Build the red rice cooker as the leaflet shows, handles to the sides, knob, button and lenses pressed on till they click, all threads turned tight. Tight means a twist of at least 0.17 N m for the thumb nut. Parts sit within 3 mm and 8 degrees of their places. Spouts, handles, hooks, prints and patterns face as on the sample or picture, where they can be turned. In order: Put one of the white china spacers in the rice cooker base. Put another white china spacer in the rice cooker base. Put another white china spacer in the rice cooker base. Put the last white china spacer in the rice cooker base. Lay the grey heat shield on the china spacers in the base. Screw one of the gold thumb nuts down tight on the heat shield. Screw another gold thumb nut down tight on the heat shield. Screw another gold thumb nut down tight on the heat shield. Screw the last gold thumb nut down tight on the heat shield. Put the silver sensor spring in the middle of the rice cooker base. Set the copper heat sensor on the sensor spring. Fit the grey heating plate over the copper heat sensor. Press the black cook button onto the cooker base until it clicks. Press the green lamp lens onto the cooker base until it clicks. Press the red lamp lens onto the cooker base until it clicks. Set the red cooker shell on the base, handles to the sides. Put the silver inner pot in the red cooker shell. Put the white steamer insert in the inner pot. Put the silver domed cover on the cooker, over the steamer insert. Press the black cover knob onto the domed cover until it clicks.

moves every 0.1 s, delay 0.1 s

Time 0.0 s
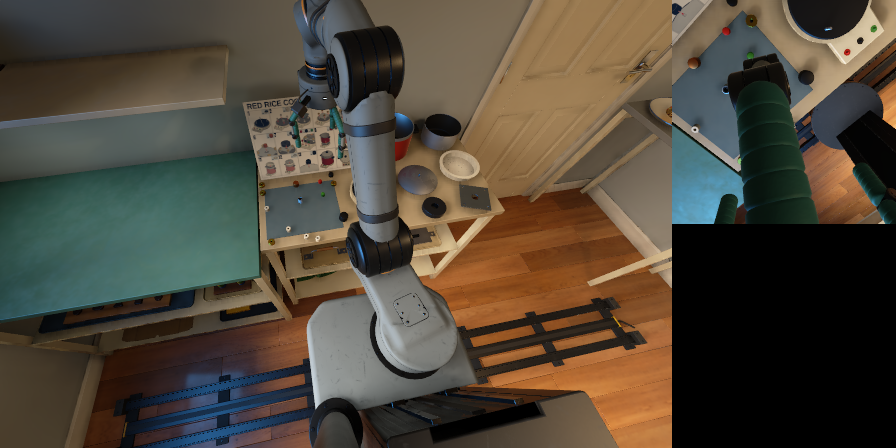C558 R492631396501600500598500520128e510551340

hold
R500503500
R500510500e500509500
R500518500e500518500
R500523500e500522500
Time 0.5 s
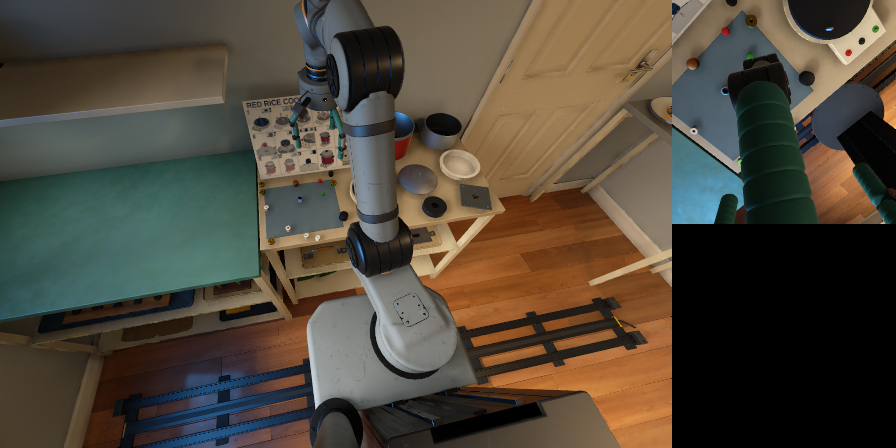C558 R492632396500600500598500520128e510550340

R500524500e500521500
R500522500e500521500
R500516500e500520499
Re500513499
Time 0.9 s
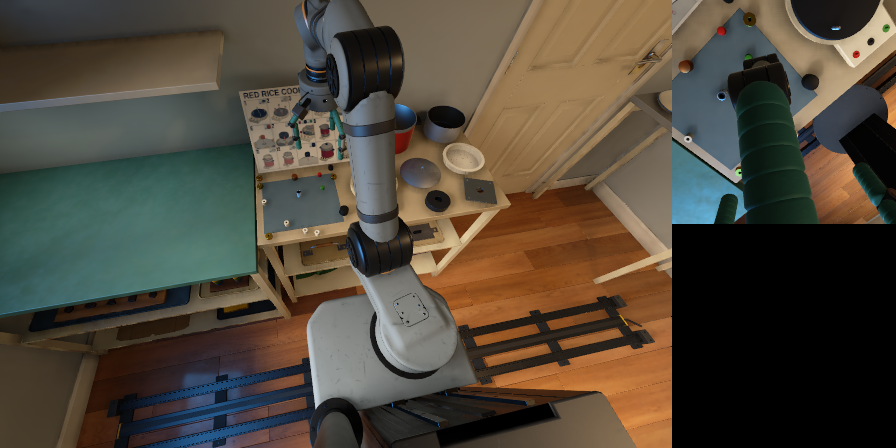C558 R492632396500600500598500520128e510550340

hold
hold
hold
hold
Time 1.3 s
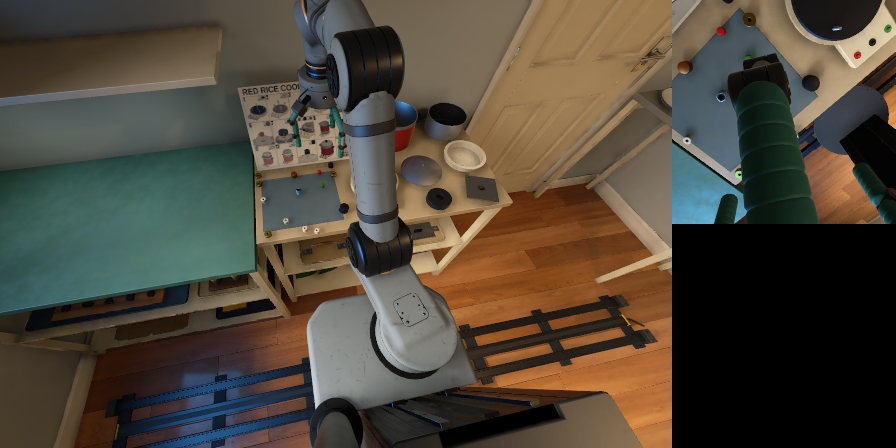C558 R492631396500600500598500520128e510551340

R499506496500500500460
R498513492500500500460
R497523486500500500460
R496531481500500500460
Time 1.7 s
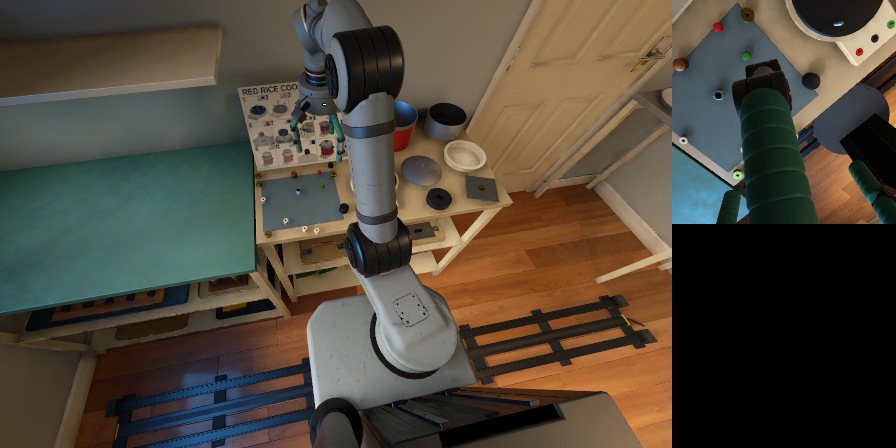C558 R491635394500600500598500520118e509550339

R495537477500500500460
R495540475500500500460
R494541474500500500460
R495542474500500500460
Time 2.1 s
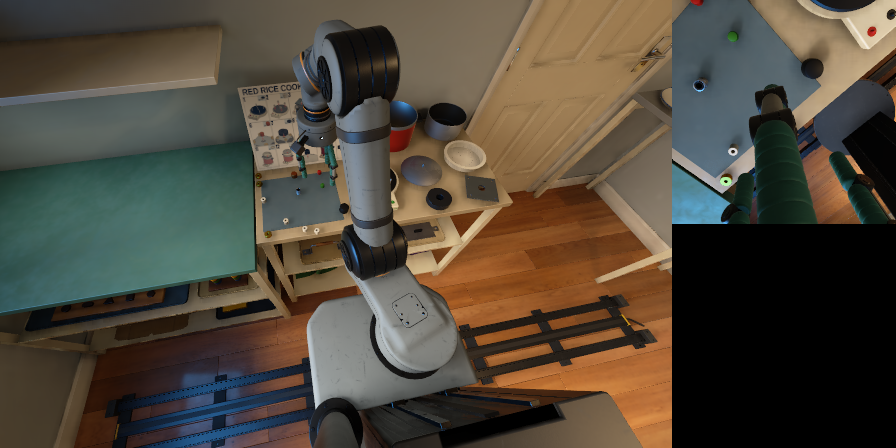C558 R489651383500600500598500520082e507549335

R495542475500500500460
R495542475500500500465
R494541475
R494541475
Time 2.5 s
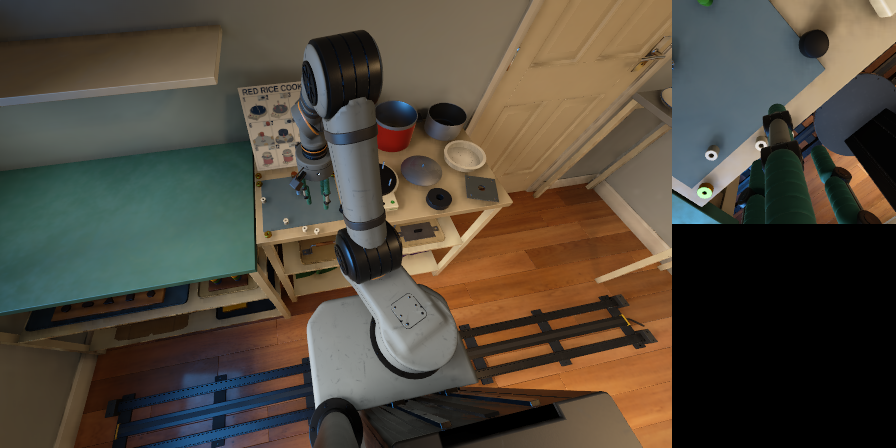C558 R487670372501600499598500520046e502551336

R495539477
R496535481
R497526487
R498517492
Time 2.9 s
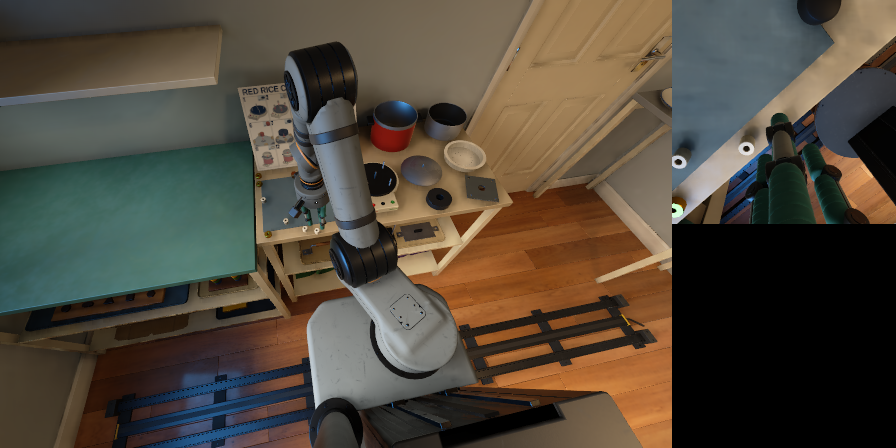C558 R485686363501600499598500520034e495557341

R499507497
R500502499
hold
hold
R499504501500500501494
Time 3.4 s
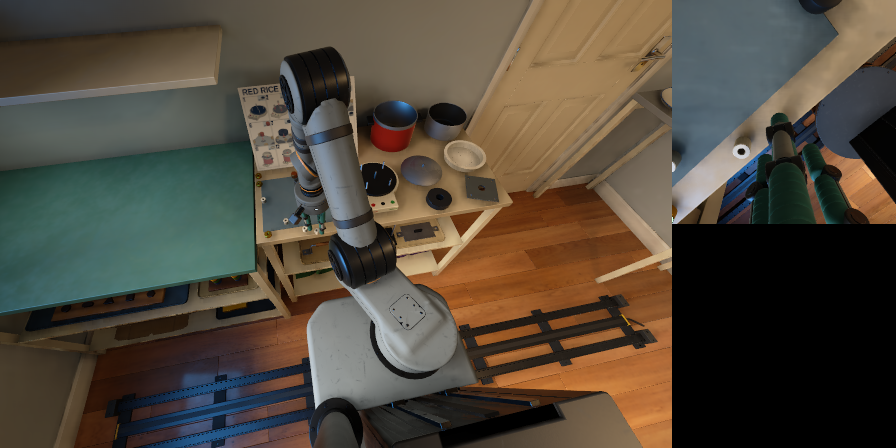C558 R485689361500600500598500520034e492559344

R499510501
R499516501501500500500
R499517501
R499513500
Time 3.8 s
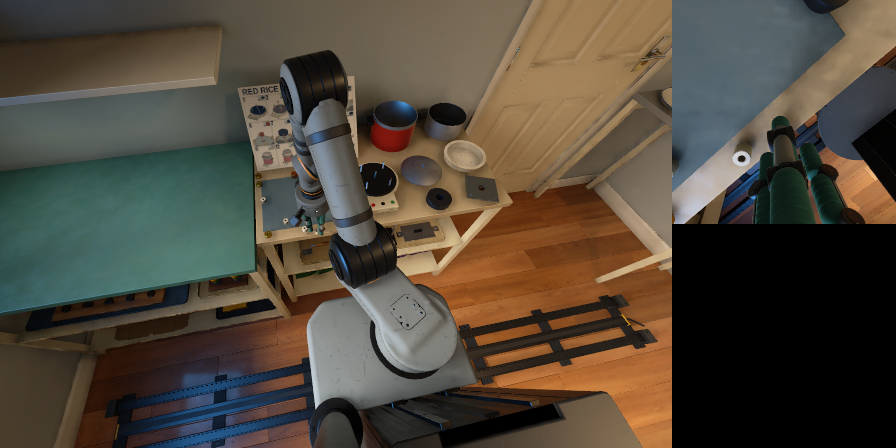C558 R484693362500600500598500520028e491562346

R500508500
hold
R500502500
hold
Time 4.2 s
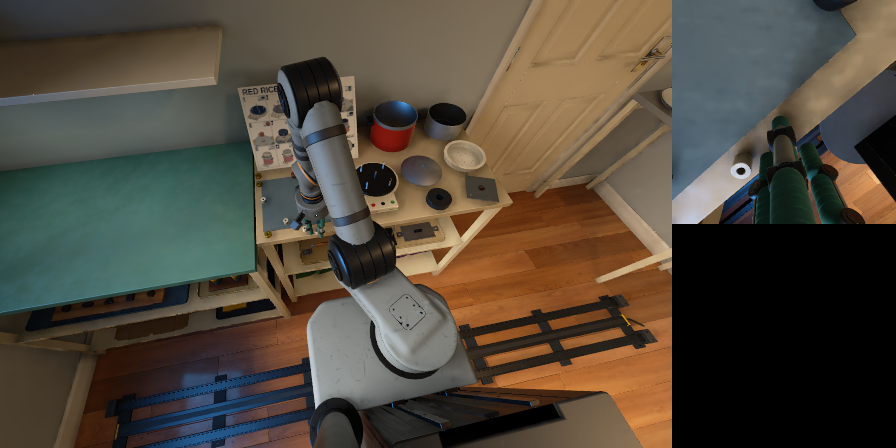C558 R484697362500600501598500520028e489565349

R500502500500500500490
R500502500500500500490
R500502500499500500490
R501502500499501500486
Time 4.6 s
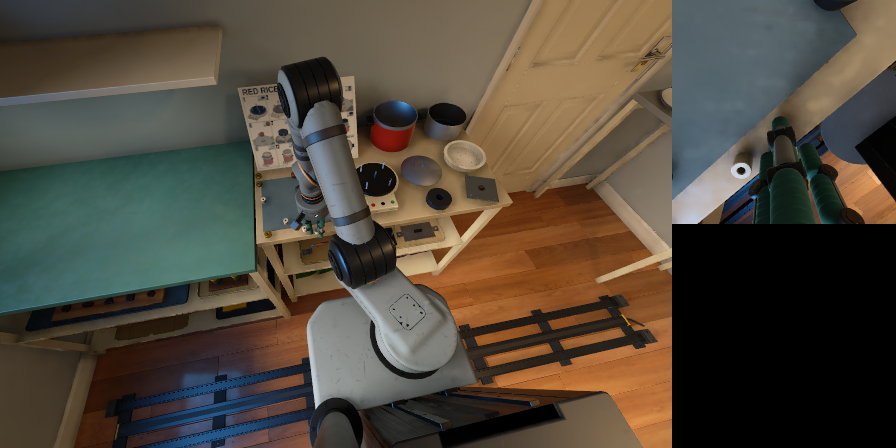C558 R484697362499600501598501520025e489565349

R501501499
hold
hold
R501501499500500499494
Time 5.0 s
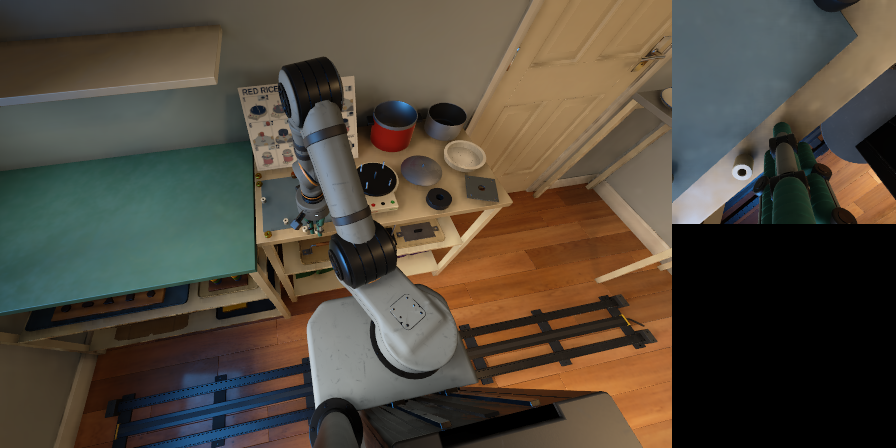C558 R484697362499600500598501520016e490565349

hold
R500500499
R500499500
R501493501
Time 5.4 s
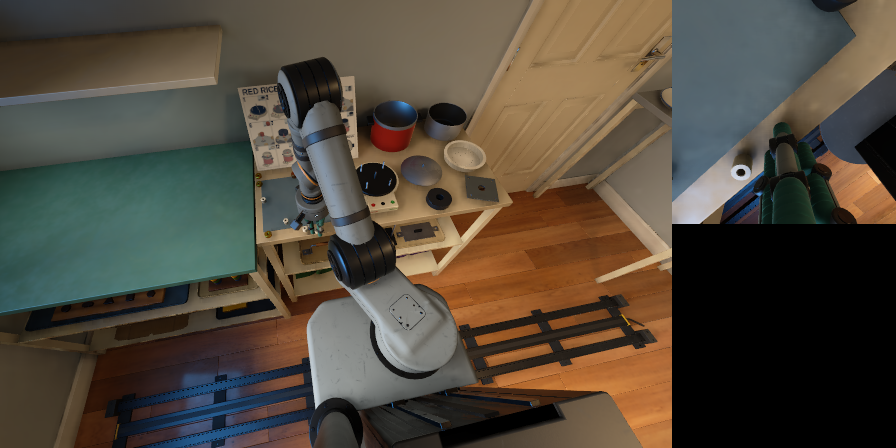C558 R484697362500600501598500520016e490565349

R503487503
R511482511
R519480520
R528481530
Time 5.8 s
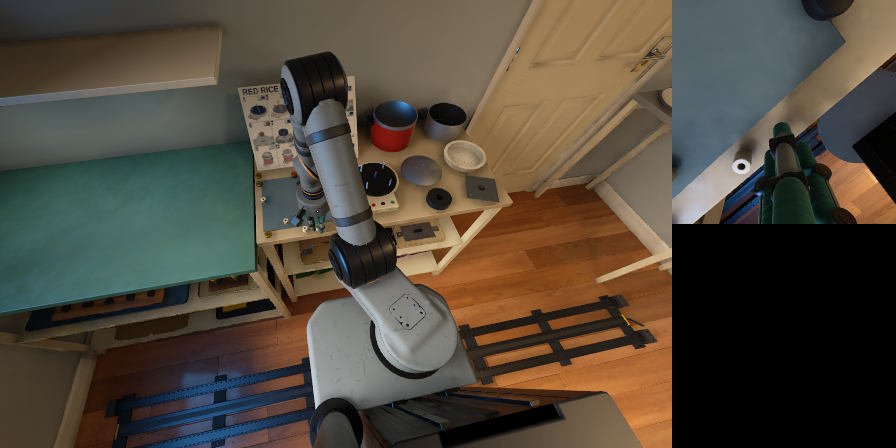C558 R486692364500600501598500520016e493561347

R534484536
R536485539
R537486540500500500500
R537486540
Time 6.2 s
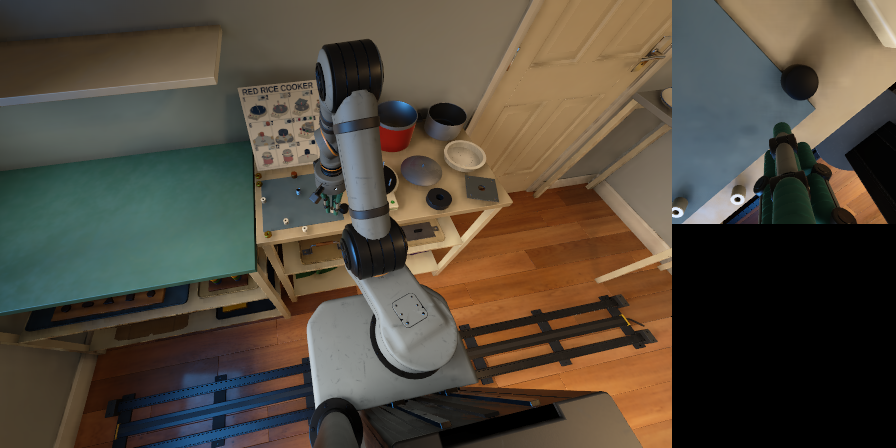C558 R500684378500600500598500520016e507559350

R537486540
R537487540
R537489540
R537493541
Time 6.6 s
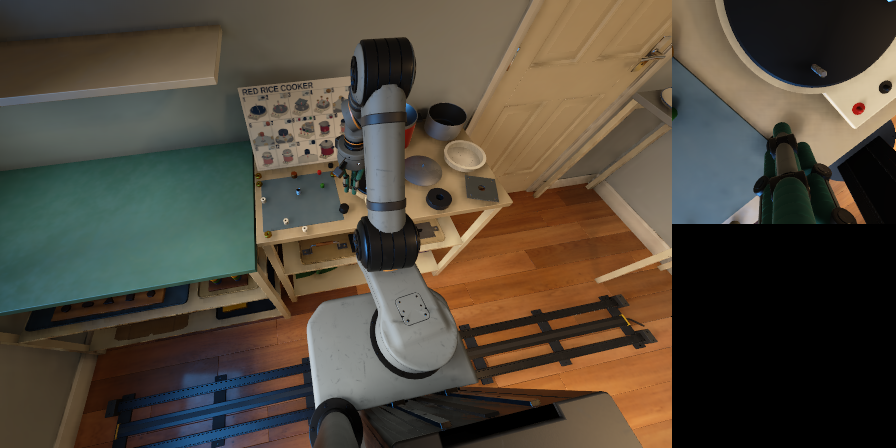C558 R516678396500600500598500520016e520561356

R537495541
R538497541
R538498542
R536499540
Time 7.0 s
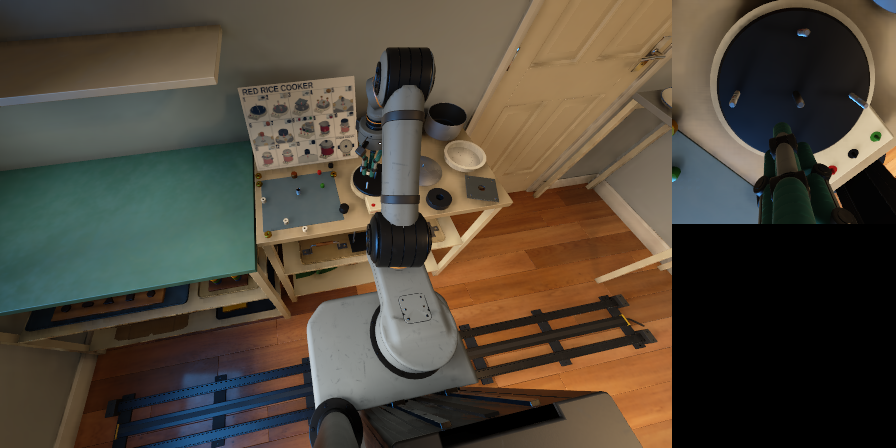C558 R532676413500600499598500520016e531568365

R532500536
R523501527
R514502518
R506501509
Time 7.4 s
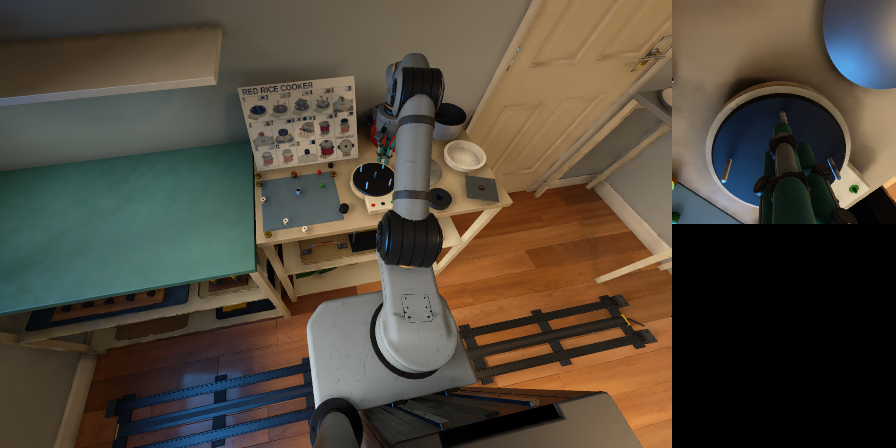C559 R545676428500600499598501520016e540581373

hold
hold
hold
R500502498
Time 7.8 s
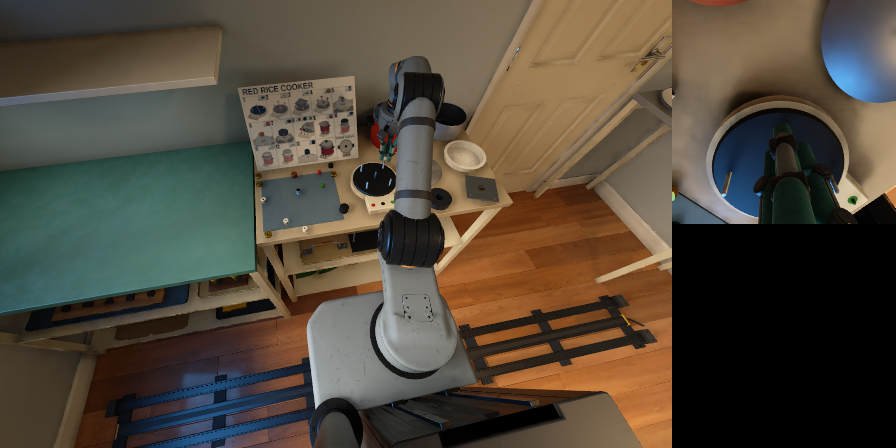C558 R547676430500600500598500520016e542583375

R499504497
R498506497
R498508498
R500512499
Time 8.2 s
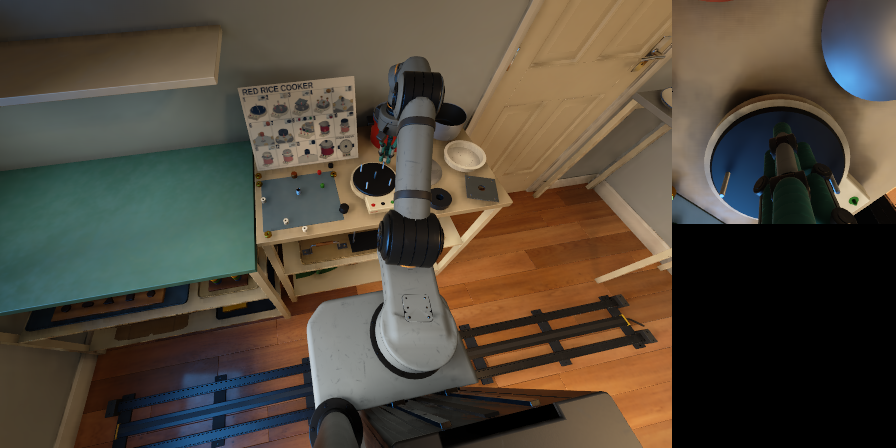C558 R547677429500600500598500520016e541582374

R500514500
R500516500
R500516500
R500513500
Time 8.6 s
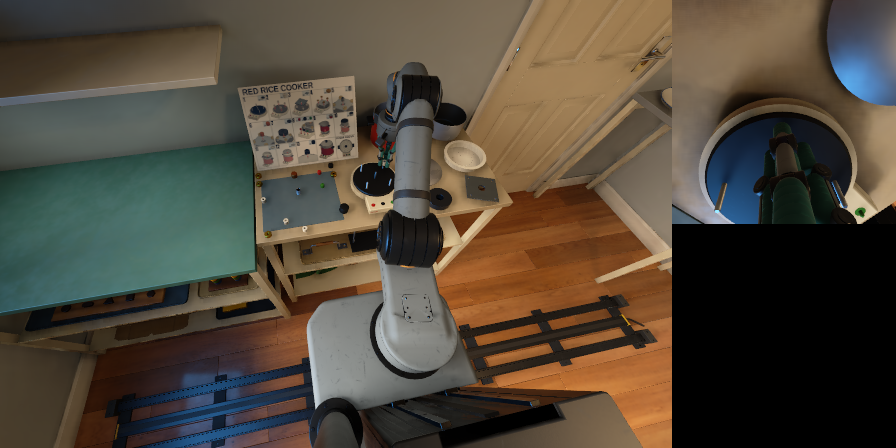C558 R546684429500600500598500520016e541585376

R500508500
hold
hold
hold
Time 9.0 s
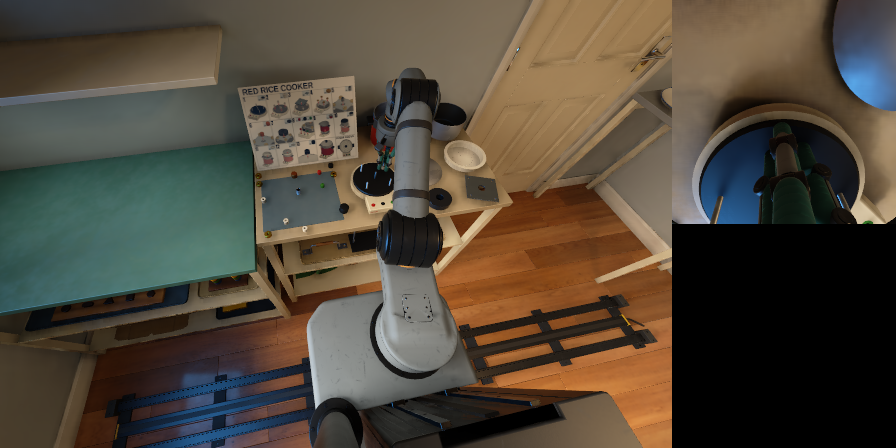C558 R546688429500600500598500520016e541587376

R500500500500500500514
hold
hold
hold
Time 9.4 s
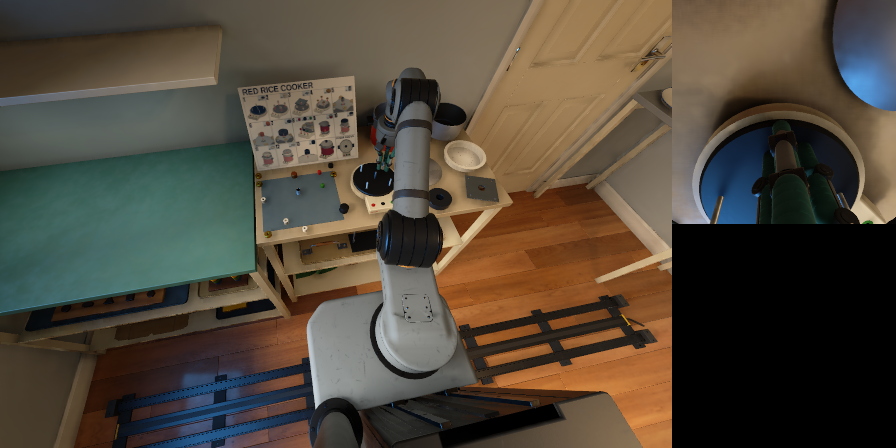C558 R546687429500600500598500520023e541587376

hold
hold
R500497500
R500490500
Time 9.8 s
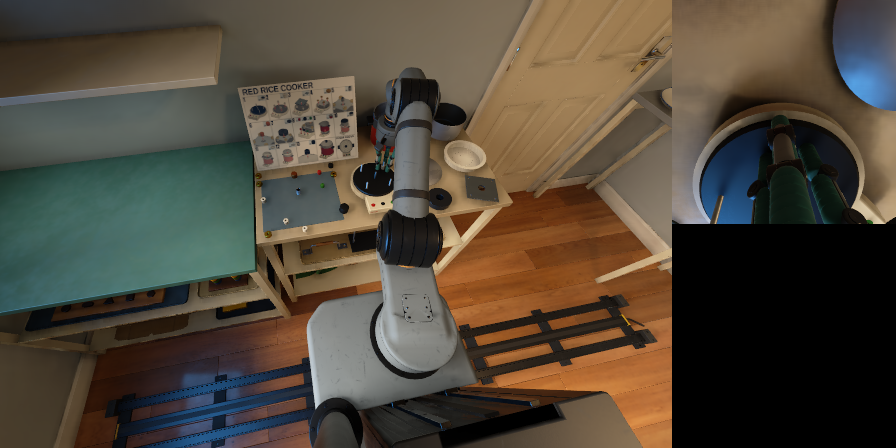C558 R546687429500600500598500520030e541587376

R498481499
R495473496
R487473488500502500497
R477481479500505500500
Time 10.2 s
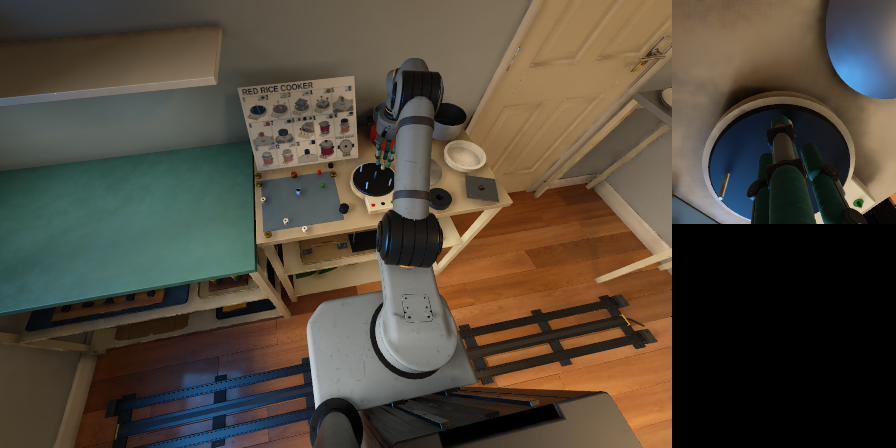C558 R545678428500600501598500519030e540582374

R467490471500506500500
R461496465499507500500
R459500463499508500500
R458501462499508500500
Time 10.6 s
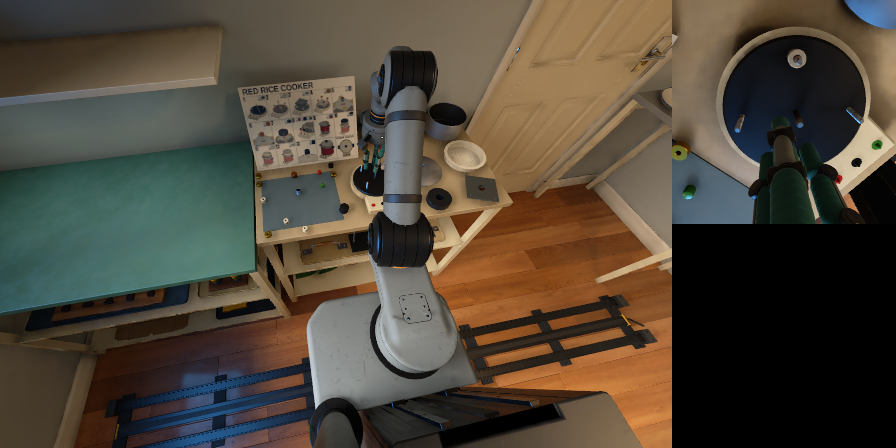C558 R533674417500600501599500511027e532569366

R458502462499508500500
R458504462499508500500
R458507462499508500500
R459509462499508500500
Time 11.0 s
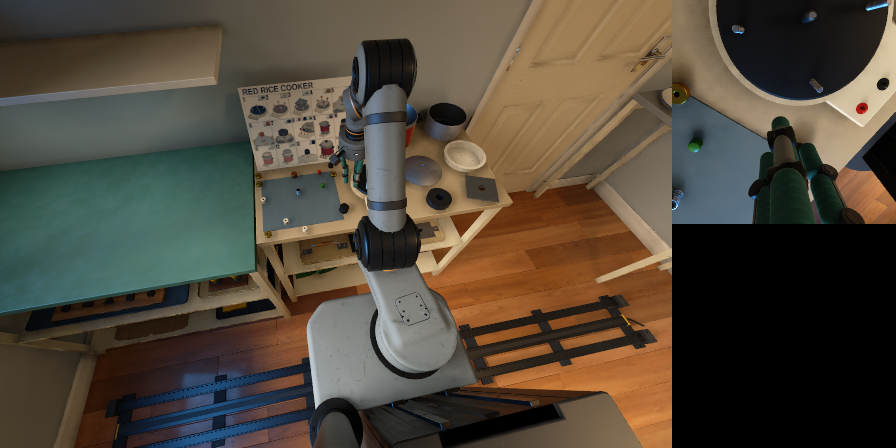C558 R512676398500600501600500498027e519561356

R459511463499509501500
R459511463499508501500
R459511463499508500500
R459510463499508500500
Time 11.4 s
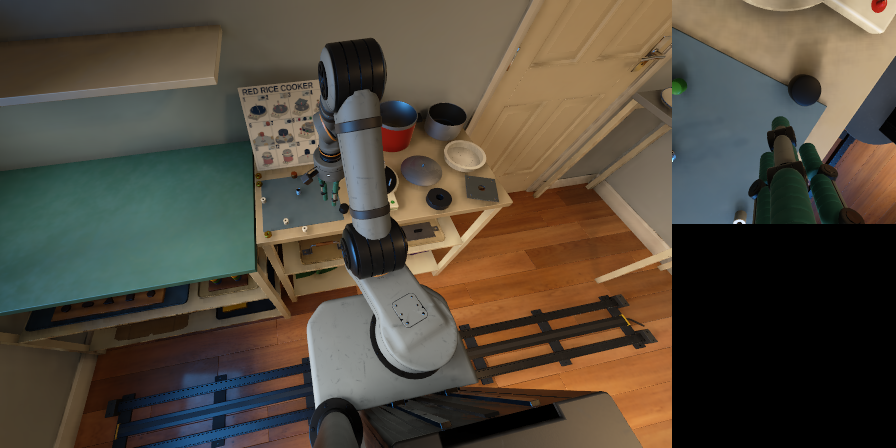C558 R495680382500600501599500485027e506558349

R460511464499508500500
R463512467500508500500
R471511474500506500500
R481509483500504501500
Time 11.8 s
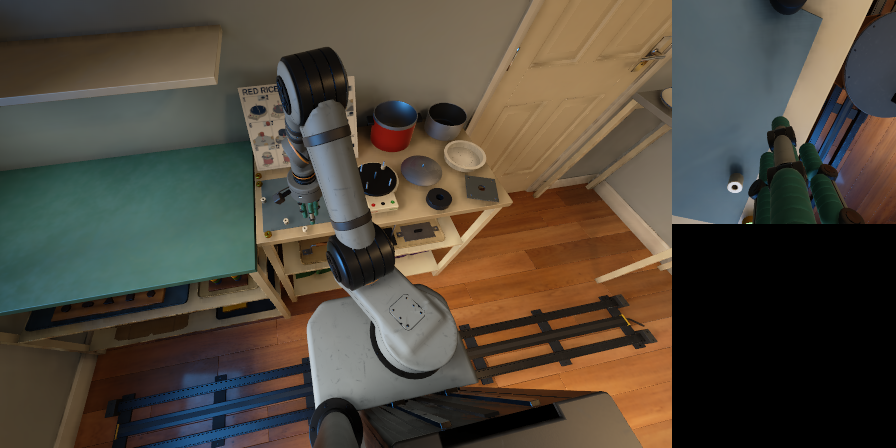C558 R478685367500600501597500474027e492559342

R490507492499503501500
R497503497
hold
hold
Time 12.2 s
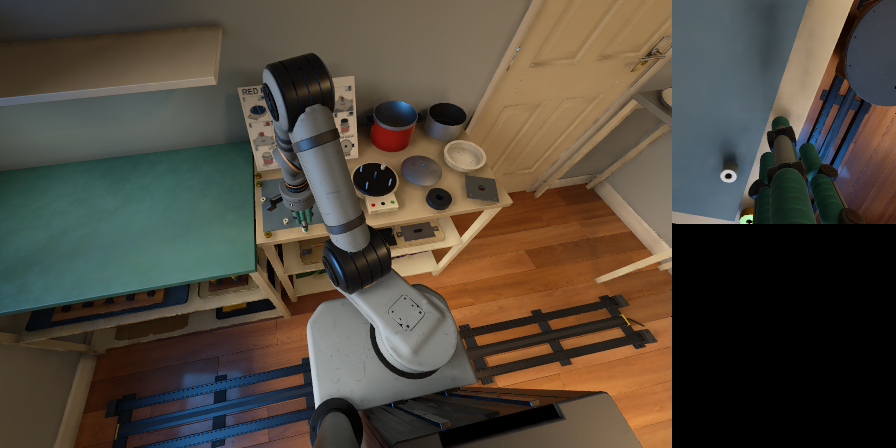C559 R474687364500600500595500470027e486560341

R500505500500500500497
R499512500
R498517500
R498519500
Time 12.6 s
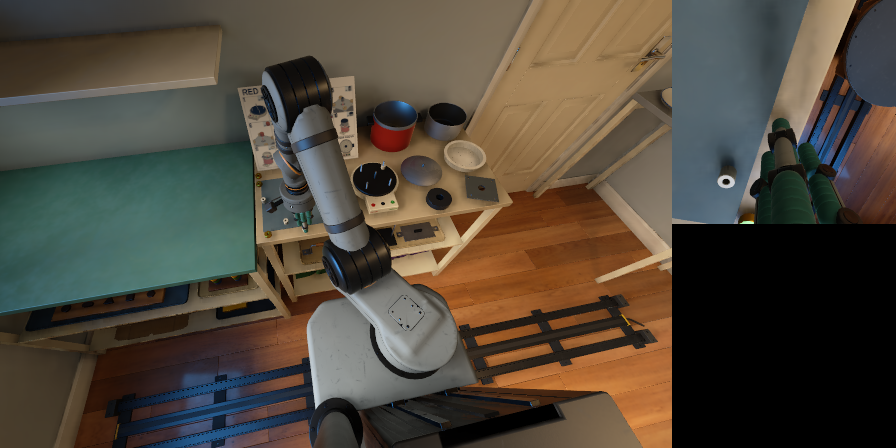C558 R474691364500600500596500470024e486562342

R499515500
R500509500
hold
R500501500501499500487
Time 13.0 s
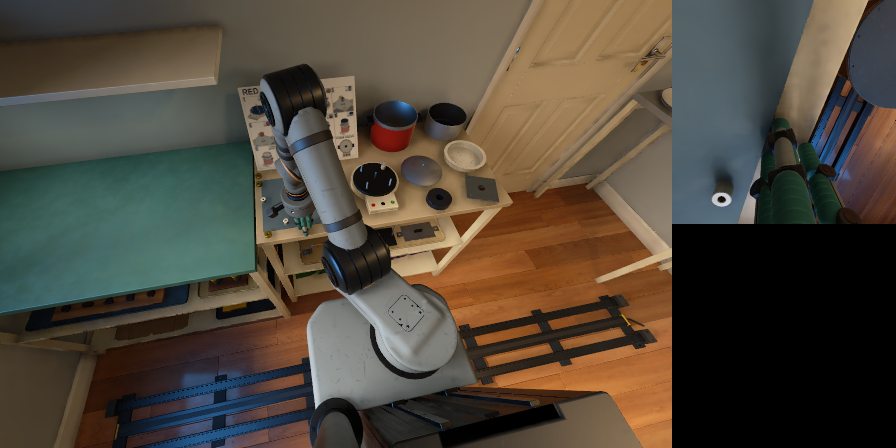C558 R474696363500600500595500470024e483566346

hold
R500500500500500500500
hold
hold
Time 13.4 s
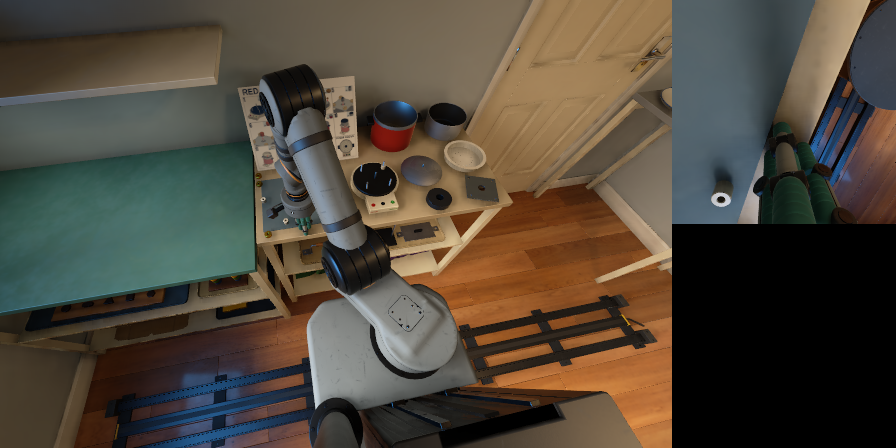C558 R474696363500600501596500471017e483566346

R500500500500500500493
R500500500500500500504
R500499500
R500498500
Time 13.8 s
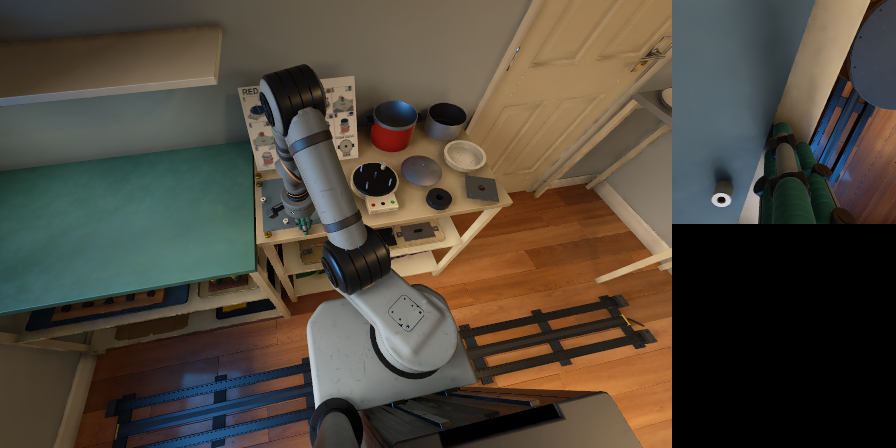C558 R474696363500600500596500471016e483566346

R502494501
R505489502
R513484507
R523482513
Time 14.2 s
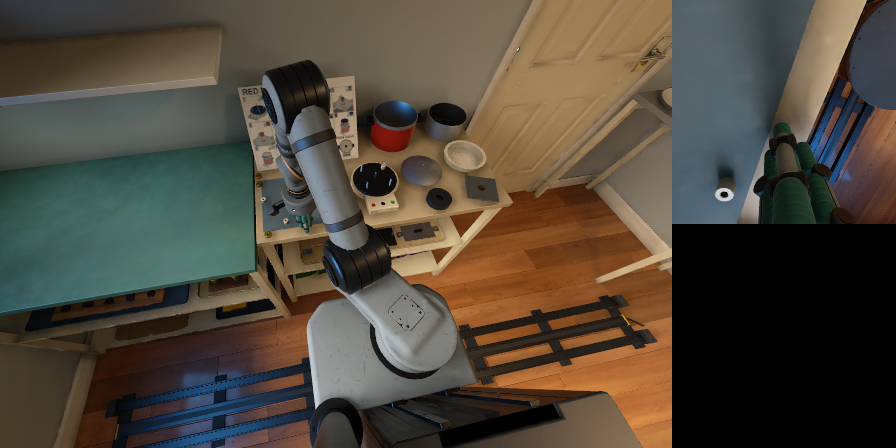C558 R475693364500600501596500471016e485564345

R534483519
R542486523
R545487526
R546487526
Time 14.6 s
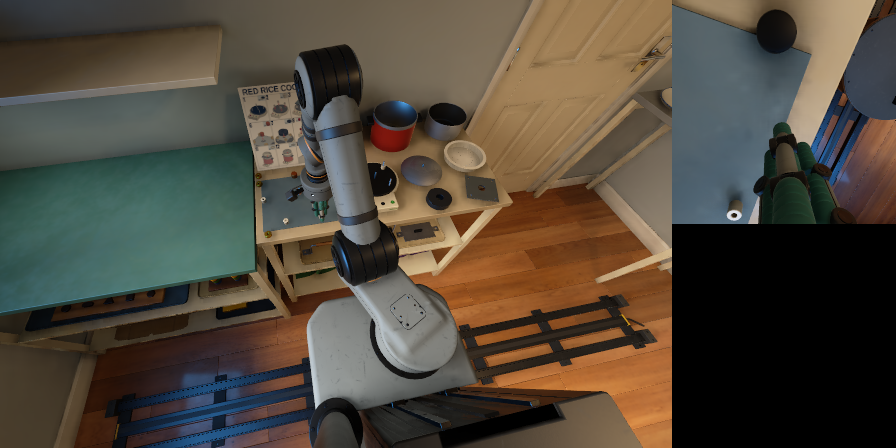C558 R490686373499600500596501471016e497559346

R546488526
R546488526
R546487526
R545488525
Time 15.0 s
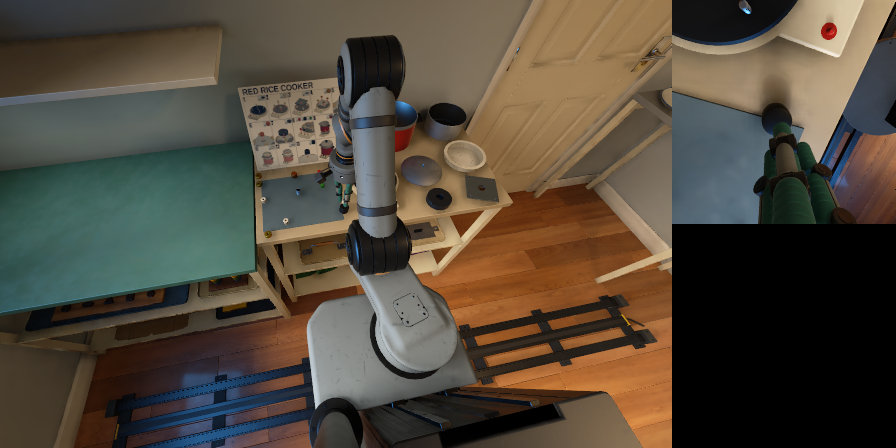C558 R510680384499600500596501471016e513558350

R545490525
R546491526
R546494527
R546496527
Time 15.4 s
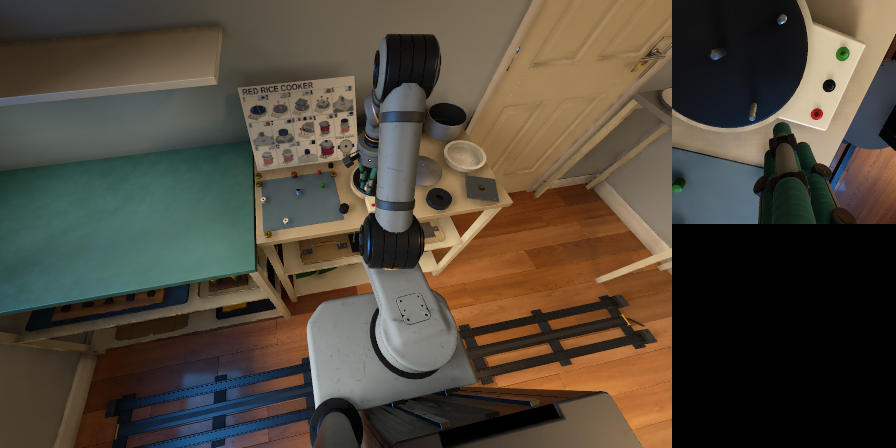C558 R530676396500600500596500471016e527558354

R543498524
R538500522
R528501516
R518501510
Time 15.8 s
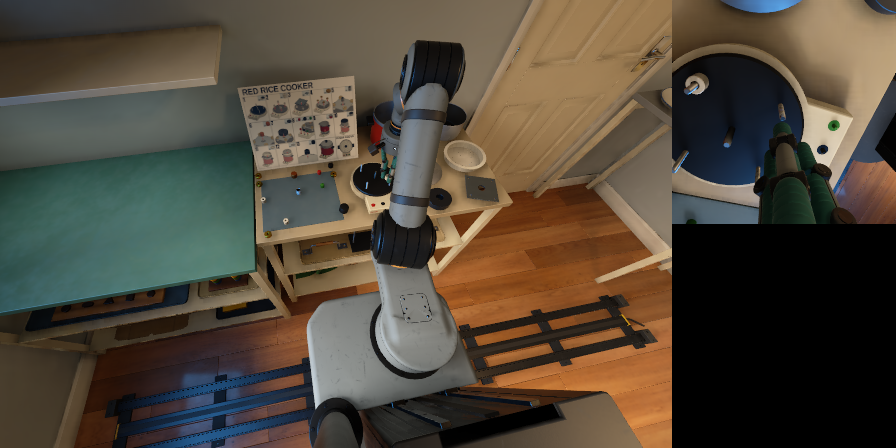C558 R548675406499600500596500471016e539563360

R507501505
hold
hold
hold
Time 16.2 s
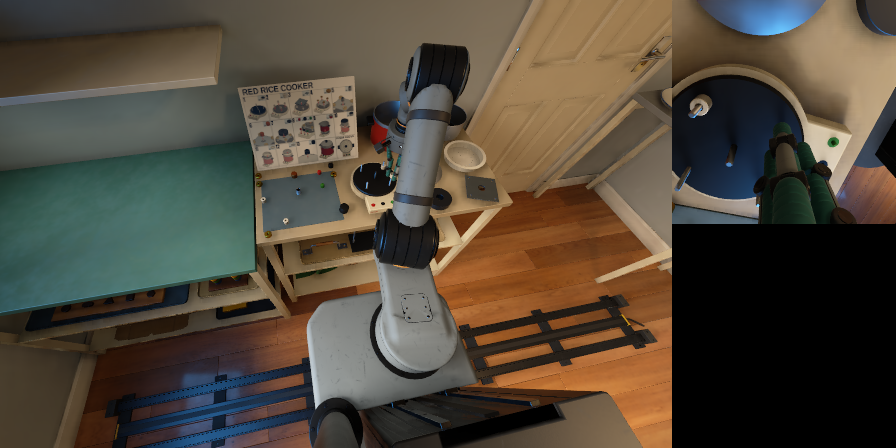C558 R551676408500600500596500471016e543565362

R500502500
R499505500
R499507500
R499509500
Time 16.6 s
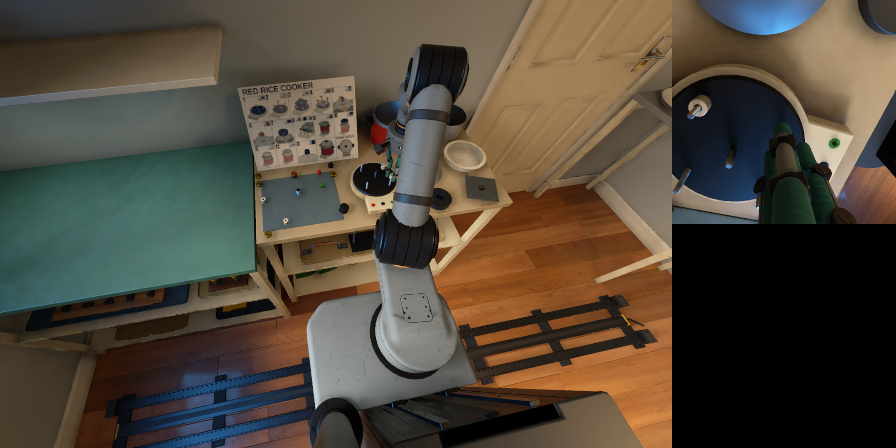C558 R551677408500600500596500471016e542565362

R499512500
R499515500
R500516500
R500516500
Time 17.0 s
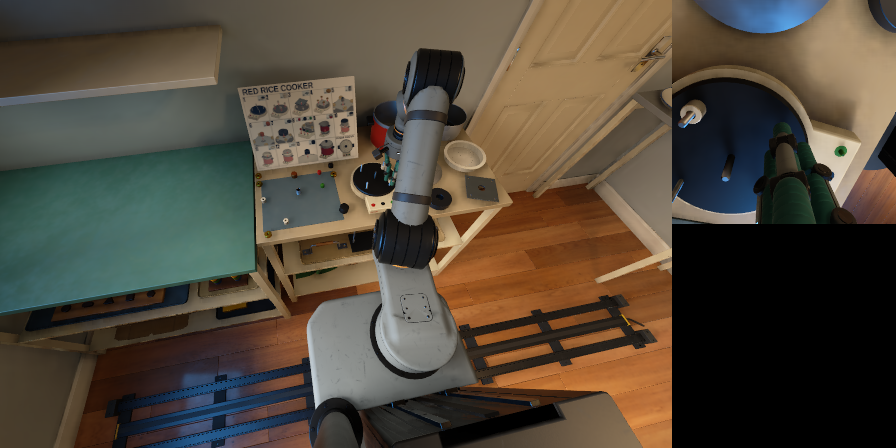C558 R550683408500600500596500471016e542568364

R500512500
R500507500
hold
hold
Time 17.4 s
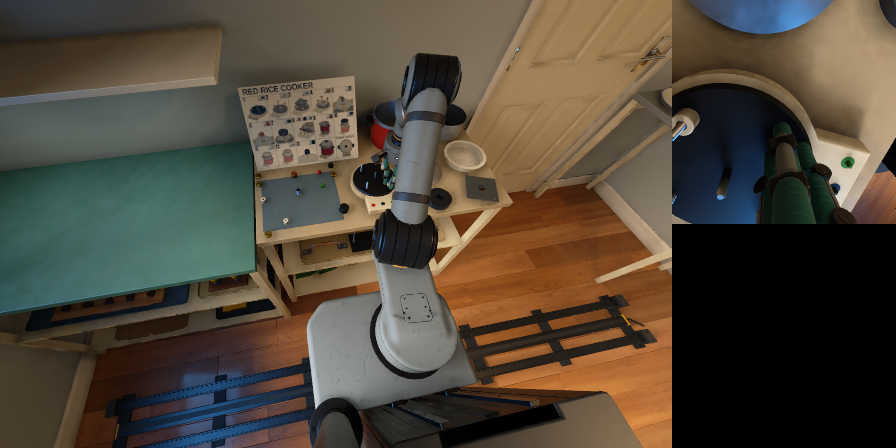C558 R550687407500600500596500471016e543571367

hold
R500500500500500500514
hold
hold
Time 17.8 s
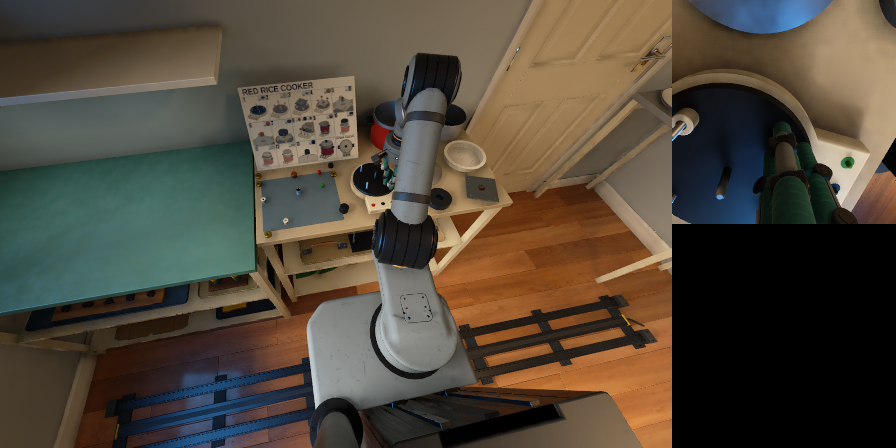C558 R550687407500600500596500471020e543571366

hold
hold
hold
R500497500
R500491500
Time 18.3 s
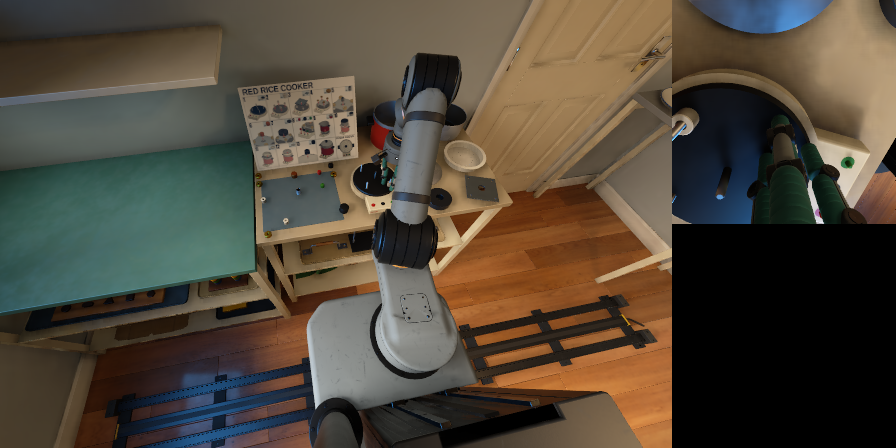C558 R550687407500600500596500471030e543571366

R499483500
R496475498
R487474495500500500504
R475480490
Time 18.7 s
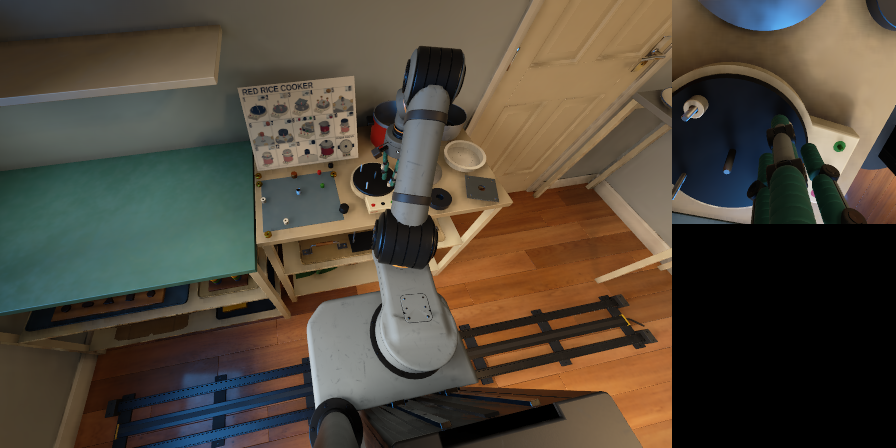C558 R549679407500600501596500470030e542566363

R464489486
R456496483
R452500481
R450501481
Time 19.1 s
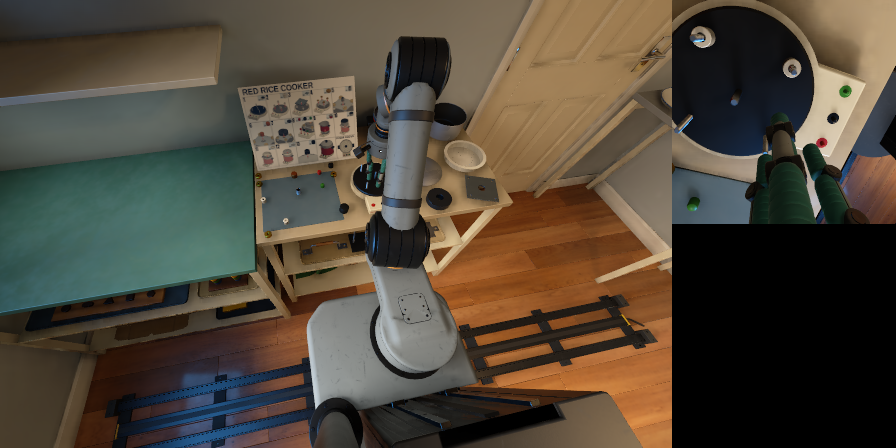C558 R533674401500600501596500471034e532560357

R450502481
R450504481
R451506481
R452507481
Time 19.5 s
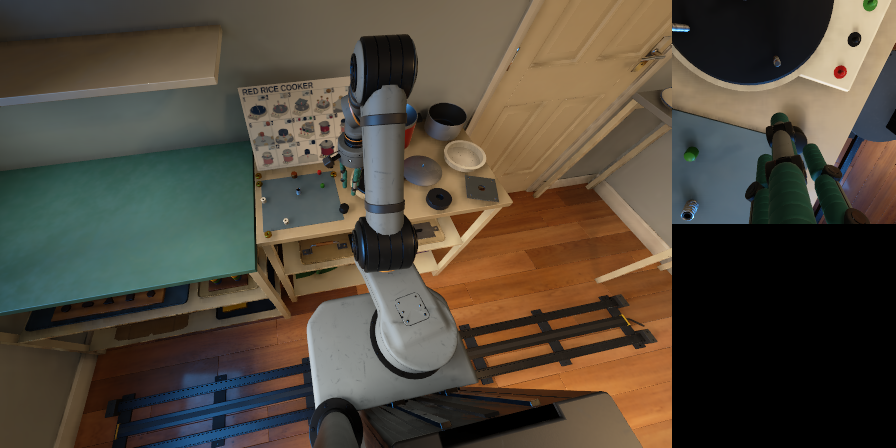C558 R511676392500600501596500471034e518558352

R451507481
R451508481
R451508482
R452508482
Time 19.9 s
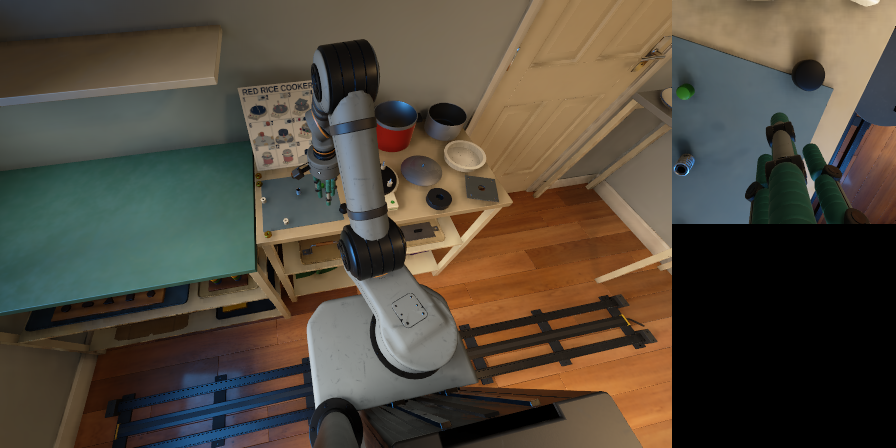C558 R490679384500600501596500471034e504558349

R451508481
R451508481
R453508482
R457509484
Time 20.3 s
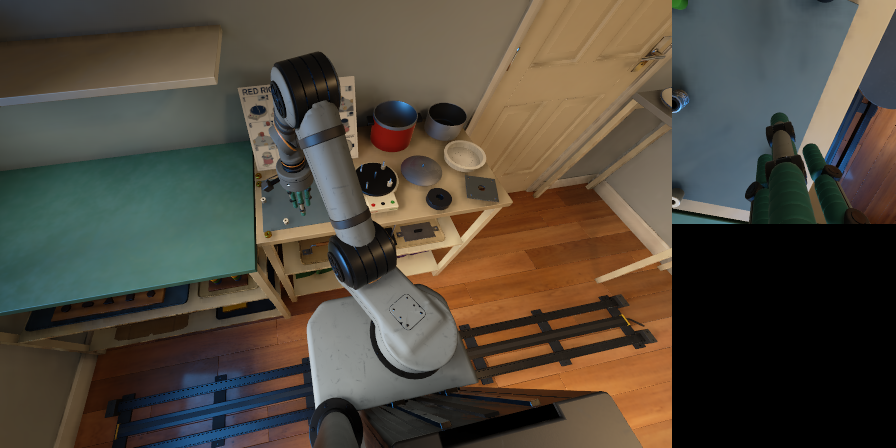C558 R469682376500600501596500471034e489561344

R467509487
R480508492
R490505496
R496502499
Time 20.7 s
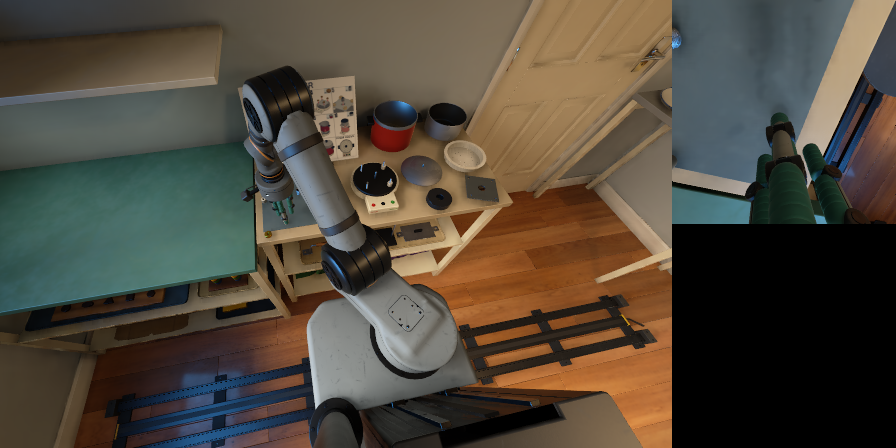C558 R457686371501600501596500471034e478565341

hold
hold
hold
R501506500
R501512501
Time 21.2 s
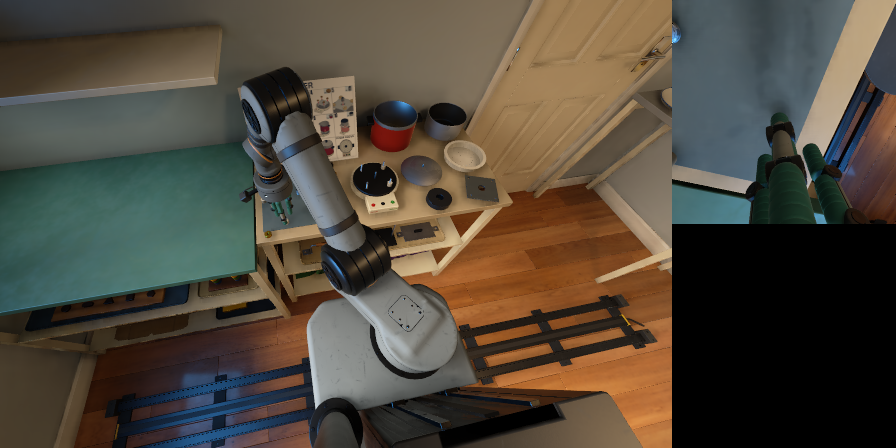C558 R456686370500600501596500471034e477565341

R501517501499500500500
R500519501
R500515500
R500509500
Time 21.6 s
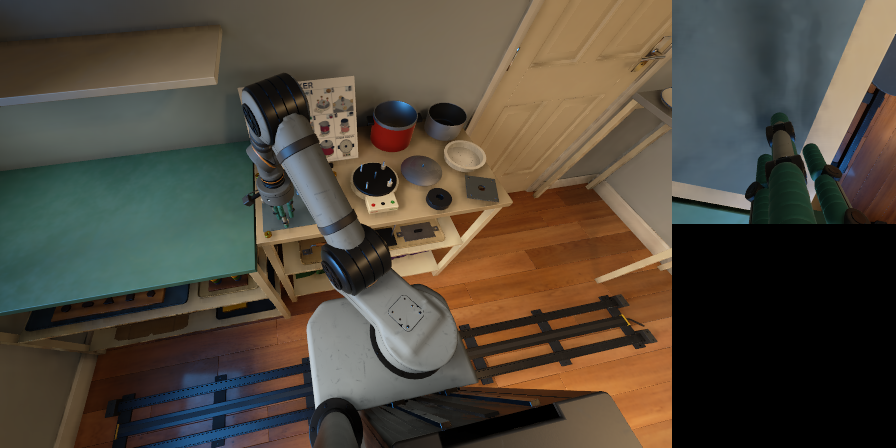C558 R457692371500600500596500471034e476570344

hold
R500501500
hold
R500500500500500500477
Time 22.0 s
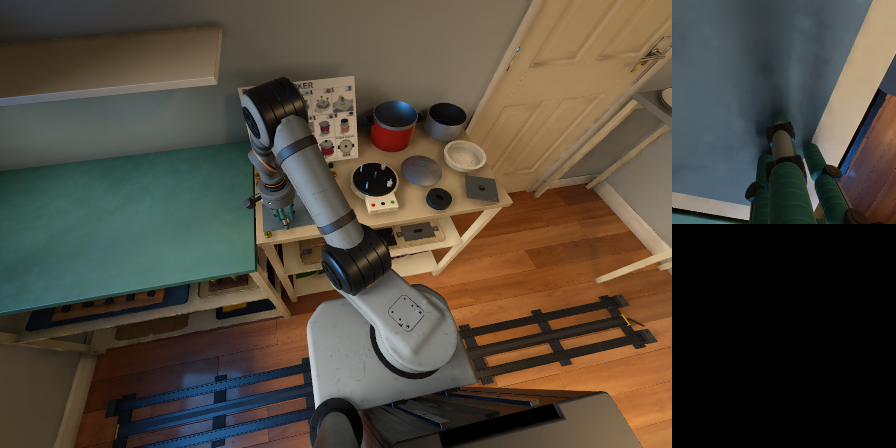C558 R457696371500600500596500471034e475571345

hold
hold
hold
hold
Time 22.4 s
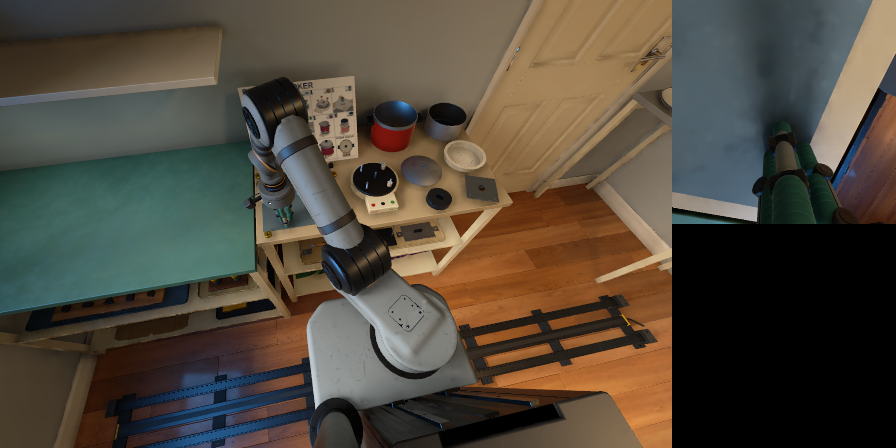C558 R457695371500600500596500471017e475571345

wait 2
R500500500500500500494
hold
R500499500
R500498500
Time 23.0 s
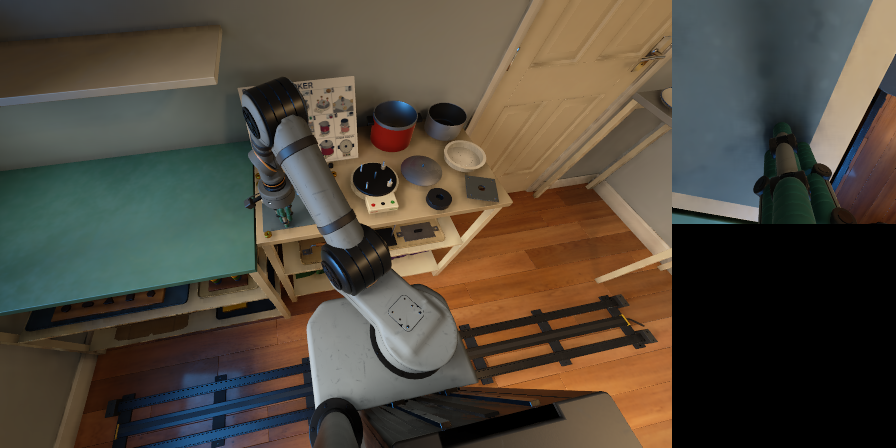C558 R457695371500600500596500471016e475571345

R501494501
R503490503
R511485508
R520483515
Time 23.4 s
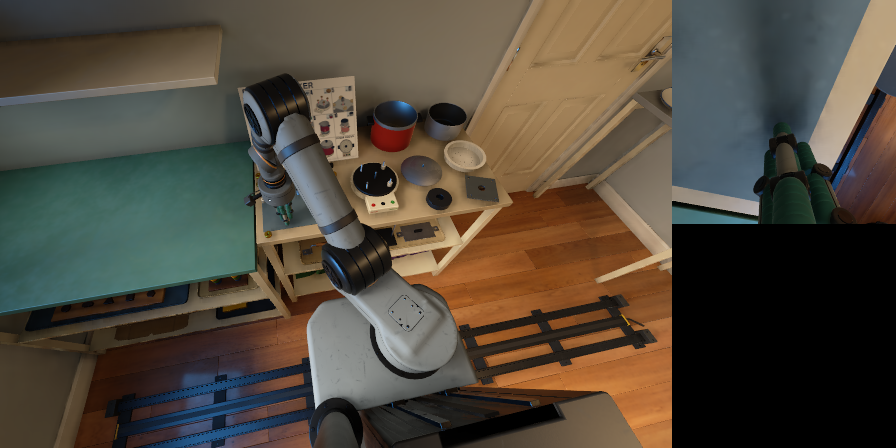C558 R458692372500600500596500471016e476570345

R531485523
R538489530
R540491532
R540491532
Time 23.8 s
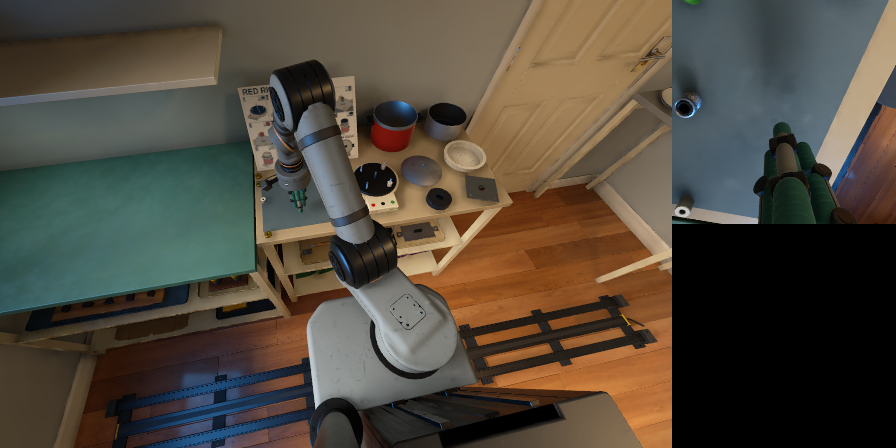C558 R471686382500600500596500471016e487566349

R541490532
R541490532
R541491532
R541491532
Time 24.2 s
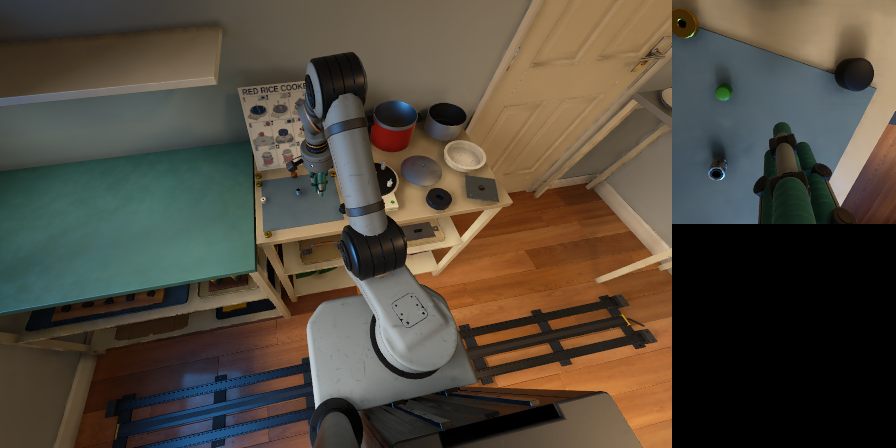C558 R489682396500600499596500471016e500566356

R540491532501500500500
R540491532
R540491532
R540492531
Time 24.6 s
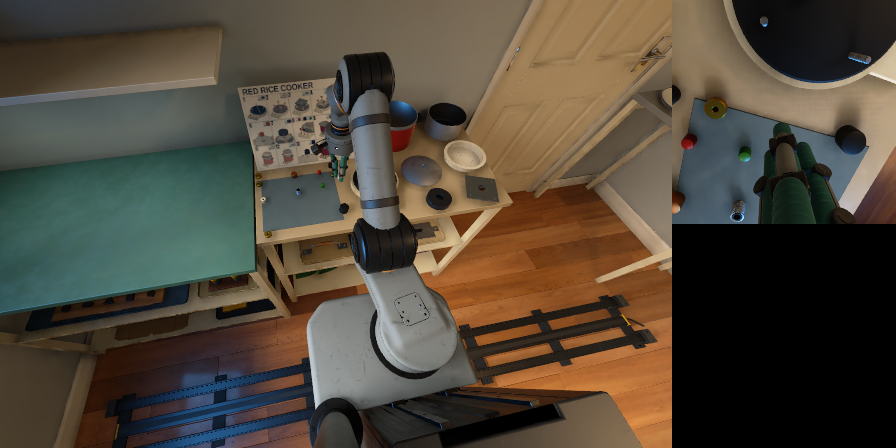C558 R506678410500600500596500471016e513568362

R538494529
R534495527
R524498520
R514500512
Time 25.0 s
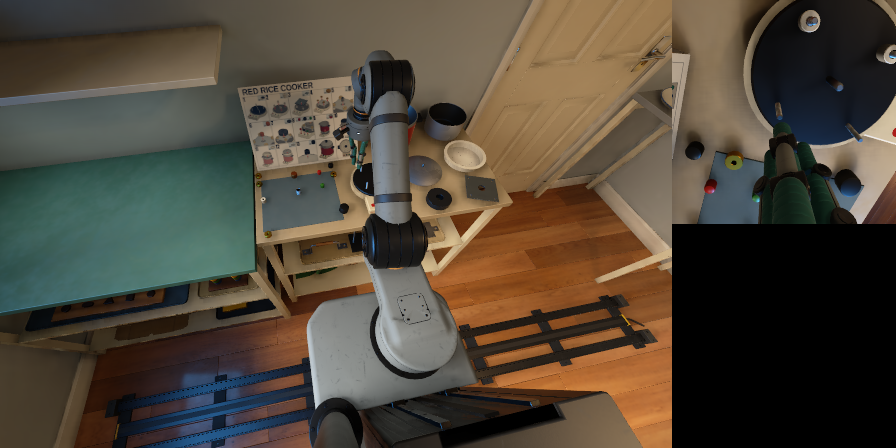C558 R522675422500600500596500470016e524574369

R506500505
hold
hold
R500503501
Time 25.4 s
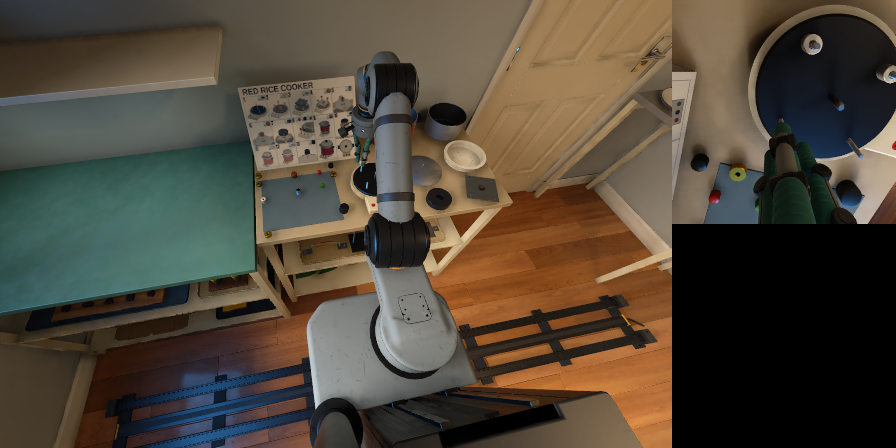C558 R524675425500600500596500471016e526577371

R501505501
R501507501
R501509501
R501513501
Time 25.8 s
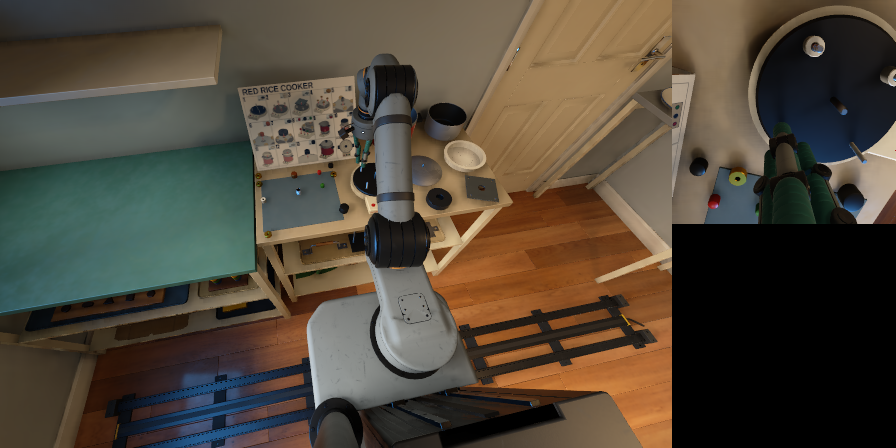C558 R525678425500600500596500471016e526578371

R500515501
R500516500
R500516500
R500512500
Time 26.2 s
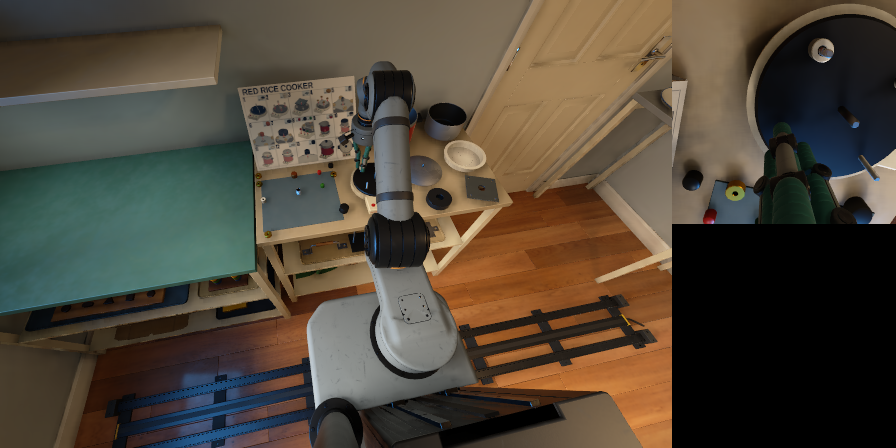C558 R525684425500600500596500471016e526581373

R499507500
hold
R500501500
hold
hold
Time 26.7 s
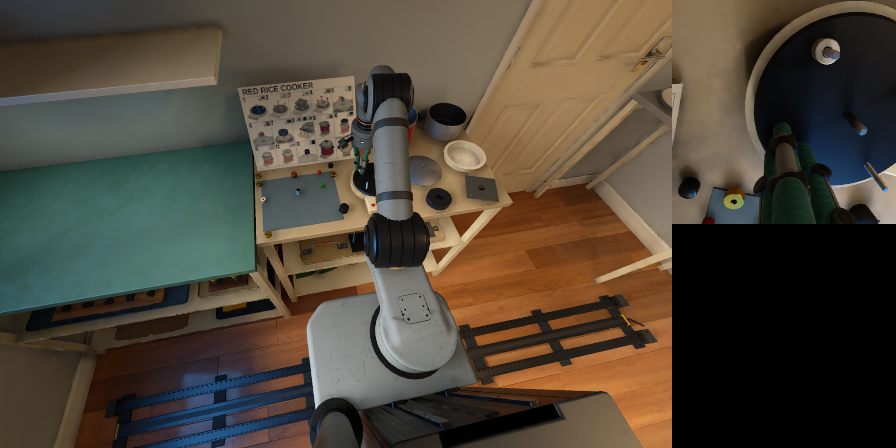C558 R525687425500600500596500471016e526583374

R500501500500500500514
hold
hold
hold
hold
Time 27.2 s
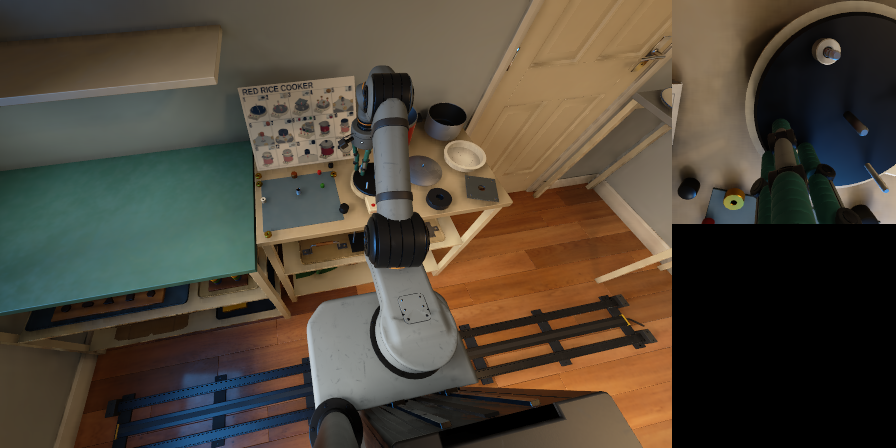C558 R525687425500600500596500471027e526583374

hold
R500496500
R500490500
R498481499
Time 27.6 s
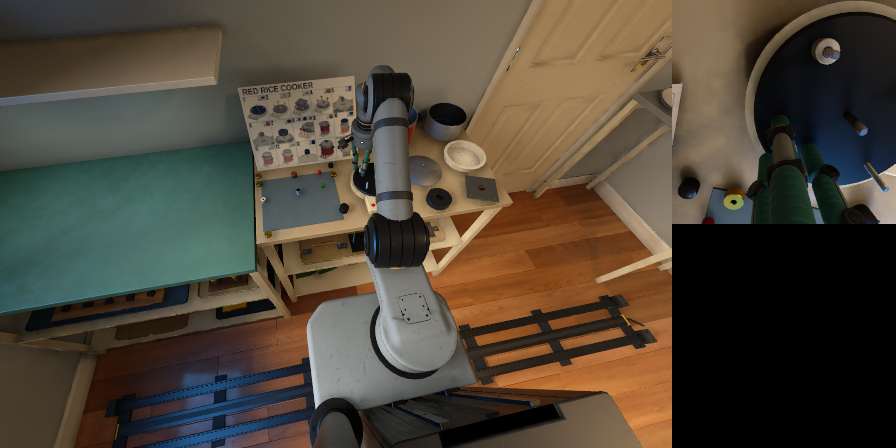C558 R525687425500600500596500471030e526582374

R494474497
R483474494500500500504
R470482490
R458492487
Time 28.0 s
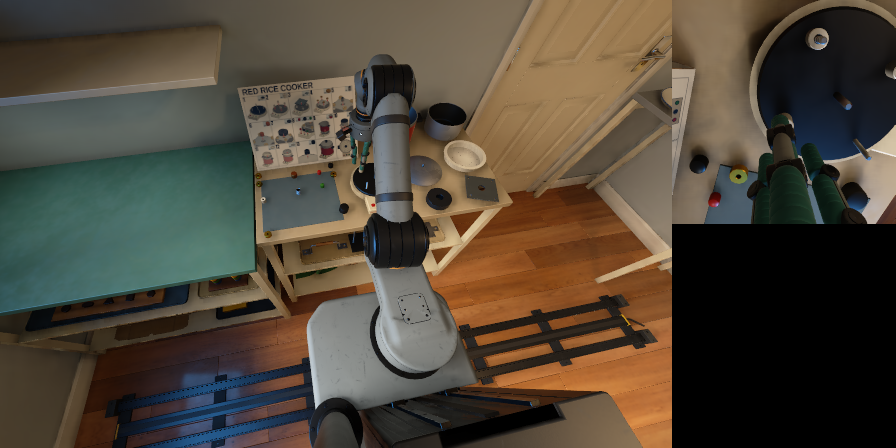C558 R521677424500600501596501471031e524576370

R451500484499500500500
R447504483
R447506483
R447507483
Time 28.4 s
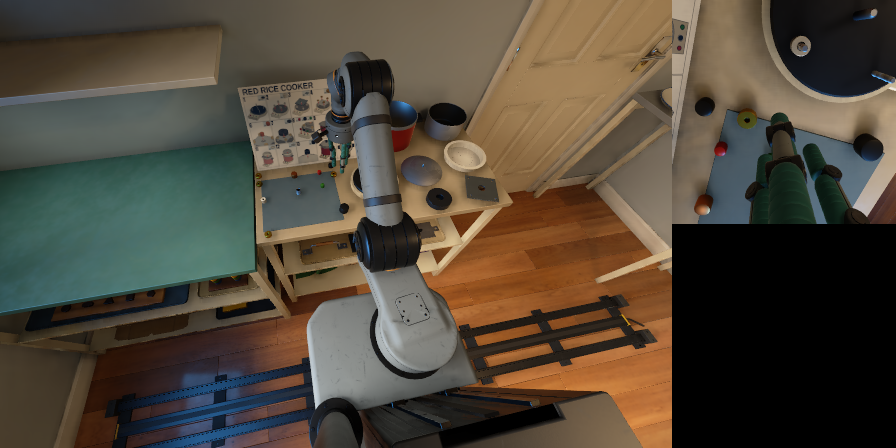C558 R502676417500600500596500471034e512573366

R448507483
R447507482
R447507483
R447507484
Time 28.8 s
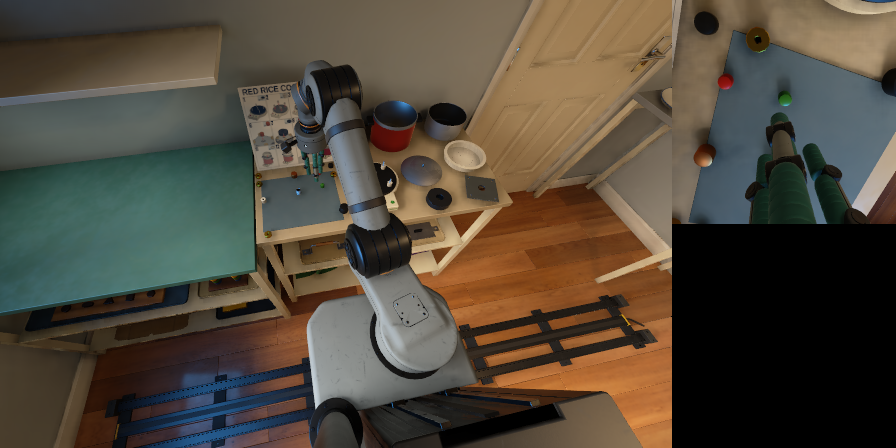C558 R479679410500600500596500471034e497575362

R447507483
R448506483
R446506483
R449507484
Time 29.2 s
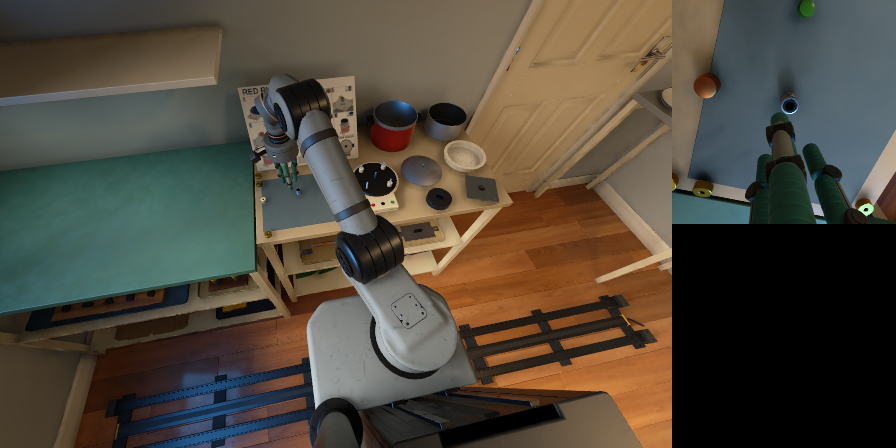C558 R456682402500600500596500471034e482579357

R453509485
R463509488
R476508492
R488505497
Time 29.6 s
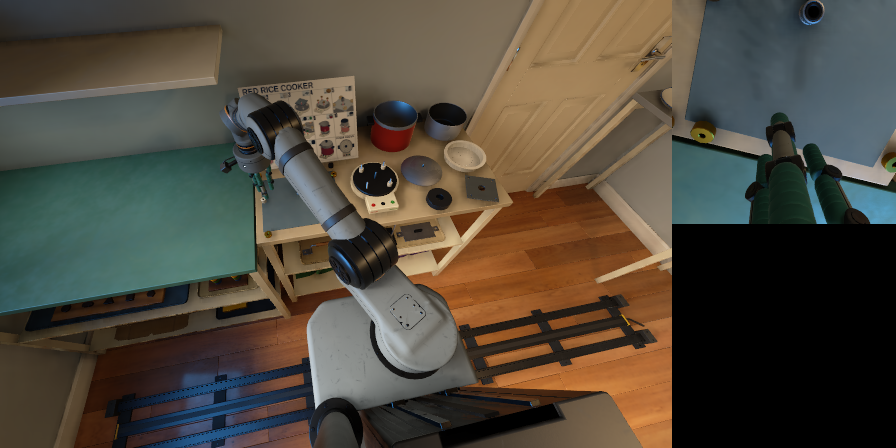C558 R436685395500600500596500470034e470588353

R495502500
hold
hold
hold
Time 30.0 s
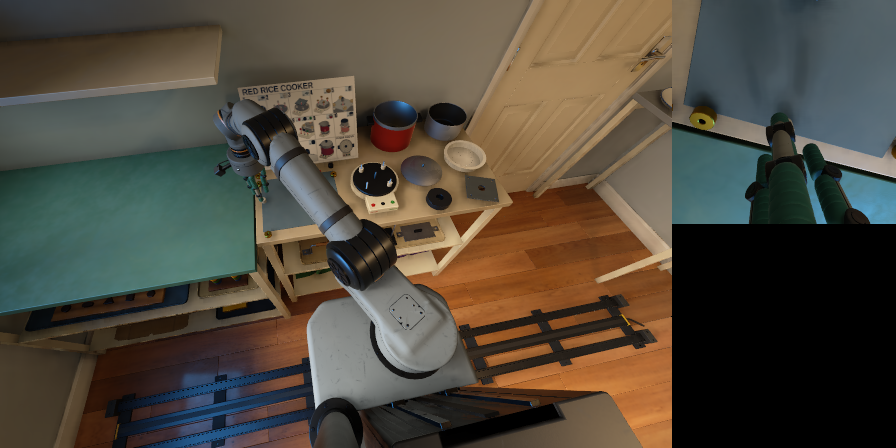C558 R432686394500600500596500471034e468590352

R501505499
R502511499
R502517499
R501520499
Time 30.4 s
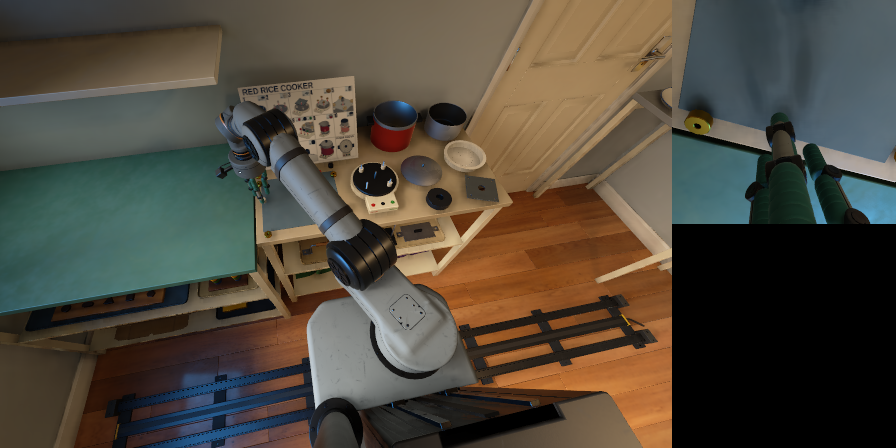C558 R433690394500600500596500471034e468590353

R500515500
R500509500
hold
R500501500
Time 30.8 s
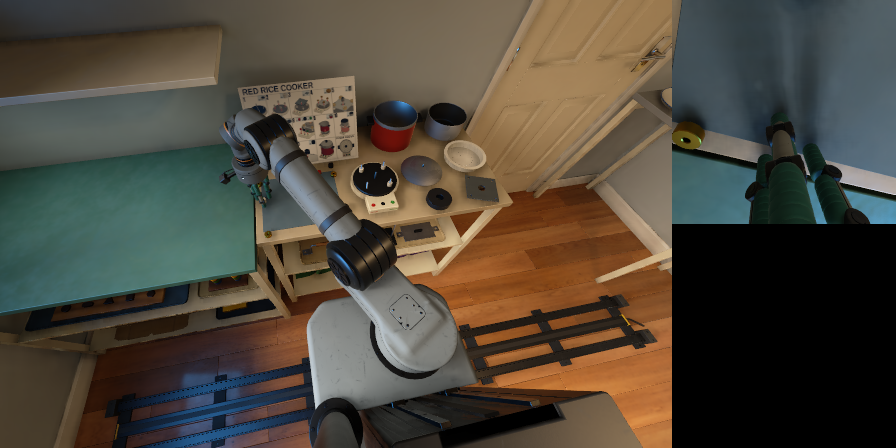C558 R433695394500600500596500471034e467594353

hold
R500501500500500500477
hold
R500500500
hold
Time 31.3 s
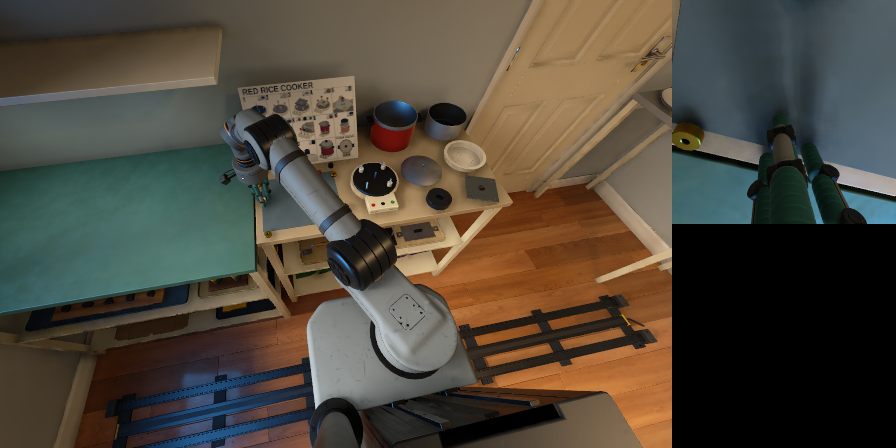C558 R433696394500600500596500471026e467594353

hold
hold
hold
R500500500500500500494
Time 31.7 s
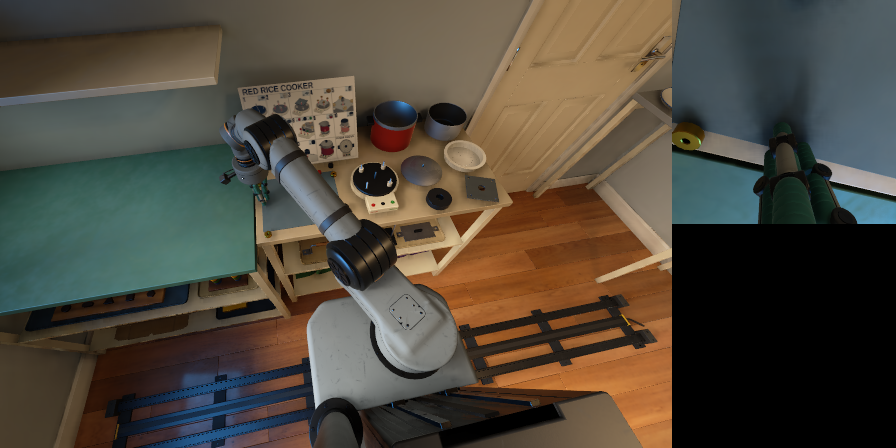C558 R433696394500600500596500471016e467594354

hold
R500499500
R500498500
R501494500
R505490500
R514486501
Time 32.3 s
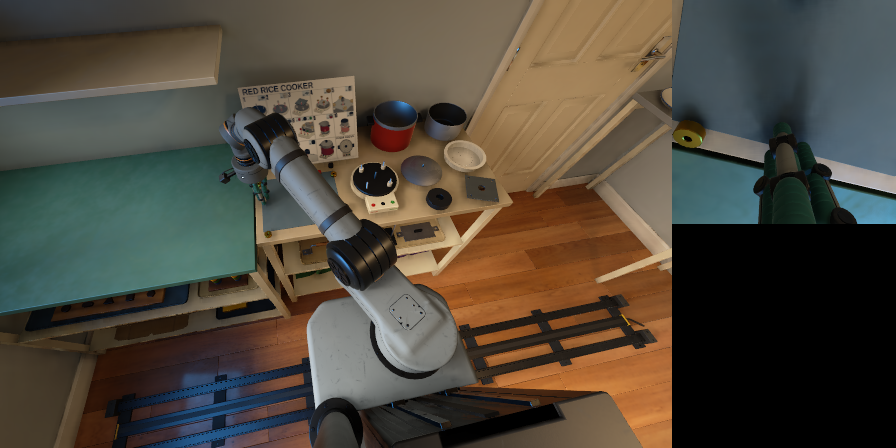C558 R433694394500600500596501471016e467593353

R525484502
R537486504
R546489504
R551491504
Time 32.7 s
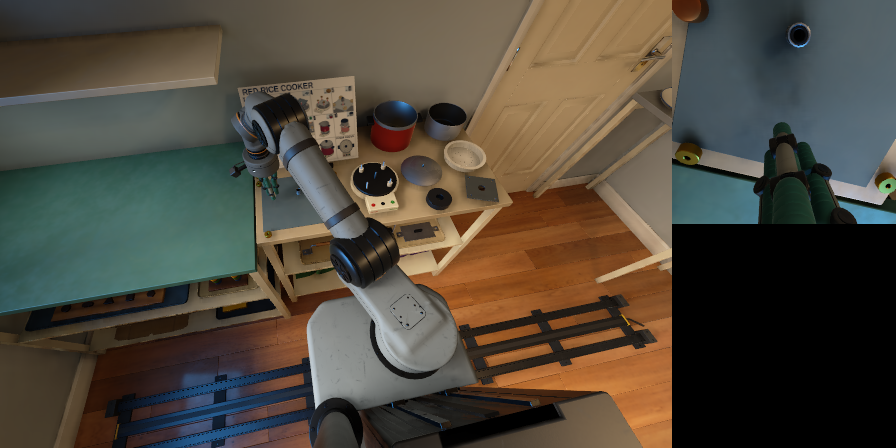C558 R446688395499600501596501471016e474583354

R552492504e528479503
R552492504
R550492504
R551492505
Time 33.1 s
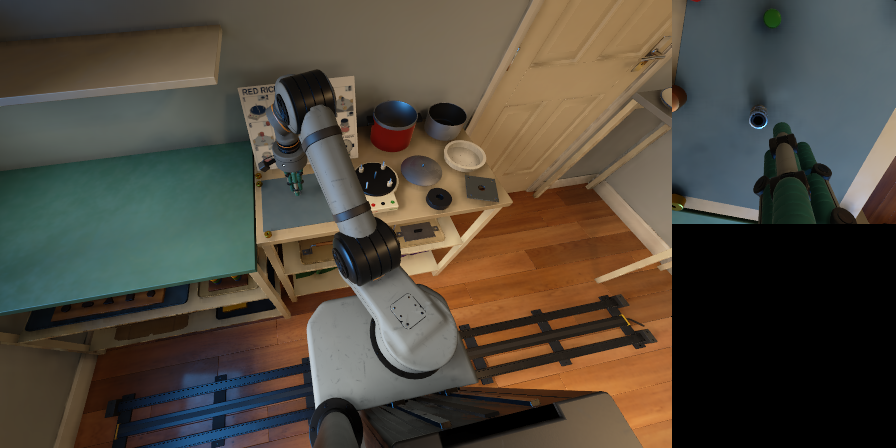C558 R468684397499600501596501471016e487573356

R552493505
R552492505
R551492504
R551492505
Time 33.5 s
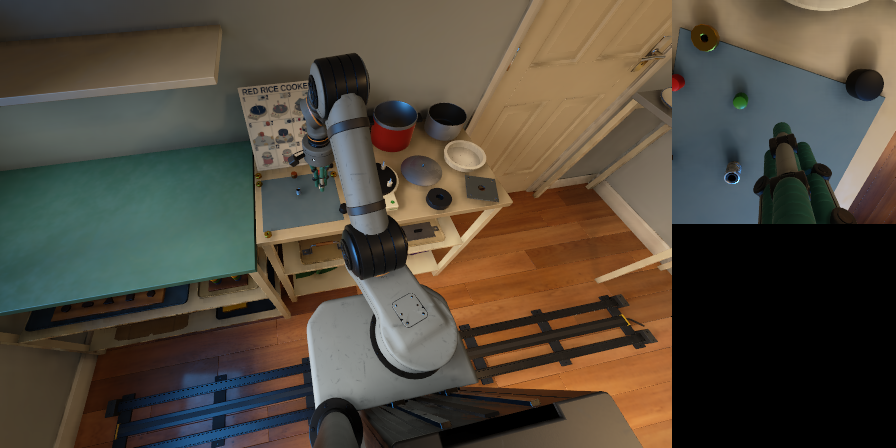C558 R490680400499600500596501471016e501567357

R551492505
R551492505
R550493504
R547494504
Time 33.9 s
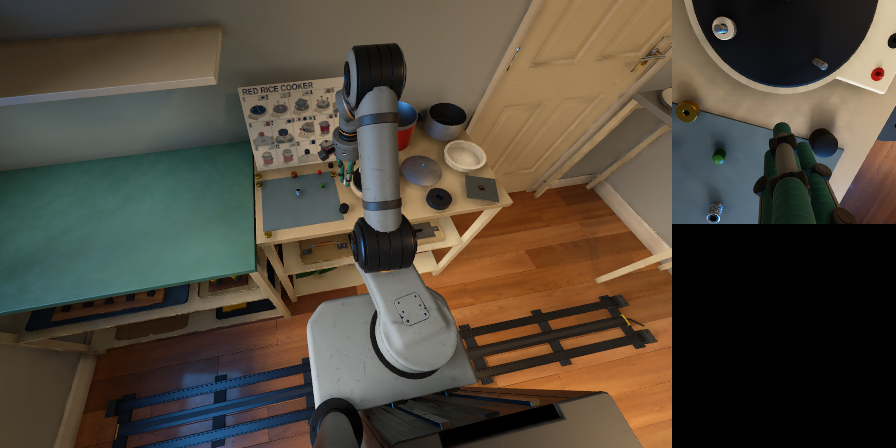C558 R510677402499600500596501471016e516563358

R542495504
R530498503
R518500501
R508501501
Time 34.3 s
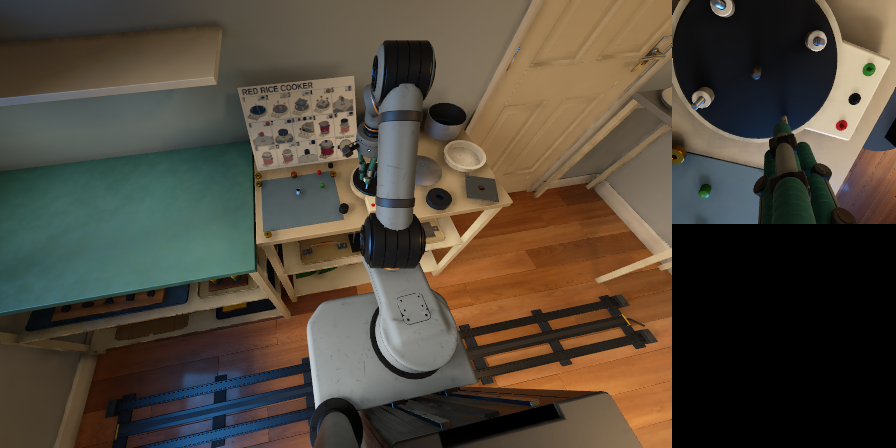C558 R528675403499600500596501471016e527562359

hold
R500500500
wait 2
R499502500
R499505500
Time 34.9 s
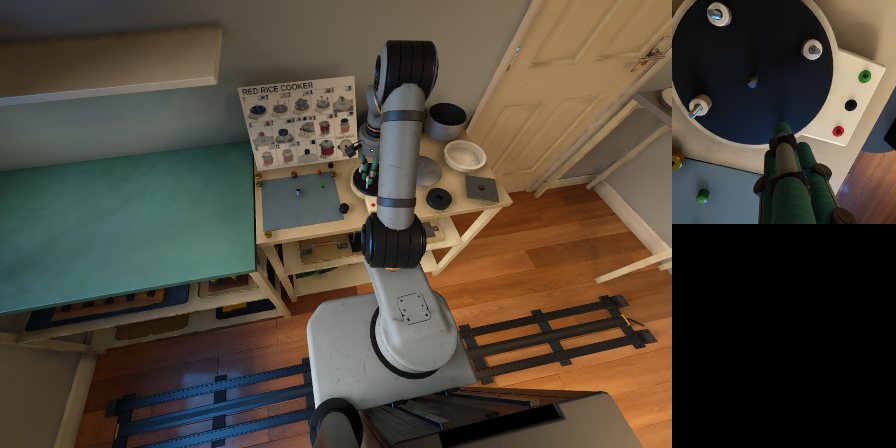C558 R529676403499600500596501471016e528562359

R499507500
R499509501
R499512501
R500515500
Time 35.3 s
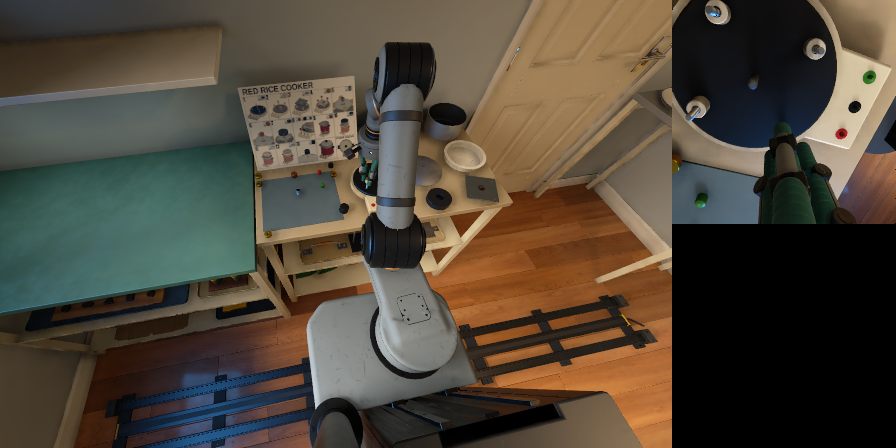C558 R529678404500600500596500471016e528564360

R500516500
R500516500
R500511500
R500507500
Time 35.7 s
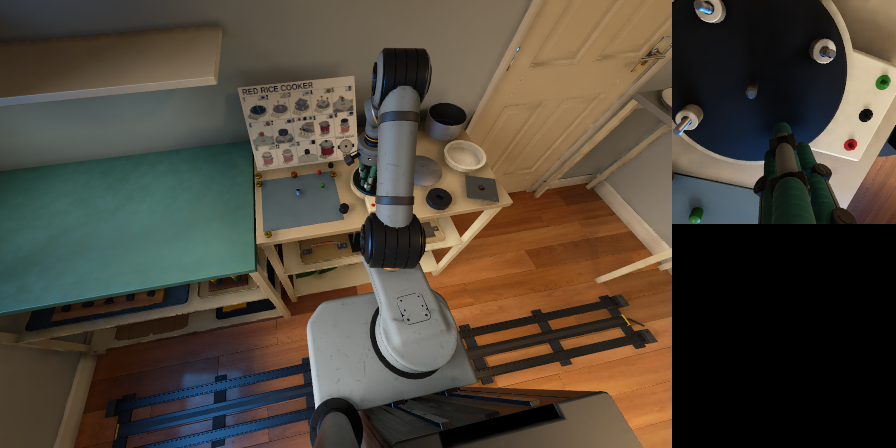C558 R529685404499600500596500471016e528567364

hold
hold
hold
R500501500500500500514
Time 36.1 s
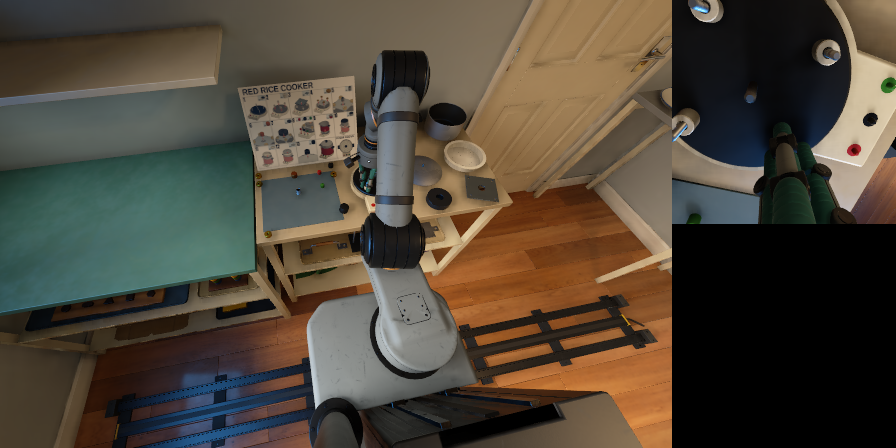C558 R529687404499600500596501471016e528568364

hold
hold
hold
hold
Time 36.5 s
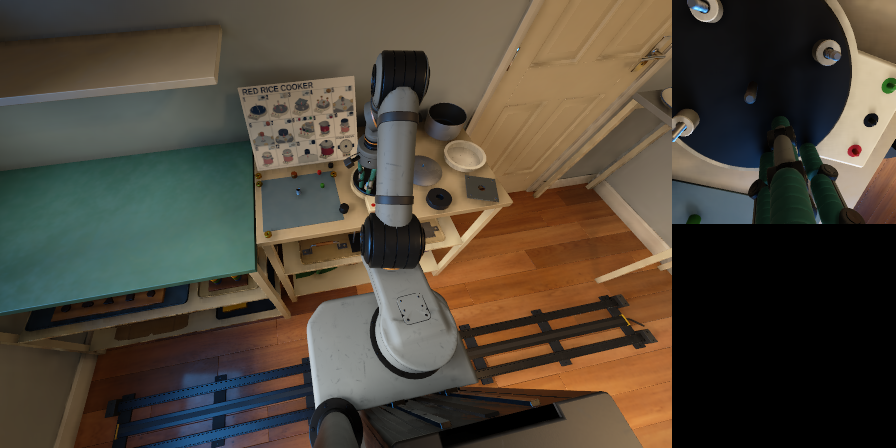C558 R529687403499600500596501471030e528568364

hold
R500497500
R500491500
R502483500
R506475500
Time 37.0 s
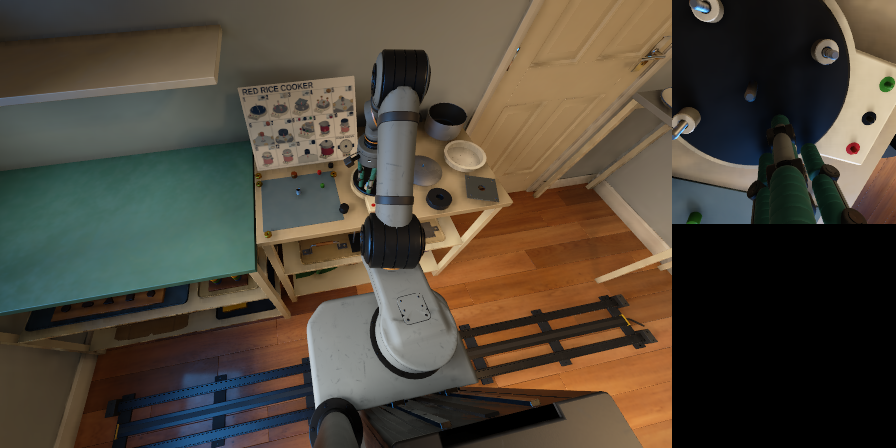C559 R529685403499600500596501471030e528567363

R516475500500500500537
R529481500500501500500
R541490500499502500500
R549496500499502500500
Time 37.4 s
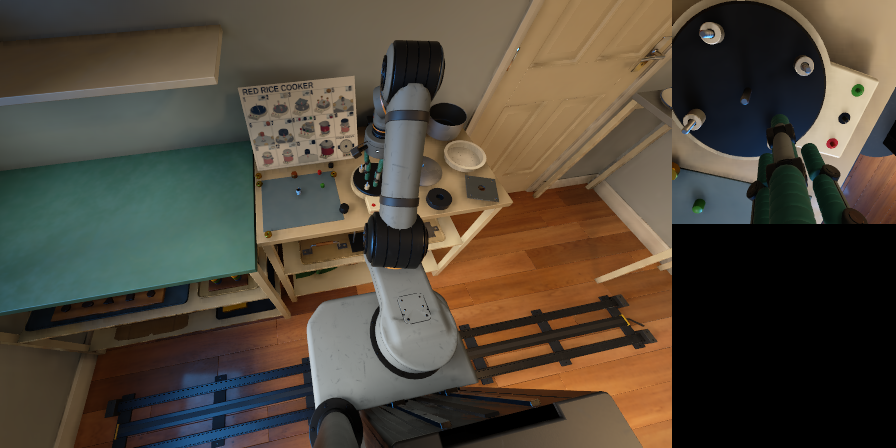C558 R536676404500600501595501470033e533562359

R553500499500502500500
R554501499500503500500
R554502499
R554504500500502499500
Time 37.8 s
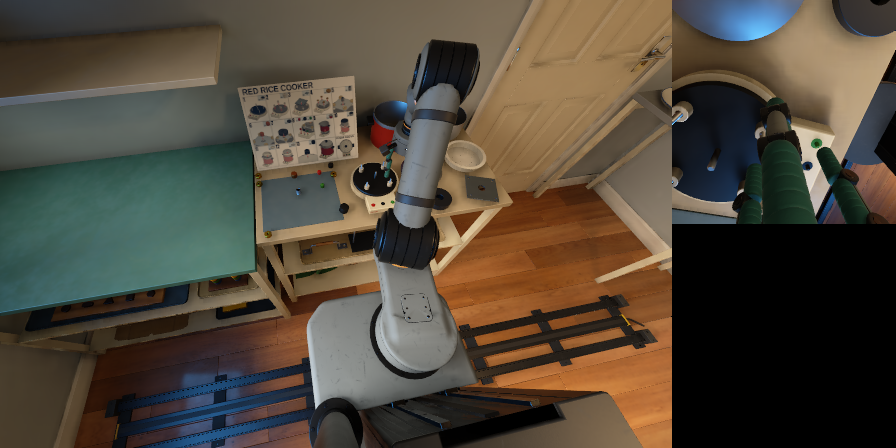C558 R557675403499600500594501467067e547563359

R553507500500502499500
R552509500500503500500
R552510500
R553510500501502500500
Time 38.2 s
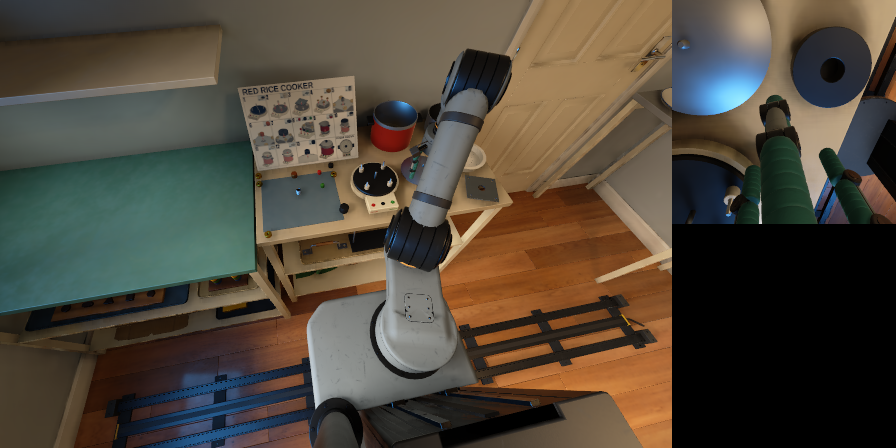C558 R581677403499600499593500464067e562568361

R553510500501502499500
R553511500501502499500
R550510500500502499500
R548509500500502500500
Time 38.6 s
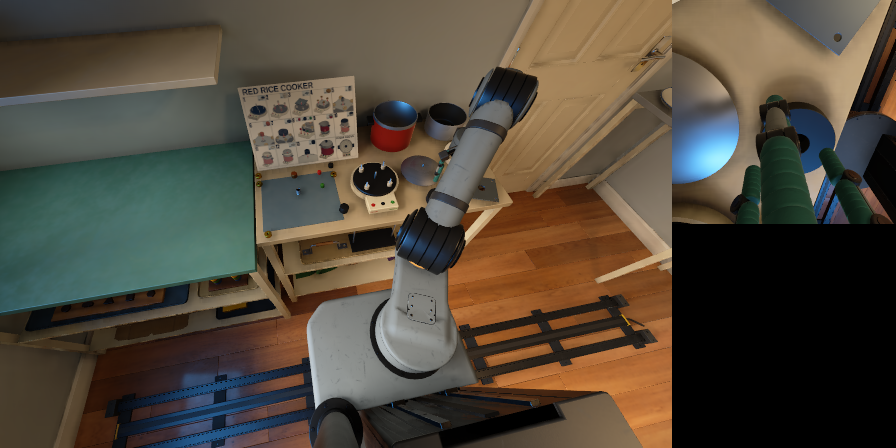C558 R603682403499600500592501461067e578576361

R540508500501502500500
R528506500
R515503500
R506501501
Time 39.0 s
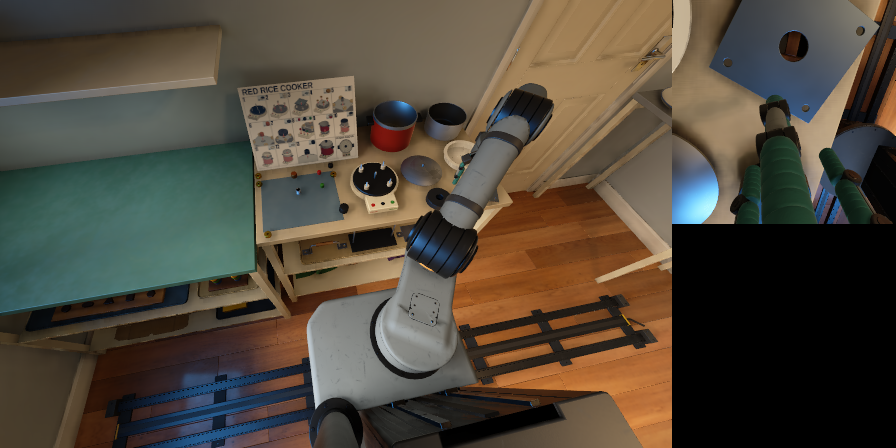C558 R620686403499600500591501459067e589585361

hold
hold
hold
B500496500
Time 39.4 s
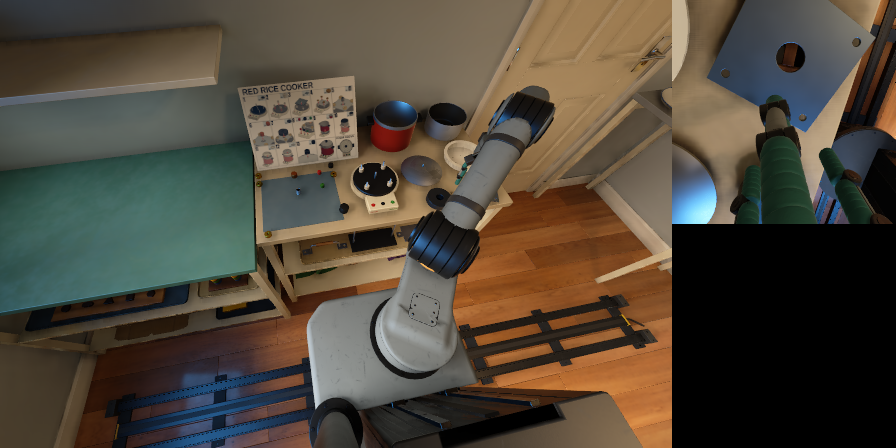C558 R622686403499600500591501459067e591586361

B500484500
B500471501
B500467501
B500475500
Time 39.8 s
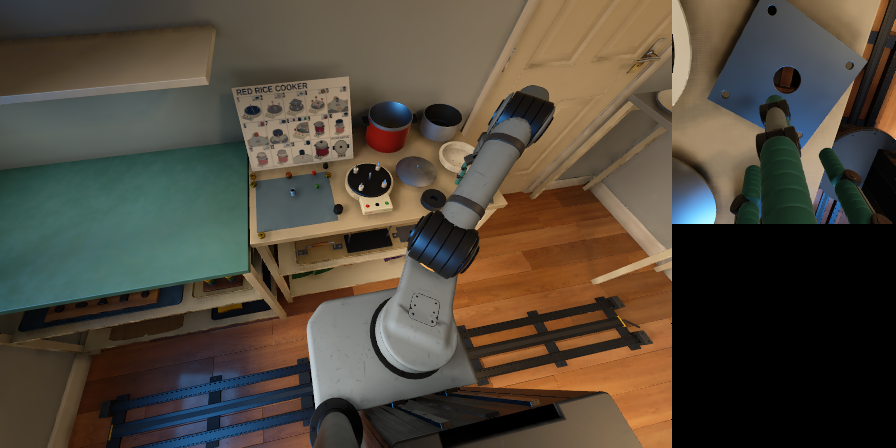C558 R622686404500600501591500459067e589585360

B500489500
R495497500500500499500
hold
hold
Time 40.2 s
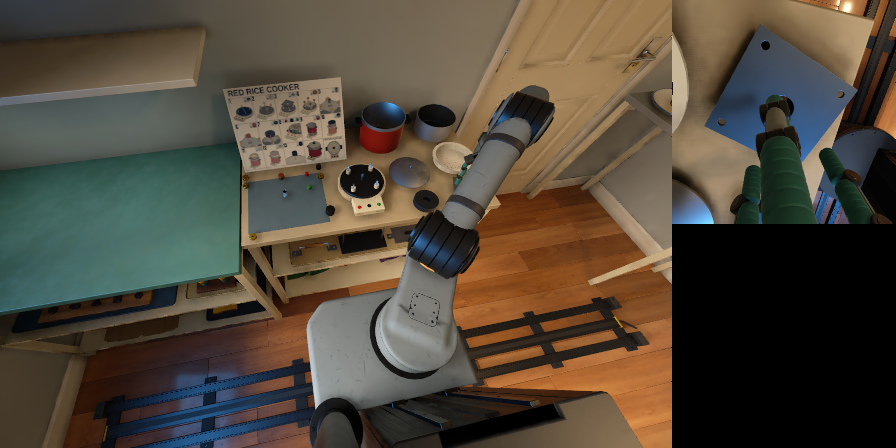C558 R622685404500600500591500459067e591586361

hold
hold
R499500500
hold
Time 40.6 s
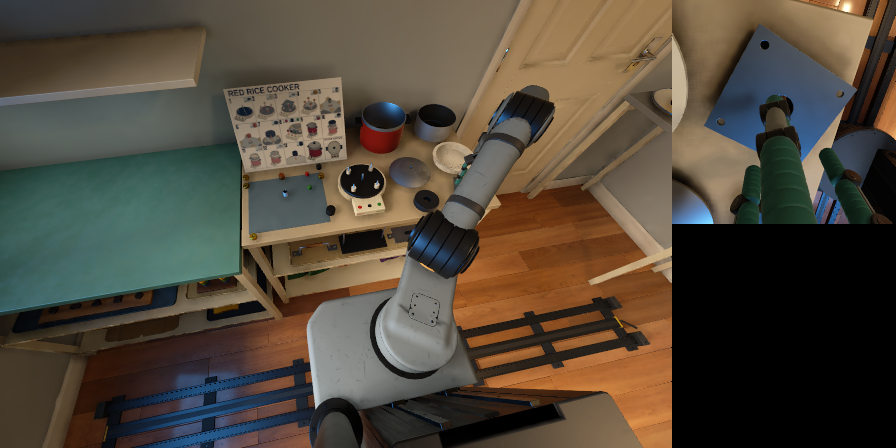C558 R622686403500600500591500458067e590586361

hold
R497504496
R493509492
R492514492
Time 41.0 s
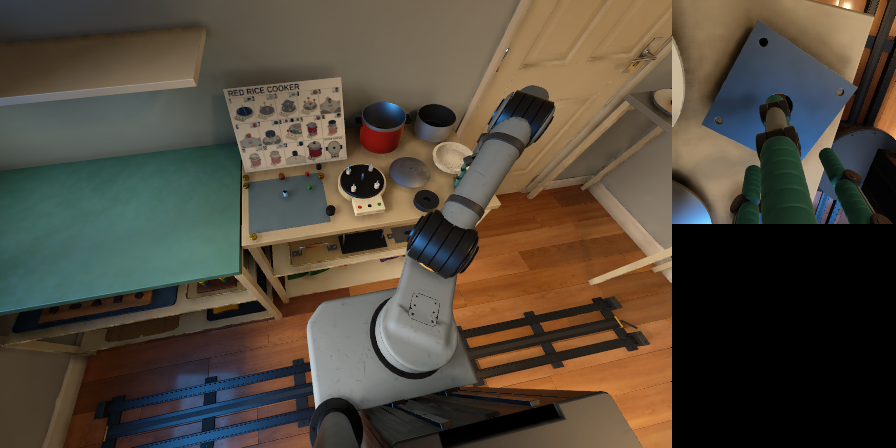C558 R621687402500600500591500458067e590585361

R495517495
R498515497
R500509499
hold
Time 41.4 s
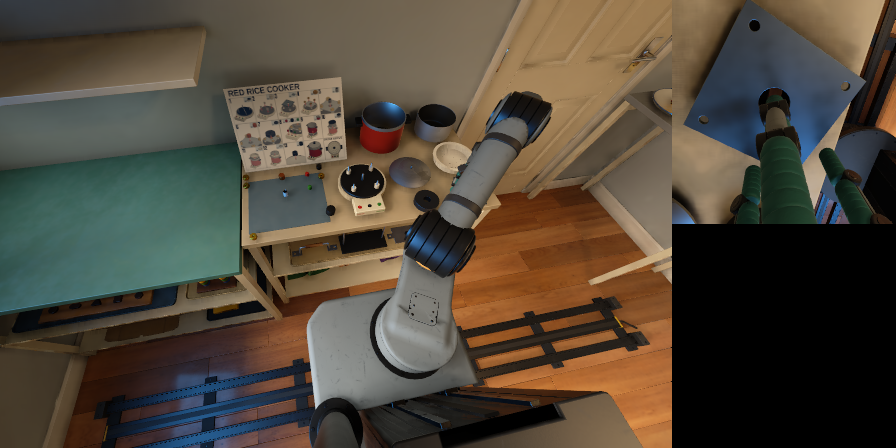C559 R619693400500600500591500458067e589586361

hold
R500500500500500500481
hold
hold
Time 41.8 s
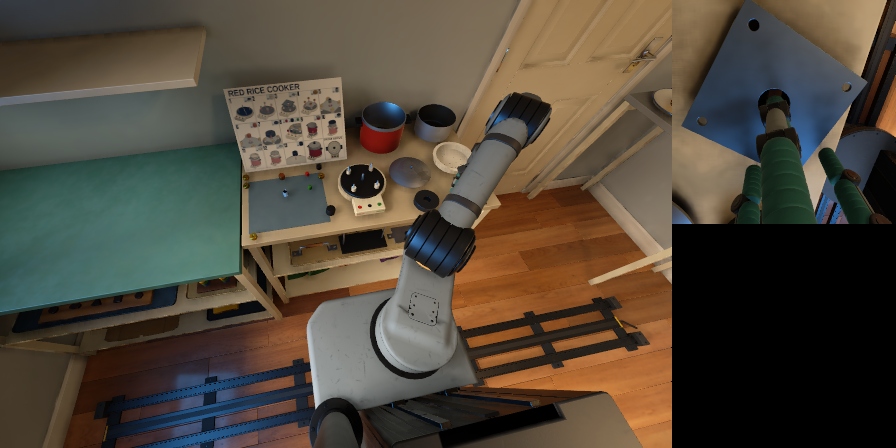C558 R619694400500600500591500458063e590586361

hold
hold
hold
R500500500500500500492
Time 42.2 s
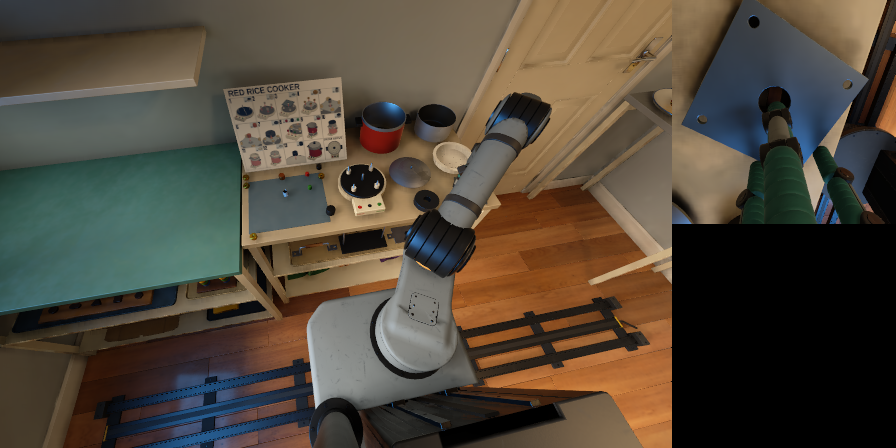C558 R619694400500600500591500458054e590586361

hold
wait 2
R500499500
R500498500
R500496500
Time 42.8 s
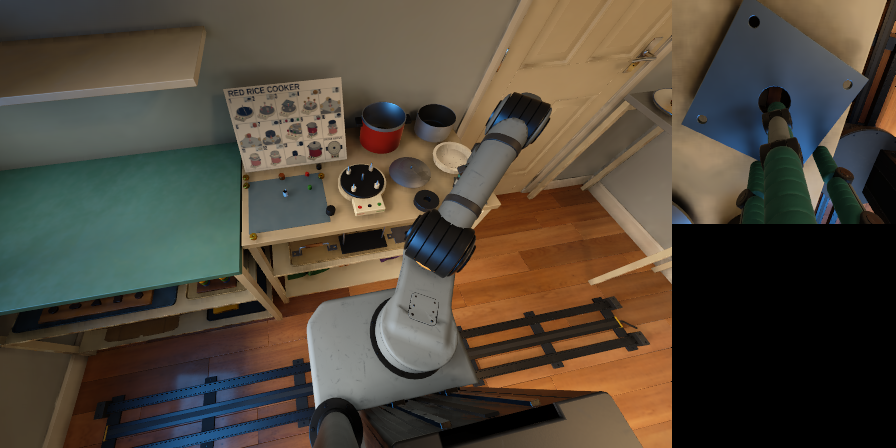C558 R619694400500600500591500458054e590586361

R498493500
R494490500500499500500
R484485501500498500500
R473480502500497500500
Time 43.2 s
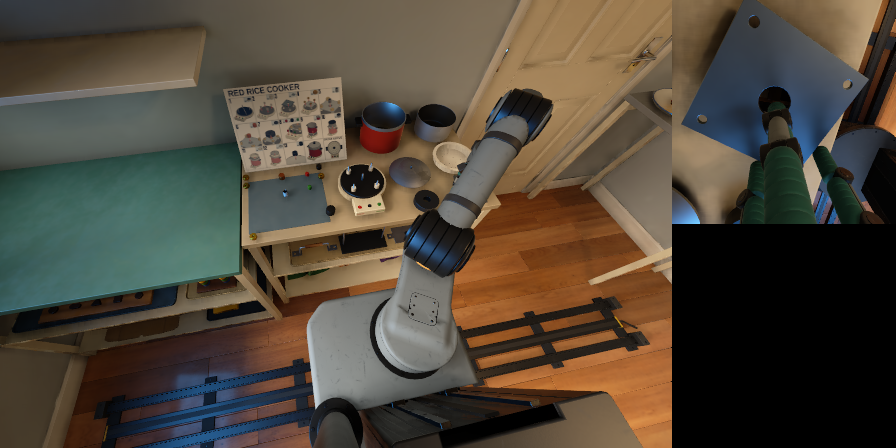C558 R617690400500600500591501459054e588584361

R461480502499496499500
R452483502499495500500
R449487502500494500500
R450490502500495500500
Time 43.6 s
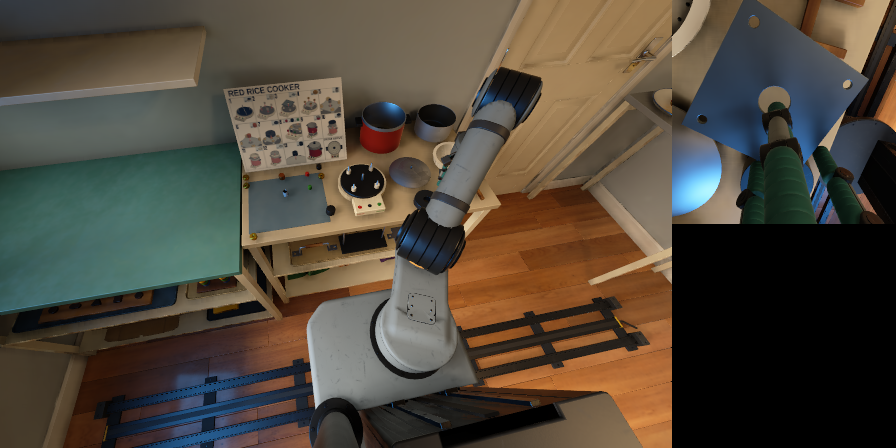C558 R600682401500600500594500465054e577574360

R449491502499495500500
R448492502499495501500
R447492503500494501500
R448492502500494500500
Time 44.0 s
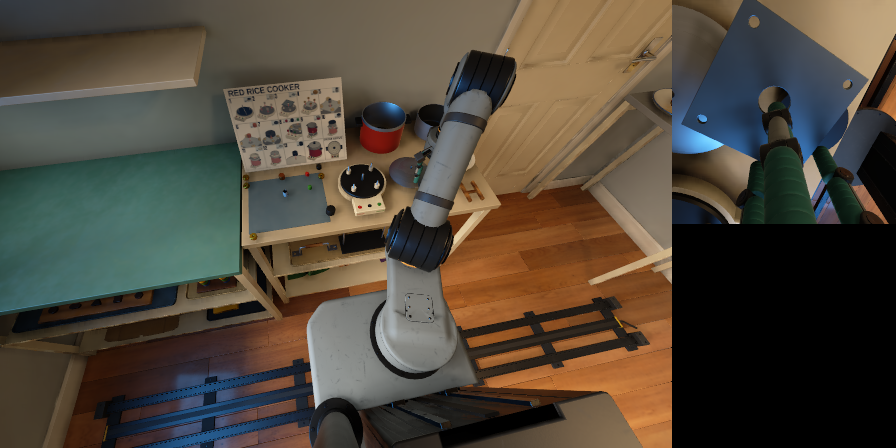C559 R578679402500600500596500473054e562567360

R448492502500495500500
R448493503500495500500
R448495503500495501500
R447498502499494501500
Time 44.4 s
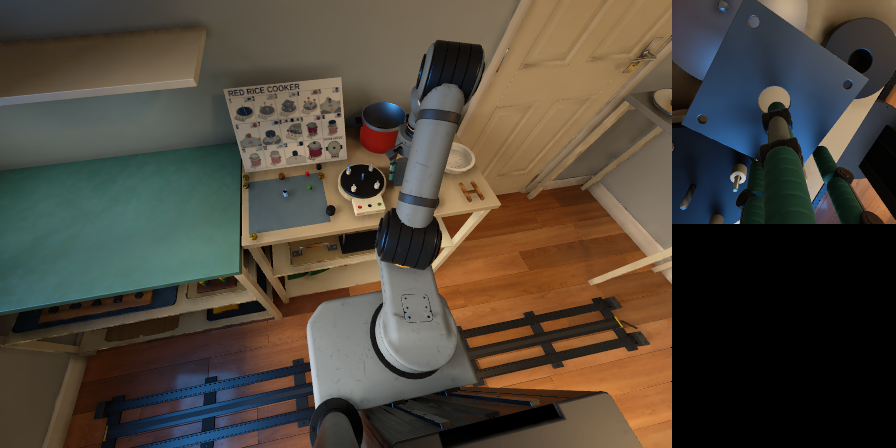C558 R555676403500600500598500481054e547563359

R448499503500494500500
R448499503500495500500
R450499503500495500500
R455500503500495500500
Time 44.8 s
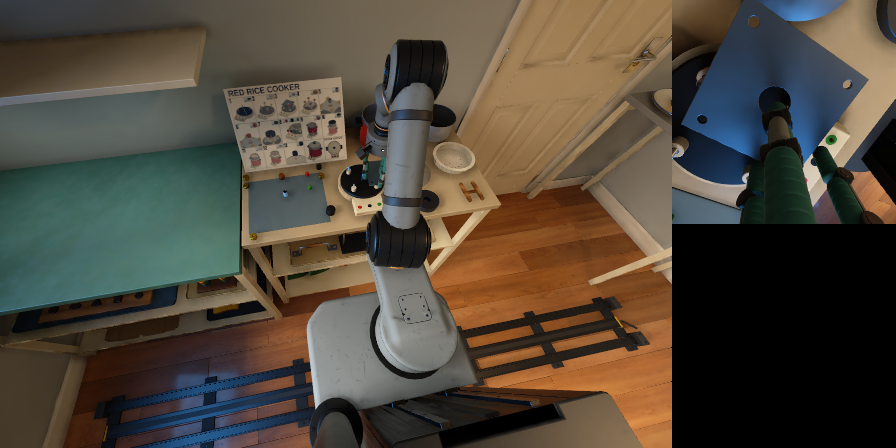C558 R533675404500600500599500489054e532562359

R467500502501496501500
R478499501
R490499500
hold
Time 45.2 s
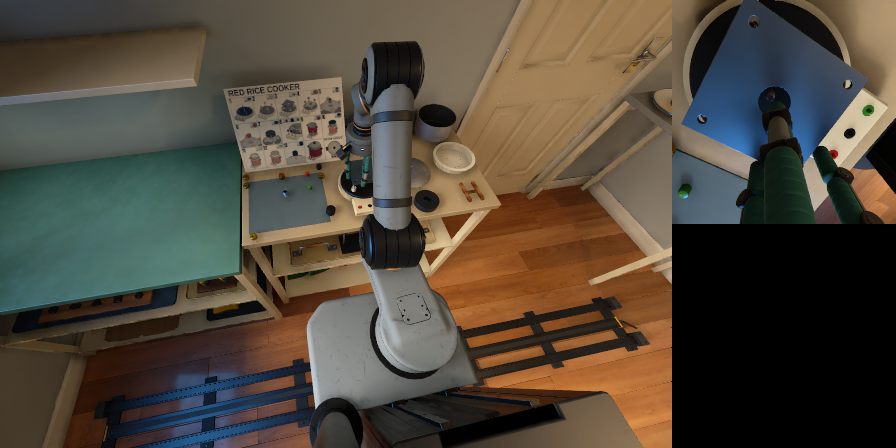C558 R520675405500600500600500493054e523563359

hold
hold
R501502501
R500505501
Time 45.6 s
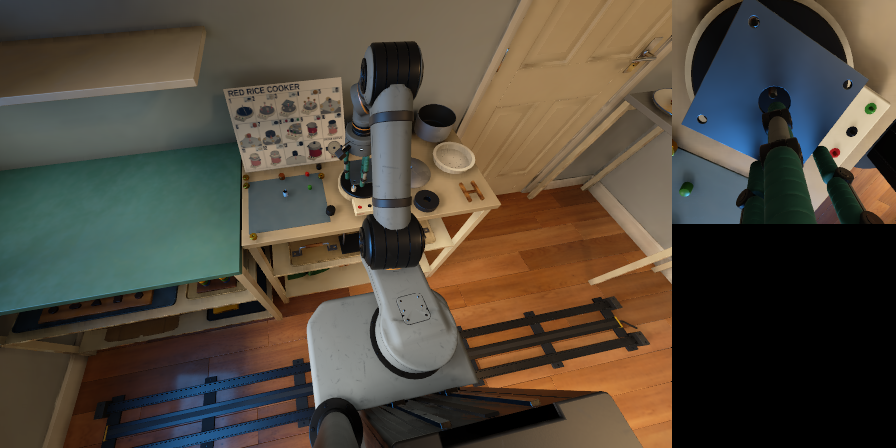C558 R519675405499600500600501493054e523563359

R500507501
R500506501500500499500
R501504500
R500503500500500500500
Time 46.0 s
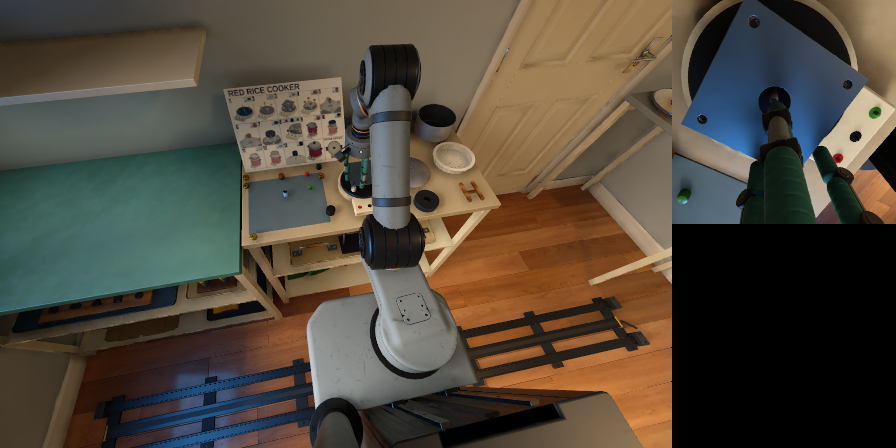C558 R519678405500600500600500493054e522565361

hold
hold
R500501500499500500510
hold
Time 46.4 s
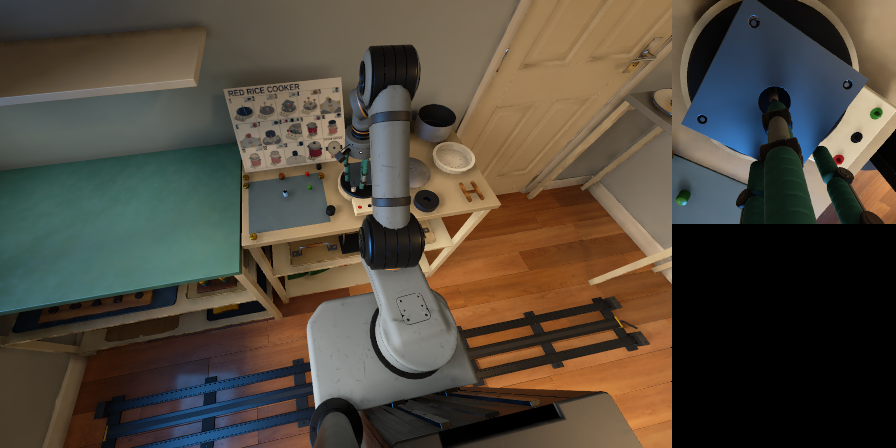C558 R519679405500600500600500493054e522565361

R500501500500500500500
hold
R500499500
R498496501500499500500
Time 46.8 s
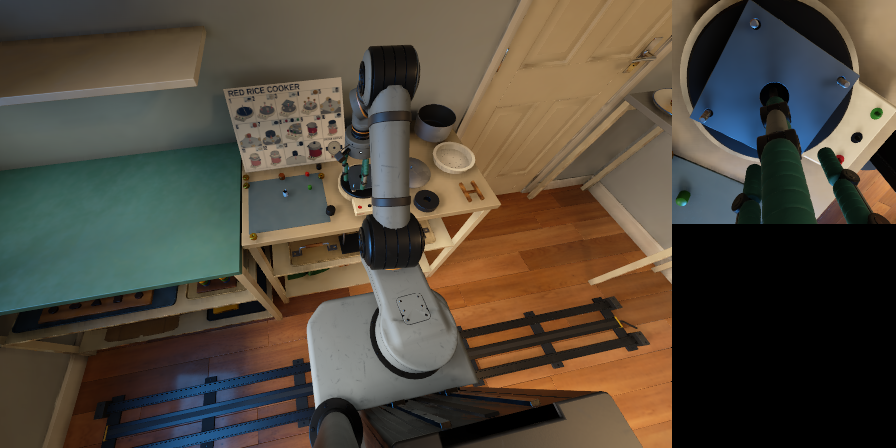C558 R519679405500600500600500493064e522565361

R495492504500498500476
R485490509500494500500
R475490515500491500500
R464494521500487500500
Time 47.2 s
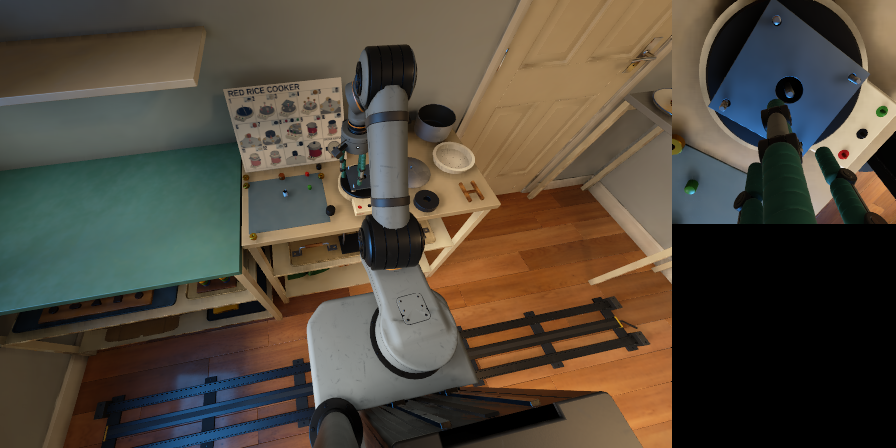C558 R515675408500600500600500499056e521565361

R458499525500485500500
R457507526500484500500
R459513525501484501500
R464521522501484501500
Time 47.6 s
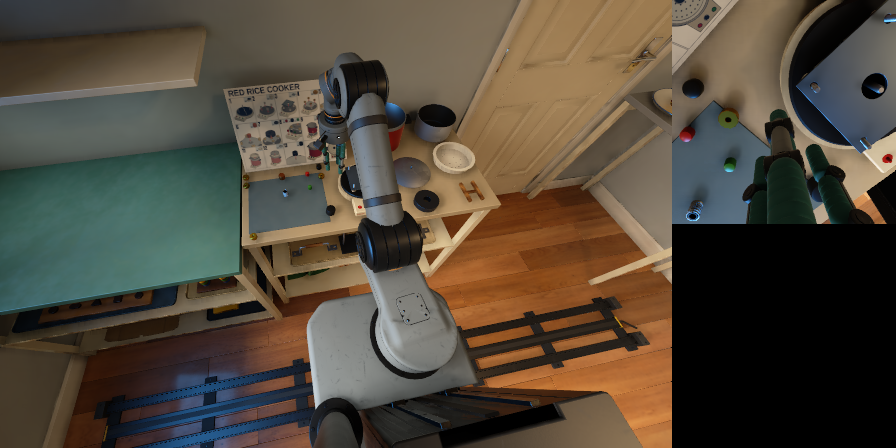C558 R498676418501600499598500522040e511574366

R471525518501486501500
R480523513501489500500
R489516509501493500500
R496508504501497501500
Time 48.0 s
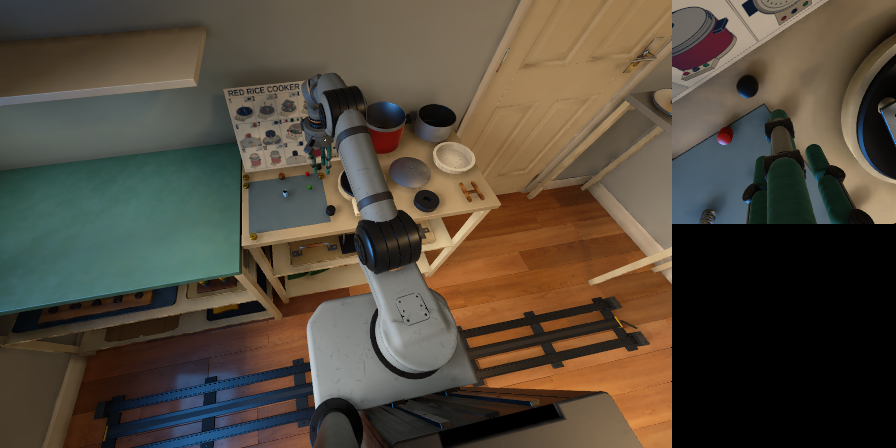C559 R486686424501600499592500540040e504589372

hold
hold
hold
R500505500
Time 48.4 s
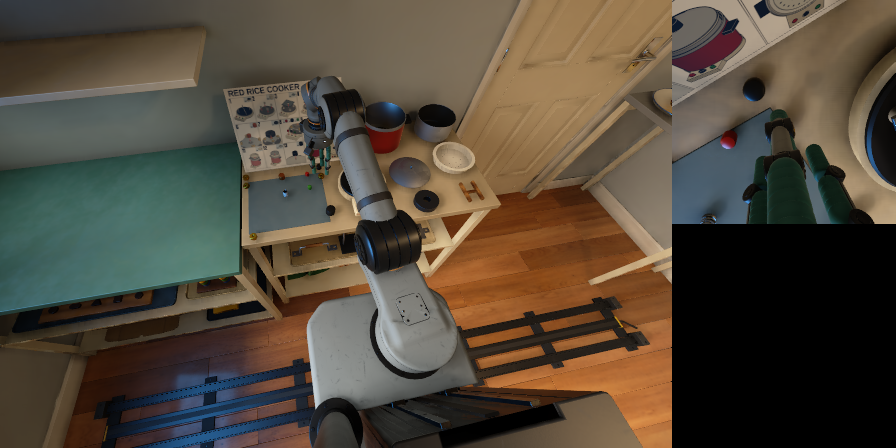C558 R486687425500600500591500541040e503591373

R500511500
R500517499
R500518499
R500514500
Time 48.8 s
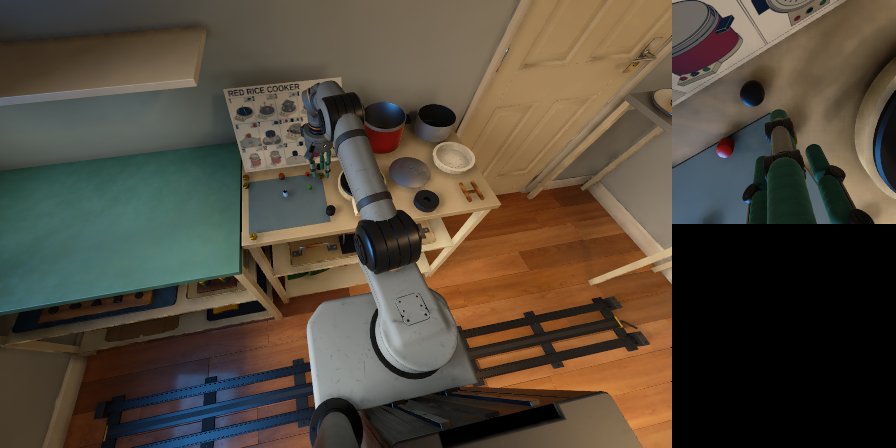C558 R486692425500600500591500541040e503594373

R500509500501500500477
R500504500
hold
hold
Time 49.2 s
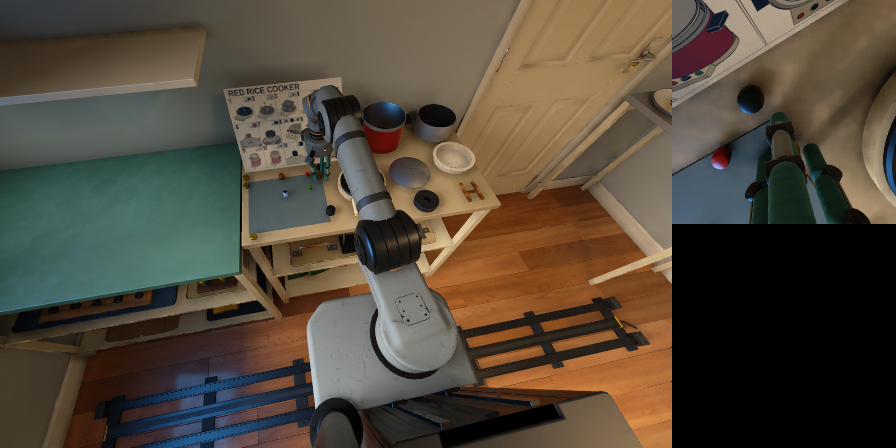C558 R486696425500600500591500541031e502595374

hold
hold
hold
R500500500500500500492
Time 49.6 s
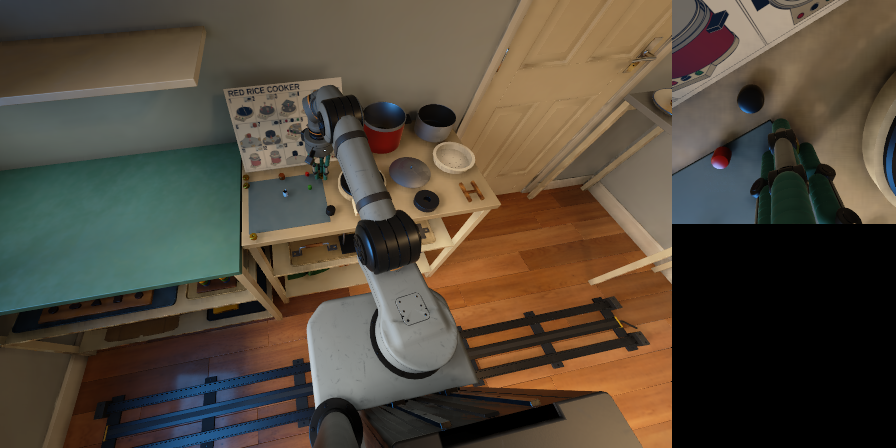C558 R486696425500600501591500541023e502595374

hold
R500499500
R500497500500499500504
R501493500500498500500
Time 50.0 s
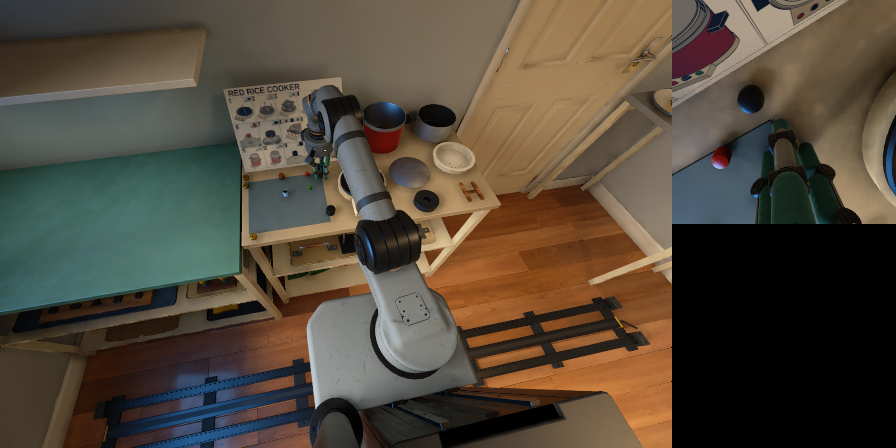C558 R486695425500600501591500541022e502595374

R504488499500496500500
R510479496500488500500
R518472493499478500500
R526468489499466500500
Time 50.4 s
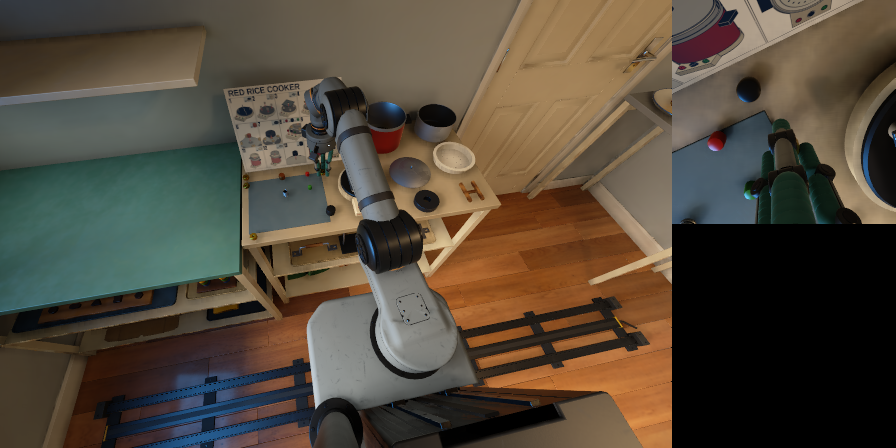C559 R489688424500600501585500553022e504590372

R533470487499458499500
R538475485500455499500
R541480484499454499500
R544486483499454500500
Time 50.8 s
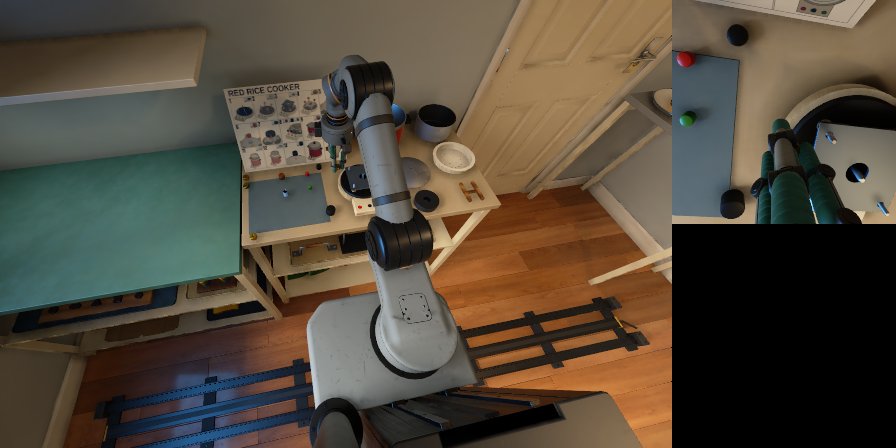C558 R504676418500600501538499592022e515575368

R545491483499454500500
R546494483499454499500
R545495483500454499500
R542496484500456500500
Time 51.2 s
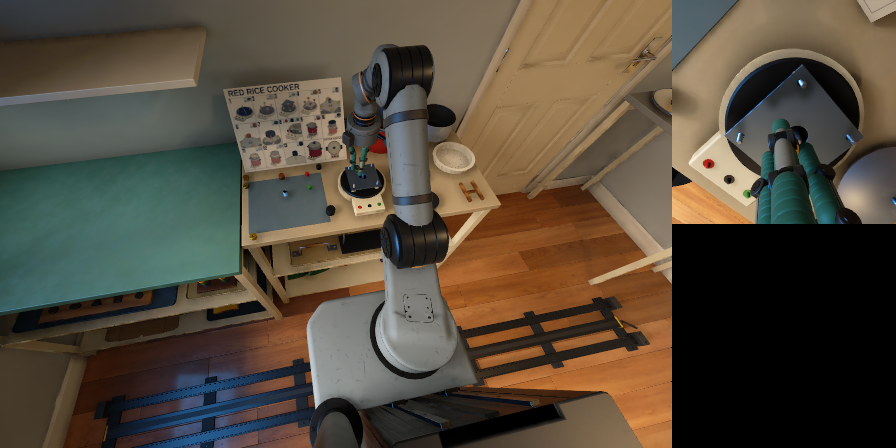C558 R523673411500600501471499596022e529566363

R538497485499460500500
R528499489499470499500
R517500494500480499500
R507500497500490499500
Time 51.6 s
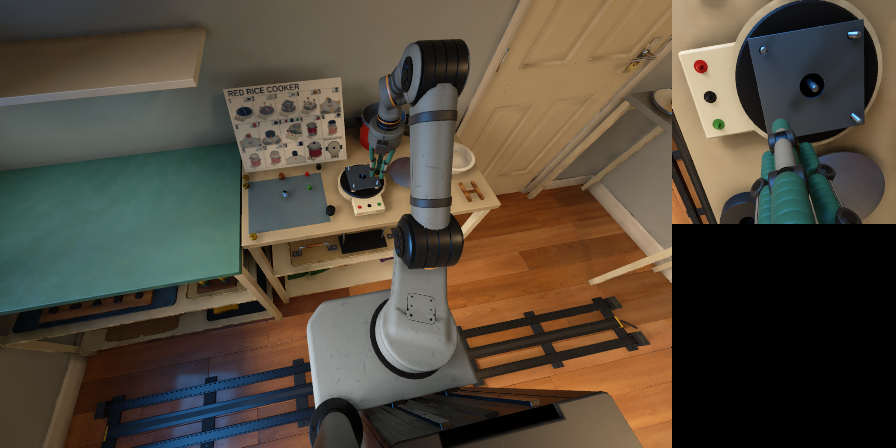C558 R537672406500600500427500568022e540562359

R502500499
hold
hold
R500504500
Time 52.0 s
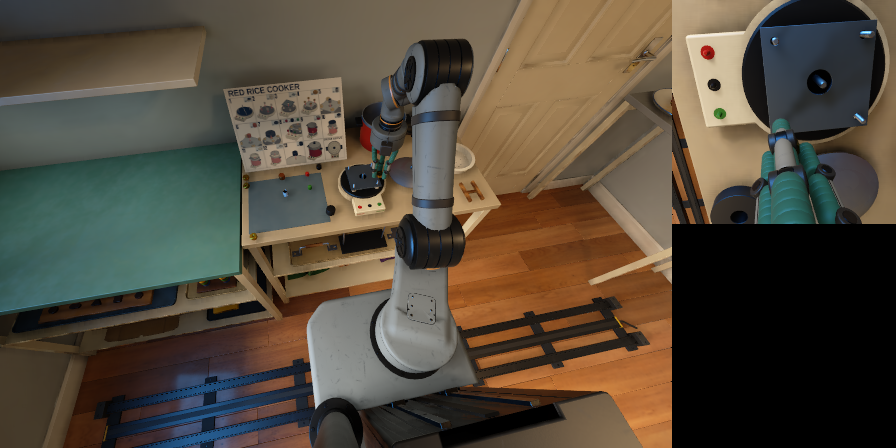C558 R538672405500600500423500564022e541562358

R500508500
R500512500
R499514500
R499513501
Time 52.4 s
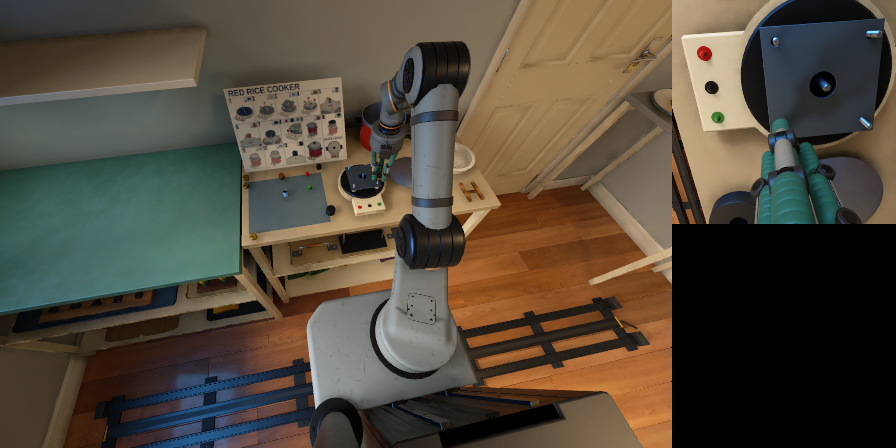C558 R538676405500600500423500564022e541563360

R500510500
R500509500
R500509500
R500507500
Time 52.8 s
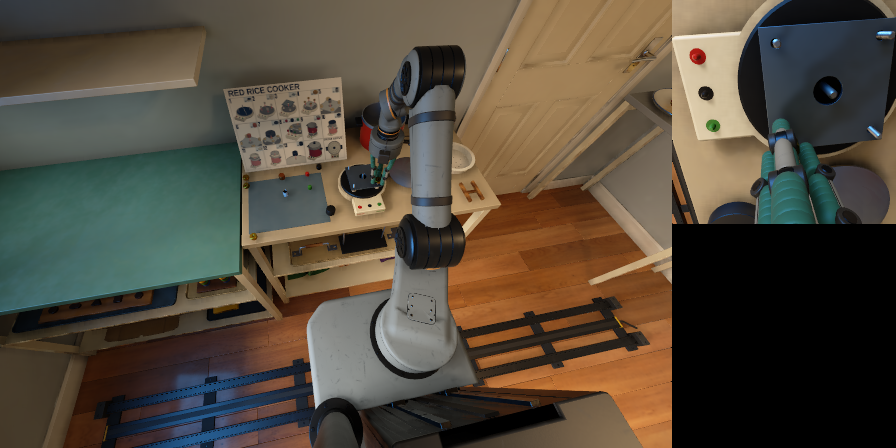C558 R538680405500600500423500564022e541565362

R500504500
hold
hold
R500504501500519500500
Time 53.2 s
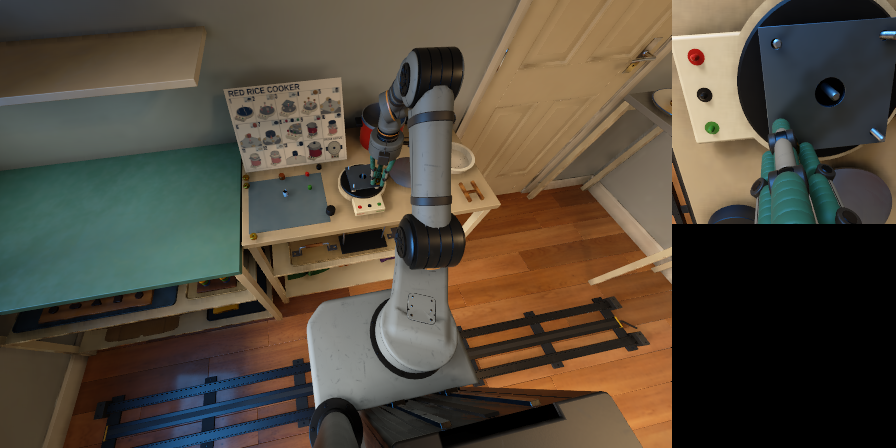C558 R538681406500600500423500564022e541566363

R500503501500539501500
R500503501500550501500
R500503501500554500500
R500503501500556500500
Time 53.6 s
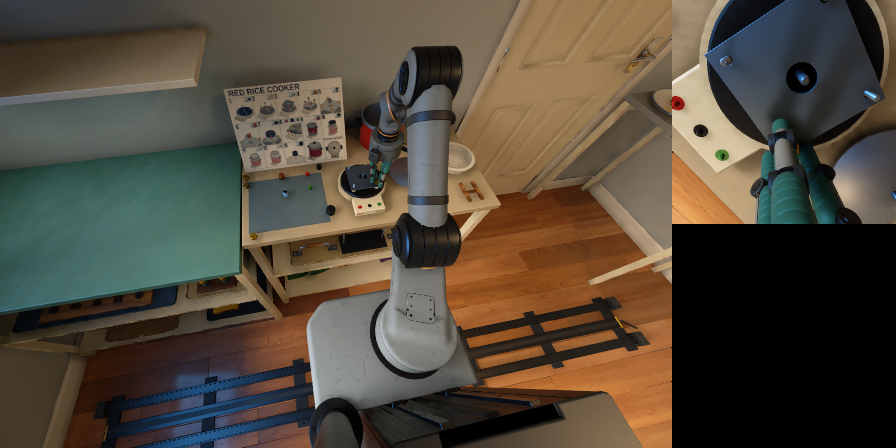C558 R538681406500600500470500595022e540566363

R500503501500557500500
R500503501500557501500
R500503501500557501500
R500503501499557501500
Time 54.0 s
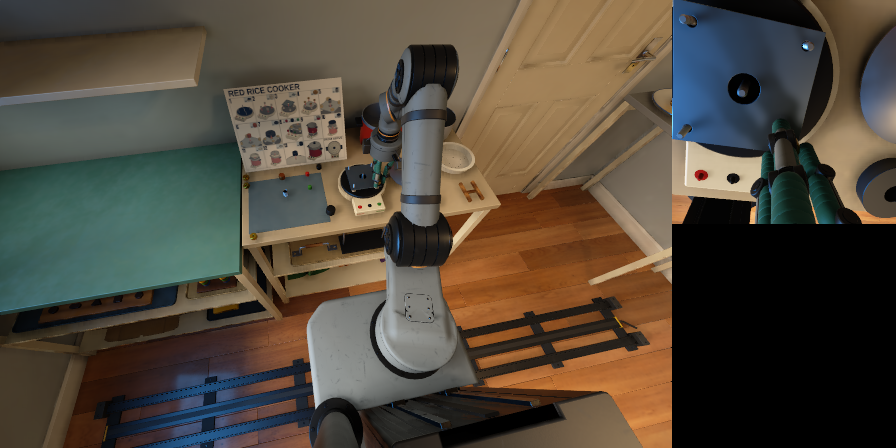C558 R538681405500600501551500586022e539565363

R500503502499557500500
R500503502500557500500
R500502502500556500500
R500502502500557500500
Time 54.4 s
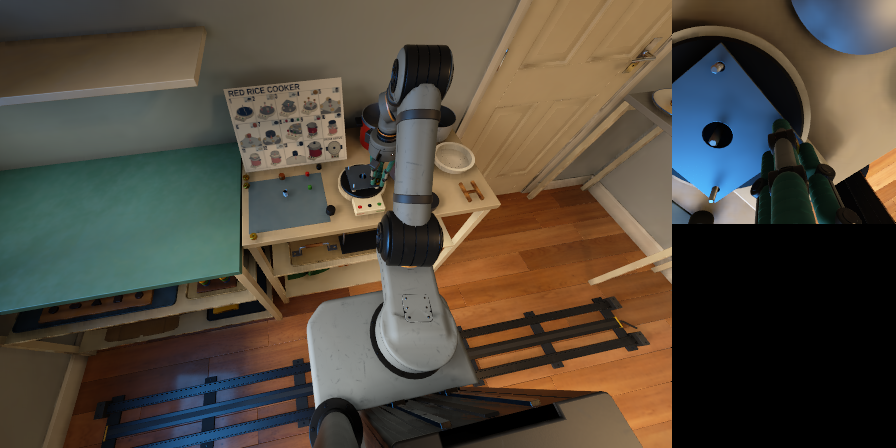C558 R538681405500600500598500520022e537566364

R500502502501557500500
R500502502501556500500
R500502502500556501500
R501502502500557501500
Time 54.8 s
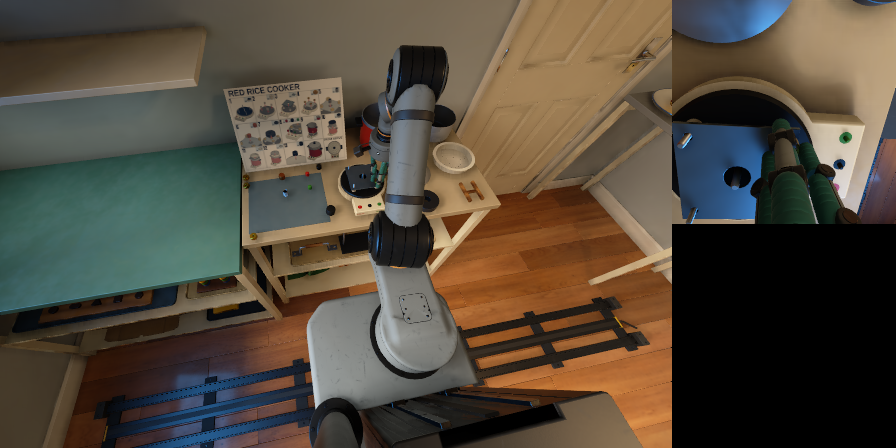C558 R538681405500600500581500441022e535566363

R501502502500557500500
R501502502500557500500
R501502502500556500500
R501502502500556500500
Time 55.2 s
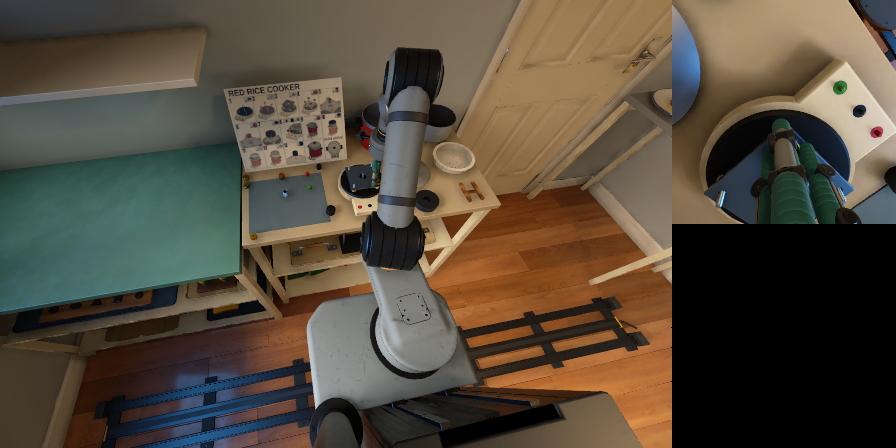C558 R538681405500600500509500400022e533567363

R501502502500556500500
R501501501500557500500
R501501501500556500500
R501501501500553500500
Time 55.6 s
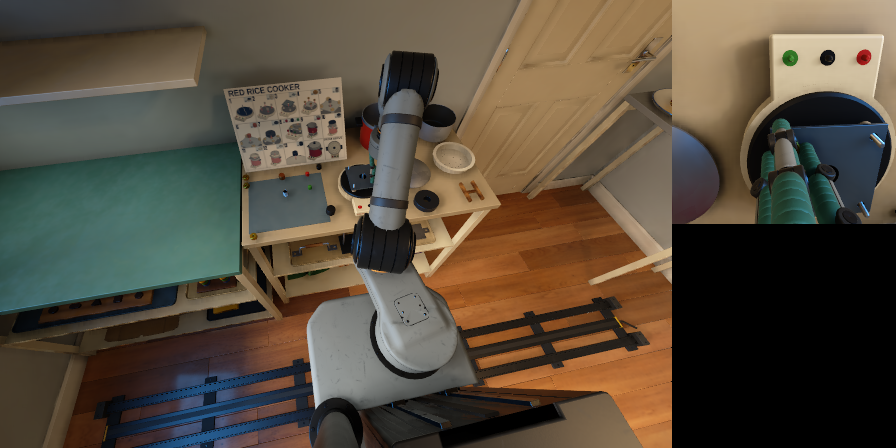C558 R538681405500600500433500426022e531568362

R501501501500547500500
R501501501500529500500
hold
hold
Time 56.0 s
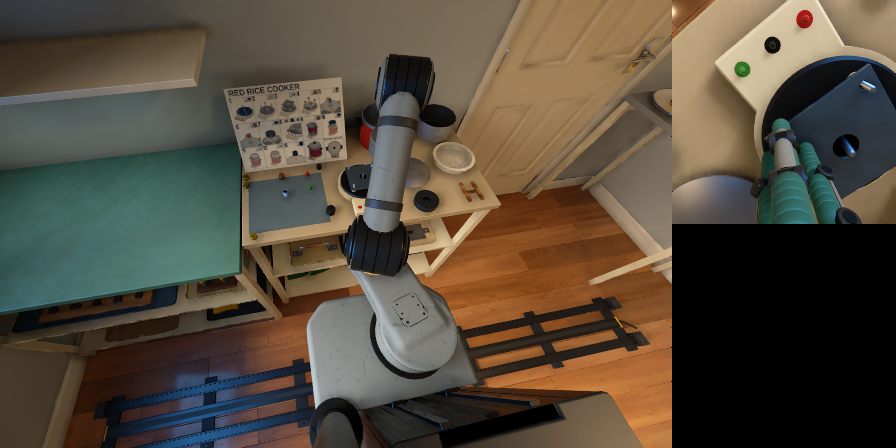C558 R538681405500600500404500472022e530569361

hold
R500501501500498500510
R501501501500494500509
R501501501500479500500
R500500500500464500500
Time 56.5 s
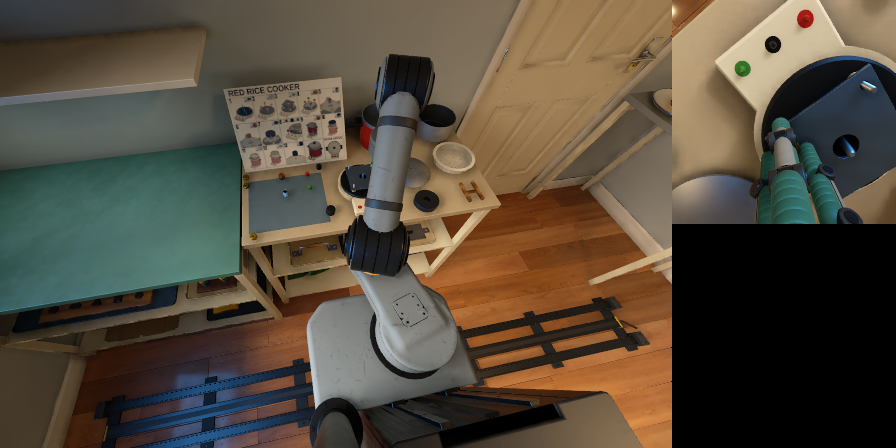C558 R538682405500600500405500468027e530569361

R499500500500452500500
R500500500500447500500
R500500500500445500500
R500500500500444500500
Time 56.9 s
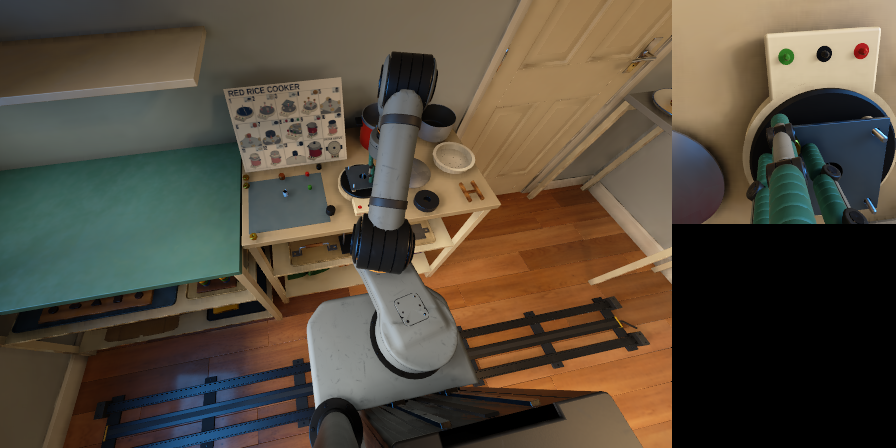C558 R538682406500600500444500417032e531568362

R500500500500444500500
R500500500501444500500
R500500500500445500500
R500500499500445500500
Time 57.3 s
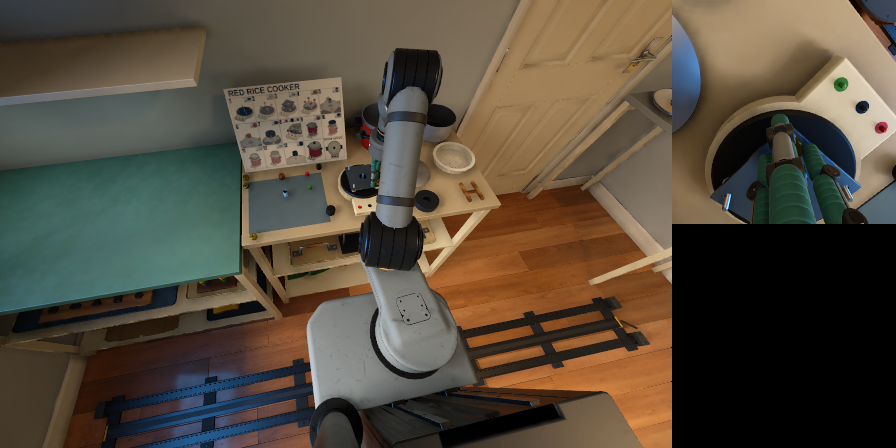C558 R538682405500600500525500403031e533567363

R500500500500444500500
R500500500500444500500
R500500500500444500500
R500500500500445500500
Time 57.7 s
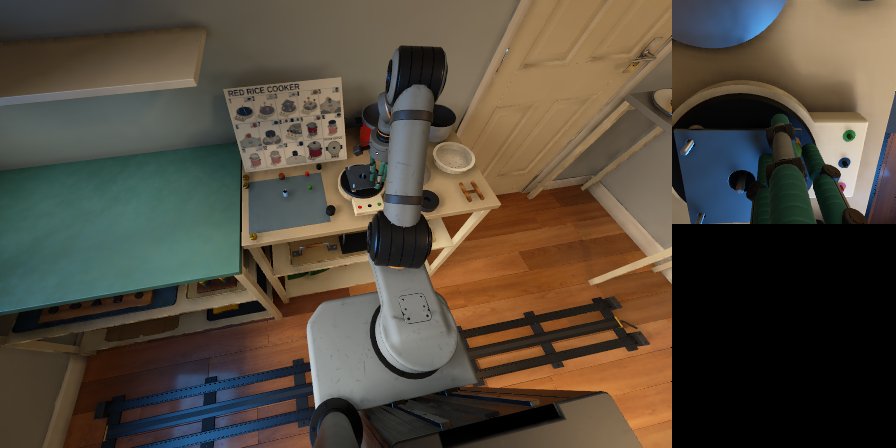C558 R538682405500600500583500444031e534566363

R500500500500445500500
R500500500500444500500
R500500500500444500500
R500499500500445500500
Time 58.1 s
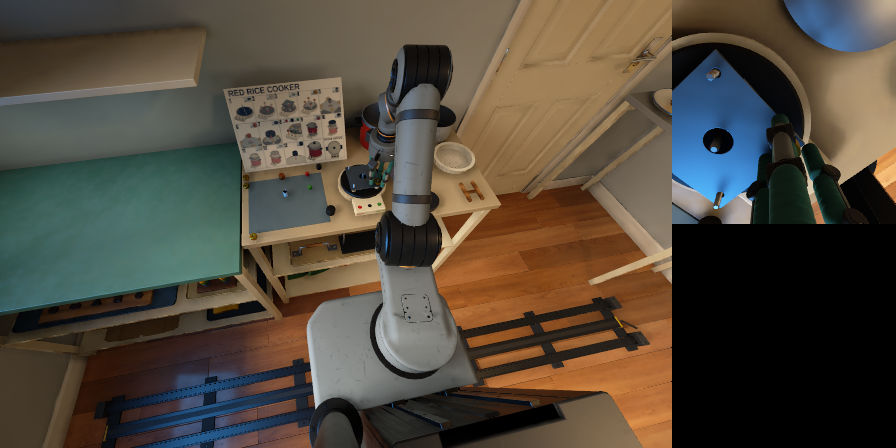C558 R538682405500600501594500534032e537566363

R500500500500444500500
R500500500500445500500
R500500500500445500500
R500500500500445500500
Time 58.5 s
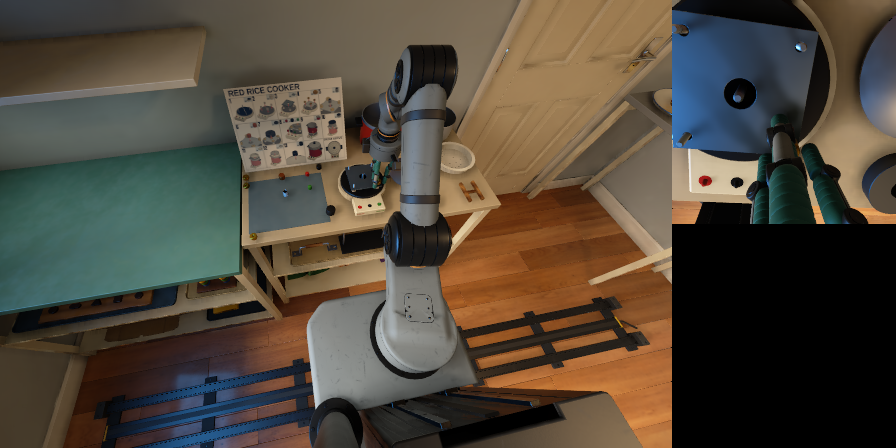C558 R538681405500600500538500592031e539566363

R500500500500449500500
R500500500500457500485
R500500500500476500500
R500500500500496500500
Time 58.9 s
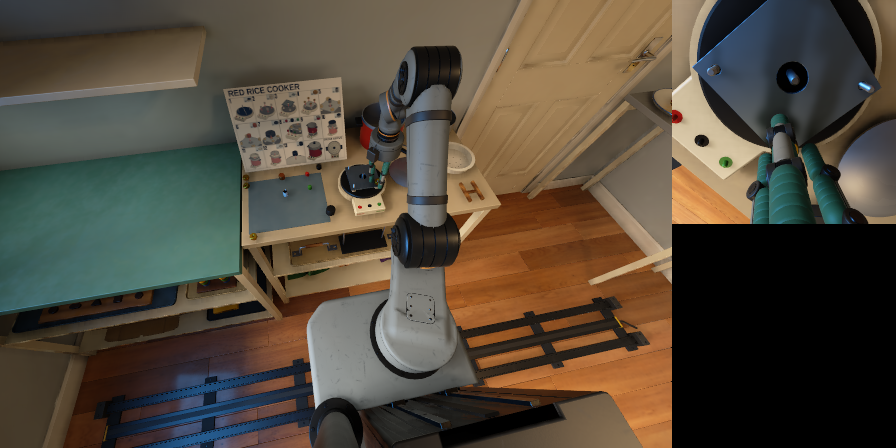C558 R538681405500600500466500594030e540566363

R500500500500517500500
R500500500500534500500
R500500501500546500493
R500500501500553500500
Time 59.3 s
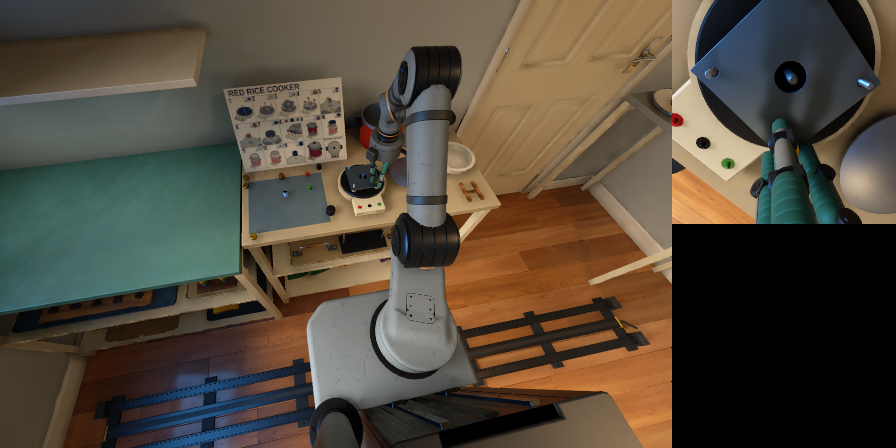C558 R538681405500600500484500599023e540566363

R500500501500555500500
R500500501500556500500
R500500501500556500500
R500500501500556501500
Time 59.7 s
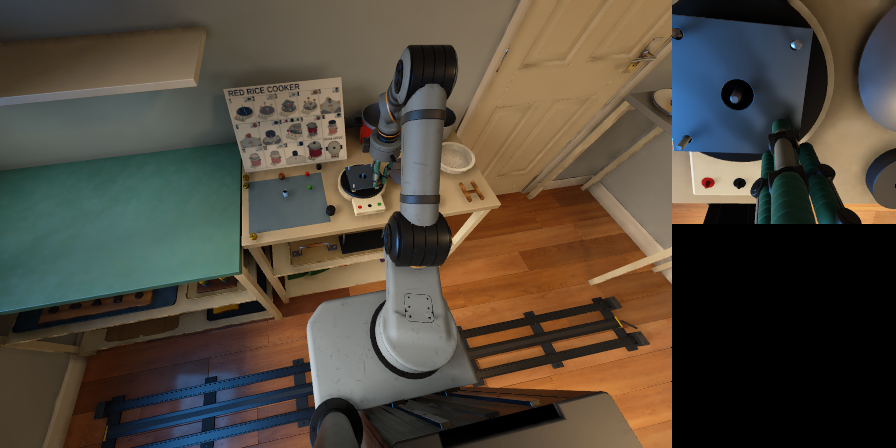C558 R538682405500600500560500580022e538566363

R500500501500556501500
R500500501500556501500
R500500502500556500500
R500500502500556500500
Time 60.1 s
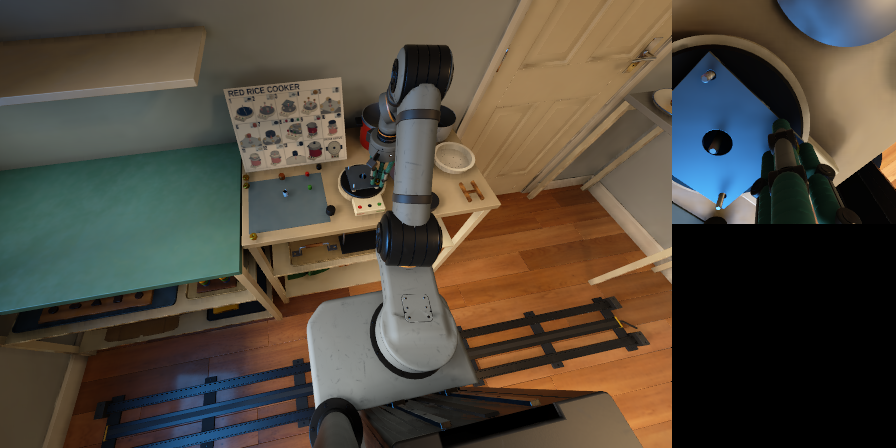C558 R538682405500600500600500509022e536566363

R500500502500557500500
R500500502500556500500
R500500502500556500500
R500500502500556500500
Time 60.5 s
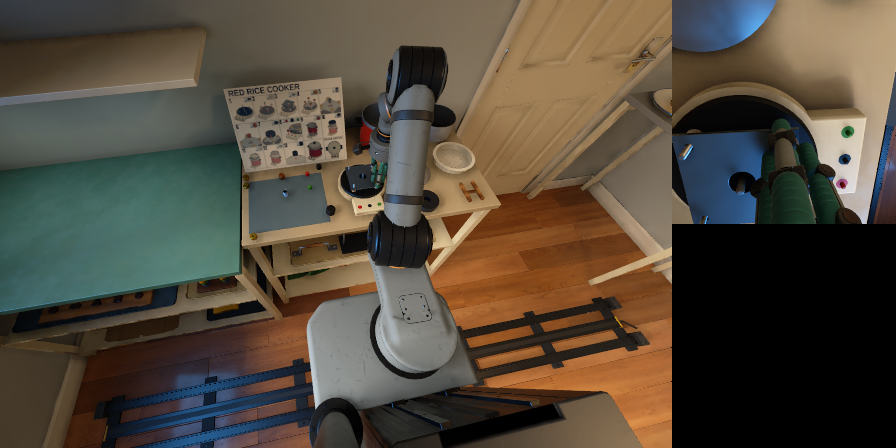C558 R538682405500600500573500432022e534566363

R500500502501556500500
R501500502501555500500
R501500502500556500500
R501500502500556500500
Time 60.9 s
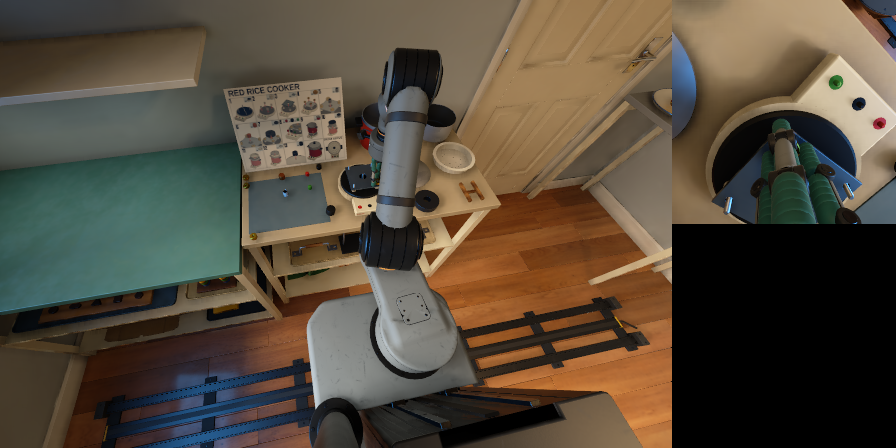C558 R538682405500600500499500400022e532567363

R501500502500556500500
R501500502501555500500
R501500502500549500500
R501500502500540500510
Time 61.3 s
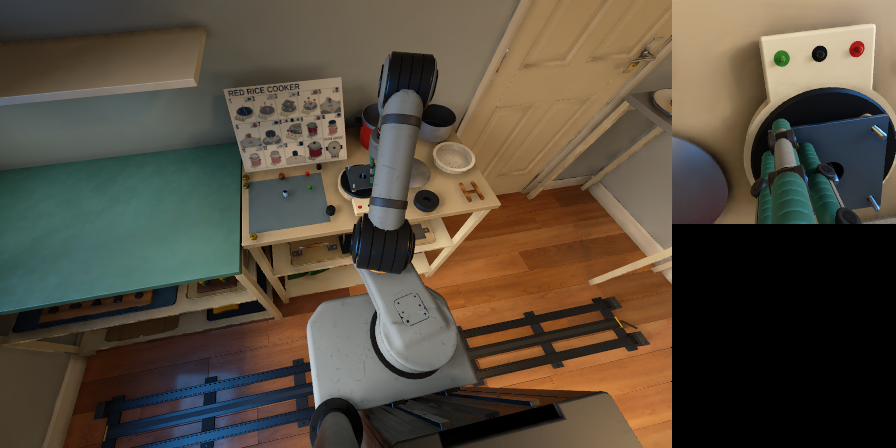C558 R538682405500600500425500433022e531568362

R501500501500522500509
R501500501501503500500
R500500500500481500500
R500500500500464500500
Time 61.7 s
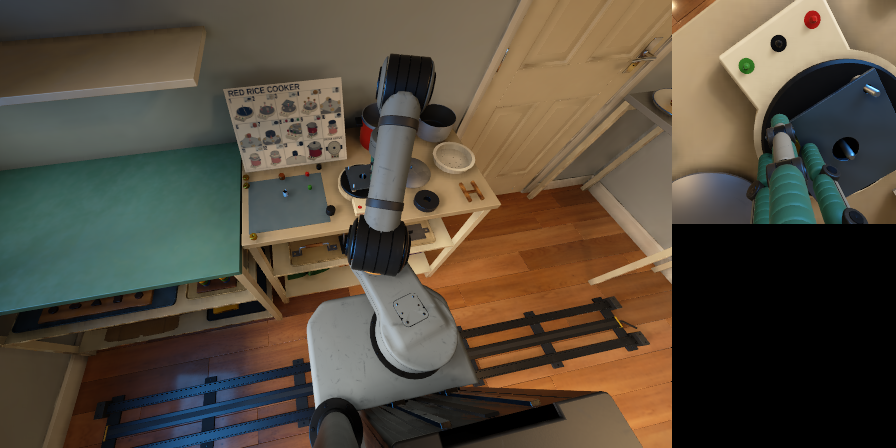C558 R538682405500600500407500463031e530569361

R500500500500452500500
R500500500500446500500
R500500500500445500500
R500500499501444500500
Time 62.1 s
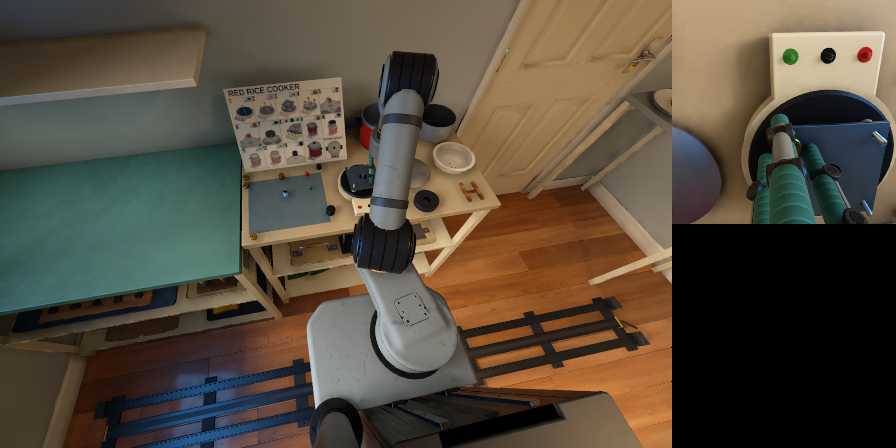C558 R538682405500600500448500414031e531568362

R500500500501444500500
R500500500500444500500
R500500500500444500500
R500500500500445500500
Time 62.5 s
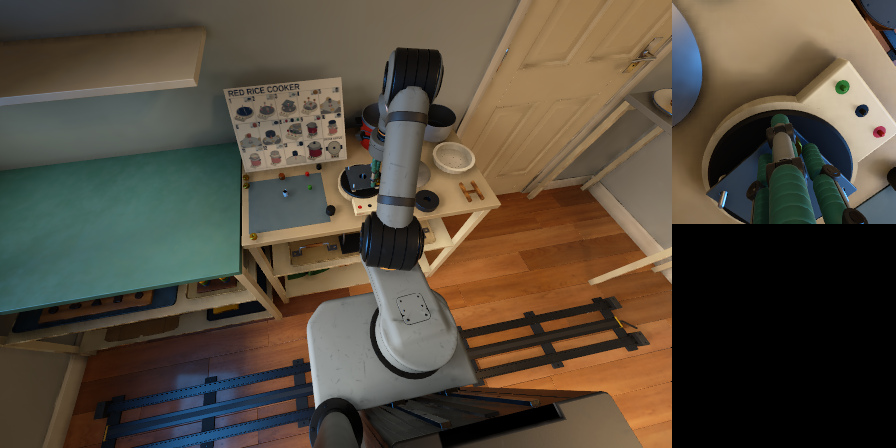C558 R538682405500600500529500404031e533567363

R500500500500444500500
R500500500500444500500
R500500500500444500500
R500500500500444500500
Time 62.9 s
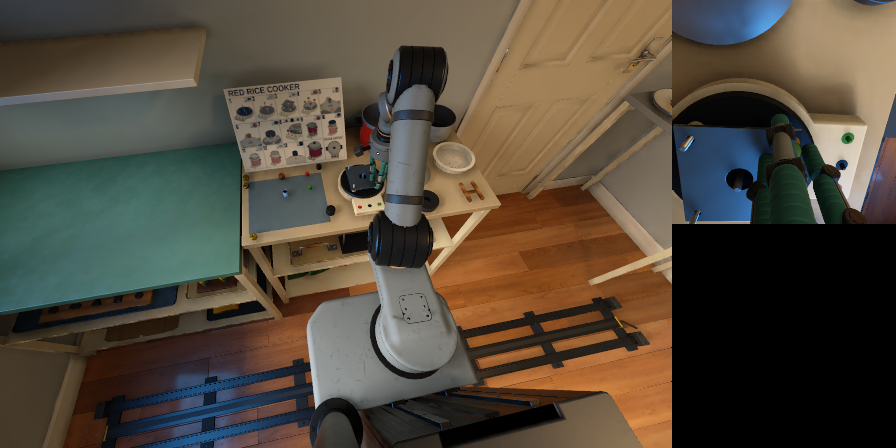C558 R538682405500600500590500457031e535566363

R500500500500445500500
R500500500500444500500
R500500500500444500500
R500500500500445500500
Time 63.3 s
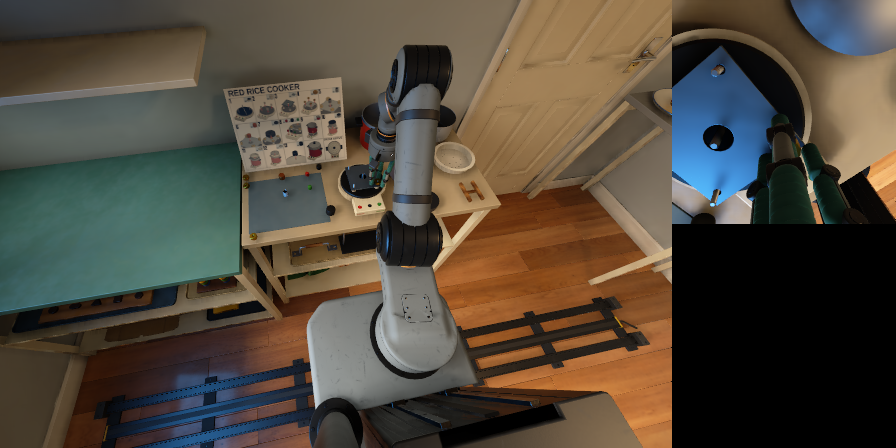C558 R538682405500600500592500539031e537566363

R500500500500444500500
R500500500500445500500
R500500500500444500500
R500500500500445500500
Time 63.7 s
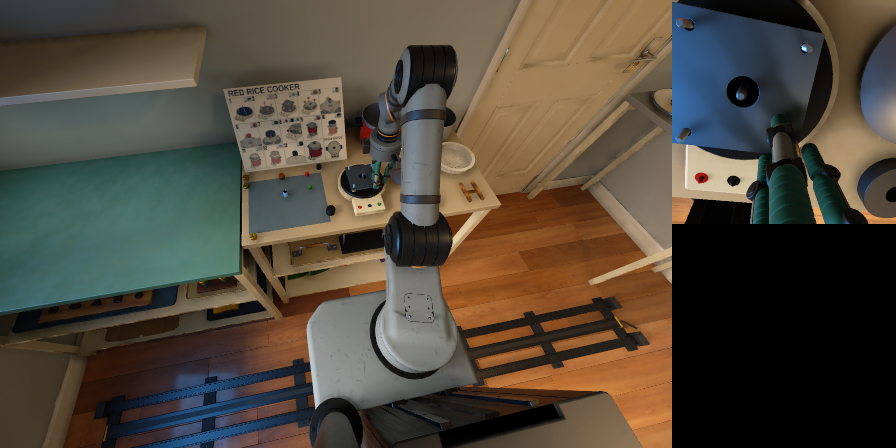C558 R538682405500600500533500594031e539566363

R500500500500449500500
R500500500500457500500
R500500500500474500500
hold
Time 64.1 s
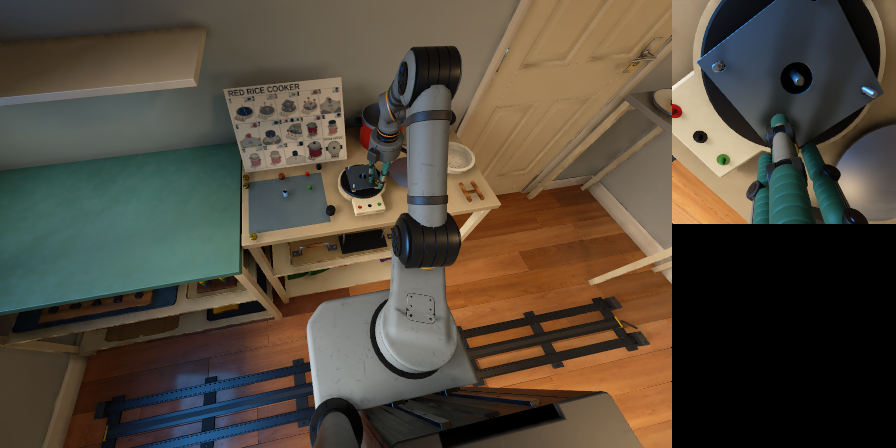C558 R538682406500600500460500592031e540566363

hold
hold
R500500500500502500486
R500500500500506500500
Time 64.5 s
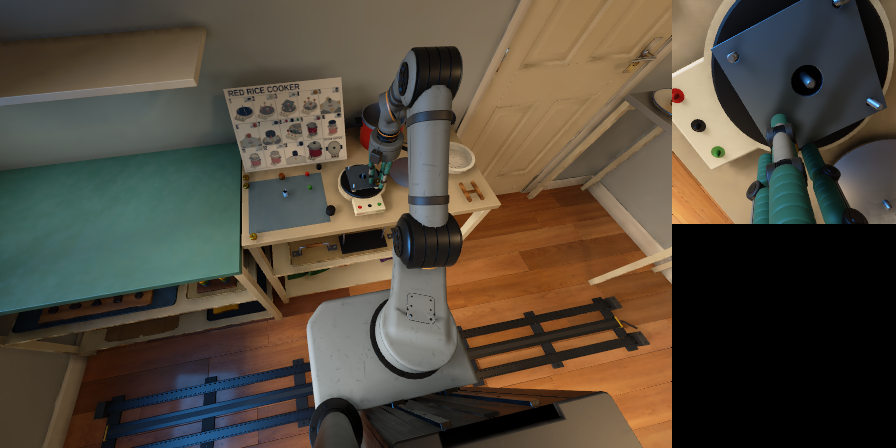C558 R538682406500600500453500588031e540566363

R500500500500519500500
R500500500500533500500
R500500501500545500500
R500500501500552501500
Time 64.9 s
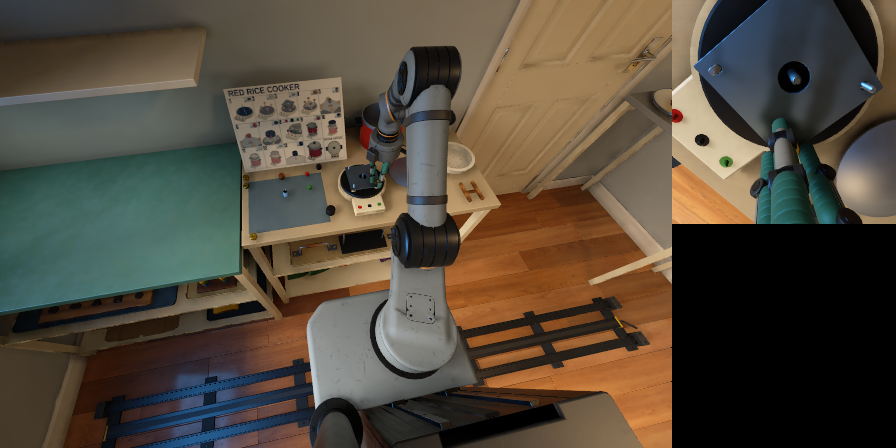C558 R538682405500600500479500598023e540566363

R500500501500555501493
R500500501500556500504
R500500501500556500500
R500500501500556500500
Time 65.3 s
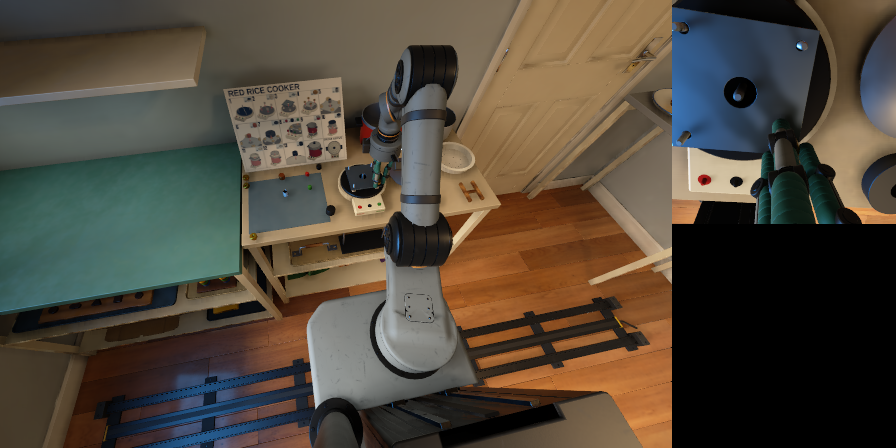C558 R538682405500600500556500583022e538566363

R500500501500556500500
R500500501500556501500
R500500501500556501500
R500500502500556500500
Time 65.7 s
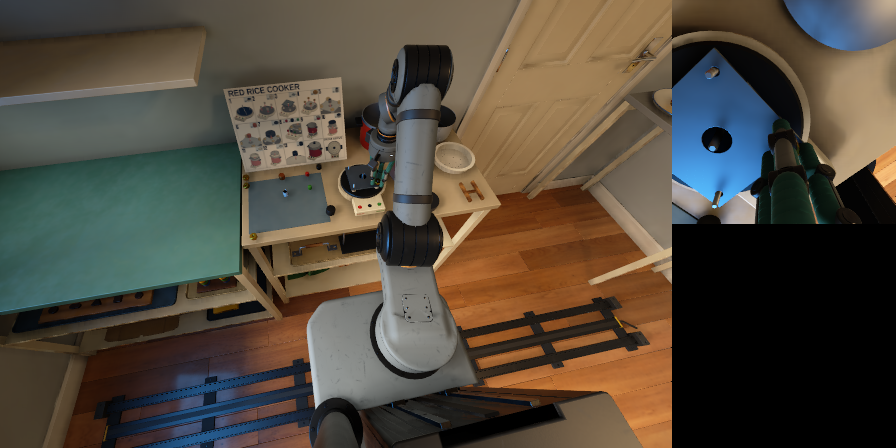C558 R538682405500600500599500514022e537566363

R500500502500556500500
R500500502500556500500
R500500502500556500500
R500500502500555500500
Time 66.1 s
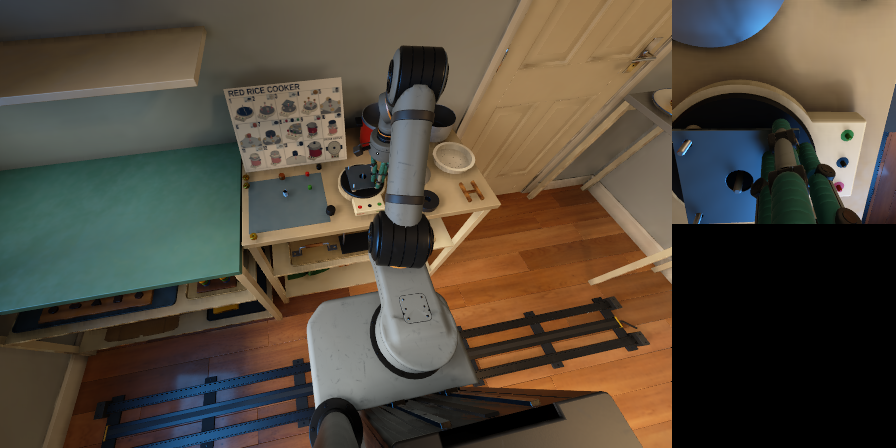C558 R538682405500600500577500436022e535566363

R500500502500555500500
R500500502500556500500
R500500502500556500500
R501500502500556500500
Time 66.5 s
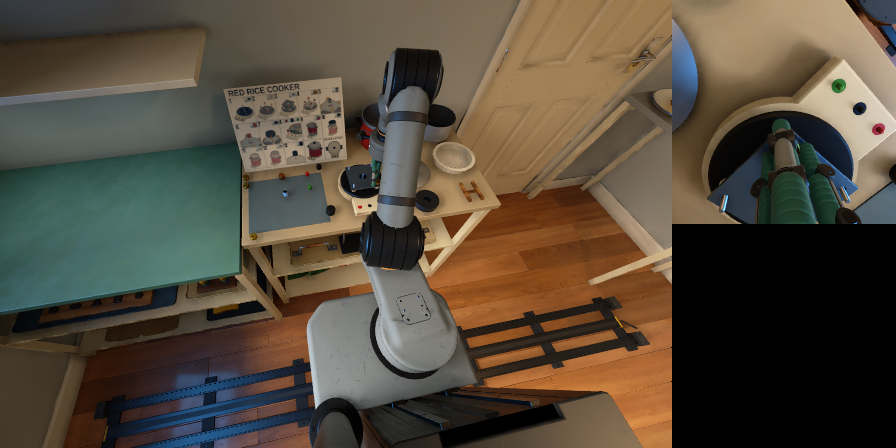C558 R538682405500600500515500401022e533567363

R501500502501556500500
R501500502501555500500
R501500502500549500500
R501500502500540500510
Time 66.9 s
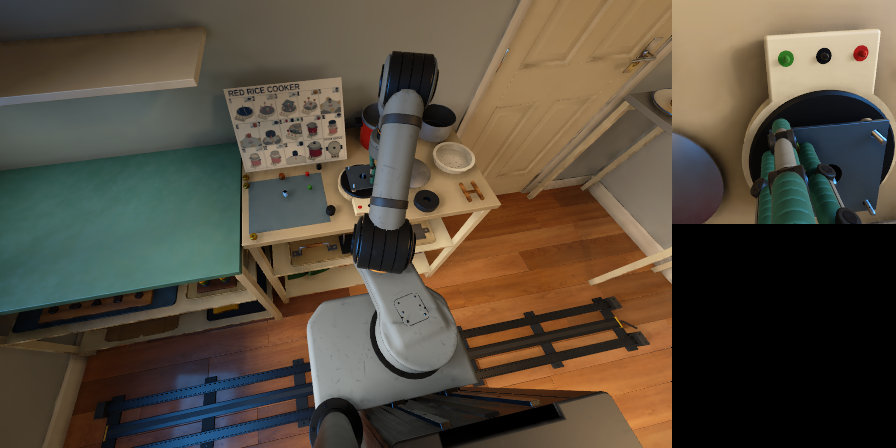C558 R538682405500600500429500430022e531568362

R501500502500522500509
R501500501500502500500
R500500499500481500500
R500500499500464500500
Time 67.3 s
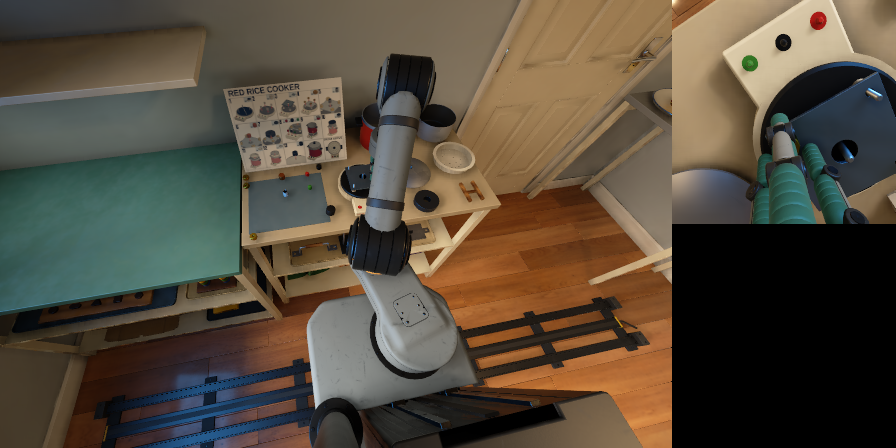C558 R538682405500600500409500458033e530569361

R500500500500452500500
R500500500500446500500
R500500500501445500500
R500500500501444500500
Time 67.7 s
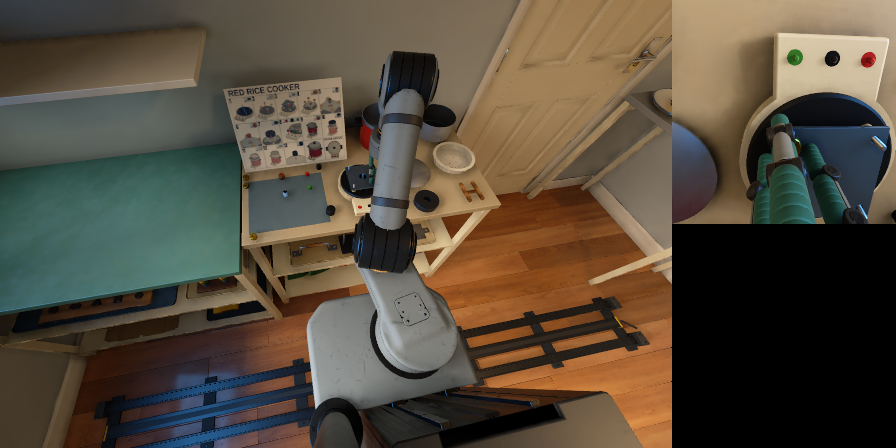C558 R538682405500600500453500412031e531568362

R500500500500445500500
R500500500500445500500
R500500500500444500500
R500500500500444500500
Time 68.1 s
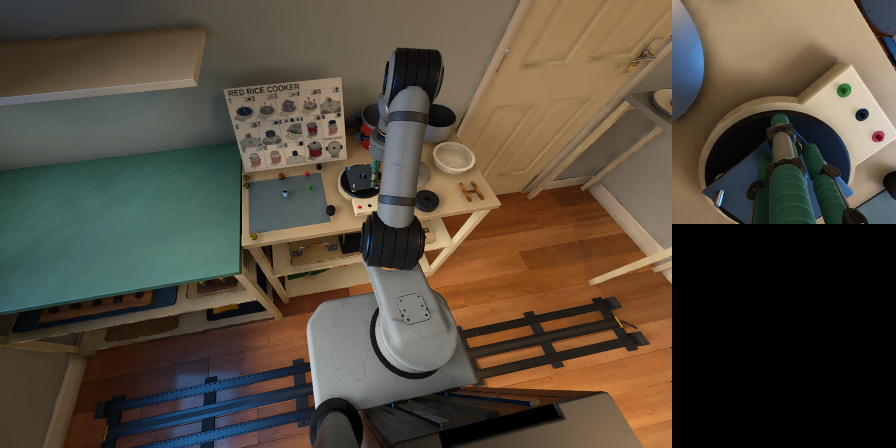C558 R538682405500600500534500406031e533567363

R500500500500444500500
R500500500500444500500
R500500500500444500500
R500500500500445500500
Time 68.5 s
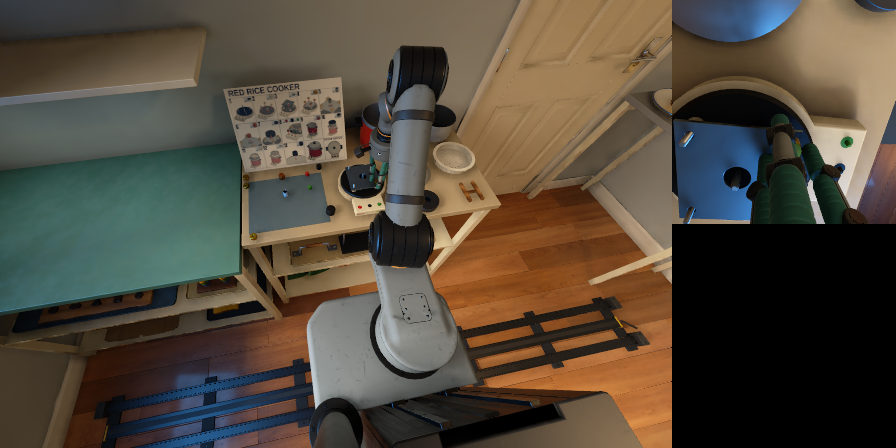C558 R538682405500600500593500463032e535566363

R500500500500445500500
R500500500500444500500
R500500500500444500500
R500500500500444500500
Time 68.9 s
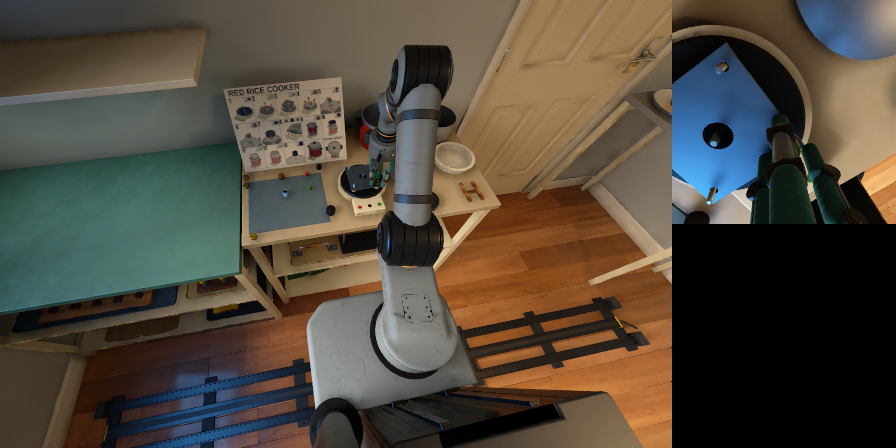C558 R538682405500600500590500543031e537566363

R500500500500444500500
R500500500500444500500
R500500500500444500500
R500500500500445500500
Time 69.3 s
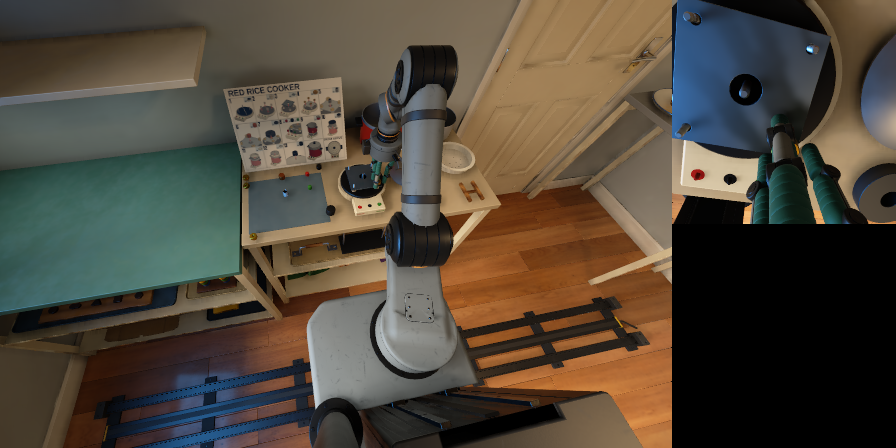C558 R538682405500600500528500596031e539566363

R500500500500450500500
R500500500500458500485
R500500500500476500500
R500500499500496500500
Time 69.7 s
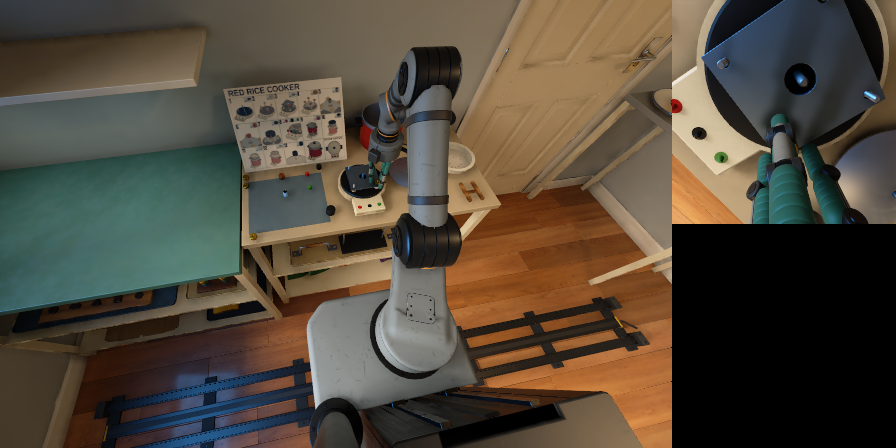C558 R538682406500600500456500590030e540566363

R500500500500518500500
R500500501500534500500
R500500501500546500500
R500500501500552501493
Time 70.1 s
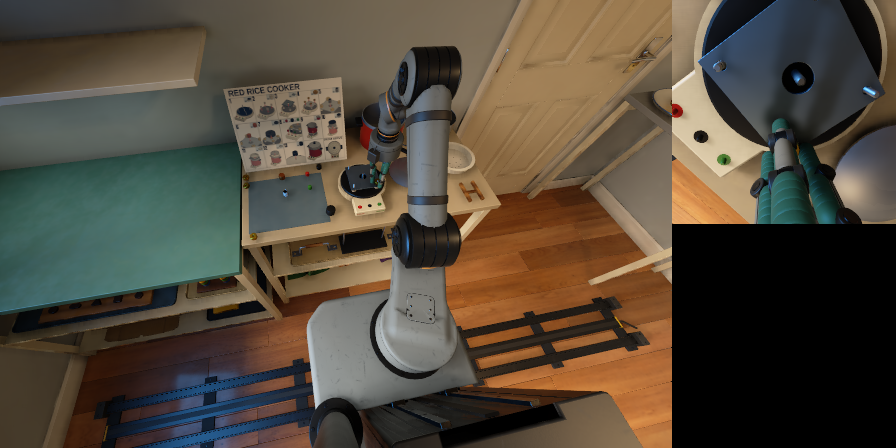C558 R538682405500600500474500597023e540566363

R500500501500555501504
R500500501500556500500
R500500501500556500500
R500500501500556501500
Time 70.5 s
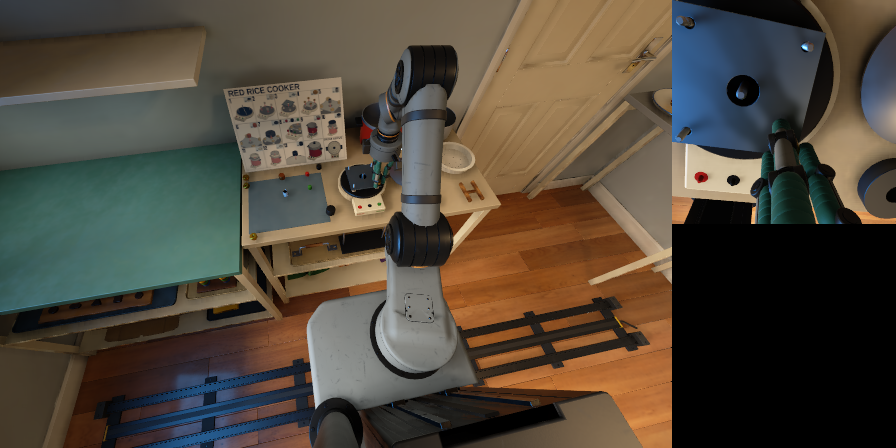C558 R538682405500600500551500586022e538566364

R500500501500556501500
R500500501500556500500
R500500501500556500500
R500500501500556500500
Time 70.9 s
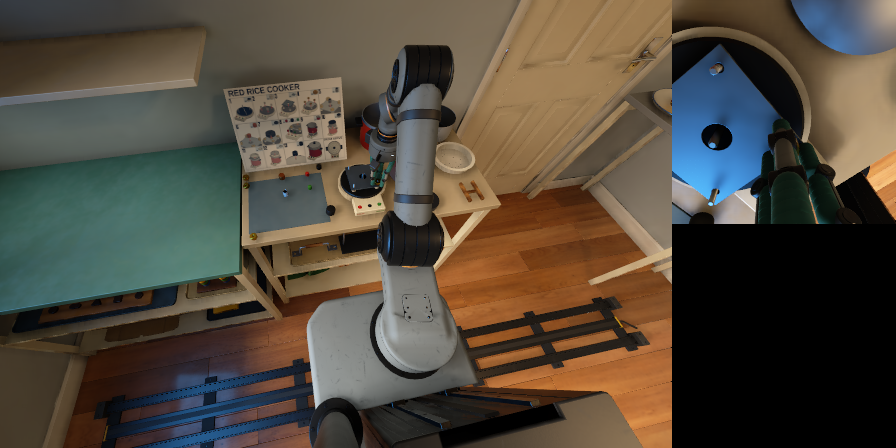C558 R538682405500600500598500519022e537566364

R500500501500556500500
R500500502500556500500
R500500502500556500500
R500500502500556500500
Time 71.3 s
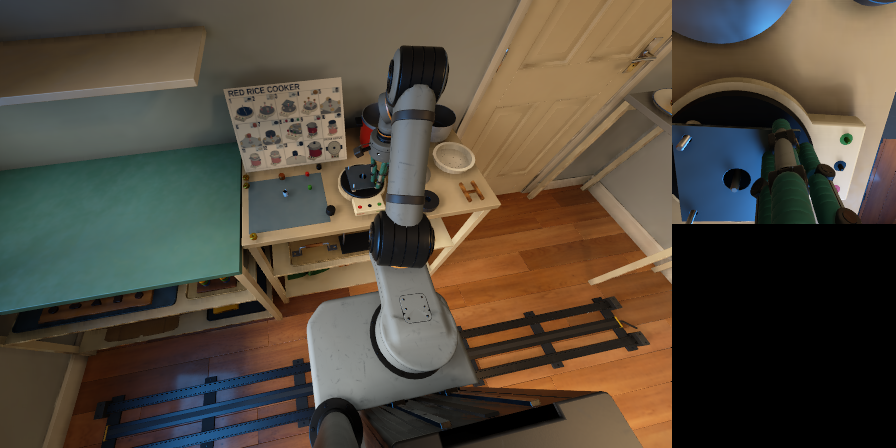C558 R538682405500600500580500440022e535566363

R500500502501556500500
R500500502501556500500
R500500502500556500500
R500500502500556500500
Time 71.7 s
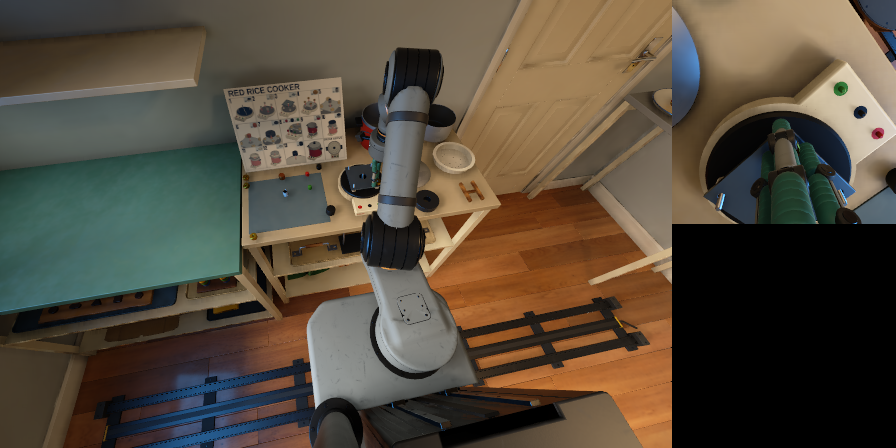C558 R538682405500600500509500400022e533567363

R501500502500555500500
R501500502500555500500
R501500502500549500500
R501500502501541500500
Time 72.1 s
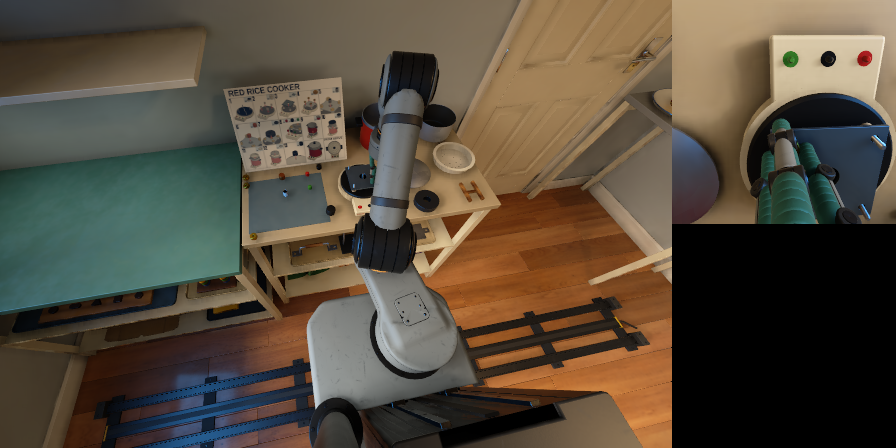C558 R538682405500600500433499425022e531568362

R501500502501526500500
hold
hold
hold
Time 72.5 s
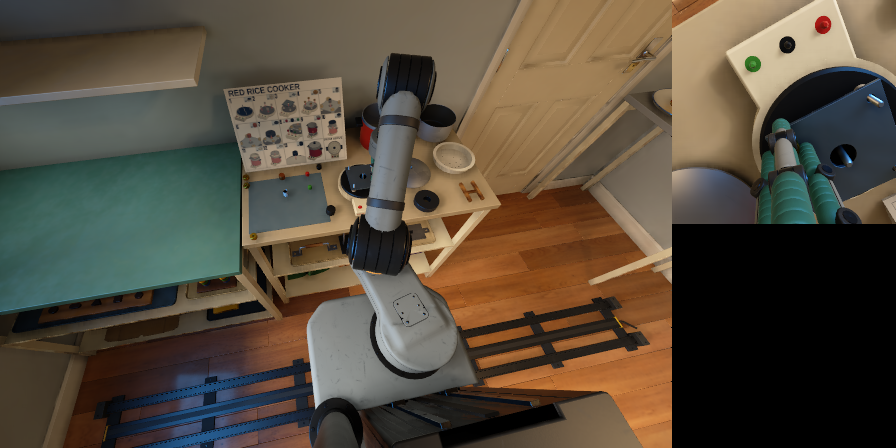C558 R538682405500600500410500456022e530569362

R501500501500518500500
R501500501500533500500
R500500501500526500500
hold
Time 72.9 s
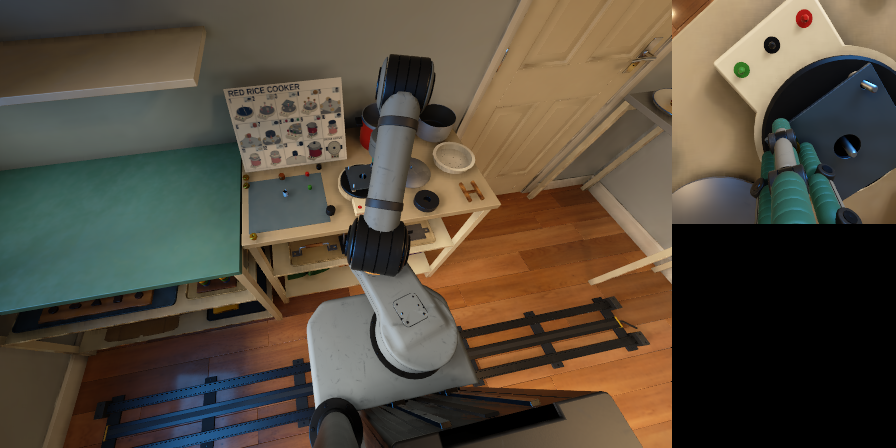C558 R538682405500600500402500478023e530569361

hold
hold
R500500502500518500500
R500500502500533500500
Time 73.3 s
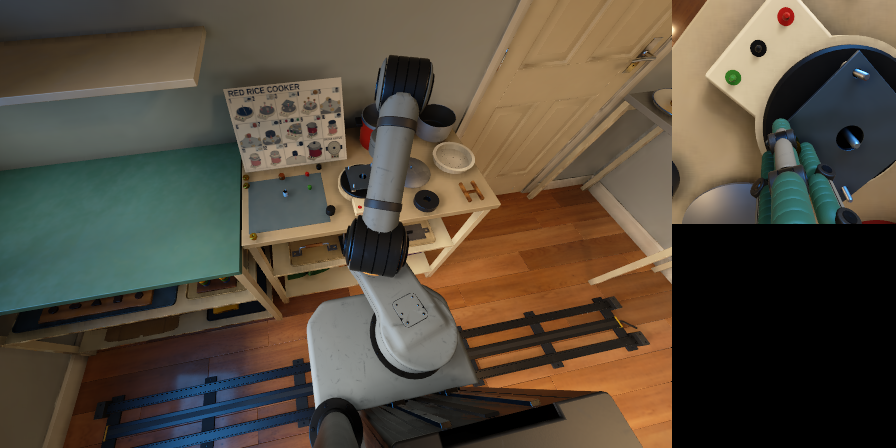C558 R538682405500600500401500487022e530569361

R499500502501526500500
hold
hold
hold
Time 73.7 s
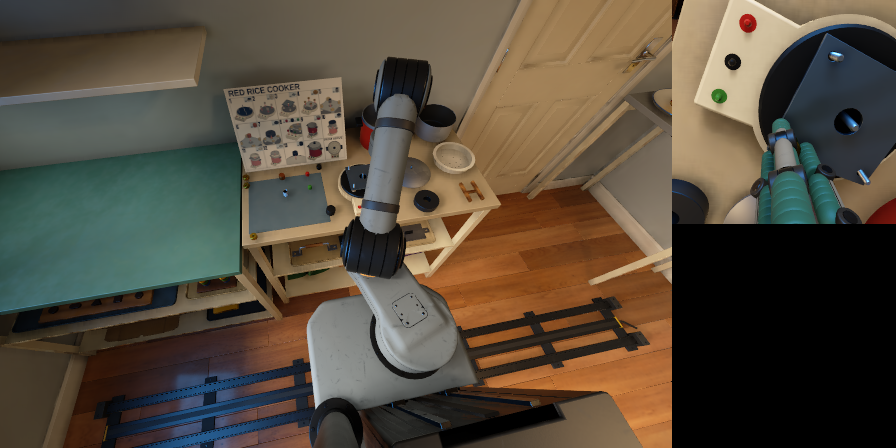C558 R538682405500600500402500518022e529570361

R501500502500501500510
hold
hold
hold
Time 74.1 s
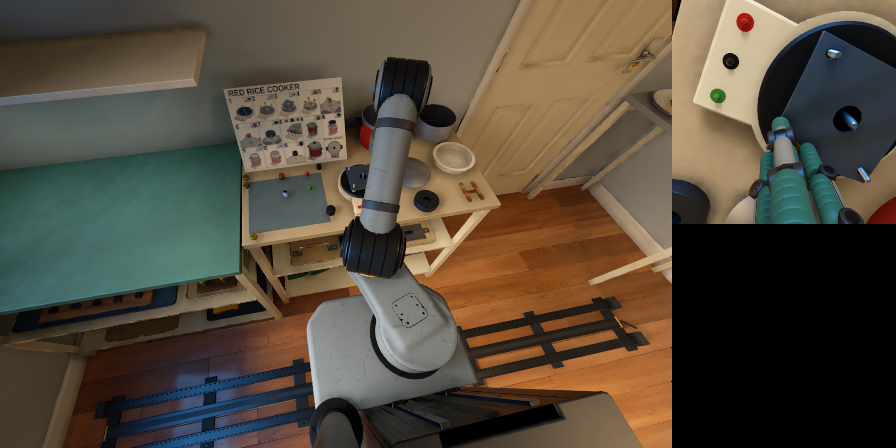C558 R538682405500600500402500520029e529570361

R499497499
R498491499500499500500
R494485497500493500507
R486482494500484500500
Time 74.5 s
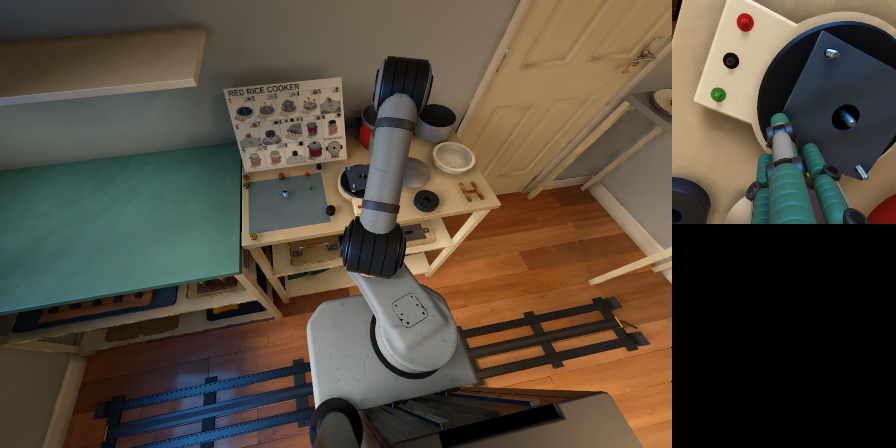C558 R538680405500600500402500519033e529569360

R475486488500472500500
R465493484500461500500
R458498481500454500500
R457499480500452500500
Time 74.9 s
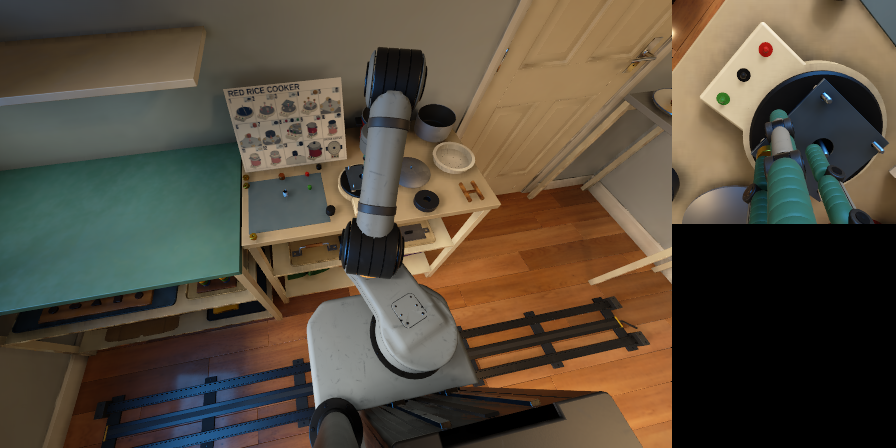C558 R528674401500600500402500480040e523563355

R457500480500451500500
R457501480500451500500
R457503480500452500500
R456505480500451500500
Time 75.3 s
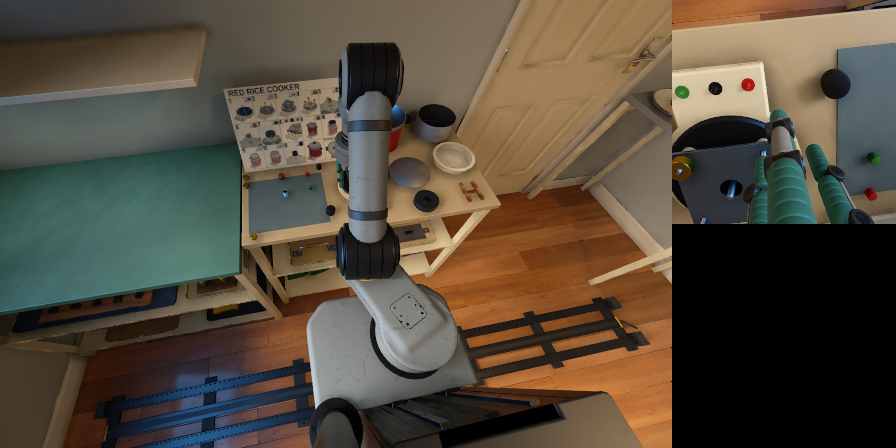C558 R510674392500600501440500420040e512559349

R457506480500451500500
R457506480500451500500
R458506481500451500500
R457506480499451500500
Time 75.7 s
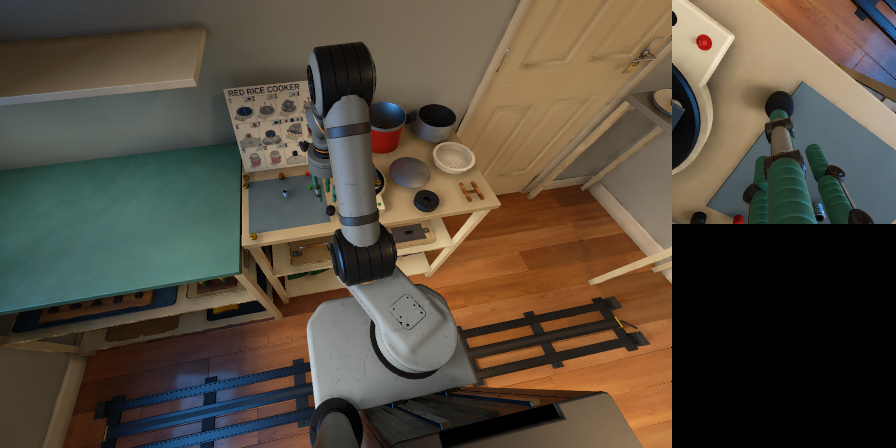C558 R491677383500600501510501401040e501558345

R457506480499451500500
R457506480500452501500
R457506480500452501500
R457506480500451500500
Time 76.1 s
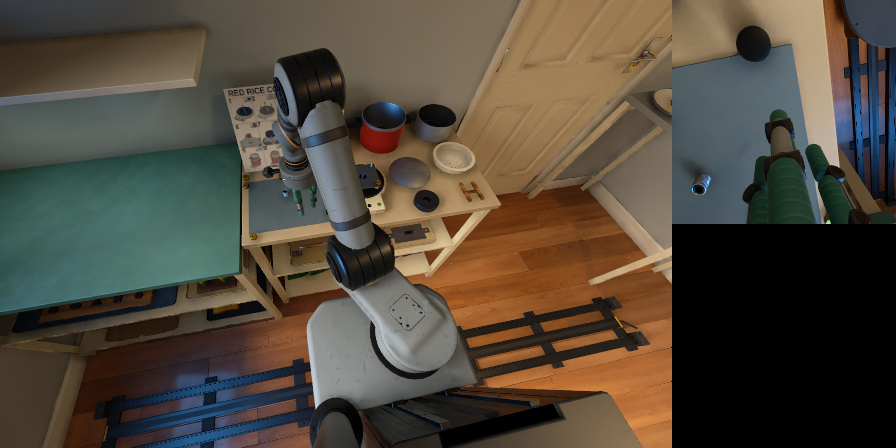C558 R472679374500600500575500433040e489559341

R457507481500451500500
R457507481500451501500
R457506481500451501500
R457506480500451501500
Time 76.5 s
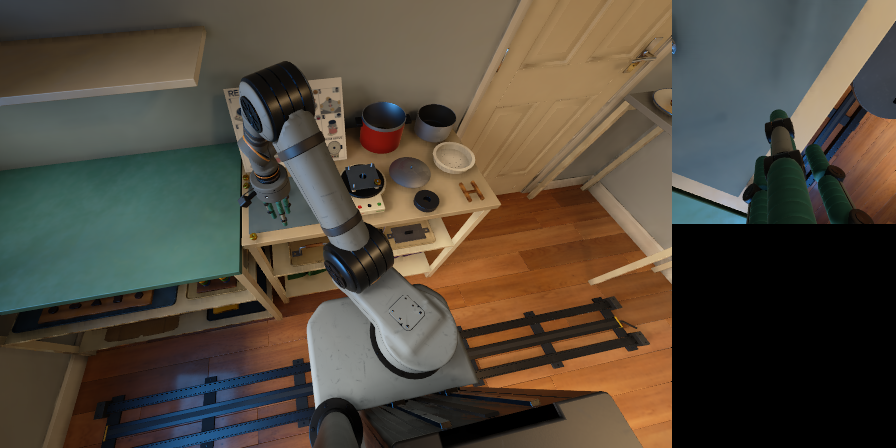C558 R454682366500600501600500501040e477562337

R458507480500452500500
R462508483500454500500
R470508487499462501500
R481507491499473501500
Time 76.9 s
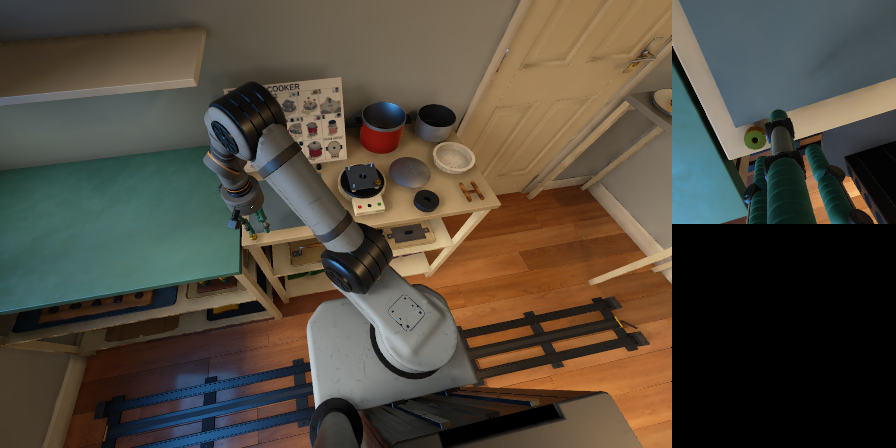C558 R436685358501600501574499567040e466567333

R491505496500484501500
R497502499
hold
hold
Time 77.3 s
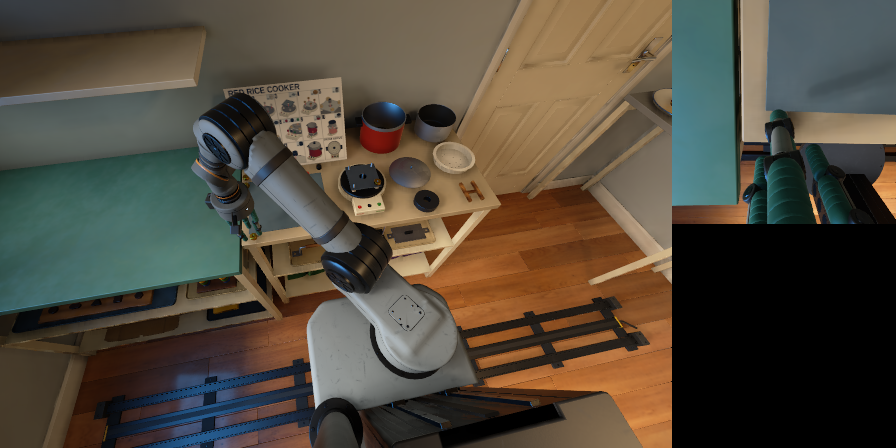C558 R430688355500600500553500585040e463570332

R500505501
R499510502
R499515502
R499517502
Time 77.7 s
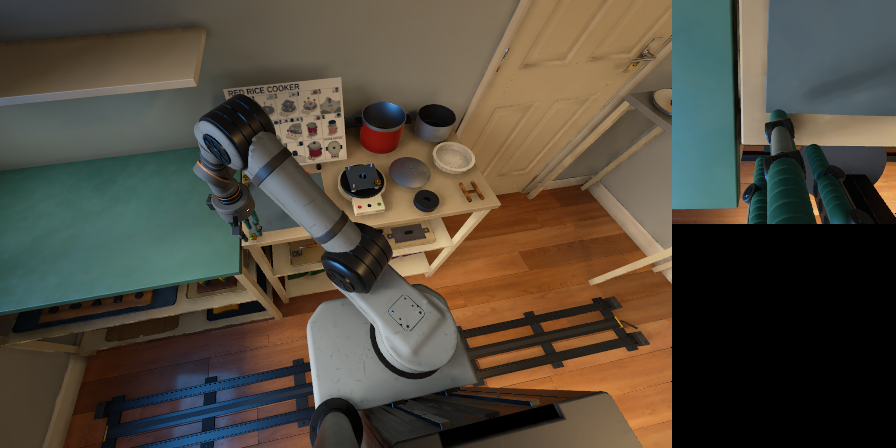C558 R430690355500600500554500584040e462571332

R500514501
R500508501
R500503500
hold
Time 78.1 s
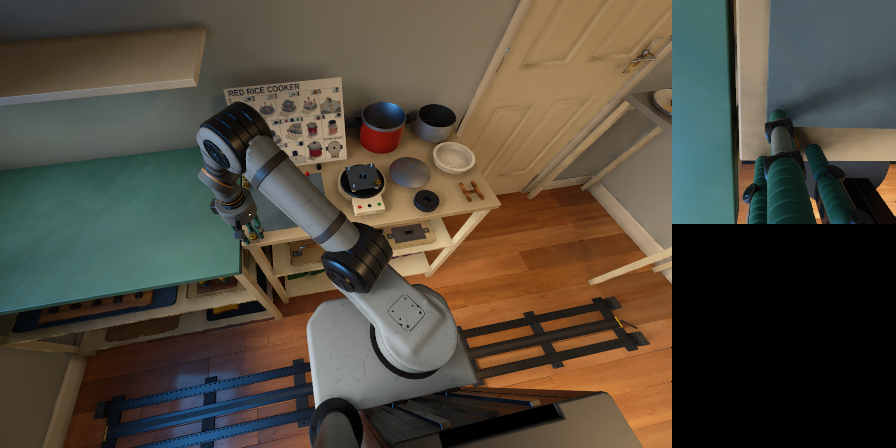C558 R430696356500600500554500584040e460575334

hold
R500500500500500500477
hold
hold
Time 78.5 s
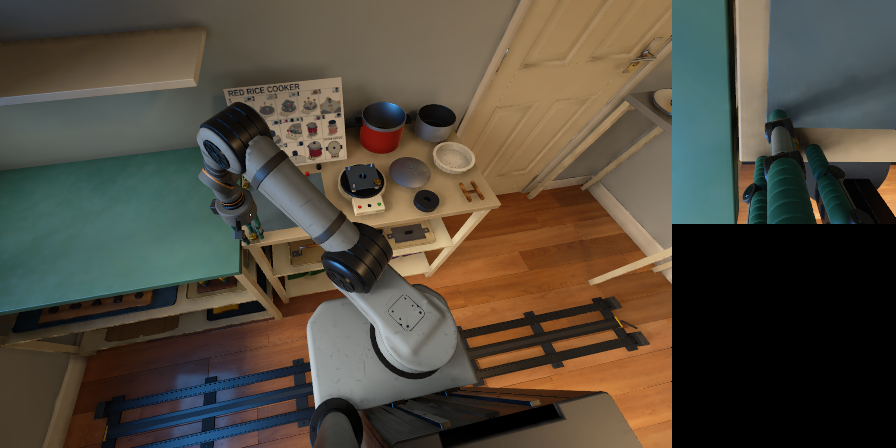C558 R430696356500600500554500584038e460575334

hold
hold
hold
hold
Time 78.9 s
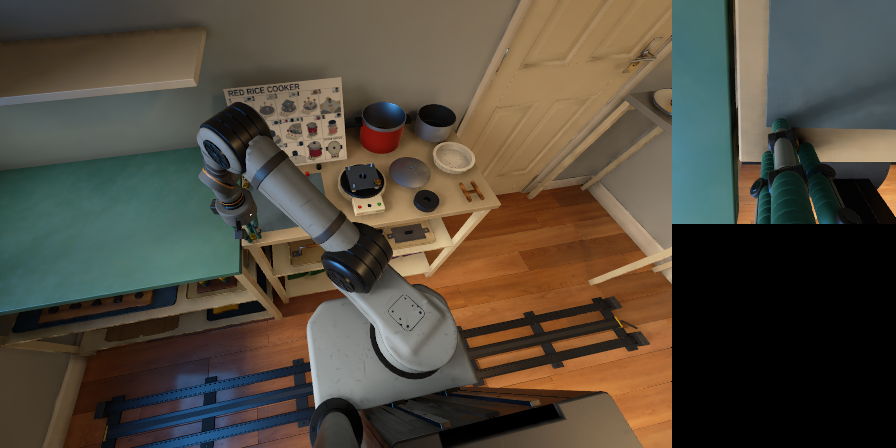C558 R430696356500600500554500584023e460575334

R500500500500500500492
hold
R500499500
R500498500
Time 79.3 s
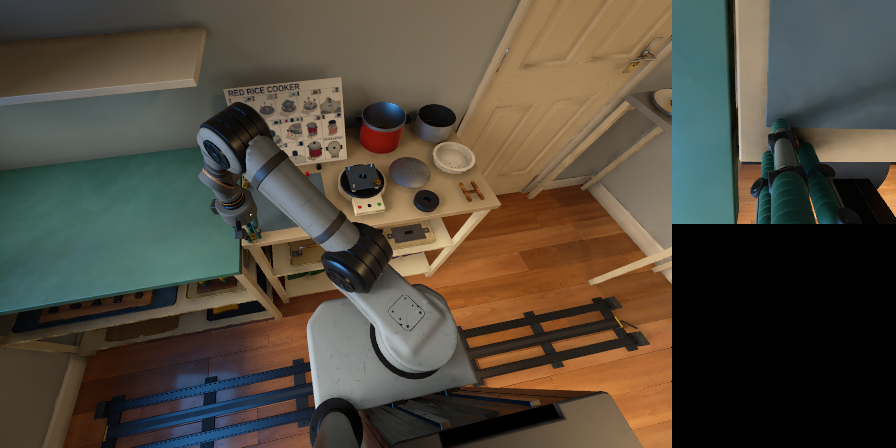C558 R430696356500600500554500584022e460575334

R501494501500499500500
R504489503500498500500
R513485508500495500500
R524484515500491500500
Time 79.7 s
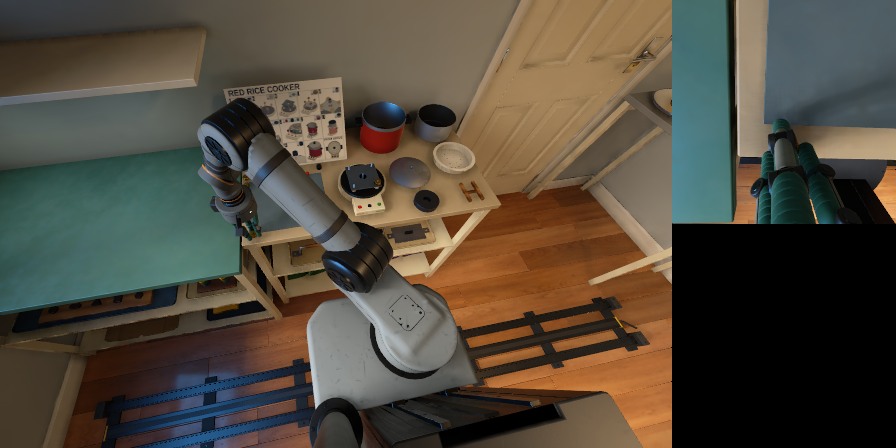C558 R431692357500600500552500585022e462574334

R534486523500487500500
R541489528500484499500
R544491530499482499500
R545492530500482499500
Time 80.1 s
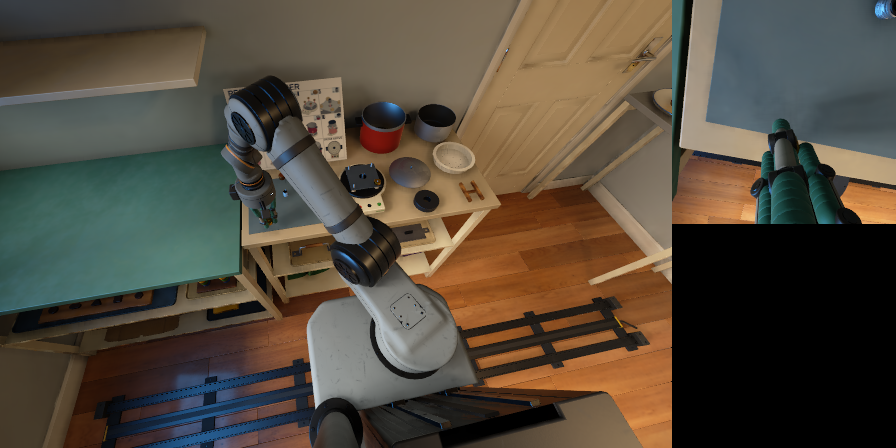C558 R446687367500600500533500594022e473568339

R545492530500482500500
R545492530500482500504
R544492530500483500500
R544492530501482499500
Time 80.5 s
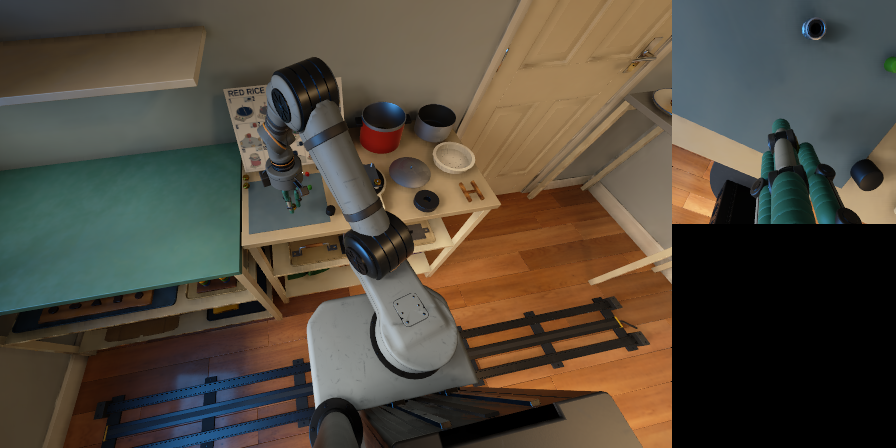C558 R466683380499600500507500600022e488565348

R544492530501482499500
R544492530500482499500
R545492531500482500500
R545492531500482500500
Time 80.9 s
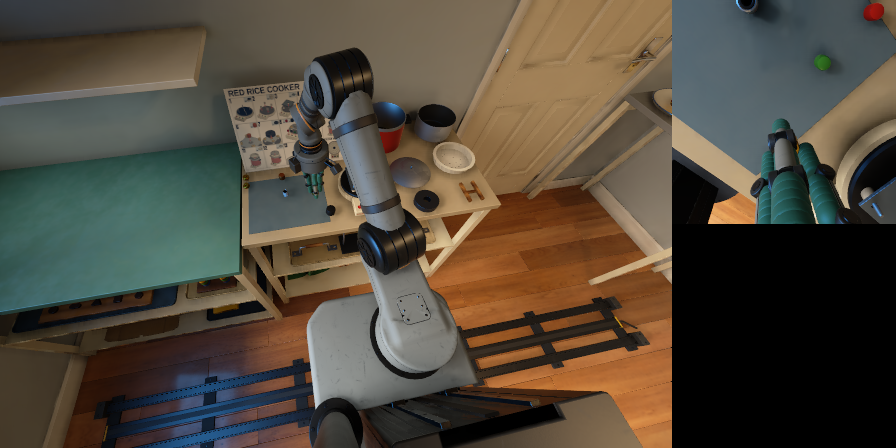C558 R485680393500600500480500598022e502564355

R544492530501482500500
R544492530501482500500
R545492530501482499500
R545492530500482499500
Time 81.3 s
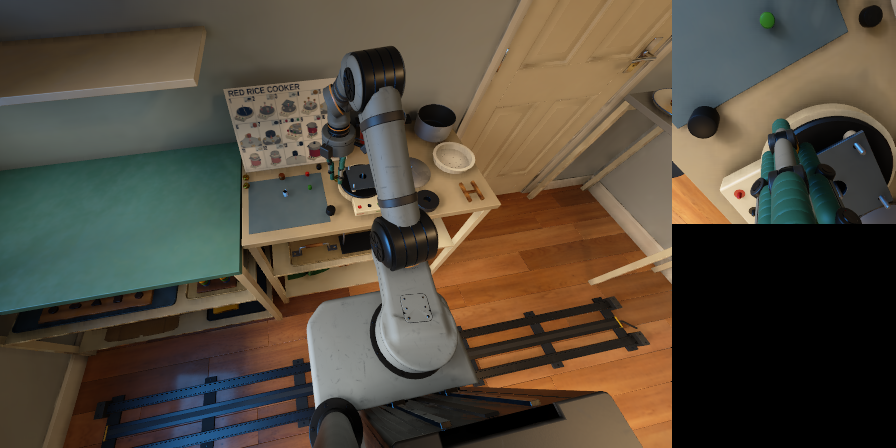C558 R504676407499600500455500589022e516566361

R544492530500482500500
R544492530501482500500
R542493529501482500500
R537495525501484500500
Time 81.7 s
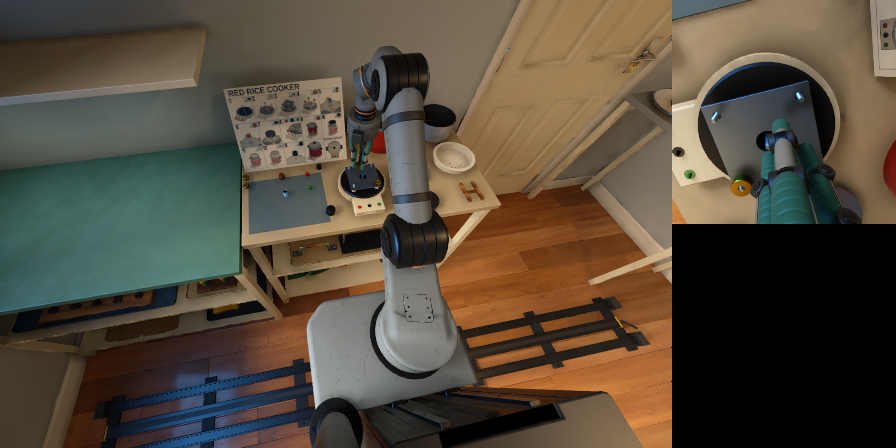C558 R524673420500600500432500574022e529571367

R527498519501488500500
R516499511501492500500
R507500505
hold
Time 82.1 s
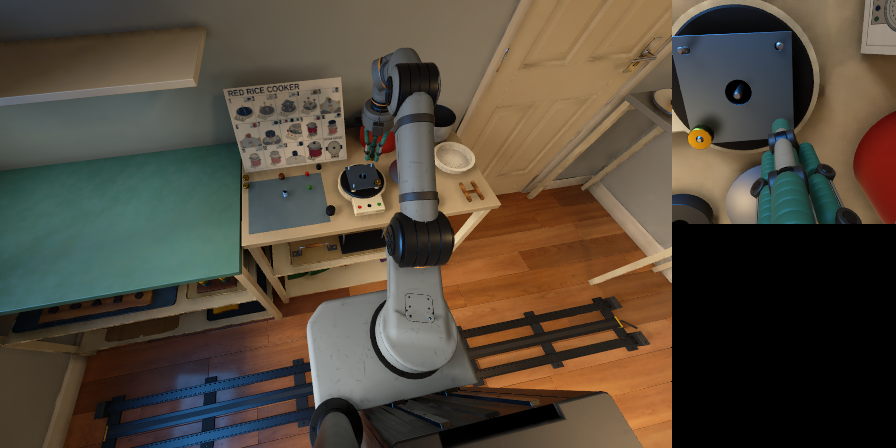C559 R534672427499600500422499562022e537577371

R500500501500500499500
hold
hold
R500505499
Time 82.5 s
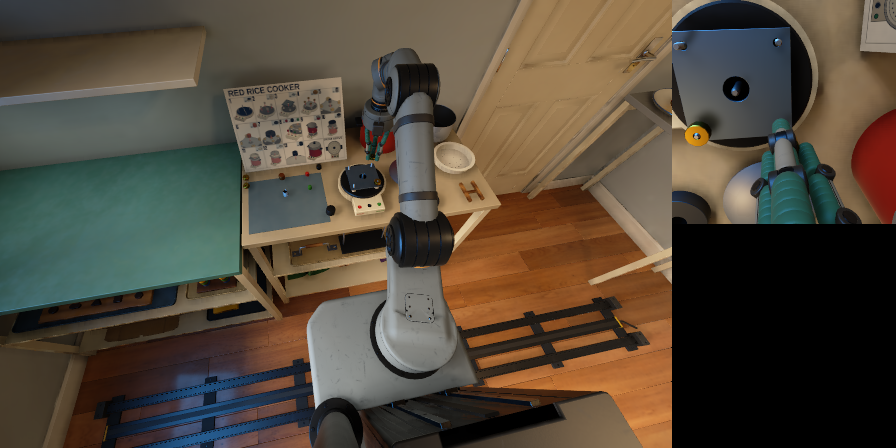C558 R534672427500600500421500562022e537577371

R500510499
R500513500
R500514500
R501513500
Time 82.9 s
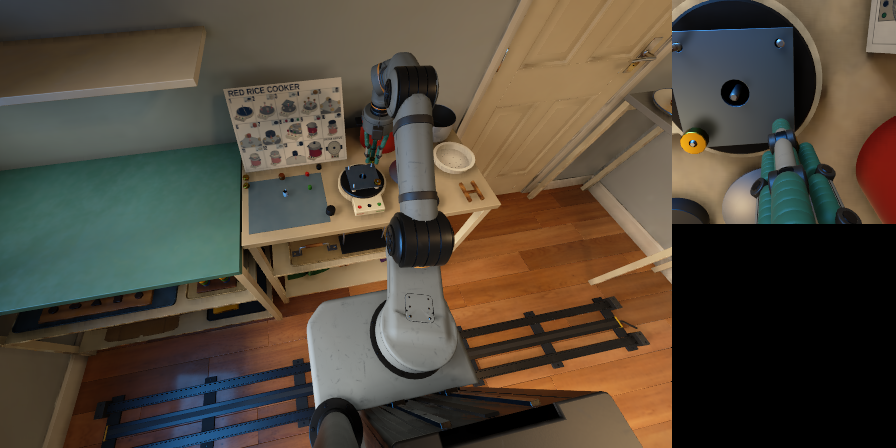C558 R534676427500600500422500562022e537578372

R500511500
R500509500
R500507500
hold
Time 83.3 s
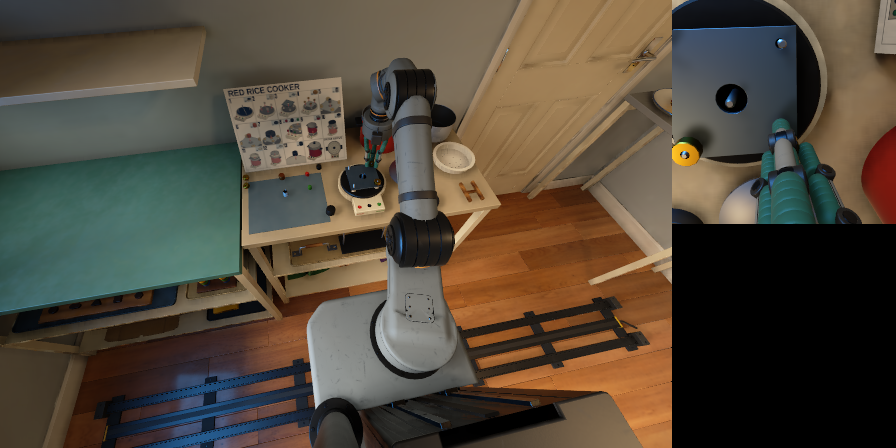C558 R534681427500600500421500562022e537581373

hold
R500503500500520500500
R500503500500540501500
R500503500499550501500
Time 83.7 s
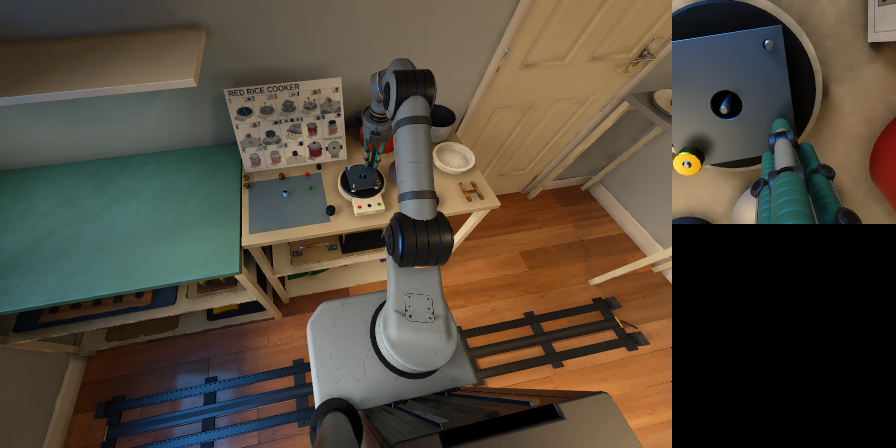C558 R534681427500600501435500576022e536581374

R500503500499554500500
R500503500499556500500
R500502500499557500500
R500502500499557500500
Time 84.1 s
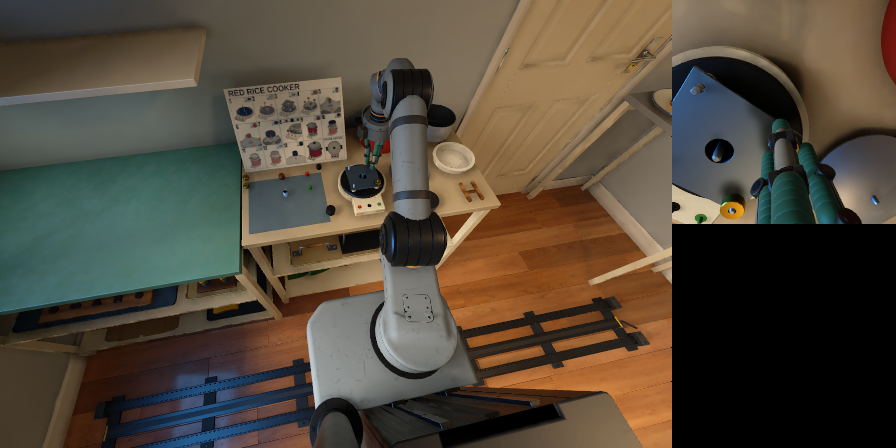C558 R534681427500600500509500600022e535581374

R500502500500557501500
R500502501500556501500
R500502501499556501500
R500502501499557500500
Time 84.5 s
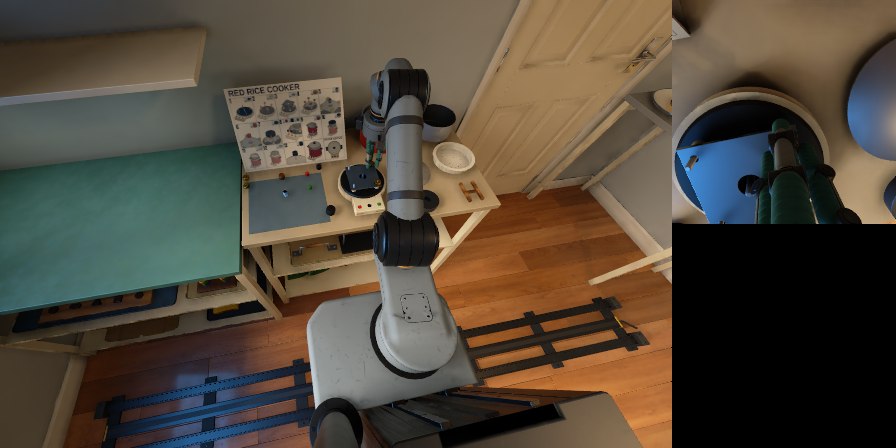C558 R534681427500600500580500561022e534580374

R500502501500557500500
R500502501500557500500e492504499
R500502501500557500500
R500502501500556500500
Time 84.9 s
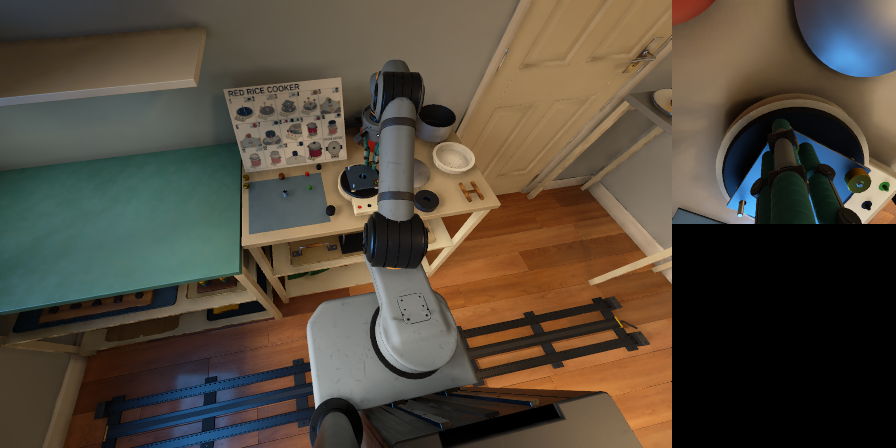C558 R534681427500600500598500481022e531582374

R500502501500557500500
R500502501500557500500
R500502501500557500500
R500502501500556500500
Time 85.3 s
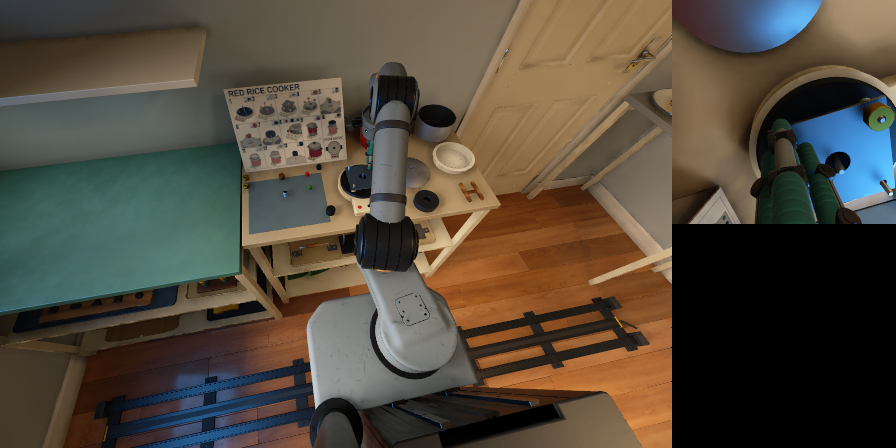C558 R534681427500600500551500414022e529583373

R501502501500556501500
R501502501500556501500
R501502501500557500500
R501502501499557500500
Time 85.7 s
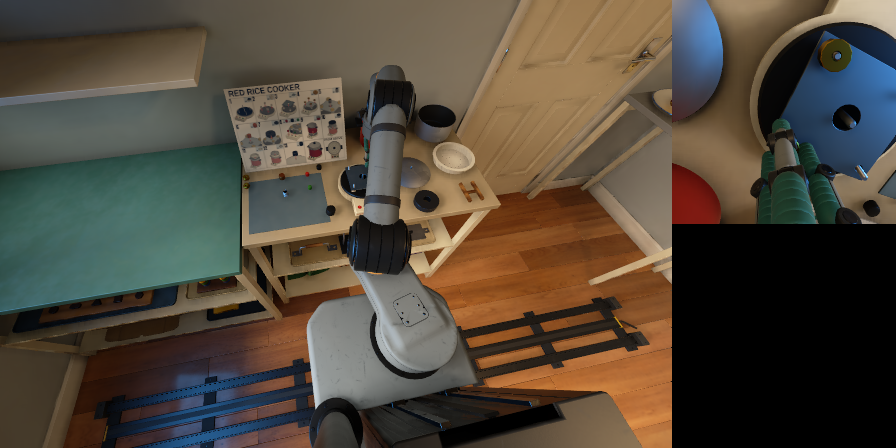C558 R534681427500600500471500404022e528585372

R501502501499556500500
R501501501500553500500
R501501501500547500500
R500501500500529500500
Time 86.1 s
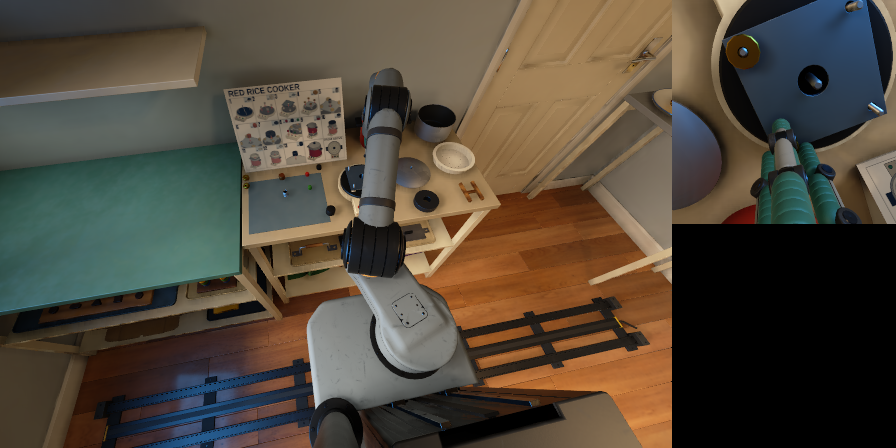C558 R534681427500600500412500453022e526588372

hold
hold
R500501500500500500500
R500501500500500500510
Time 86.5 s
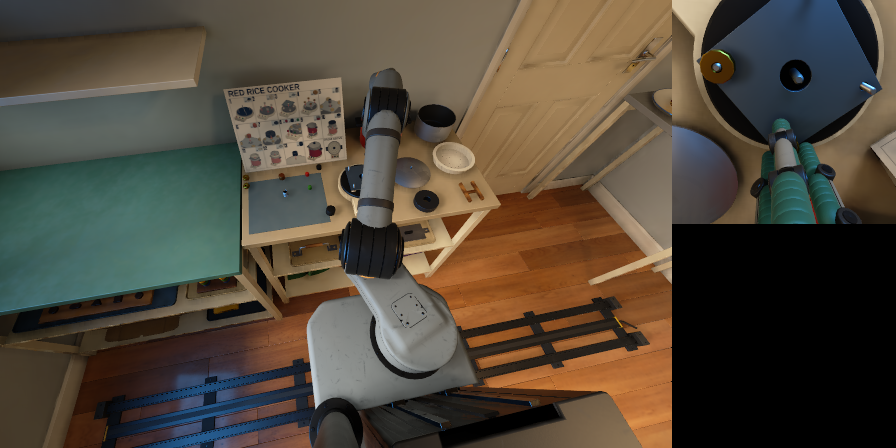C558 R534681427500600500405500469022e526588371

R500501500500498500509
R501501500500494500500
R501500501500481500500
R500500501500466500500
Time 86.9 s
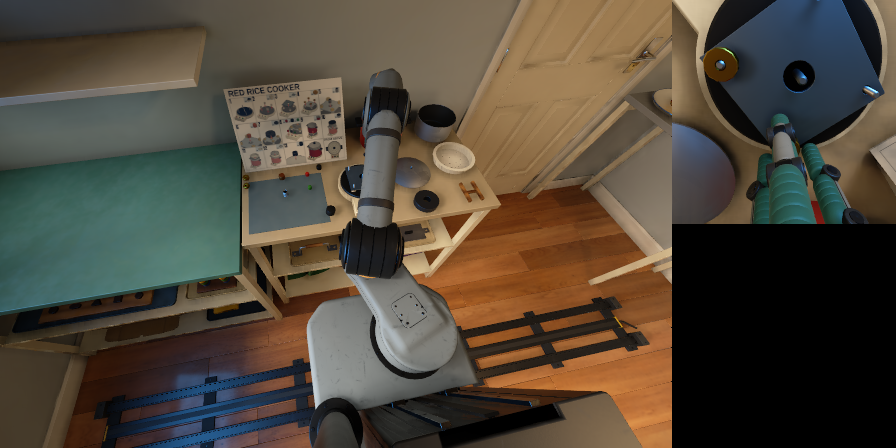C558 R534682427500600500407500462032e526588371

R500500500501455500500
R500500499501448500500
R500499500500445500500
R500499501500444500500
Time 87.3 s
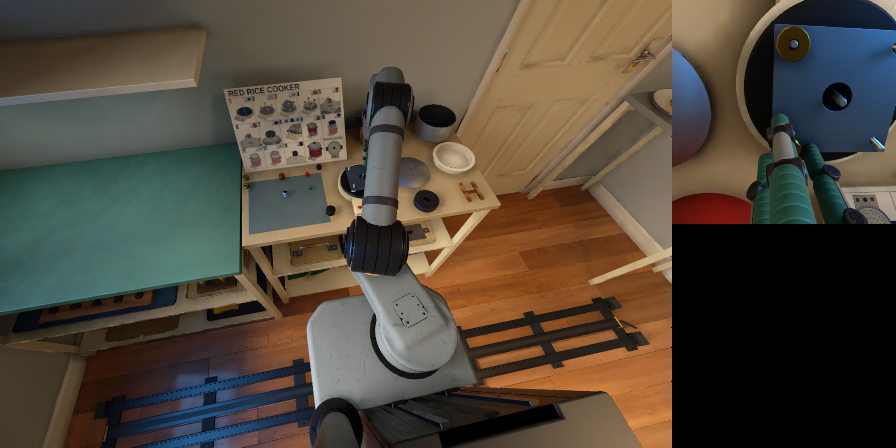C558 R534682427500600500445500417032e527586372

R500500500500444500500
R500500500500444500500
R500500500501444500500
R501500500501444500500
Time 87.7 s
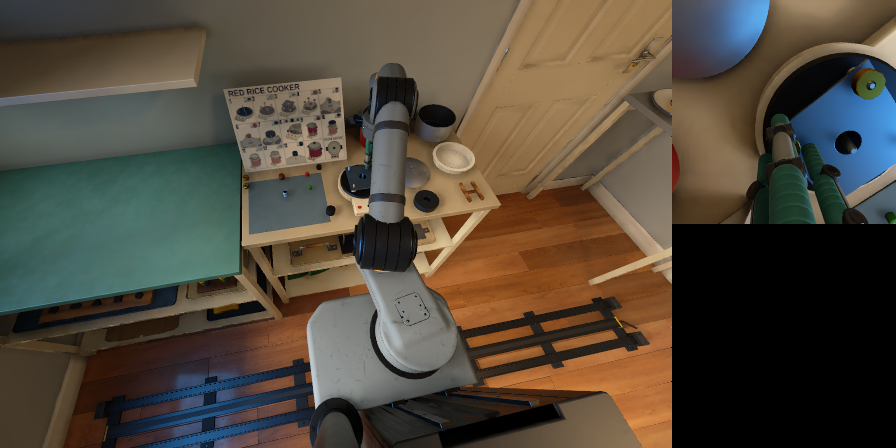C558 R534681427500600500535500406032e529584373

R500500499500445500500
R499500500500444500500
R500500500500444500500
R500500500500444500500
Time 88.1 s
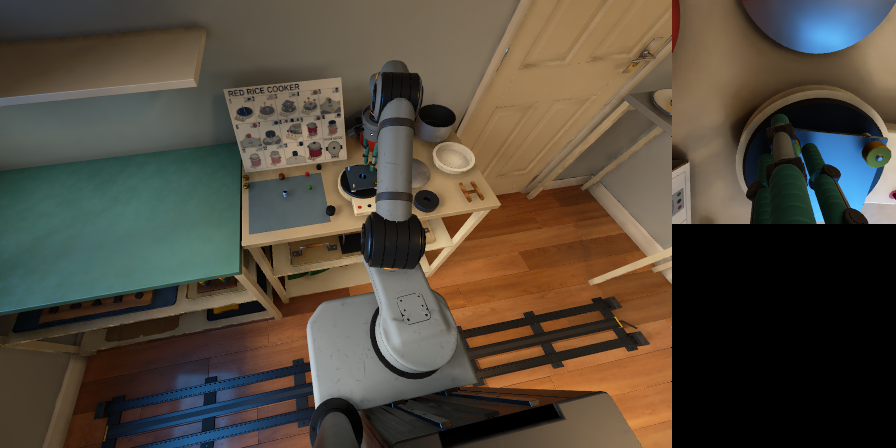C558 R534681427500600500593500463032e531582373

R500500500500445500500
R500500500500444500500
R500500500500444500500
R500500500500444500500
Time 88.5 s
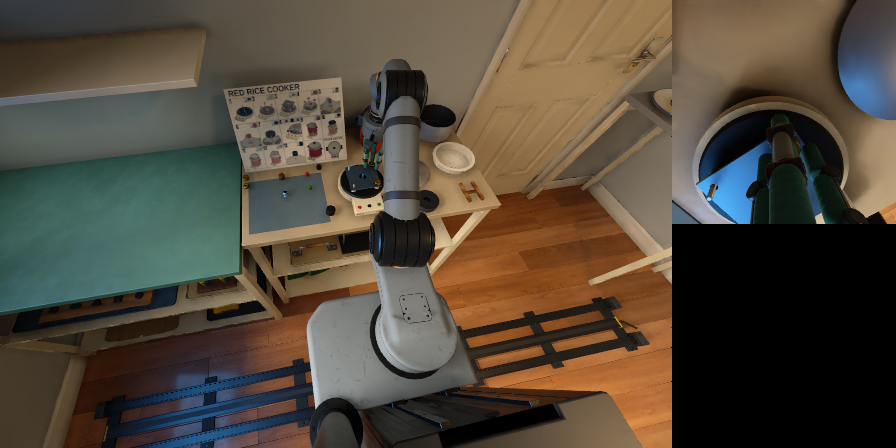C558 R534681427500600500590500544032e533581374

R500500500500445500500
R500499500500444500500
R500499500500444500500
R501500500500445500500
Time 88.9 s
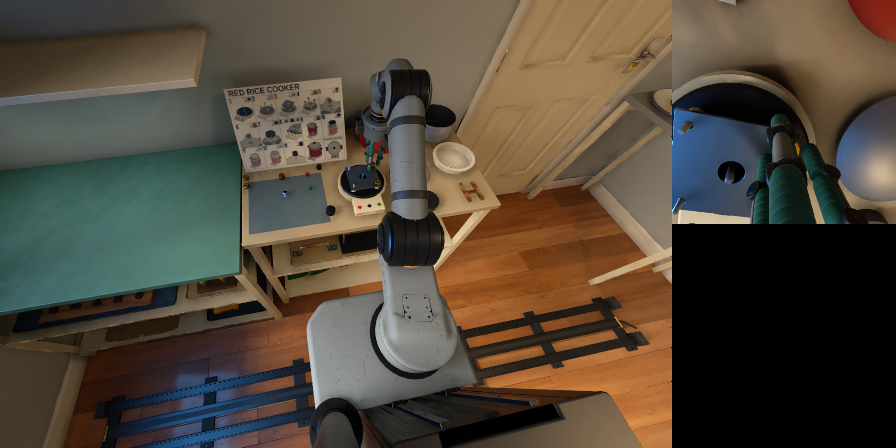C558 R534681427500600500527500596032e535581374

R501500499500451500500
R500500500501459500485
R499500500501478500500
R500500500500497500500
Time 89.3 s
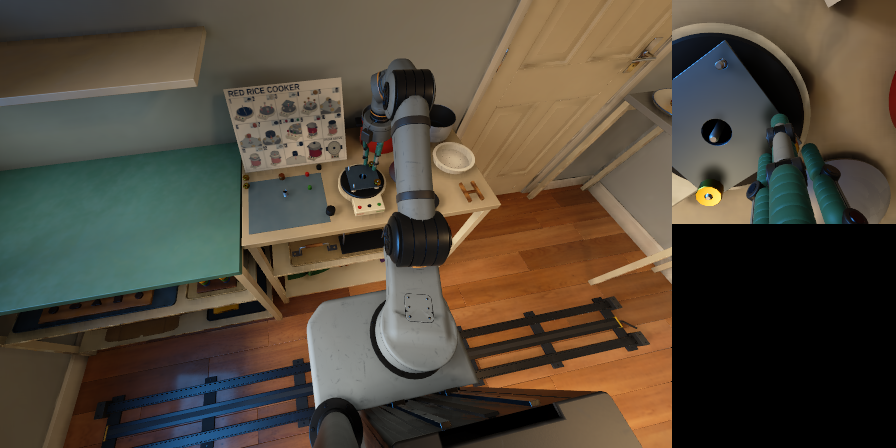C558 R534681427500600500466500594031e536581374

R500500500499518500500
R500500500499534500500
R500500500500546500500
R500500500500553500493
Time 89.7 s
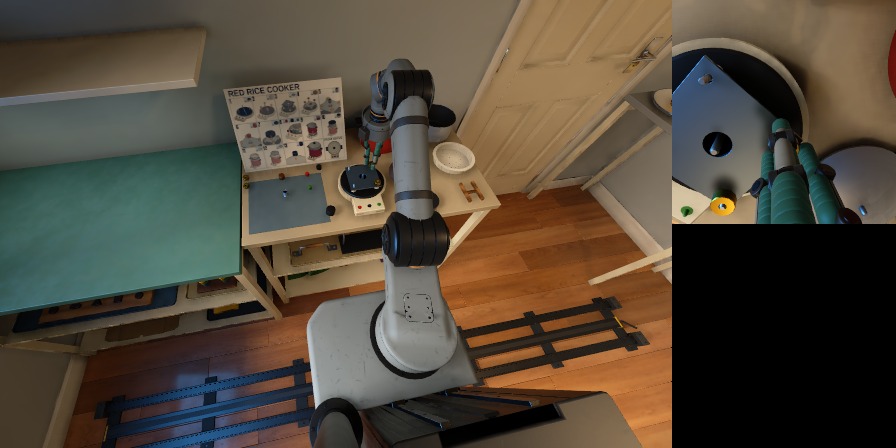C558 R534681427500600500486500599023e536581374

R500500500500555500500e492500499
R500500500500555500500
R500500500500556500500
R500500500500556501500
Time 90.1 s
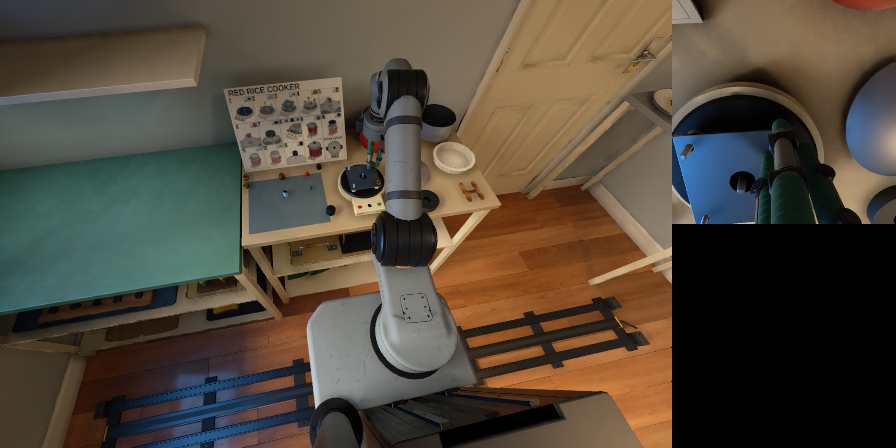C558 R535681427500600500569500572022e534581374

R500500501500556501500
R500500501500556500500
R500500501500556500500
R500500501500556500500
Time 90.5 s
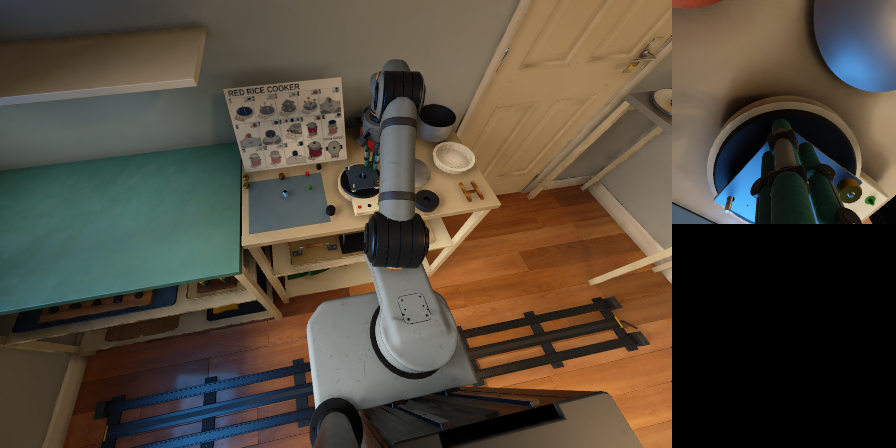C558 R534681427500600500600500496022e531581373

R500500501500555501500
R500500501500556501500
R500500501500556501500
R500500501500556500500
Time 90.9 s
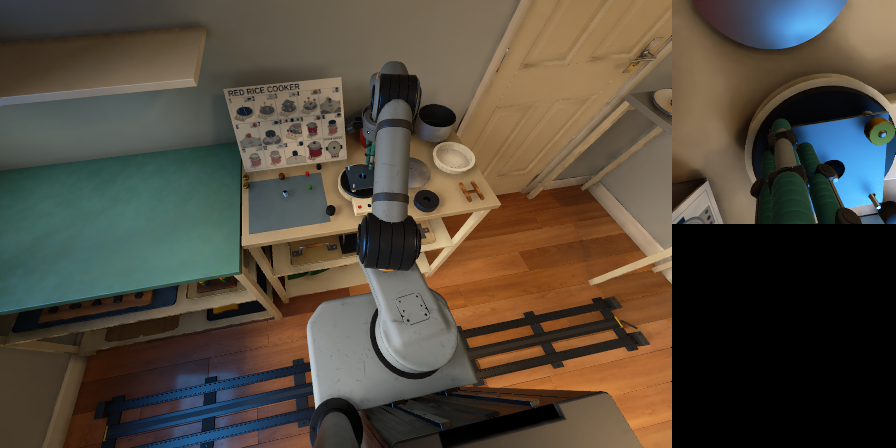C558 R534681427500600500564500423022e530583373

R500500501500556500500
R500500501500556500500
R500500501500556500500
R501500501500556501500
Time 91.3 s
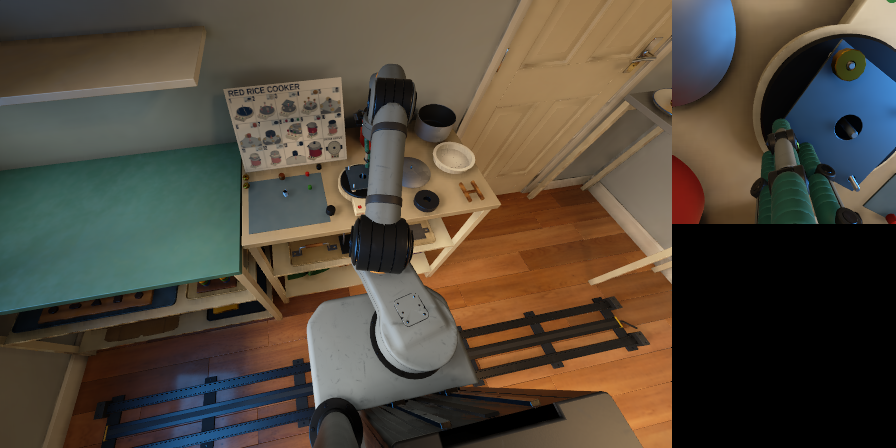C558 R534681427500600500486500401022e528584372

R501500501500556501500
R501500501500555500500
R501500501500549500500e496510500
R500500501499540500510
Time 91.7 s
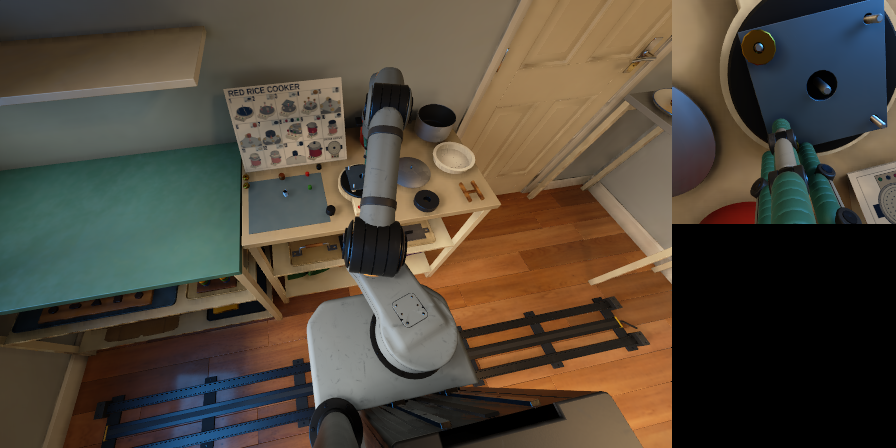C558 R534681427500600500418500442022e527587372

R500500501500522500509
R501500501500503500500
R500500499500482500500
R500500499500466500500
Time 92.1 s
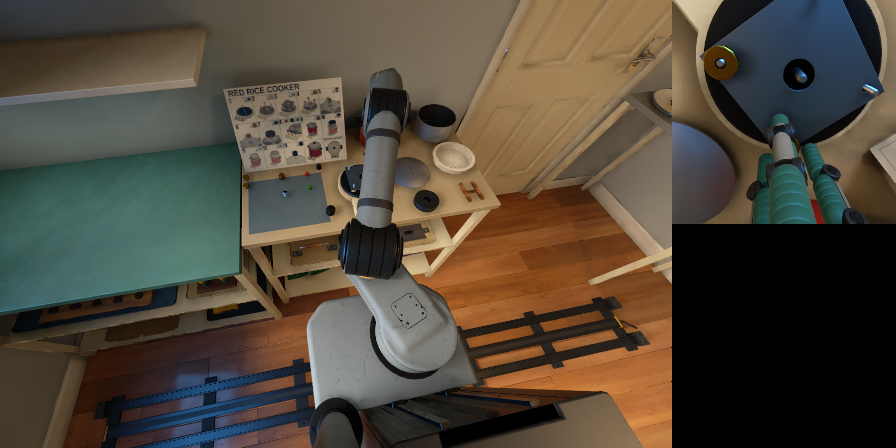C558 R534681427500600500407500462032e526589371

R500500500500454500500
R500500500500447500500
R500500500500445500500
R500500500501444500500
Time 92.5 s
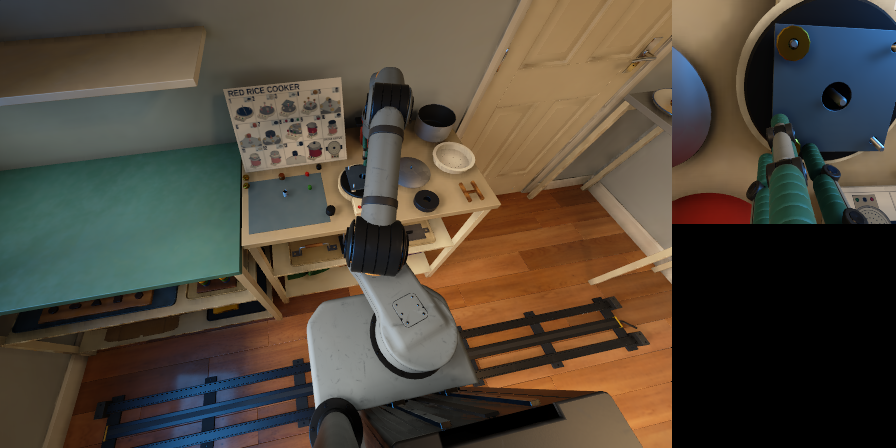C558 R534681427500600500445500417032e527587372

R500500500501444500500
R500500500500444500500
R500500500500443500500
R500500500500443500500
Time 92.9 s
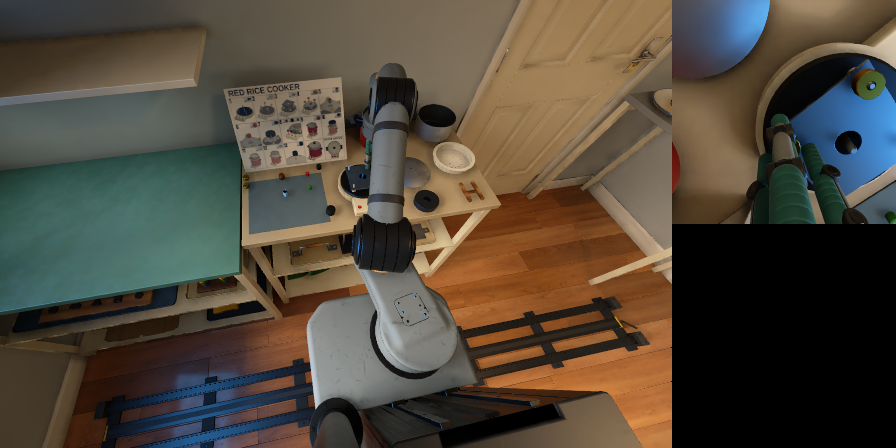C558 R534681427500600500535500406032e529584373

R500500499500444500500
R500500500500445500500
R500500500500444500500
R500500500500444500500
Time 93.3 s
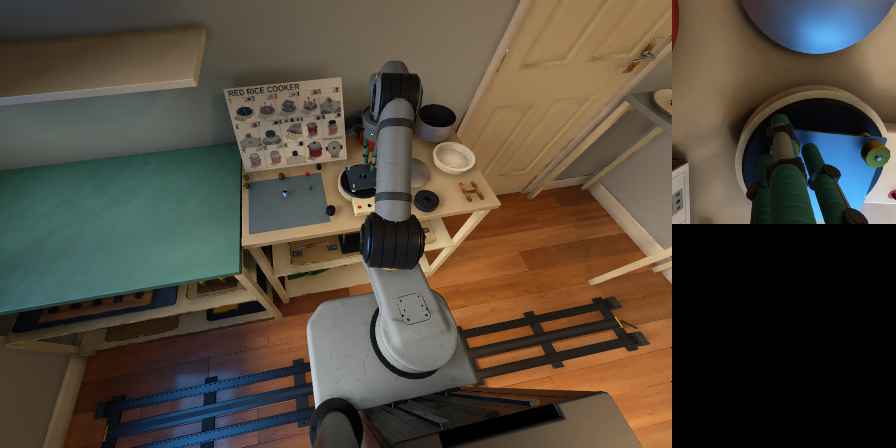C558 R534681427500600500593500463032e530582373

R500500500500444500500
R500500500500444500500
R500500500500444501500
R500500500500444501500
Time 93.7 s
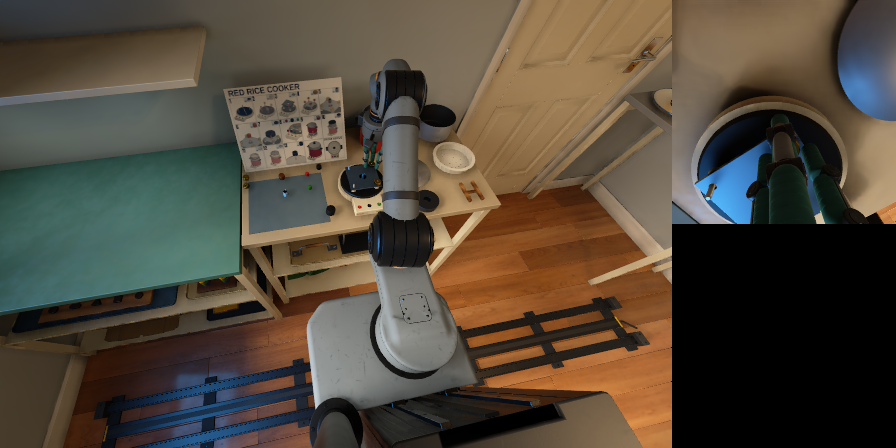C558 R534681427500600500589500545032e532581374

R500500500500445500500
R500500500501444500500
R500500500500444500500
R500500500500446500500
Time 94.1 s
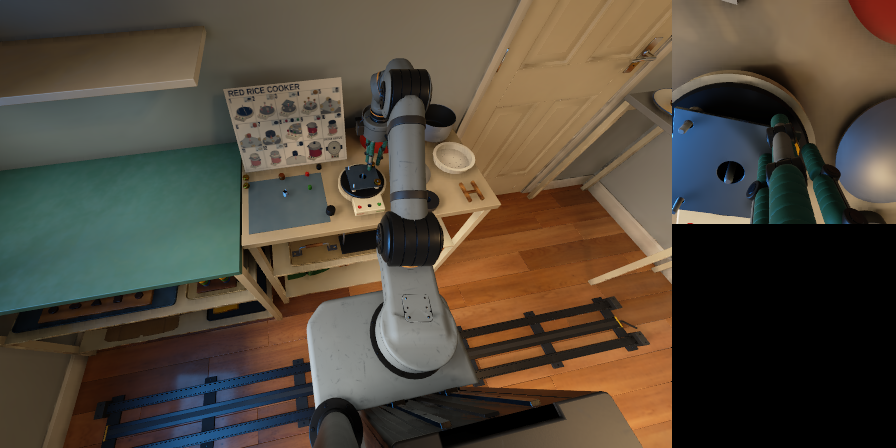C558 R534681427500600500527500596032e535581374

R500500500500451500500
R500500499501459500500
R500500500501476500500
R500500500500491500500
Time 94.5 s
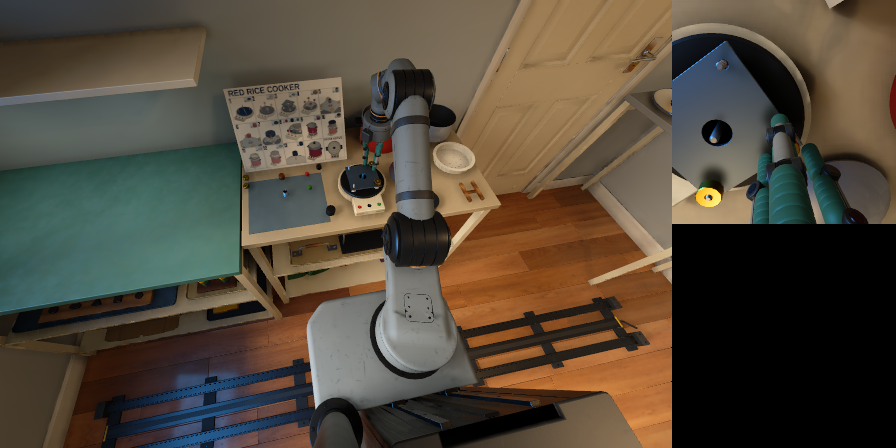C558 R534681427500600500461499592032e536581374

hold
hold
R500500500500502500485
R500500500500506500500
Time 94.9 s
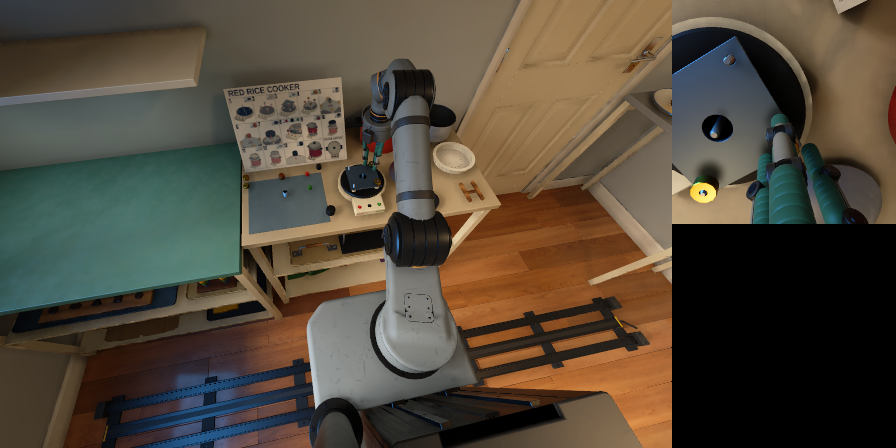C558 R534681427500600500459500591032e536581374

R500500500500520500500
R500500500500534500500
R500500500500545500500
R500500500499552500500
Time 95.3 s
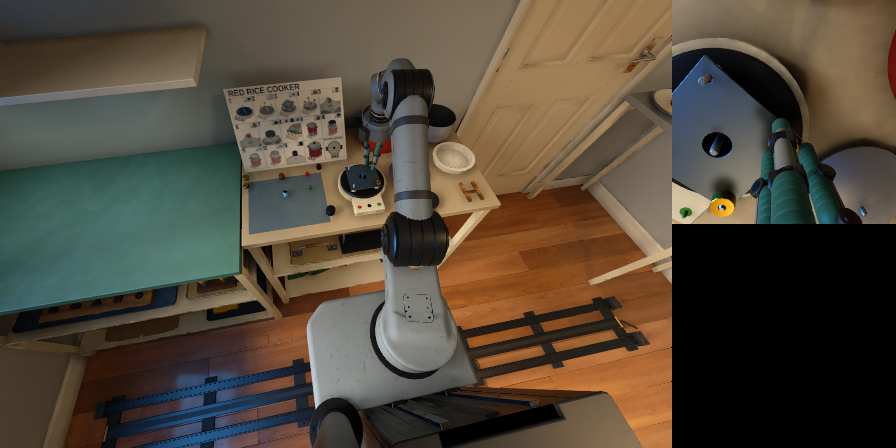C558 R534681427500600500494500600023e536581374

R500500500499556500493
R500500500500556500504
R500500500500555500500
R500500500500555501500
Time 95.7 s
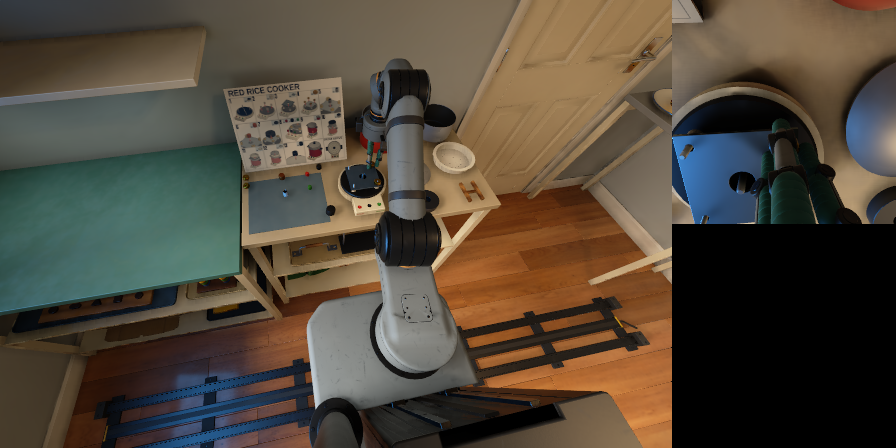C558 R534681427500600500569500572022e534581374

R500500501500556501500e493503499
R500500501500556500500
R499500501500556500500
R500500501500555500500
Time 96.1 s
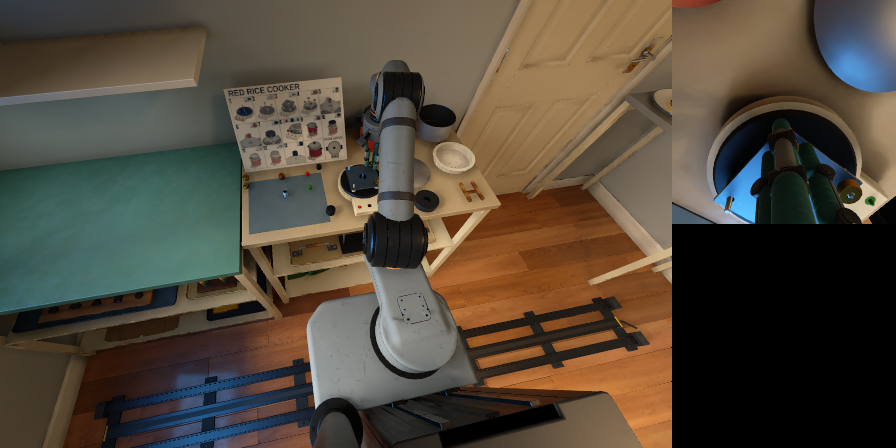C558 R535681427500600500600500498022e532582373

R500500501500556500500
R500500501500556500500
R500500501500556500500
R500500501500556501500
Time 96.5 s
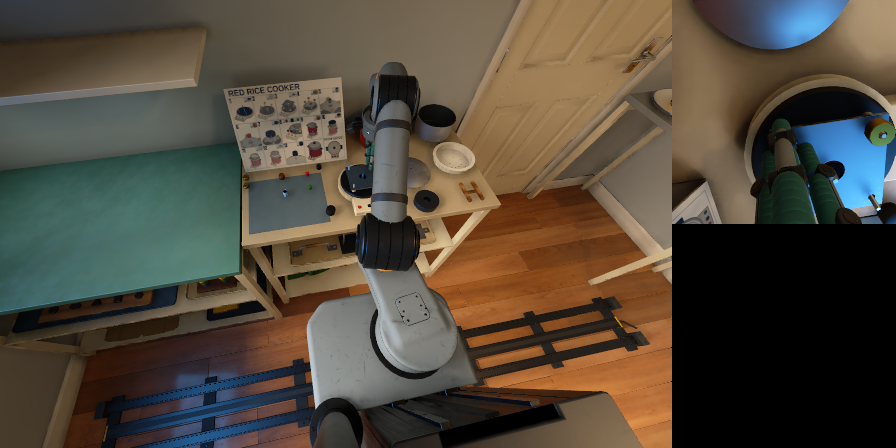C558 R534681427500600500565500424022e529583373

R500500501500556501500
R500500501500556500500
R500500501500556500500
R500500501500555500500
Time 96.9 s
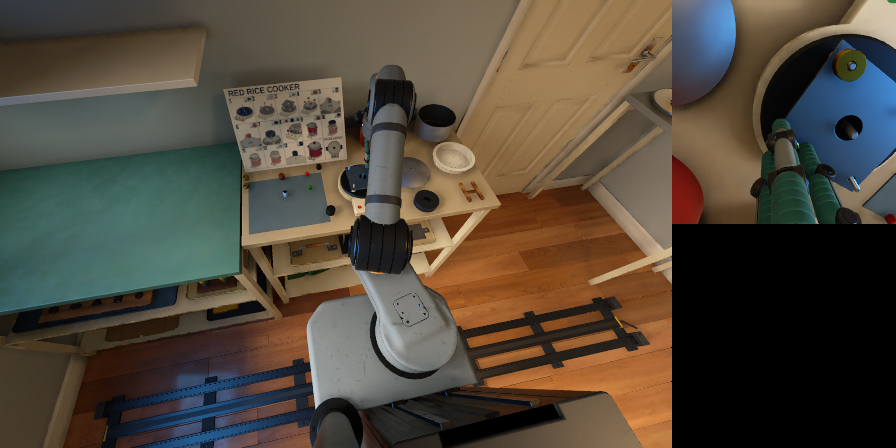C558 R534681427500600500487500401022e528585372

R501500501500555500500
R501500501500555500500
R501500501500550500500
R501500501500541500510
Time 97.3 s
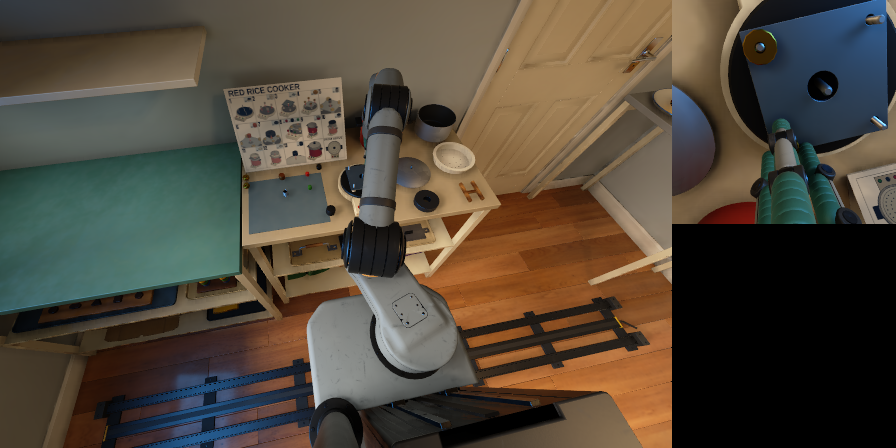C558 R534681427500600500419500441022e527587371

R500500501500522500509
R500500501500502500500
R499500500499482500500
R500500499500466500500
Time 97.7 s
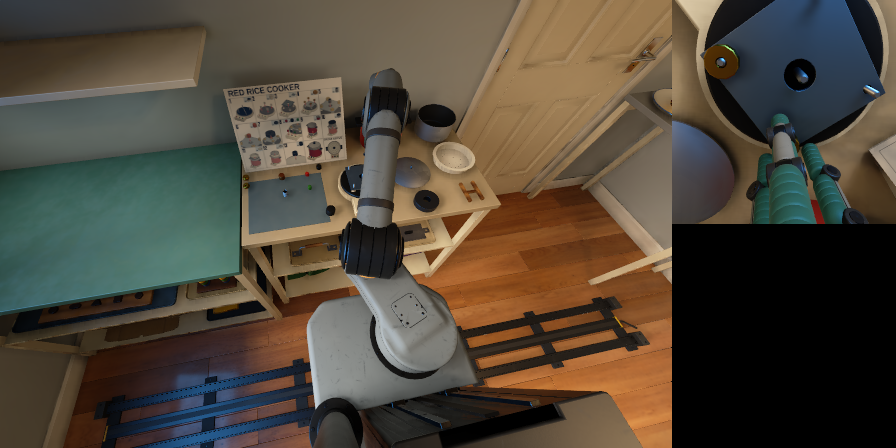C558 R534681427500600500408500461032e526588371

R501501499500454500500
R500500499500448500500
R500500500500445500500
R500500500500444500500
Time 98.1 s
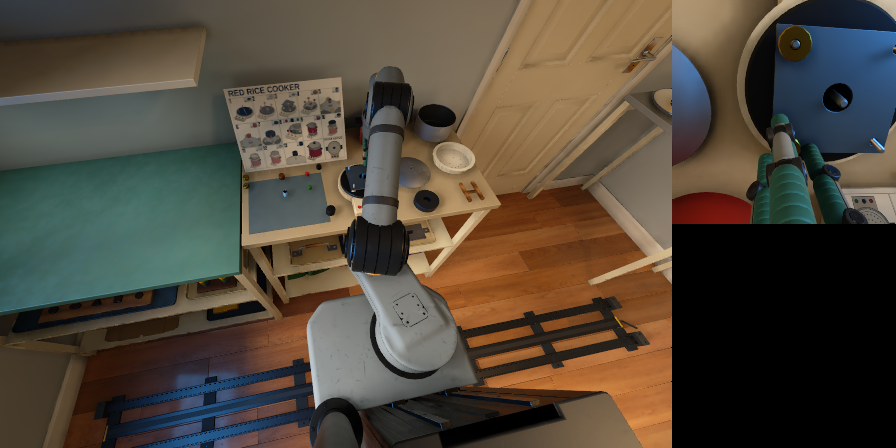C558 R534681427500600500454500411032e527586372

R500500500500444500500
R500500500500444500500
R500500500500444500500
R500500500500444501500
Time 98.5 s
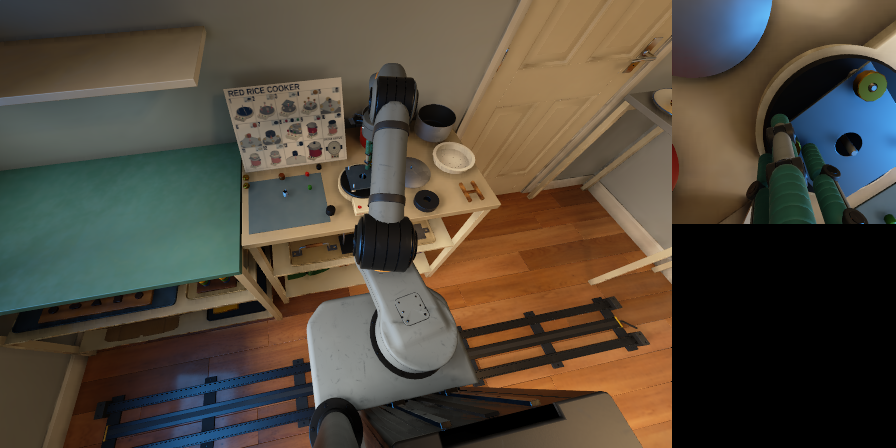C558 R534681427500600500536500407032e529584373

R500500500500444501500
R500500500500444500500
R500500500501444500500
R500500500500444500500
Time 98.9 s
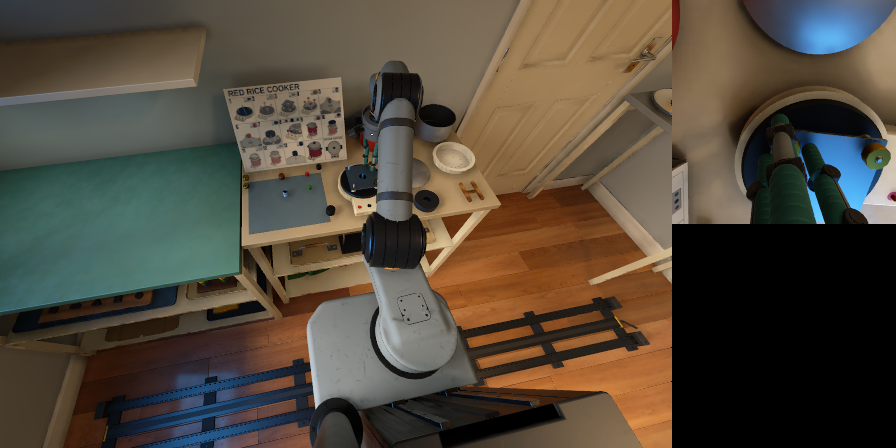C558 R534681427500600500593500464032e531582373

R500500500500445500500
R500500500500445500500
R500500500500444500500
R500500500500444500500
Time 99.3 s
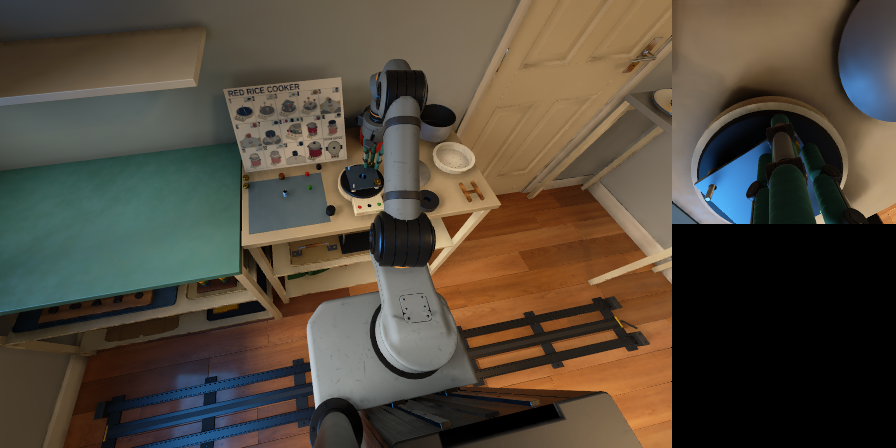C558 R534681427500600500589500545032e533581374

R500500500500445500500
R500500500500444500500
R500500500500444500500
R500500500500445500500
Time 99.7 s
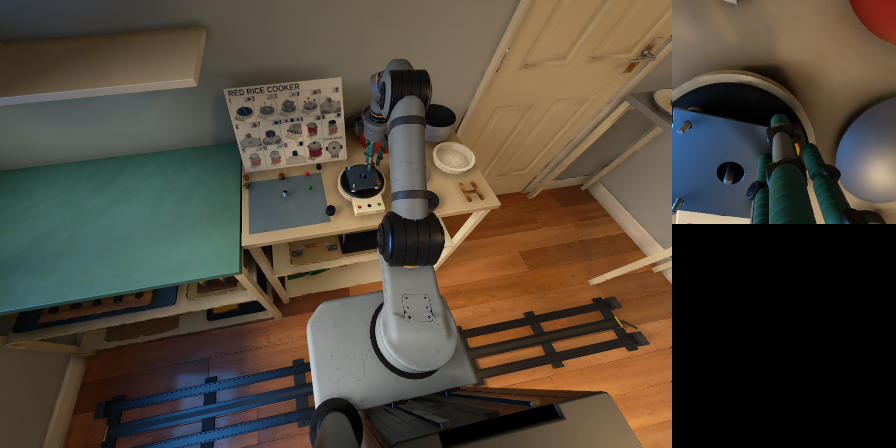C558 R534681427500600500537500593032e535581374

R500500500500451500500
R500500500500459500485
R500500500500477500500
R500500500500497500500
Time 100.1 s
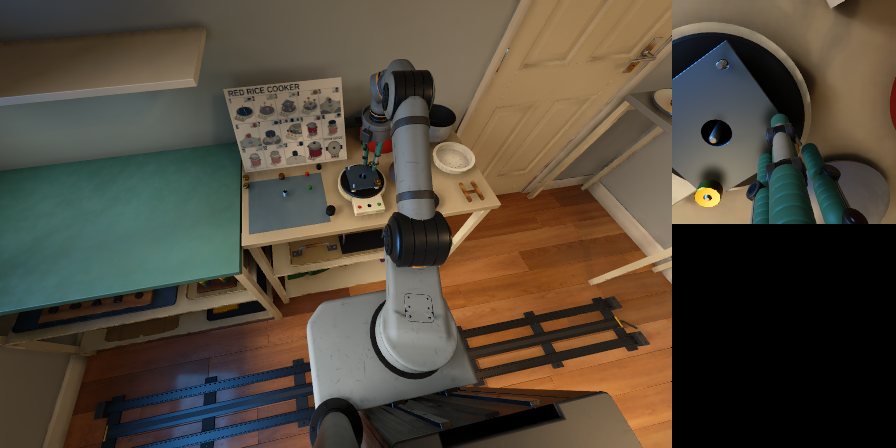C558 R534681427500600500461500592030e536581374

R500500500500518500500
R500500500500534500500
R500500500500546500500
R500500500500553500493
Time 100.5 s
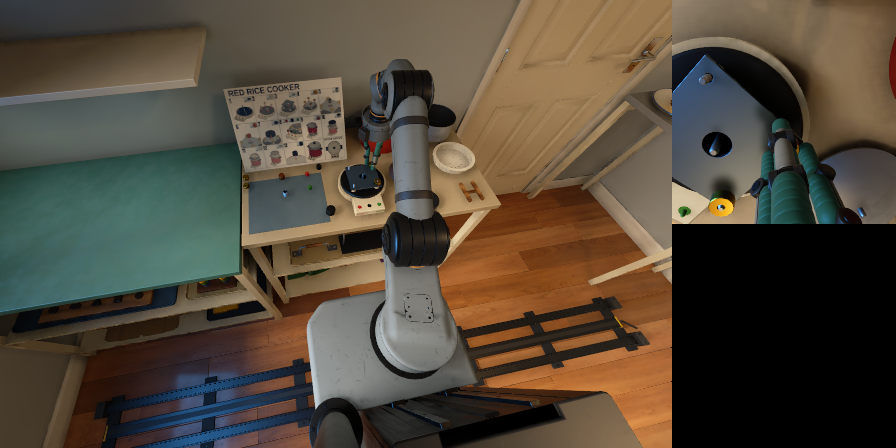C558 R534682427500600500493500600023e536581374

R500500500500555500500e493499499
R500500500500556501500
R500500500500556501500
R500500500500556501500
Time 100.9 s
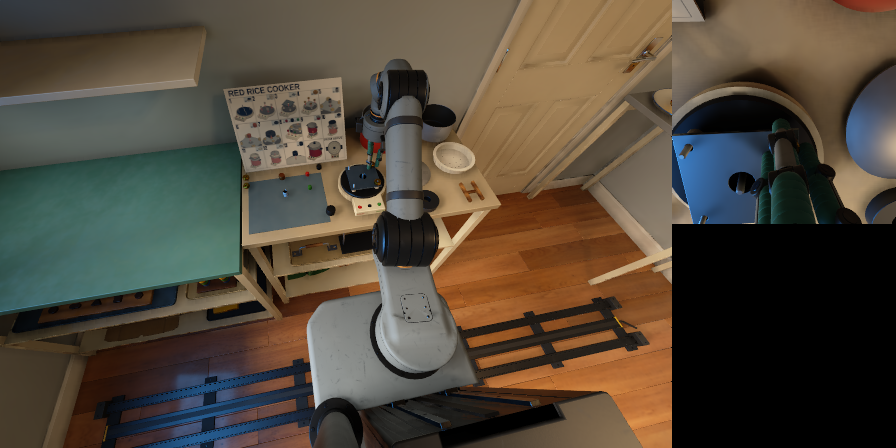C558 R535682427500600500568500573022e534581374

R500500500500556501500
R500500500500556500500
R500500501500556500500
R500500501500556501500
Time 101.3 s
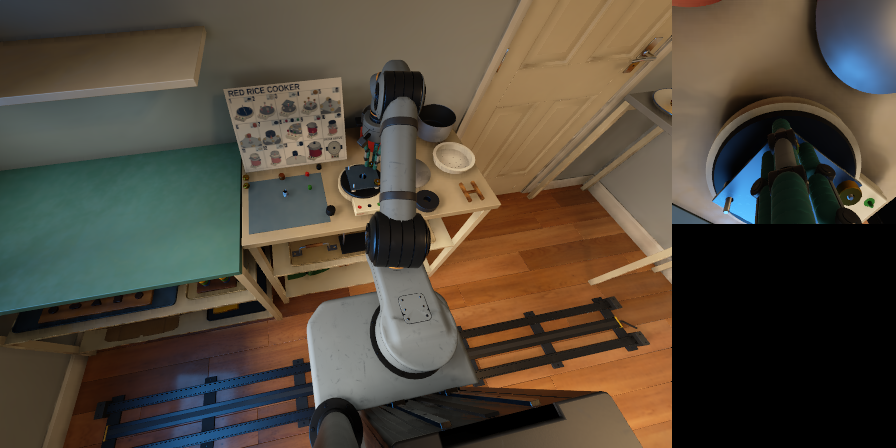C558 R534682427500600500600500498022e532581374

R500500501500556501500
R500500501500556500500
R500500501500556500500
R500500501500556500500
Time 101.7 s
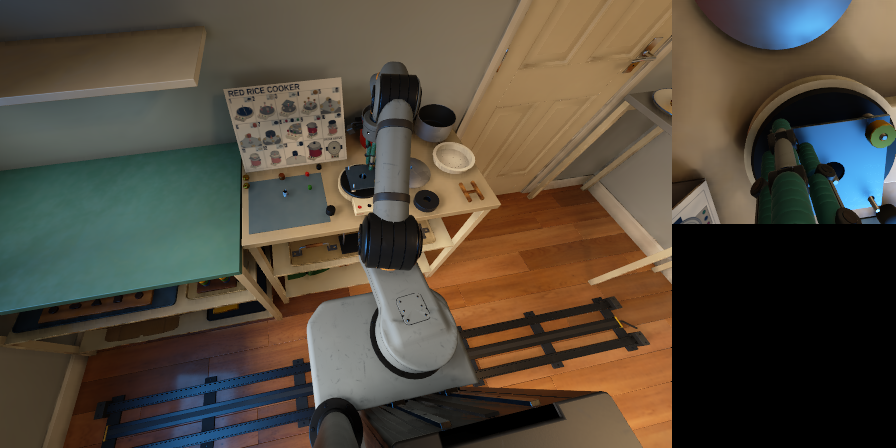C558 R534682427500600500566500425022e530583373

R500500501500556500500
R500500501500556500500
R500500501500556500500e494508498
R500500501500556500500
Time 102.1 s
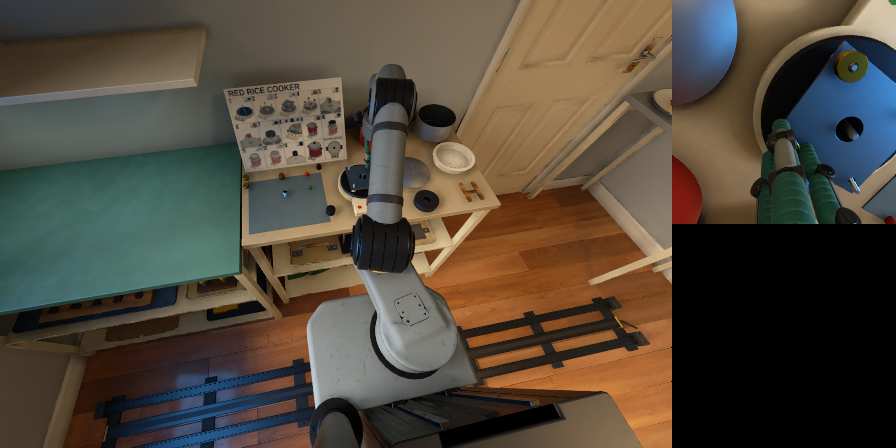C558 R534682427500600500488500401022e528584373

R500500501500556500500
R500500501500555500500
R500500501500549500500
R500500501500541500500
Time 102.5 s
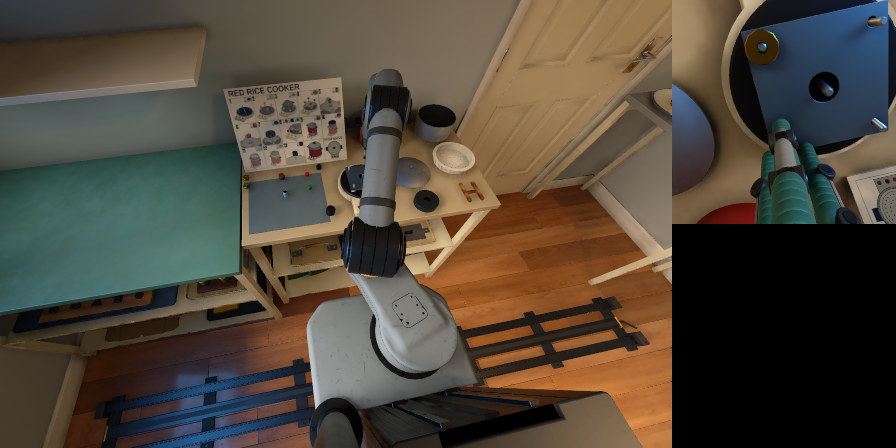C558 R534682427500600500420500440022e526588372

R501500501500526500500
R501500501500511500504
hold
hold
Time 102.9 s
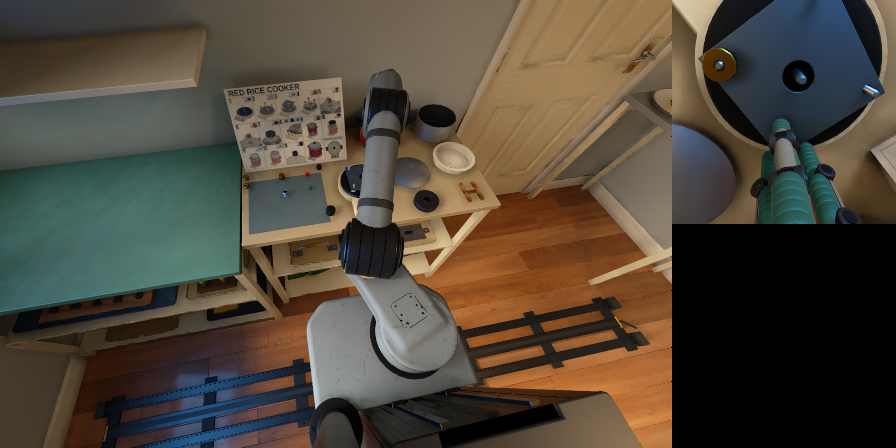C558 R534682427500600500406500466022e526589371

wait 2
R500500500500518500500
R500500500500533500500
R500500500500526500500
hold
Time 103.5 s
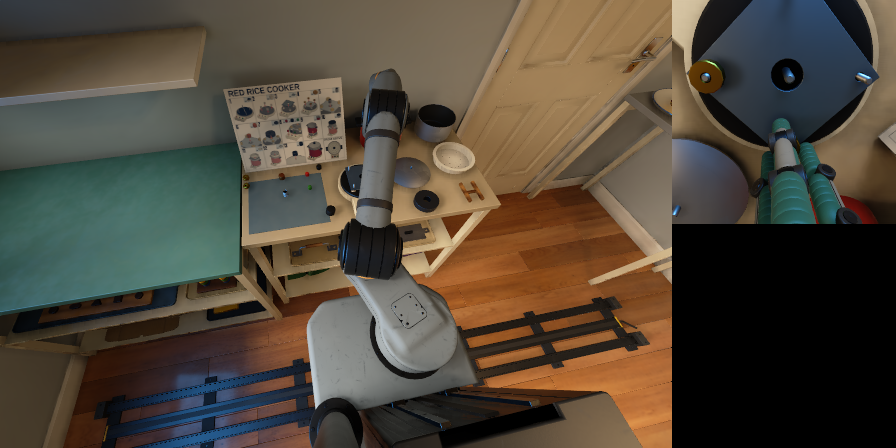C558 R534682427500600500401500488023e526590371

R499500501500503500500
hold
R499500501500501501510
hold
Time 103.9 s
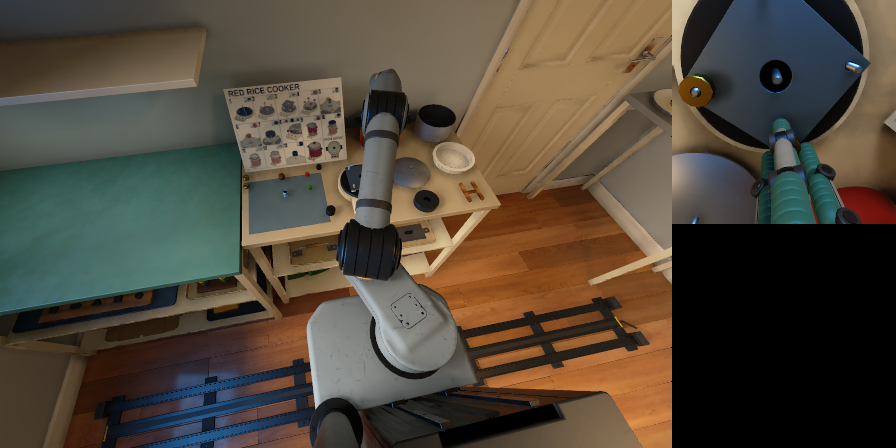C558 R534682427500600500400500498023e525590371

hold
R499500500
R500499500
R501496500
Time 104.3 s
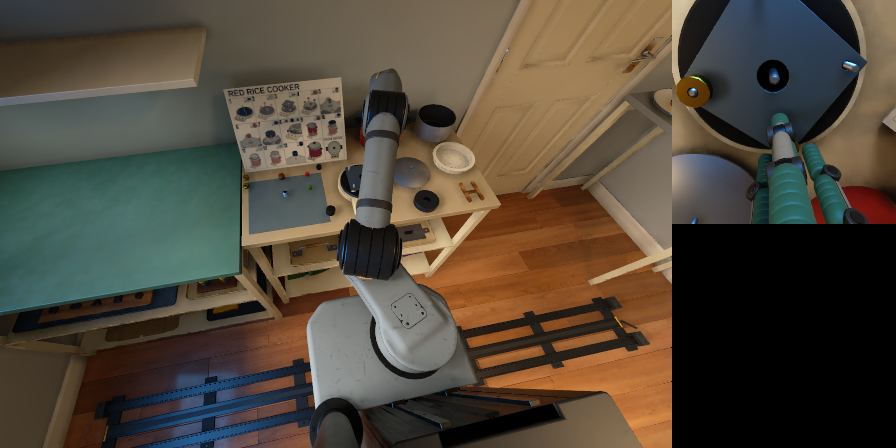C558 R534682427499600500400499498033e526590371

R500492500
R500489500
R500487500
R500488500
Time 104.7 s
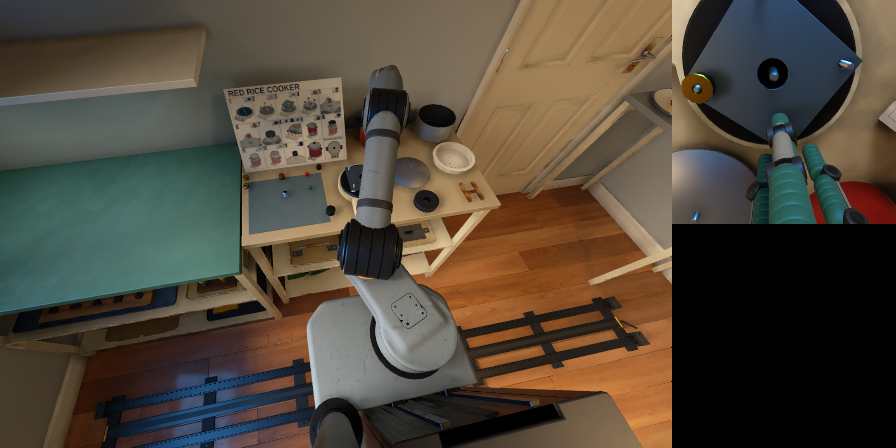C558 R534679427499600500400499498033e526588371

R499490499
hold
R500498500
hold
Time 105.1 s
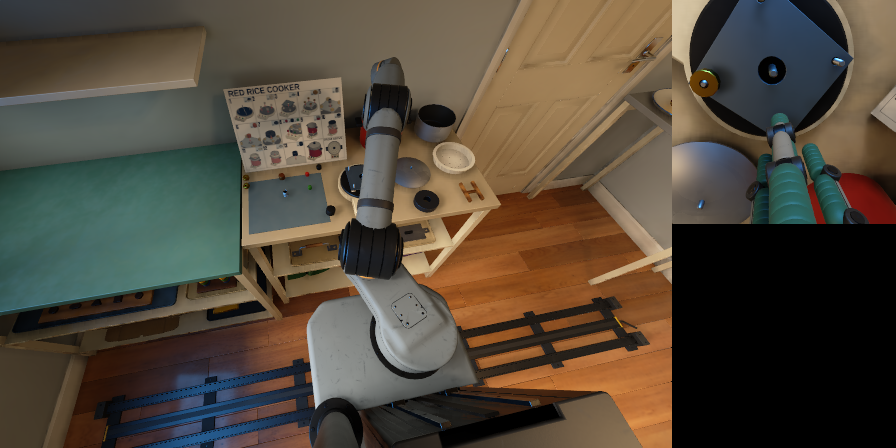C558 R534674427499600500400499498033e526586370

hold
B500501500
B500506500
B500517500
B500529500
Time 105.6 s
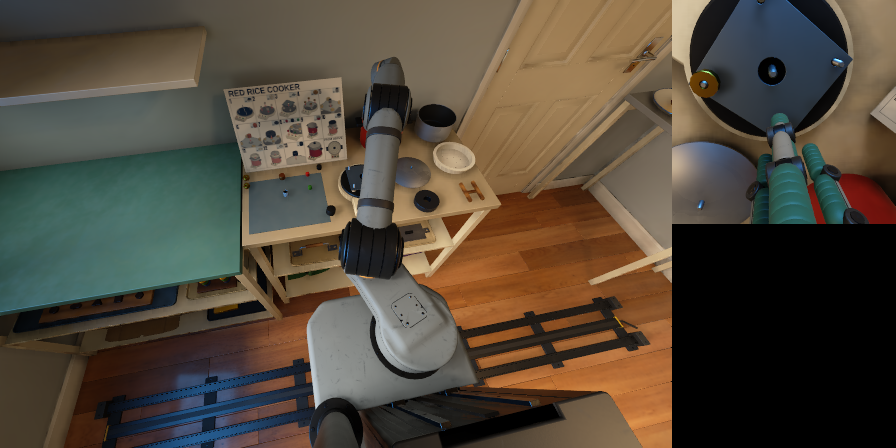C558 R534675427499600500400499498033e525586370

B500540500
B500550501
B500557501
B500562501
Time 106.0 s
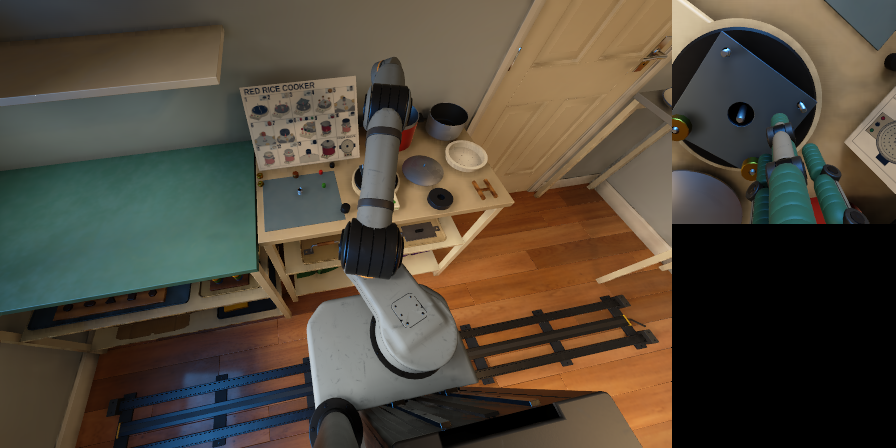C558 R534675427499600500400499498033e526586370

B501564500
B501565500
B500564500
B500559501
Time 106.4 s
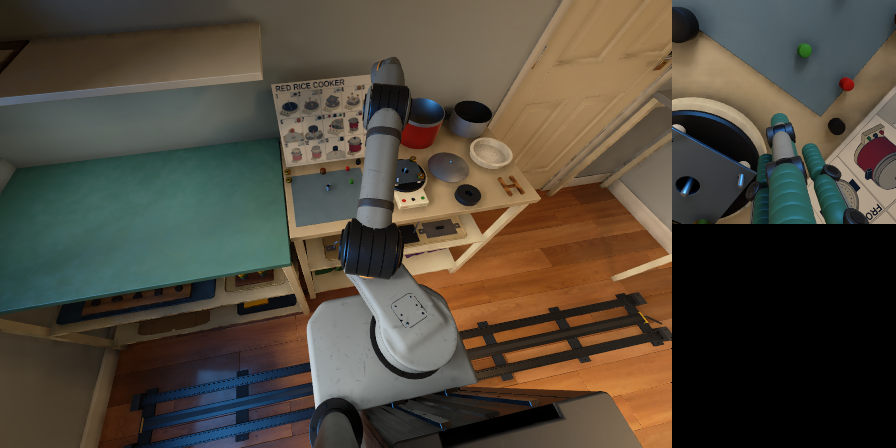C559 R534675427499600500400499498033e526586370

B500552501
B500543500
R502501500500500500500 B500532500
B500521500
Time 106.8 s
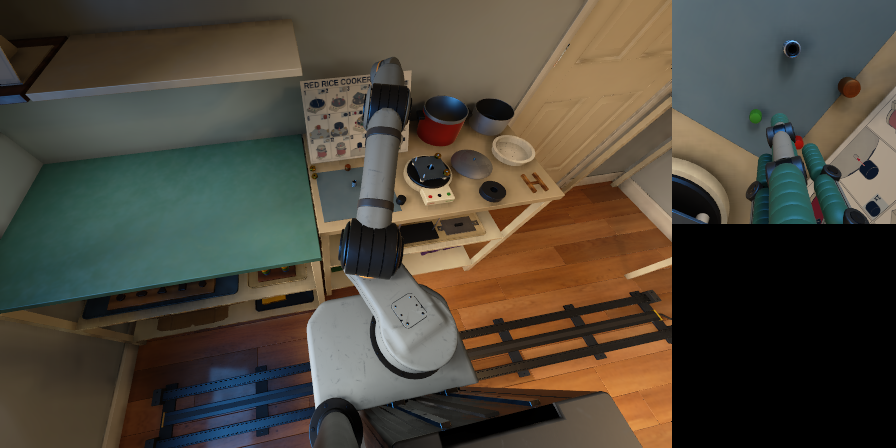C558 R535674427500600500400500498033e527586370

B500510500
R502500501
hold
hold
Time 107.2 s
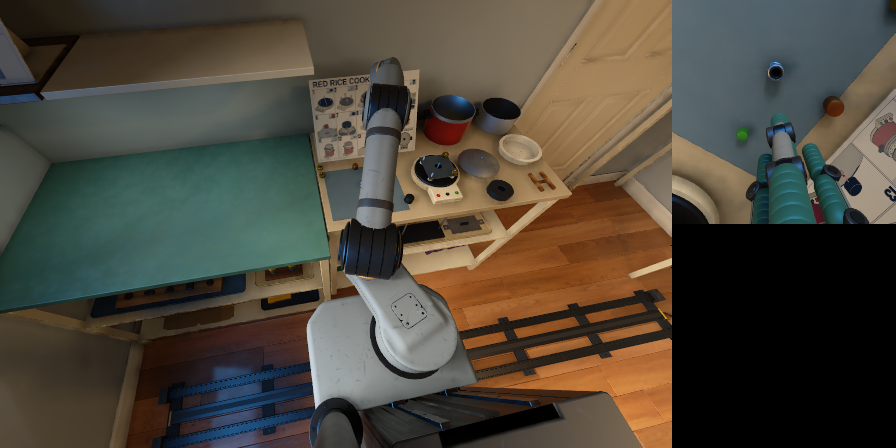C558 R534674427500600500400500498033e526586370

hold
hold
hold
hold
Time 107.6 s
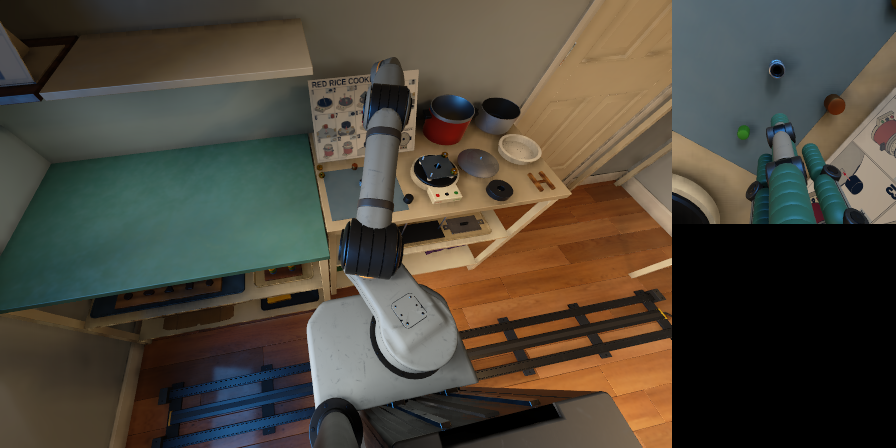C558 R534675427500600500400500498033e526586370

R497501501500494500500
R494502501500486500500
R490504502501474501500
R486505504501464501500
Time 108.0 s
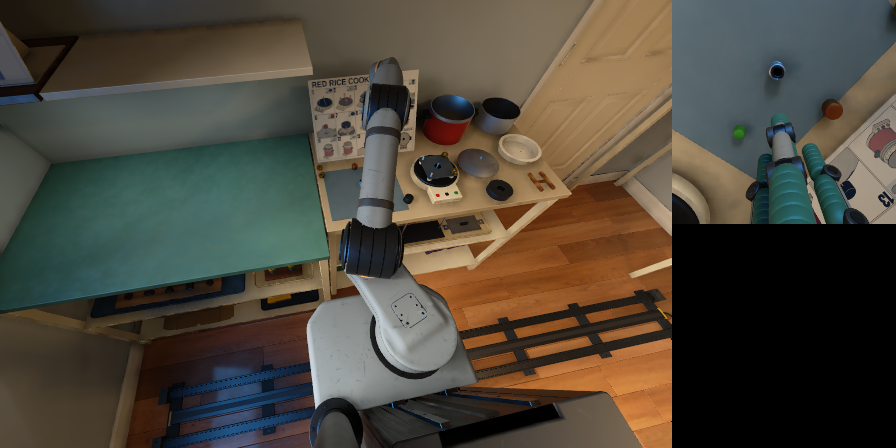C558 R533675427500600500401500488033e525586371

R483506504501459501500
R482507505502455501500
R482507505502454501500
R482507504502454501500
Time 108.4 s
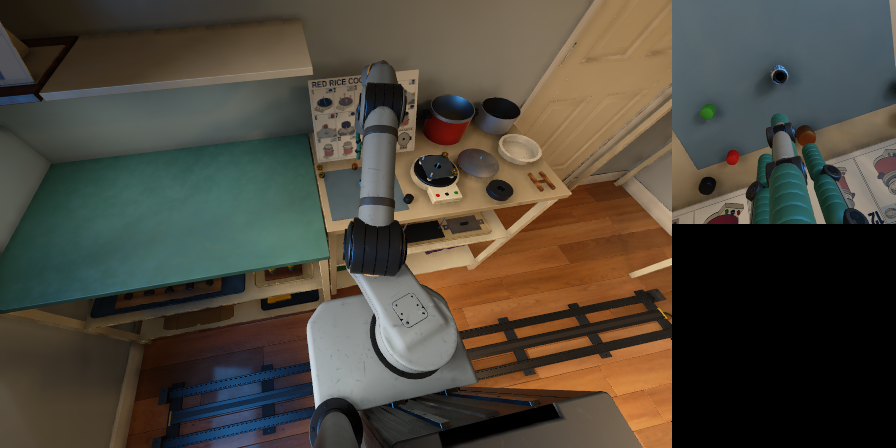C558 R526678429498600501424499435033e523586372

R482507504502454501500
R482506504502454500500
R481506505503454500500
R481507505503455501500
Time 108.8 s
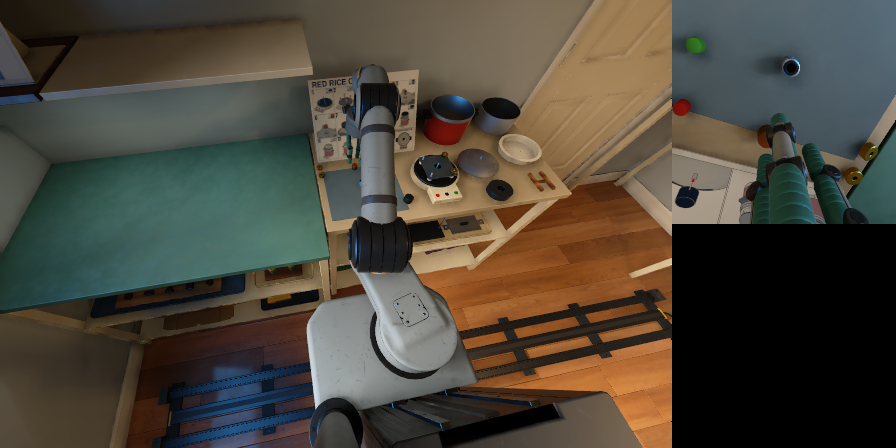C558 R518681430497600501484500401033e520588374

R482507504503455501500
R483506505503454501500
R482506505503454500500
R481507504503454500500
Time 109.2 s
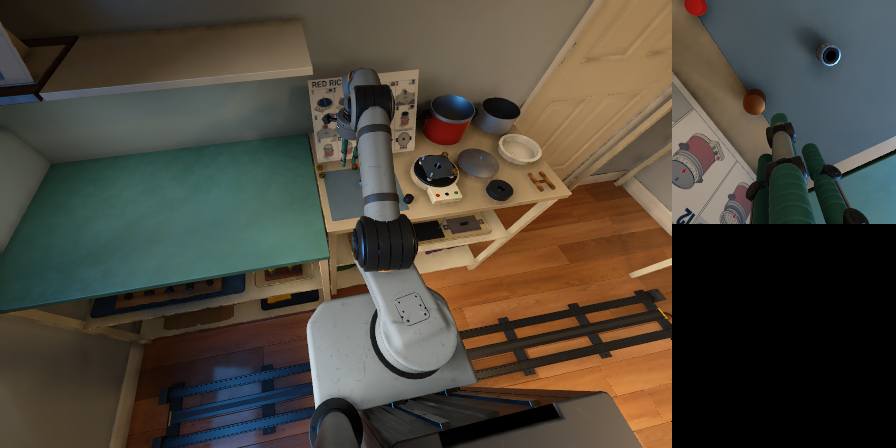C558 R510683432495600502550504413033e518590375

R481507504504454500500
R482506504504454501500
R482506504504454500500
R482506504504454500500
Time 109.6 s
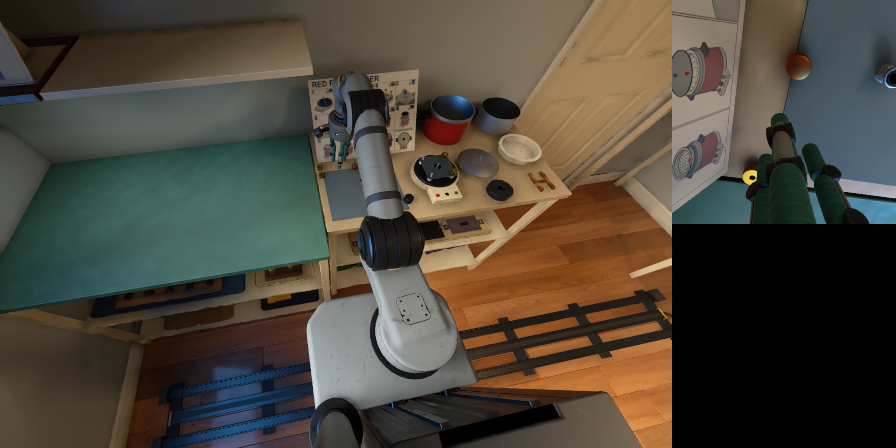C558 R502686434493600503594507466033e516593377

R480504502504454500500
R481503502505454500500
R481503501505455500500
R481503501505455499500
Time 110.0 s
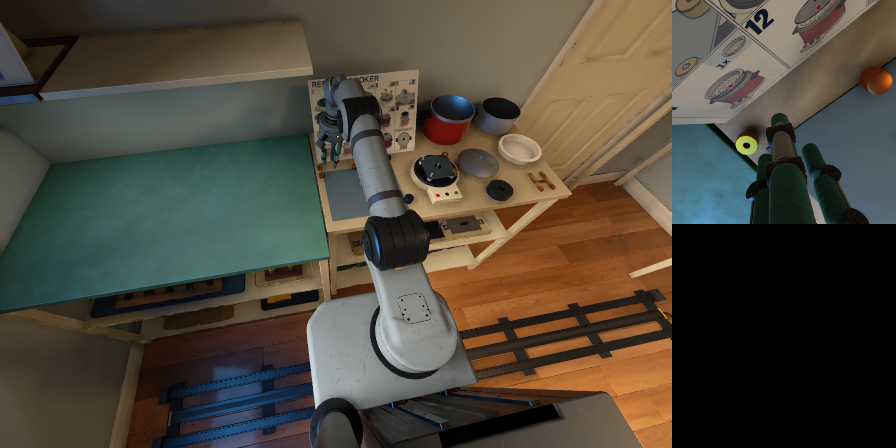C558 R494688435491600504594507534033e513598377

R480502501505456499500
R483502501504460500500
R488502501503471500500
R493502501503481500500
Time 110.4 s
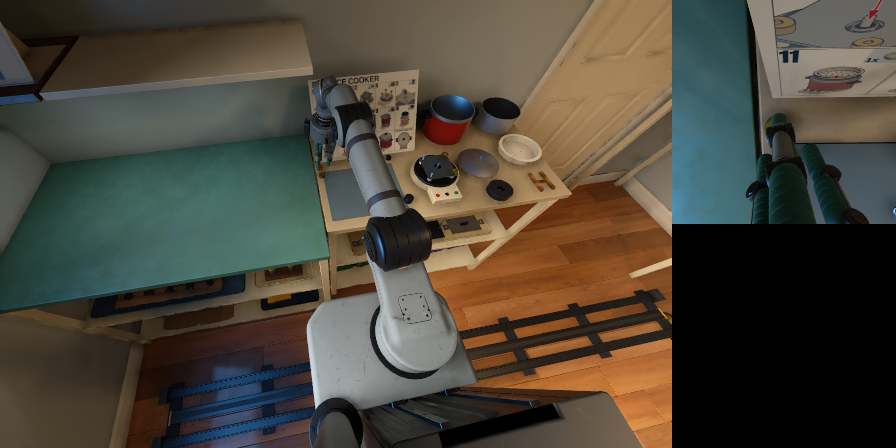C558 R486689436490599504555502584033e509602377

R495501500502491500500
R499500500500497500500
hold
hold
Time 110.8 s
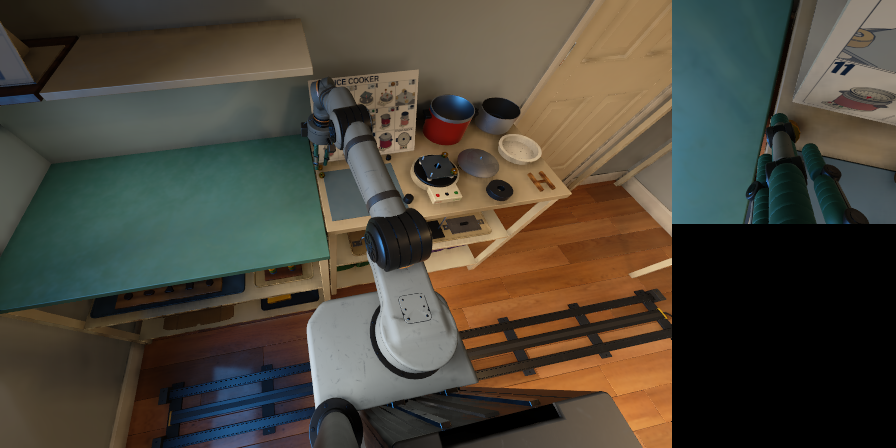C558 R484690436489599504539500592033e508603377

R500503501502495497500
R500506501503489495500
R499510501503487494500
R501514502503489494500
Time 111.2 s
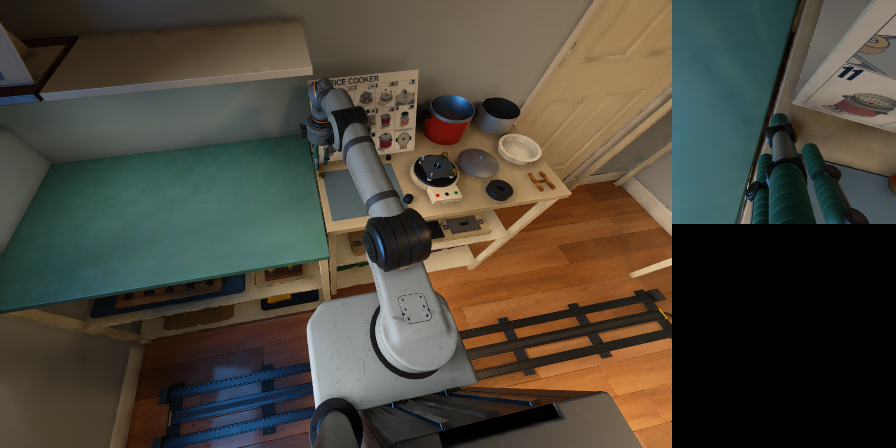C558 R484691436492600506531497595033e507604377

R500512502502493496500
R499509501
hold
hold
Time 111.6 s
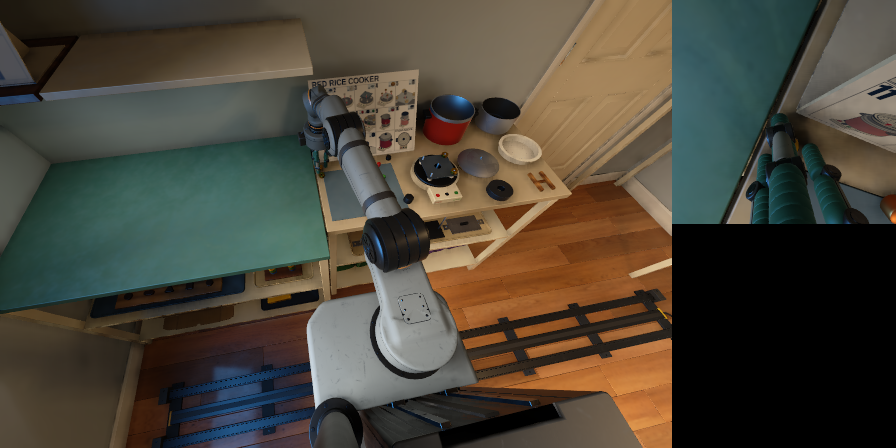C558 R484696436497600508520493598033e504608377

R501500500
R501500500500500500484
hold
hold
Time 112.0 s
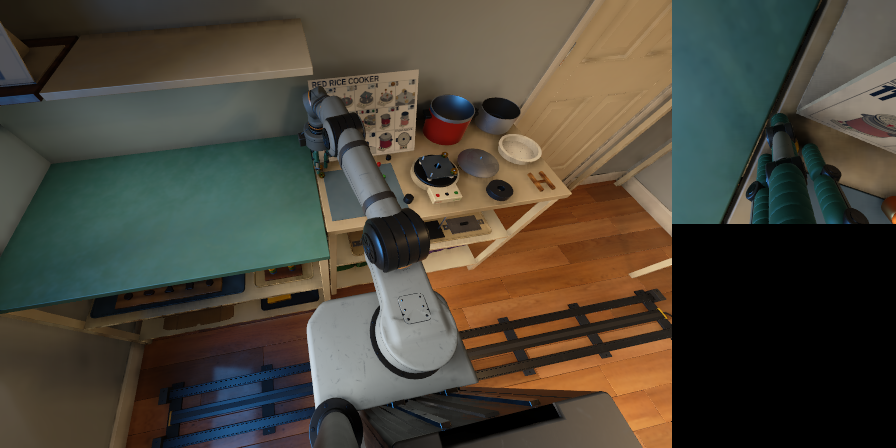C558 R484696437497600508520493598033e504608377

hold
hold
hold
R500500500500500500492
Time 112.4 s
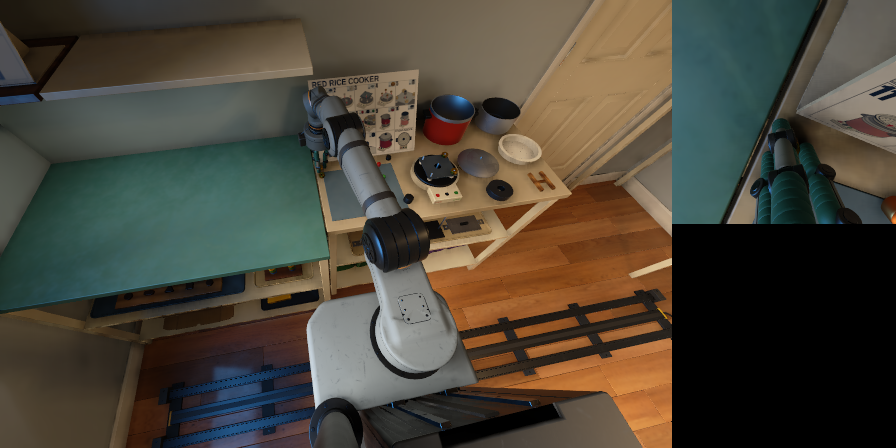C558 R484696437497600508520493598023e504608377

hold
hold
hold
R500498500
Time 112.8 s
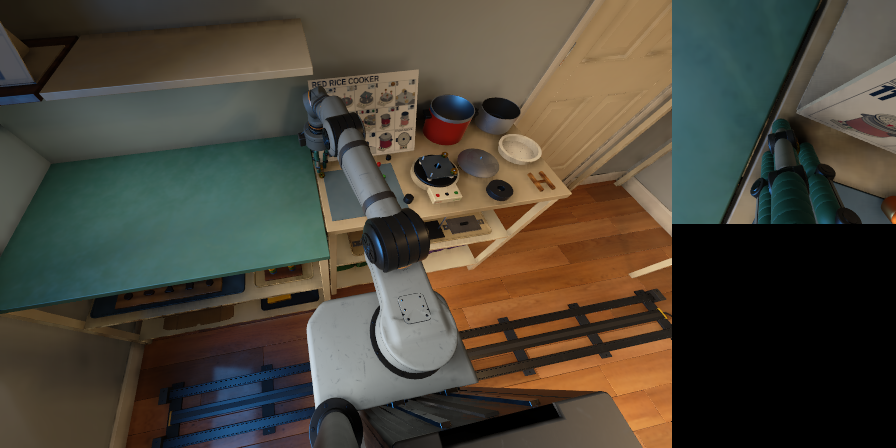C558 R484696436497600508520493598022e504608377

R501495500
R503491500
R509485501
R517480502
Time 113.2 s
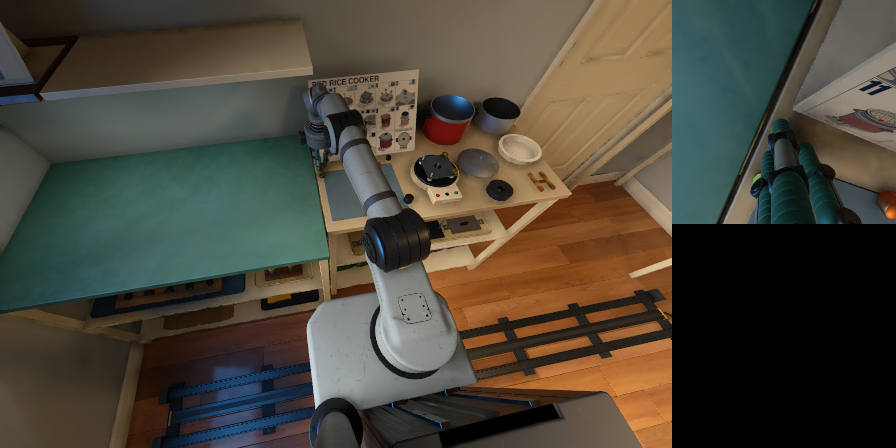C558 R485693437497600508520493598022e505606376

R528479501500499500504
R537480499499498500500
R544484496499495500500
R548488492499492499500
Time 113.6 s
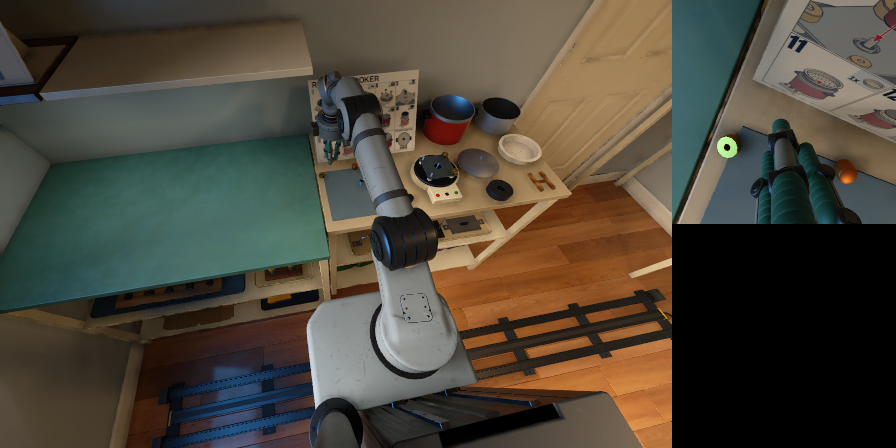C558 R498685437497600508518493598022e513596376

R551491488499490499500
R552492486498489499500
R553493486498488498500
R552493486498488498500
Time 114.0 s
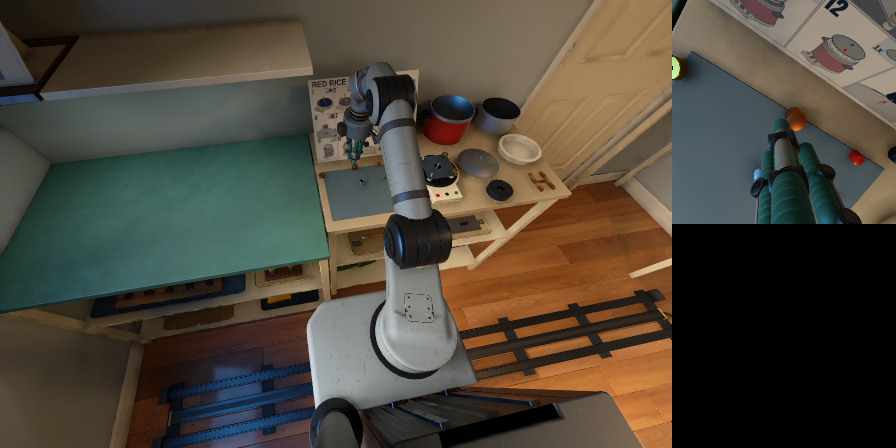C558 R520681432497600506502494600022e528584374

R552493486499489499500
R552493487499489499500
R553493486498488499500
R553493486498488499500
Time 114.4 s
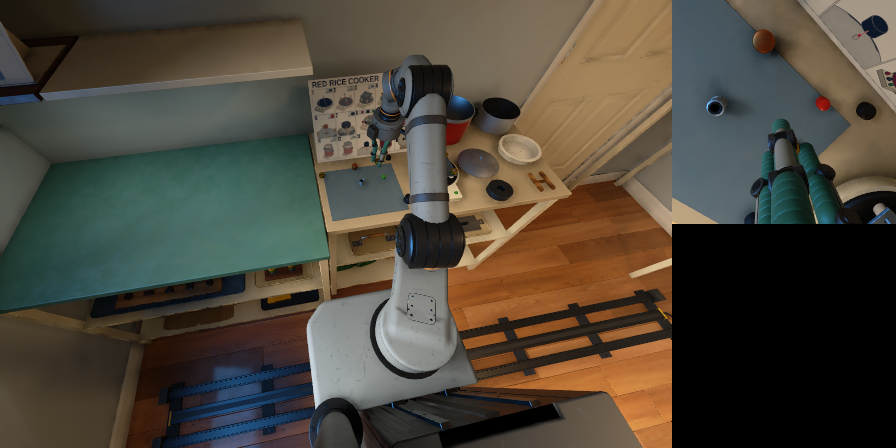C558 R543678427498600505484495599022e543577371

R553492487499489499500
R552493486499489499500
R553493486498488498500
R552493487498488499500
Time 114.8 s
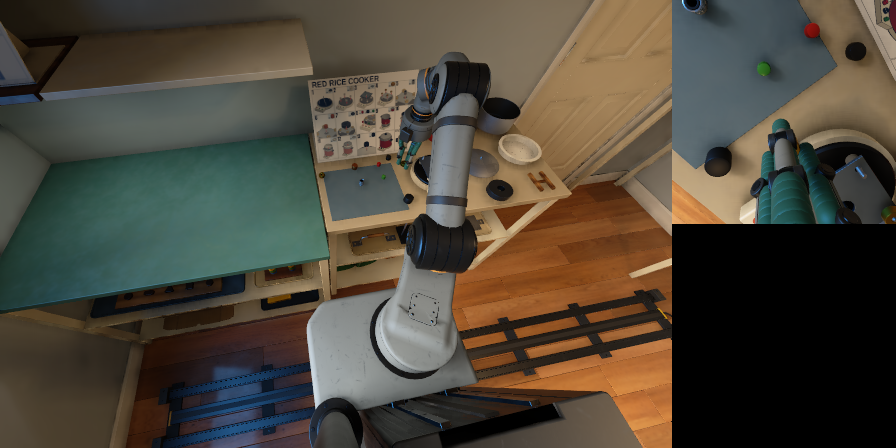C558 R566675421499600502467497594022e557574367

R549494488499489499500
R544496489499490499500
R533498492499492499500
R520500495499495499500
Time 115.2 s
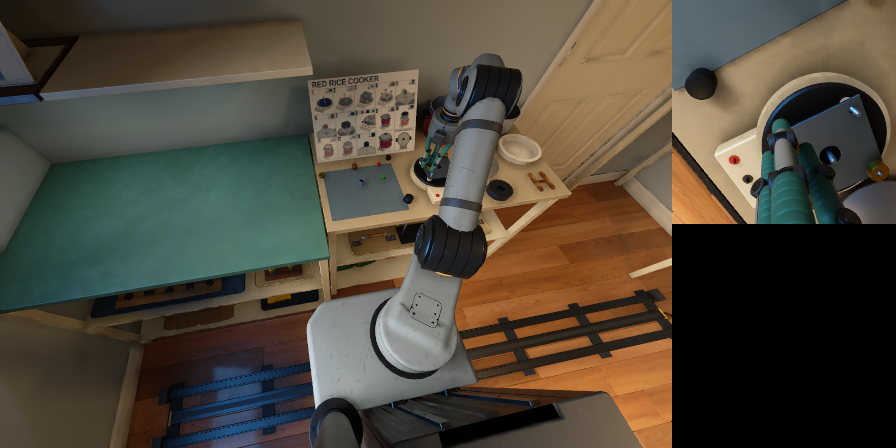C558 R586672416499600500453499588022e570574364

R508500498
hold
hold
hold
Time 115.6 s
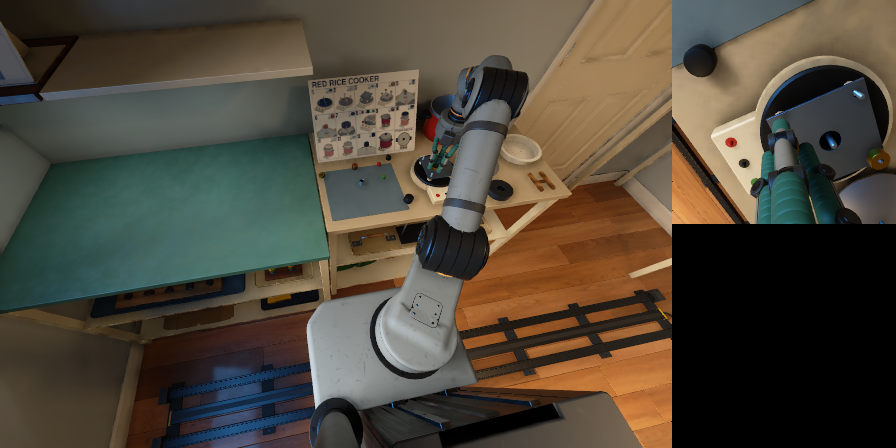C558 R590672415500600500450500587022e573575363

R500505500
R499510500
R499513499
R500514499501500500500
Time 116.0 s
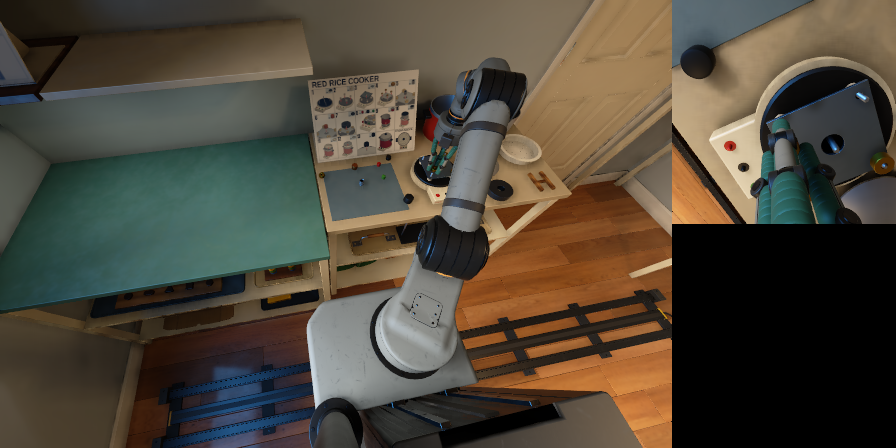C558 R589675415500600500450500587022e573576364

R500513499
R500510500
R500509500
R500507500
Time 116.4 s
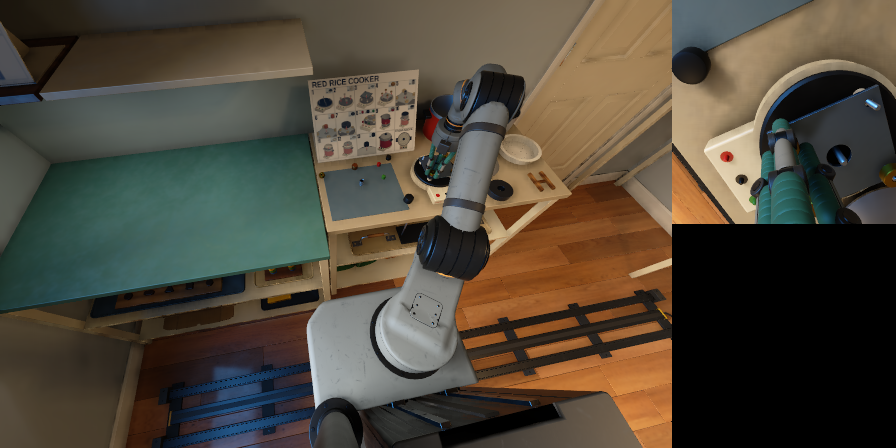C558 R589680415500600501450499587022e573577365

hold
hold
R501503500500519500500
R501503500500539501500
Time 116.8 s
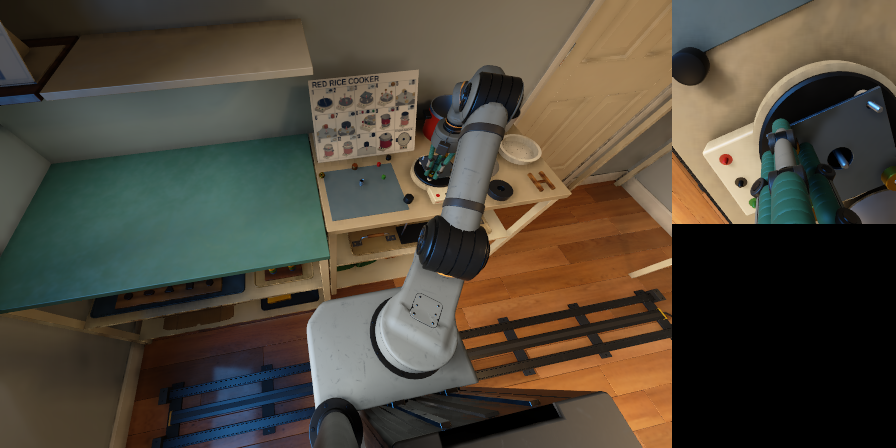C558 R589681415500600501453500588022e574578365

R501503500499550501500
R500503500499555501500
R500503499500557501500
R500503499500557500500
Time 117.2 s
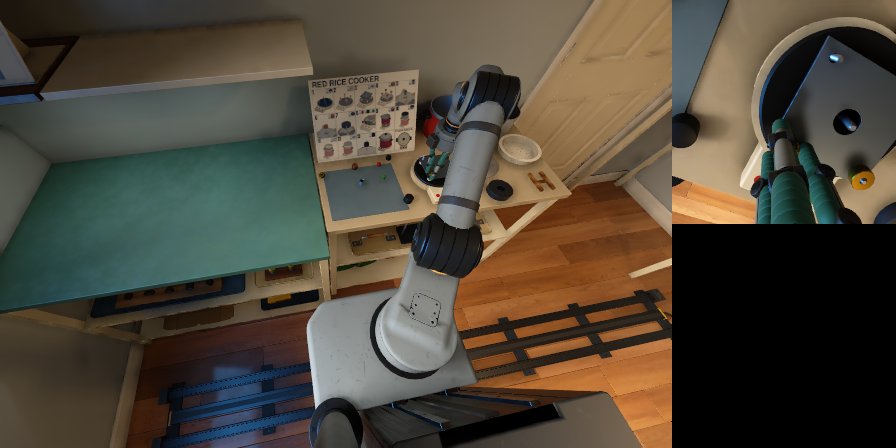C558 R589681415500600500525500597022e573578366

R500503499499556501500
R500503499499557501500
R500503499499557501500
R500503499500557501500
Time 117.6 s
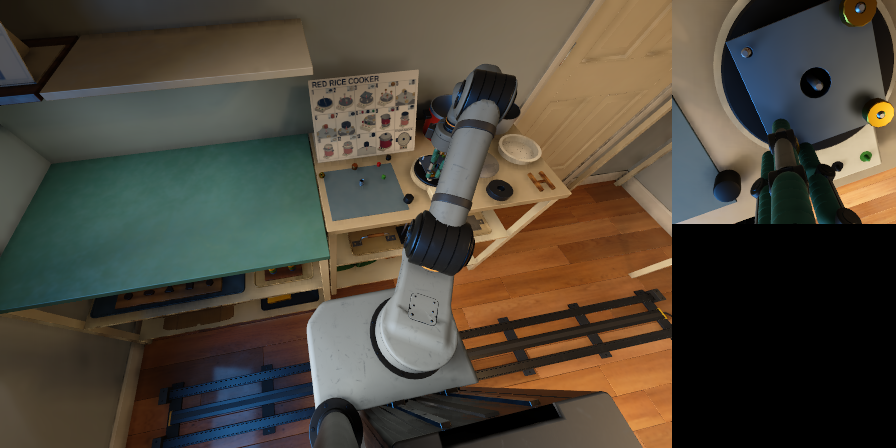C558 R589681415500600501589500546022e571578367

R500503500500556501500
R500502500499556501500
R500502500499557501500
R500502500500557501500
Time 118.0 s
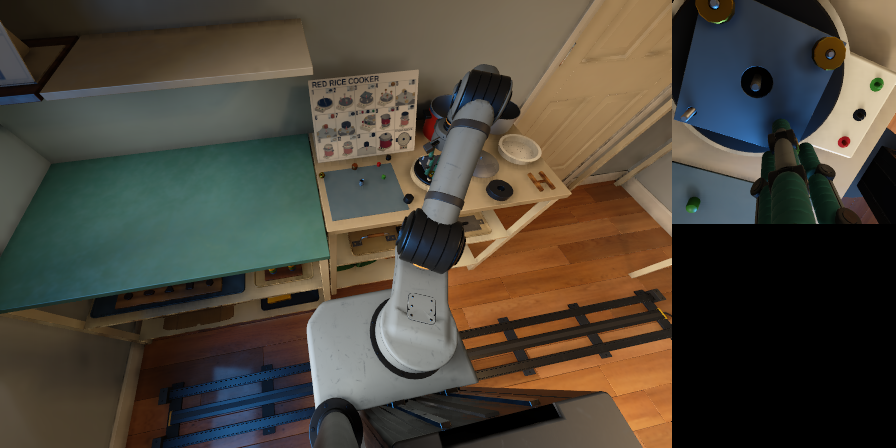C558 R590681415500600500594500465022e569578367

R499502500500557500500
R499502500500556500500
R500502500500556501500
R500502500500557501500
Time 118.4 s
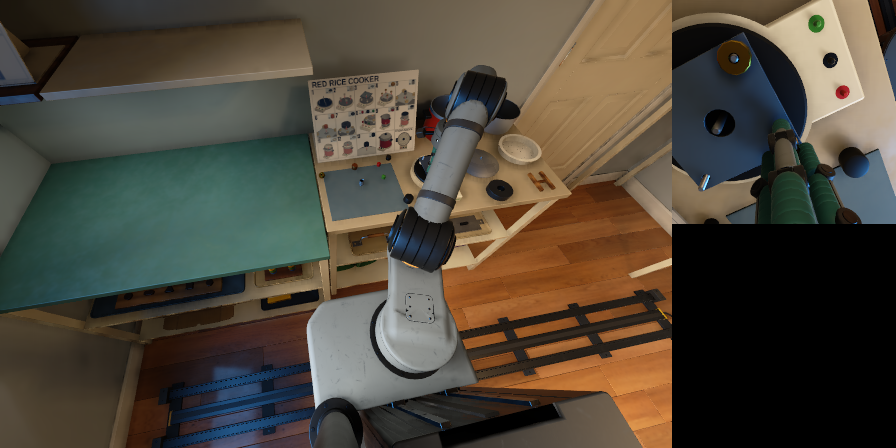C558 R589681415500600500537500407022e567579367

R500502501500557501500
R500502501500556500500
R500502501500556500500
R500502501500557501500
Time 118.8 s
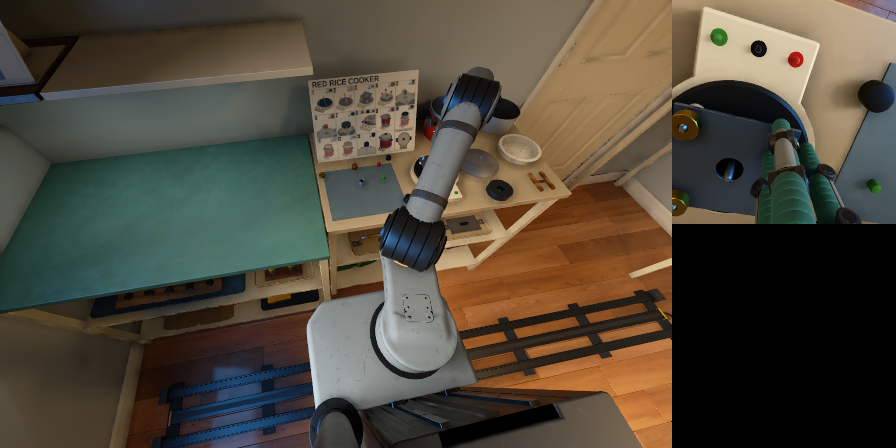C558 R589681415500600501456501410022e565580368

R500502501500557501500
R500502501500555501500
R500502501500553500500
R500502501500547500500
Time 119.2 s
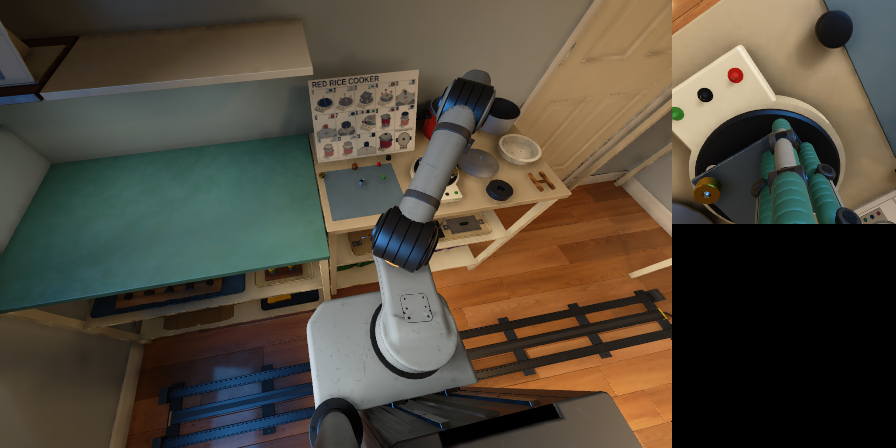C558 R589681415500600501404500472022e564582367

R500502501500528501500
R501502501500510500500
hold
R501502501500501500500
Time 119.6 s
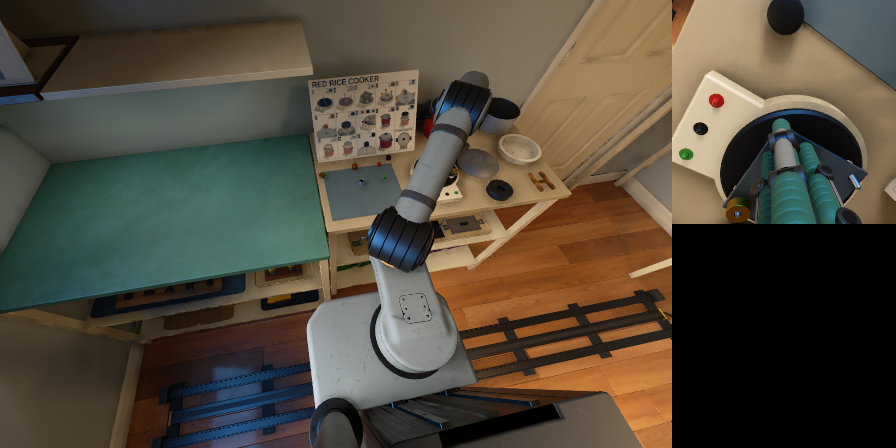C558 R589681415500600501400500506022e563584367

hold
R501502501500500500510
R501502501500498500509
R501502501500494500500
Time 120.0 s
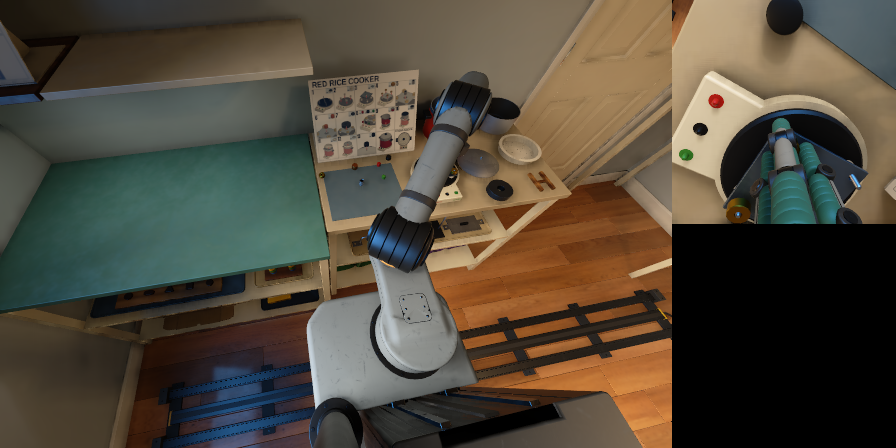C558 R589681415500600501400500506026e563584367

R500500500500481500500
R499499500500466500500
R499499500500454500500
R500500500500447500500
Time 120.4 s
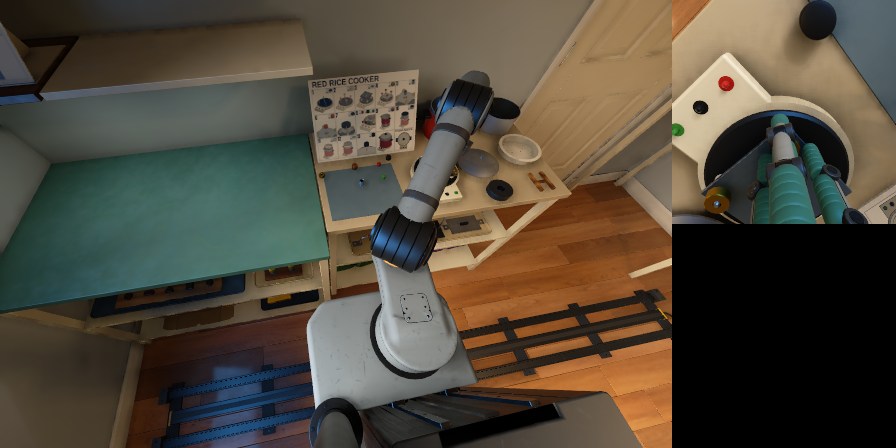C558 R589682415500600500405500470032e563583367

R500500500500444500500
R500500500500444500500
R500500500501444500500
R500500500501445500500
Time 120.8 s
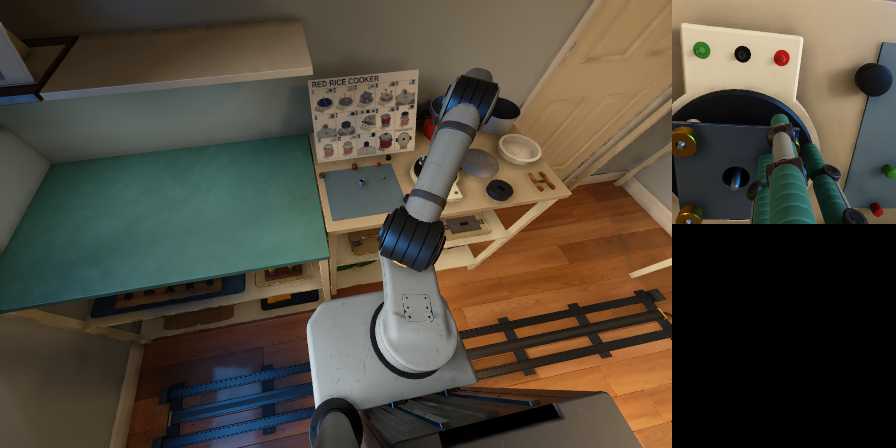C558 R589682415500600500458500409032e565581368

R500500499500444500500
R500500500500444500500
R501500500500444500500
R500500500500445500500
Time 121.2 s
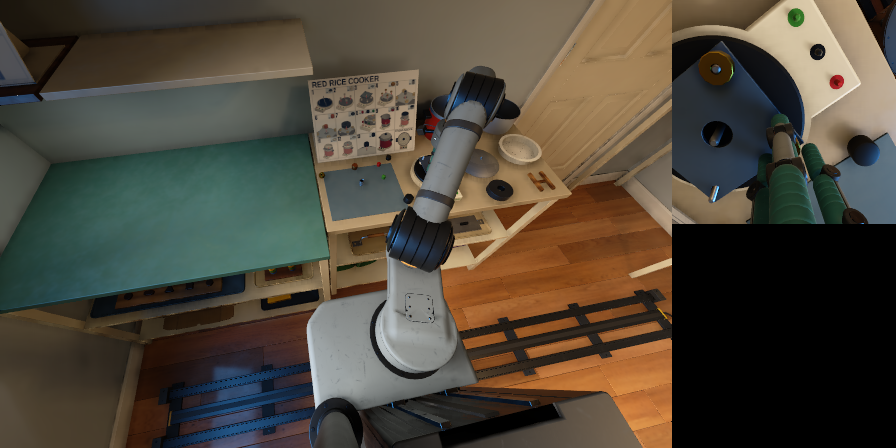C558 R589682415500600500539500408032e567580367

R500500500500444500500
R500500500501444500500
R500500500501444500500
R500499500500445500500
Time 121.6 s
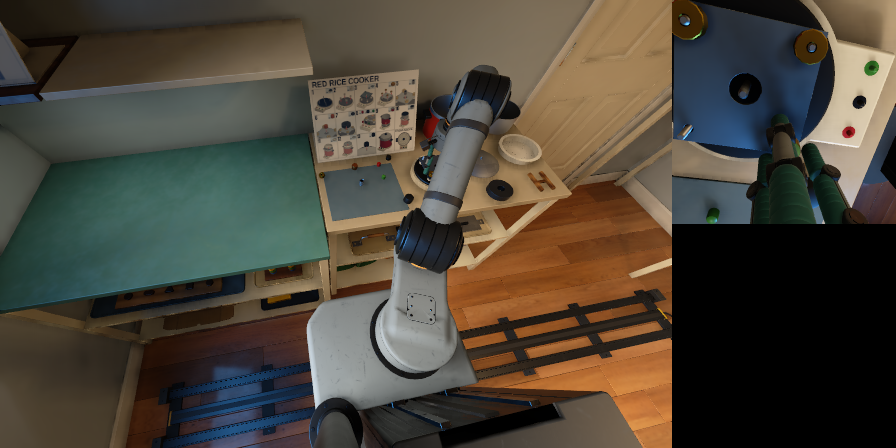C558 R589682415500600501595500467032e569579367

R500499500500444500500
R500500500500444500500
R500501500500444500500
R500500500500444500500
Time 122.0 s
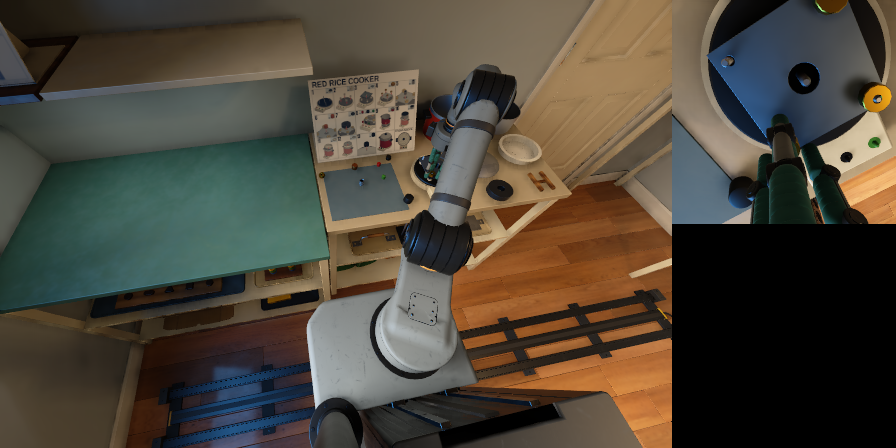C558 R589681415500600500592500539032e571578367

R500500500500445500500
R500500500500445500500
R500500499500450500500
R500500500501458500485
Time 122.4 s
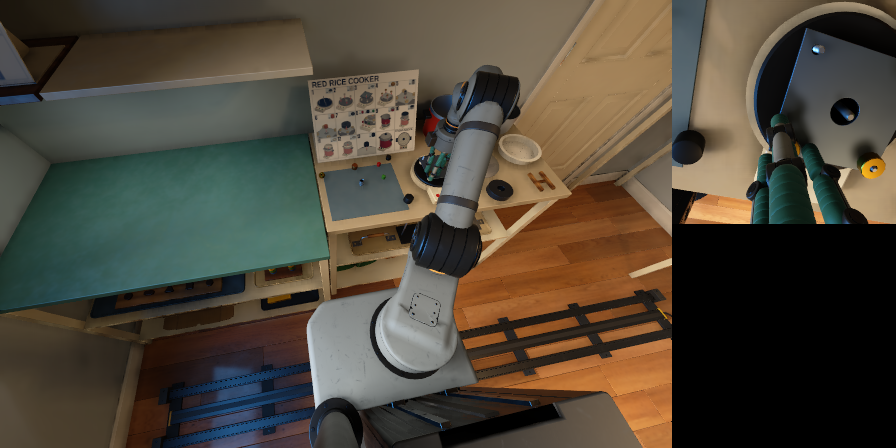C558 R589682415500600500524500597032e572578366

R500500500501477500500
R500500500500497500500
R500500500500518500500
R500500500500534500500
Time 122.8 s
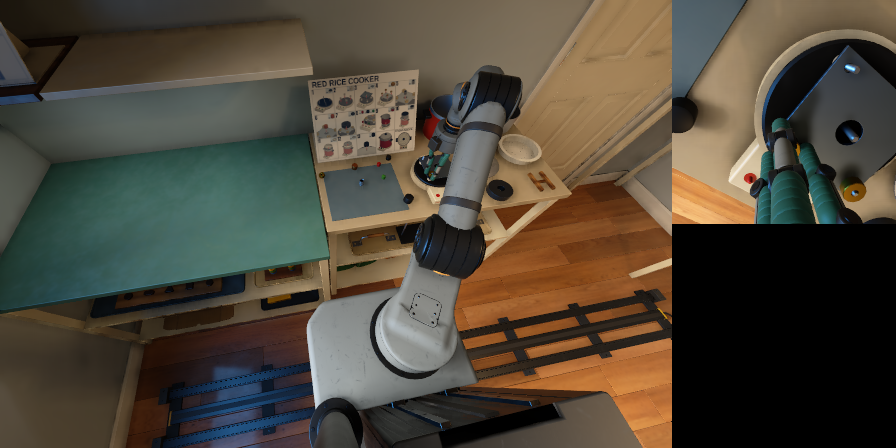C558 R589682415500600500501500600023e573578366

R500500500499546500500
R500500500499553500493
R500500500500555500500
R500500500500555500500
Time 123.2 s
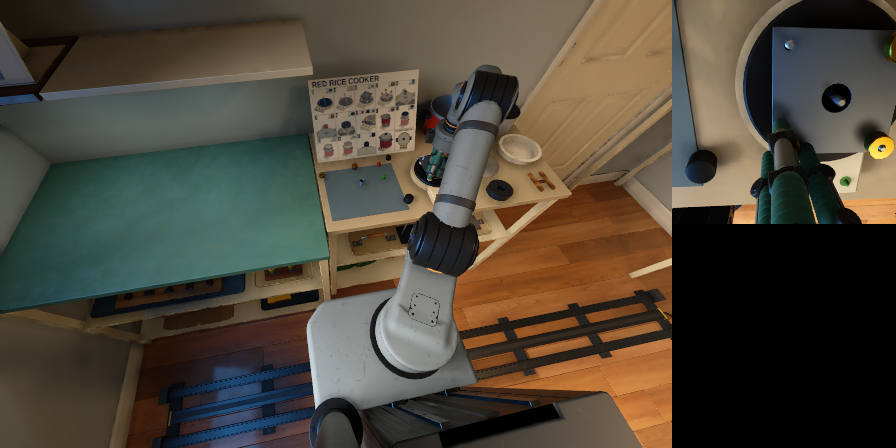C558 R589682415500600500565500576022e572578366

R500500500500556501500
R500500500500556501500
R500500500500556501500
R500500500500556500500
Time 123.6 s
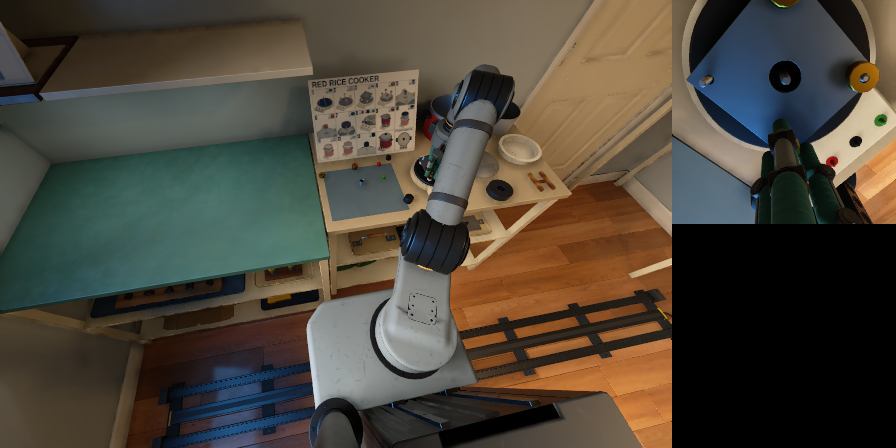C558 R589682415500600500600500503022e570578367

R500500500500556500500
R500500500500556501500
R500500500500556501500
R500500500500556501500
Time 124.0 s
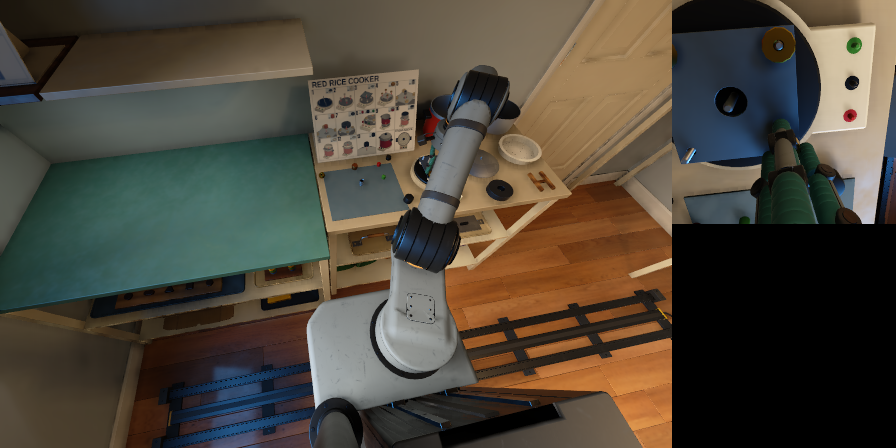C558 R589682415500600500569500427022e568579367

R500500500500555500500
R500500500500556500500
R500500500500556501500
R500500500500556501500
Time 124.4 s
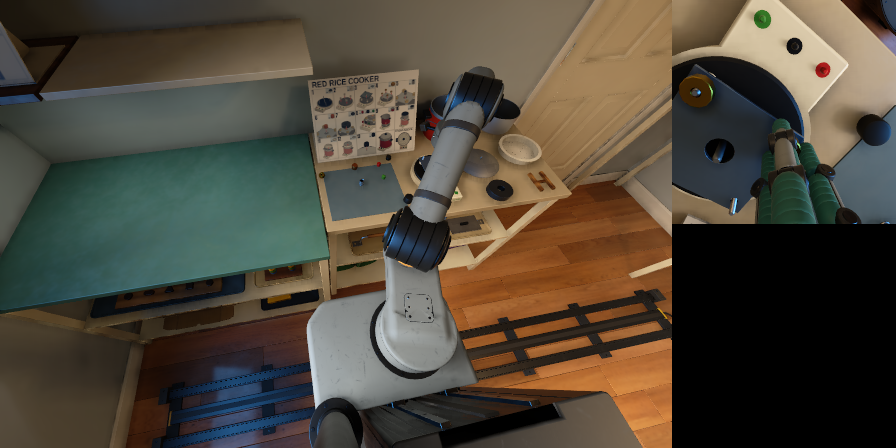C558 R589682415500600500492500400022e566580367

R500500500500556501500
R500500501500556500500
R500500501500556500500
R500500501500554501500
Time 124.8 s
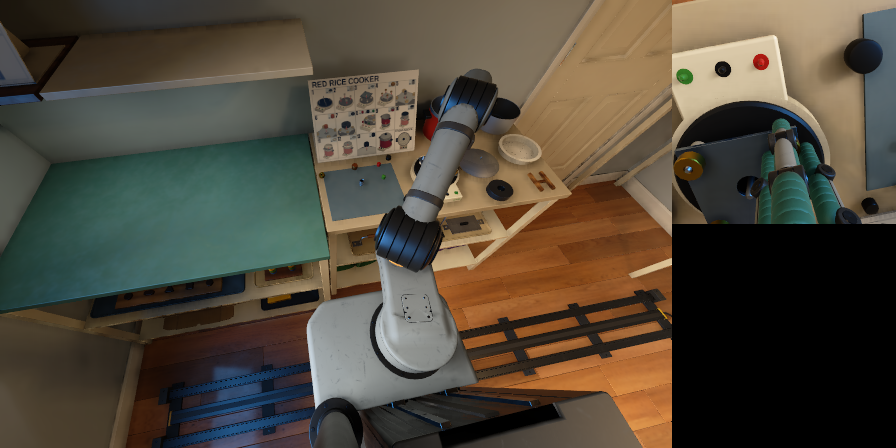C558 R589682415500600500421500439022e564582367

R500500501500549501500
R500500501500541500510
R500500501500522500509
R499500501500502500500
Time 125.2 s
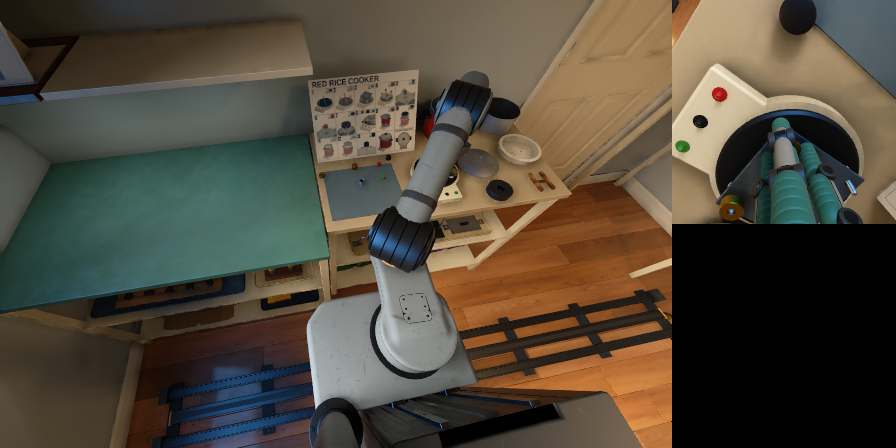C558 R590682415500600501400500501027e563583367

R499500500500482500500
R500500499500465500500
R501500500500453500500
R501500500500448500500
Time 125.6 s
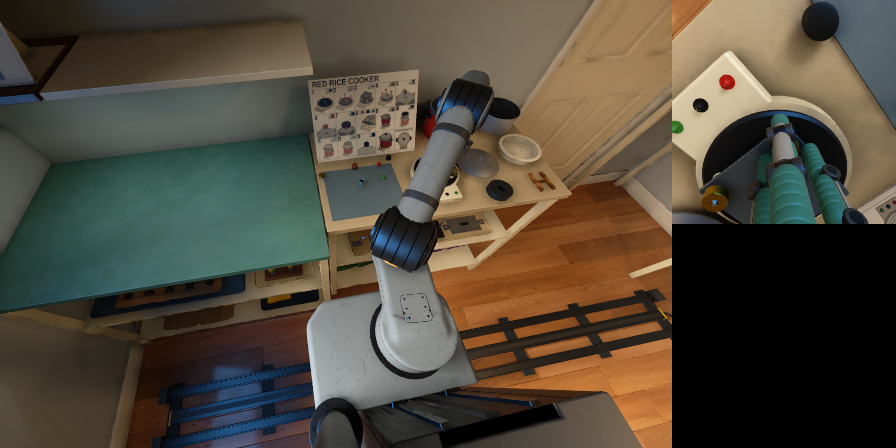C558 R589682415500600500406500467032e563583367

R500500500500445500500
R500500500500444500500
R500500500500444500500
R500500499500444500500
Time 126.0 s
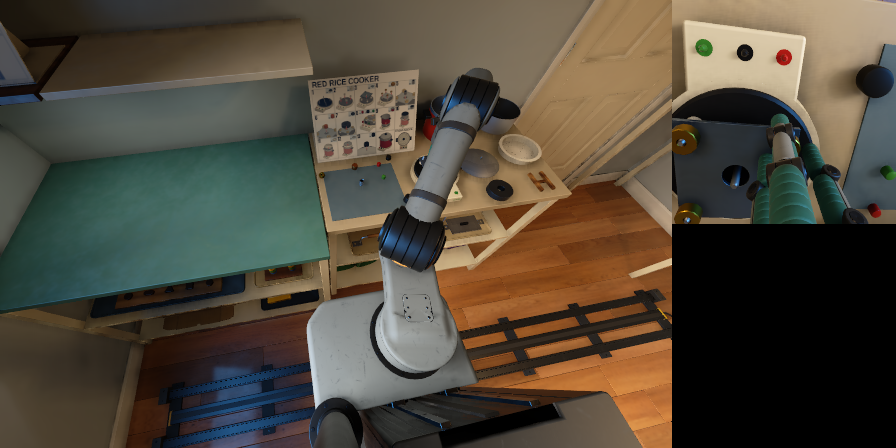C558 R589682415500600500460500408031e565581368

R500500500501444500500
R500500500501445500500
R500500500500444500500
R500500500500444500500
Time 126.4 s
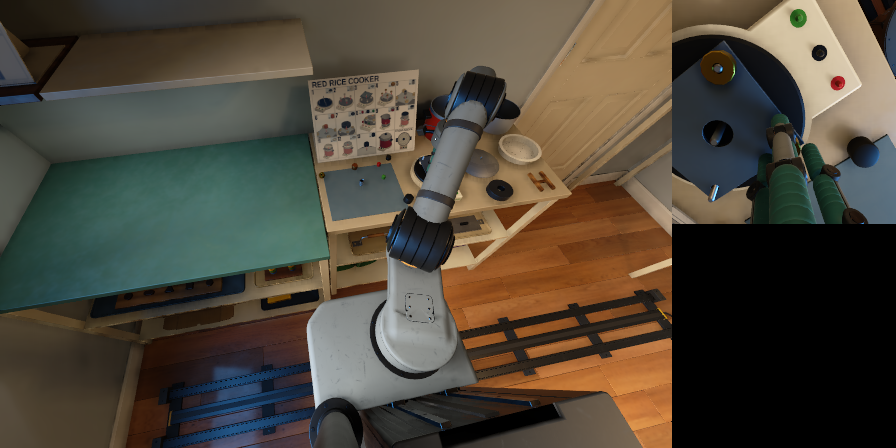C558 R589682415500600500541500409031e567579367

R500500500500445500500
R500500500500445500500
R500500500500444500500
R500500500500444500500
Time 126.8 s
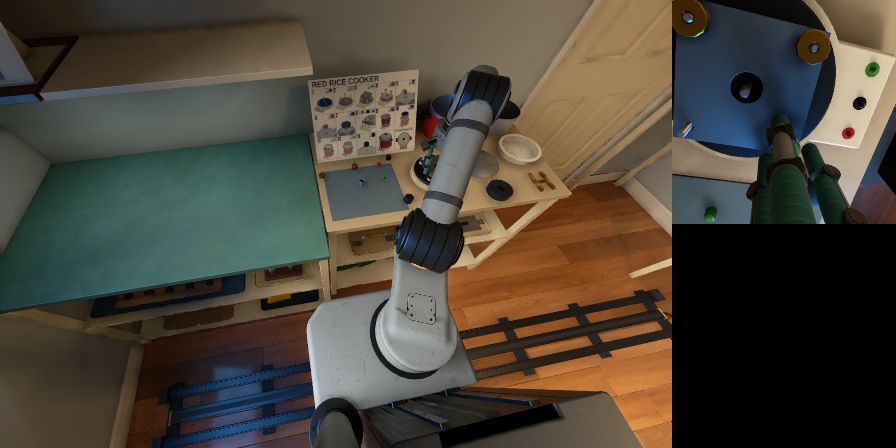C558 R589682415500600500595500469031e569579367

R500500500501444500500
R500500500501445500500
R500500499500445500500
R500500500500444500500
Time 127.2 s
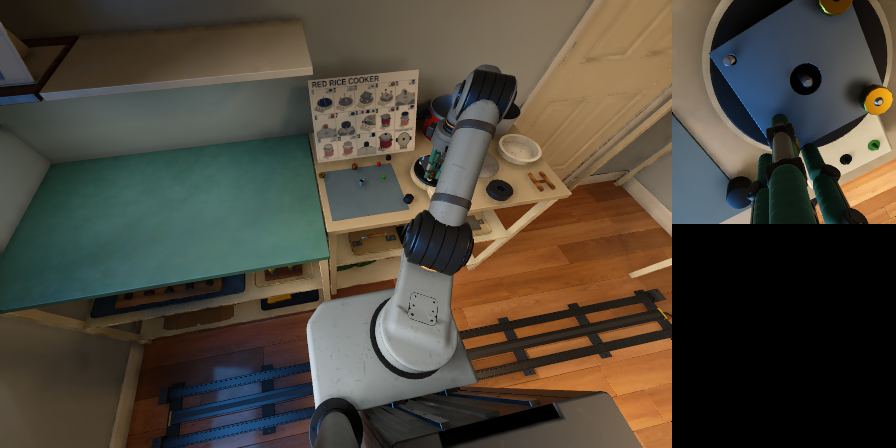C558 R589682415500600501587500550031e571578367

R500500500500444500500
R500500500500445499500
R500500500500450499500
R500500500500458500500
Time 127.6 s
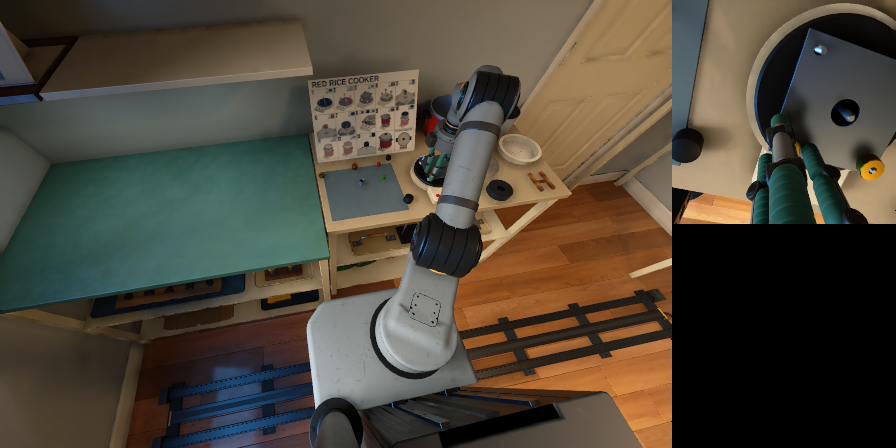C558 R589682415500600500522500598031e572578366

R500500500500476500500
R500500500500492500500
hold
hold
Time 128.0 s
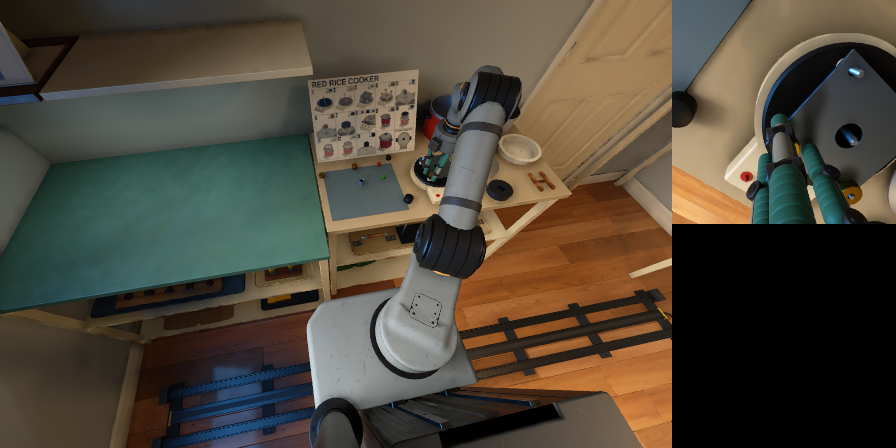C558 R589682415500600500492500600032e573578366

R500500500500502500486
R500500500500506500500
R500500500500519501500
R500500500500533501500
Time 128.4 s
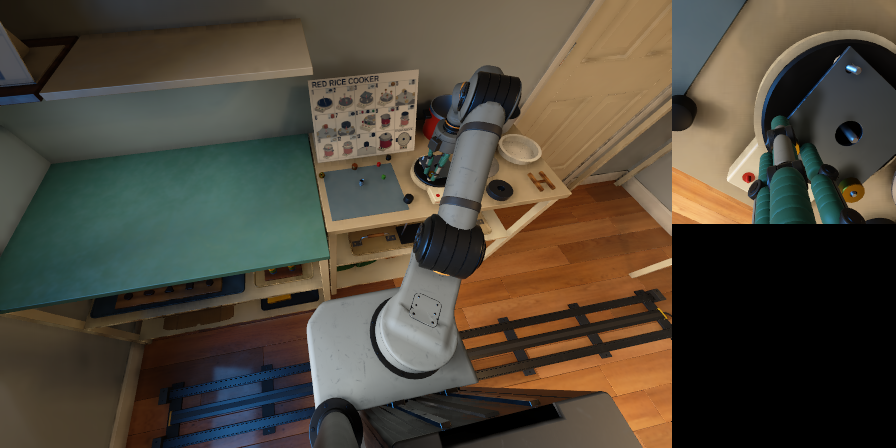C558 R589682415500600500499500600025e573578366

R500500500500545500500
R500500500500552500500
R500500500500555500493
R500500500499556500500
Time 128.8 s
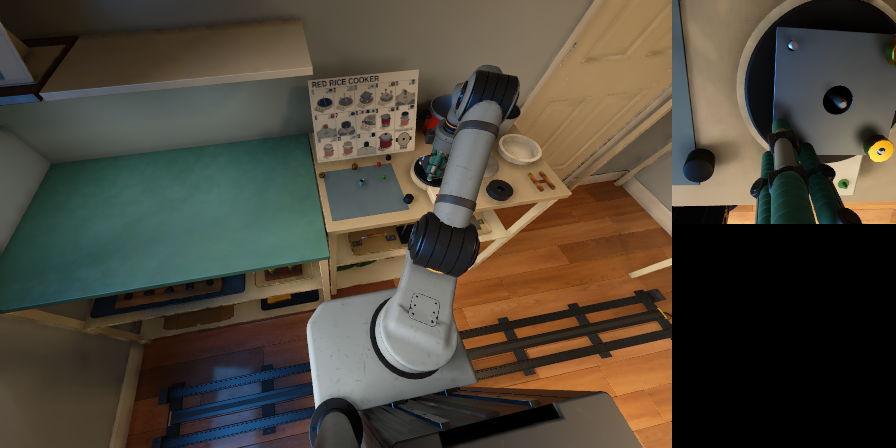C558 R589682415500600501563500578022e572578366

R500500499499557501500
R500500499500557501500
R500500499500556500500
R500500499500555501500
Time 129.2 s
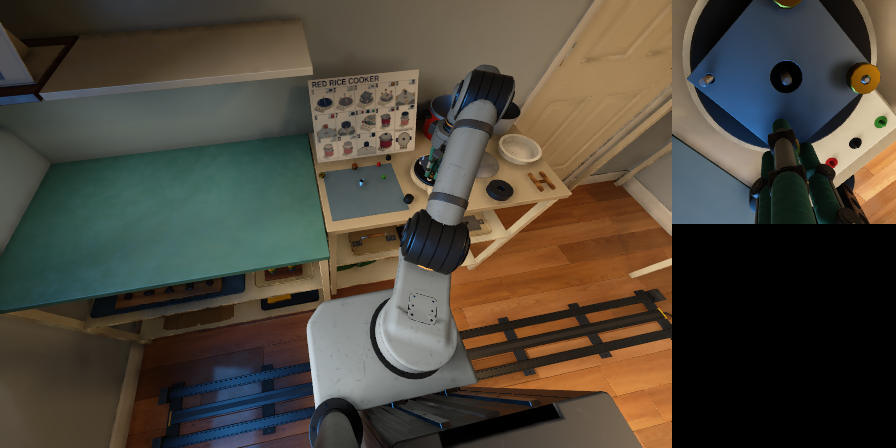C559 R589682415500600500600500504022e570578367

R500500500500556501500
R500500500500556501500
R500500500499556500500
R499500500499556500500
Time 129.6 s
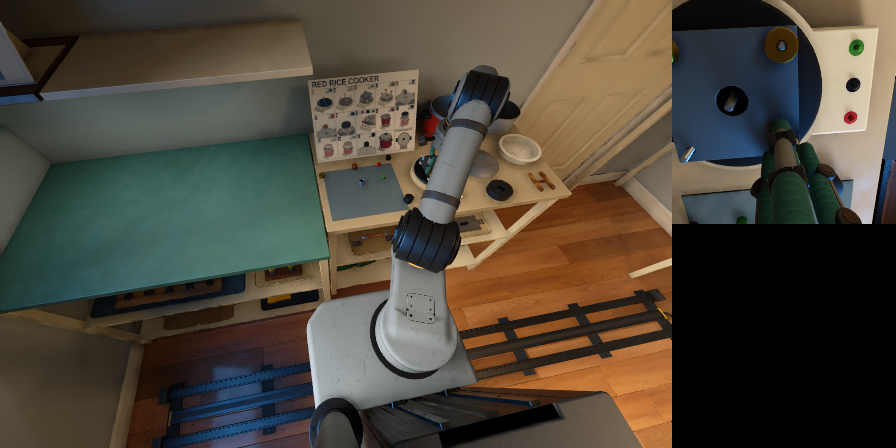C558 R589682415500600501571500429022e568579367

R499500500500556501500
R499500500500556501500
R500500500500556500500
R500500501500555500500
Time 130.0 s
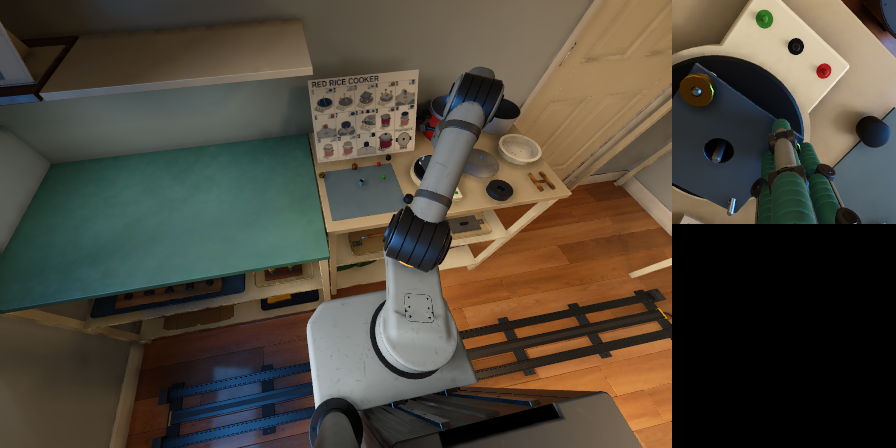C558 R589682415500600500505500400022e566580367

R500500501500555500500
R500500501500556500500
R500500501500556501500
R500500501500555501500
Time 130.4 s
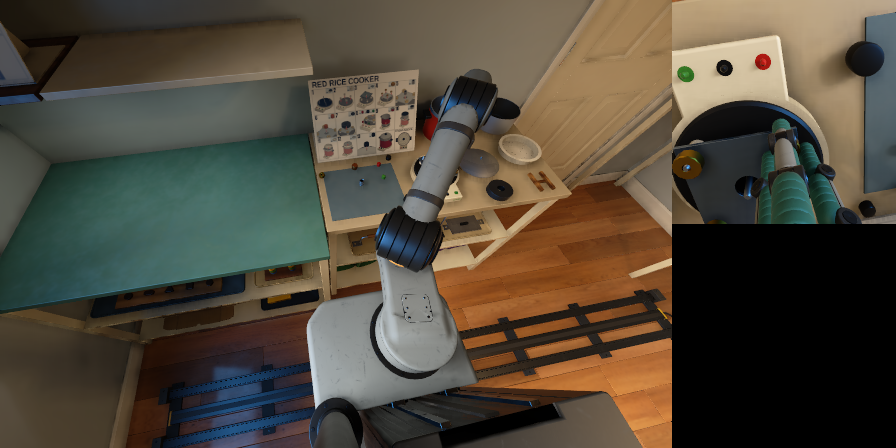C558 R589682415500600500423500437022e565582367

R500500501500550500500
R500500501500540500510
R500500501500522500509
R500500501500503500500
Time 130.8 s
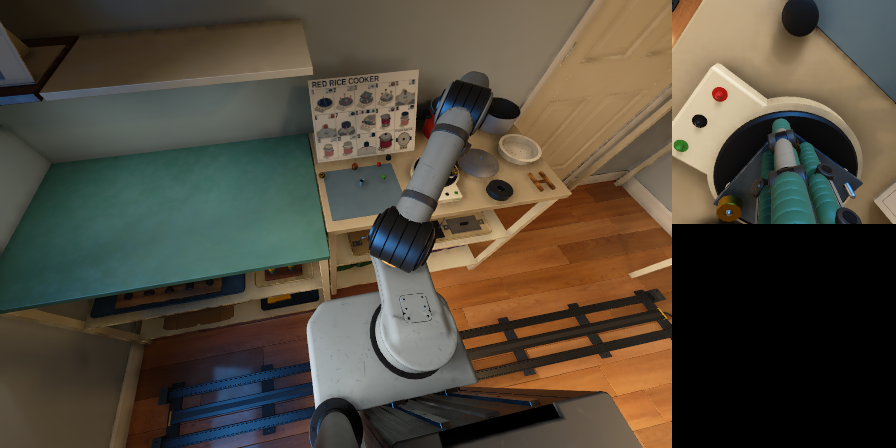C558 R589682415500600500400500498022e563584367

R500500501500481500500
R500500501500465500500
R500500501500453500500
R500500501500446500500
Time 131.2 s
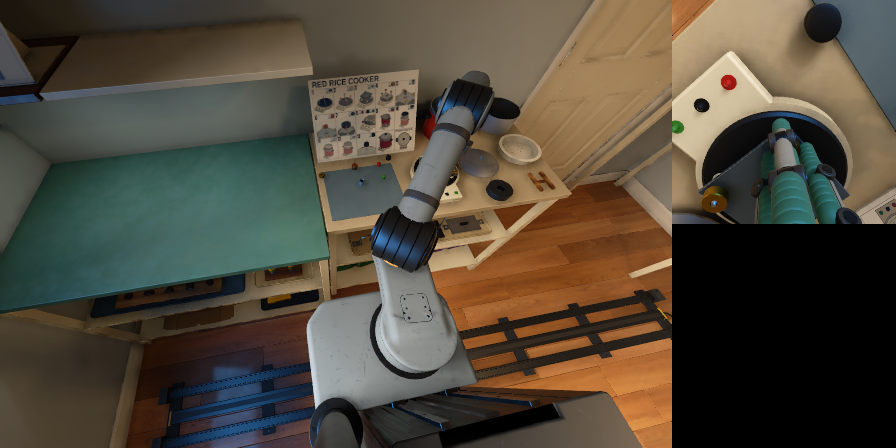C558 R589682415500600500406500466025e564583367

R500500500500444500500
R500500499501445500500
R500500499501445500500
R500500499500444500500
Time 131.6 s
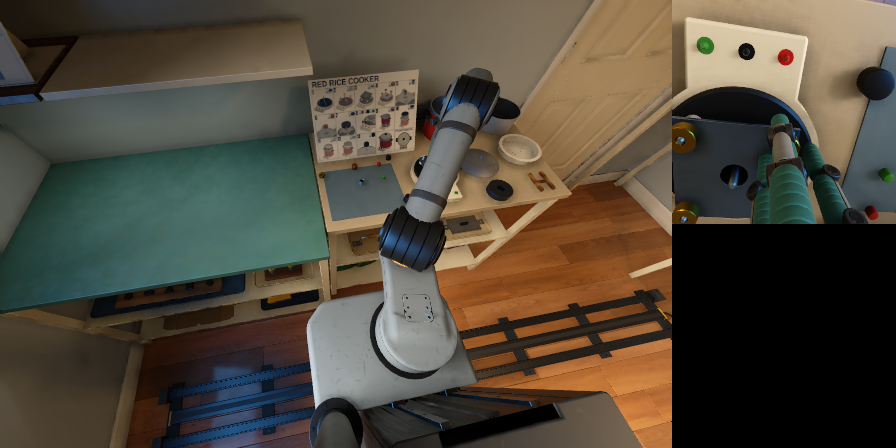C558 R589682415500600500462500407031e565581368

R501500500500444500500
R501500500500444500500
R500500500500444500500
R499500500500445500500
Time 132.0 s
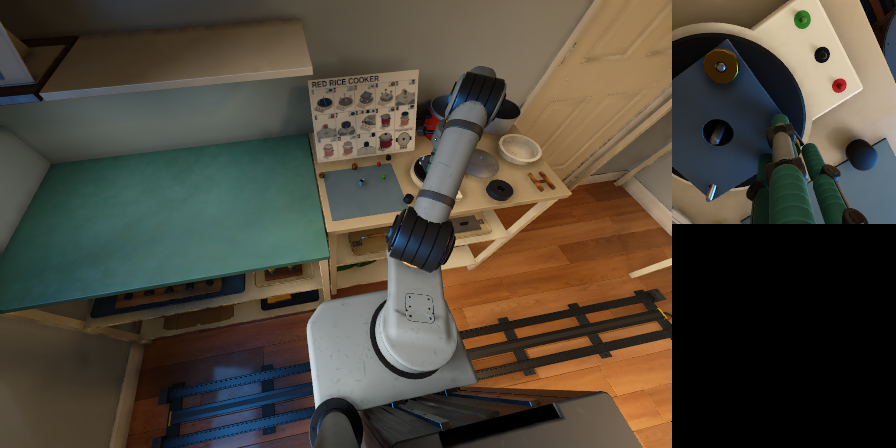C558 R589682415500600500544500410031e567580367

R500500500501445500500
R500500500501444500500
R500500500500444500500
R500500500500444500500
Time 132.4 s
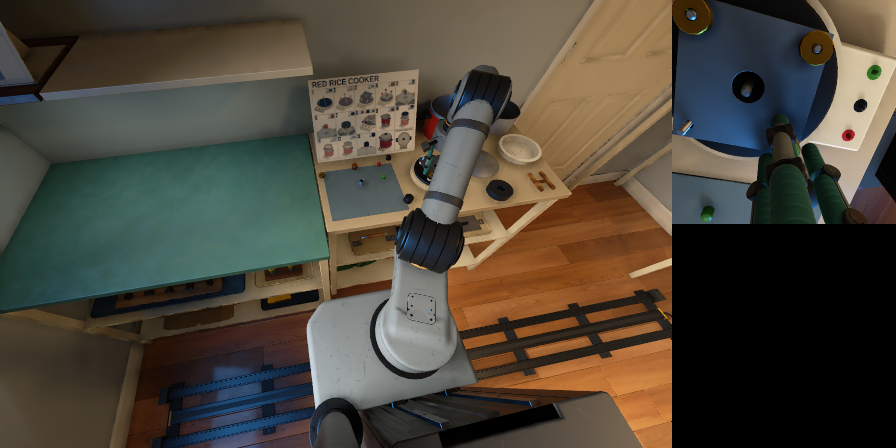C558 R589682415500600501596500472031e569578367

R500500500500445500500
R500500500500444500500
R500500500500444500500
R500500500500444500500
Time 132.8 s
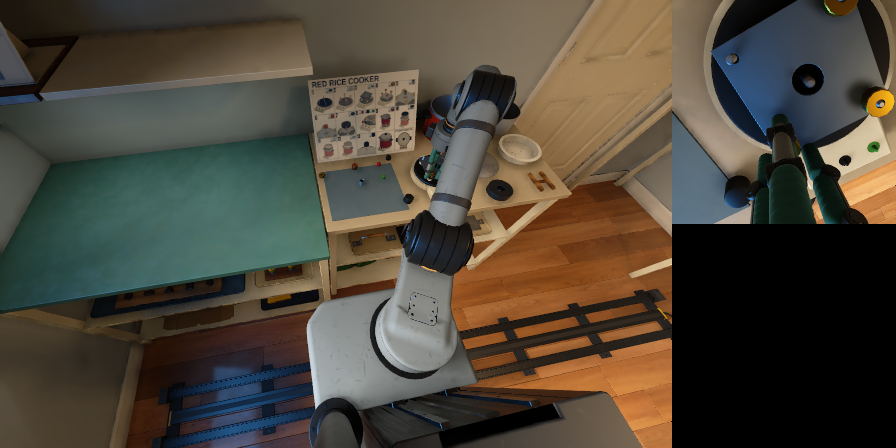C558 R589682415500600500585500552031e571578367

R500500500500444500500
R500500500501446500500
R500500500501450500500
R500500499500459500486
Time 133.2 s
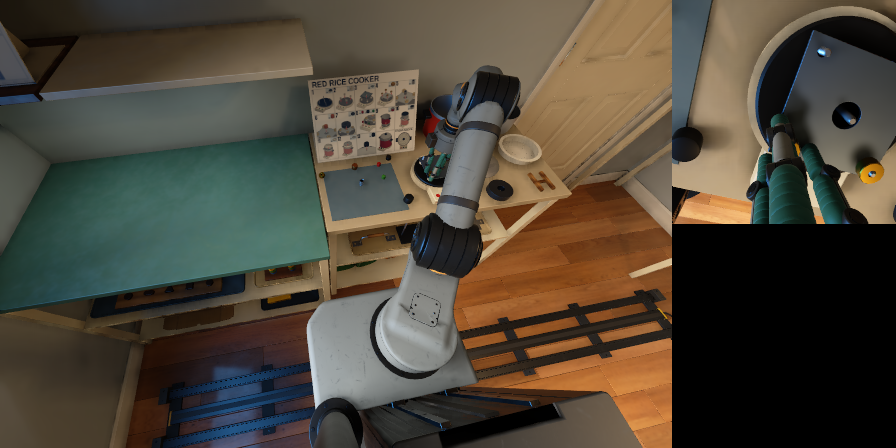C558 R589682415500600500520500598031e572578366

R500500500500477500500
R500500500500497500500
R500500500500518500500
R500500500500534500500
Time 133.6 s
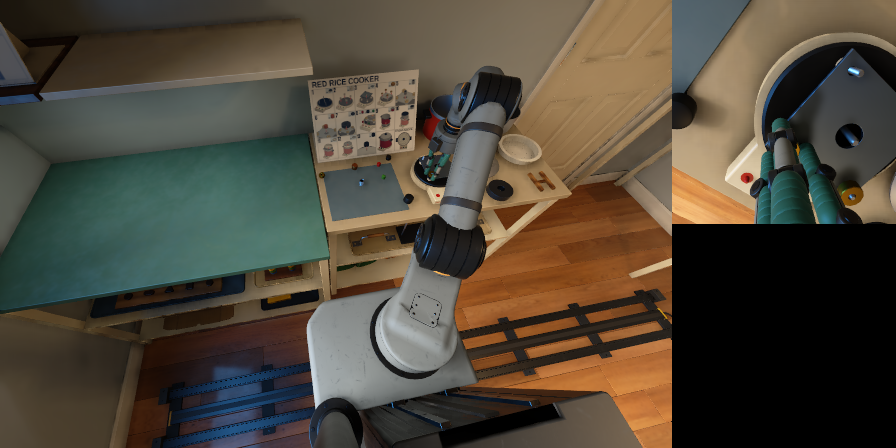C558 R589682415500600500496500600023e573579366

R500500500500546500500
R500500500500552500493
R500500500499555501500
R500500500499556501500
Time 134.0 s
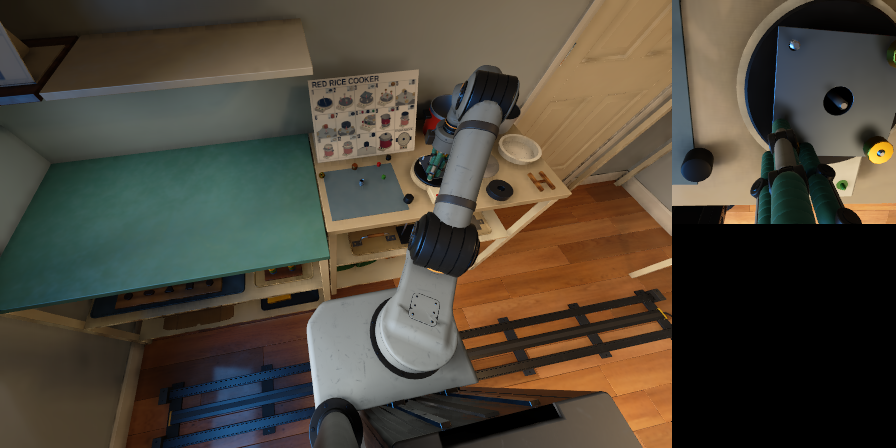C558 R589682415500600501561500579022e572578366

R500500500500557500500
R500500500500556500500
R500500500500555500500
R500500500500556501500
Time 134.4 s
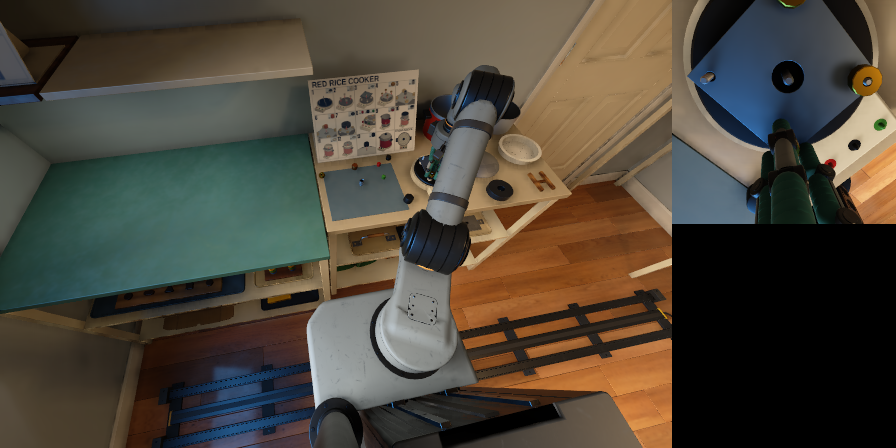C558 R589682415500600500598500518022e570579367

R500500500500556501500
R500500500500556500500
R500500500500556500500
R500500500500556501500
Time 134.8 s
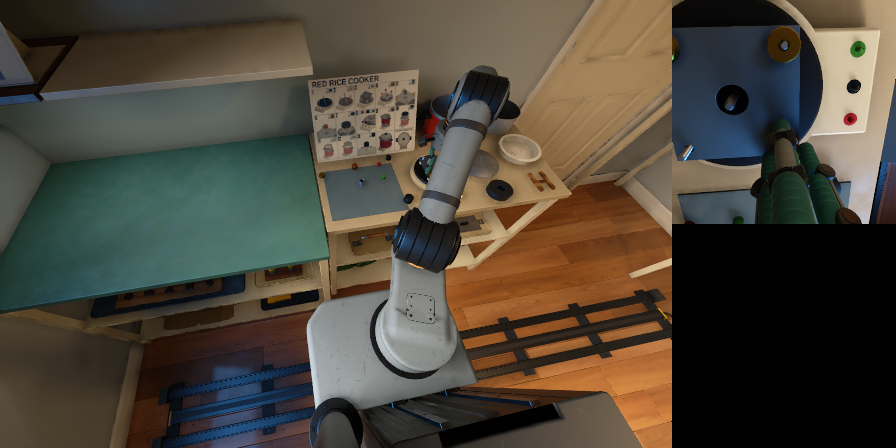C558 R589682415500600500572500431022e568579367

R500500501500555501500
R500500501500556500500
R500500501500556500500
R500500501500556500500
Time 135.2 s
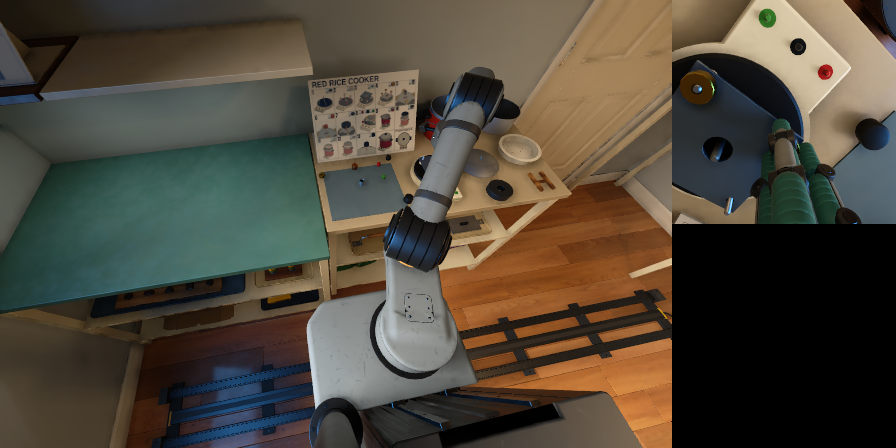C558 R589682415500600500497500400022e566580368

R500500501500555501500
R500499501500556501500
R500499501500556500500
R500500501500554500500
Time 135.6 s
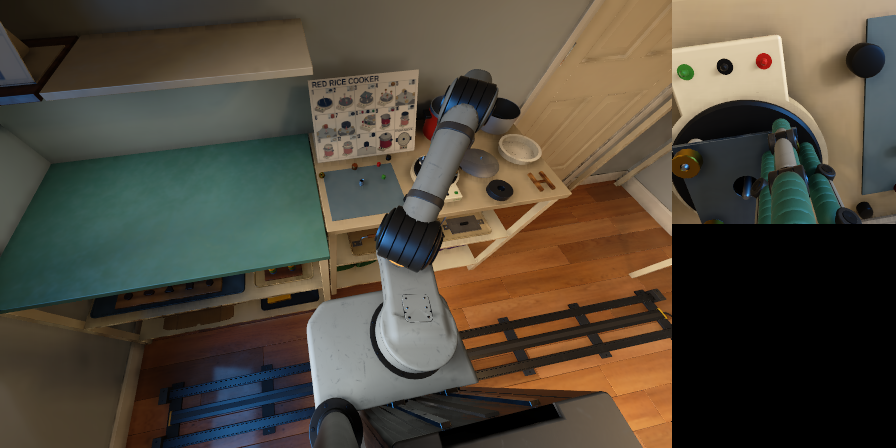C558 R589682415500600500431500428022e565582367

R500499501500549500500
R501499501500541500500
R501499501500525500500
hold
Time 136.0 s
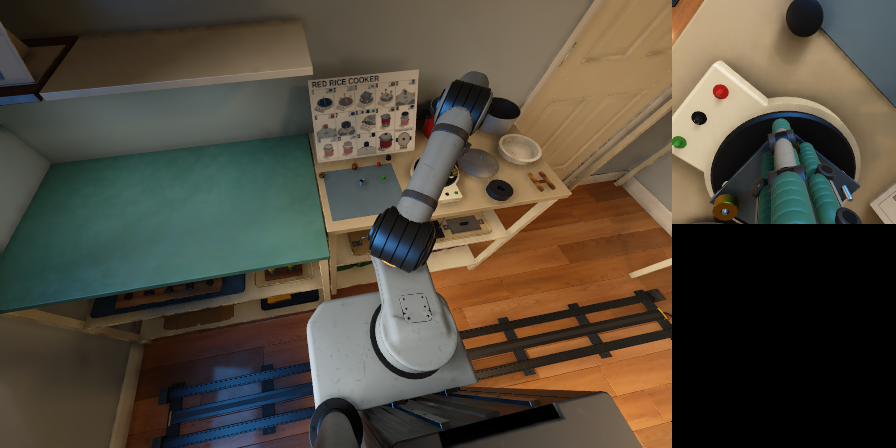C558 R589682415500600500400500495022e563584367

R501499500500503500500
hold
R501499500500501500510
hold
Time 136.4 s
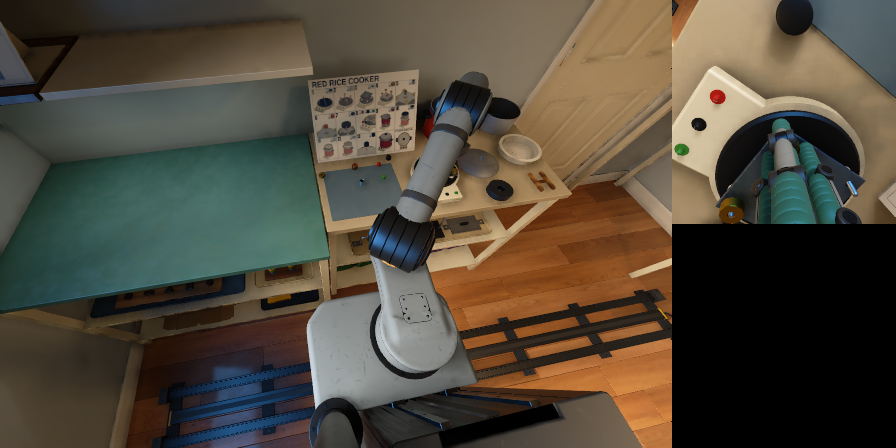C558 R589682414500600500400500498022e563584367

hold
R500500501
R499500500
R499495500
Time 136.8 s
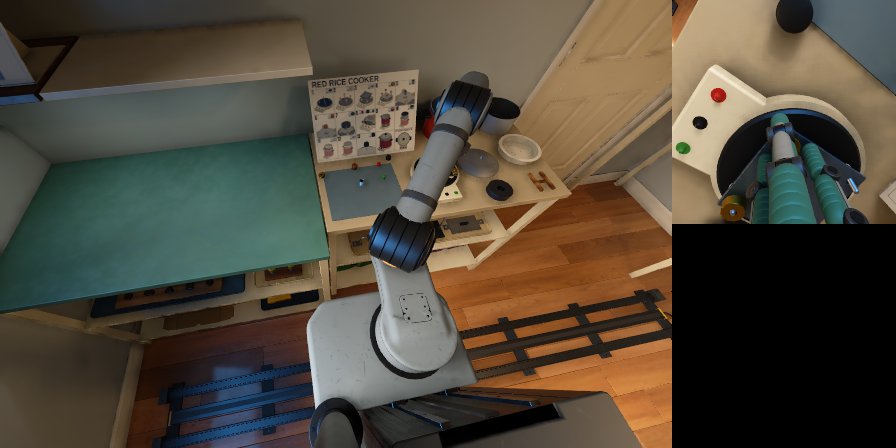C558 R589682415500600500400500499033e563584367

R498489499500498500507
R492485500500490500500
R484484502501481500500
R474489503501470500500
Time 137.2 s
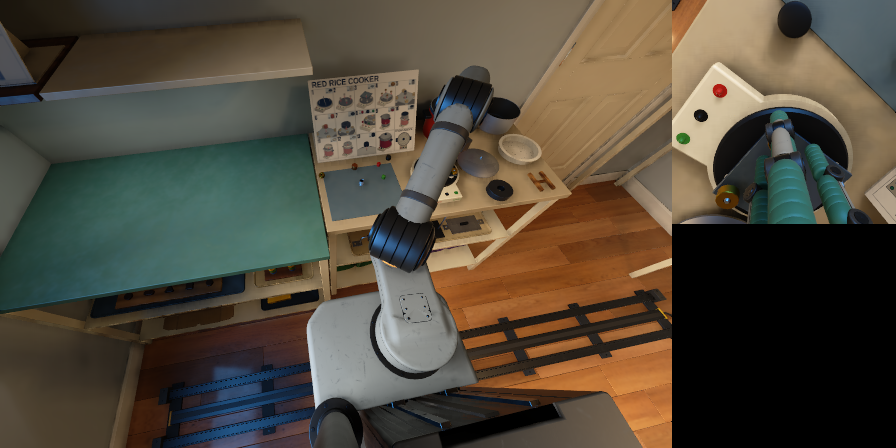C558 R587677415500600501401500489040e562581366

R467494504501461499500
R464498504501457499500
R463501504501455499500
R462503504501454499500
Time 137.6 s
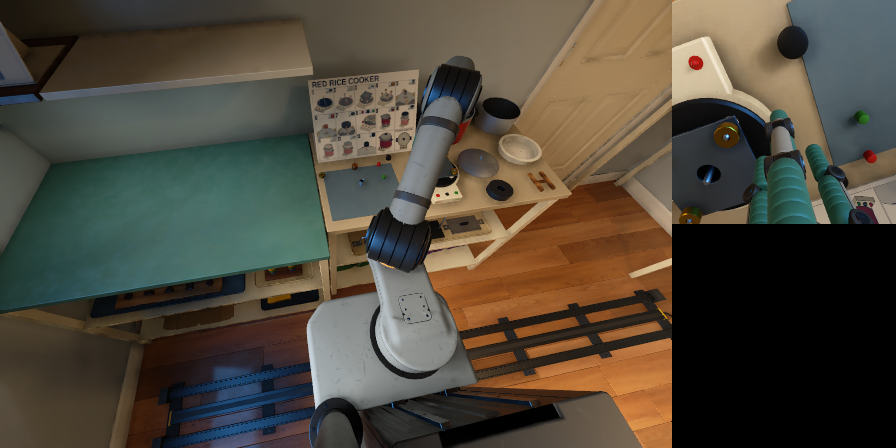C558 R573675416500600502423502436040e554575365

R462505505501454499500
R462506505501453498500
R464507505501454498500
R463507504501454498500
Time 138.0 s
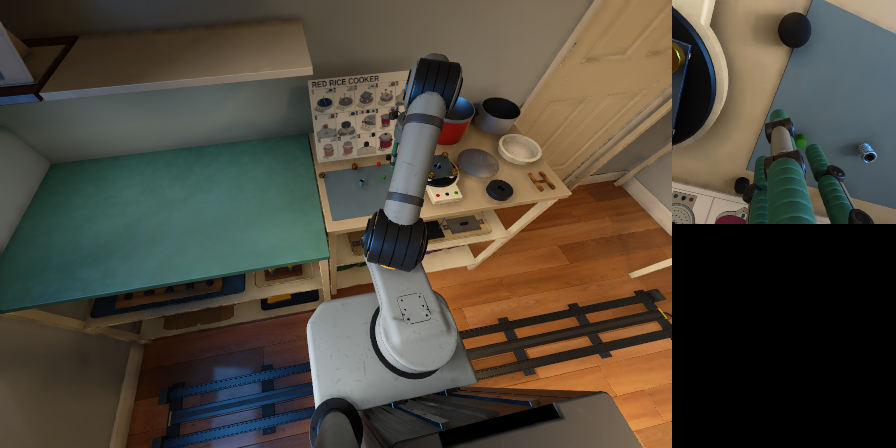C558 R557677418501600504482504402040e544573366

R463507504501454498500
R463507505501454498500
R463507505501454498500
R463507504501454498500
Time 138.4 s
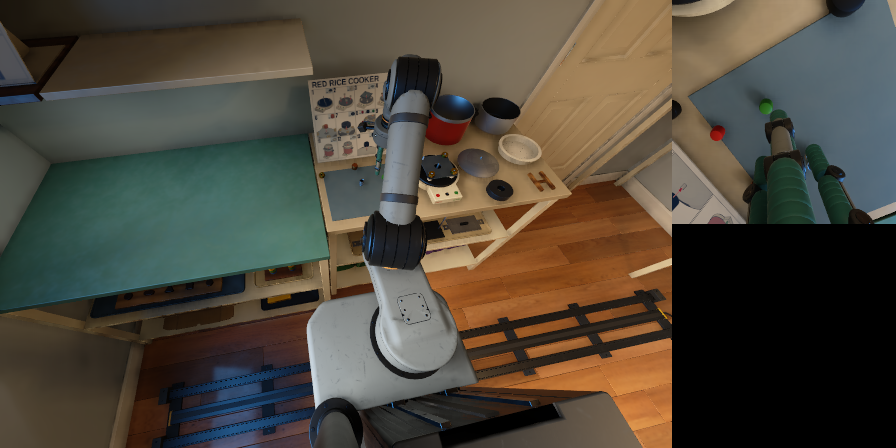C558 R541680420501600506550504413040e535572367

R463507504501454497500
R463507505501455497500
R463507505501454497500
R463507505501454497500
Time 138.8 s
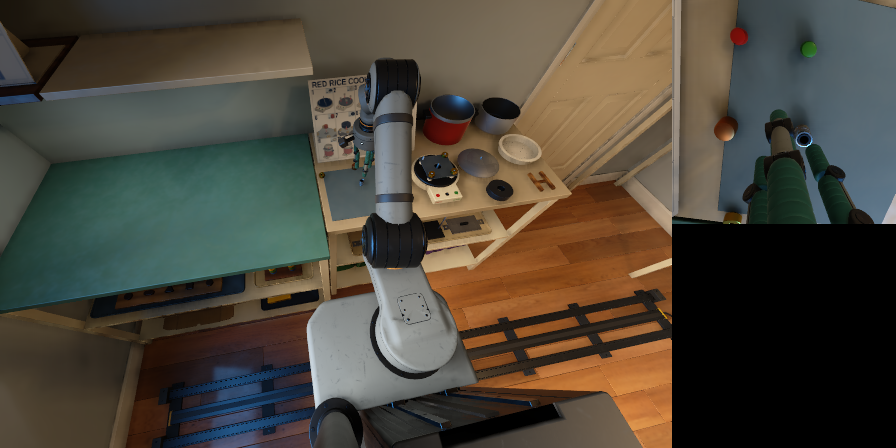C558 R524683422501600507594502465040e526574369

R463507505501454497500
R463507505501454496500
R463507504501454496500
R462506504501454496500
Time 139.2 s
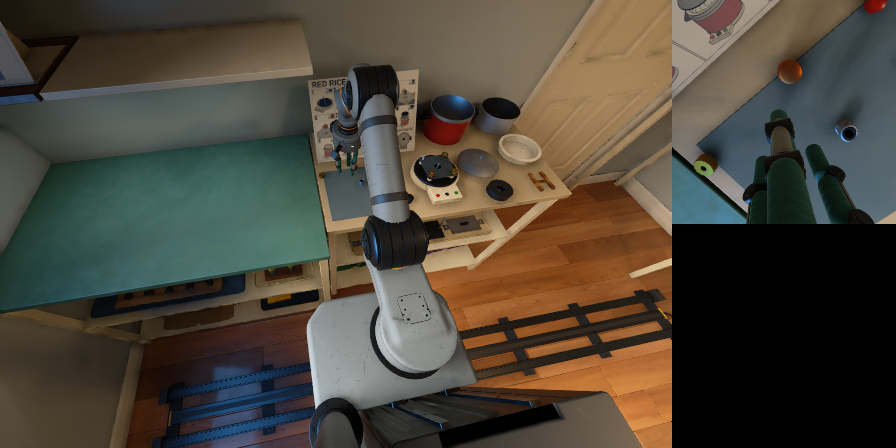C558 R510686424501600509597497525040e517577370

R463506503501455496500
R465506502501457496500
R468505502501461496500
R476503501501470497500
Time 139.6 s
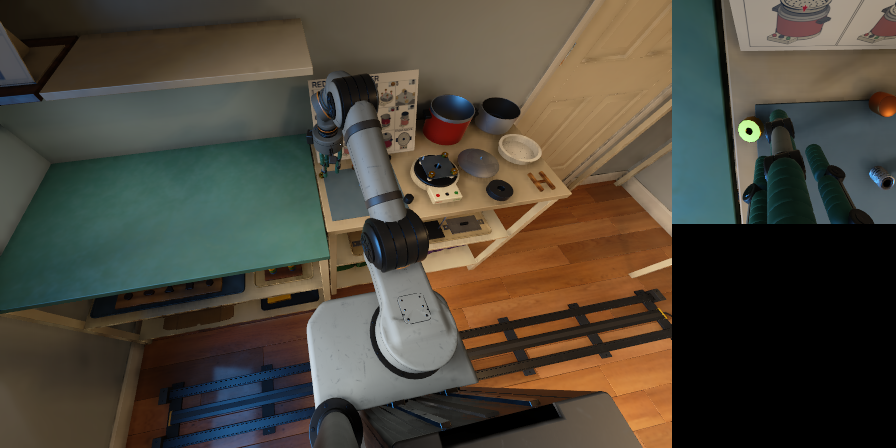C558 R493689425501599510554491584040e508582370

R484502501501480499500
R493501501501490500500
R498500501500497500500
hold
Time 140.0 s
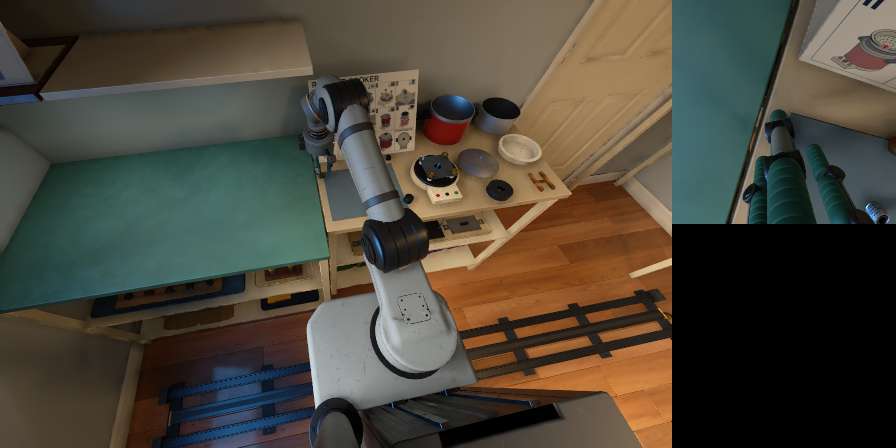C558 R487690425501599512530489595040e504585370

R500500500
hold
R499501500499500497500
R498502500498501494500
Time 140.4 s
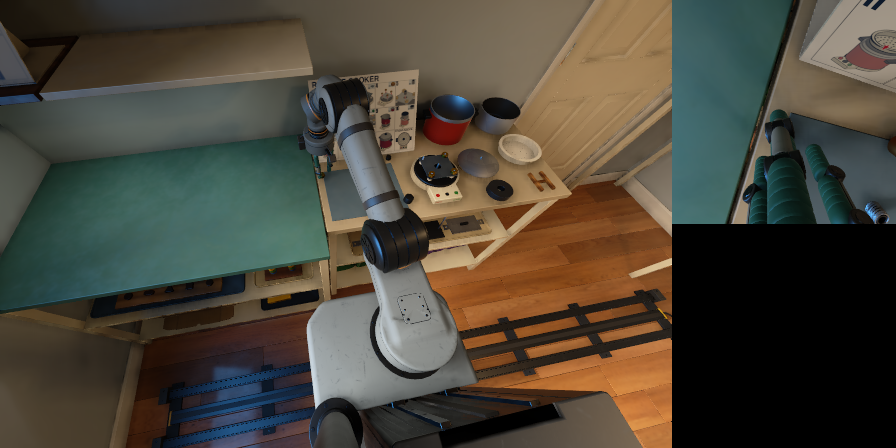C558 R487690425501599511530489595040e504585370

R496505500497501489500
R496506500496501486500
R497509500496501488500
R500512500498501492500
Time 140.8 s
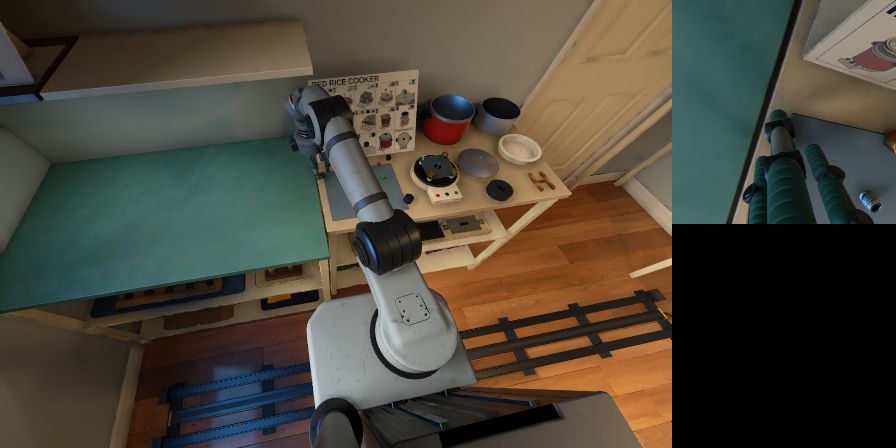C558 R485691425517598506530489595040e496594371

R502511500
R502507500500500499477
hold
hold
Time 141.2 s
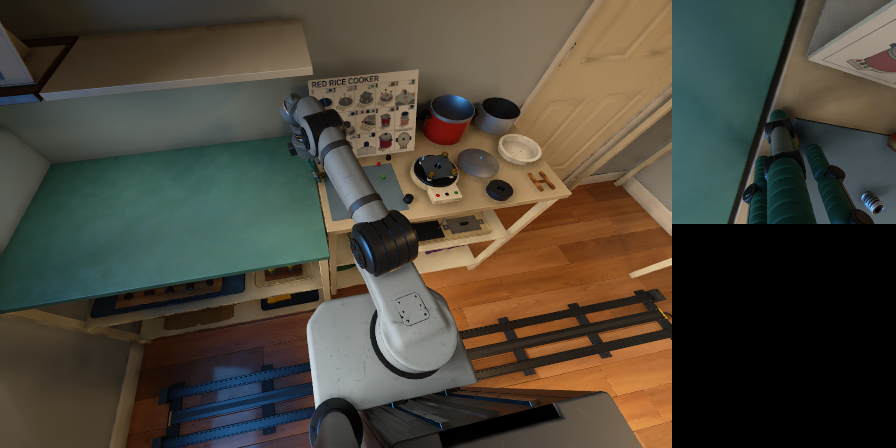C558 R486695425522597504530489595038e492603372

R499500501
hold
hold
hold
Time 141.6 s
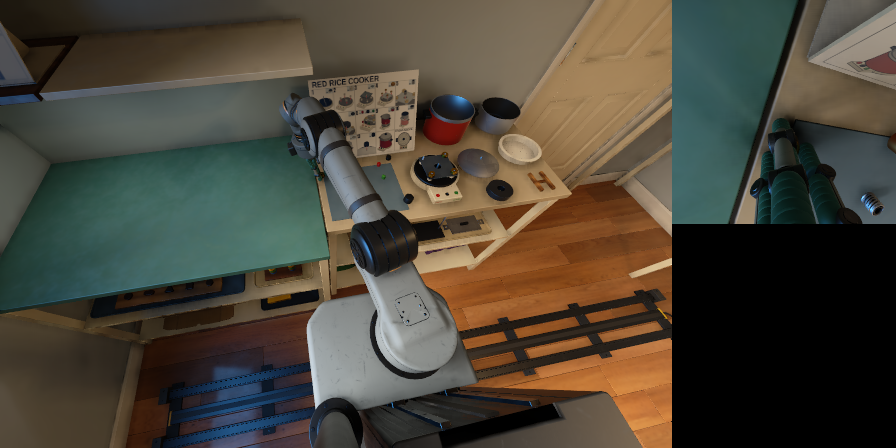C558 R486695426522597505530489595023e493603372

R500500500500500500492
hold
hold
R500499499
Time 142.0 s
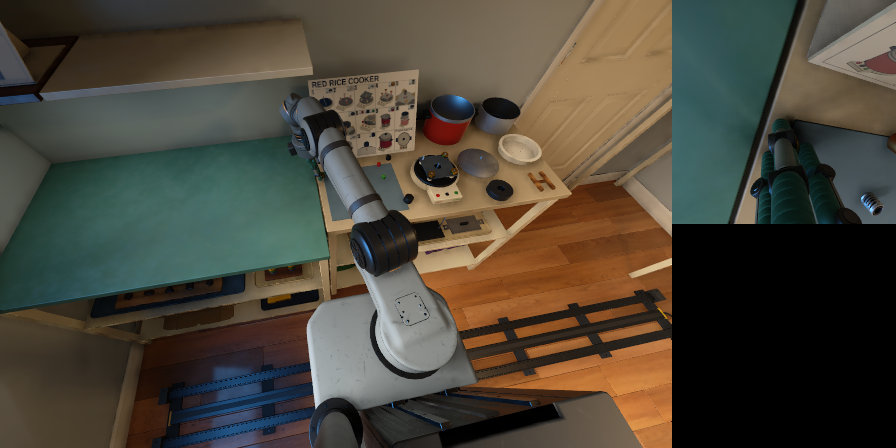C558 R486695426522597505530489595022e492603372

R501496499
R504493500
R511491500
R520491499
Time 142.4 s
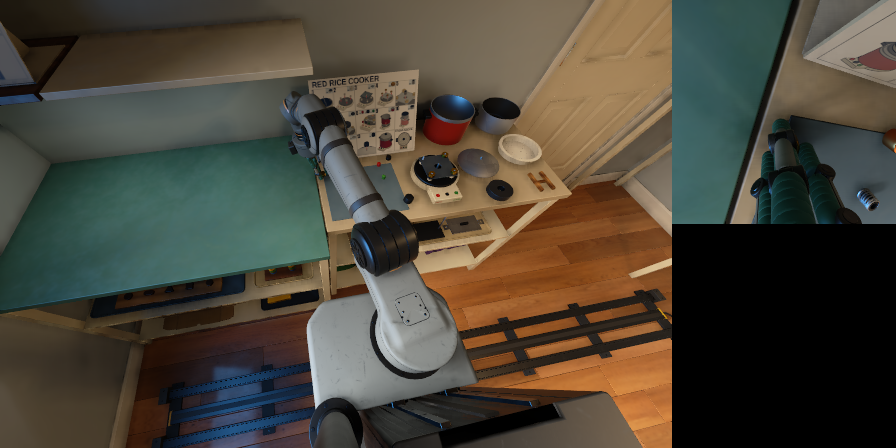C558 R487693425522597505530489595022e493601372

R530492499500499500500
R538493499499497500500
R542491500497491502500
R543488501496483503500
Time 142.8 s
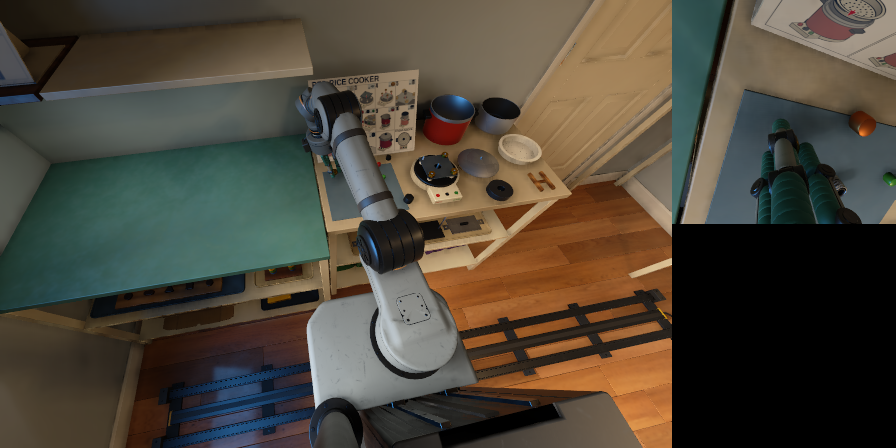C558 R498691425522597505527489596022e501592372

R544483501494473504500
R544480501493465505500
R544478502493460506500
R544478503494458507500
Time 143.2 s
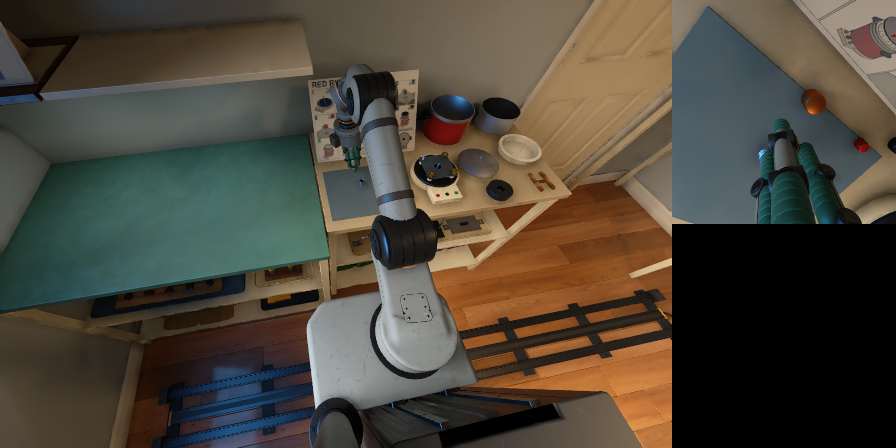C558 R520683426513599504483498598022e518582372

R541479503495460507500
R537481502496463506500
R527486501498472504500
R518492501499482503500
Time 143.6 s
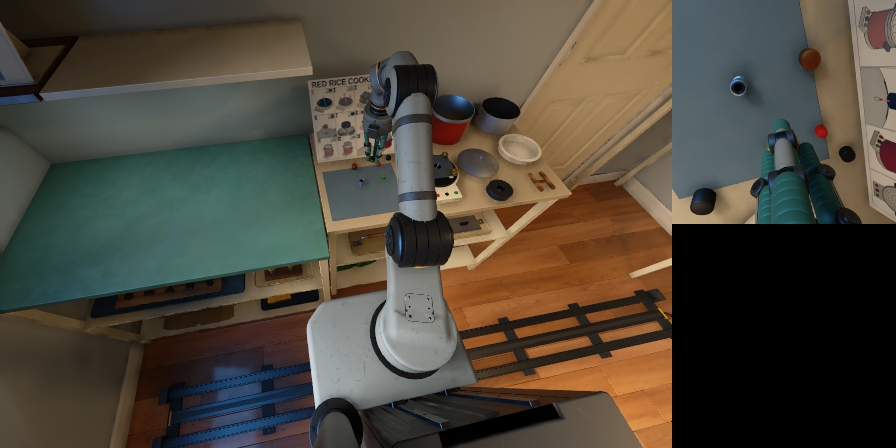C558 R537674427502600501433500574022e536578372

R508496501499491501500
hold
hold
hold
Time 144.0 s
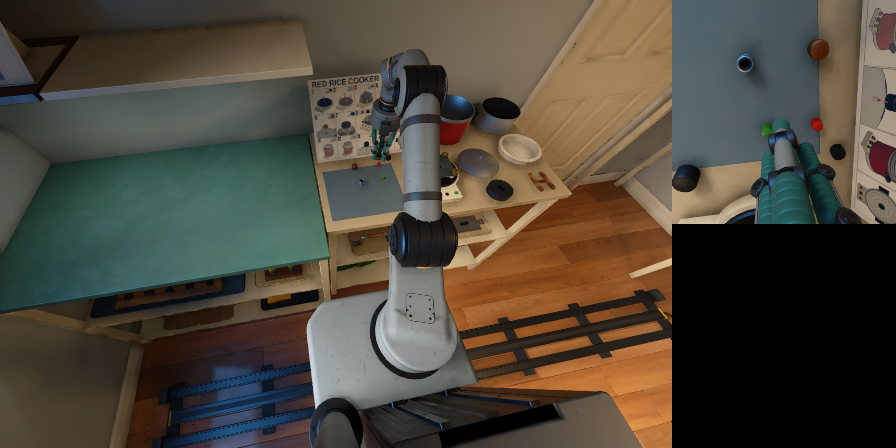C558 R540672427500600500425500566022e541578372

B500499500
B500492500
B500479500
B500464500
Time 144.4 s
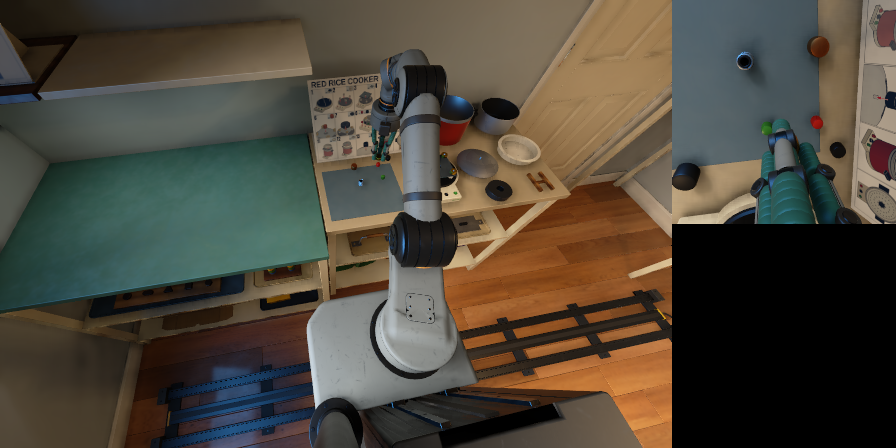C558 R540672428500600500425500566022e541578372

R504501500500500501500 B500452499
B500444499
R501500500 B500441500
B500442500
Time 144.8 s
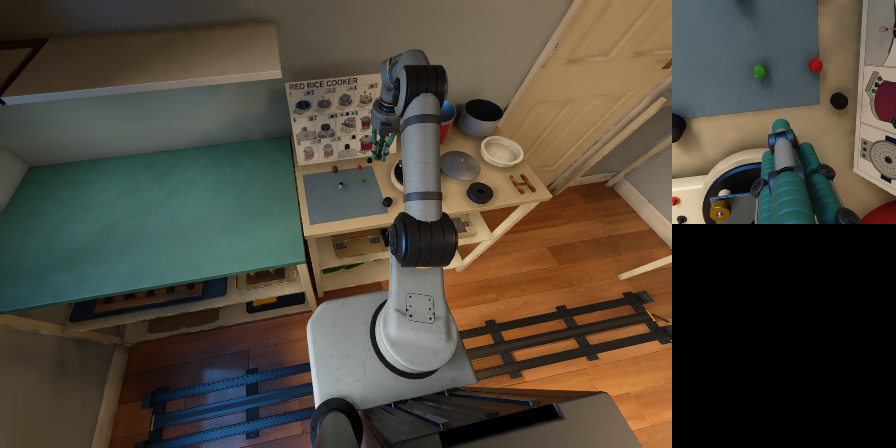C558 R540673427500600500425500566022e537578371

B499448499
B499458499
B501470500
B501485500
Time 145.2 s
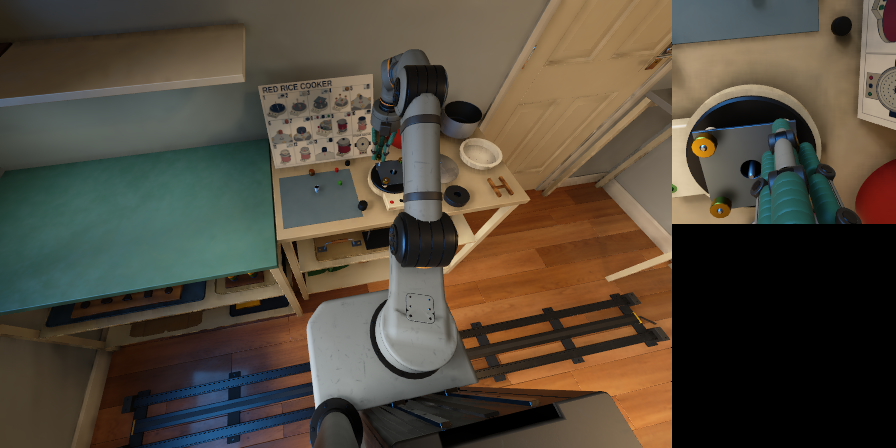C558 R540672427499600500425499566022e538578372

hold
hold
hold
hold
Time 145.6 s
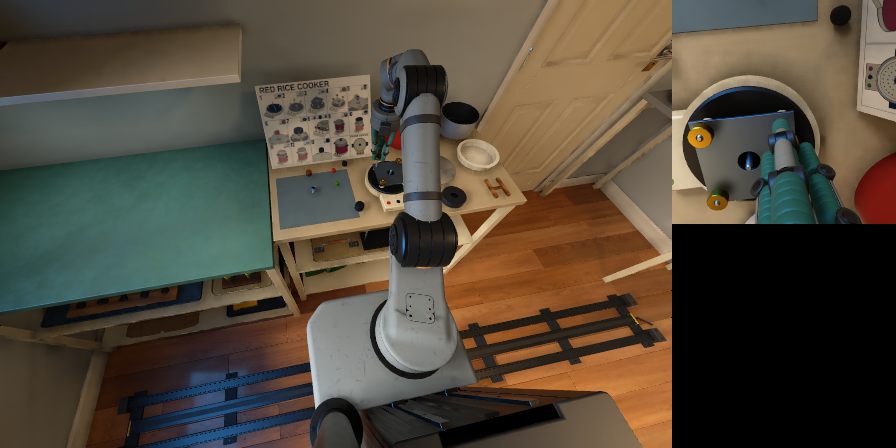C558 R540672428500600500424500566022e541578372

hold
hold
hold
R499505500
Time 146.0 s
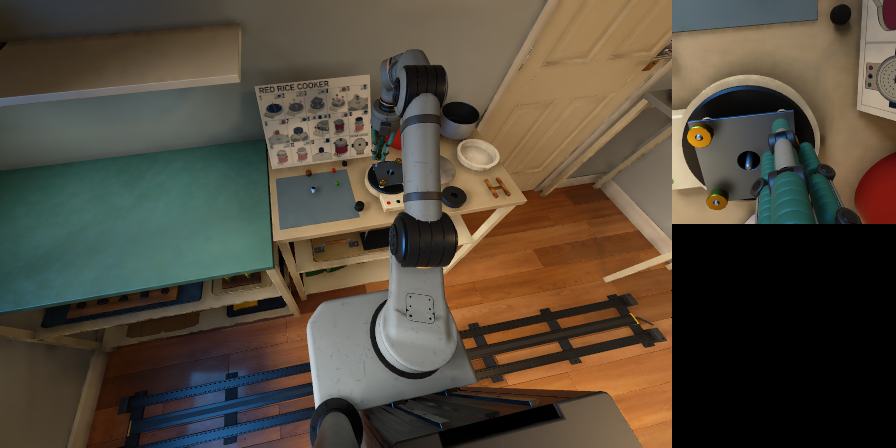C558 R540672427500600500425500566022e541578372

R498510501
R498513501
R498512501
R499512500
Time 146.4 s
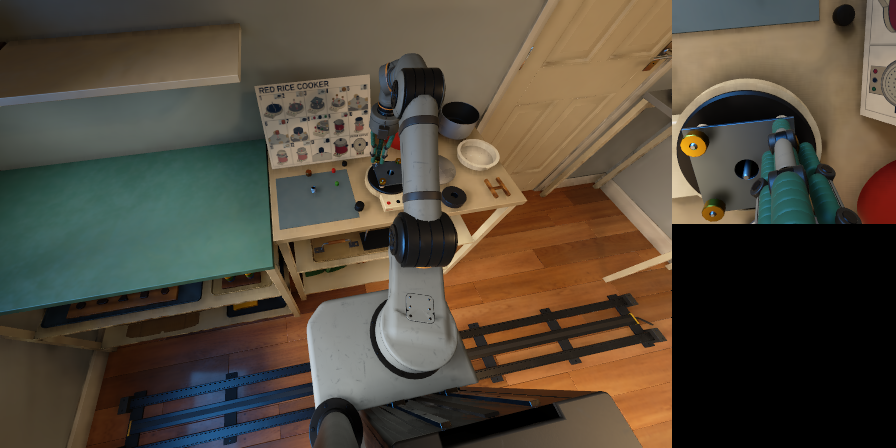C558 R539677428500600500425500566022e540580373

R500511500
R500508500
R500506500
hold
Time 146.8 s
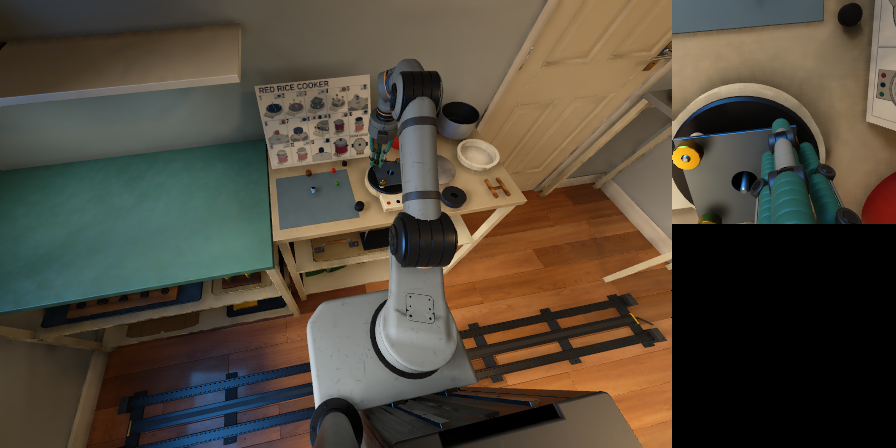C558 R539681428500600500424500566022e540582374

hold
R500503499500520500500
R500503499500540500500
R500503500499550500500
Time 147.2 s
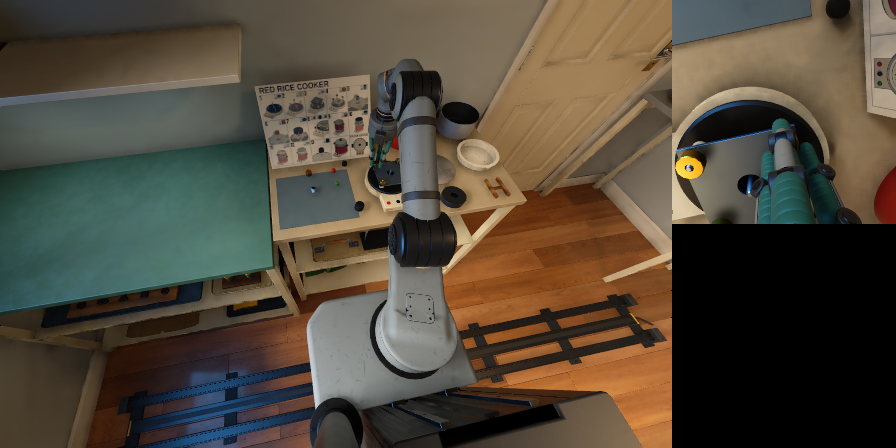C558 R539681428500600501439499579022e540581374

R500503500499554500500
R500503500499556500500
R500503500499557500500
R500503500500557500500
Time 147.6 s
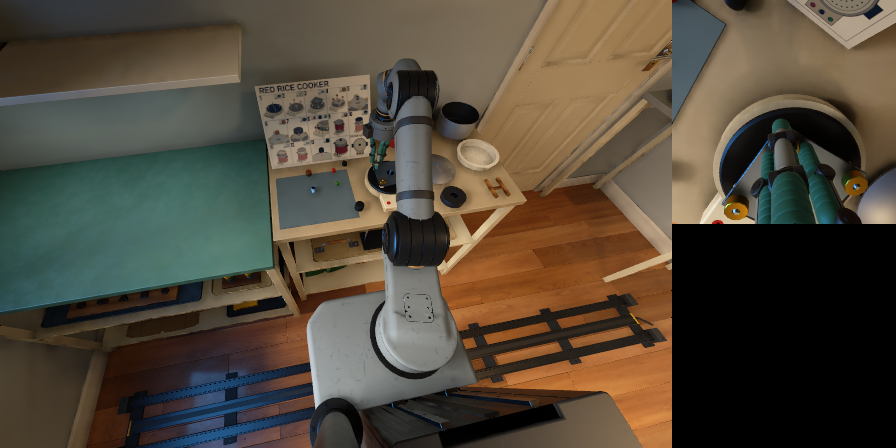C558 R539681428500600500514500599022e538581374

R500502500500556501500
R500502500500557501500
R500502500500557500504
R500502500499556500500
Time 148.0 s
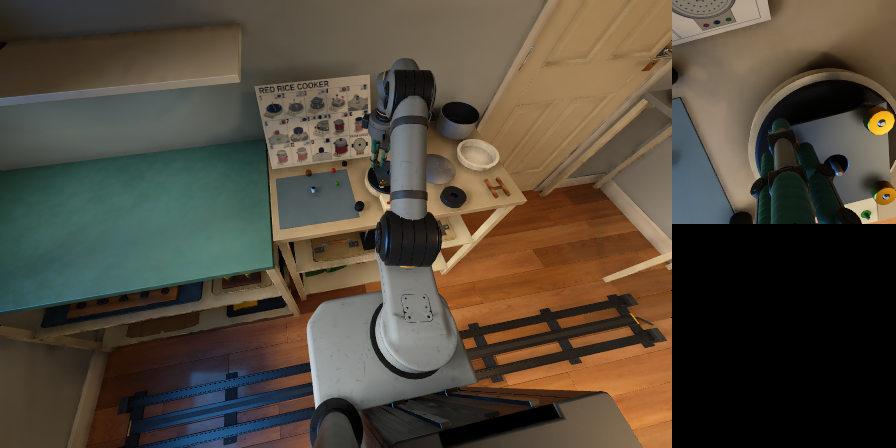C558 R539681428500600501583500556022e537581374

R501502500499557501500
R501502500500557501500
R501502500500557500500
R501502500500557500500
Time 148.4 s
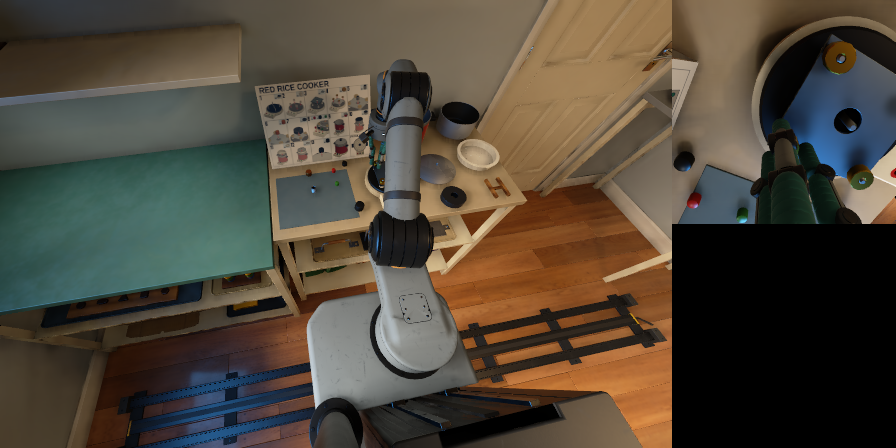C558 R539681428500600500597500477022e535582374

R501502500500557500500
R501502500500556500500
R501502500500557500500
R501501500500557500500
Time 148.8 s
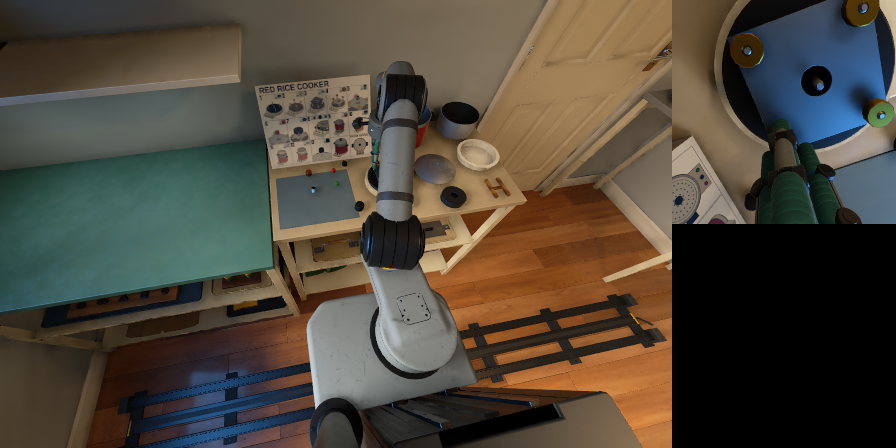C558 R539681428500600500548500412022e533583374

R501501500500556501500
R501501500500556501500
R501501500500556500500
R501501500499557500500
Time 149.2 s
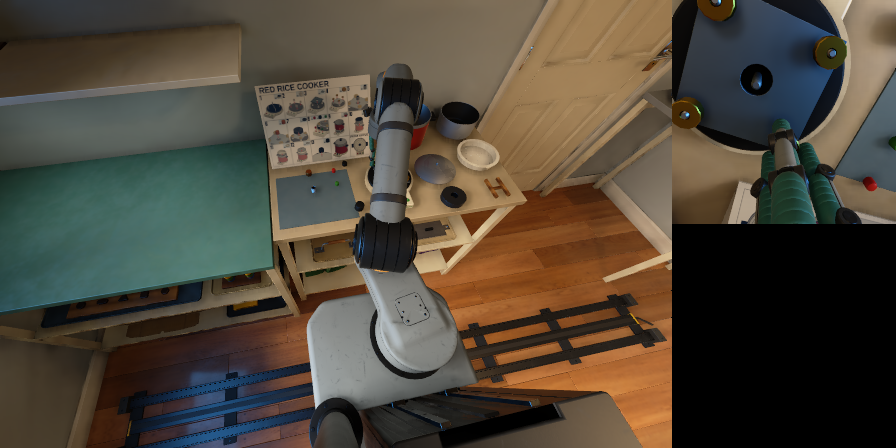C558 R539681428500600501466500406022e532585373

R501501500499555500500e496509499
R501501500500552500500
R501501500500546500500
R501501500500527500500
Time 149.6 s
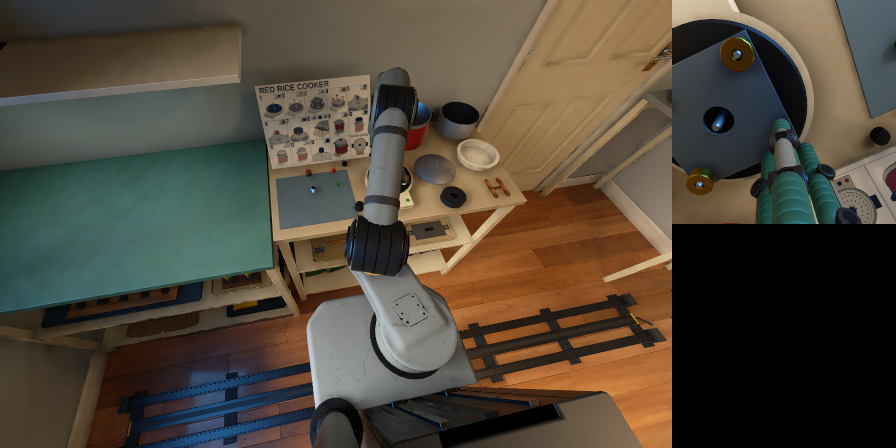C558 R539681428500600500409500458022e530588372

R501501500500510500500
hold
hold
R501501500500498500510
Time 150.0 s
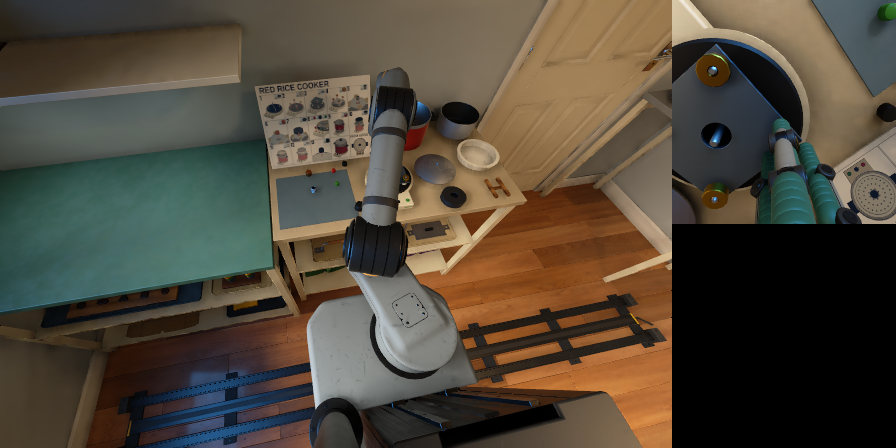C558 R539681428500600500403500474022e529589372

R501501500500494500509
R500501500500480500500
R499499500500465500500
R499499500500454500500
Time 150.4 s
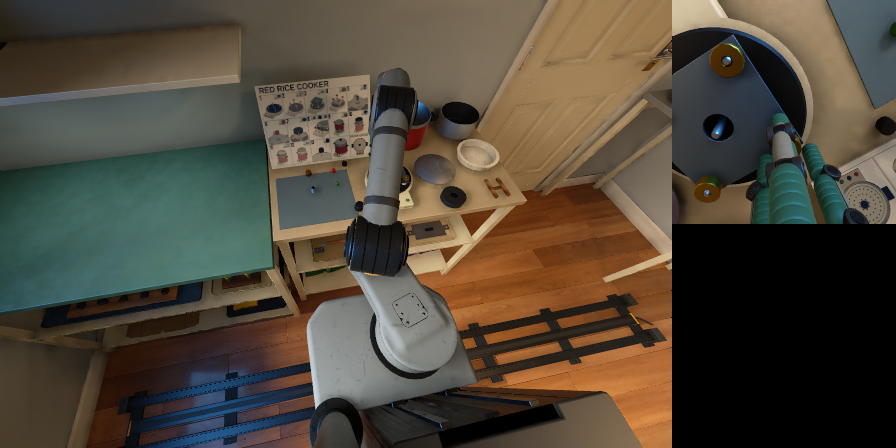C558 R539681428500600500411500455033e530588372

R500500500500447500500
R500500500500445500500
R500500500500445500500
R500500500501444500500
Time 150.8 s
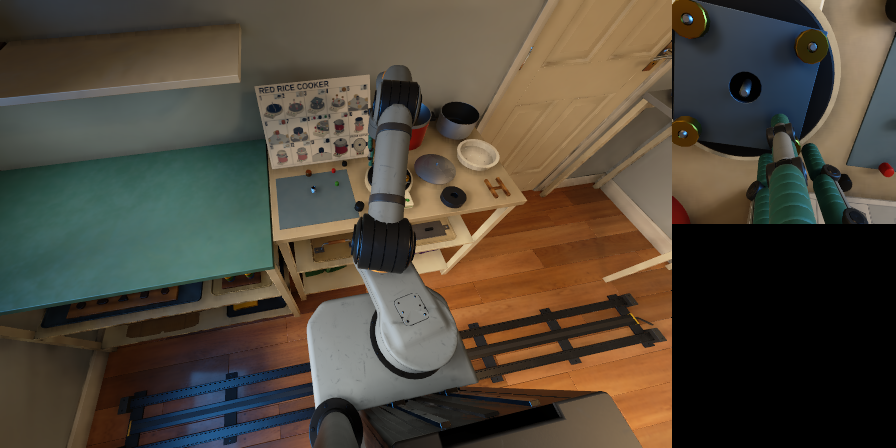C558 R539681428500600500468500405032e531586373

R500500500501444500500
R500499500500444500500
R500500500500444500500
R501500500500444500500
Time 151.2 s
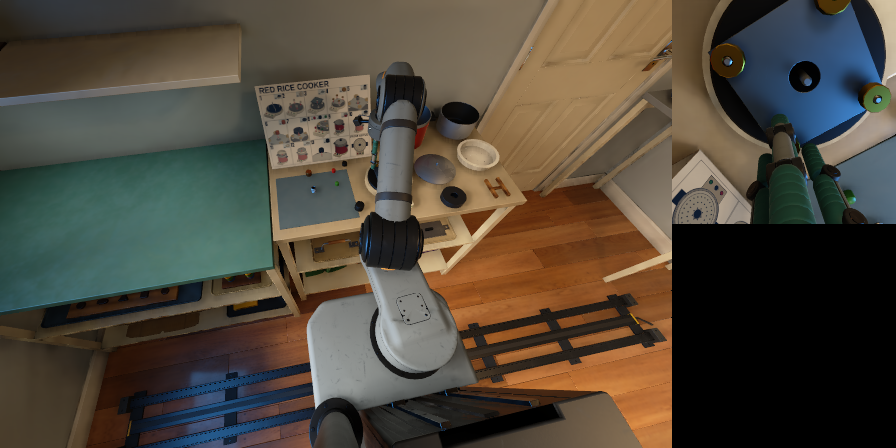C558 R539681428500600500549500413032e533583373

R500500500500444500500
R500500500500444500500
R500500500500444500500
R500500500500444500500
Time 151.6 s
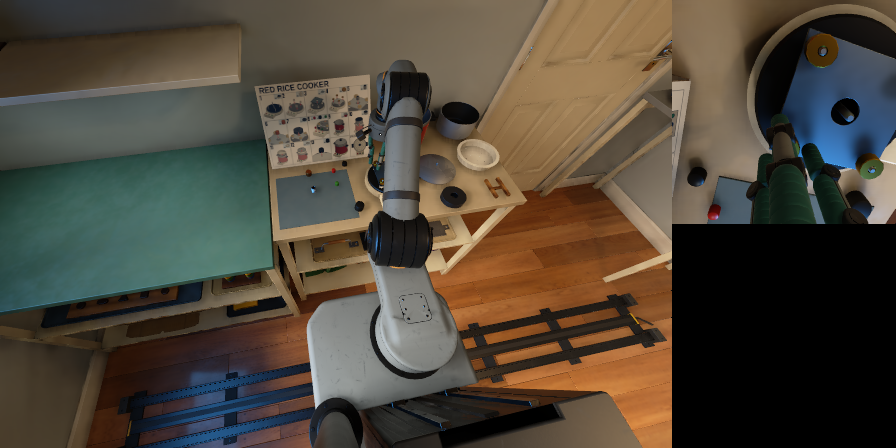C558 R539681428500600500598500478032e535582374

R500500499500444500500
R500500499500444500500
R500500500500444500500
R500500500500444500500
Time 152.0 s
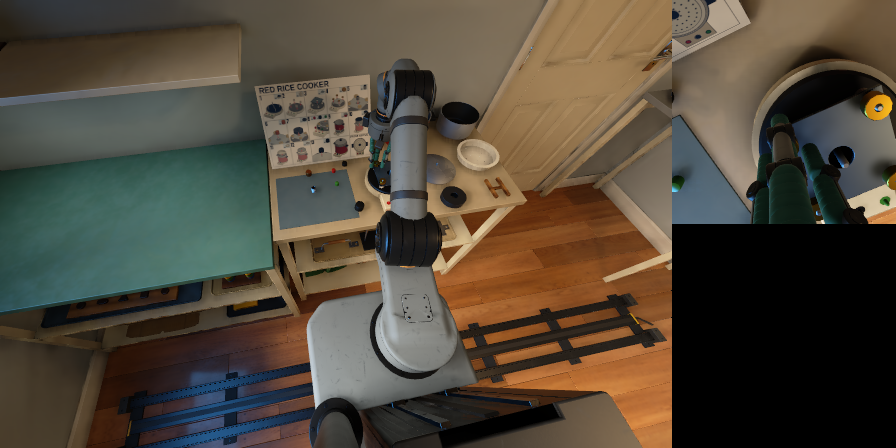C558 R539681427500600500581500558032e537581374

R500500500500444500500
R500500500500445500500
R500500500500446500500
R500500500500450500500
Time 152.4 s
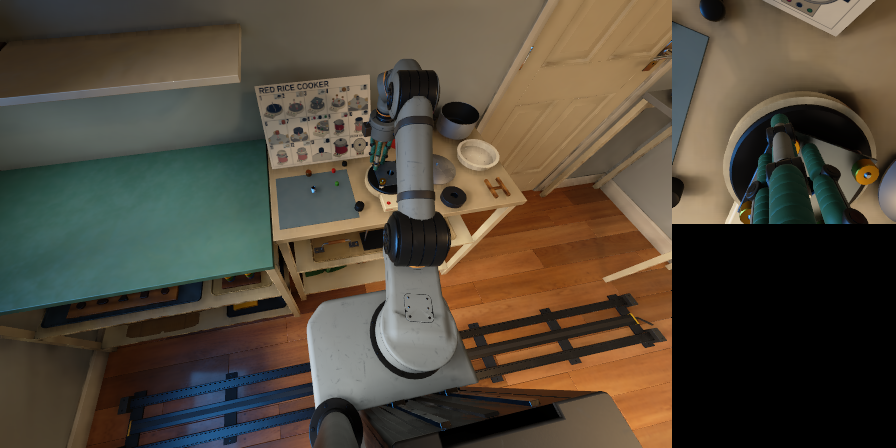C558 R539681427500600500512500599032e539581374

R500500500500459500485
R500500500500477500500
R500500500500497500500
R500500500500518500500
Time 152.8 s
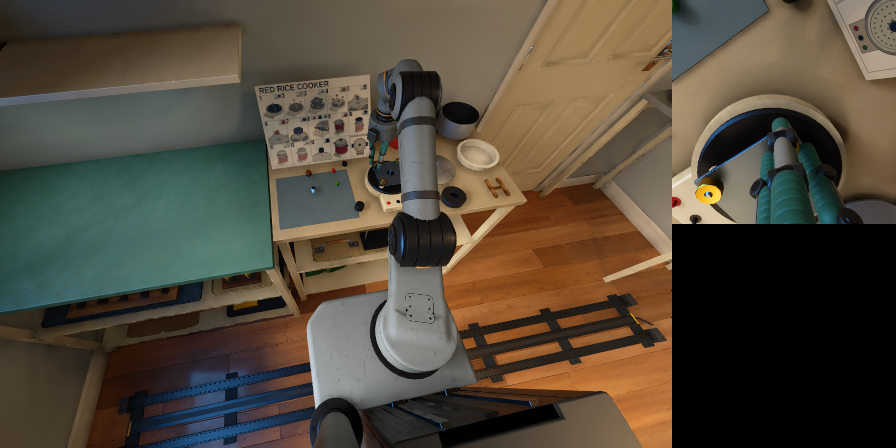C558 R539681428500600500465500594024e540582374

R500500499500534500500
R500500499500546500493
R500500500499553500500
R500500500499555500500
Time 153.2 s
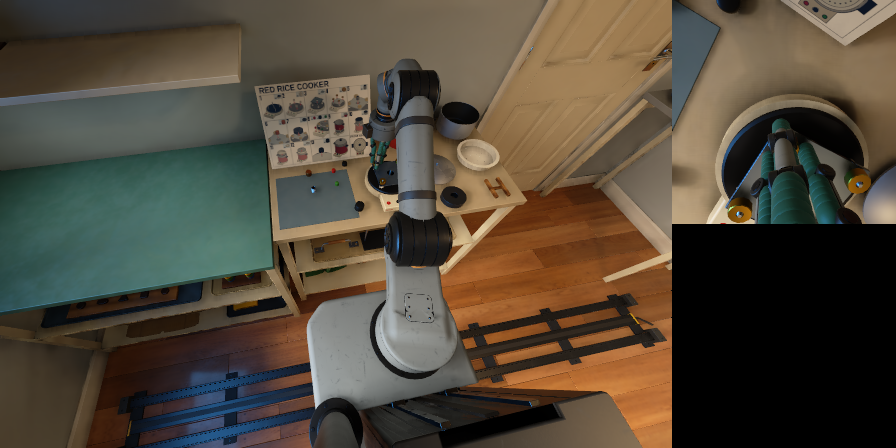C558 R539681428500600500518500598022e539581374

R500500500500556500500
R500500500500556500500
R500500500500556500500
R500500500500556500500
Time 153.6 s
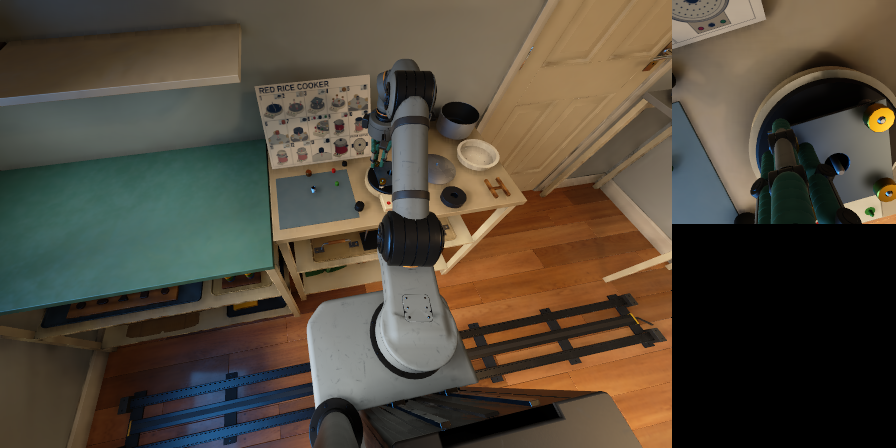C558 R539681427500600500585500553022e537582374

R500500500500556500500
R500500500500555500500e493503499
R500500501500556500500
R500500501500556500500
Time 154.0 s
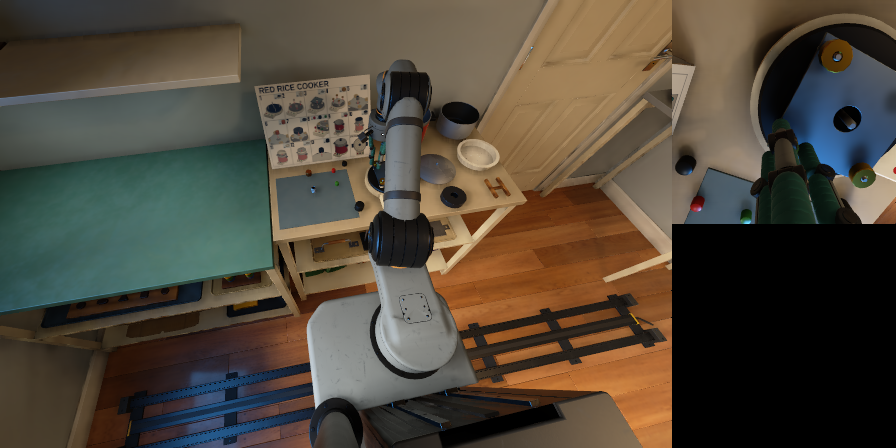C558 R539681427500600500596500473022e535582374

R501500501500556500500
R501500501500556500500
R501500501500556500500
R501500501500555500500
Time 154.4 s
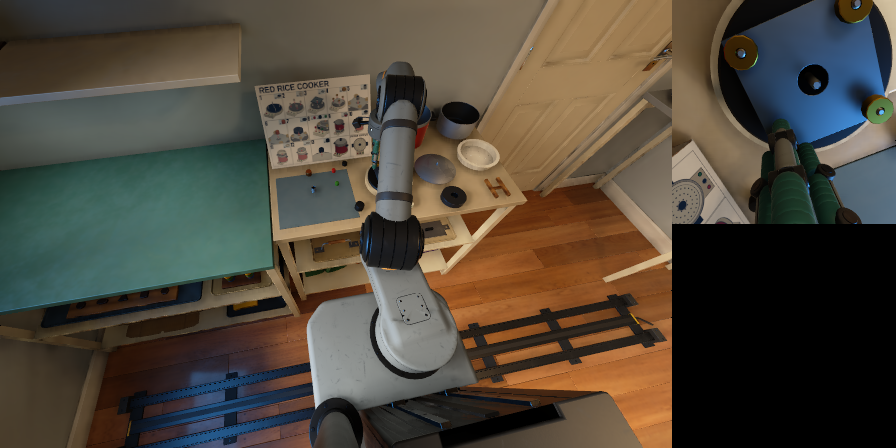C558 R539681427500600500544500410022e533584374

R501500500500555500500
R501500500500556500500
R501500500500556500500
R501500500500556500500
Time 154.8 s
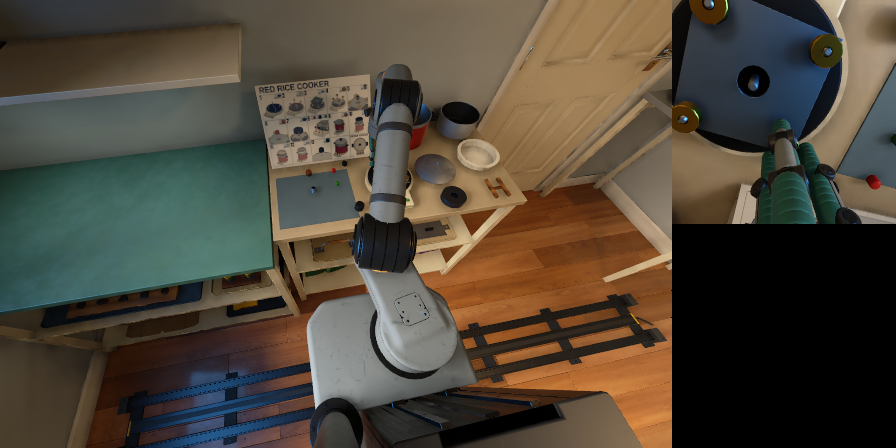C558 R539681427500600500463500407022e531585373

R501500500500555500500
R501500500500550500500
R501500500500541500510
R501500500500522500509
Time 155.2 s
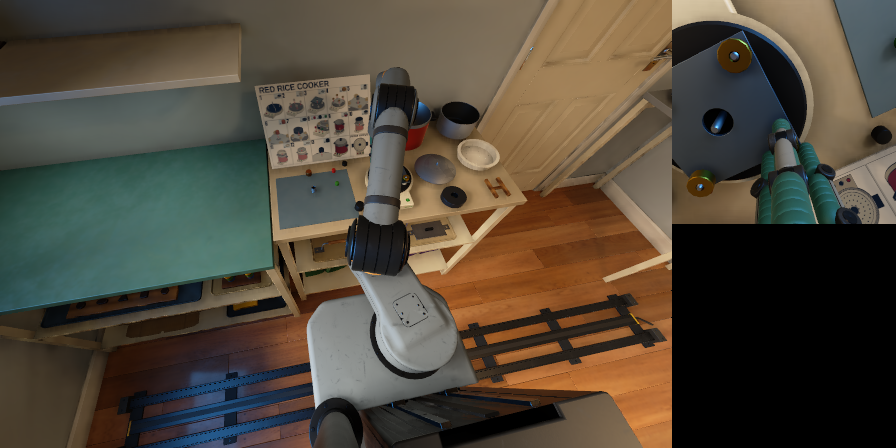C558 R539681428500600500409500459022e530587372

R501500500500502500500
R499500500500481500500
R499500500500465500500
R500500500500454500500
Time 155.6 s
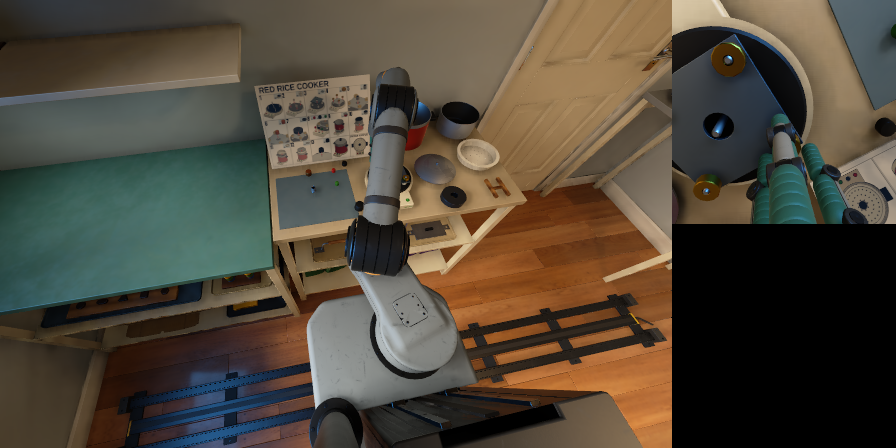C558 R539681428500600500412500453032e530588372

R500500500500448500500
R500500500500445500500
R499500500500444500500
R499500500500444500500
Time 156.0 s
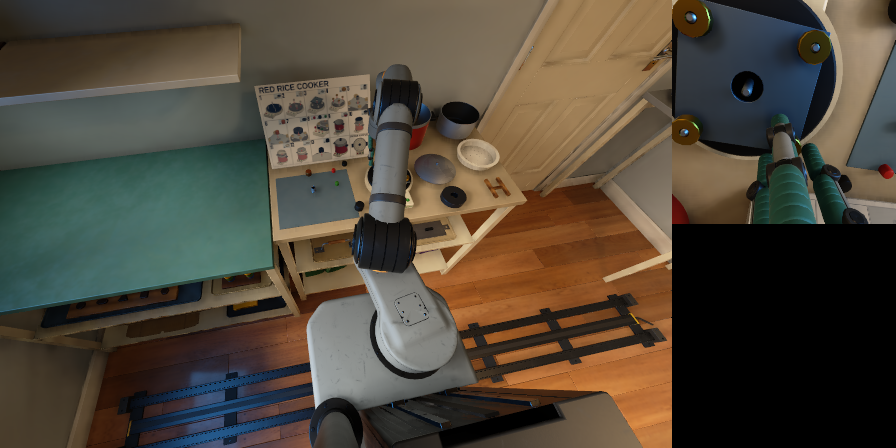C558 R539681427501600500470500405032e531585373

R500499500500444500500
R500500499500444501500
R500500500500444501500
R500500500500445500500
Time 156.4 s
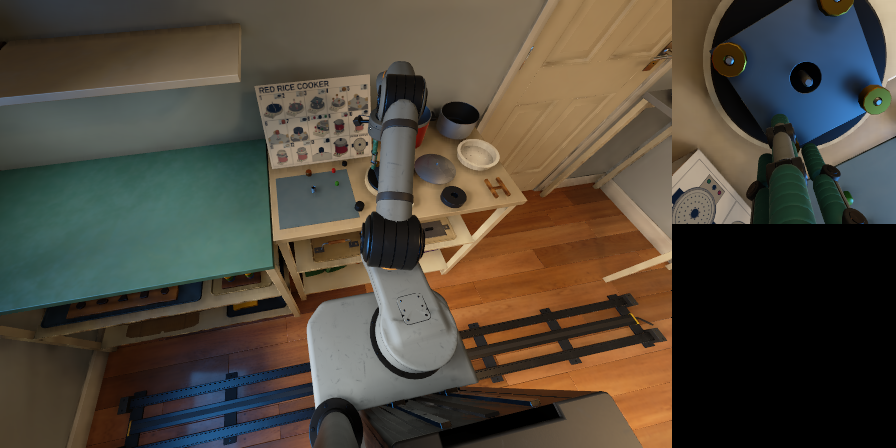C558 R539681427500600500551500414032e533583374

R500500500500444500500
R500500500500444500500
R501500500500444500500
R500500500500445500500
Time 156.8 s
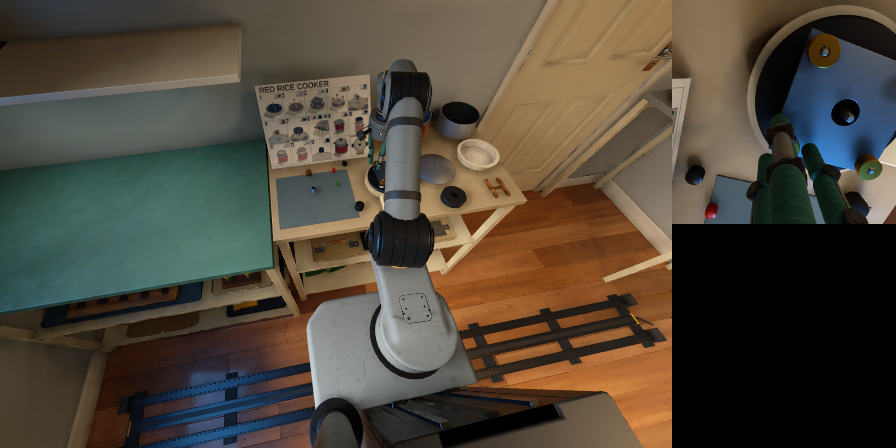C558 R539681428500600500598500481032e535582374

R500500500500445500500
R500500500500444500500
R500500500500444500500
R500500500500444500500
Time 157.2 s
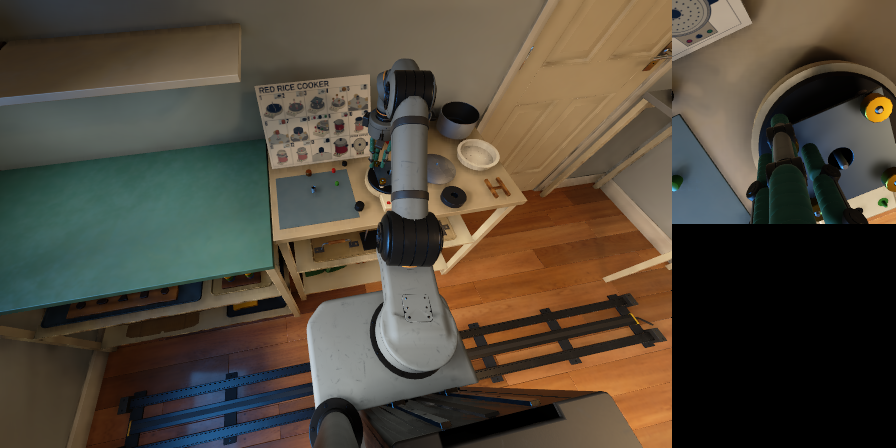C558 R539681428500600500580500559032e537581374

R500500500500444500500
R500500500500444500500
R500500500500445500500
R500500500500451500500
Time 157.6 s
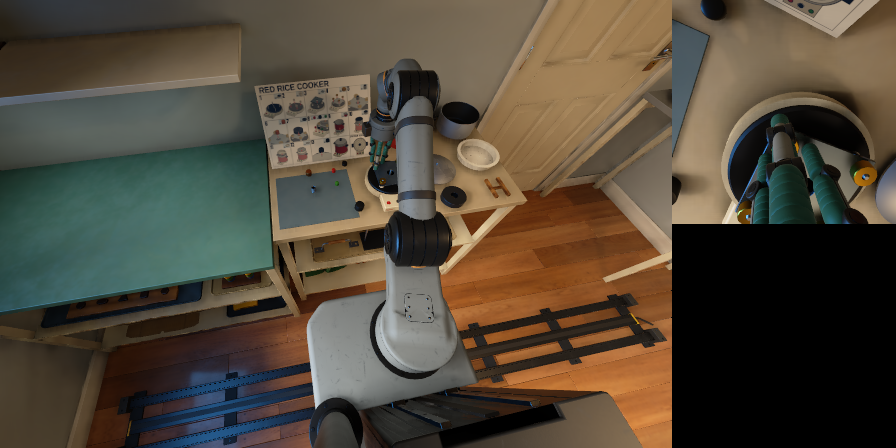C558 R539681428500600500510500599032e539581374

R500500500500459500500
R500500499500475500500
hold
hold
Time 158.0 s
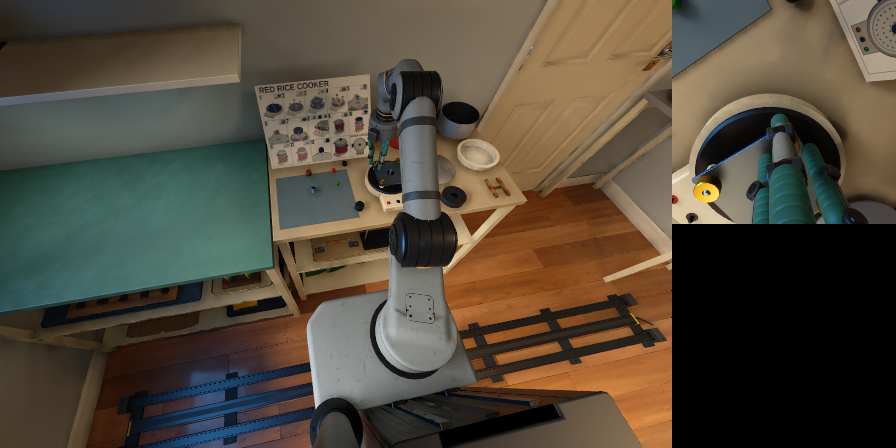C558 R539681427500600500461500592032e540582374

hold
R500500501500502500485
R500500500500506500500
R500500500500519500500
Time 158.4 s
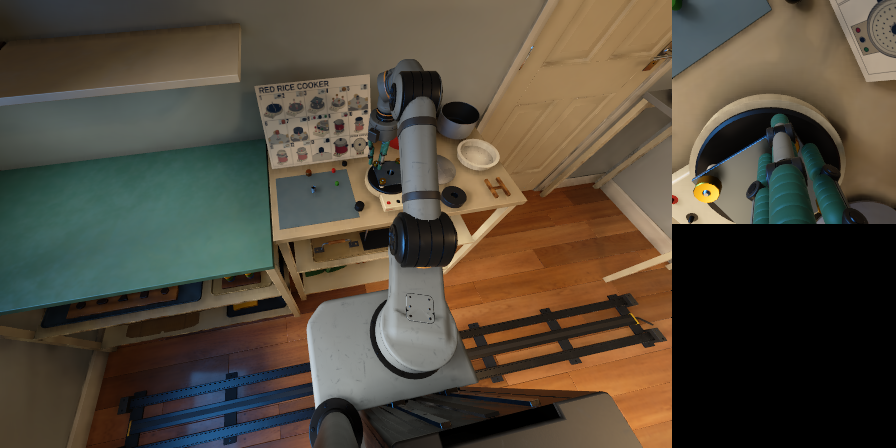C558 R539681428500600500463500593031e540582374

R499500500500533500500
R500500500500545500500
R500500500500553500500
R500500500500556501493
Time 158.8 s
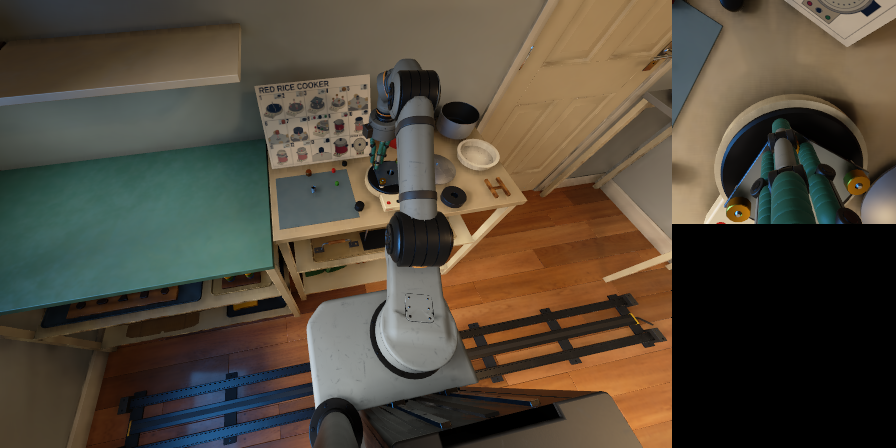C558 R539681428500600500516500599023e539581374

R500500500500556501500
R500500500500556500500
R500500500500556500500
R500500500500556501500e492502500
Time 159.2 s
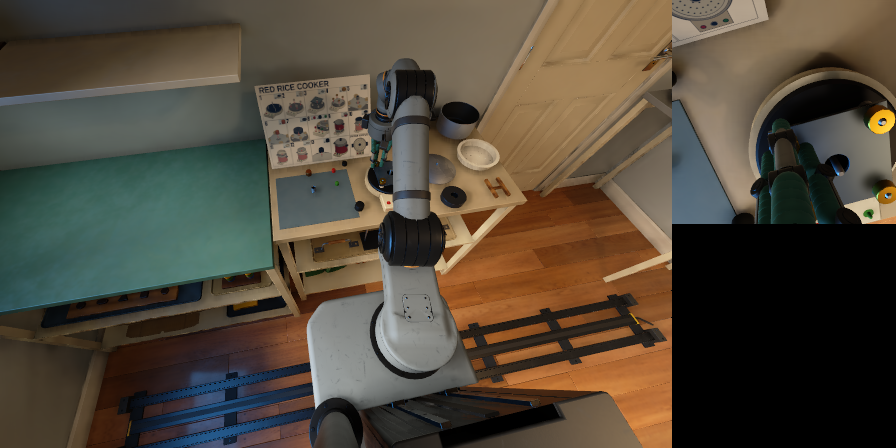C558 R539681427500600500584500554022e537581374

R501500500500556501500
R501500500500556500500
R501500500500556500500
R501500500500556500500
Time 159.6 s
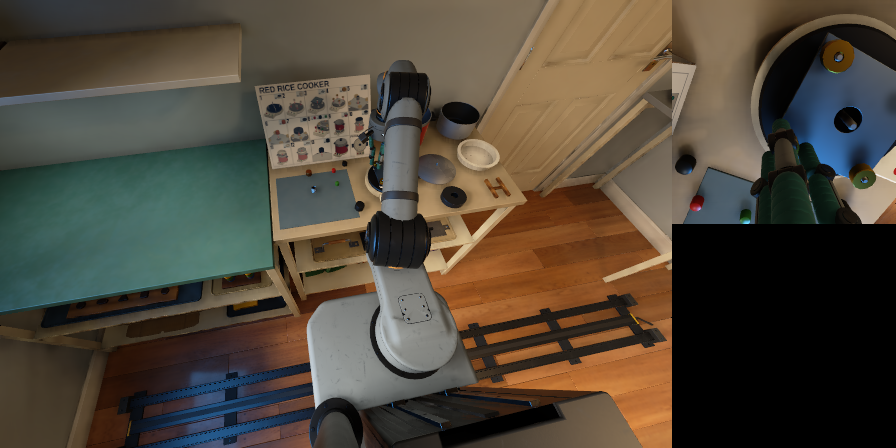C558 R539681427500600500596500473022e535582374

R501500500500555500500
R501500500499556500500
R501500500499556500500
R501500500500556500500
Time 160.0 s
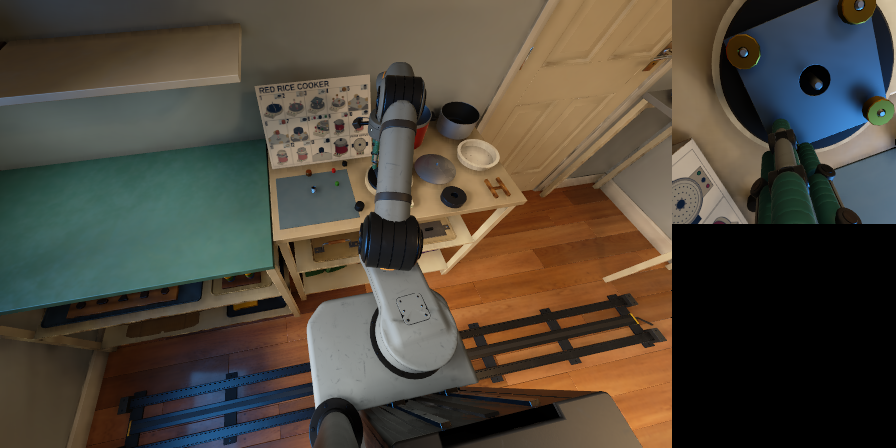C558 R539681427500600500545500411022e533584373

R501500500500556500500
R501500500500556500500
R501500500500556500500
R501500500500555500500
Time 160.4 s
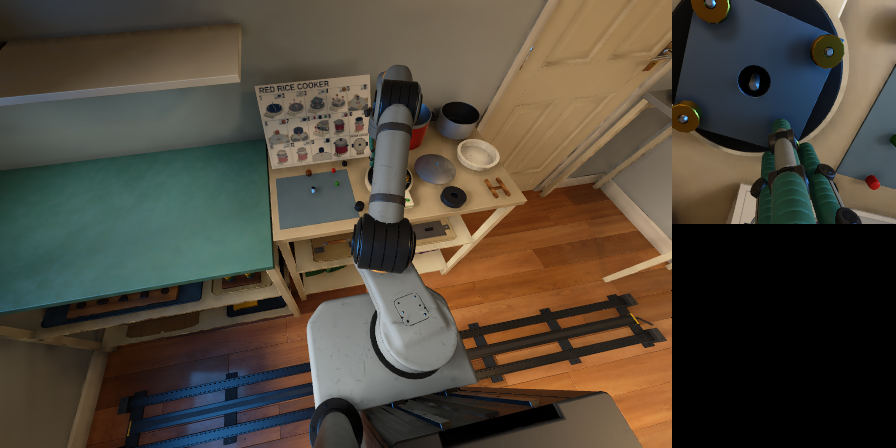C558 R539681427500600500464500407022e531586373

R501500500500554500500
R501500500500550500500
R501500500500541500510
R501500500500522500509
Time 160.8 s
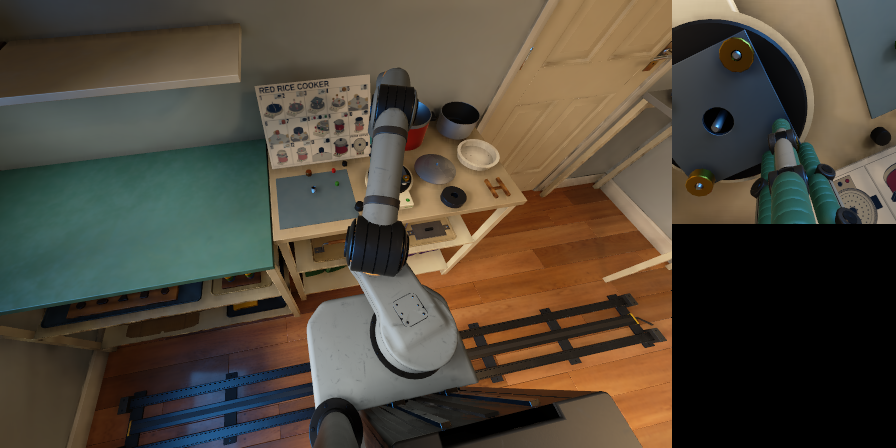C558 R539681428500600500409500458023e530588372

R500500500500502500500
R498500500500481500500
R499500500500465500500
R499500500500454500500
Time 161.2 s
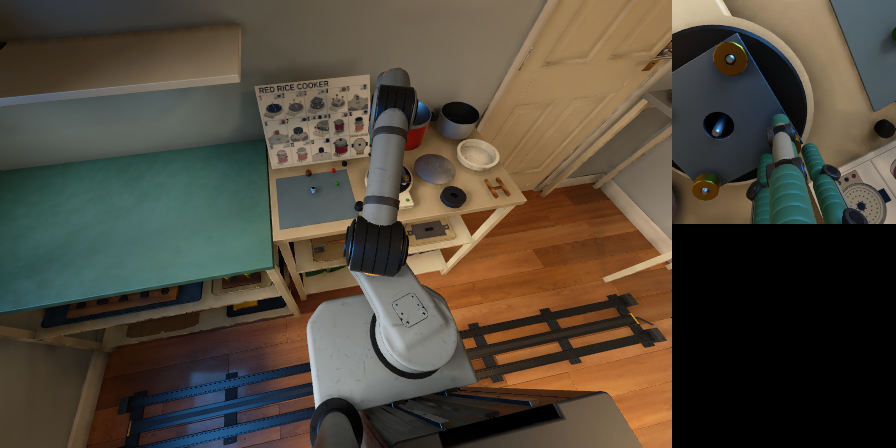C558 R539681428500600500413500452032e530588372

R500500500500448500500
R500500500500445500500
R500500500500444500500
R500500500500444500500
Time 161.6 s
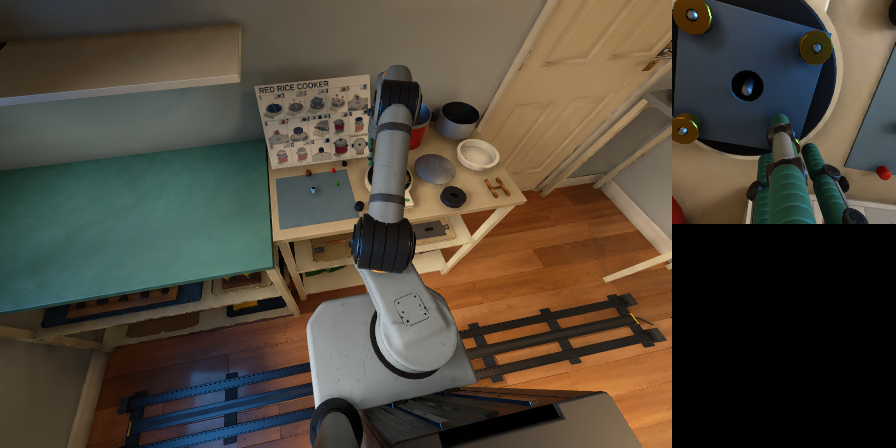C558 R539681427500600500472500404032e531586373

R500500500500444500500
R500500500500445500500
R500500500501444500500
R500500500500444500500
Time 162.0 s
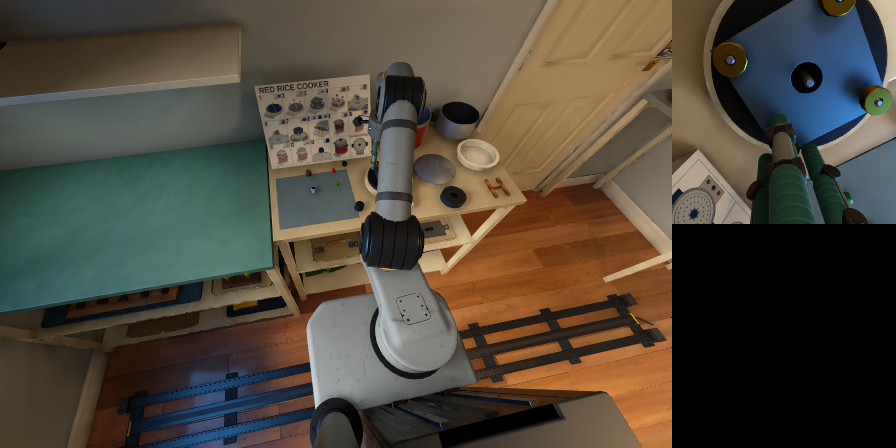C558 R539681428500600500552500415032e533584374

R500500500500444500500
R500500500500444500500
R500500500500444500500
R500500500500444500500
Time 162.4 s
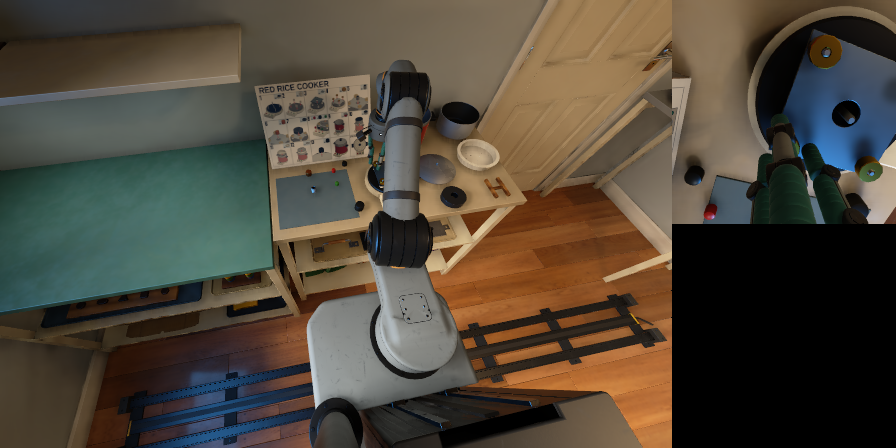C558 R539681428501600500598500482032e535582374

R500500499500444500500
R500500500500444500500
R500500500500444500500
R500500500500445500500
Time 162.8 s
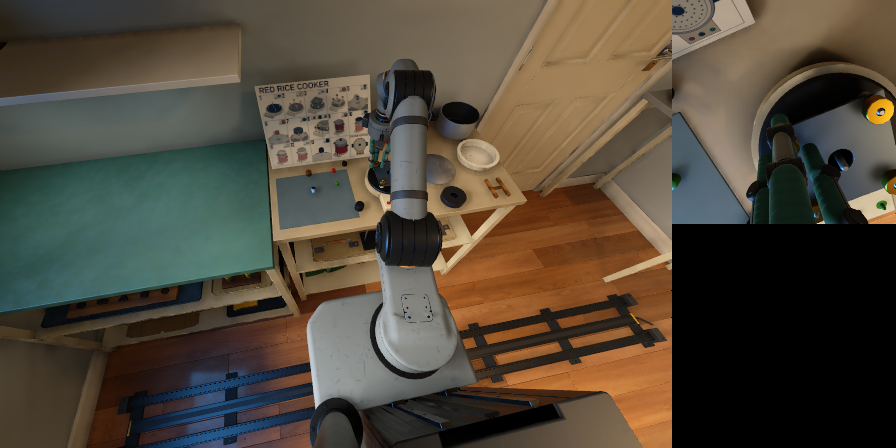C558 R539681428500600501579499561032e537581374

R500500500500445500500
R500500500500445500500
R500500500500445500500
R501500500500450500500
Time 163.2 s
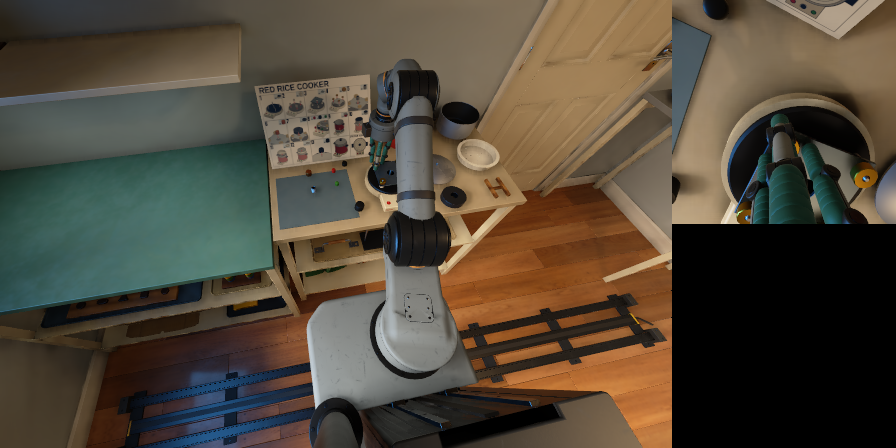C558 R539681428500600500508500600032e539581374

R501500500500459500485
R500500500500478500500
R499500500500498500500
R500500500500518500500
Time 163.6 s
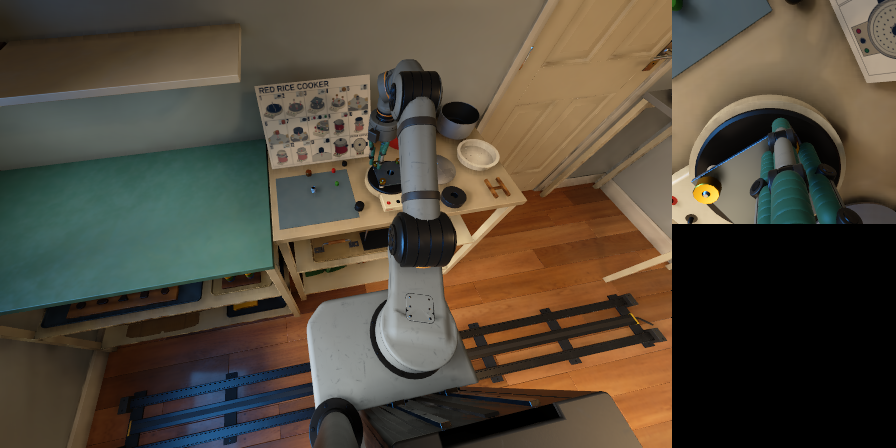C558 R539681428500600500462500593023e540582374

R500500500500533500500
R500500500499545500493
R500500500499553500500
R500500500500556500500
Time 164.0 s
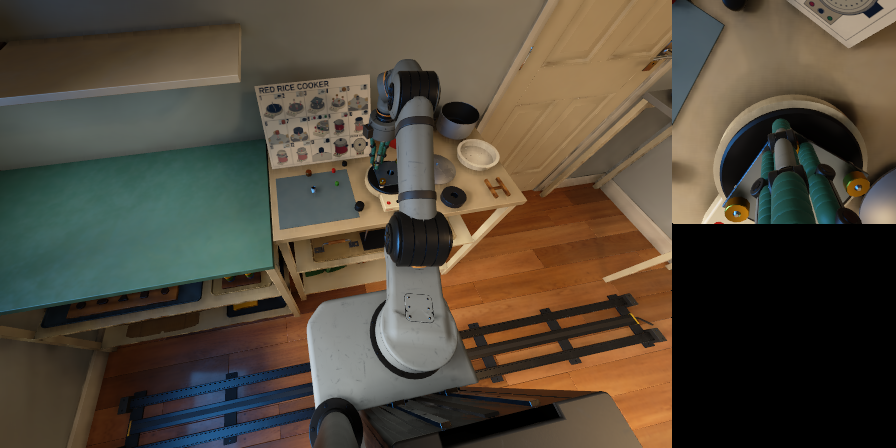C558 R539681428500600500515500599022e539582374

R500500500500556500500
R500500500500556500500
R500500500500556500500
R500500500500555500500
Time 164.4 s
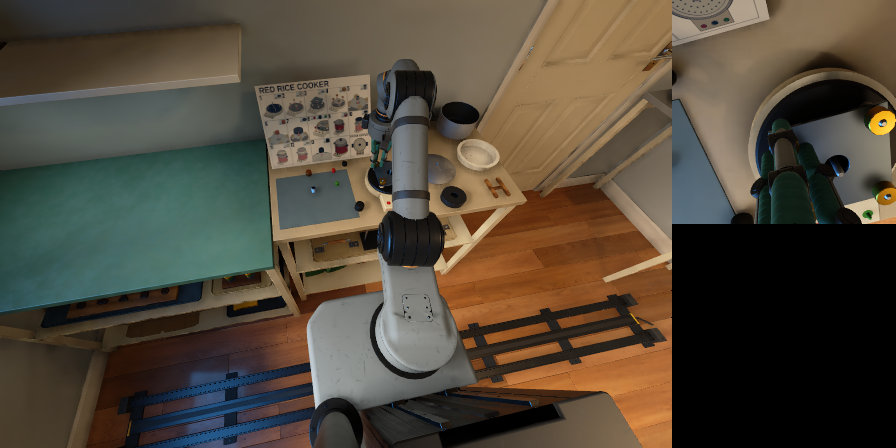C558 R539681427500600500583500555022e537582374

R500500500500556500500
R501500500500556500500
R501500500500555501500
R501500500500556501500
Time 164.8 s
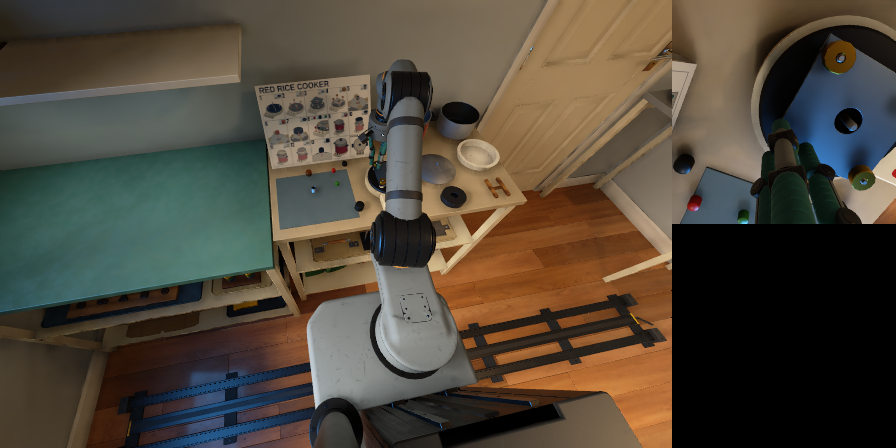C558 R539681427500600500597500475022e535582374

R501500500500556500500e493505499
R501500500500555500500
R501500500500556500500
R501500500500556500500
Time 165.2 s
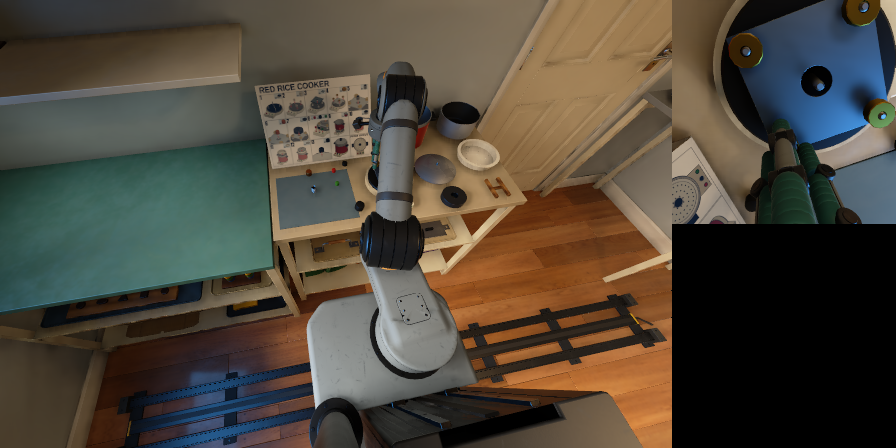C558 R539681427500600500547500412022e534583373

R501500500500555500500
R501500500499556500500
R501500500499556500500
R501500500500556500500
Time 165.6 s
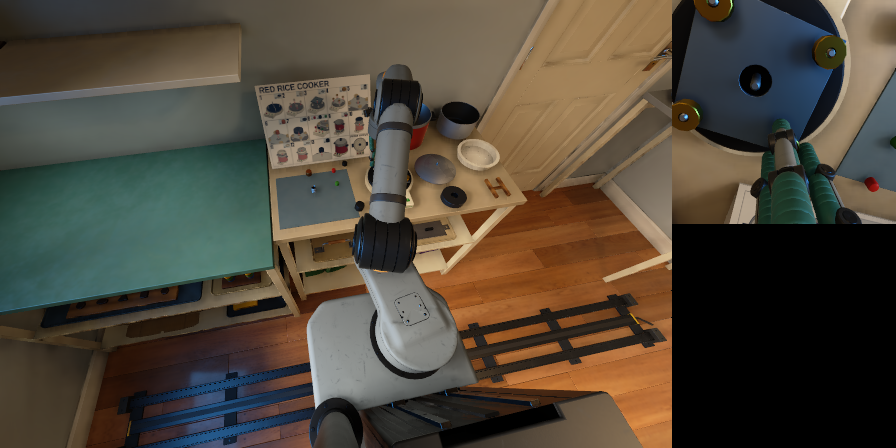C558 R539681427500600500466500406022e532585373

R501500500500555500500
R501500500500549500500
R501500500500542500500
R500500500500526500500
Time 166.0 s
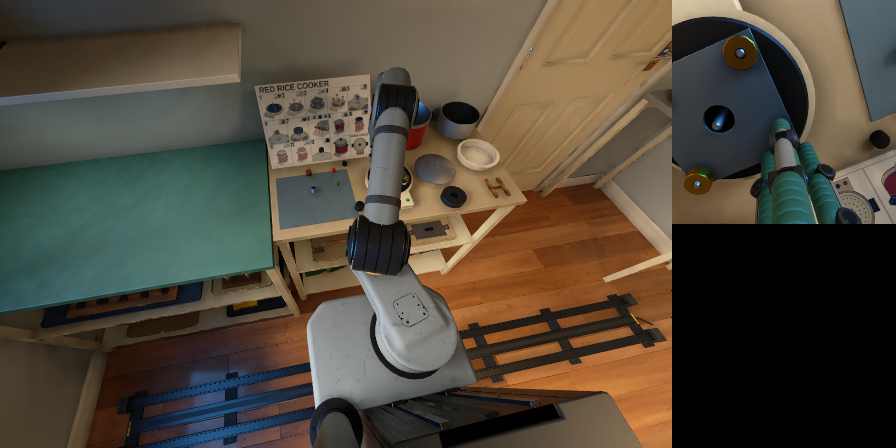C558 R539681428500600500411500455022e530588372

R500500500
hold
R500500500
R500500500500504500500
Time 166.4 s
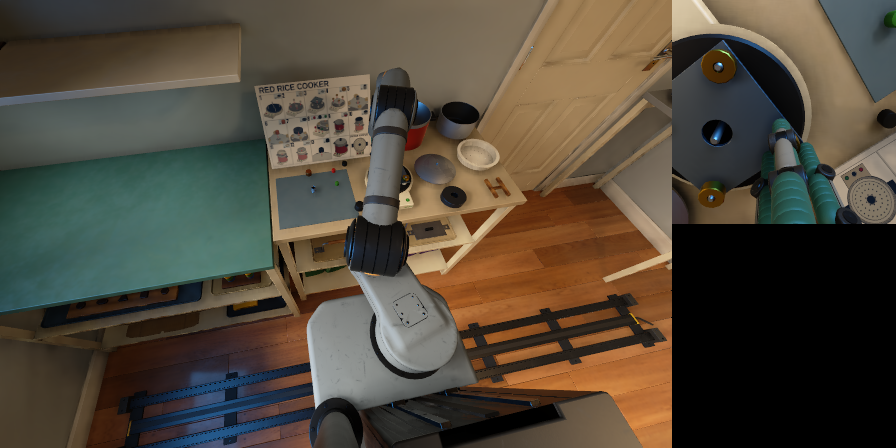C558 R539681428500600500405500468022e530588372

R500500500500518500500
R500500500500531500500
R500500500500525500504
R500500501500511500500
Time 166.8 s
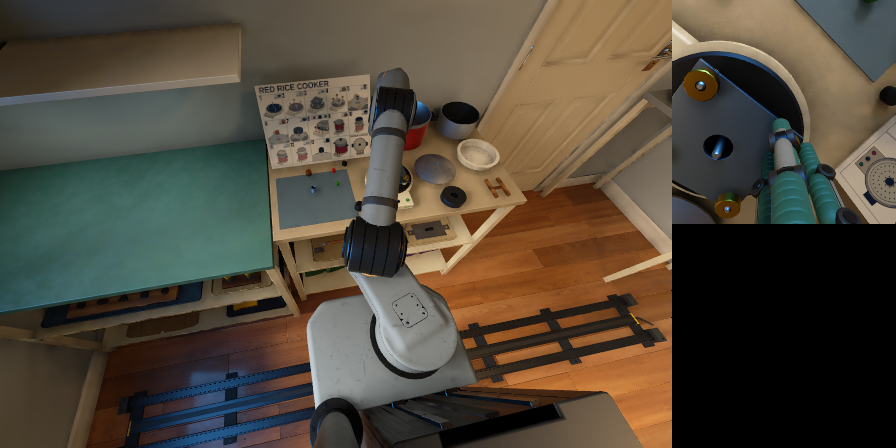C558 R539681427500600500400500495023e529589372

hold
hold
hold
hold
R500500501500517500500
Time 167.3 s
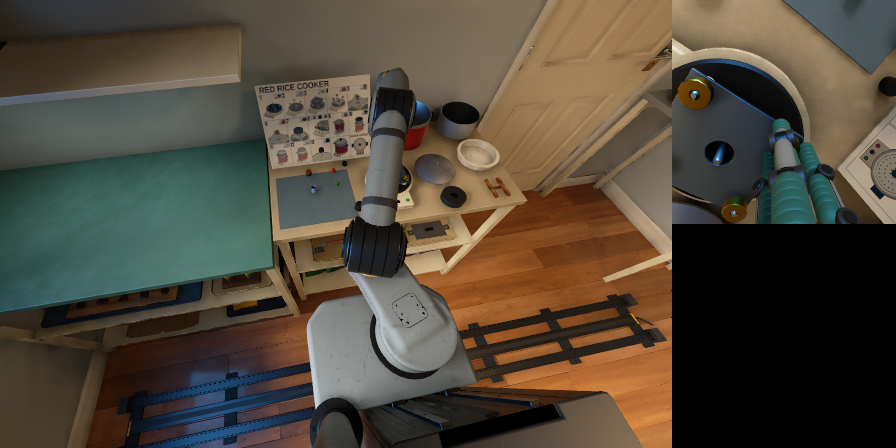C558 R539681427500600500400500500022e529589372

R500500501500531500500
R501500501500524500500
R501500500500510500500
hold
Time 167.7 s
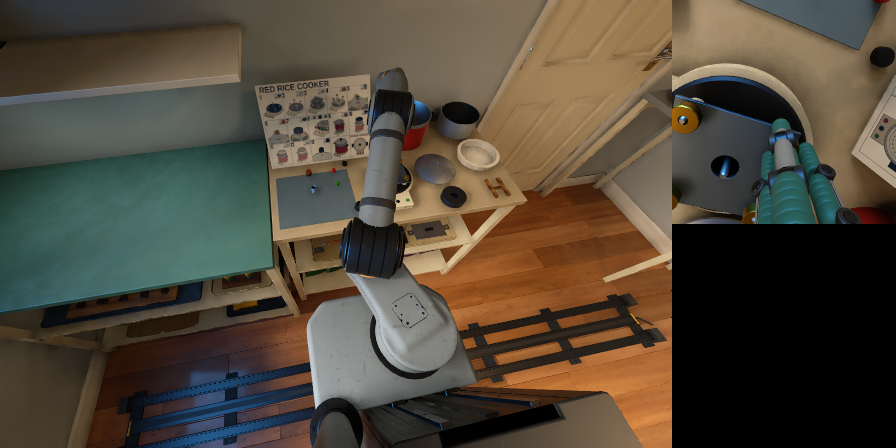C558 R539681428500600500404500528023e529590372

hold
R500500499500501500510
hold
hold
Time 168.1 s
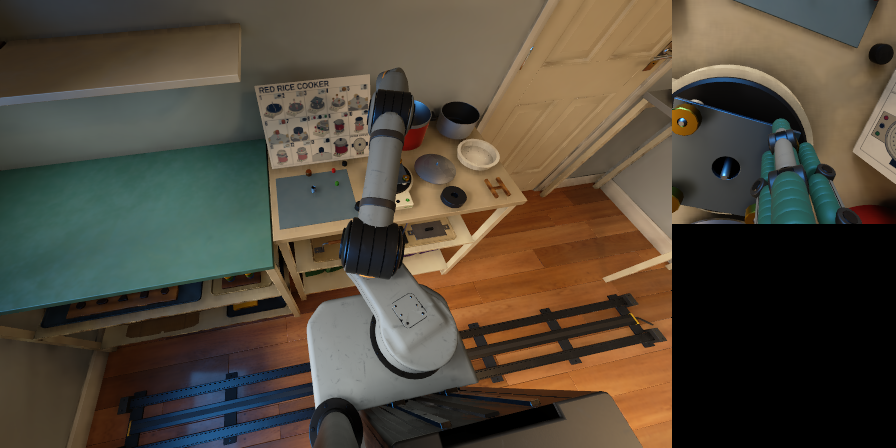C558 R539681427500600500405500530024e529590372

hold
hold
hold
R500497500
R499491500500499500500
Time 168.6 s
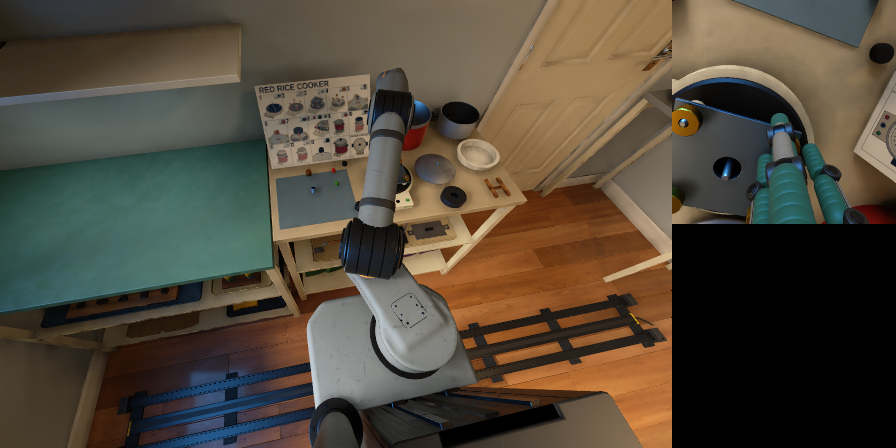C558 R539681427500600500405500530033e529590372

R495486498500493500500
R487483496500483500500
R478486493500472500500
R469493490500461500500
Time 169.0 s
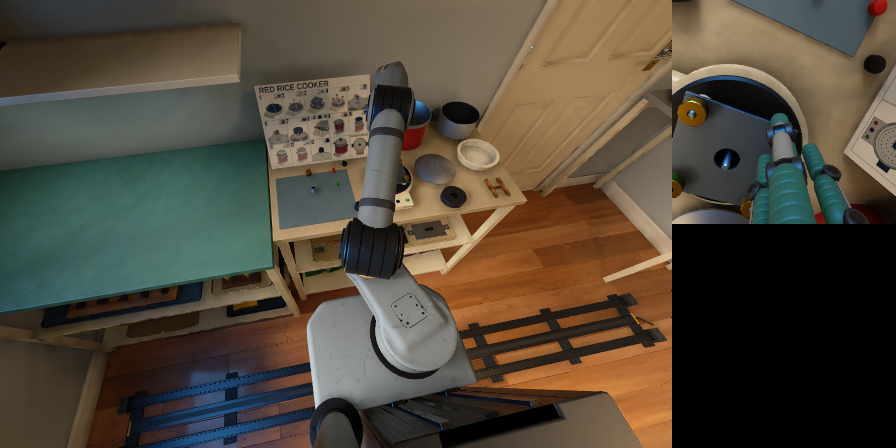C558 R537676427500600500402500518033e527586370

R464500488500455499500
R464503488500452499500
R464505488500451500500
R464506488500451500500
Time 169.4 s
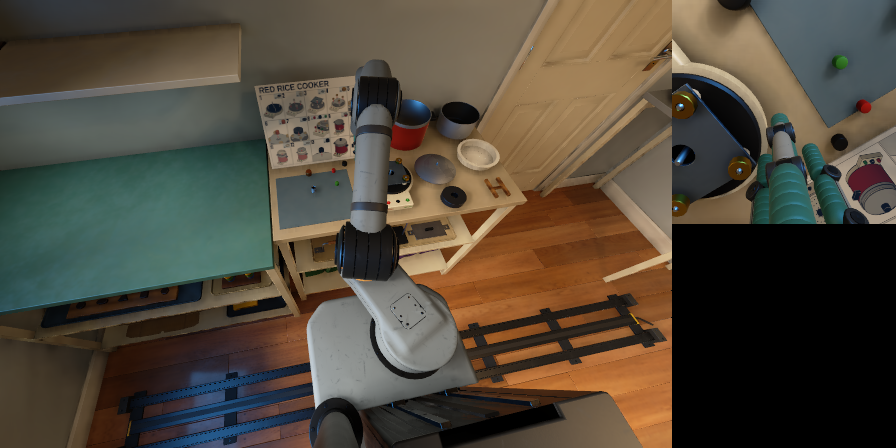C558 R522675422500600500410501456033e518580366

R464507488500452500500
R462507488500452500500e477498494
R463507487499451500500e477500494
R464507487500451500500
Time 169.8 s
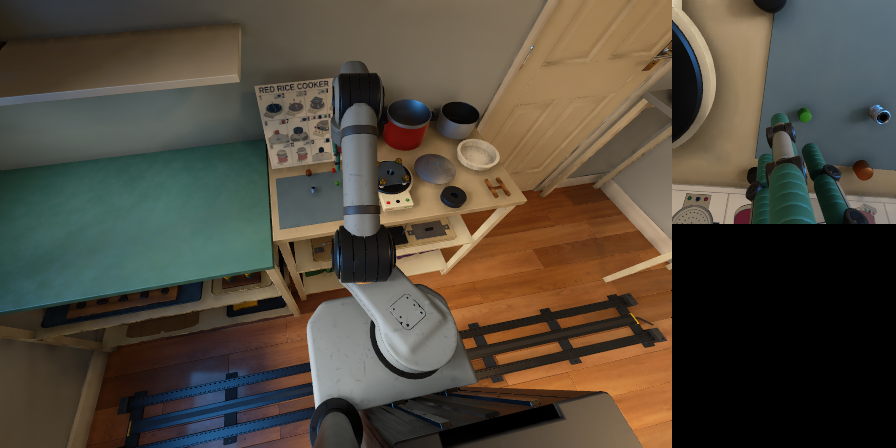C558 R506678417500600501463501407033e509577363

R464507488500451500500
R464507488500452500500
R465507489500453500500
R468508490500455500500
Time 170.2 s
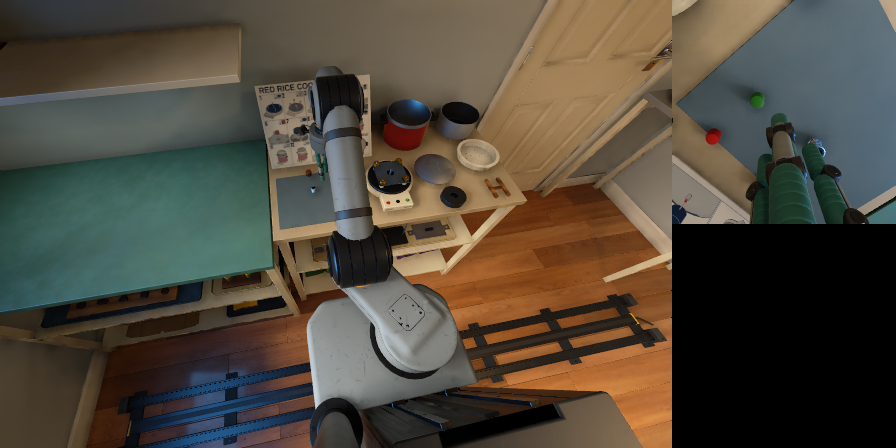C558 R493681412500600500527500404033e499577361

R475508491500462500500
R485508495500473501500
R492505498500484501500
hold
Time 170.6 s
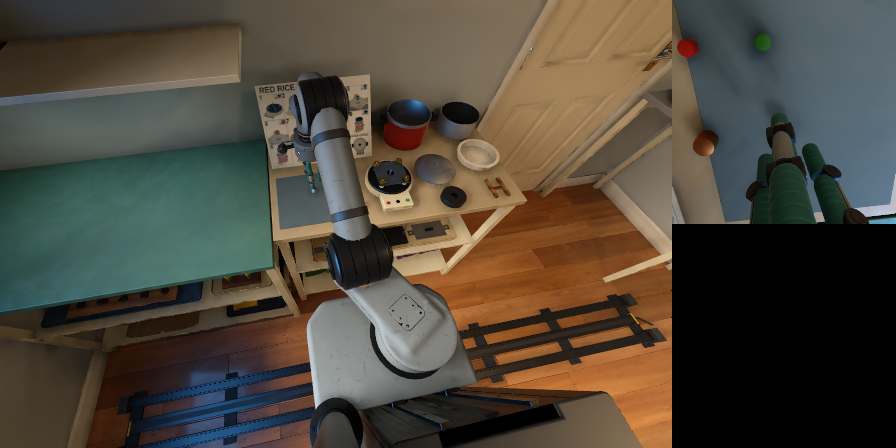C558 R480684408500600501580500439033e493578360

hold
hold
R501505499499500500500
R501509499
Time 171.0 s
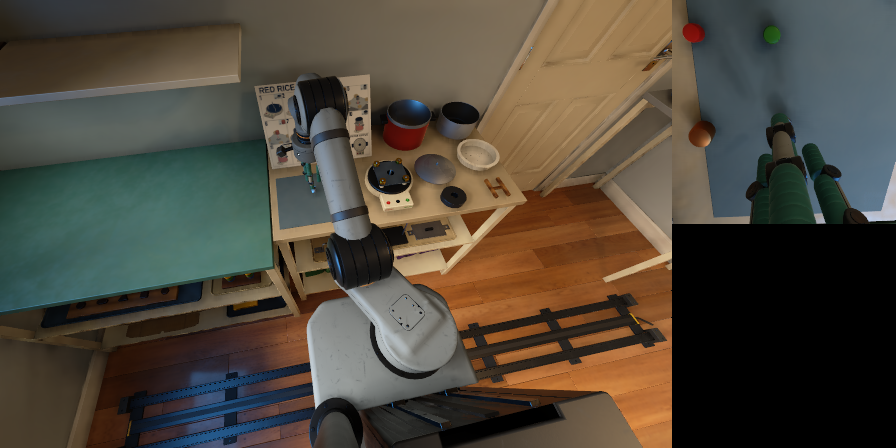C558 R479685407500600500583500444033e493578360

R500513499
R500514499
R500512499
R500507500
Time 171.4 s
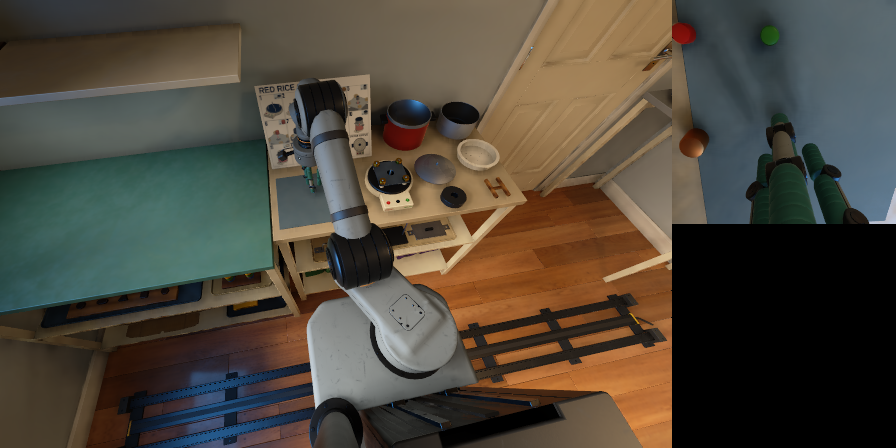C558 R479690407500600499583500444033e492581361

hold
hold
R500500500500500500480
hold
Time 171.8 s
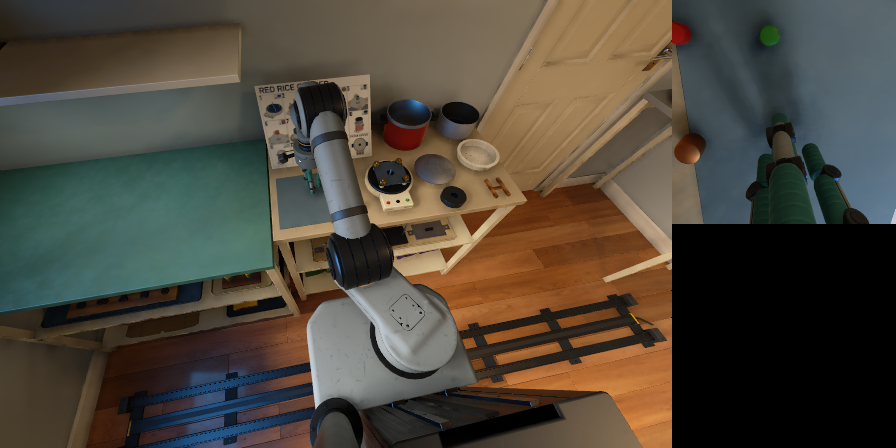C558 R479692407500600500583500444033e492582362

hold
hold
hold
hold
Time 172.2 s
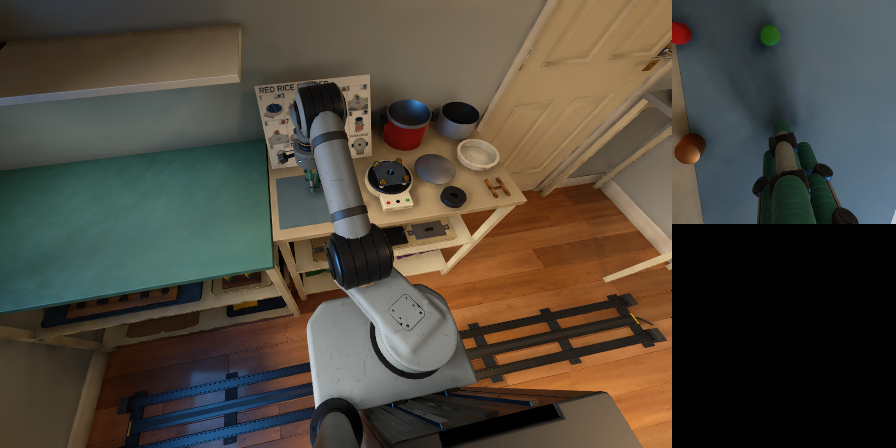C558 R479692407500600500583500444018e492582362

hold
R500500500500500500494
hold
R500499500
R501498500
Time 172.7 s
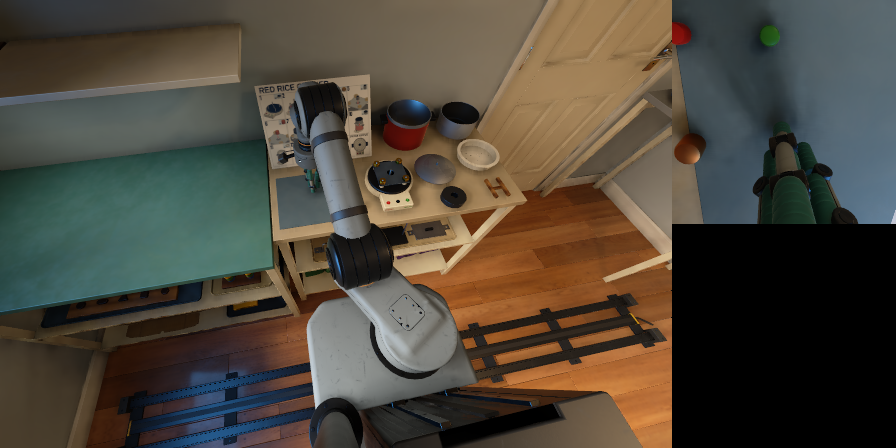C558 R479692407500600500583500444017e492582362

R502494500
R505489501
R514485502
R524483504
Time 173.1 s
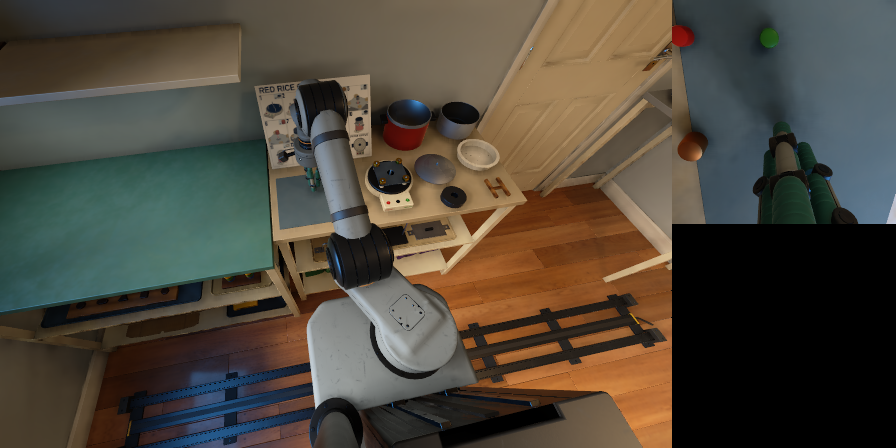C558 R480689407500600500583500444017e493580361

R536484506
R545487507
R549489508
R550490508
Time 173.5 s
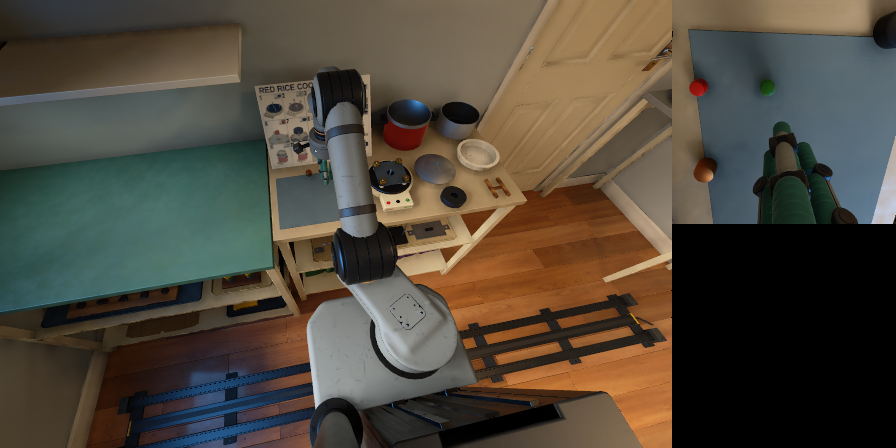C558 R495683409500600500583500444017e503575362

R551490508
R551490508
R550489508
R550489508
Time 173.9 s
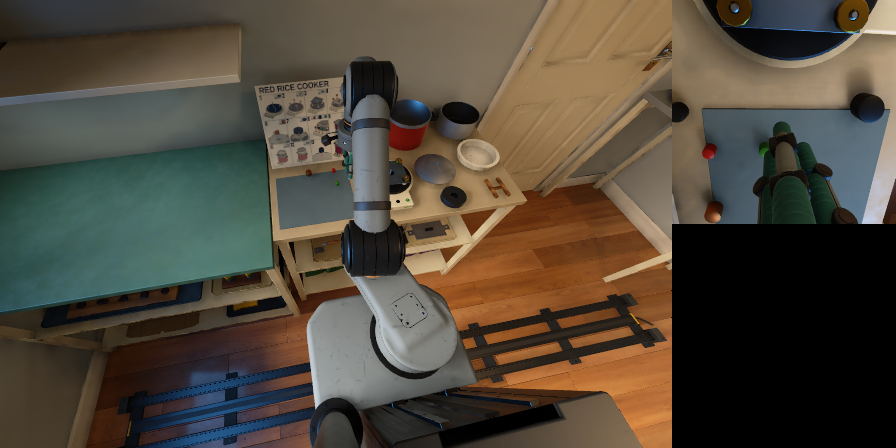C558 R516678413500600500583500444017e517572364

R550490508
R550490508
R546492507
R540495506
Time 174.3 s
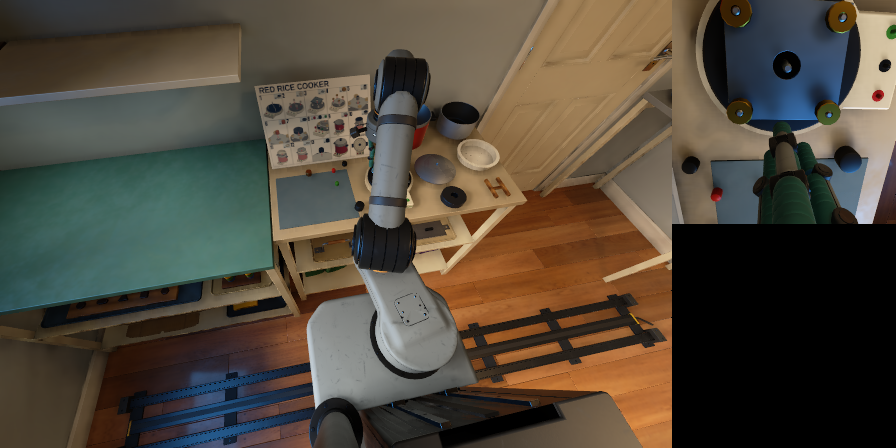C558 R538673417500600499583500444017e531571365

R529498505
R518499504
R508500502
hold
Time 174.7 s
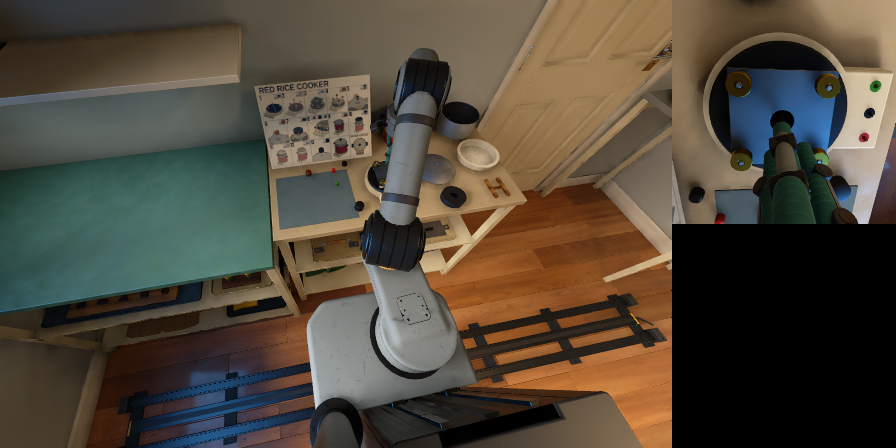C558 R551672419500600499583500444017e540573367

hold
hold
hold
R500503499501500500500
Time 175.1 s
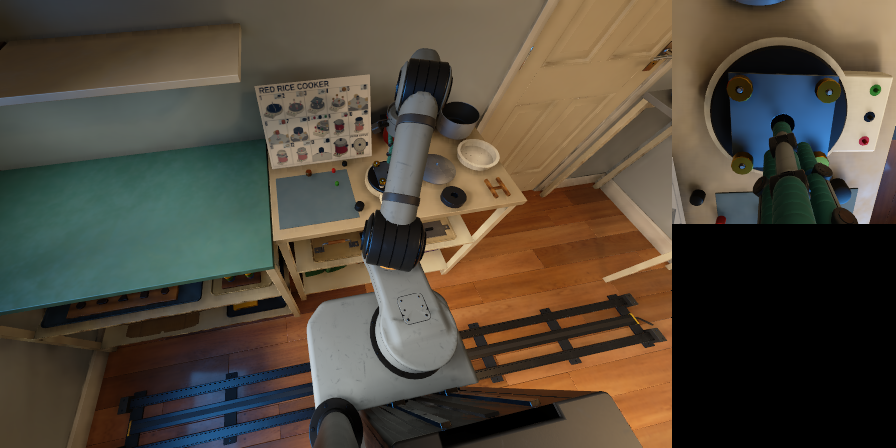C558 R552672419500600499583500444017e540573367

R499506499
R499509499
R499512500
R500516500
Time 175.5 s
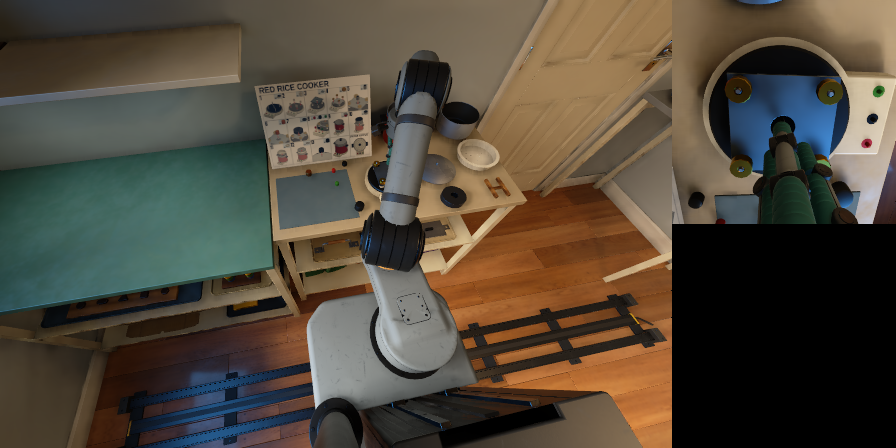C558 R552674419500600500583500444017e540574367

R500518500
R500515500
R499510500
R500504500
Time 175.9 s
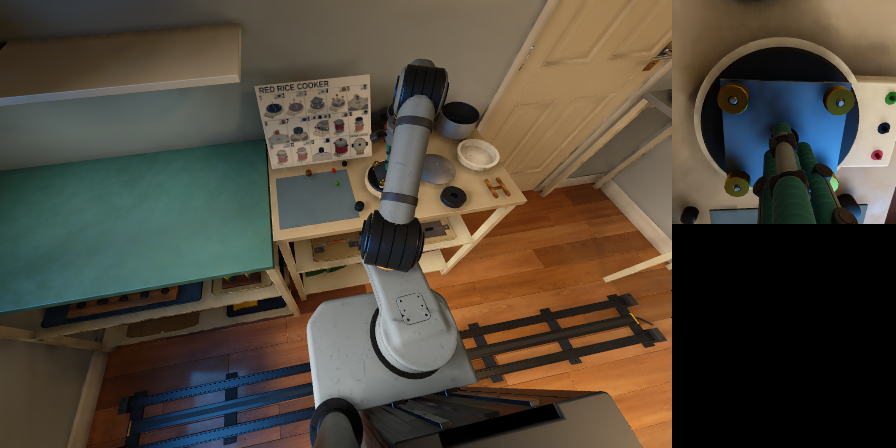C558 R552681419500600500583500444017e540577369

R500501500
hold
hold
R500500500500500500513
hold
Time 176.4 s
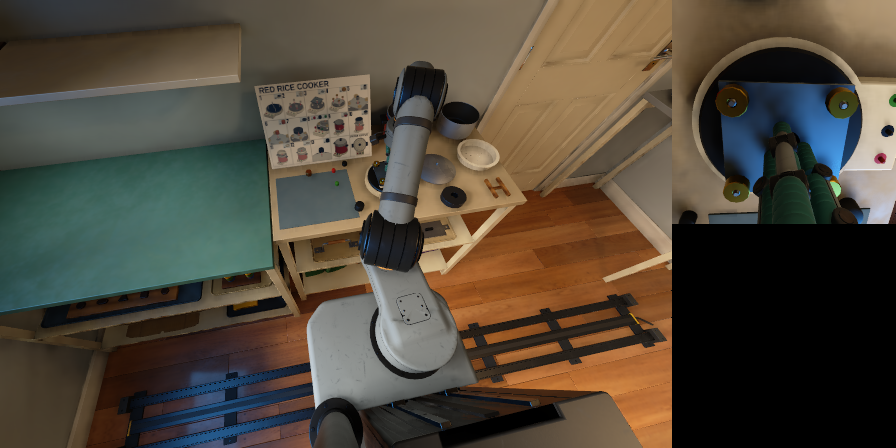C558 R552682419500600500583500444017e540578369

hold
hold
hold
hold
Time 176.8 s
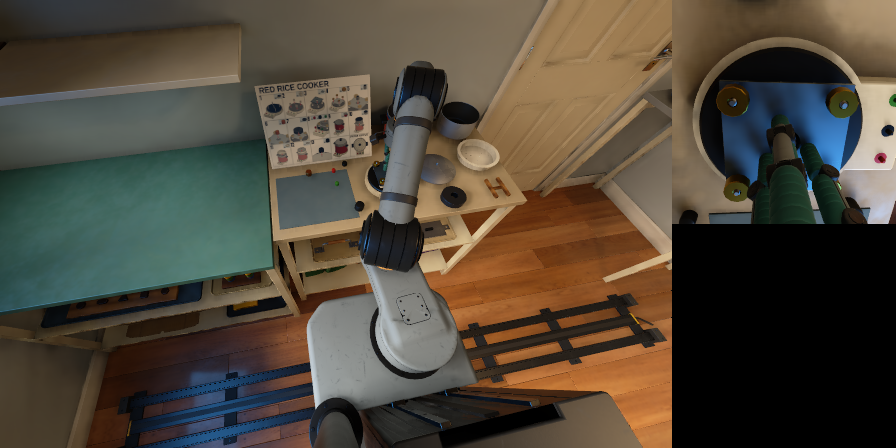C558 R552682419500600500583500444030e540577369

R500497500
R499491500
R492485501500500500509
R482481502
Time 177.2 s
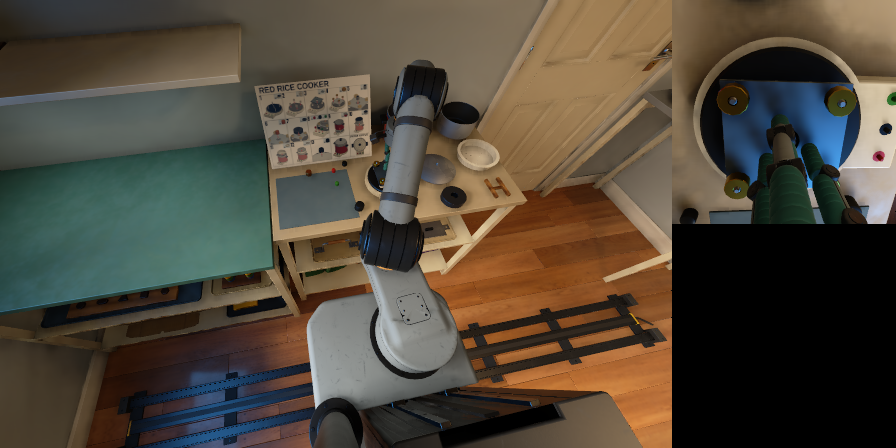C558 R552681419500600500583500444030e540577369

R468484504
R455491506
R446498506500500500500
R444503506
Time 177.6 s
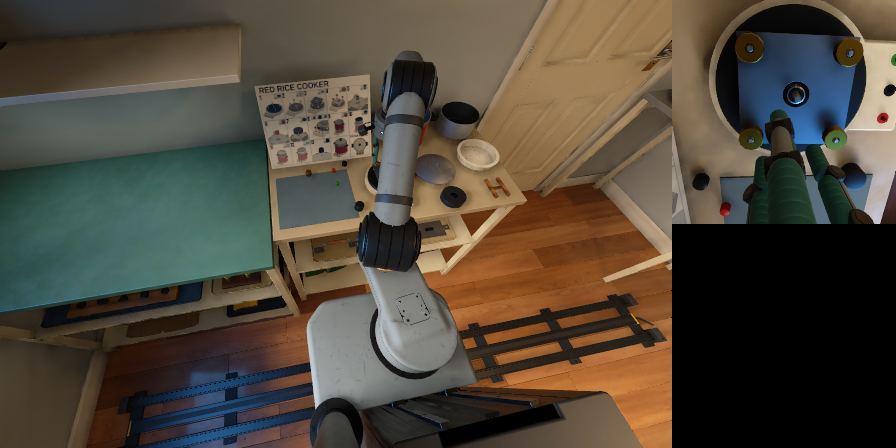C558 R539674420500600500583500444039e532574367

R444505507
R445507507501500501500
R445509507
R445510507
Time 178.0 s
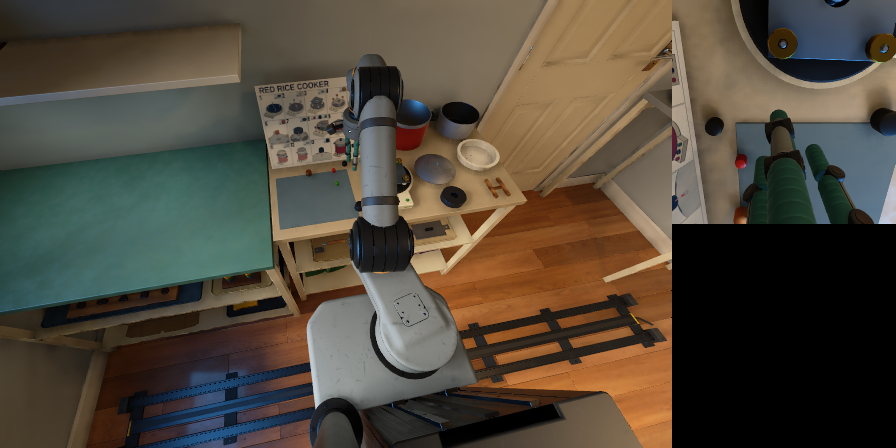C558 R515676423500600501583500444039e517577369

R444510507
R445510507
R447510506501500501500
R451511506
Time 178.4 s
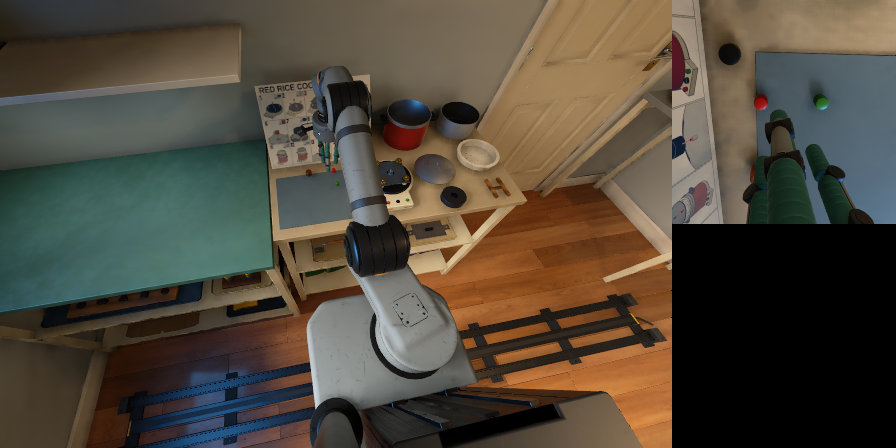C558 R491681426500600501583501444039e504587371

R460510506
R474509504
R487506503
R496503502501500501500
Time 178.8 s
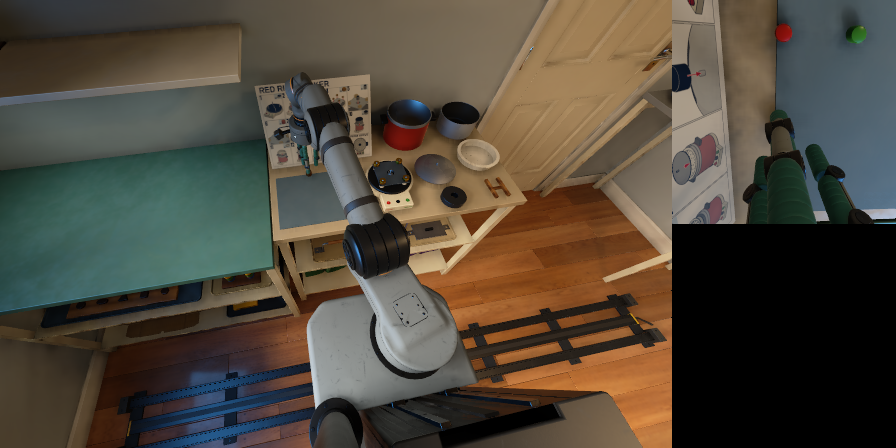C559 R474685427500600501583501444039e494599372

hold
R500500500
hold
hold
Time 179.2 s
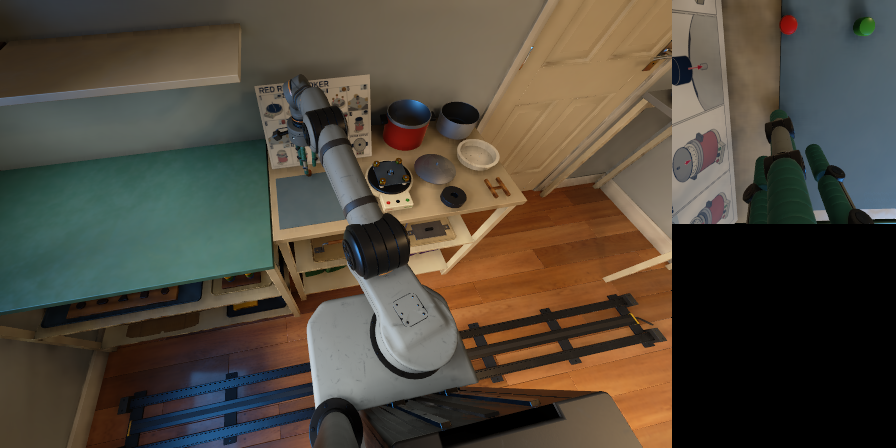C558 R473686427499600502583502444039e494600372

R500506501
R501512501
R501518501
R500521501
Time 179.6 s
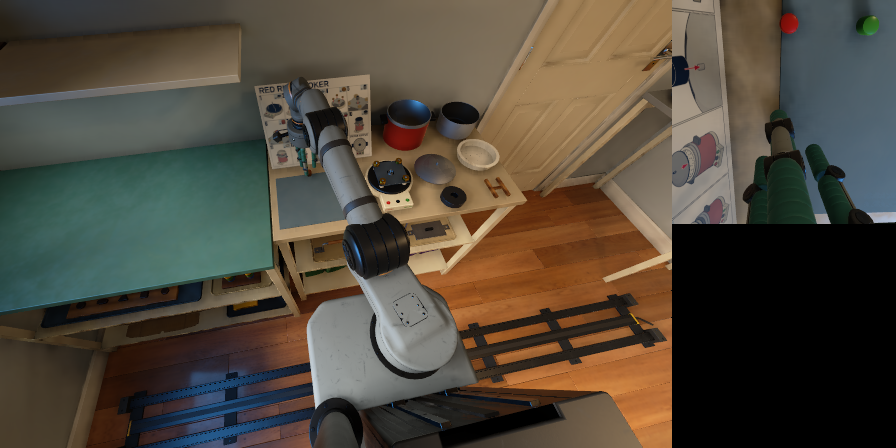C558 R473688428499600502583502444039e494602372

R500517501
R500510501
R500504501
hold
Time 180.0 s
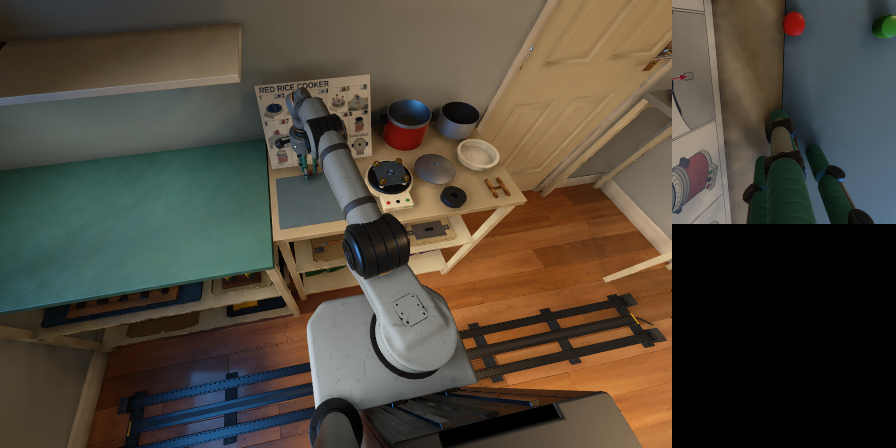C558 R473695428499600502583502444039e494607373

hold
R500500500500500500477
hold
hold
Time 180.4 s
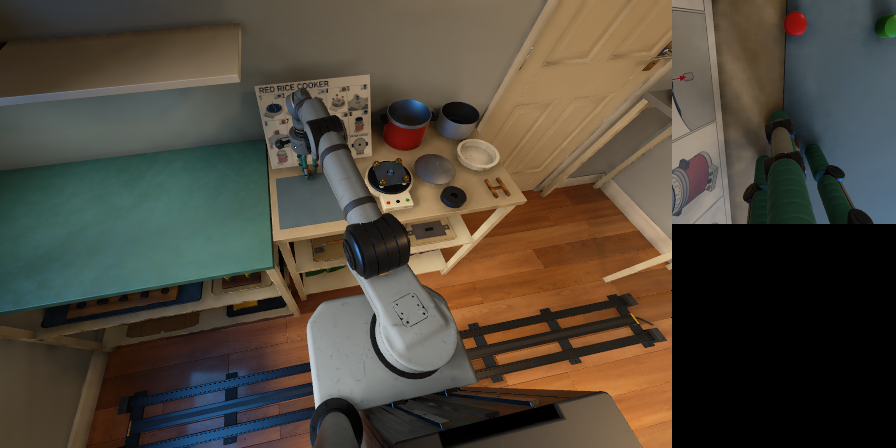C558 R473696428499600502583502444036e494607373

hold
hold
hold
hold
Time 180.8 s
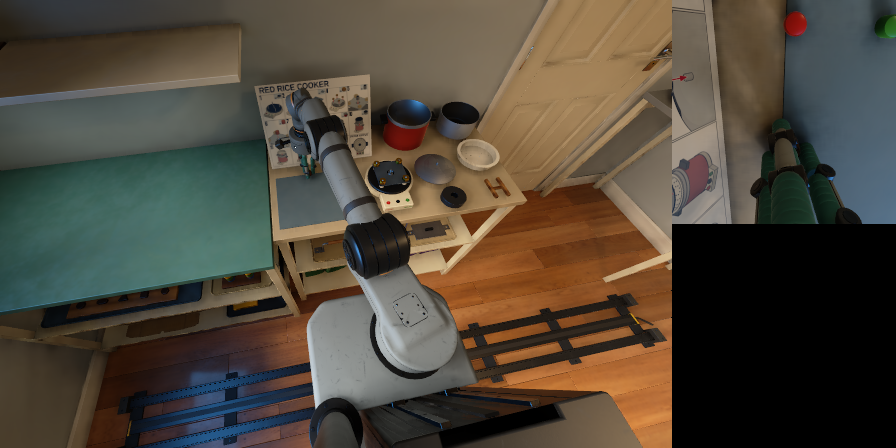C558 R473696428499600502583502444022e494607373

R500500500500500500493
R500500500500500500504
R500499500
R500498500
R502493500
R505488499
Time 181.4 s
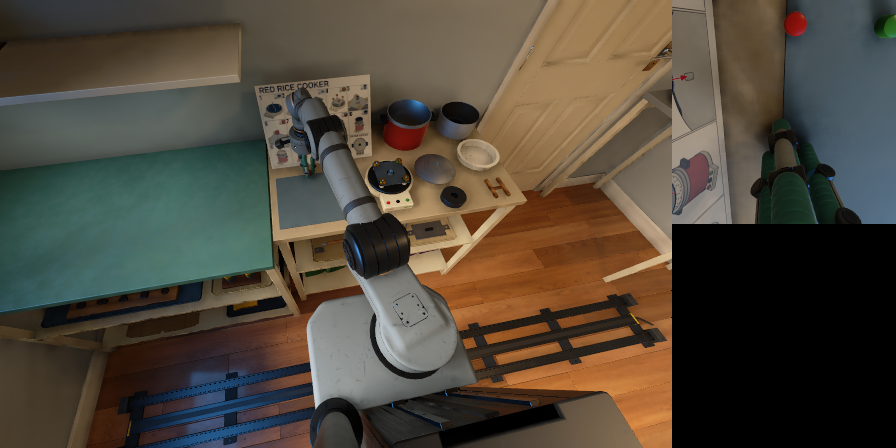C558 R473695428499600502583502444022e494607373

R516483497
R528481496
R541482495
R549485494e524471496
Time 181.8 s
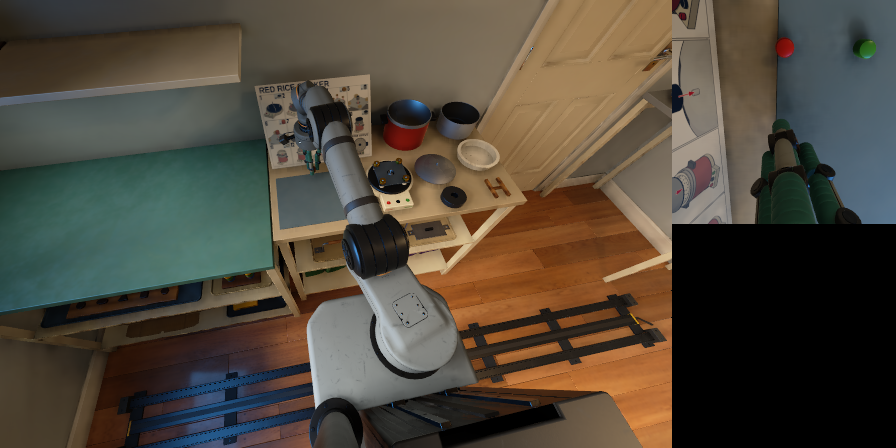C558 R480689427499600503583503444022e497596372

R553487493499500499500e526475495
R553487492
R553487493
R554487493
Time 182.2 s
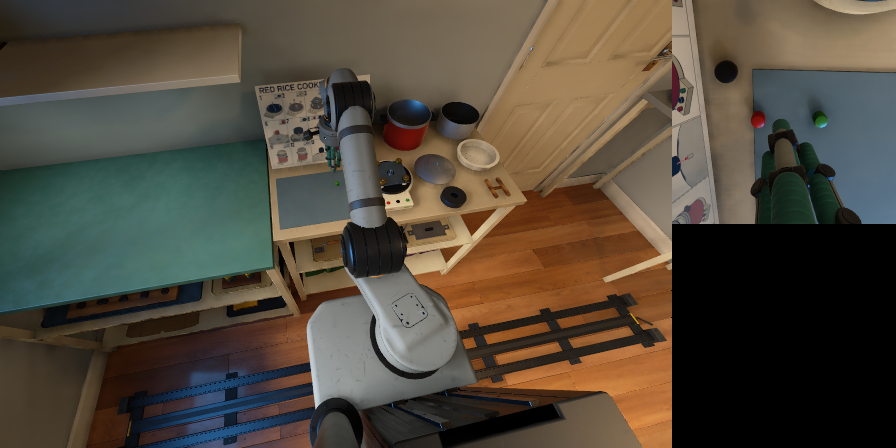C558 R501683425499600503583502444022e509583370

R554488493498500499500
R552489493
R553491494
R554493493
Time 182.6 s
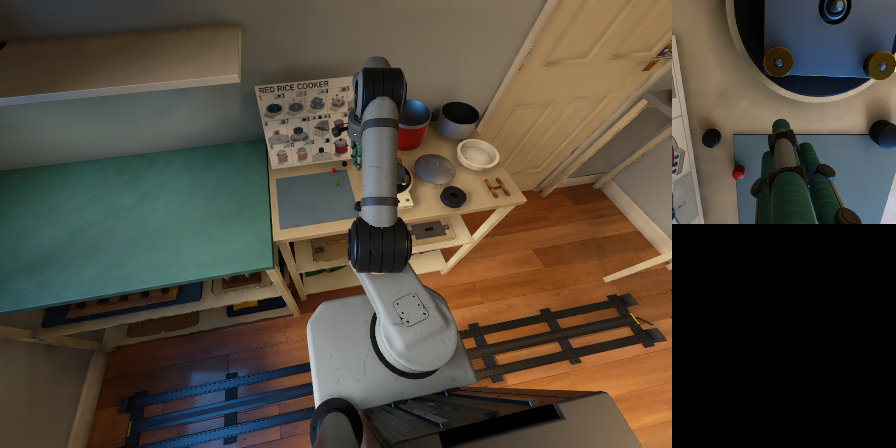C558 R524677422500600501583501444022e523577368

R551496493
R546499495
R533502496
R521503498
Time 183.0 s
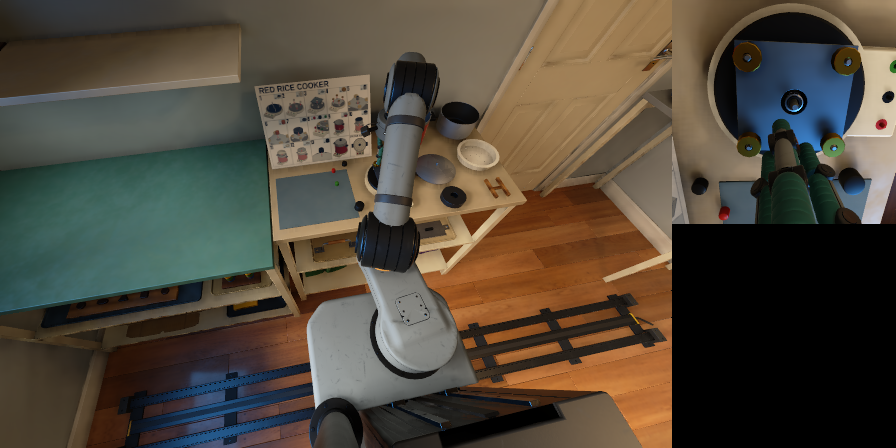C558 R546675419499600501583501444022e536574367

R509501499
hold
hold
hold
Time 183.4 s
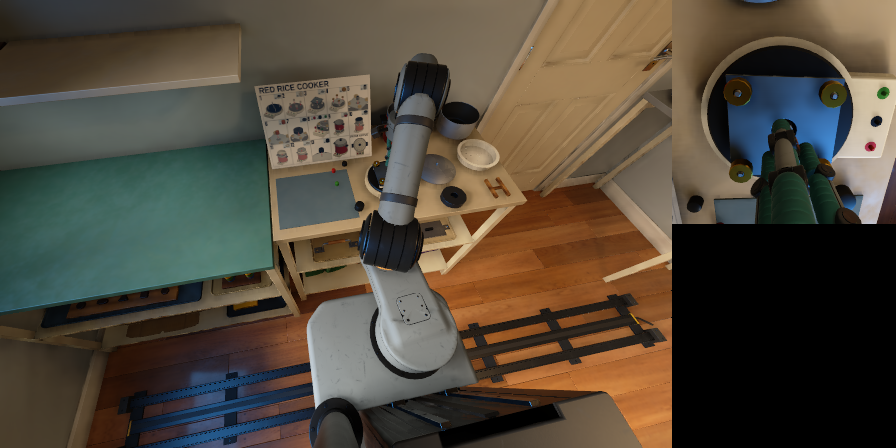C558 R552676419500600501583501444022e540574367

R500504500
R500507500499500500500
R500509500
R500510500
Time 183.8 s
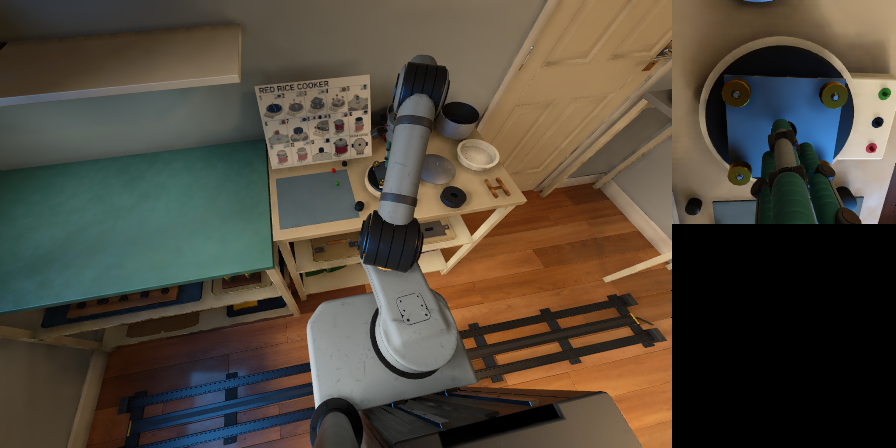C558 R552677419500600500583500444022e540575368

R500510500
R500507500
R500504500
hold
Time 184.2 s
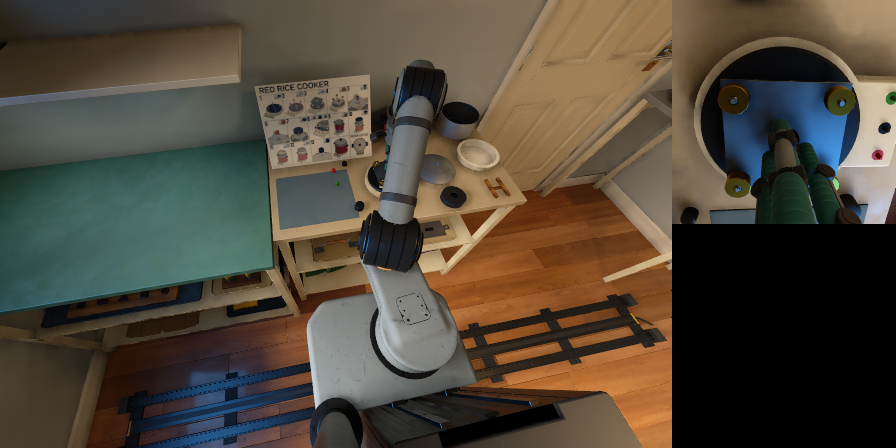C558 R552681419500600500583500444022e540578369

hold
hold
R500501500500500500514
hold
hold
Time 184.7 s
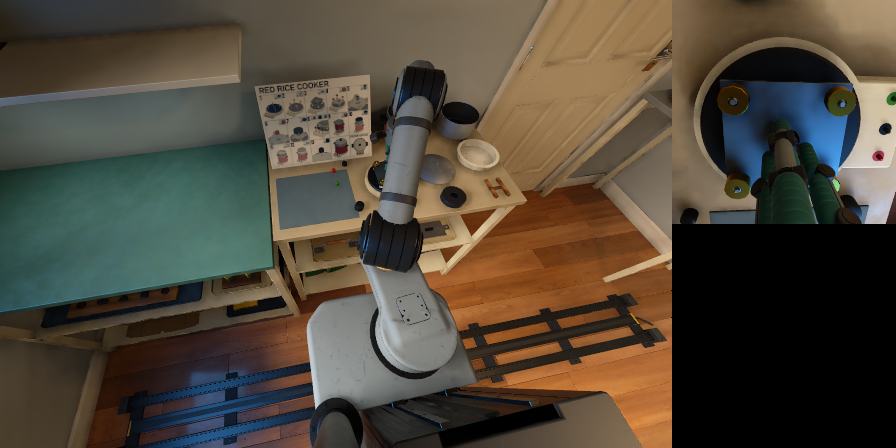C558 R552681419500600500583500444023e540578369

hold
hold
hold
R500497500
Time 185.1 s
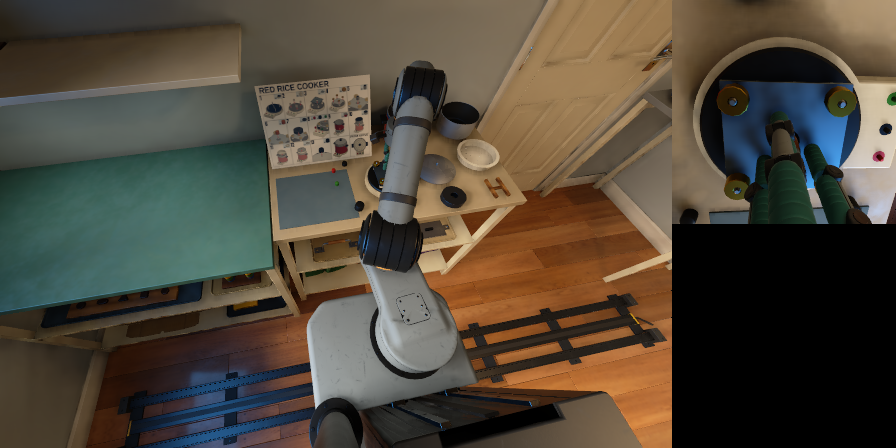C558 R552682419500600500583500444036e540578369

R501491500
R508487498500500500540
R518485495500500500540
R532487491500500500540
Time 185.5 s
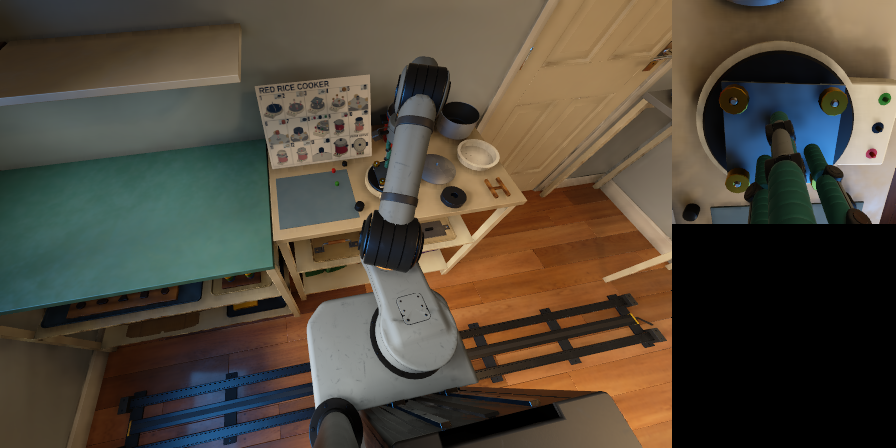C558 R554678418500600500583500444038e541576368

R544493486500500500540
R550499485500500500540
R552503485500500500540
R552505485500500500540
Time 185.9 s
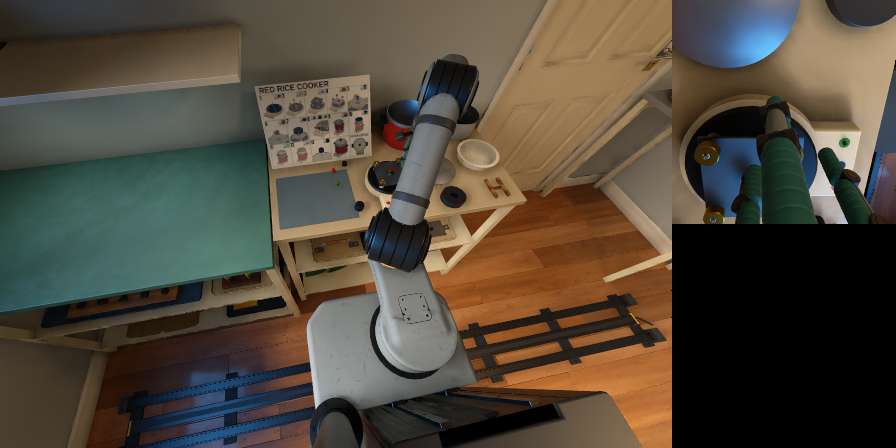C558 R573675413500600500583500444069e551573365

R552507485500500500532
R552510485
R551513485
R548514486
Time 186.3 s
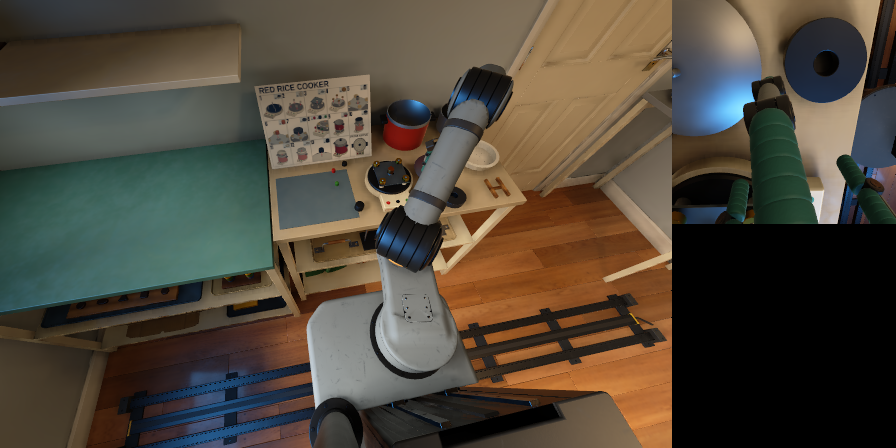C558 R595679406499600500583501444105e566575363

R543515488
R533515491
R520513494
R509509498
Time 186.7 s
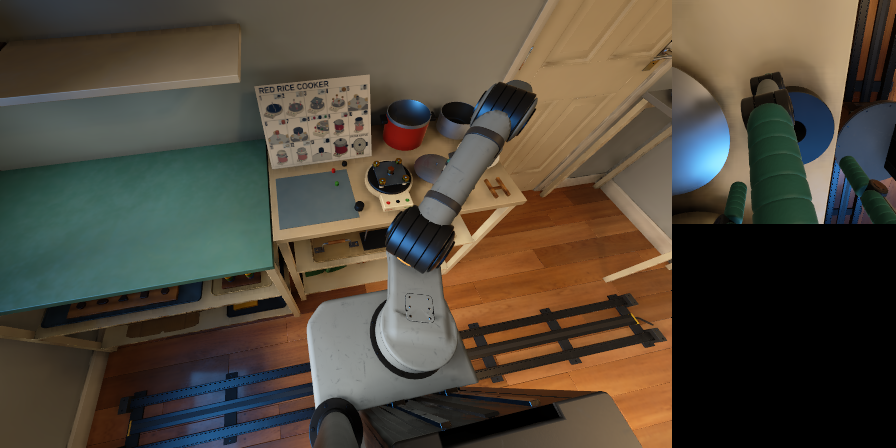C558 R612685401499600500583501444106e579581361

hold
R501500500
hold
hold
R497504498
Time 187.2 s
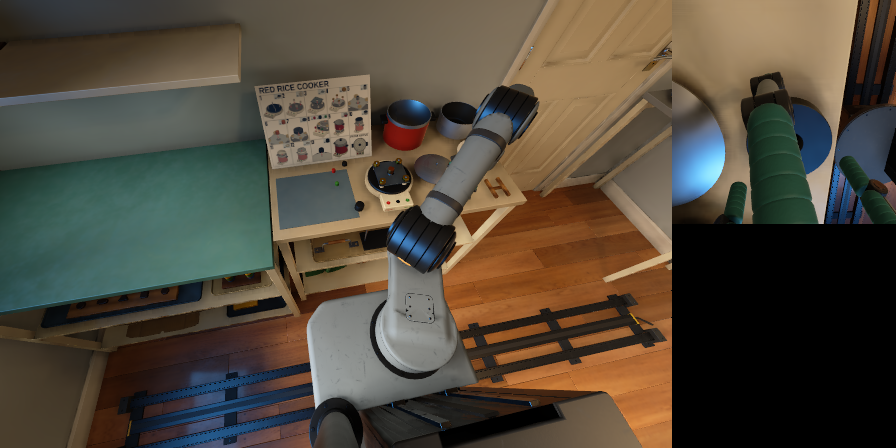C558 R613687401500600500583500444106e582583361

R495508495
R494513495
R495515496
R497513498
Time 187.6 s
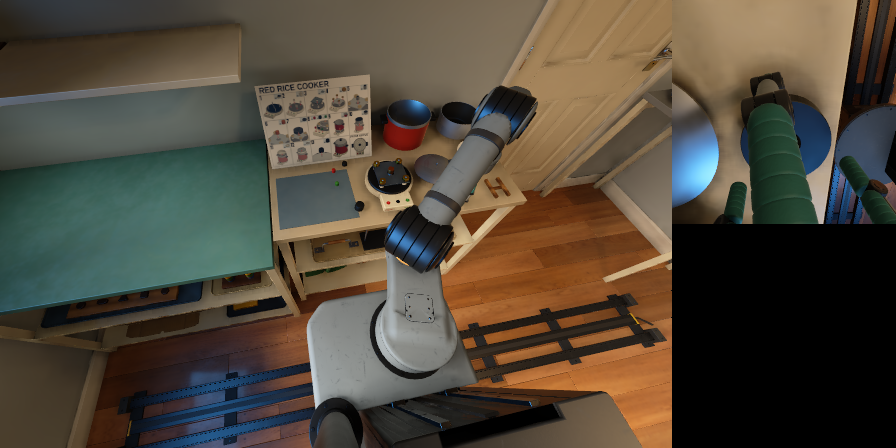C558 R612690400500600500583500444106e581583361

R499508499
R500504500
hold
hold
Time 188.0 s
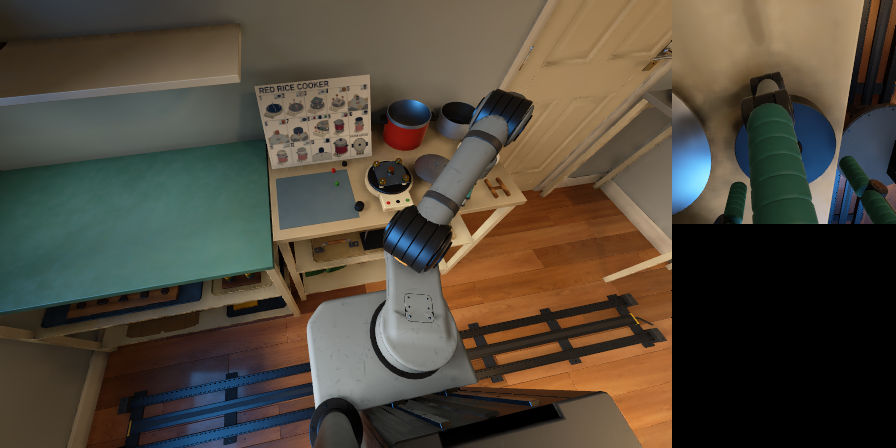C558 R611694399500600500583500444106e581585362

R500499500500500500472
hold
hold
hold
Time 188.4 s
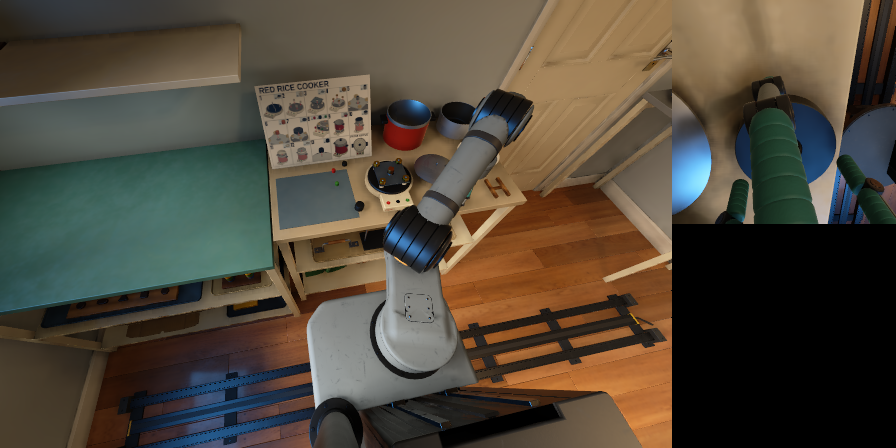C558 R611694399500600500583500444097e581585362

hold
hold
hold
R500501500499500500492
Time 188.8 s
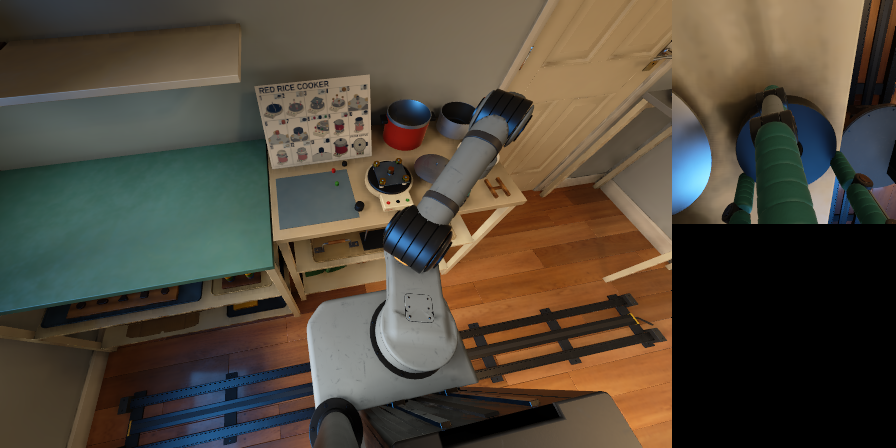C558 R611694399500600500583500444085e581585362

hold
hold
R500500500
R500499500
R500497500
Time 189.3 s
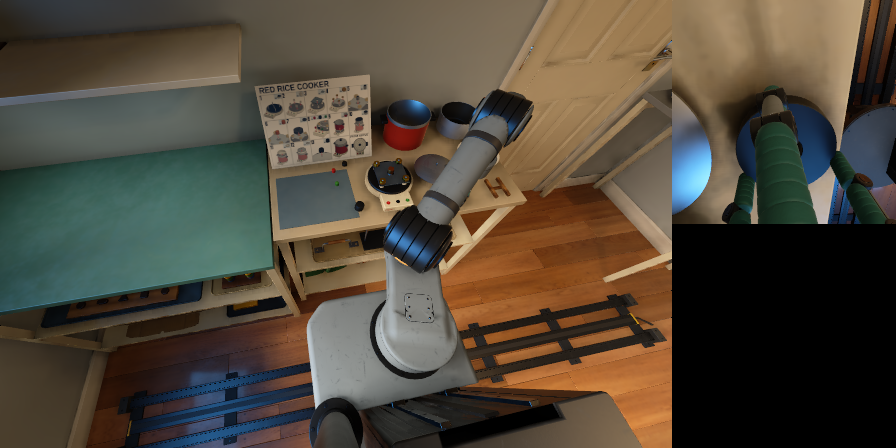C558 R611694399500600500583500444084e581585362

R499492500
R497485501
R489478503
R479473507
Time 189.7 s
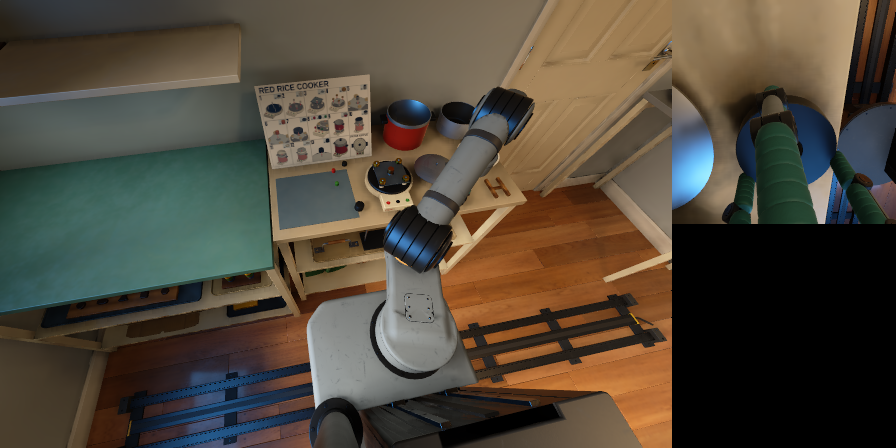C559 R610691399500600500583500444084e580583361

R467472511
R458476514500500500500
R454479515
R452481516
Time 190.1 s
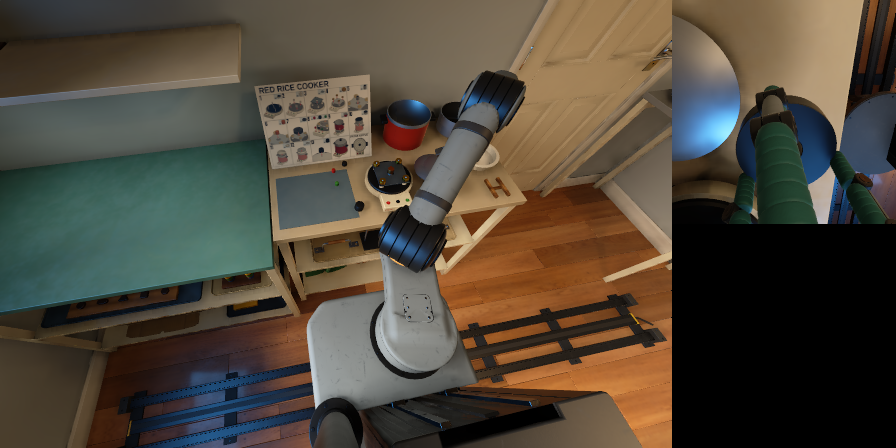C558 R598680403500600500583500444084e570575361

R451484516
R451486517
R451490517
R451492517
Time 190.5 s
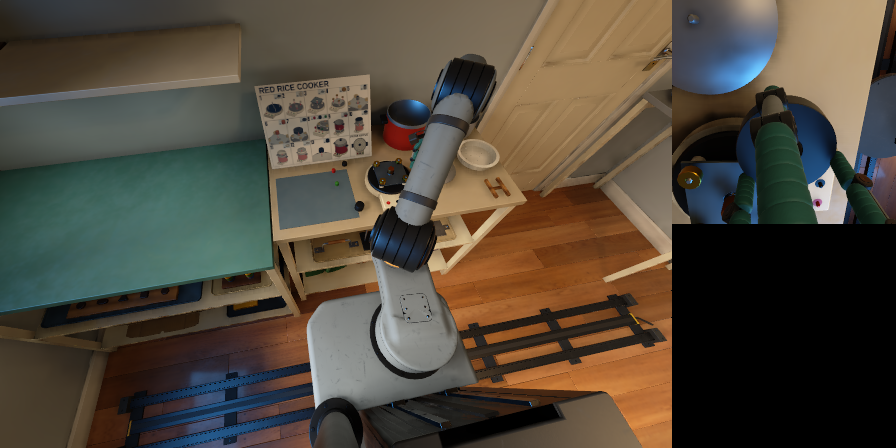C558 R577673410500600500583500444084e555571363

R454496515
R458497514
R470499510
R481500507
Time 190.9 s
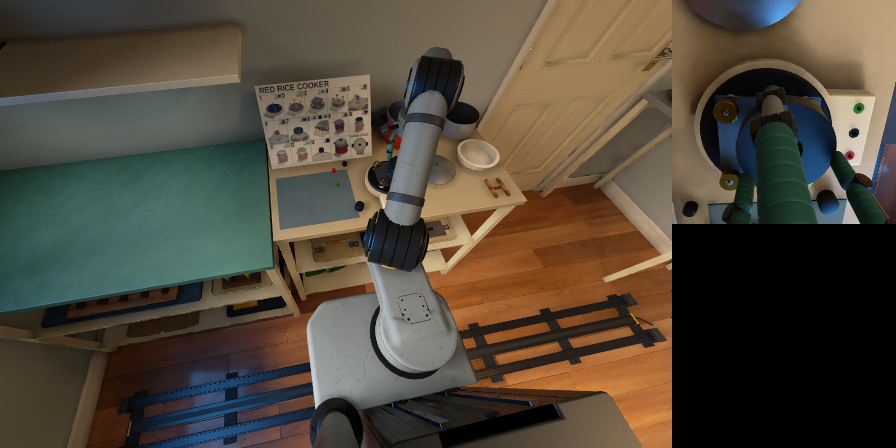C559 R557671417500600500583500444084e543572365

R492501503
hold
hold
hold
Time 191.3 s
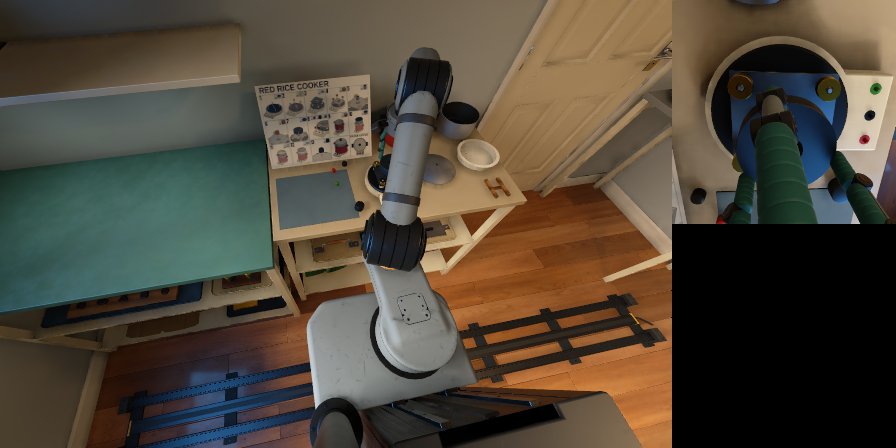C559 R552672419500600500583500444084e540573366

R501501499e498503500
R501504500
R501506500
R501508500
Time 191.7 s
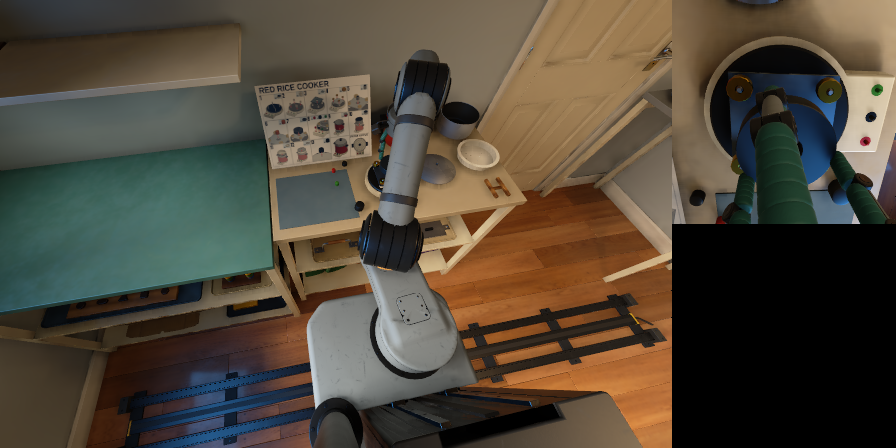C558 R552673419500600500583500444084e540574367

R501512500
R500513500
R500510500
R500506500
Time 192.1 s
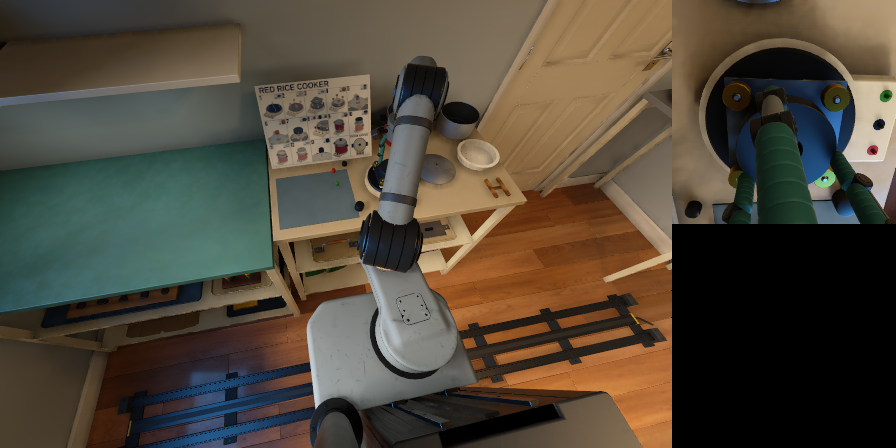C559 R552678419500600500583500444084e540576368

hold
hold
R500500500500500500513
hold
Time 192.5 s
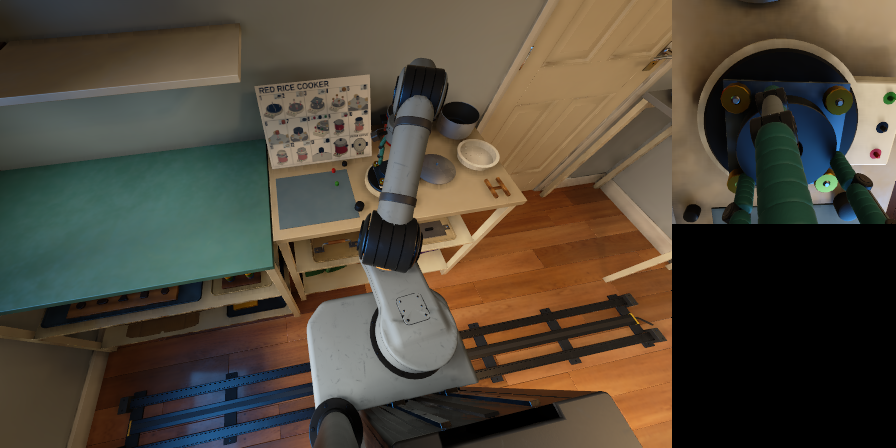C558 R552679419500600500583500444084e540577368

hold
hold
hold
hold
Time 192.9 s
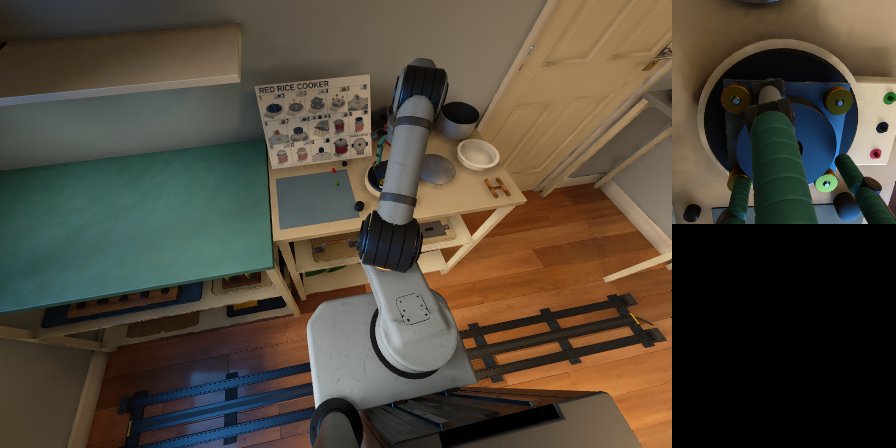C558 R552679419500600500583500444097e540577368

hold
R498496500
R495490502500499500460
R487485507500496500460
R479483511501494500460
R469484517501491500460
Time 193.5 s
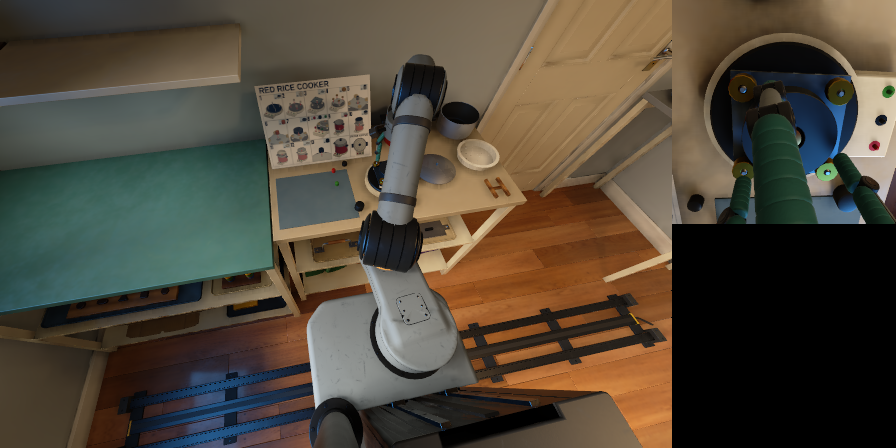C558 R549676420500600500584500446091e538576368

R461486521501488500460
R457488524502487500460
R457489524502488500467
R456488524502488500500
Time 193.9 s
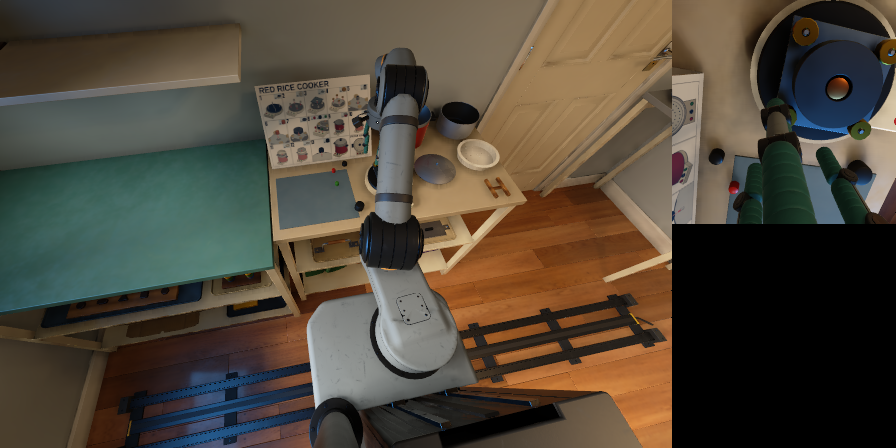C558 R534669429500600502592501460056e530578371

R457489524502487500500
R461496522503487501500
R468506519503487501500
R479520513503487500500
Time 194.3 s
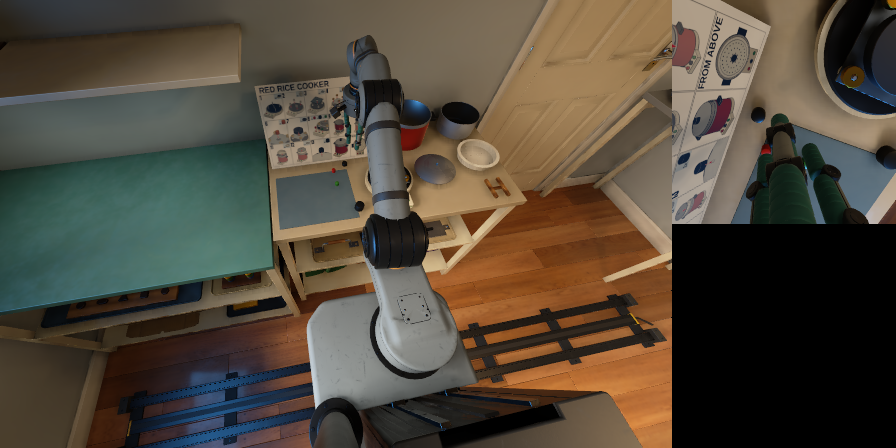C558 R516665438499600505598502478032e522588376

R488533509502487500500
R494540505502488500500
R499541503502490500500
R500531502502492500500
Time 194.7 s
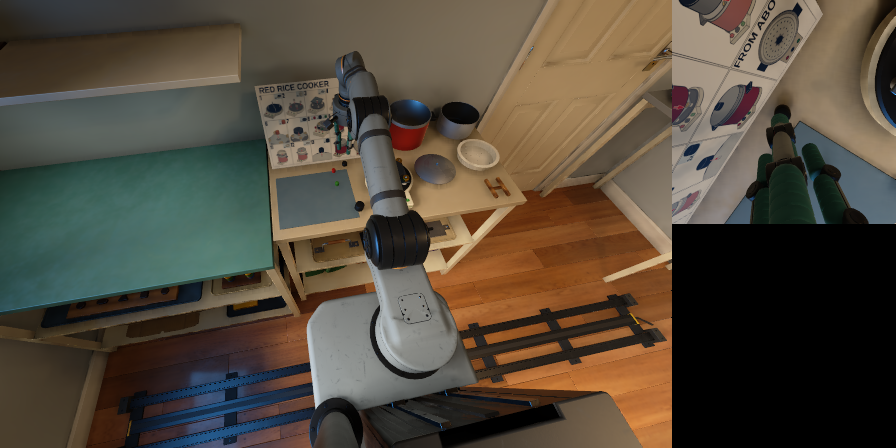C558 R509678442499600507600501497032e518598378

R501520501501495500500
R500509501501498500500
R501503501
hold
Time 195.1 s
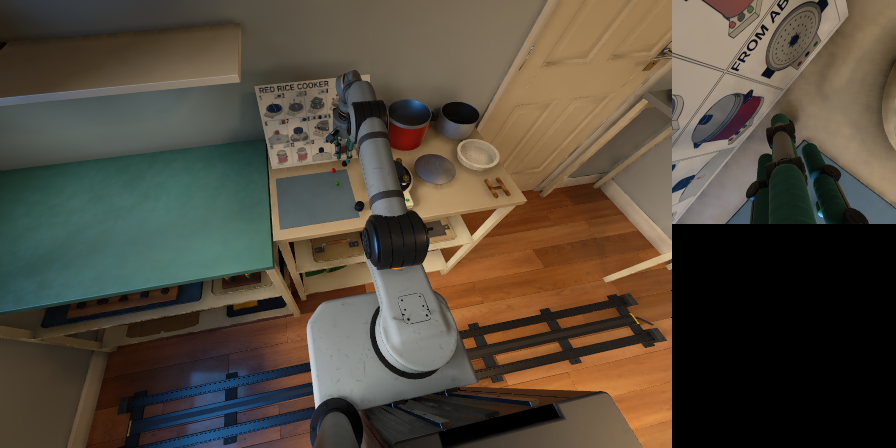C558 R509688442498600508600501506032e518601379

hold
R500505499
R500511499499500500500
R500516499
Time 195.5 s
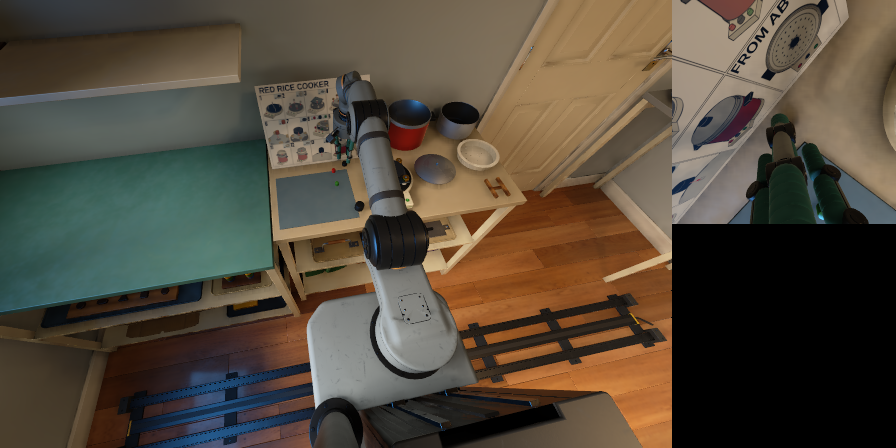C558 R509688442498600509600501506032e518600379

R500518500
R500514500
R500508501
hold
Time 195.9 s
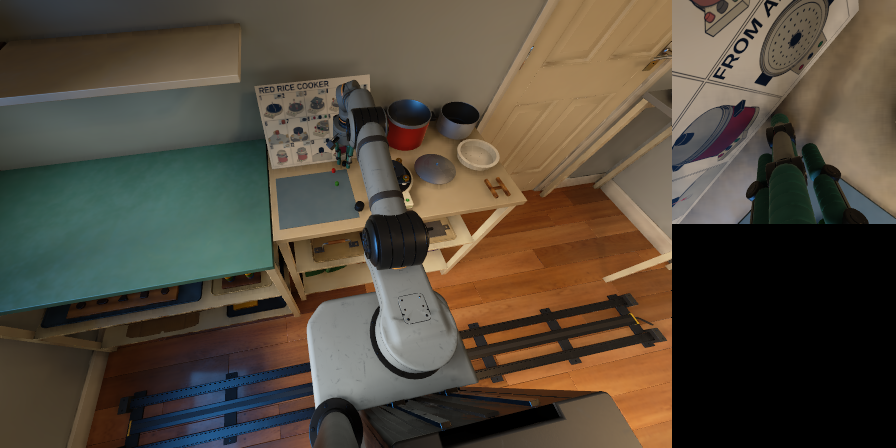C558 R509695442498600508600501506032e518606380

hold
hold
R500502500500500500480
hold
hold
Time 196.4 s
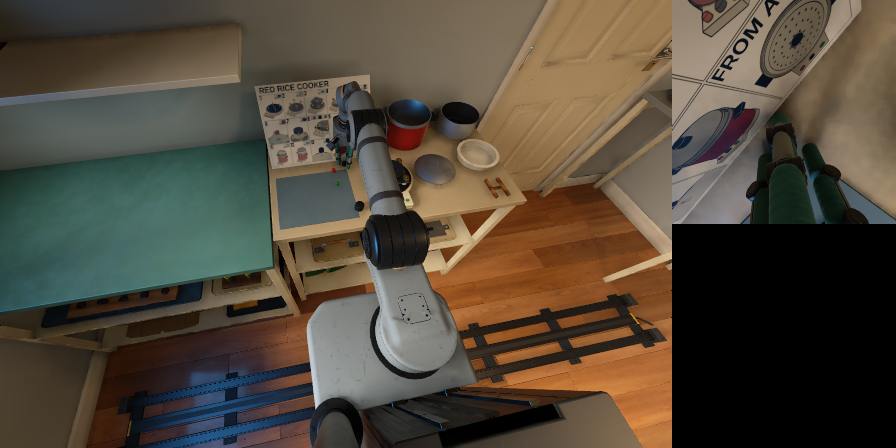C558 R509696442498600508600501506032e518606380

R499500501
hold
hold
hold
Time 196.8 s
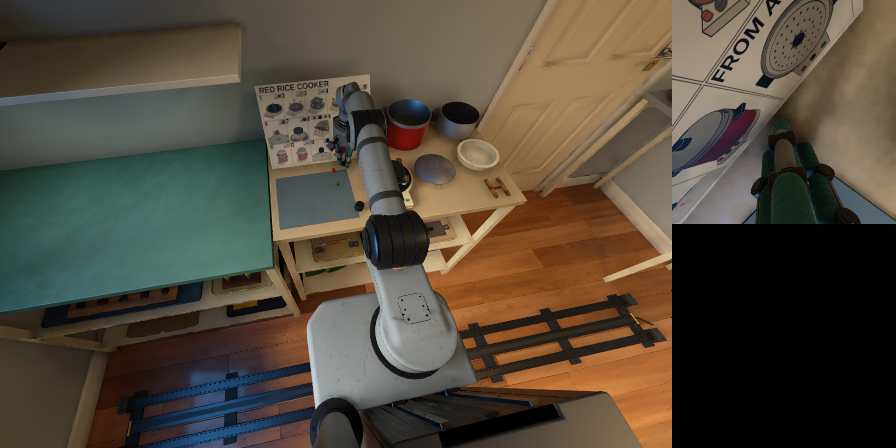C558 R509696442498600508600501506021e518607380

hold
R500499500
hold
R500495500
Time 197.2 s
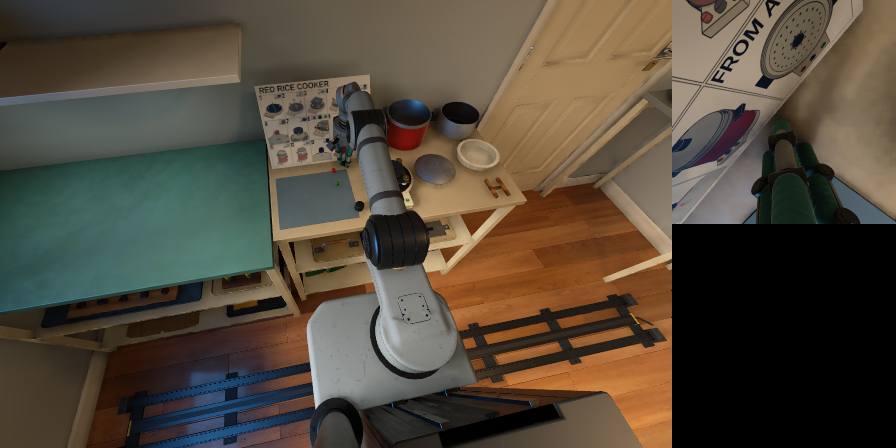C558 R509696442498600508600501506020e518607380

R500489500
R502481497
R506474493
R513470486499502500500
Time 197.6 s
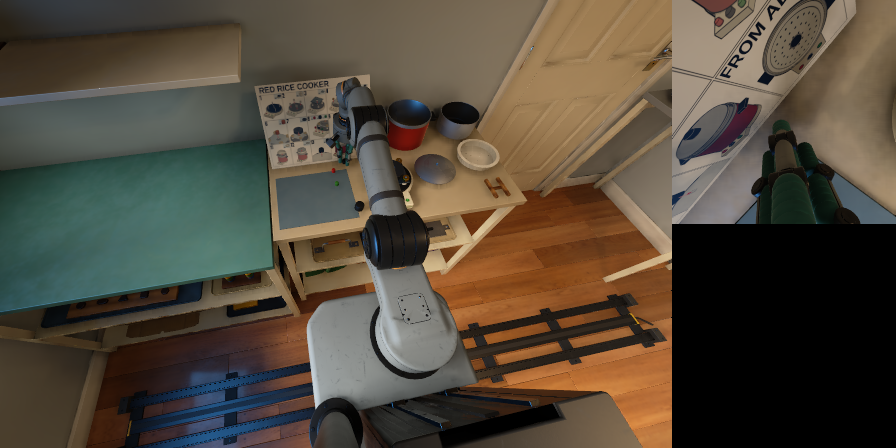C559 R510692442498600508600501506020e518602379

R522474476498503500500
R530479467498504500500
R534483461498504500500
R535486458497504499500
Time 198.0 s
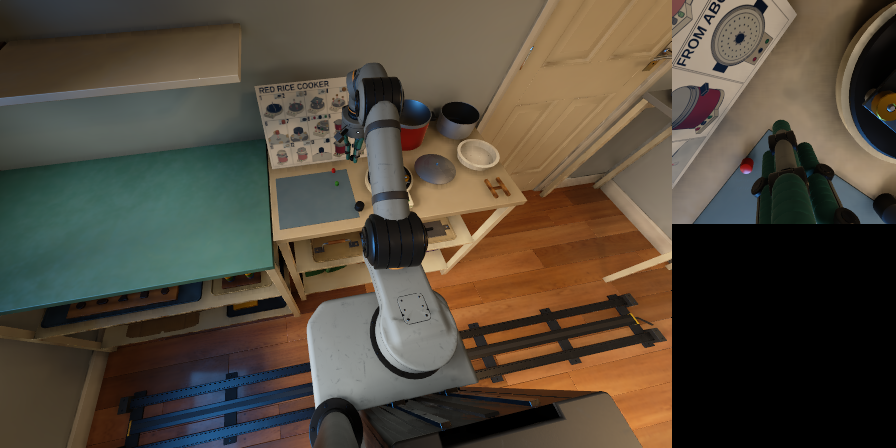C558 R518680433498600508600502502020e523582373

R536488458496504499500
R537491458496504499500
R537494458496504500500e517478479
R537499458497504500500
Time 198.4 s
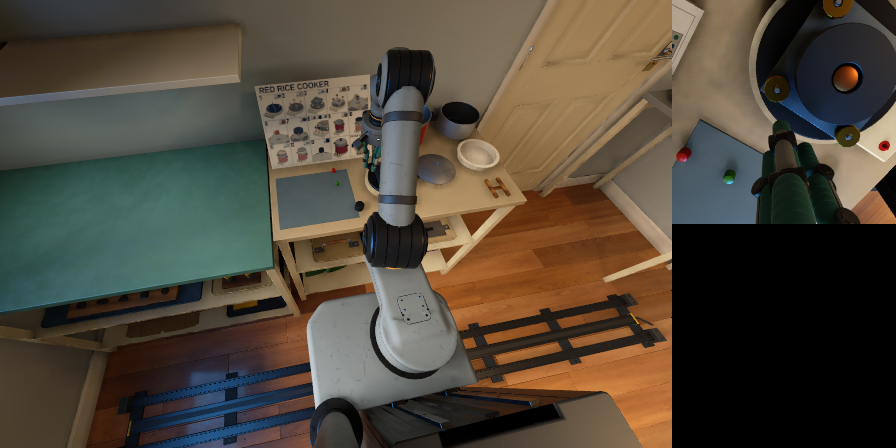C558 R534674416499600505600501496020e531567363

R537505459497504499500
R535512461497504499500
R532517465497504500500
R525518473498504500500
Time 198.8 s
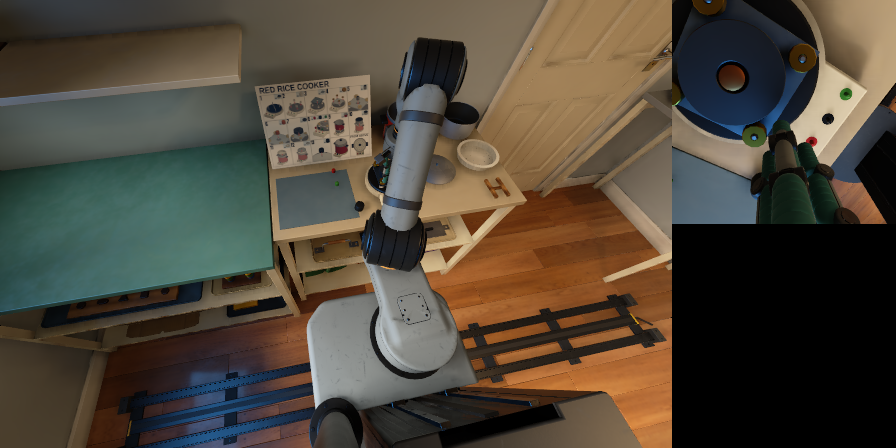C558 R550676398499600502599501490020e540560356

R516515483498503499500
R507510492
R502504497
R500501499
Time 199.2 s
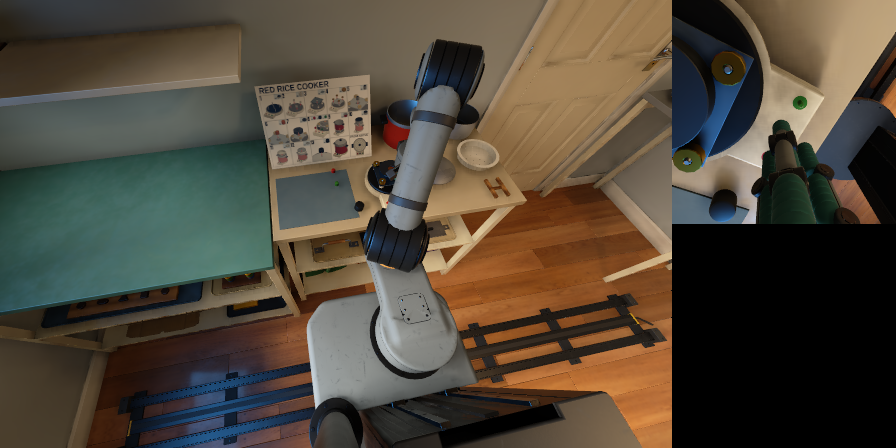C558 R557683390500600500599500485020e545562356

hold
hold
R499504500
R499507500
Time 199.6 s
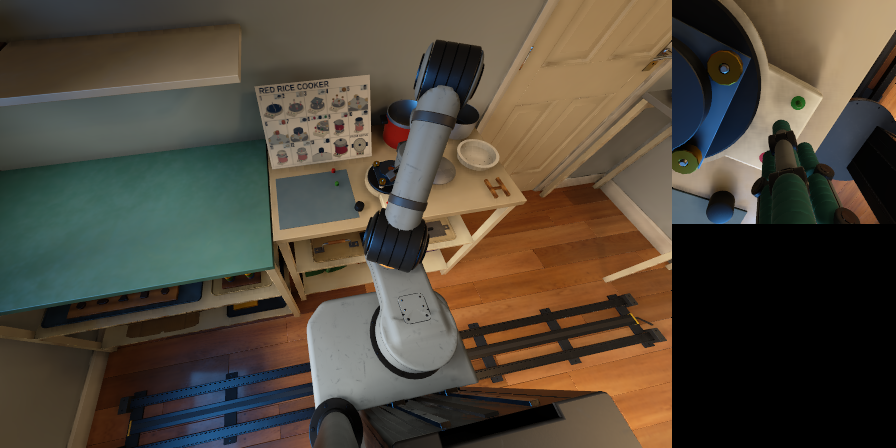C558 R557683390500600500599500486020e545562356

R499509500
R499510500
R500510500
R500509500
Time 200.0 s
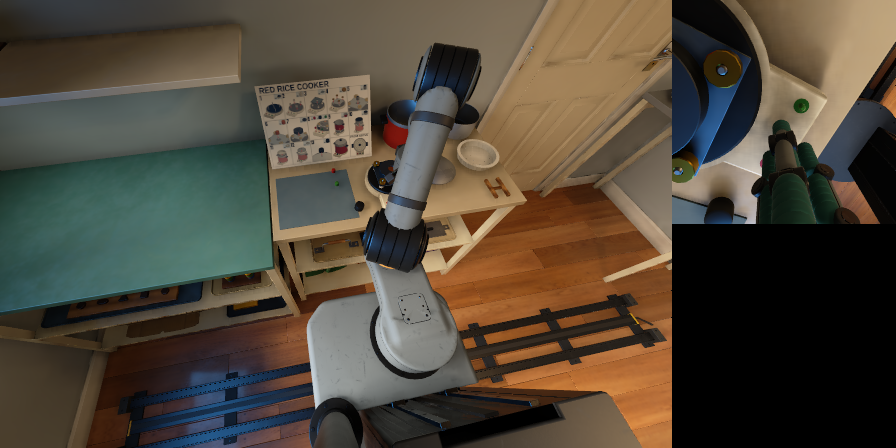C558 R557687390500600500599500486020e545564358

R500510500
R500510500
R500512500
R500513500
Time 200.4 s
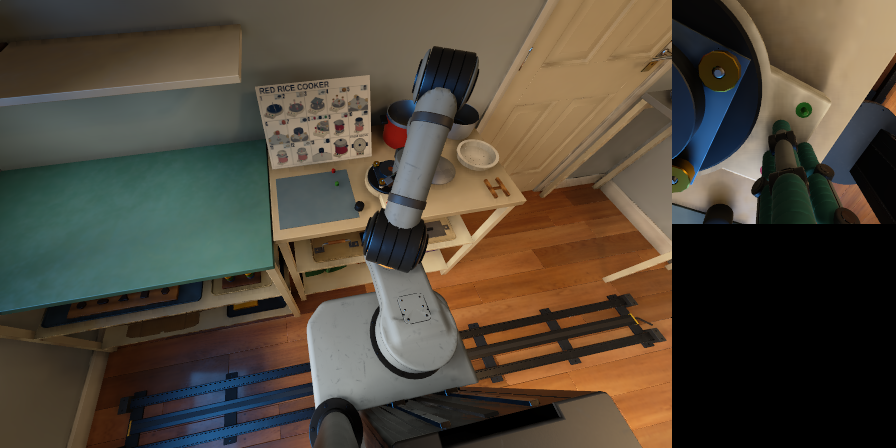C558 R557689391500600501599500486020e546565360

hold
R501512500
hold
hold
R500508500
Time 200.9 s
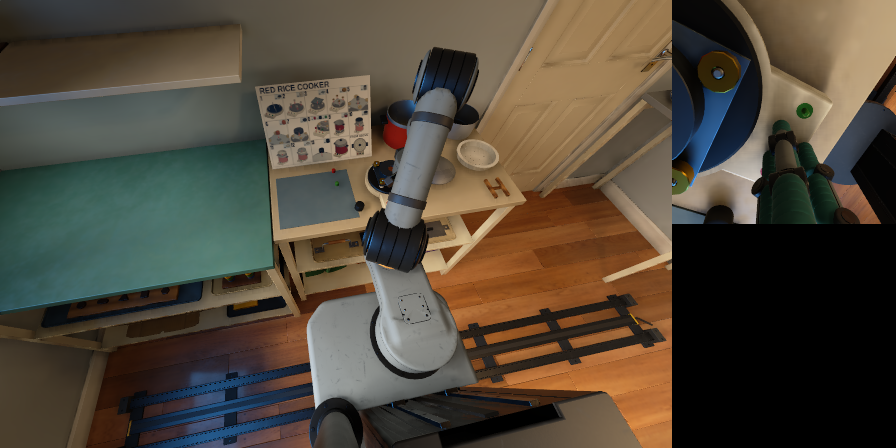C558 R557689391500600501599500485020e546566361

R500505500
R500502500
R501499500
hold
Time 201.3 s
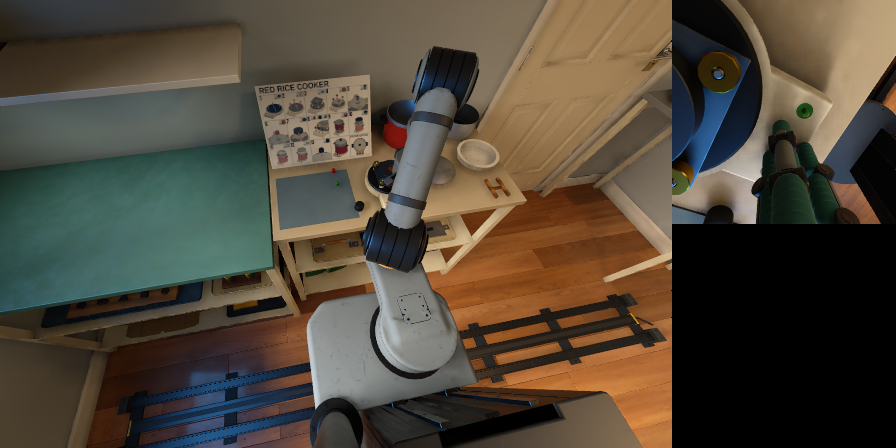C558 R557689390500600500599500485020e546565360

hold
R501498500500500500510
R500498500500500500508
R500499500
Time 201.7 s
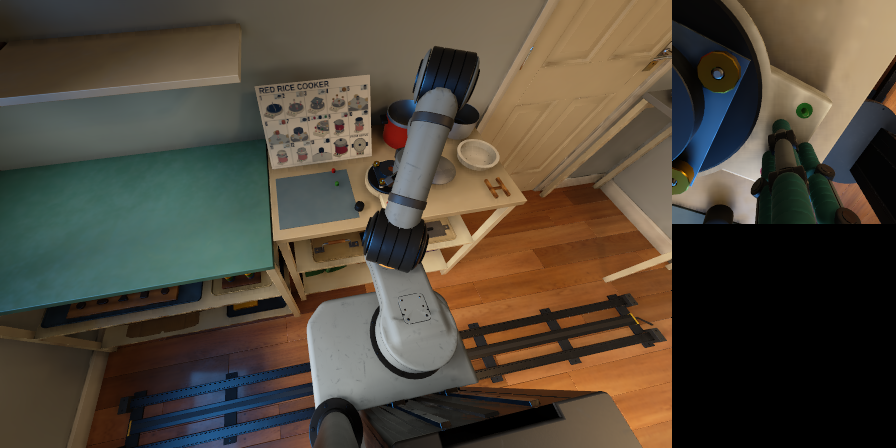C558 R557689390500600500599500485024e546565359

hold
R500500500
R500494500
R499486500500500500503
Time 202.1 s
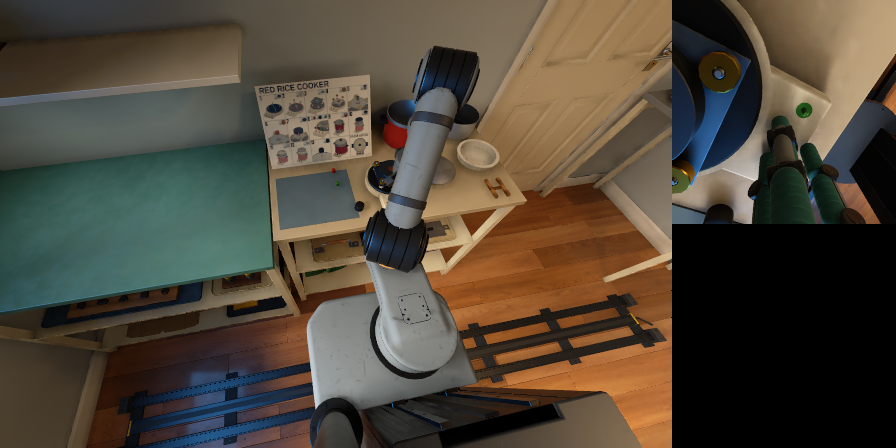C558 R557689390500600500599500485028e546565359

R494477502
R486472506
R473475513
R462482518
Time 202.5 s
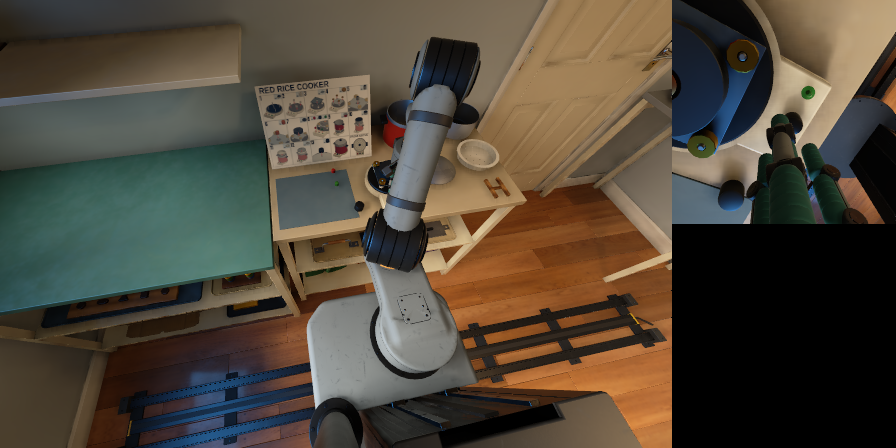C558 R553678392500600501599500485031e542560355

R454491522
R451498523
R450505523
R451510523
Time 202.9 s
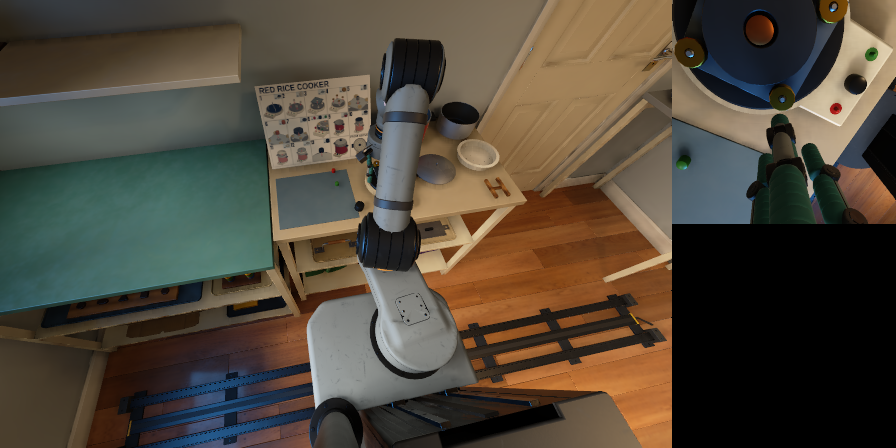C558 R533675401500600500599500485031e530561356

R451514523
R453516523
R456518522
R461518519
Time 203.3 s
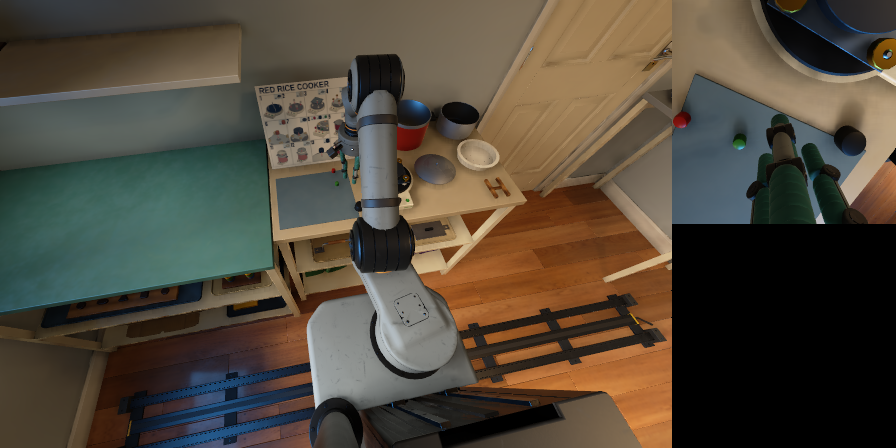C558 R512681411500600499599499485031e517569363

R473515513
R484511508
R493505504
hold
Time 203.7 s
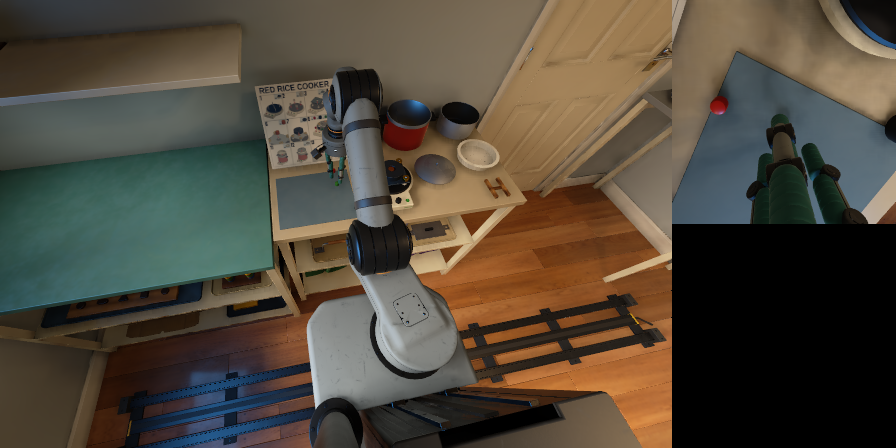C558 R502687415501600500599499485031e510578368

hold
hold
R501505500
R500511499
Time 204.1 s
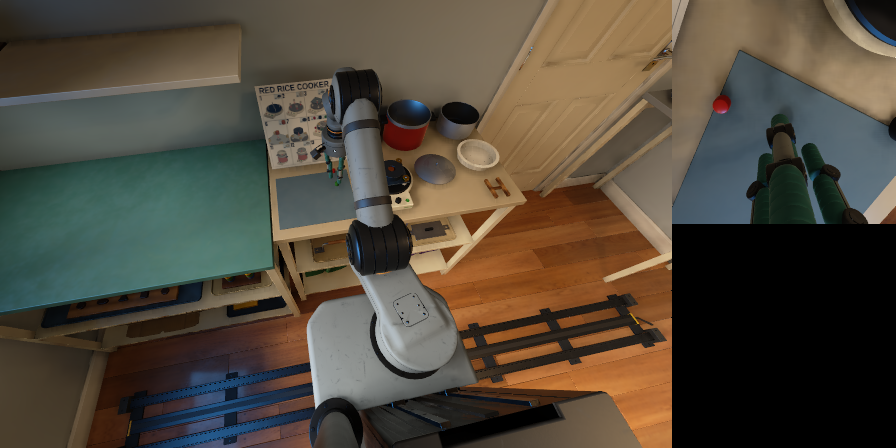C558 R501687416500600500599500485031e509578368

R500516498
R500518498
R500515499
R500509500
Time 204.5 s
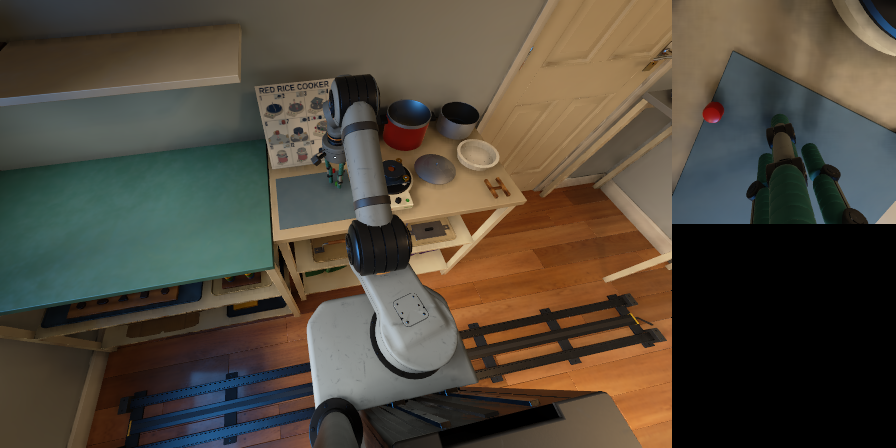C558 R501694415500600500599500485031e509582370

hold
hold
R500500500500500500476
hold
hold
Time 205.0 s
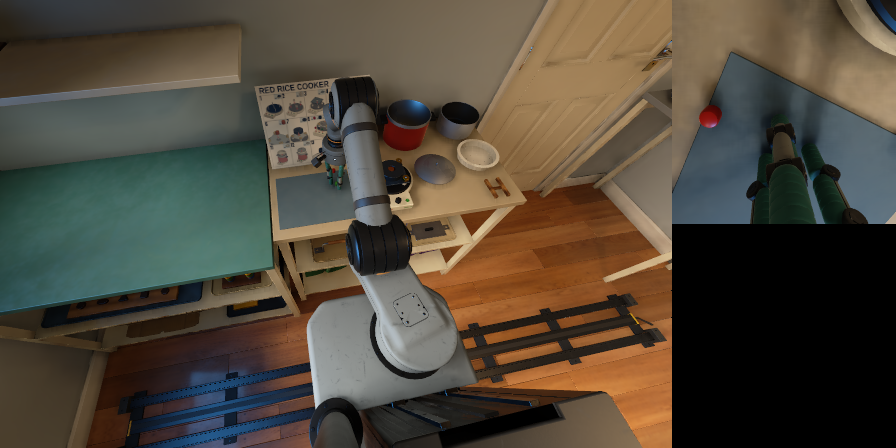C558 R501696415500600500599500485031e509583370

hold
hold
hold
hold
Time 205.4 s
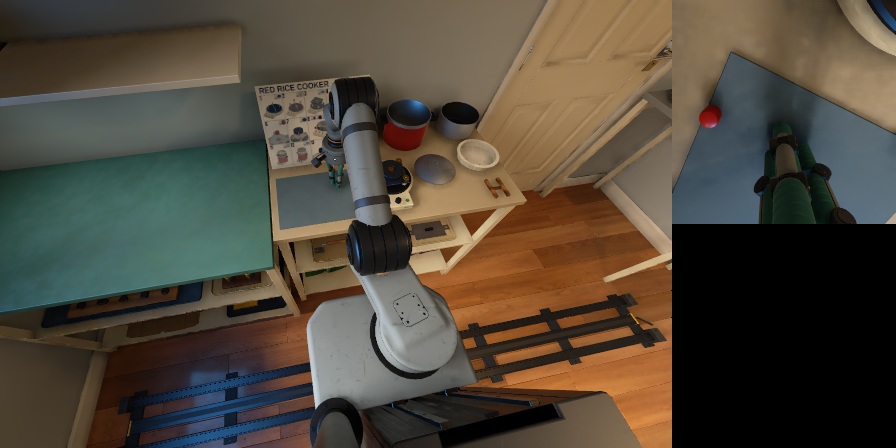C558 R501696415500600500599500485015e509583370

hold
hold
R500499500
R500498500
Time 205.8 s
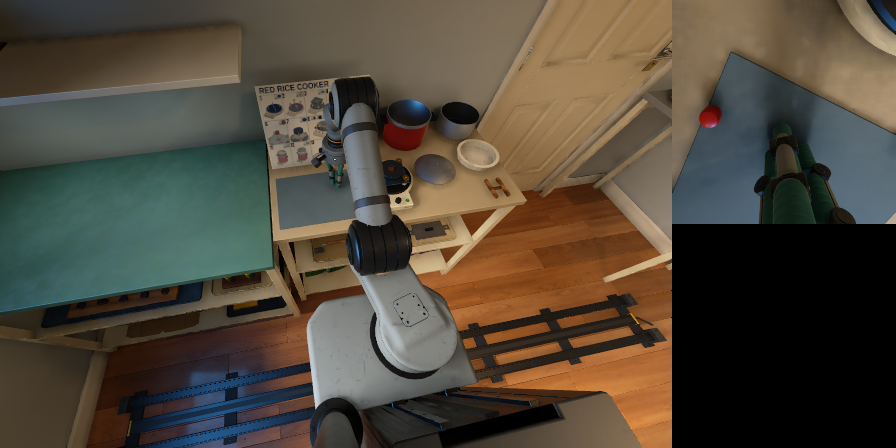C558 R501696415500600500599500485014e509583370

R502493499
R506487498
R516481494500502500500
R527477490499505500500
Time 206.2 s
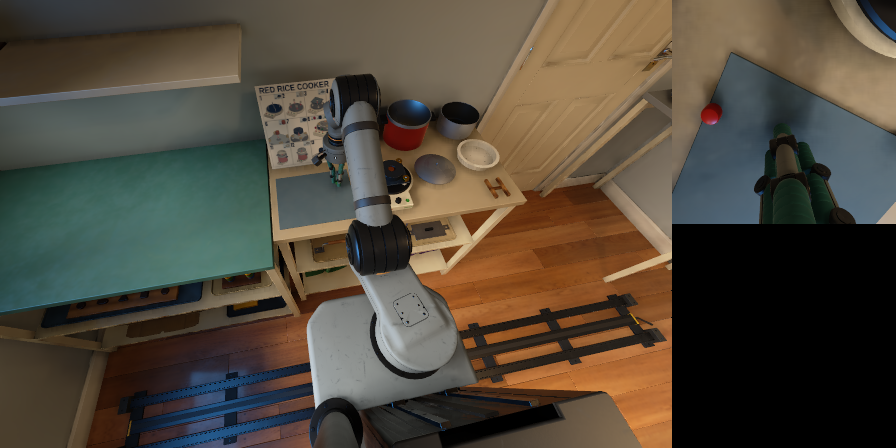C558 R502693415500600500599500485014e510581369

R538476486499507500500
R546478483499507500500
R550480481499507500500
R550481481499508500500
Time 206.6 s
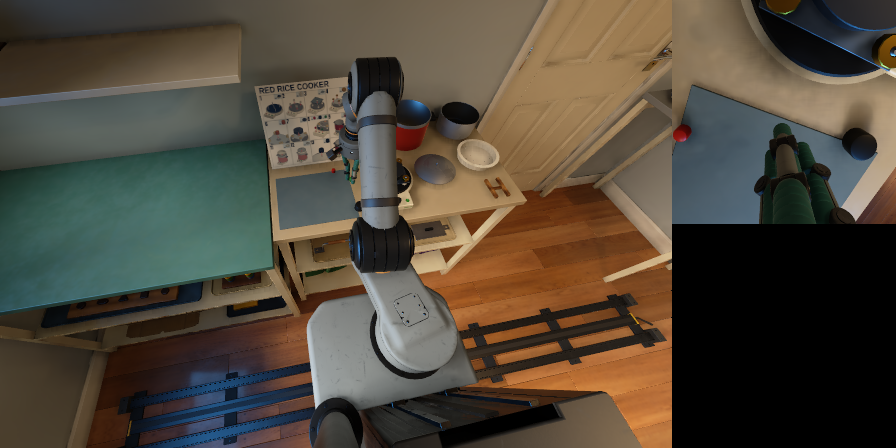C558 R518683409500600501597500477014e519570364

R550485481499508500500
R551491481499508500500
R552499481499508499500
R552506481500508499500
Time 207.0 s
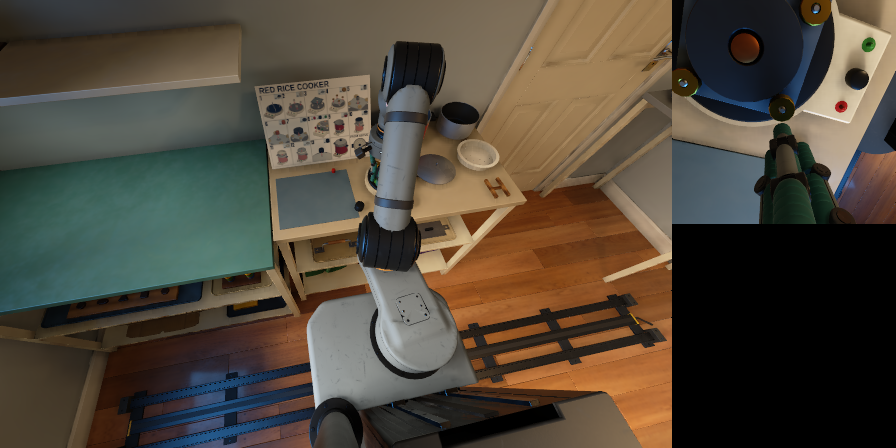C558 R539676401499600500594501466014e533562358

R549512482500507499500
R544514484499507500500
R532513488499505500500
R519510493500503499500
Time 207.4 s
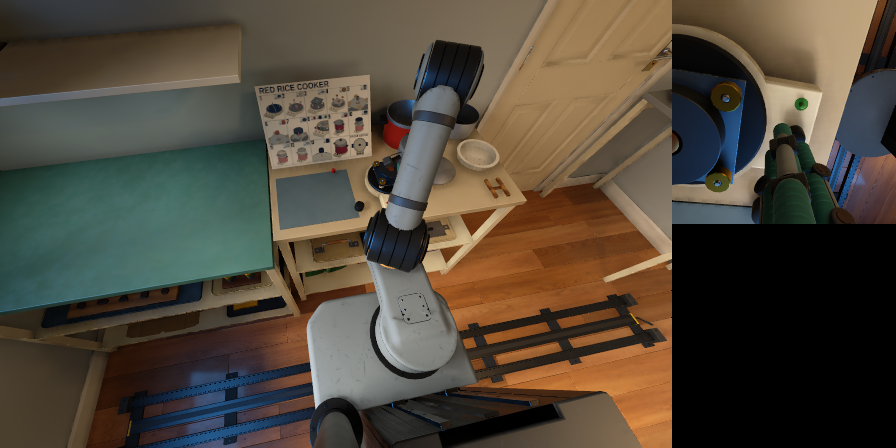C558 R561680394499600500589501455014e547562356

R508505497
R502501499
R500500500500500500500
hold
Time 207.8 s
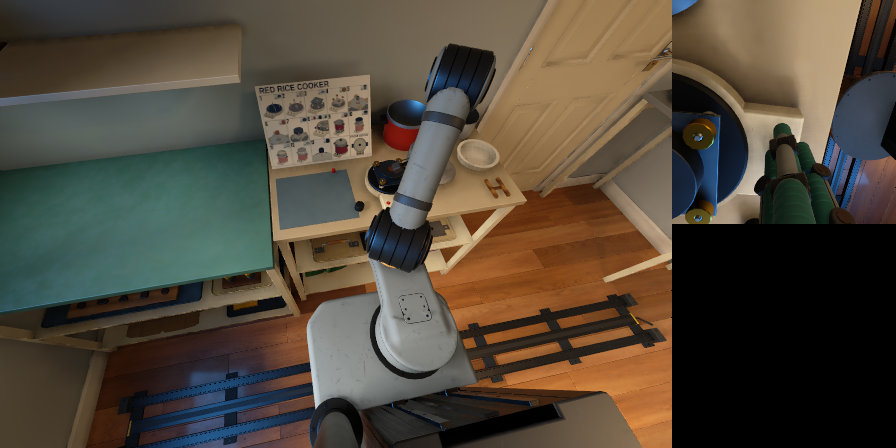C558 R566683392500600500588500453014e551563357

hold
R499503500
R500507501
R500510501
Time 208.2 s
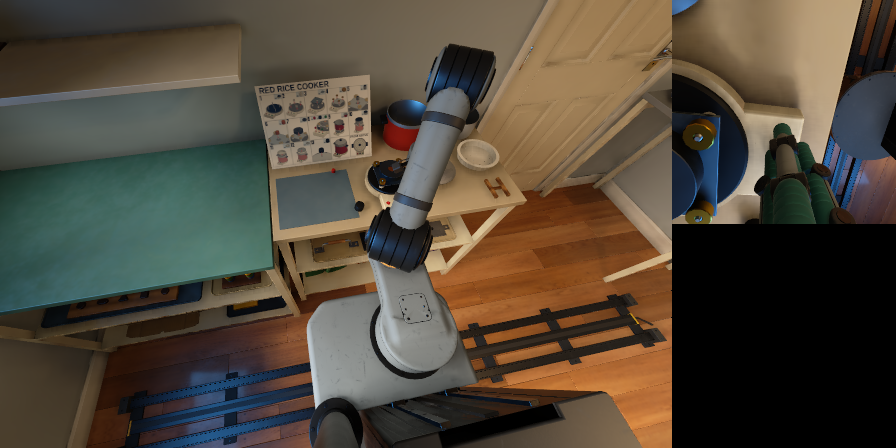C558 R566683392500600500588500453014e551564357

R500511501
R500510500
R500509500
R500509500
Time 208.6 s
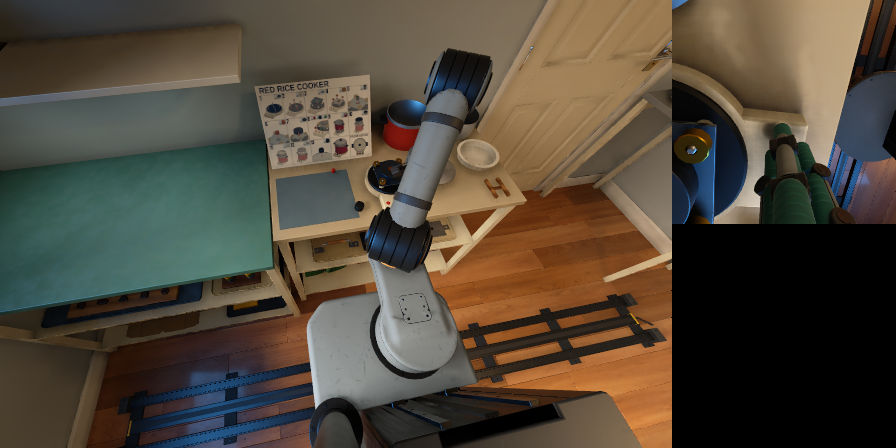C558 R566688392500600500588500453014e552566359

R500510500
R500512501
R500514501
hold
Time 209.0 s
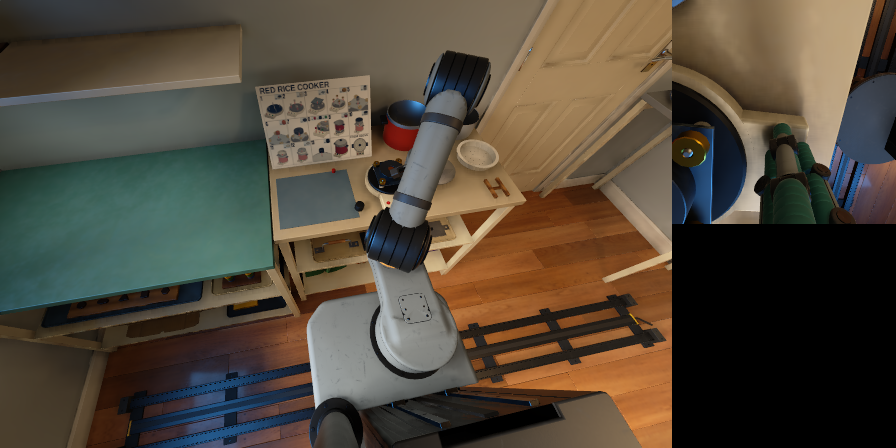C558 R566689393500600501588500453014e552567361

hold
hold
R500509501
R500506501
R500502501
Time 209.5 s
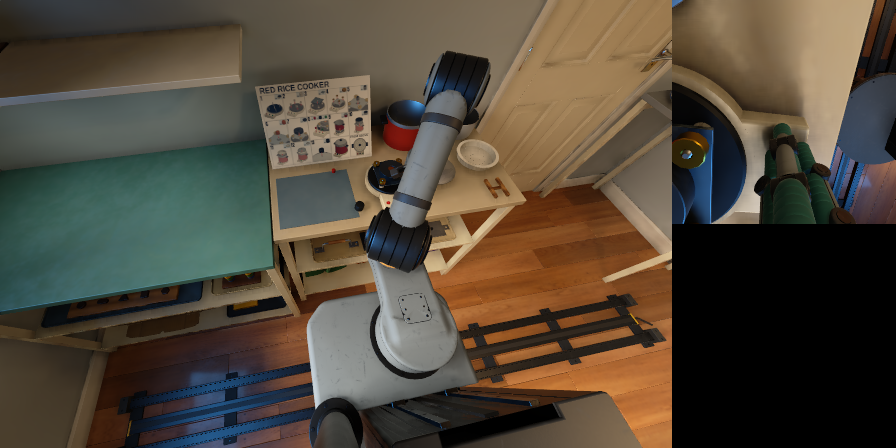C558 R566689393500600501588500453014e552567361

R500499501
hold
hold
R500499500500500500510
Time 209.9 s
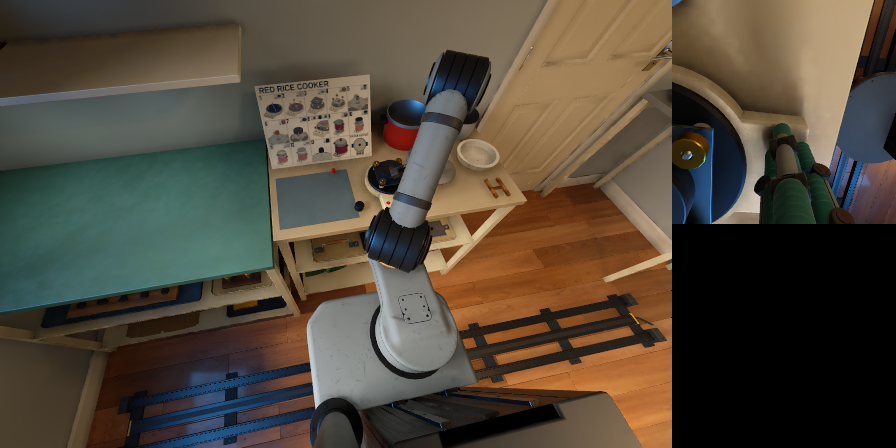C558 R566689392500600500588500453014e552567360

R500499501500500500508
hold
hold
R500499499
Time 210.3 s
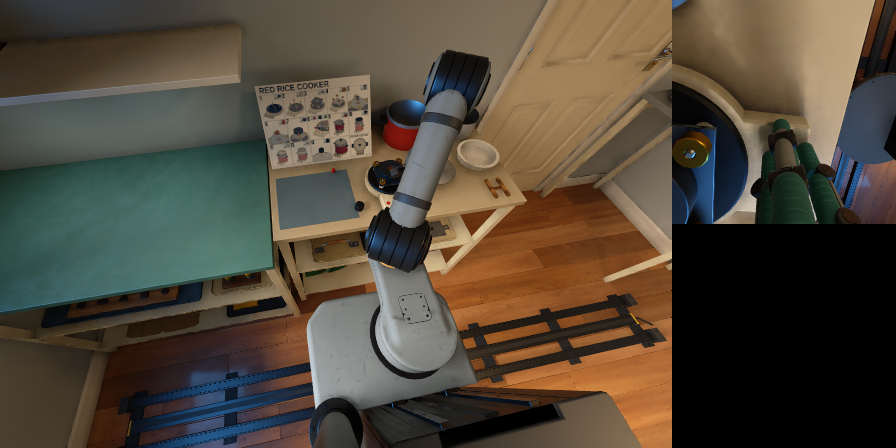C558 R566689392500600500588500453022e551567360

R500494499
R499487500500500500509
R495479503
R489473507
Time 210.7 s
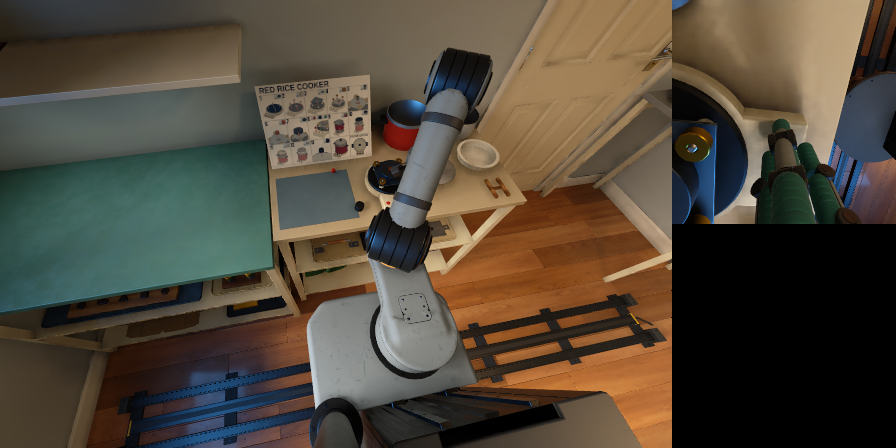C558 R566686392500600500588500453023e551565358

R478474513
R468478519
R461486523
R457493526
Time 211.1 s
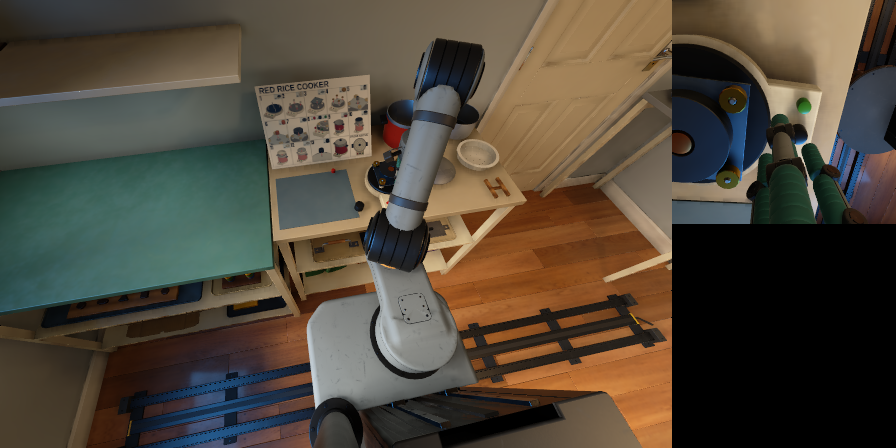C558 R557675397500600500588500453031e543561356

R455498527
R455501527500500501500
R455504527
R456507527
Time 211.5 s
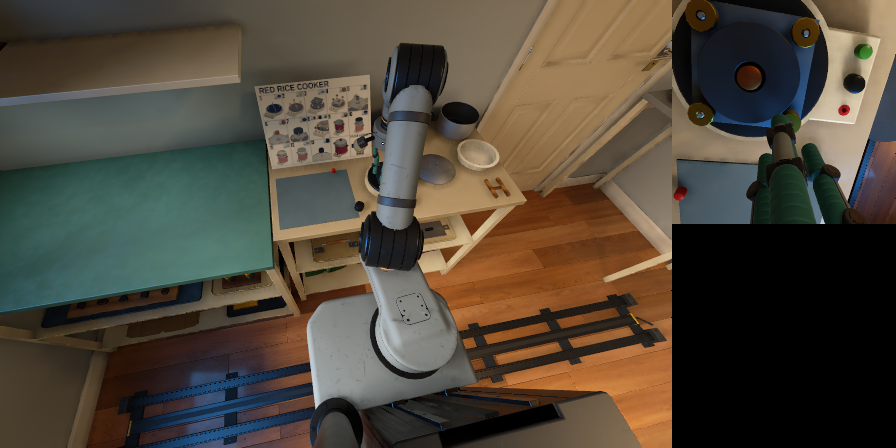C558 R538673408500600500588500453031e532565361

R456511527
R457514526
R457515526
R457516526
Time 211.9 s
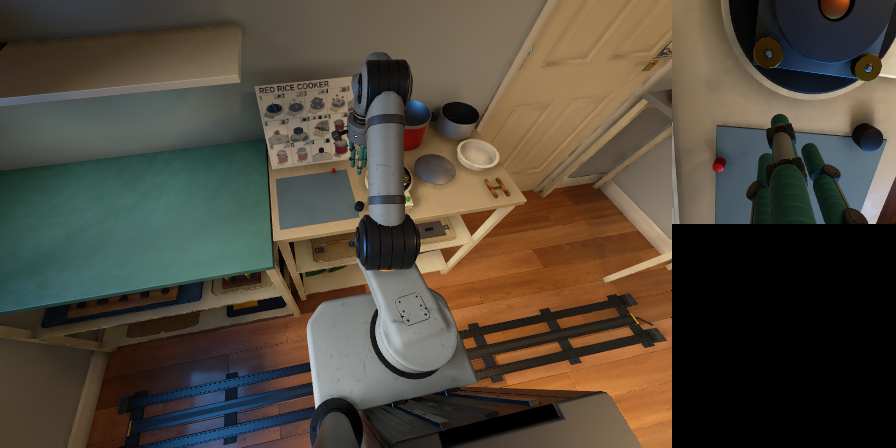C558 R519678420500600499588500453031e521575368

R461516524
R466516522
R477513516
R487510510
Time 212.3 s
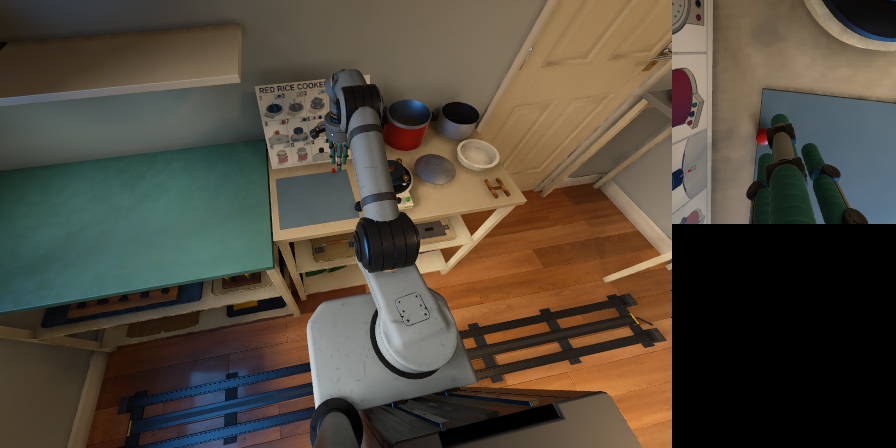C558 R502685429500600499588499453031e511591375

R494505505
R498501502
hold
hold
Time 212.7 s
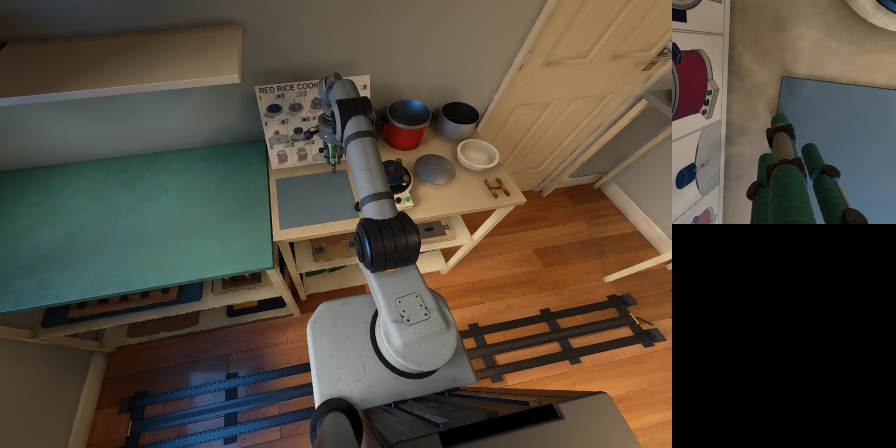C558 R498687432500600500588500453031e509597376

R500505501
R500511501
R500516501
R500518501
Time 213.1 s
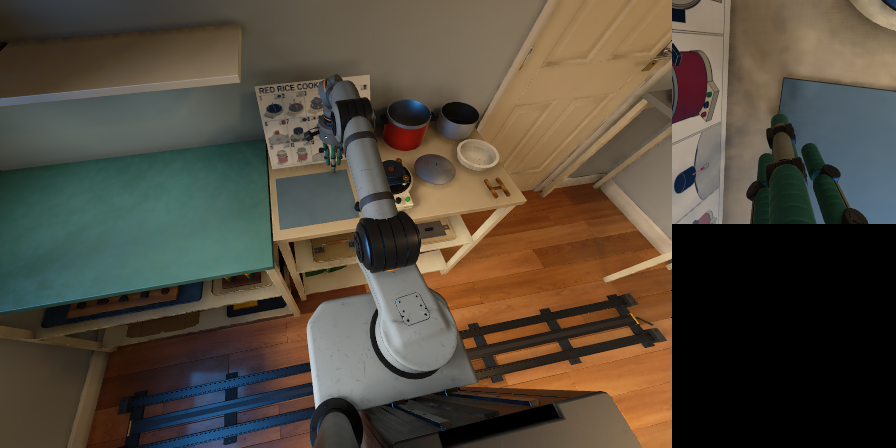C558 R498690432500600500588500453031e509598377

R500514500
R500508500
hold
R500501500
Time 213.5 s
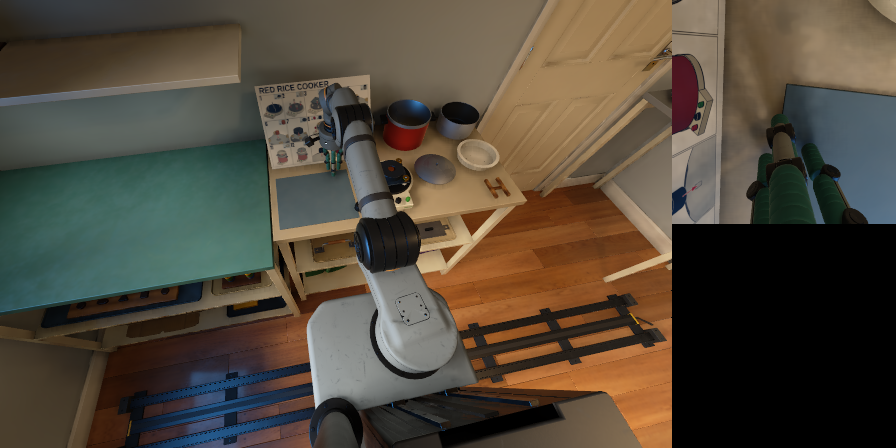C558 R498695432500600500588500453031e509602377

hold
R500500500500500500476
hold
hold
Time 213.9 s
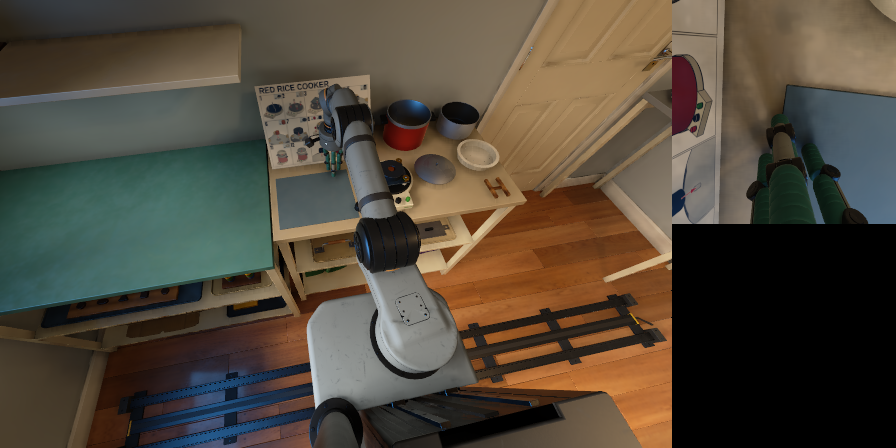C558 R498696432500600500588500453030e509602377

hold
hold
hold
hold
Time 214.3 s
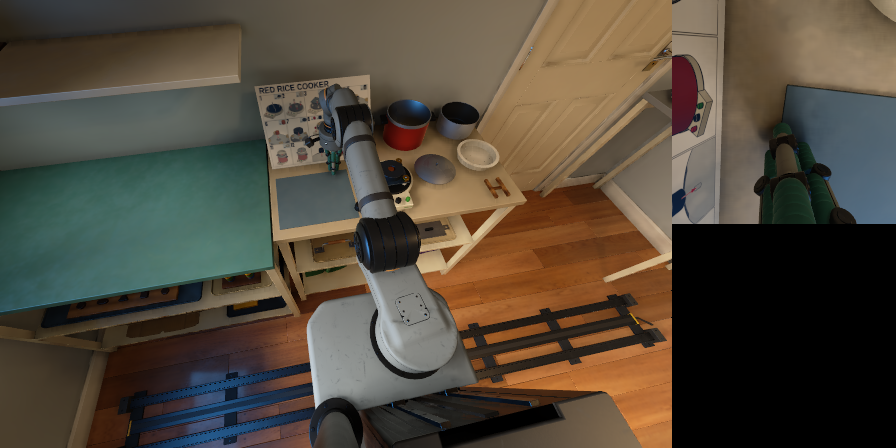C558 R498696432500600500588500453015e509602377

hold
hold
hold
R500498500
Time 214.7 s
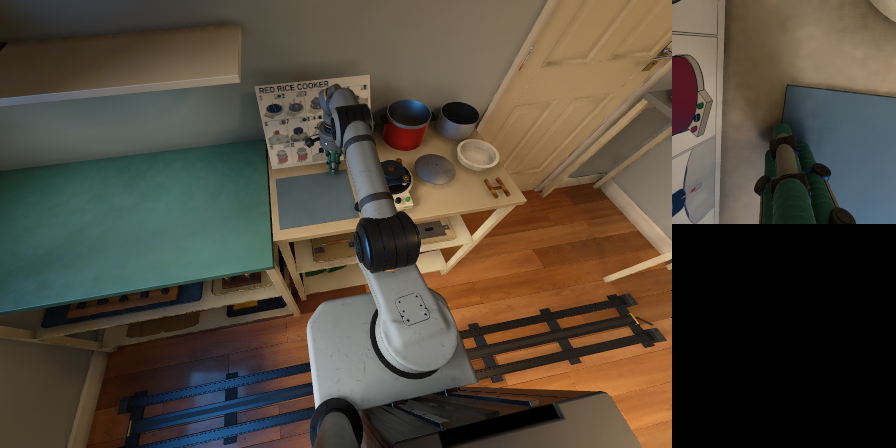C558 R498696432500600500588500453014e509602377

R502493499
R504488496
R512483489500498500500
R521480482500496500500
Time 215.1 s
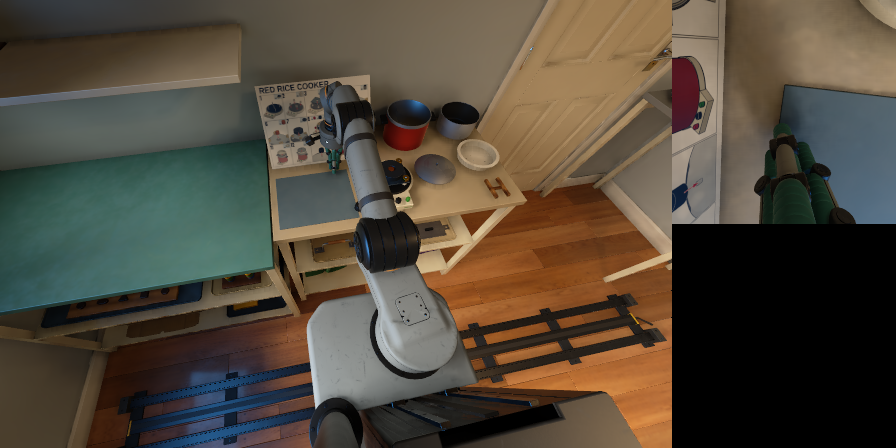C558 R499693431500600500588500453014e510599377

R531480473499494500500
R538483467499493500500
R541485463499492499500
R540485463499492499500
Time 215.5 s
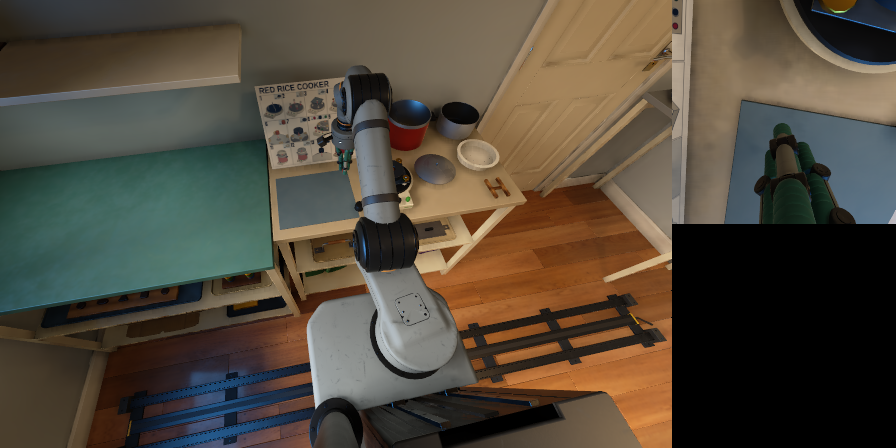C558 R511685421499600501592501460014e516579370

R540486463498492499500
R541488463498492500500e521476478
R541492464498492500500e521480479
R539497464498493499500
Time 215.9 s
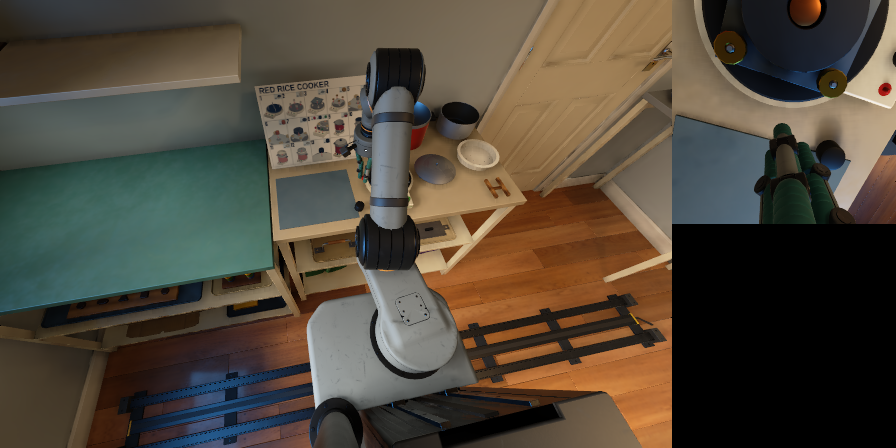C558 R528678406499600501596501472014e526565360

R538506466499493499500
R534513470499493499500
R524514479499495500500
R514511487499497500500
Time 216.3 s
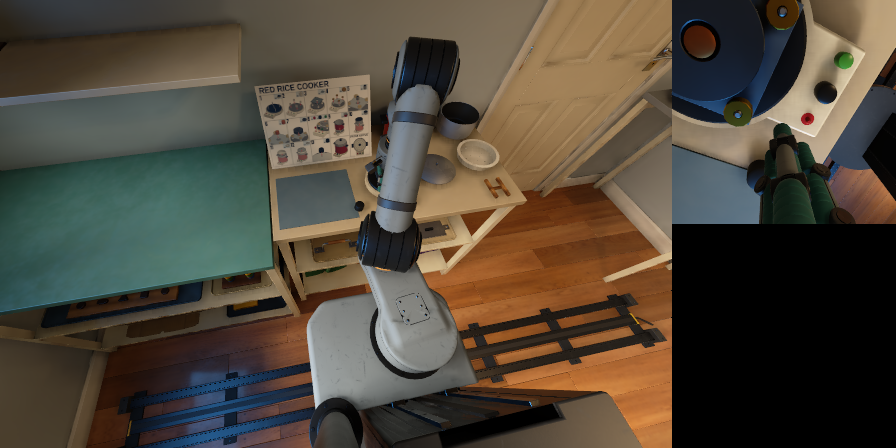C558 R544680392500600501598501482014e536560355

R506506494
R502502498
hold
hold
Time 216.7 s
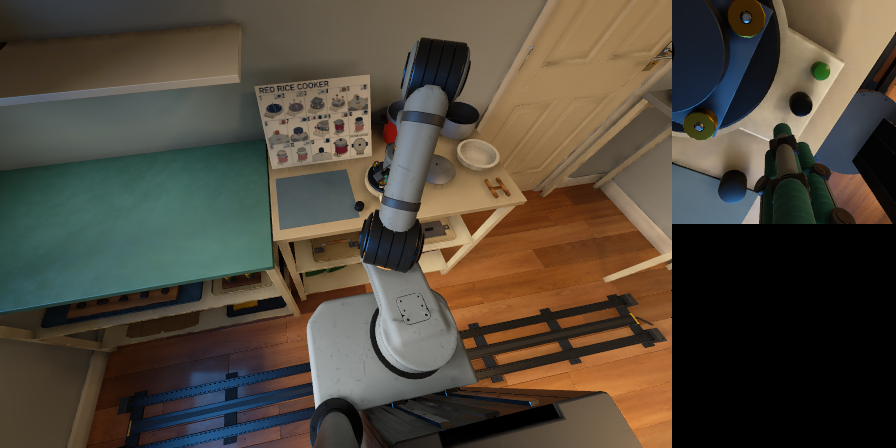C558 R548683388499600500599501485014e539560355

R500503501
R500507501
R500510500
R499510500
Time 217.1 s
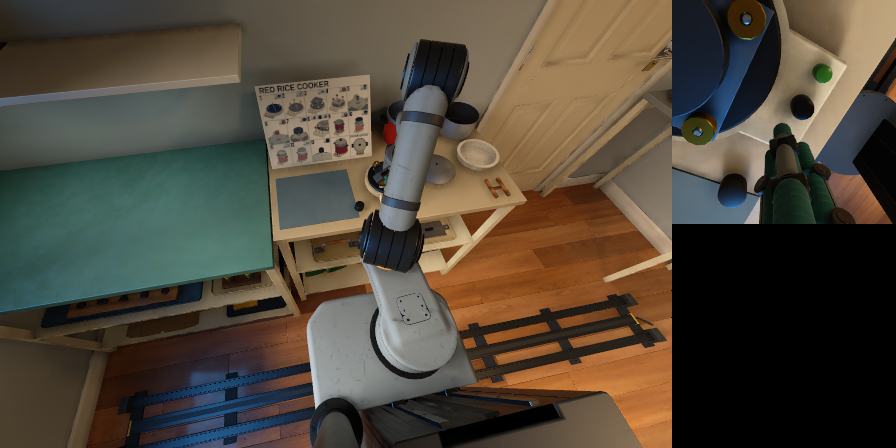C558 R548685389500600500599500485014e539561356

R500510500
R500509500
R500509500
R500511500
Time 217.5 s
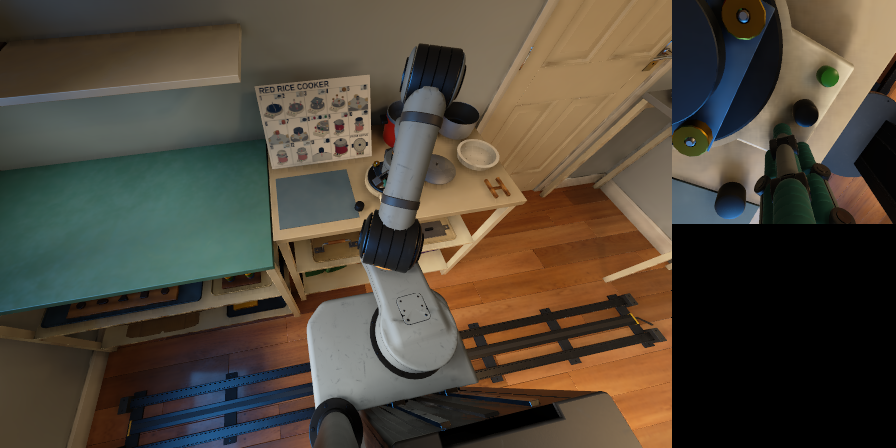C558 R548688389500600500599501485014e540564359

R500513500
R500514500
R500514500499499500500
hold
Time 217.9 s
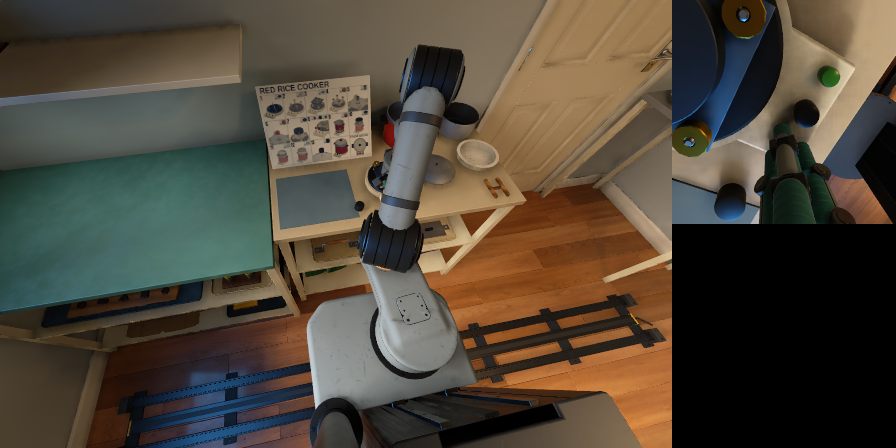C558 R548689390500600501599500485014e540564360

R500513500499500500500
hold
R500512500
R500509500
R500506500
R500502500
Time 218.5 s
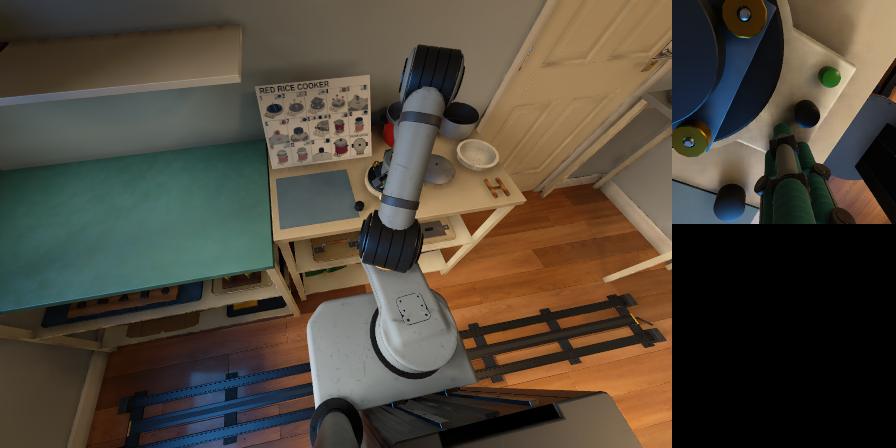C558 R548689389500600501599500486014e540564360

R500499500
hold
hold
hold
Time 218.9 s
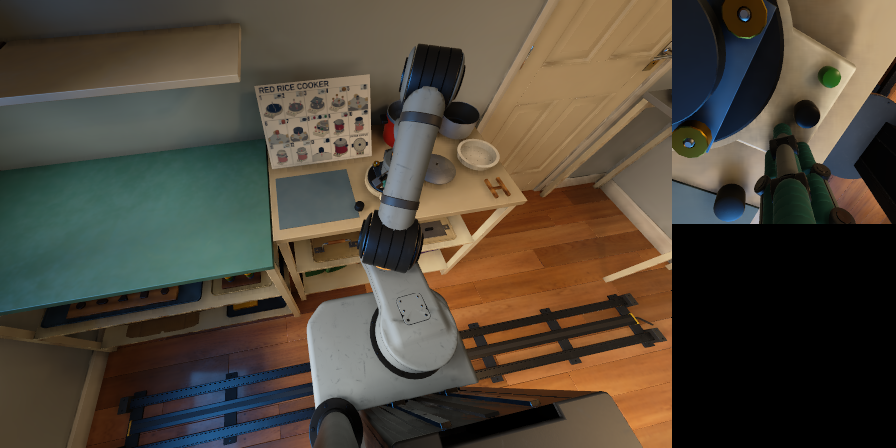C558 R548689388500600500599500486014e540564359

hold
R500499500499500500510
R500499500500500500509
hold
hold
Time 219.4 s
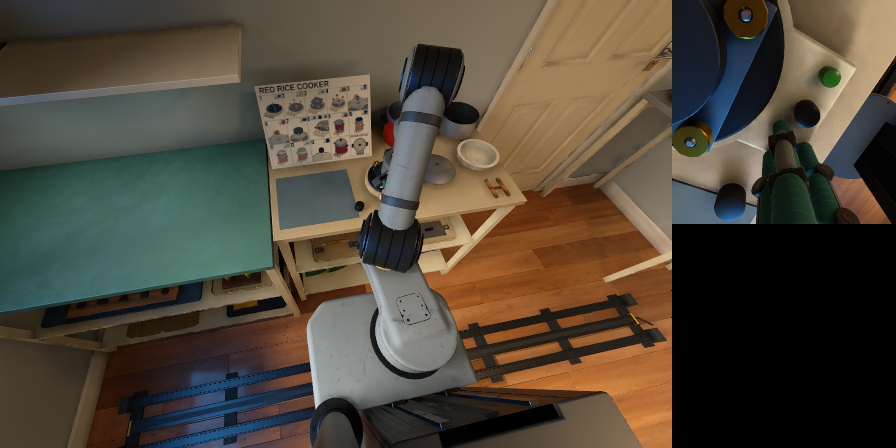C558 R548689388500600500599500485023e539564359

R500496500
R500490500
R501481503500496500509
R501472509501490499500
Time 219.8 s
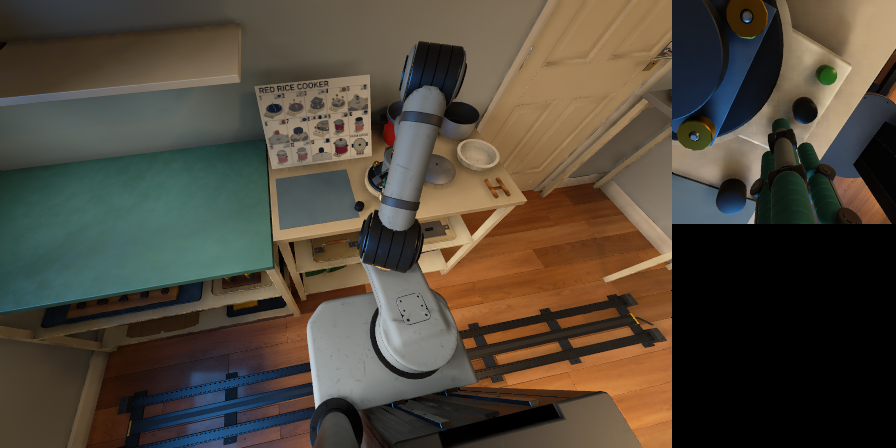C558 R548686388500600500599500486023e539563357

R502469519502480497500
R503471531503468495500
R504476541504458493500
R505481547504454491500
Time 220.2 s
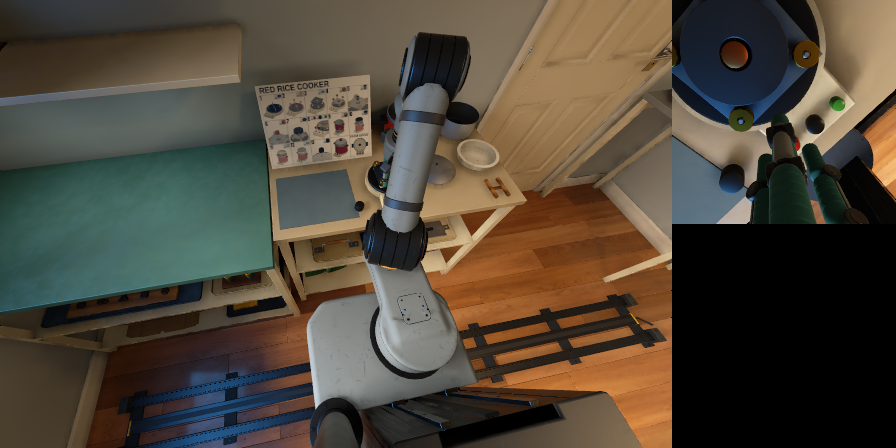C558 R549673399504600505597494523032e538558353

R505484550504453489500
R505484551503453489500
R505484550502453488500
R505485550502453486500
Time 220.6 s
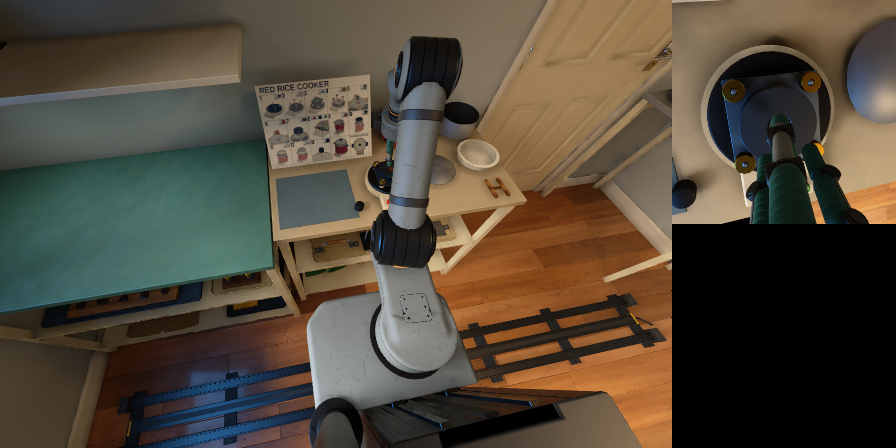C558 R551665420513598516557480580032e537561358

R505485551501453484500
R505484551500454483500
R505484551499455483500
R505484551499455481500
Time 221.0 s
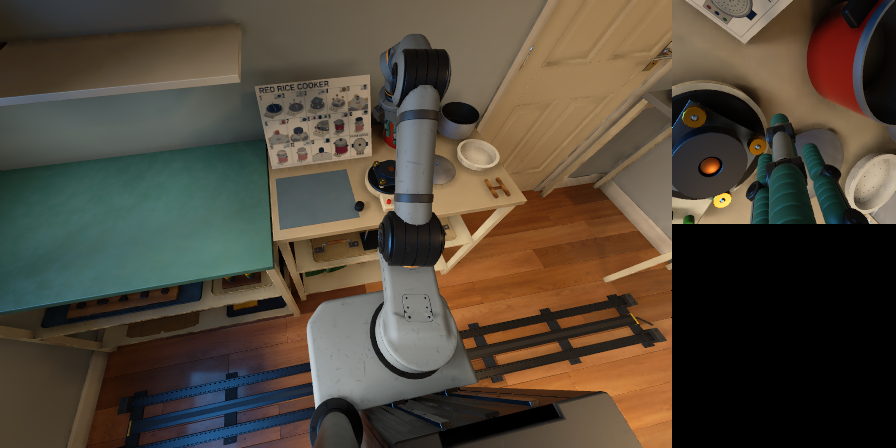C558 R553659442520594526488476596032e537568365

R505485548498458481500
R504486543498463482500
R503488538499468484500
R503490530500475487500
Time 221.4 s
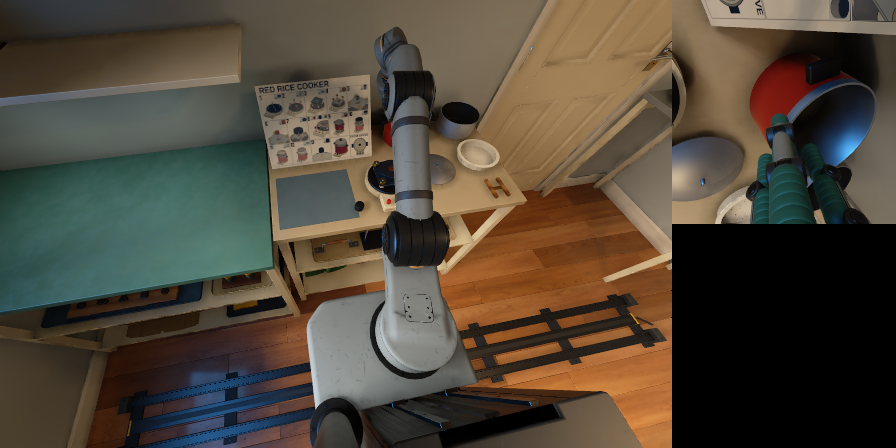C559 R555653461526590536432491572032e537582374

R502492522501482491500
R501495513502491495500
R500498505501497498500
hold
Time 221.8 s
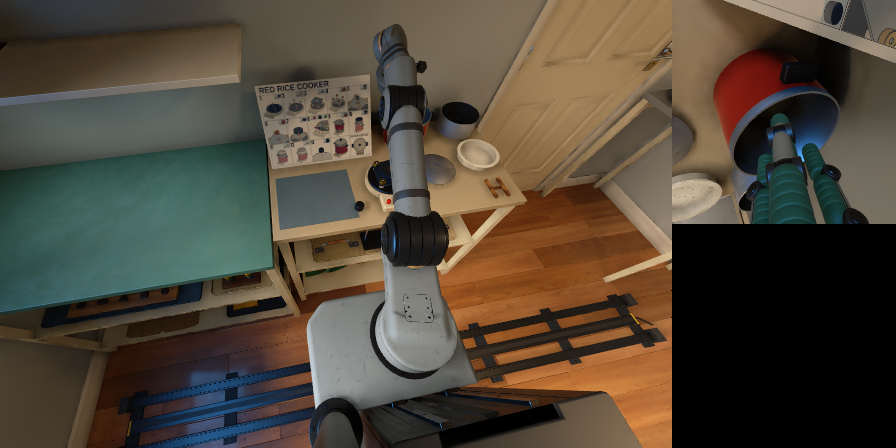C558 R556650468528586542417499556032e536591378

hold
hold
B500492500
B500478500
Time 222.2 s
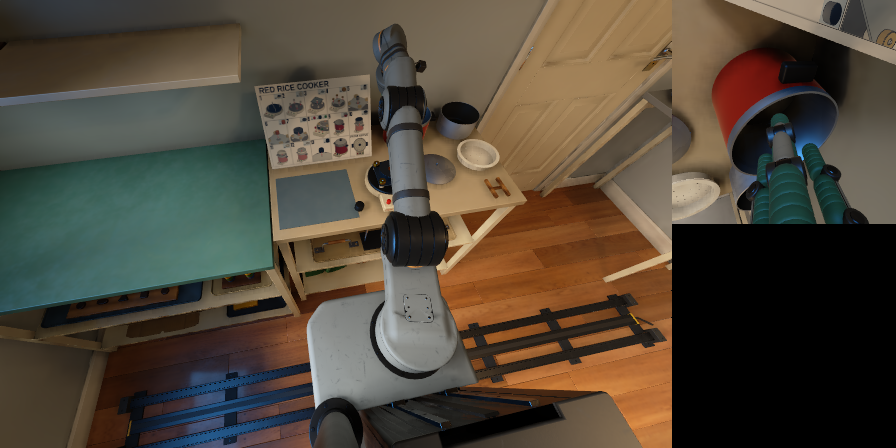C558 R556650469528586543417499555032e536591378

B499462500
B499451500
B500445500
B500445500
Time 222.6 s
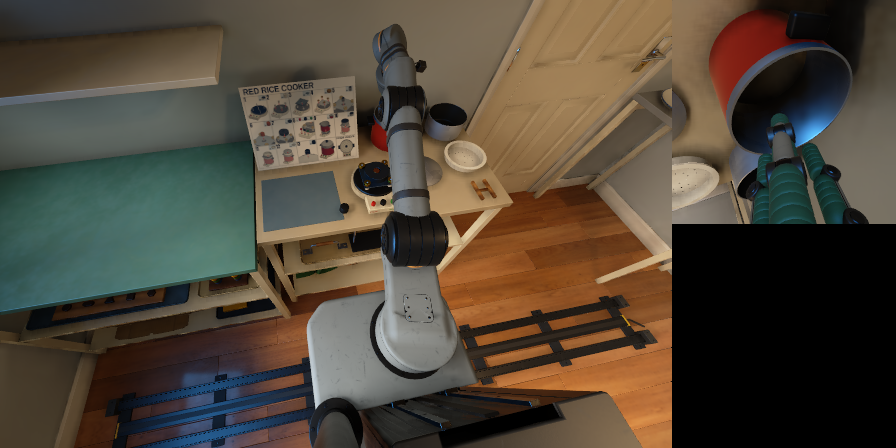C558 R556650469528586543417499556032e533591378

B500451500
B500462500
B500476500
hold
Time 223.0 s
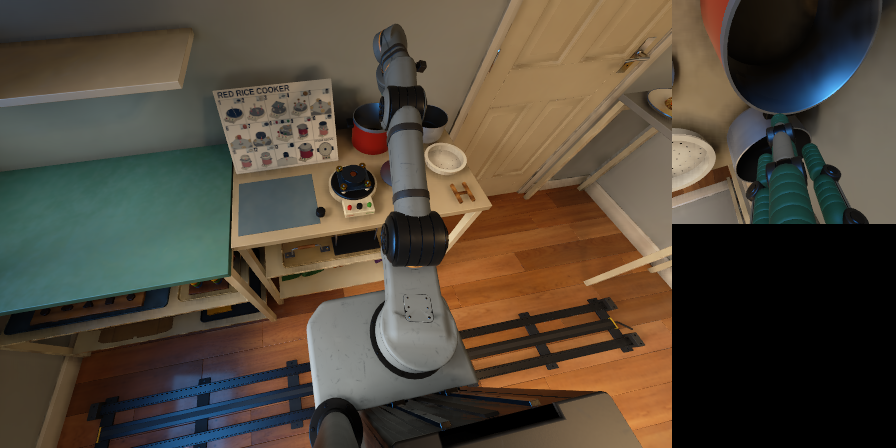C559 R555650468527586543417499555032e534591378

hold
hold
hold
hold
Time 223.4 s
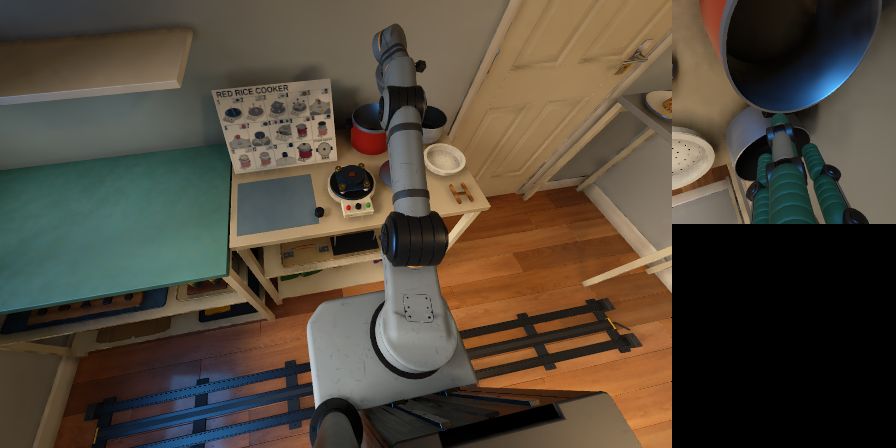C558 R555650469527586543417499555032e537591378

hold
hold
R500508500
R502518500499500500500
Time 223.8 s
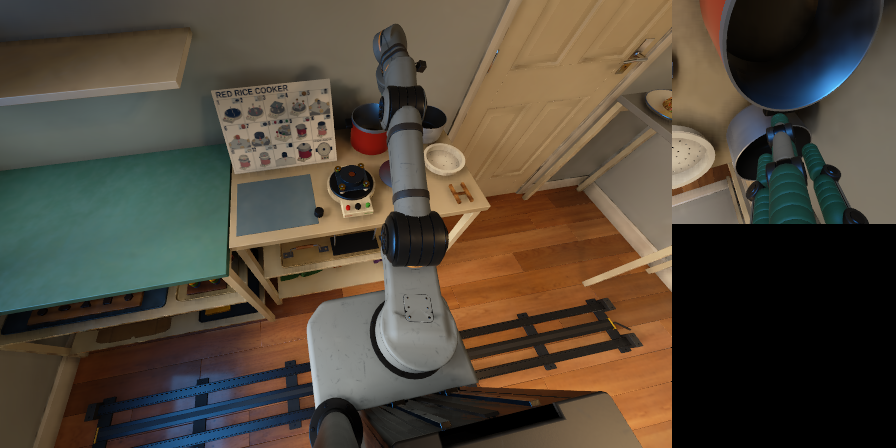C558 R556650469528586543417499555032e536591378

R503528500
R502533501
R501530500
R501524500
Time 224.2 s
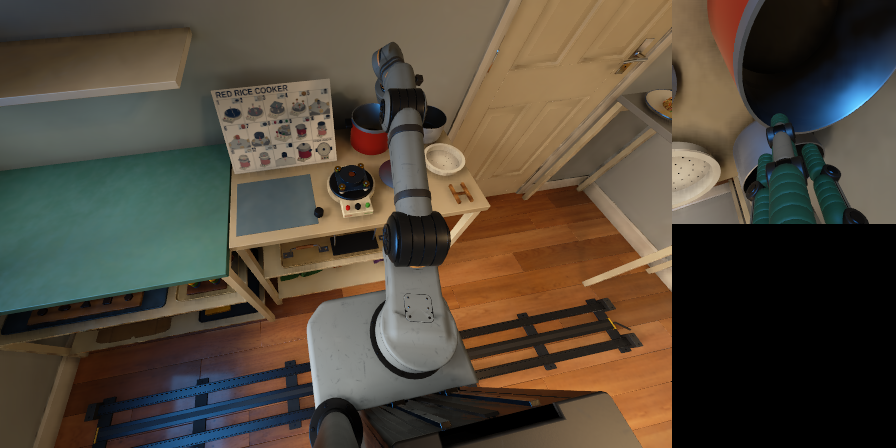C558 R556663468528587542417500555032e537593379

R500520500
R499519500
R500514500
R501514499498500500467
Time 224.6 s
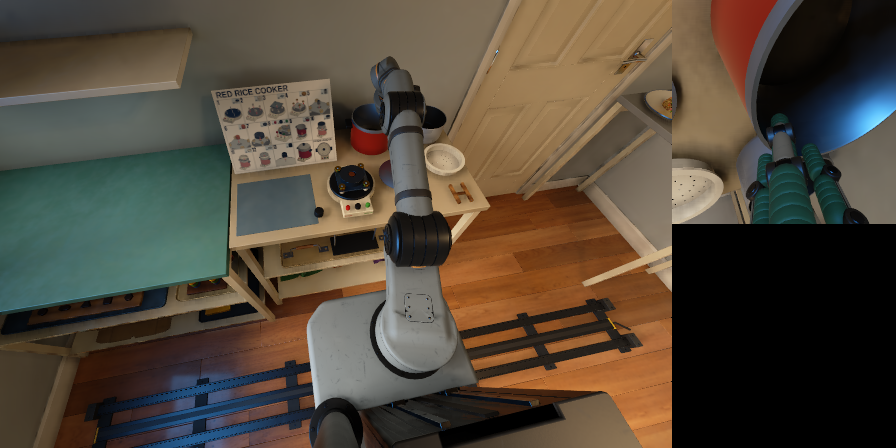C558 R556671469528586542417500555032e537595380

R501505501
hold
hold
hold
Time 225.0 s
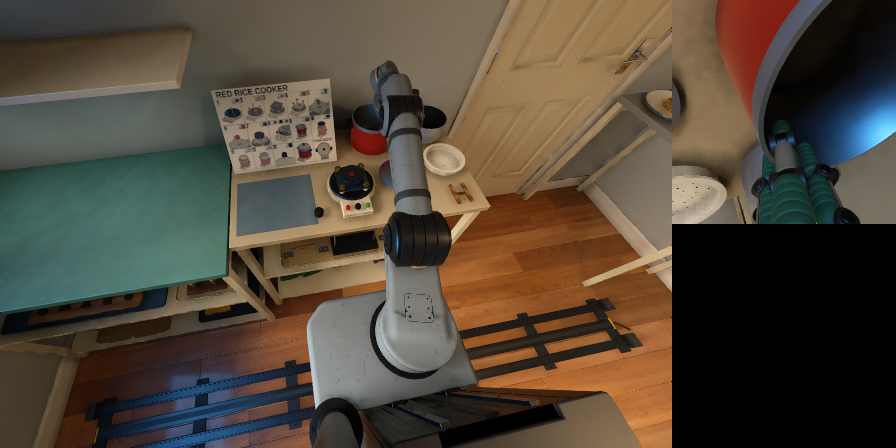C558 R557673469528587541417500555016e537598380

hold
hold
hold
hold
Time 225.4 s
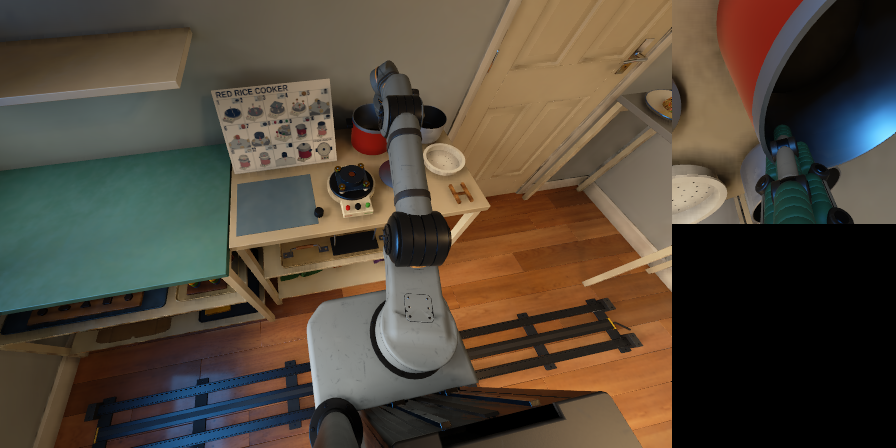C558 R557673468528587541417501555011e537598380

hold
hold
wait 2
R499498501
R499496501
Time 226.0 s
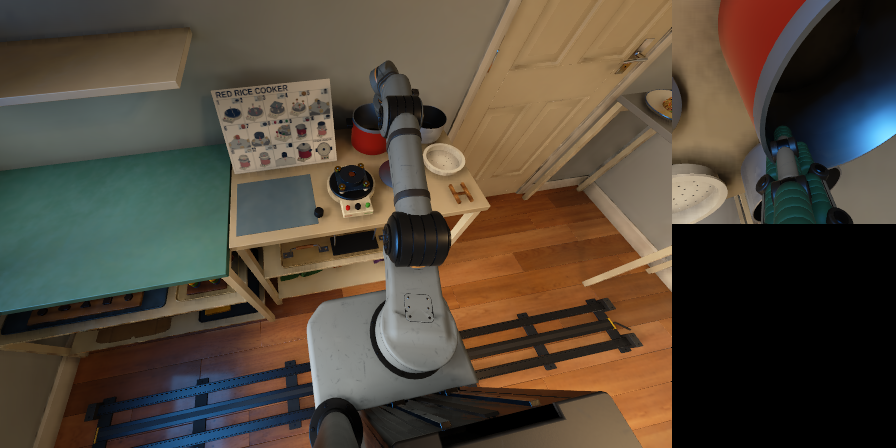C558 R557673468529587541417501555011e537598380

R500491500
R500484498
R498473494501500501500
R496462490
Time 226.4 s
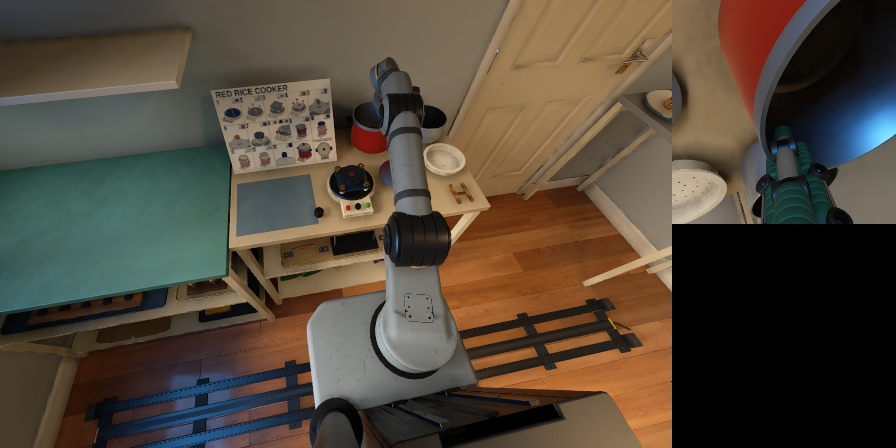C559 R557670468528587541417501555011e537596379

R495453486501499501500
R495450483
R494449482500499501500
R493451481
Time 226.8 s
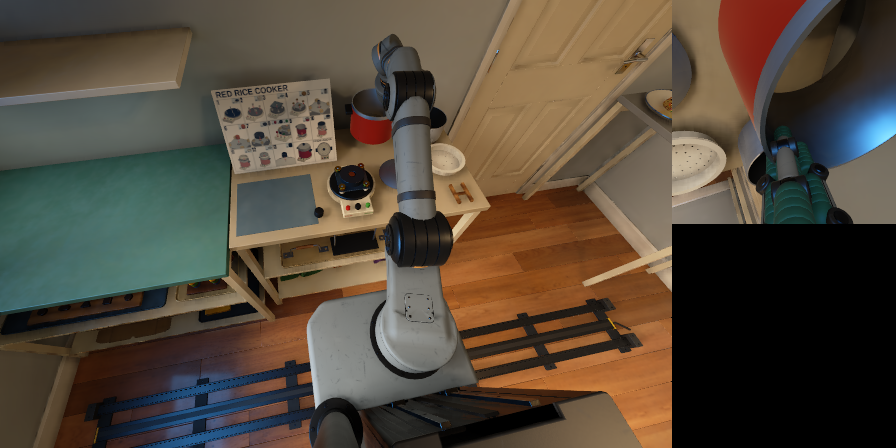C559 R555652463527587542416500554011e537580373

R492456478500499501500
R491463474
R489475465500499500500
R485488458500499500500
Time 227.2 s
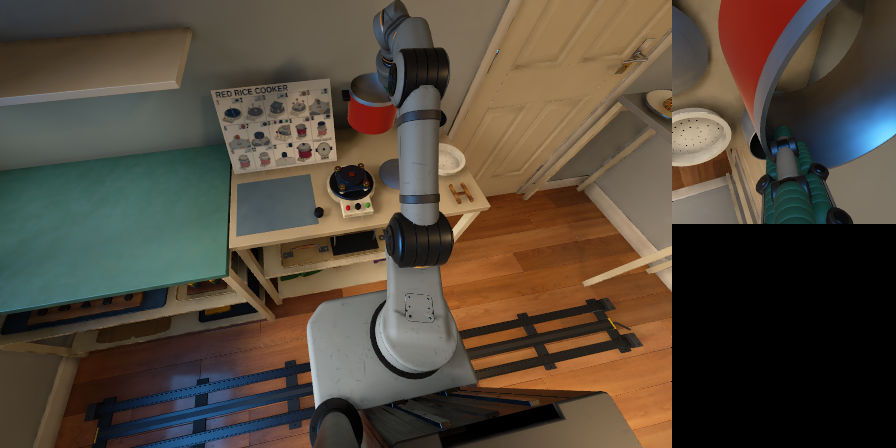C559 R551633453526587542415500553011e536566363

R483499454
R483507453499499501500
R484516454
R485522455499499501500
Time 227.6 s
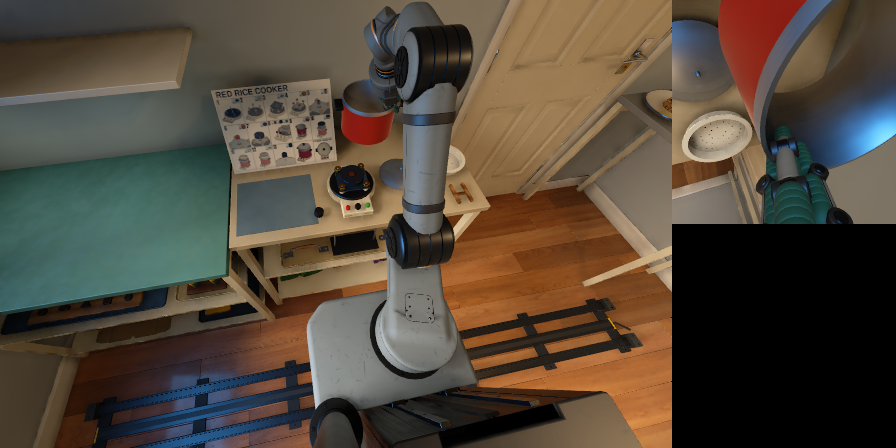C558 R545631435526586544414500551011e534552346

R485525456
R485525456499499501500
R485524458
R487523461
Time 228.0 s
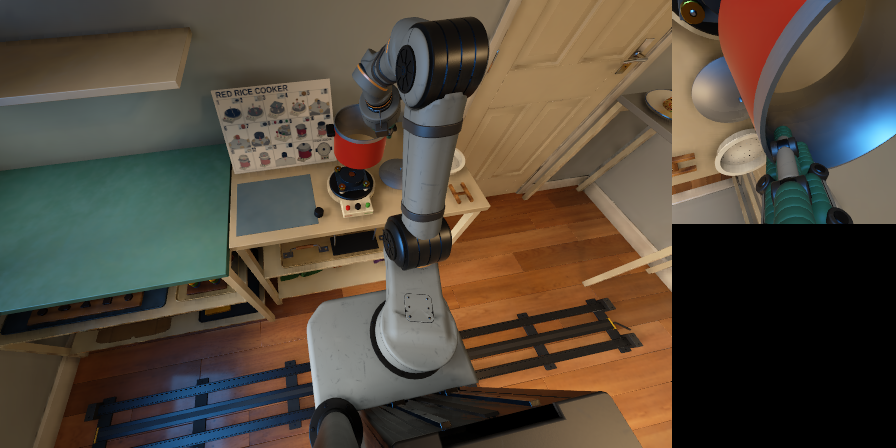C558 R538642416525586544413500549011e532546334

R490517471499500501500
R493511481
R497505491499500501500
hold
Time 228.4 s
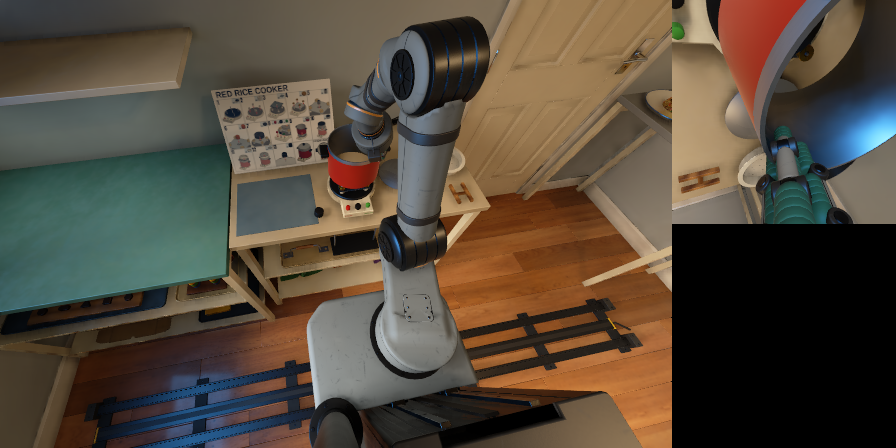C558 R534649403525586544413500549011e530545329

hold
hold
R500501500501499501500
R500505501
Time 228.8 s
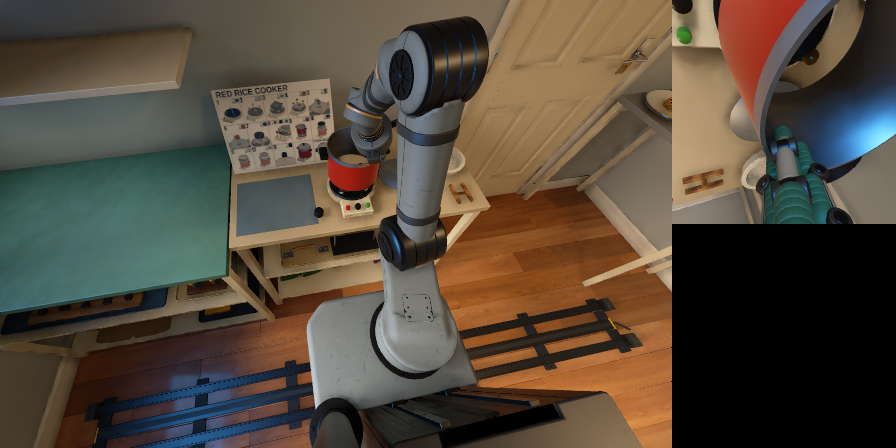C559 R533650402524587543413501548011e530545329

R500512501500498500500
R499518502
R500522501500499500500
R500524500
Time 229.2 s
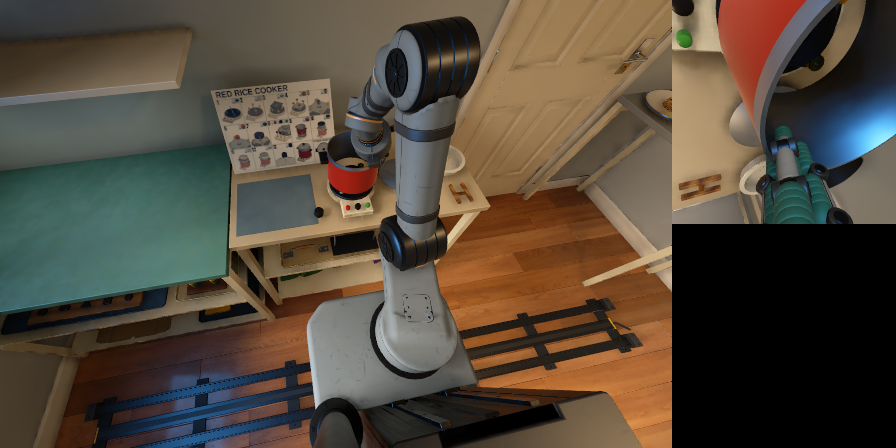C558 R533655403524587544411501547011e529546334

R500521499
R499514499
R500508499
R500505499500500500516
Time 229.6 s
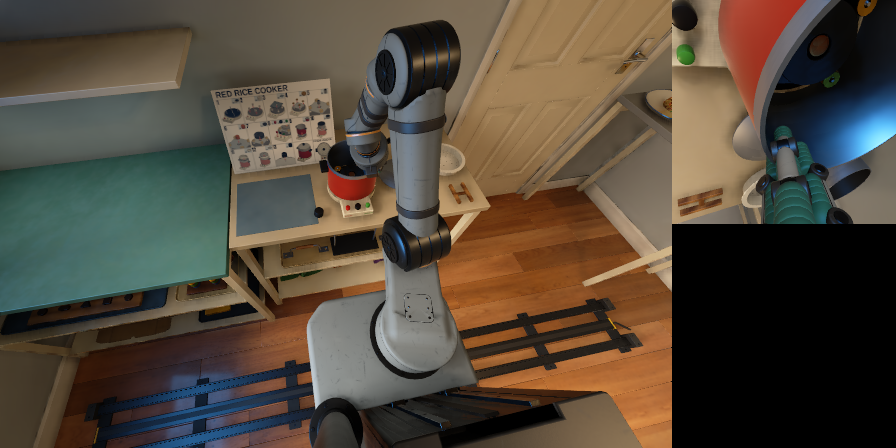C559 R533664403524587543411502546011e527550340

hold
hold
hold
hold
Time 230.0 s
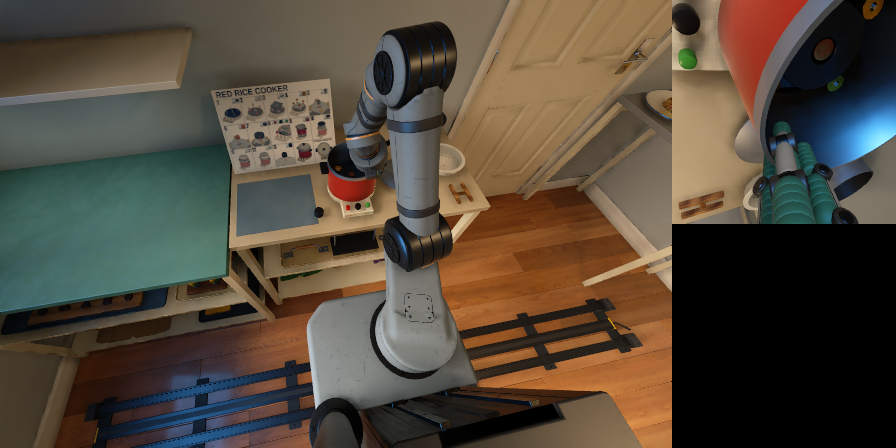C558 R533666403524587543411502546022e526551342

hold
hold
hold
R501493500
R501485500
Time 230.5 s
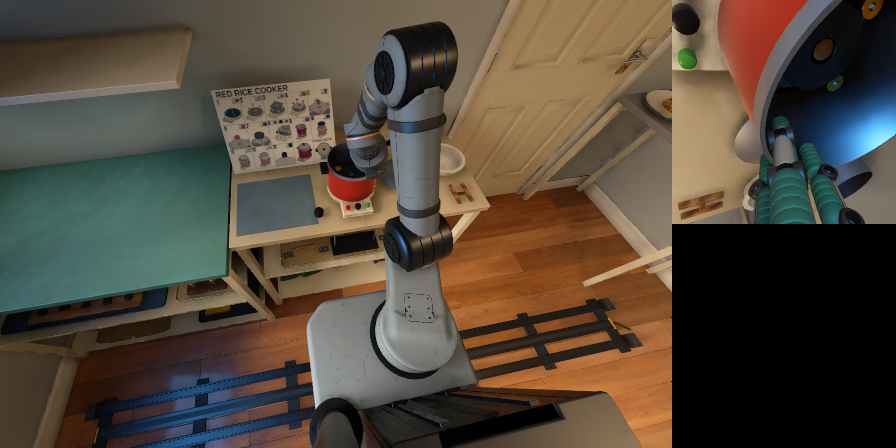C558 R533665403524587543411502546027e527551342

R500475502
R501469506500500500504
R504473517500501500500
R507481530500501500500
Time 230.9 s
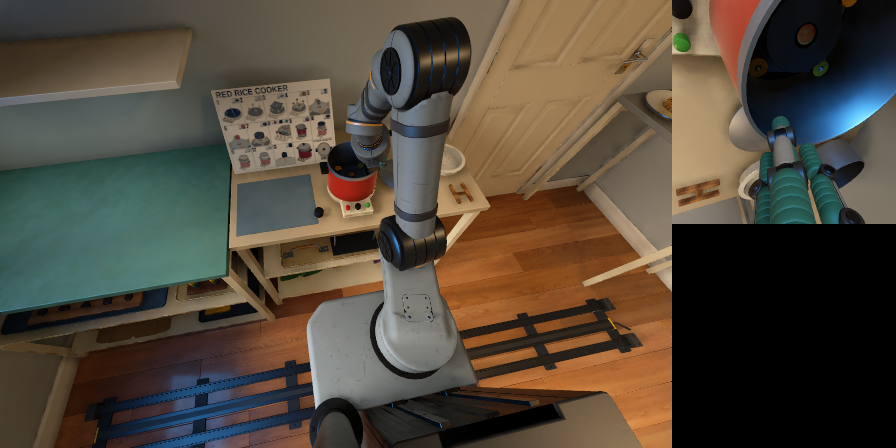C558 R534656404524587544411501546027e528547335

R511491543500502500500
R513498551501502500500
R514503553501502500500
R514507553501502500500
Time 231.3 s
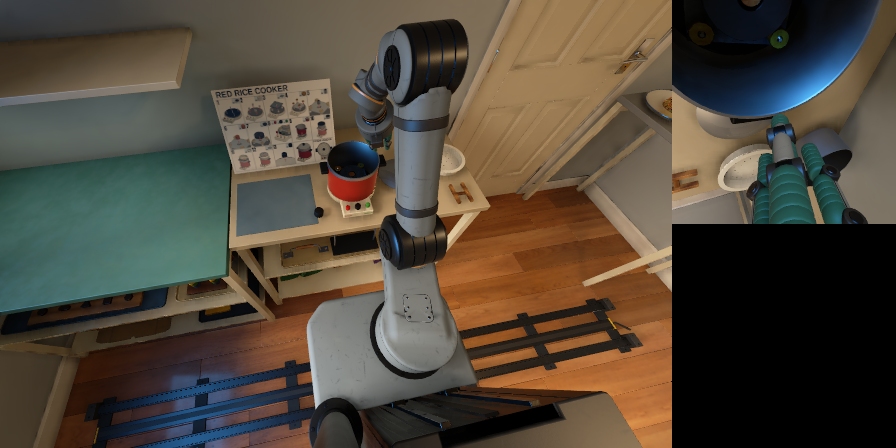C558 R538651421525587543413501549031e530551343

R514512553502502499500
R514517553502502499500
R513519552502502500500
R513519551502502500500
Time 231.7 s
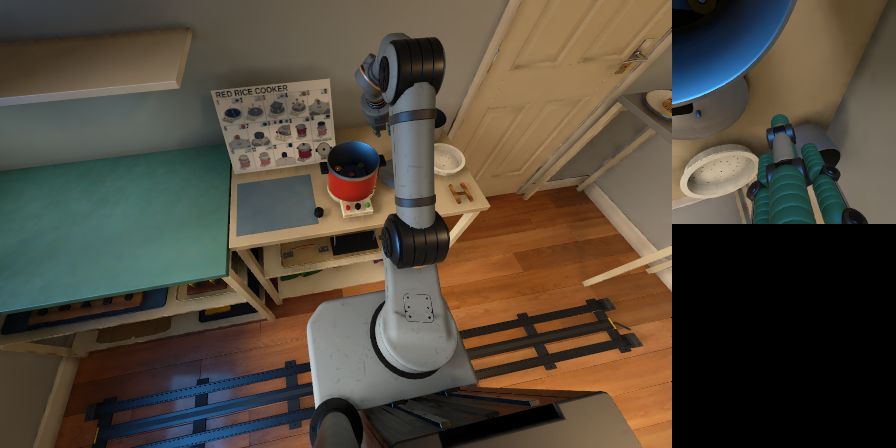C558 R543656443527587542415501552031e531564361

R513517547502502499500
R511516542502502499500
R508513535
R506510526
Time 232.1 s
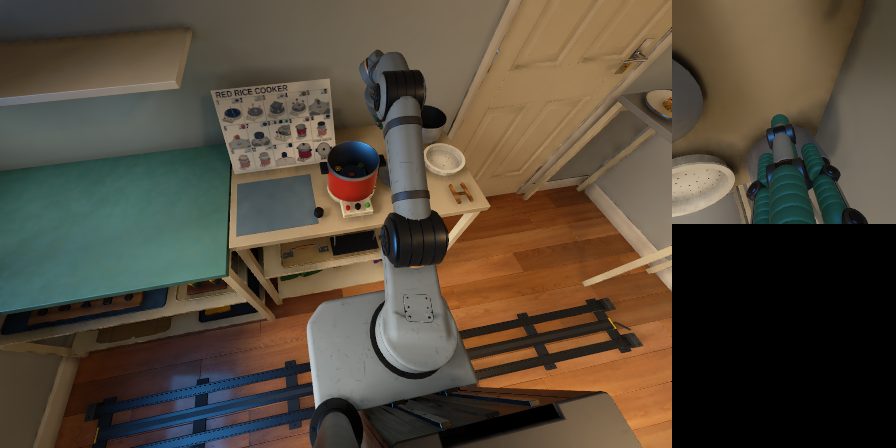C559 R548663463528587541417501555031e532584375

R504506516502500500500
hold
hold
hold
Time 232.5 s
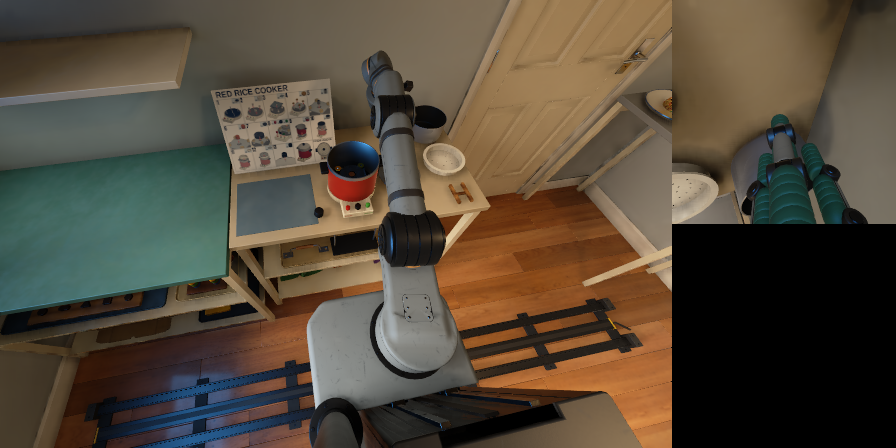C559 R550667470528586542417500556031e532598380

hold
B500497500
B500488500
B500474499
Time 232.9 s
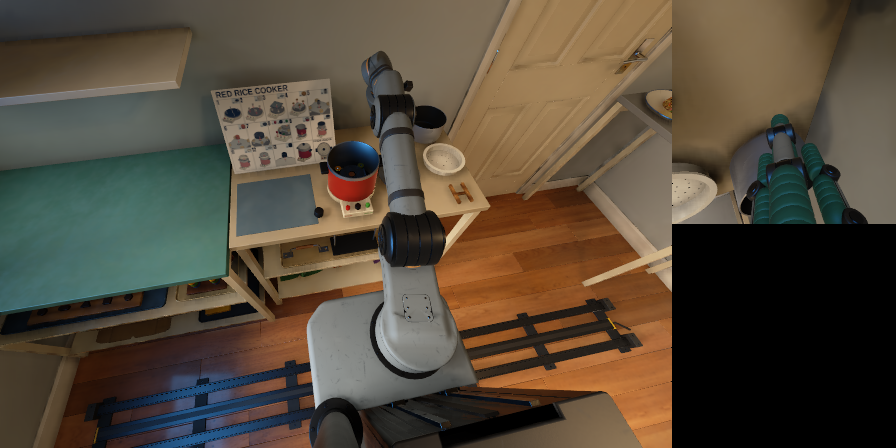C558 R550666470528586543417500555031e532597380

B500461499
B500451499
B500443499
B500439498
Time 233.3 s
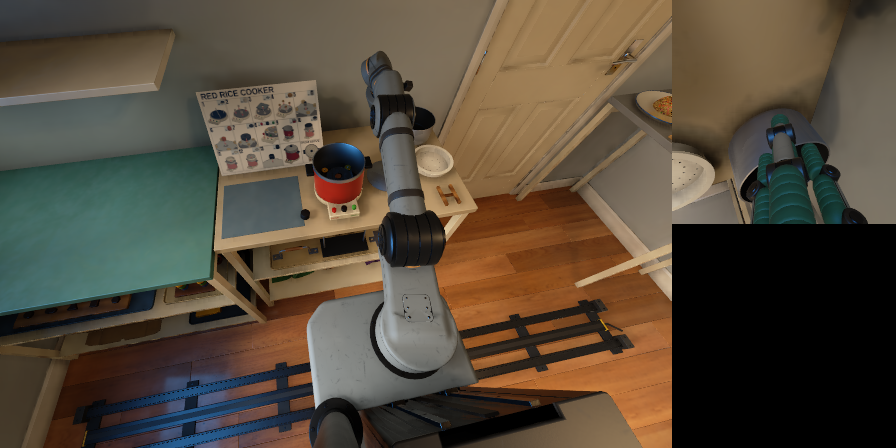C558 R550666470529586543417500556031e532597380

B500437498
B500437498
B500441499
B500448499
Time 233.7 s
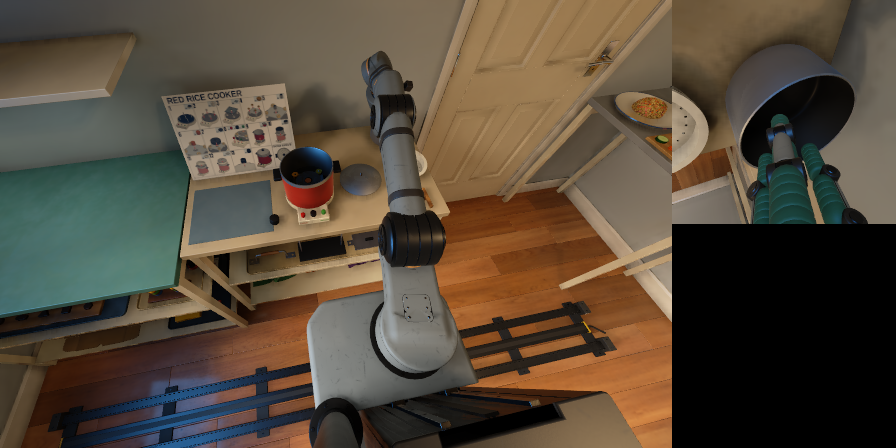C558 R550666470528586543417500555031e532597380

B500456499
B501466499
B501479499
B499492500
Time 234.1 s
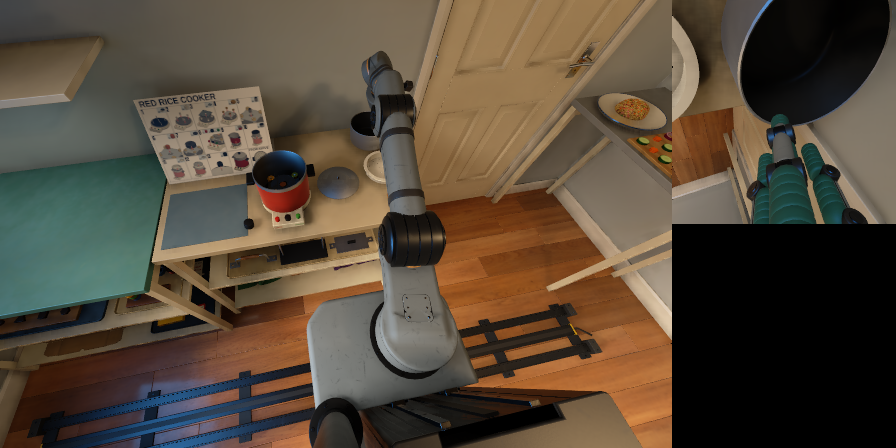C558 R550666470528586543417499555031e531597380

hold
hold
hold
hold
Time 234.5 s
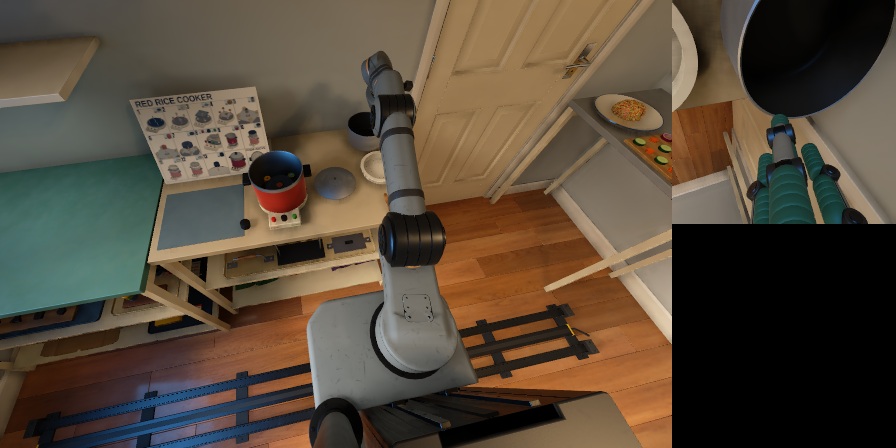C558 R550666470528586543417500555031e532597380

hold
hold
hold
hold
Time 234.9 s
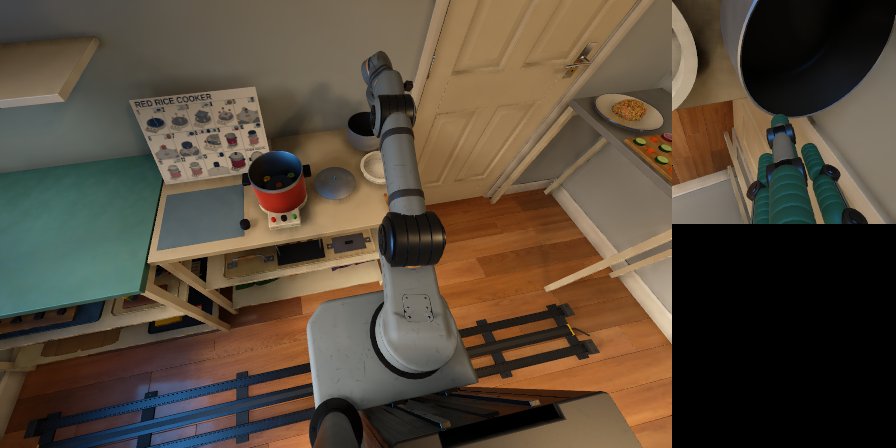C558 R550666470528586543417500555031e532597380

hold
R498504498
R496509497499499501500
R496515497
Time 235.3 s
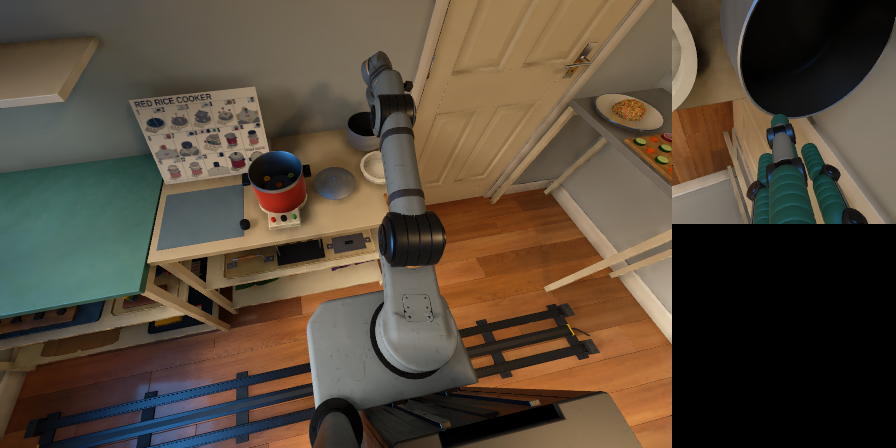C558 R550667470528586543417500555031e532597380

R497519498
R498520499499500500500
R499518499
R500513500
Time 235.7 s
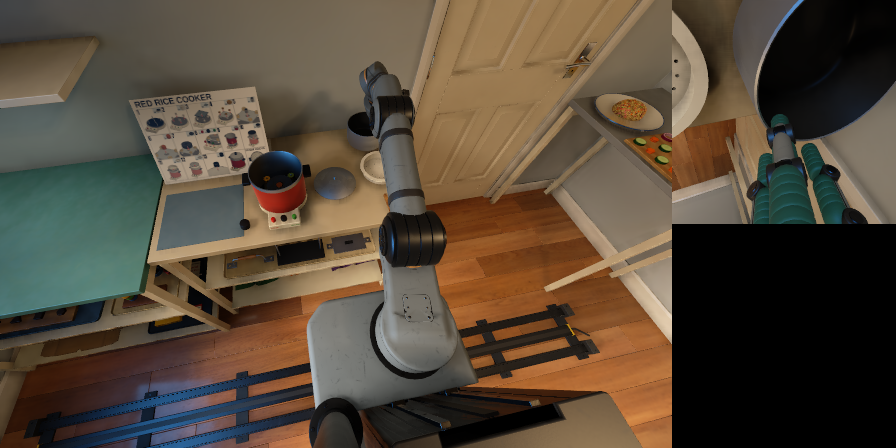C558 R548674469527587542416500555031e532599380

R500508500
hold
hold
hold
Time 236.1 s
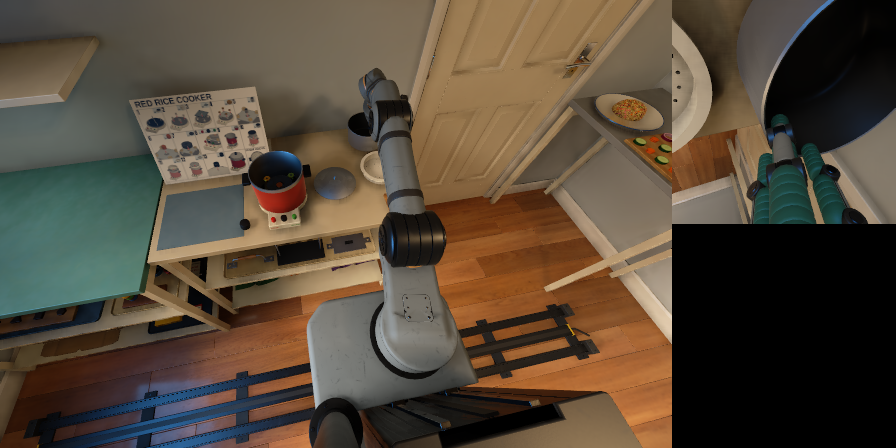C558 R548678469527587542416500555031e532601381

R500500500500500500469
hold
hold
hold
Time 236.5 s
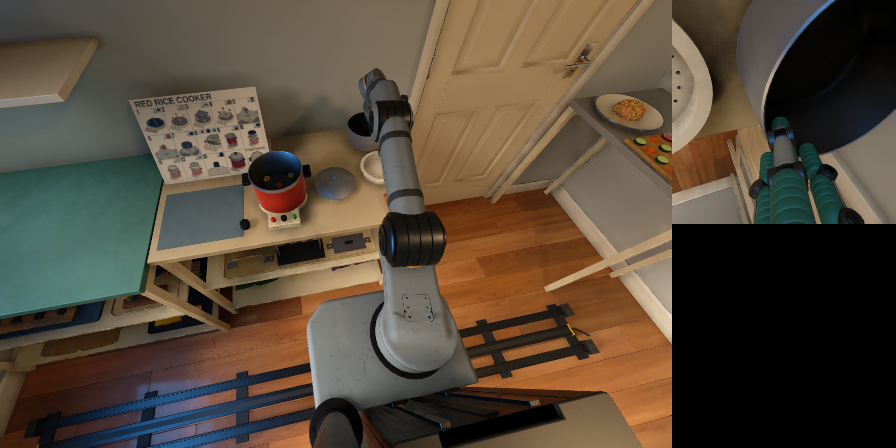C558 R548678469527587542416500555023e532601381

hold
hold
hold
hold
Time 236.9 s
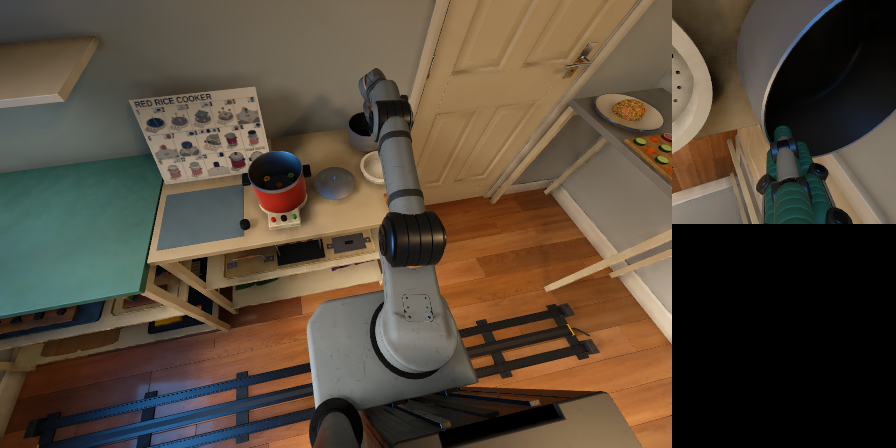C558 R548678469527587542416500555010e531601381

R500500500
hold
hold
hold
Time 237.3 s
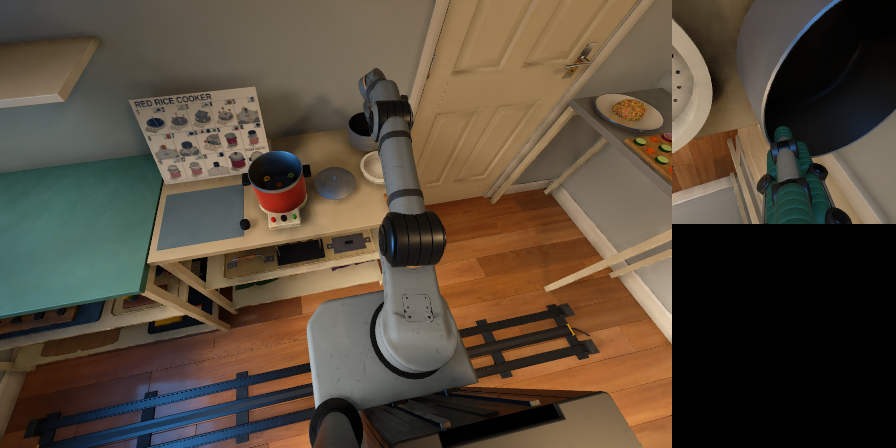C558 R548678469527587542416500555009e531601381

R500499500
R500498500
R500496500
R499492499
R497486497
R491477492
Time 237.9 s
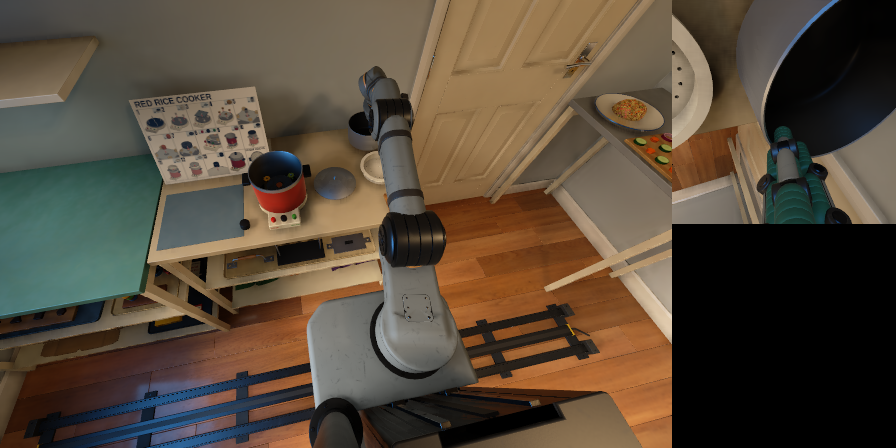C559 R548676468527587541416501555009e531600380

R485470485
R476468477
R470471470
R467474467
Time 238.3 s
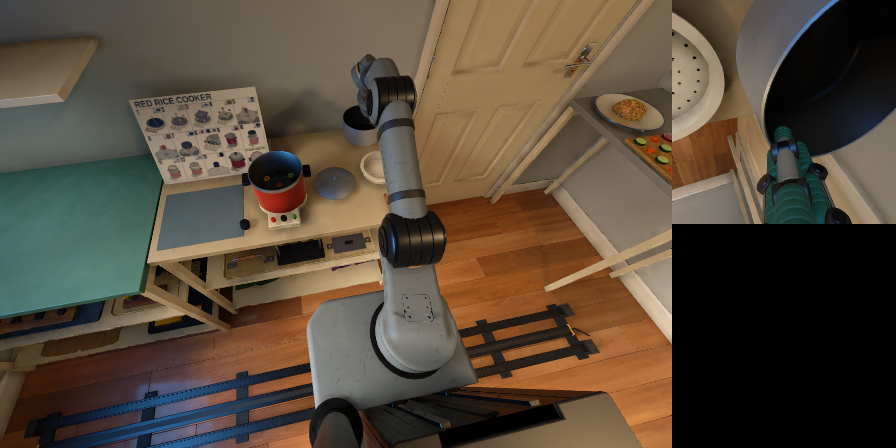C558 R540664461527586542416500554009e528585375

R466477466
R465478465
R465478465
R465477465
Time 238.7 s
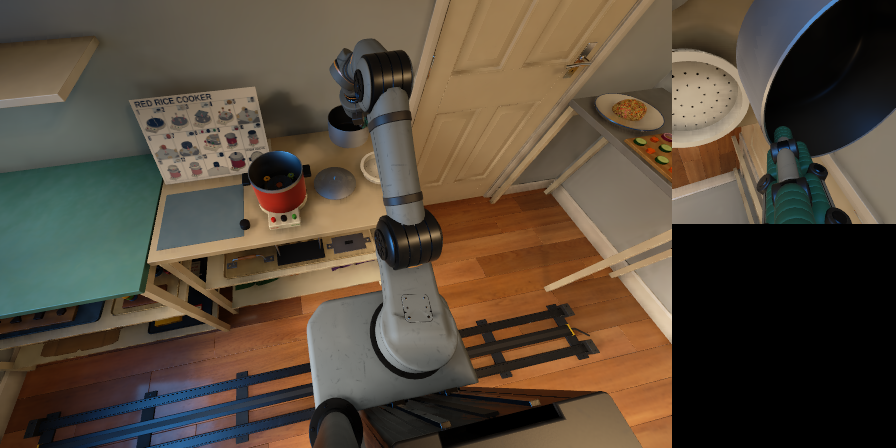C559 R526654446527586542416500554009e521569364

R465477465
R465477466
R465478466
R464479466
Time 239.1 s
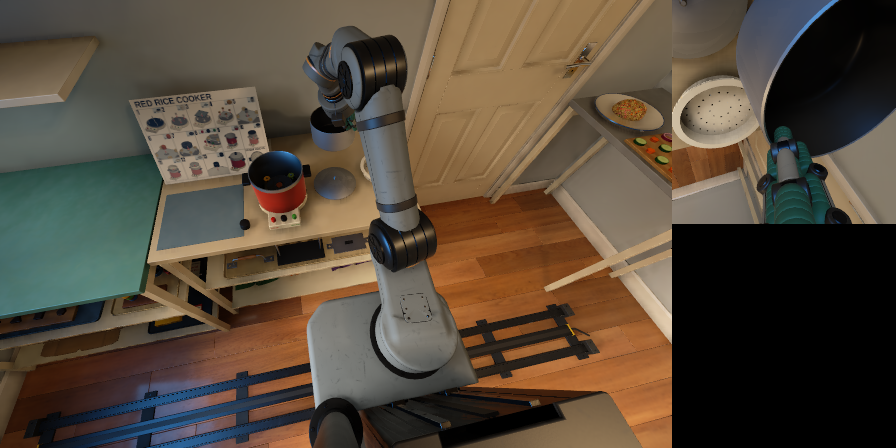C558 R511644432527587542416500554009e514559352

R464481465
R463485464
R463490464
R462495463
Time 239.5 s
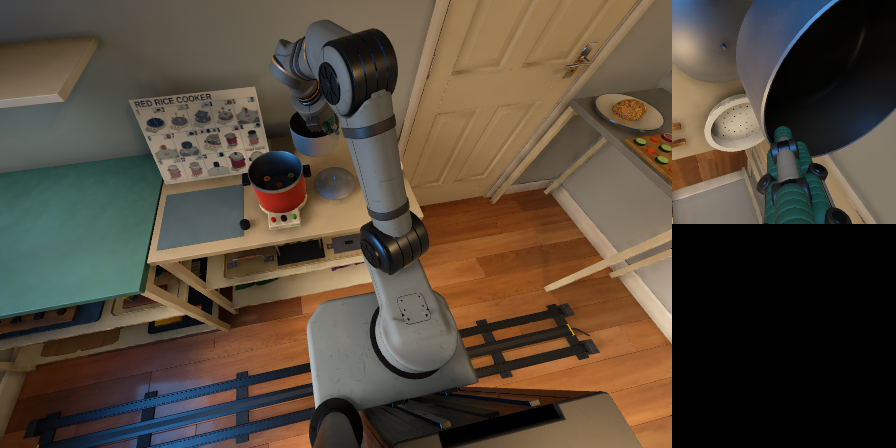C558 R496637417527587542416500554009e507553341

R461499463499501500500
R461500462
R462500463
R464500465500500501500
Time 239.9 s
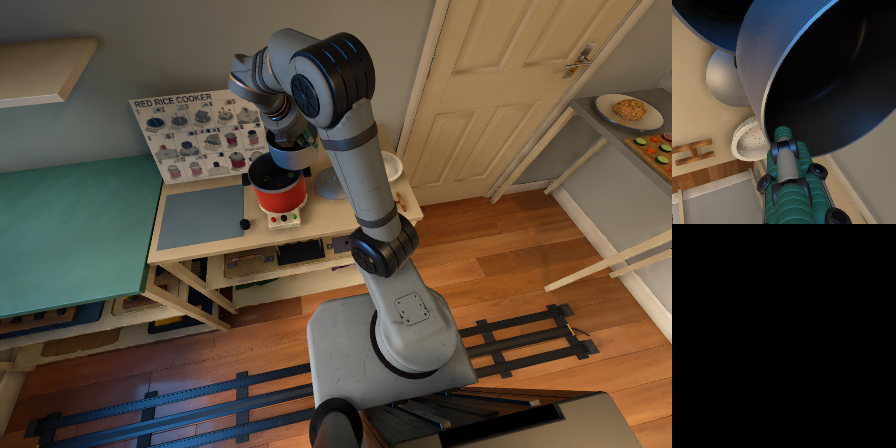C559 R480636400528587541417501555009e499551332

R466500468
R475499475
R484499484
R493500493
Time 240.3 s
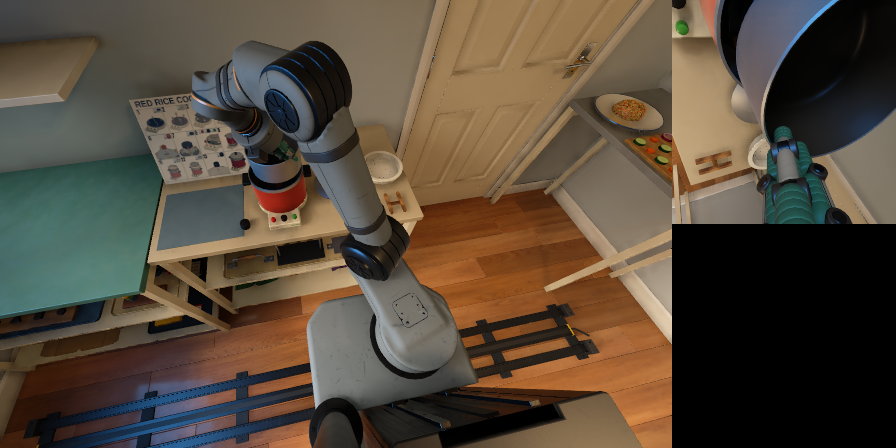C558 R468636389528587541417501555009e492550325

R498500498
hold
hold
R500501502501500501500
R499504503
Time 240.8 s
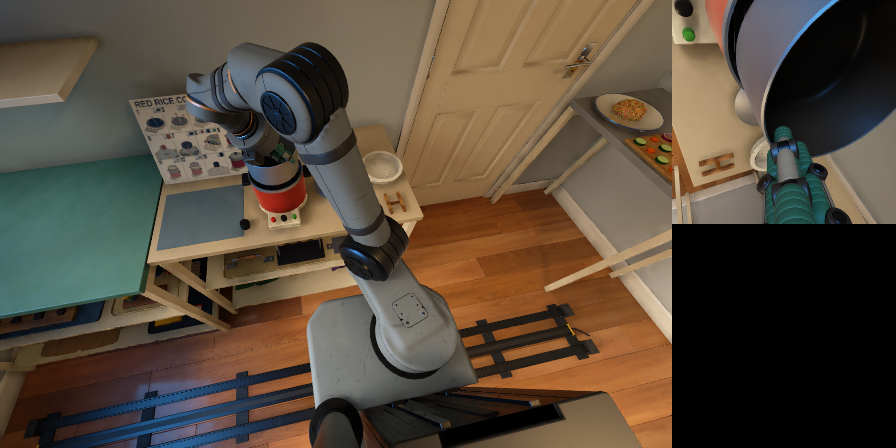C558 R466637387528587541417500555009e490551324

R498509504501500501500
R498515504
R499521503
R500525501
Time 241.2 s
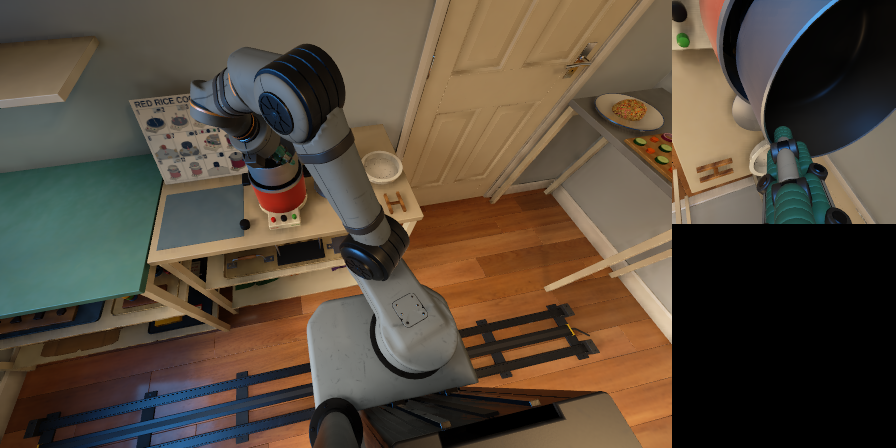C558 R465641388527587542417499555009e489552326

R500527500
R500526499
R500522500
R500516500
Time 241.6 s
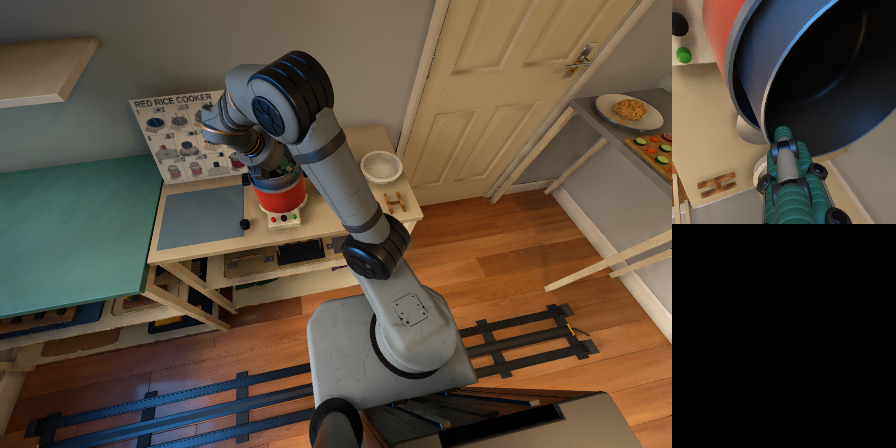C558 R465652389527587542417499555009e485555329

R500510500
R500505499
hold
R500500500
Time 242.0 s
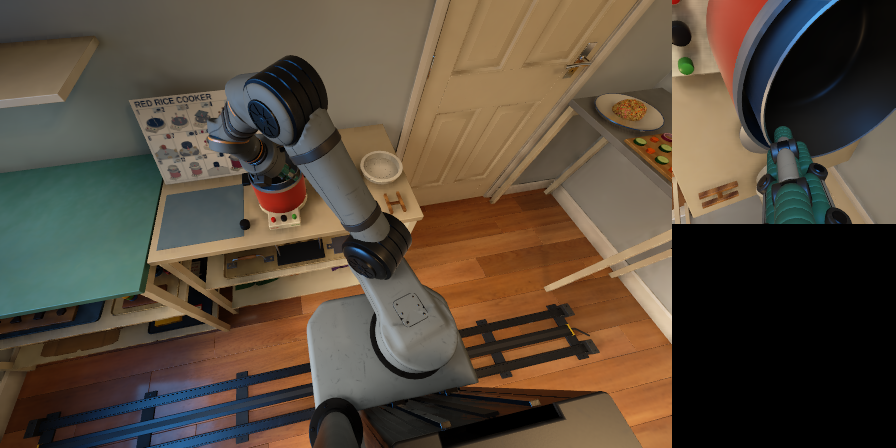C559 R465658389527587542417499555009e484557331

hold
hold
R499499499
R499499499501500500514
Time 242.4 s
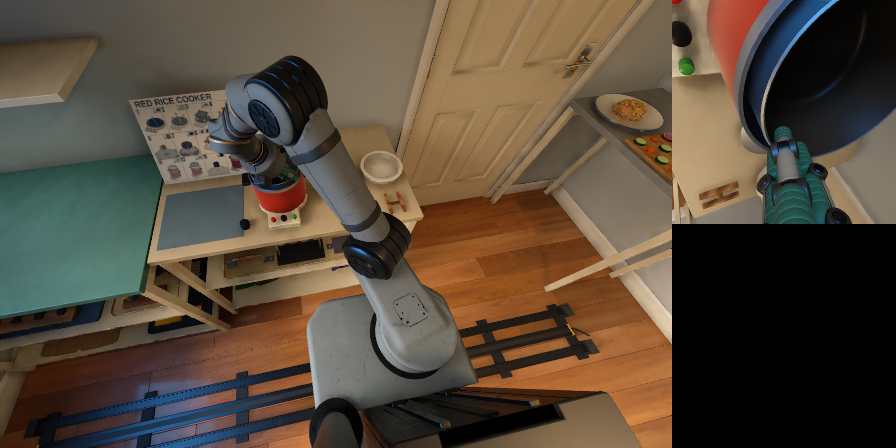C559 R465658389527587542417499555009e484557331

hold
hold
hold
hold
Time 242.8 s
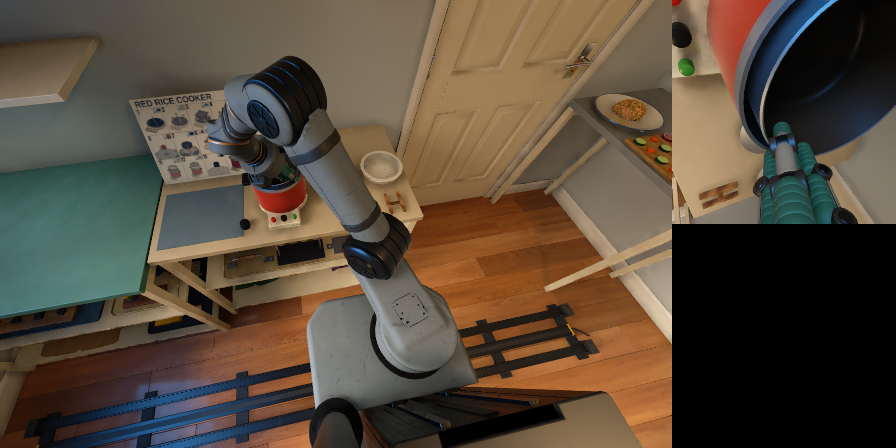C558 R465658389527586542417499555021e483557331

hold
R500499500
R500494500
R500488500499500500518
R505481502499501501500
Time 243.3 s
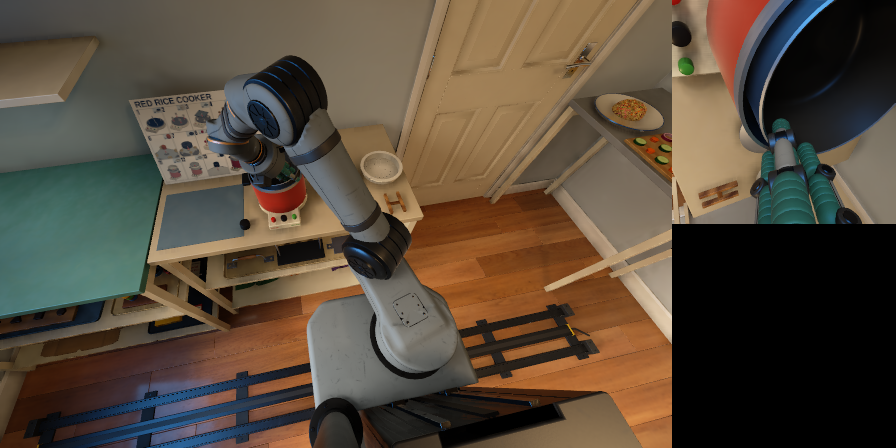C558 R465657389527586542417499555023e484557330

R513478504499502502500
R526483509498502503500
R537492513496503504500
R544501516495504505500
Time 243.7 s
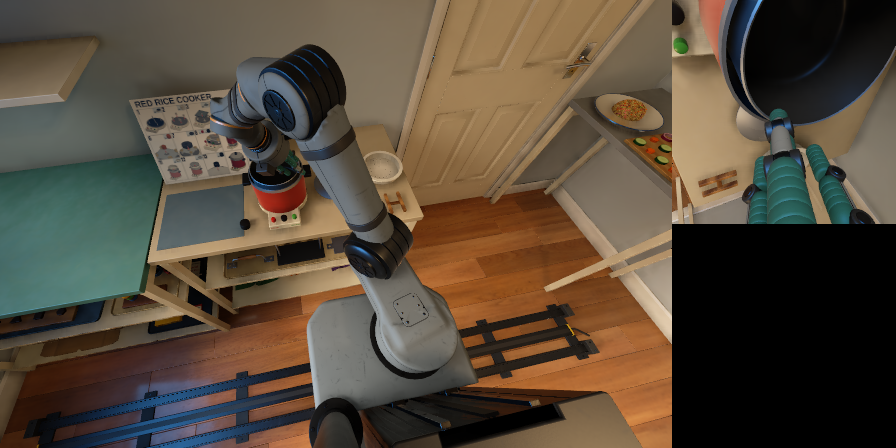C558 R470649391525588540418498557041e491552330

R547509517495504505500
R547515516495504505500
R546518516495505506500
R545520516494505506500
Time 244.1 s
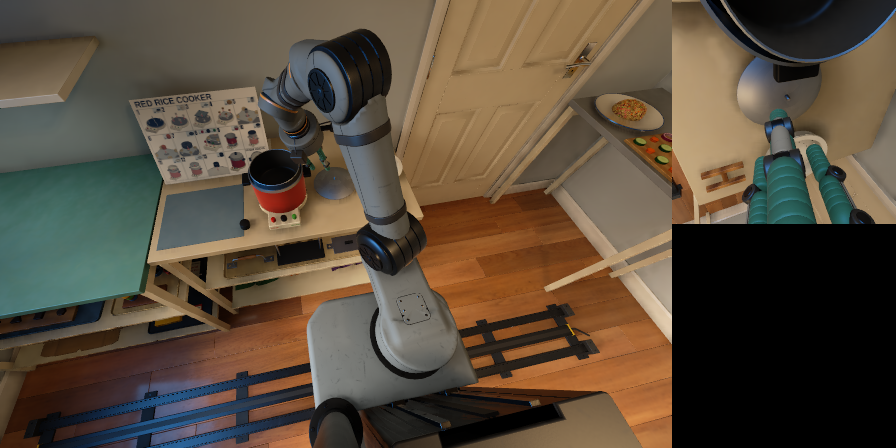C558 R490652398521592532421496562041e506551335

R546521516494505505500
R546521516495504505500
R545520516495504505500
R546520516495505505500
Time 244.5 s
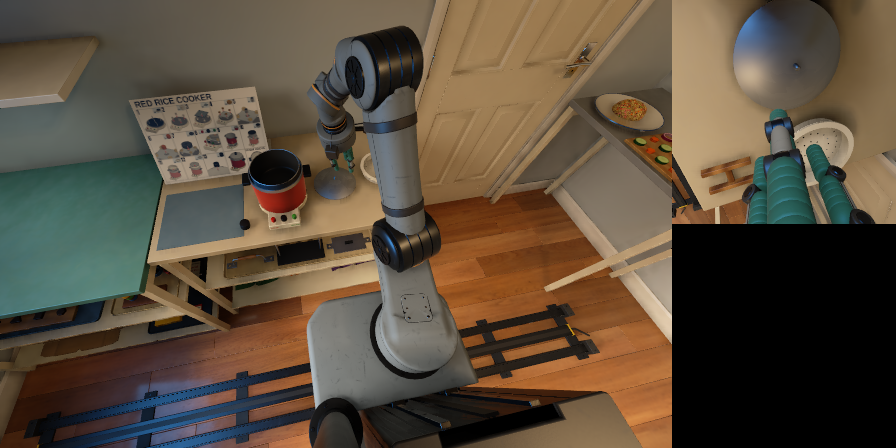C558 R510661404515596523426496568041e518553345

R545521516495505505500
R545521516495505505500
R545520516495504505500
R546520516494504505500
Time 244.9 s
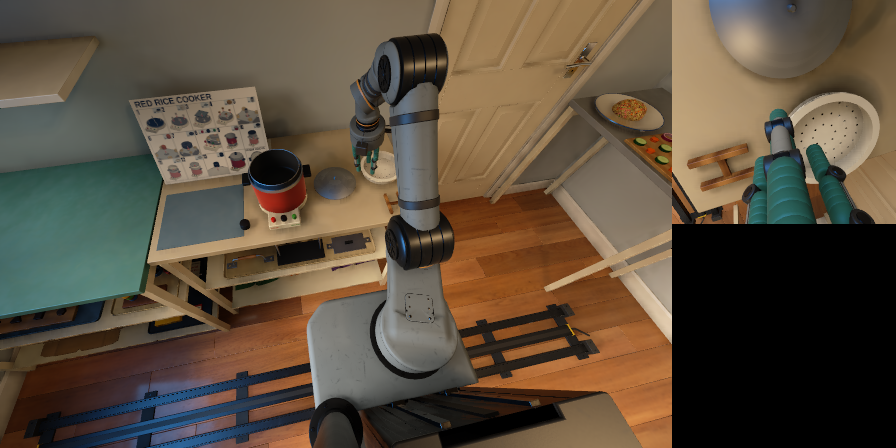C558 R529670412509599513432496573041e531560356

R546520516494505505500
R543520515495505504500
R539518514496504503500
R529513511497503503500
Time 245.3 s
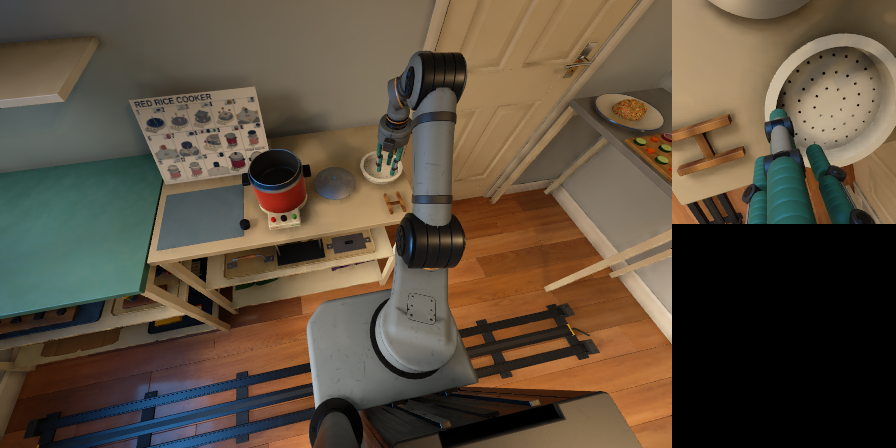C559 R549679418503600503437499578041e546571367

R519508507
R508504503500501500500
hold
hold
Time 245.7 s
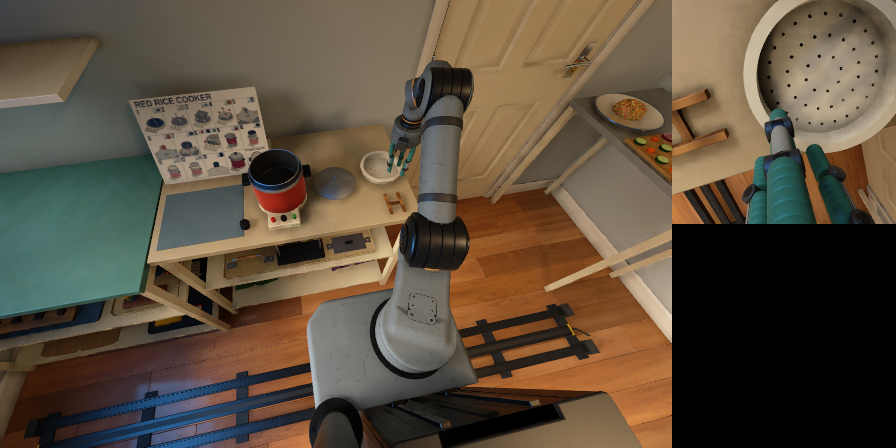C558 R558683421500600500440500580041e553579371

hold
hold
R498503499
R497508498
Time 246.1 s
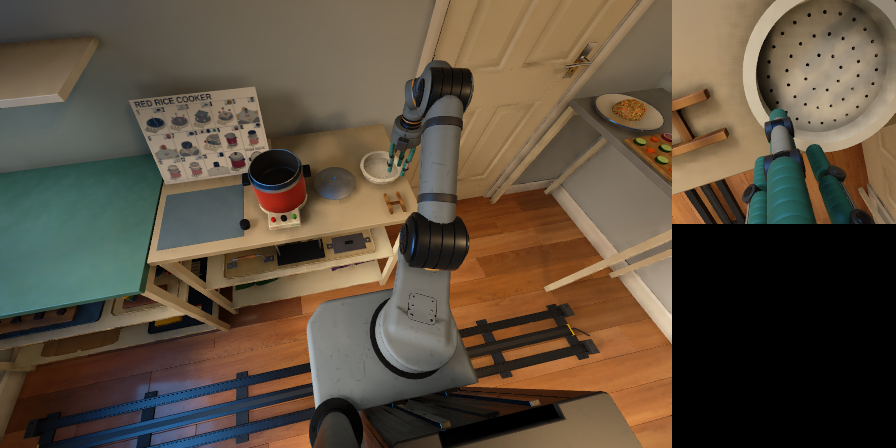C558 R558683422500600500440500580041e553578371

R496514497
R496517497
R497517498
R499516500
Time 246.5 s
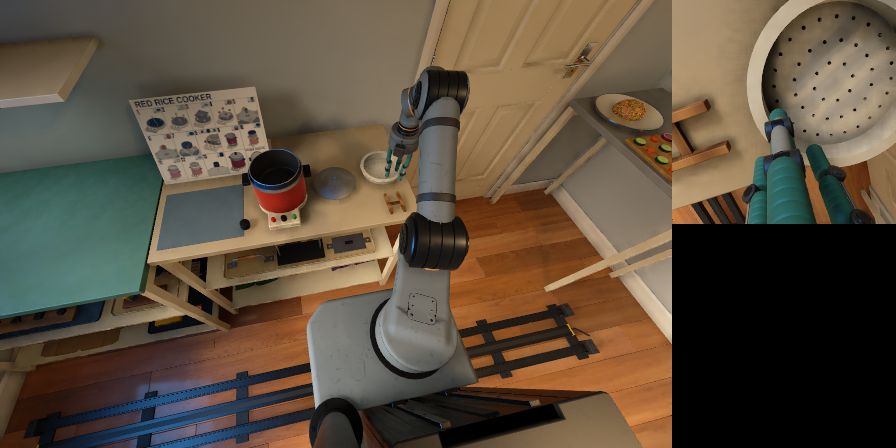C558 R556689420500600500440500580041e552580372

R500511501
R500507500
hold
hold
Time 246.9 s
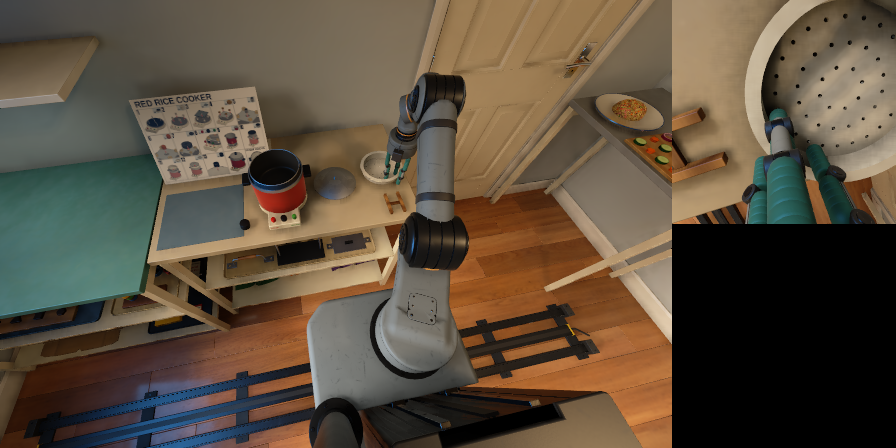C558 R556694420500600500440500580041e552583373

hold
R500500500500500500478
hold
hold
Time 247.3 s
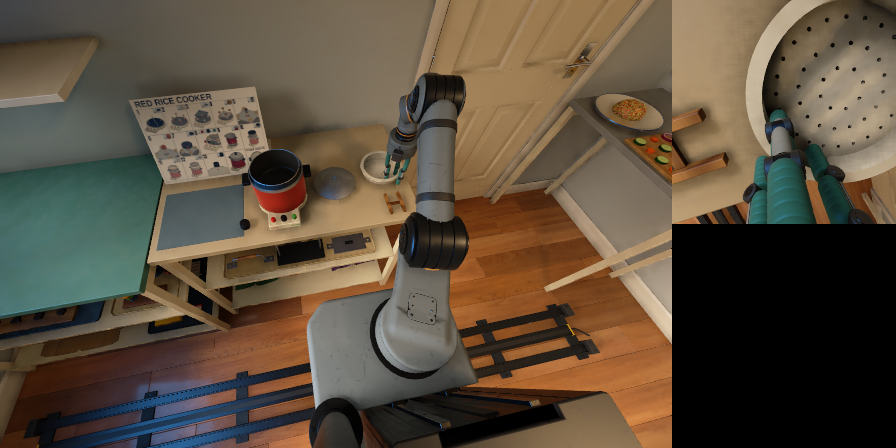C558 R556693420500600500440500580036e552583374

hold
hold
hold
hold
hold
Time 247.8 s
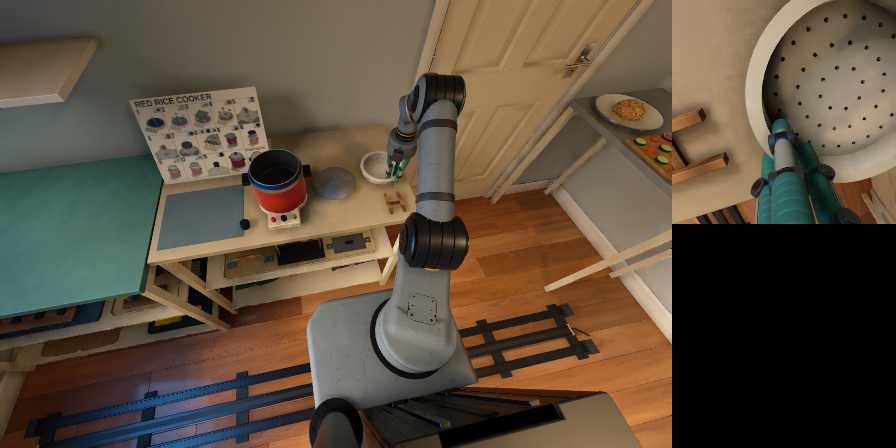C558 R556693420500600500440500580022e552583374

hold
R500498500
R500497500
R499492500
R497486499
R490476496
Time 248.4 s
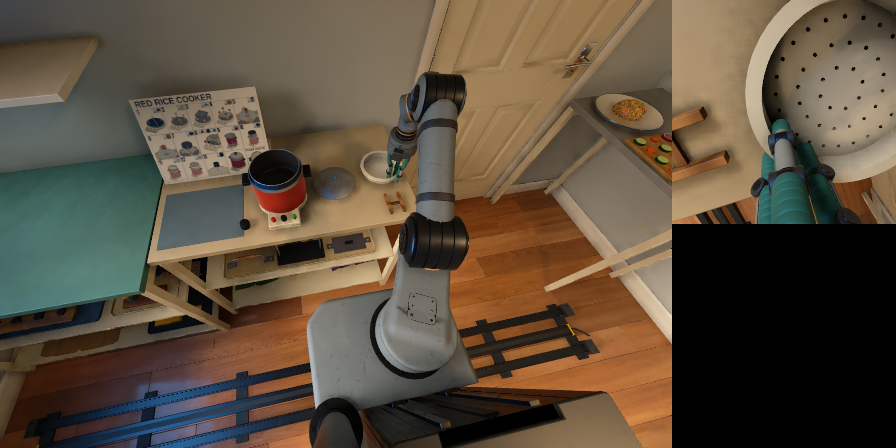C559 R556692420500600500440500580022e552582373

R482468493
R472465490
R465466487
R460469485
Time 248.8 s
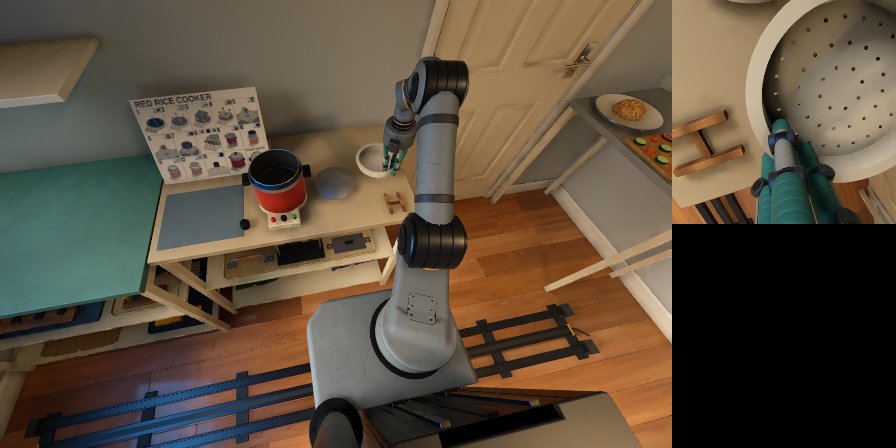C558 R549679418500600501440500580022e547573368

R458471484
R457472483
R457472484
R457472484
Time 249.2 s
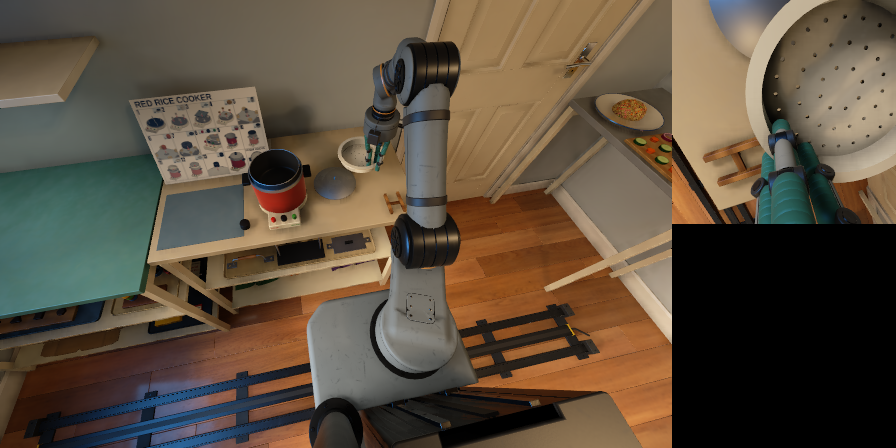C558 R531666411501600501440500580022e536562359

R457473484
R457474484
R456476484
R455482483
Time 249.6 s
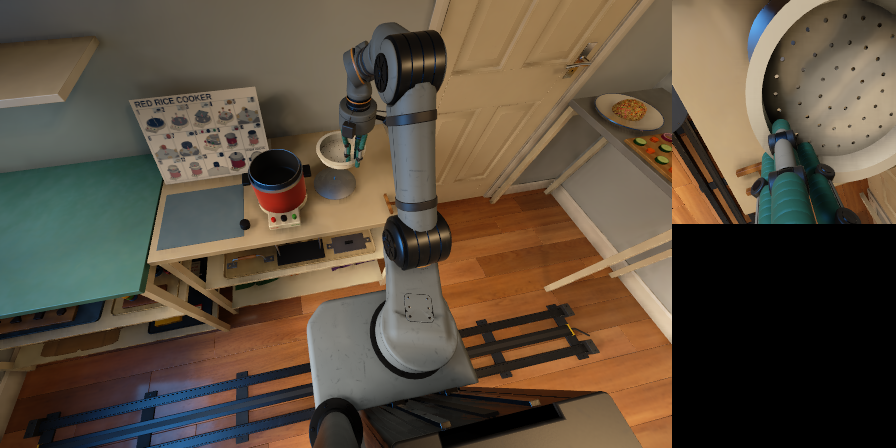C558 R513654404501600501440500580022e527556351

R453488482499501501500
R451494482
R450499482
R449500482
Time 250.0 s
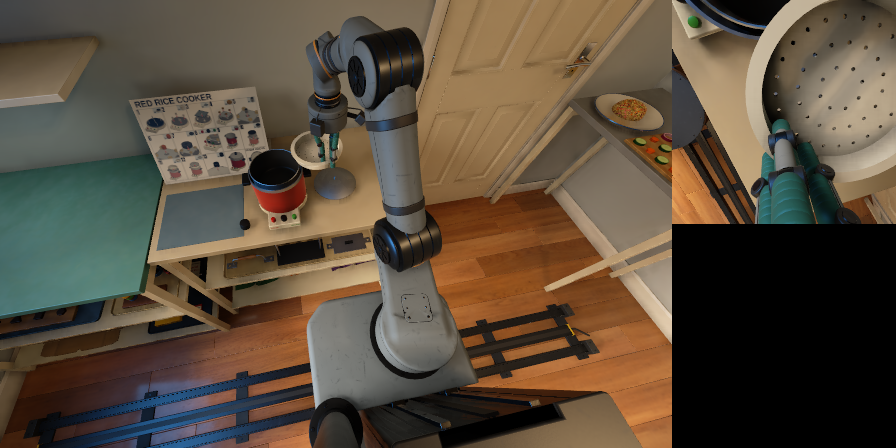C558 R493649396500600500441500581022e516554346

R450500482
R453500482
R457500484
R467499488
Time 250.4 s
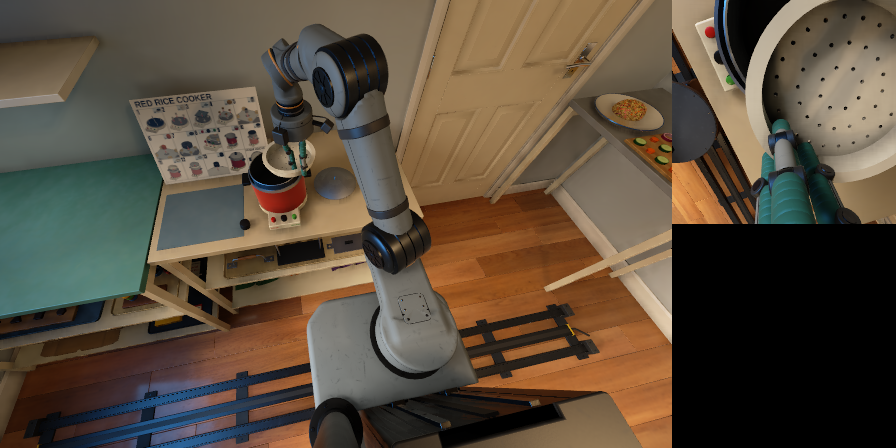C558 R474649389500600500441500581022e504555343

R479500493
R491500497
R498499499
hold
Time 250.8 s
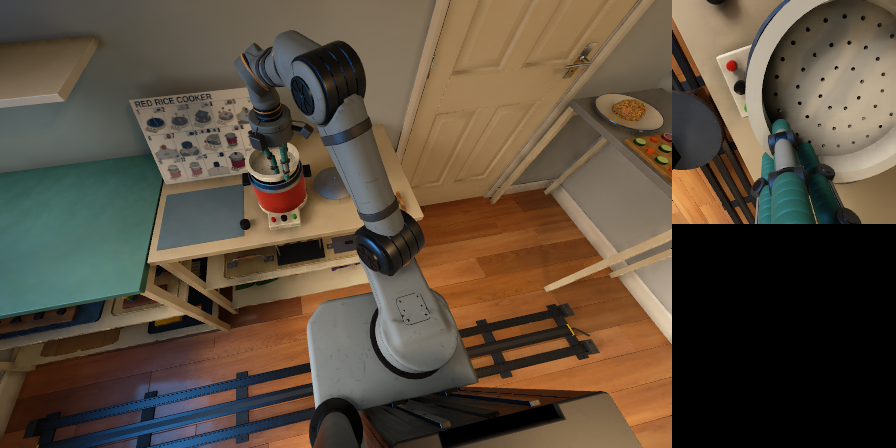C558 R461649384500600500441500581022e497557341

hold
R500503501
R500507502501500500500
R500511502
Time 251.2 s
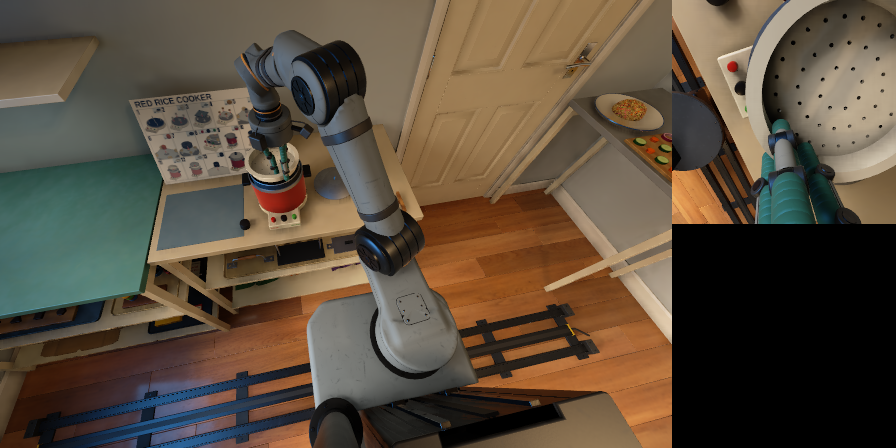C558 R461649384500600500441500581022e497557341

R500512500501500501500
R500509498
R500504498
hold
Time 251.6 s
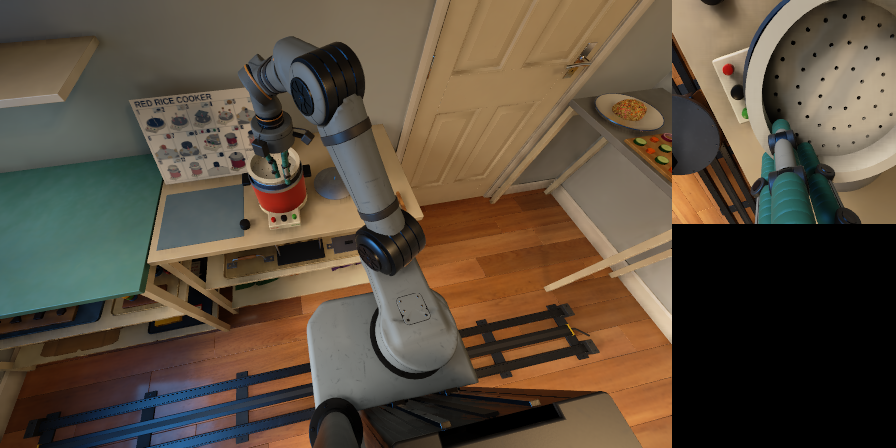C559 R461654384499600501441499581022e497557342

hold
R501501501
R501503501
R501506501
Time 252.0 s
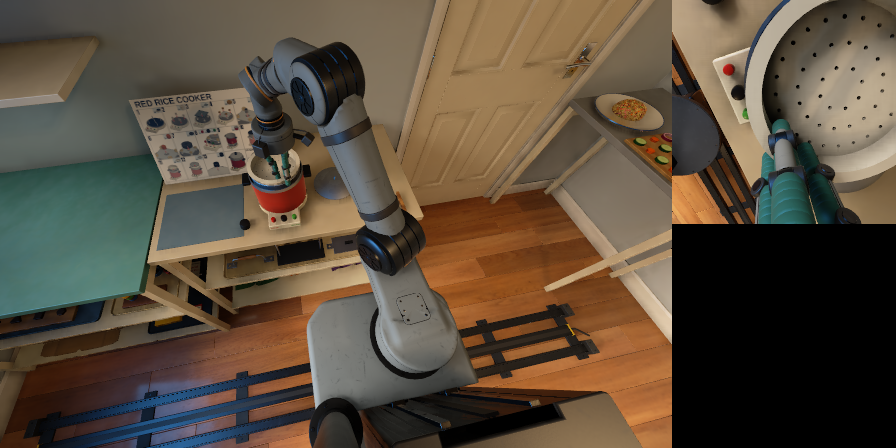C558 R461655384499600501441499581022e497557342

R500508500
R500507500
R500505500
R500503500501500500500
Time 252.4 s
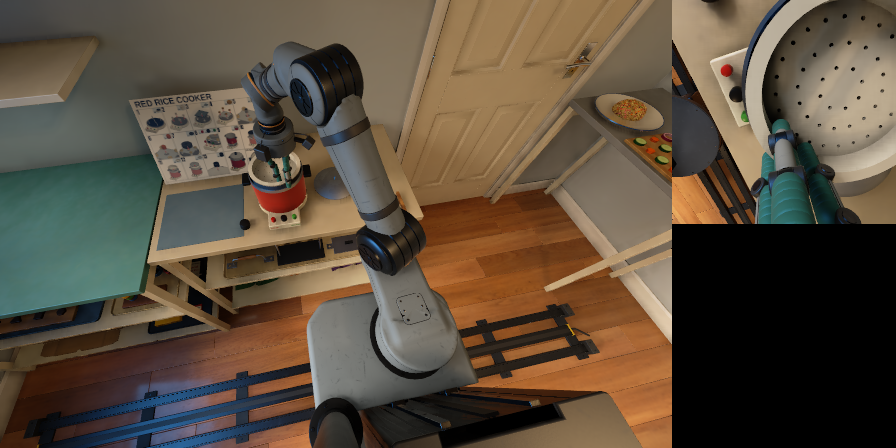C558 R461658384499600501441499581022e496558343

hold
hold
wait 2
R499499501
hold
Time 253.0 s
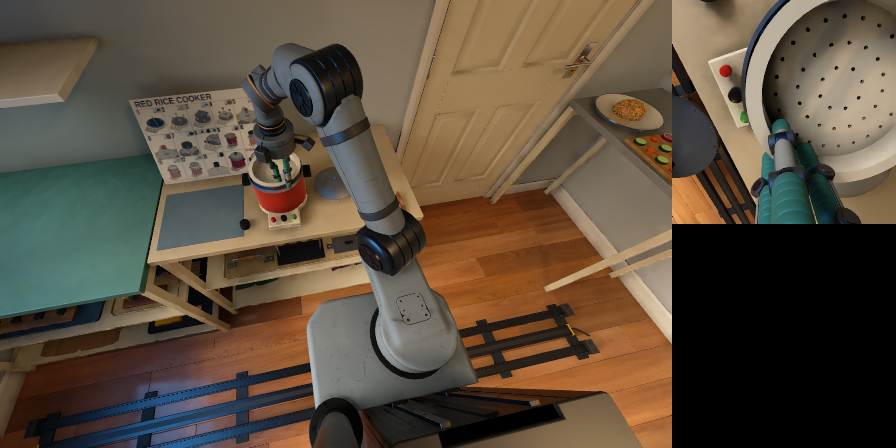C558 R461658384499600502441498581022e496558343

R499499500500500500520
hold
hold
hold
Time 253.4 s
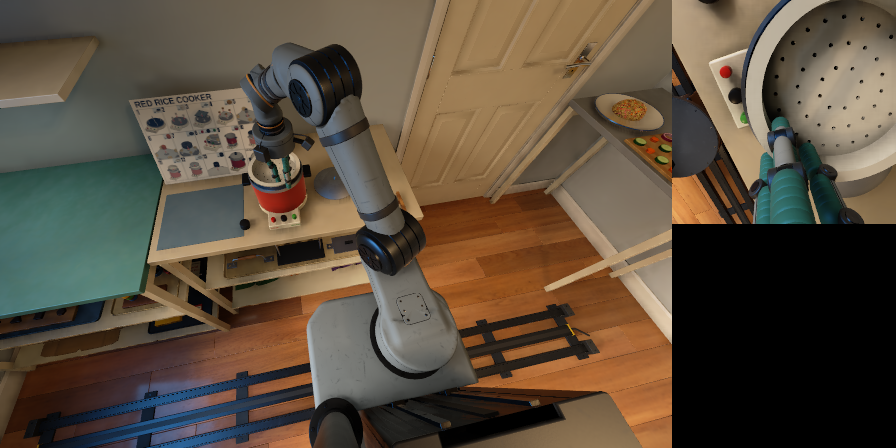C558 R461658385499600502441498581029e496559343

hold
hold
R500499501
R500494501
R502488502500501500480
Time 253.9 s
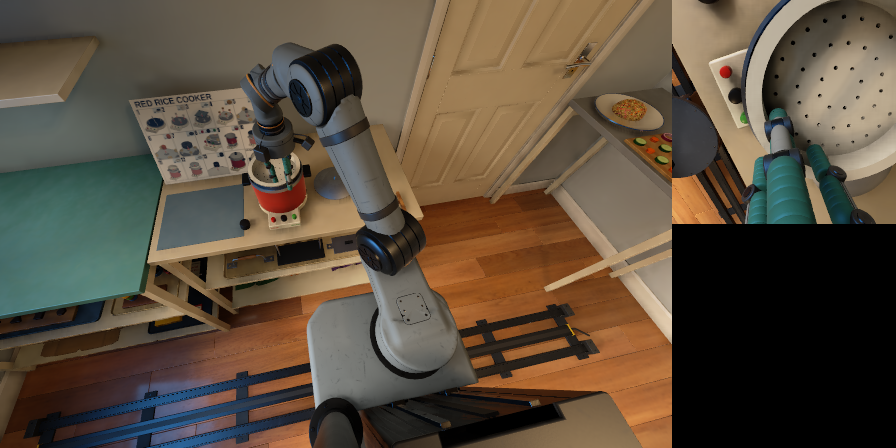C558 R461658385499600502441498581042e496558343

R509484507500503500500
R518483514500505500500
R529488523499507500500
R537495530499509500500
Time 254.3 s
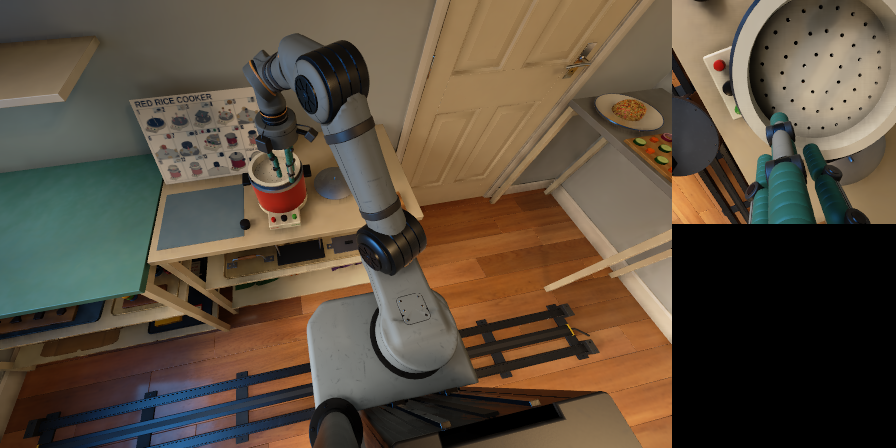C558 R465651388499600502445498583030e499557343

R541502533499511500500
R541508533500512500500
R538517531500512500500
R534526528500512500500
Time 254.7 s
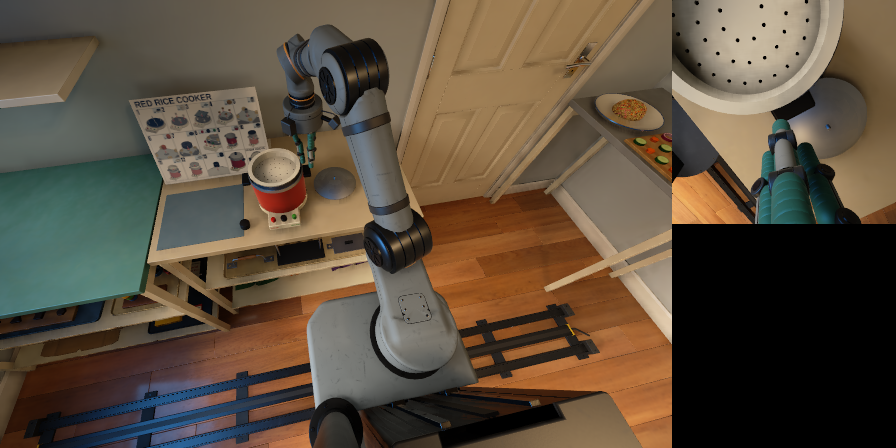C558 R481652401499600500458499591022e508560351

R529536524500511499500
R525541521500511499500
R520544517501511500500
R517542514501511500500
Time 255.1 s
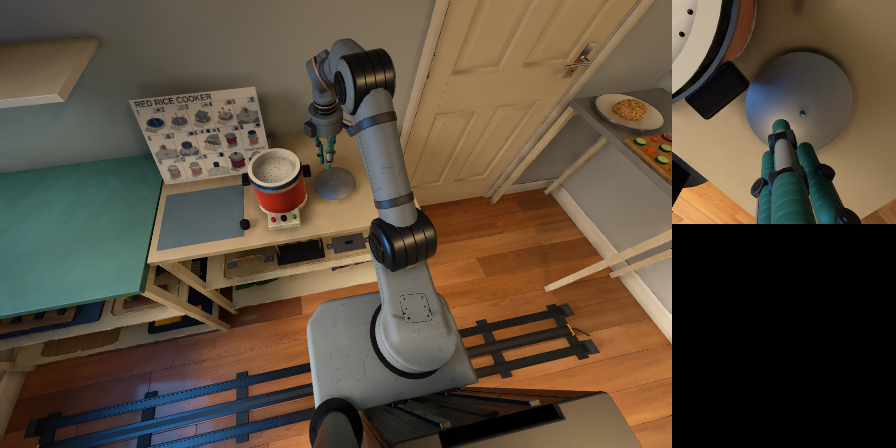C558 R494666412500600499474501597022e513568361

R511532509501508500500
R506521506501505500500
R502510502
hold
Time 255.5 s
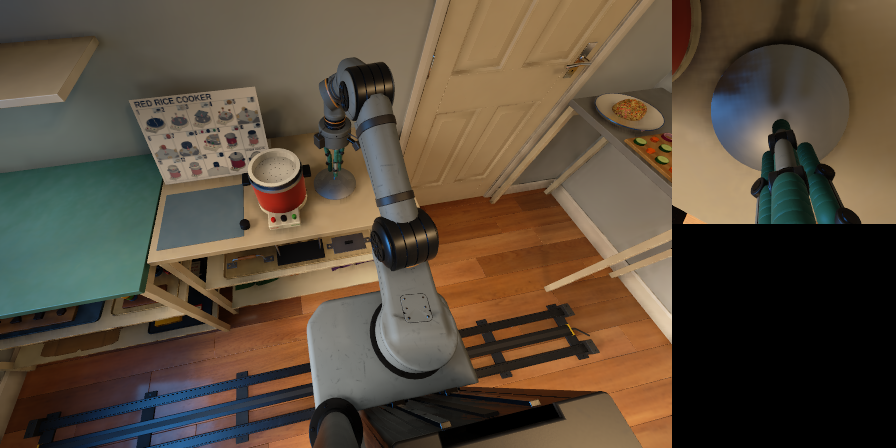C559 R500680416500600499486501599022e514576368

hold
hold
hold
R499505500
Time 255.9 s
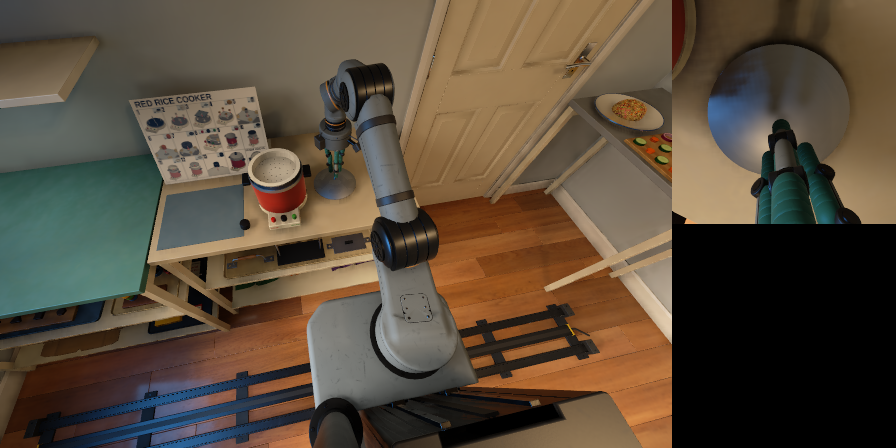C558 R500681417500600500487500599022e514576368

R499510500
R499516501
R499518501
R499515500
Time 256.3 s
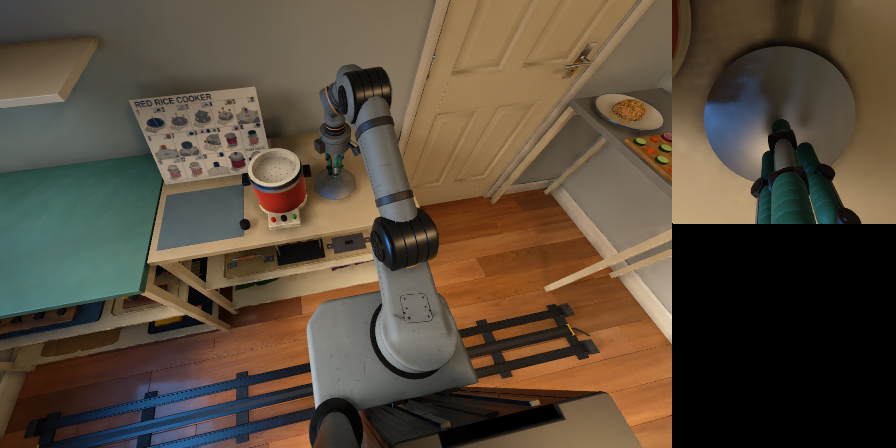C558 R499686417500600500487500599022e514578369

R499509500
R500504500
hold
hold
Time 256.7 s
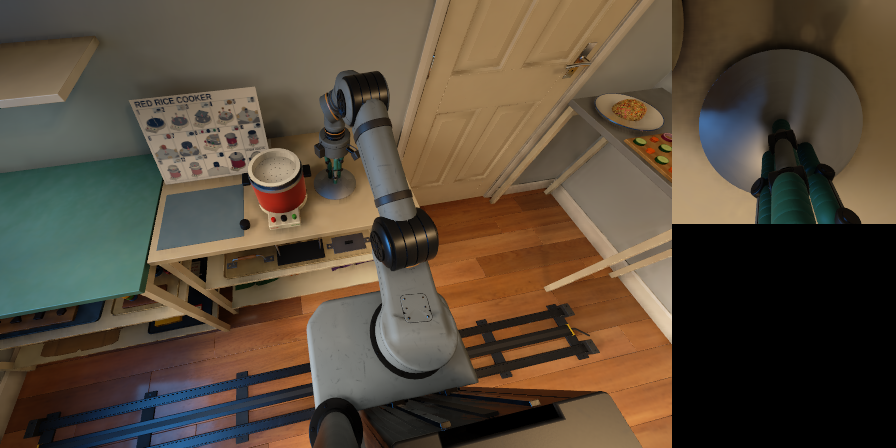C558 R499690417500600500487500599022e513581371

R500500500500500500478
hold
hold
hold
hold
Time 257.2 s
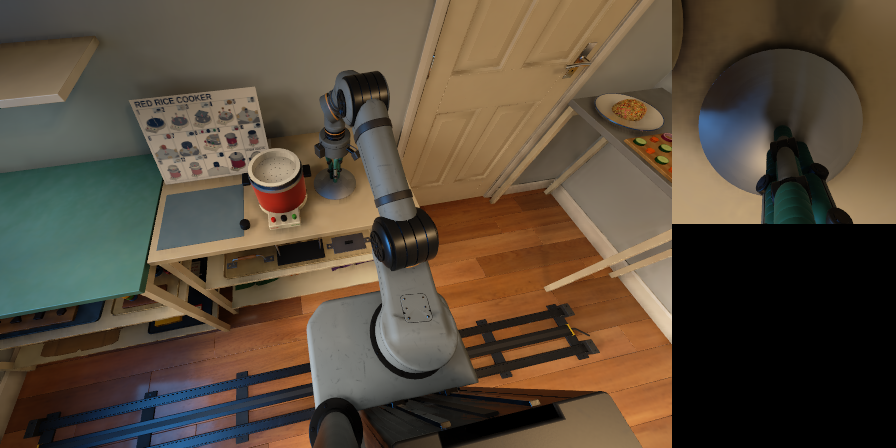C558 R499690417500600500487500599008e513581371

hold
hold
hold
hold
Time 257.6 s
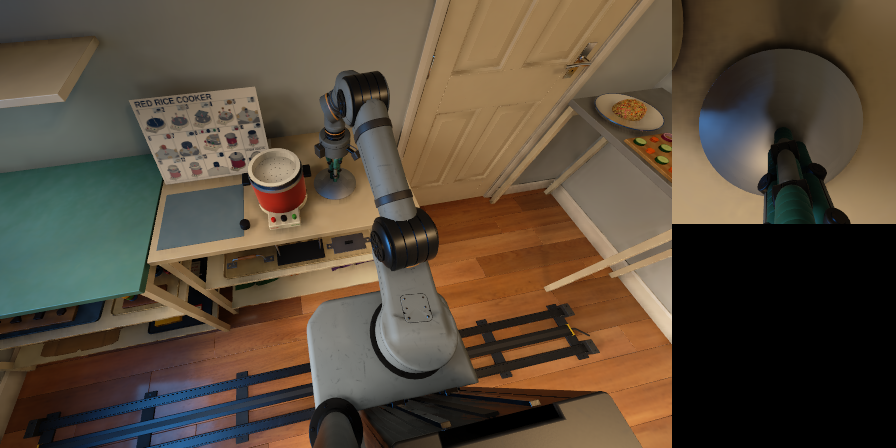C558 R499690417500600500487500599007e513581371

R500499500
hold
R500498500
R500496499
R500492499
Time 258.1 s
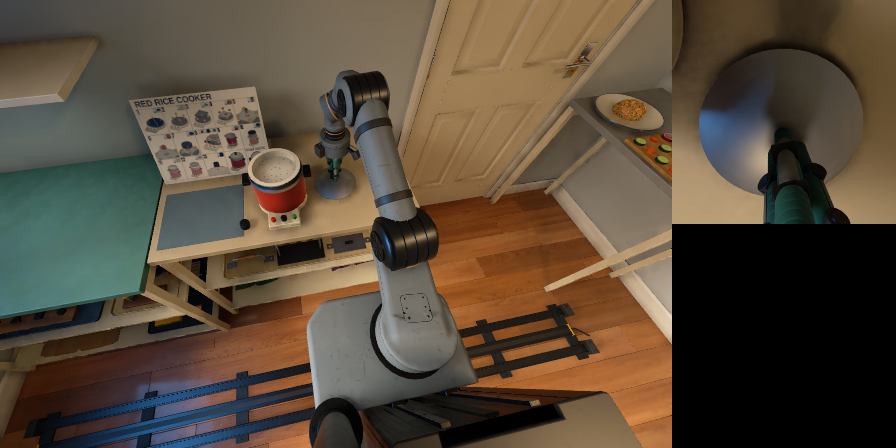C558 R499689417500600500487500599007e513581370

R500488500
R500480500
R500471500
R500465500
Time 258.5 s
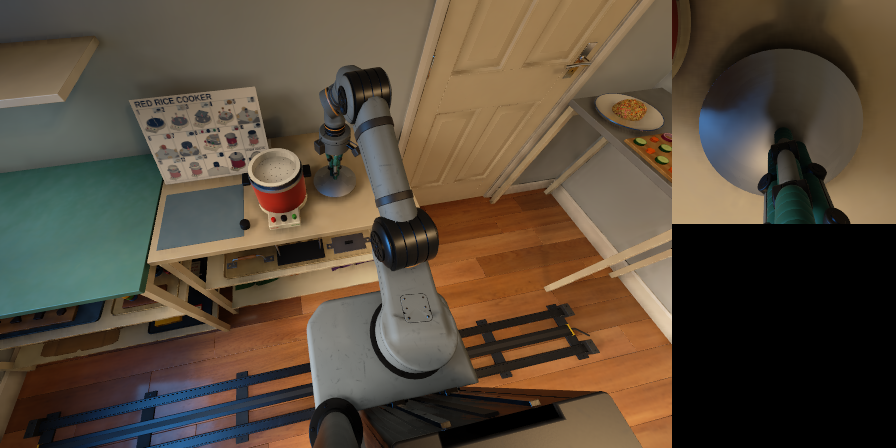C559 R499684416500600500487500599007e514578369

R500464500
R500464500
R500464500
R499464499
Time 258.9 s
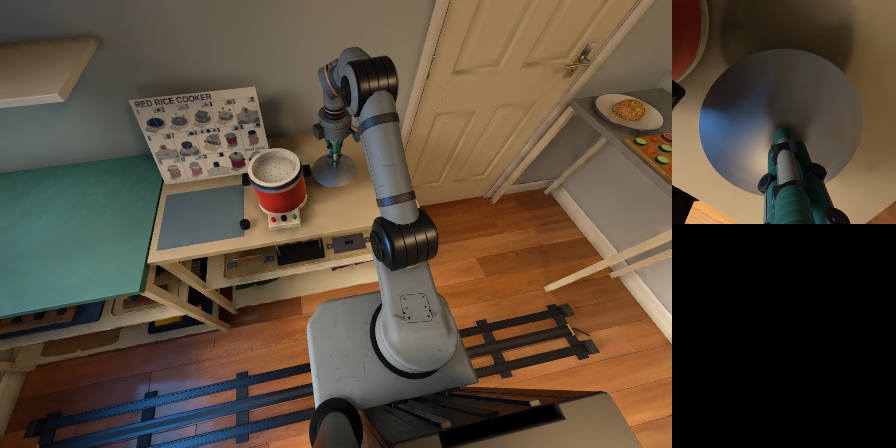C558 R499669417500600500487500599007e515571365

R497464499
R491464497
R484466494
R473472490
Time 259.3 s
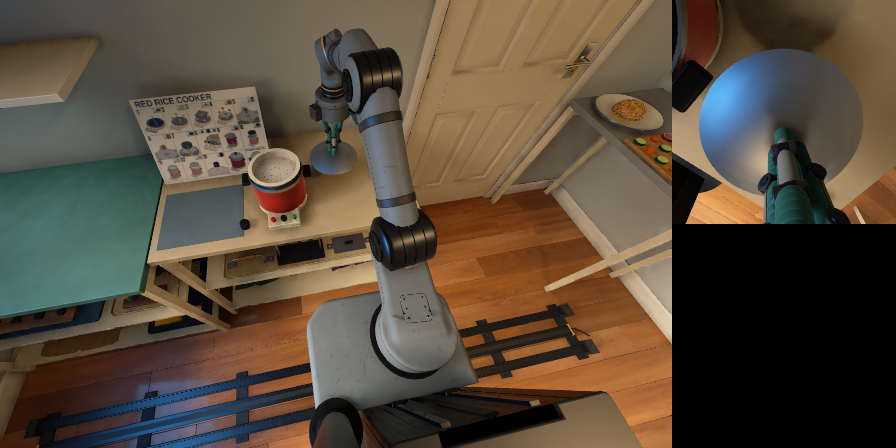C558 R498655416500600500487500599007e515566361

R464479487
R457488485500501500500
R454495484
R455499484
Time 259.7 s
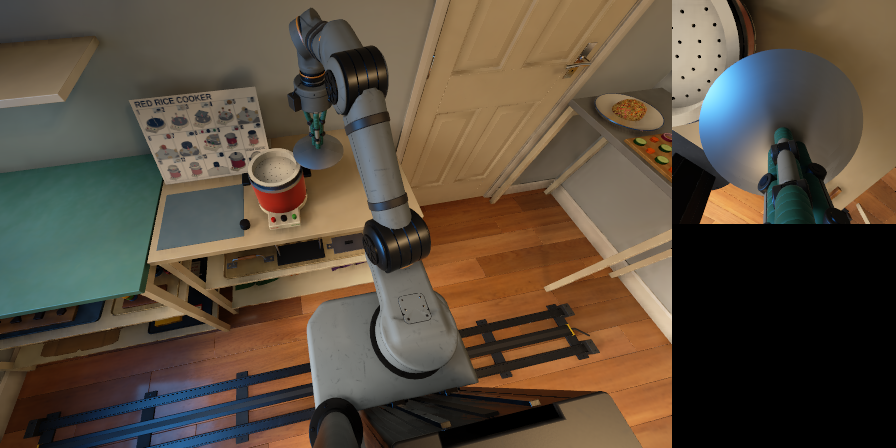C558 R483644411500600500488500599007e507565357

R459500486
R470499489
R481499493
R492499497
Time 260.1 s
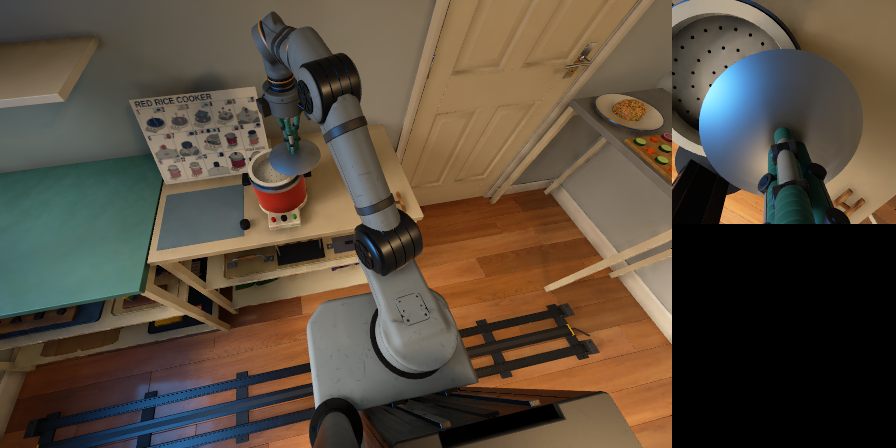C558 R466643405500600500488500599007e497566354

R497500499
hold
hold
R495499498
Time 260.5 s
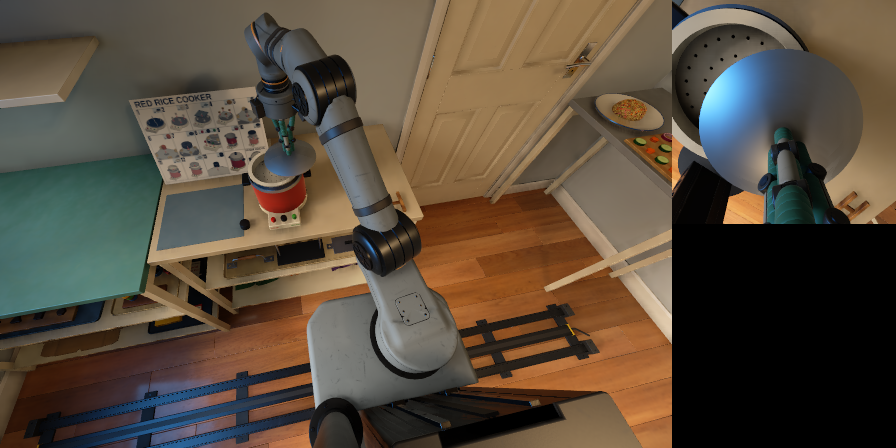C558 R464644404500600500488500599007e495567353

R488500495
R478501492
R473501490500500501500
R476503491
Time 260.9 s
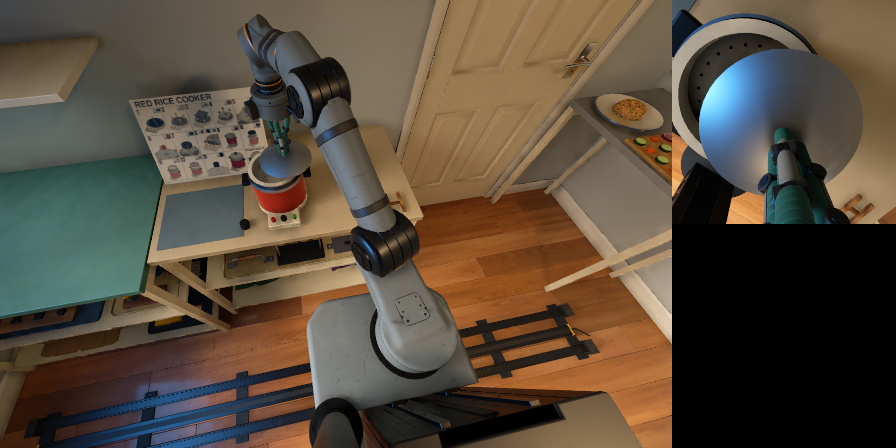C558 R459644402500600500488500599007e492568353

R483506493
R491508497
R497509499
R500508500
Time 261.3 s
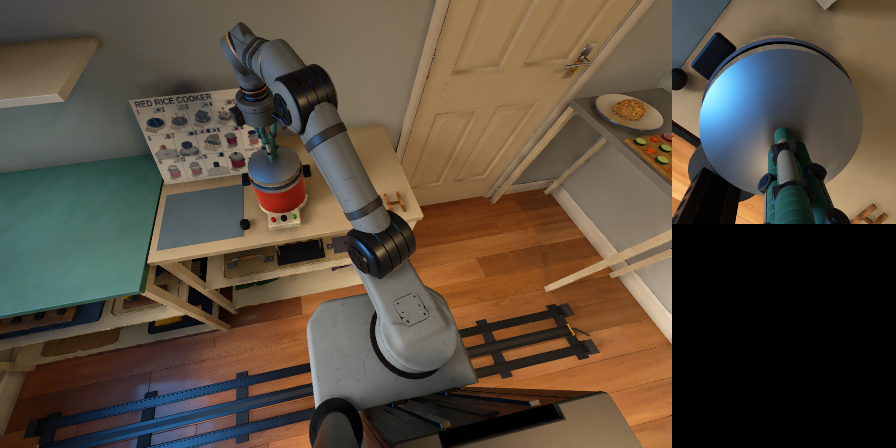C558 R451646399499600500488500599007e487570351

R501505500
hold
hold
R500501500500500500513
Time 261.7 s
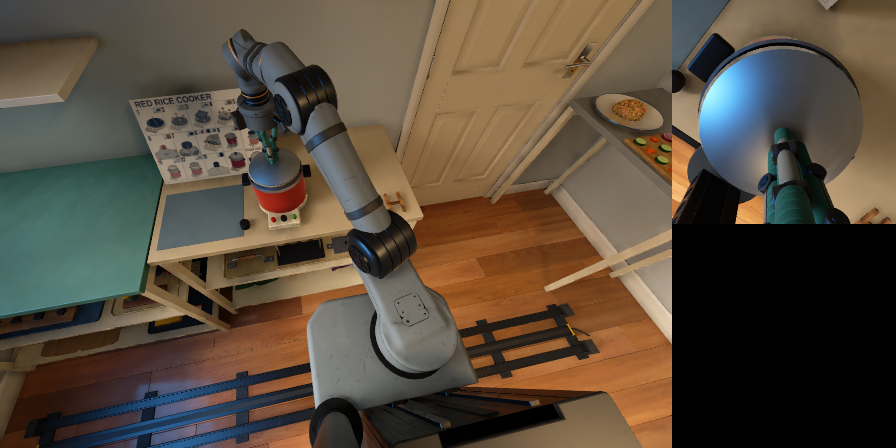C558 R451649399499600500488500599007e487570352

hold
hold
hold
R501500500
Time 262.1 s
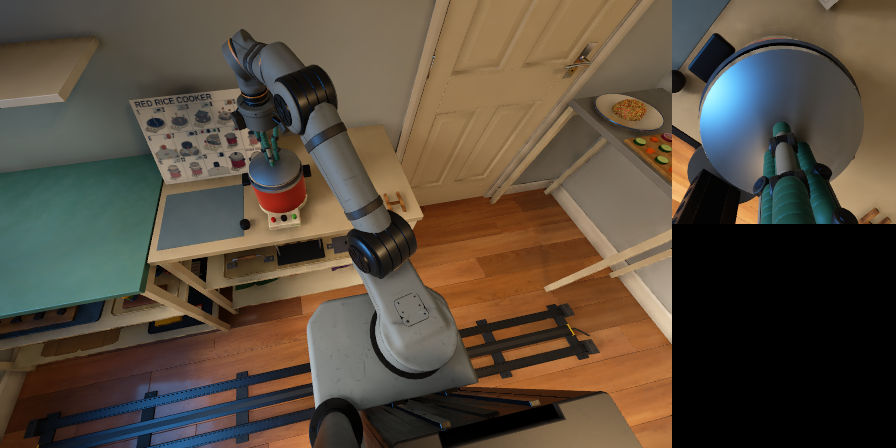C558 R451649399499600500488499599020e487570352

R500496500
R499490499500500500530
R493484492
R487483485500500501500
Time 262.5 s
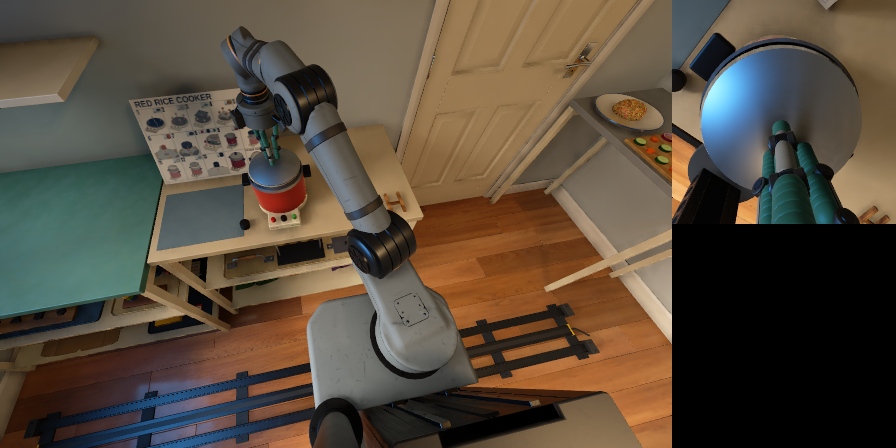C559 R451647399499600500488500599020e487569351

R478490476
R471498469
R466506464499500501500
R467513464
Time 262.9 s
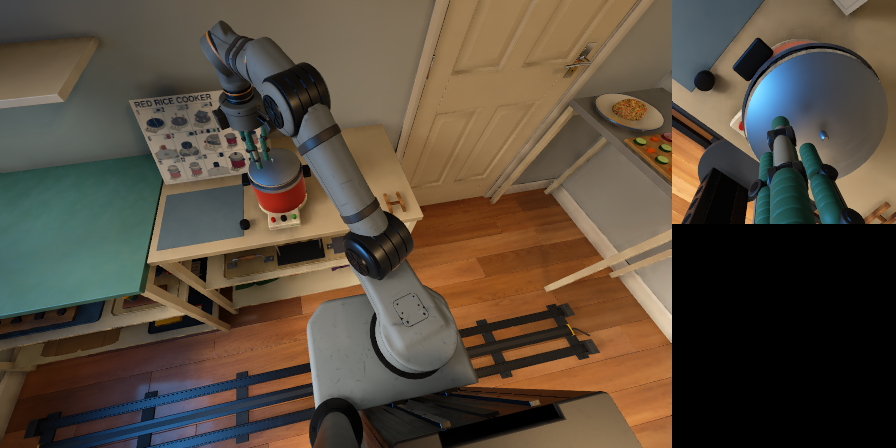C558 R442642389498600500488499599031e483566345

R470520467
R474526471500500501500
R479535478499500502500
R485542484
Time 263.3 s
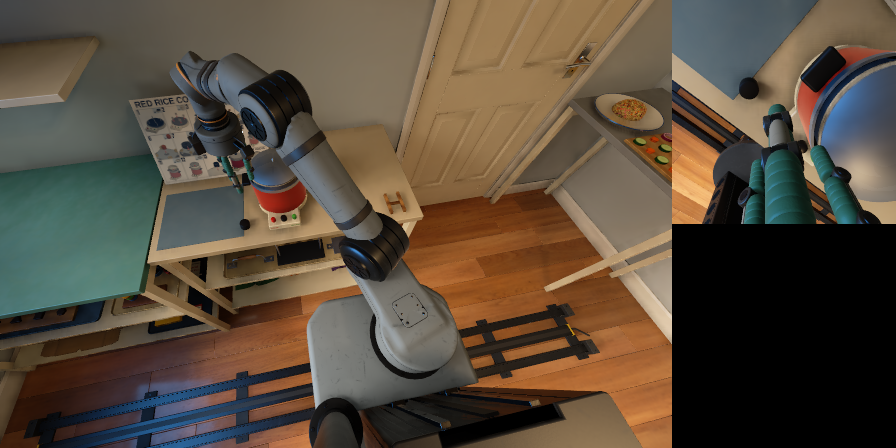C558 R429651375497600500488500599050e476566338

R490548489
R491549491500500502500
R493547494
R495542496500500502500
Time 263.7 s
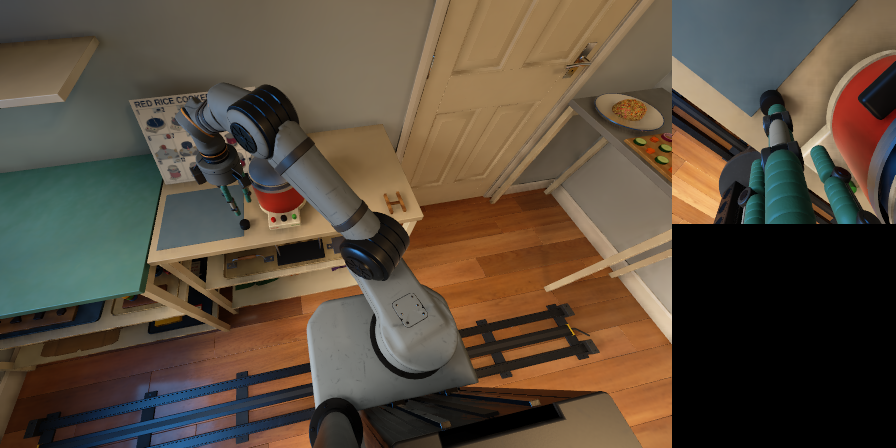C558 R424670369496600499488501599050e471572338

R497532498
R499521500
R500510500
hold
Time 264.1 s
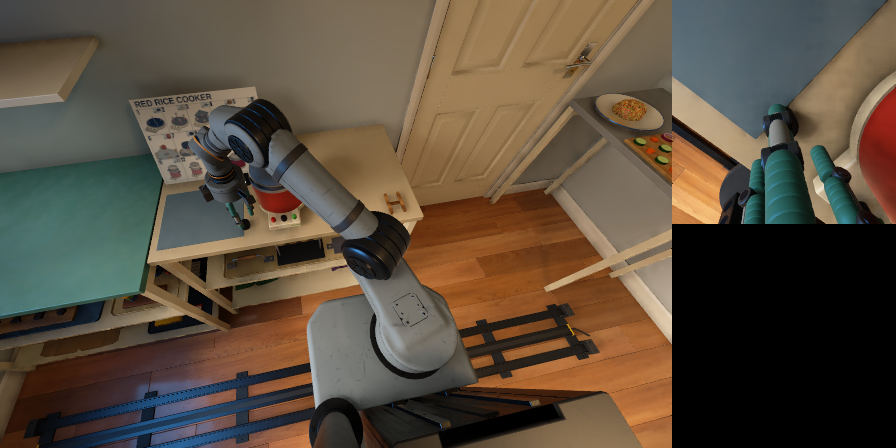C558 R422685367494600499488501599050e467578340

hold
hold
R500506500500500503500
R499512500501500504500
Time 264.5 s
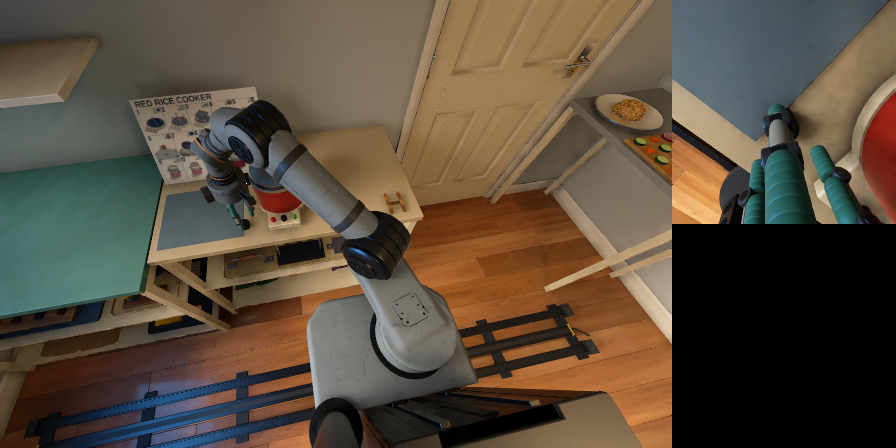C558 R422686367493600499488500599050e467579340

R499517500501500504500
R498519500501500503500
R499517500
R498510500
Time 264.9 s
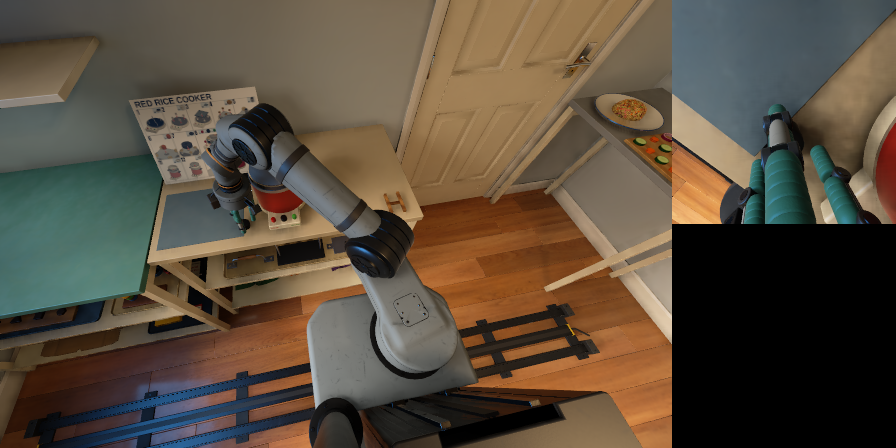C558 R421693367488599500488499599050e468581342

R499505500
hold
hold
R500499500500500500473
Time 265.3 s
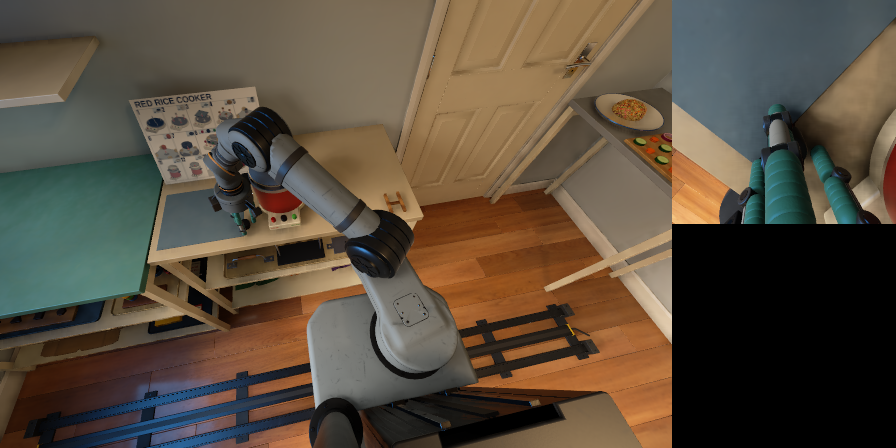C558 R421695367488599500488498599050e467583342

hold
hold
hold
hold
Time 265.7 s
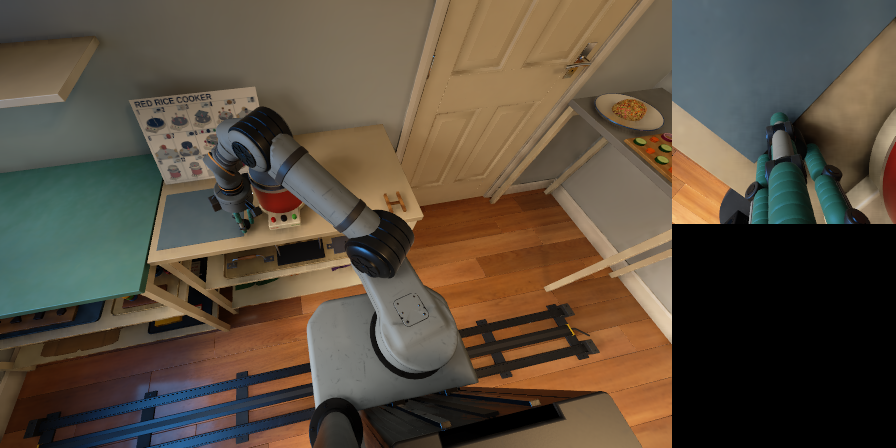C558 R421695367488599500488498599033e467583342

hold
hold
hold
hold
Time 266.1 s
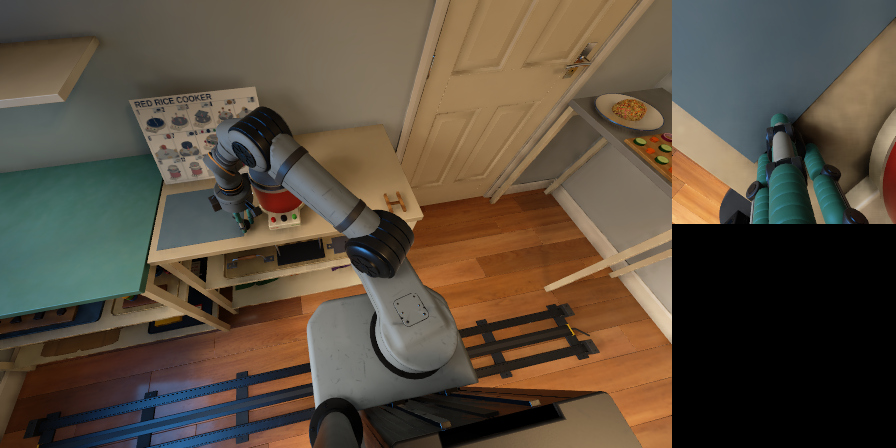C558 R421695367488599500488498599032e467583342

hold
R500498501
R500492500
R500485500
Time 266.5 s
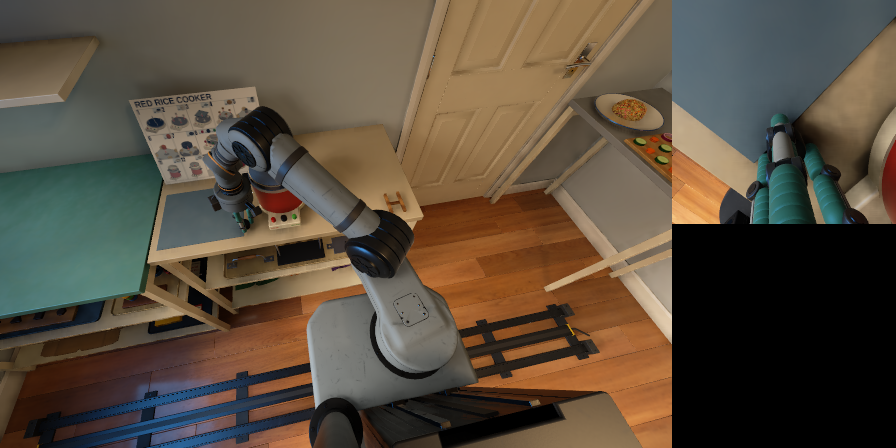C558 R421694367488599500488498599032e467583342

R501475500
R501465501500501500500
R504458504499502499500
R506454506499504498500
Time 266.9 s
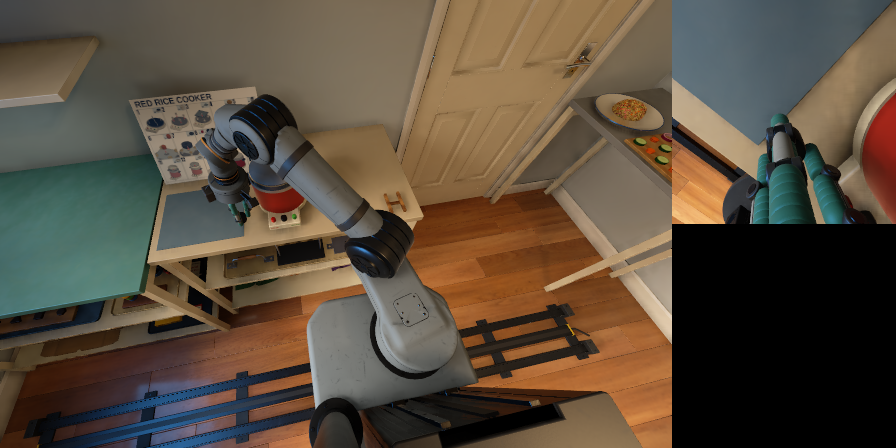C558 R421682368488599500489498599032e470576340

R508452510499506498500
R511451513499508497500
R514452516499508497500
R516454520499508497500
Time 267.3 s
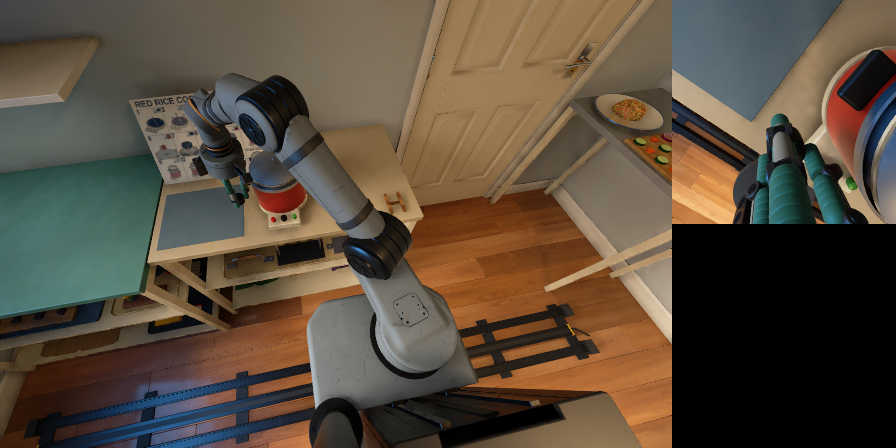C558 R425661372491600500499500600032e476567338

R520462525499509496500
R524470531499509496500
R528476536499508497500
R531480539500508497500
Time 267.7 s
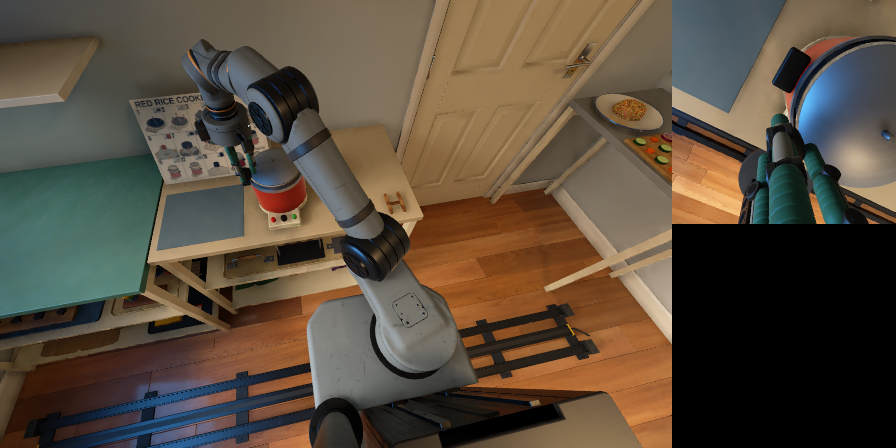C558 R433646382495600500510500600032e480566342

R531483538500508497500
R527486533500508497500
R519491525500506498500
R511496516500503498500
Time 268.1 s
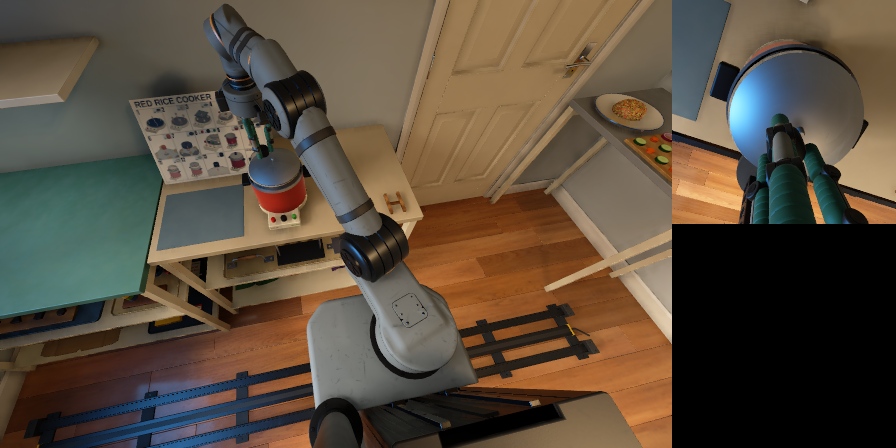C558 R447638399499600500523500597032e482572351

R505499507
R501501502
R501500500501501500500
hold
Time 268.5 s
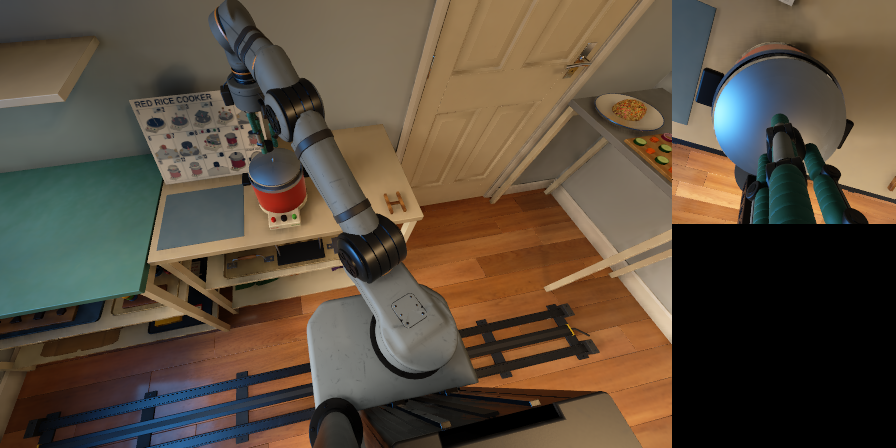C558 R449637402500600500524500597032e481577355

hold
R502504498
R503509495
R505513493
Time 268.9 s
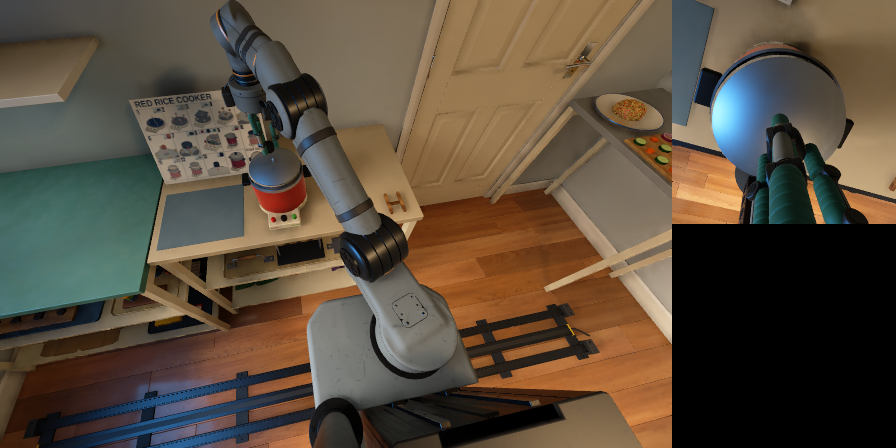C559 R450638401500600500525500597032e483574353

R505514494
R503513496
R501510499
R500509500
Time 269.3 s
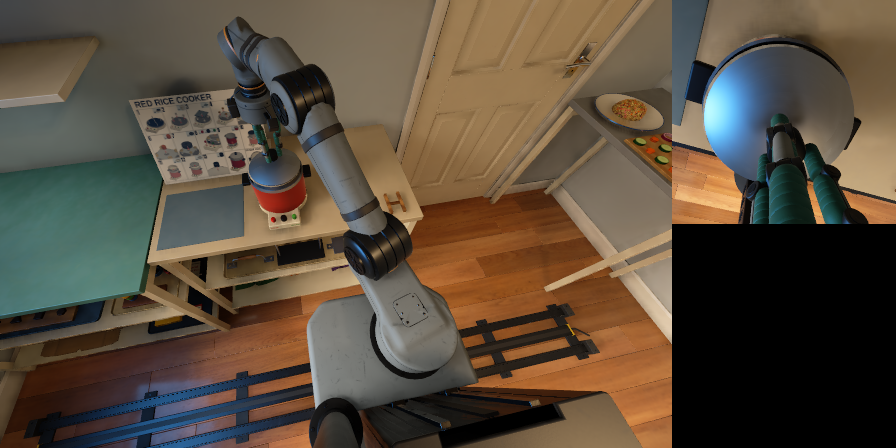C558 R451644399500600500525500597032e486569351

R500510500
R500510500
R500509500
R500511501499500500500
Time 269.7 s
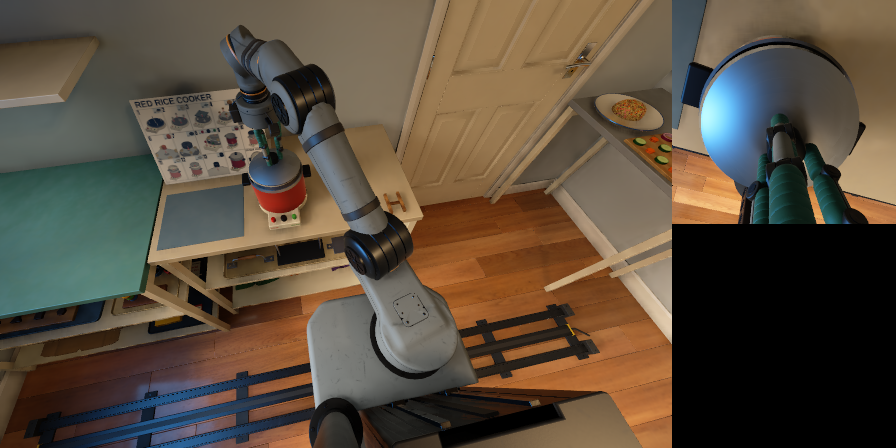C558 R451647399499600501525499597032e486569352

R500513501
hold
hold
R500511500
R500508500
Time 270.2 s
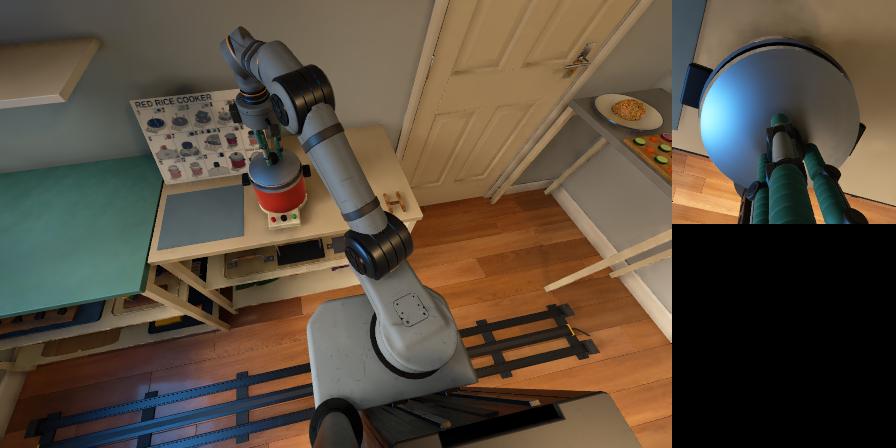C558 R450647400500600501525499597032e485569352

R500503500
R501499500
R501496500
R501495500
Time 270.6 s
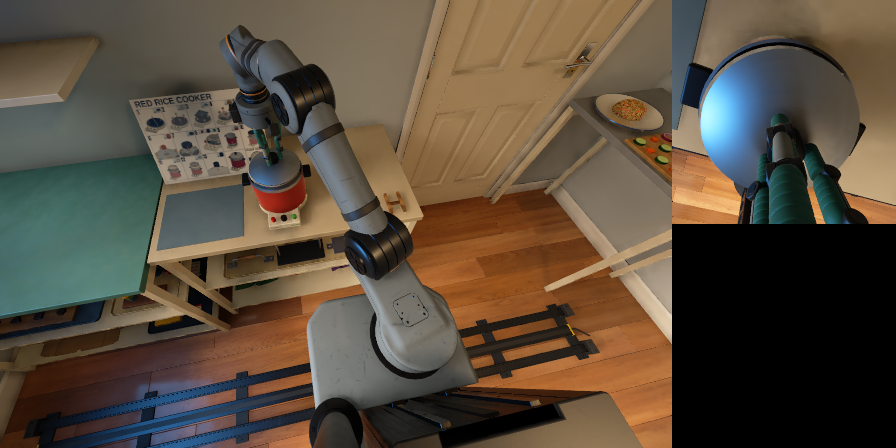C558 R451647399500600501525499597032e486569351

R500496500
hold
hold
hold
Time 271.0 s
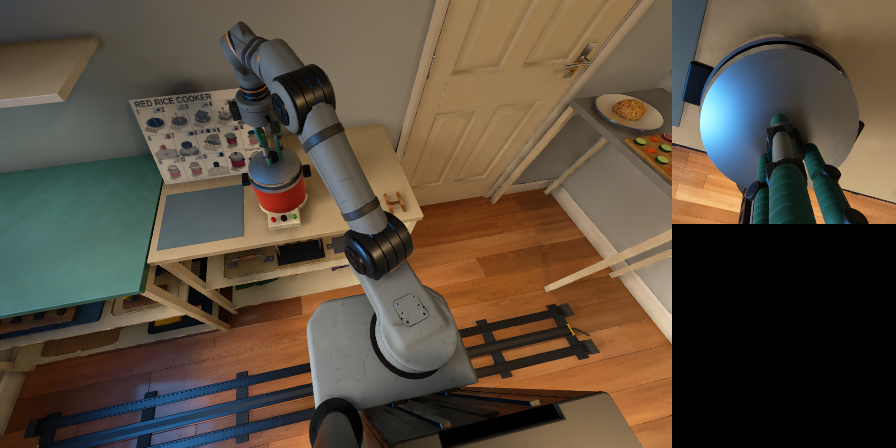C558 R451646399500600500525500597032e486569351

R500500501
R500501501
R499502501
R499503501
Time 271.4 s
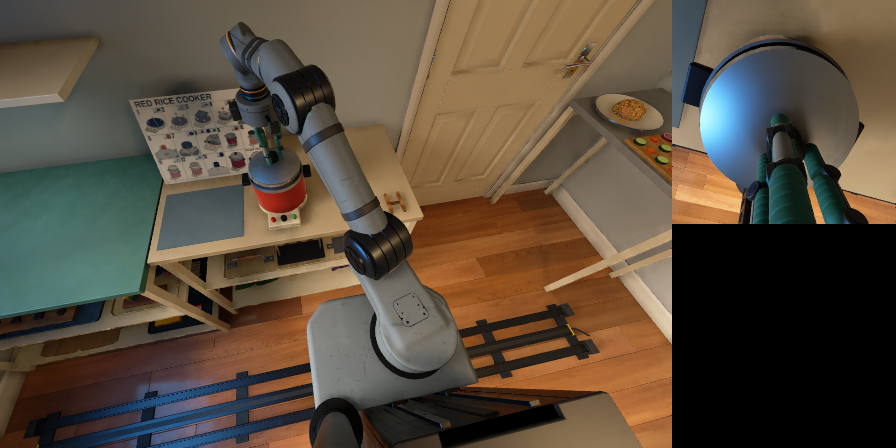C558 R451646399500600500525500597032e486570351

R499502501
R500502501500500500516
hold
R500501500
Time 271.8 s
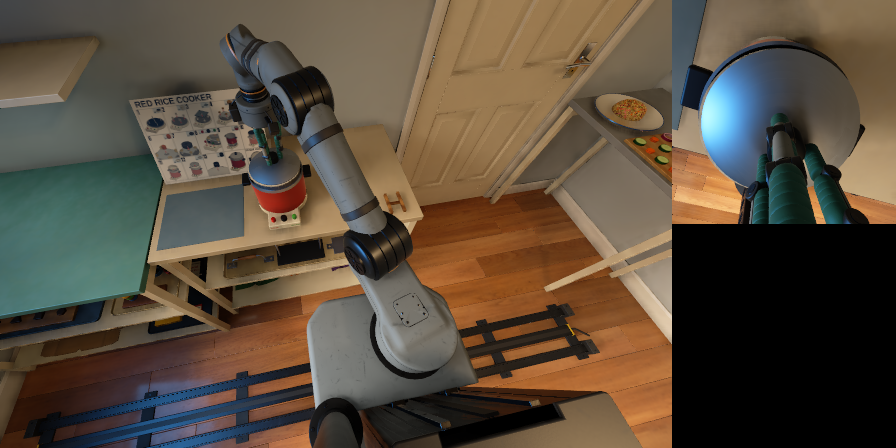C558 R451647400500600500525500597035e486570352

hold
hold
hold
R500499500
R500494500
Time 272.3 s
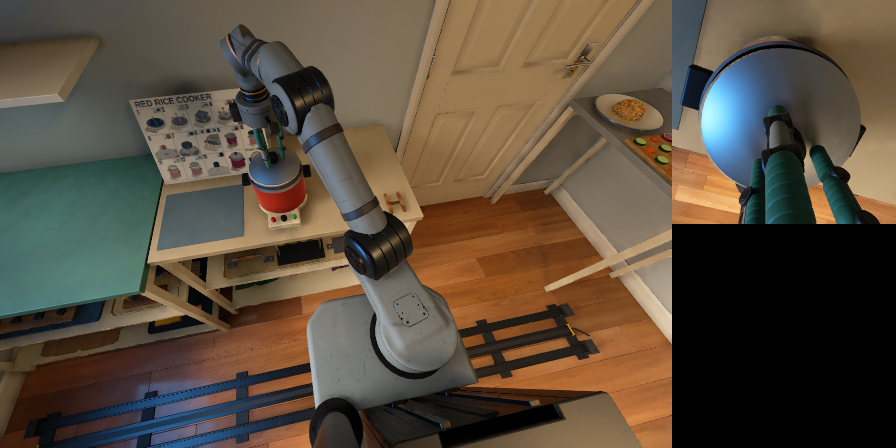C558 R451647400500600500525500597048e486570352

R500488500500500500540
R500480498500500500540
R500474496500500500540
R501472493500500500540
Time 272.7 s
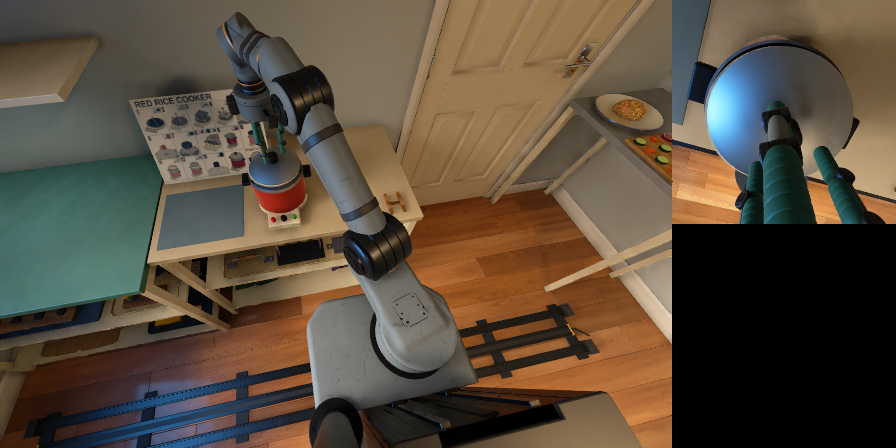C559 R451640399499600500525500597060e486570351

R503474491500500500540
R503477490500500499540
R502480490500500499540
R501486492499500500537
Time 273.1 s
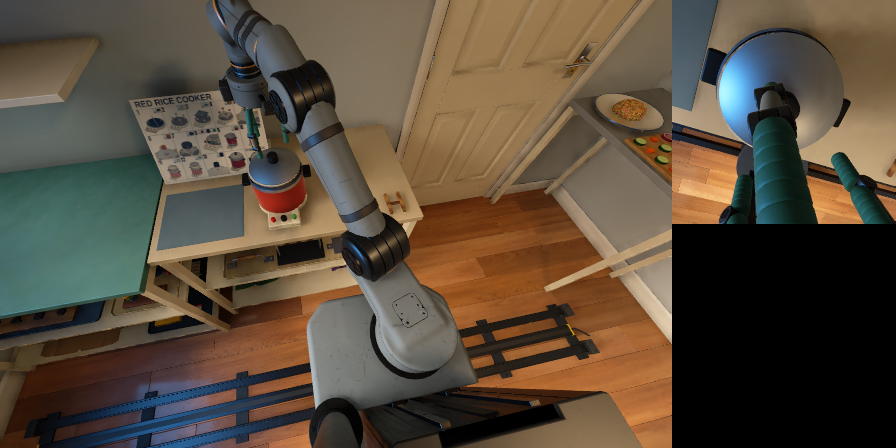C558 R452629396500600500525500597095e486567349

R501491495
R501496498
R500499499
hold
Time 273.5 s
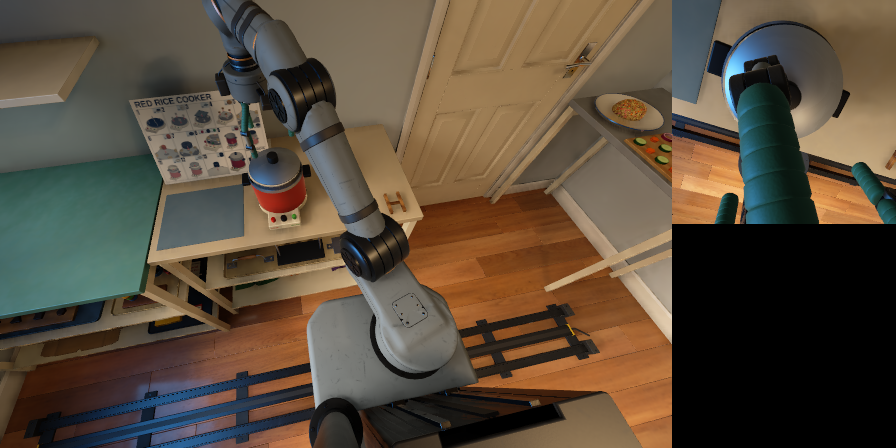C558 R452626394499600500525500597128e486565347

hold
R500503501500500500460
R500505503500500500460
R499508504500500500460
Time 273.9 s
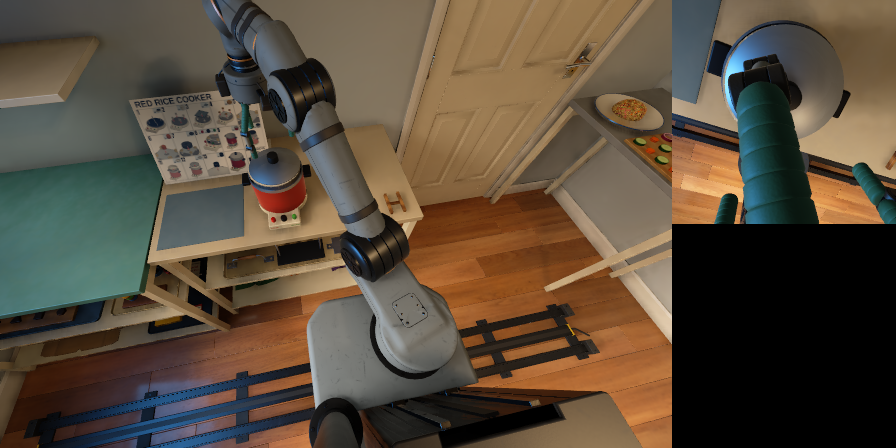C558 R452627394499600500525501597125e486565348

R499510505500500500460
R499511505500500500460
R499511506501500500460
R498511506500500500460
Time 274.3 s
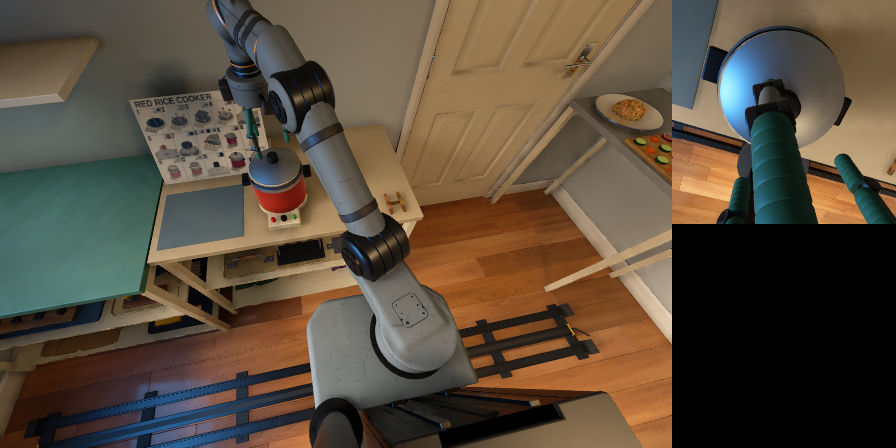C558 R452631396500600500525500597092e486567349

R498511506500500500464
R499511506
R499512505
R499513504
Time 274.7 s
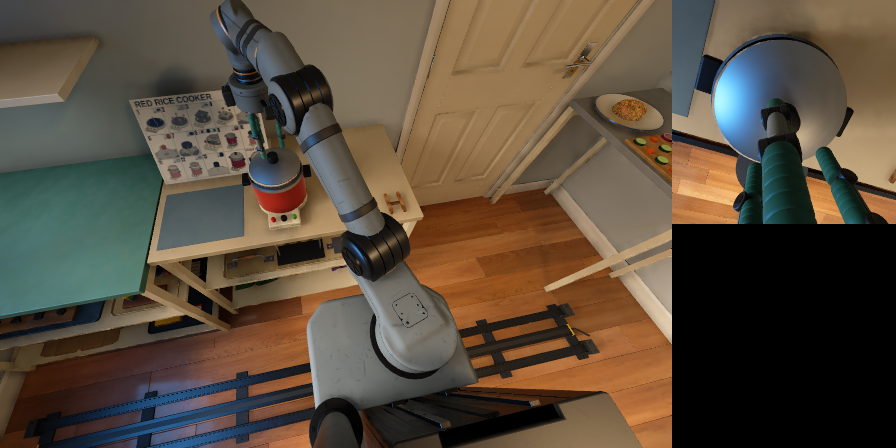C558 R451636398500600500525500597056e485569351

R499516504
R499519503
R500520501
R501515500
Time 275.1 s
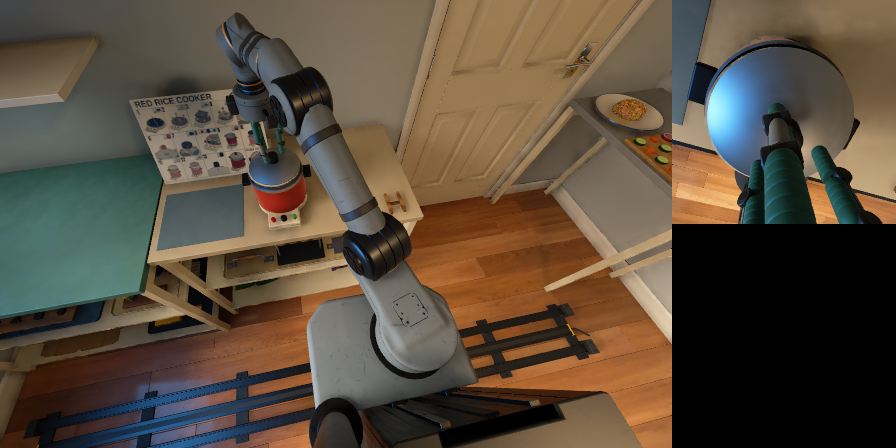C558 R451642400500600500525500597051e485571352

R500508500
R499503500
hold
hold
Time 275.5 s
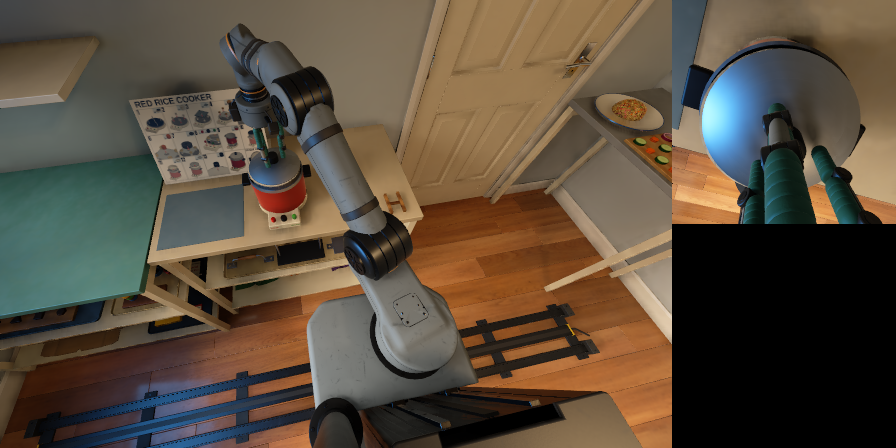C558 R451647400500600500525500597052e486571352

R501500500500500500471
hold
R500500500
hold
hold
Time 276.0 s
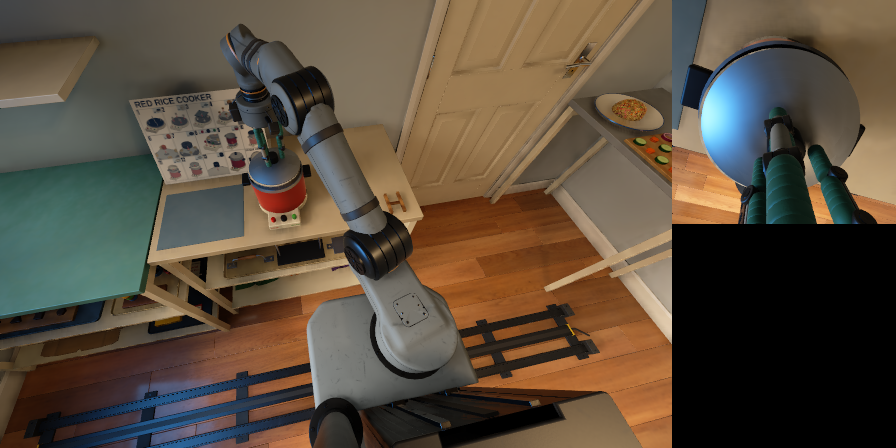C558 R451647400500600500525500597040e486570352

hold
hold
hold
hold
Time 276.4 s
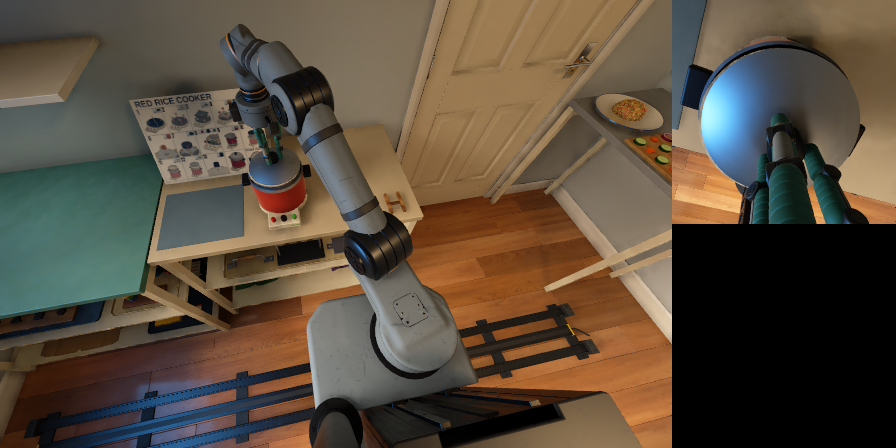C558 R451647400500600500525500597032e486571352

hold
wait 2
R500499500
R500498500
R500497500
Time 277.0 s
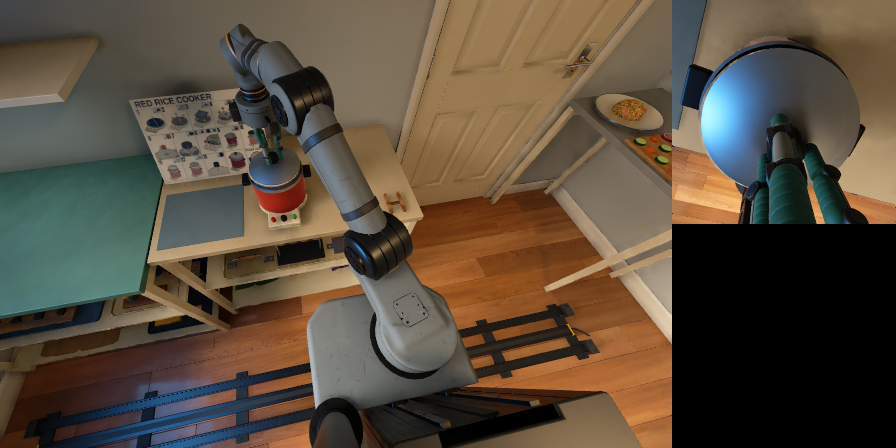C558 R451647400500600500525500597032e486570352

hold
R499499499
hold
R499501499
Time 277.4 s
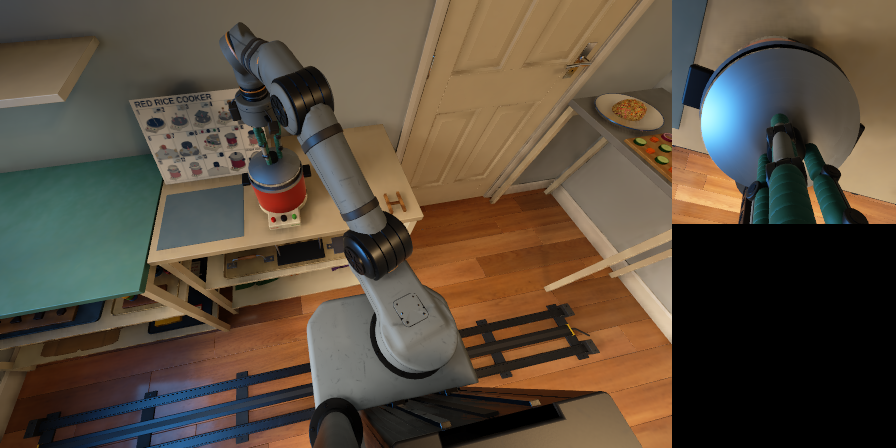C558 R451646399500600500525500597032e486570352

R499502499
R500502499
hold
hold
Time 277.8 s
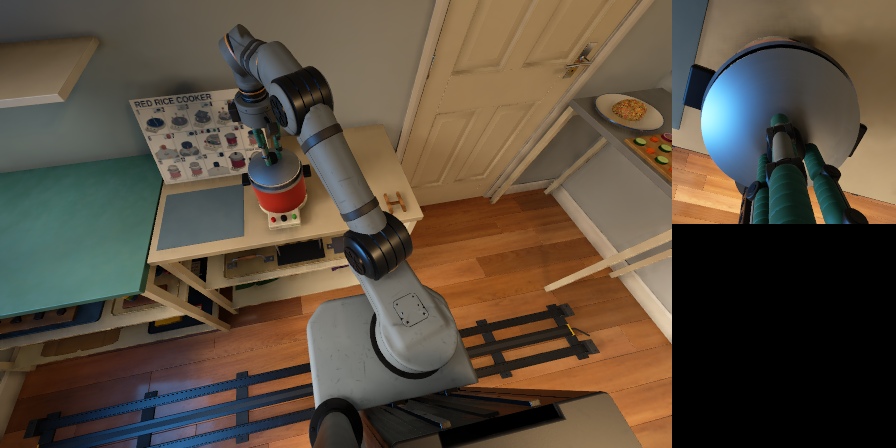C558 R450647399500600500525500597032e485570352

hold
R500501500500500500516
hold
hold
hold
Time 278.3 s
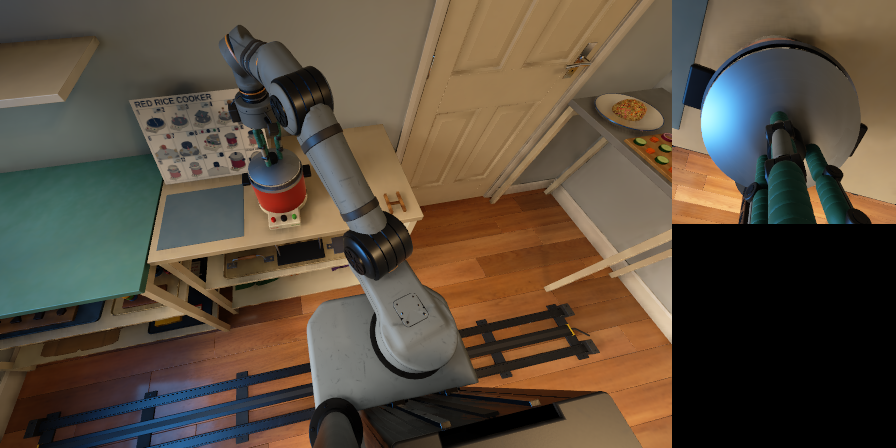C558 R450647399500600500525500597039e485570352

hold
hold
R500496501
R500491500
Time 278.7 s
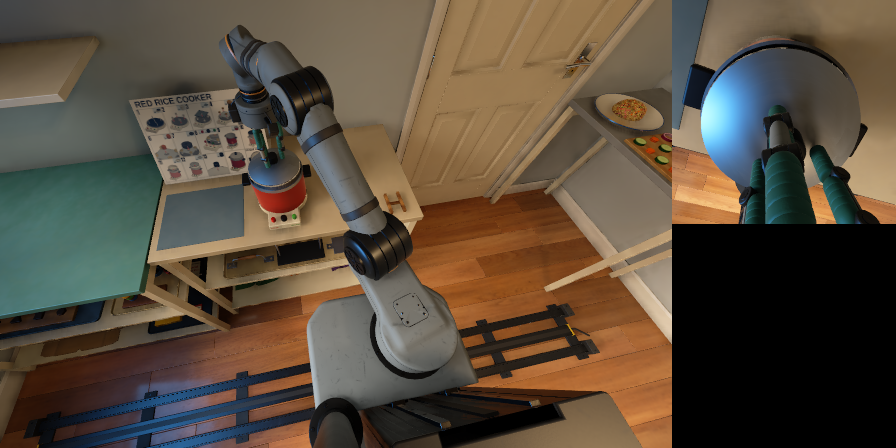C558 R450647399500600500525500597048e485570352

R500484499500500500540
R500476497500500500540
R501472495500500500540
R502473492500500500540
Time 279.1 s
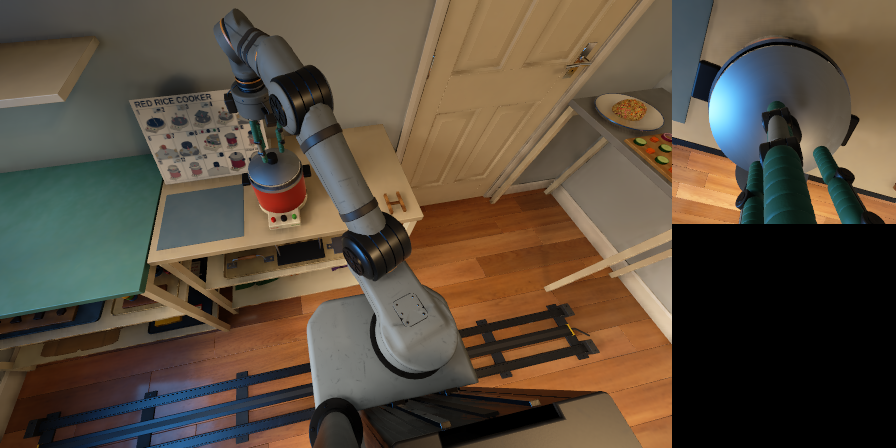C558 R450639399500600500525500597059e485570351

R503476490500500500540
R503479489499500500540
R502483490499500499540
R501488494500500499538
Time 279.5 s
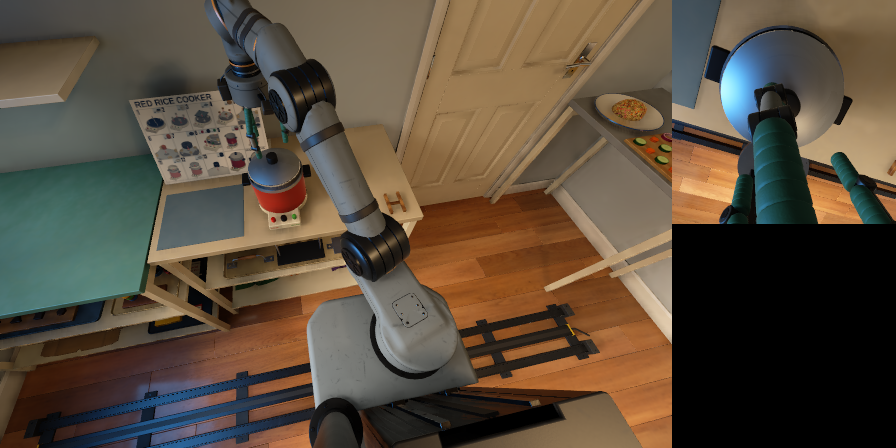C558 R451628395499600500525500597094e486566348

R500493497
hold
hold
hold
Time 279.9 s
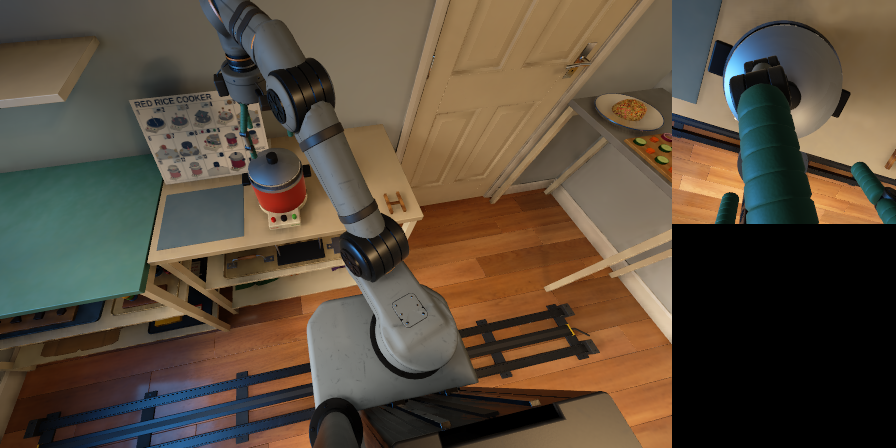C558 R452626393500600500525500597128e486565347

hold
hold
hold
hold
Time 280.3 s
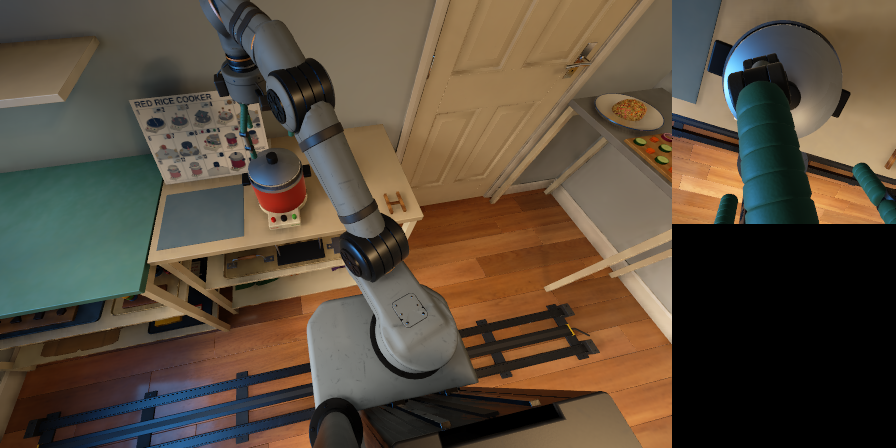C558 R452626393500600500525500597128e486565347

hold
hold
hold
hold
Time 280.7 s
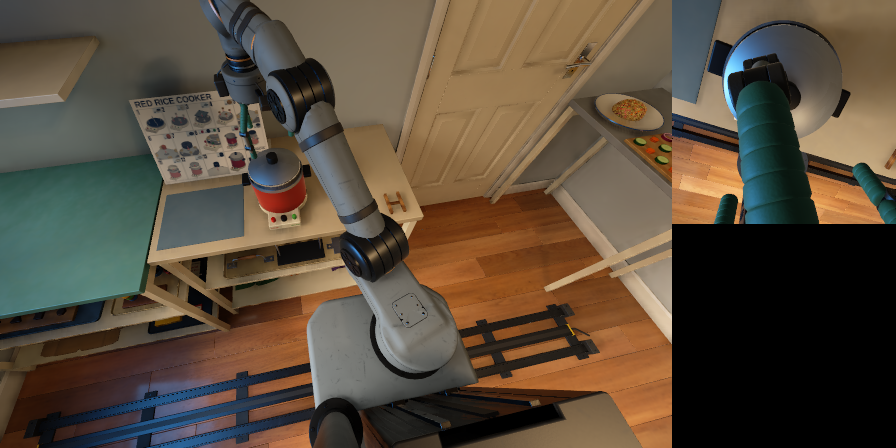C558 R452626393500600500525500597128e486565347

done
